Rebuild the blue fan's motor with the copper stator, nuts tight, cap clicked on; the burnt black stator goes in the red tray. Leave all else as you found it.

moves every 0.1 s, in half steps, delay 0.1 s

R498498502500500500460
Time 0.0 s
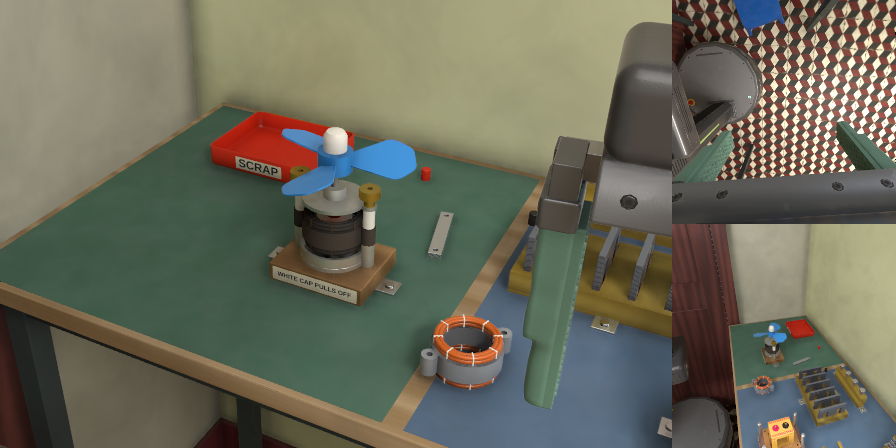C532 R536557307500600500594500467110e454469338

R496500510500502500460
R495502524500504500460
R490506550500508500500
R485510579500512500500
R480514601500516500460
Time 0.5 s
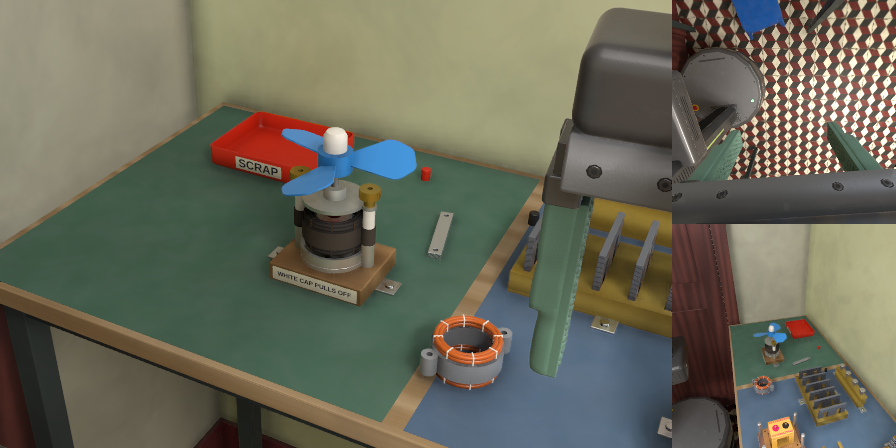C532 R535558315500600500593500462080e452468340

R479514615500518500472
R479516621500520500500
R479516621502520500500
R477516621502520500500
R477516621502520500500
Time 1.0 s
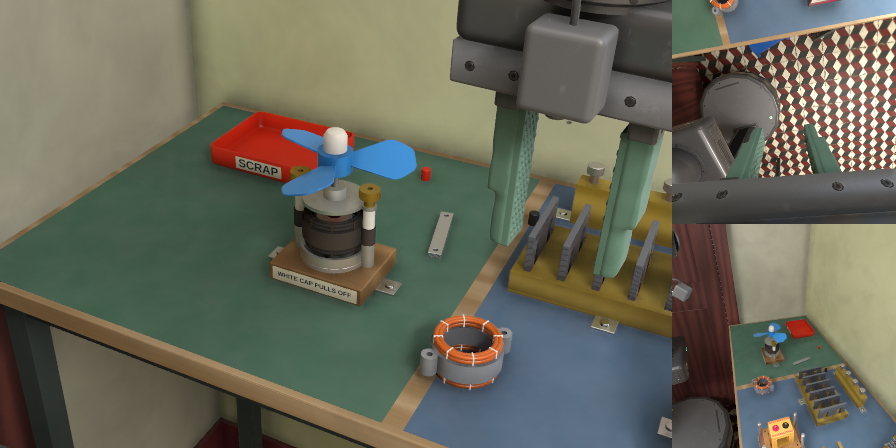C532 R530562346500600500584500446042e445467345

R479516621502520500500
R479516621500520500500
R477518621500520500500
R477518621502520500500
R479516621502520500500
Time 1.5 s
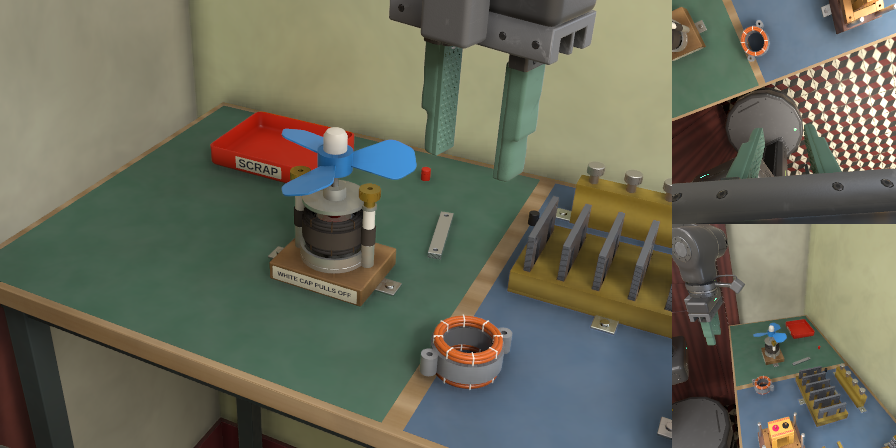C532 R524567379500600499573499431042e445468351

R479516621502522500500
R481516619502520500500
R481516615502520500500
R482514599502516500500
R487510575502512500500
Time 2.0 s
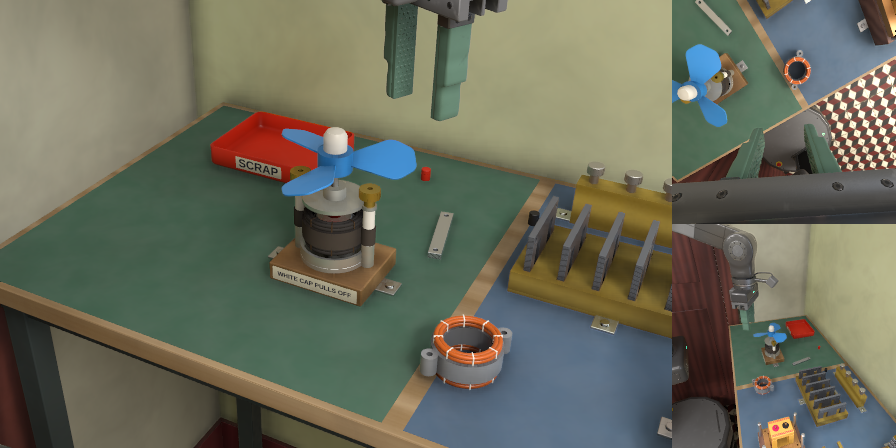C532 R519571410500600499558499419042e451470363

R492504544502508500500
R497502516
hold
R500498498
hold
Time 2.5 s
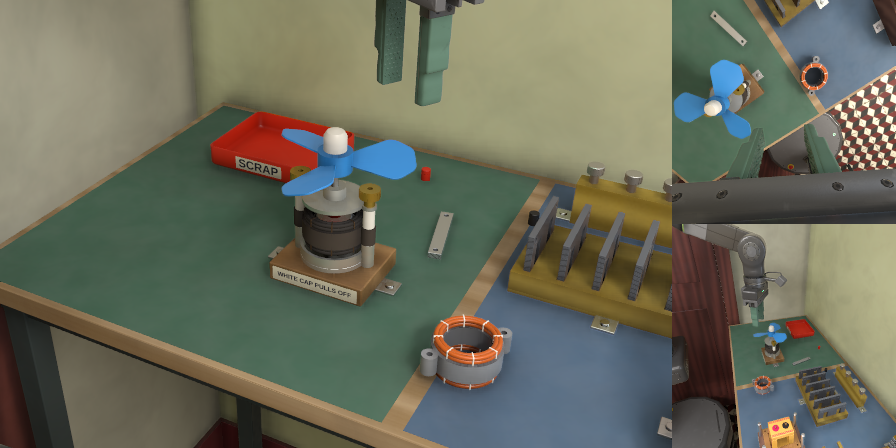C532 R518573419500600500555500416042e452472368

R494502506
R489506514
R477516535
R464528557
R453538574
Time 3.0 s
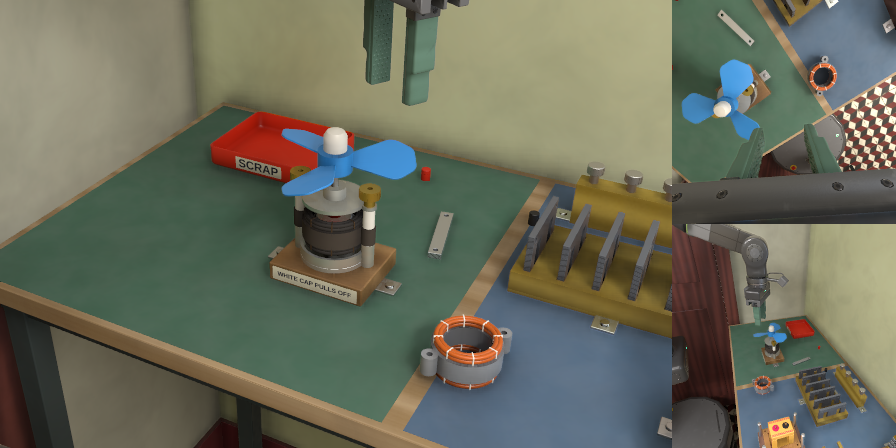C532 R515575424500600500555500416042e452472371

R447540582
R453536572
R464526555
R479514531
R492504510
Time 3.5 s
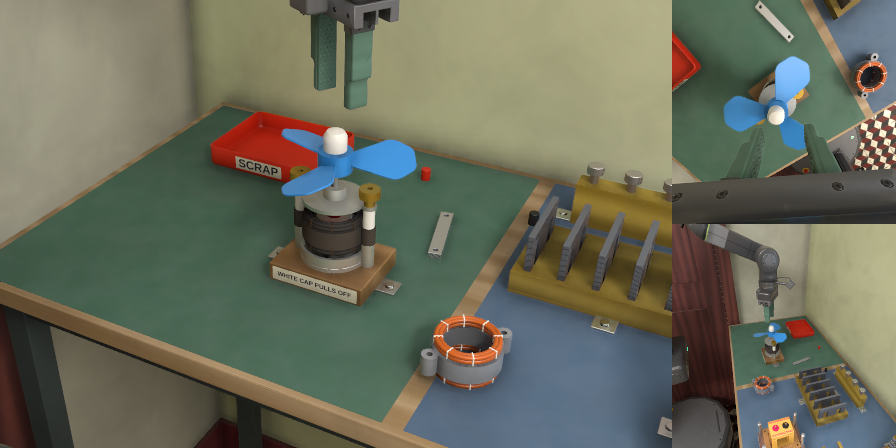C532 R503585443500600499555499416042e452476383

R498498500
hold
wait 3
R498498496
hold
hold
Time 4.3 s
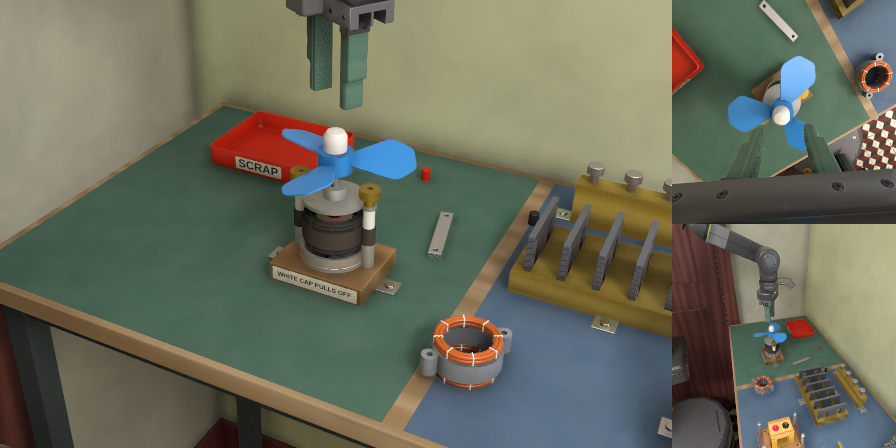C532 R503585443500600500555500416042e452477384

R500502498
R500518502
R498536506
R498540504
R498536500
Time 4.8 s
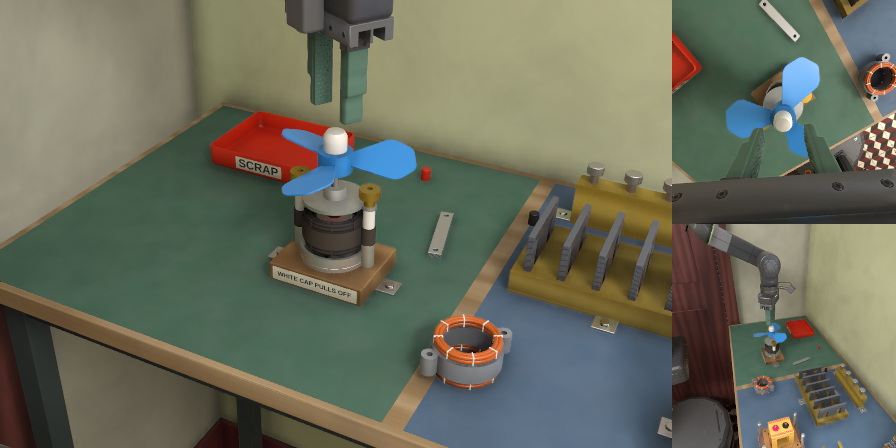C532 R503590445500600500555500416042e453478386

R498532498
R498530498
R500522498
R500514498
hold
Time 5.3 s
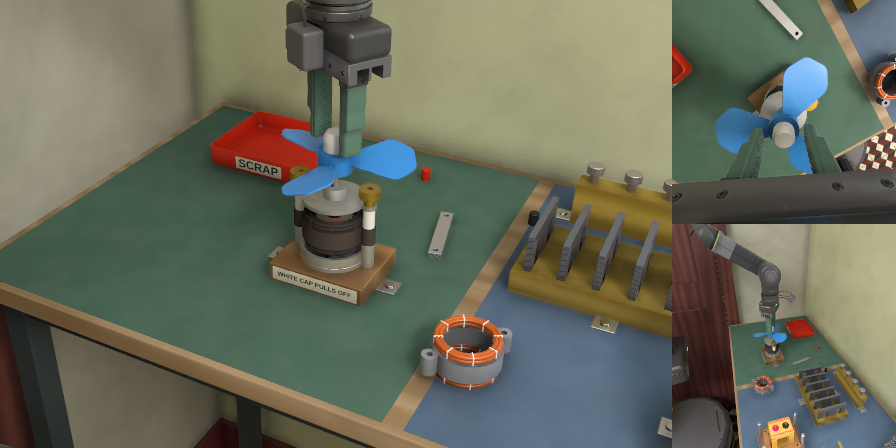C532 R503598445500600500555500416042e456481390

R498500498
R498498498500500500460
R498498498500500500460
R500498498500500500460
hold
R498498498500500500462
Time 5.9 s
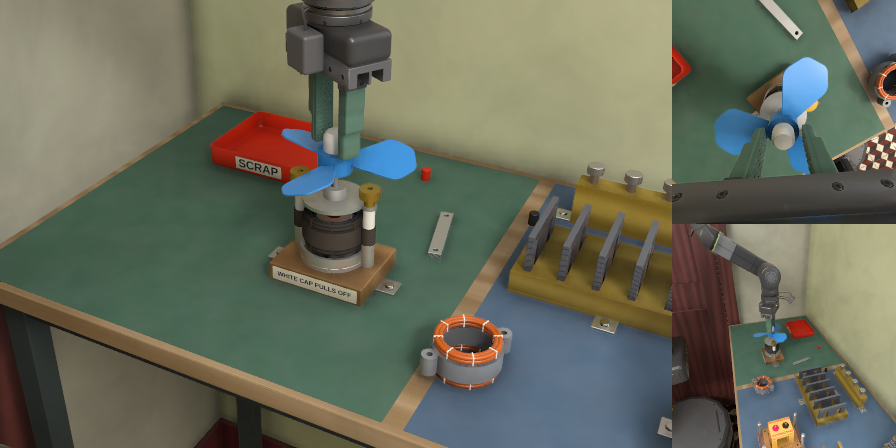C532 R503599444500600500555500416027e456481391

R498500498
hold
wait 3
R498496498
R498492498
R498486498
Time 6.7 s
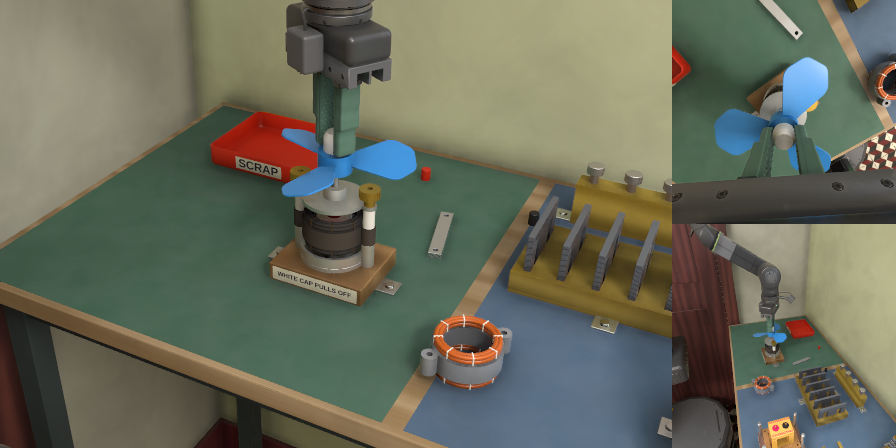C532 R503599444500600500555500416022e456481391

R500484498
R500486500
R500486500
R498482498
R498482498
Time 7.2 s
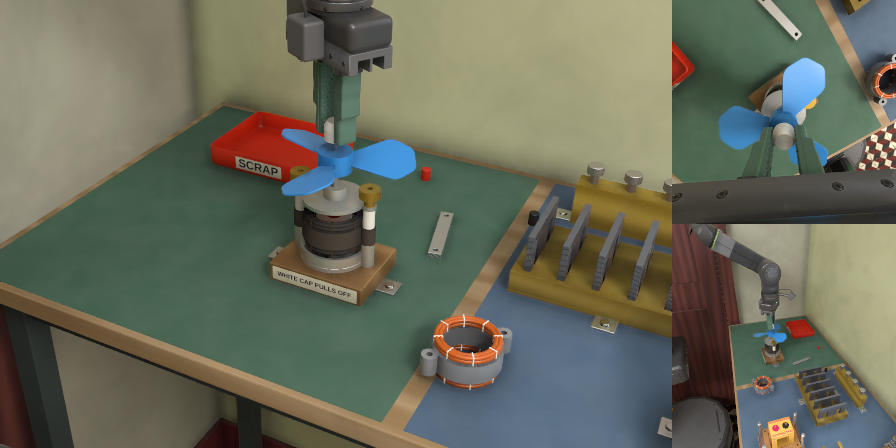C532 R503595445500600500555500416022e455480389

R498488498
hold
hold
R490494492
R475490485
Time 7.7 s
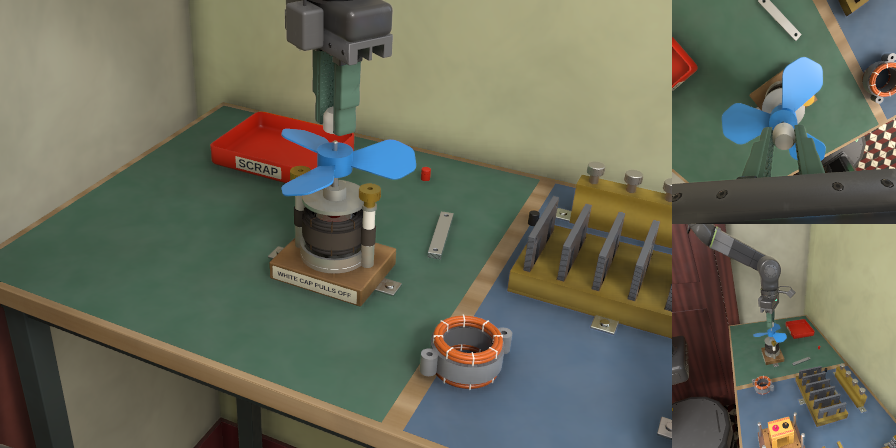C532 R503593444500600500555500416022e454479388

R451486470
R428486457
R412500449
R408522446
R416550449
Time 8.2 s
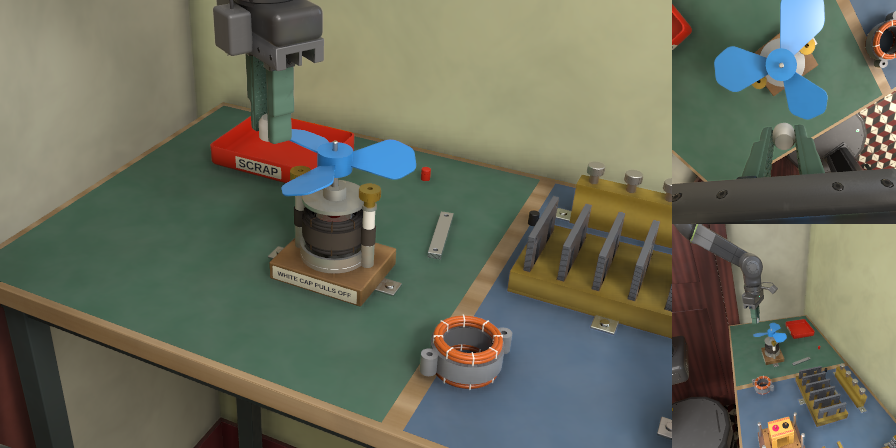C532 R485592435500600500555500416022e445474379

R428574457
R447594468
R463604477
R477606485
R486602491
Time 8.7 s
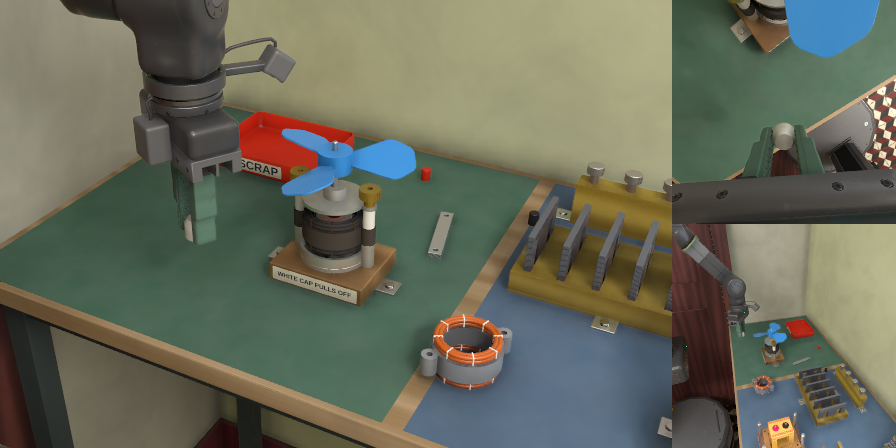C532 R470615425500600500555500416022e442476385

R492582494
R496556496
R500528498
hold
hold
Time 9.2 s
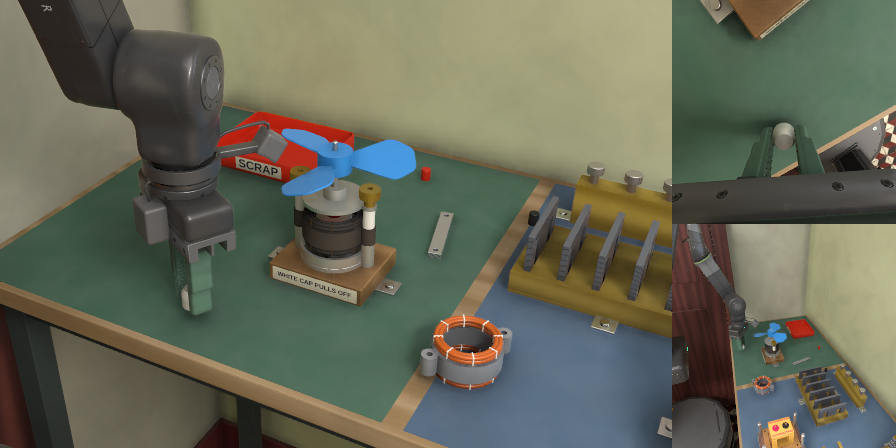C532 R469632425500600500555500416022e446486403

hold
R500510498
R500520498
R500518500
R500508500502500500512
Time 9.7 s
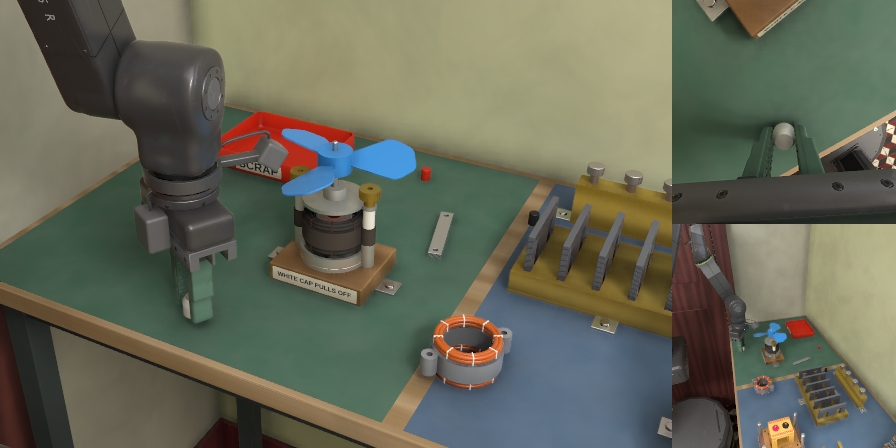C532 R469635425500600500555500416022e447488405

R498502498
hold
hold
hold
hold
hold
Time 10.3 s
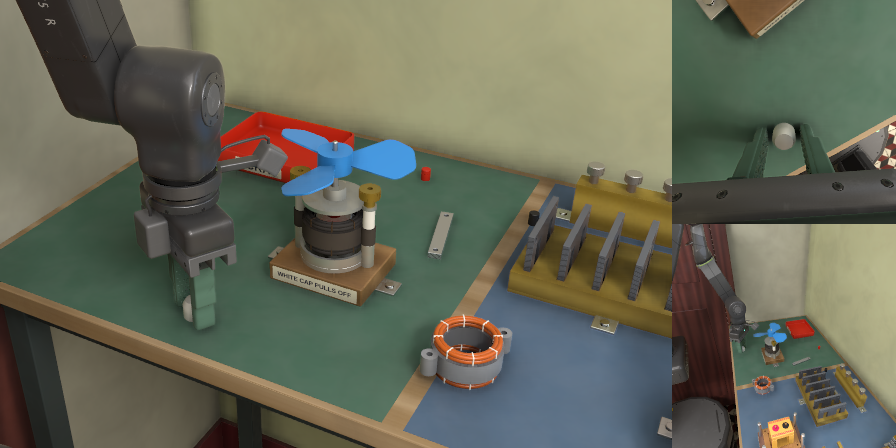C532 R469636425500600500555500416034e447489406

hold
R500486498
R500472498
R500466498
R500462500
R502446500
R504428502500500500514
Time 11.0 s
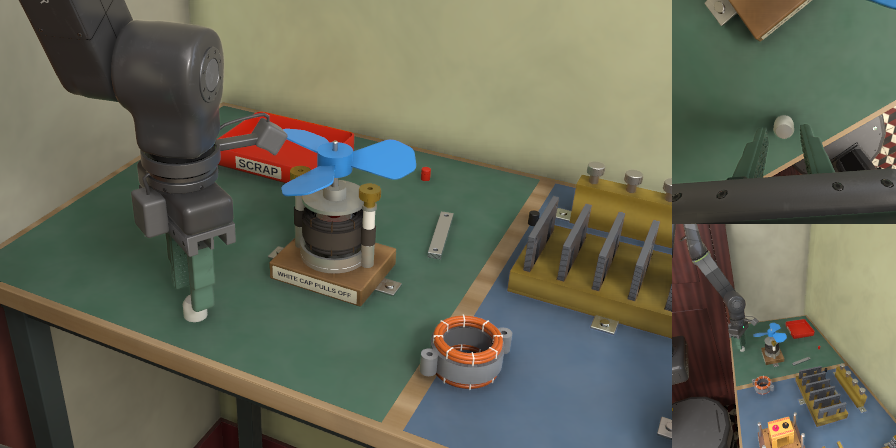C532 R469629425500600500555501416034e445484400

R514408507
R527396515
R543398522
R557408532
R572426543498498500500
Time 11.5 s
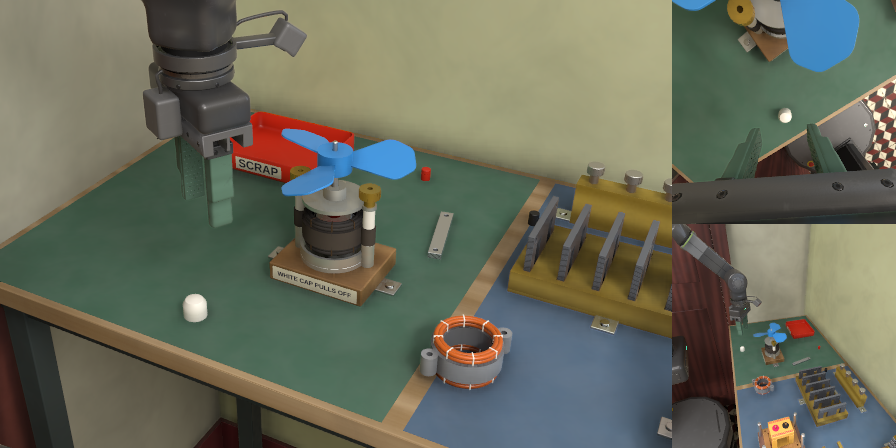C532 R475604428500600501555501416048e442474380

R584444549
R590468552
R588488551
R568506539
R543516526
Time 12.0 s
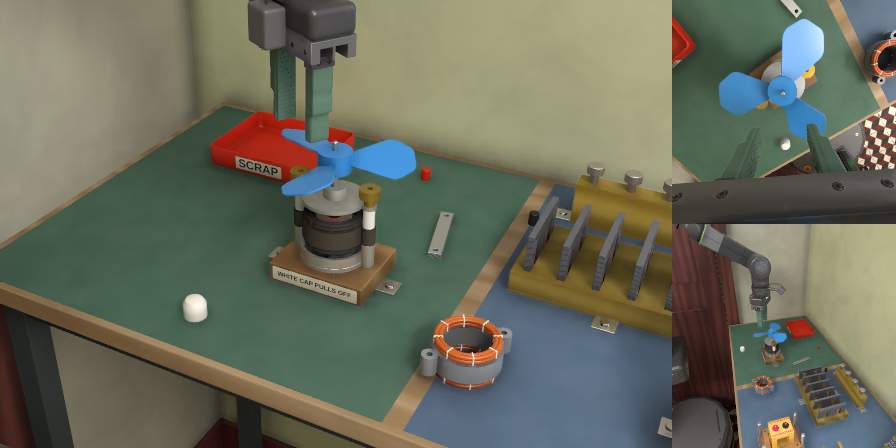C532 R497591441499600500555500417048e451477384

R518514511
hold
hold
hold
R500498500
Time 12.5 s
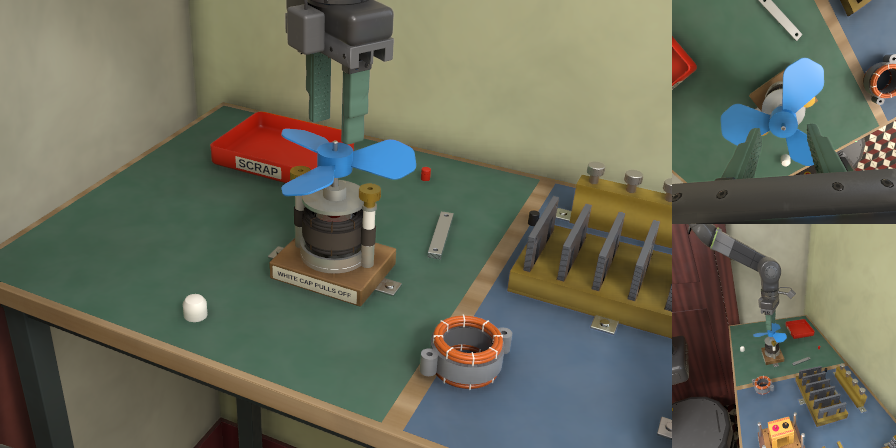C532 R503594445500600500555500417048e455480389

hold
R498510498
R498532498
R498538500
R498526498
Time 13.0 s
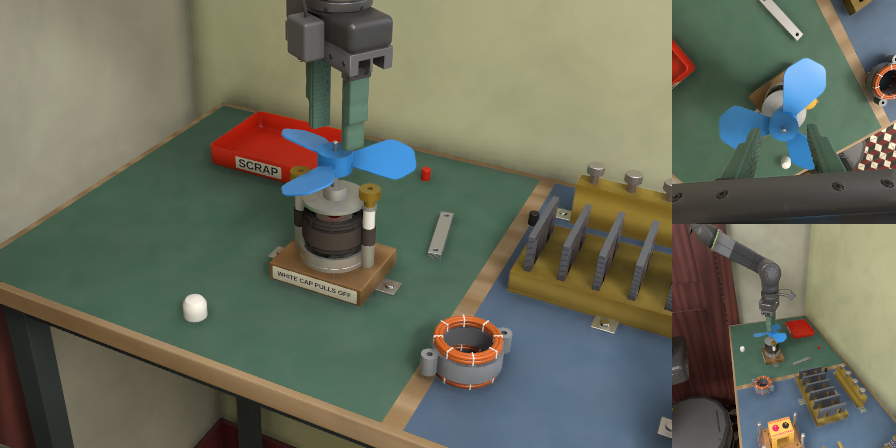C532 R503597445500600500555500417048e455481390

R498510498
hold
hold
R500498498500500500481
hold
hold
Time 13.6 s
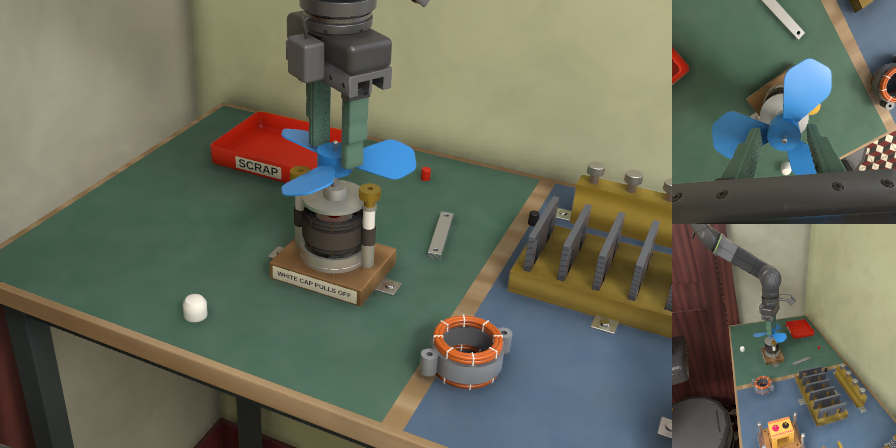C532 R503601445500600500555500417048e456482392

hold
hold
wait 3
R498492500
R498484498
R498472498
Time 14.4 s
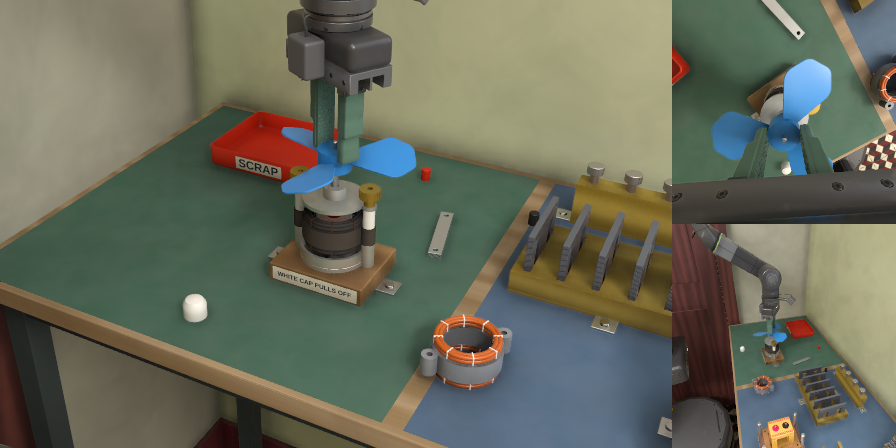C532 R503600445500600500555500417033e456482392

R500462498
R500456498
R498458502500504500500
R491466520500528500500
R486480541500554500500
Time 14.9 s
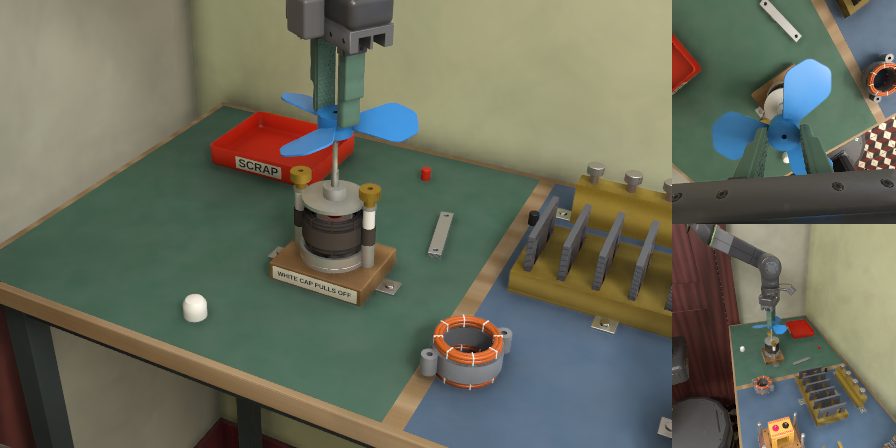C532 R503590446500600500552500415033e454479387

R491512566500574498500
R501546582500584500500
R517568583502582500500
R527578573502576500500
R534584561502570500500
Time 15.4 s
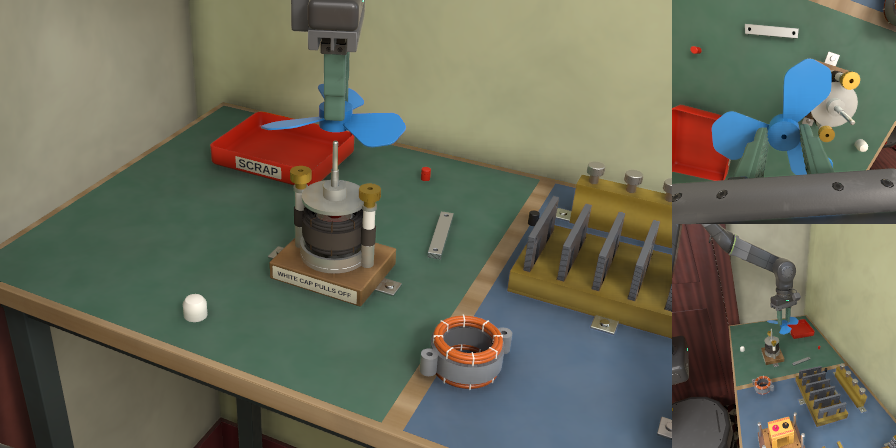C532 R504599465500600499484499401033e457488401

R542588550502566498500
R544590538502560498500
R539588526502552500500
R529572513502538500500
R516550503500526498500
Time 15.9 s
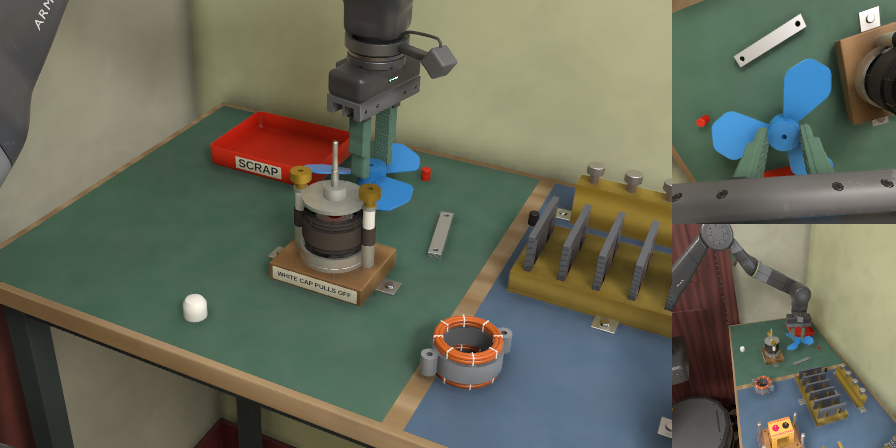C532 R514623476499600500434499425033e467507418

R506524500500514498500
R500508498
hold
hold
R500506500
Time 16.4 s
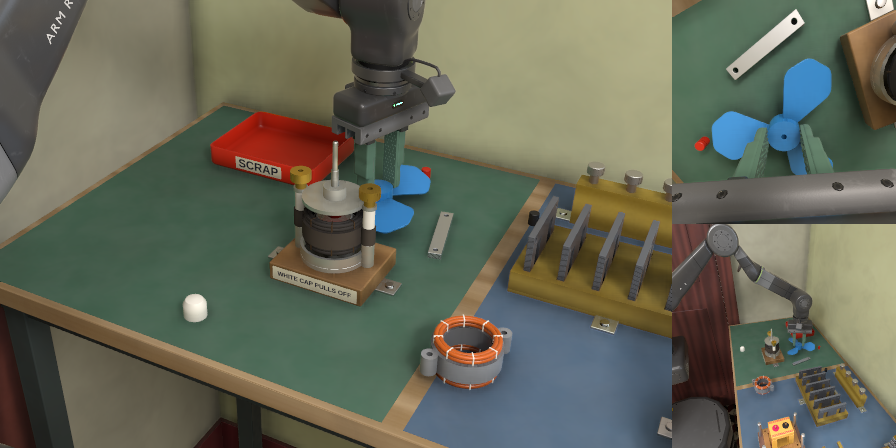C532 R516629476500600500428500431033e470512421

R500516500
R498516498
R498508498500500500510
R498502498
hold
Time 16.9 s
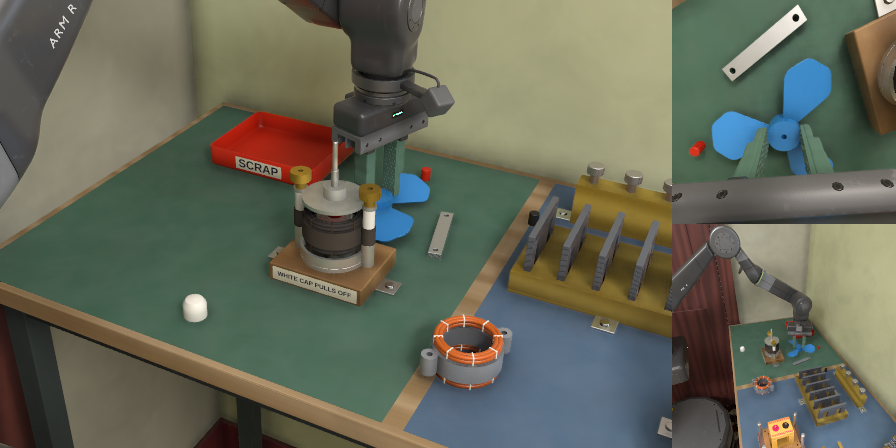C532 R516632477500600499428500431033e470513422

hold
hold
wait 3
R500486498
R500470496
R506450490502506500500
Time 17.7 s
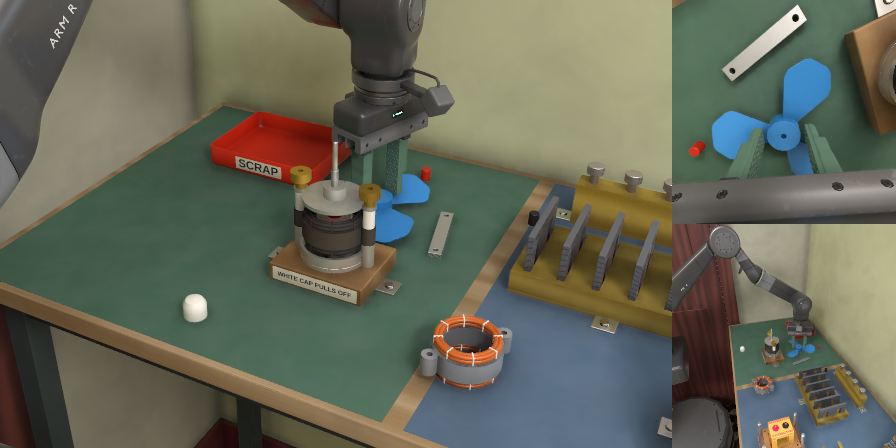C532 R516631477500600499428500431043e470513422

R515436479502516500486
R522426453500538500500
R521428427500560500500
R512436409500576500500
R498450400498586500500
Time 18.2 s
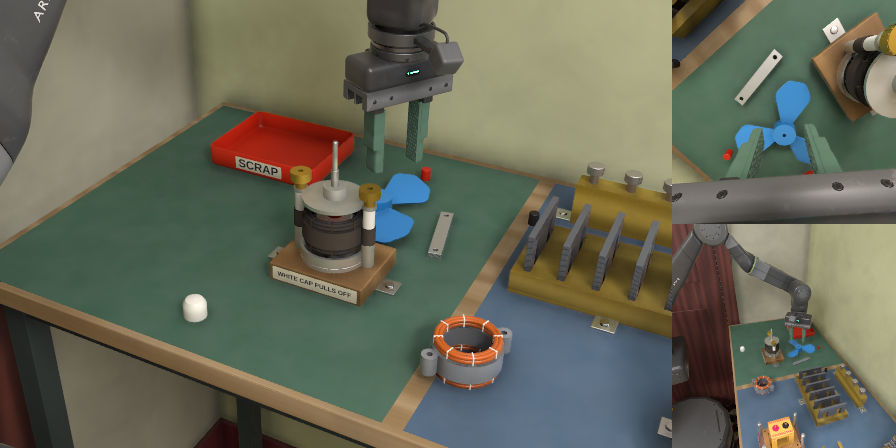C532 R520614467500600501412500453039e469501411

R480464401498588500500
R466474407500584500500
R461482431500564500500
R464490457498542500500
R477496481498520500500
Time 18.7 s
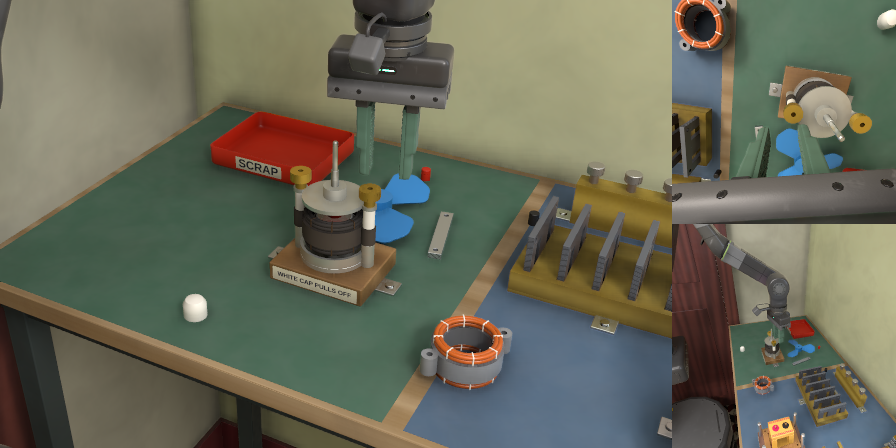C532 R515605443500600501403500526029e464486394

R492498492
hold
hold
R498516498500500500500
R496532498
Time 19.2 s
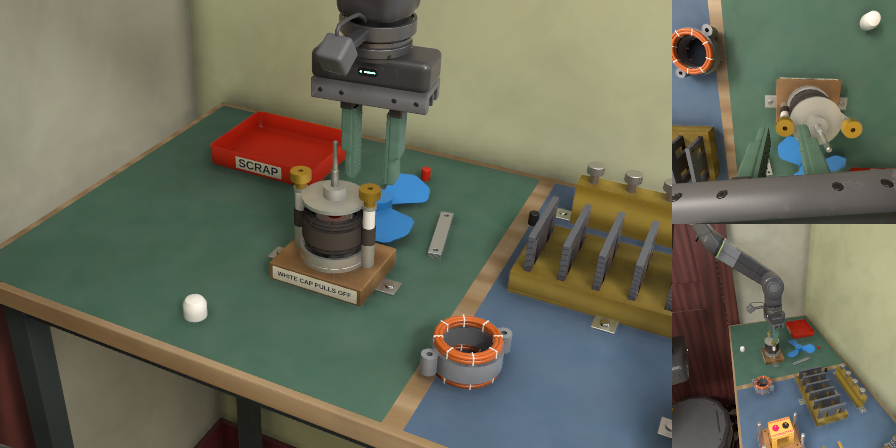C532 R512605440500600500406500534029e462484393

R498530498
R498514498
R498504498
hold
hold
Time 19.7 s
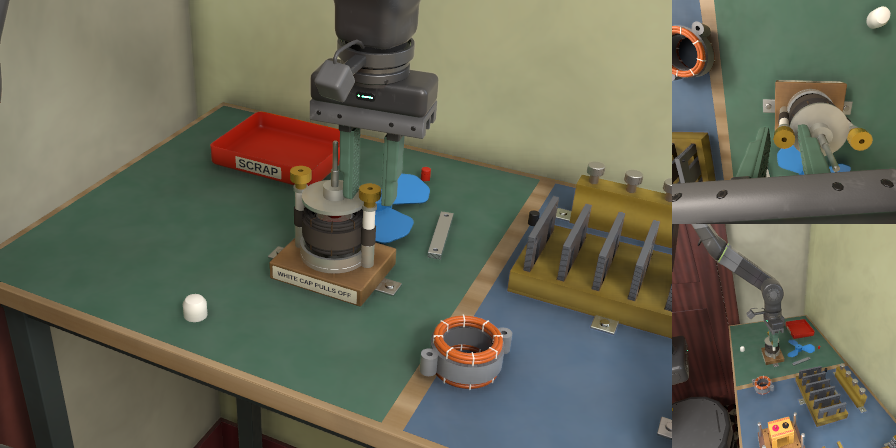C532 R512610440500600500406500535029e464486395

R500498500500500500471
hold
hold
hold
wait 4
R500500498500454500500
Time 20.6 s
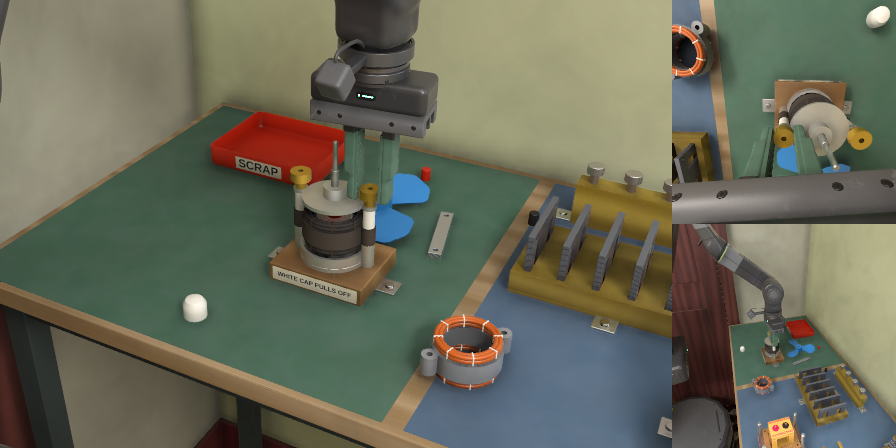C532 R512610440500600500406500535020e464486396

R500500498500408500500
R500500498500390500500
R500500498500388500500
R500500498500388500500
R500500498500390500500
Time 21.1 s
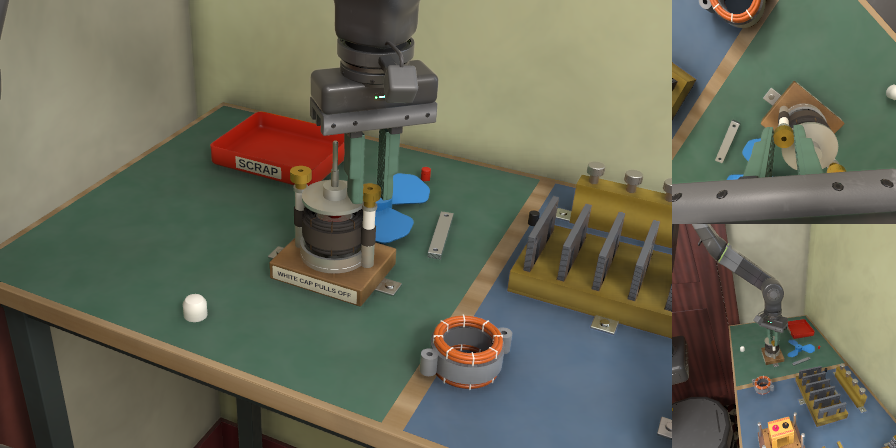C532 R512610440500600500408500461020e464486396

R500500498500390500500
R500500498500390500500
R500500498500388500500
R500500498500388500500
R500500498500390500500
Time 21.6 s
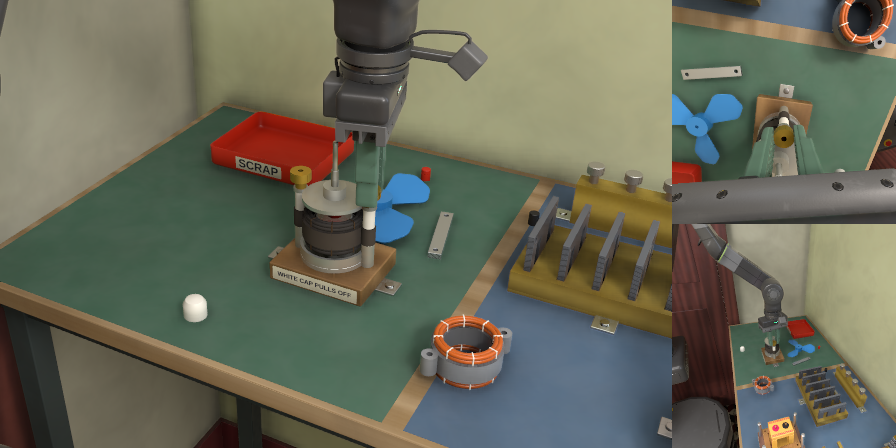C532 R512610440500600500488500401020e464486395

R500500498500390500500
R500500498500388500500
R500500498500388500500
R500500498500390500500
R500500498500390500500
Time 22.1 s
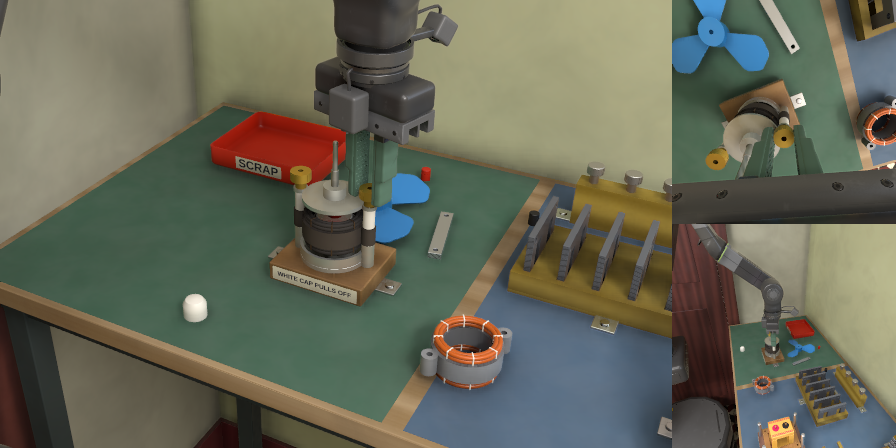C532 R512610440500600500580500440020e464486395

R500500498500390500500
R500500498500390500500
R500500498500388500500
R500500498500388500500
R500500498500390500500
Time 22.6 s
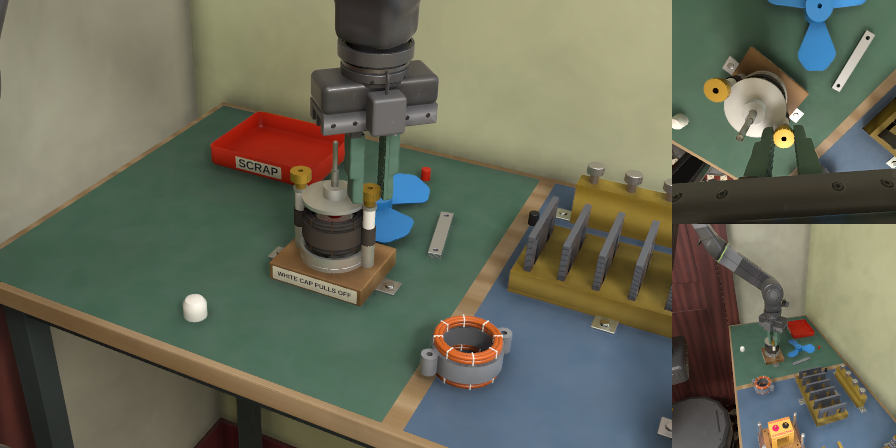C532 R512610440500600500592500539020e464486395

R498500498500390500500
R498500498500390500500
R498500498500390500500
R498500498500388500500
R498500498500388500500
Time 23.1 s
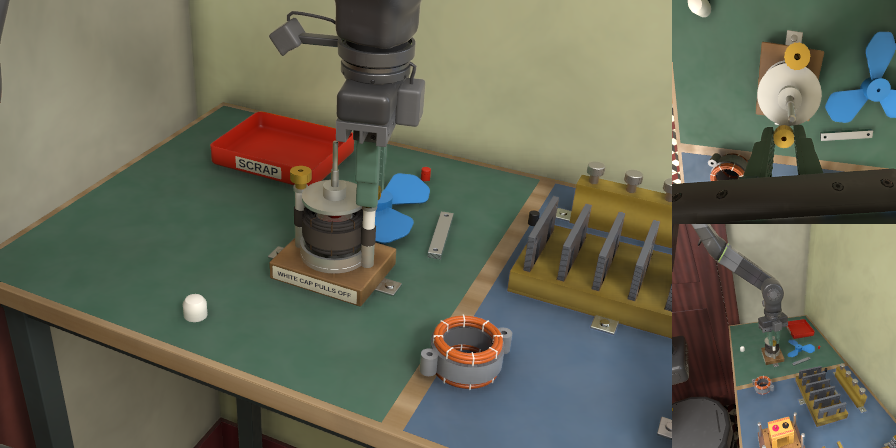C532 R512610440500600500513500599020e464486395

R500500498500390500500
R500500498500398500510
R500500498500436500506
R498500498500476500500
hold
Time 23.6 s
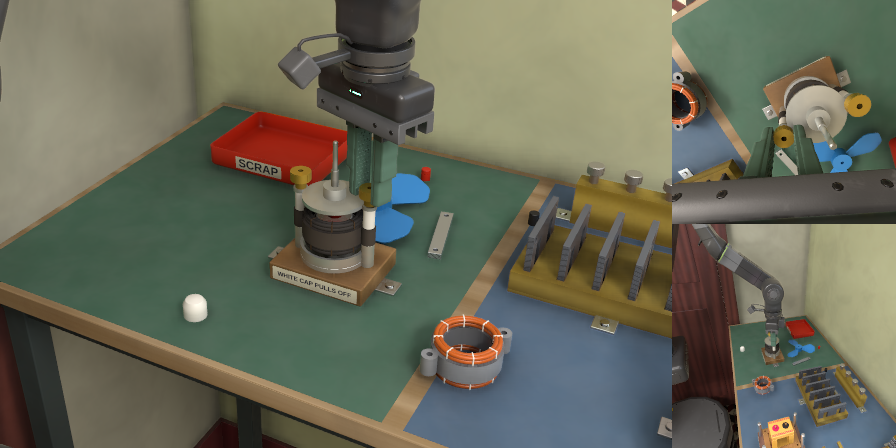C532 R512610440500600500430500572020e464486395

hold
hold
hold
hold
R500500498500546500500
R500500498500594500500
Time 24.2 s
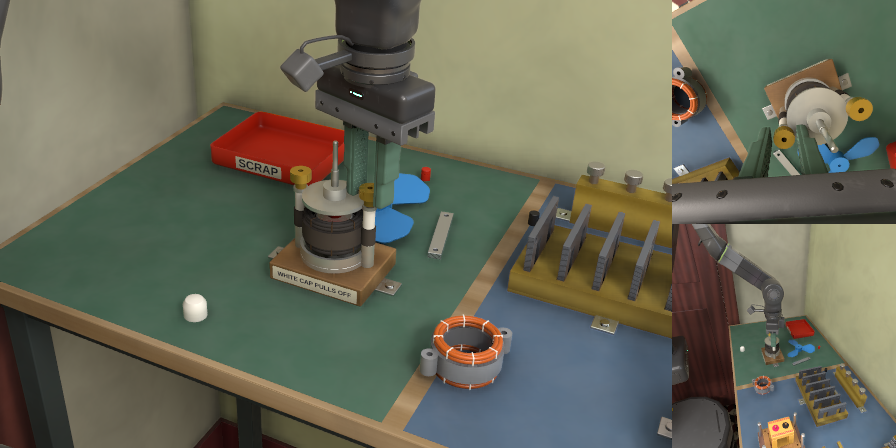C532 R512610440500600500429500570026e464486395

R498498498500610500500
R498498500500610498500
R498498500500610498500
R498498498500610500500
R500498498500612500500
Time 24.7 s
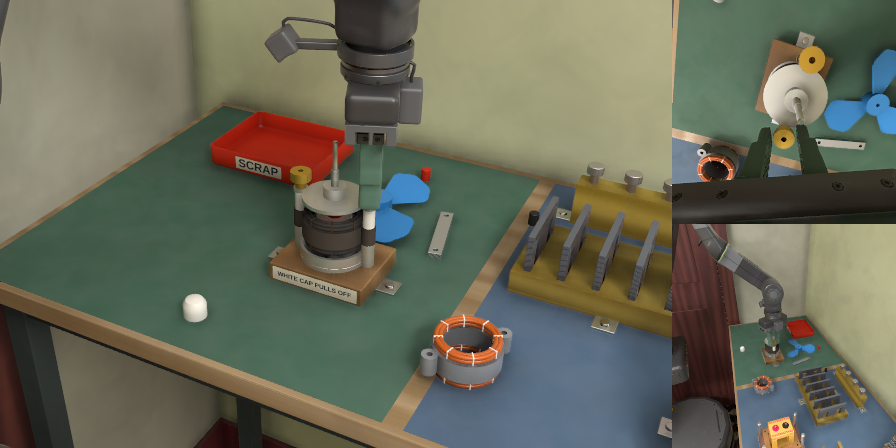C532 R512611440500600500518500598026e464486395

R500498498500612500500
R498500498500610500500
R498500498500610500500
R498498500500610500500
R498498500500610500500
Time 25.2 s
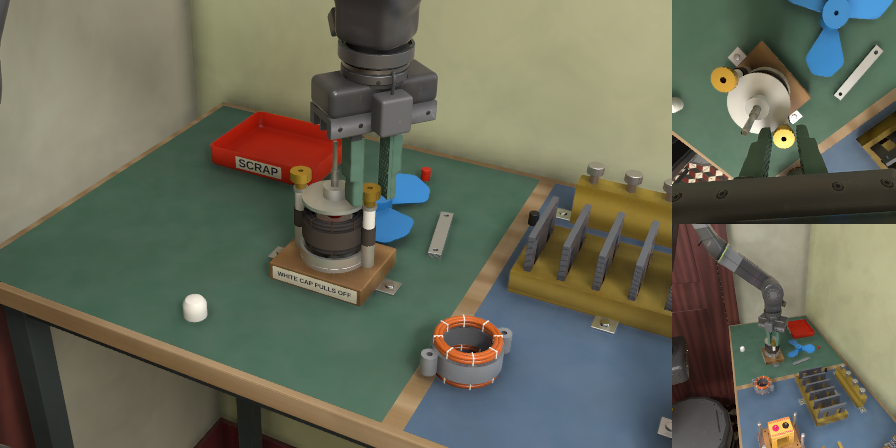C532 R512611440500600500594500534026e464486395

R498498498500610500500
R500498498500612500500
R500498498500612500500
R498500498500610500500
R498500498500610500500
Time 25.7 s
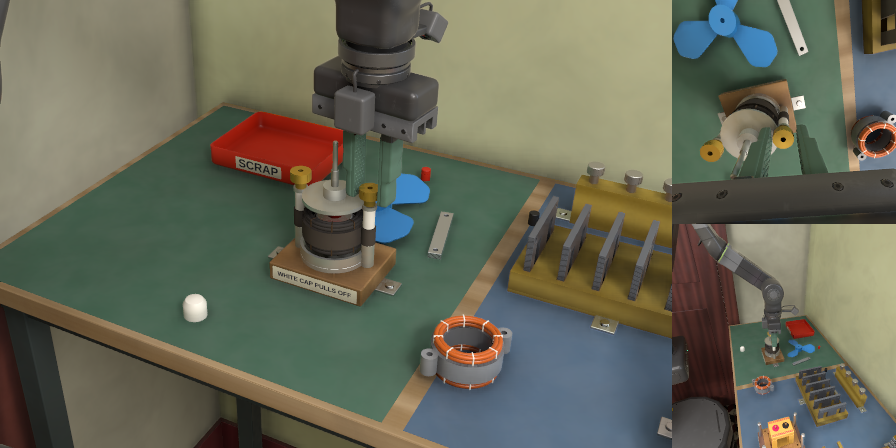C532 R512610440500600500576500435026e464486395

R498498500500610500500
R498498500500610500500
R498498498500610500500
R500498498500612500500
R500498498500612498500
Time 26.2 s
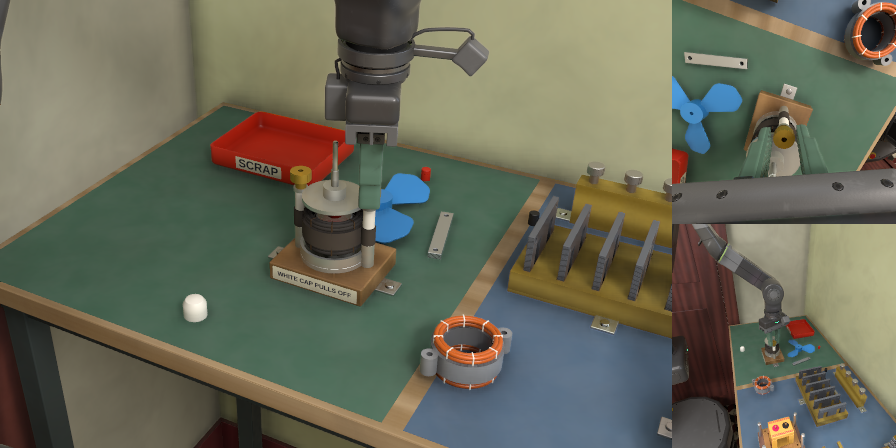C532 R512610440500600500483500401026e464486395

R498500498500610498500
R498500498500610500500
R498498500500610500500
R498498500500610500500
R498498498500610500500
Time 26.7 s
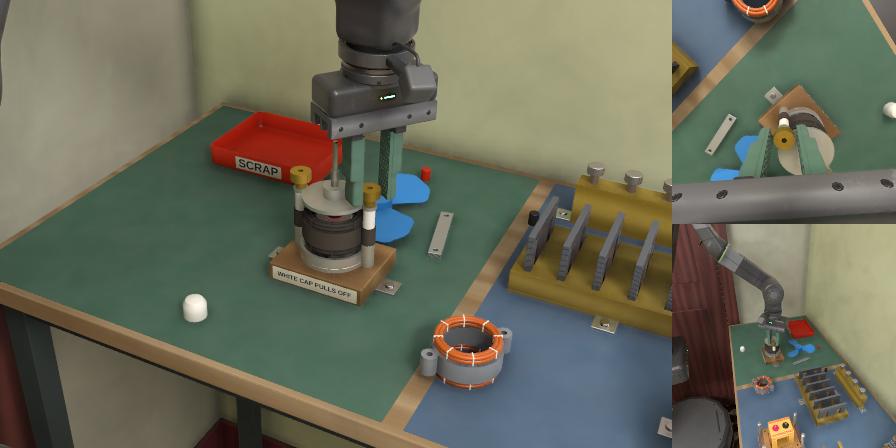C532 R512611440500600499406500465026e464486396

R500498498500604498500
R500498498500566498500
hold
hold
R498500500502500500474
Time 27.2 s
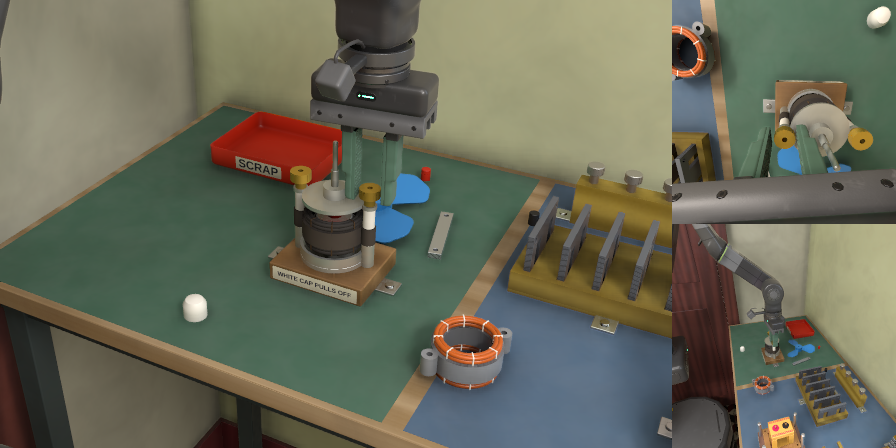C532 R512610440500600499406500535026e464486395

hold
R498498498
hold
hold
hold
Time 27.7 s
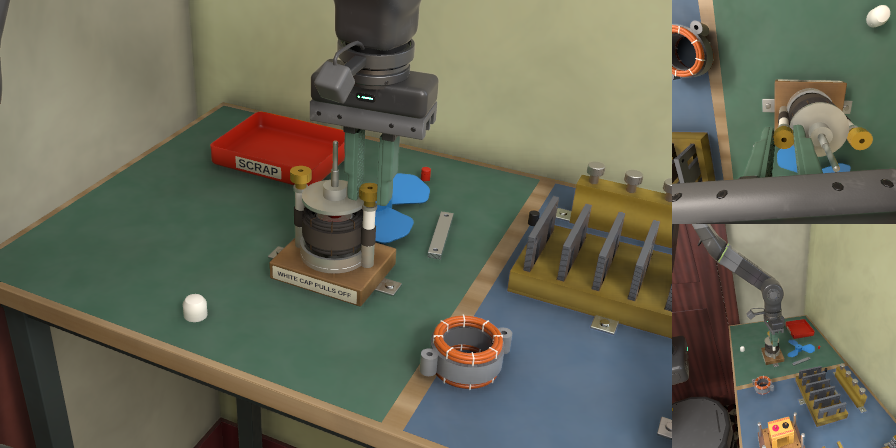C532 R512611440500600500406500535020e464486395

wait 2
R500498498500454500500
R500498498500406500500
R500498498500390500500
R500498498500390500500
R500498498500390500500
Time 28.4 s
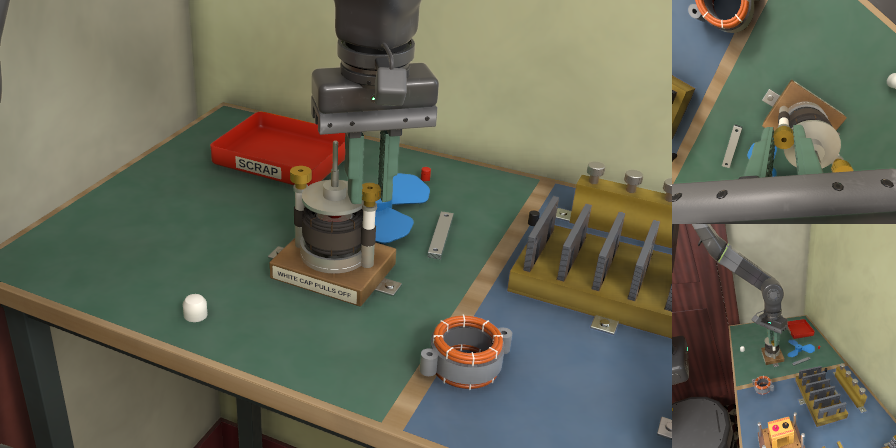C532 R512611440500600500404500470020e464486395

R500498498500390500500
R500498498500390500500
R500498498500388500500
R500498498500388500500
R500498498500390500500
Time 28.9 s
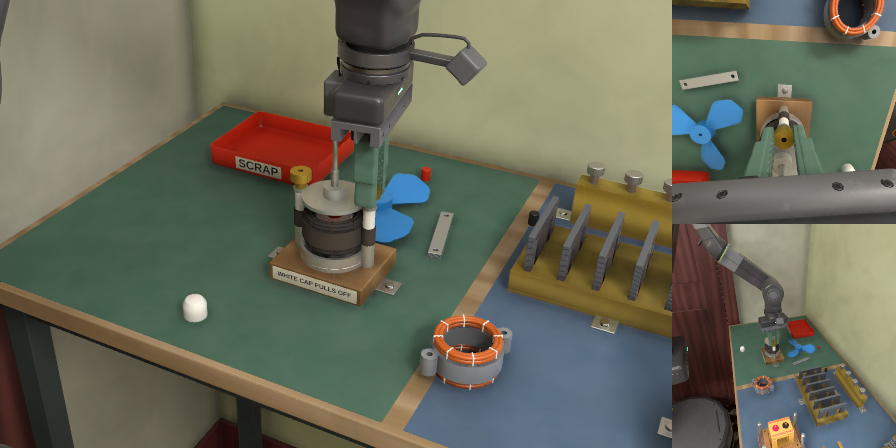C532 R512611440500600500478500402020e464486395

R500498498500390500500
R500498498500390500500
R500498498500390500500
R500498498502388500500
R500498498502388500500
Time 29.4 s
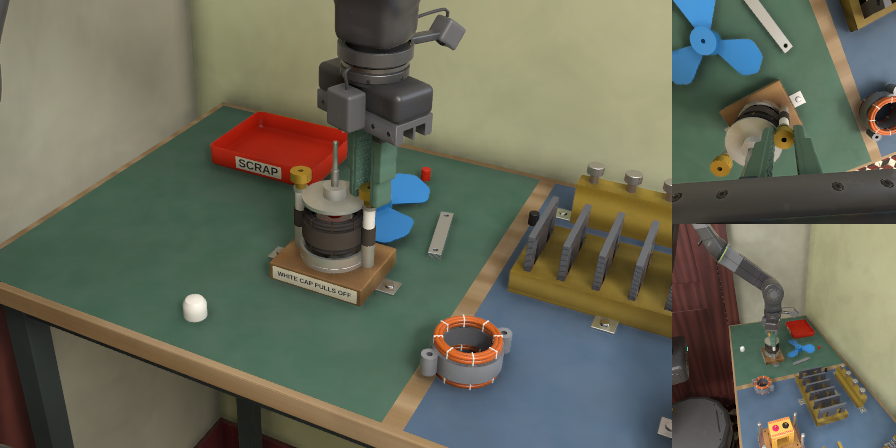C532 R512611440500600500573500432020e464486396

R500498498500390500500
R500498498500390500500
R500498498500390500500
R500498498500390500500
R500498498500388500500
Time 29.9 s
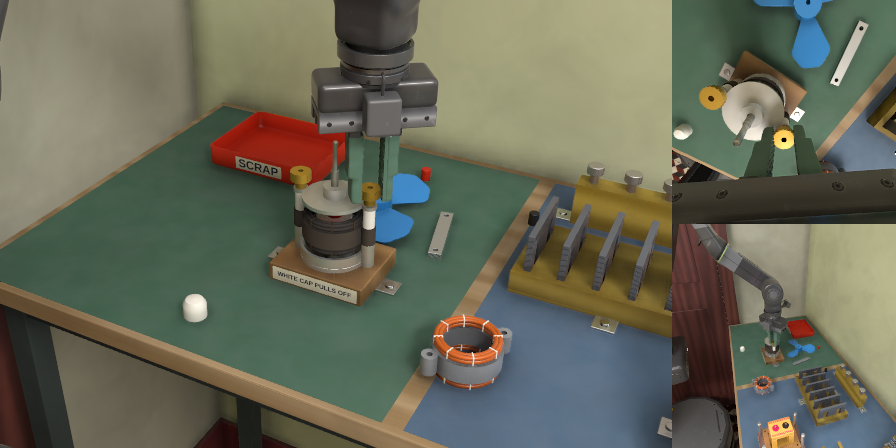C532 R512610440500600500596500529020e464486395

R500498498500388500500
R500498498500390500500
R500498498500390500500
R500498498500390500500
R500498498500388500500
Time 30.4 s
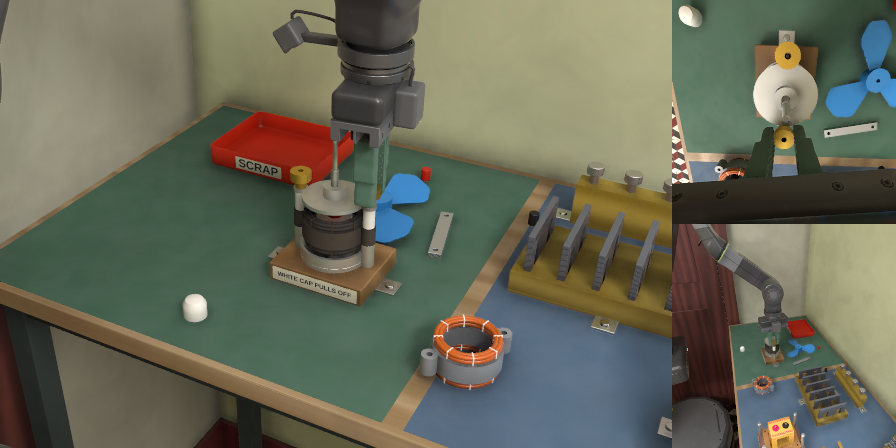C532 R512610440500600500523500597020e464486395

R500498498500388500500
R500500498500390500500
R500500498500398500510
R500500498500436500507
R500500498500476500500
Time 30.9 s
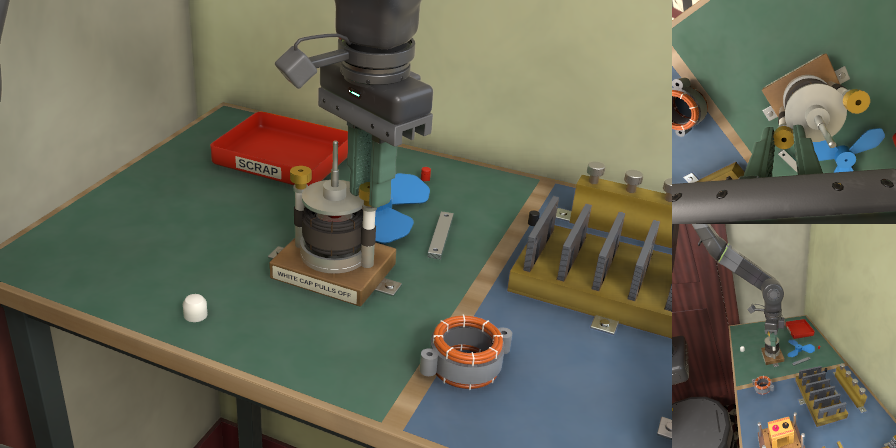C532 R512610440500600500432500574019e464486395

hold
hold
hold
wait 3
R498498498500546500500
R498498498500594500500
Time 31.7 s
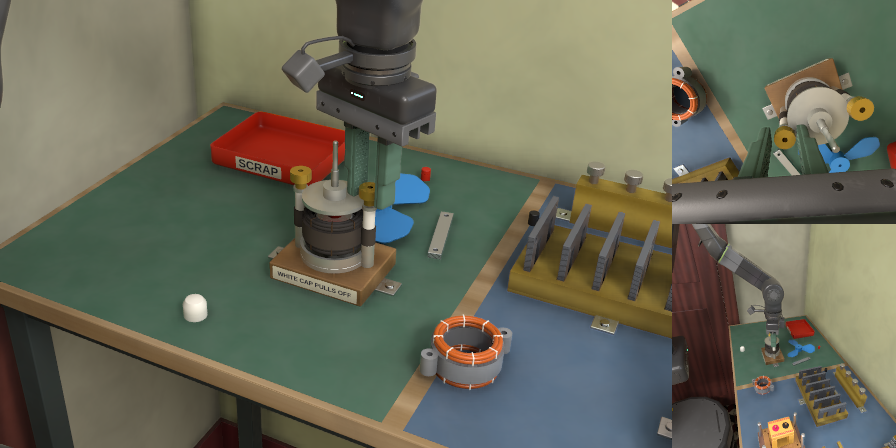C532 R512611440500600500429500570026e464486396

R498498498500610498500
R498498500500610498500
R498498500500610500500
R498498498500610500500
R500498498500612500500
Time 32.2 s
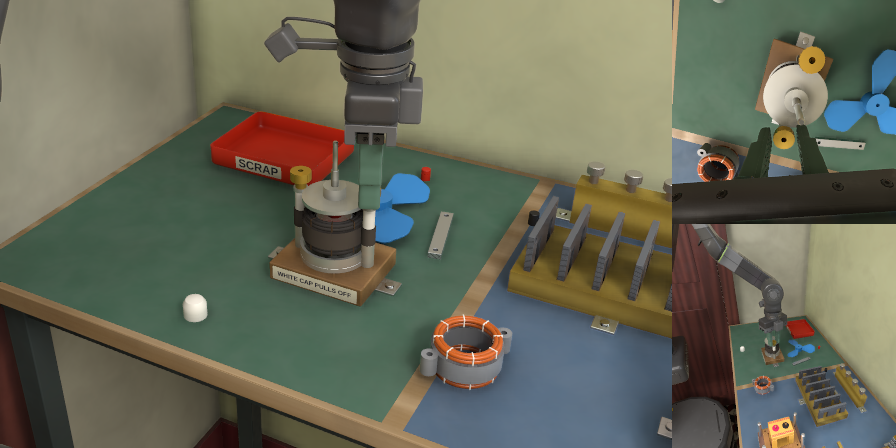C532 R512610440500600500518500598026e464486395

R498498498500612500500
R498500498500610500500
R498500500500610500500
R500498500500610500500
R500498498500610500500
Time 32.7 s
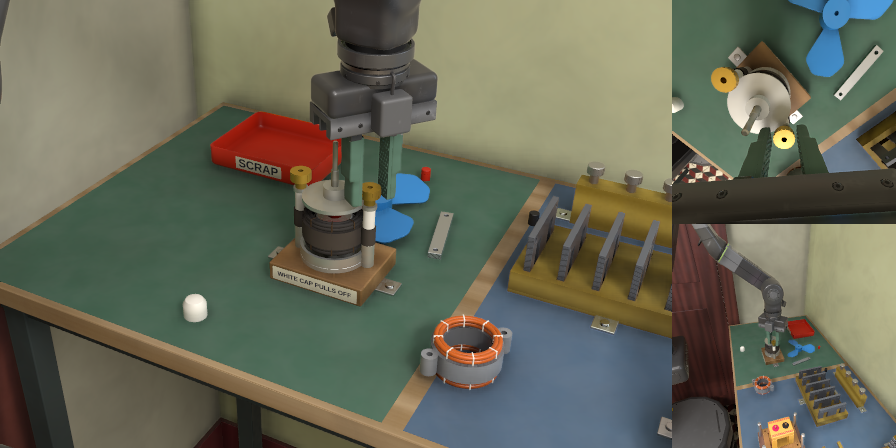C532 R512611440500600500594500534026e464486395

R498498498500610500500
R498498498500612500500
R498498498500612500500
R498500498500610500500
R498500500500610500500
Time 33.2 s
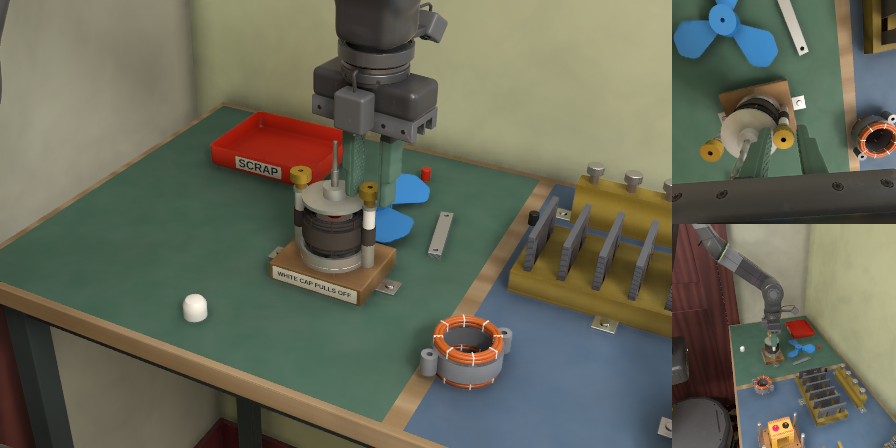C532 R512610440500600500576500435026e464486395

R500498500500610500500
R500498498500610500500
R498498498500612500500
R498498498500612500500
R498498498500610500500
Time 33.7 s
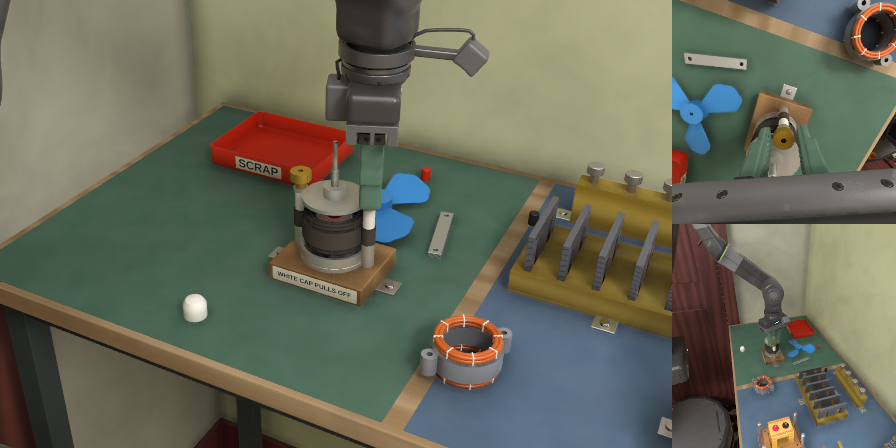C532 R512611440500600500483500402026e464486395

R498498498500610498500
R498500500500610498500
R498500500500610500500
R500498498500610500500
R500498498500612500500
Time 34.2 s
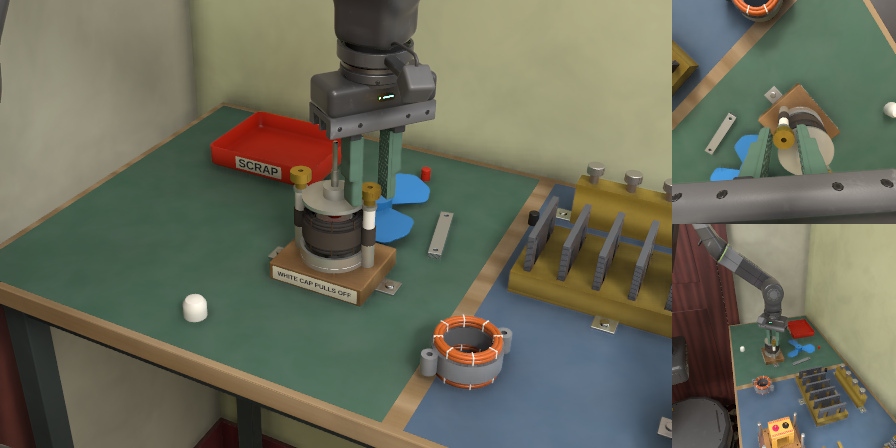C532 R512611440500600500406500465026e464486396

R498498498500604500500
R498498498500564500500
R498498498500522498500
hold
R498500500500500500474
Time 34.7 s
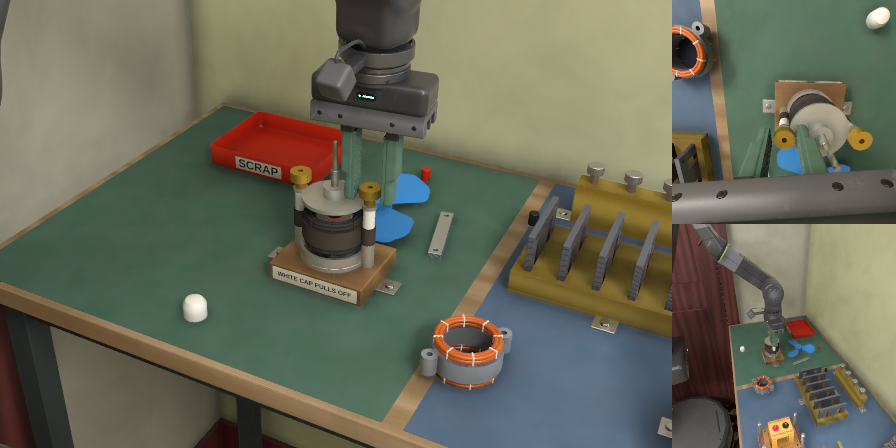C532 R512610440500600500406500535026e464486395

hold
R500498498
hold
hold
hold
R500498498502452500500
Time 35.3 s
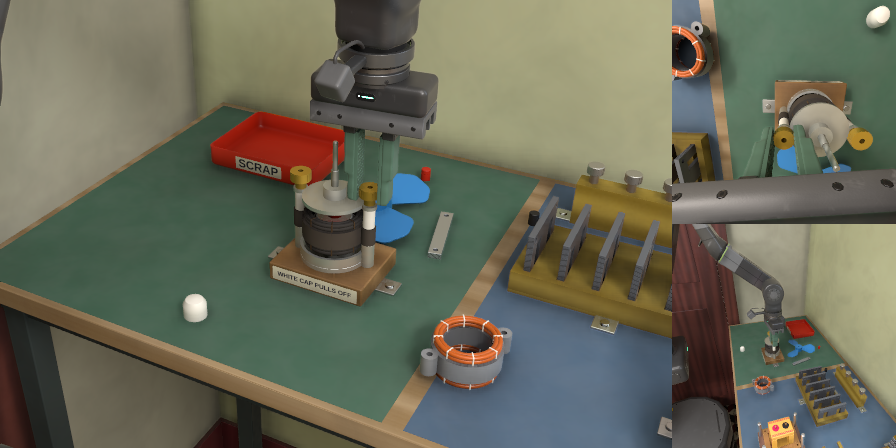C532 R512611440500600499406500535020e464486396

R500498498502406500500
R500498498500390500500
R500498498500390500500
R500498498500390500500
R500498498500388500500
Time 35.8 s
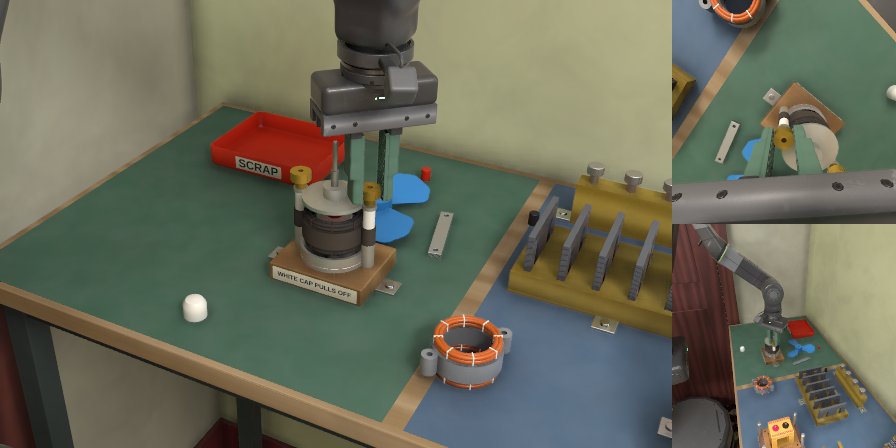C532 R512611440500600500408500461020e464486396

R500498498500388500500
R500498498500390500500
R500498498500390500500
R500498498500388500500
R500498498500388500500
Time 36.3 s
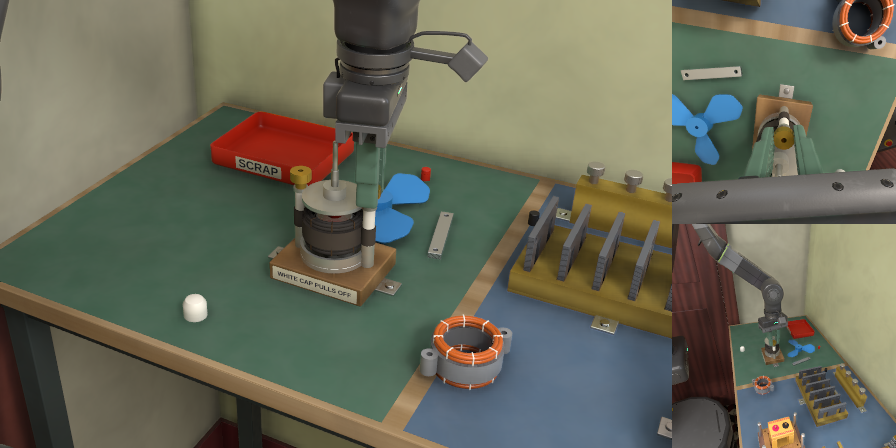C532 R512611440500600500487500401020e464486395

R500498498500390500500
R500498498500390500500
R500498498500388500500
R500498498500388500500
R500498498500390500500
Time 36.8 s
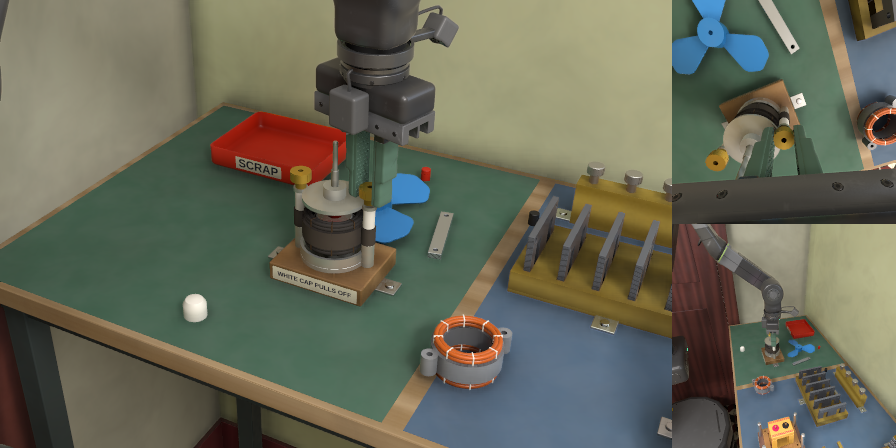C532 R512611440500600500580500440020e464486395

R500498498500390500500
R500498498500388500500
R500498498500388500500
R500498498500390500500
R500498498500390500500
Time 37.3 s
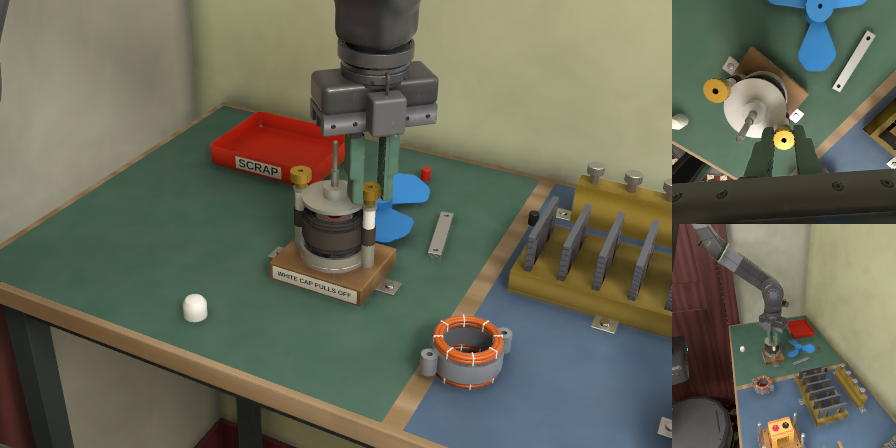C532 R512611440500600500592500539020e464486395

R500498498500388500500
R500498498500388500500
R500498498500390500500
R500498498500390500500
R500498498500388500500
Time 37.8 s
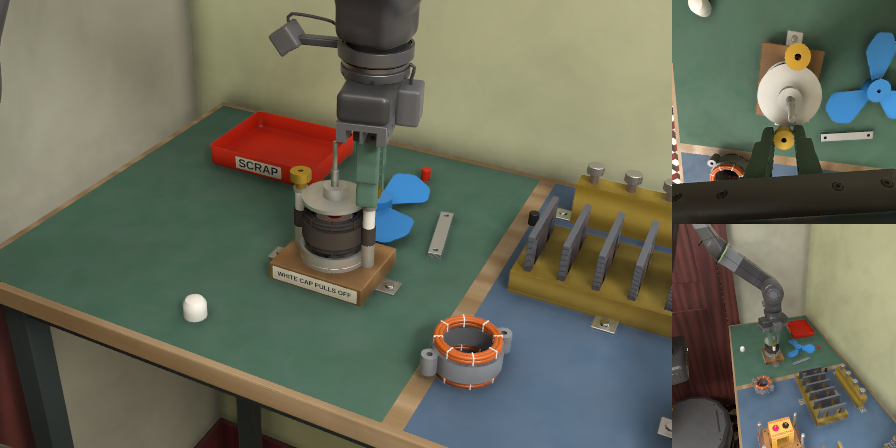C532 R512610440500600500513500599020e464486395

R500498498500388500500
R500498498500398500510
R500500498500436500507
hold
hold
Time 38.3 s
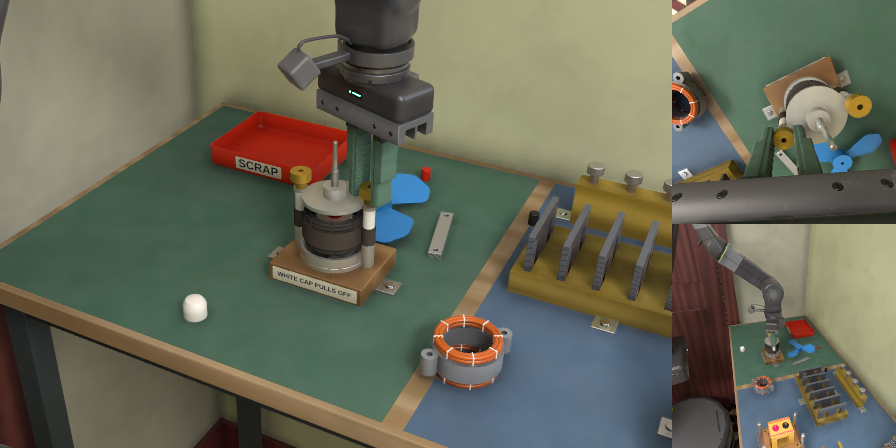C532 R512610440500600500430500572020e464486395

R500500498500500500500
R498498498
hold
hold
hold
R498498500500548500500
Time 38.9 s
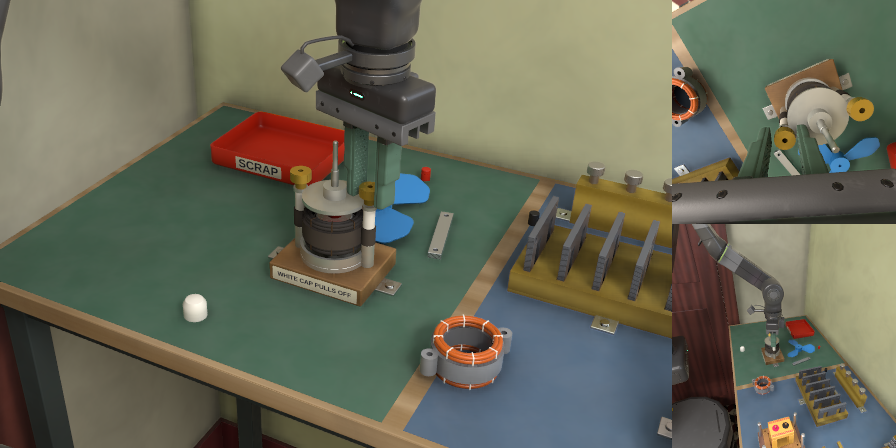C532 R512611440500600500429500570027e464486395

R498498500500594500500
R498498498500608500500
R500500498500610498500
R500500498500612498500
R498498500500610500500
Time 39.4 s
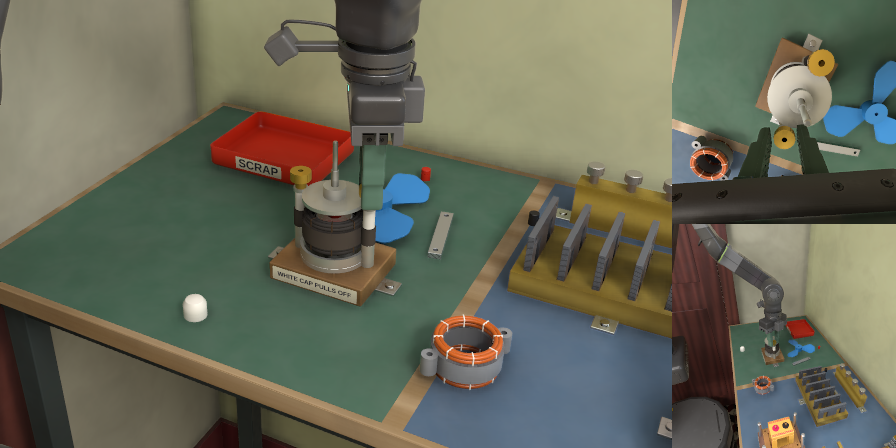C532 R512611440500600500508500600027e464486395

R498498498500610500500
R498498498500610500500
R498498498500610500500
R500498500500612500500
R500498500500612500500
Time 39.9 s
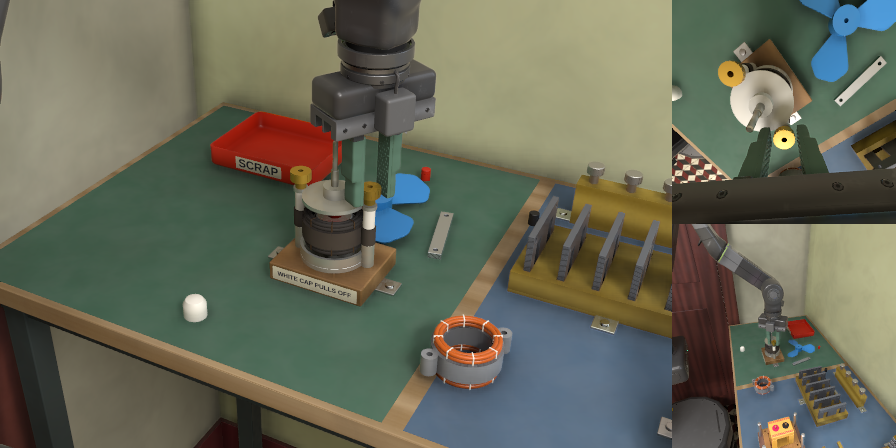C532 R512610440500600500590500544027e464486395

R498500498500610500500
R498500498500610500500
R498498498500610500500
R498498498500610500500
R498498498500610500500
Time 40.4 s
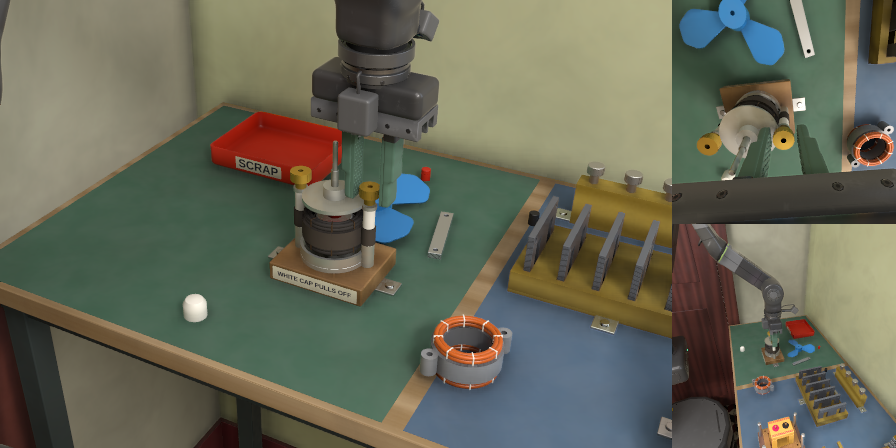C532 R512611440500600500583500444027e464486395

R500498500500612500500
R500498500500612500500
R498500498500610500500
R498500498500610500500
R498498498500610500500
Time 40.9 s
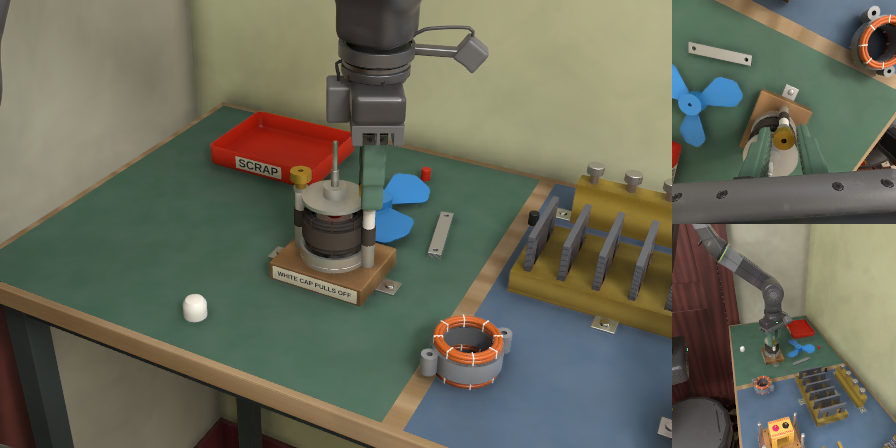C532 R512611440500600500493500400027e464486395

R498498498500610500500
R498498498500612500500
R500498498500612498500
R500498500500610498500
R498498500500610500500
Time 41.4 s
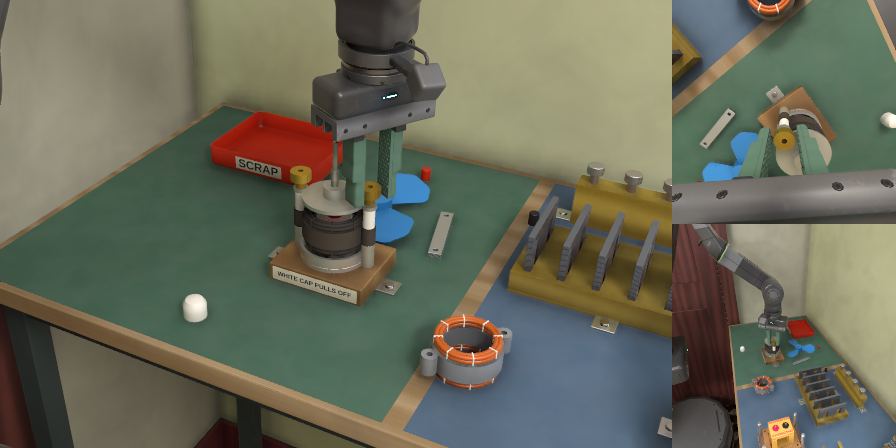C532 R512610440500600500410500456027e464486395

R498498498500610500500
R498500498500602500500
R498500498500564500500
R500498498500524500500
hold
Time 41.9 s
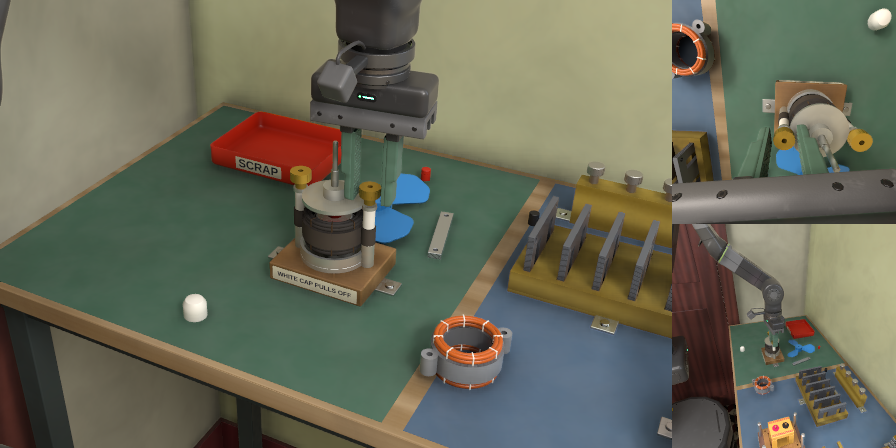C532 R512611440500600500406500534027e464486396

R498498500500500500473
hold
hold
hold
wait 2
R500498498502452498500
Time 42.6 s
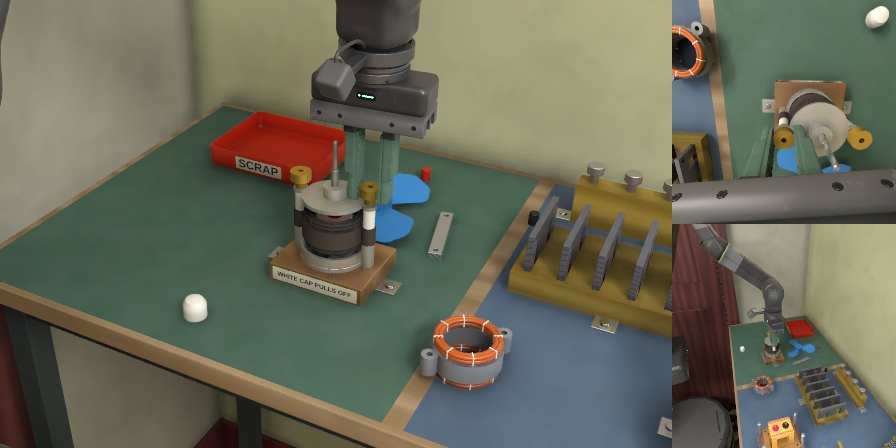C532 R512610440499600499406500535020e464487396

R500498498502406500500
R500498498500392500500
R500500498500390500500
R500500498500388500500
R500500498500390500500
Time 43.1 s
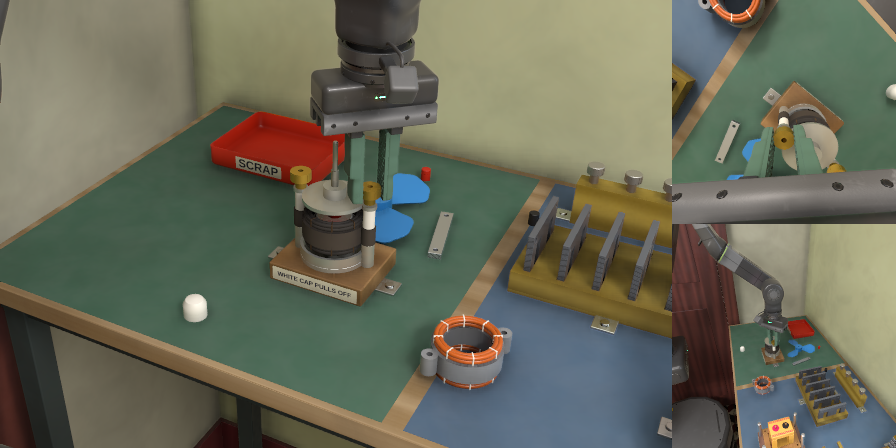C532 R512610440500600500408500461020e464486396

R500500498500390500500
R500500498500390500500
R500500498500388500500
R500500498500388500500
R500500498500390500500
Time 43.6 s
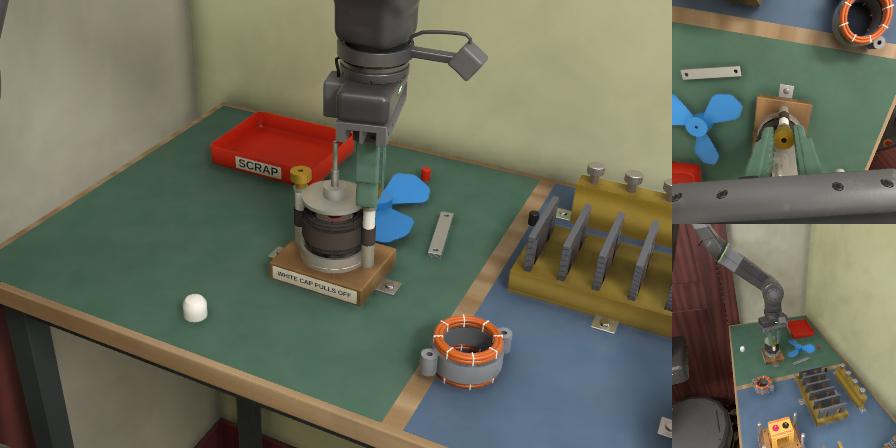C532 R512610440500600500488500401020e464486396

R500500498500390500500
R500500498500390500500
R500500498500390500500
R500500498500388500500
R500500498500388500500
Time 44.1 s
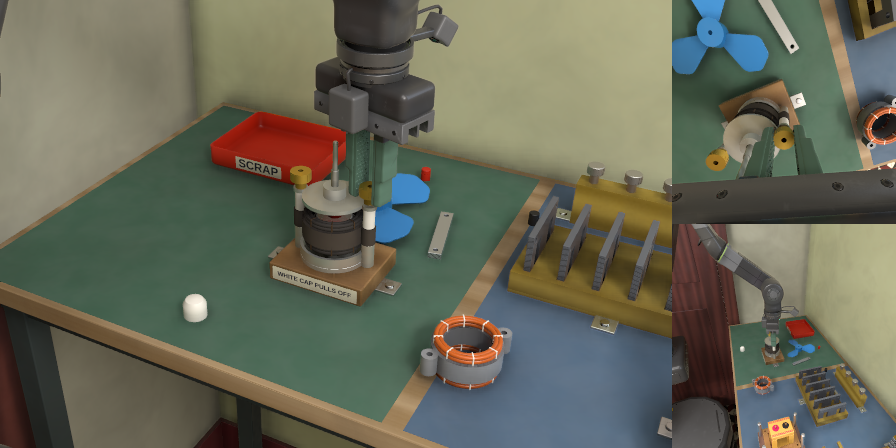C532 R512610440500600500580500439020e464486395

R500500498500390500500
R500500498500390500500
R500500498500390500500
R500500498500390500500
R500500498500388500500
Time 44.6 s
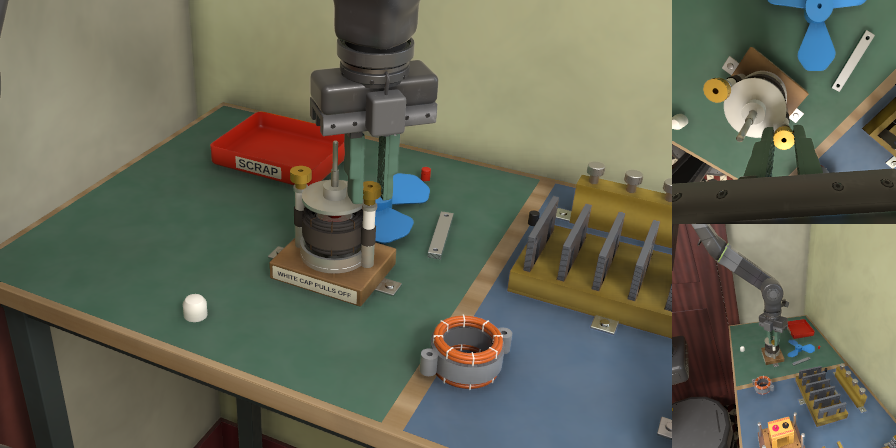C532 R512610440500600500592500538020e464486395

R500500498500388500500
R500500498500390500500
R500500498500390500500
R500500498500390500500
R500500498500388500500
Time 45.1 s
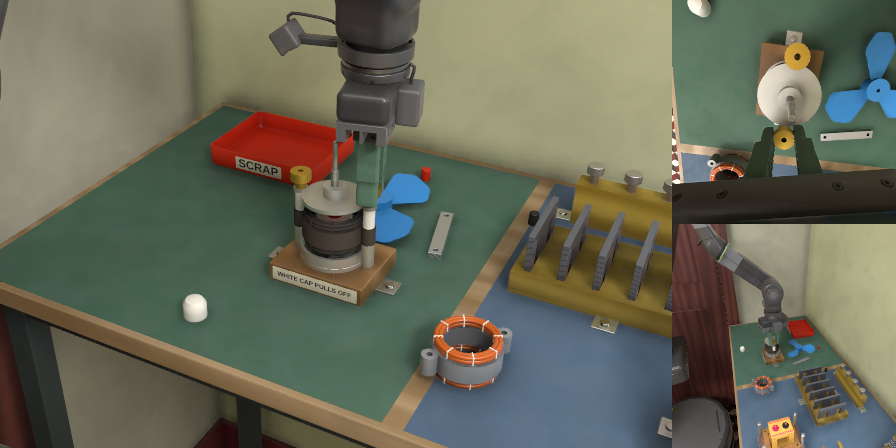C532 R512610440500600500513500599020e464486395

R500500498500388500500
R500500498500398500500
R500496498500436498500
R500494498
R498494498500496500500
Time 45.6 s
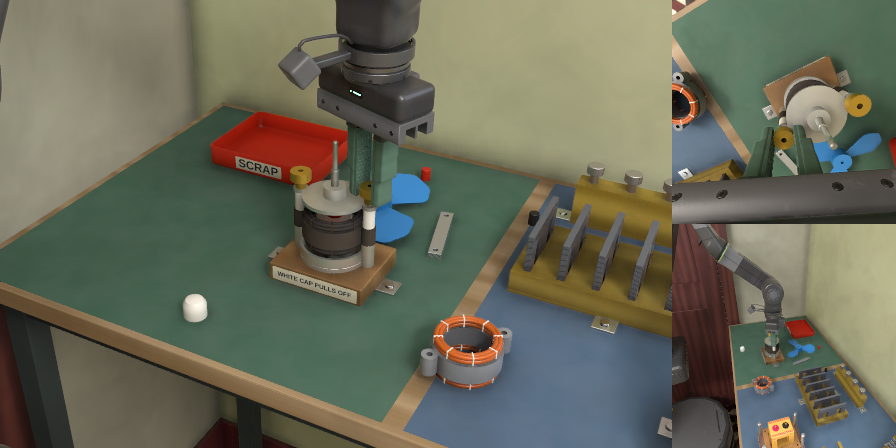C532 R512610440500600500430500572020e464486395

hold
hold
R498488498
R498478498500506500500
R500474494500530500500
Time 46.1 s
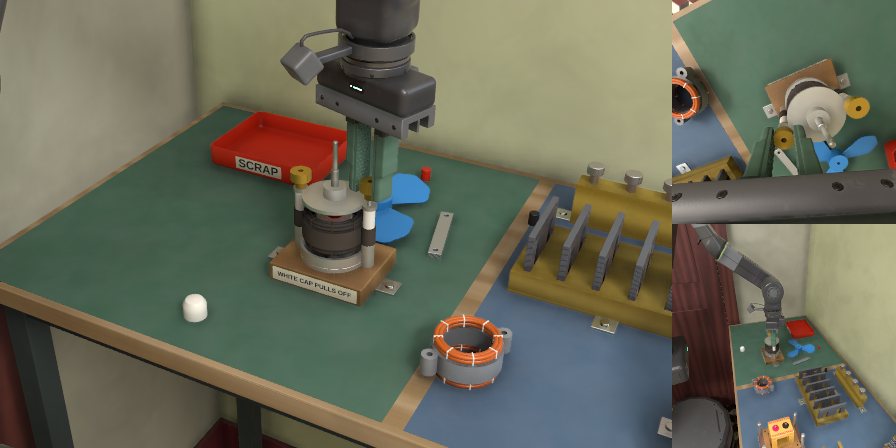C532 R512608440500600500429500571020e463486395

R500476488500556500500
R499490478500580500500
R497508470500596500500
R499526464500602500500
R498536462498602500500
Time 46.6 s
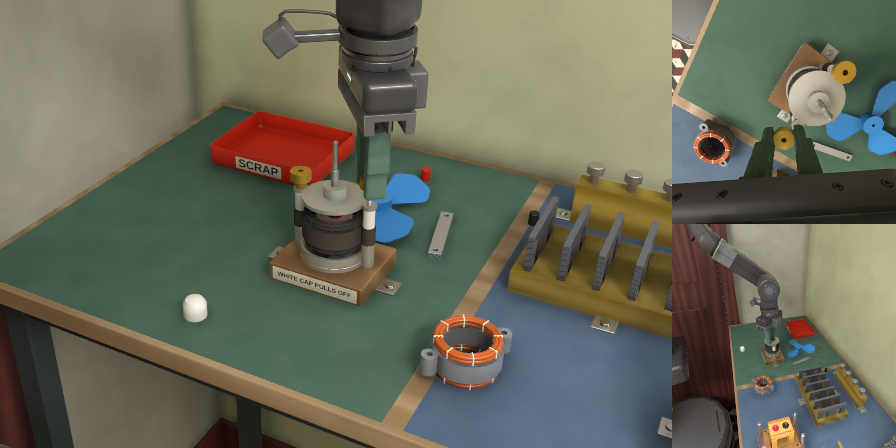C532 R512607435500600500489500599020e462483391

R498544460498602500500
R498550460500602498500
R496554460500602498500
R496554460500602500500
R499554464500600500500
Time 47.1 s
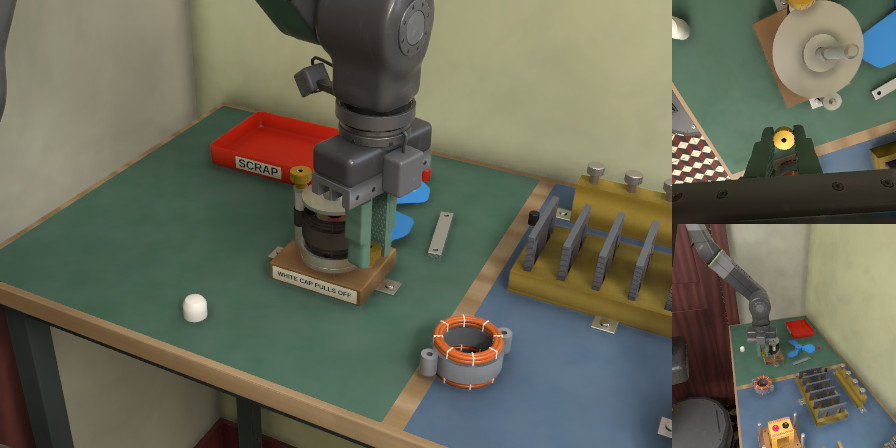C532 R511620425500600500575500566020e467486393

R499550470500594500500
R497538482500574500500
R498524490500552500500
R498510496500528498500
R498502498
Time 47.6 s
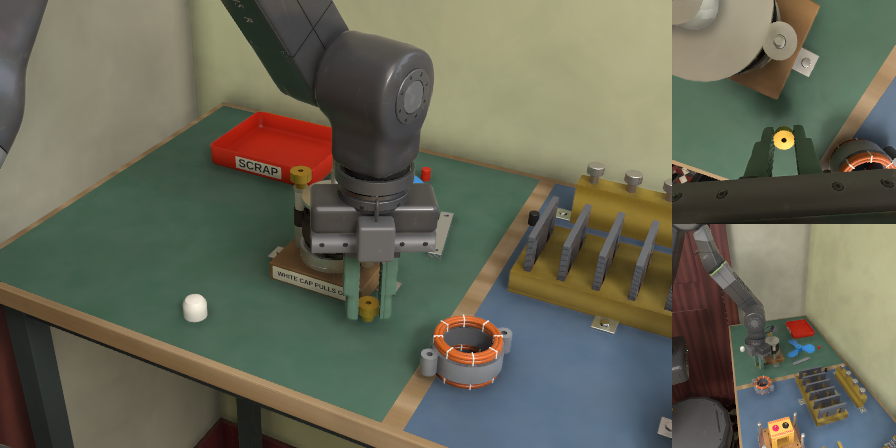C532 R511631419500600500600500503020e473491396

hold
hold
R500508498
R498518498
R498516498
R498510498500500500512
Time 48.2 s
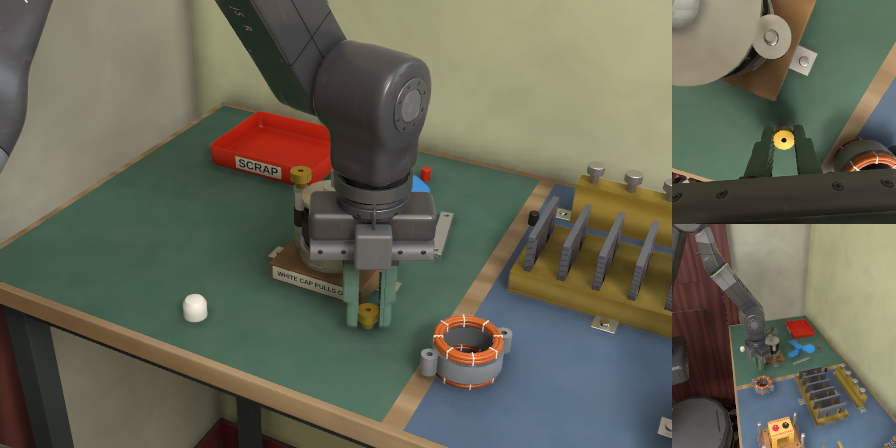C532 R511633419500600500600500501020e474493398

hold
hold
hold
hold
hold
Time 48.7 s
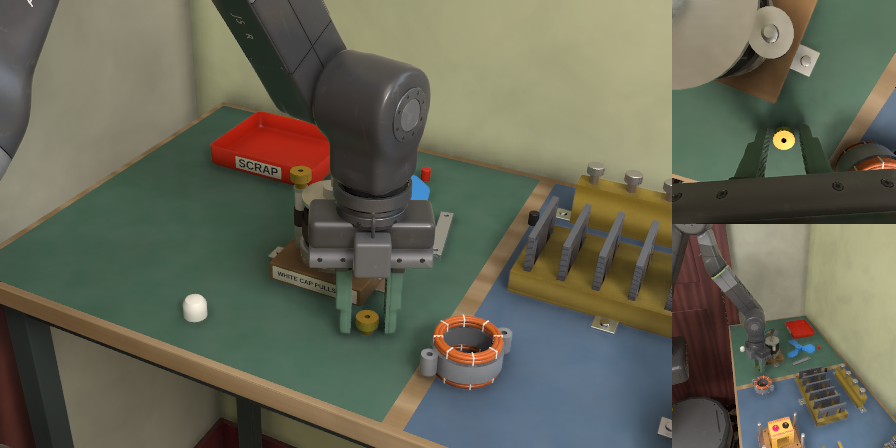C532 R511635419500600500600500501032e474493399

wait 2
R498480498
R498460500500506500500
R490446500500532500500
R482442503500562500497
R470440507500586500500
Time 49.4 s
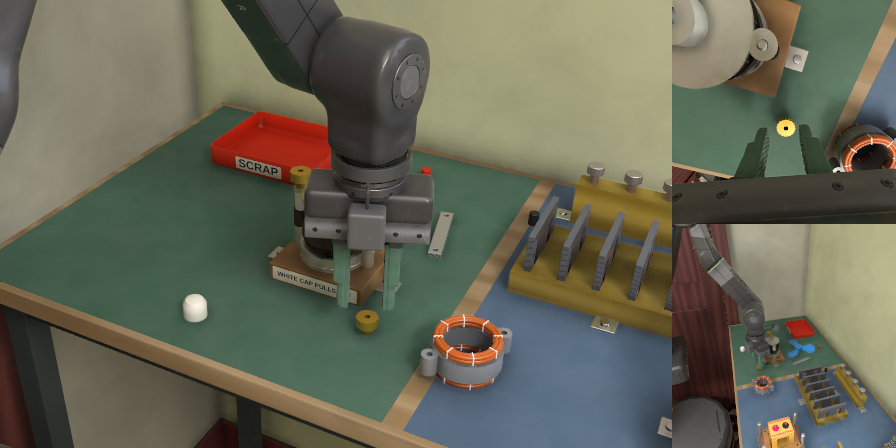C532 R510626419500600500599500484032e471489395

R463442514500602500500
R461448522500608500500
R463454528500610500500
R465462533502610500500
R467466535502610500500
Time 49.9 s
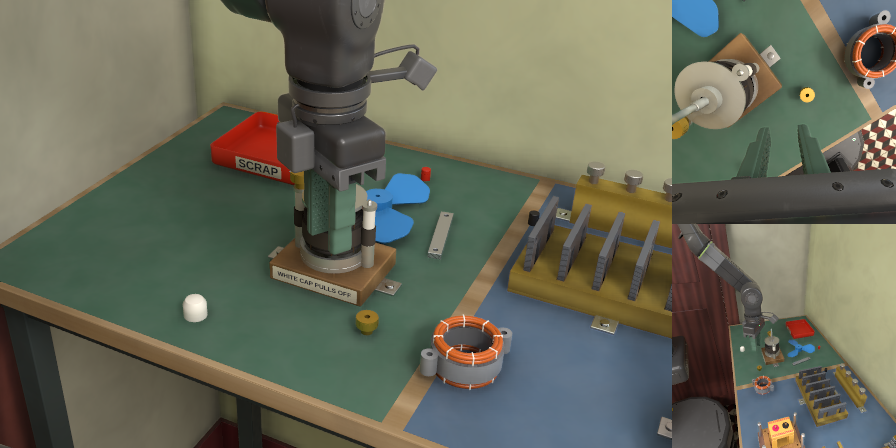C532 R501612425501600500543499410029e459481388

R471470537500610502500
R476474541500610502500
R480480543500610500500
R482482545500610500500
R486486545502610500500
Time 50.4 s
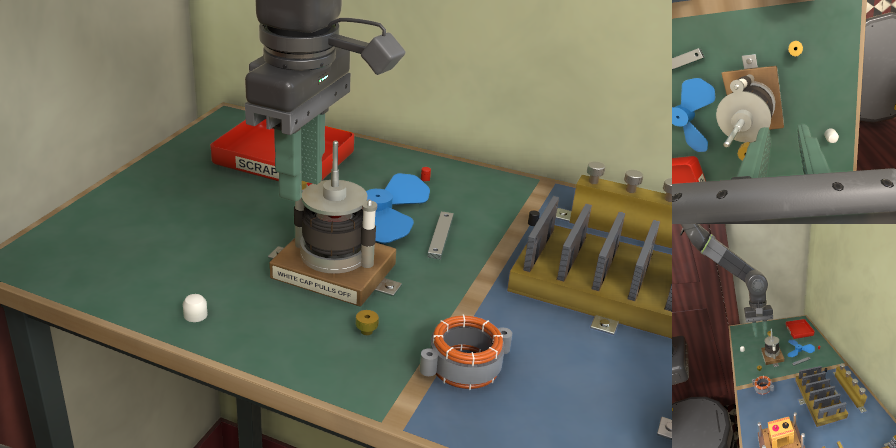C532 R494605436500600499444499417029e453479388

R494490544502610500500
R498496540500606500500
R503500536500600500500
R505504524500582500500
R504506512500558500500
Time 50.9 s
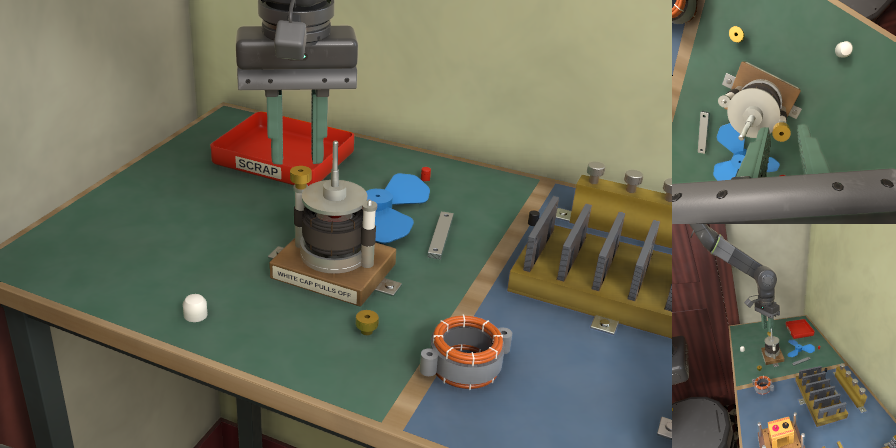C532 R494604448500600499400500500029e452482394

R502504504502530498500
hold
R498498498500500500500
hold
hold
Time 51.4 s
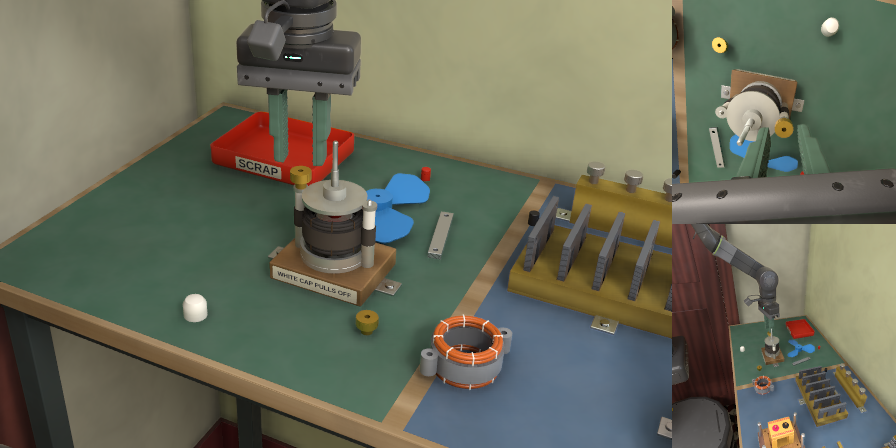C532 R494605449500600500402500519029e453483395

R498518500
R498534500
R500530498
R500514498
hold
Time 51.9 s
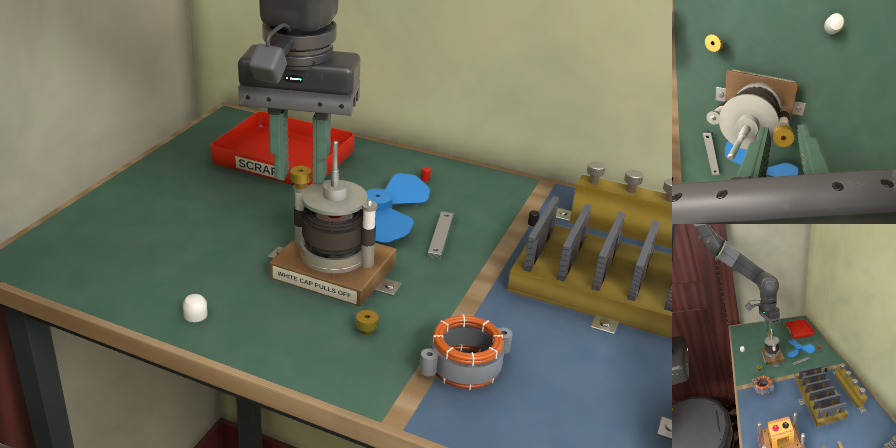C532 R494610449500600500402500519029e454485398

R498500498
R498498498500500500471
hold
R500498500
hold
hold
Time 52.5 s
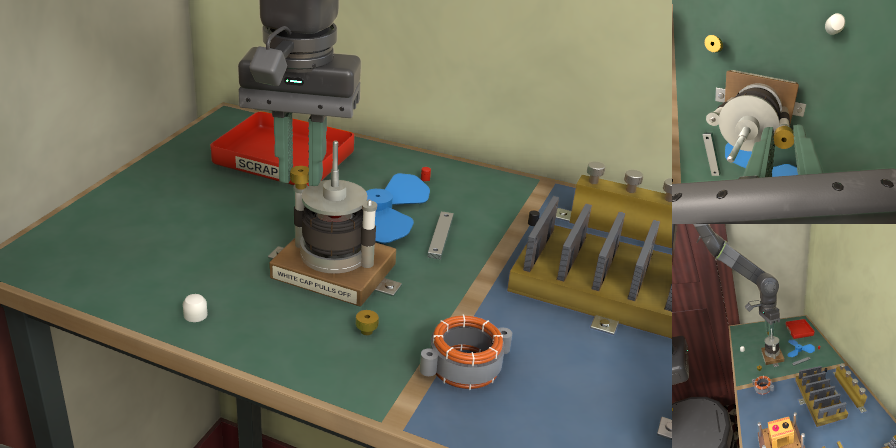C532 R494611449500600499402500519020e454485399

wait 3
R498500500502454500500
R498500500502408500500
R498500498500392500500
R498500498500390500500
R498500498500388500500
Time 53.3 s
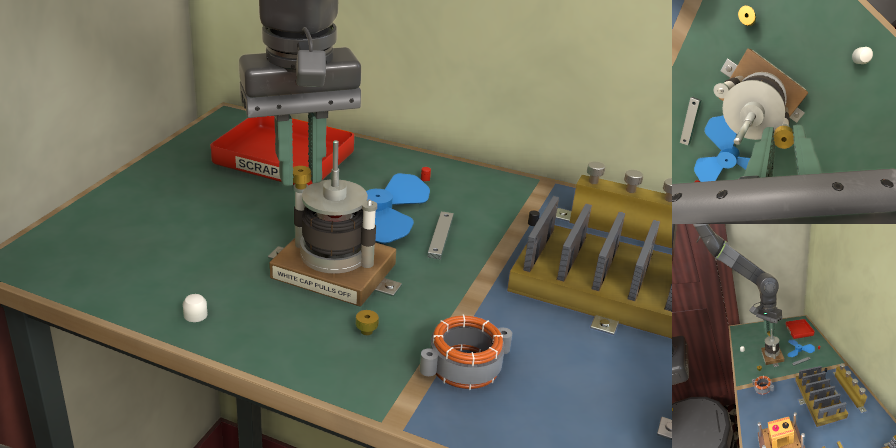C532 R494611449500600500406500466019e454485399

R498500498500388500500
R498500498500390500500
R498500498500390500500
R498500498500390500500
R498500498500390500500
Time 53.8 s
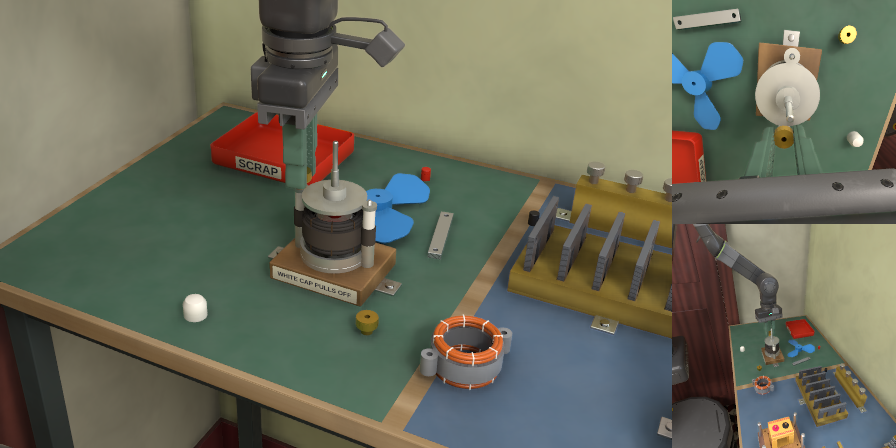C532 R494610449500600500483500402019e454485399

R498500498500390500500
R498500498500388500500
R498500498500388500500
R498500498500390500500
R498500498500390500500
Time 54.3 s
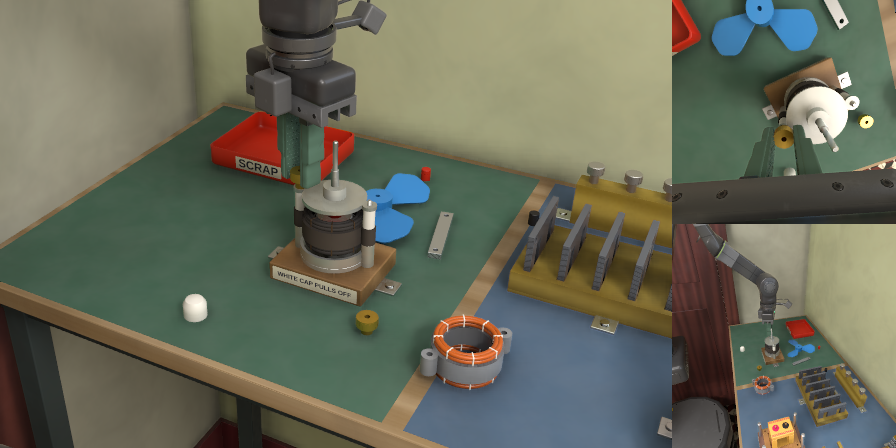C532 R494610449500600500577500436019e454485398

R498500498500390500500
R498500498500390500500
R498500498500388500500
R498500498500388500500
R498500498500390500500
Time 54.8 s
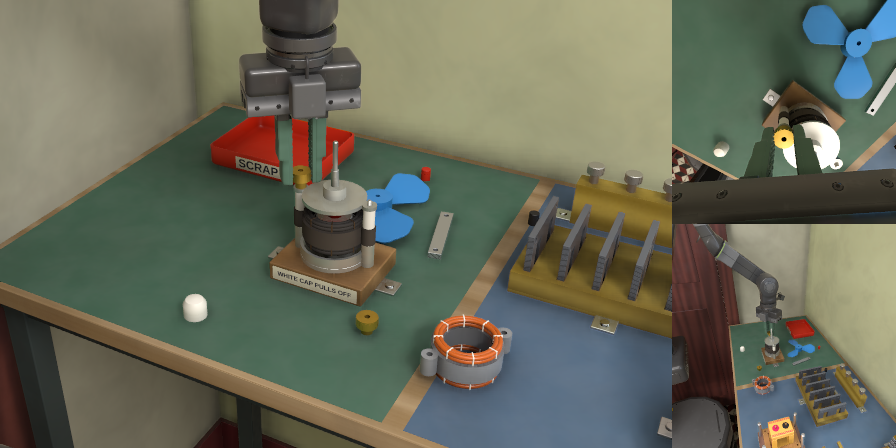C532 R494610449500600500594500534019e454485398

R498500498500390500500
R498500498500390500500
R498500498500390500500
R498500498500388500500
R498500498500388500500
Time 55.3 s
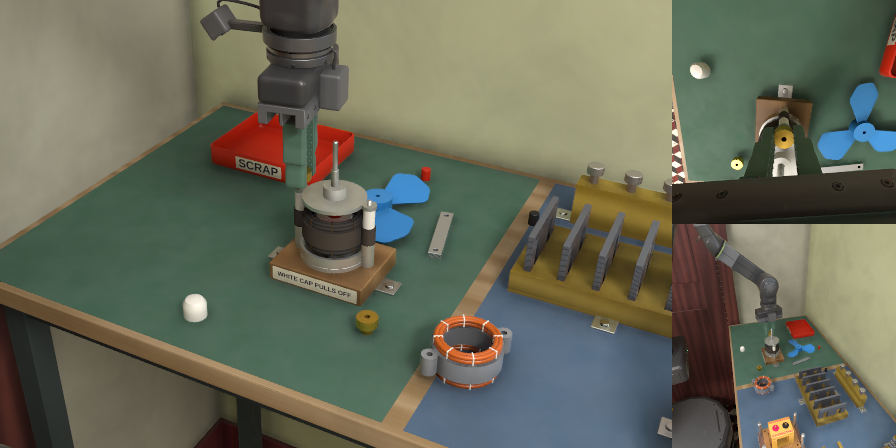C532 R494610449500600500518500598019e454485398

R498500498500390500500
R498500498500390500500
R498500498500396500510
R498500498500436500507
R498500498500478500500
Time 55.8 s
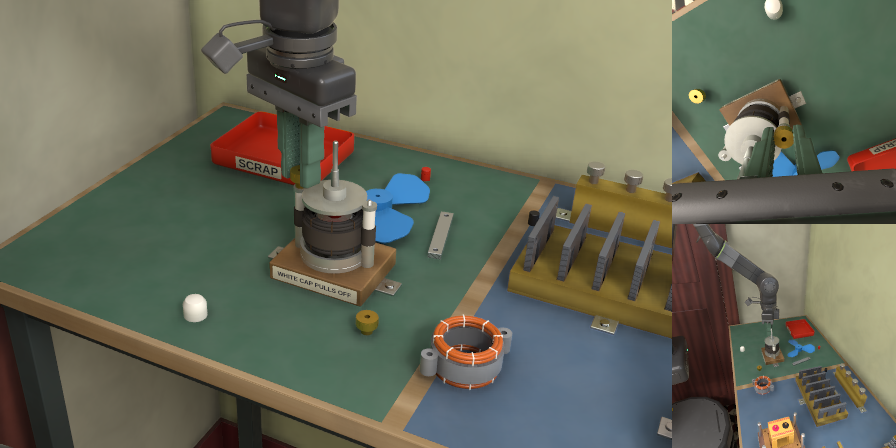C532 R494610449500600500425500566019e454485398

hold
hold
hold
hold
hold
R500500498500546500500
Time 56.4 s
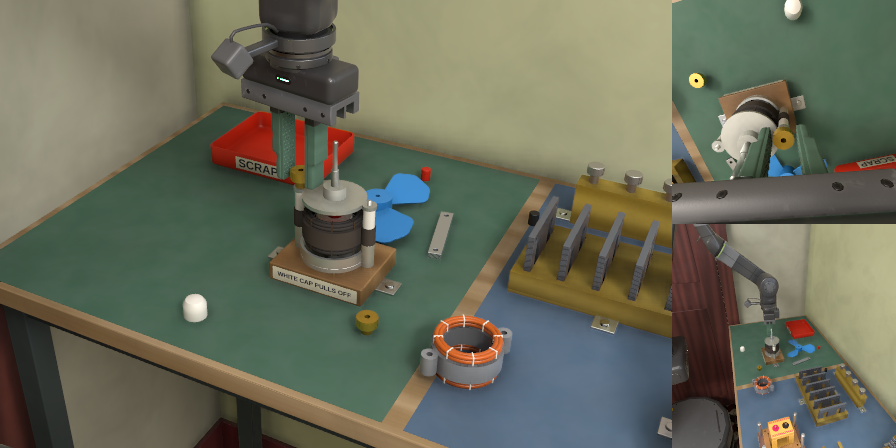C532 R494611449500600500419500559026e454485399

R500500498500592500500
R500498500500610500500
R498498500500610500500
R498498498500610498500
R500498498500610498500
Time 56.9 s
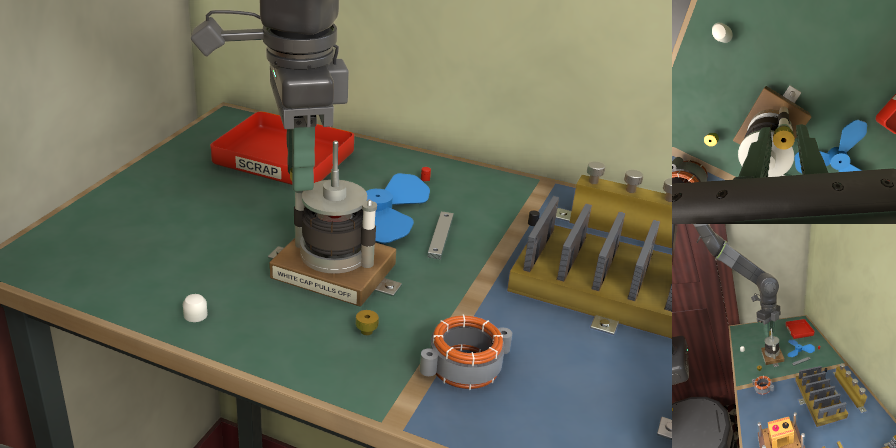C532 R494611449500600500492500600026e454485399

R500498498500612500500
R498500498500612500500
R498500498500610500500
R498498498500610500500
R500498498500610500500
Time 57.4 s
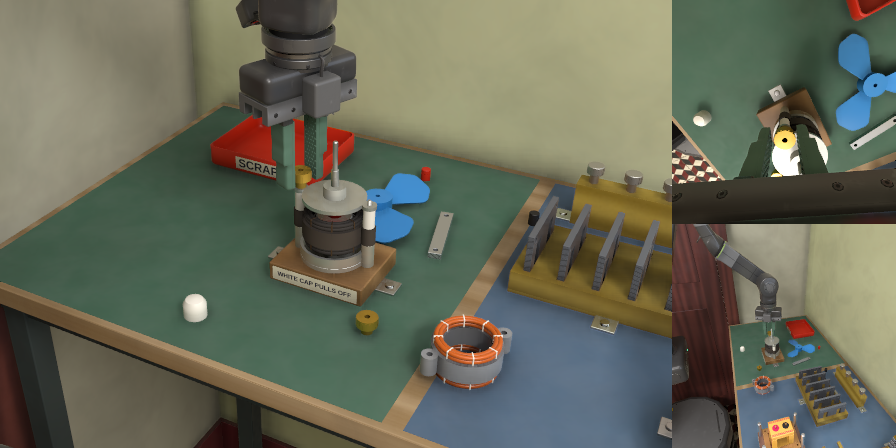C532 R494611449500600500582500557026e454485399

R500498500500610500500
R500500500500612500500
R498500498500612500500
R498498498500610500500
R500498498500610500500
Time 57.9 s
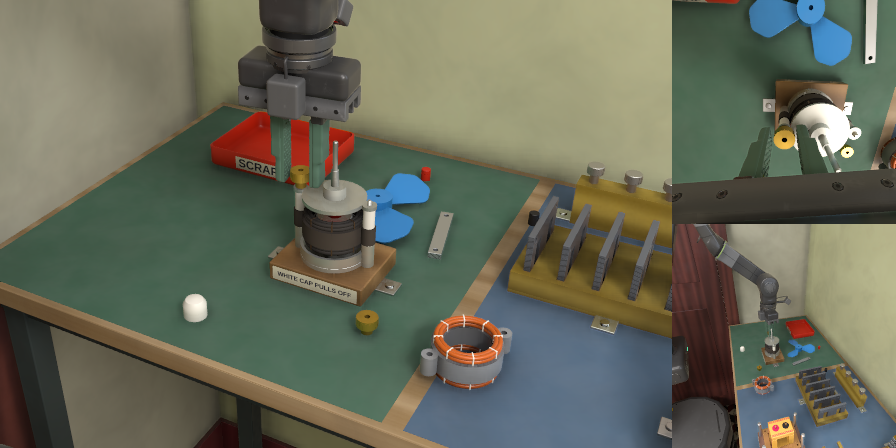C532 R494611449500600500590500457026e454485399

R500498498500610500500
R500498498500610500500
R498498498500610500500
R498500500500612500500
R498500500500612498500
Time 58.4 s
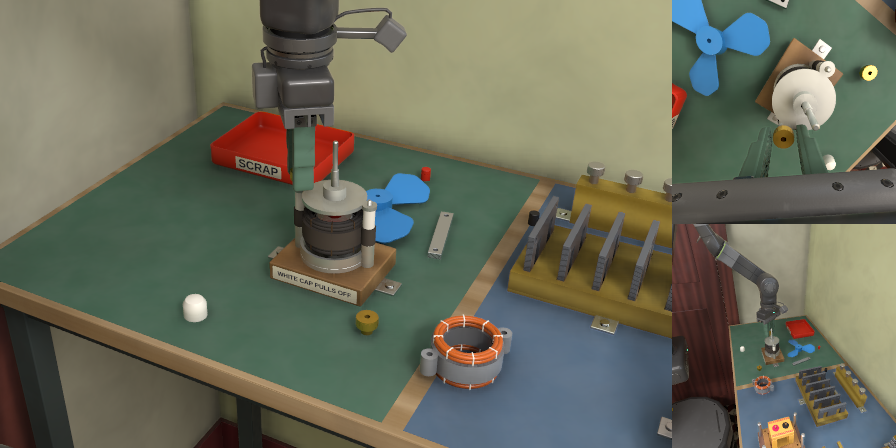C532 R494611449500600500509500400026e454485399

R500498498500610498500
R500498498500610500500
R500498498502610500500
R498500498500610500500
R498498498500610500500
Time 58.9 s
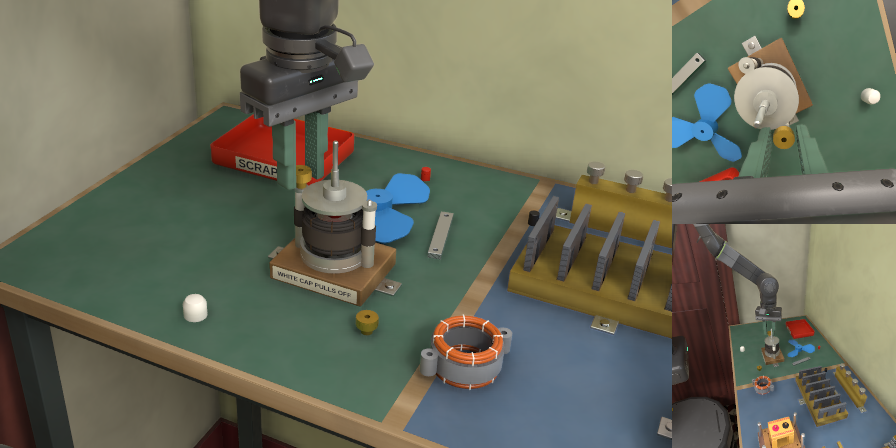C532 R494611449500600500418500442026e454485399

R500498500500612500500
R500498498500604500500
R500500498500564500500
R498500498500522498500
hold
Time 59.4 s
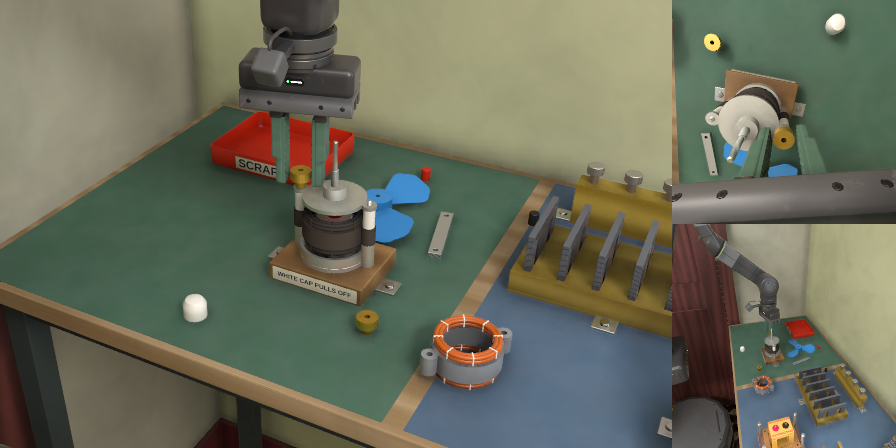C532 R494611449500600500402500519026e455485399

R498498498500500500474
R500498498
hold
hold
hold
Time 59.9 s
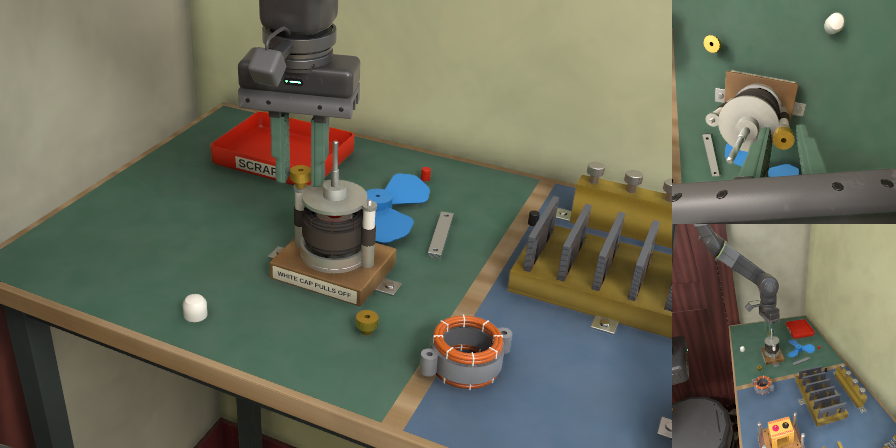C532 R494611449500600500402500520021e454485399

hold
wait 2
R498498500500454500500
R498498500500406500500
R498498500500390500500
R498498500500390500500
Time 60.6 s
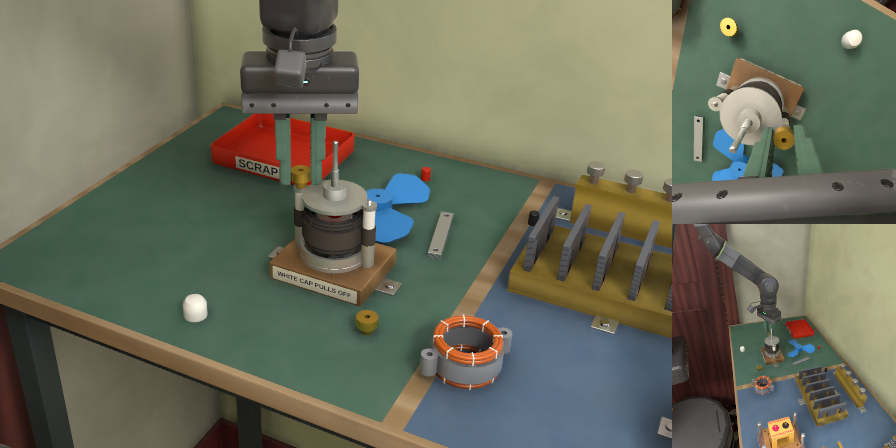C532 R494611449500600500401500486020e454485399

R498498498500388500500
R498498498500388500500
R498498498500390500500
R498498498500390502500
R498498498500388502500
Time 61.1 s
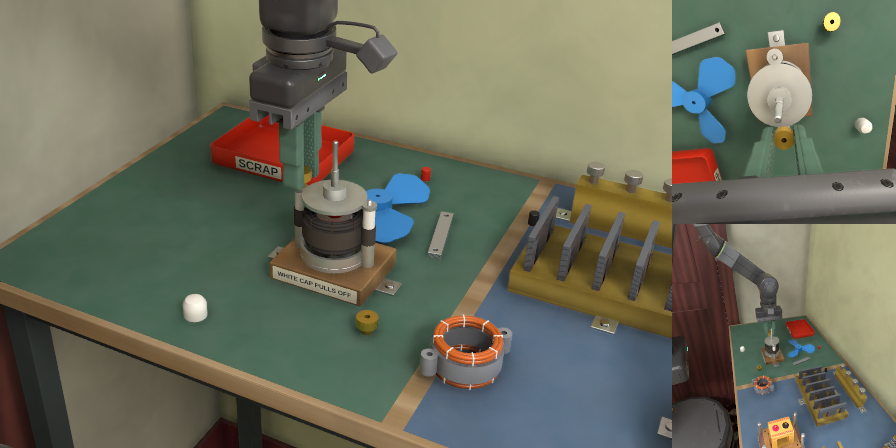C532 R494611449500600500462500407020e454485399

R498498498500388500500
R498498498500390500500
R498498498500390500500
R498500498500390500500
R498500498500390500500
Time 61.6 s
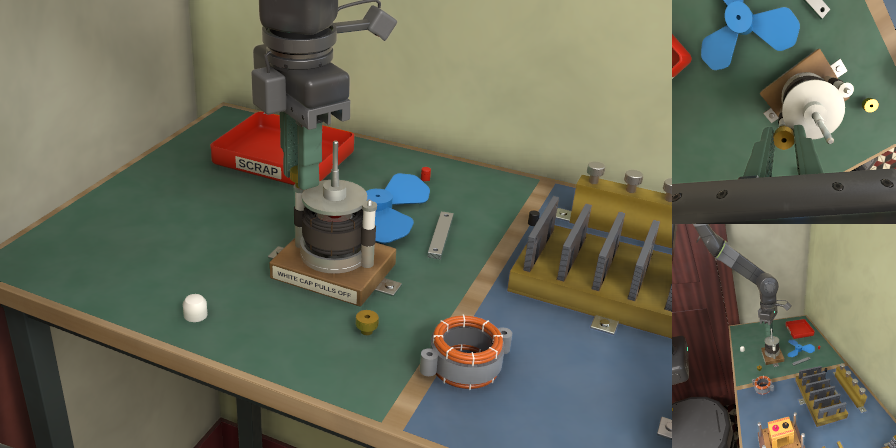C532 R494611449500600500562500421020e454485398

R498500498498390500500
R498500498498390500500
R498500498500388500500
R498500498500388500500
R498500498500390500500
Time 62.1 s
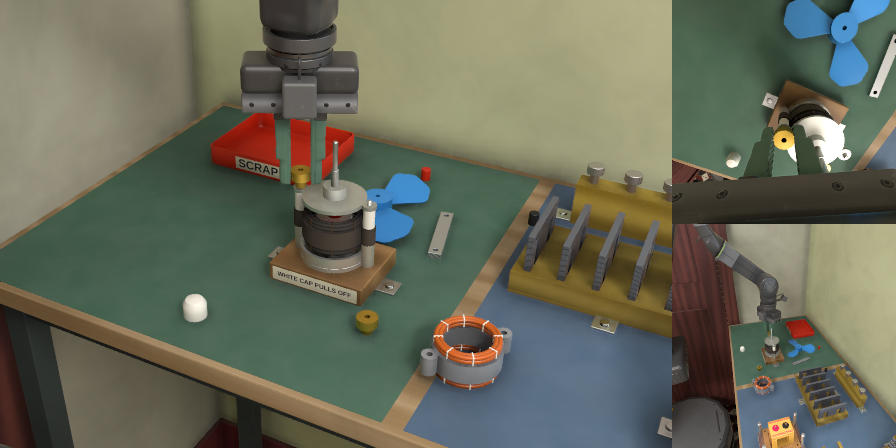C532 R494611449500600500599500514020e454485398

R498500498500390500500
R498500498500390500500
R498500498500390500500
R498500498500388500500
R498500498500388500500
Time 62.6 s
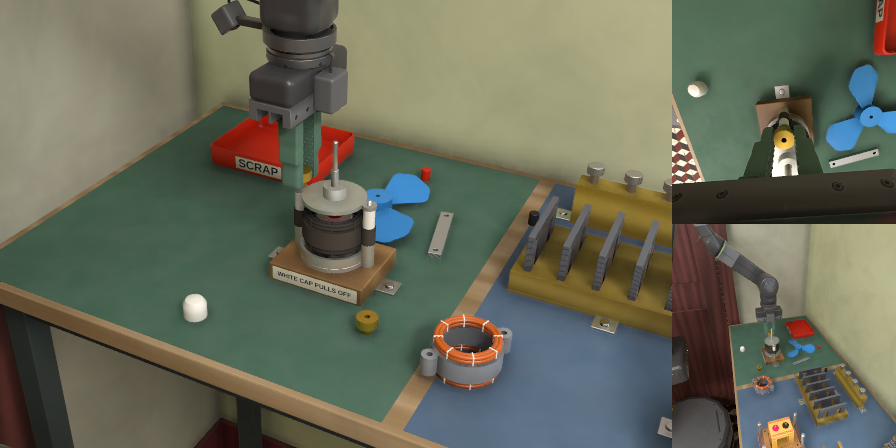C532 R494611449500600500538500592020e454485399

R500500498500390500500
R500500498500390500500
R498500498500390500500
R498500498500396500510
R498500498500436500506
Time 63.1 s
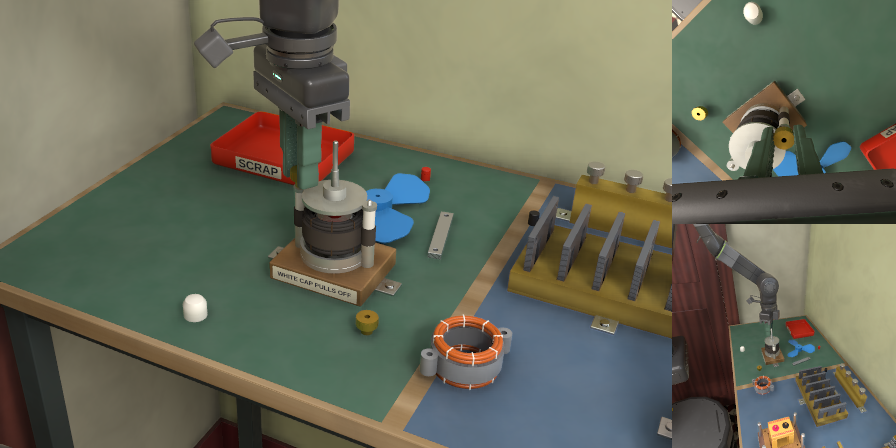C532 R494610449500600500439500579020e454485399

R498500498500478500500
hold
hold
R500498500
hold
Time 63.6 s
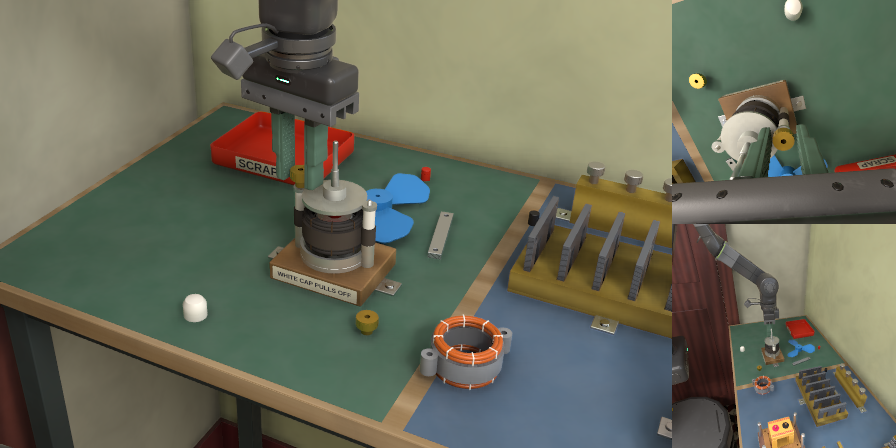C532 R494611449500600500419500559026e454485399

hold
hold
R500498498500546500500
R500498498500592500500
R498498498500608498500
R498498500500610498500
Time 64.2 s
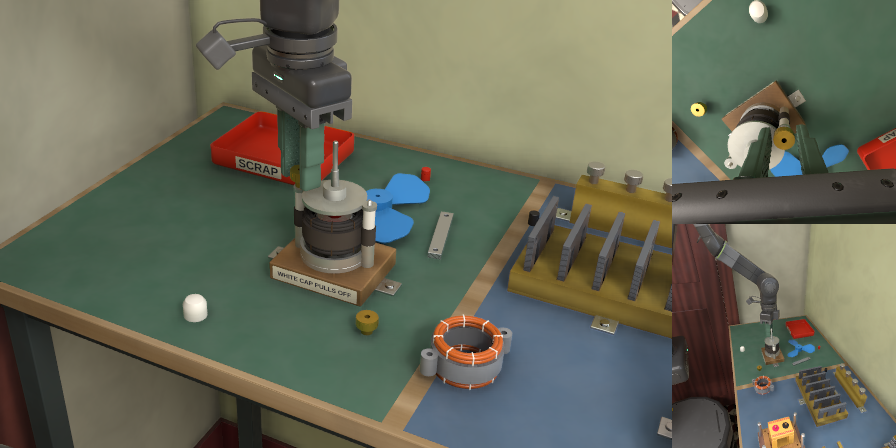C532 R494611449500600500452500588026e455485399

R498500500500612500500
R500500498500612500500
R500498498500610500500
R500498498500610500500
R500498498500610500500
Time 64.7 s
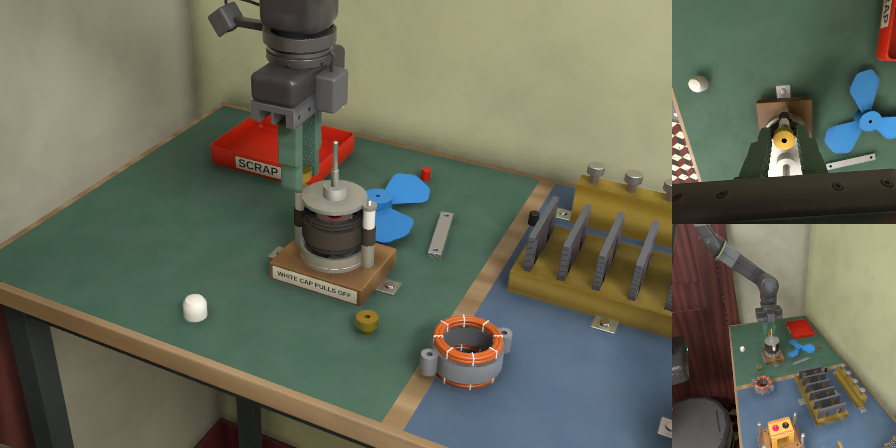C532 R494611449500600500552500586026e454485399

R498500498500610498500
R498500498500610498500
R498498498500612500500
R500498498500612500500
R500498500500610500500
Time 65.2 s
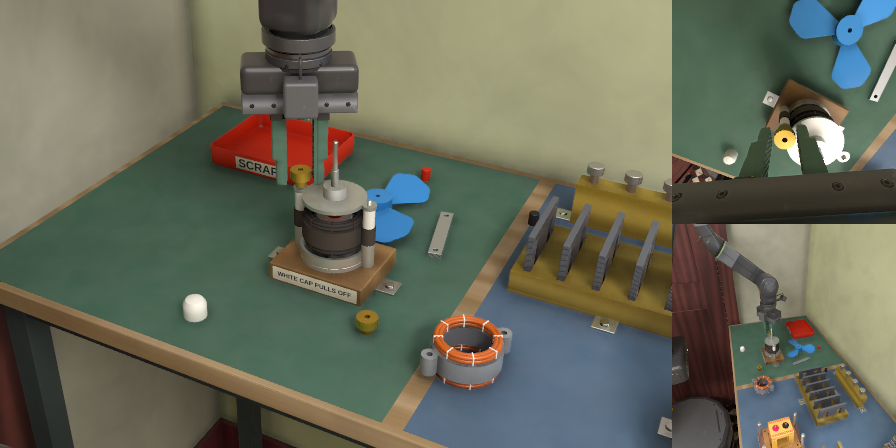C532 R494611449500600500600500498026e454485399

R498500500500610500500
R498500498500610500500
R500498498500610500500
R500498498502612500500
R500498498500612500500
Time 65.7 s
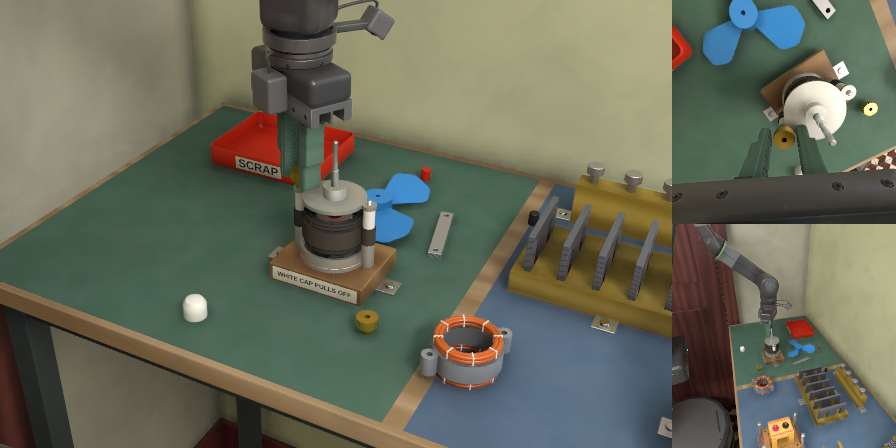C532 R494611449500600500549500413026e454485399

R498498498500610500500
R498500500500610500500
R498498498500610500500
R500498498500610500500
R500498498500610498500
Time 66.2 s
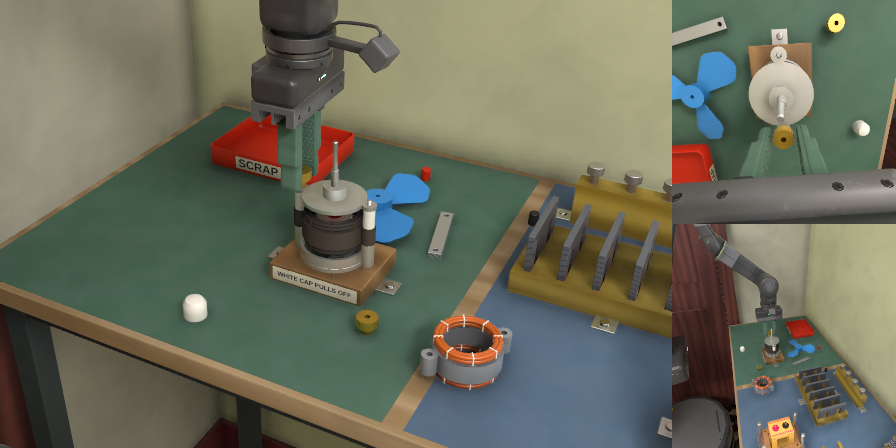C532 R494611449500600500449500414026e454485399

R500500498500612498500
R498500498500612500500
R498498498500610500500
R500498500500602500500
R500498500500564500500
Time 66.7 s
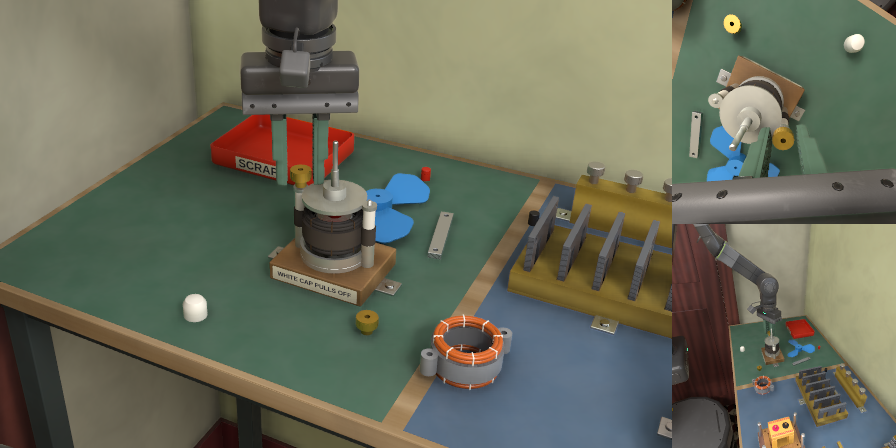C532 R494611449500600500400500501026e454485399

hold
R498498498502504500500
R498498498502500500474
hold
R500500498
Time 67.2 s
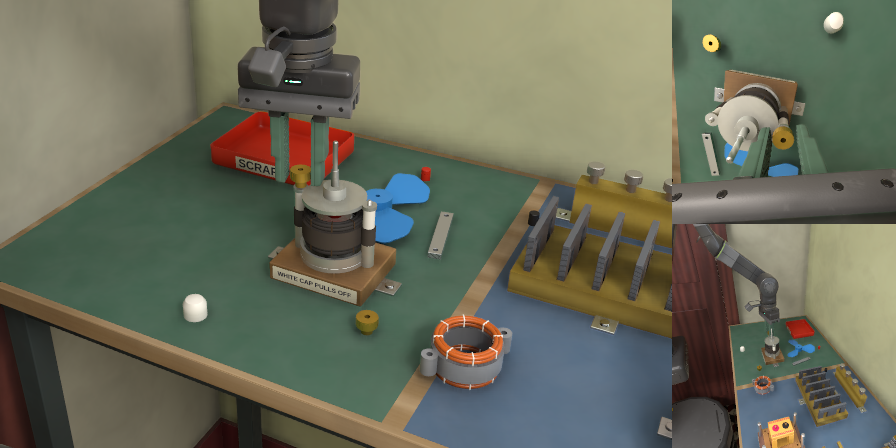C532 R494611449500600500402500520026e454485398

hold
hold
hold
R498500498500454500500
R498500498500408500500
R498500498500390500500
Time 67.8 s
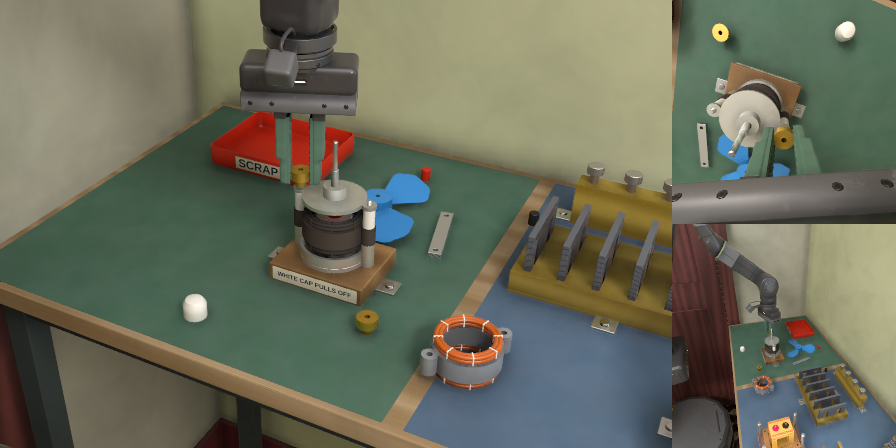C532 R494611449500600500400500496019e454485398

R498500498500390500500
R498500498500390500500
R498500498500390500500
R498500498500390500500
R498500498500388500500
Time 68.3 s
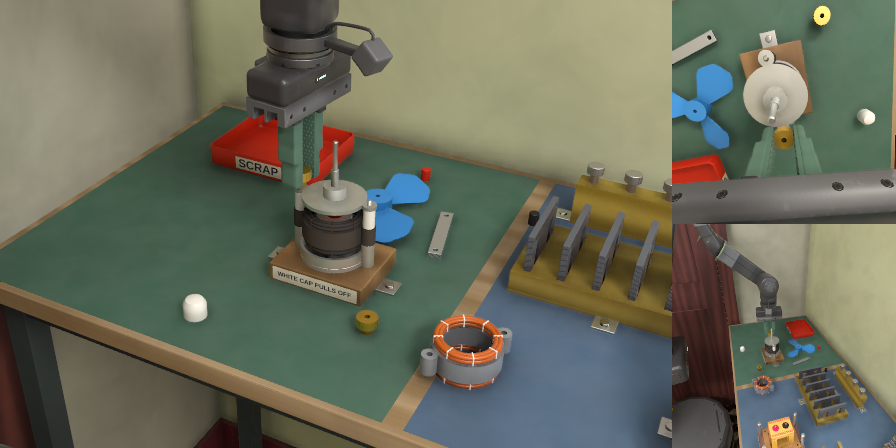C532 R494610449500600500453500412019e454485399

R498500498500388500500
R498500498500390500500
R498500498500390500500
R498500498500390500500
R498500498500390500500
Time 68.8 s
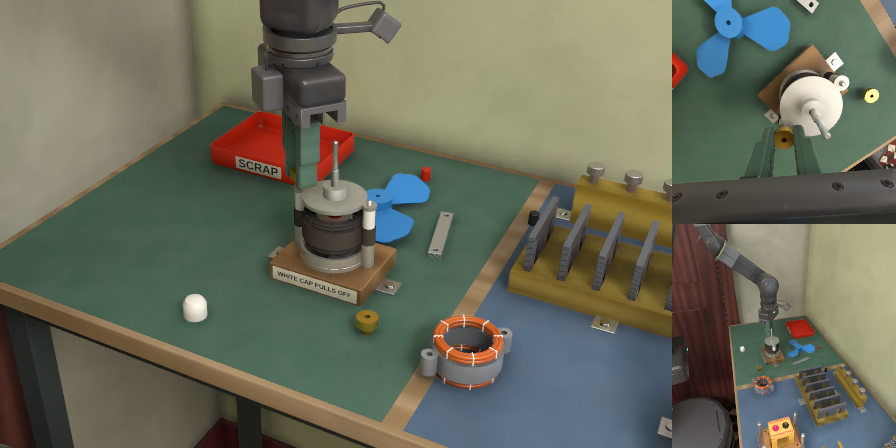C532 R494610449500600500553500415019e454485399

R498500498500388500500
R498500498500388500500
R498500498500390500500
R498500498500390500500
R498500498500390502500
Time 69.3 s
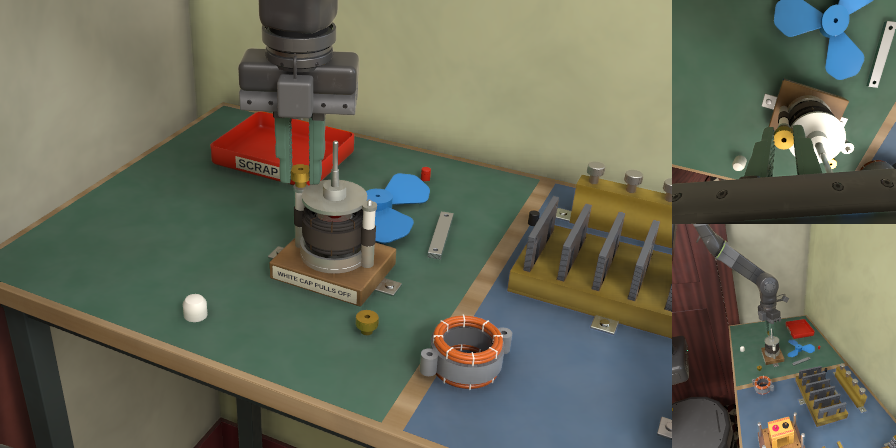C532 R494610449500600500600500503019e454485399

R498500498500390502500
R498500498500388500500
R498500498500388500500
R498500498500390500500
R498500498500390500500
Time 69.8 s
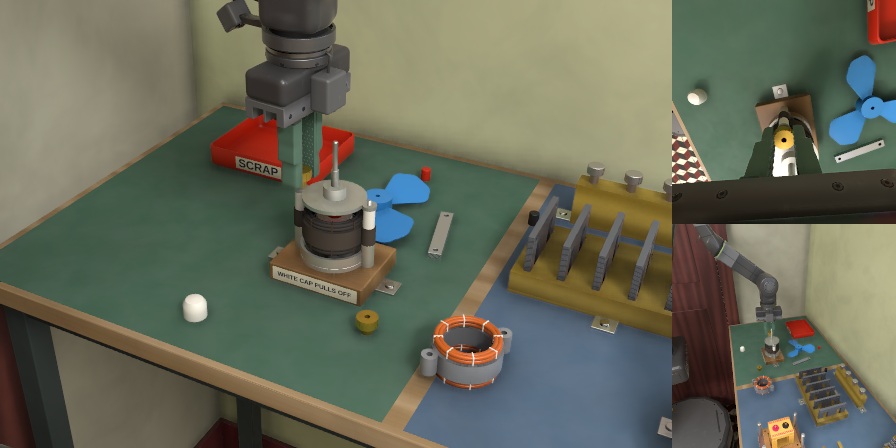C532 R494610449500600500547500588019e454485398

R498500498500390500500
R498500498500390500500
R498500498498390500500
R498500498498388500500
R498500498500396500510
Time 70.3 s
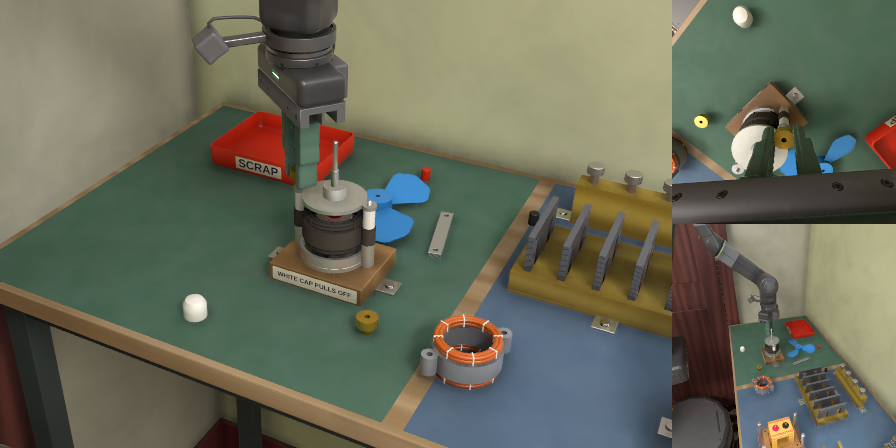C532 R494610449500600500448500585019e454485398

R498500498500436500508
R498502498498478500500
hold
R500498500
hold
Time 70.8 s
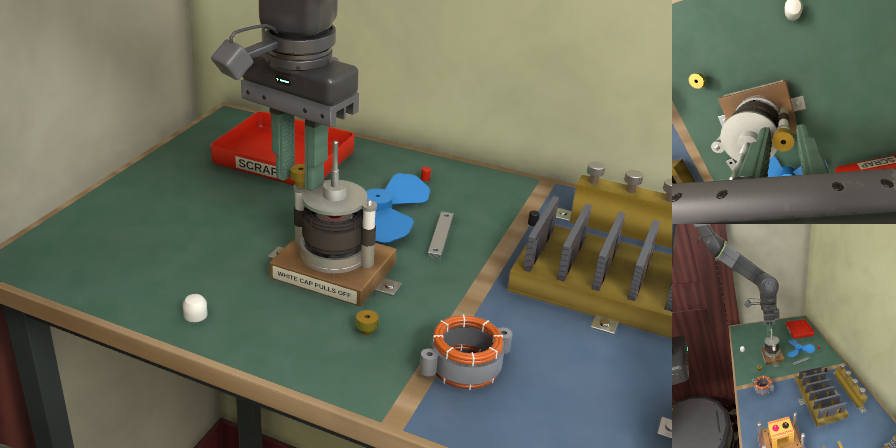C532 R494611449500600499419500559027e454485399

hold
hold
R500498498502546500500
R500498498502592500500
R498498498500608500500
R498500498498610500500
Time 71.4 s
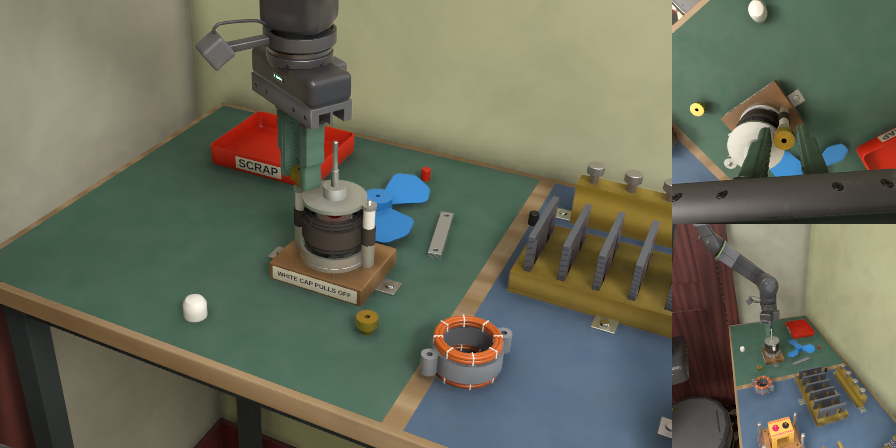C532 R494611449500600500452500588027e454485398

R500500498500612500500
R500498500500612500500
R498498498500610500500
R498500498500610500500
R500498498500610500500
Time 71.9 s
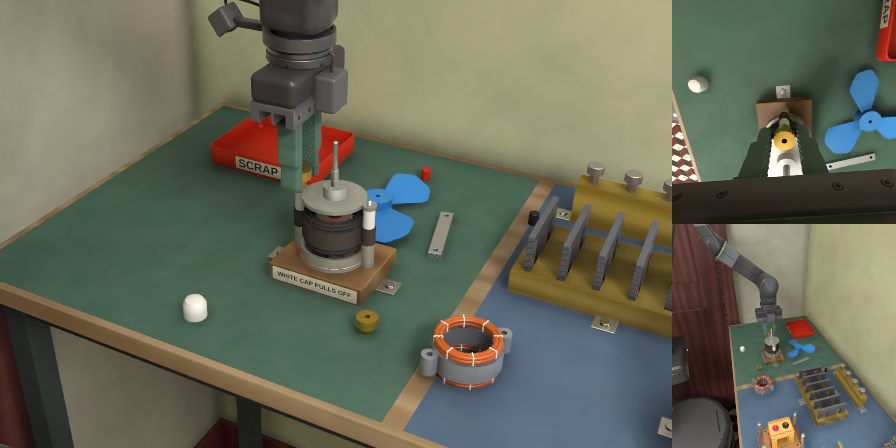C532 R494611449500600500552500586027e454485399

R500498498500610500500
R500498498500610500500
R498500498500612500500
R498500500500612500500
R498498500500610500500
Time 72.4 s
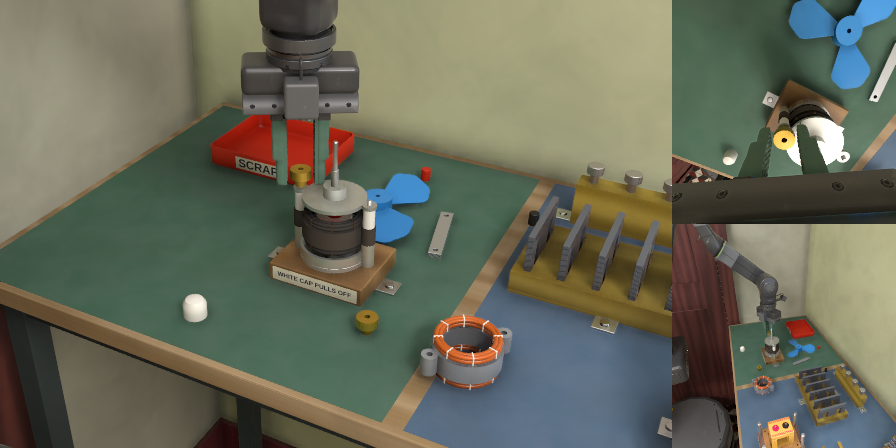C532 R494611449500600500600500498027e454485398

R500498498500610500500
R500498498500610500500
R500500498500610500500
R498500498500610500500
R498498498500612500500
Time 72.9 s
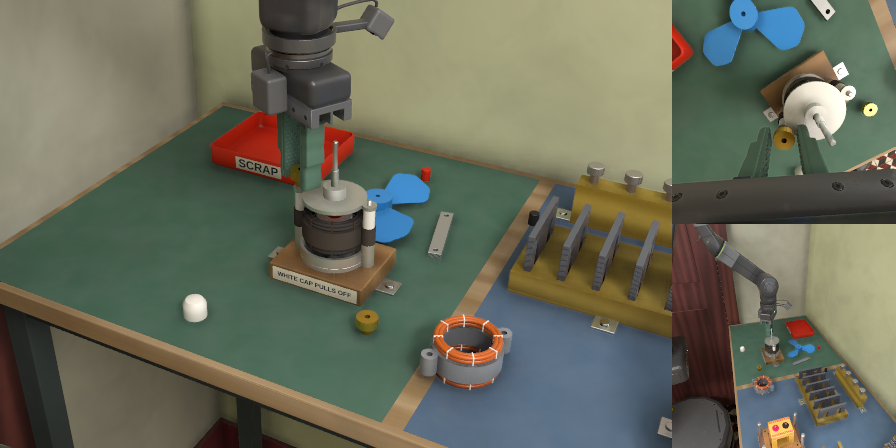C532 R494611449500600500549500413027e454485399

R498498498500612500500
R500498500500610500500
R500498500500610500500
R500498498502610500500
R498498498502610500500
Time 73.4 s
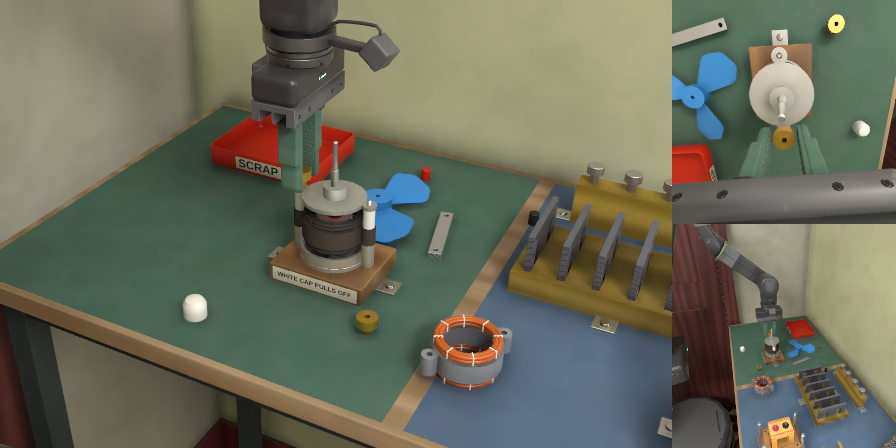C532 R494611449500600500449500414027e454485399

R498498498500612500500
R500500498500612500500
R500500498500610500500
R500498498500602500500
R498498500500564500500
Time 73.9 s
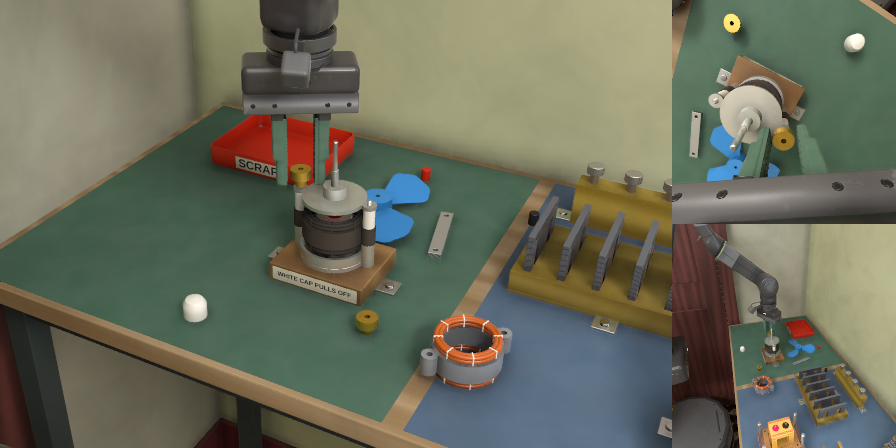C532 R494611449500600500400500501027e454485399

hold
R500500498500504500500
R500498498500500498473
hold
hold
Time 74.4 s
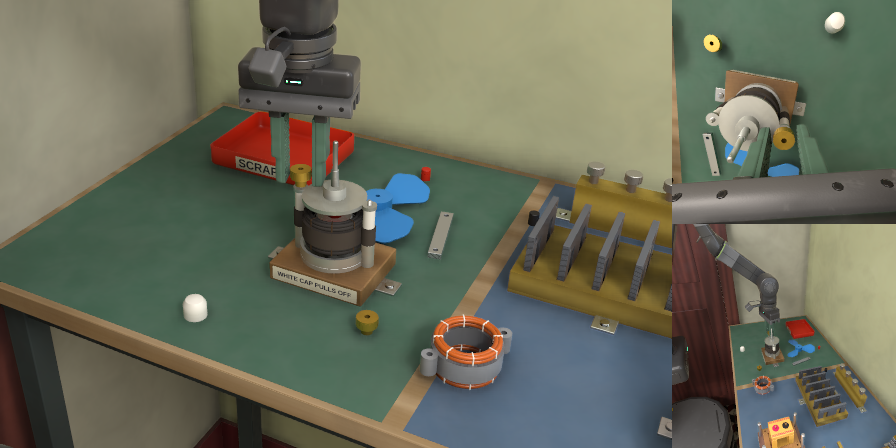C532 R494611449500600500402500520027e454485399

hold
R498500498
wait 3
R498500498500454502500
R498500498500408502500
R498500498500390500500
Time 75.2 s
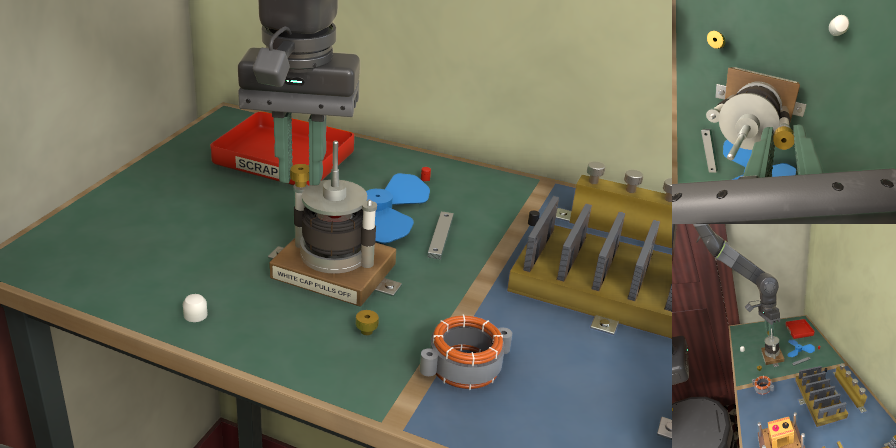C532 R494611449500600500400500506020e454485399

R498500498500390500500
R498500498500390502500
R498500498500390500500
R498500498500390500500
R498500498498390500500
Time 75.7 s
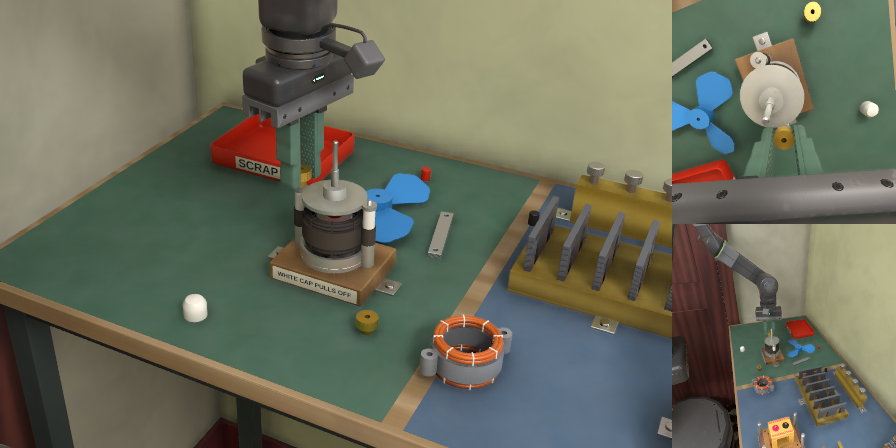C532 R494610449500600500444501417020e454485398

R498500498498388500500
R498500498498388500500
R498500498498390500500
R498500498500390500500
R498500498500390500500
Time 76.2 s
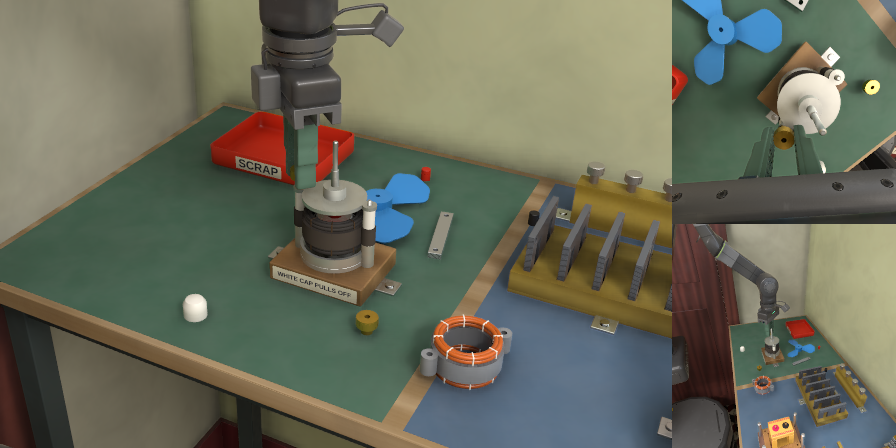C532 R494610449500600500544500410020e454485398

R498500498498390500500
R498500498500388500500
R498500498500388500500
R498500498500390500500
R498500498500390500500
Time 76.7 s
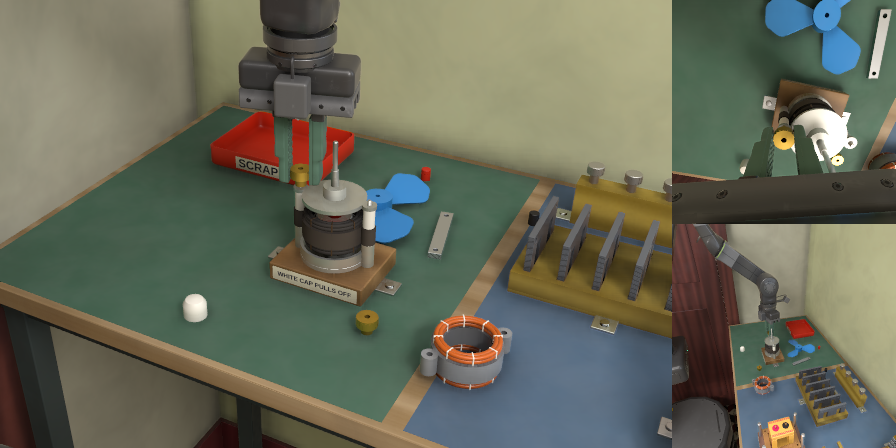C532 R494610449500600500600500493020e454485398

R498500498500390500500
R498500498500390500500
R498500498500390500500
R498500498500388500500
R498500498500388500500
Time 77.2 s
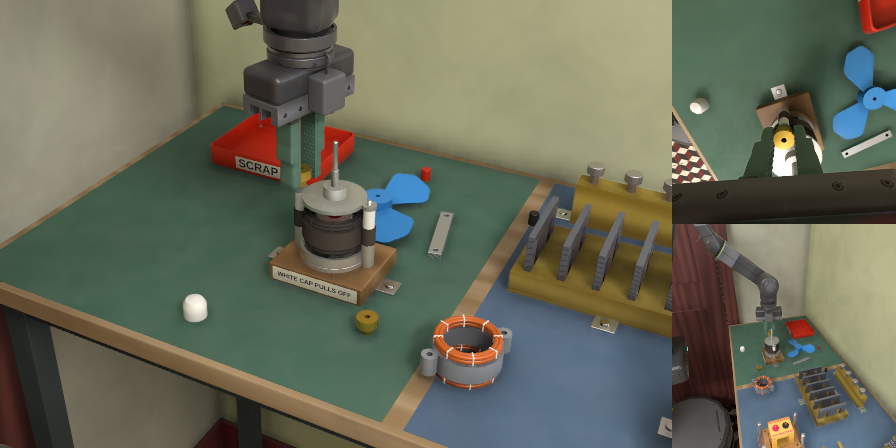C532 R494610449500600500557500582020e454485399

R498500498500390500500
R498500498500390500500
R498500498500390500500
R498500498500390500500
R498500498500396500500
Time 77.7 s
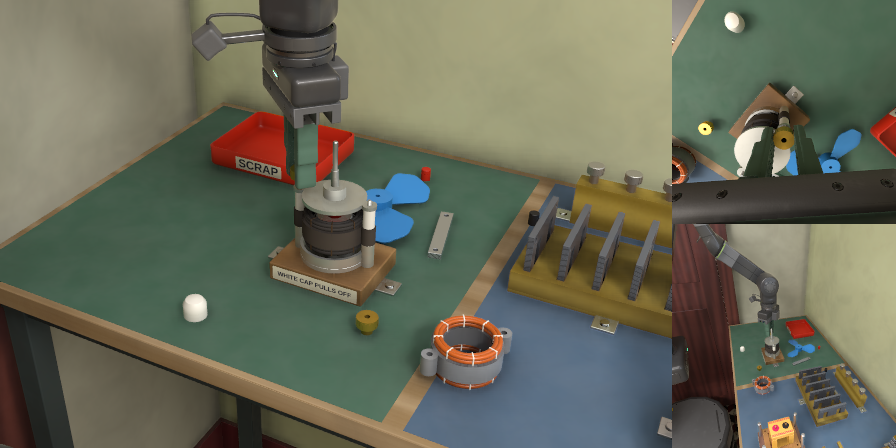C532 R494610449500600500457500590020e454485399

R498498498500434500500
R498494498
hold
hold
R498498498500500500510
R498500498500500500506
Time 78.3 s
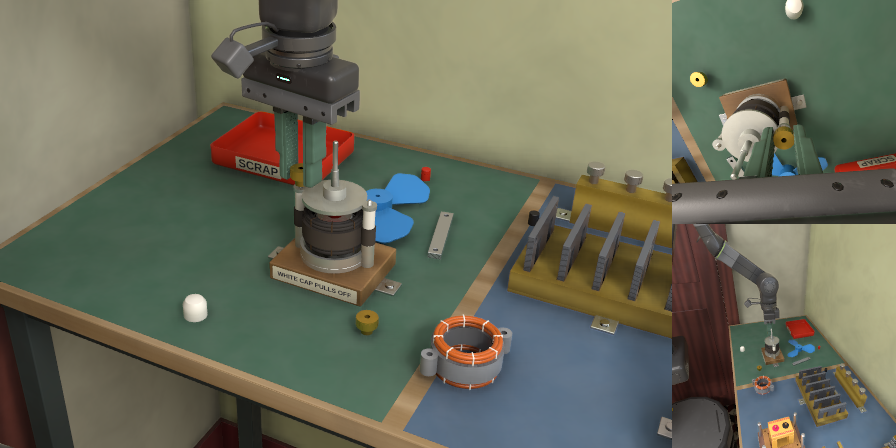C532 R494610449500600500419500558020e454485398

hold
hold
hold
hold
hold
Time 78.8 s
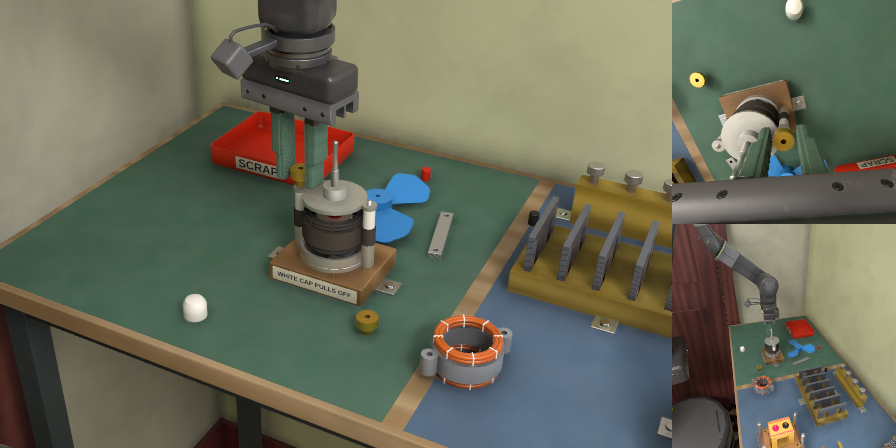C532 R494611449500600500419500558026e454485399

hold
R500500498500548500500
R500500498500594500500
R500498500502610500500
R498498500502610500500
R498498498500610500500
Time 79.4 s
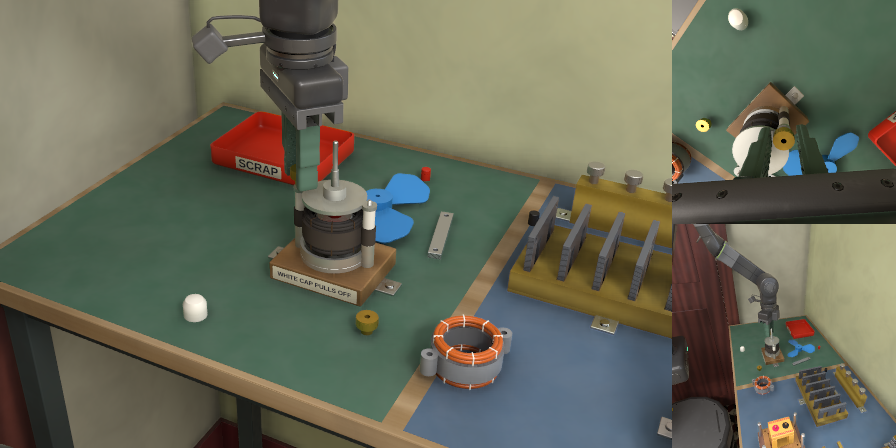C532 R494611449500600500472500596026e454485399

R498500498500610500500
R500500498500610500500
R500498498500610500500
R500498498500612500500
R498498498500612500500
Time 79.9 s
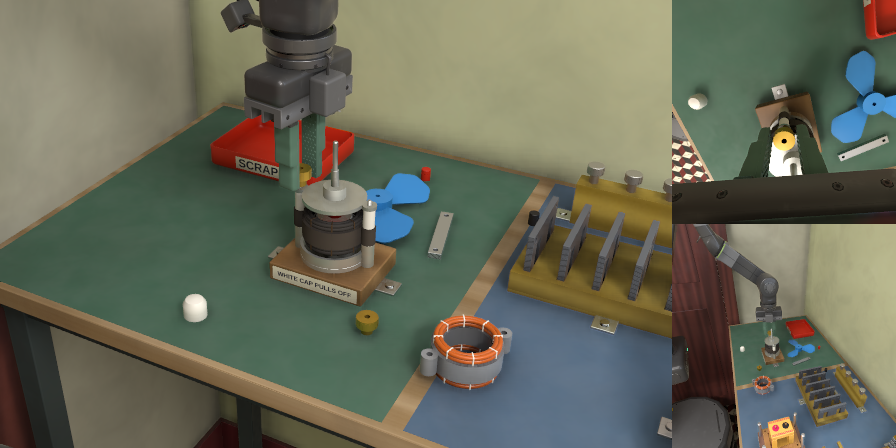C532 R494611449500600500568500573026e454485399

R498498498500610500500
R498498498500610500500
R500500498500610500500
R500500500500610500500
R500498500500610500500
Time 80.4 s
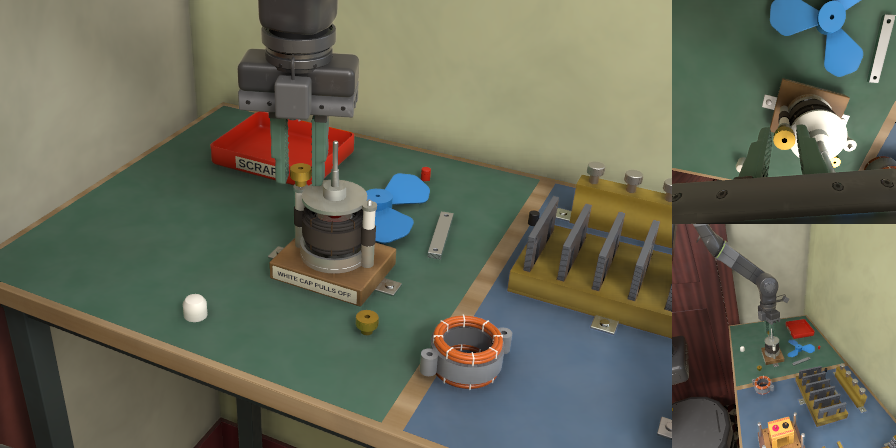C532 R494611449500600500597500478026e454485399

R498498498500612500500
R498498498500612500500
R498498498500610500500
R500498498500610500500
R500500498500610500500
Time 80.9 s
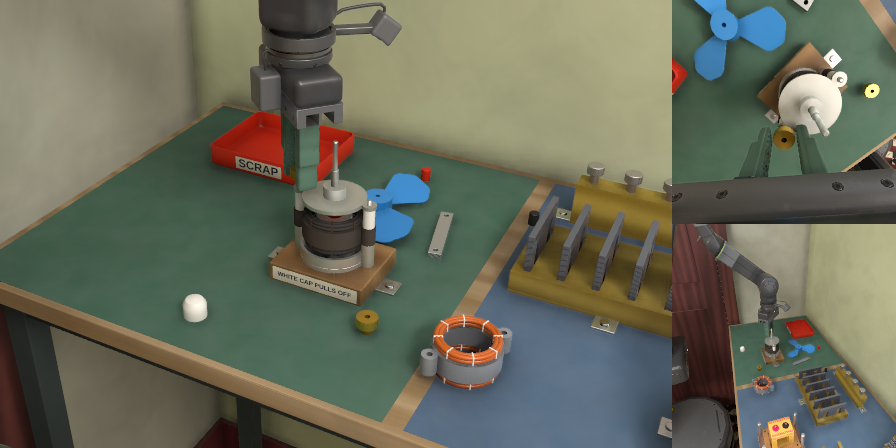C532 R494611449500600500529500404026e454485399

R500500500502610500500
R500498500502612500500
R498498498500612500500
R498498498500610500500
R500498498500610500500
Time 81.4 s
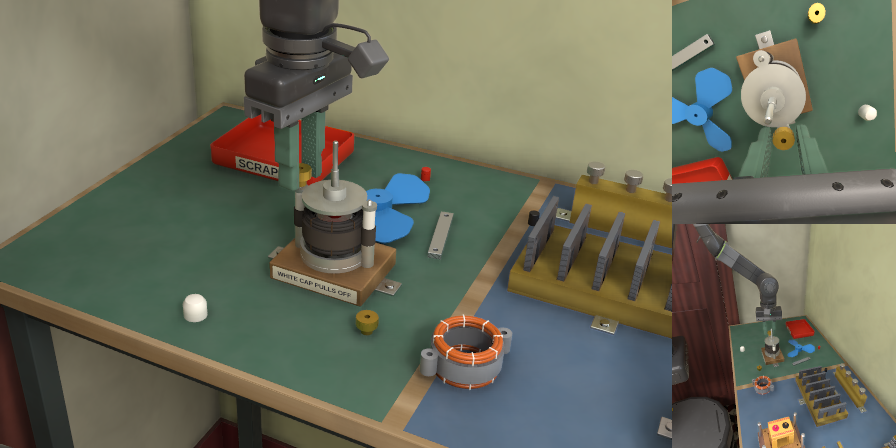C532 R494611449500600500432500427026e454485399

R500498498500610500500
R498500498500610500500
R498500498500604500500
R500498498500564500500
R500498498500522500500
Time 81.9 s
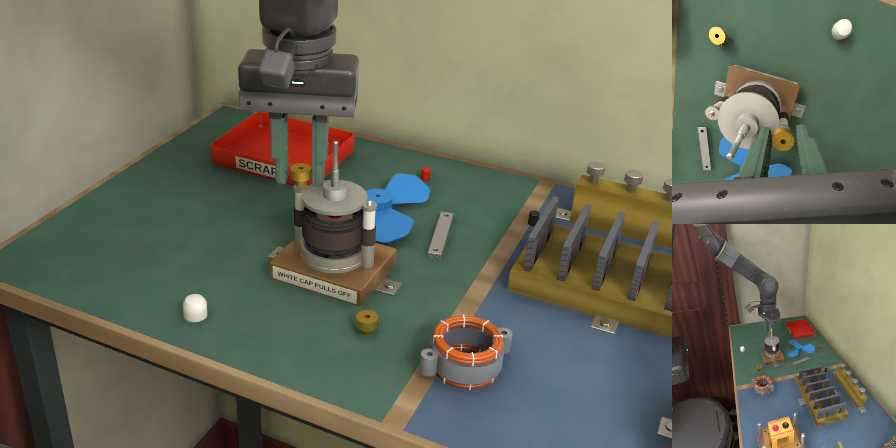C532 R494611449500600500401500516026e454485399

hold
R498498500500500500474
hold
hold
R500500498
hold
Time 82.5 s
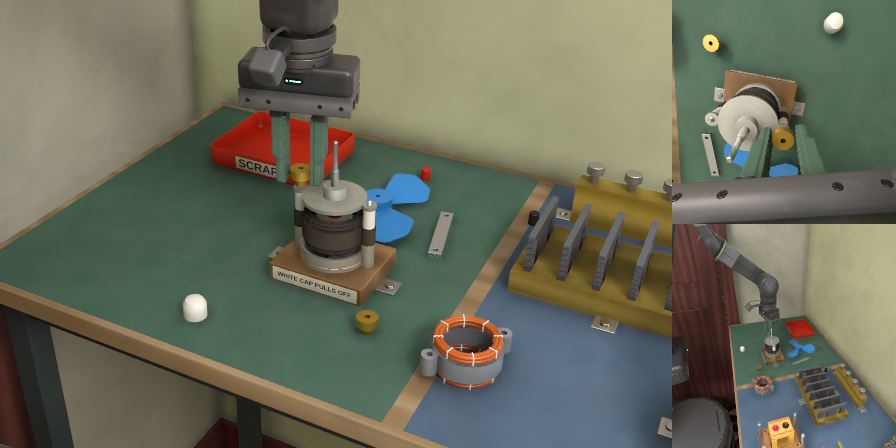C532 R494611449500600500402500520020e454485399

hold
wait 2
R498500498500454500500
R498500498500408500500
R498500498500390500500
R500500498500390500500
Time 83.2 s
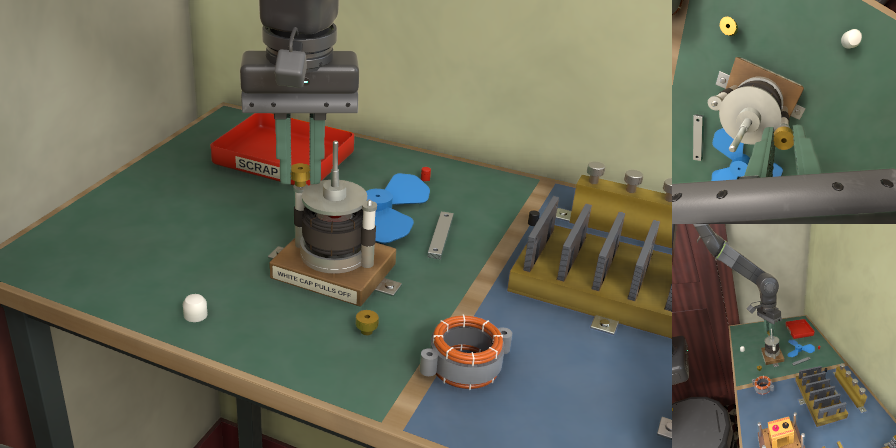C532 R494611449500600500401500486019e454485399

R500500498500390500500
R500500498500390500500
R498500498500388500500
R498500498500388500500
R500500498500390500500
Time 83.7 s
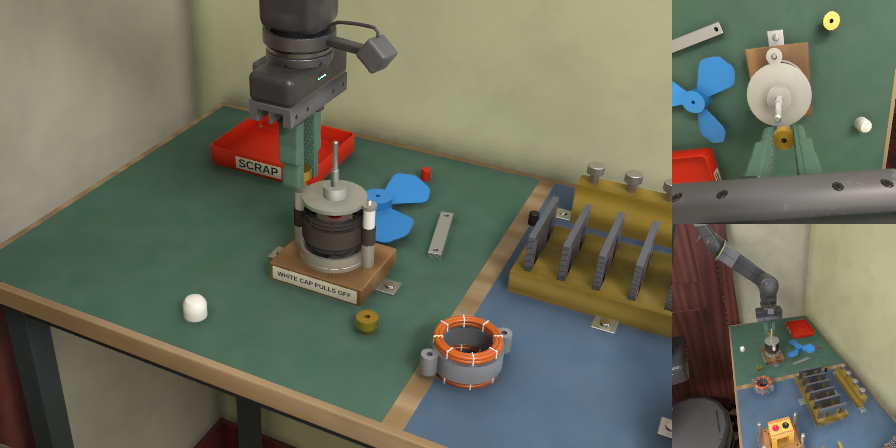C532 R494611449500600500463500407019e454485399

R500500498500390500500
R500500500500390500500
R498500500500390500500
R498500498500388500500
R498500498500388500500
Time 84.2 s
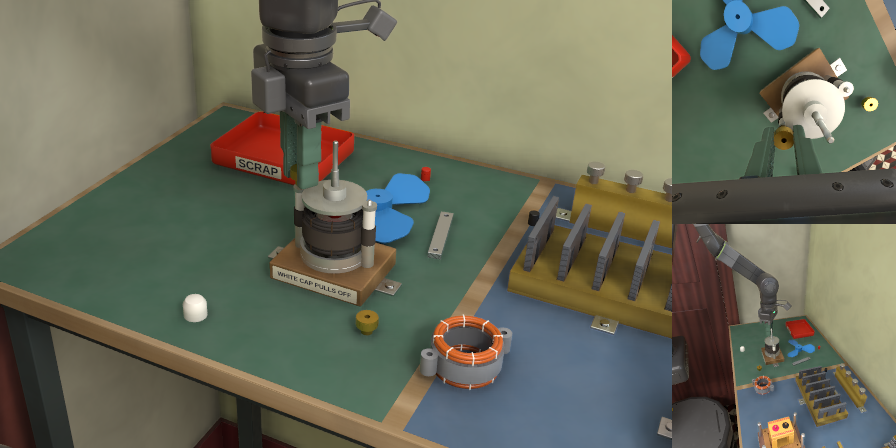C532 R494611449500600500561500421019e454485399

R500500498500390500500
R500500498500390500500
R498500498500390500500
R498500498500390500500
R498500498500388500500
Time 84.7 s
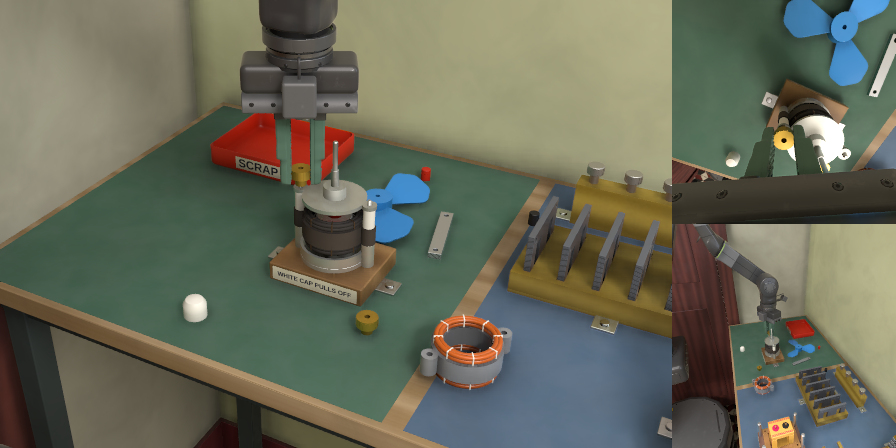C532 R494611449500600500599500513019e454485399

R498500498500388500500
R498500498500390500500
R498500498500390500500
R498500498500390500500
R498500498500390500500
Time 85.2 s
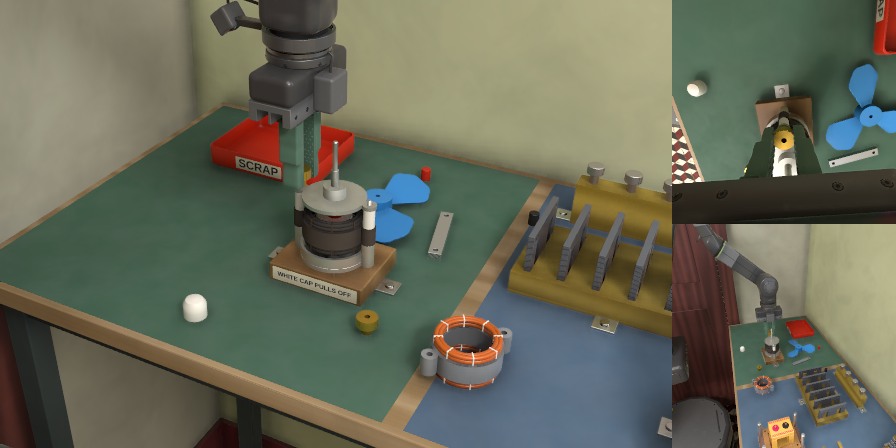C532 R494611449500600500538500593019e454485398

R498500498500390500500
R498500498500388500500
R498500498500388500500
R498498498500398500500
R498496498500436500500
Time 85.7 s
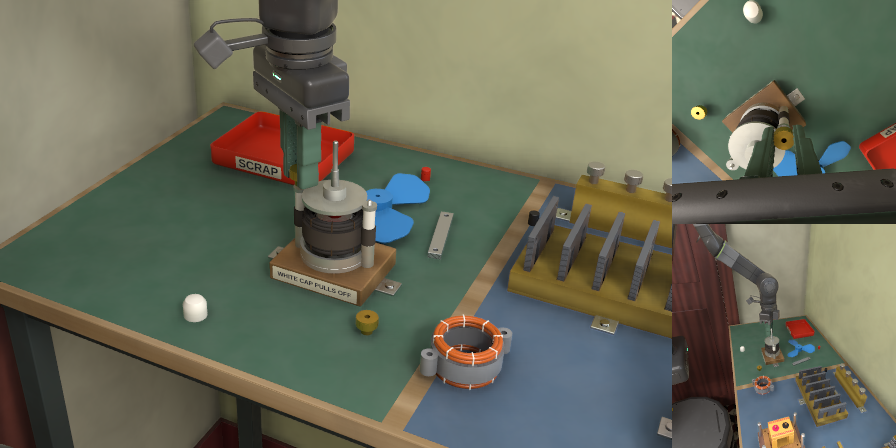C532 R494611449500600500439500579019e454485398

R498492498
R498492498500496500500
hold
hold
hold
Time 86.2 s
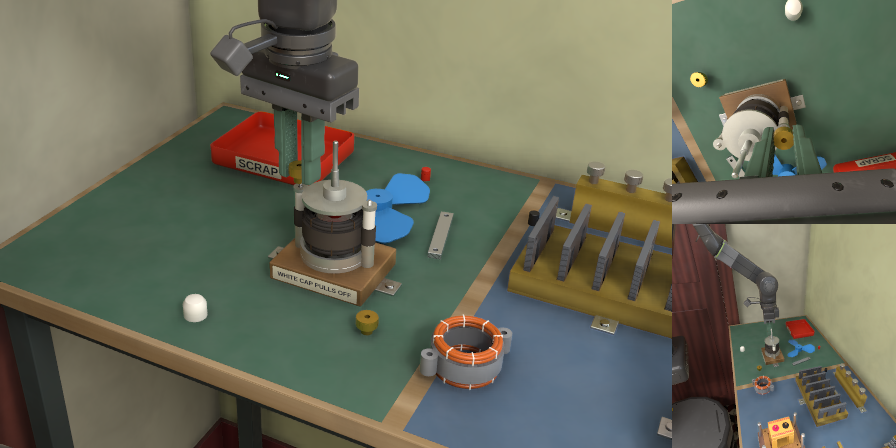C532 R494610449500600500419500558019e454485398

R500490498
R498480498500506500500
R494474496500530500500
R486478495500558500500
R474496491500582500500
R461516488500596500500
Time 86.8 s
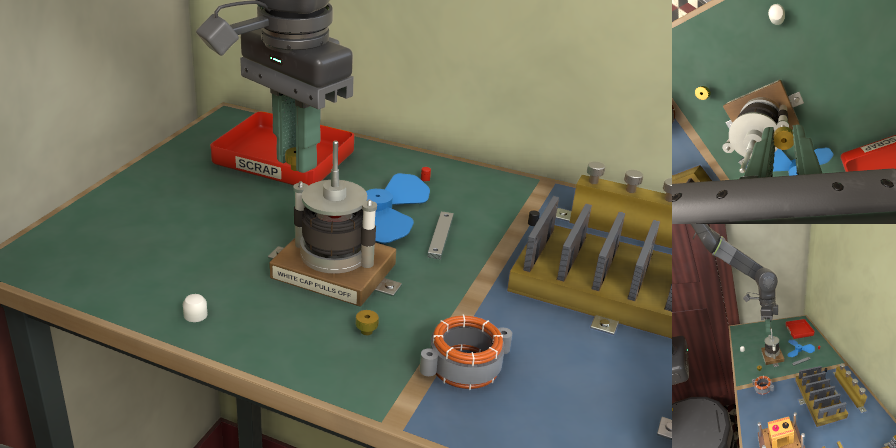C532 R493605449500600500434500575019e452482395

R453532486500602500500
R449544484500604500500
R449552484500604500500
R449554484500604500500
R449556484500604500500
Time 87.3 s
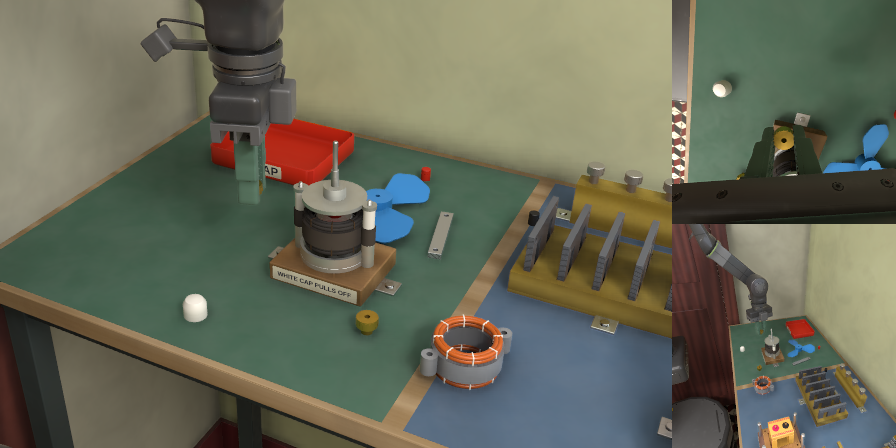C532 R481615445500600500523500597019e448483398

R451556484500604500500
R457552486500602500500
R463542487500594500500
R476528491502576502500
R488514494502554502500
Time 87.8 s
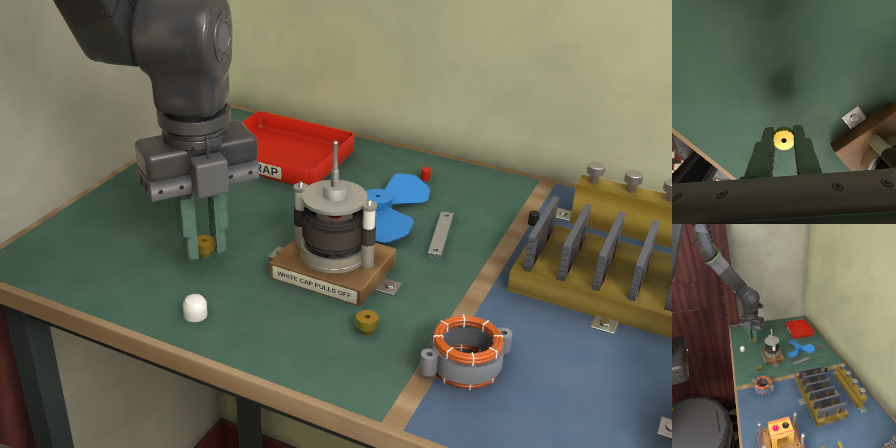C532 R468630442500600499592500538019e444489407

R496504496500528500500
hold
R500498498500502500500
hold
R500500498
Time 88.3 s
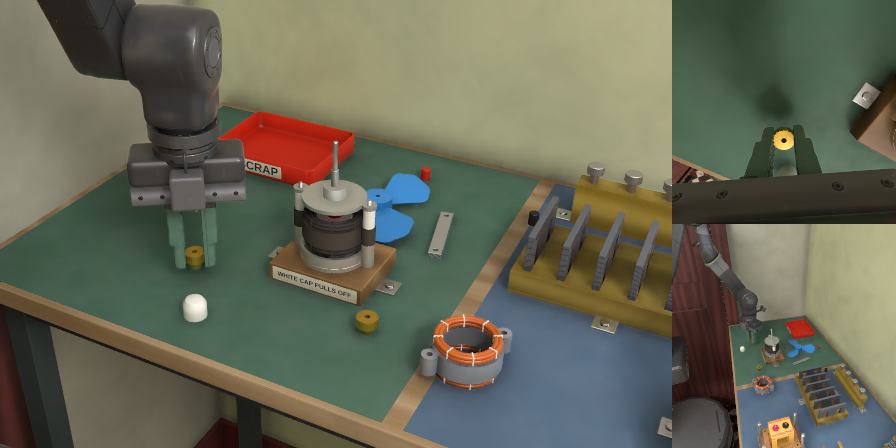C532 R467632441500600500599500514019e443490408

R500508500
R500518498
R500516498
R500510498500500500513
hold
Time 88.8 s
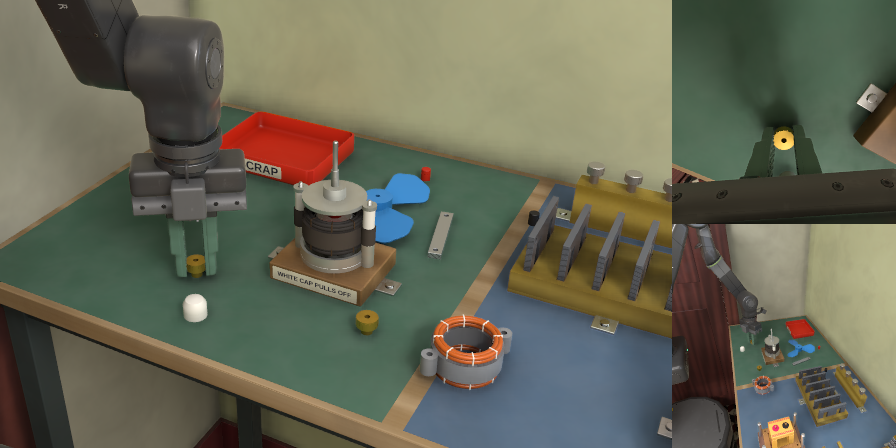C532 R467635441500600500599500514019e444492411

hold
hold
hold
hold
hold
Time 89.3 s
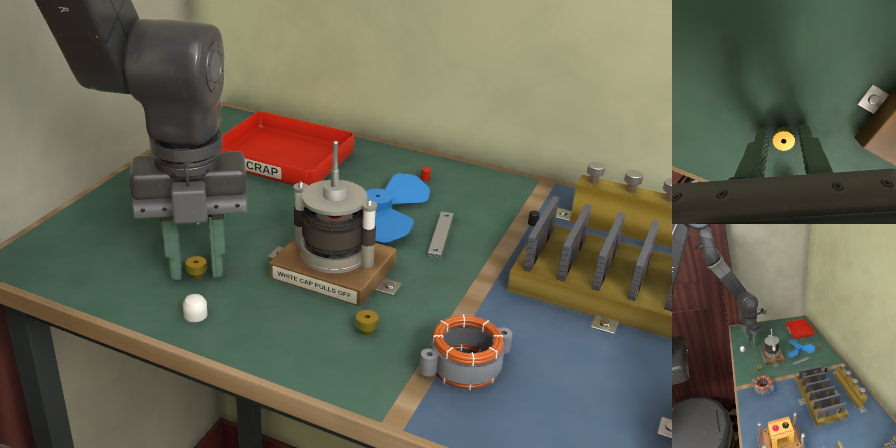C532 R467635441500600500599500514032e444492411

hold
R500480498
R500460498
R502444498500502500500
R508434500500504500505
R522418501500510500500
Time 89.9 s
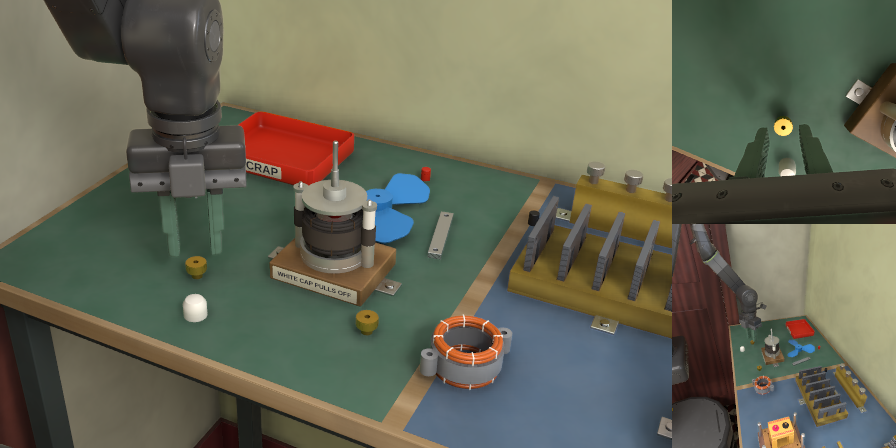C532 R467626441500600500599500513032e443487405

R534408503500516500500
R550408504500524500500
R564416505500532500500
R576428507500536500500
R582438507500540500500
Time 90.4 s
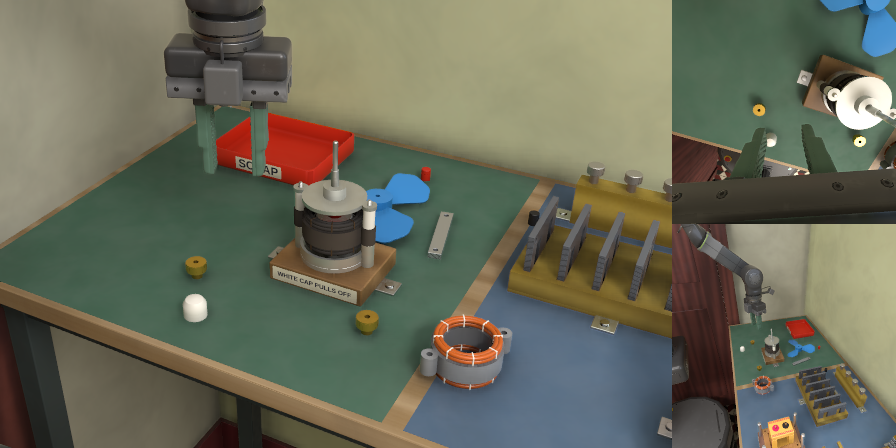C532 R480602443500600500600500491037e445478389

R586452507500542498500
R584464507500540498500
R566486505500532500500
R546502504500522500500
R522504501
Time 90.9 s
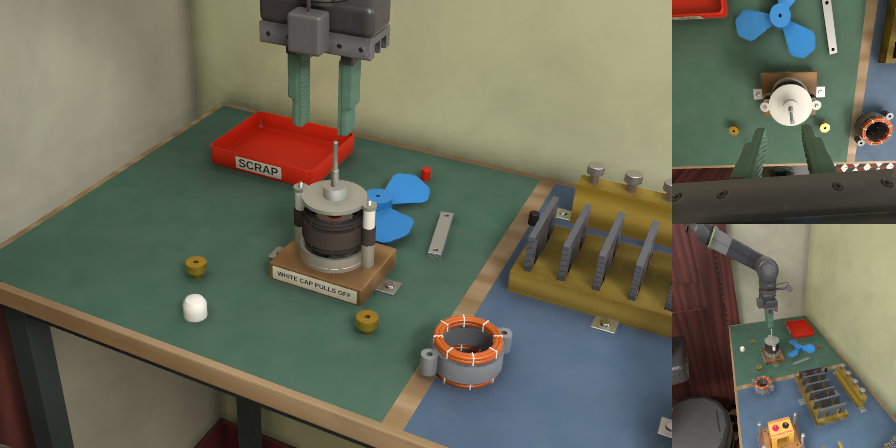C532 R501594445499600500591501458037e453479387

hold
R498498498
R498498500500502500500
hold
hold
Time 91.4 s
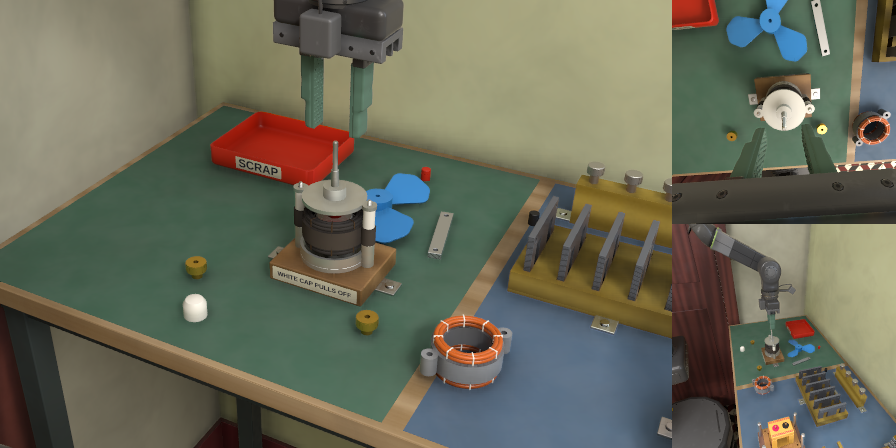C532 R503594445500600500589500455037e455480389

R498512498
R498526498
R500532500
R500532498
R498536498
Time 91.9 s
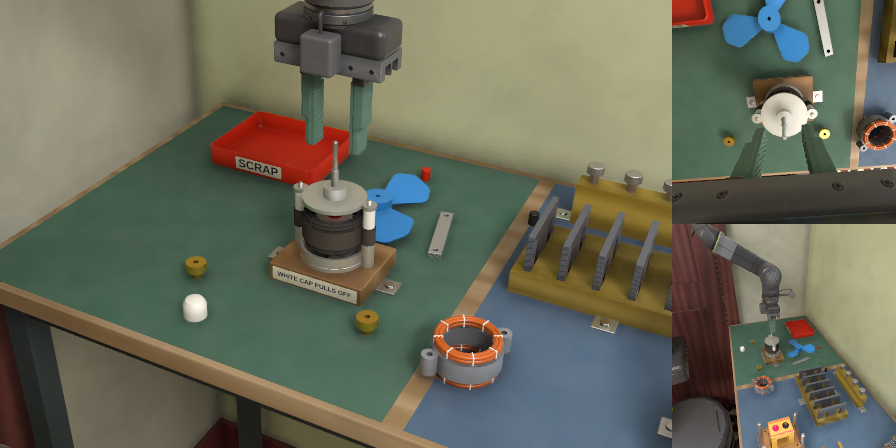C532 R503600445500600500589500455037e456481391

R498540498
R498544498
R500542498
R498530498
R498516498
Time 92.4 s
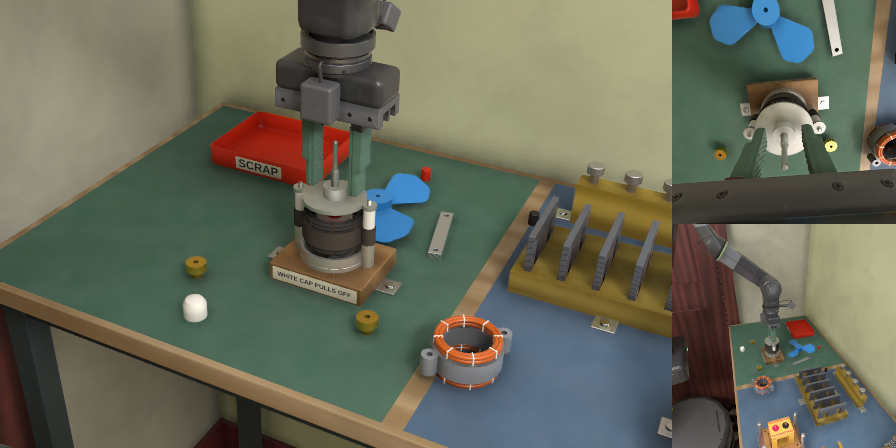C532 R503611445500600500589500455037e459486397

hold
hold
R500498498500498498481
hold
R498498500500500500500
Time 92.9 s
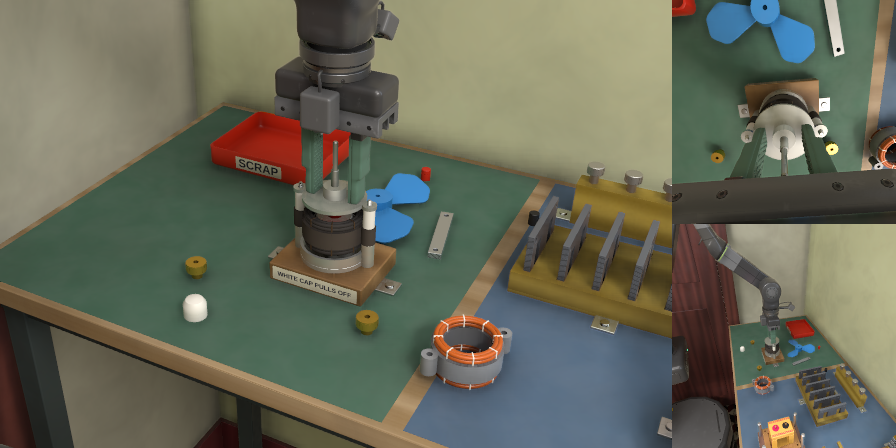C532 R503612445500600500590500455037e460486398

hold
hold
hold
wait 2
R500492498
R500482498
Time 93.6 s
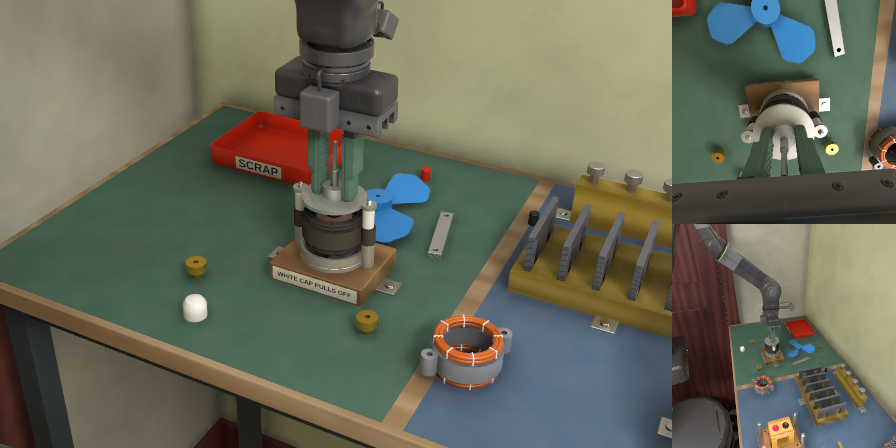C532 R503612445500600500589500455023e459486398

R498466498
R498452498
R498444498
R500444498
R500446500
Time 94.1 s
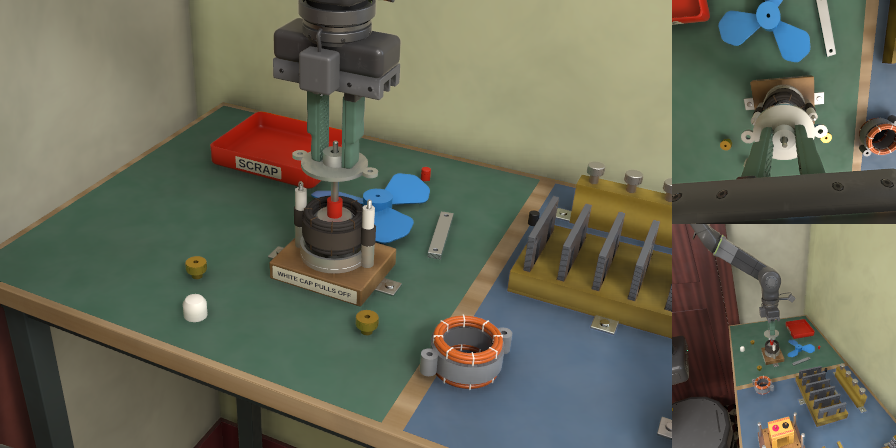C532 R503601445500600500589500455023e457482393

R496448494
R483462471
R470484447
R459526432
R457564428
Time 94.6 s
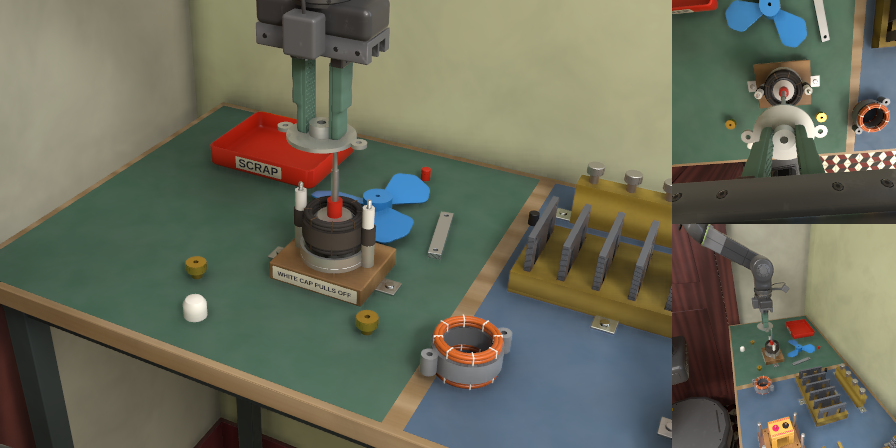C532 R499593437500600500589500455023e452477384

R465594437
R474606453
R483612471
R487608480
R494586488
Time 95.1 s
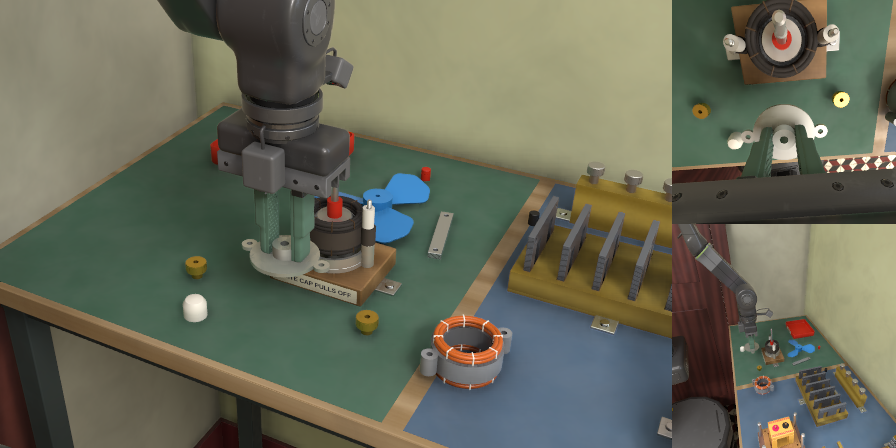C532 R491620424500600500589500455023e455481390

R498560494
R498530498
R498508498
hold
hold
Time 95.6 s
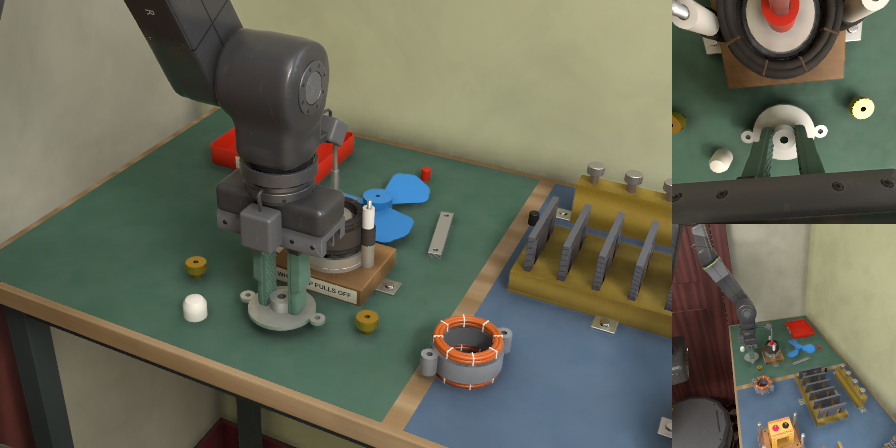C532 R491631423500600500589500455023e460488401

R500510500
R500518500
R500516500
R500508498500500500511
R498504498
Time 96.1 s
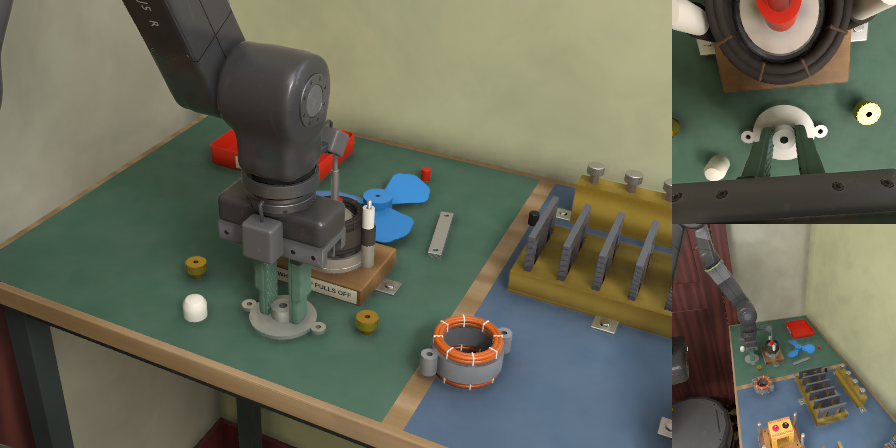C532 R491635424500600500589500455023e461490403

hold
hold
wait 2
R500480498
R502460498
R512440496
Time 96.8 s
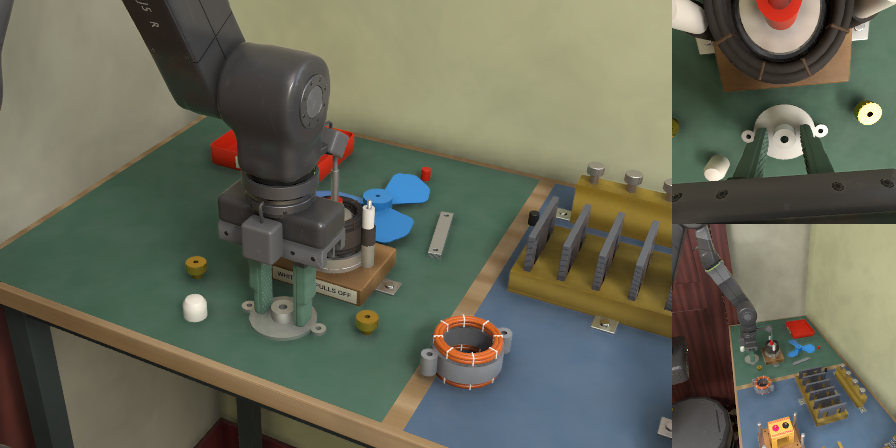C532 R491634424500600500589500455034e461490402

R526428495500500500489
R552420504
R575422519
R580438547
R569456567
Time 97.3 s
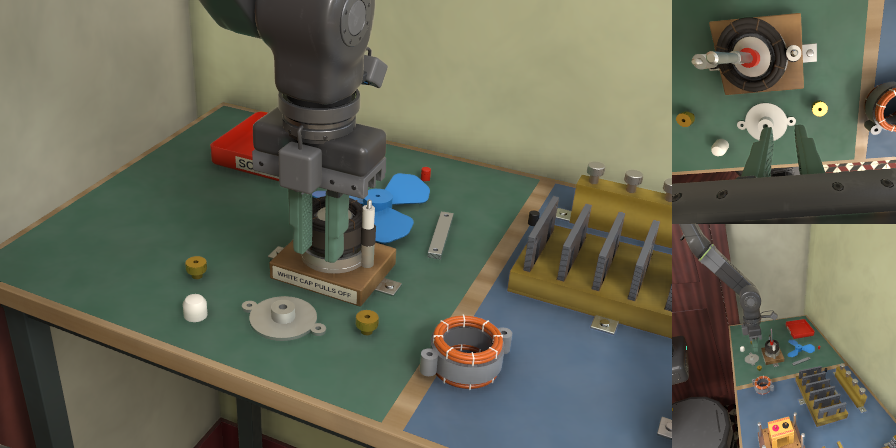C532 R502615425500600500589500455023e460482389

R541476570
R514488557
R501496532
R498498508
hold
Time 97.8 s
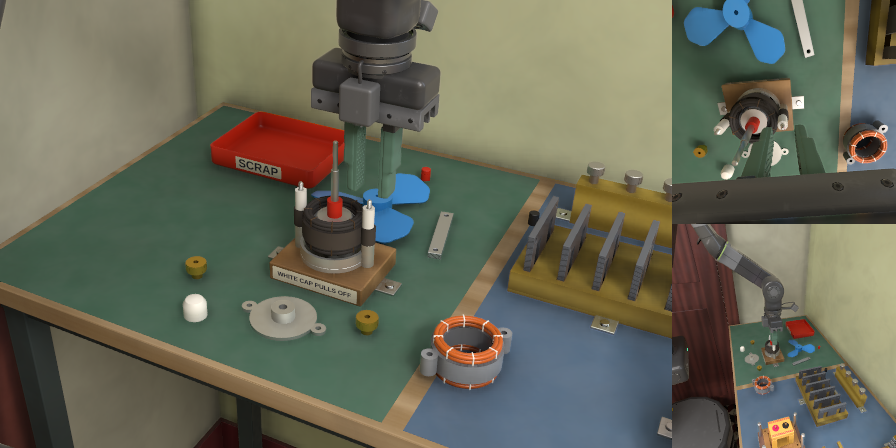C532 R512608440500600499589500455023e463486395

hold
R498510498
R496522498
R498530500
R498530500
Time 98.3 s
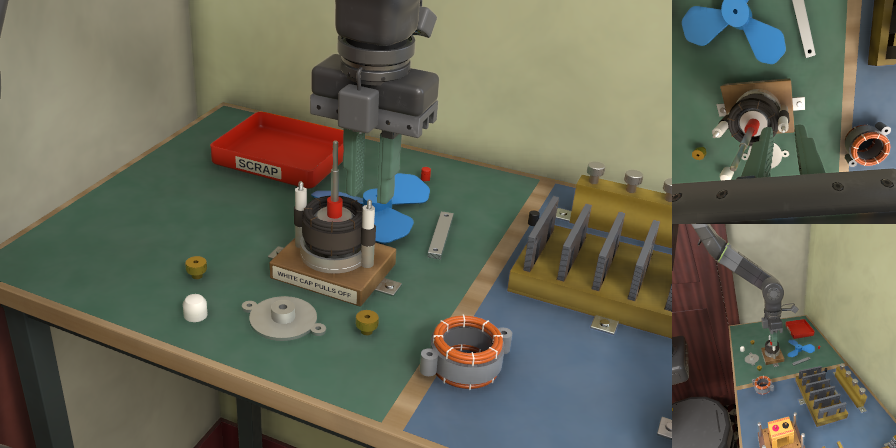C532 R512611440500600500589500455023e464486396

R498522498
R498512498
R498506498
hold
hold
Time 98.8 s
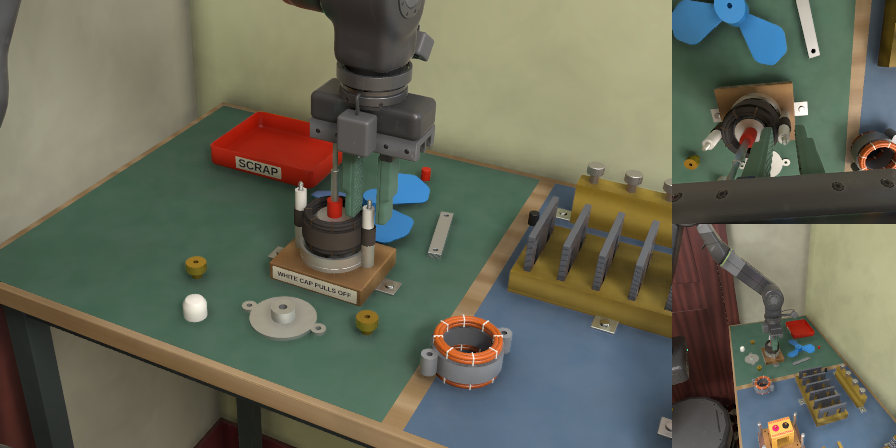C532 R512616440500600500589500455023e466489398

R500498498502500500486
hold
hold
hold
hold
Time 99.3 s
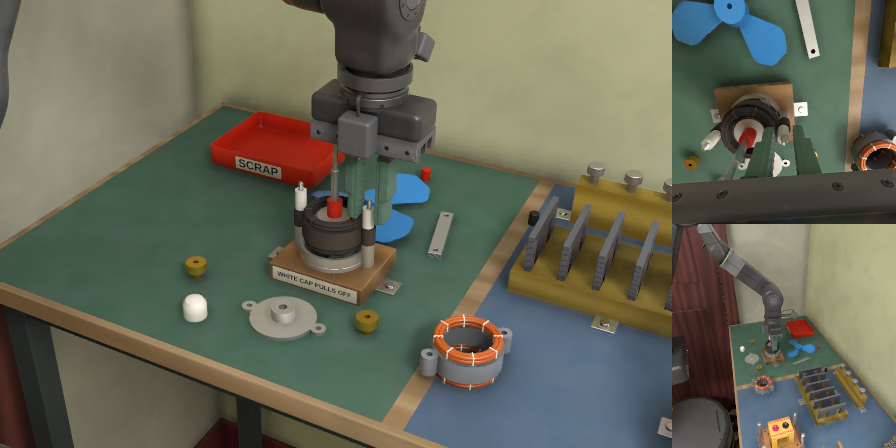C532 R512616440500600500589500455012e466489398

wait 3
R498492498
R498484498
R498472500
R498462500
R498456498
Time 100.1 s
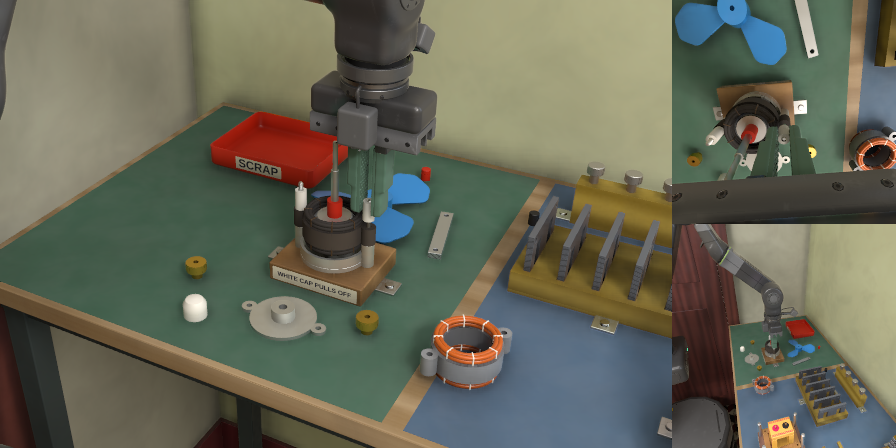C532 R512613440500600500589500455011e465487397

R504460500
R524478503
R546502506
R560536510
R562566510
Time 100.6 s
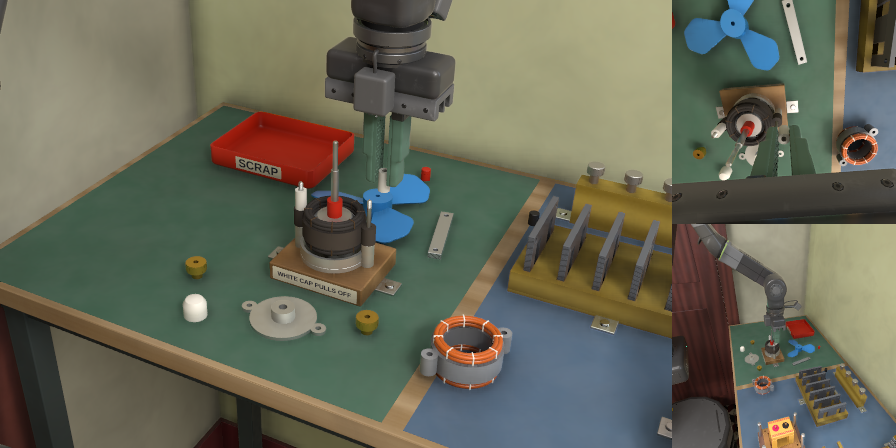C532 R517606441500600500589500455011e465486394

R552584506
R536584505
R518570501
R506550500
R500524498
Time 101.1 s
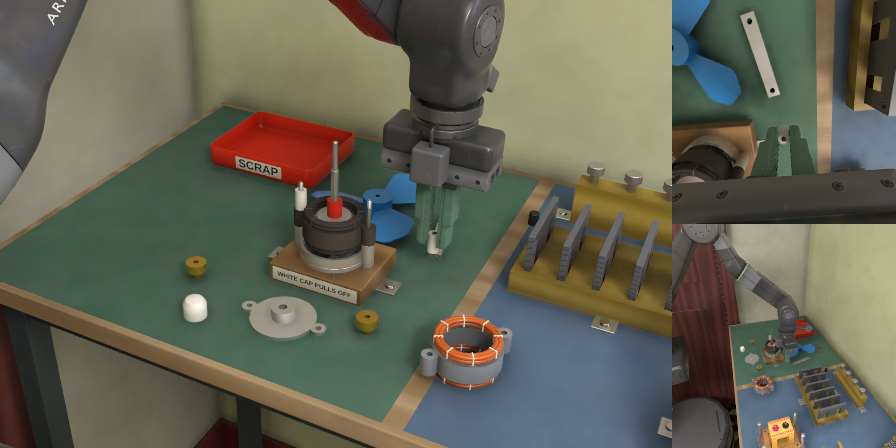C532 R529627443499600500589501455011e479500405

R498506498
hold
hold
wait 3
R496498500
hold
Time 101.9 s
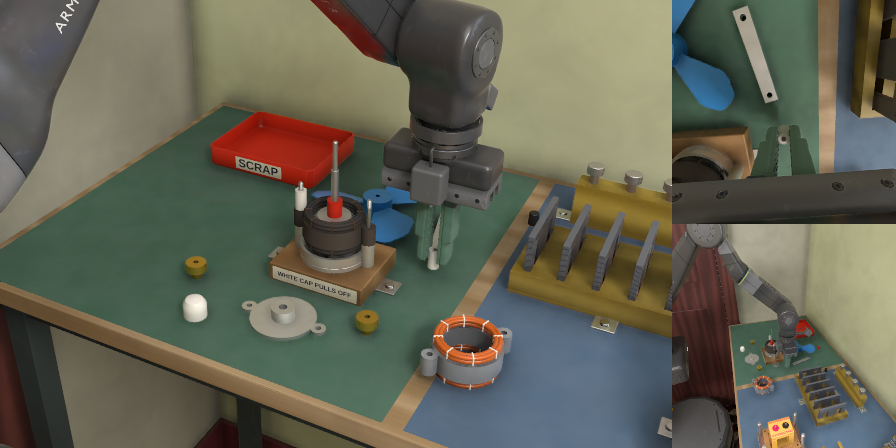C532 R529630443500600500589500455011e480502406

hold
hold
R500508498
R500516498
R498516500
R498508500500500500512
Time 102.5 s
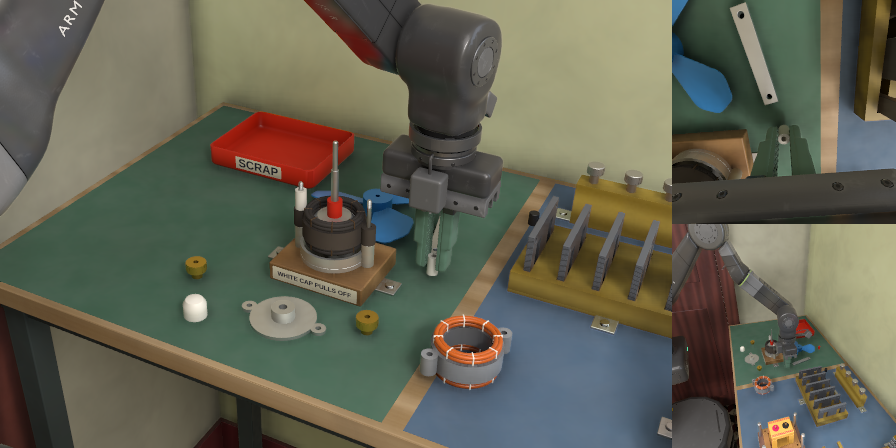C532 R529633443500600500589500455011e480503407

hold
R500500498
hold
hold
hold
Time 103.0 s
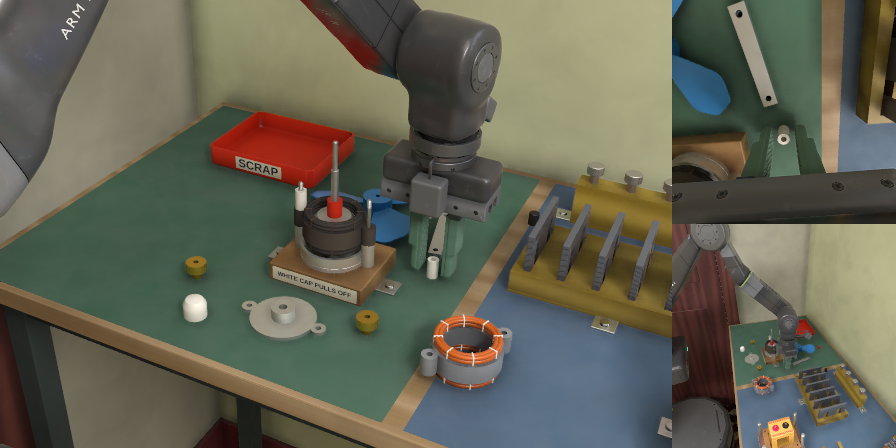C532 R530633443500600500589500455023e481504407

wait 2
R498480500
R496460500
R494436504
R488422512
R477404523
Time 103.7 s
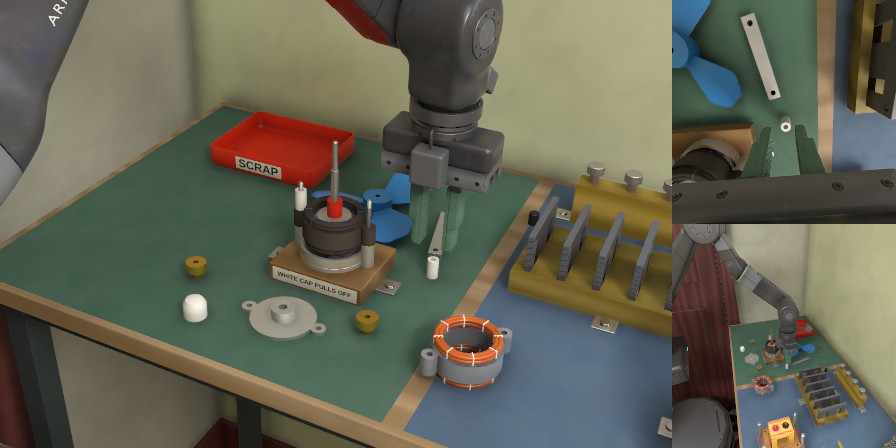C532 R529623444500600500589500455023e478500404

R461396532
R443396534
R425408531
R405430520
R394460508
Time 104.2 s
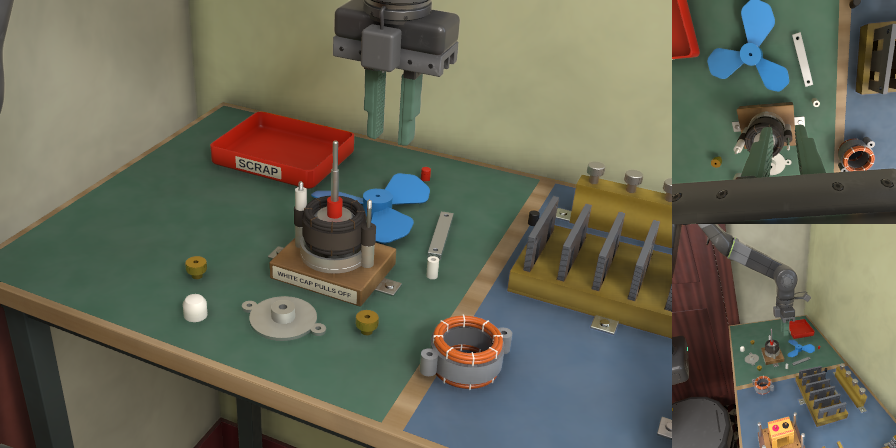C532 R514598452500600500589500455023e464487397

R402510490
R421552477
R453566478
R479556487500500500500
R496532494
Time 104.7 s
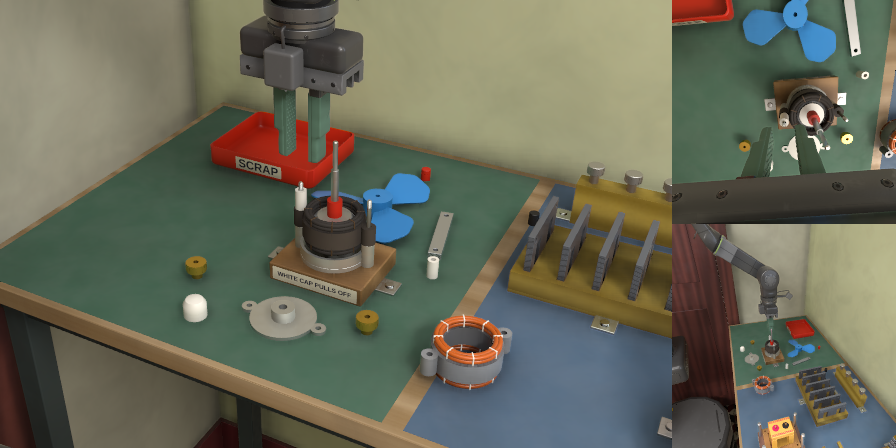C532 R494605450500600500589500455023e453483395

hold
hold
R498498498
R498500498
R500510498
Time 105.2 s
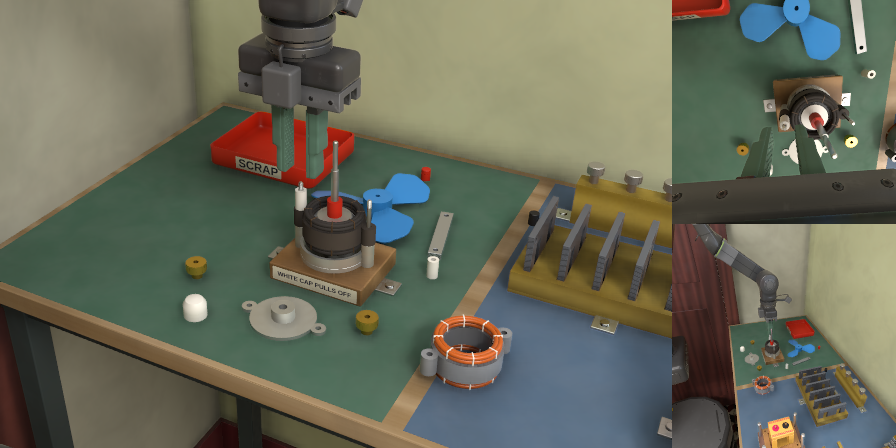C532 R494608449500600500589500455023e454484397

R500522498
R500530498
R500530498
R500522498
R500514498
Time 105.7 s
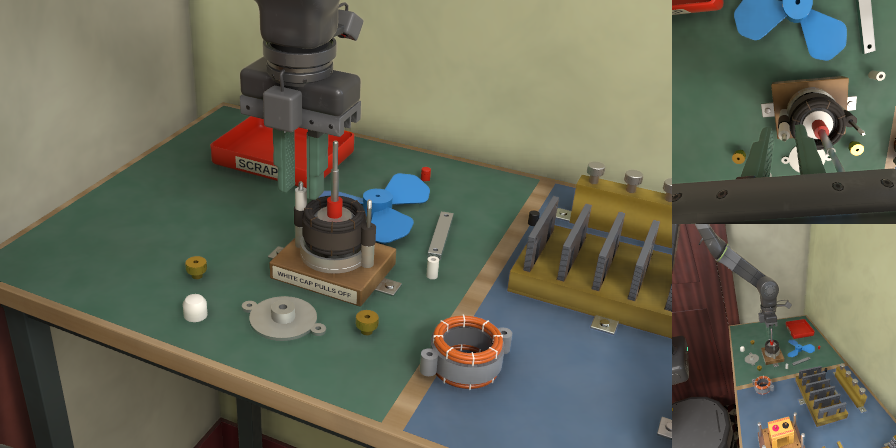C532 R494615449500600500589500455023e455487401

hold
hold
R498498498500500500486
hold
hold
hold
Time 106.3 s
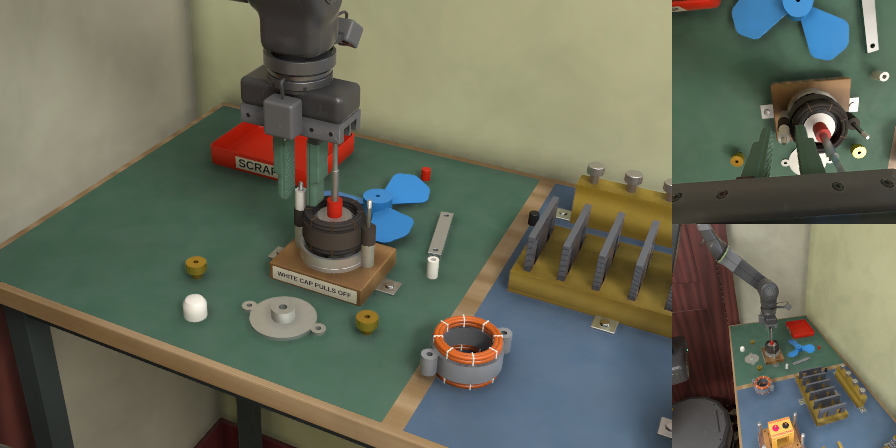C532 R494616449500600500589500455017e456488402

hold
hold
R500492500
R500484500
R498472498
R498462498
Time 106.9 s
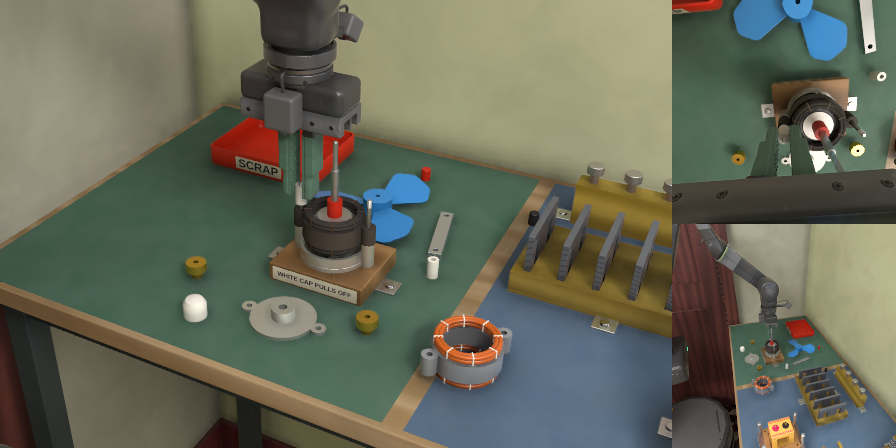C532 R494614449500600500589500455011e455487401

R500458498
R496460496500502500500
R477476483500508500500
R457498470500514500500
R444534458500520500500
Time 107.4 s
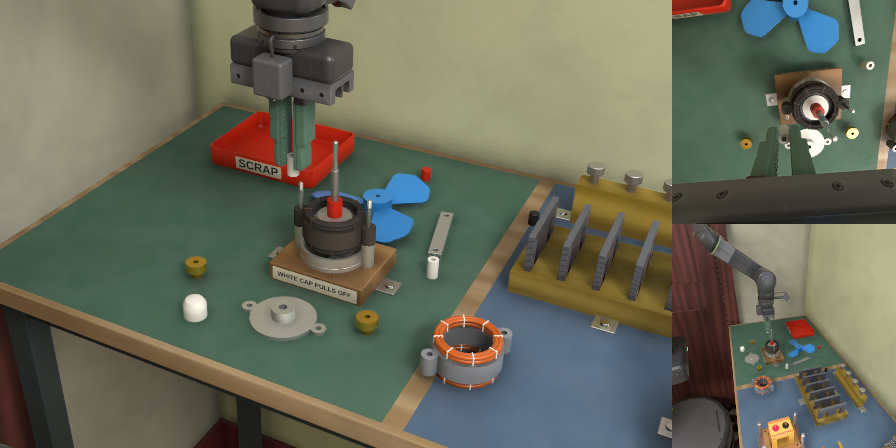C532 R491605447500600500587500452011e452482395

R440564456500520500500
R450584462500516500500
R465586473500512500500
R479572485500508500500
R492552492
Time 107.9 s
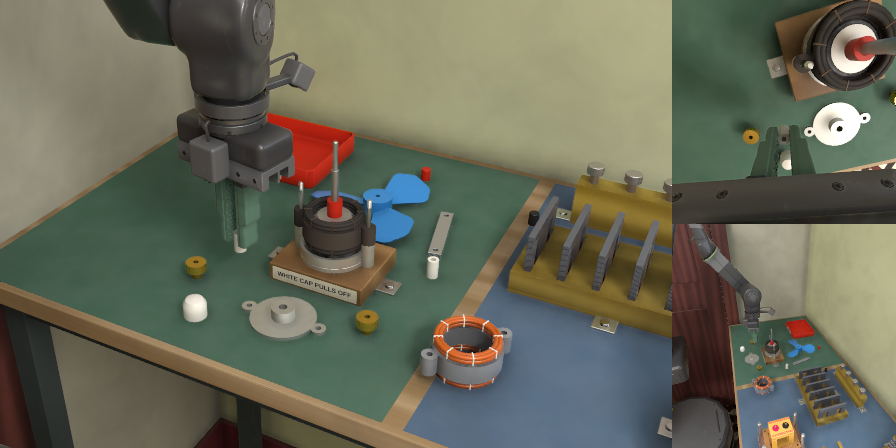C532 R478625438500600500579500439011e449485400

R498526496
hold
R498500498
hold
R500500498
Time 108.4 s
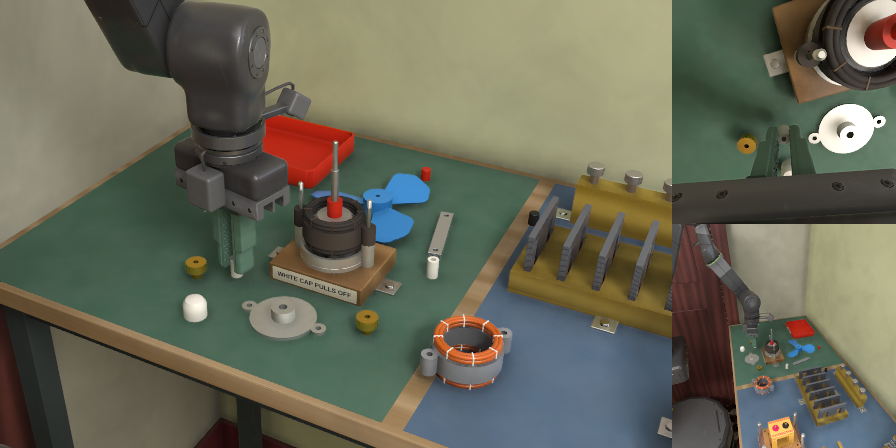C532 R478630438500600500579500438011e450489405

R500508498
R500518498
R500518498
R500510498500500500511
hold
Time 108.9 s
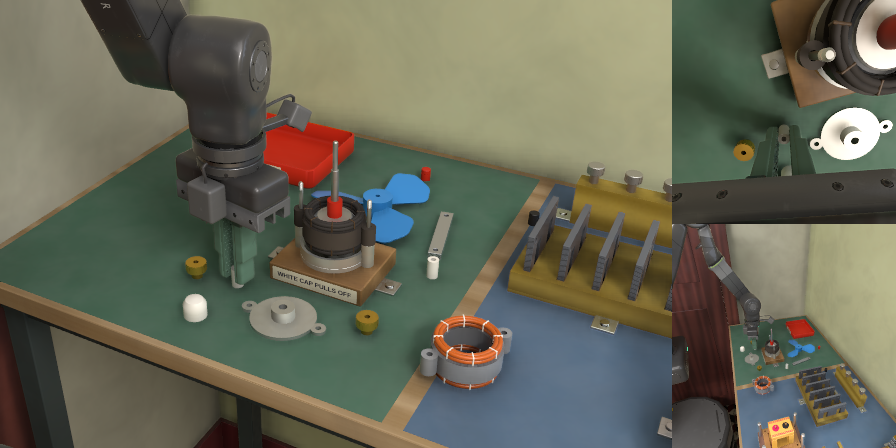C532 R478633437500600500579500438011e451491408

hold
hold
hold
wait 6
R500500498
hold
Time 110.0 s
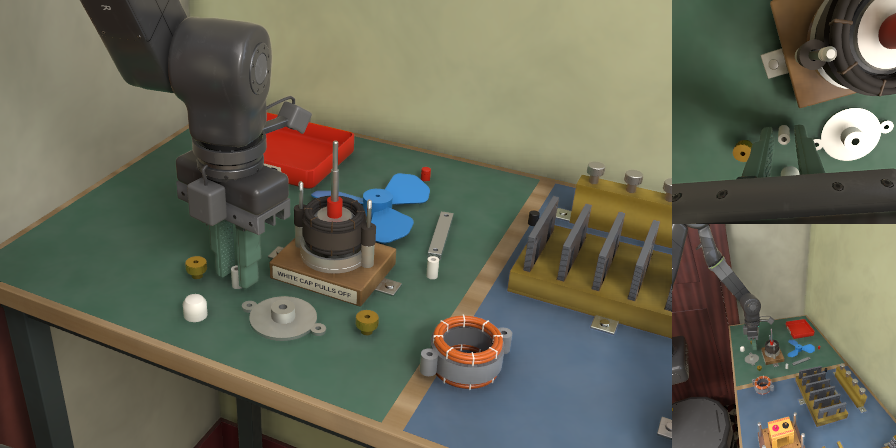C532 R478634437500600500579500438022e451491408

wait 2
R500480498
R500460498
R502442498500488500500
R506428500498474502540
R516412503492456504540
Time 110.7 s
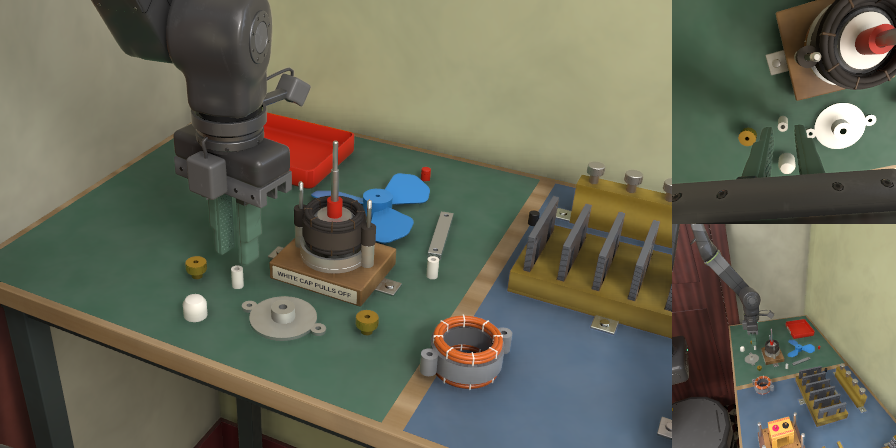C532 R478624437500600500583500444022e450487403

R526402507486440507540
R540402510478424505540
R553410512472414503540
R563426514470408499534
R567444513470406495500
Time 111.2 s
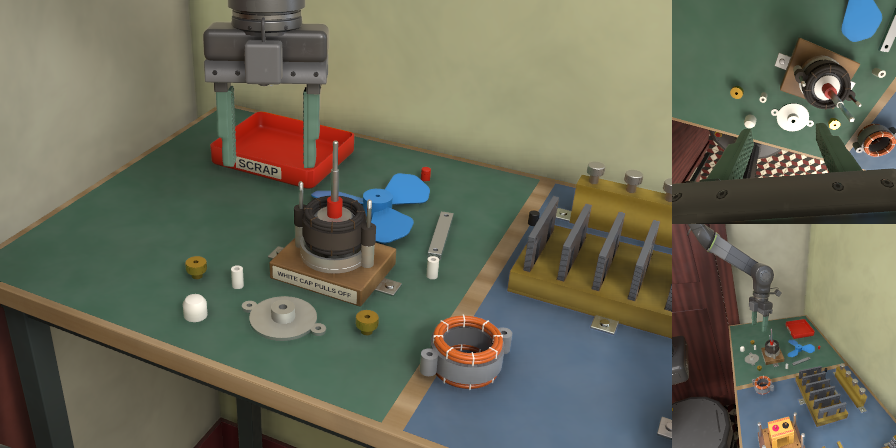C532 R489599440502598481600499507077e449480393

R563462514472406489500
R555478516477412487500
R539494512486430489500
R522506507494450492500
R510508502498472496500
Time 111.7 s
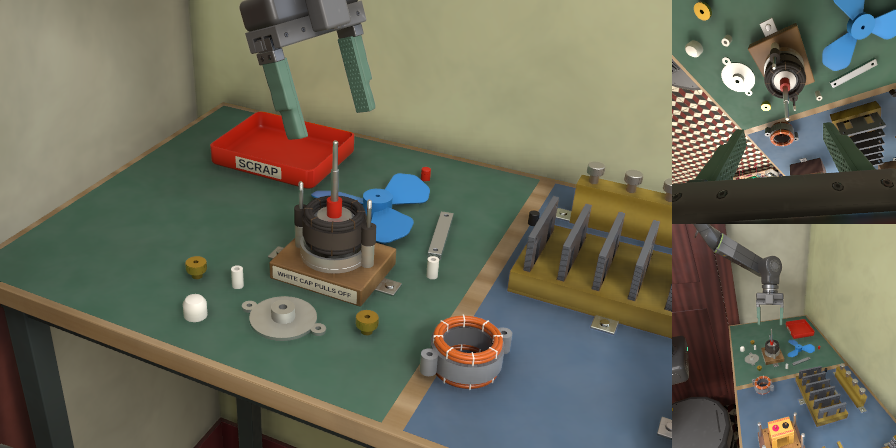C532 R503592444529592473567501574082e449483397

hold
hold
hold
R498522498
R498544498
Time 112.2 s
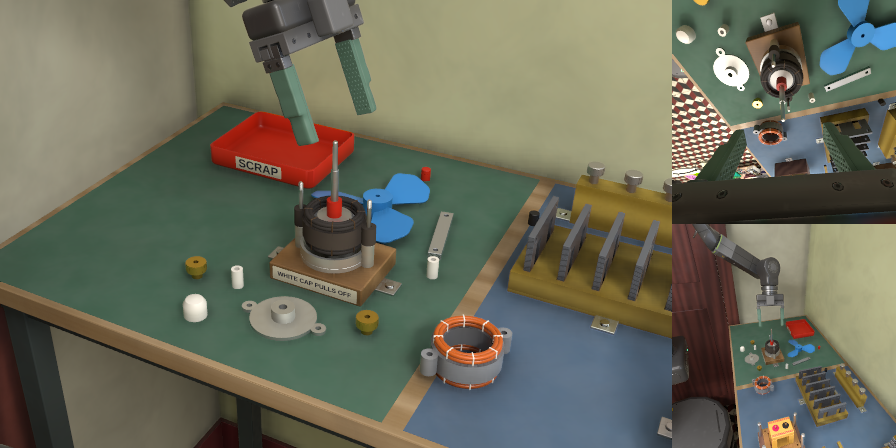C532 R504594444532591475561500579082e448483397

R498552498
R498550498
R500552498
R500552498
R500552498
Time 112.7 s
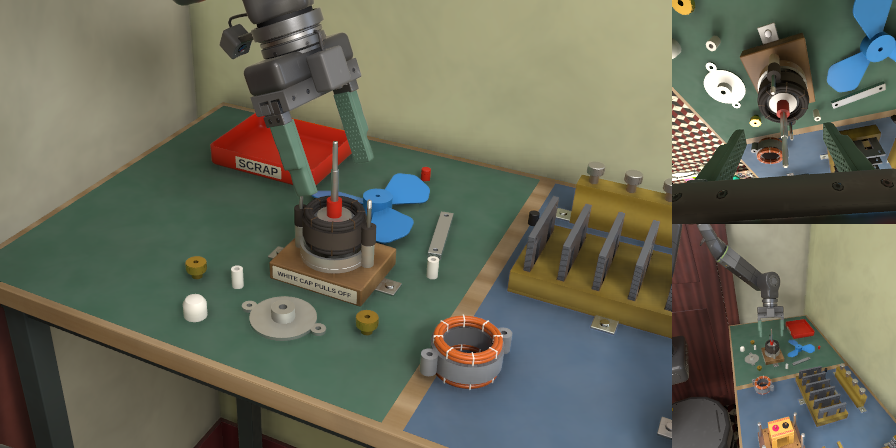C532 R504608444532591475561501579082e451488404

R498552498
R498552498
R500548500
R500534498
R500518498
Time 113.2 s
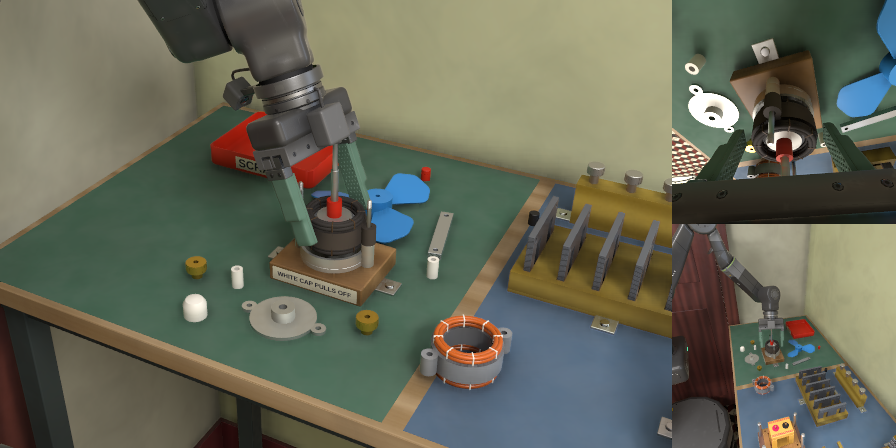C532 R504622444532591475561500579082e454495412

hold
hold
R498498500500500500460
R498498500500500500460
R500500498500500500460
hold
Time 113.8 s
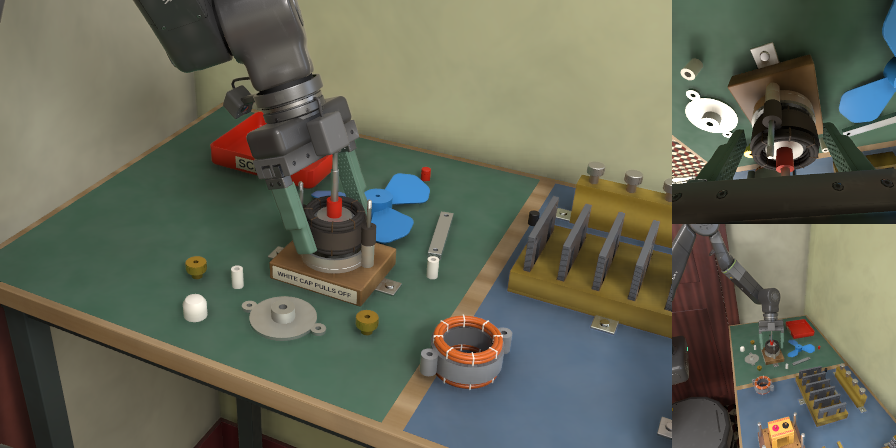C532 R504624444532591475561500579082e454497414

R500498498502500500460
R500498498502500500490
R500498498500500500490
R498498498500500500490
hold
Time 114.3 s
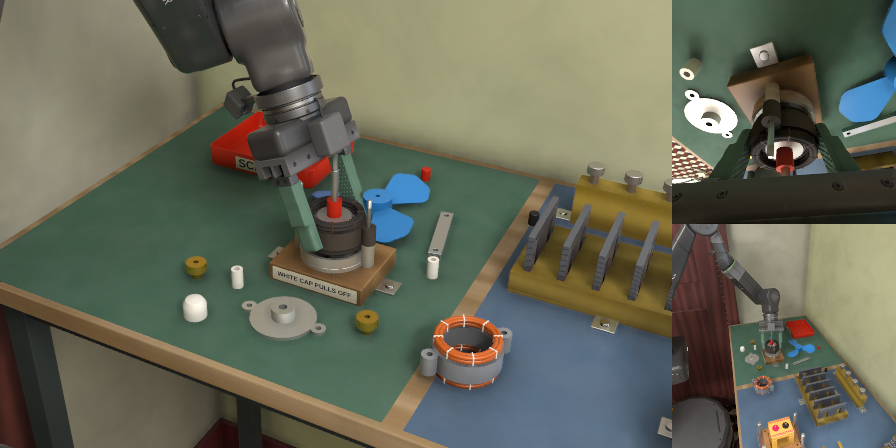C532 R504624444532591475561500579065e454497413

hold
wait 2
R500492498
R500482498
R500466498
R498456498
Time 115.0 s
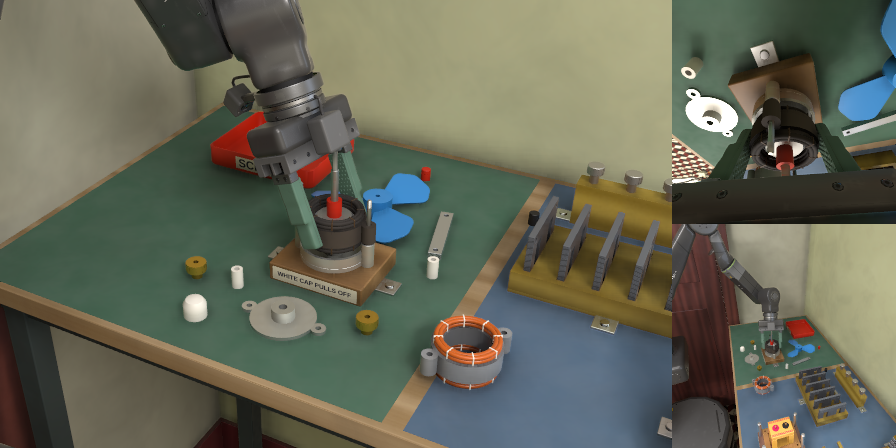C532 R504623444532592475561500579065e454496413

R498452498
R500450498
R500448498
R498450500
R498450500
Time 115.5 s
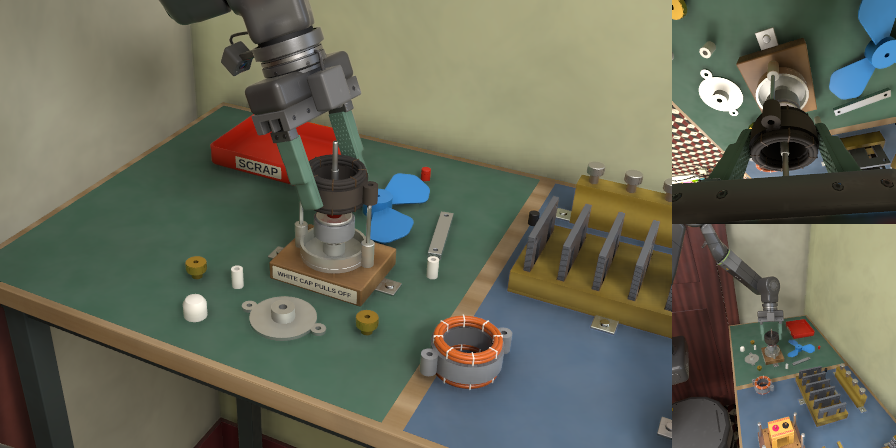C532 R504610444532592475561500579065e452489406

R500452498
R500450498
R500452500
R498450500
R498454504500496500500
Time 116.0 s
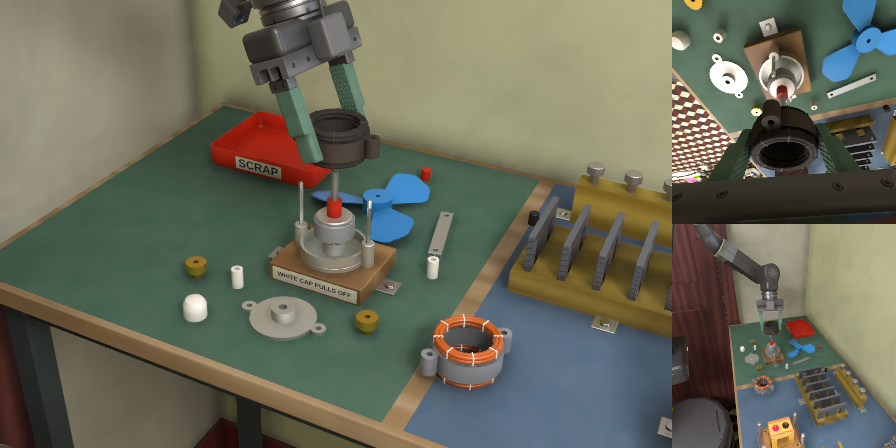C532 R504598444532592475561500579065e449484399

R495464526500474500500
R488482553500448498500
R479506581500436498500
R474528599500434500500
R472542607500436500500
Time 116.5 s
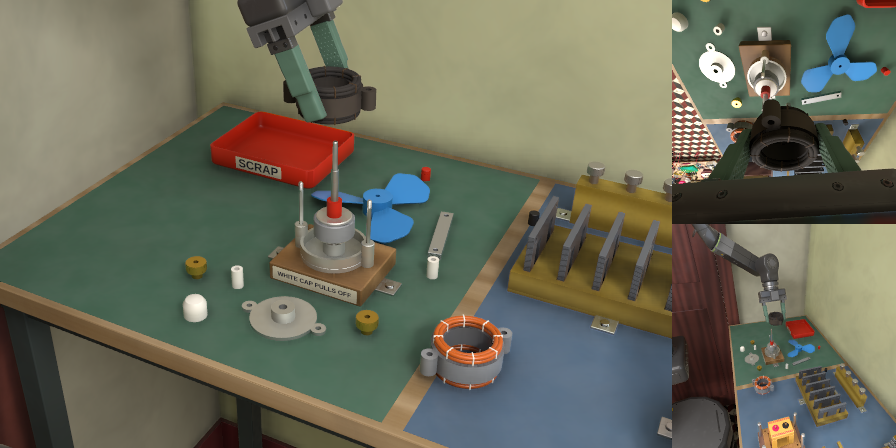C532 R501592455538591487533500594065e445483398

R472548605500438500500
R472550603502440500500
R470552603502442500500
R470554603502444500500
R470554601502442500500
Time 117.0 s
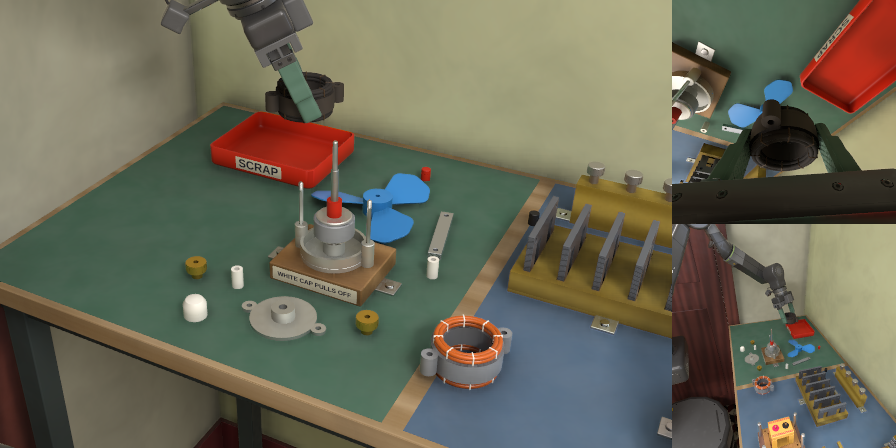C532 R494605484540591509476501597065e444494413

R470554597502440500500
R474550589502440500500
R479538567502444500500
R486522543502454500500
R493506518502474502500
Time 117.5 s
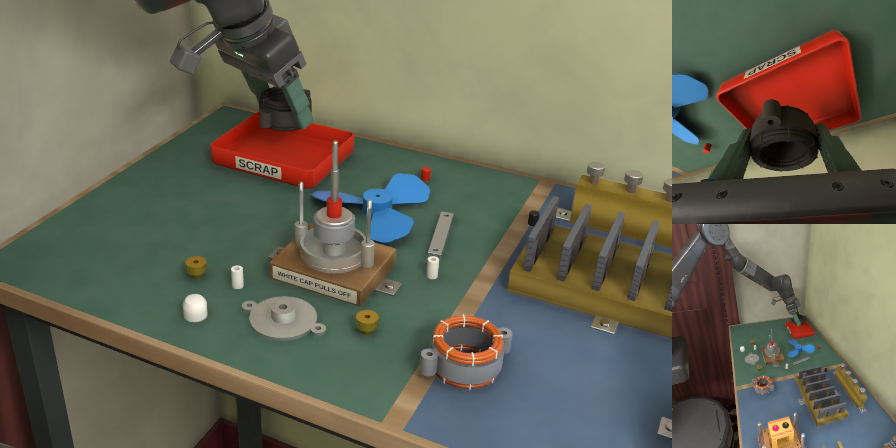C532 R487620509529591529429501570065e444507426

hold
R502496498500500500500
hold
R500500498
R498514494
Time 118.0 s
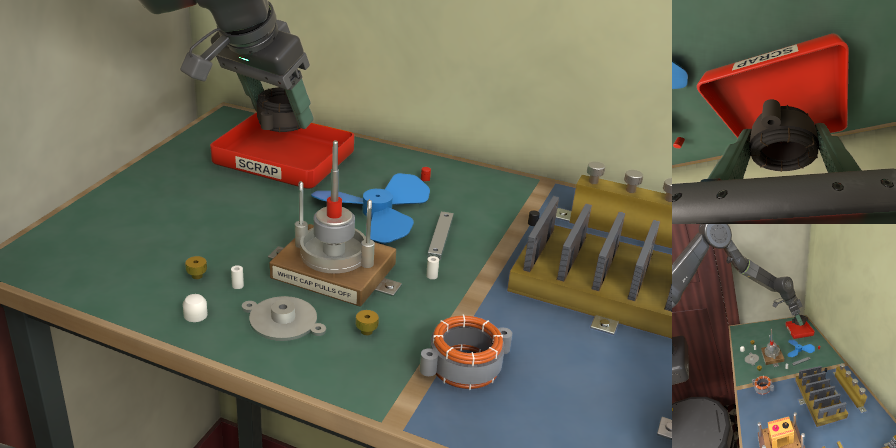C532 R486621512525591532421500562065e445509427

R496532492
R498546496
R500548498
R500532498
R500516496500500500510
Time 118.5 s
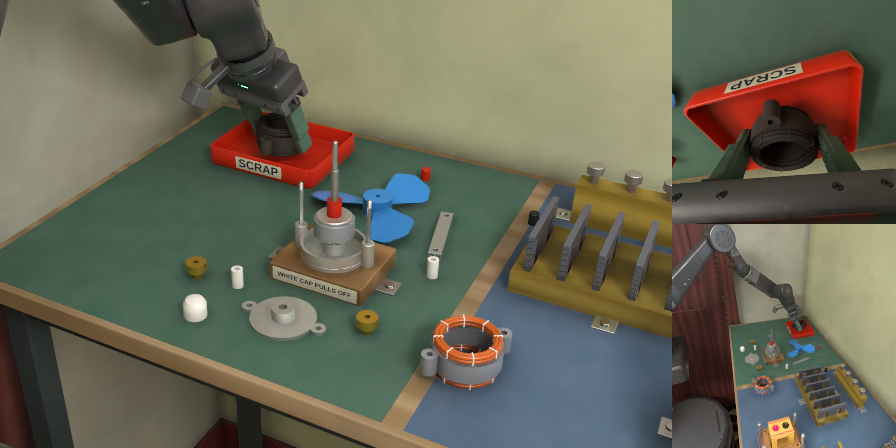C532 R486631511525591532421500562065e445514431

R500504498500500500509
hold
hold
hold
hold
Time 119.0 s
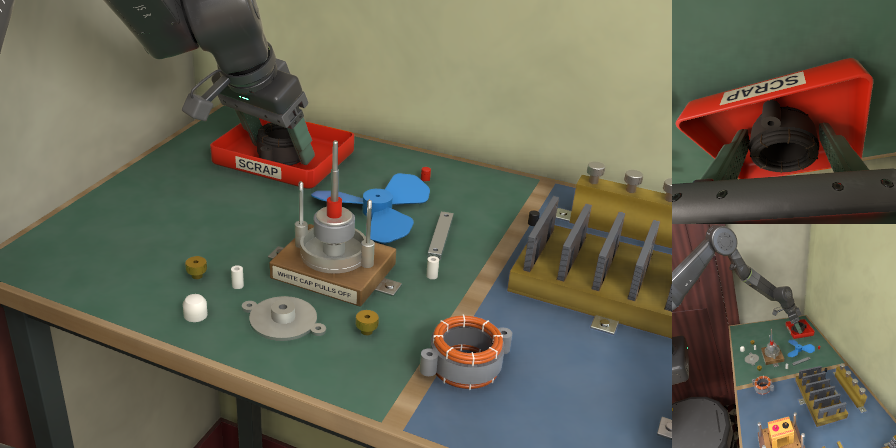C532 R486633511525591532421500562074e445515432

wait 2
R500484498
R500468498
R500452498
R500442496
R509436480500504500500
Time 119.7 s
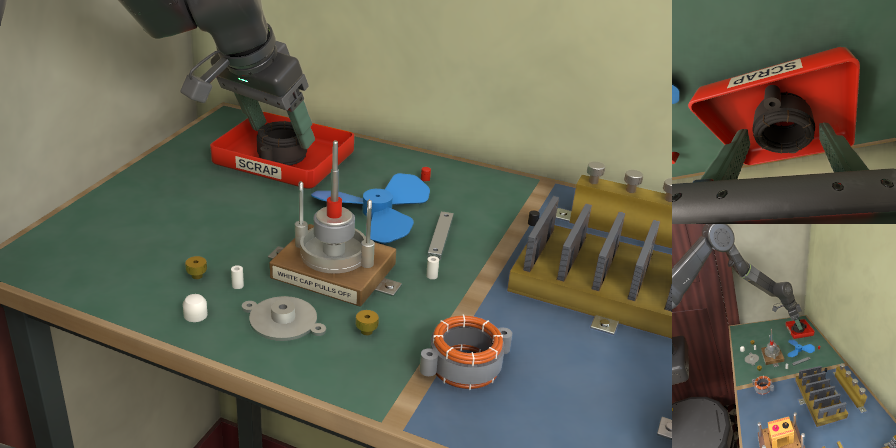C532 R486626511525591532421500562074e445512429

R520438457500512500508
R535444427500522500500
R546454404500528500500
R552464392500532500500
R554474388500534500500
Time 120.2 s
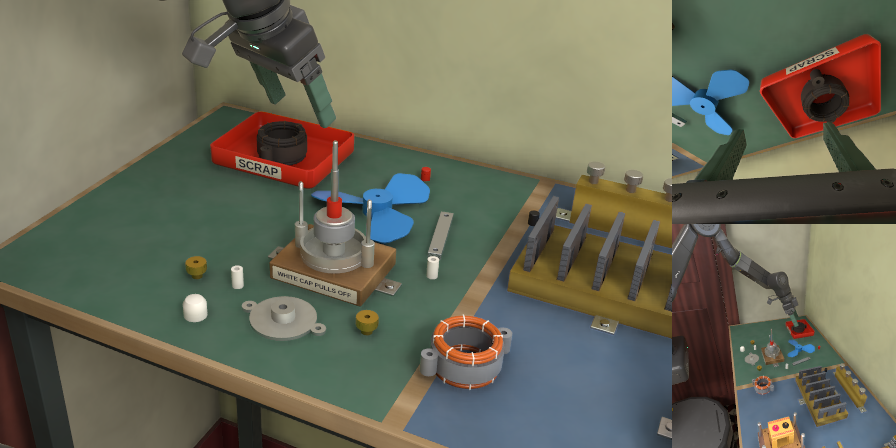C532 R494611493530591527433500575082e447498417

R555482386500534500500
R555486386500534500500
R553490386498534500500
R551494384498534498500
R553498384500534498500
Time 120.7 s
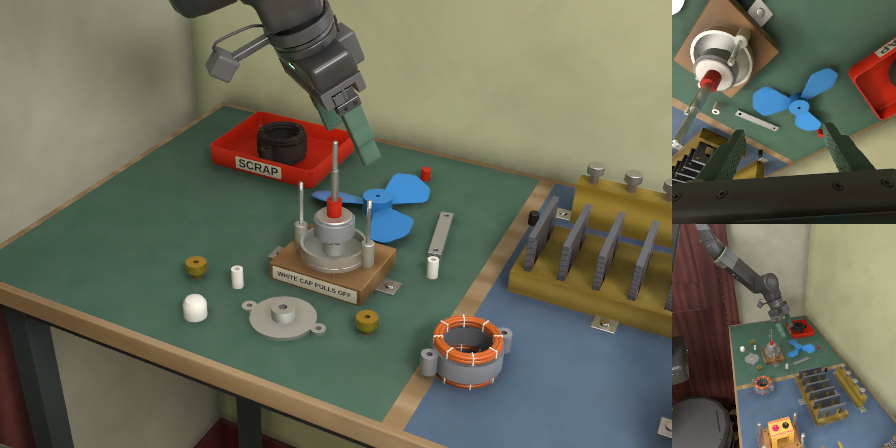C532 R509607462537591516460500592082e452487403

R553502386500532500500
R553506386498532500500
R551510386498534500500
R551514386500534500500
R549520386500534500500
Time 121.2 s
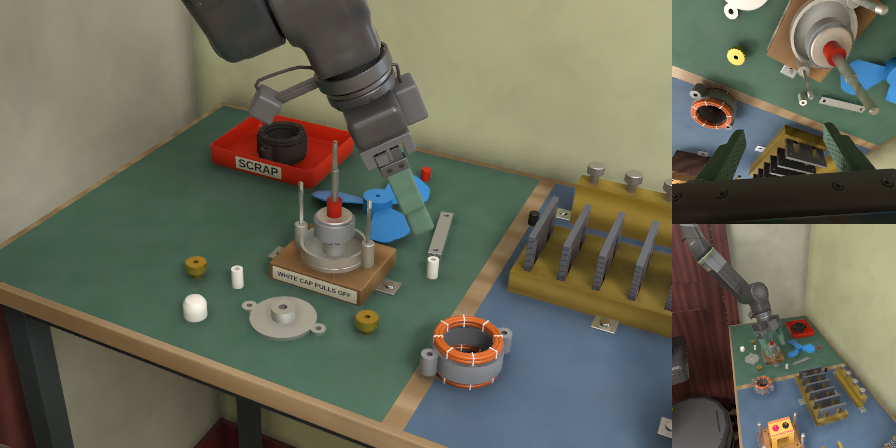C532 R524609431540592504491500600082e460483391

R548530392498532498500
R542540404498528498500
R529546433500520500500
R516542461500510500500
R505524484500504498500
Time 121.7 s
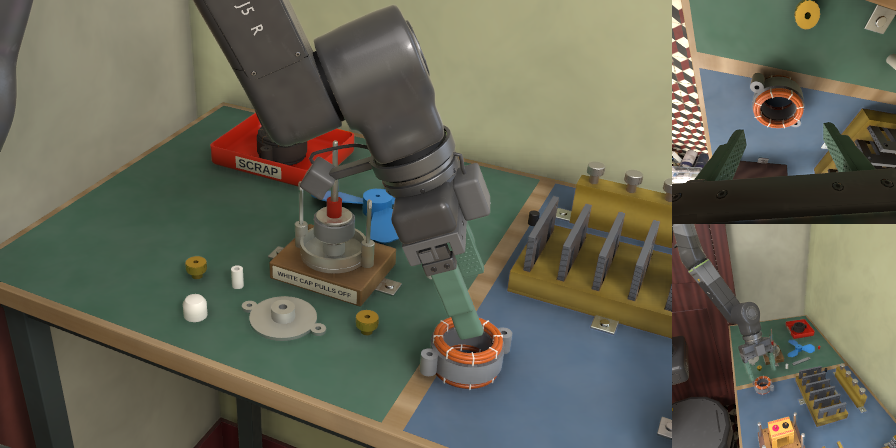C532 R535620407540592494516500599082e473486387

hold
R498498500
R498498500500500500500
hold
hold
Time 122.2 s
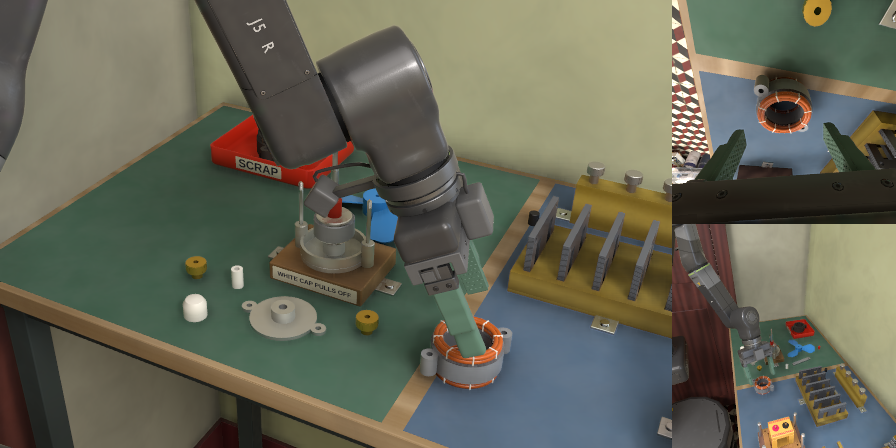C532 R535622406540591493517500599082e477488387

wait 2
R496516500
R496536502
R498550502
R498550500
R498536498
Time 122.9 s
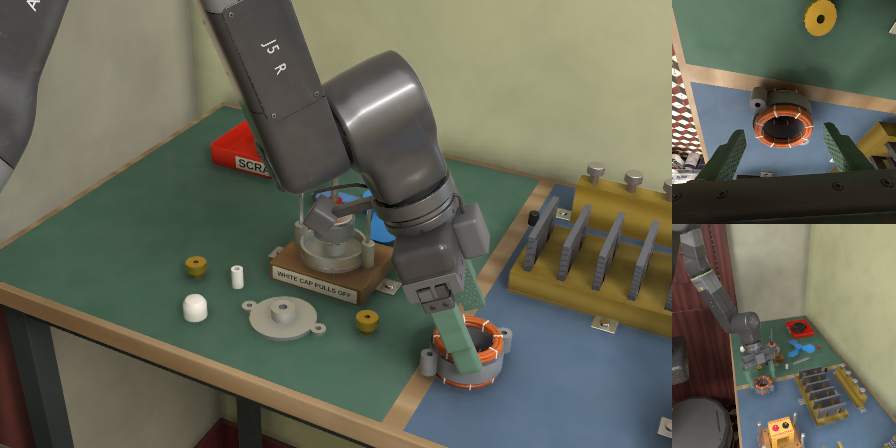C532 R535628407540591493517500599082e482492390

R498518498
hold
hold
hold
R498498498500500500460
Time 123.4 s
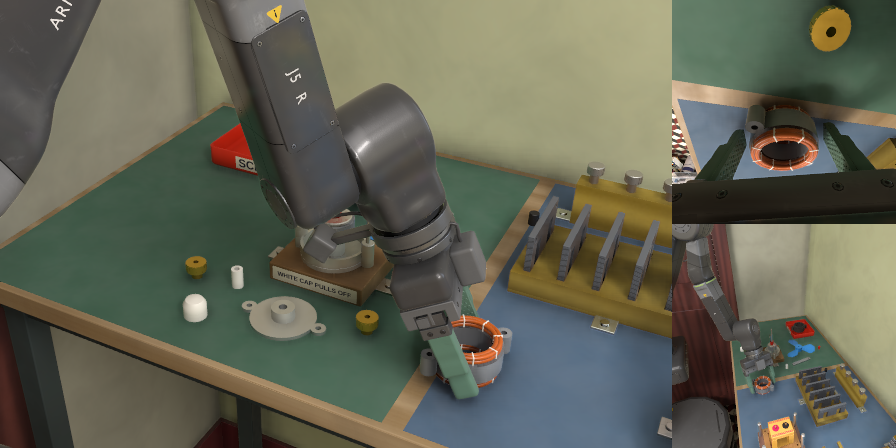C532 R535634406540591493517500599082e486496391

R498500498500500500460
R498500500500500500460
R498498500
hold
R498498498500500500460
R498498498500500500490
R498498498500500500490
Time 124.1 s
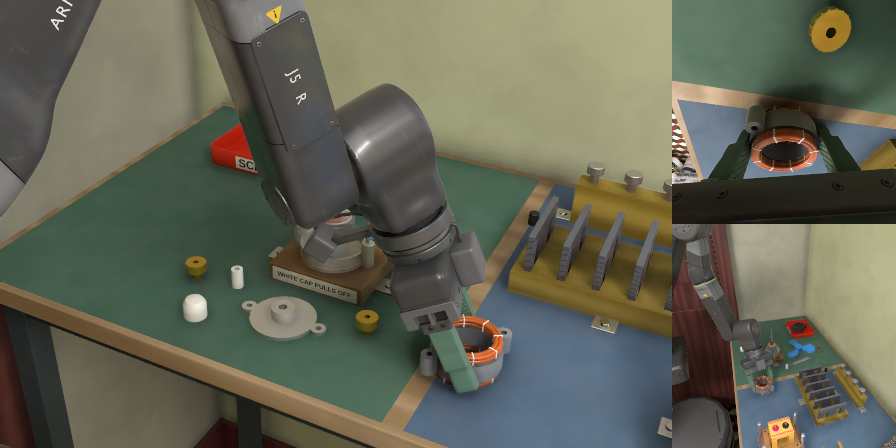C532 R535634407540591493516500599065e486496391

R498498498500500500490
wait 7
R496496498
hold
hold
hold
R498486500
R498470500
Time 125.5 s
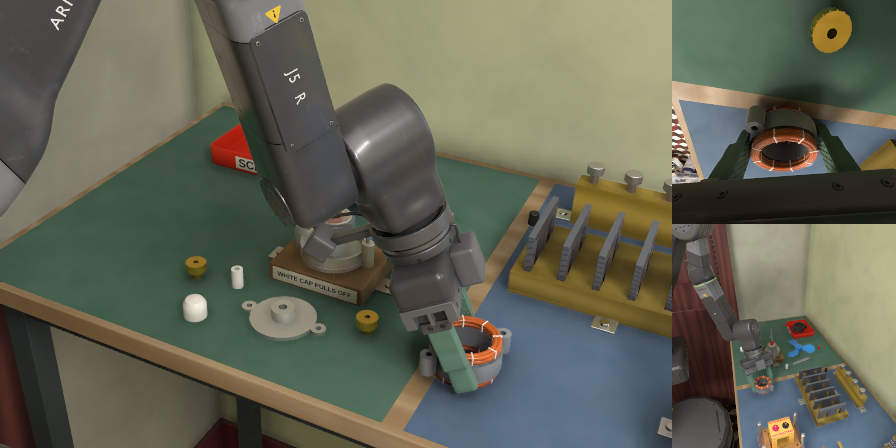C532 R535634406540592493517500599065e486496391

R494444504500504498500
R488418510500510498500
R477400525500520498500
R462394542500530500500
R446402558500538500500
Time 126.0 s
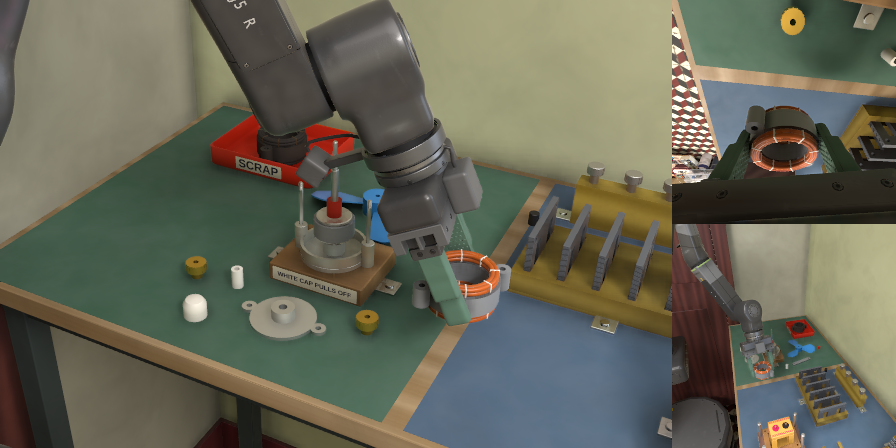C532 R532615410540591489527500596065e472486388

R439414571500546500500
R433424577500552500500
R429434581500556500500
R427446585500558500500
R429460583500558500500
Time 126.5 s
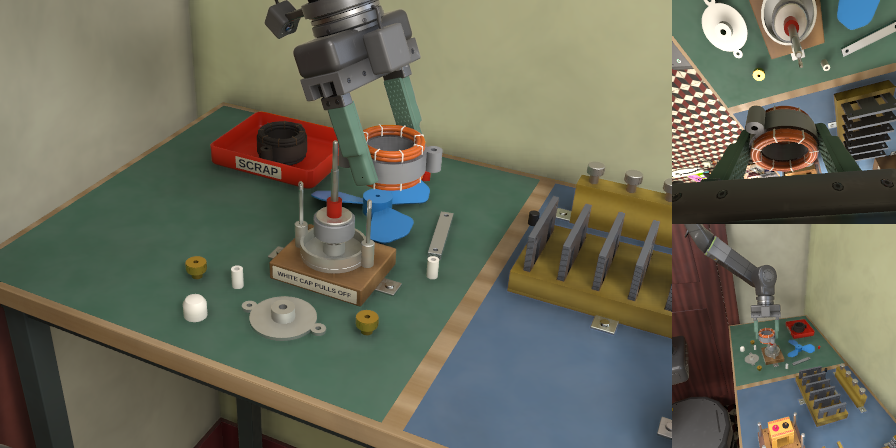C532 R514594431530591473567500574065e454481391

R443480566500546500500
R460496546500532500500
R479500523500518500500
hold
hold
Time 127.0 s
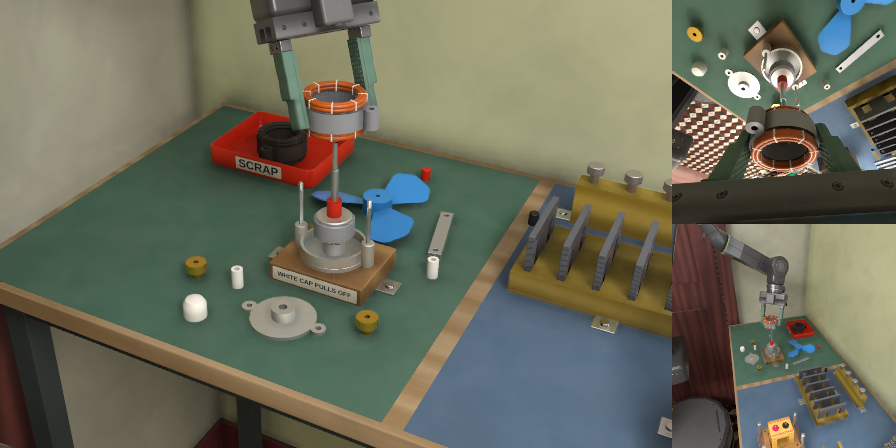C532 R503592444520591465587500550065e451485400

hold
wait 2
R500498500
R502498500
hold
hold
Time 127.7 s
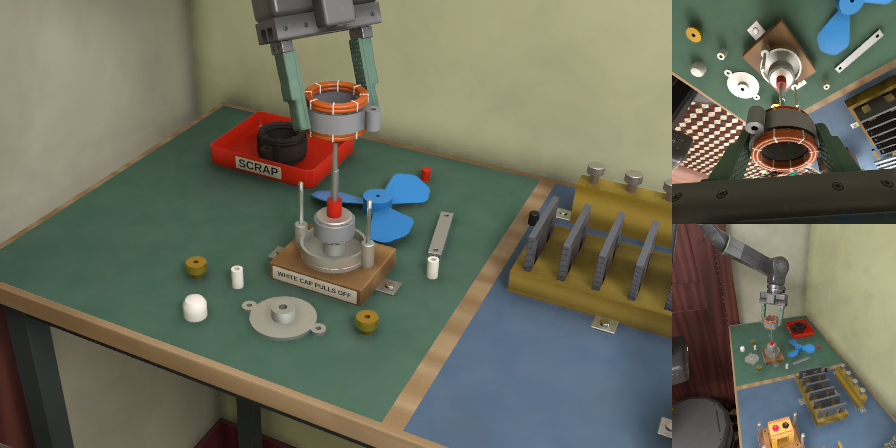C532 R504592444520591465587500550065e451486401

hold
R498512498
R498528498
R498544498
R498552498
R500556498
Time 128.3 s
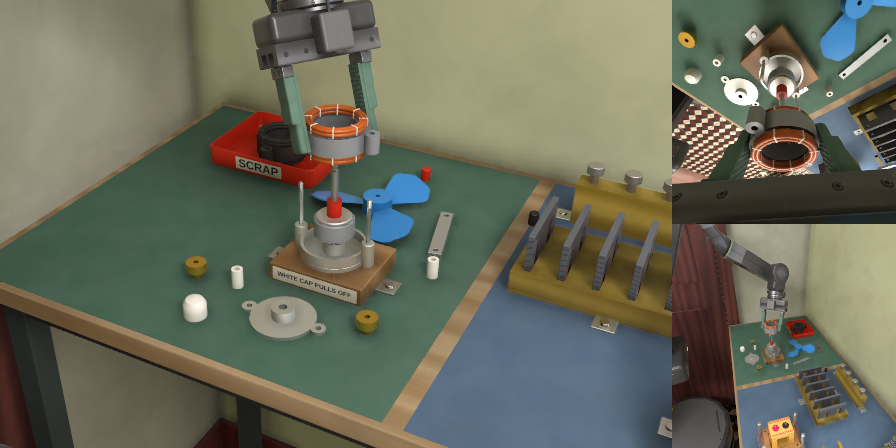C532 R503600444520591465587500550065e453488403

R500554498
R498538498
R498518498
R498506498
R498506498
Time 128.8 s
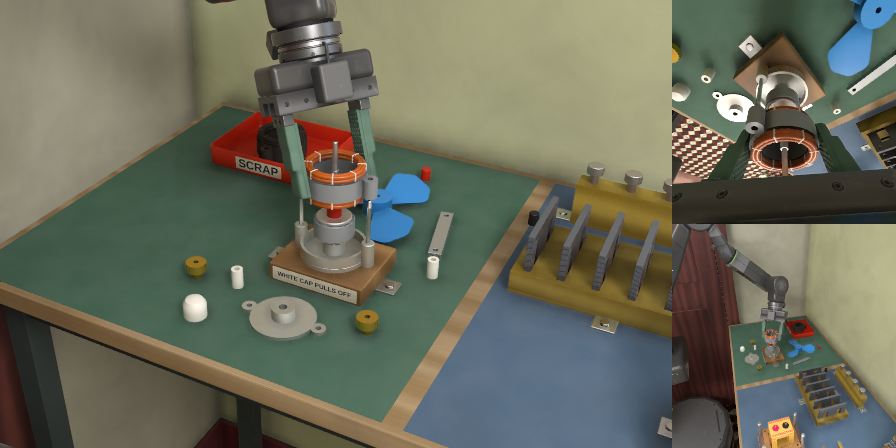C532 R503610444520591465587500550065e455493409

R500504500
R500504500
hold
hold
hold
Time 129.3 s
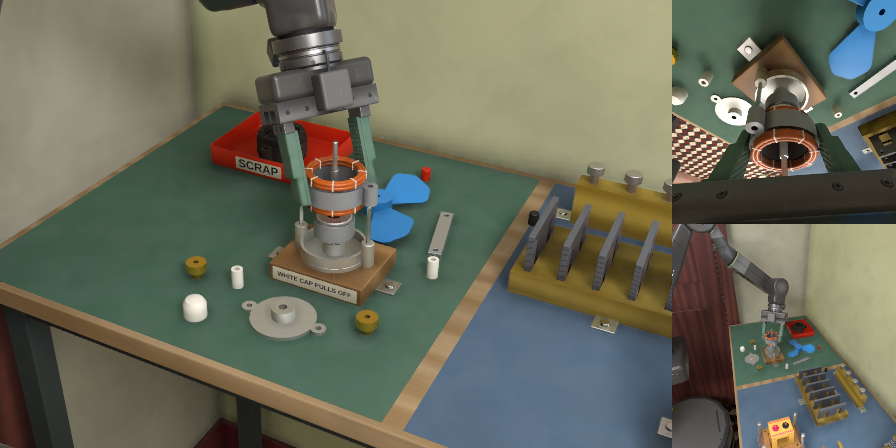C532 R504612444520591465587500550065e455494410

hold
R498510498
R498524498
R498532498
R500530498
R500530498
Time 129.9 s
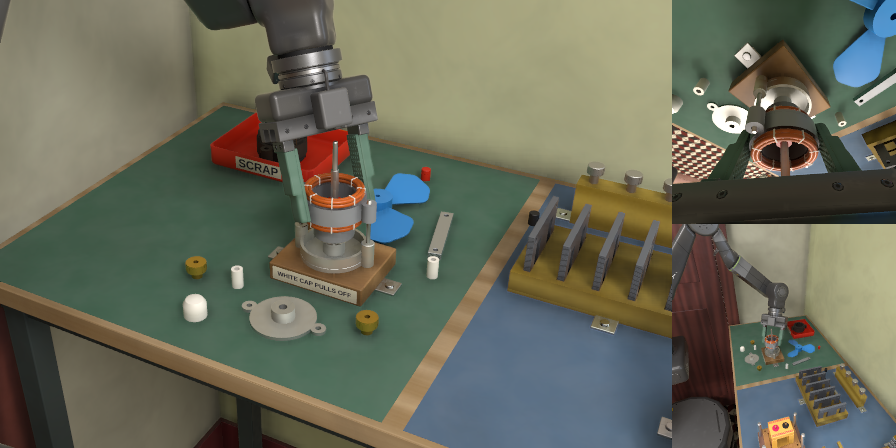C532 R503618444520591465587500550065e456496413

R498528498
R498518498
R500510500500500500511
hold
hold
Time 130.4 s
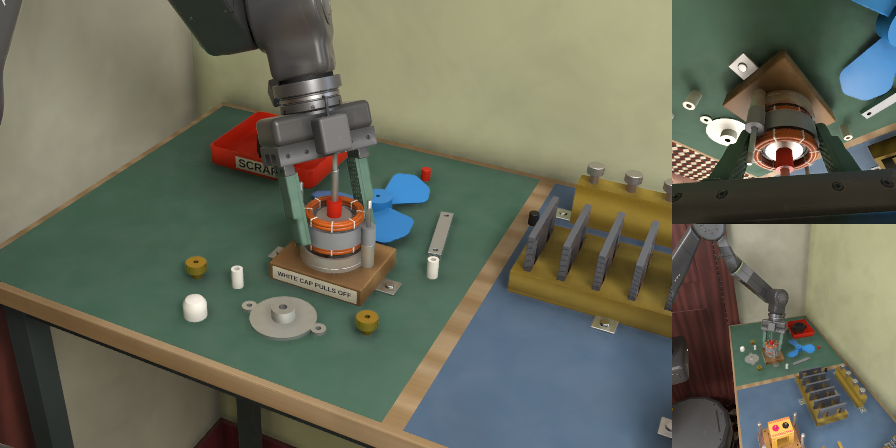C532 R504624444520591465587500550065e457500416

hold
hold
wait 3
R498486498
R498470498
R498452498
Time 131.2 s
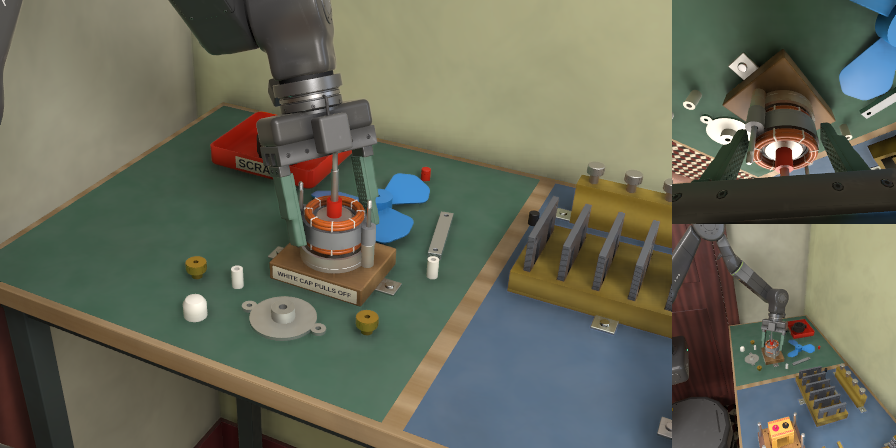C532 R504623444520591465587500549076e457500416

R500442498
R500438498
R500438498
R500436498
R500436500
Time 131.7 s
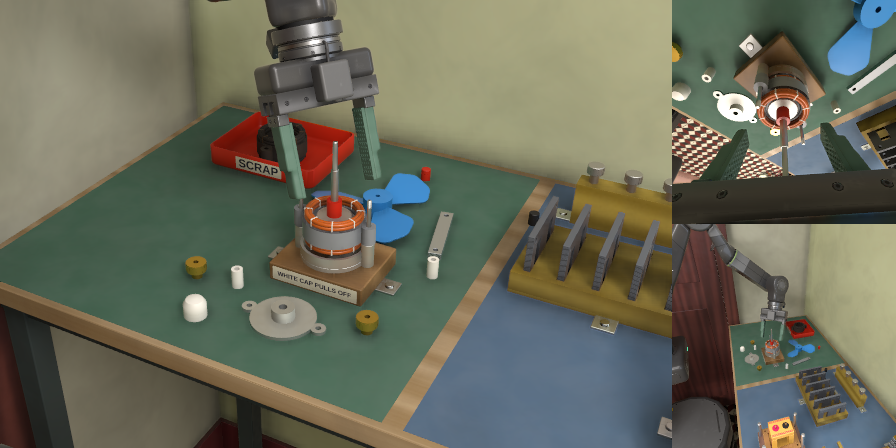C532 R503608444520591465587500550076e454492408

R498438500
R496442498500504500500
R480454493508524502500
R459476488516548505460
R439514480524574507460
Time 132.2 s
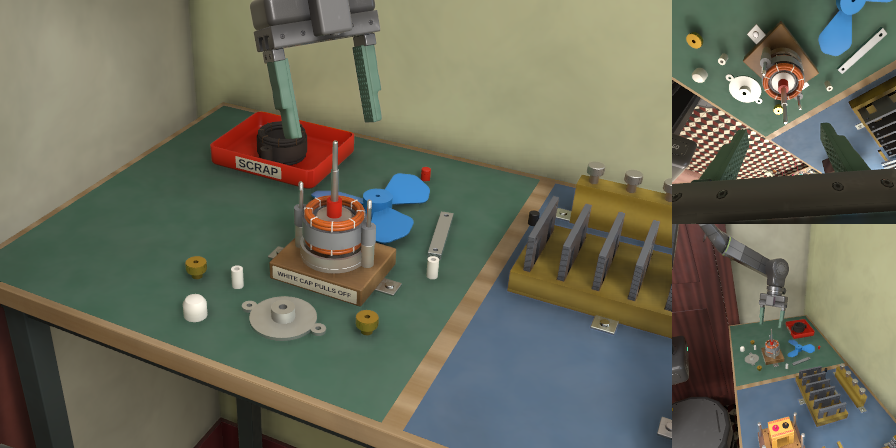C532 R502593444517592466590500543076e451485400

R427550481532592505460
R427576483534596499461
R433592483532590495500
R445598486528576493500
R459596488520558491500
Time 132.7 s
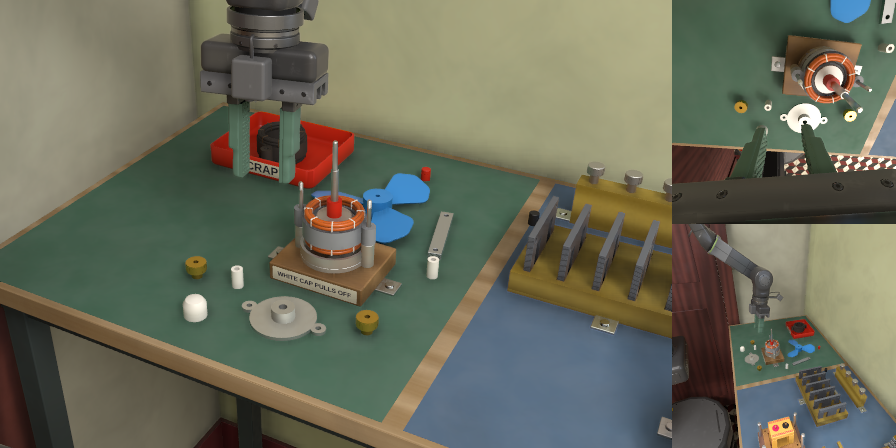C532 R484608439497599489594499465036e449481394

R476580493512536494500
R490558496506516498500
R496530496502506500500
hold
R500498498
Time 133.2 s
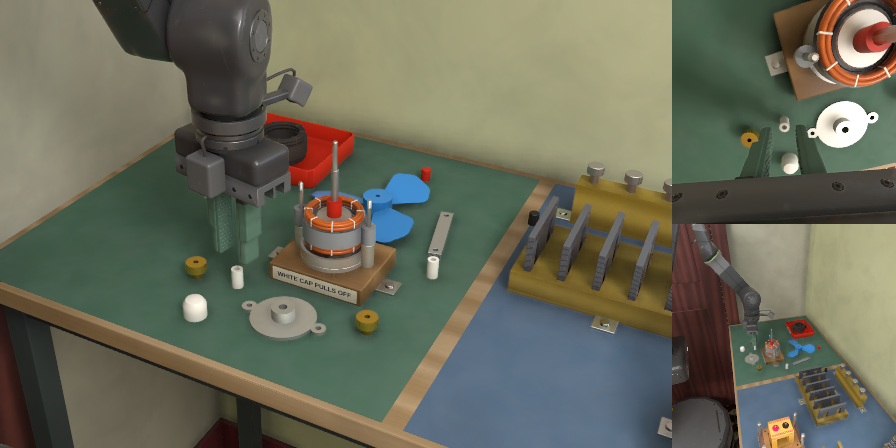C532 R478626438500600500578500438025e450487403

hold
R500502500
R500522500
R500538498
R500532498
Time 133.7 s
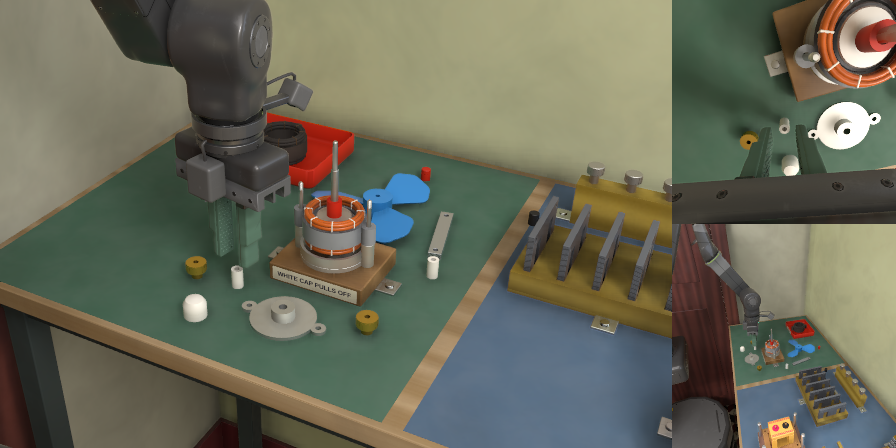C532 R478628438500600500578500438025e450488405

R500516498
R500506498
hold
hold
R500498498502500500485
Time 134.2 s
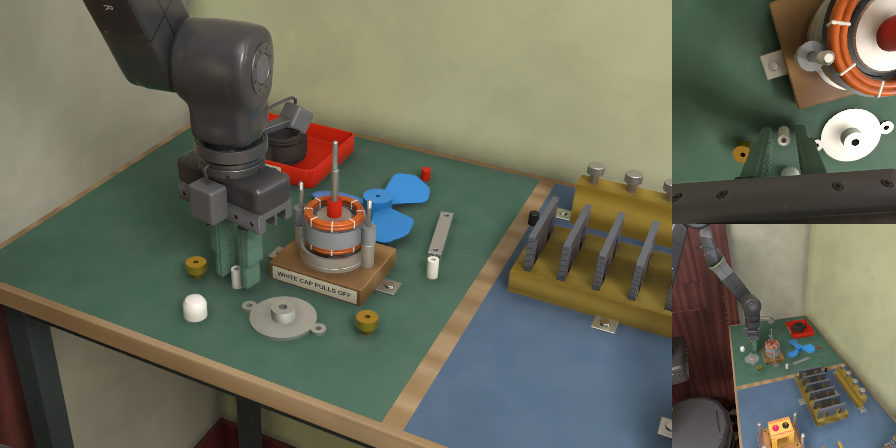C532 R478634438500600500579500438025e452491408

hold
hold
hold
hold
hold
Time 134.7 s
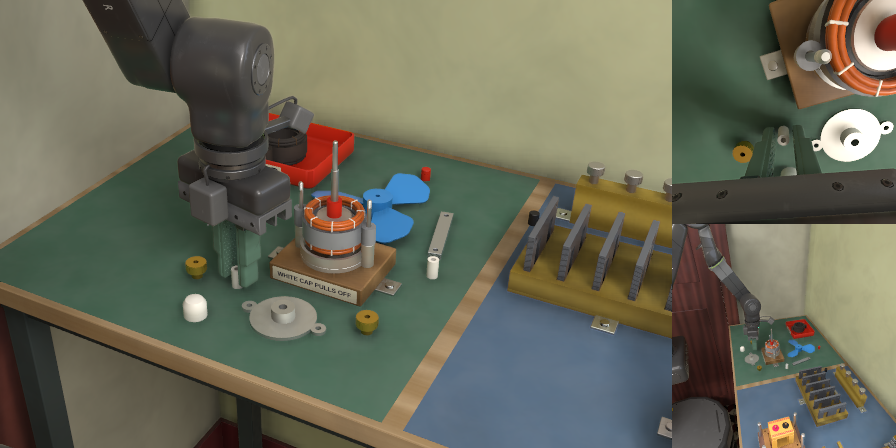C532 R478633438500600500579500438012e452491408

hold
R498498500500500500497
hold
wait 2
R500488498
R500472498
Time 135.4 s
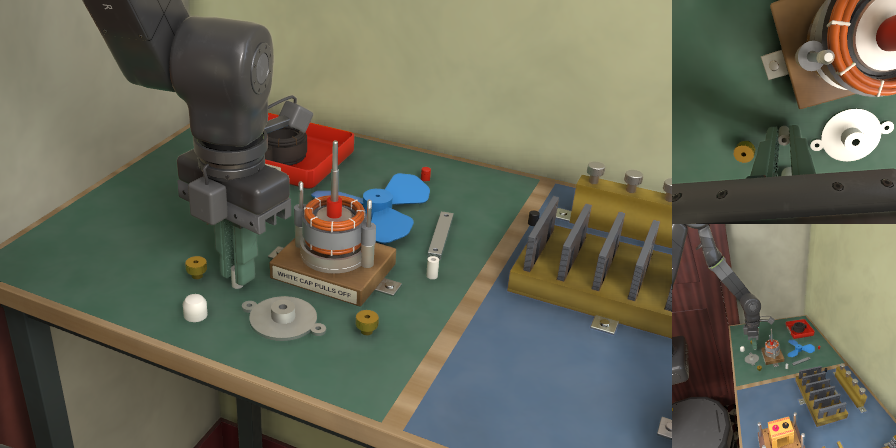C532 R478633438500600500579500438011e451491408

R502450498
R504432502500498500500
R514414511500494500500
R529404521500490500500
R547416532498482500500
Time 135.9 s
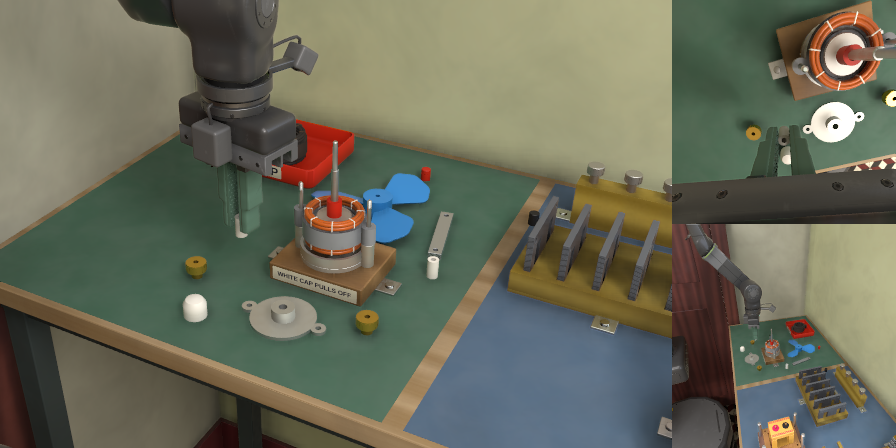C532 R481616440500600501580500441011e449483397

R560440542498478500500
R558470542500480500500
R543492530500484500500
R523500515
R506500504
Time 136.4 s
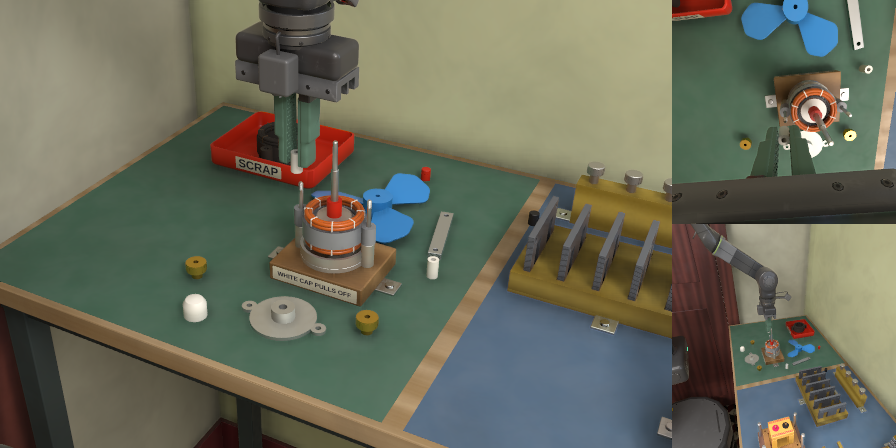C532 R494605449499600499589500455011e453483395

R500498498502500498500
hold
hold
R498510500
R498518500
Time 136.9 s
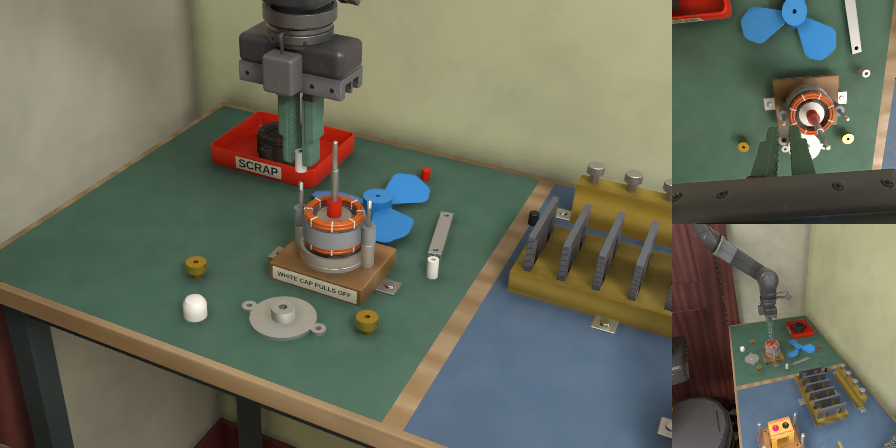C532 R494605449500600500589500455011e453483395

R498516498
R498508498
R498506498
R500506498
R500504498
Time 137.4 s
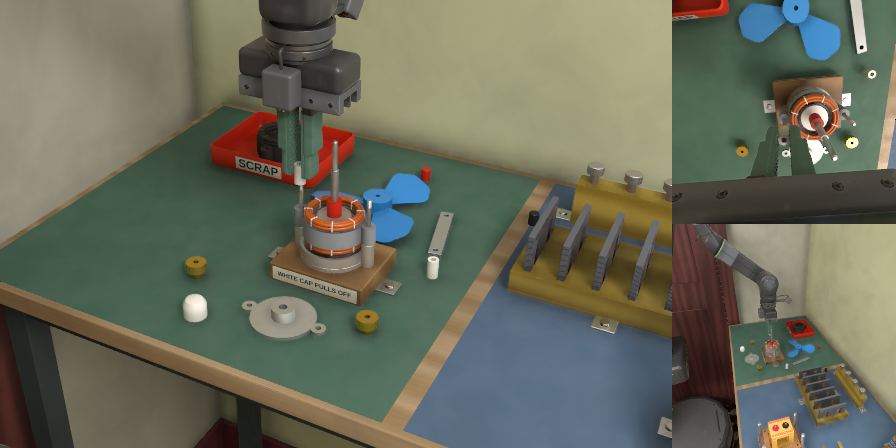C532 R494609449500600500589500455011e454484397

hold
hold
R498510498
R498522498
R498528498
R500524498
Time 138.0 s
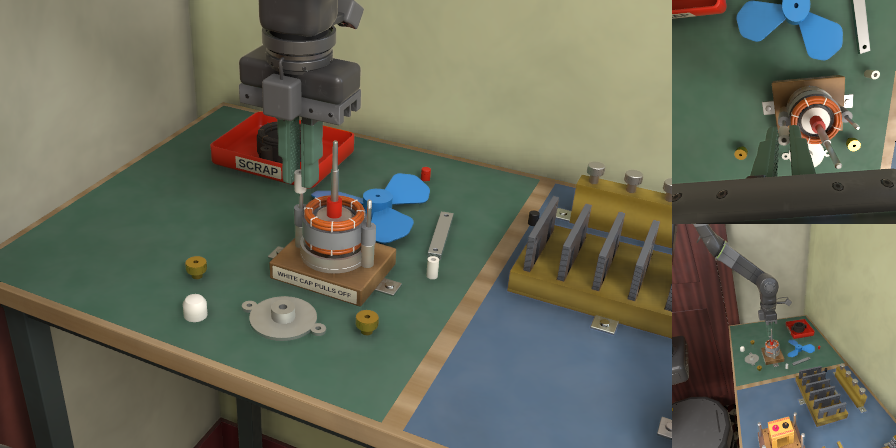C532 R494612449500600500589500455011e455486399

R500518498
R498510498500500500510
hold
hold
hold
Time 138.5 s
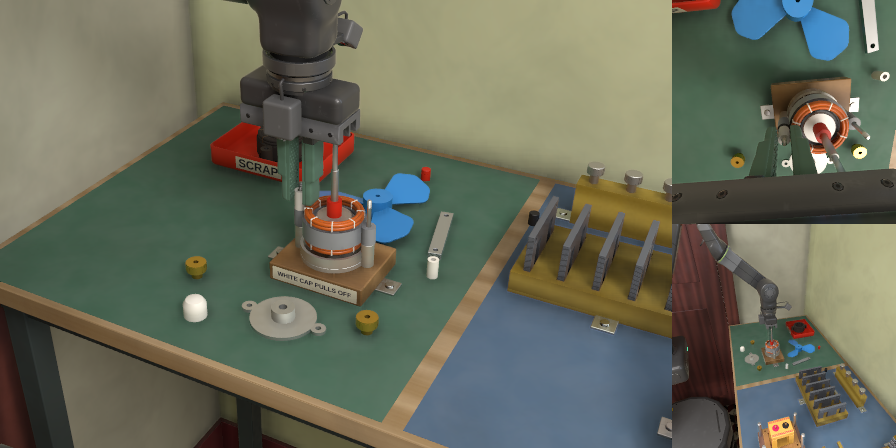C532 R494616449500600500589500455021e456488402

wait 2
R500486500
R500472500
R500464498
R500460498
R502444502
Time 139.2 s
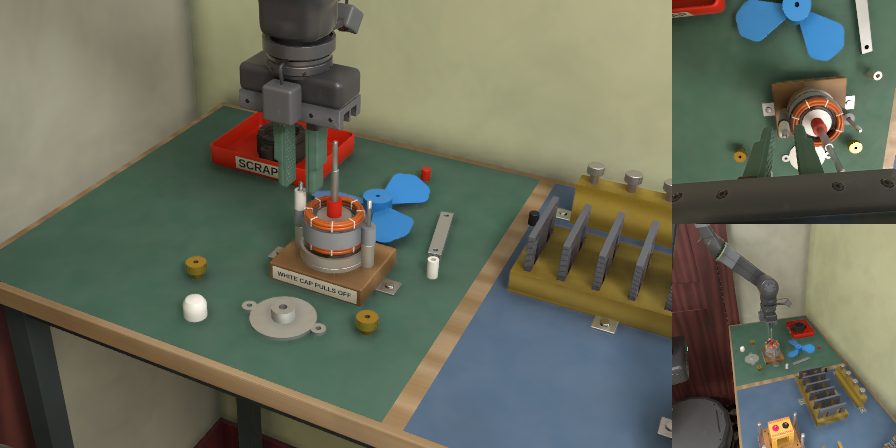C532 R494611449500600500589500455021e455485399

R510430508500500500504
R537432517
R565450521
R583500515
R586552501
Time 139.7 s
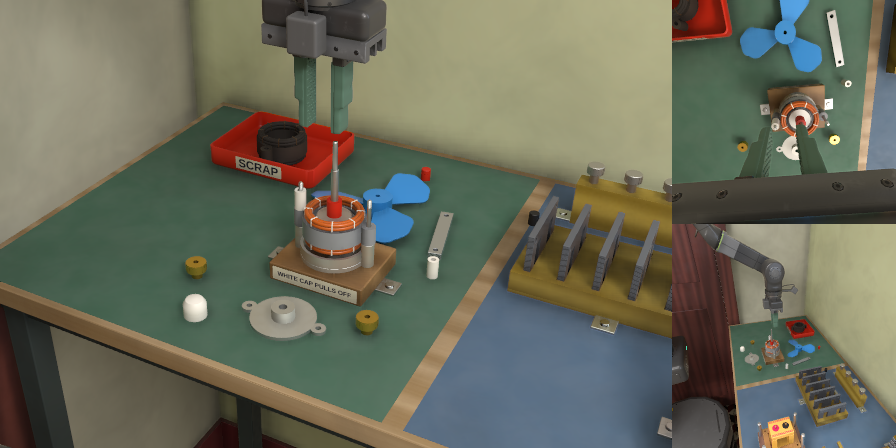C532 R502596453500600500589500455025e455483394

R582582489
R573588479
R561588470
R553584464
R539566464
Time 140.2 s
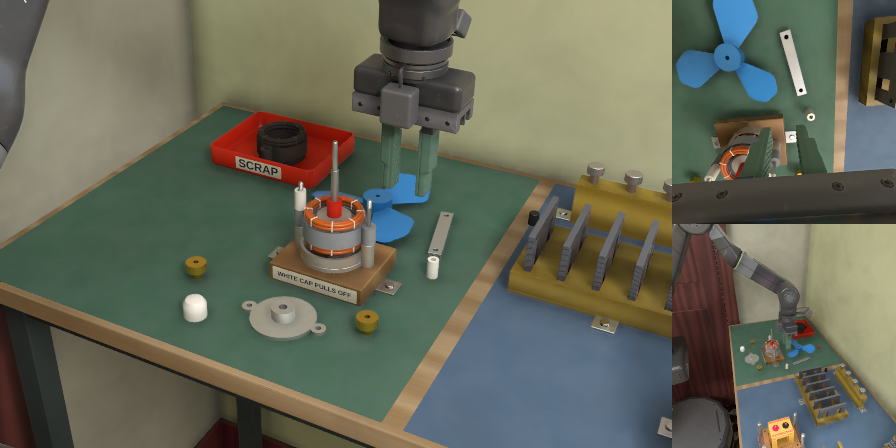C532 R523616449500600500589500455025e472495403

R523544469
R509520482
hold
hold
hold
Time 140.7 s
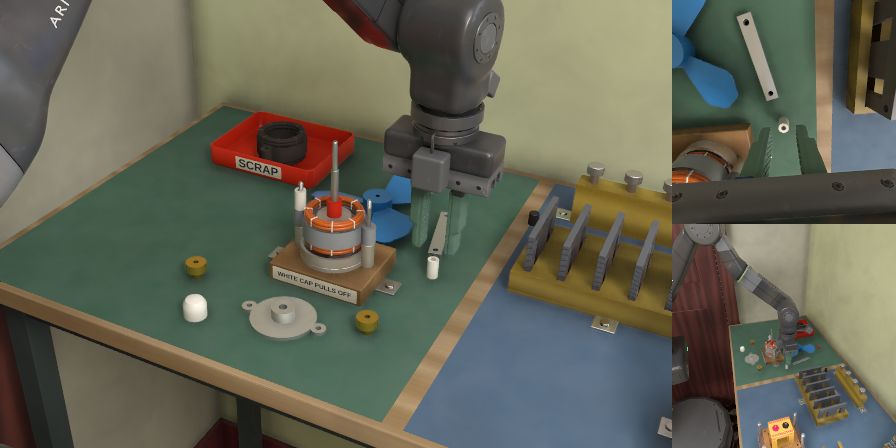C532 R530627443500600500589500455025e479500405

hold
hold
R496498500
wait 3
R498520498
R500540498
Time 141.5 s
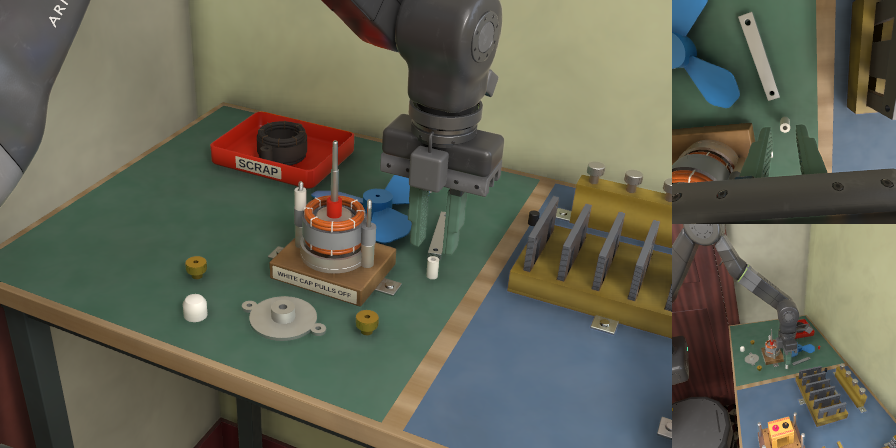C532 R529627444500600500589500455025e478500405

R500534500
R498516500
R498504498
hold
hold
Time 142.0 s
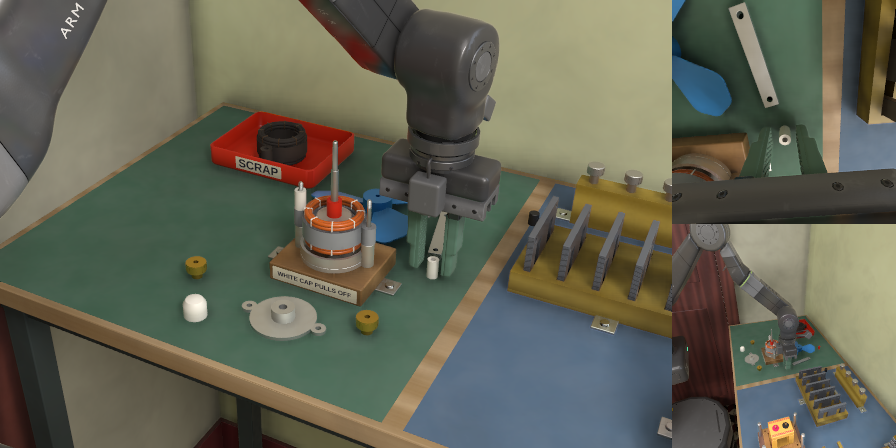C532 R529633443500600500589500455025e481504407

R498498500500500500484
hold
hold
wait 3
R498486498
R498472498
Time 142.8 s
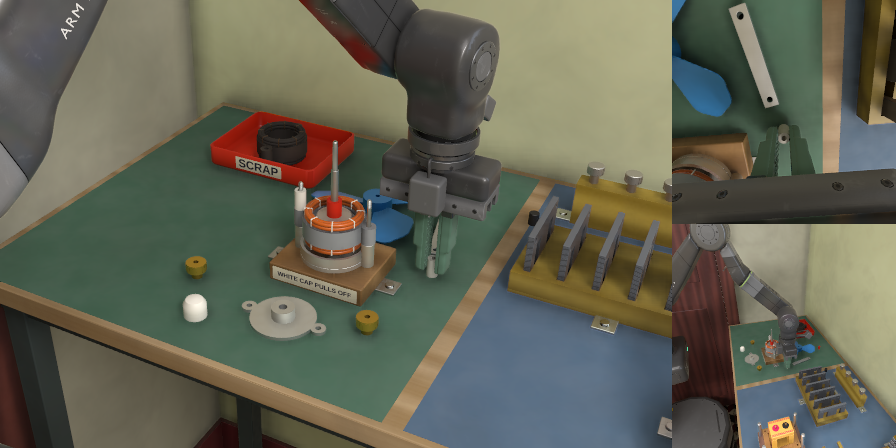C532 R529633443500600500589500455011e481504407

R496452498
R492432498
R482412497
R468404493
R447416488
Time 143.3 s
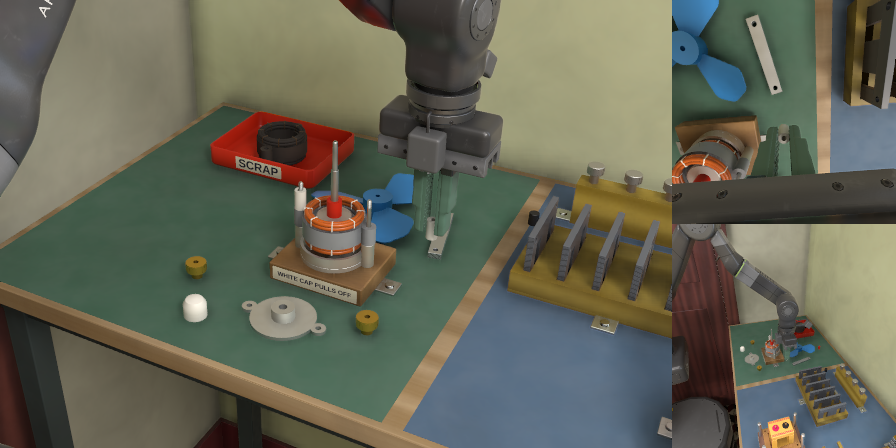C532 R528619443500600500589500455011e475496401

R431438485
R433466485
R449488488
R472500493
hold
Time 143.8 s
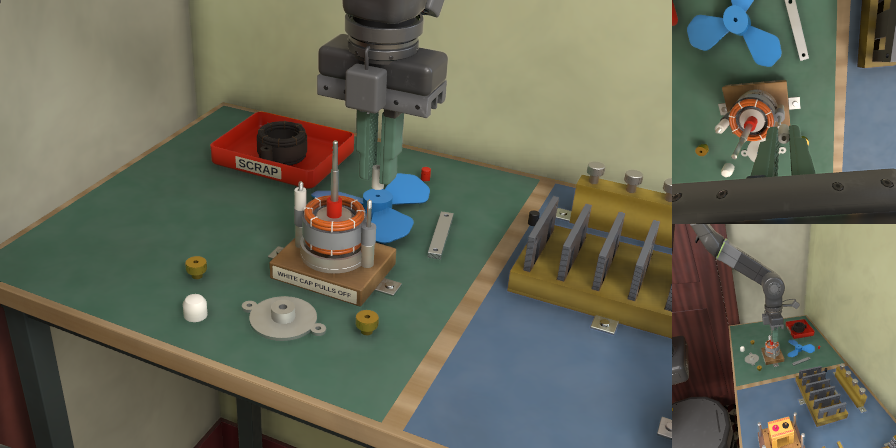C532 R513605440500600500589500455011e462484393

hold
hold
R500508498
R500516498
R498516500
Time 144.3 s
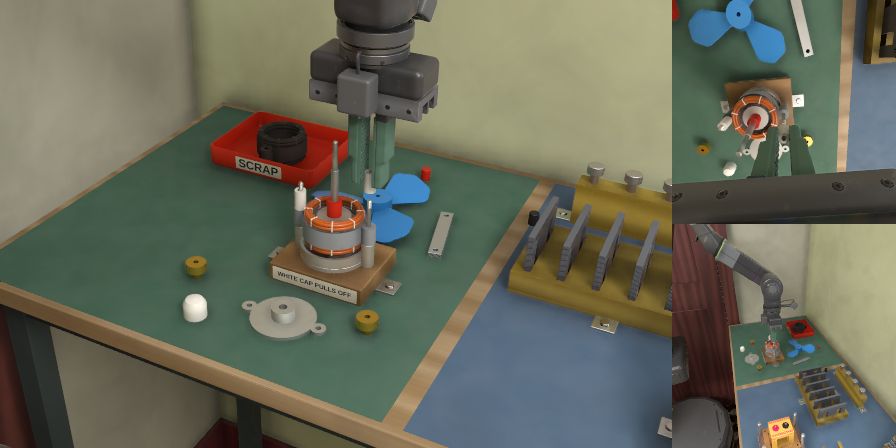C532 R512606440500600500589500455011e462484393

R498510500
R498506498
R500504498
R500502498
hold
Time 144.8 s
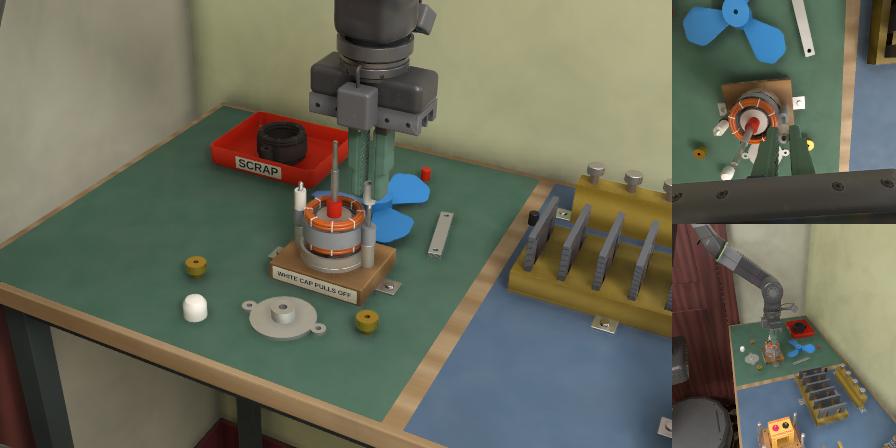C532 R512609440500600500589500455011e463486394

hold
R498510500
R498522500
R498528498
R498526498
R498516498
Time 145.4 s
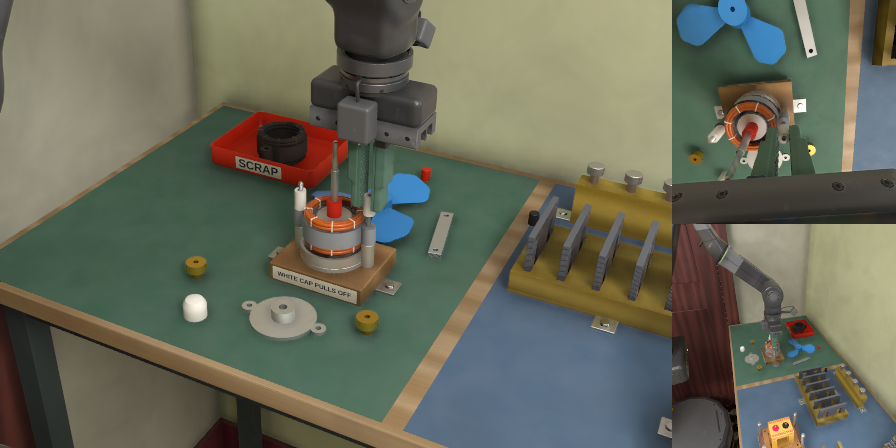C532 R512613440500600500589500455011e465487397

R498510498500500500511
hold
hold
hold
hold
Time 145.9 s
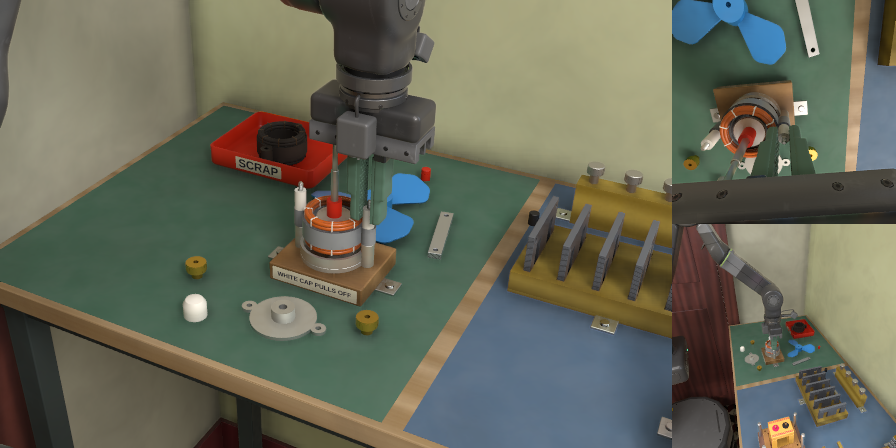C532 R512616440500600500589500455015e466489398

hold
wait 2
R498484498
R498470498
R500464498
R498466494
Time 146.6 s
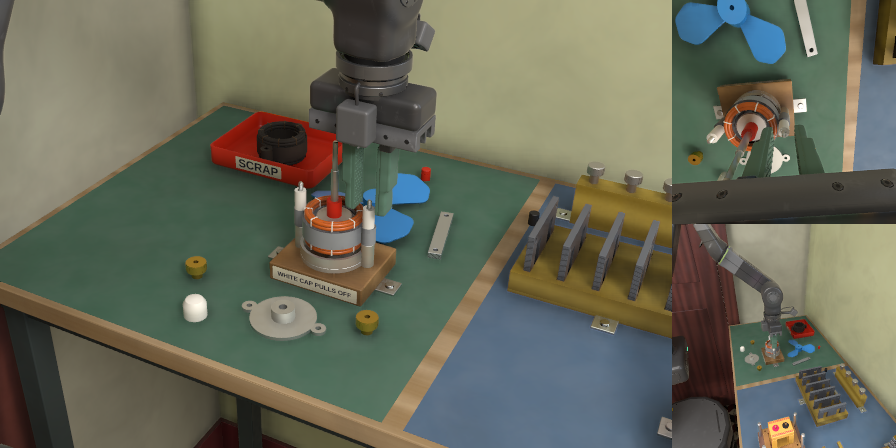C532 R512612440500600500589500455022e464487397

R495484470
R488506444500500500515
R467536431
R447558434
R432566451
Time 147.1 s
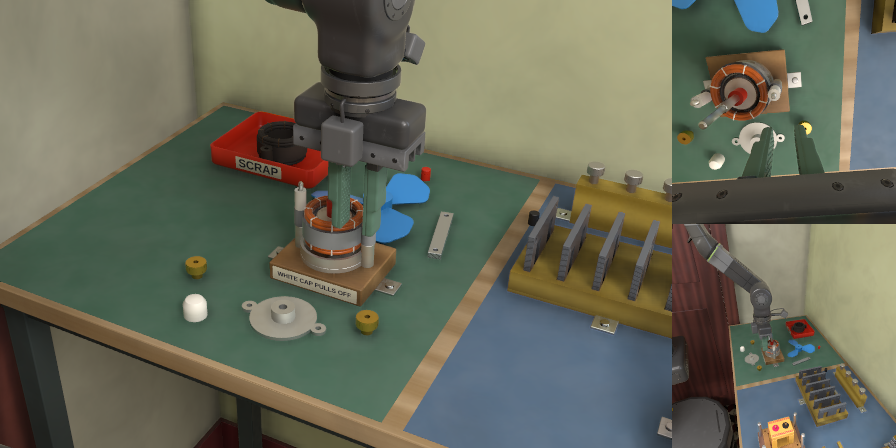C532 R507615428500600500589500455022e463483391

R427562469
R435548487
R452530500
R472514503
hold
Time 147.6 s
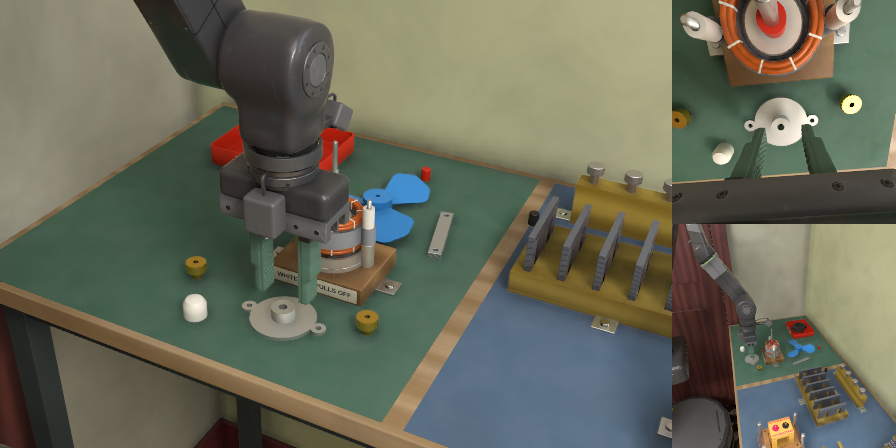C532 R491628423500600500589500455037e459486397

hold
hold
hold
hold
R500520498500498500500
R502540500
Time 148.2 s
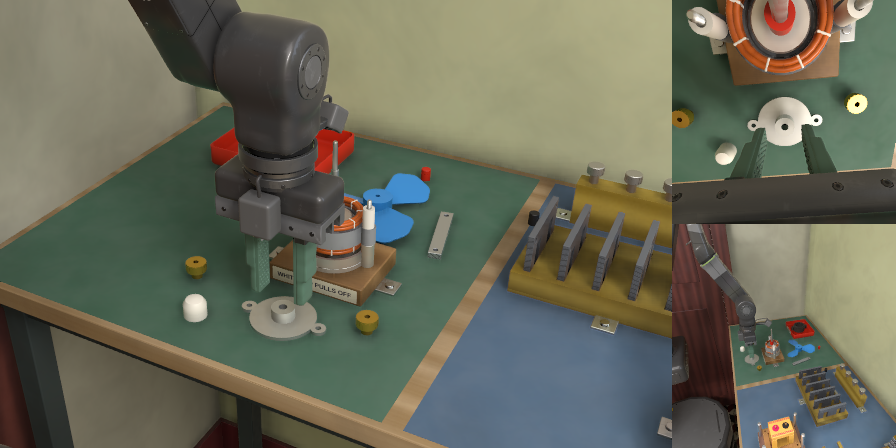C532 R491628424500600500589500455037e459486398

R502536500
R500518500
hold
R498500498
R498500498500500500481
hold
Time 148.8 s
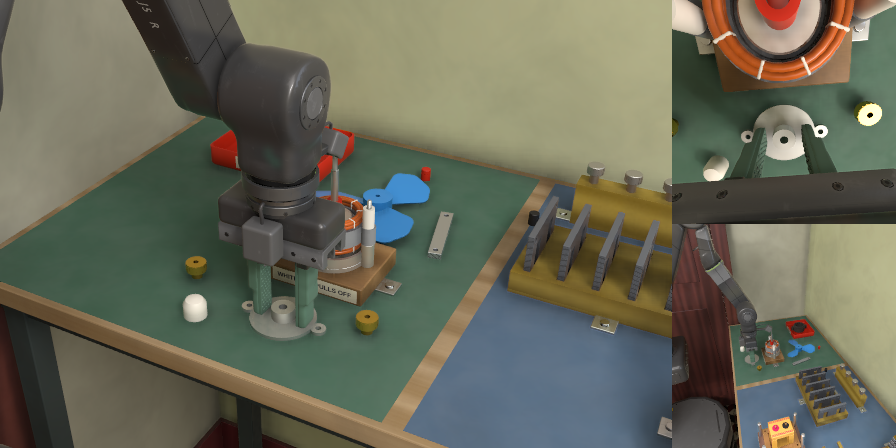C532 R491635424500600500590500456037e462491403

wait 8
R500498498
hold
R500500498
hold
hold
R500488498
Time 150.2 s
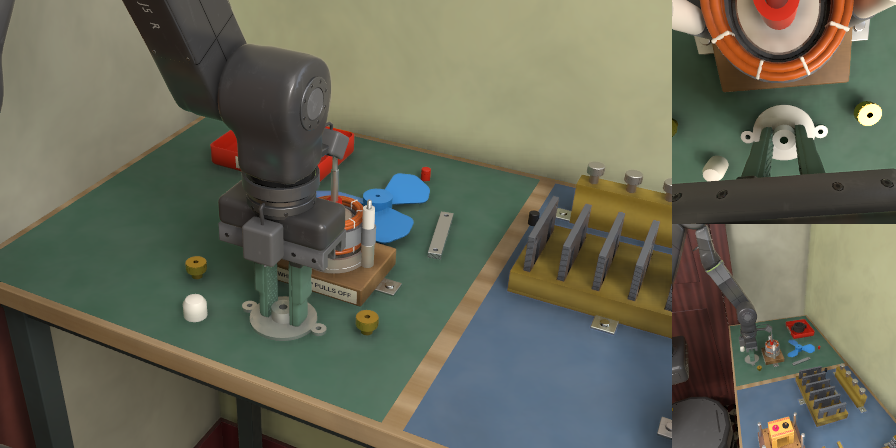C532 R491635424500600500590500456023e462491403

R500472498
R500446500
R500422504
R504400510
R511386518
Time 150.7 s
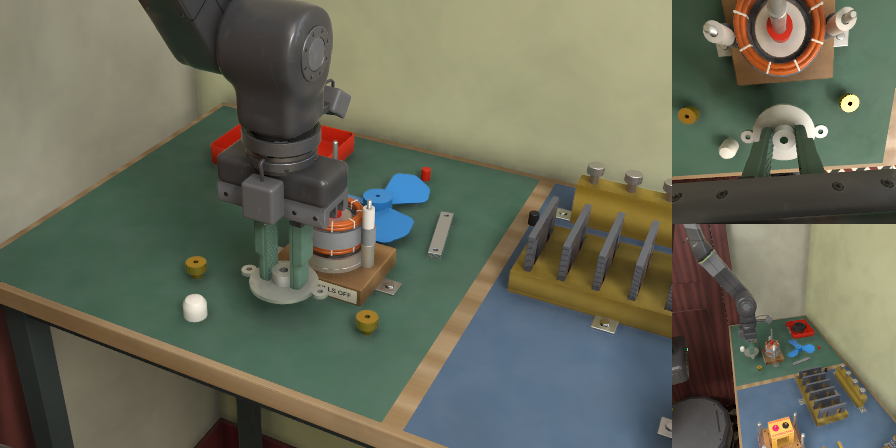C532 R491622424500600500590500456023e458484395

R517384529
R524392543
R534410561
R541434572
R537472565
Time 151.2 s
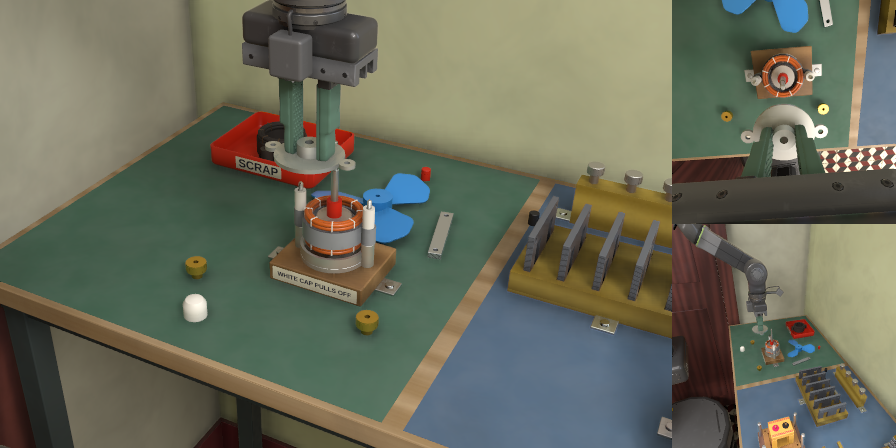C532 R498593436500600500590500456023e451476382

R526502545
R513508522
R502502506
hold
hold
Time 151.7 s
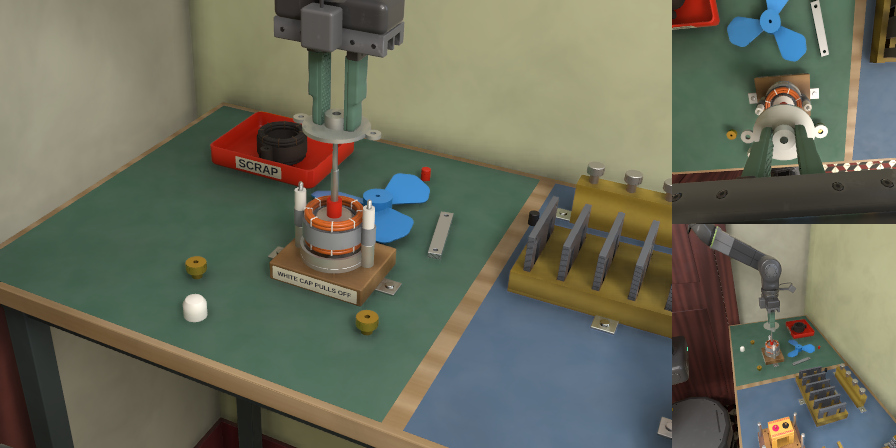C532 R503593445500600500590500456023e454479388

R498510498
R498522498
R498530498
R500532498
R498536498
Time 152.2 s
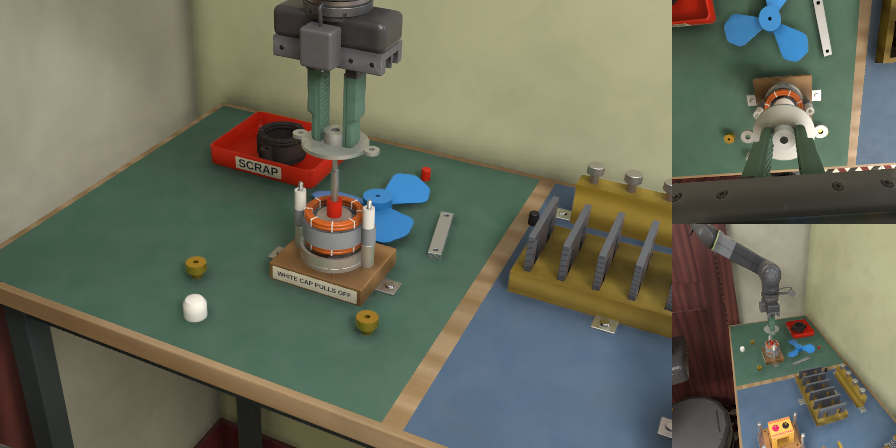C532 R503598445500600500590500456023e455481390

R498536498
R498534498
R500534498
R500526498
R498516498
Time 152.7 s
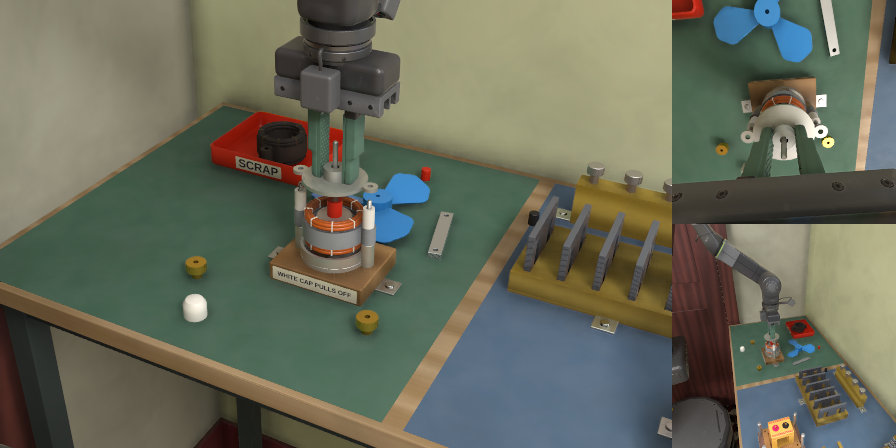C532 R503608445500600500590500456023e458484395

R498510498
R498508498
R500506498
R500504500
hold
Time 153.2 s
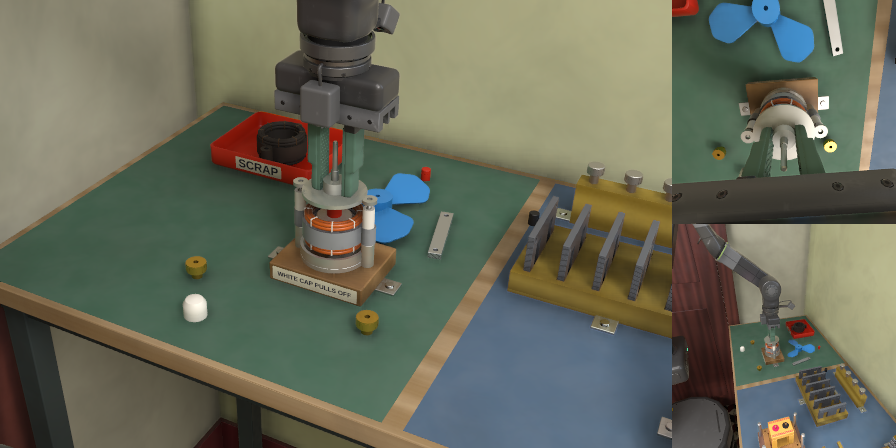C532 R503611445500600500590500456023e459486397

R498500498
hold
hold
R498504498
R500508498500500500510
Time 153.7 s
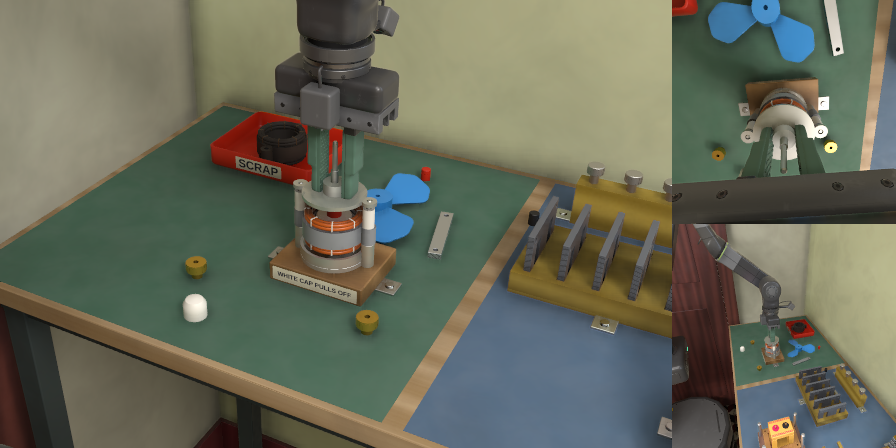C532 R503611445500600500590500456023e459486397

R500506498
hold
R498500498
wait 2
R498486500
R498470500
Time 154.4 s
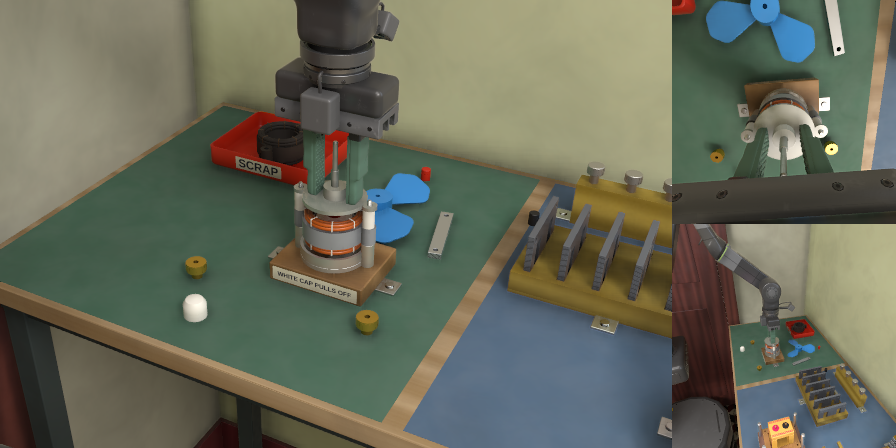C532 R503612445500600500590500456033e460486398

R500452498
R500438498
R498432498
R494436498500494500500
R476456497500468500500
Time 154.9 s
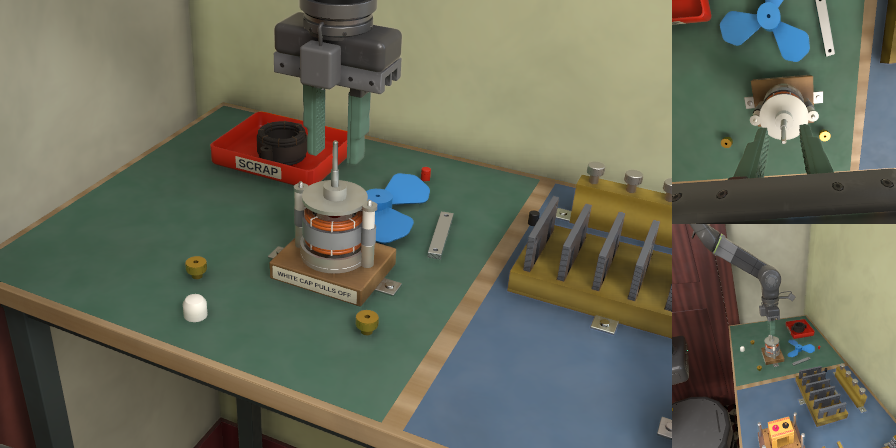C532 R503599445500600500590500456033e456481391

R450484494500440500503
R424522491500424500500
R408556490500418500500
R404576490500420500500
R410584490500426500500
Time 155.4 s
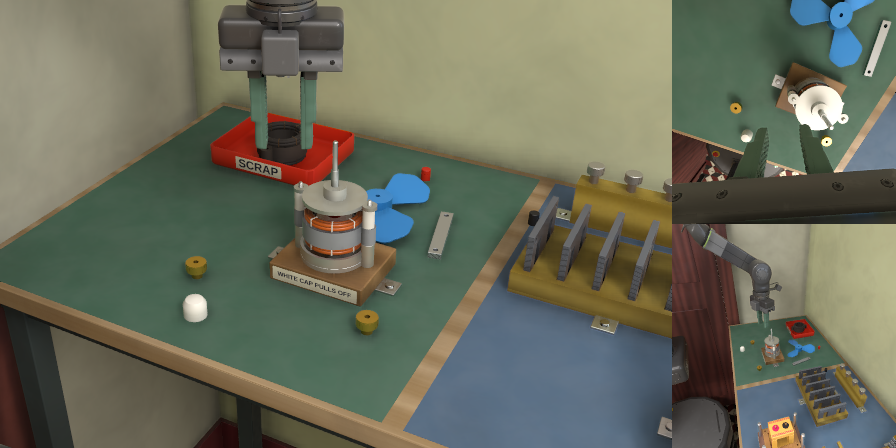C532 R488600443500600500600500509033e448478388

R420590491500430500500
R432590493500434502500
R452576494502448502500
R474556495502462500500
R488530496500480500500
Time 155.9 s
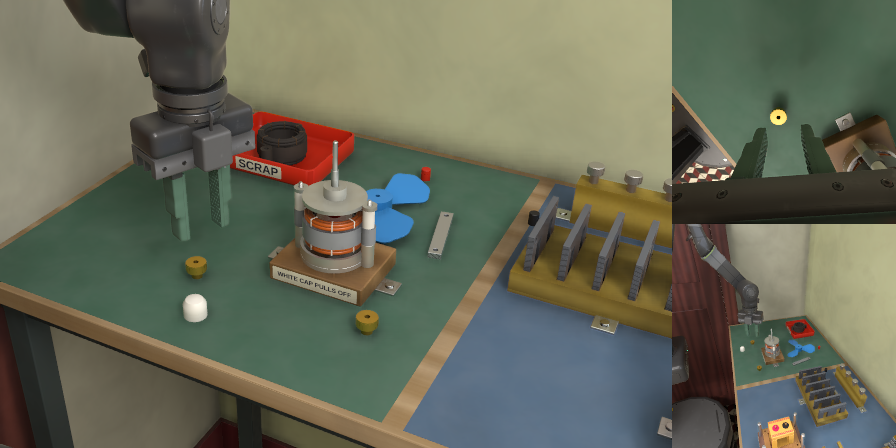C532 R468623442500600500575500566036e443485402

hold
hold
hold
hold
hold
R502522498
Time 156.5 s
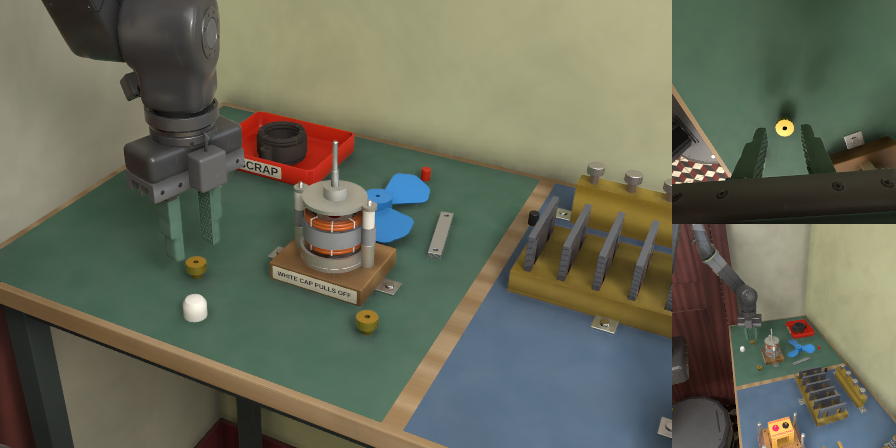C532 R466627442500600500569500572036e442487405

R502542498
R500536498
R500516498
R500504498
hold
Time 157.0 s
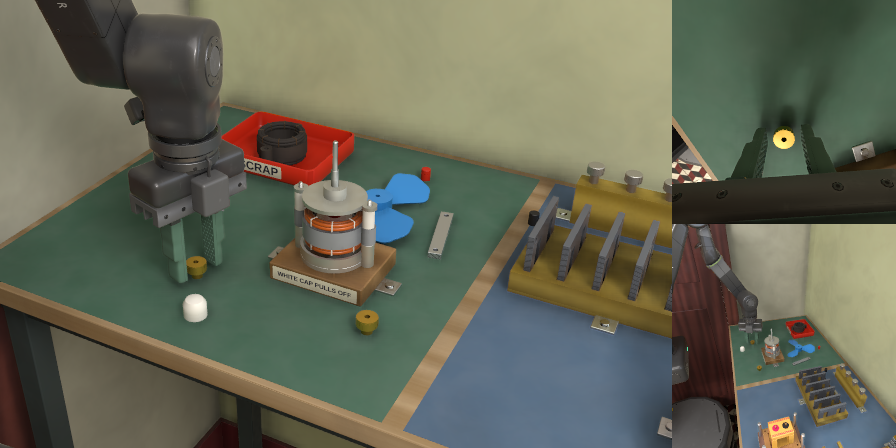C532 R467634442500600500569500572036e444491410

R500500498502498500465
hold
R500498498500500500500
hold
hold
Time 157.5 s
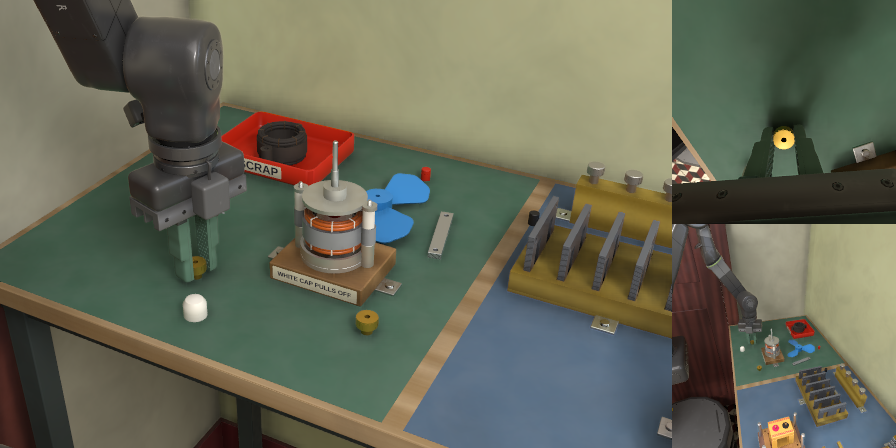C532 R467634441500600500569500573020e444491411

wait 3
R500488500
R500472500500498500500
R502450498500488500500
R508434500500472500500
R522418505500446500500
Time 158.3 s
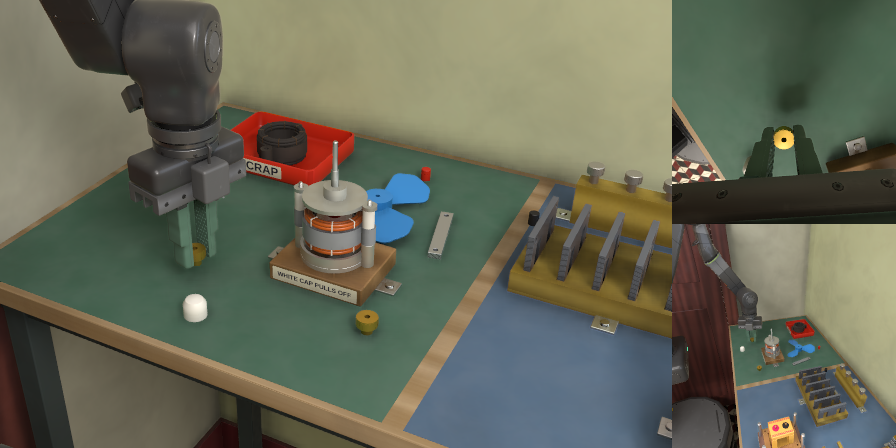C532 R467629442500600500566500575019e443488406

R538412510500424500500
R555424516500410500500
R565444517500404500500
R569466517500402500500
R567480517500400500500
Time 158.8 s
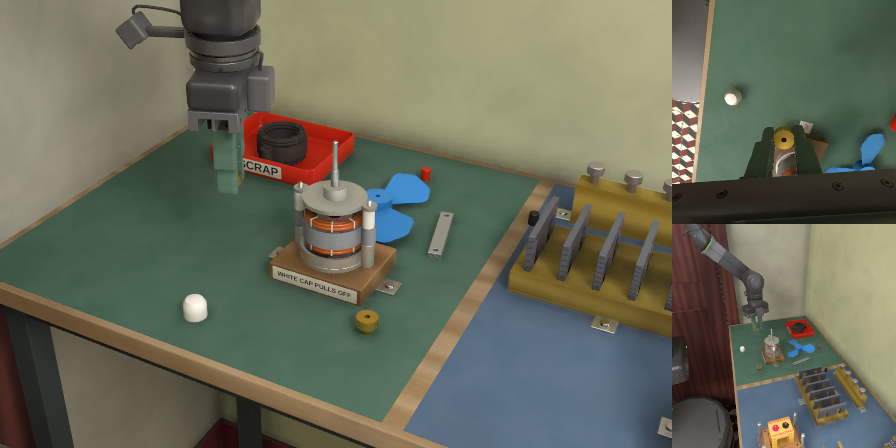C532 R479609445500600500501500600019e446480394

R561490516500404500500
R551496514500410498500
R532498509502428498500
R516500503500450500500
R506500500500474500500
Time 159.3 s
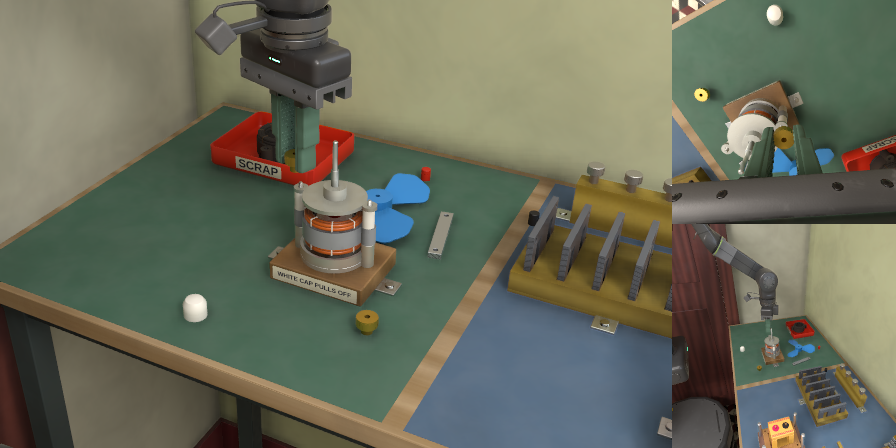C532 R493606449500600500426500568019e453483396

hold
hold
hold
R498508500
R498516500
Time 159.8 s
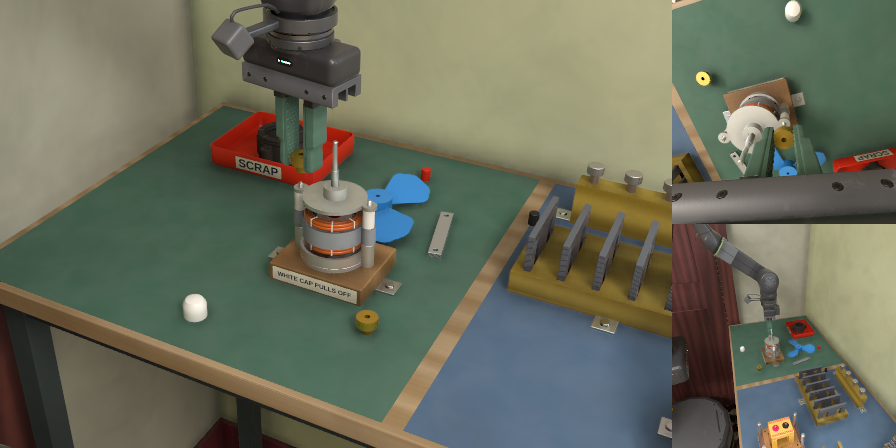C532 R494606449500600500419500559019e453484396

R500516498
R500510498
R500506498
R498506498
hold
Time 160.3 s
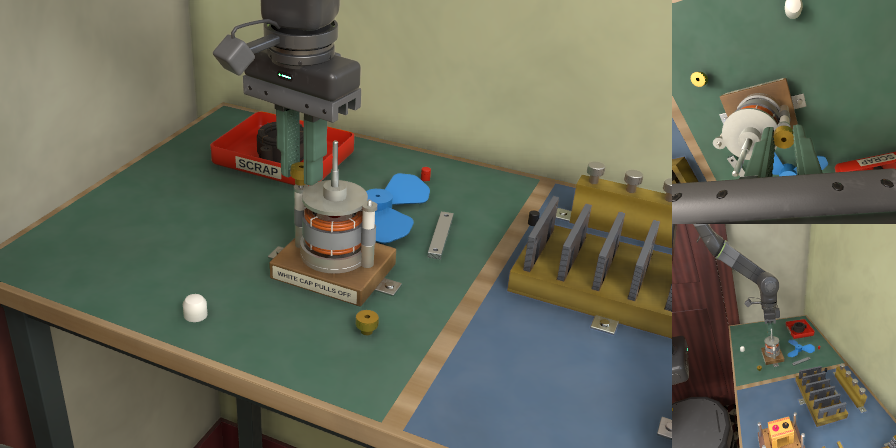C532 R494610449500600500419500559019e454485398

hold
R500500498500544500500
R500500498500592500500
R498500498500610500500
R498500498500610500500
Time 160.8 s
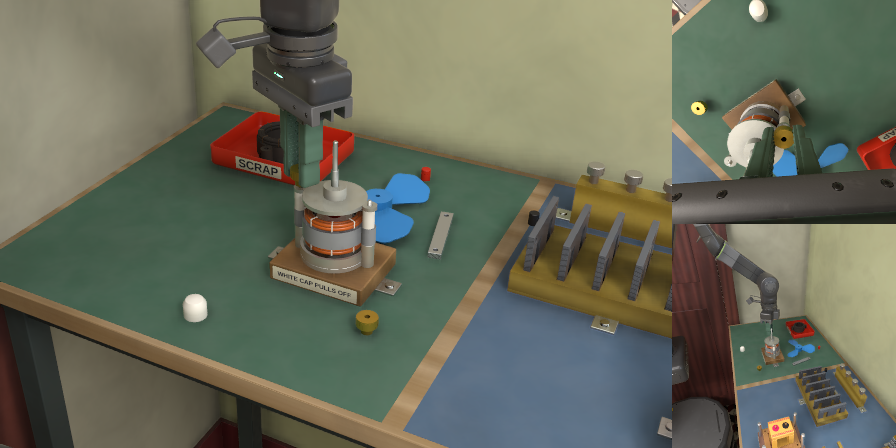C532 R494610449500600500452500588019e454485399

R498500500500610500500
R498500500500610500500
R498500500502610500500
R498500500500612500500
R498500500500612500500
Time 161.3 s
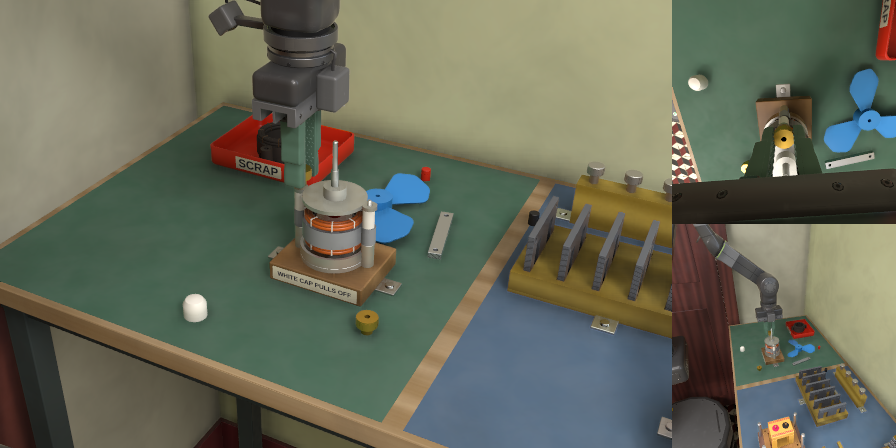C532 R494610449500600500552500586019e454485398

R500500500500610500500
R500500500500610500500
R500500502500610498500
R500500502500610498500
R500500502500612500500
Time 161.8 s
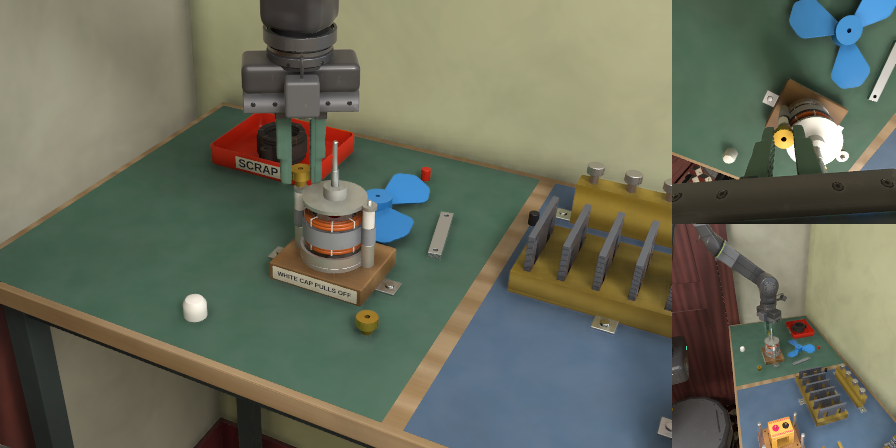C532 R494610449500600500600500498019e454485398

R500500502500612500500
R500500502500610498500
R500500502500610500500
R502500502500610500500
R502500500500610498500
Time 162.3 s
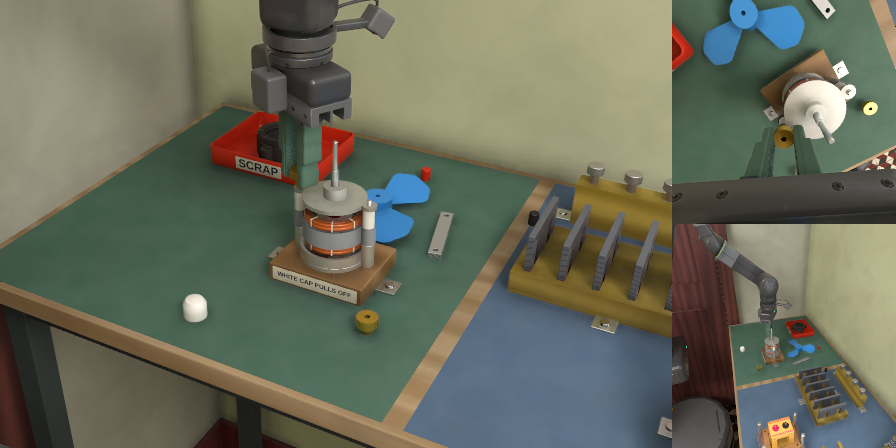C532 R494610449500600500548500413019e454485398

R502500500500610500500
R502500500500612500500
R502500500500612498500
R502500500500610500500
R502500500500610500500
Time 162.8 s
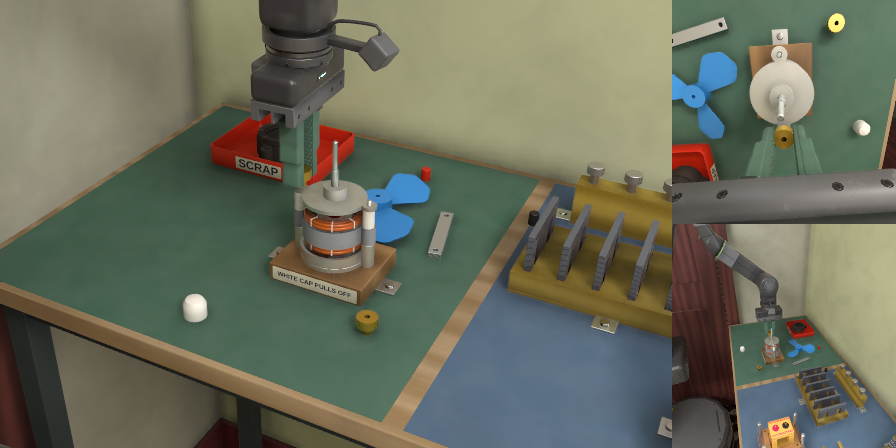C532 R494610449500600500449500414019e454485398

R502500498500610500500
R502498498500610500500
R502498498498610500500
R500500498498604500510
R500500498500564500508
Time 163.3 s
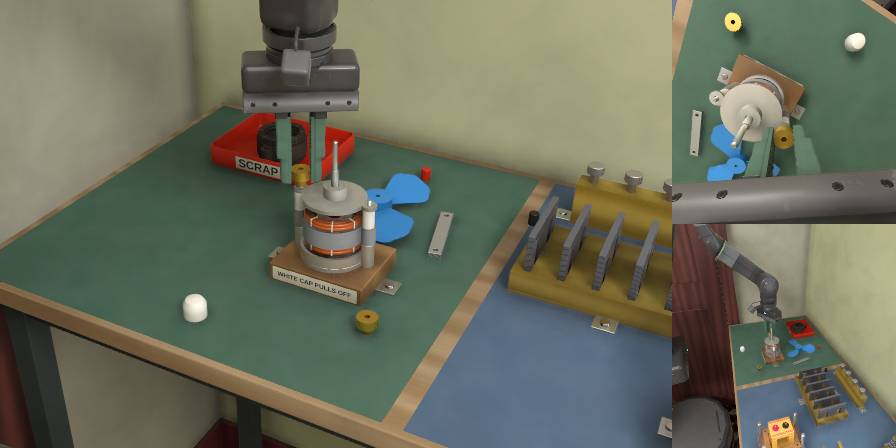C532 R494610449500600500400500500019e454485399

R500498498500522500500
hold
hold
hold
hold
hold
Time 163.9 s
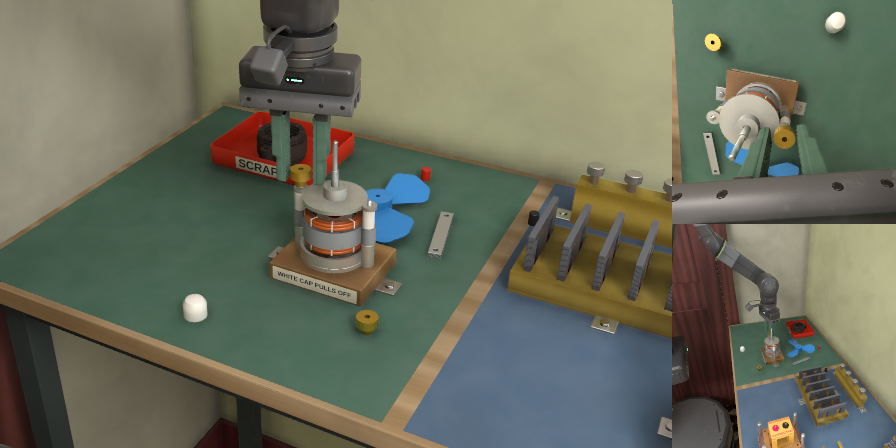C532 R494610449500600500402500519027e454485398

R500500498500454500500
R500500498500408500500
R498498498500392500500
R498498500500390500500
R500498500500388500500
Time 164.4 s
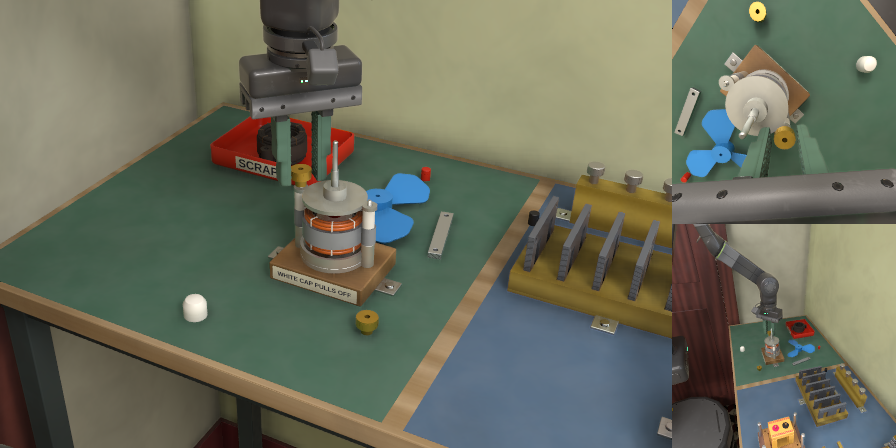C532 R494610449500600500410500456027e454485399

R500500498500388500500
R498500498500390500500
R498498498500390500500
R500498498500390500500
R500498498500390500500
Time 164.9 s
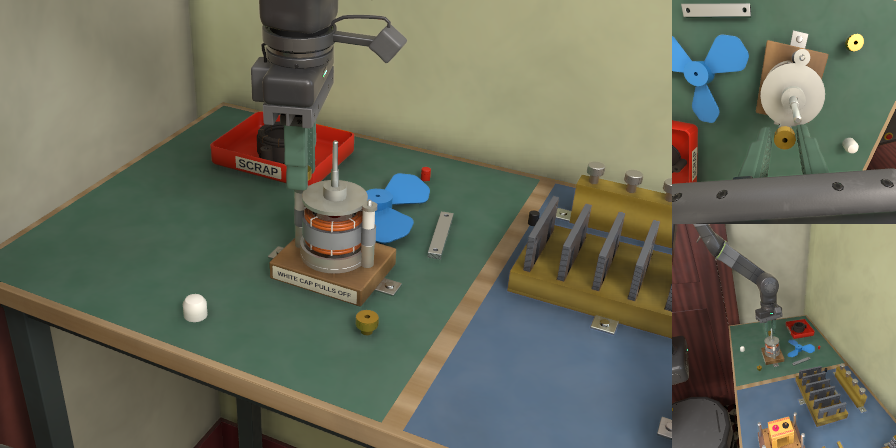C532 R494610449500600500493500400027e454485399

R500498498500390500500
R498498498500388500500
R498500498500388500500
R498500500500390500500
R500498498500390500500
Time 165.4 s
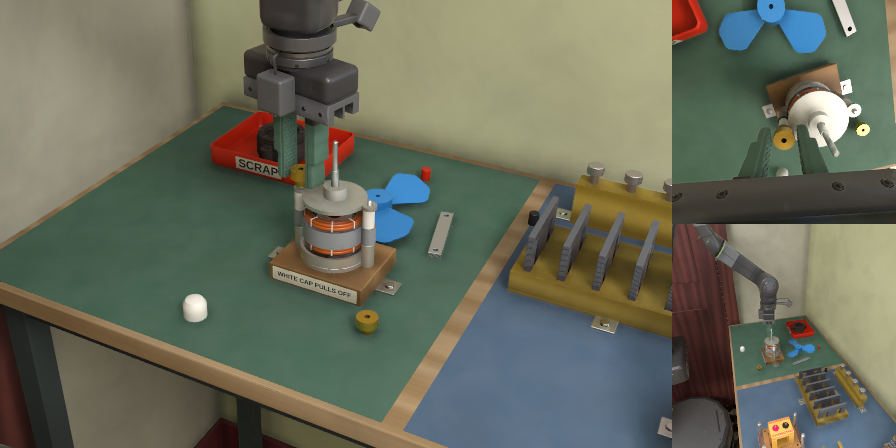C532 R494610449500600500583500444027e454485398

R500498498500390500500
R500498498500390500500
R498500500500388500500
R498500498500388500500
R500498498500390500500
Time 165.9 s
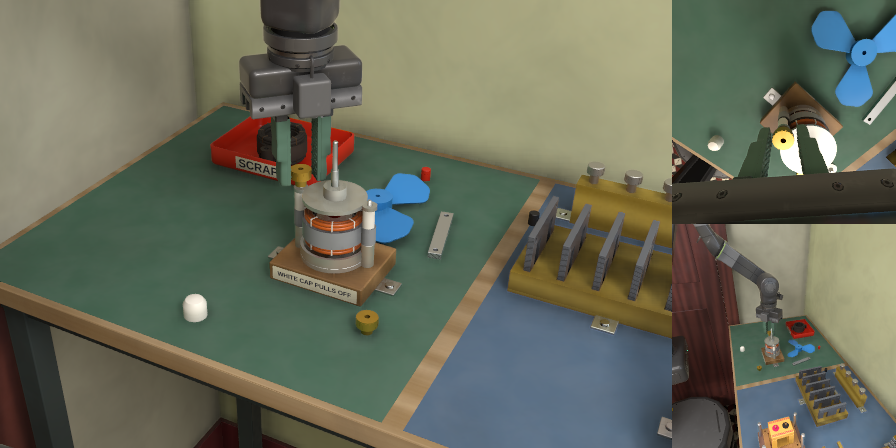C532 R494611449500600500590500544027e454485399

R500498498500390500500
R500498500500390500500
R498498498500390500500
R498498498502390500500
R500498498502388500500
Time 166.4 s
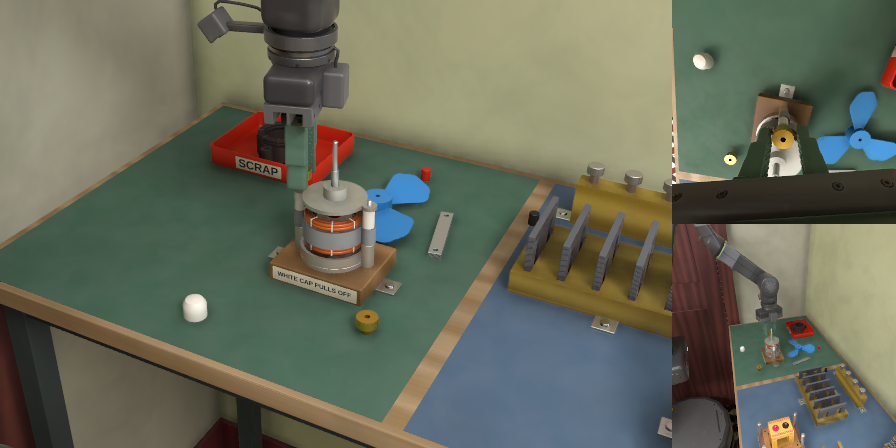C532 R494610449500600500508500600027e455485399

R500500498500388500500
R500500498500390500500
R498498500500398500500
R498498498500436500500
R498500498500476500500
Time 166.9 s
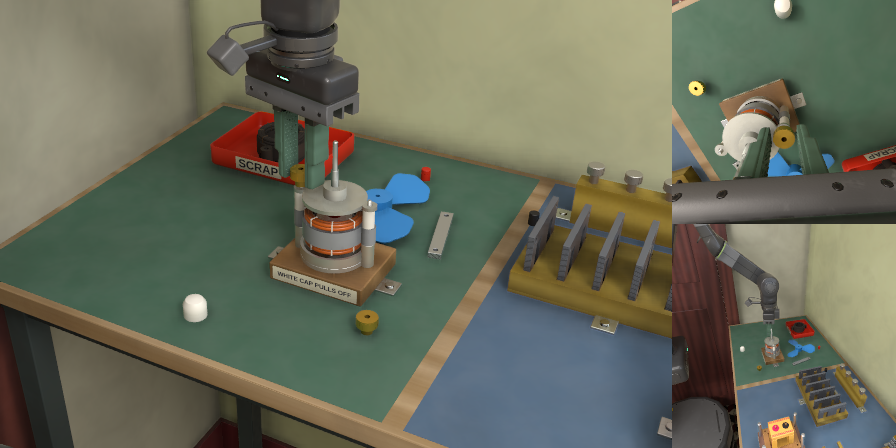C532 R494610449500600500422500562027e454485399

hold
R498498498
R498498498502502500473
hold
hold
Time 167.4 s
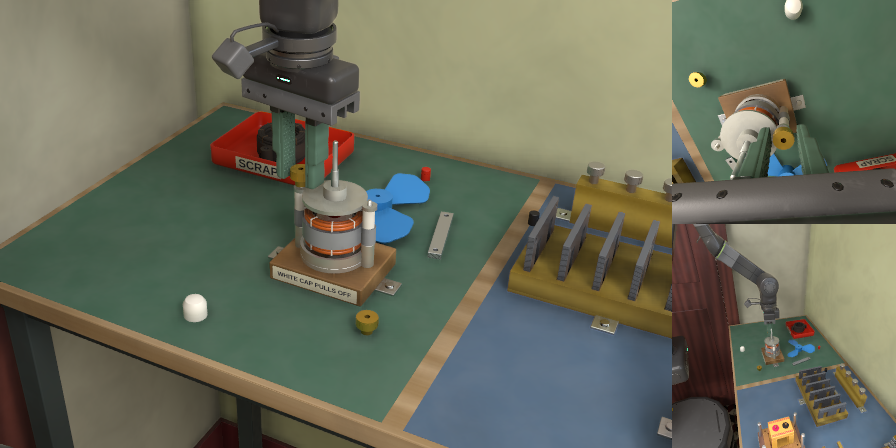C532 R494611449500600500419500559027e454485399

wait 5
R498502498
R498504498
hold
hold
R498504498500546500500
R498504498500592500500
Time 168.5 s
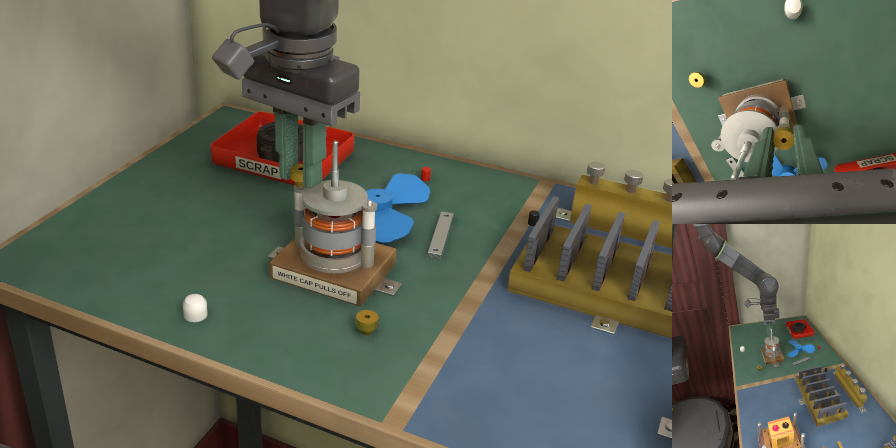C532 R494611449500600500419500559020e454485399

R498504498500610500500
R498504498500612500500
R498504498500612500500
R498504498500612500500
R498504498500612500500
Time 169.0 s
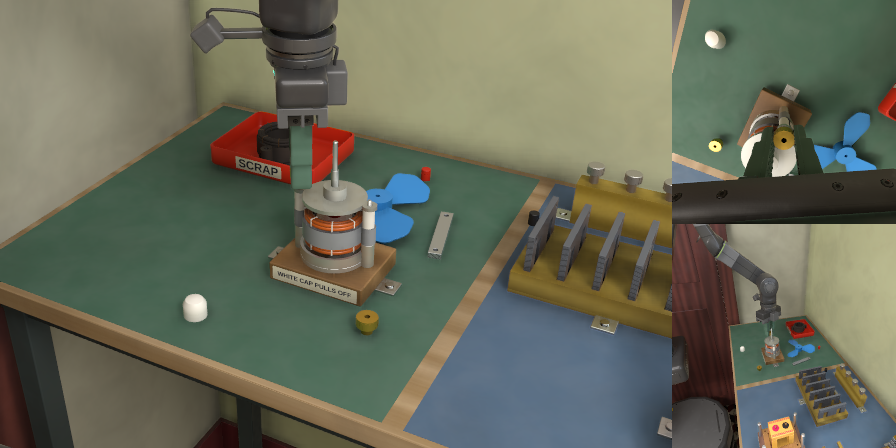C532 R494611449500600500502500600020e454485399

R498504498500612500500
R498504498500612500500
R498504498500612500500
R498504498500612500500
R498504498500612500500
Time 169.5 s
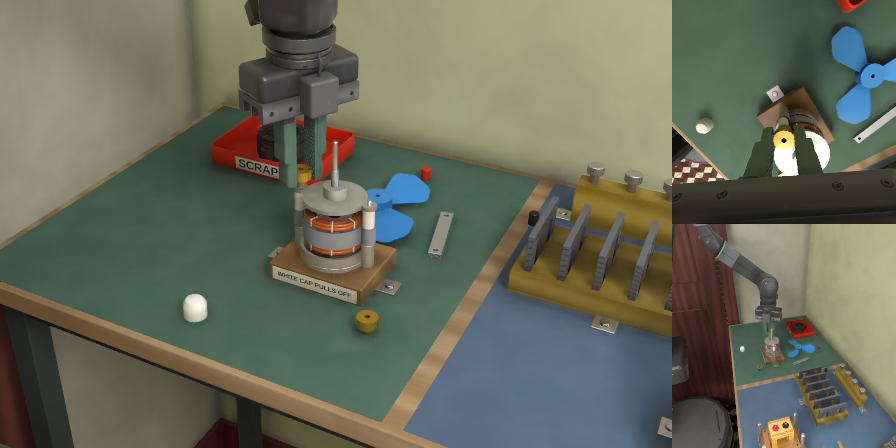C532 R494611449500600500587500549020e454485399

R498504498500612500500
R498504498500612500500
R498504498500612500500
R498504498500612500500
R498504498500612500500
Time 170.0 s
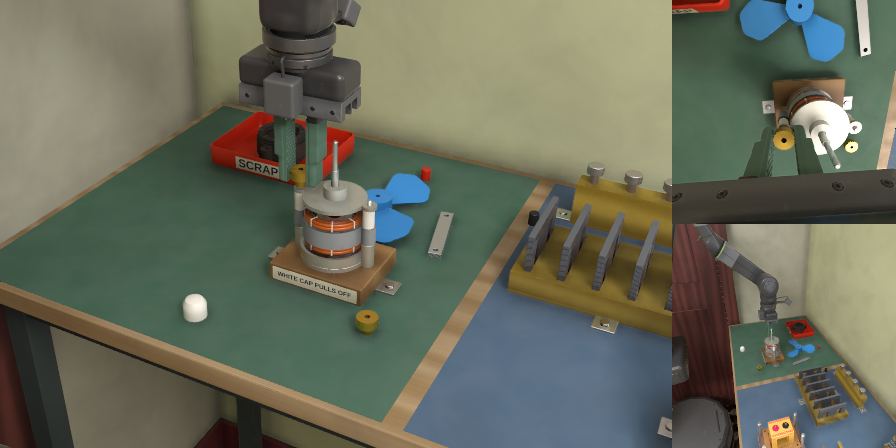C532 R494611449500600500586500449020e454485399

R498504498500612500500
R498502498500612500500
R498502498500612500500
R498502498500612500500
R498502498500612500500
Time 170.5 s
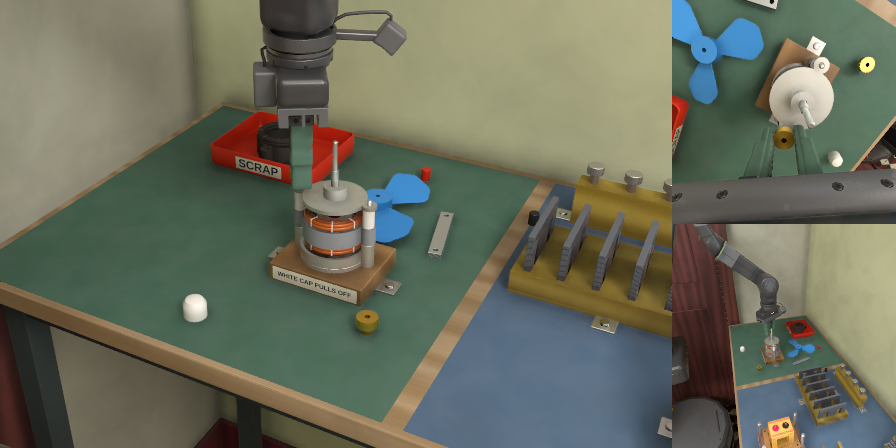C532 R494611449500600500499500400020e454485399

R498502498500612500500
R498502498500612500500
R498502498500612500500
R498502498500612500500
R498502498500612500500
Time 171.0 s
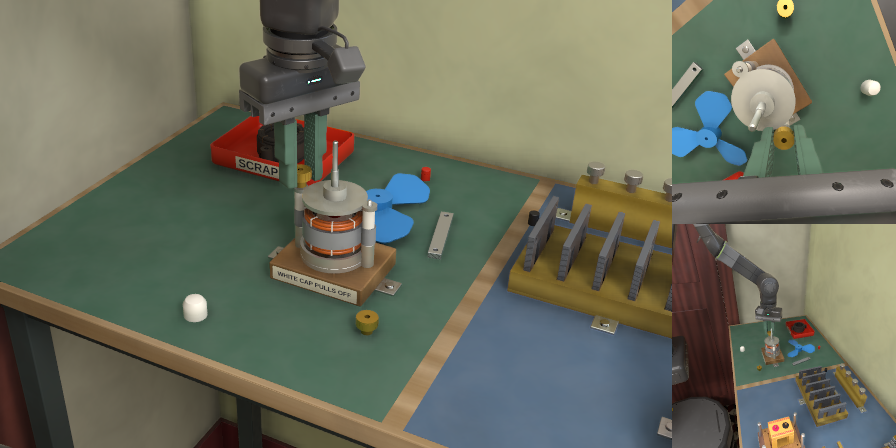C532 R494611449500600500413500451020e454485399

R498502498500604500510
R498502498500566500506
hold
R498502498500504500500
hold
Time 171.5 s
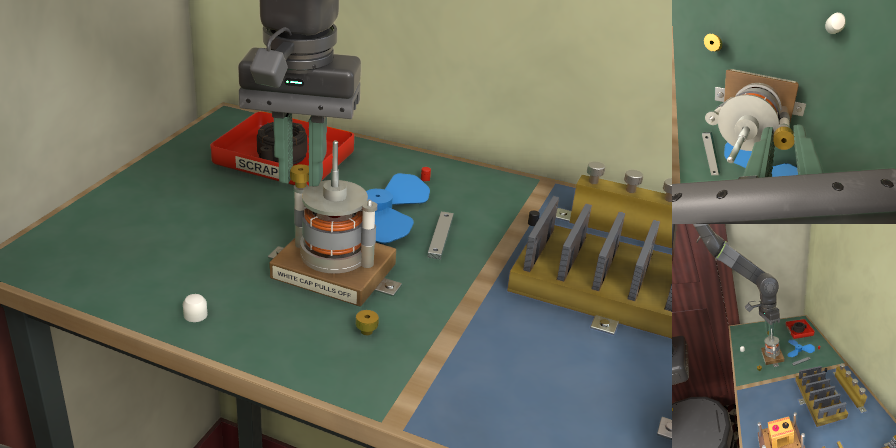C532 R494611449500600500402500519020e454485399

hold
hold
hold
R500498498500454500500
R500500498500408500500
R500500498500390500500
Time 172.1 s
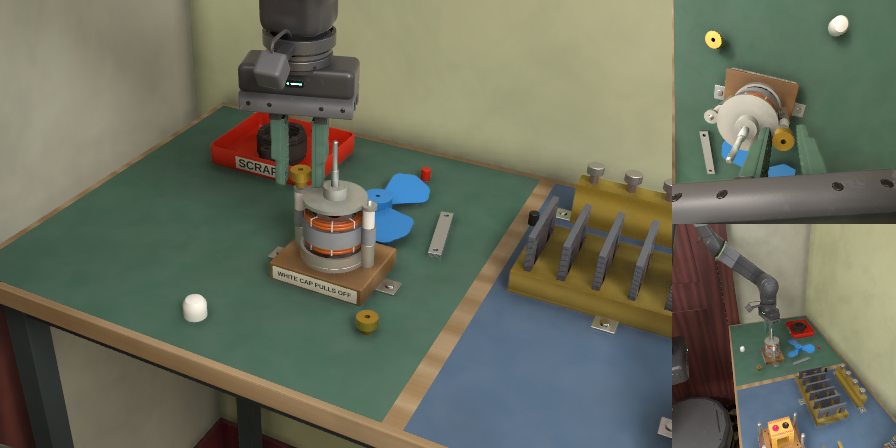C532 R494611449500600500400500506026e455485399

R498498500500390500500
R498498500500390500500
R500498498500390500500
R500500498500388500500
R500498498500388500500
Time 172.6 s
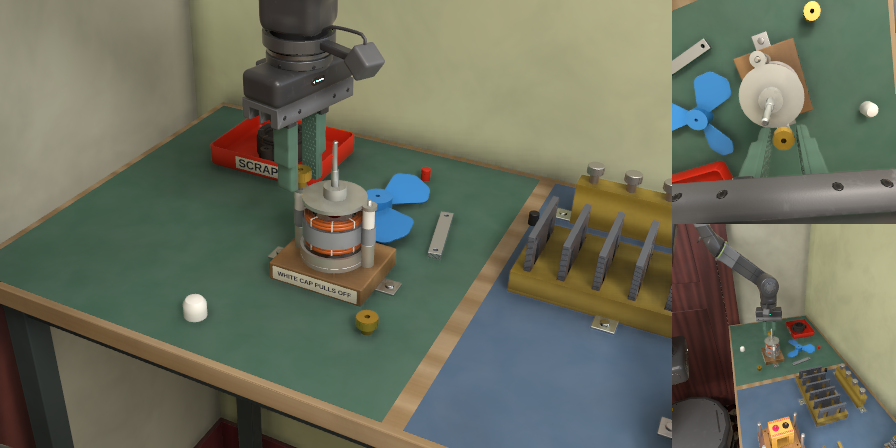C532 R494611449500600500444500417026e454485399

R498498498500390500500
R498498498500390500500
R500500498500390500500
R500500498500390500500
R498500498500390500500
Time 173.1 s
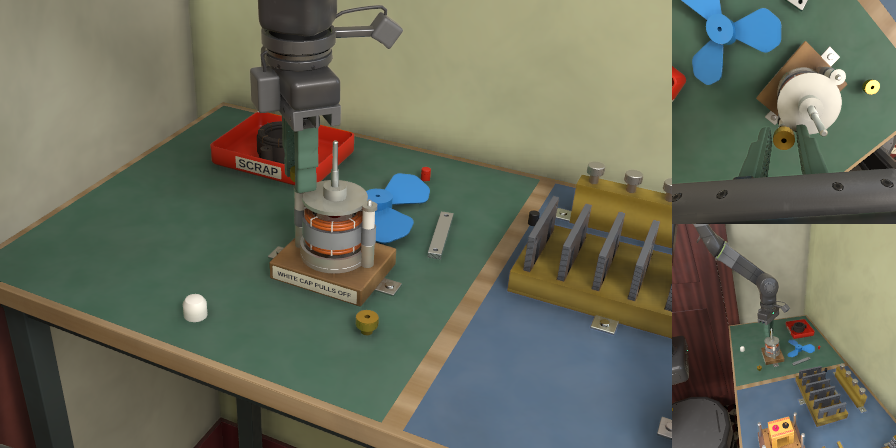C532 R494611449500600500544500410026e454485399

R498498500500388500500
R500498500500388500500
R500498498500390500500
R498498498500390500500
R498498498500390500500
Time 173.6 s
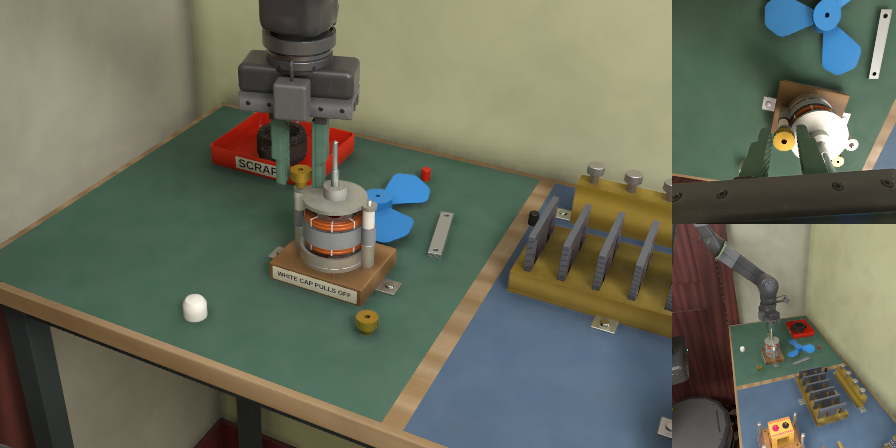C532 R494611449500600500600500493026e454485399

R500500498500390500500
R500500498500390500500
R500498498500388500500
R498498498500388500500
R498498498500390500500
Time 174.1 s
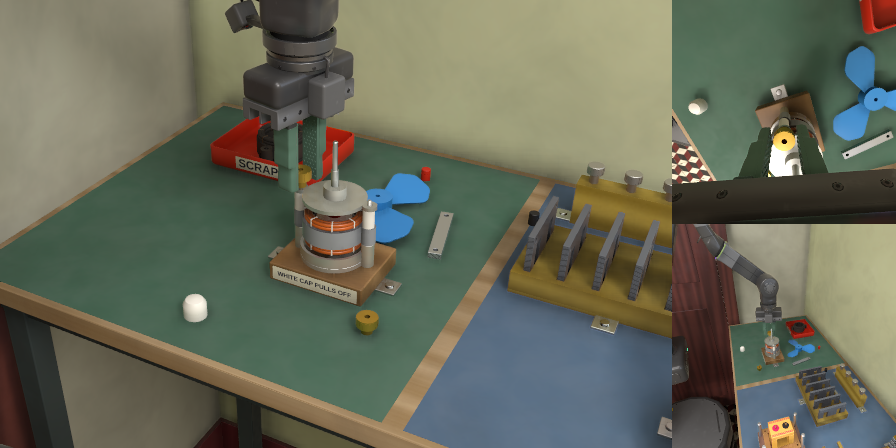C532 R494611449500600500556500583026e455485399

R500498500500390500500
R500498500500390500500
R500500498500390500500
R498500498502388500500
R498498498502396500500
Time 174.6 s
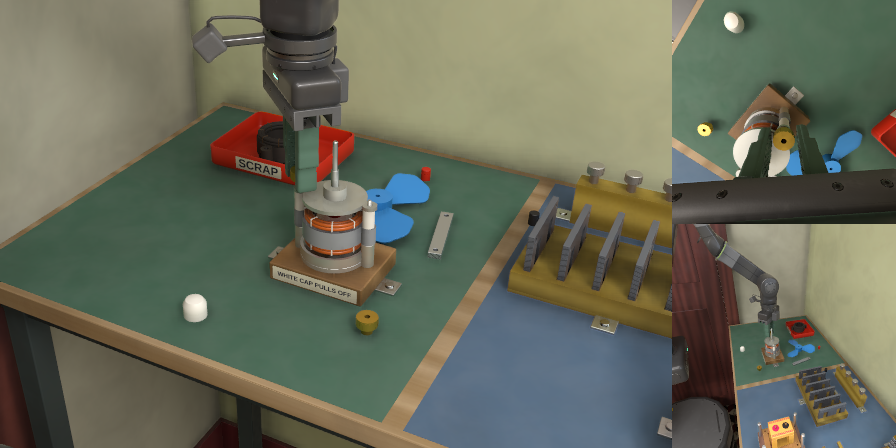C532 R494611449500600499457500590026e455486399

R500496498500436500500
R500494498500478500500
hold
hold
R498498498500500500474
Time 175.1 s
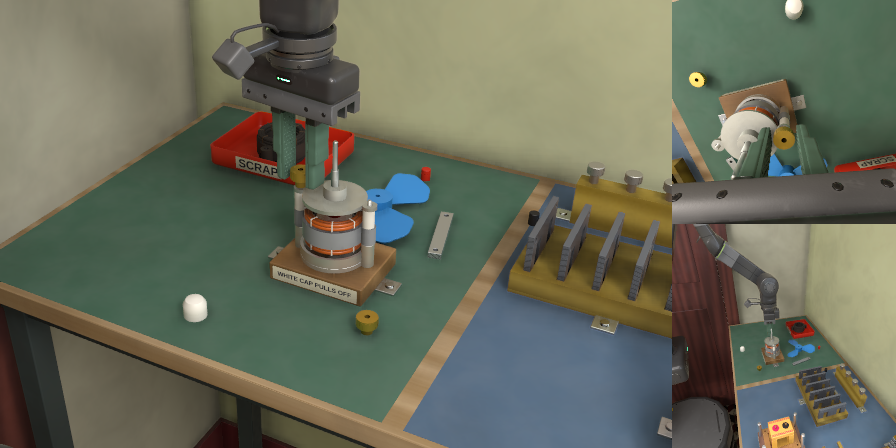C532 R494610449500600500419500558026e454485398

hold
hold
R500500500
hold
hold
hold
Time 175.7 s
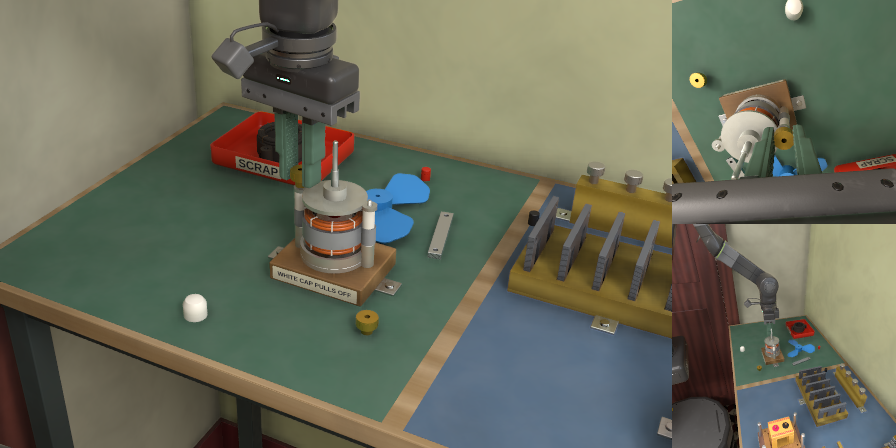C532 R494610449500600500419500558019e454485398

hold
R500500500500548500500
R500500500500594500500
R500500500500610500500
R500500500500610500500
R500500500500612500500
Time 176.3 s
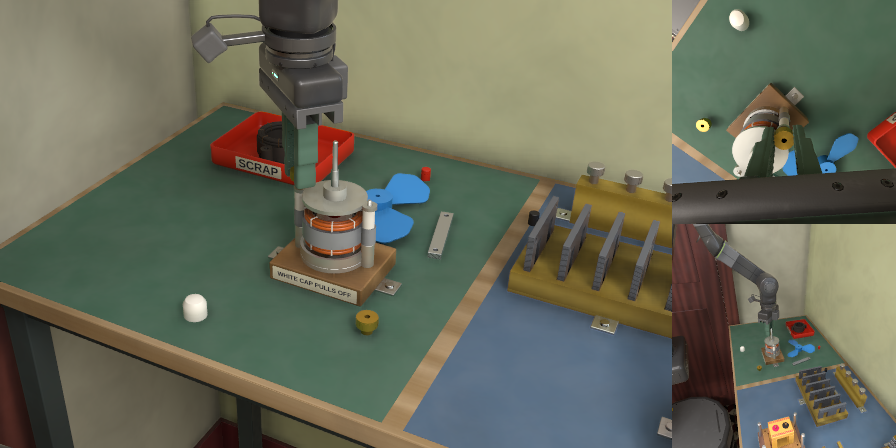C532 R494610449500600500471500596019e454485398

R500500498500612500500
R500500498500610500500
R500500498500610500500
R500500498500612500500
R500500498500612500500
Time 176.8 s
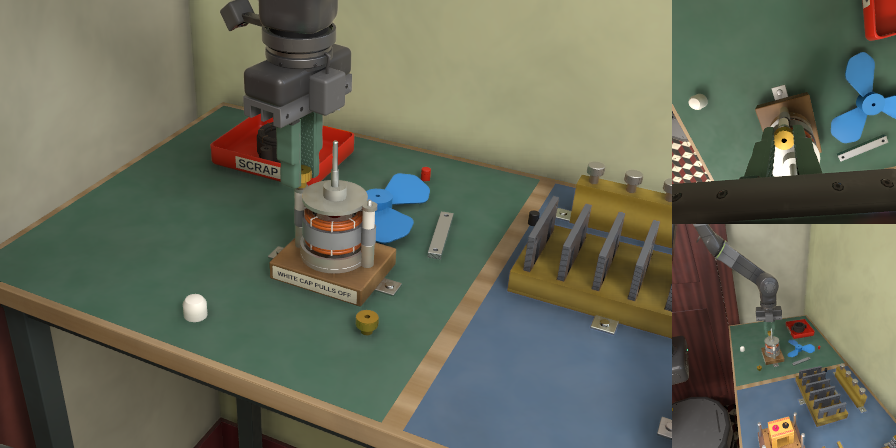C532 R494610449500600500568500573019e454485398

R500500496500610500500
R500500496500610500500
R500500496500610500500
R498500496500610500500
R498500496500612500500
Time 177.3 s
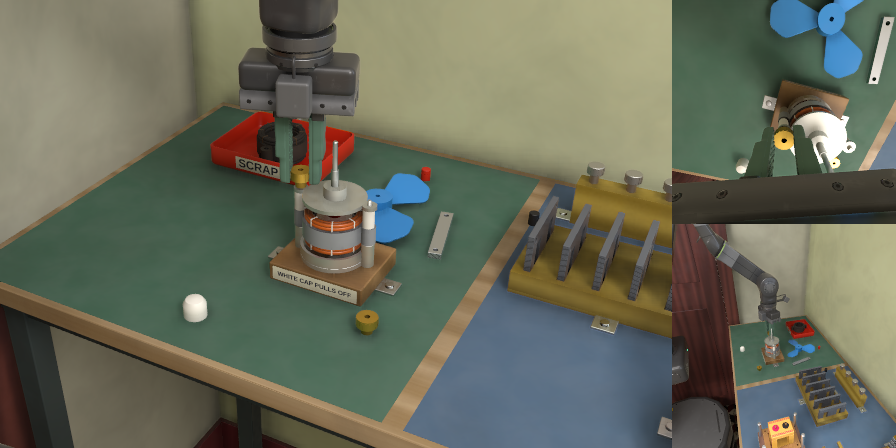C532 R494610449500600500598500478019e454485398

R498498496500612500500
R498498496500610500500
R498498496500610500500
R498498496500610500500
R498498498500610500500
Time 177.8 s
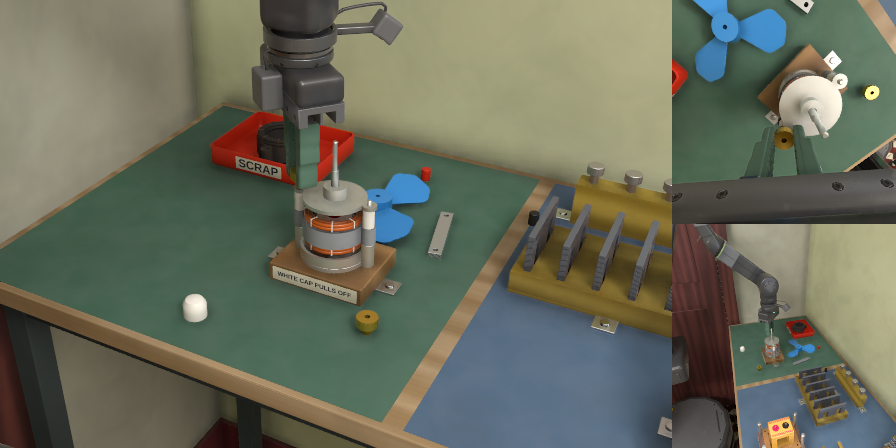C532 R494611449500600500530500404019e454485398

R496498498500612500500
R496498498500612500500
R496498498500610500500
R498498498500610500500
R498498500500610500500
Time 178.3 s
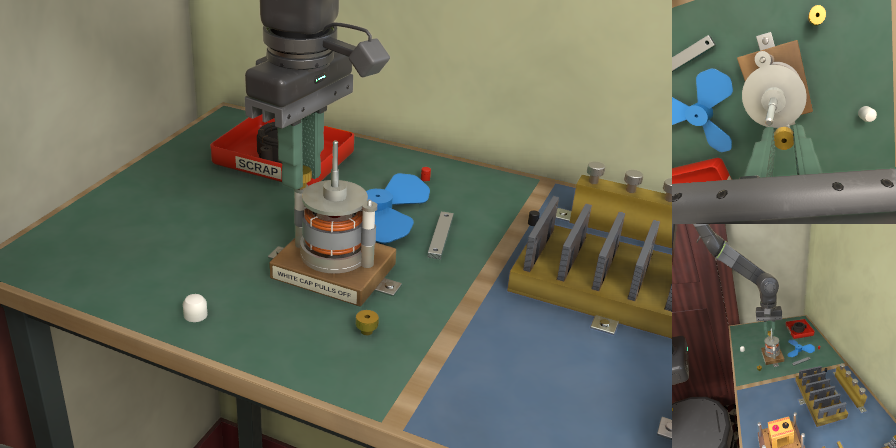C532 R494611449500600500432500427019e454485399

R498498500500610500500
R498498500500612500500
R498498500500604500510
R498498500500564500508
R498498500500522500500
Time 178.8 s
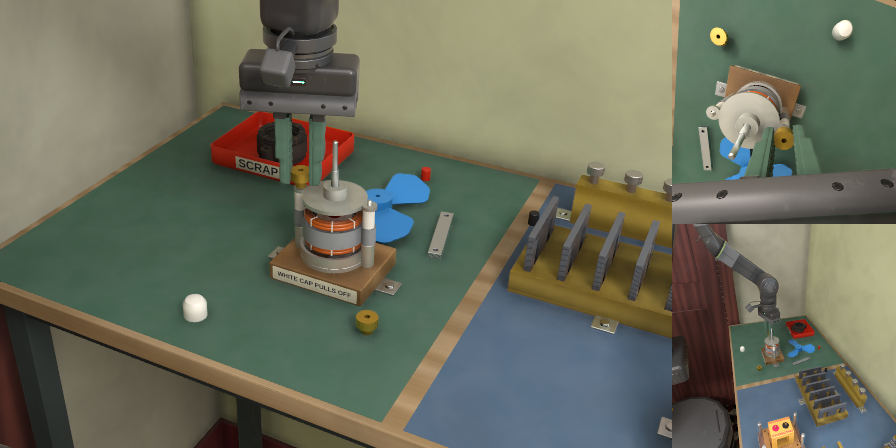C532 R494611449500600500401500515019e454485399

hold
hold
hold
hold
hold
R500498498500456500500
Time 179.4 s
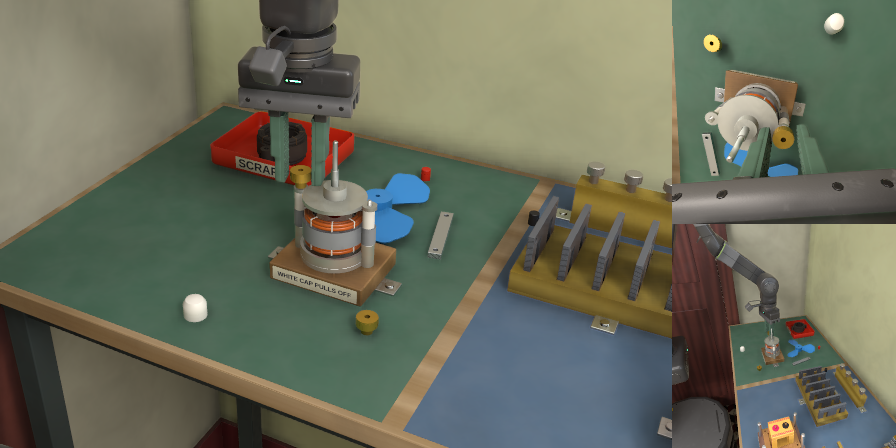C532 R494611449500600500402500519027e454485399

R500498498500414500500
R500500498502398500500
R498500498502396500500
R498498498500396500500
R498498500500396500500
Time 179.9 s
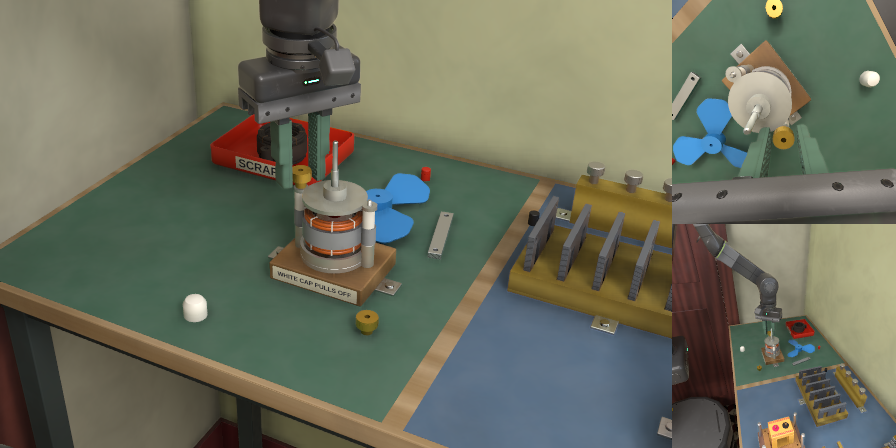C532 R494611449500600500418500442027e454485398

R500500500500396500500
R500500498500396500500
R500498498500396500500
R500498498500396500500
R498498498500396500500
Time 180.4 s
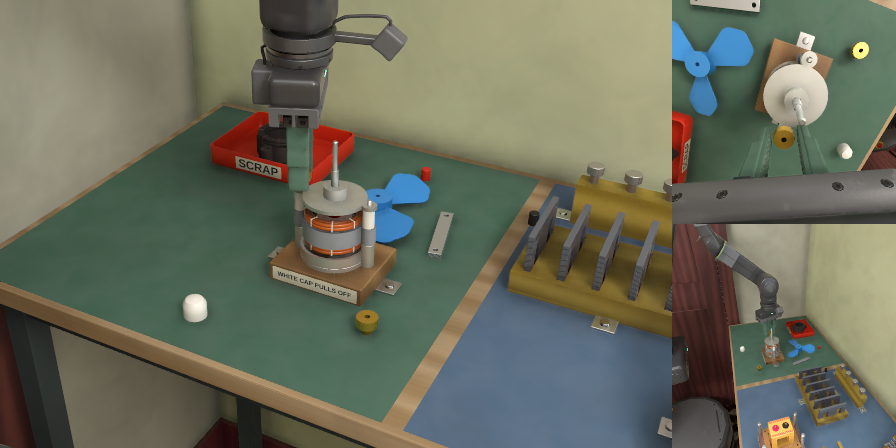C532 R494611449500600500503500400027e454485399

R498498498500396500500
R500498498500396500500
R500498498500396500500
R498500500500396500500
R498500500500396500500
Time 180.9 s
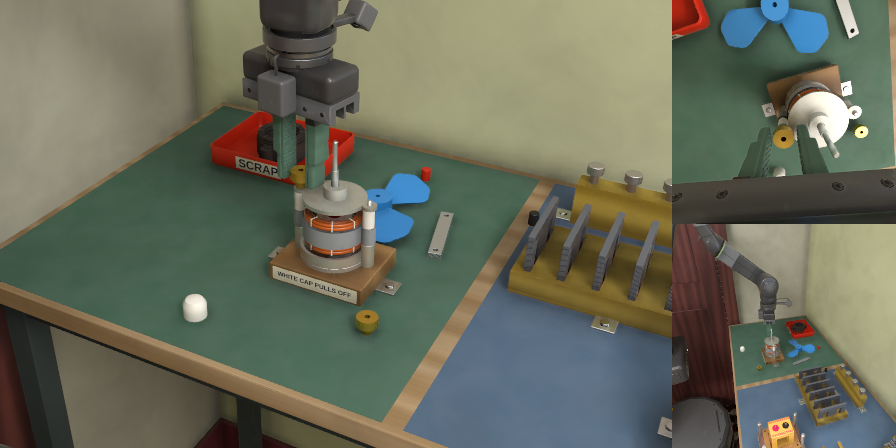C532 R494610449500600500585500447027e454485398

R500498498500396500500
R500498498500396500500
R498498498500396500500
R498498498500396500500
R500498498500396500500
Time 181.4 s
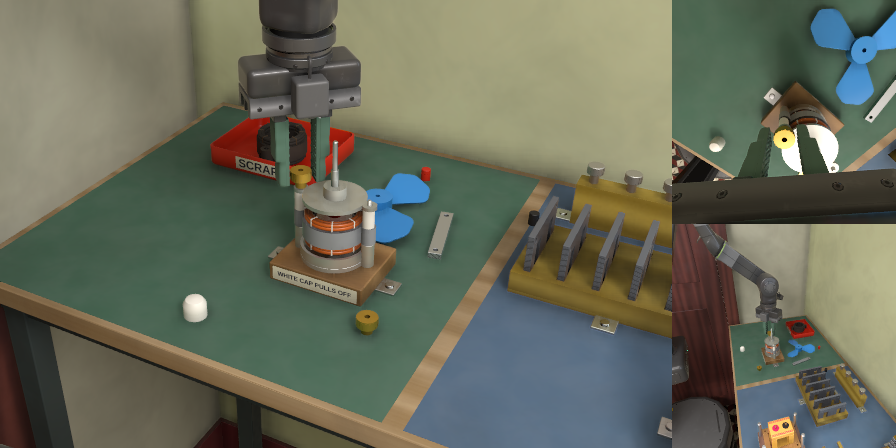C532 R494610449500600500591500541027e454485399

R500500498500396500500
R500500498500396500500
R498498498500396500500
R498498500500396500500
R500498500502396500500
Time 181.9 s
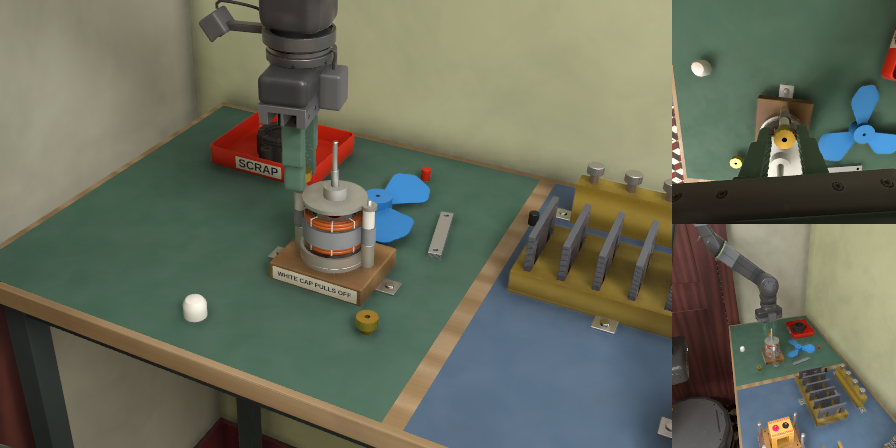C532 R494610449500600500516500599027e454485399

R500500498502396500500
R500498498500404500500
R498498498500440500500
hold
R498498498500498500500
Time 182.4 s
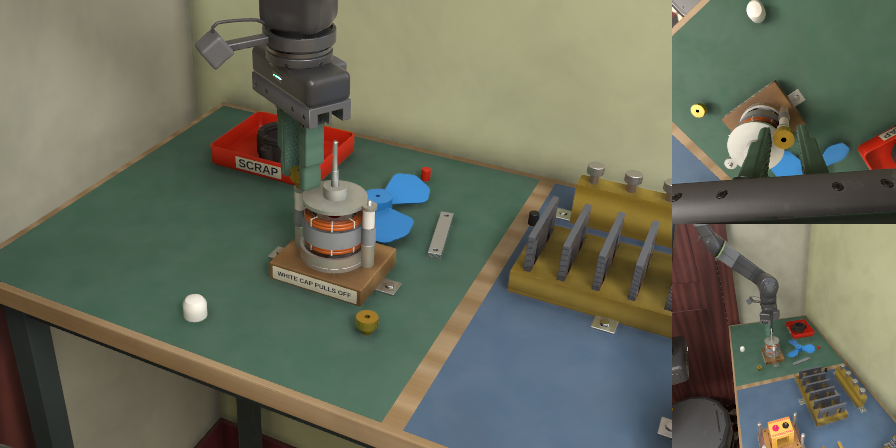C532 R494611449500600500444500583027e454485398

R500498498500500500473
hold
hold
hold
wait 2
R498500498500544500500
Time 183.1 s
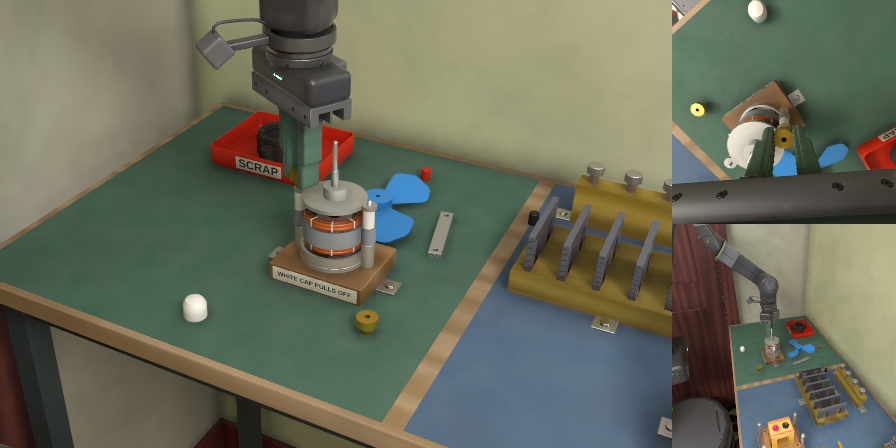C532 R494610449500600500444500583019e454485398

R498500498500588500500
R498500498500602500500
R498500498500604500500
R498500498500604500500
R498500498500604500500
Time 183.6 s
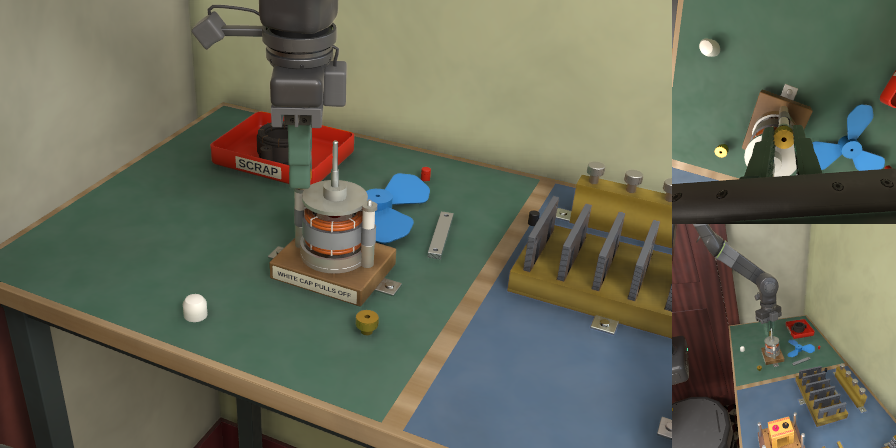C532 R494610449500600500512500599019e454485398

R498500498500604500500
R498500498500604500500
R498500498500604500500
R498500498500604500500
R498500498500604500500
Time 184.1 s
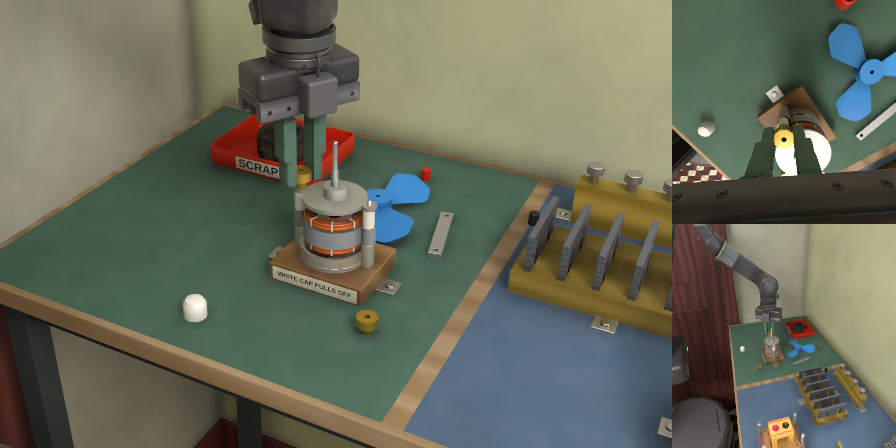C532 R494610449500600500589500545019e454485398

R498500498500604500500
R498498498500604500500
R498498498500604500500
R498498498500604500500
R498498498500604500500
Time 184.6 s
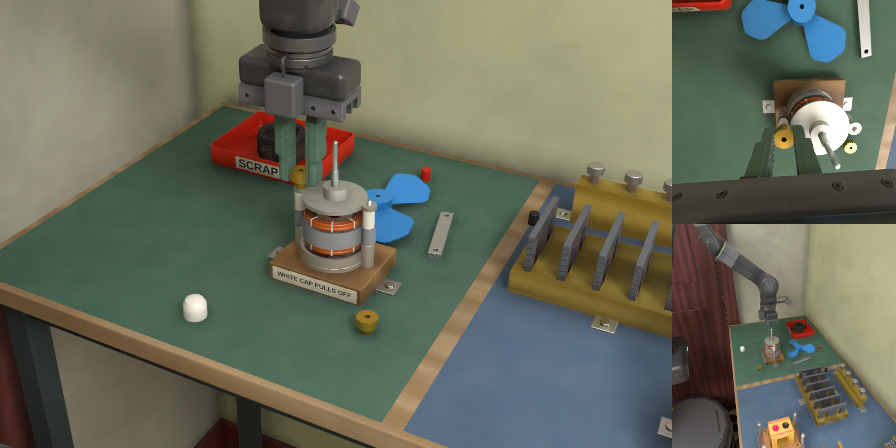C532 R494611449500600500587500451019e454485398

R498498498500604500500
R498498498500604500500
R498498498500604500500
R498498498500604500500
R498498498500604500500
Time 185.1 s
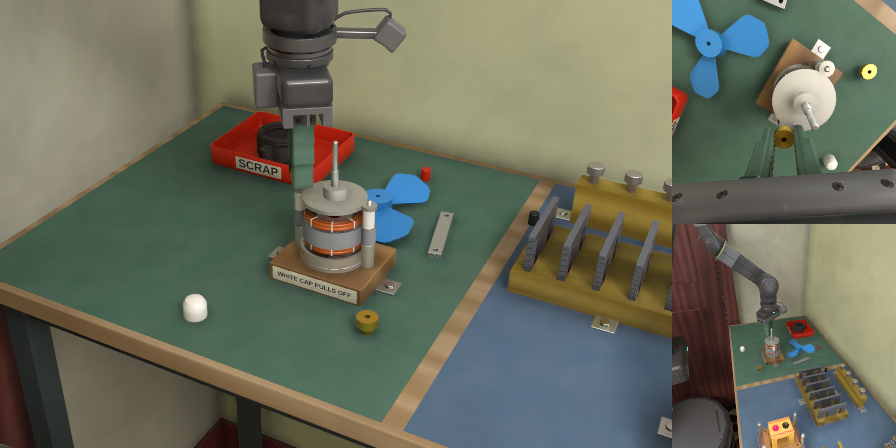C532 R494611449500600500508500400019e454485399

R498498498500604500500
R498498498500604500500
R498498498500604500500
R498498498500604500500
R498498498500604500500
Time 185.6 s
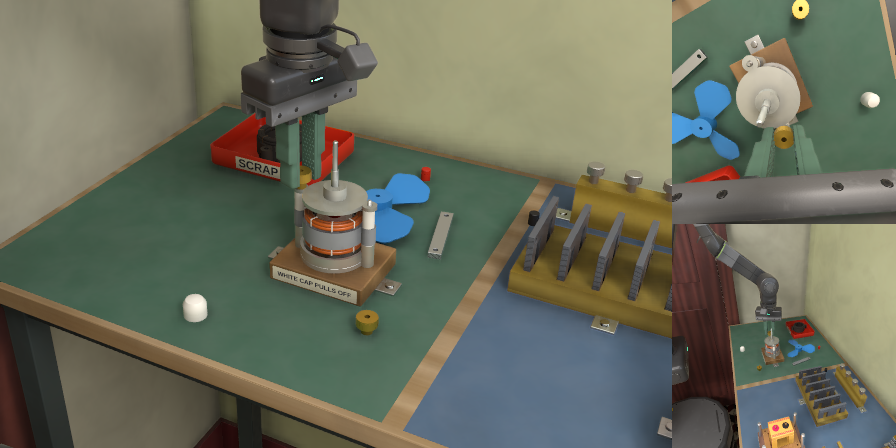C532 R494611449500600500421500438019e454485399

R498498498500604500500
R498498498500596500500
R498498498500560500500
R498498498500522500500
hold
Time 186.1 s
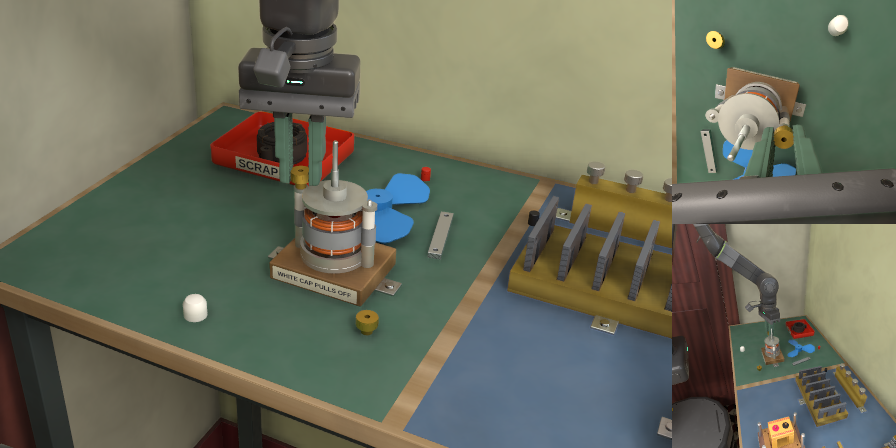C532 R494611449500600500402500518019e454485398

hold
R498498498500498500510
R498498498500498500508
hold
hold
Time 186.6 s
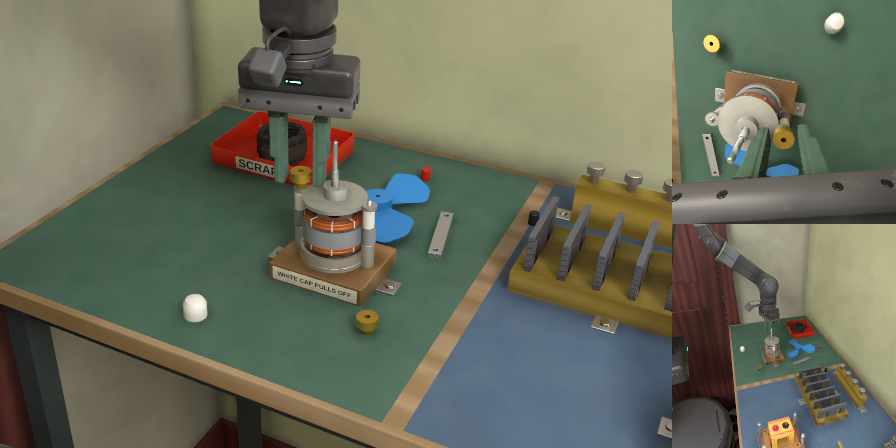C532 R494611449500600500402500520029e454485398

R500498500500500500500
hold
hold
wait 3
R500498498500456500500
R500498498500412500500
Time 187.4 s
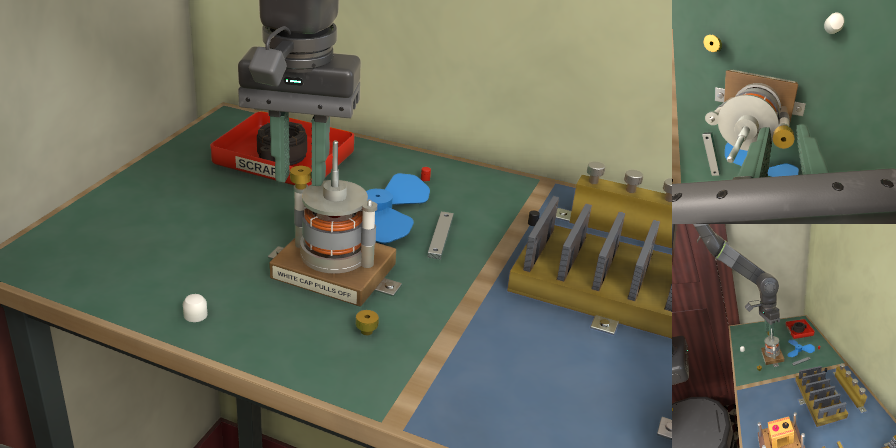C532 R494611449500600500402500519027e454485399

R498500498500398500500
R498500498500396500500
R500498498500396500500
R500498498500396500500
R498498500500396500500
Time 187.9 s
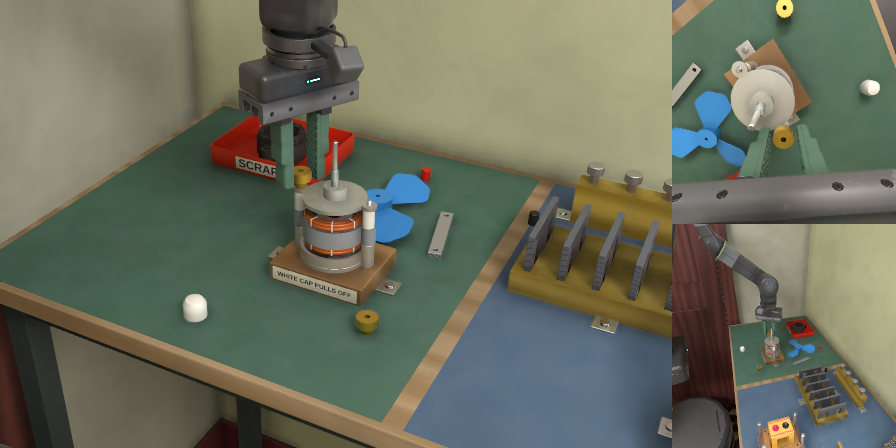C532 R494611449500600500424500434027e454485399

R498498500500396500500
R500498498500396500500
R500500498500396500500
R500500498500396502500
R498498498500396502500
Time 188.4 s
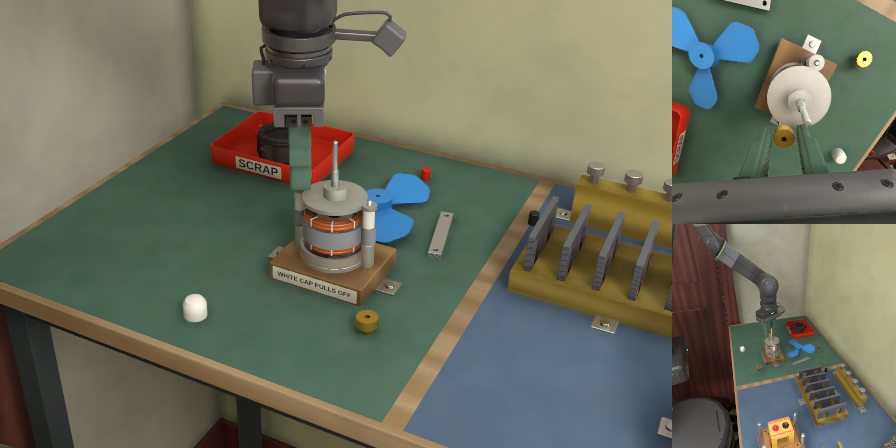C532 R494610449500600500513500401027e454485399

R498498498500396500500
R498498498500396500500
R500500498500396500500
R500500498502404500500
R500498498500440500500
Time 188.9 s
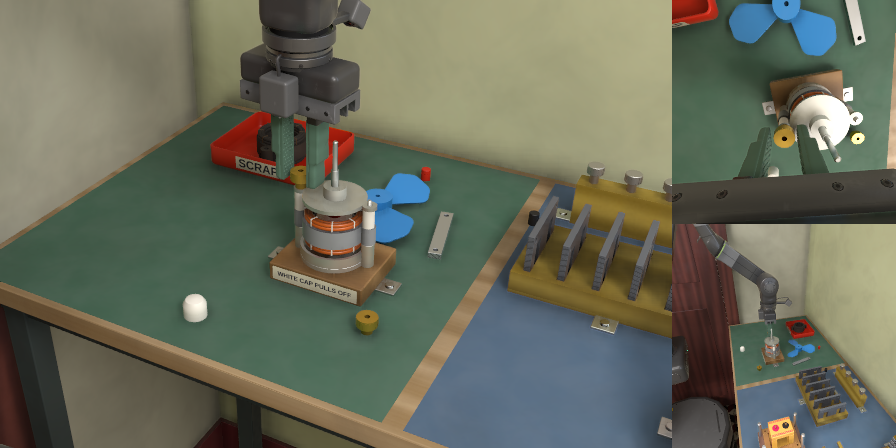C532 R494611449500600500590500456027e454485399

R500498498500478500500
hold
R498498500500502500473
hold
hold
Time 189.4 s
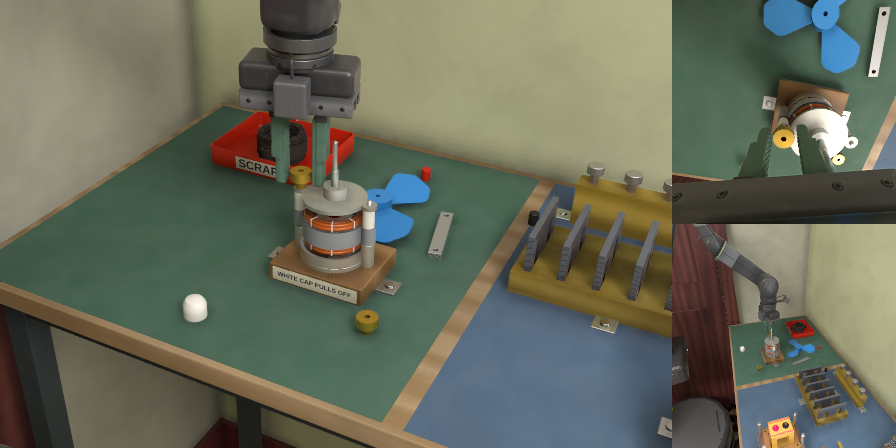C532 R494611449500600500598500481027e454485399

hold
hold
hold
R498500498500540500500
R498500498500580500500
R498500498500596500500
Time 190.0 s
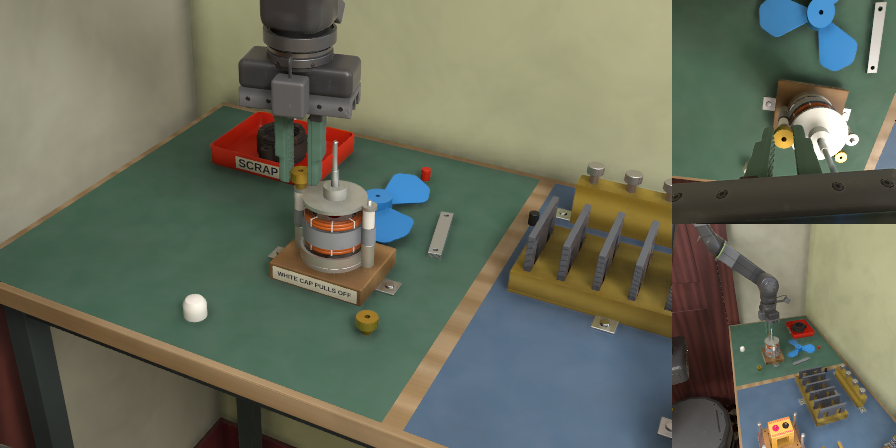C532 R494610449500600500595500469019e454485399

R498500498500596500500
R498500498500596500500
R498500498500590500500
R498500498500558500500
hold
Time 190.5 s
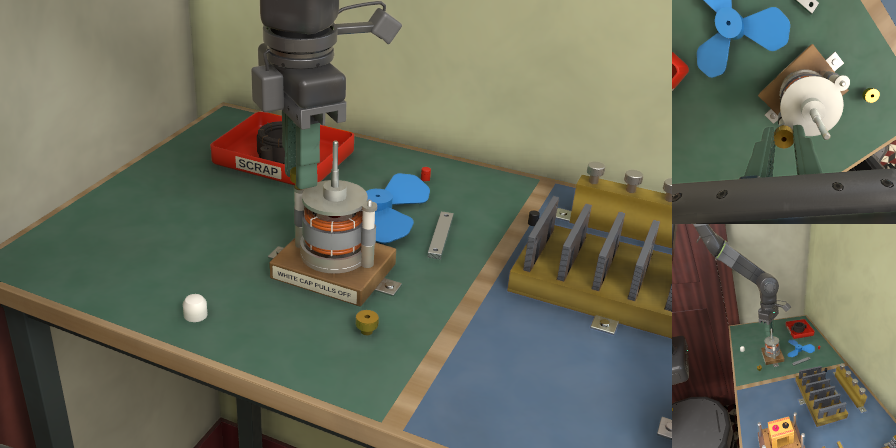C532 R494610449500600500536500407019e454485399

hold
hold
R498498498500540500500
R498498498500582500500
R498498498500596500500
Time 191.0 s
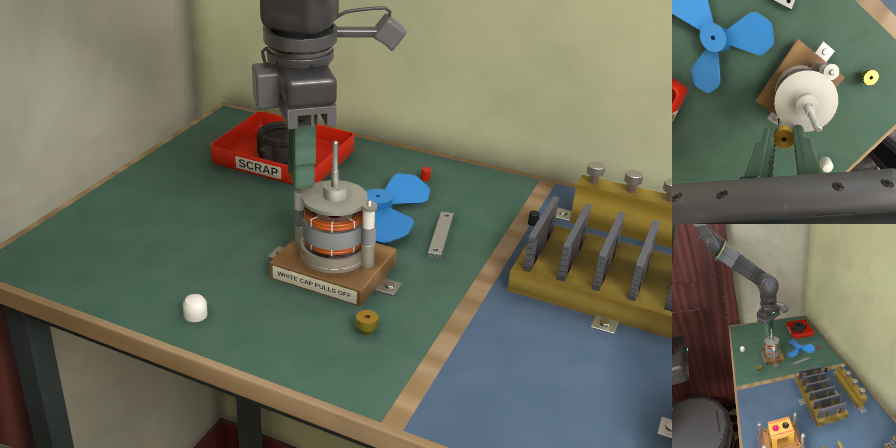C532 R494610449500600500516500401019e454485398

R498498498500598500500
R498498498500598500500
R498498498500592500500
R498498498498558500500
R498498498498522500500
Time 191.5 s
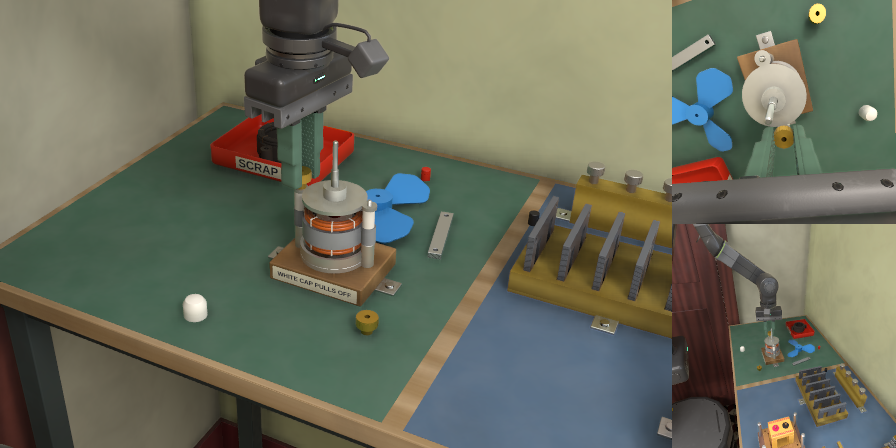C532 R494611449500600500434500425019e454485398

hold
R498498498500504500500
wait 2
R498498498500502500510
R498498498500502500509
hold
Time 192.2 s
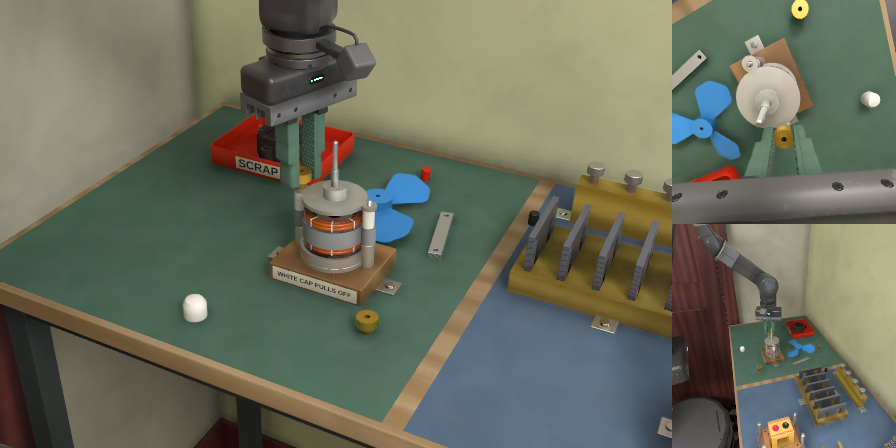C532 R494611449500600500427500431019e454485398

hold
hold
hold
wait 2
R500480498
R500464496500496500500
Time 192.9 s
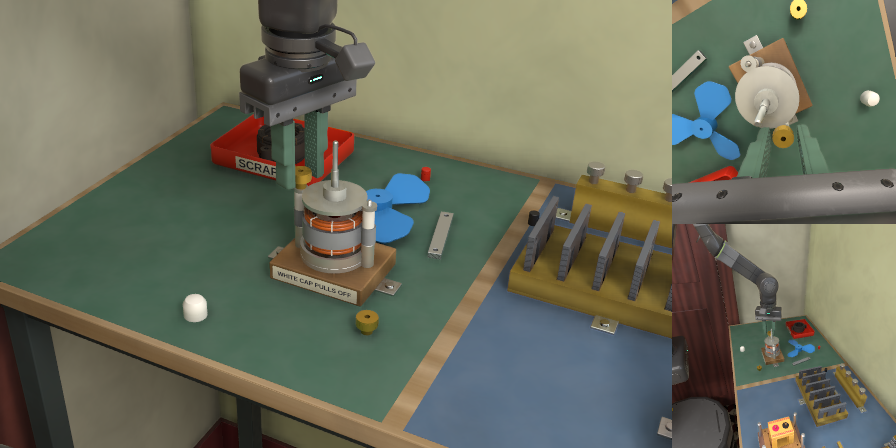C532 R494610449500600500427500432028e454485398

R496460488500470500500
R493468476500442500508
R494484458500418500500
R500498444500402500500
R510512438500396500500
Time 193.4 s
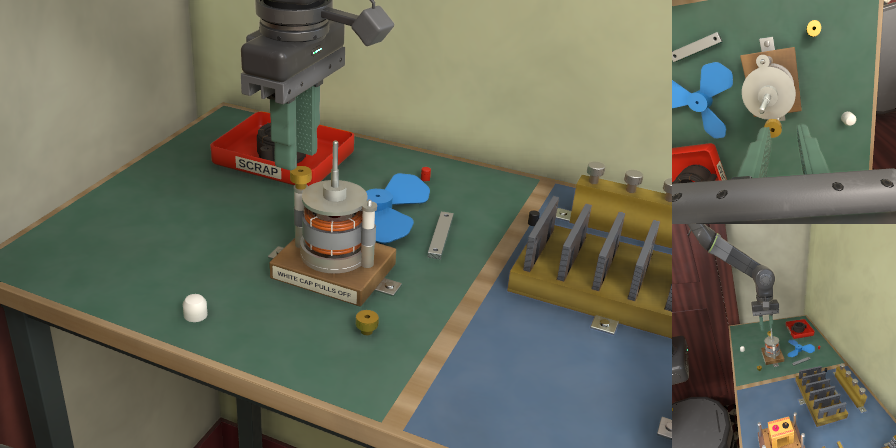C532 R493603444500600500458500409028e452480391

R518524439500394500500
R526534441500394500500
R532540443498394500500
R538546448498394500500
R542550456500396500500
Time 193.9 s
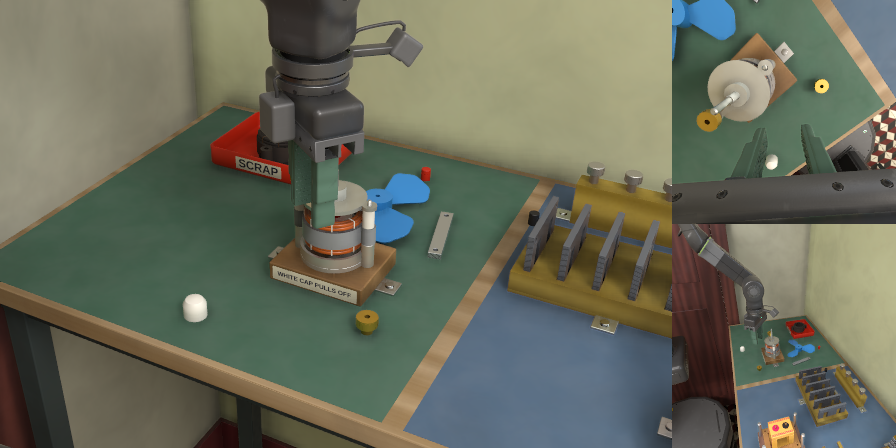C532 R499610428500600500553500415036e456480388

R547554464500398500500
R545556472500404498500
R533550485500424498500
R520538493500446500500
R508518498500470500500
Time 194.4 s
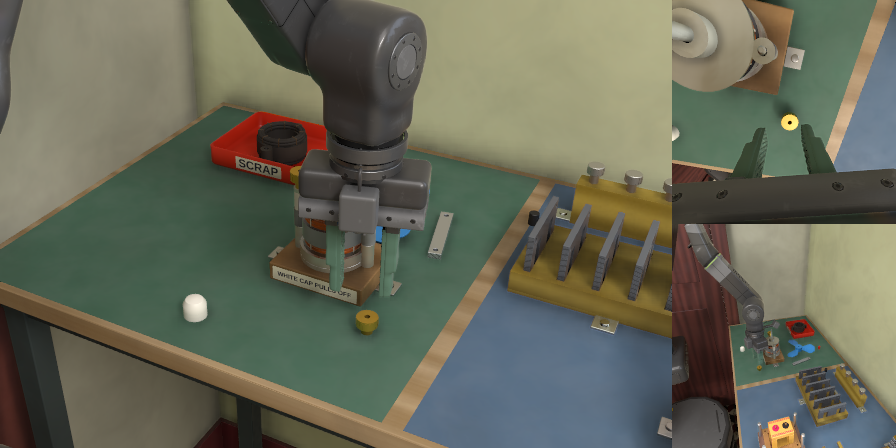C532 R510625420500600500599500488036e469487393

hold
R498498498
hold
R498502500
R498520500
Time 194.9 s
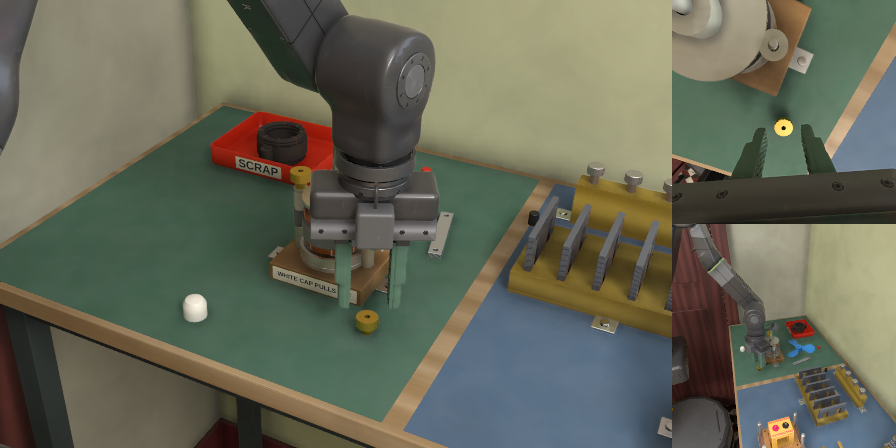C532 R511627419500600500600500501036e471489395

R498538498
R498534498
R498518498
hold
R498500498
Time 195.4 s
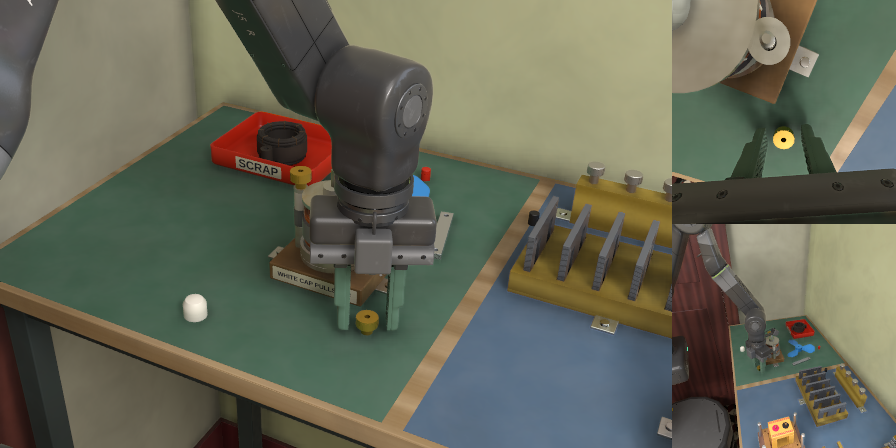C532 R511634419500600500600500501036e474493399

R498498498502500500464
hold
hold
hold
hold
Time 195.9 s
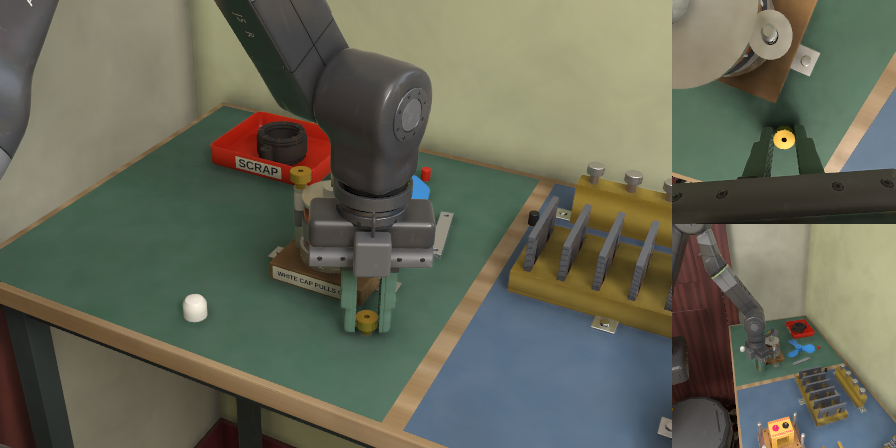C532 R511634419499600501600501501020e474493398

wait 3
R500488500
R500472500500496498500
R498448500500480498500
R496428506500458500500
R499418516500428500500
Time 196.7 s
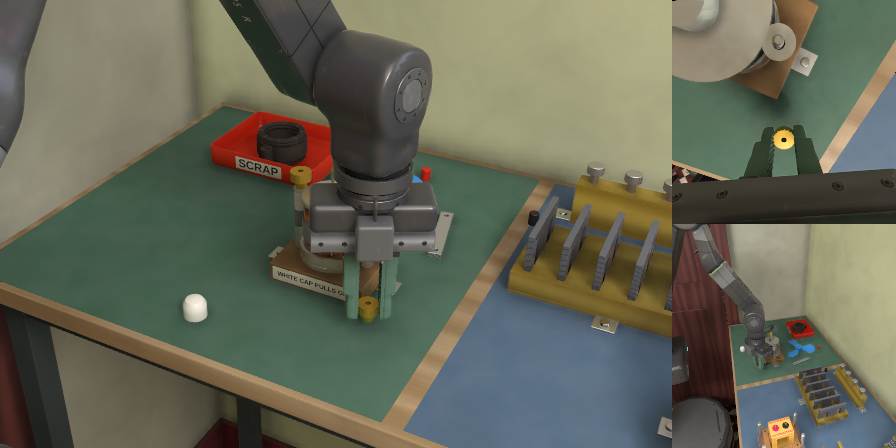C532 R511628419500600500600500507020e471489395

R499418526500406500500
R499432534498396500500
R500450538500394500500
R500466538500394500500
R500476538500394500500
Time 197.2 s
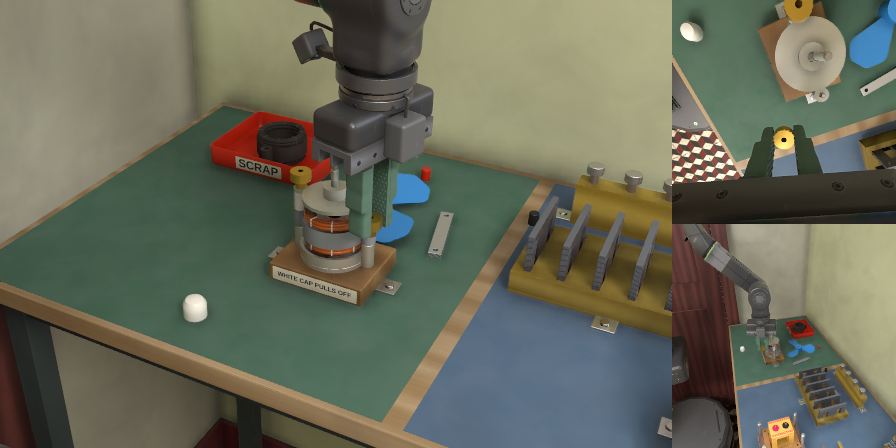C532 R512610427500600500560500580020e463482388

R500486538500394500500
R500492538500394500500
R499496534502398500500
R499498528502404500500
R499498516500422500500
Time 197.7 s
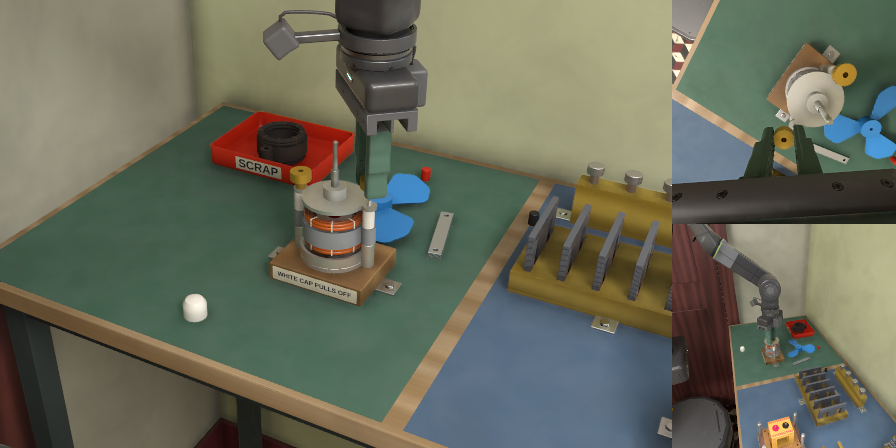C532 R512606438500600500466500594020e462484392

R498498508500444500500
R498500502500472500500
R498500500500492500500
hold
R500498498
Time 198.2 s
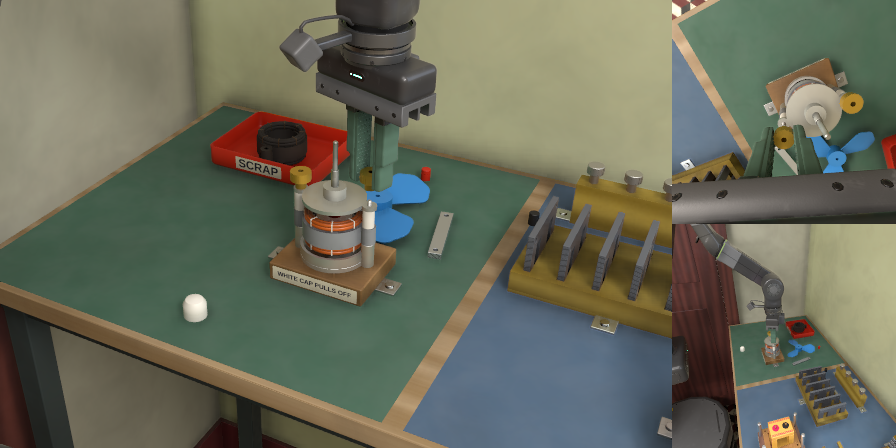C532 R512606440500600500429500571020e462485393

R500500498
R498508498
R498516498
R498514498
R500510498
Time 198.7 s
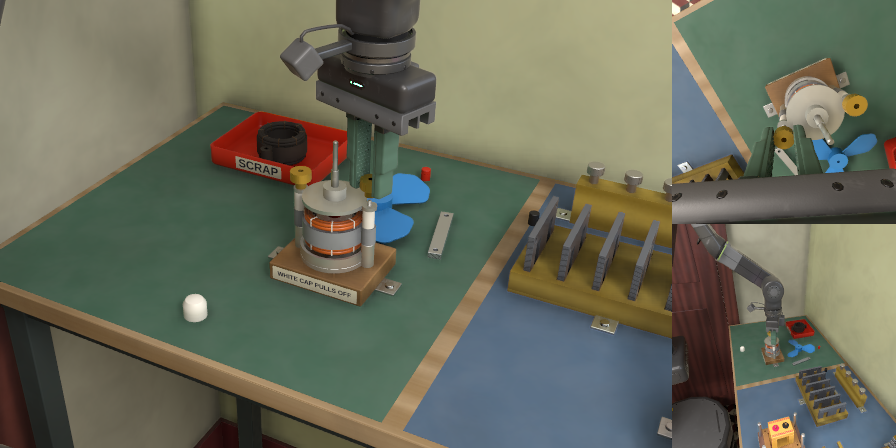C532 R512609440500600500430500571020e463485394

R498506498
R498506498
hold
hold
R500502498500546500500
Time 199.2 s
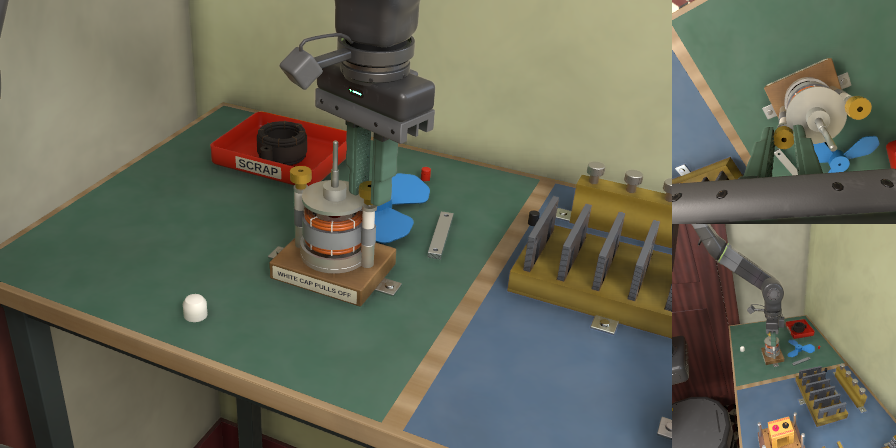C532 R512610440500600500430500571020e464486395

R500502498500592500500
R500502498500610500500
R500502498500612500500
R500500498500612500500
R500500498500612500500
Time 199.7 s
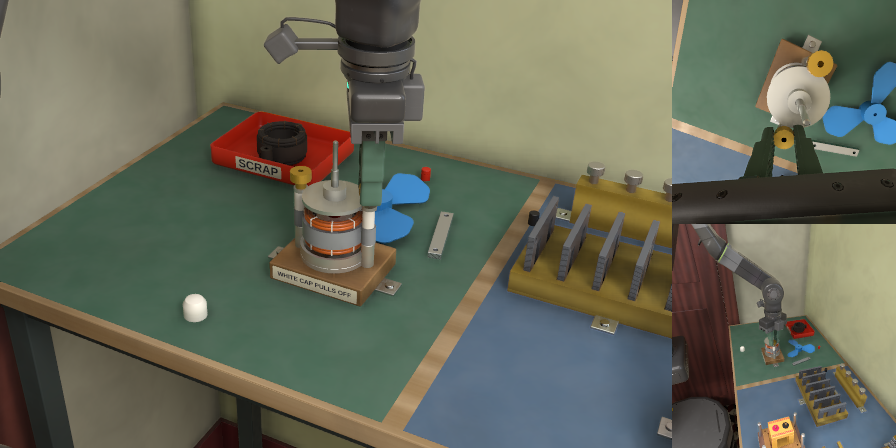C532 R512610440500600500507500600020e464486395

R500500498500612500500
R500500498500610498500
R500500498500610500500
R500500498500610500500
R500500498500612500500
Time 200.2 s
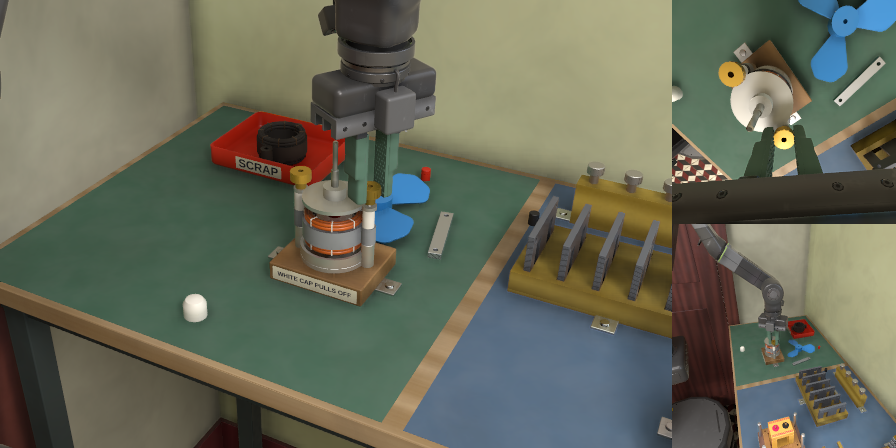C532 R512610440500600500590500544020e464486395

R500500498500612500500
R500500498500610500500
R500500498500610500500
R500500498500610500500
R500500498500610500500
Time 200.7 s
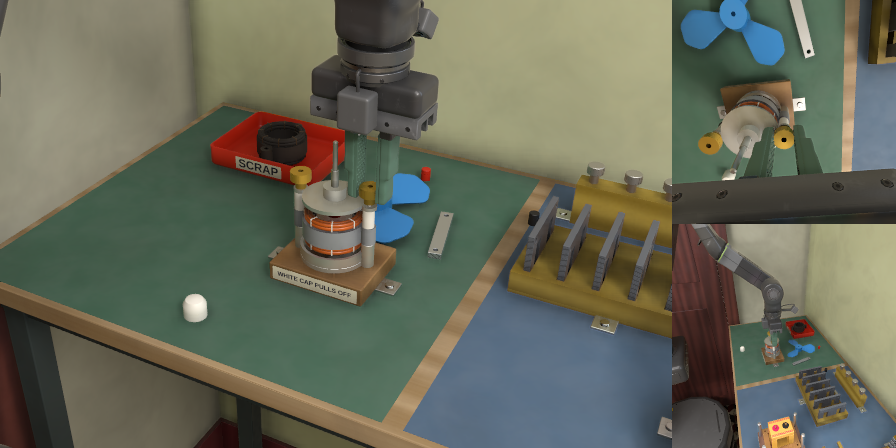C532 R512610440500600500583500444020e464486395

R500500498500612500500
R500500498500612500500
R500500498500610500500
R500500498500610500500
R500500498500610500500
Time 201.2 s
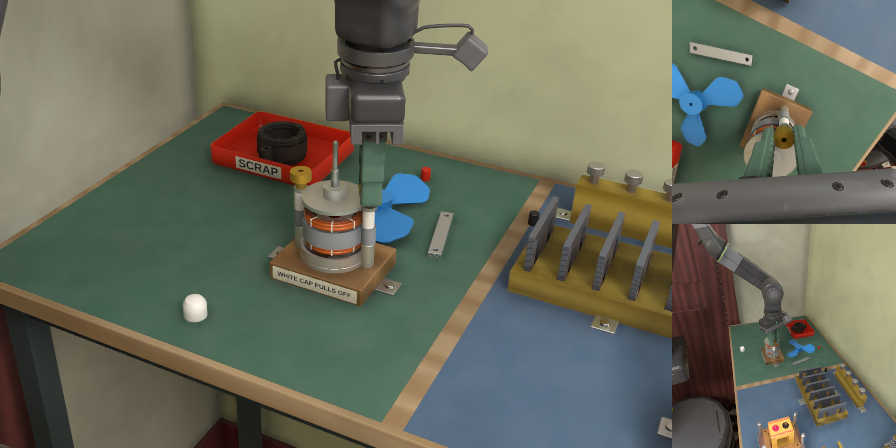C532 R512610440500600500493500400020e464486395

R500500498500610500500
R500500498500612500500
R500500498500612500500
R500500498500610500500
R500500498500610500500
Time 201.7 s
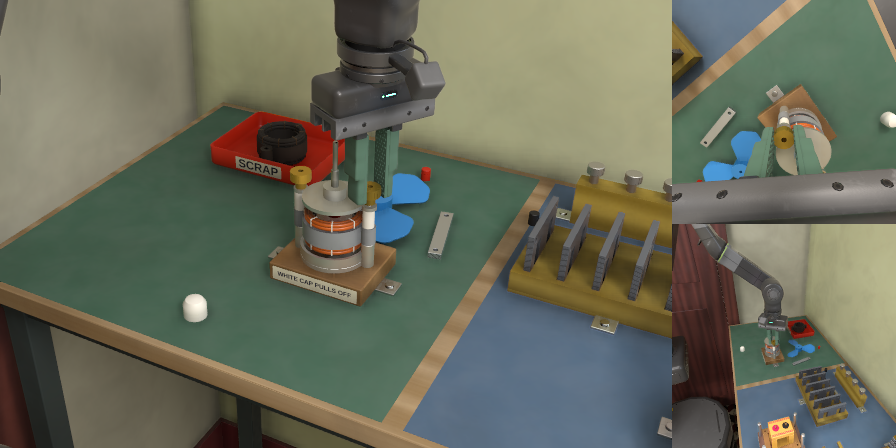C532 R512610440500600500410500456020e464486395

R500500498500610500500
R500500498500604500510
R500500498500564500507
R500500498500522500500
hold
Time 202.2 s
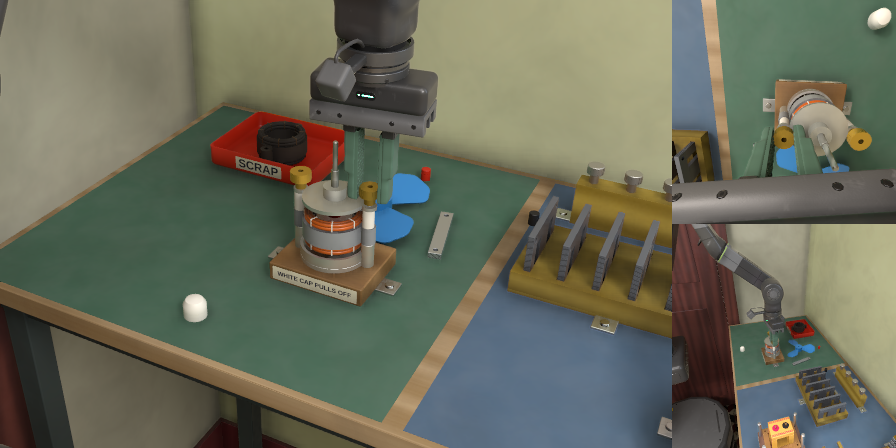C532 R512610440500600500406500534020e464486395

hold
hold
hold
hold
R498498498500454500500
R498498498500408500500
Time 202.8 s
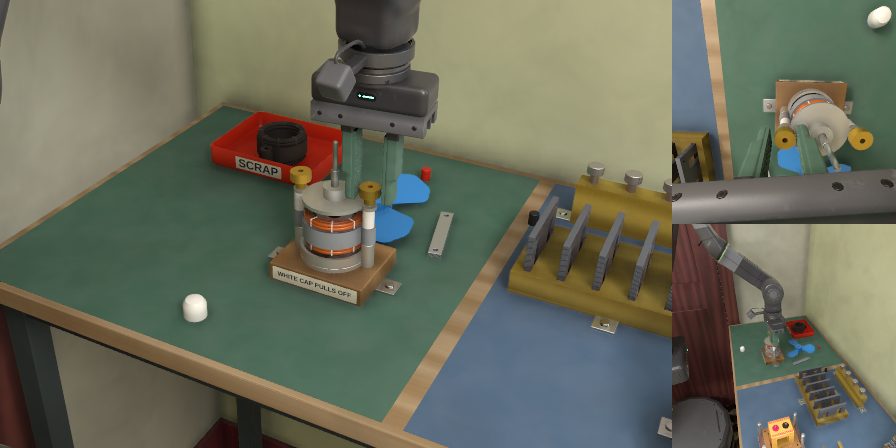C532 R512610440500600500405500530027e464486395

R498498500500390500500
R498498500500390500500
R500500498500390500500
R500500498500390500500
R498498498500388500500
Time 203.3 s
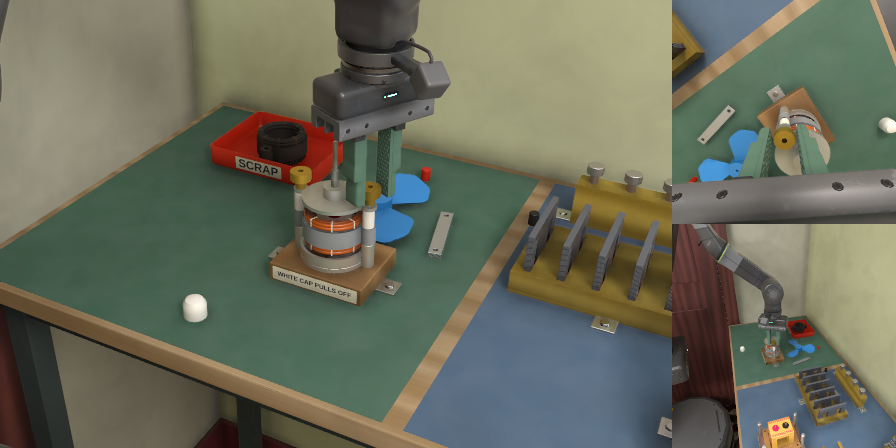C532 R512610440500600500425500434027e464486395

R498498498500388500500
R498498498500390500500
R498500500500390500500
R498498500500390500500
R500498498500390500500
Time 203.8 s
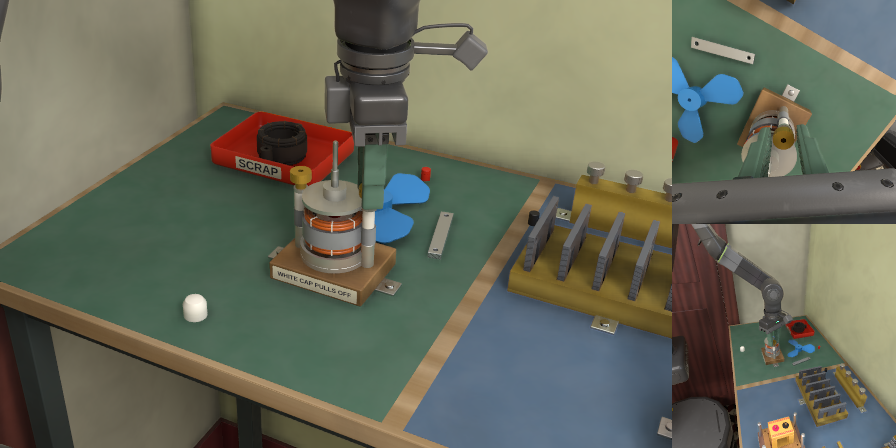C532 R512610440500600500519500402027e464486395

R500498498500390500500
R498500498500388500500
R498498498500388500500
R498498498500390500500
R500498500500390500500
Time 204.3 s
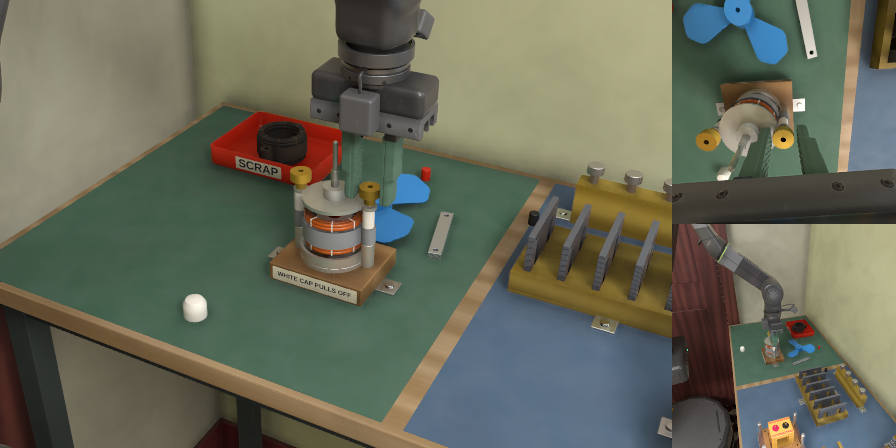C532 R512610440500600500595500467027e464486395

R500500500500390500500
R498500498500390500500
R498498498500390498500
R498498498500388498500
R498498498500388500500
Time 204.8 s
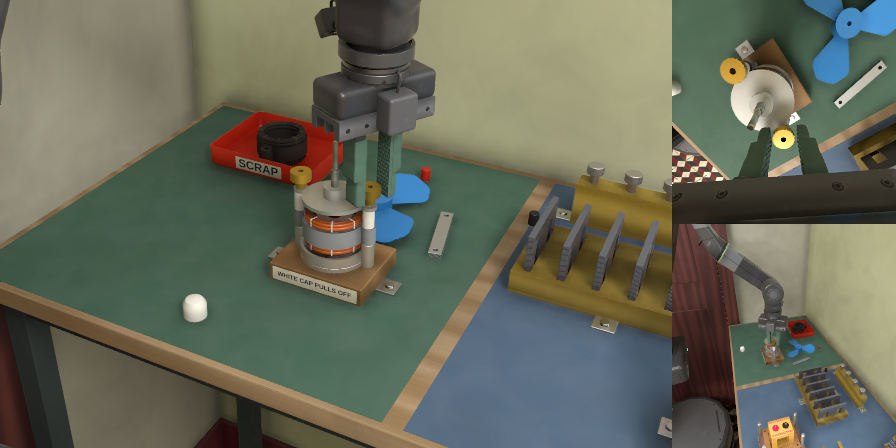C532 R512610440500600500576500565027e464486395

R498498498500390500500
R500498500500390500500
R498498500500390500500
R498500498500390500500
R498500498500388500500
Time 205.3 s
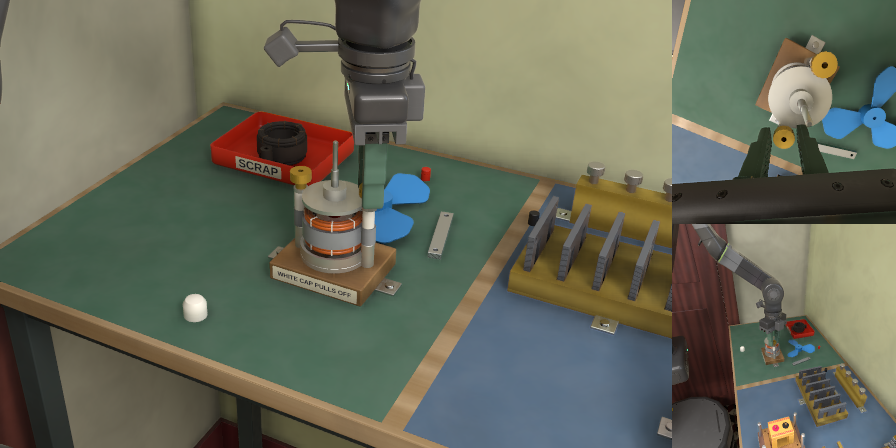C532 R512610440500600500482500598027e464486395

R500498498500396500500
R500498498500436500500
R498500498
hold
R498498500500500500500
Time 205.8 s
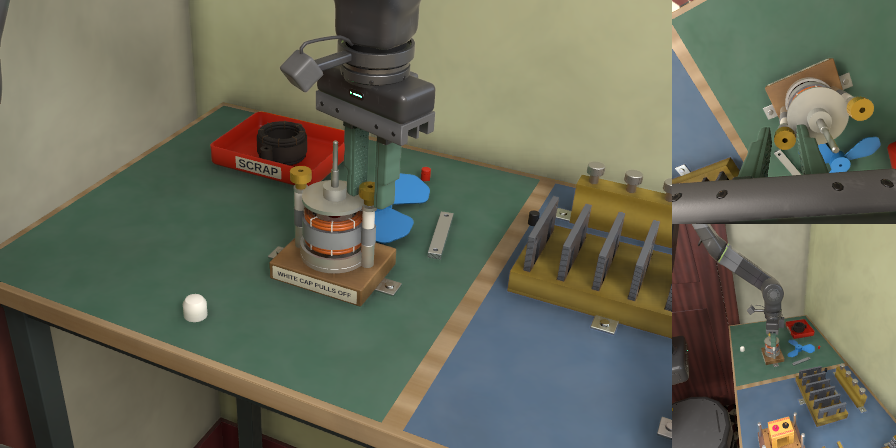C532 R512611440500600500429500571027e464486395

R498498500500500500474
hold
hold
hold
hold
hold
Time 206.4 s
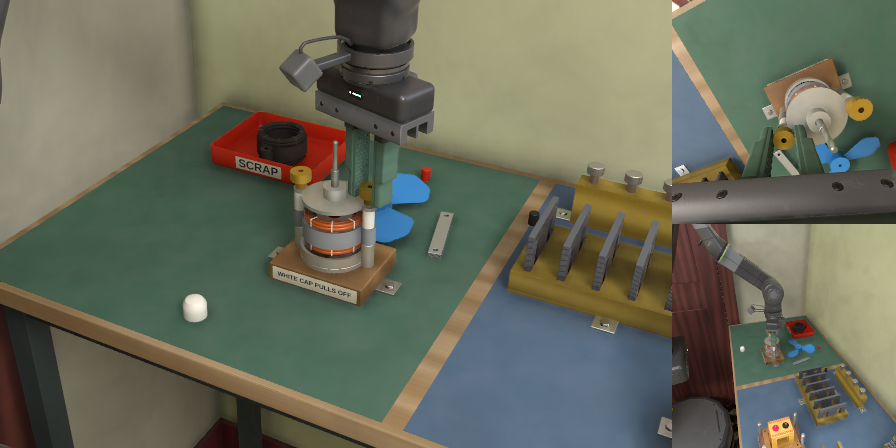C532 R512611440500600500429500571020e464486396

hold
hold
R500498498502546500500
R500498498502592500500
R500498498500610500500
R500498498500610500500
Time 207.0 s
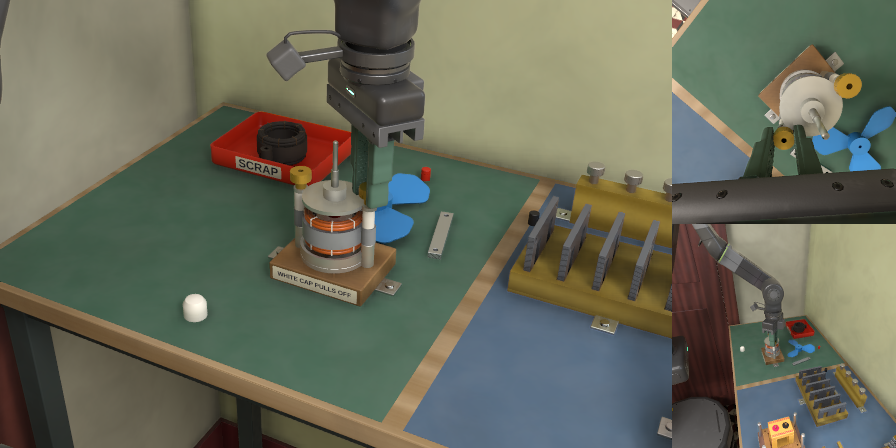C532 R512611440500600500466500594020e464486396

R500498498500610500500
R500498498500610500500
R500498498500612498500
R500498498500612498500
R500498498500610498500
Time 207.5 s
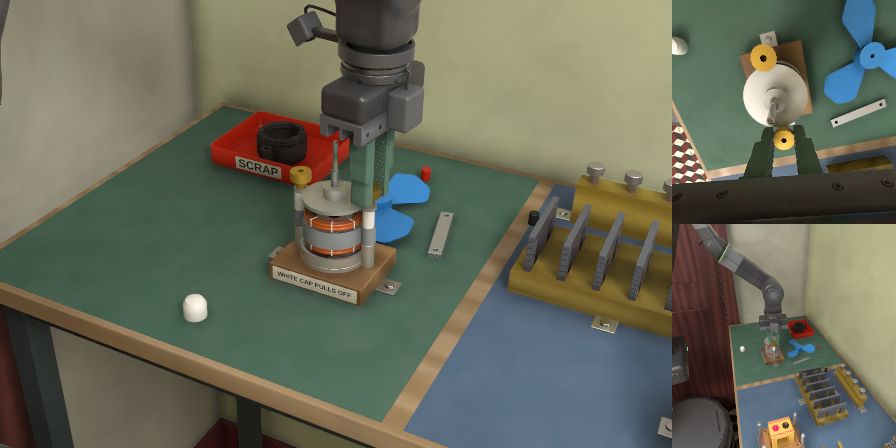C532 R512611440500600500565500576020e464486396

R500498498500610498500
R500498498500610498500
R500498498500610498500
R500498498500610498500
R500498498500612500500
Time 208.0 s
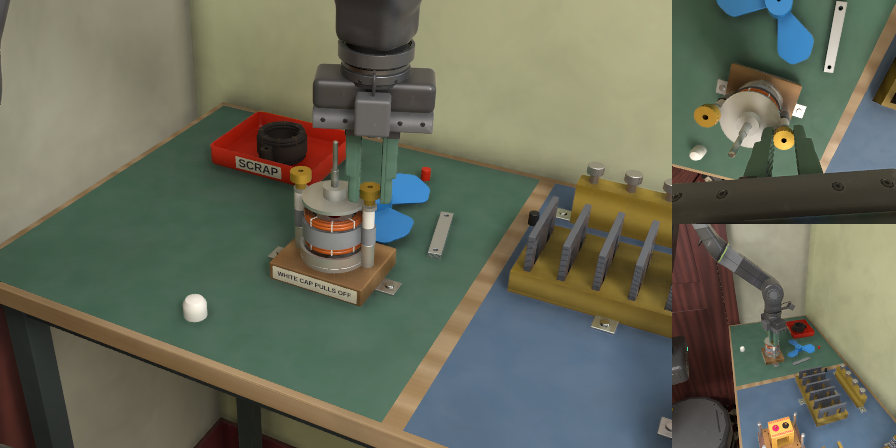C532 R512611440500600500598500483020e464486395

R500498498498612500500
R500498498498610500500
R500498498500610500500
R500498498500610500500
R500498498498610500500
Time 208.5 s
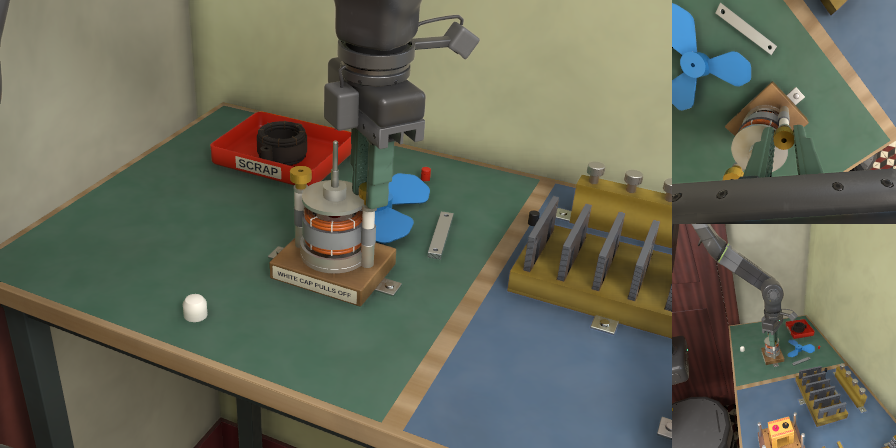C532 R512611440500600500534501406020e464486395

R500498498498610500500
R500498498498612500500
R500498498498612500500
R500498498498610500500
R500498498498610500500
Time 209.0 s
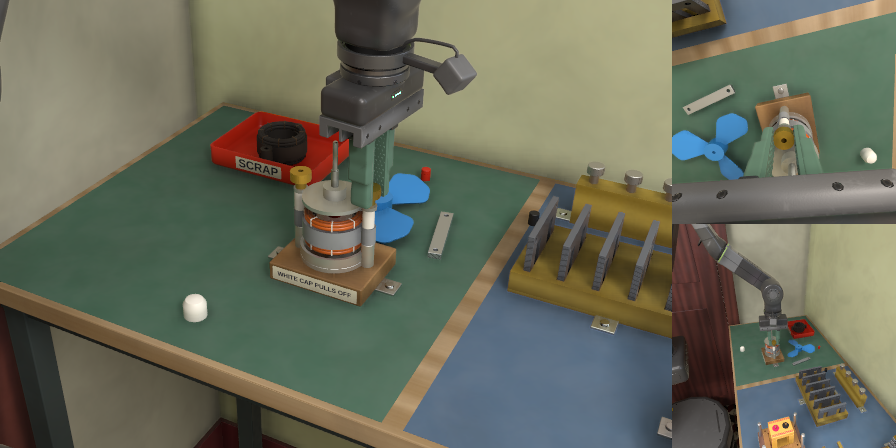C532 R512611440500600501436500423020e464486395

R500496498498610500500
R500496498500610500500
R500496498500610500500
R500496498500604500510
R500496498500566500506
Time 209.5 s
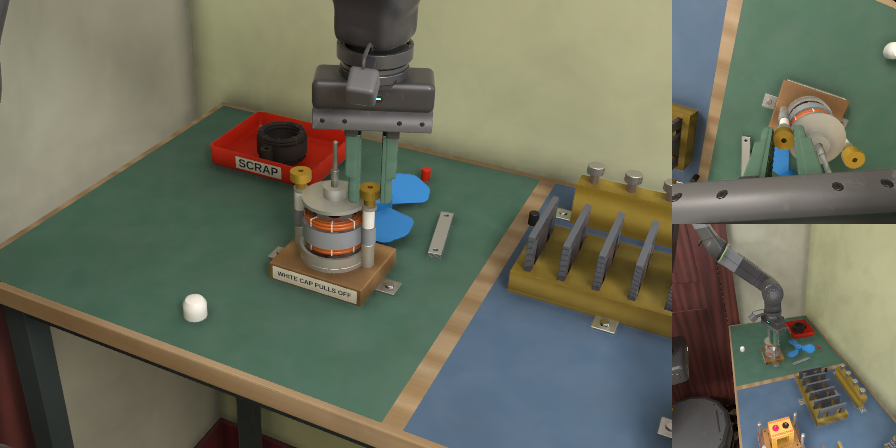C532 R512611440500600500401500516020e464486395

hold
hold
R498498498
hold
hold
hold
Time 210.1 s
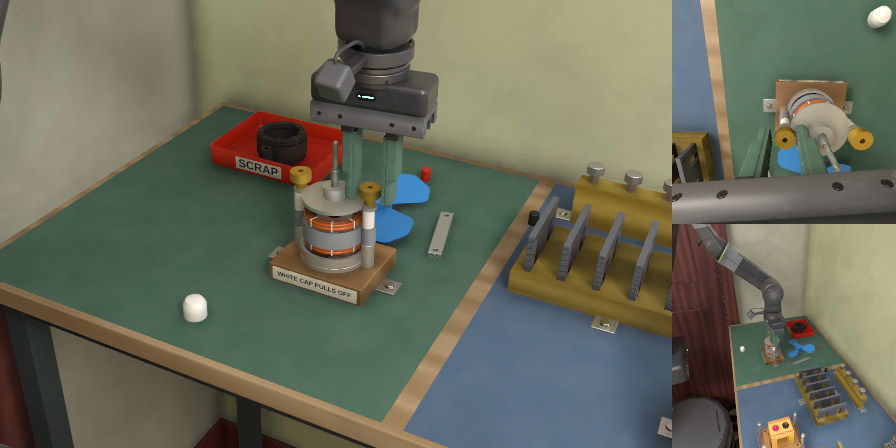C532 R512610440500600500406500534026e464486395

hold
R498500498500454500500
R498500498500408500500
R498498500500390500500
R498498500500390500500
R500498498500390500500
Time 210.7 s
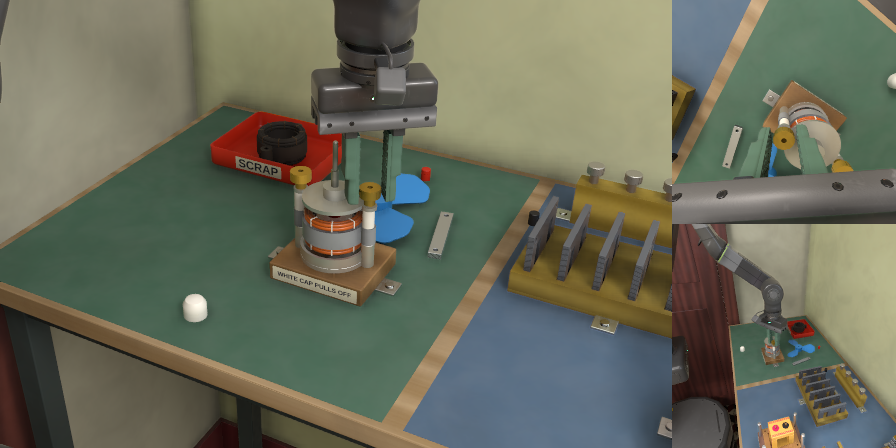C532 R512611440500600500405500470026e464486395

R500498498500390500500
R498498498500390500500
R498498498500388500500
R498498498500388500500
R500498500500390500500
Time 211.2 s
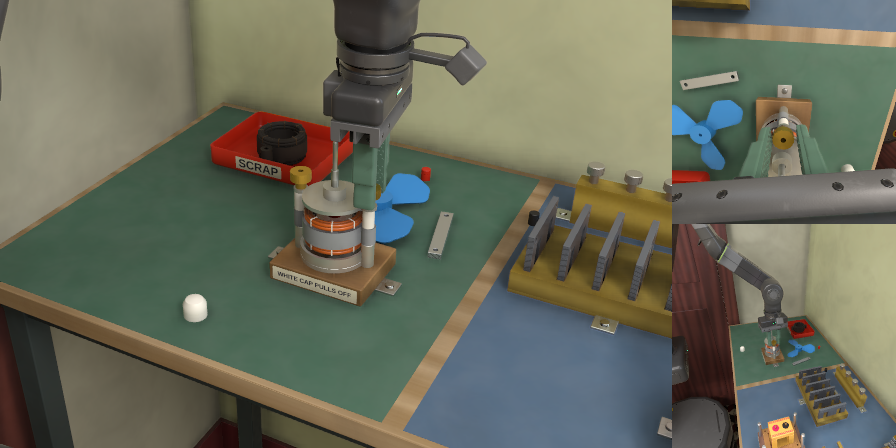C532 R512610440500600500478500402026e464486395

R498500500500390500500
R498500498500390500500
R498498498500390500500
R500498498500390500500
R500498498500388500500
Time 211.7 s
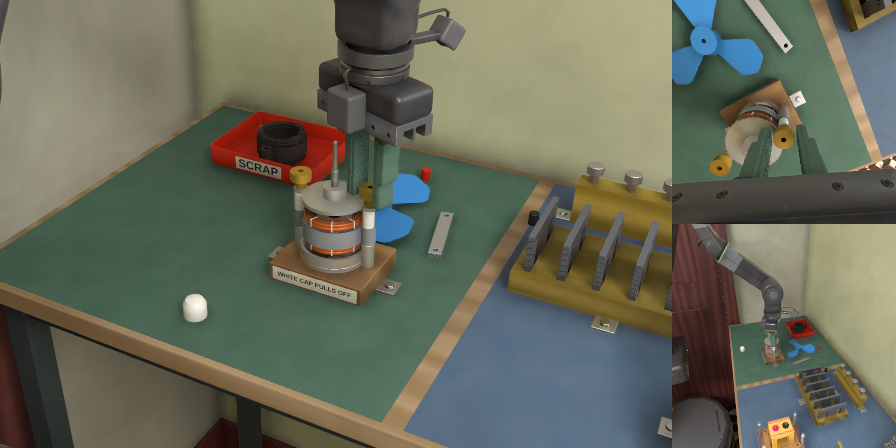C532 R512610440500600500573500431026e464486395

R498498498500388500500
R498498500500390500500
R498498500500390500500
R498500498500390498500
R498500498500390498500
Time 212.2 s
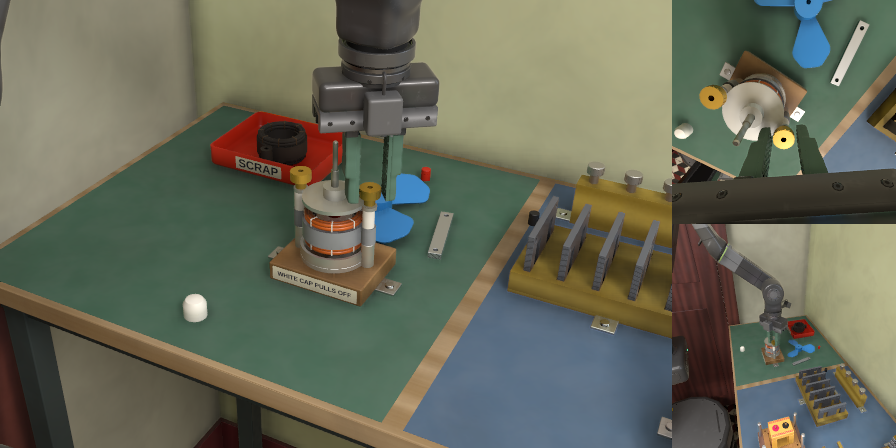C532 R512610440500600500596500529026e464486395

R498498498500388500500
R500498498500388500500
R500498498500390500500
R498498498500390500500
R498498500500390500500
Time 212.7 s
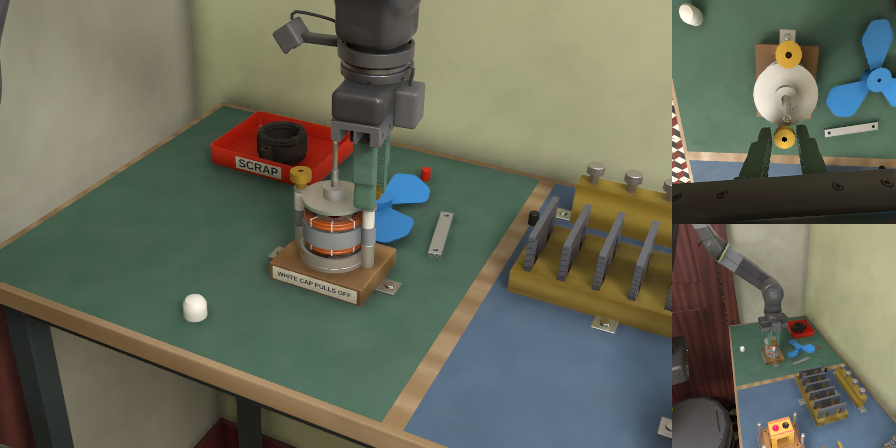C532 R512610440500600500523500597026e464486395

R498498500500390500500
R500500498500390500500
R500500498500396500500
R498498498500434500500
hold
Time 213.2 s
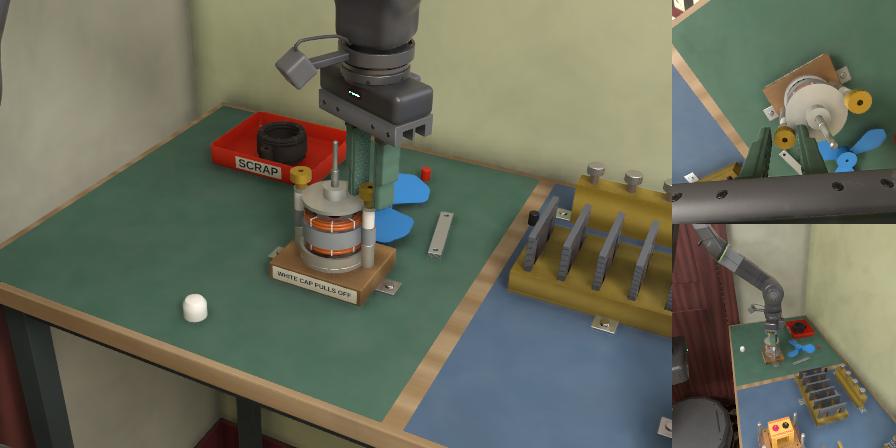C532 R512611440500600500432500573026e464486396

hold
R500500500502500500474
hold
R498498498
hold
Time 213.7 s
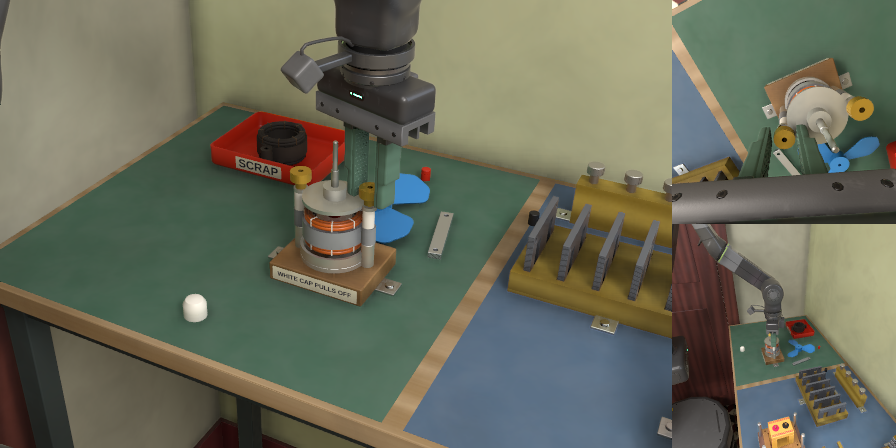C532 R512611440500600500429500570025e464486395

hold
hold
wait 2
R500498498500548500500
R500498498500594500500
R500498498500608500500
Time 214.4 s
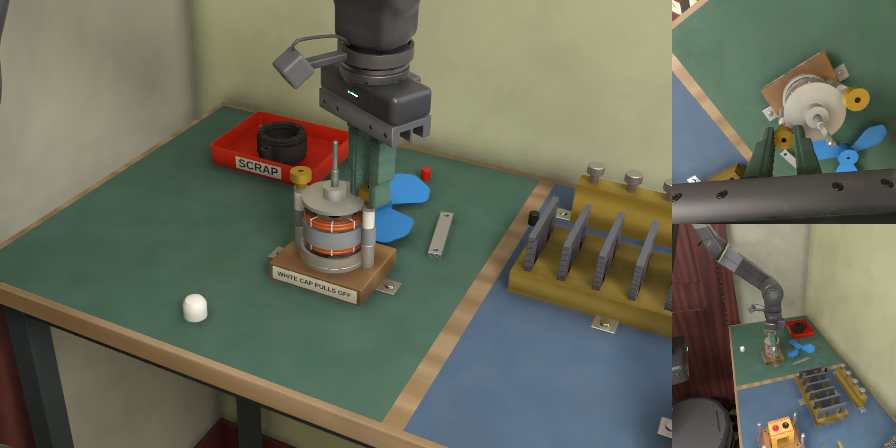C532 R512611440500600500448500586019e464486395

R498498498500610500500
R498498498500610500500
R498498498500610500500
R500498498500610500500
R500498498500612500500
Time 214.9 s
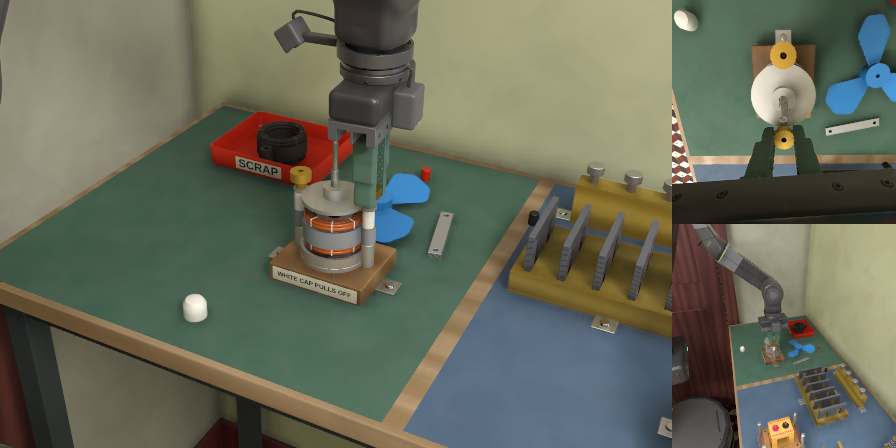C532 R512611440500600500547500588019e464486395

R500498498500612500500
R500498498500610500500
R500498498500610500500
R500498498500610500500
R500498498500610500500
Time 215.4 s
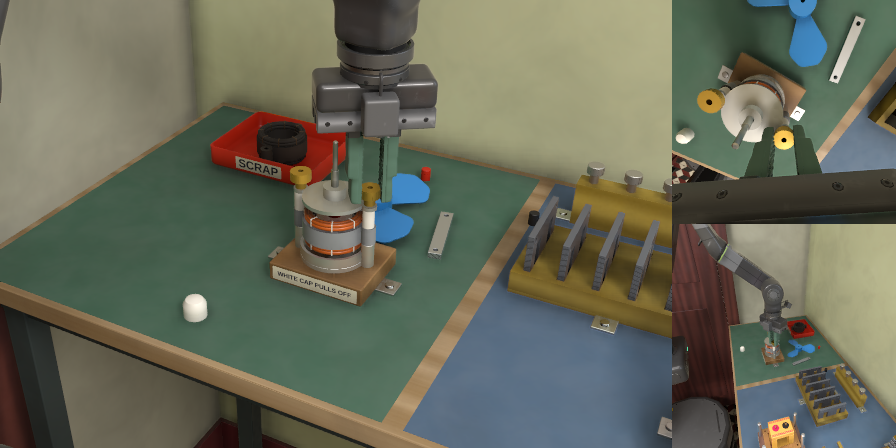C532 R512611440500600500600500503019e464486396

R500498498500612500500
R500498498500612500500
R500498498500610500500
R500498498500610500500
R500498498500612500500
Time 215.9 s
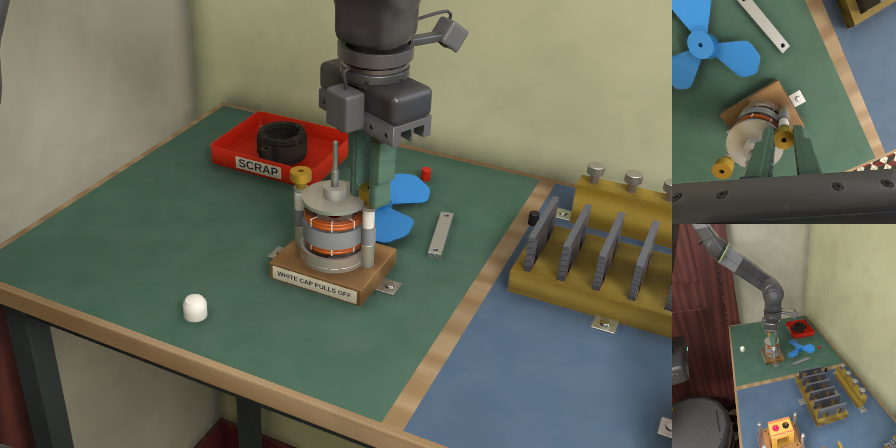C532 R512611440500600500553500415019e464486396

R500496498500612500500
R500496498500610500500
R500496498500610500500
R500496498500610500500
R500496498500610500500
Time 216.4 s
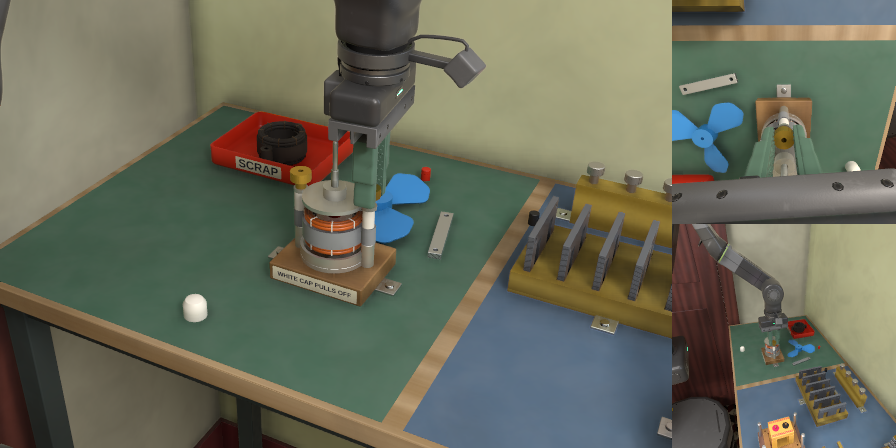C532 R512611440500600500453500412019e464486396

R500496498500612500500
R500496498500612500500
R500496498500610500500
R500496498500610500500
R500496498500604500510
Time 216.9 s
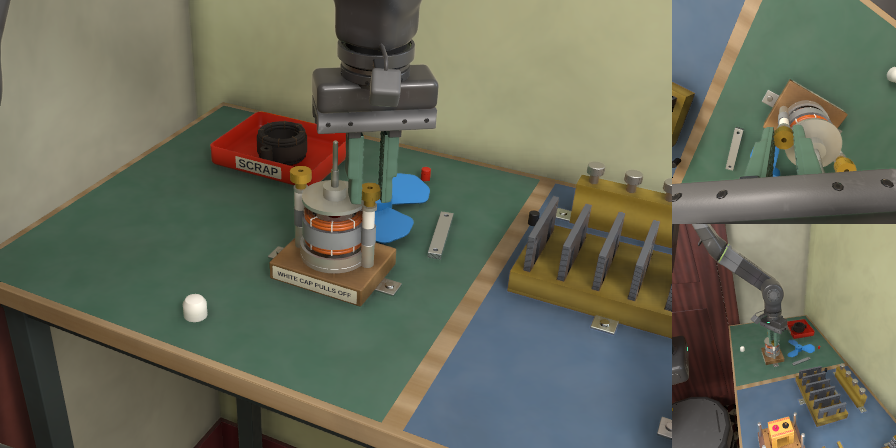C532 R512611440500600500400500496019e464486395

R500496498500564500508
R500496498500522500500
hold
R498498498
hold
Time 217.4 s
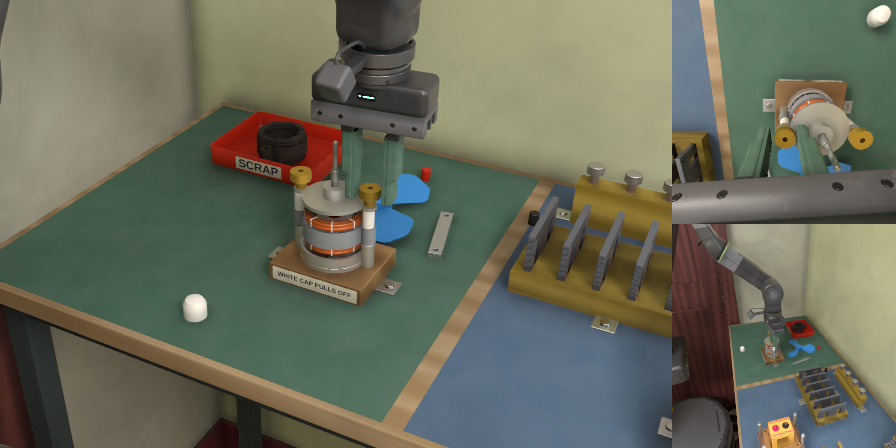C532 R512610440500600500406500535027e464486395

hold
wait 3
R498498498500454500500
R498498498500408500500
R500498498500390500500
R500498500500390500500
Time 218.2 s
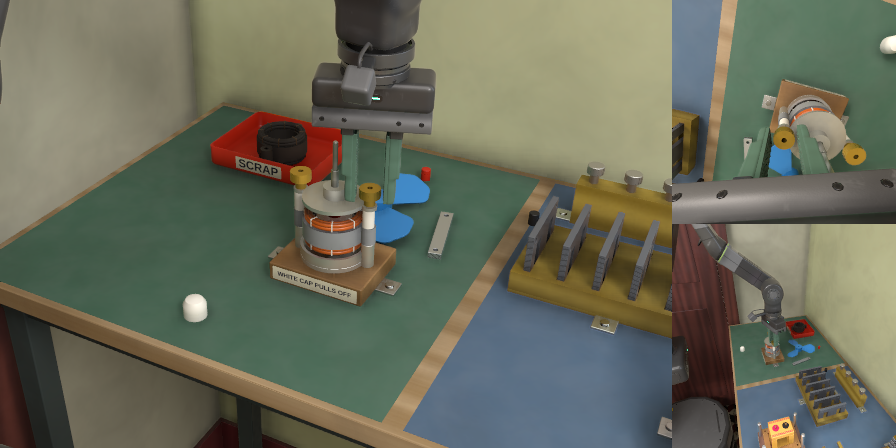C532 R512610440500600500400500501027e464486395

R498500500500390500500
R498500498500390500500
R498498498500388500500
R498498498500388500500
R498498498500390500500
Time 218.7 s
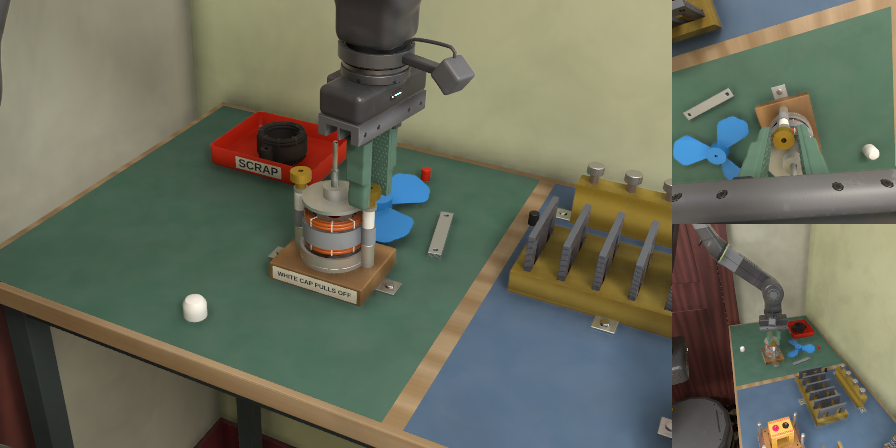C532 R512611440500600500449500414027e464486396

R500498498500390500500
R500498500500390500500
R498498500500390500500
R498498498500390500500
R498498498500388500500
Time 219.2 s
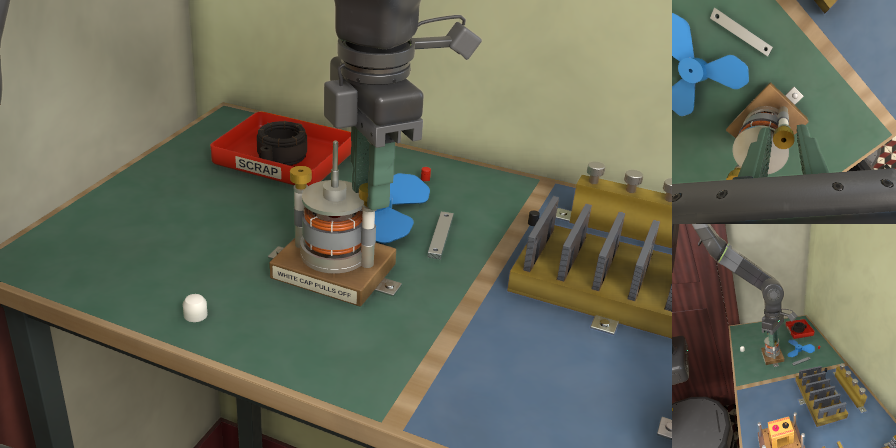C532 R512610440500600500548500412027e464486396

R500500498500388500500
R498500498500390500500
R498498498500390500500
R498498500500390500500
R500498500500390500500
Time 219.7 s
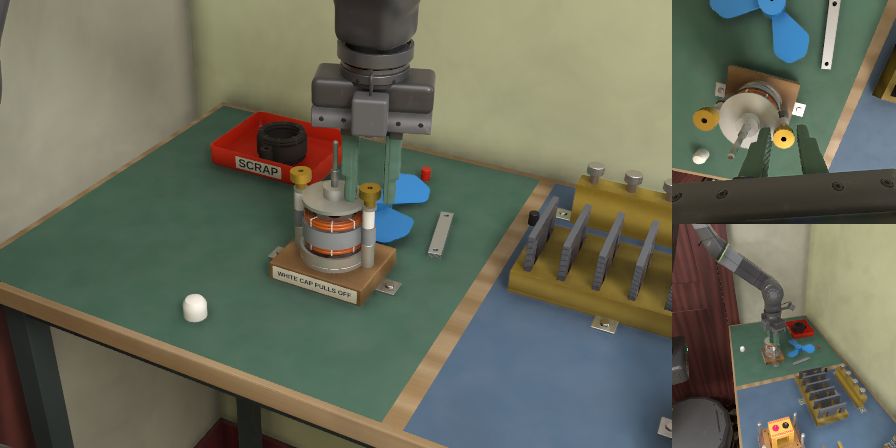C532 R512611440500600500600500498027e464486395

R500498498500390500500
R498498498500388500500
R498498498500388500500
R498500498500390500500
R498500498500390500500
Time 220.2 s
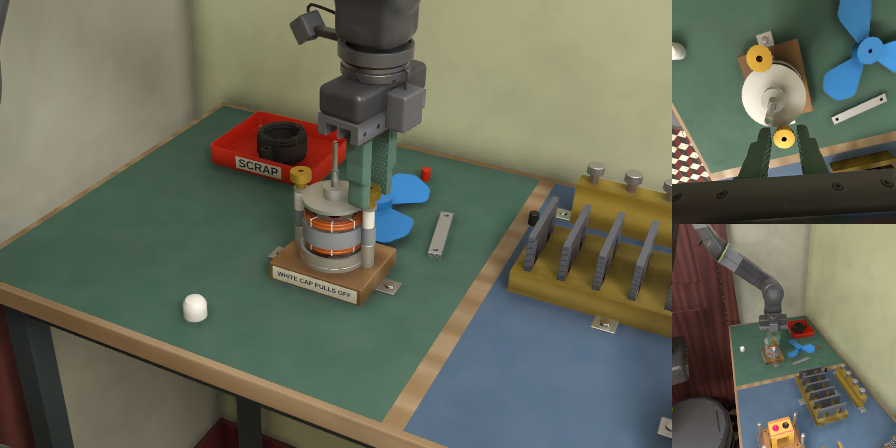C532 R512610440500600500552500586027e464486395

R498498498500390500500
R500498500500390500500
R500498500500390500500
R498498498500396500500
R498498498502434500500
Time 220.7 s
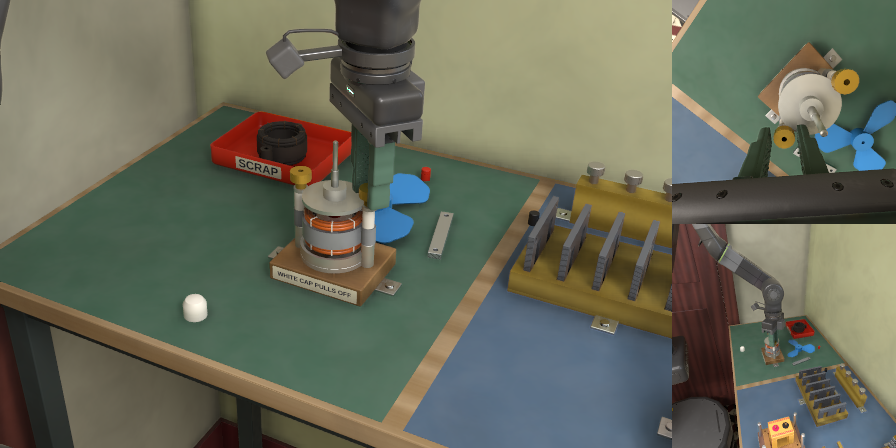C532 R512611440500600499452500588027e464486396

hold
hold
R498498498500500500473
hold
hold
hold
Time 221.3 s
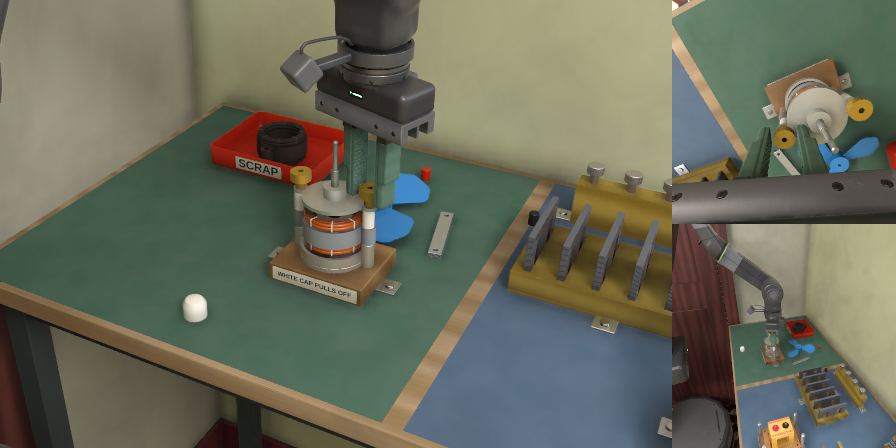C532 R512610440500600500429500570027e464486395

hold
R500500498
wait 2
R500500498500548500500
R500500498500594500500
R500500498500608500500
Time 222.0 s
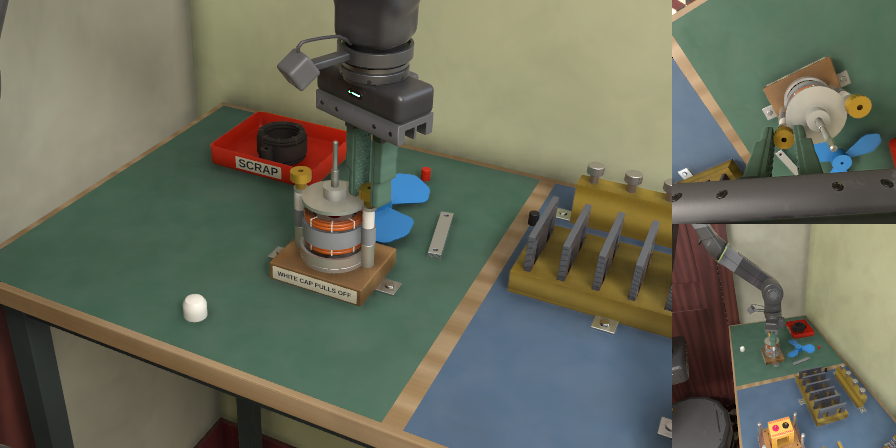C532 R512610440500600500440500580020e464486395

R500500498500610500500
R500500498500612500500
R500500498500612500500
R500500498500612500500
R500500498500612500500
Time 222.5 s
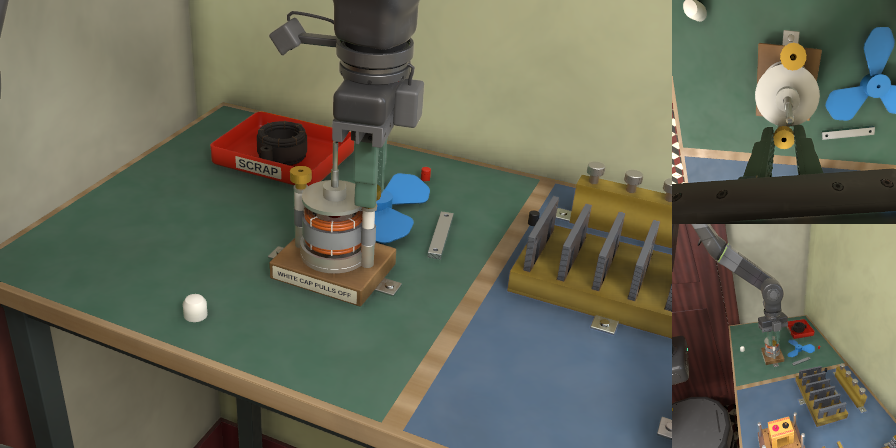C532 R512610440500600500538500593020e464486395

R500500498500612500500
R500500498500612500500
R500500496500610500500
R500498496500610500500
R500498496500612500500
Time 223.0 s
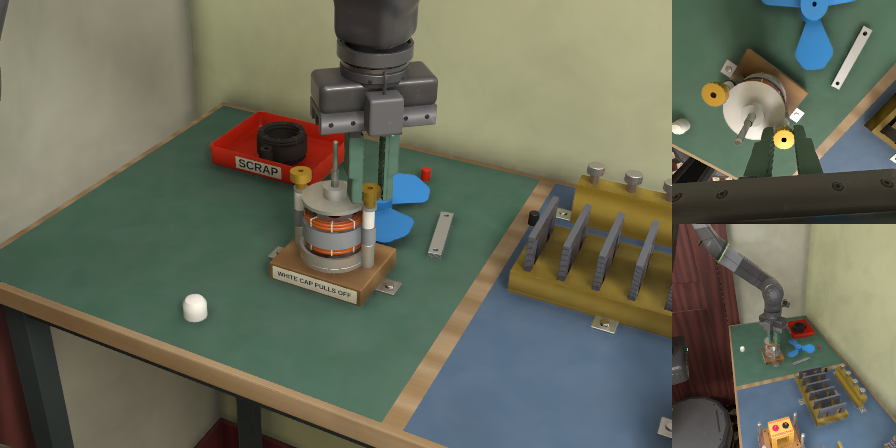C532 R512610440500600500599500514020e464486395

R500498496500612500500
R500498496500612500500
R498498496500612500500
R498498496500612500500
R498498498500612500500
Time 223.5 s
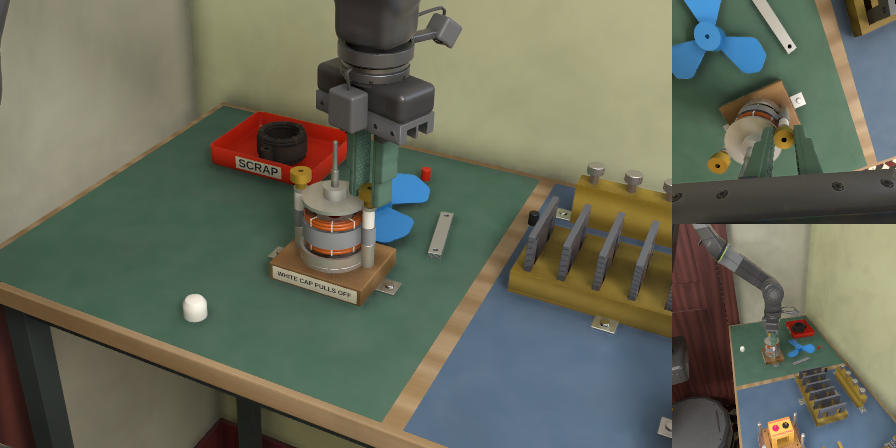C532 R512611440500600500562500421020e464486395

R498498498500612500500
R498498498500610500500
R498498498500610500500
R498498498500610500500
R498498498500610500500
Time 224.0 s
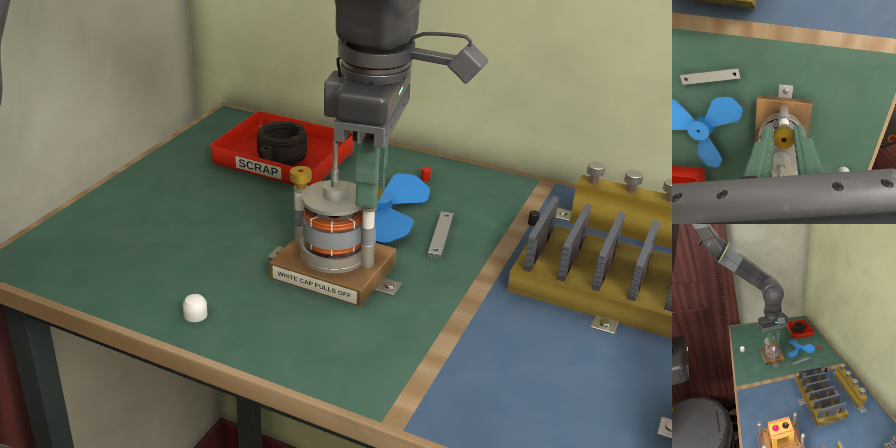C532 R512611440500600500463500407020e464486395

R498498498500612500500
R498498498500612500500
R498498498500610500500
R498498498500610500500
R500498498500604500500
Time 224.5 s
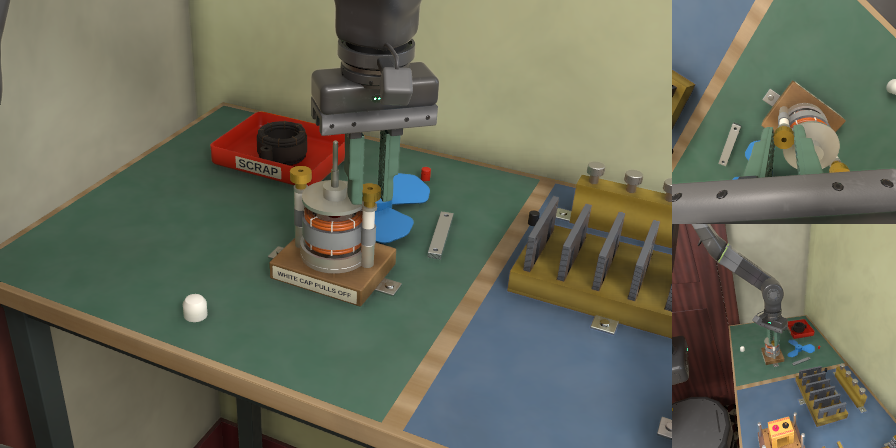C532 R512611440500600500401500486020e464486395

R500498498500564500500
R500498498500522500500
R500498498500504500500
hold
R500498498500500500510
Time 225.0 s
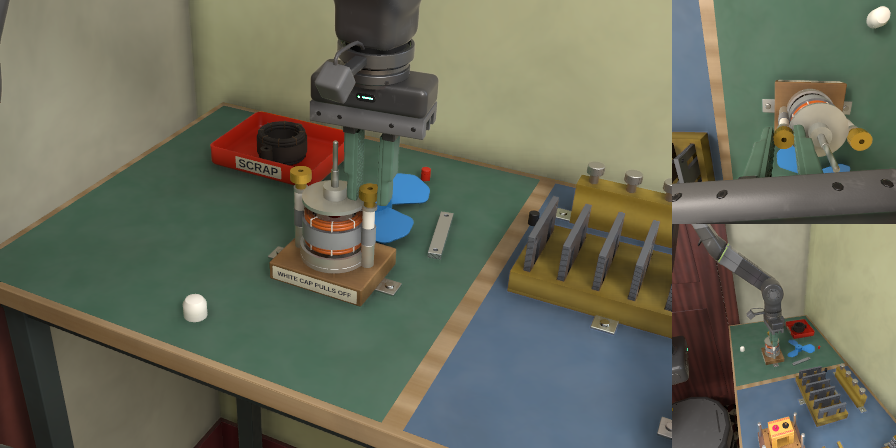C532 R512611440500600500406500535020e464486395

R500498498500500500506
hold
hold
hold
hold
hold
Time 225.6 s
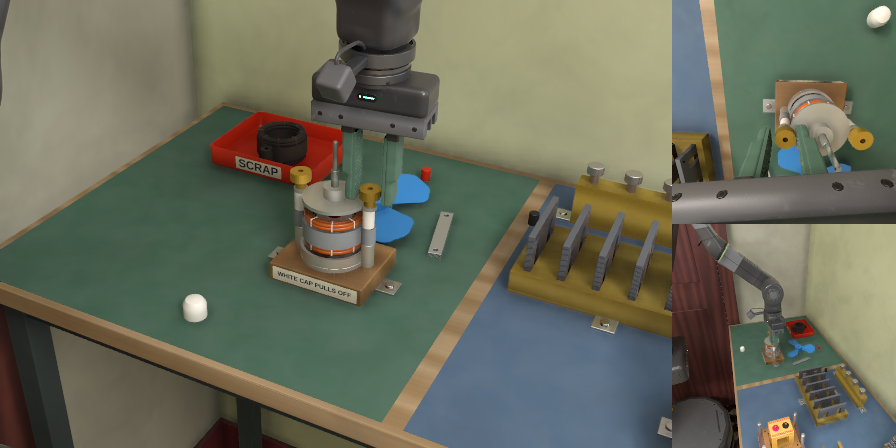C532 R512610440500600500406500535026e464486395

hold
R498498500500456500500
R498498500500414500500
R498500498500398500500
R498500498500396500500
R498498498500398500500
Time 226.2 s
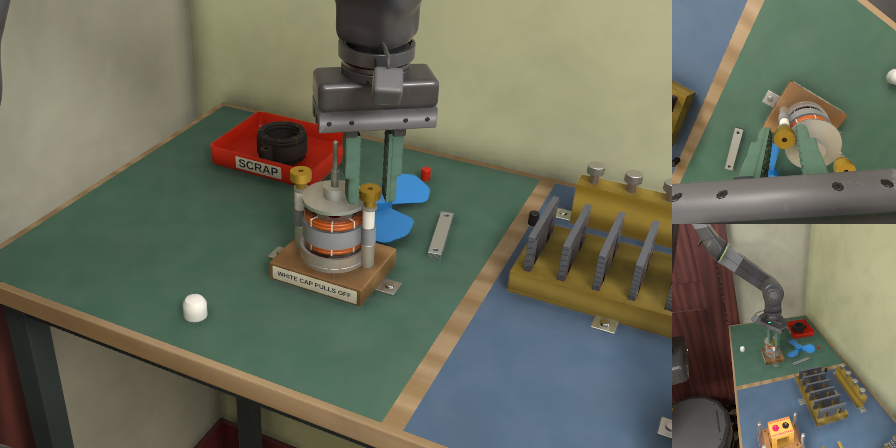C532 R512611440500600500403500475026e464486395

R498498500500398500500
R498498498500396500500
R500498498500396500500
R500498498500398500500
R498498500500398500500
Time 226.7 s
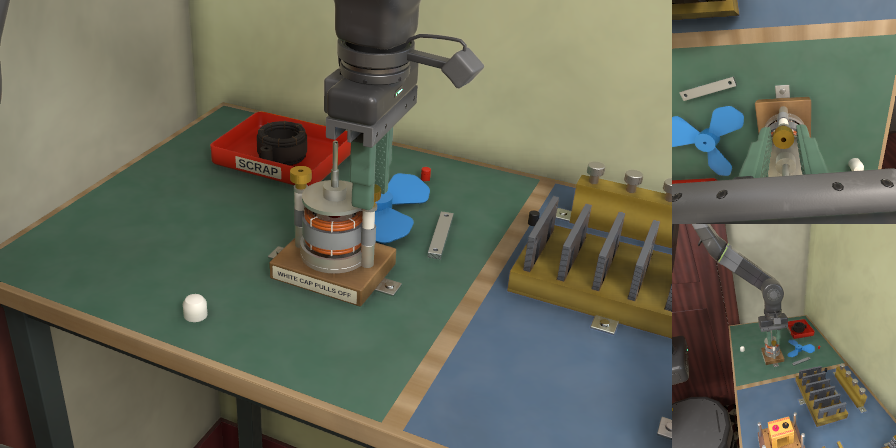C532 R512610440500600500467500406026e464486395

R498500500500398500500
R498498498500396500500
R498498498500396500500
R500498498500398500500
R500500498500398500500
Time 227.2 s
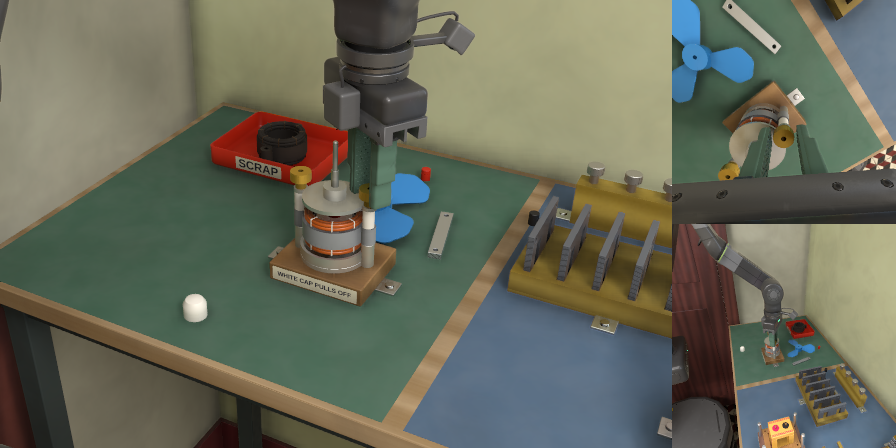C532 R512610440500600500559500419026e464486395

R498500498500398500500
R498498498500396500500
R498498500500404500500
R498498500500440500500
hold
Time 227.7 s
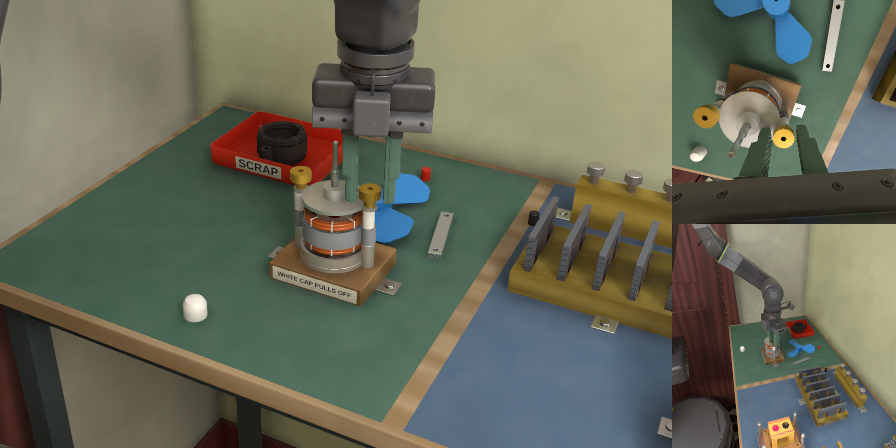C532 R512611440500600500600500497026e464486395

hold
R500498498500500500474
hold
hold
hold
hold
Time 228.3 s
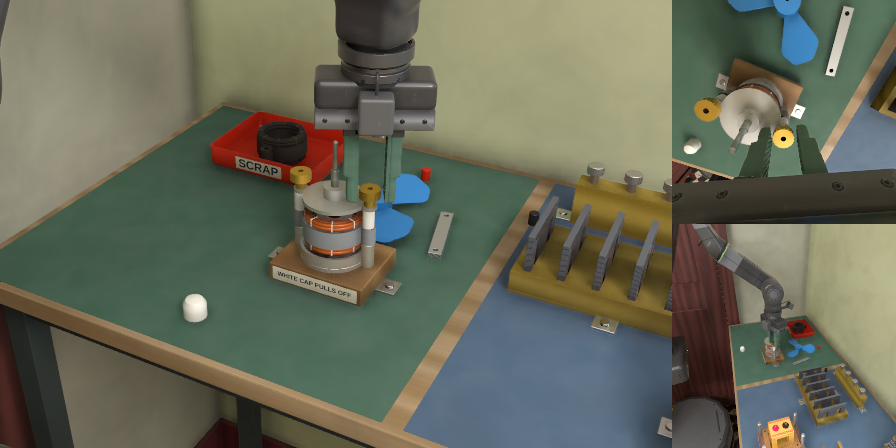C532 R512610440500600500600500501026e464486395

hold
hold
hold
R500500498500542500500
R500500498500582500500
R500498498500596500500
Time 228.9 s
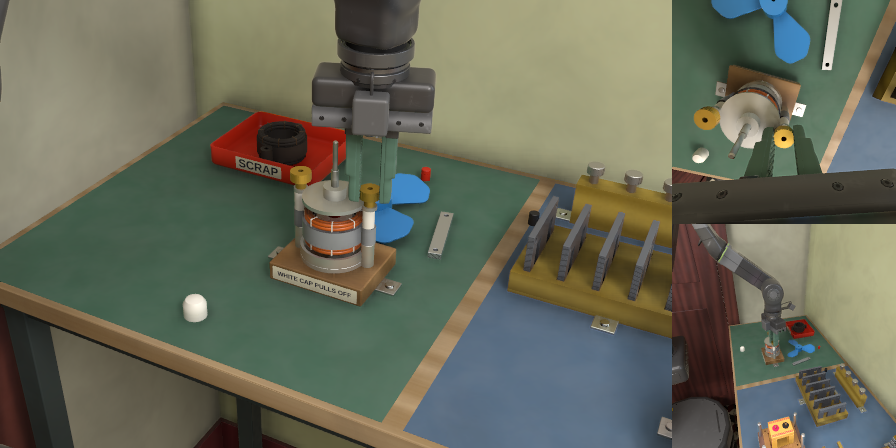C532 R512610440500600500598500480019e464486395

R500498498500598500500
R500498498500598500500
R500498498500590500500
R500498498500556500500
R500498498500522500500
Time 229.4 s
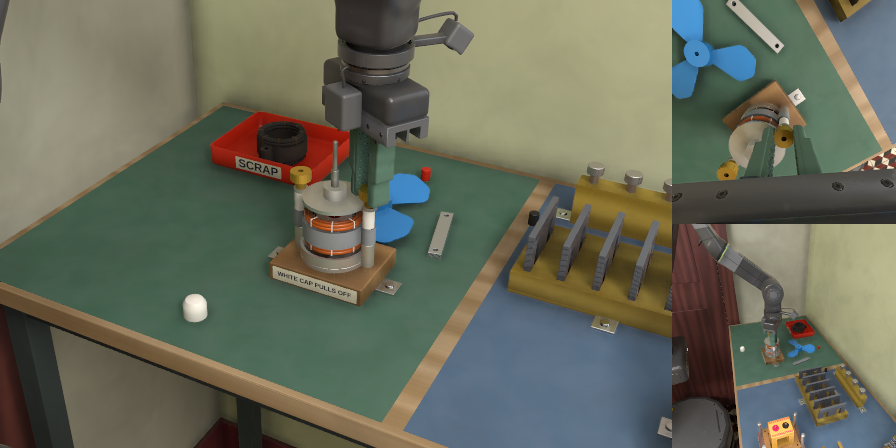C532 R512610440500600500550500413019e464486395

hold
hold
R500498498500536498500
R500498498500570498500
R500498498500584500500
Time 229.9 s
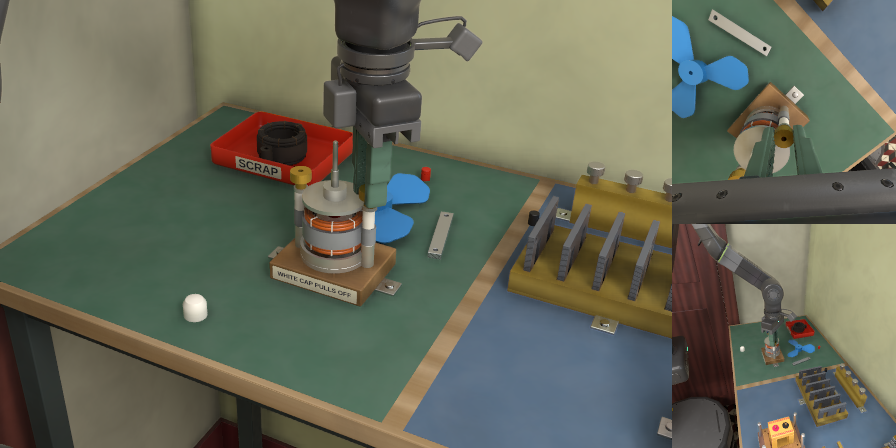C532 R512610440500600500529500404019e464486395

R500498498500586500500
R500498498500586500500
R500498498500580500500
R500498498498552500500
hold
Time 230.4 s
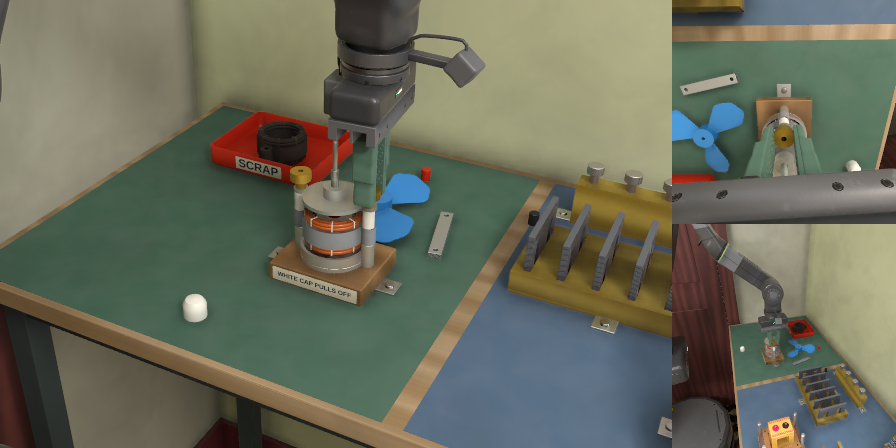C532 R512611440500600500458500409019e464486395

hold
R500498498500504500500
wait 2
R500498498500504500510
R500498498500504500508
hold
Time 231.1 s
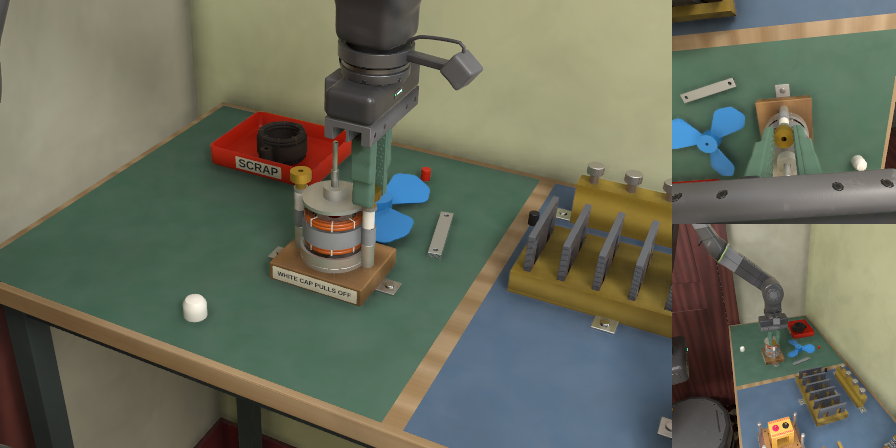C532 R512611440500600500455500411020e464486395

hold
hold
hold
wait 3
R498480498
R500464500
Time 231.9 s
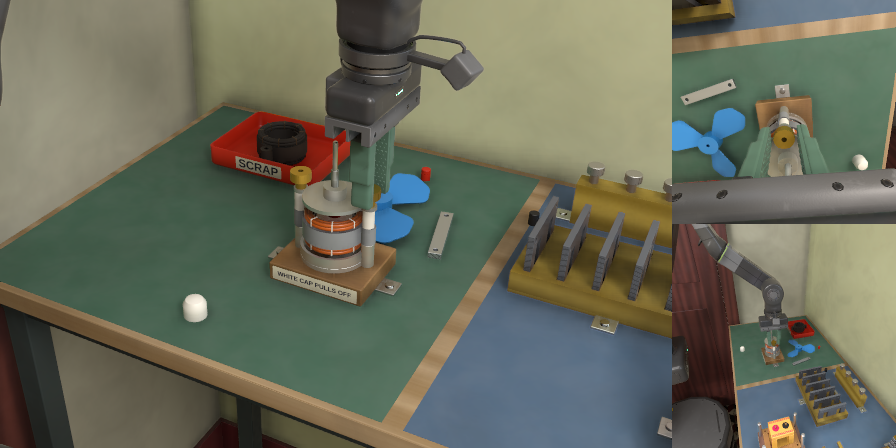C532 R512610440500600500453500412027e464486395

R517464517500504498500
R533480537500510500521
R538512561500518500500
R533540579500522500500
R520558589500524500500
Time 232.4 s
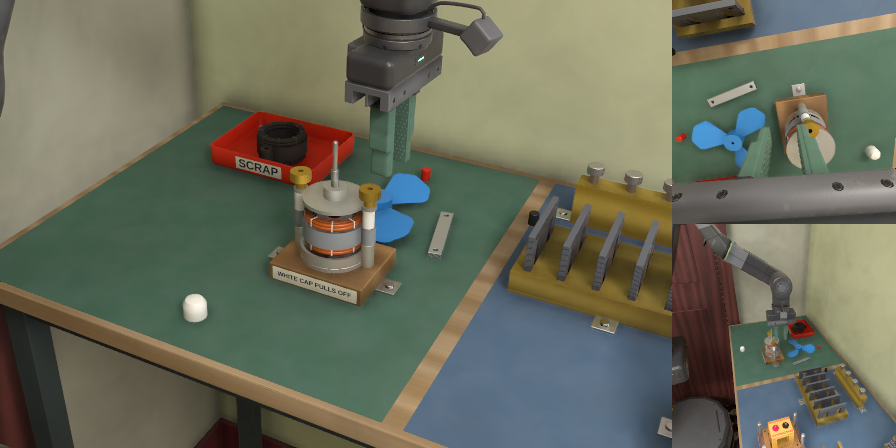C532 R518606448500600500447500415031e466489398

R506564588500524500500
R491562582500522498500
R481558575502518498500
R474546557502514500500
R475530537502510500500
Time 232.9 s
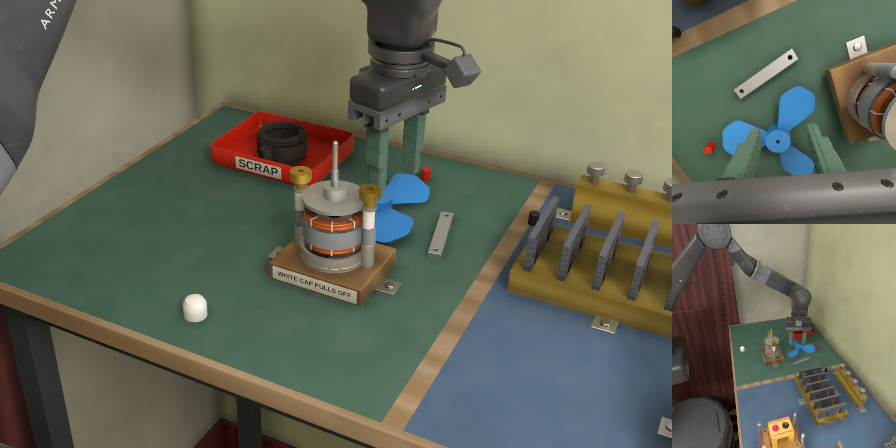C532 R519622471500600499430499428048e470507417

R485512517
R494502504
hold
hold
R498516500
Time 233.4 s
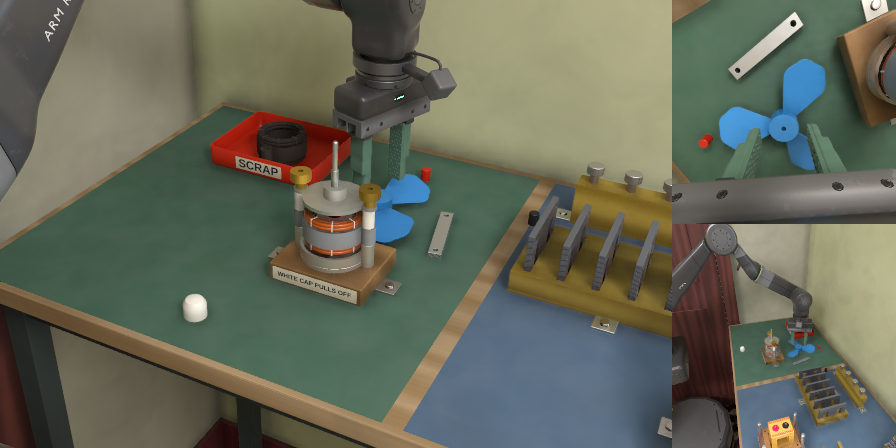C532 R516627476500600500427500431048e469510420

R498530500
R498528500
R500514498
hold
hold
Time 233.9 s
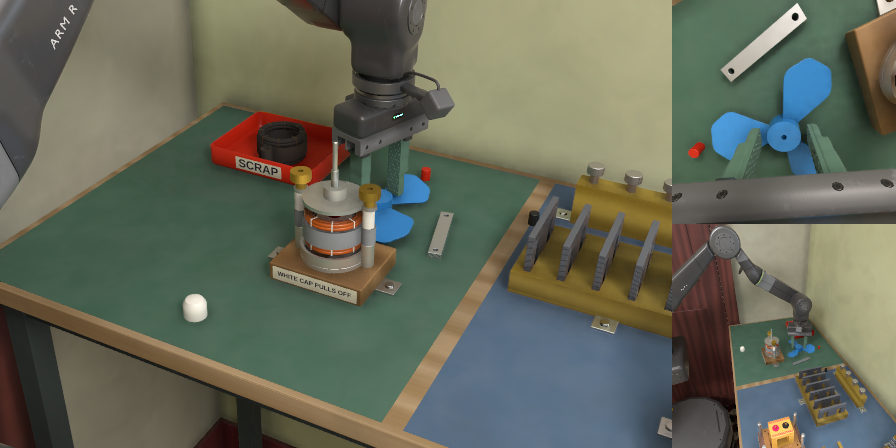C532 R516632477500600500427500431048e470513422

R498498498500500500481
hold
hold
hold
hold
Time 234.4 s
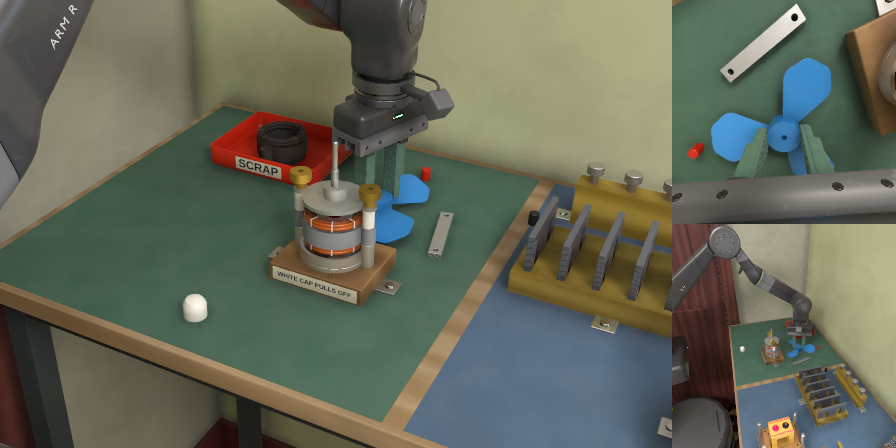C532 R516632476500600500427500431033e470513422

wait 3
R500488500
R500472500500498500500
R498446496500492500500
R496424492500484500500
R493404484500472500500
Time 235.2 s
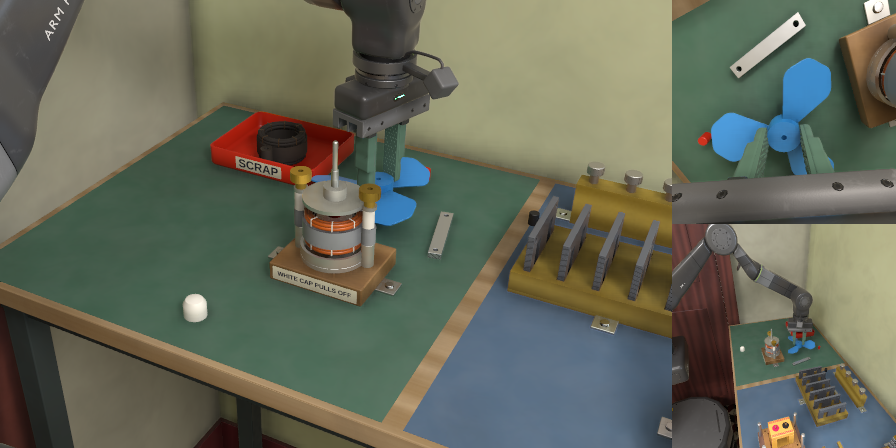C532 R516624476500600500430500428033e469510420

R489392474500460500500
R482390459500448500500
R476396443500438500500
R471412427498424500500
R465430415498414500500
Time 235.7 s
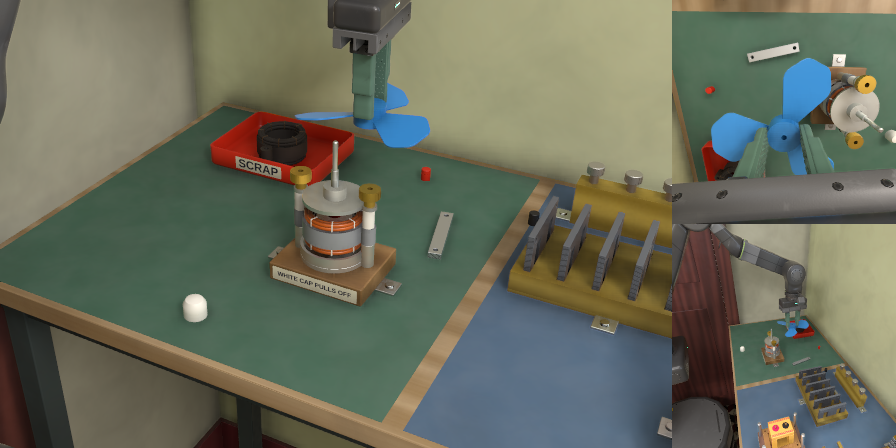C532 R511596466500600501471501404033e462492405

R462454409500406500500
R464476413500406500500
R475498437498422500500
R487510465498444500500
R493510486498470500500
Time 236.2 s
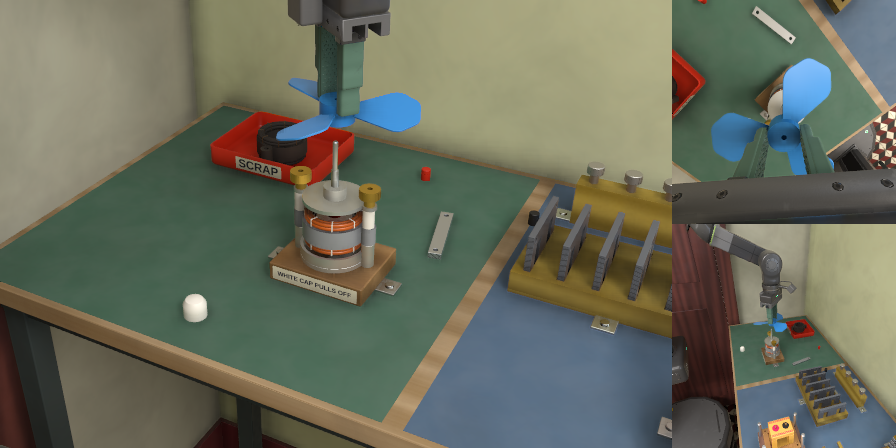C532 R503589445500600500548500412033e454479387

R498502496
hold
hold
R500508498
R498518498
R498516498
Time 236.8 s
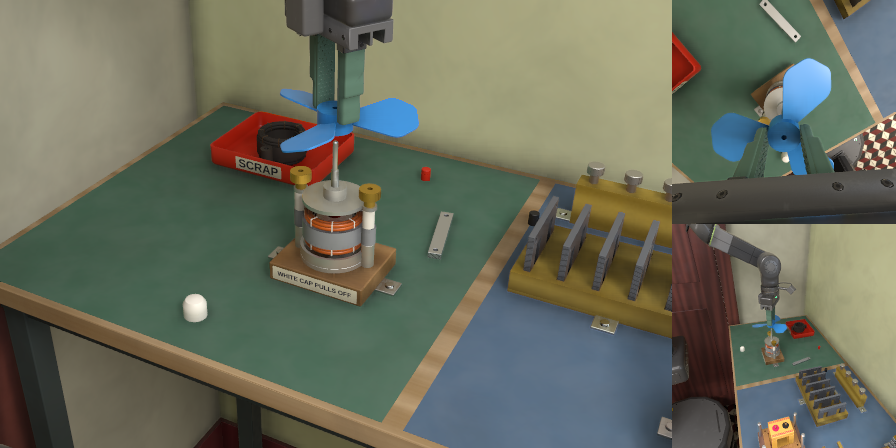C532 R503590445500600500555499416033e454479387

R500510498502500500500
R500506498
R498506498
hold
hold
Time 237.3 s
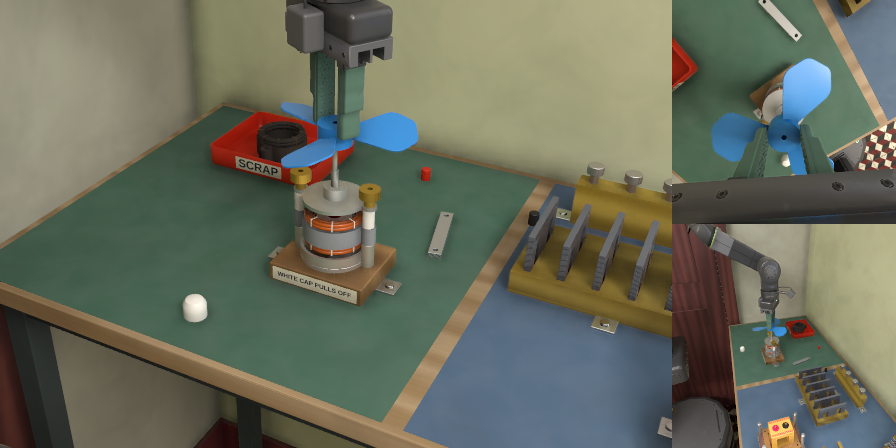C532 R503594445500600500555500416033e454480388

hold
R498510498
R498522498
R498528498
R498526498
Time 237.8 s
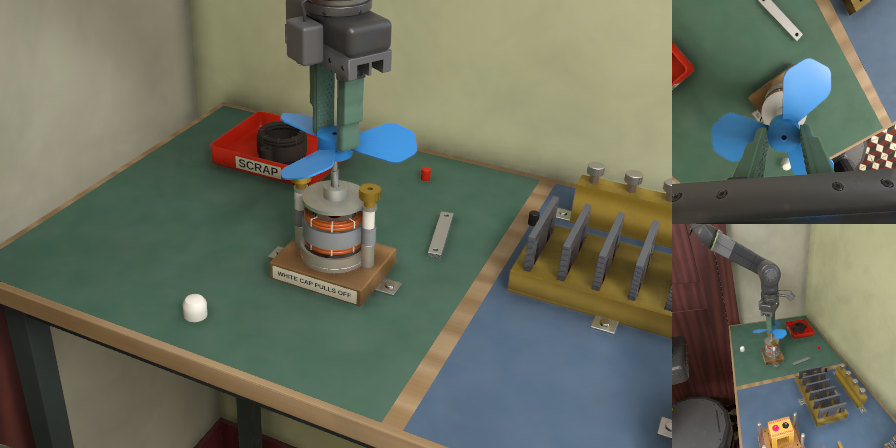C532 R503597445500600500555500416033e455480390

R498518498
R498510498500500500511
hold
hold
hold
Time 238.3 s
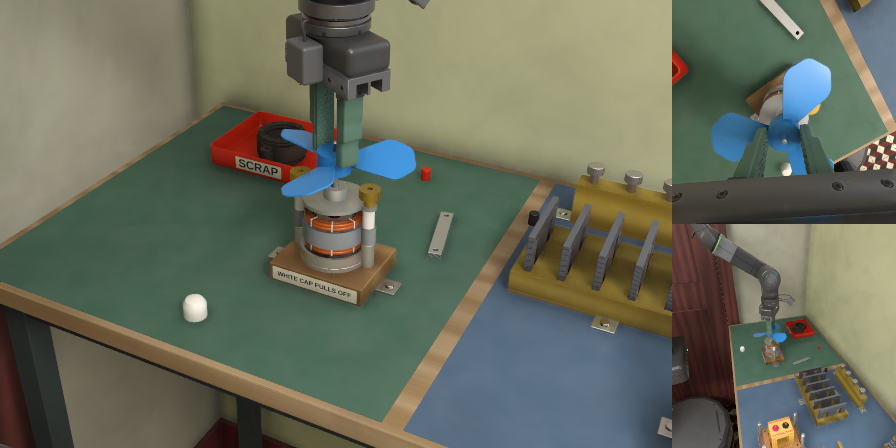C532 R503601445500600500555500416035e456482392

hold
hold
hold
hold
R500474498
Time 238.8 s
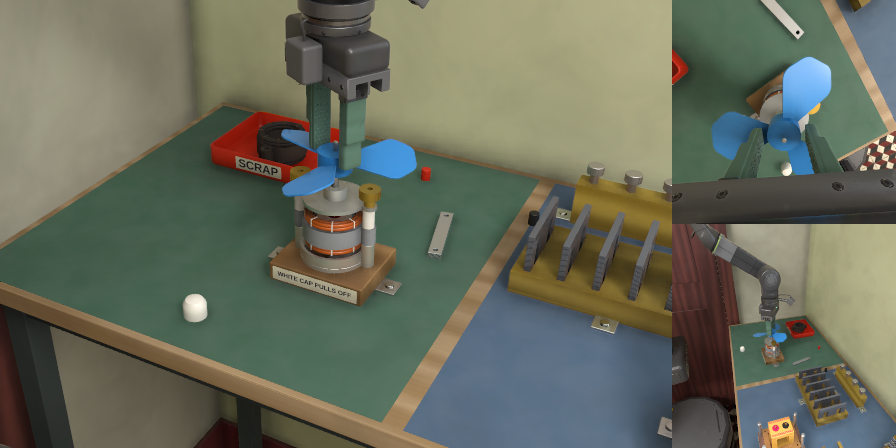C532 R503601445500600500555500416044e456482392

R496452496
R473458483
R447480468500500500496
R422496455
R410508448
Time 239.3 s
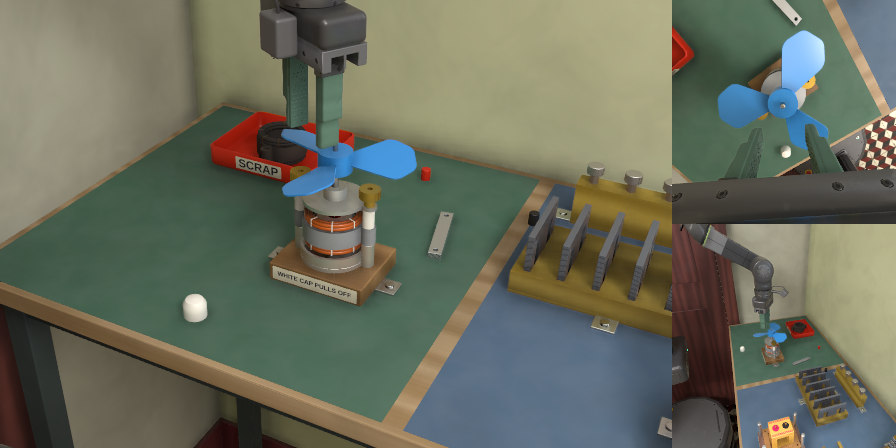C532 R495594440500600500555500416044e451477385

R410528446
R416548449
R430568457
R445582466
R463592477
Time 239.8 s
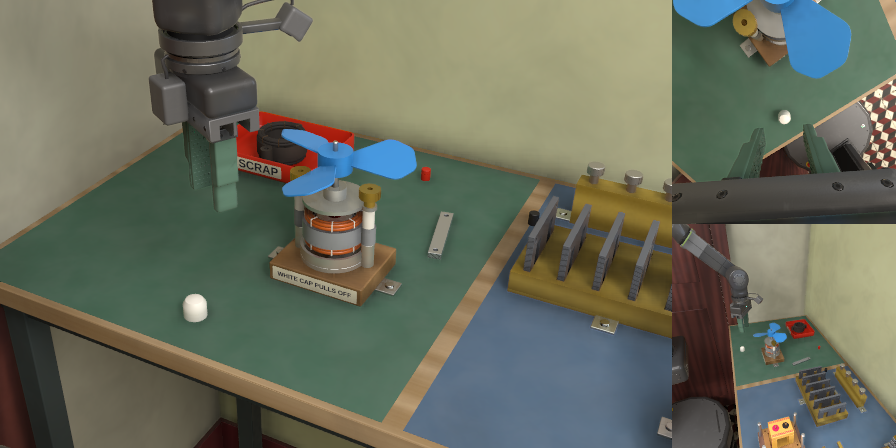C532 R473606427501600500555500416040e442473380

R477592485
R488576492
R496552496
R500526498
hold
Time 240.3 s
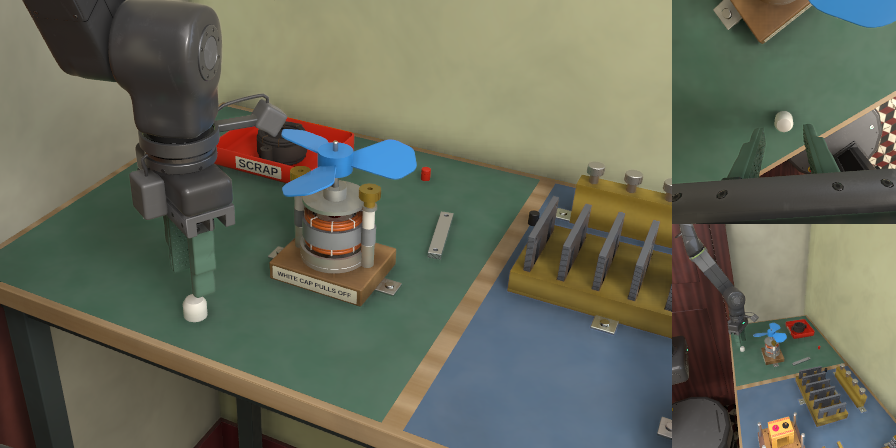C532 R469626425500600500555500416040e444482397

hold
hold
R500514498
R500528500
R500536500
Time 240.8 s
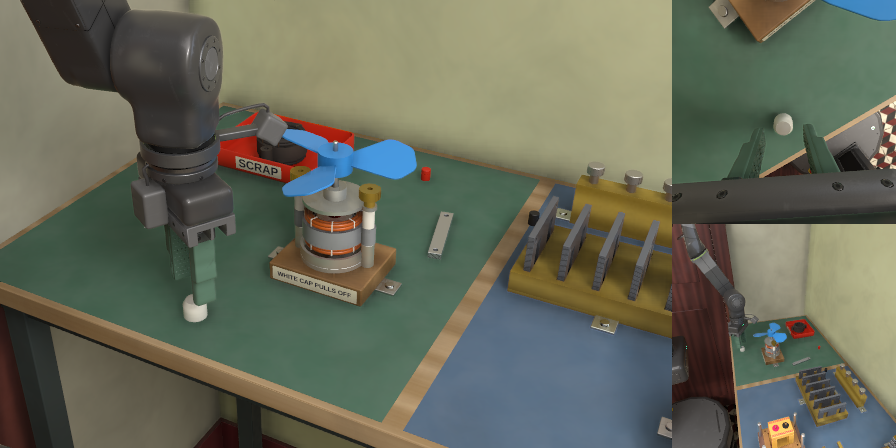C532 R469629425500600500555500416040e445483399

R498536498
R498528498
R500516498
hold
hold
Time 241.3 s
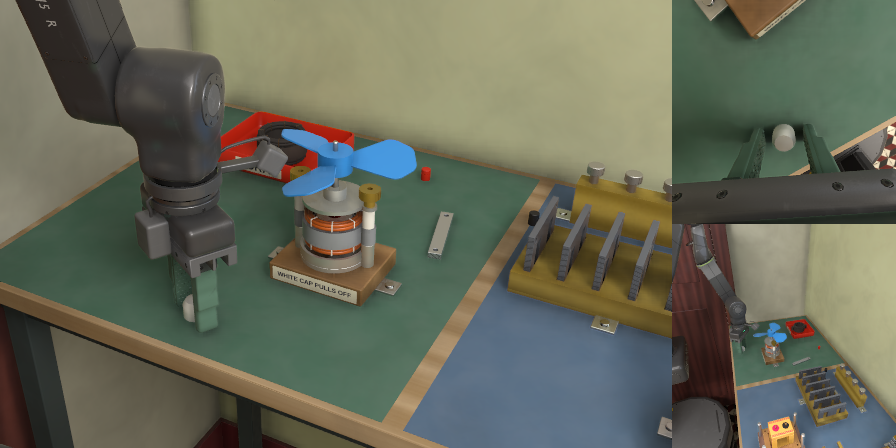C532 R469636425500600500555500416040e447489407

hold
R500500500500500500460
hold
hold
hold
hold
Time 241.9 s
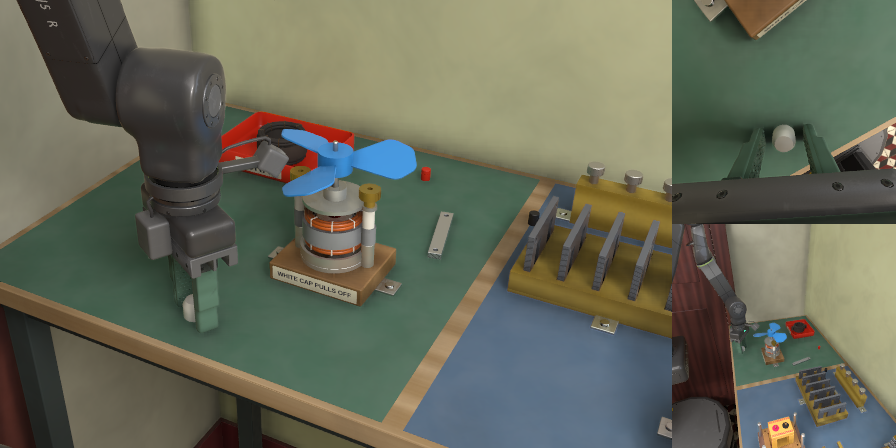C532 R469636425500600500555500416036e447489407

hold
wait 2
R500486498
R500472498
R500446498
R502422500
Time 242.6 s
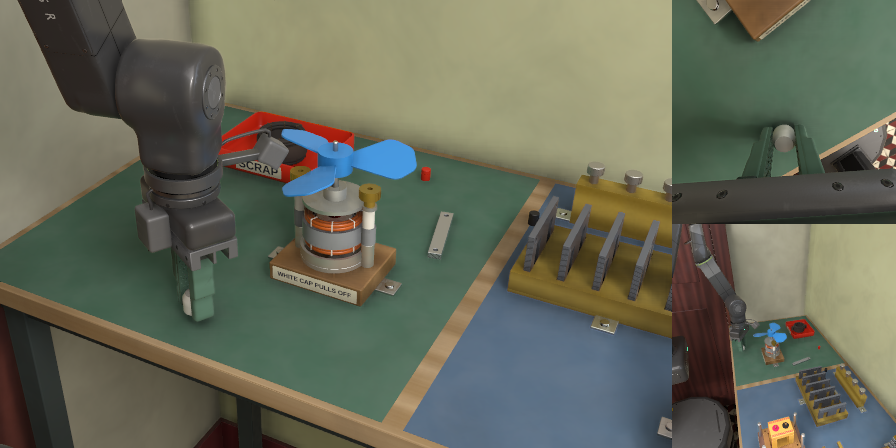C532 R469633425500600500555500416022e446487404

R510398504
R518386509
R531384519
R545392528
R568412539
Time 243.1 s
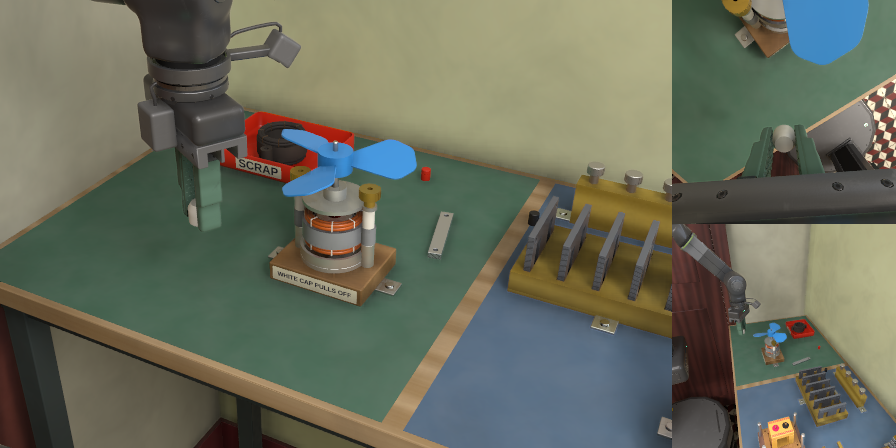C532 R473606427500600501555500416022e442474381

R584434549
R596466556
R596492556
R578510545
R553514532
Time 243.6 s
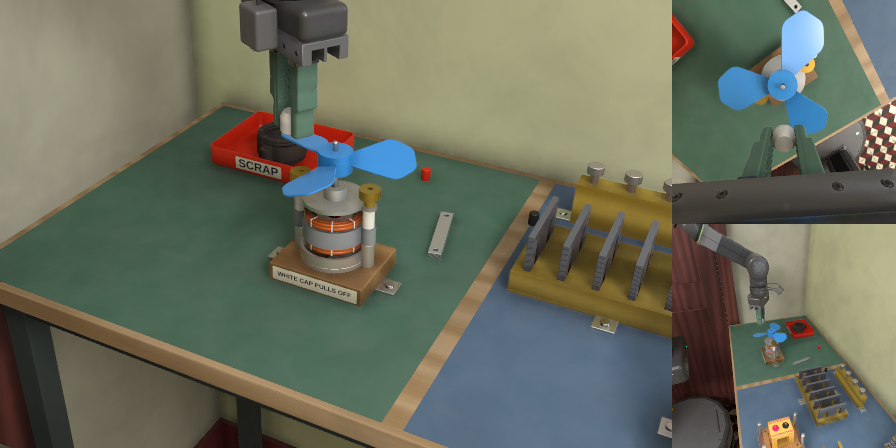C532 R496592440500600500555500416022e450476383

R527508515
hold
hold
hold
R498510500
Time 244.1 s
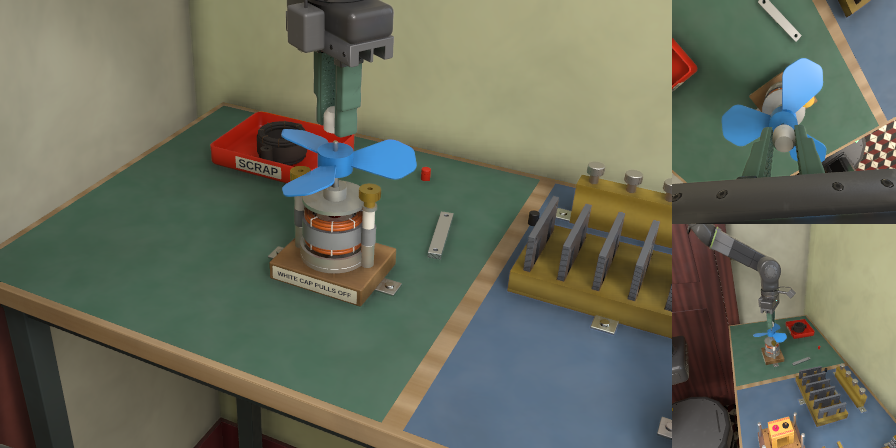C532 R503593445500600500555500416022e454479388

R498518500
R498516498
R498510498
R500508498
R500510498
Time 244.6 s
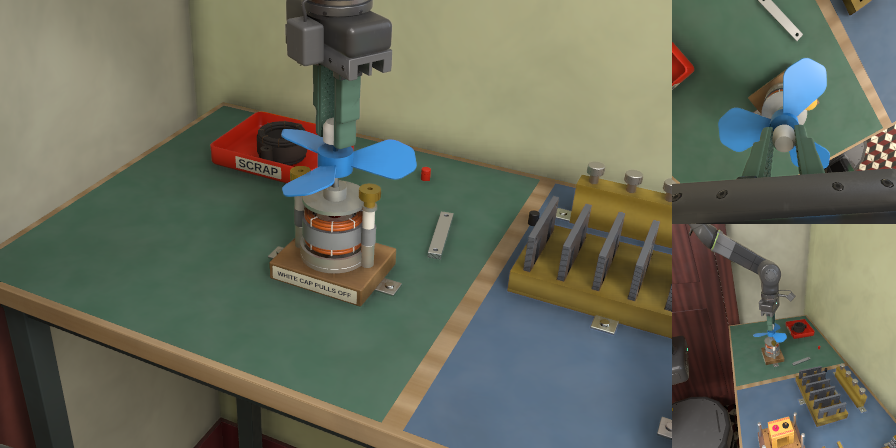C532 R503597445500600500555500416022e455481390

hold
hold
R498498498
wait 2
R498504498
R498510498
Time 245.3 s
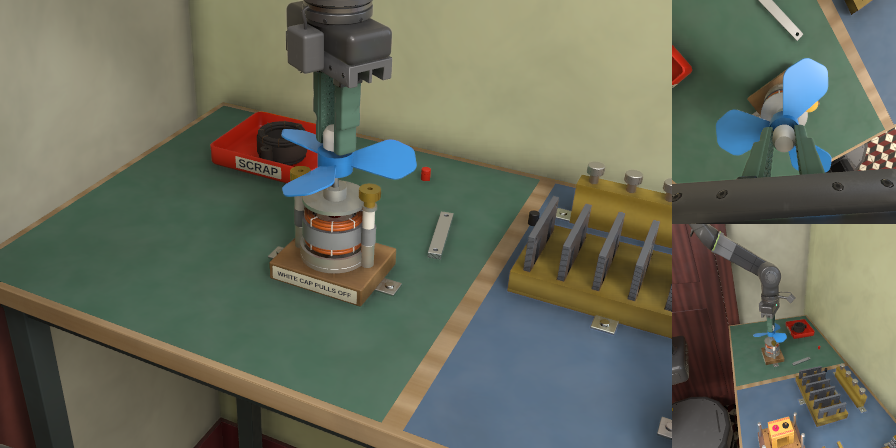C532 R503598445500600500555500416022e456481391

R500514498
R500520498
R498528498
R498532498
R498536498
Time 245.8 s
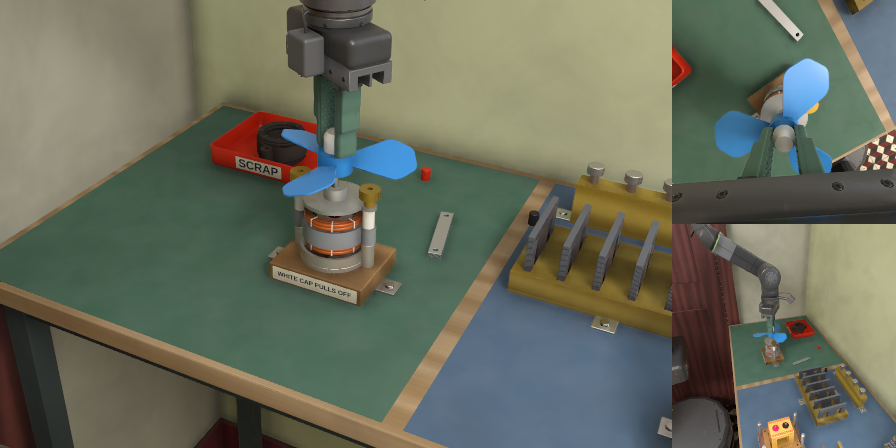C532 R503599445500600500555500416022e456481392

R498540498
hold
hold
R498530498
R498520498
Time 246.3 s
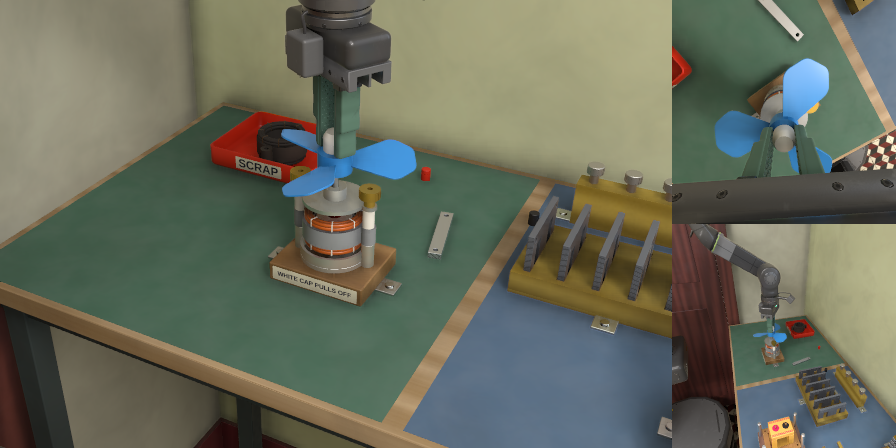C532 R503599445501600501555500416022e456482392

R498512498
R498504498
R498498498
R498494498
hold
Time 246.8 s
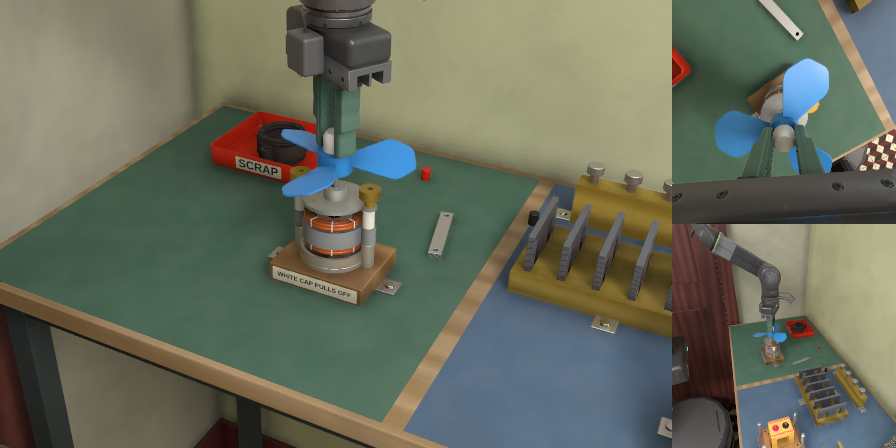C532 R503599445500600500555500416022e456481391

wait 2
R500498498
R500500498500498500516
hold
R498500500500500500500
hold
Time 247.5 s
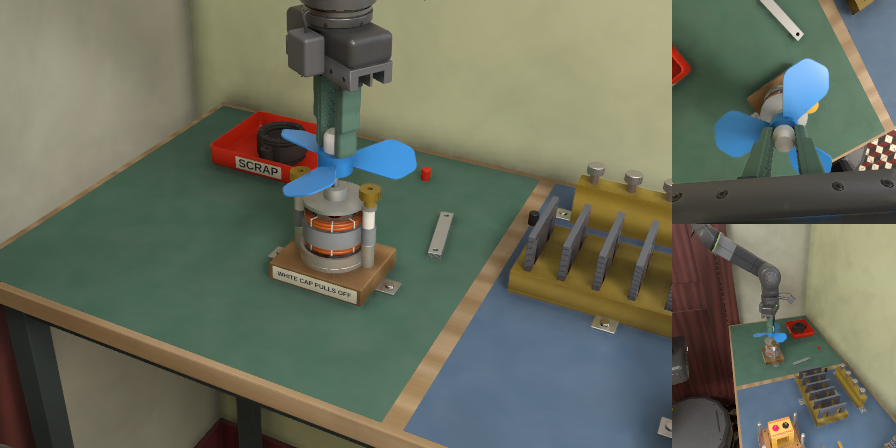C532 R503599445500600500556500417022e456481391

hold
hold
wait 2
R498484498
R498472498
R500466498
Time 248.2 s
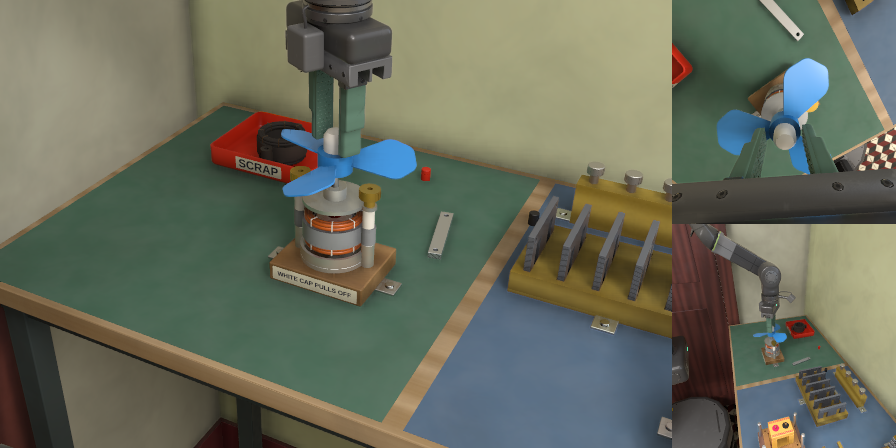C532 R503597445500600500555500417038e456481391

R498464496
R488454490
R473448483500500500532
R451458468
R434476455
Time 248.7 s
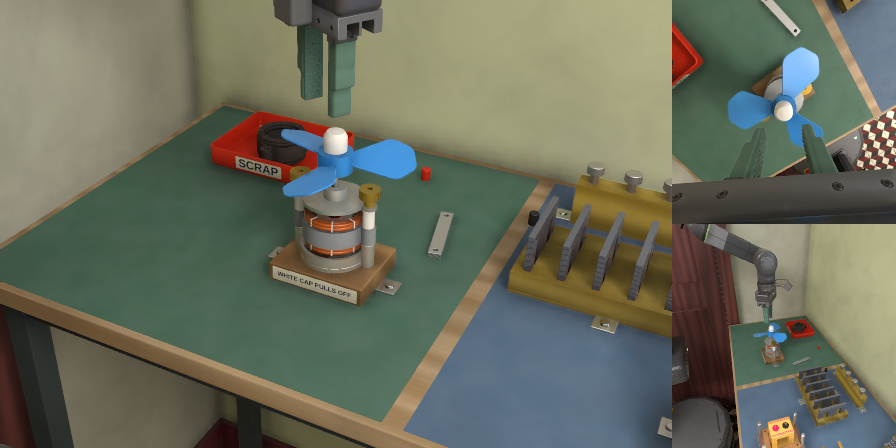C532 R499586442500600500555500417038e451477384

R438492458
R455502470
R477504483
hold
hold
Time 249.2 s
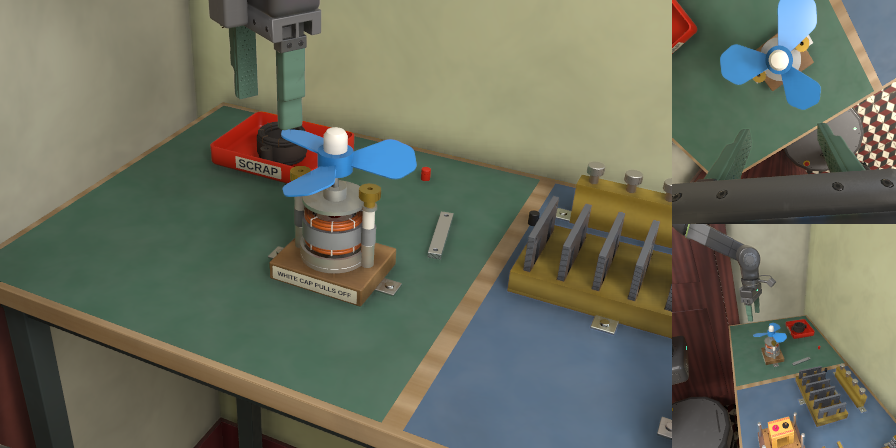C532 R487585434500600500555500417070e443472374

hold
hold
hold
hold
hold
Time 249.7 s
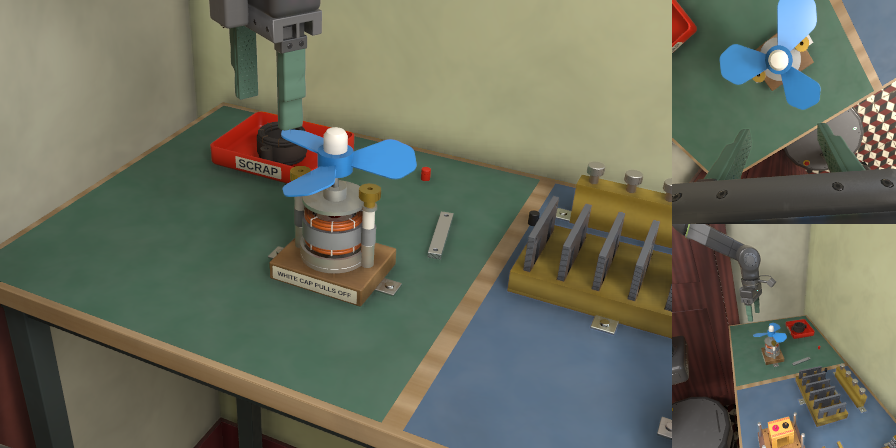C532 R488585434500600500555500417070e443472374

hold
hold
hold
hold
hold
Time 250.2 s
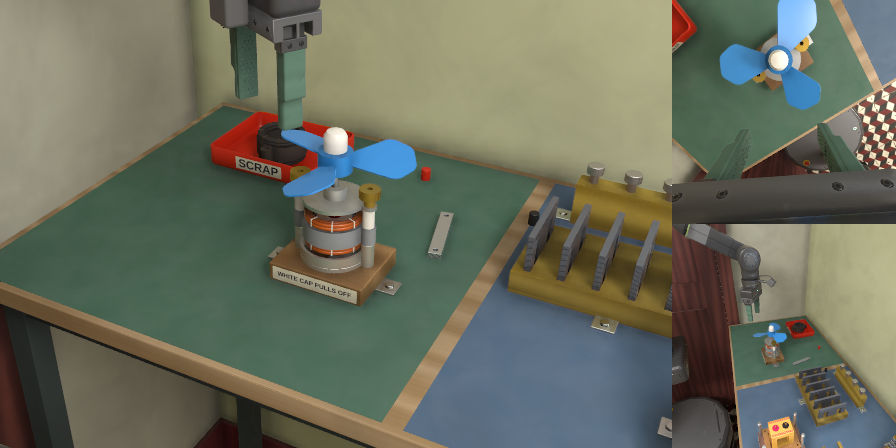C532 R488585434500600500555500417070e443472374

done
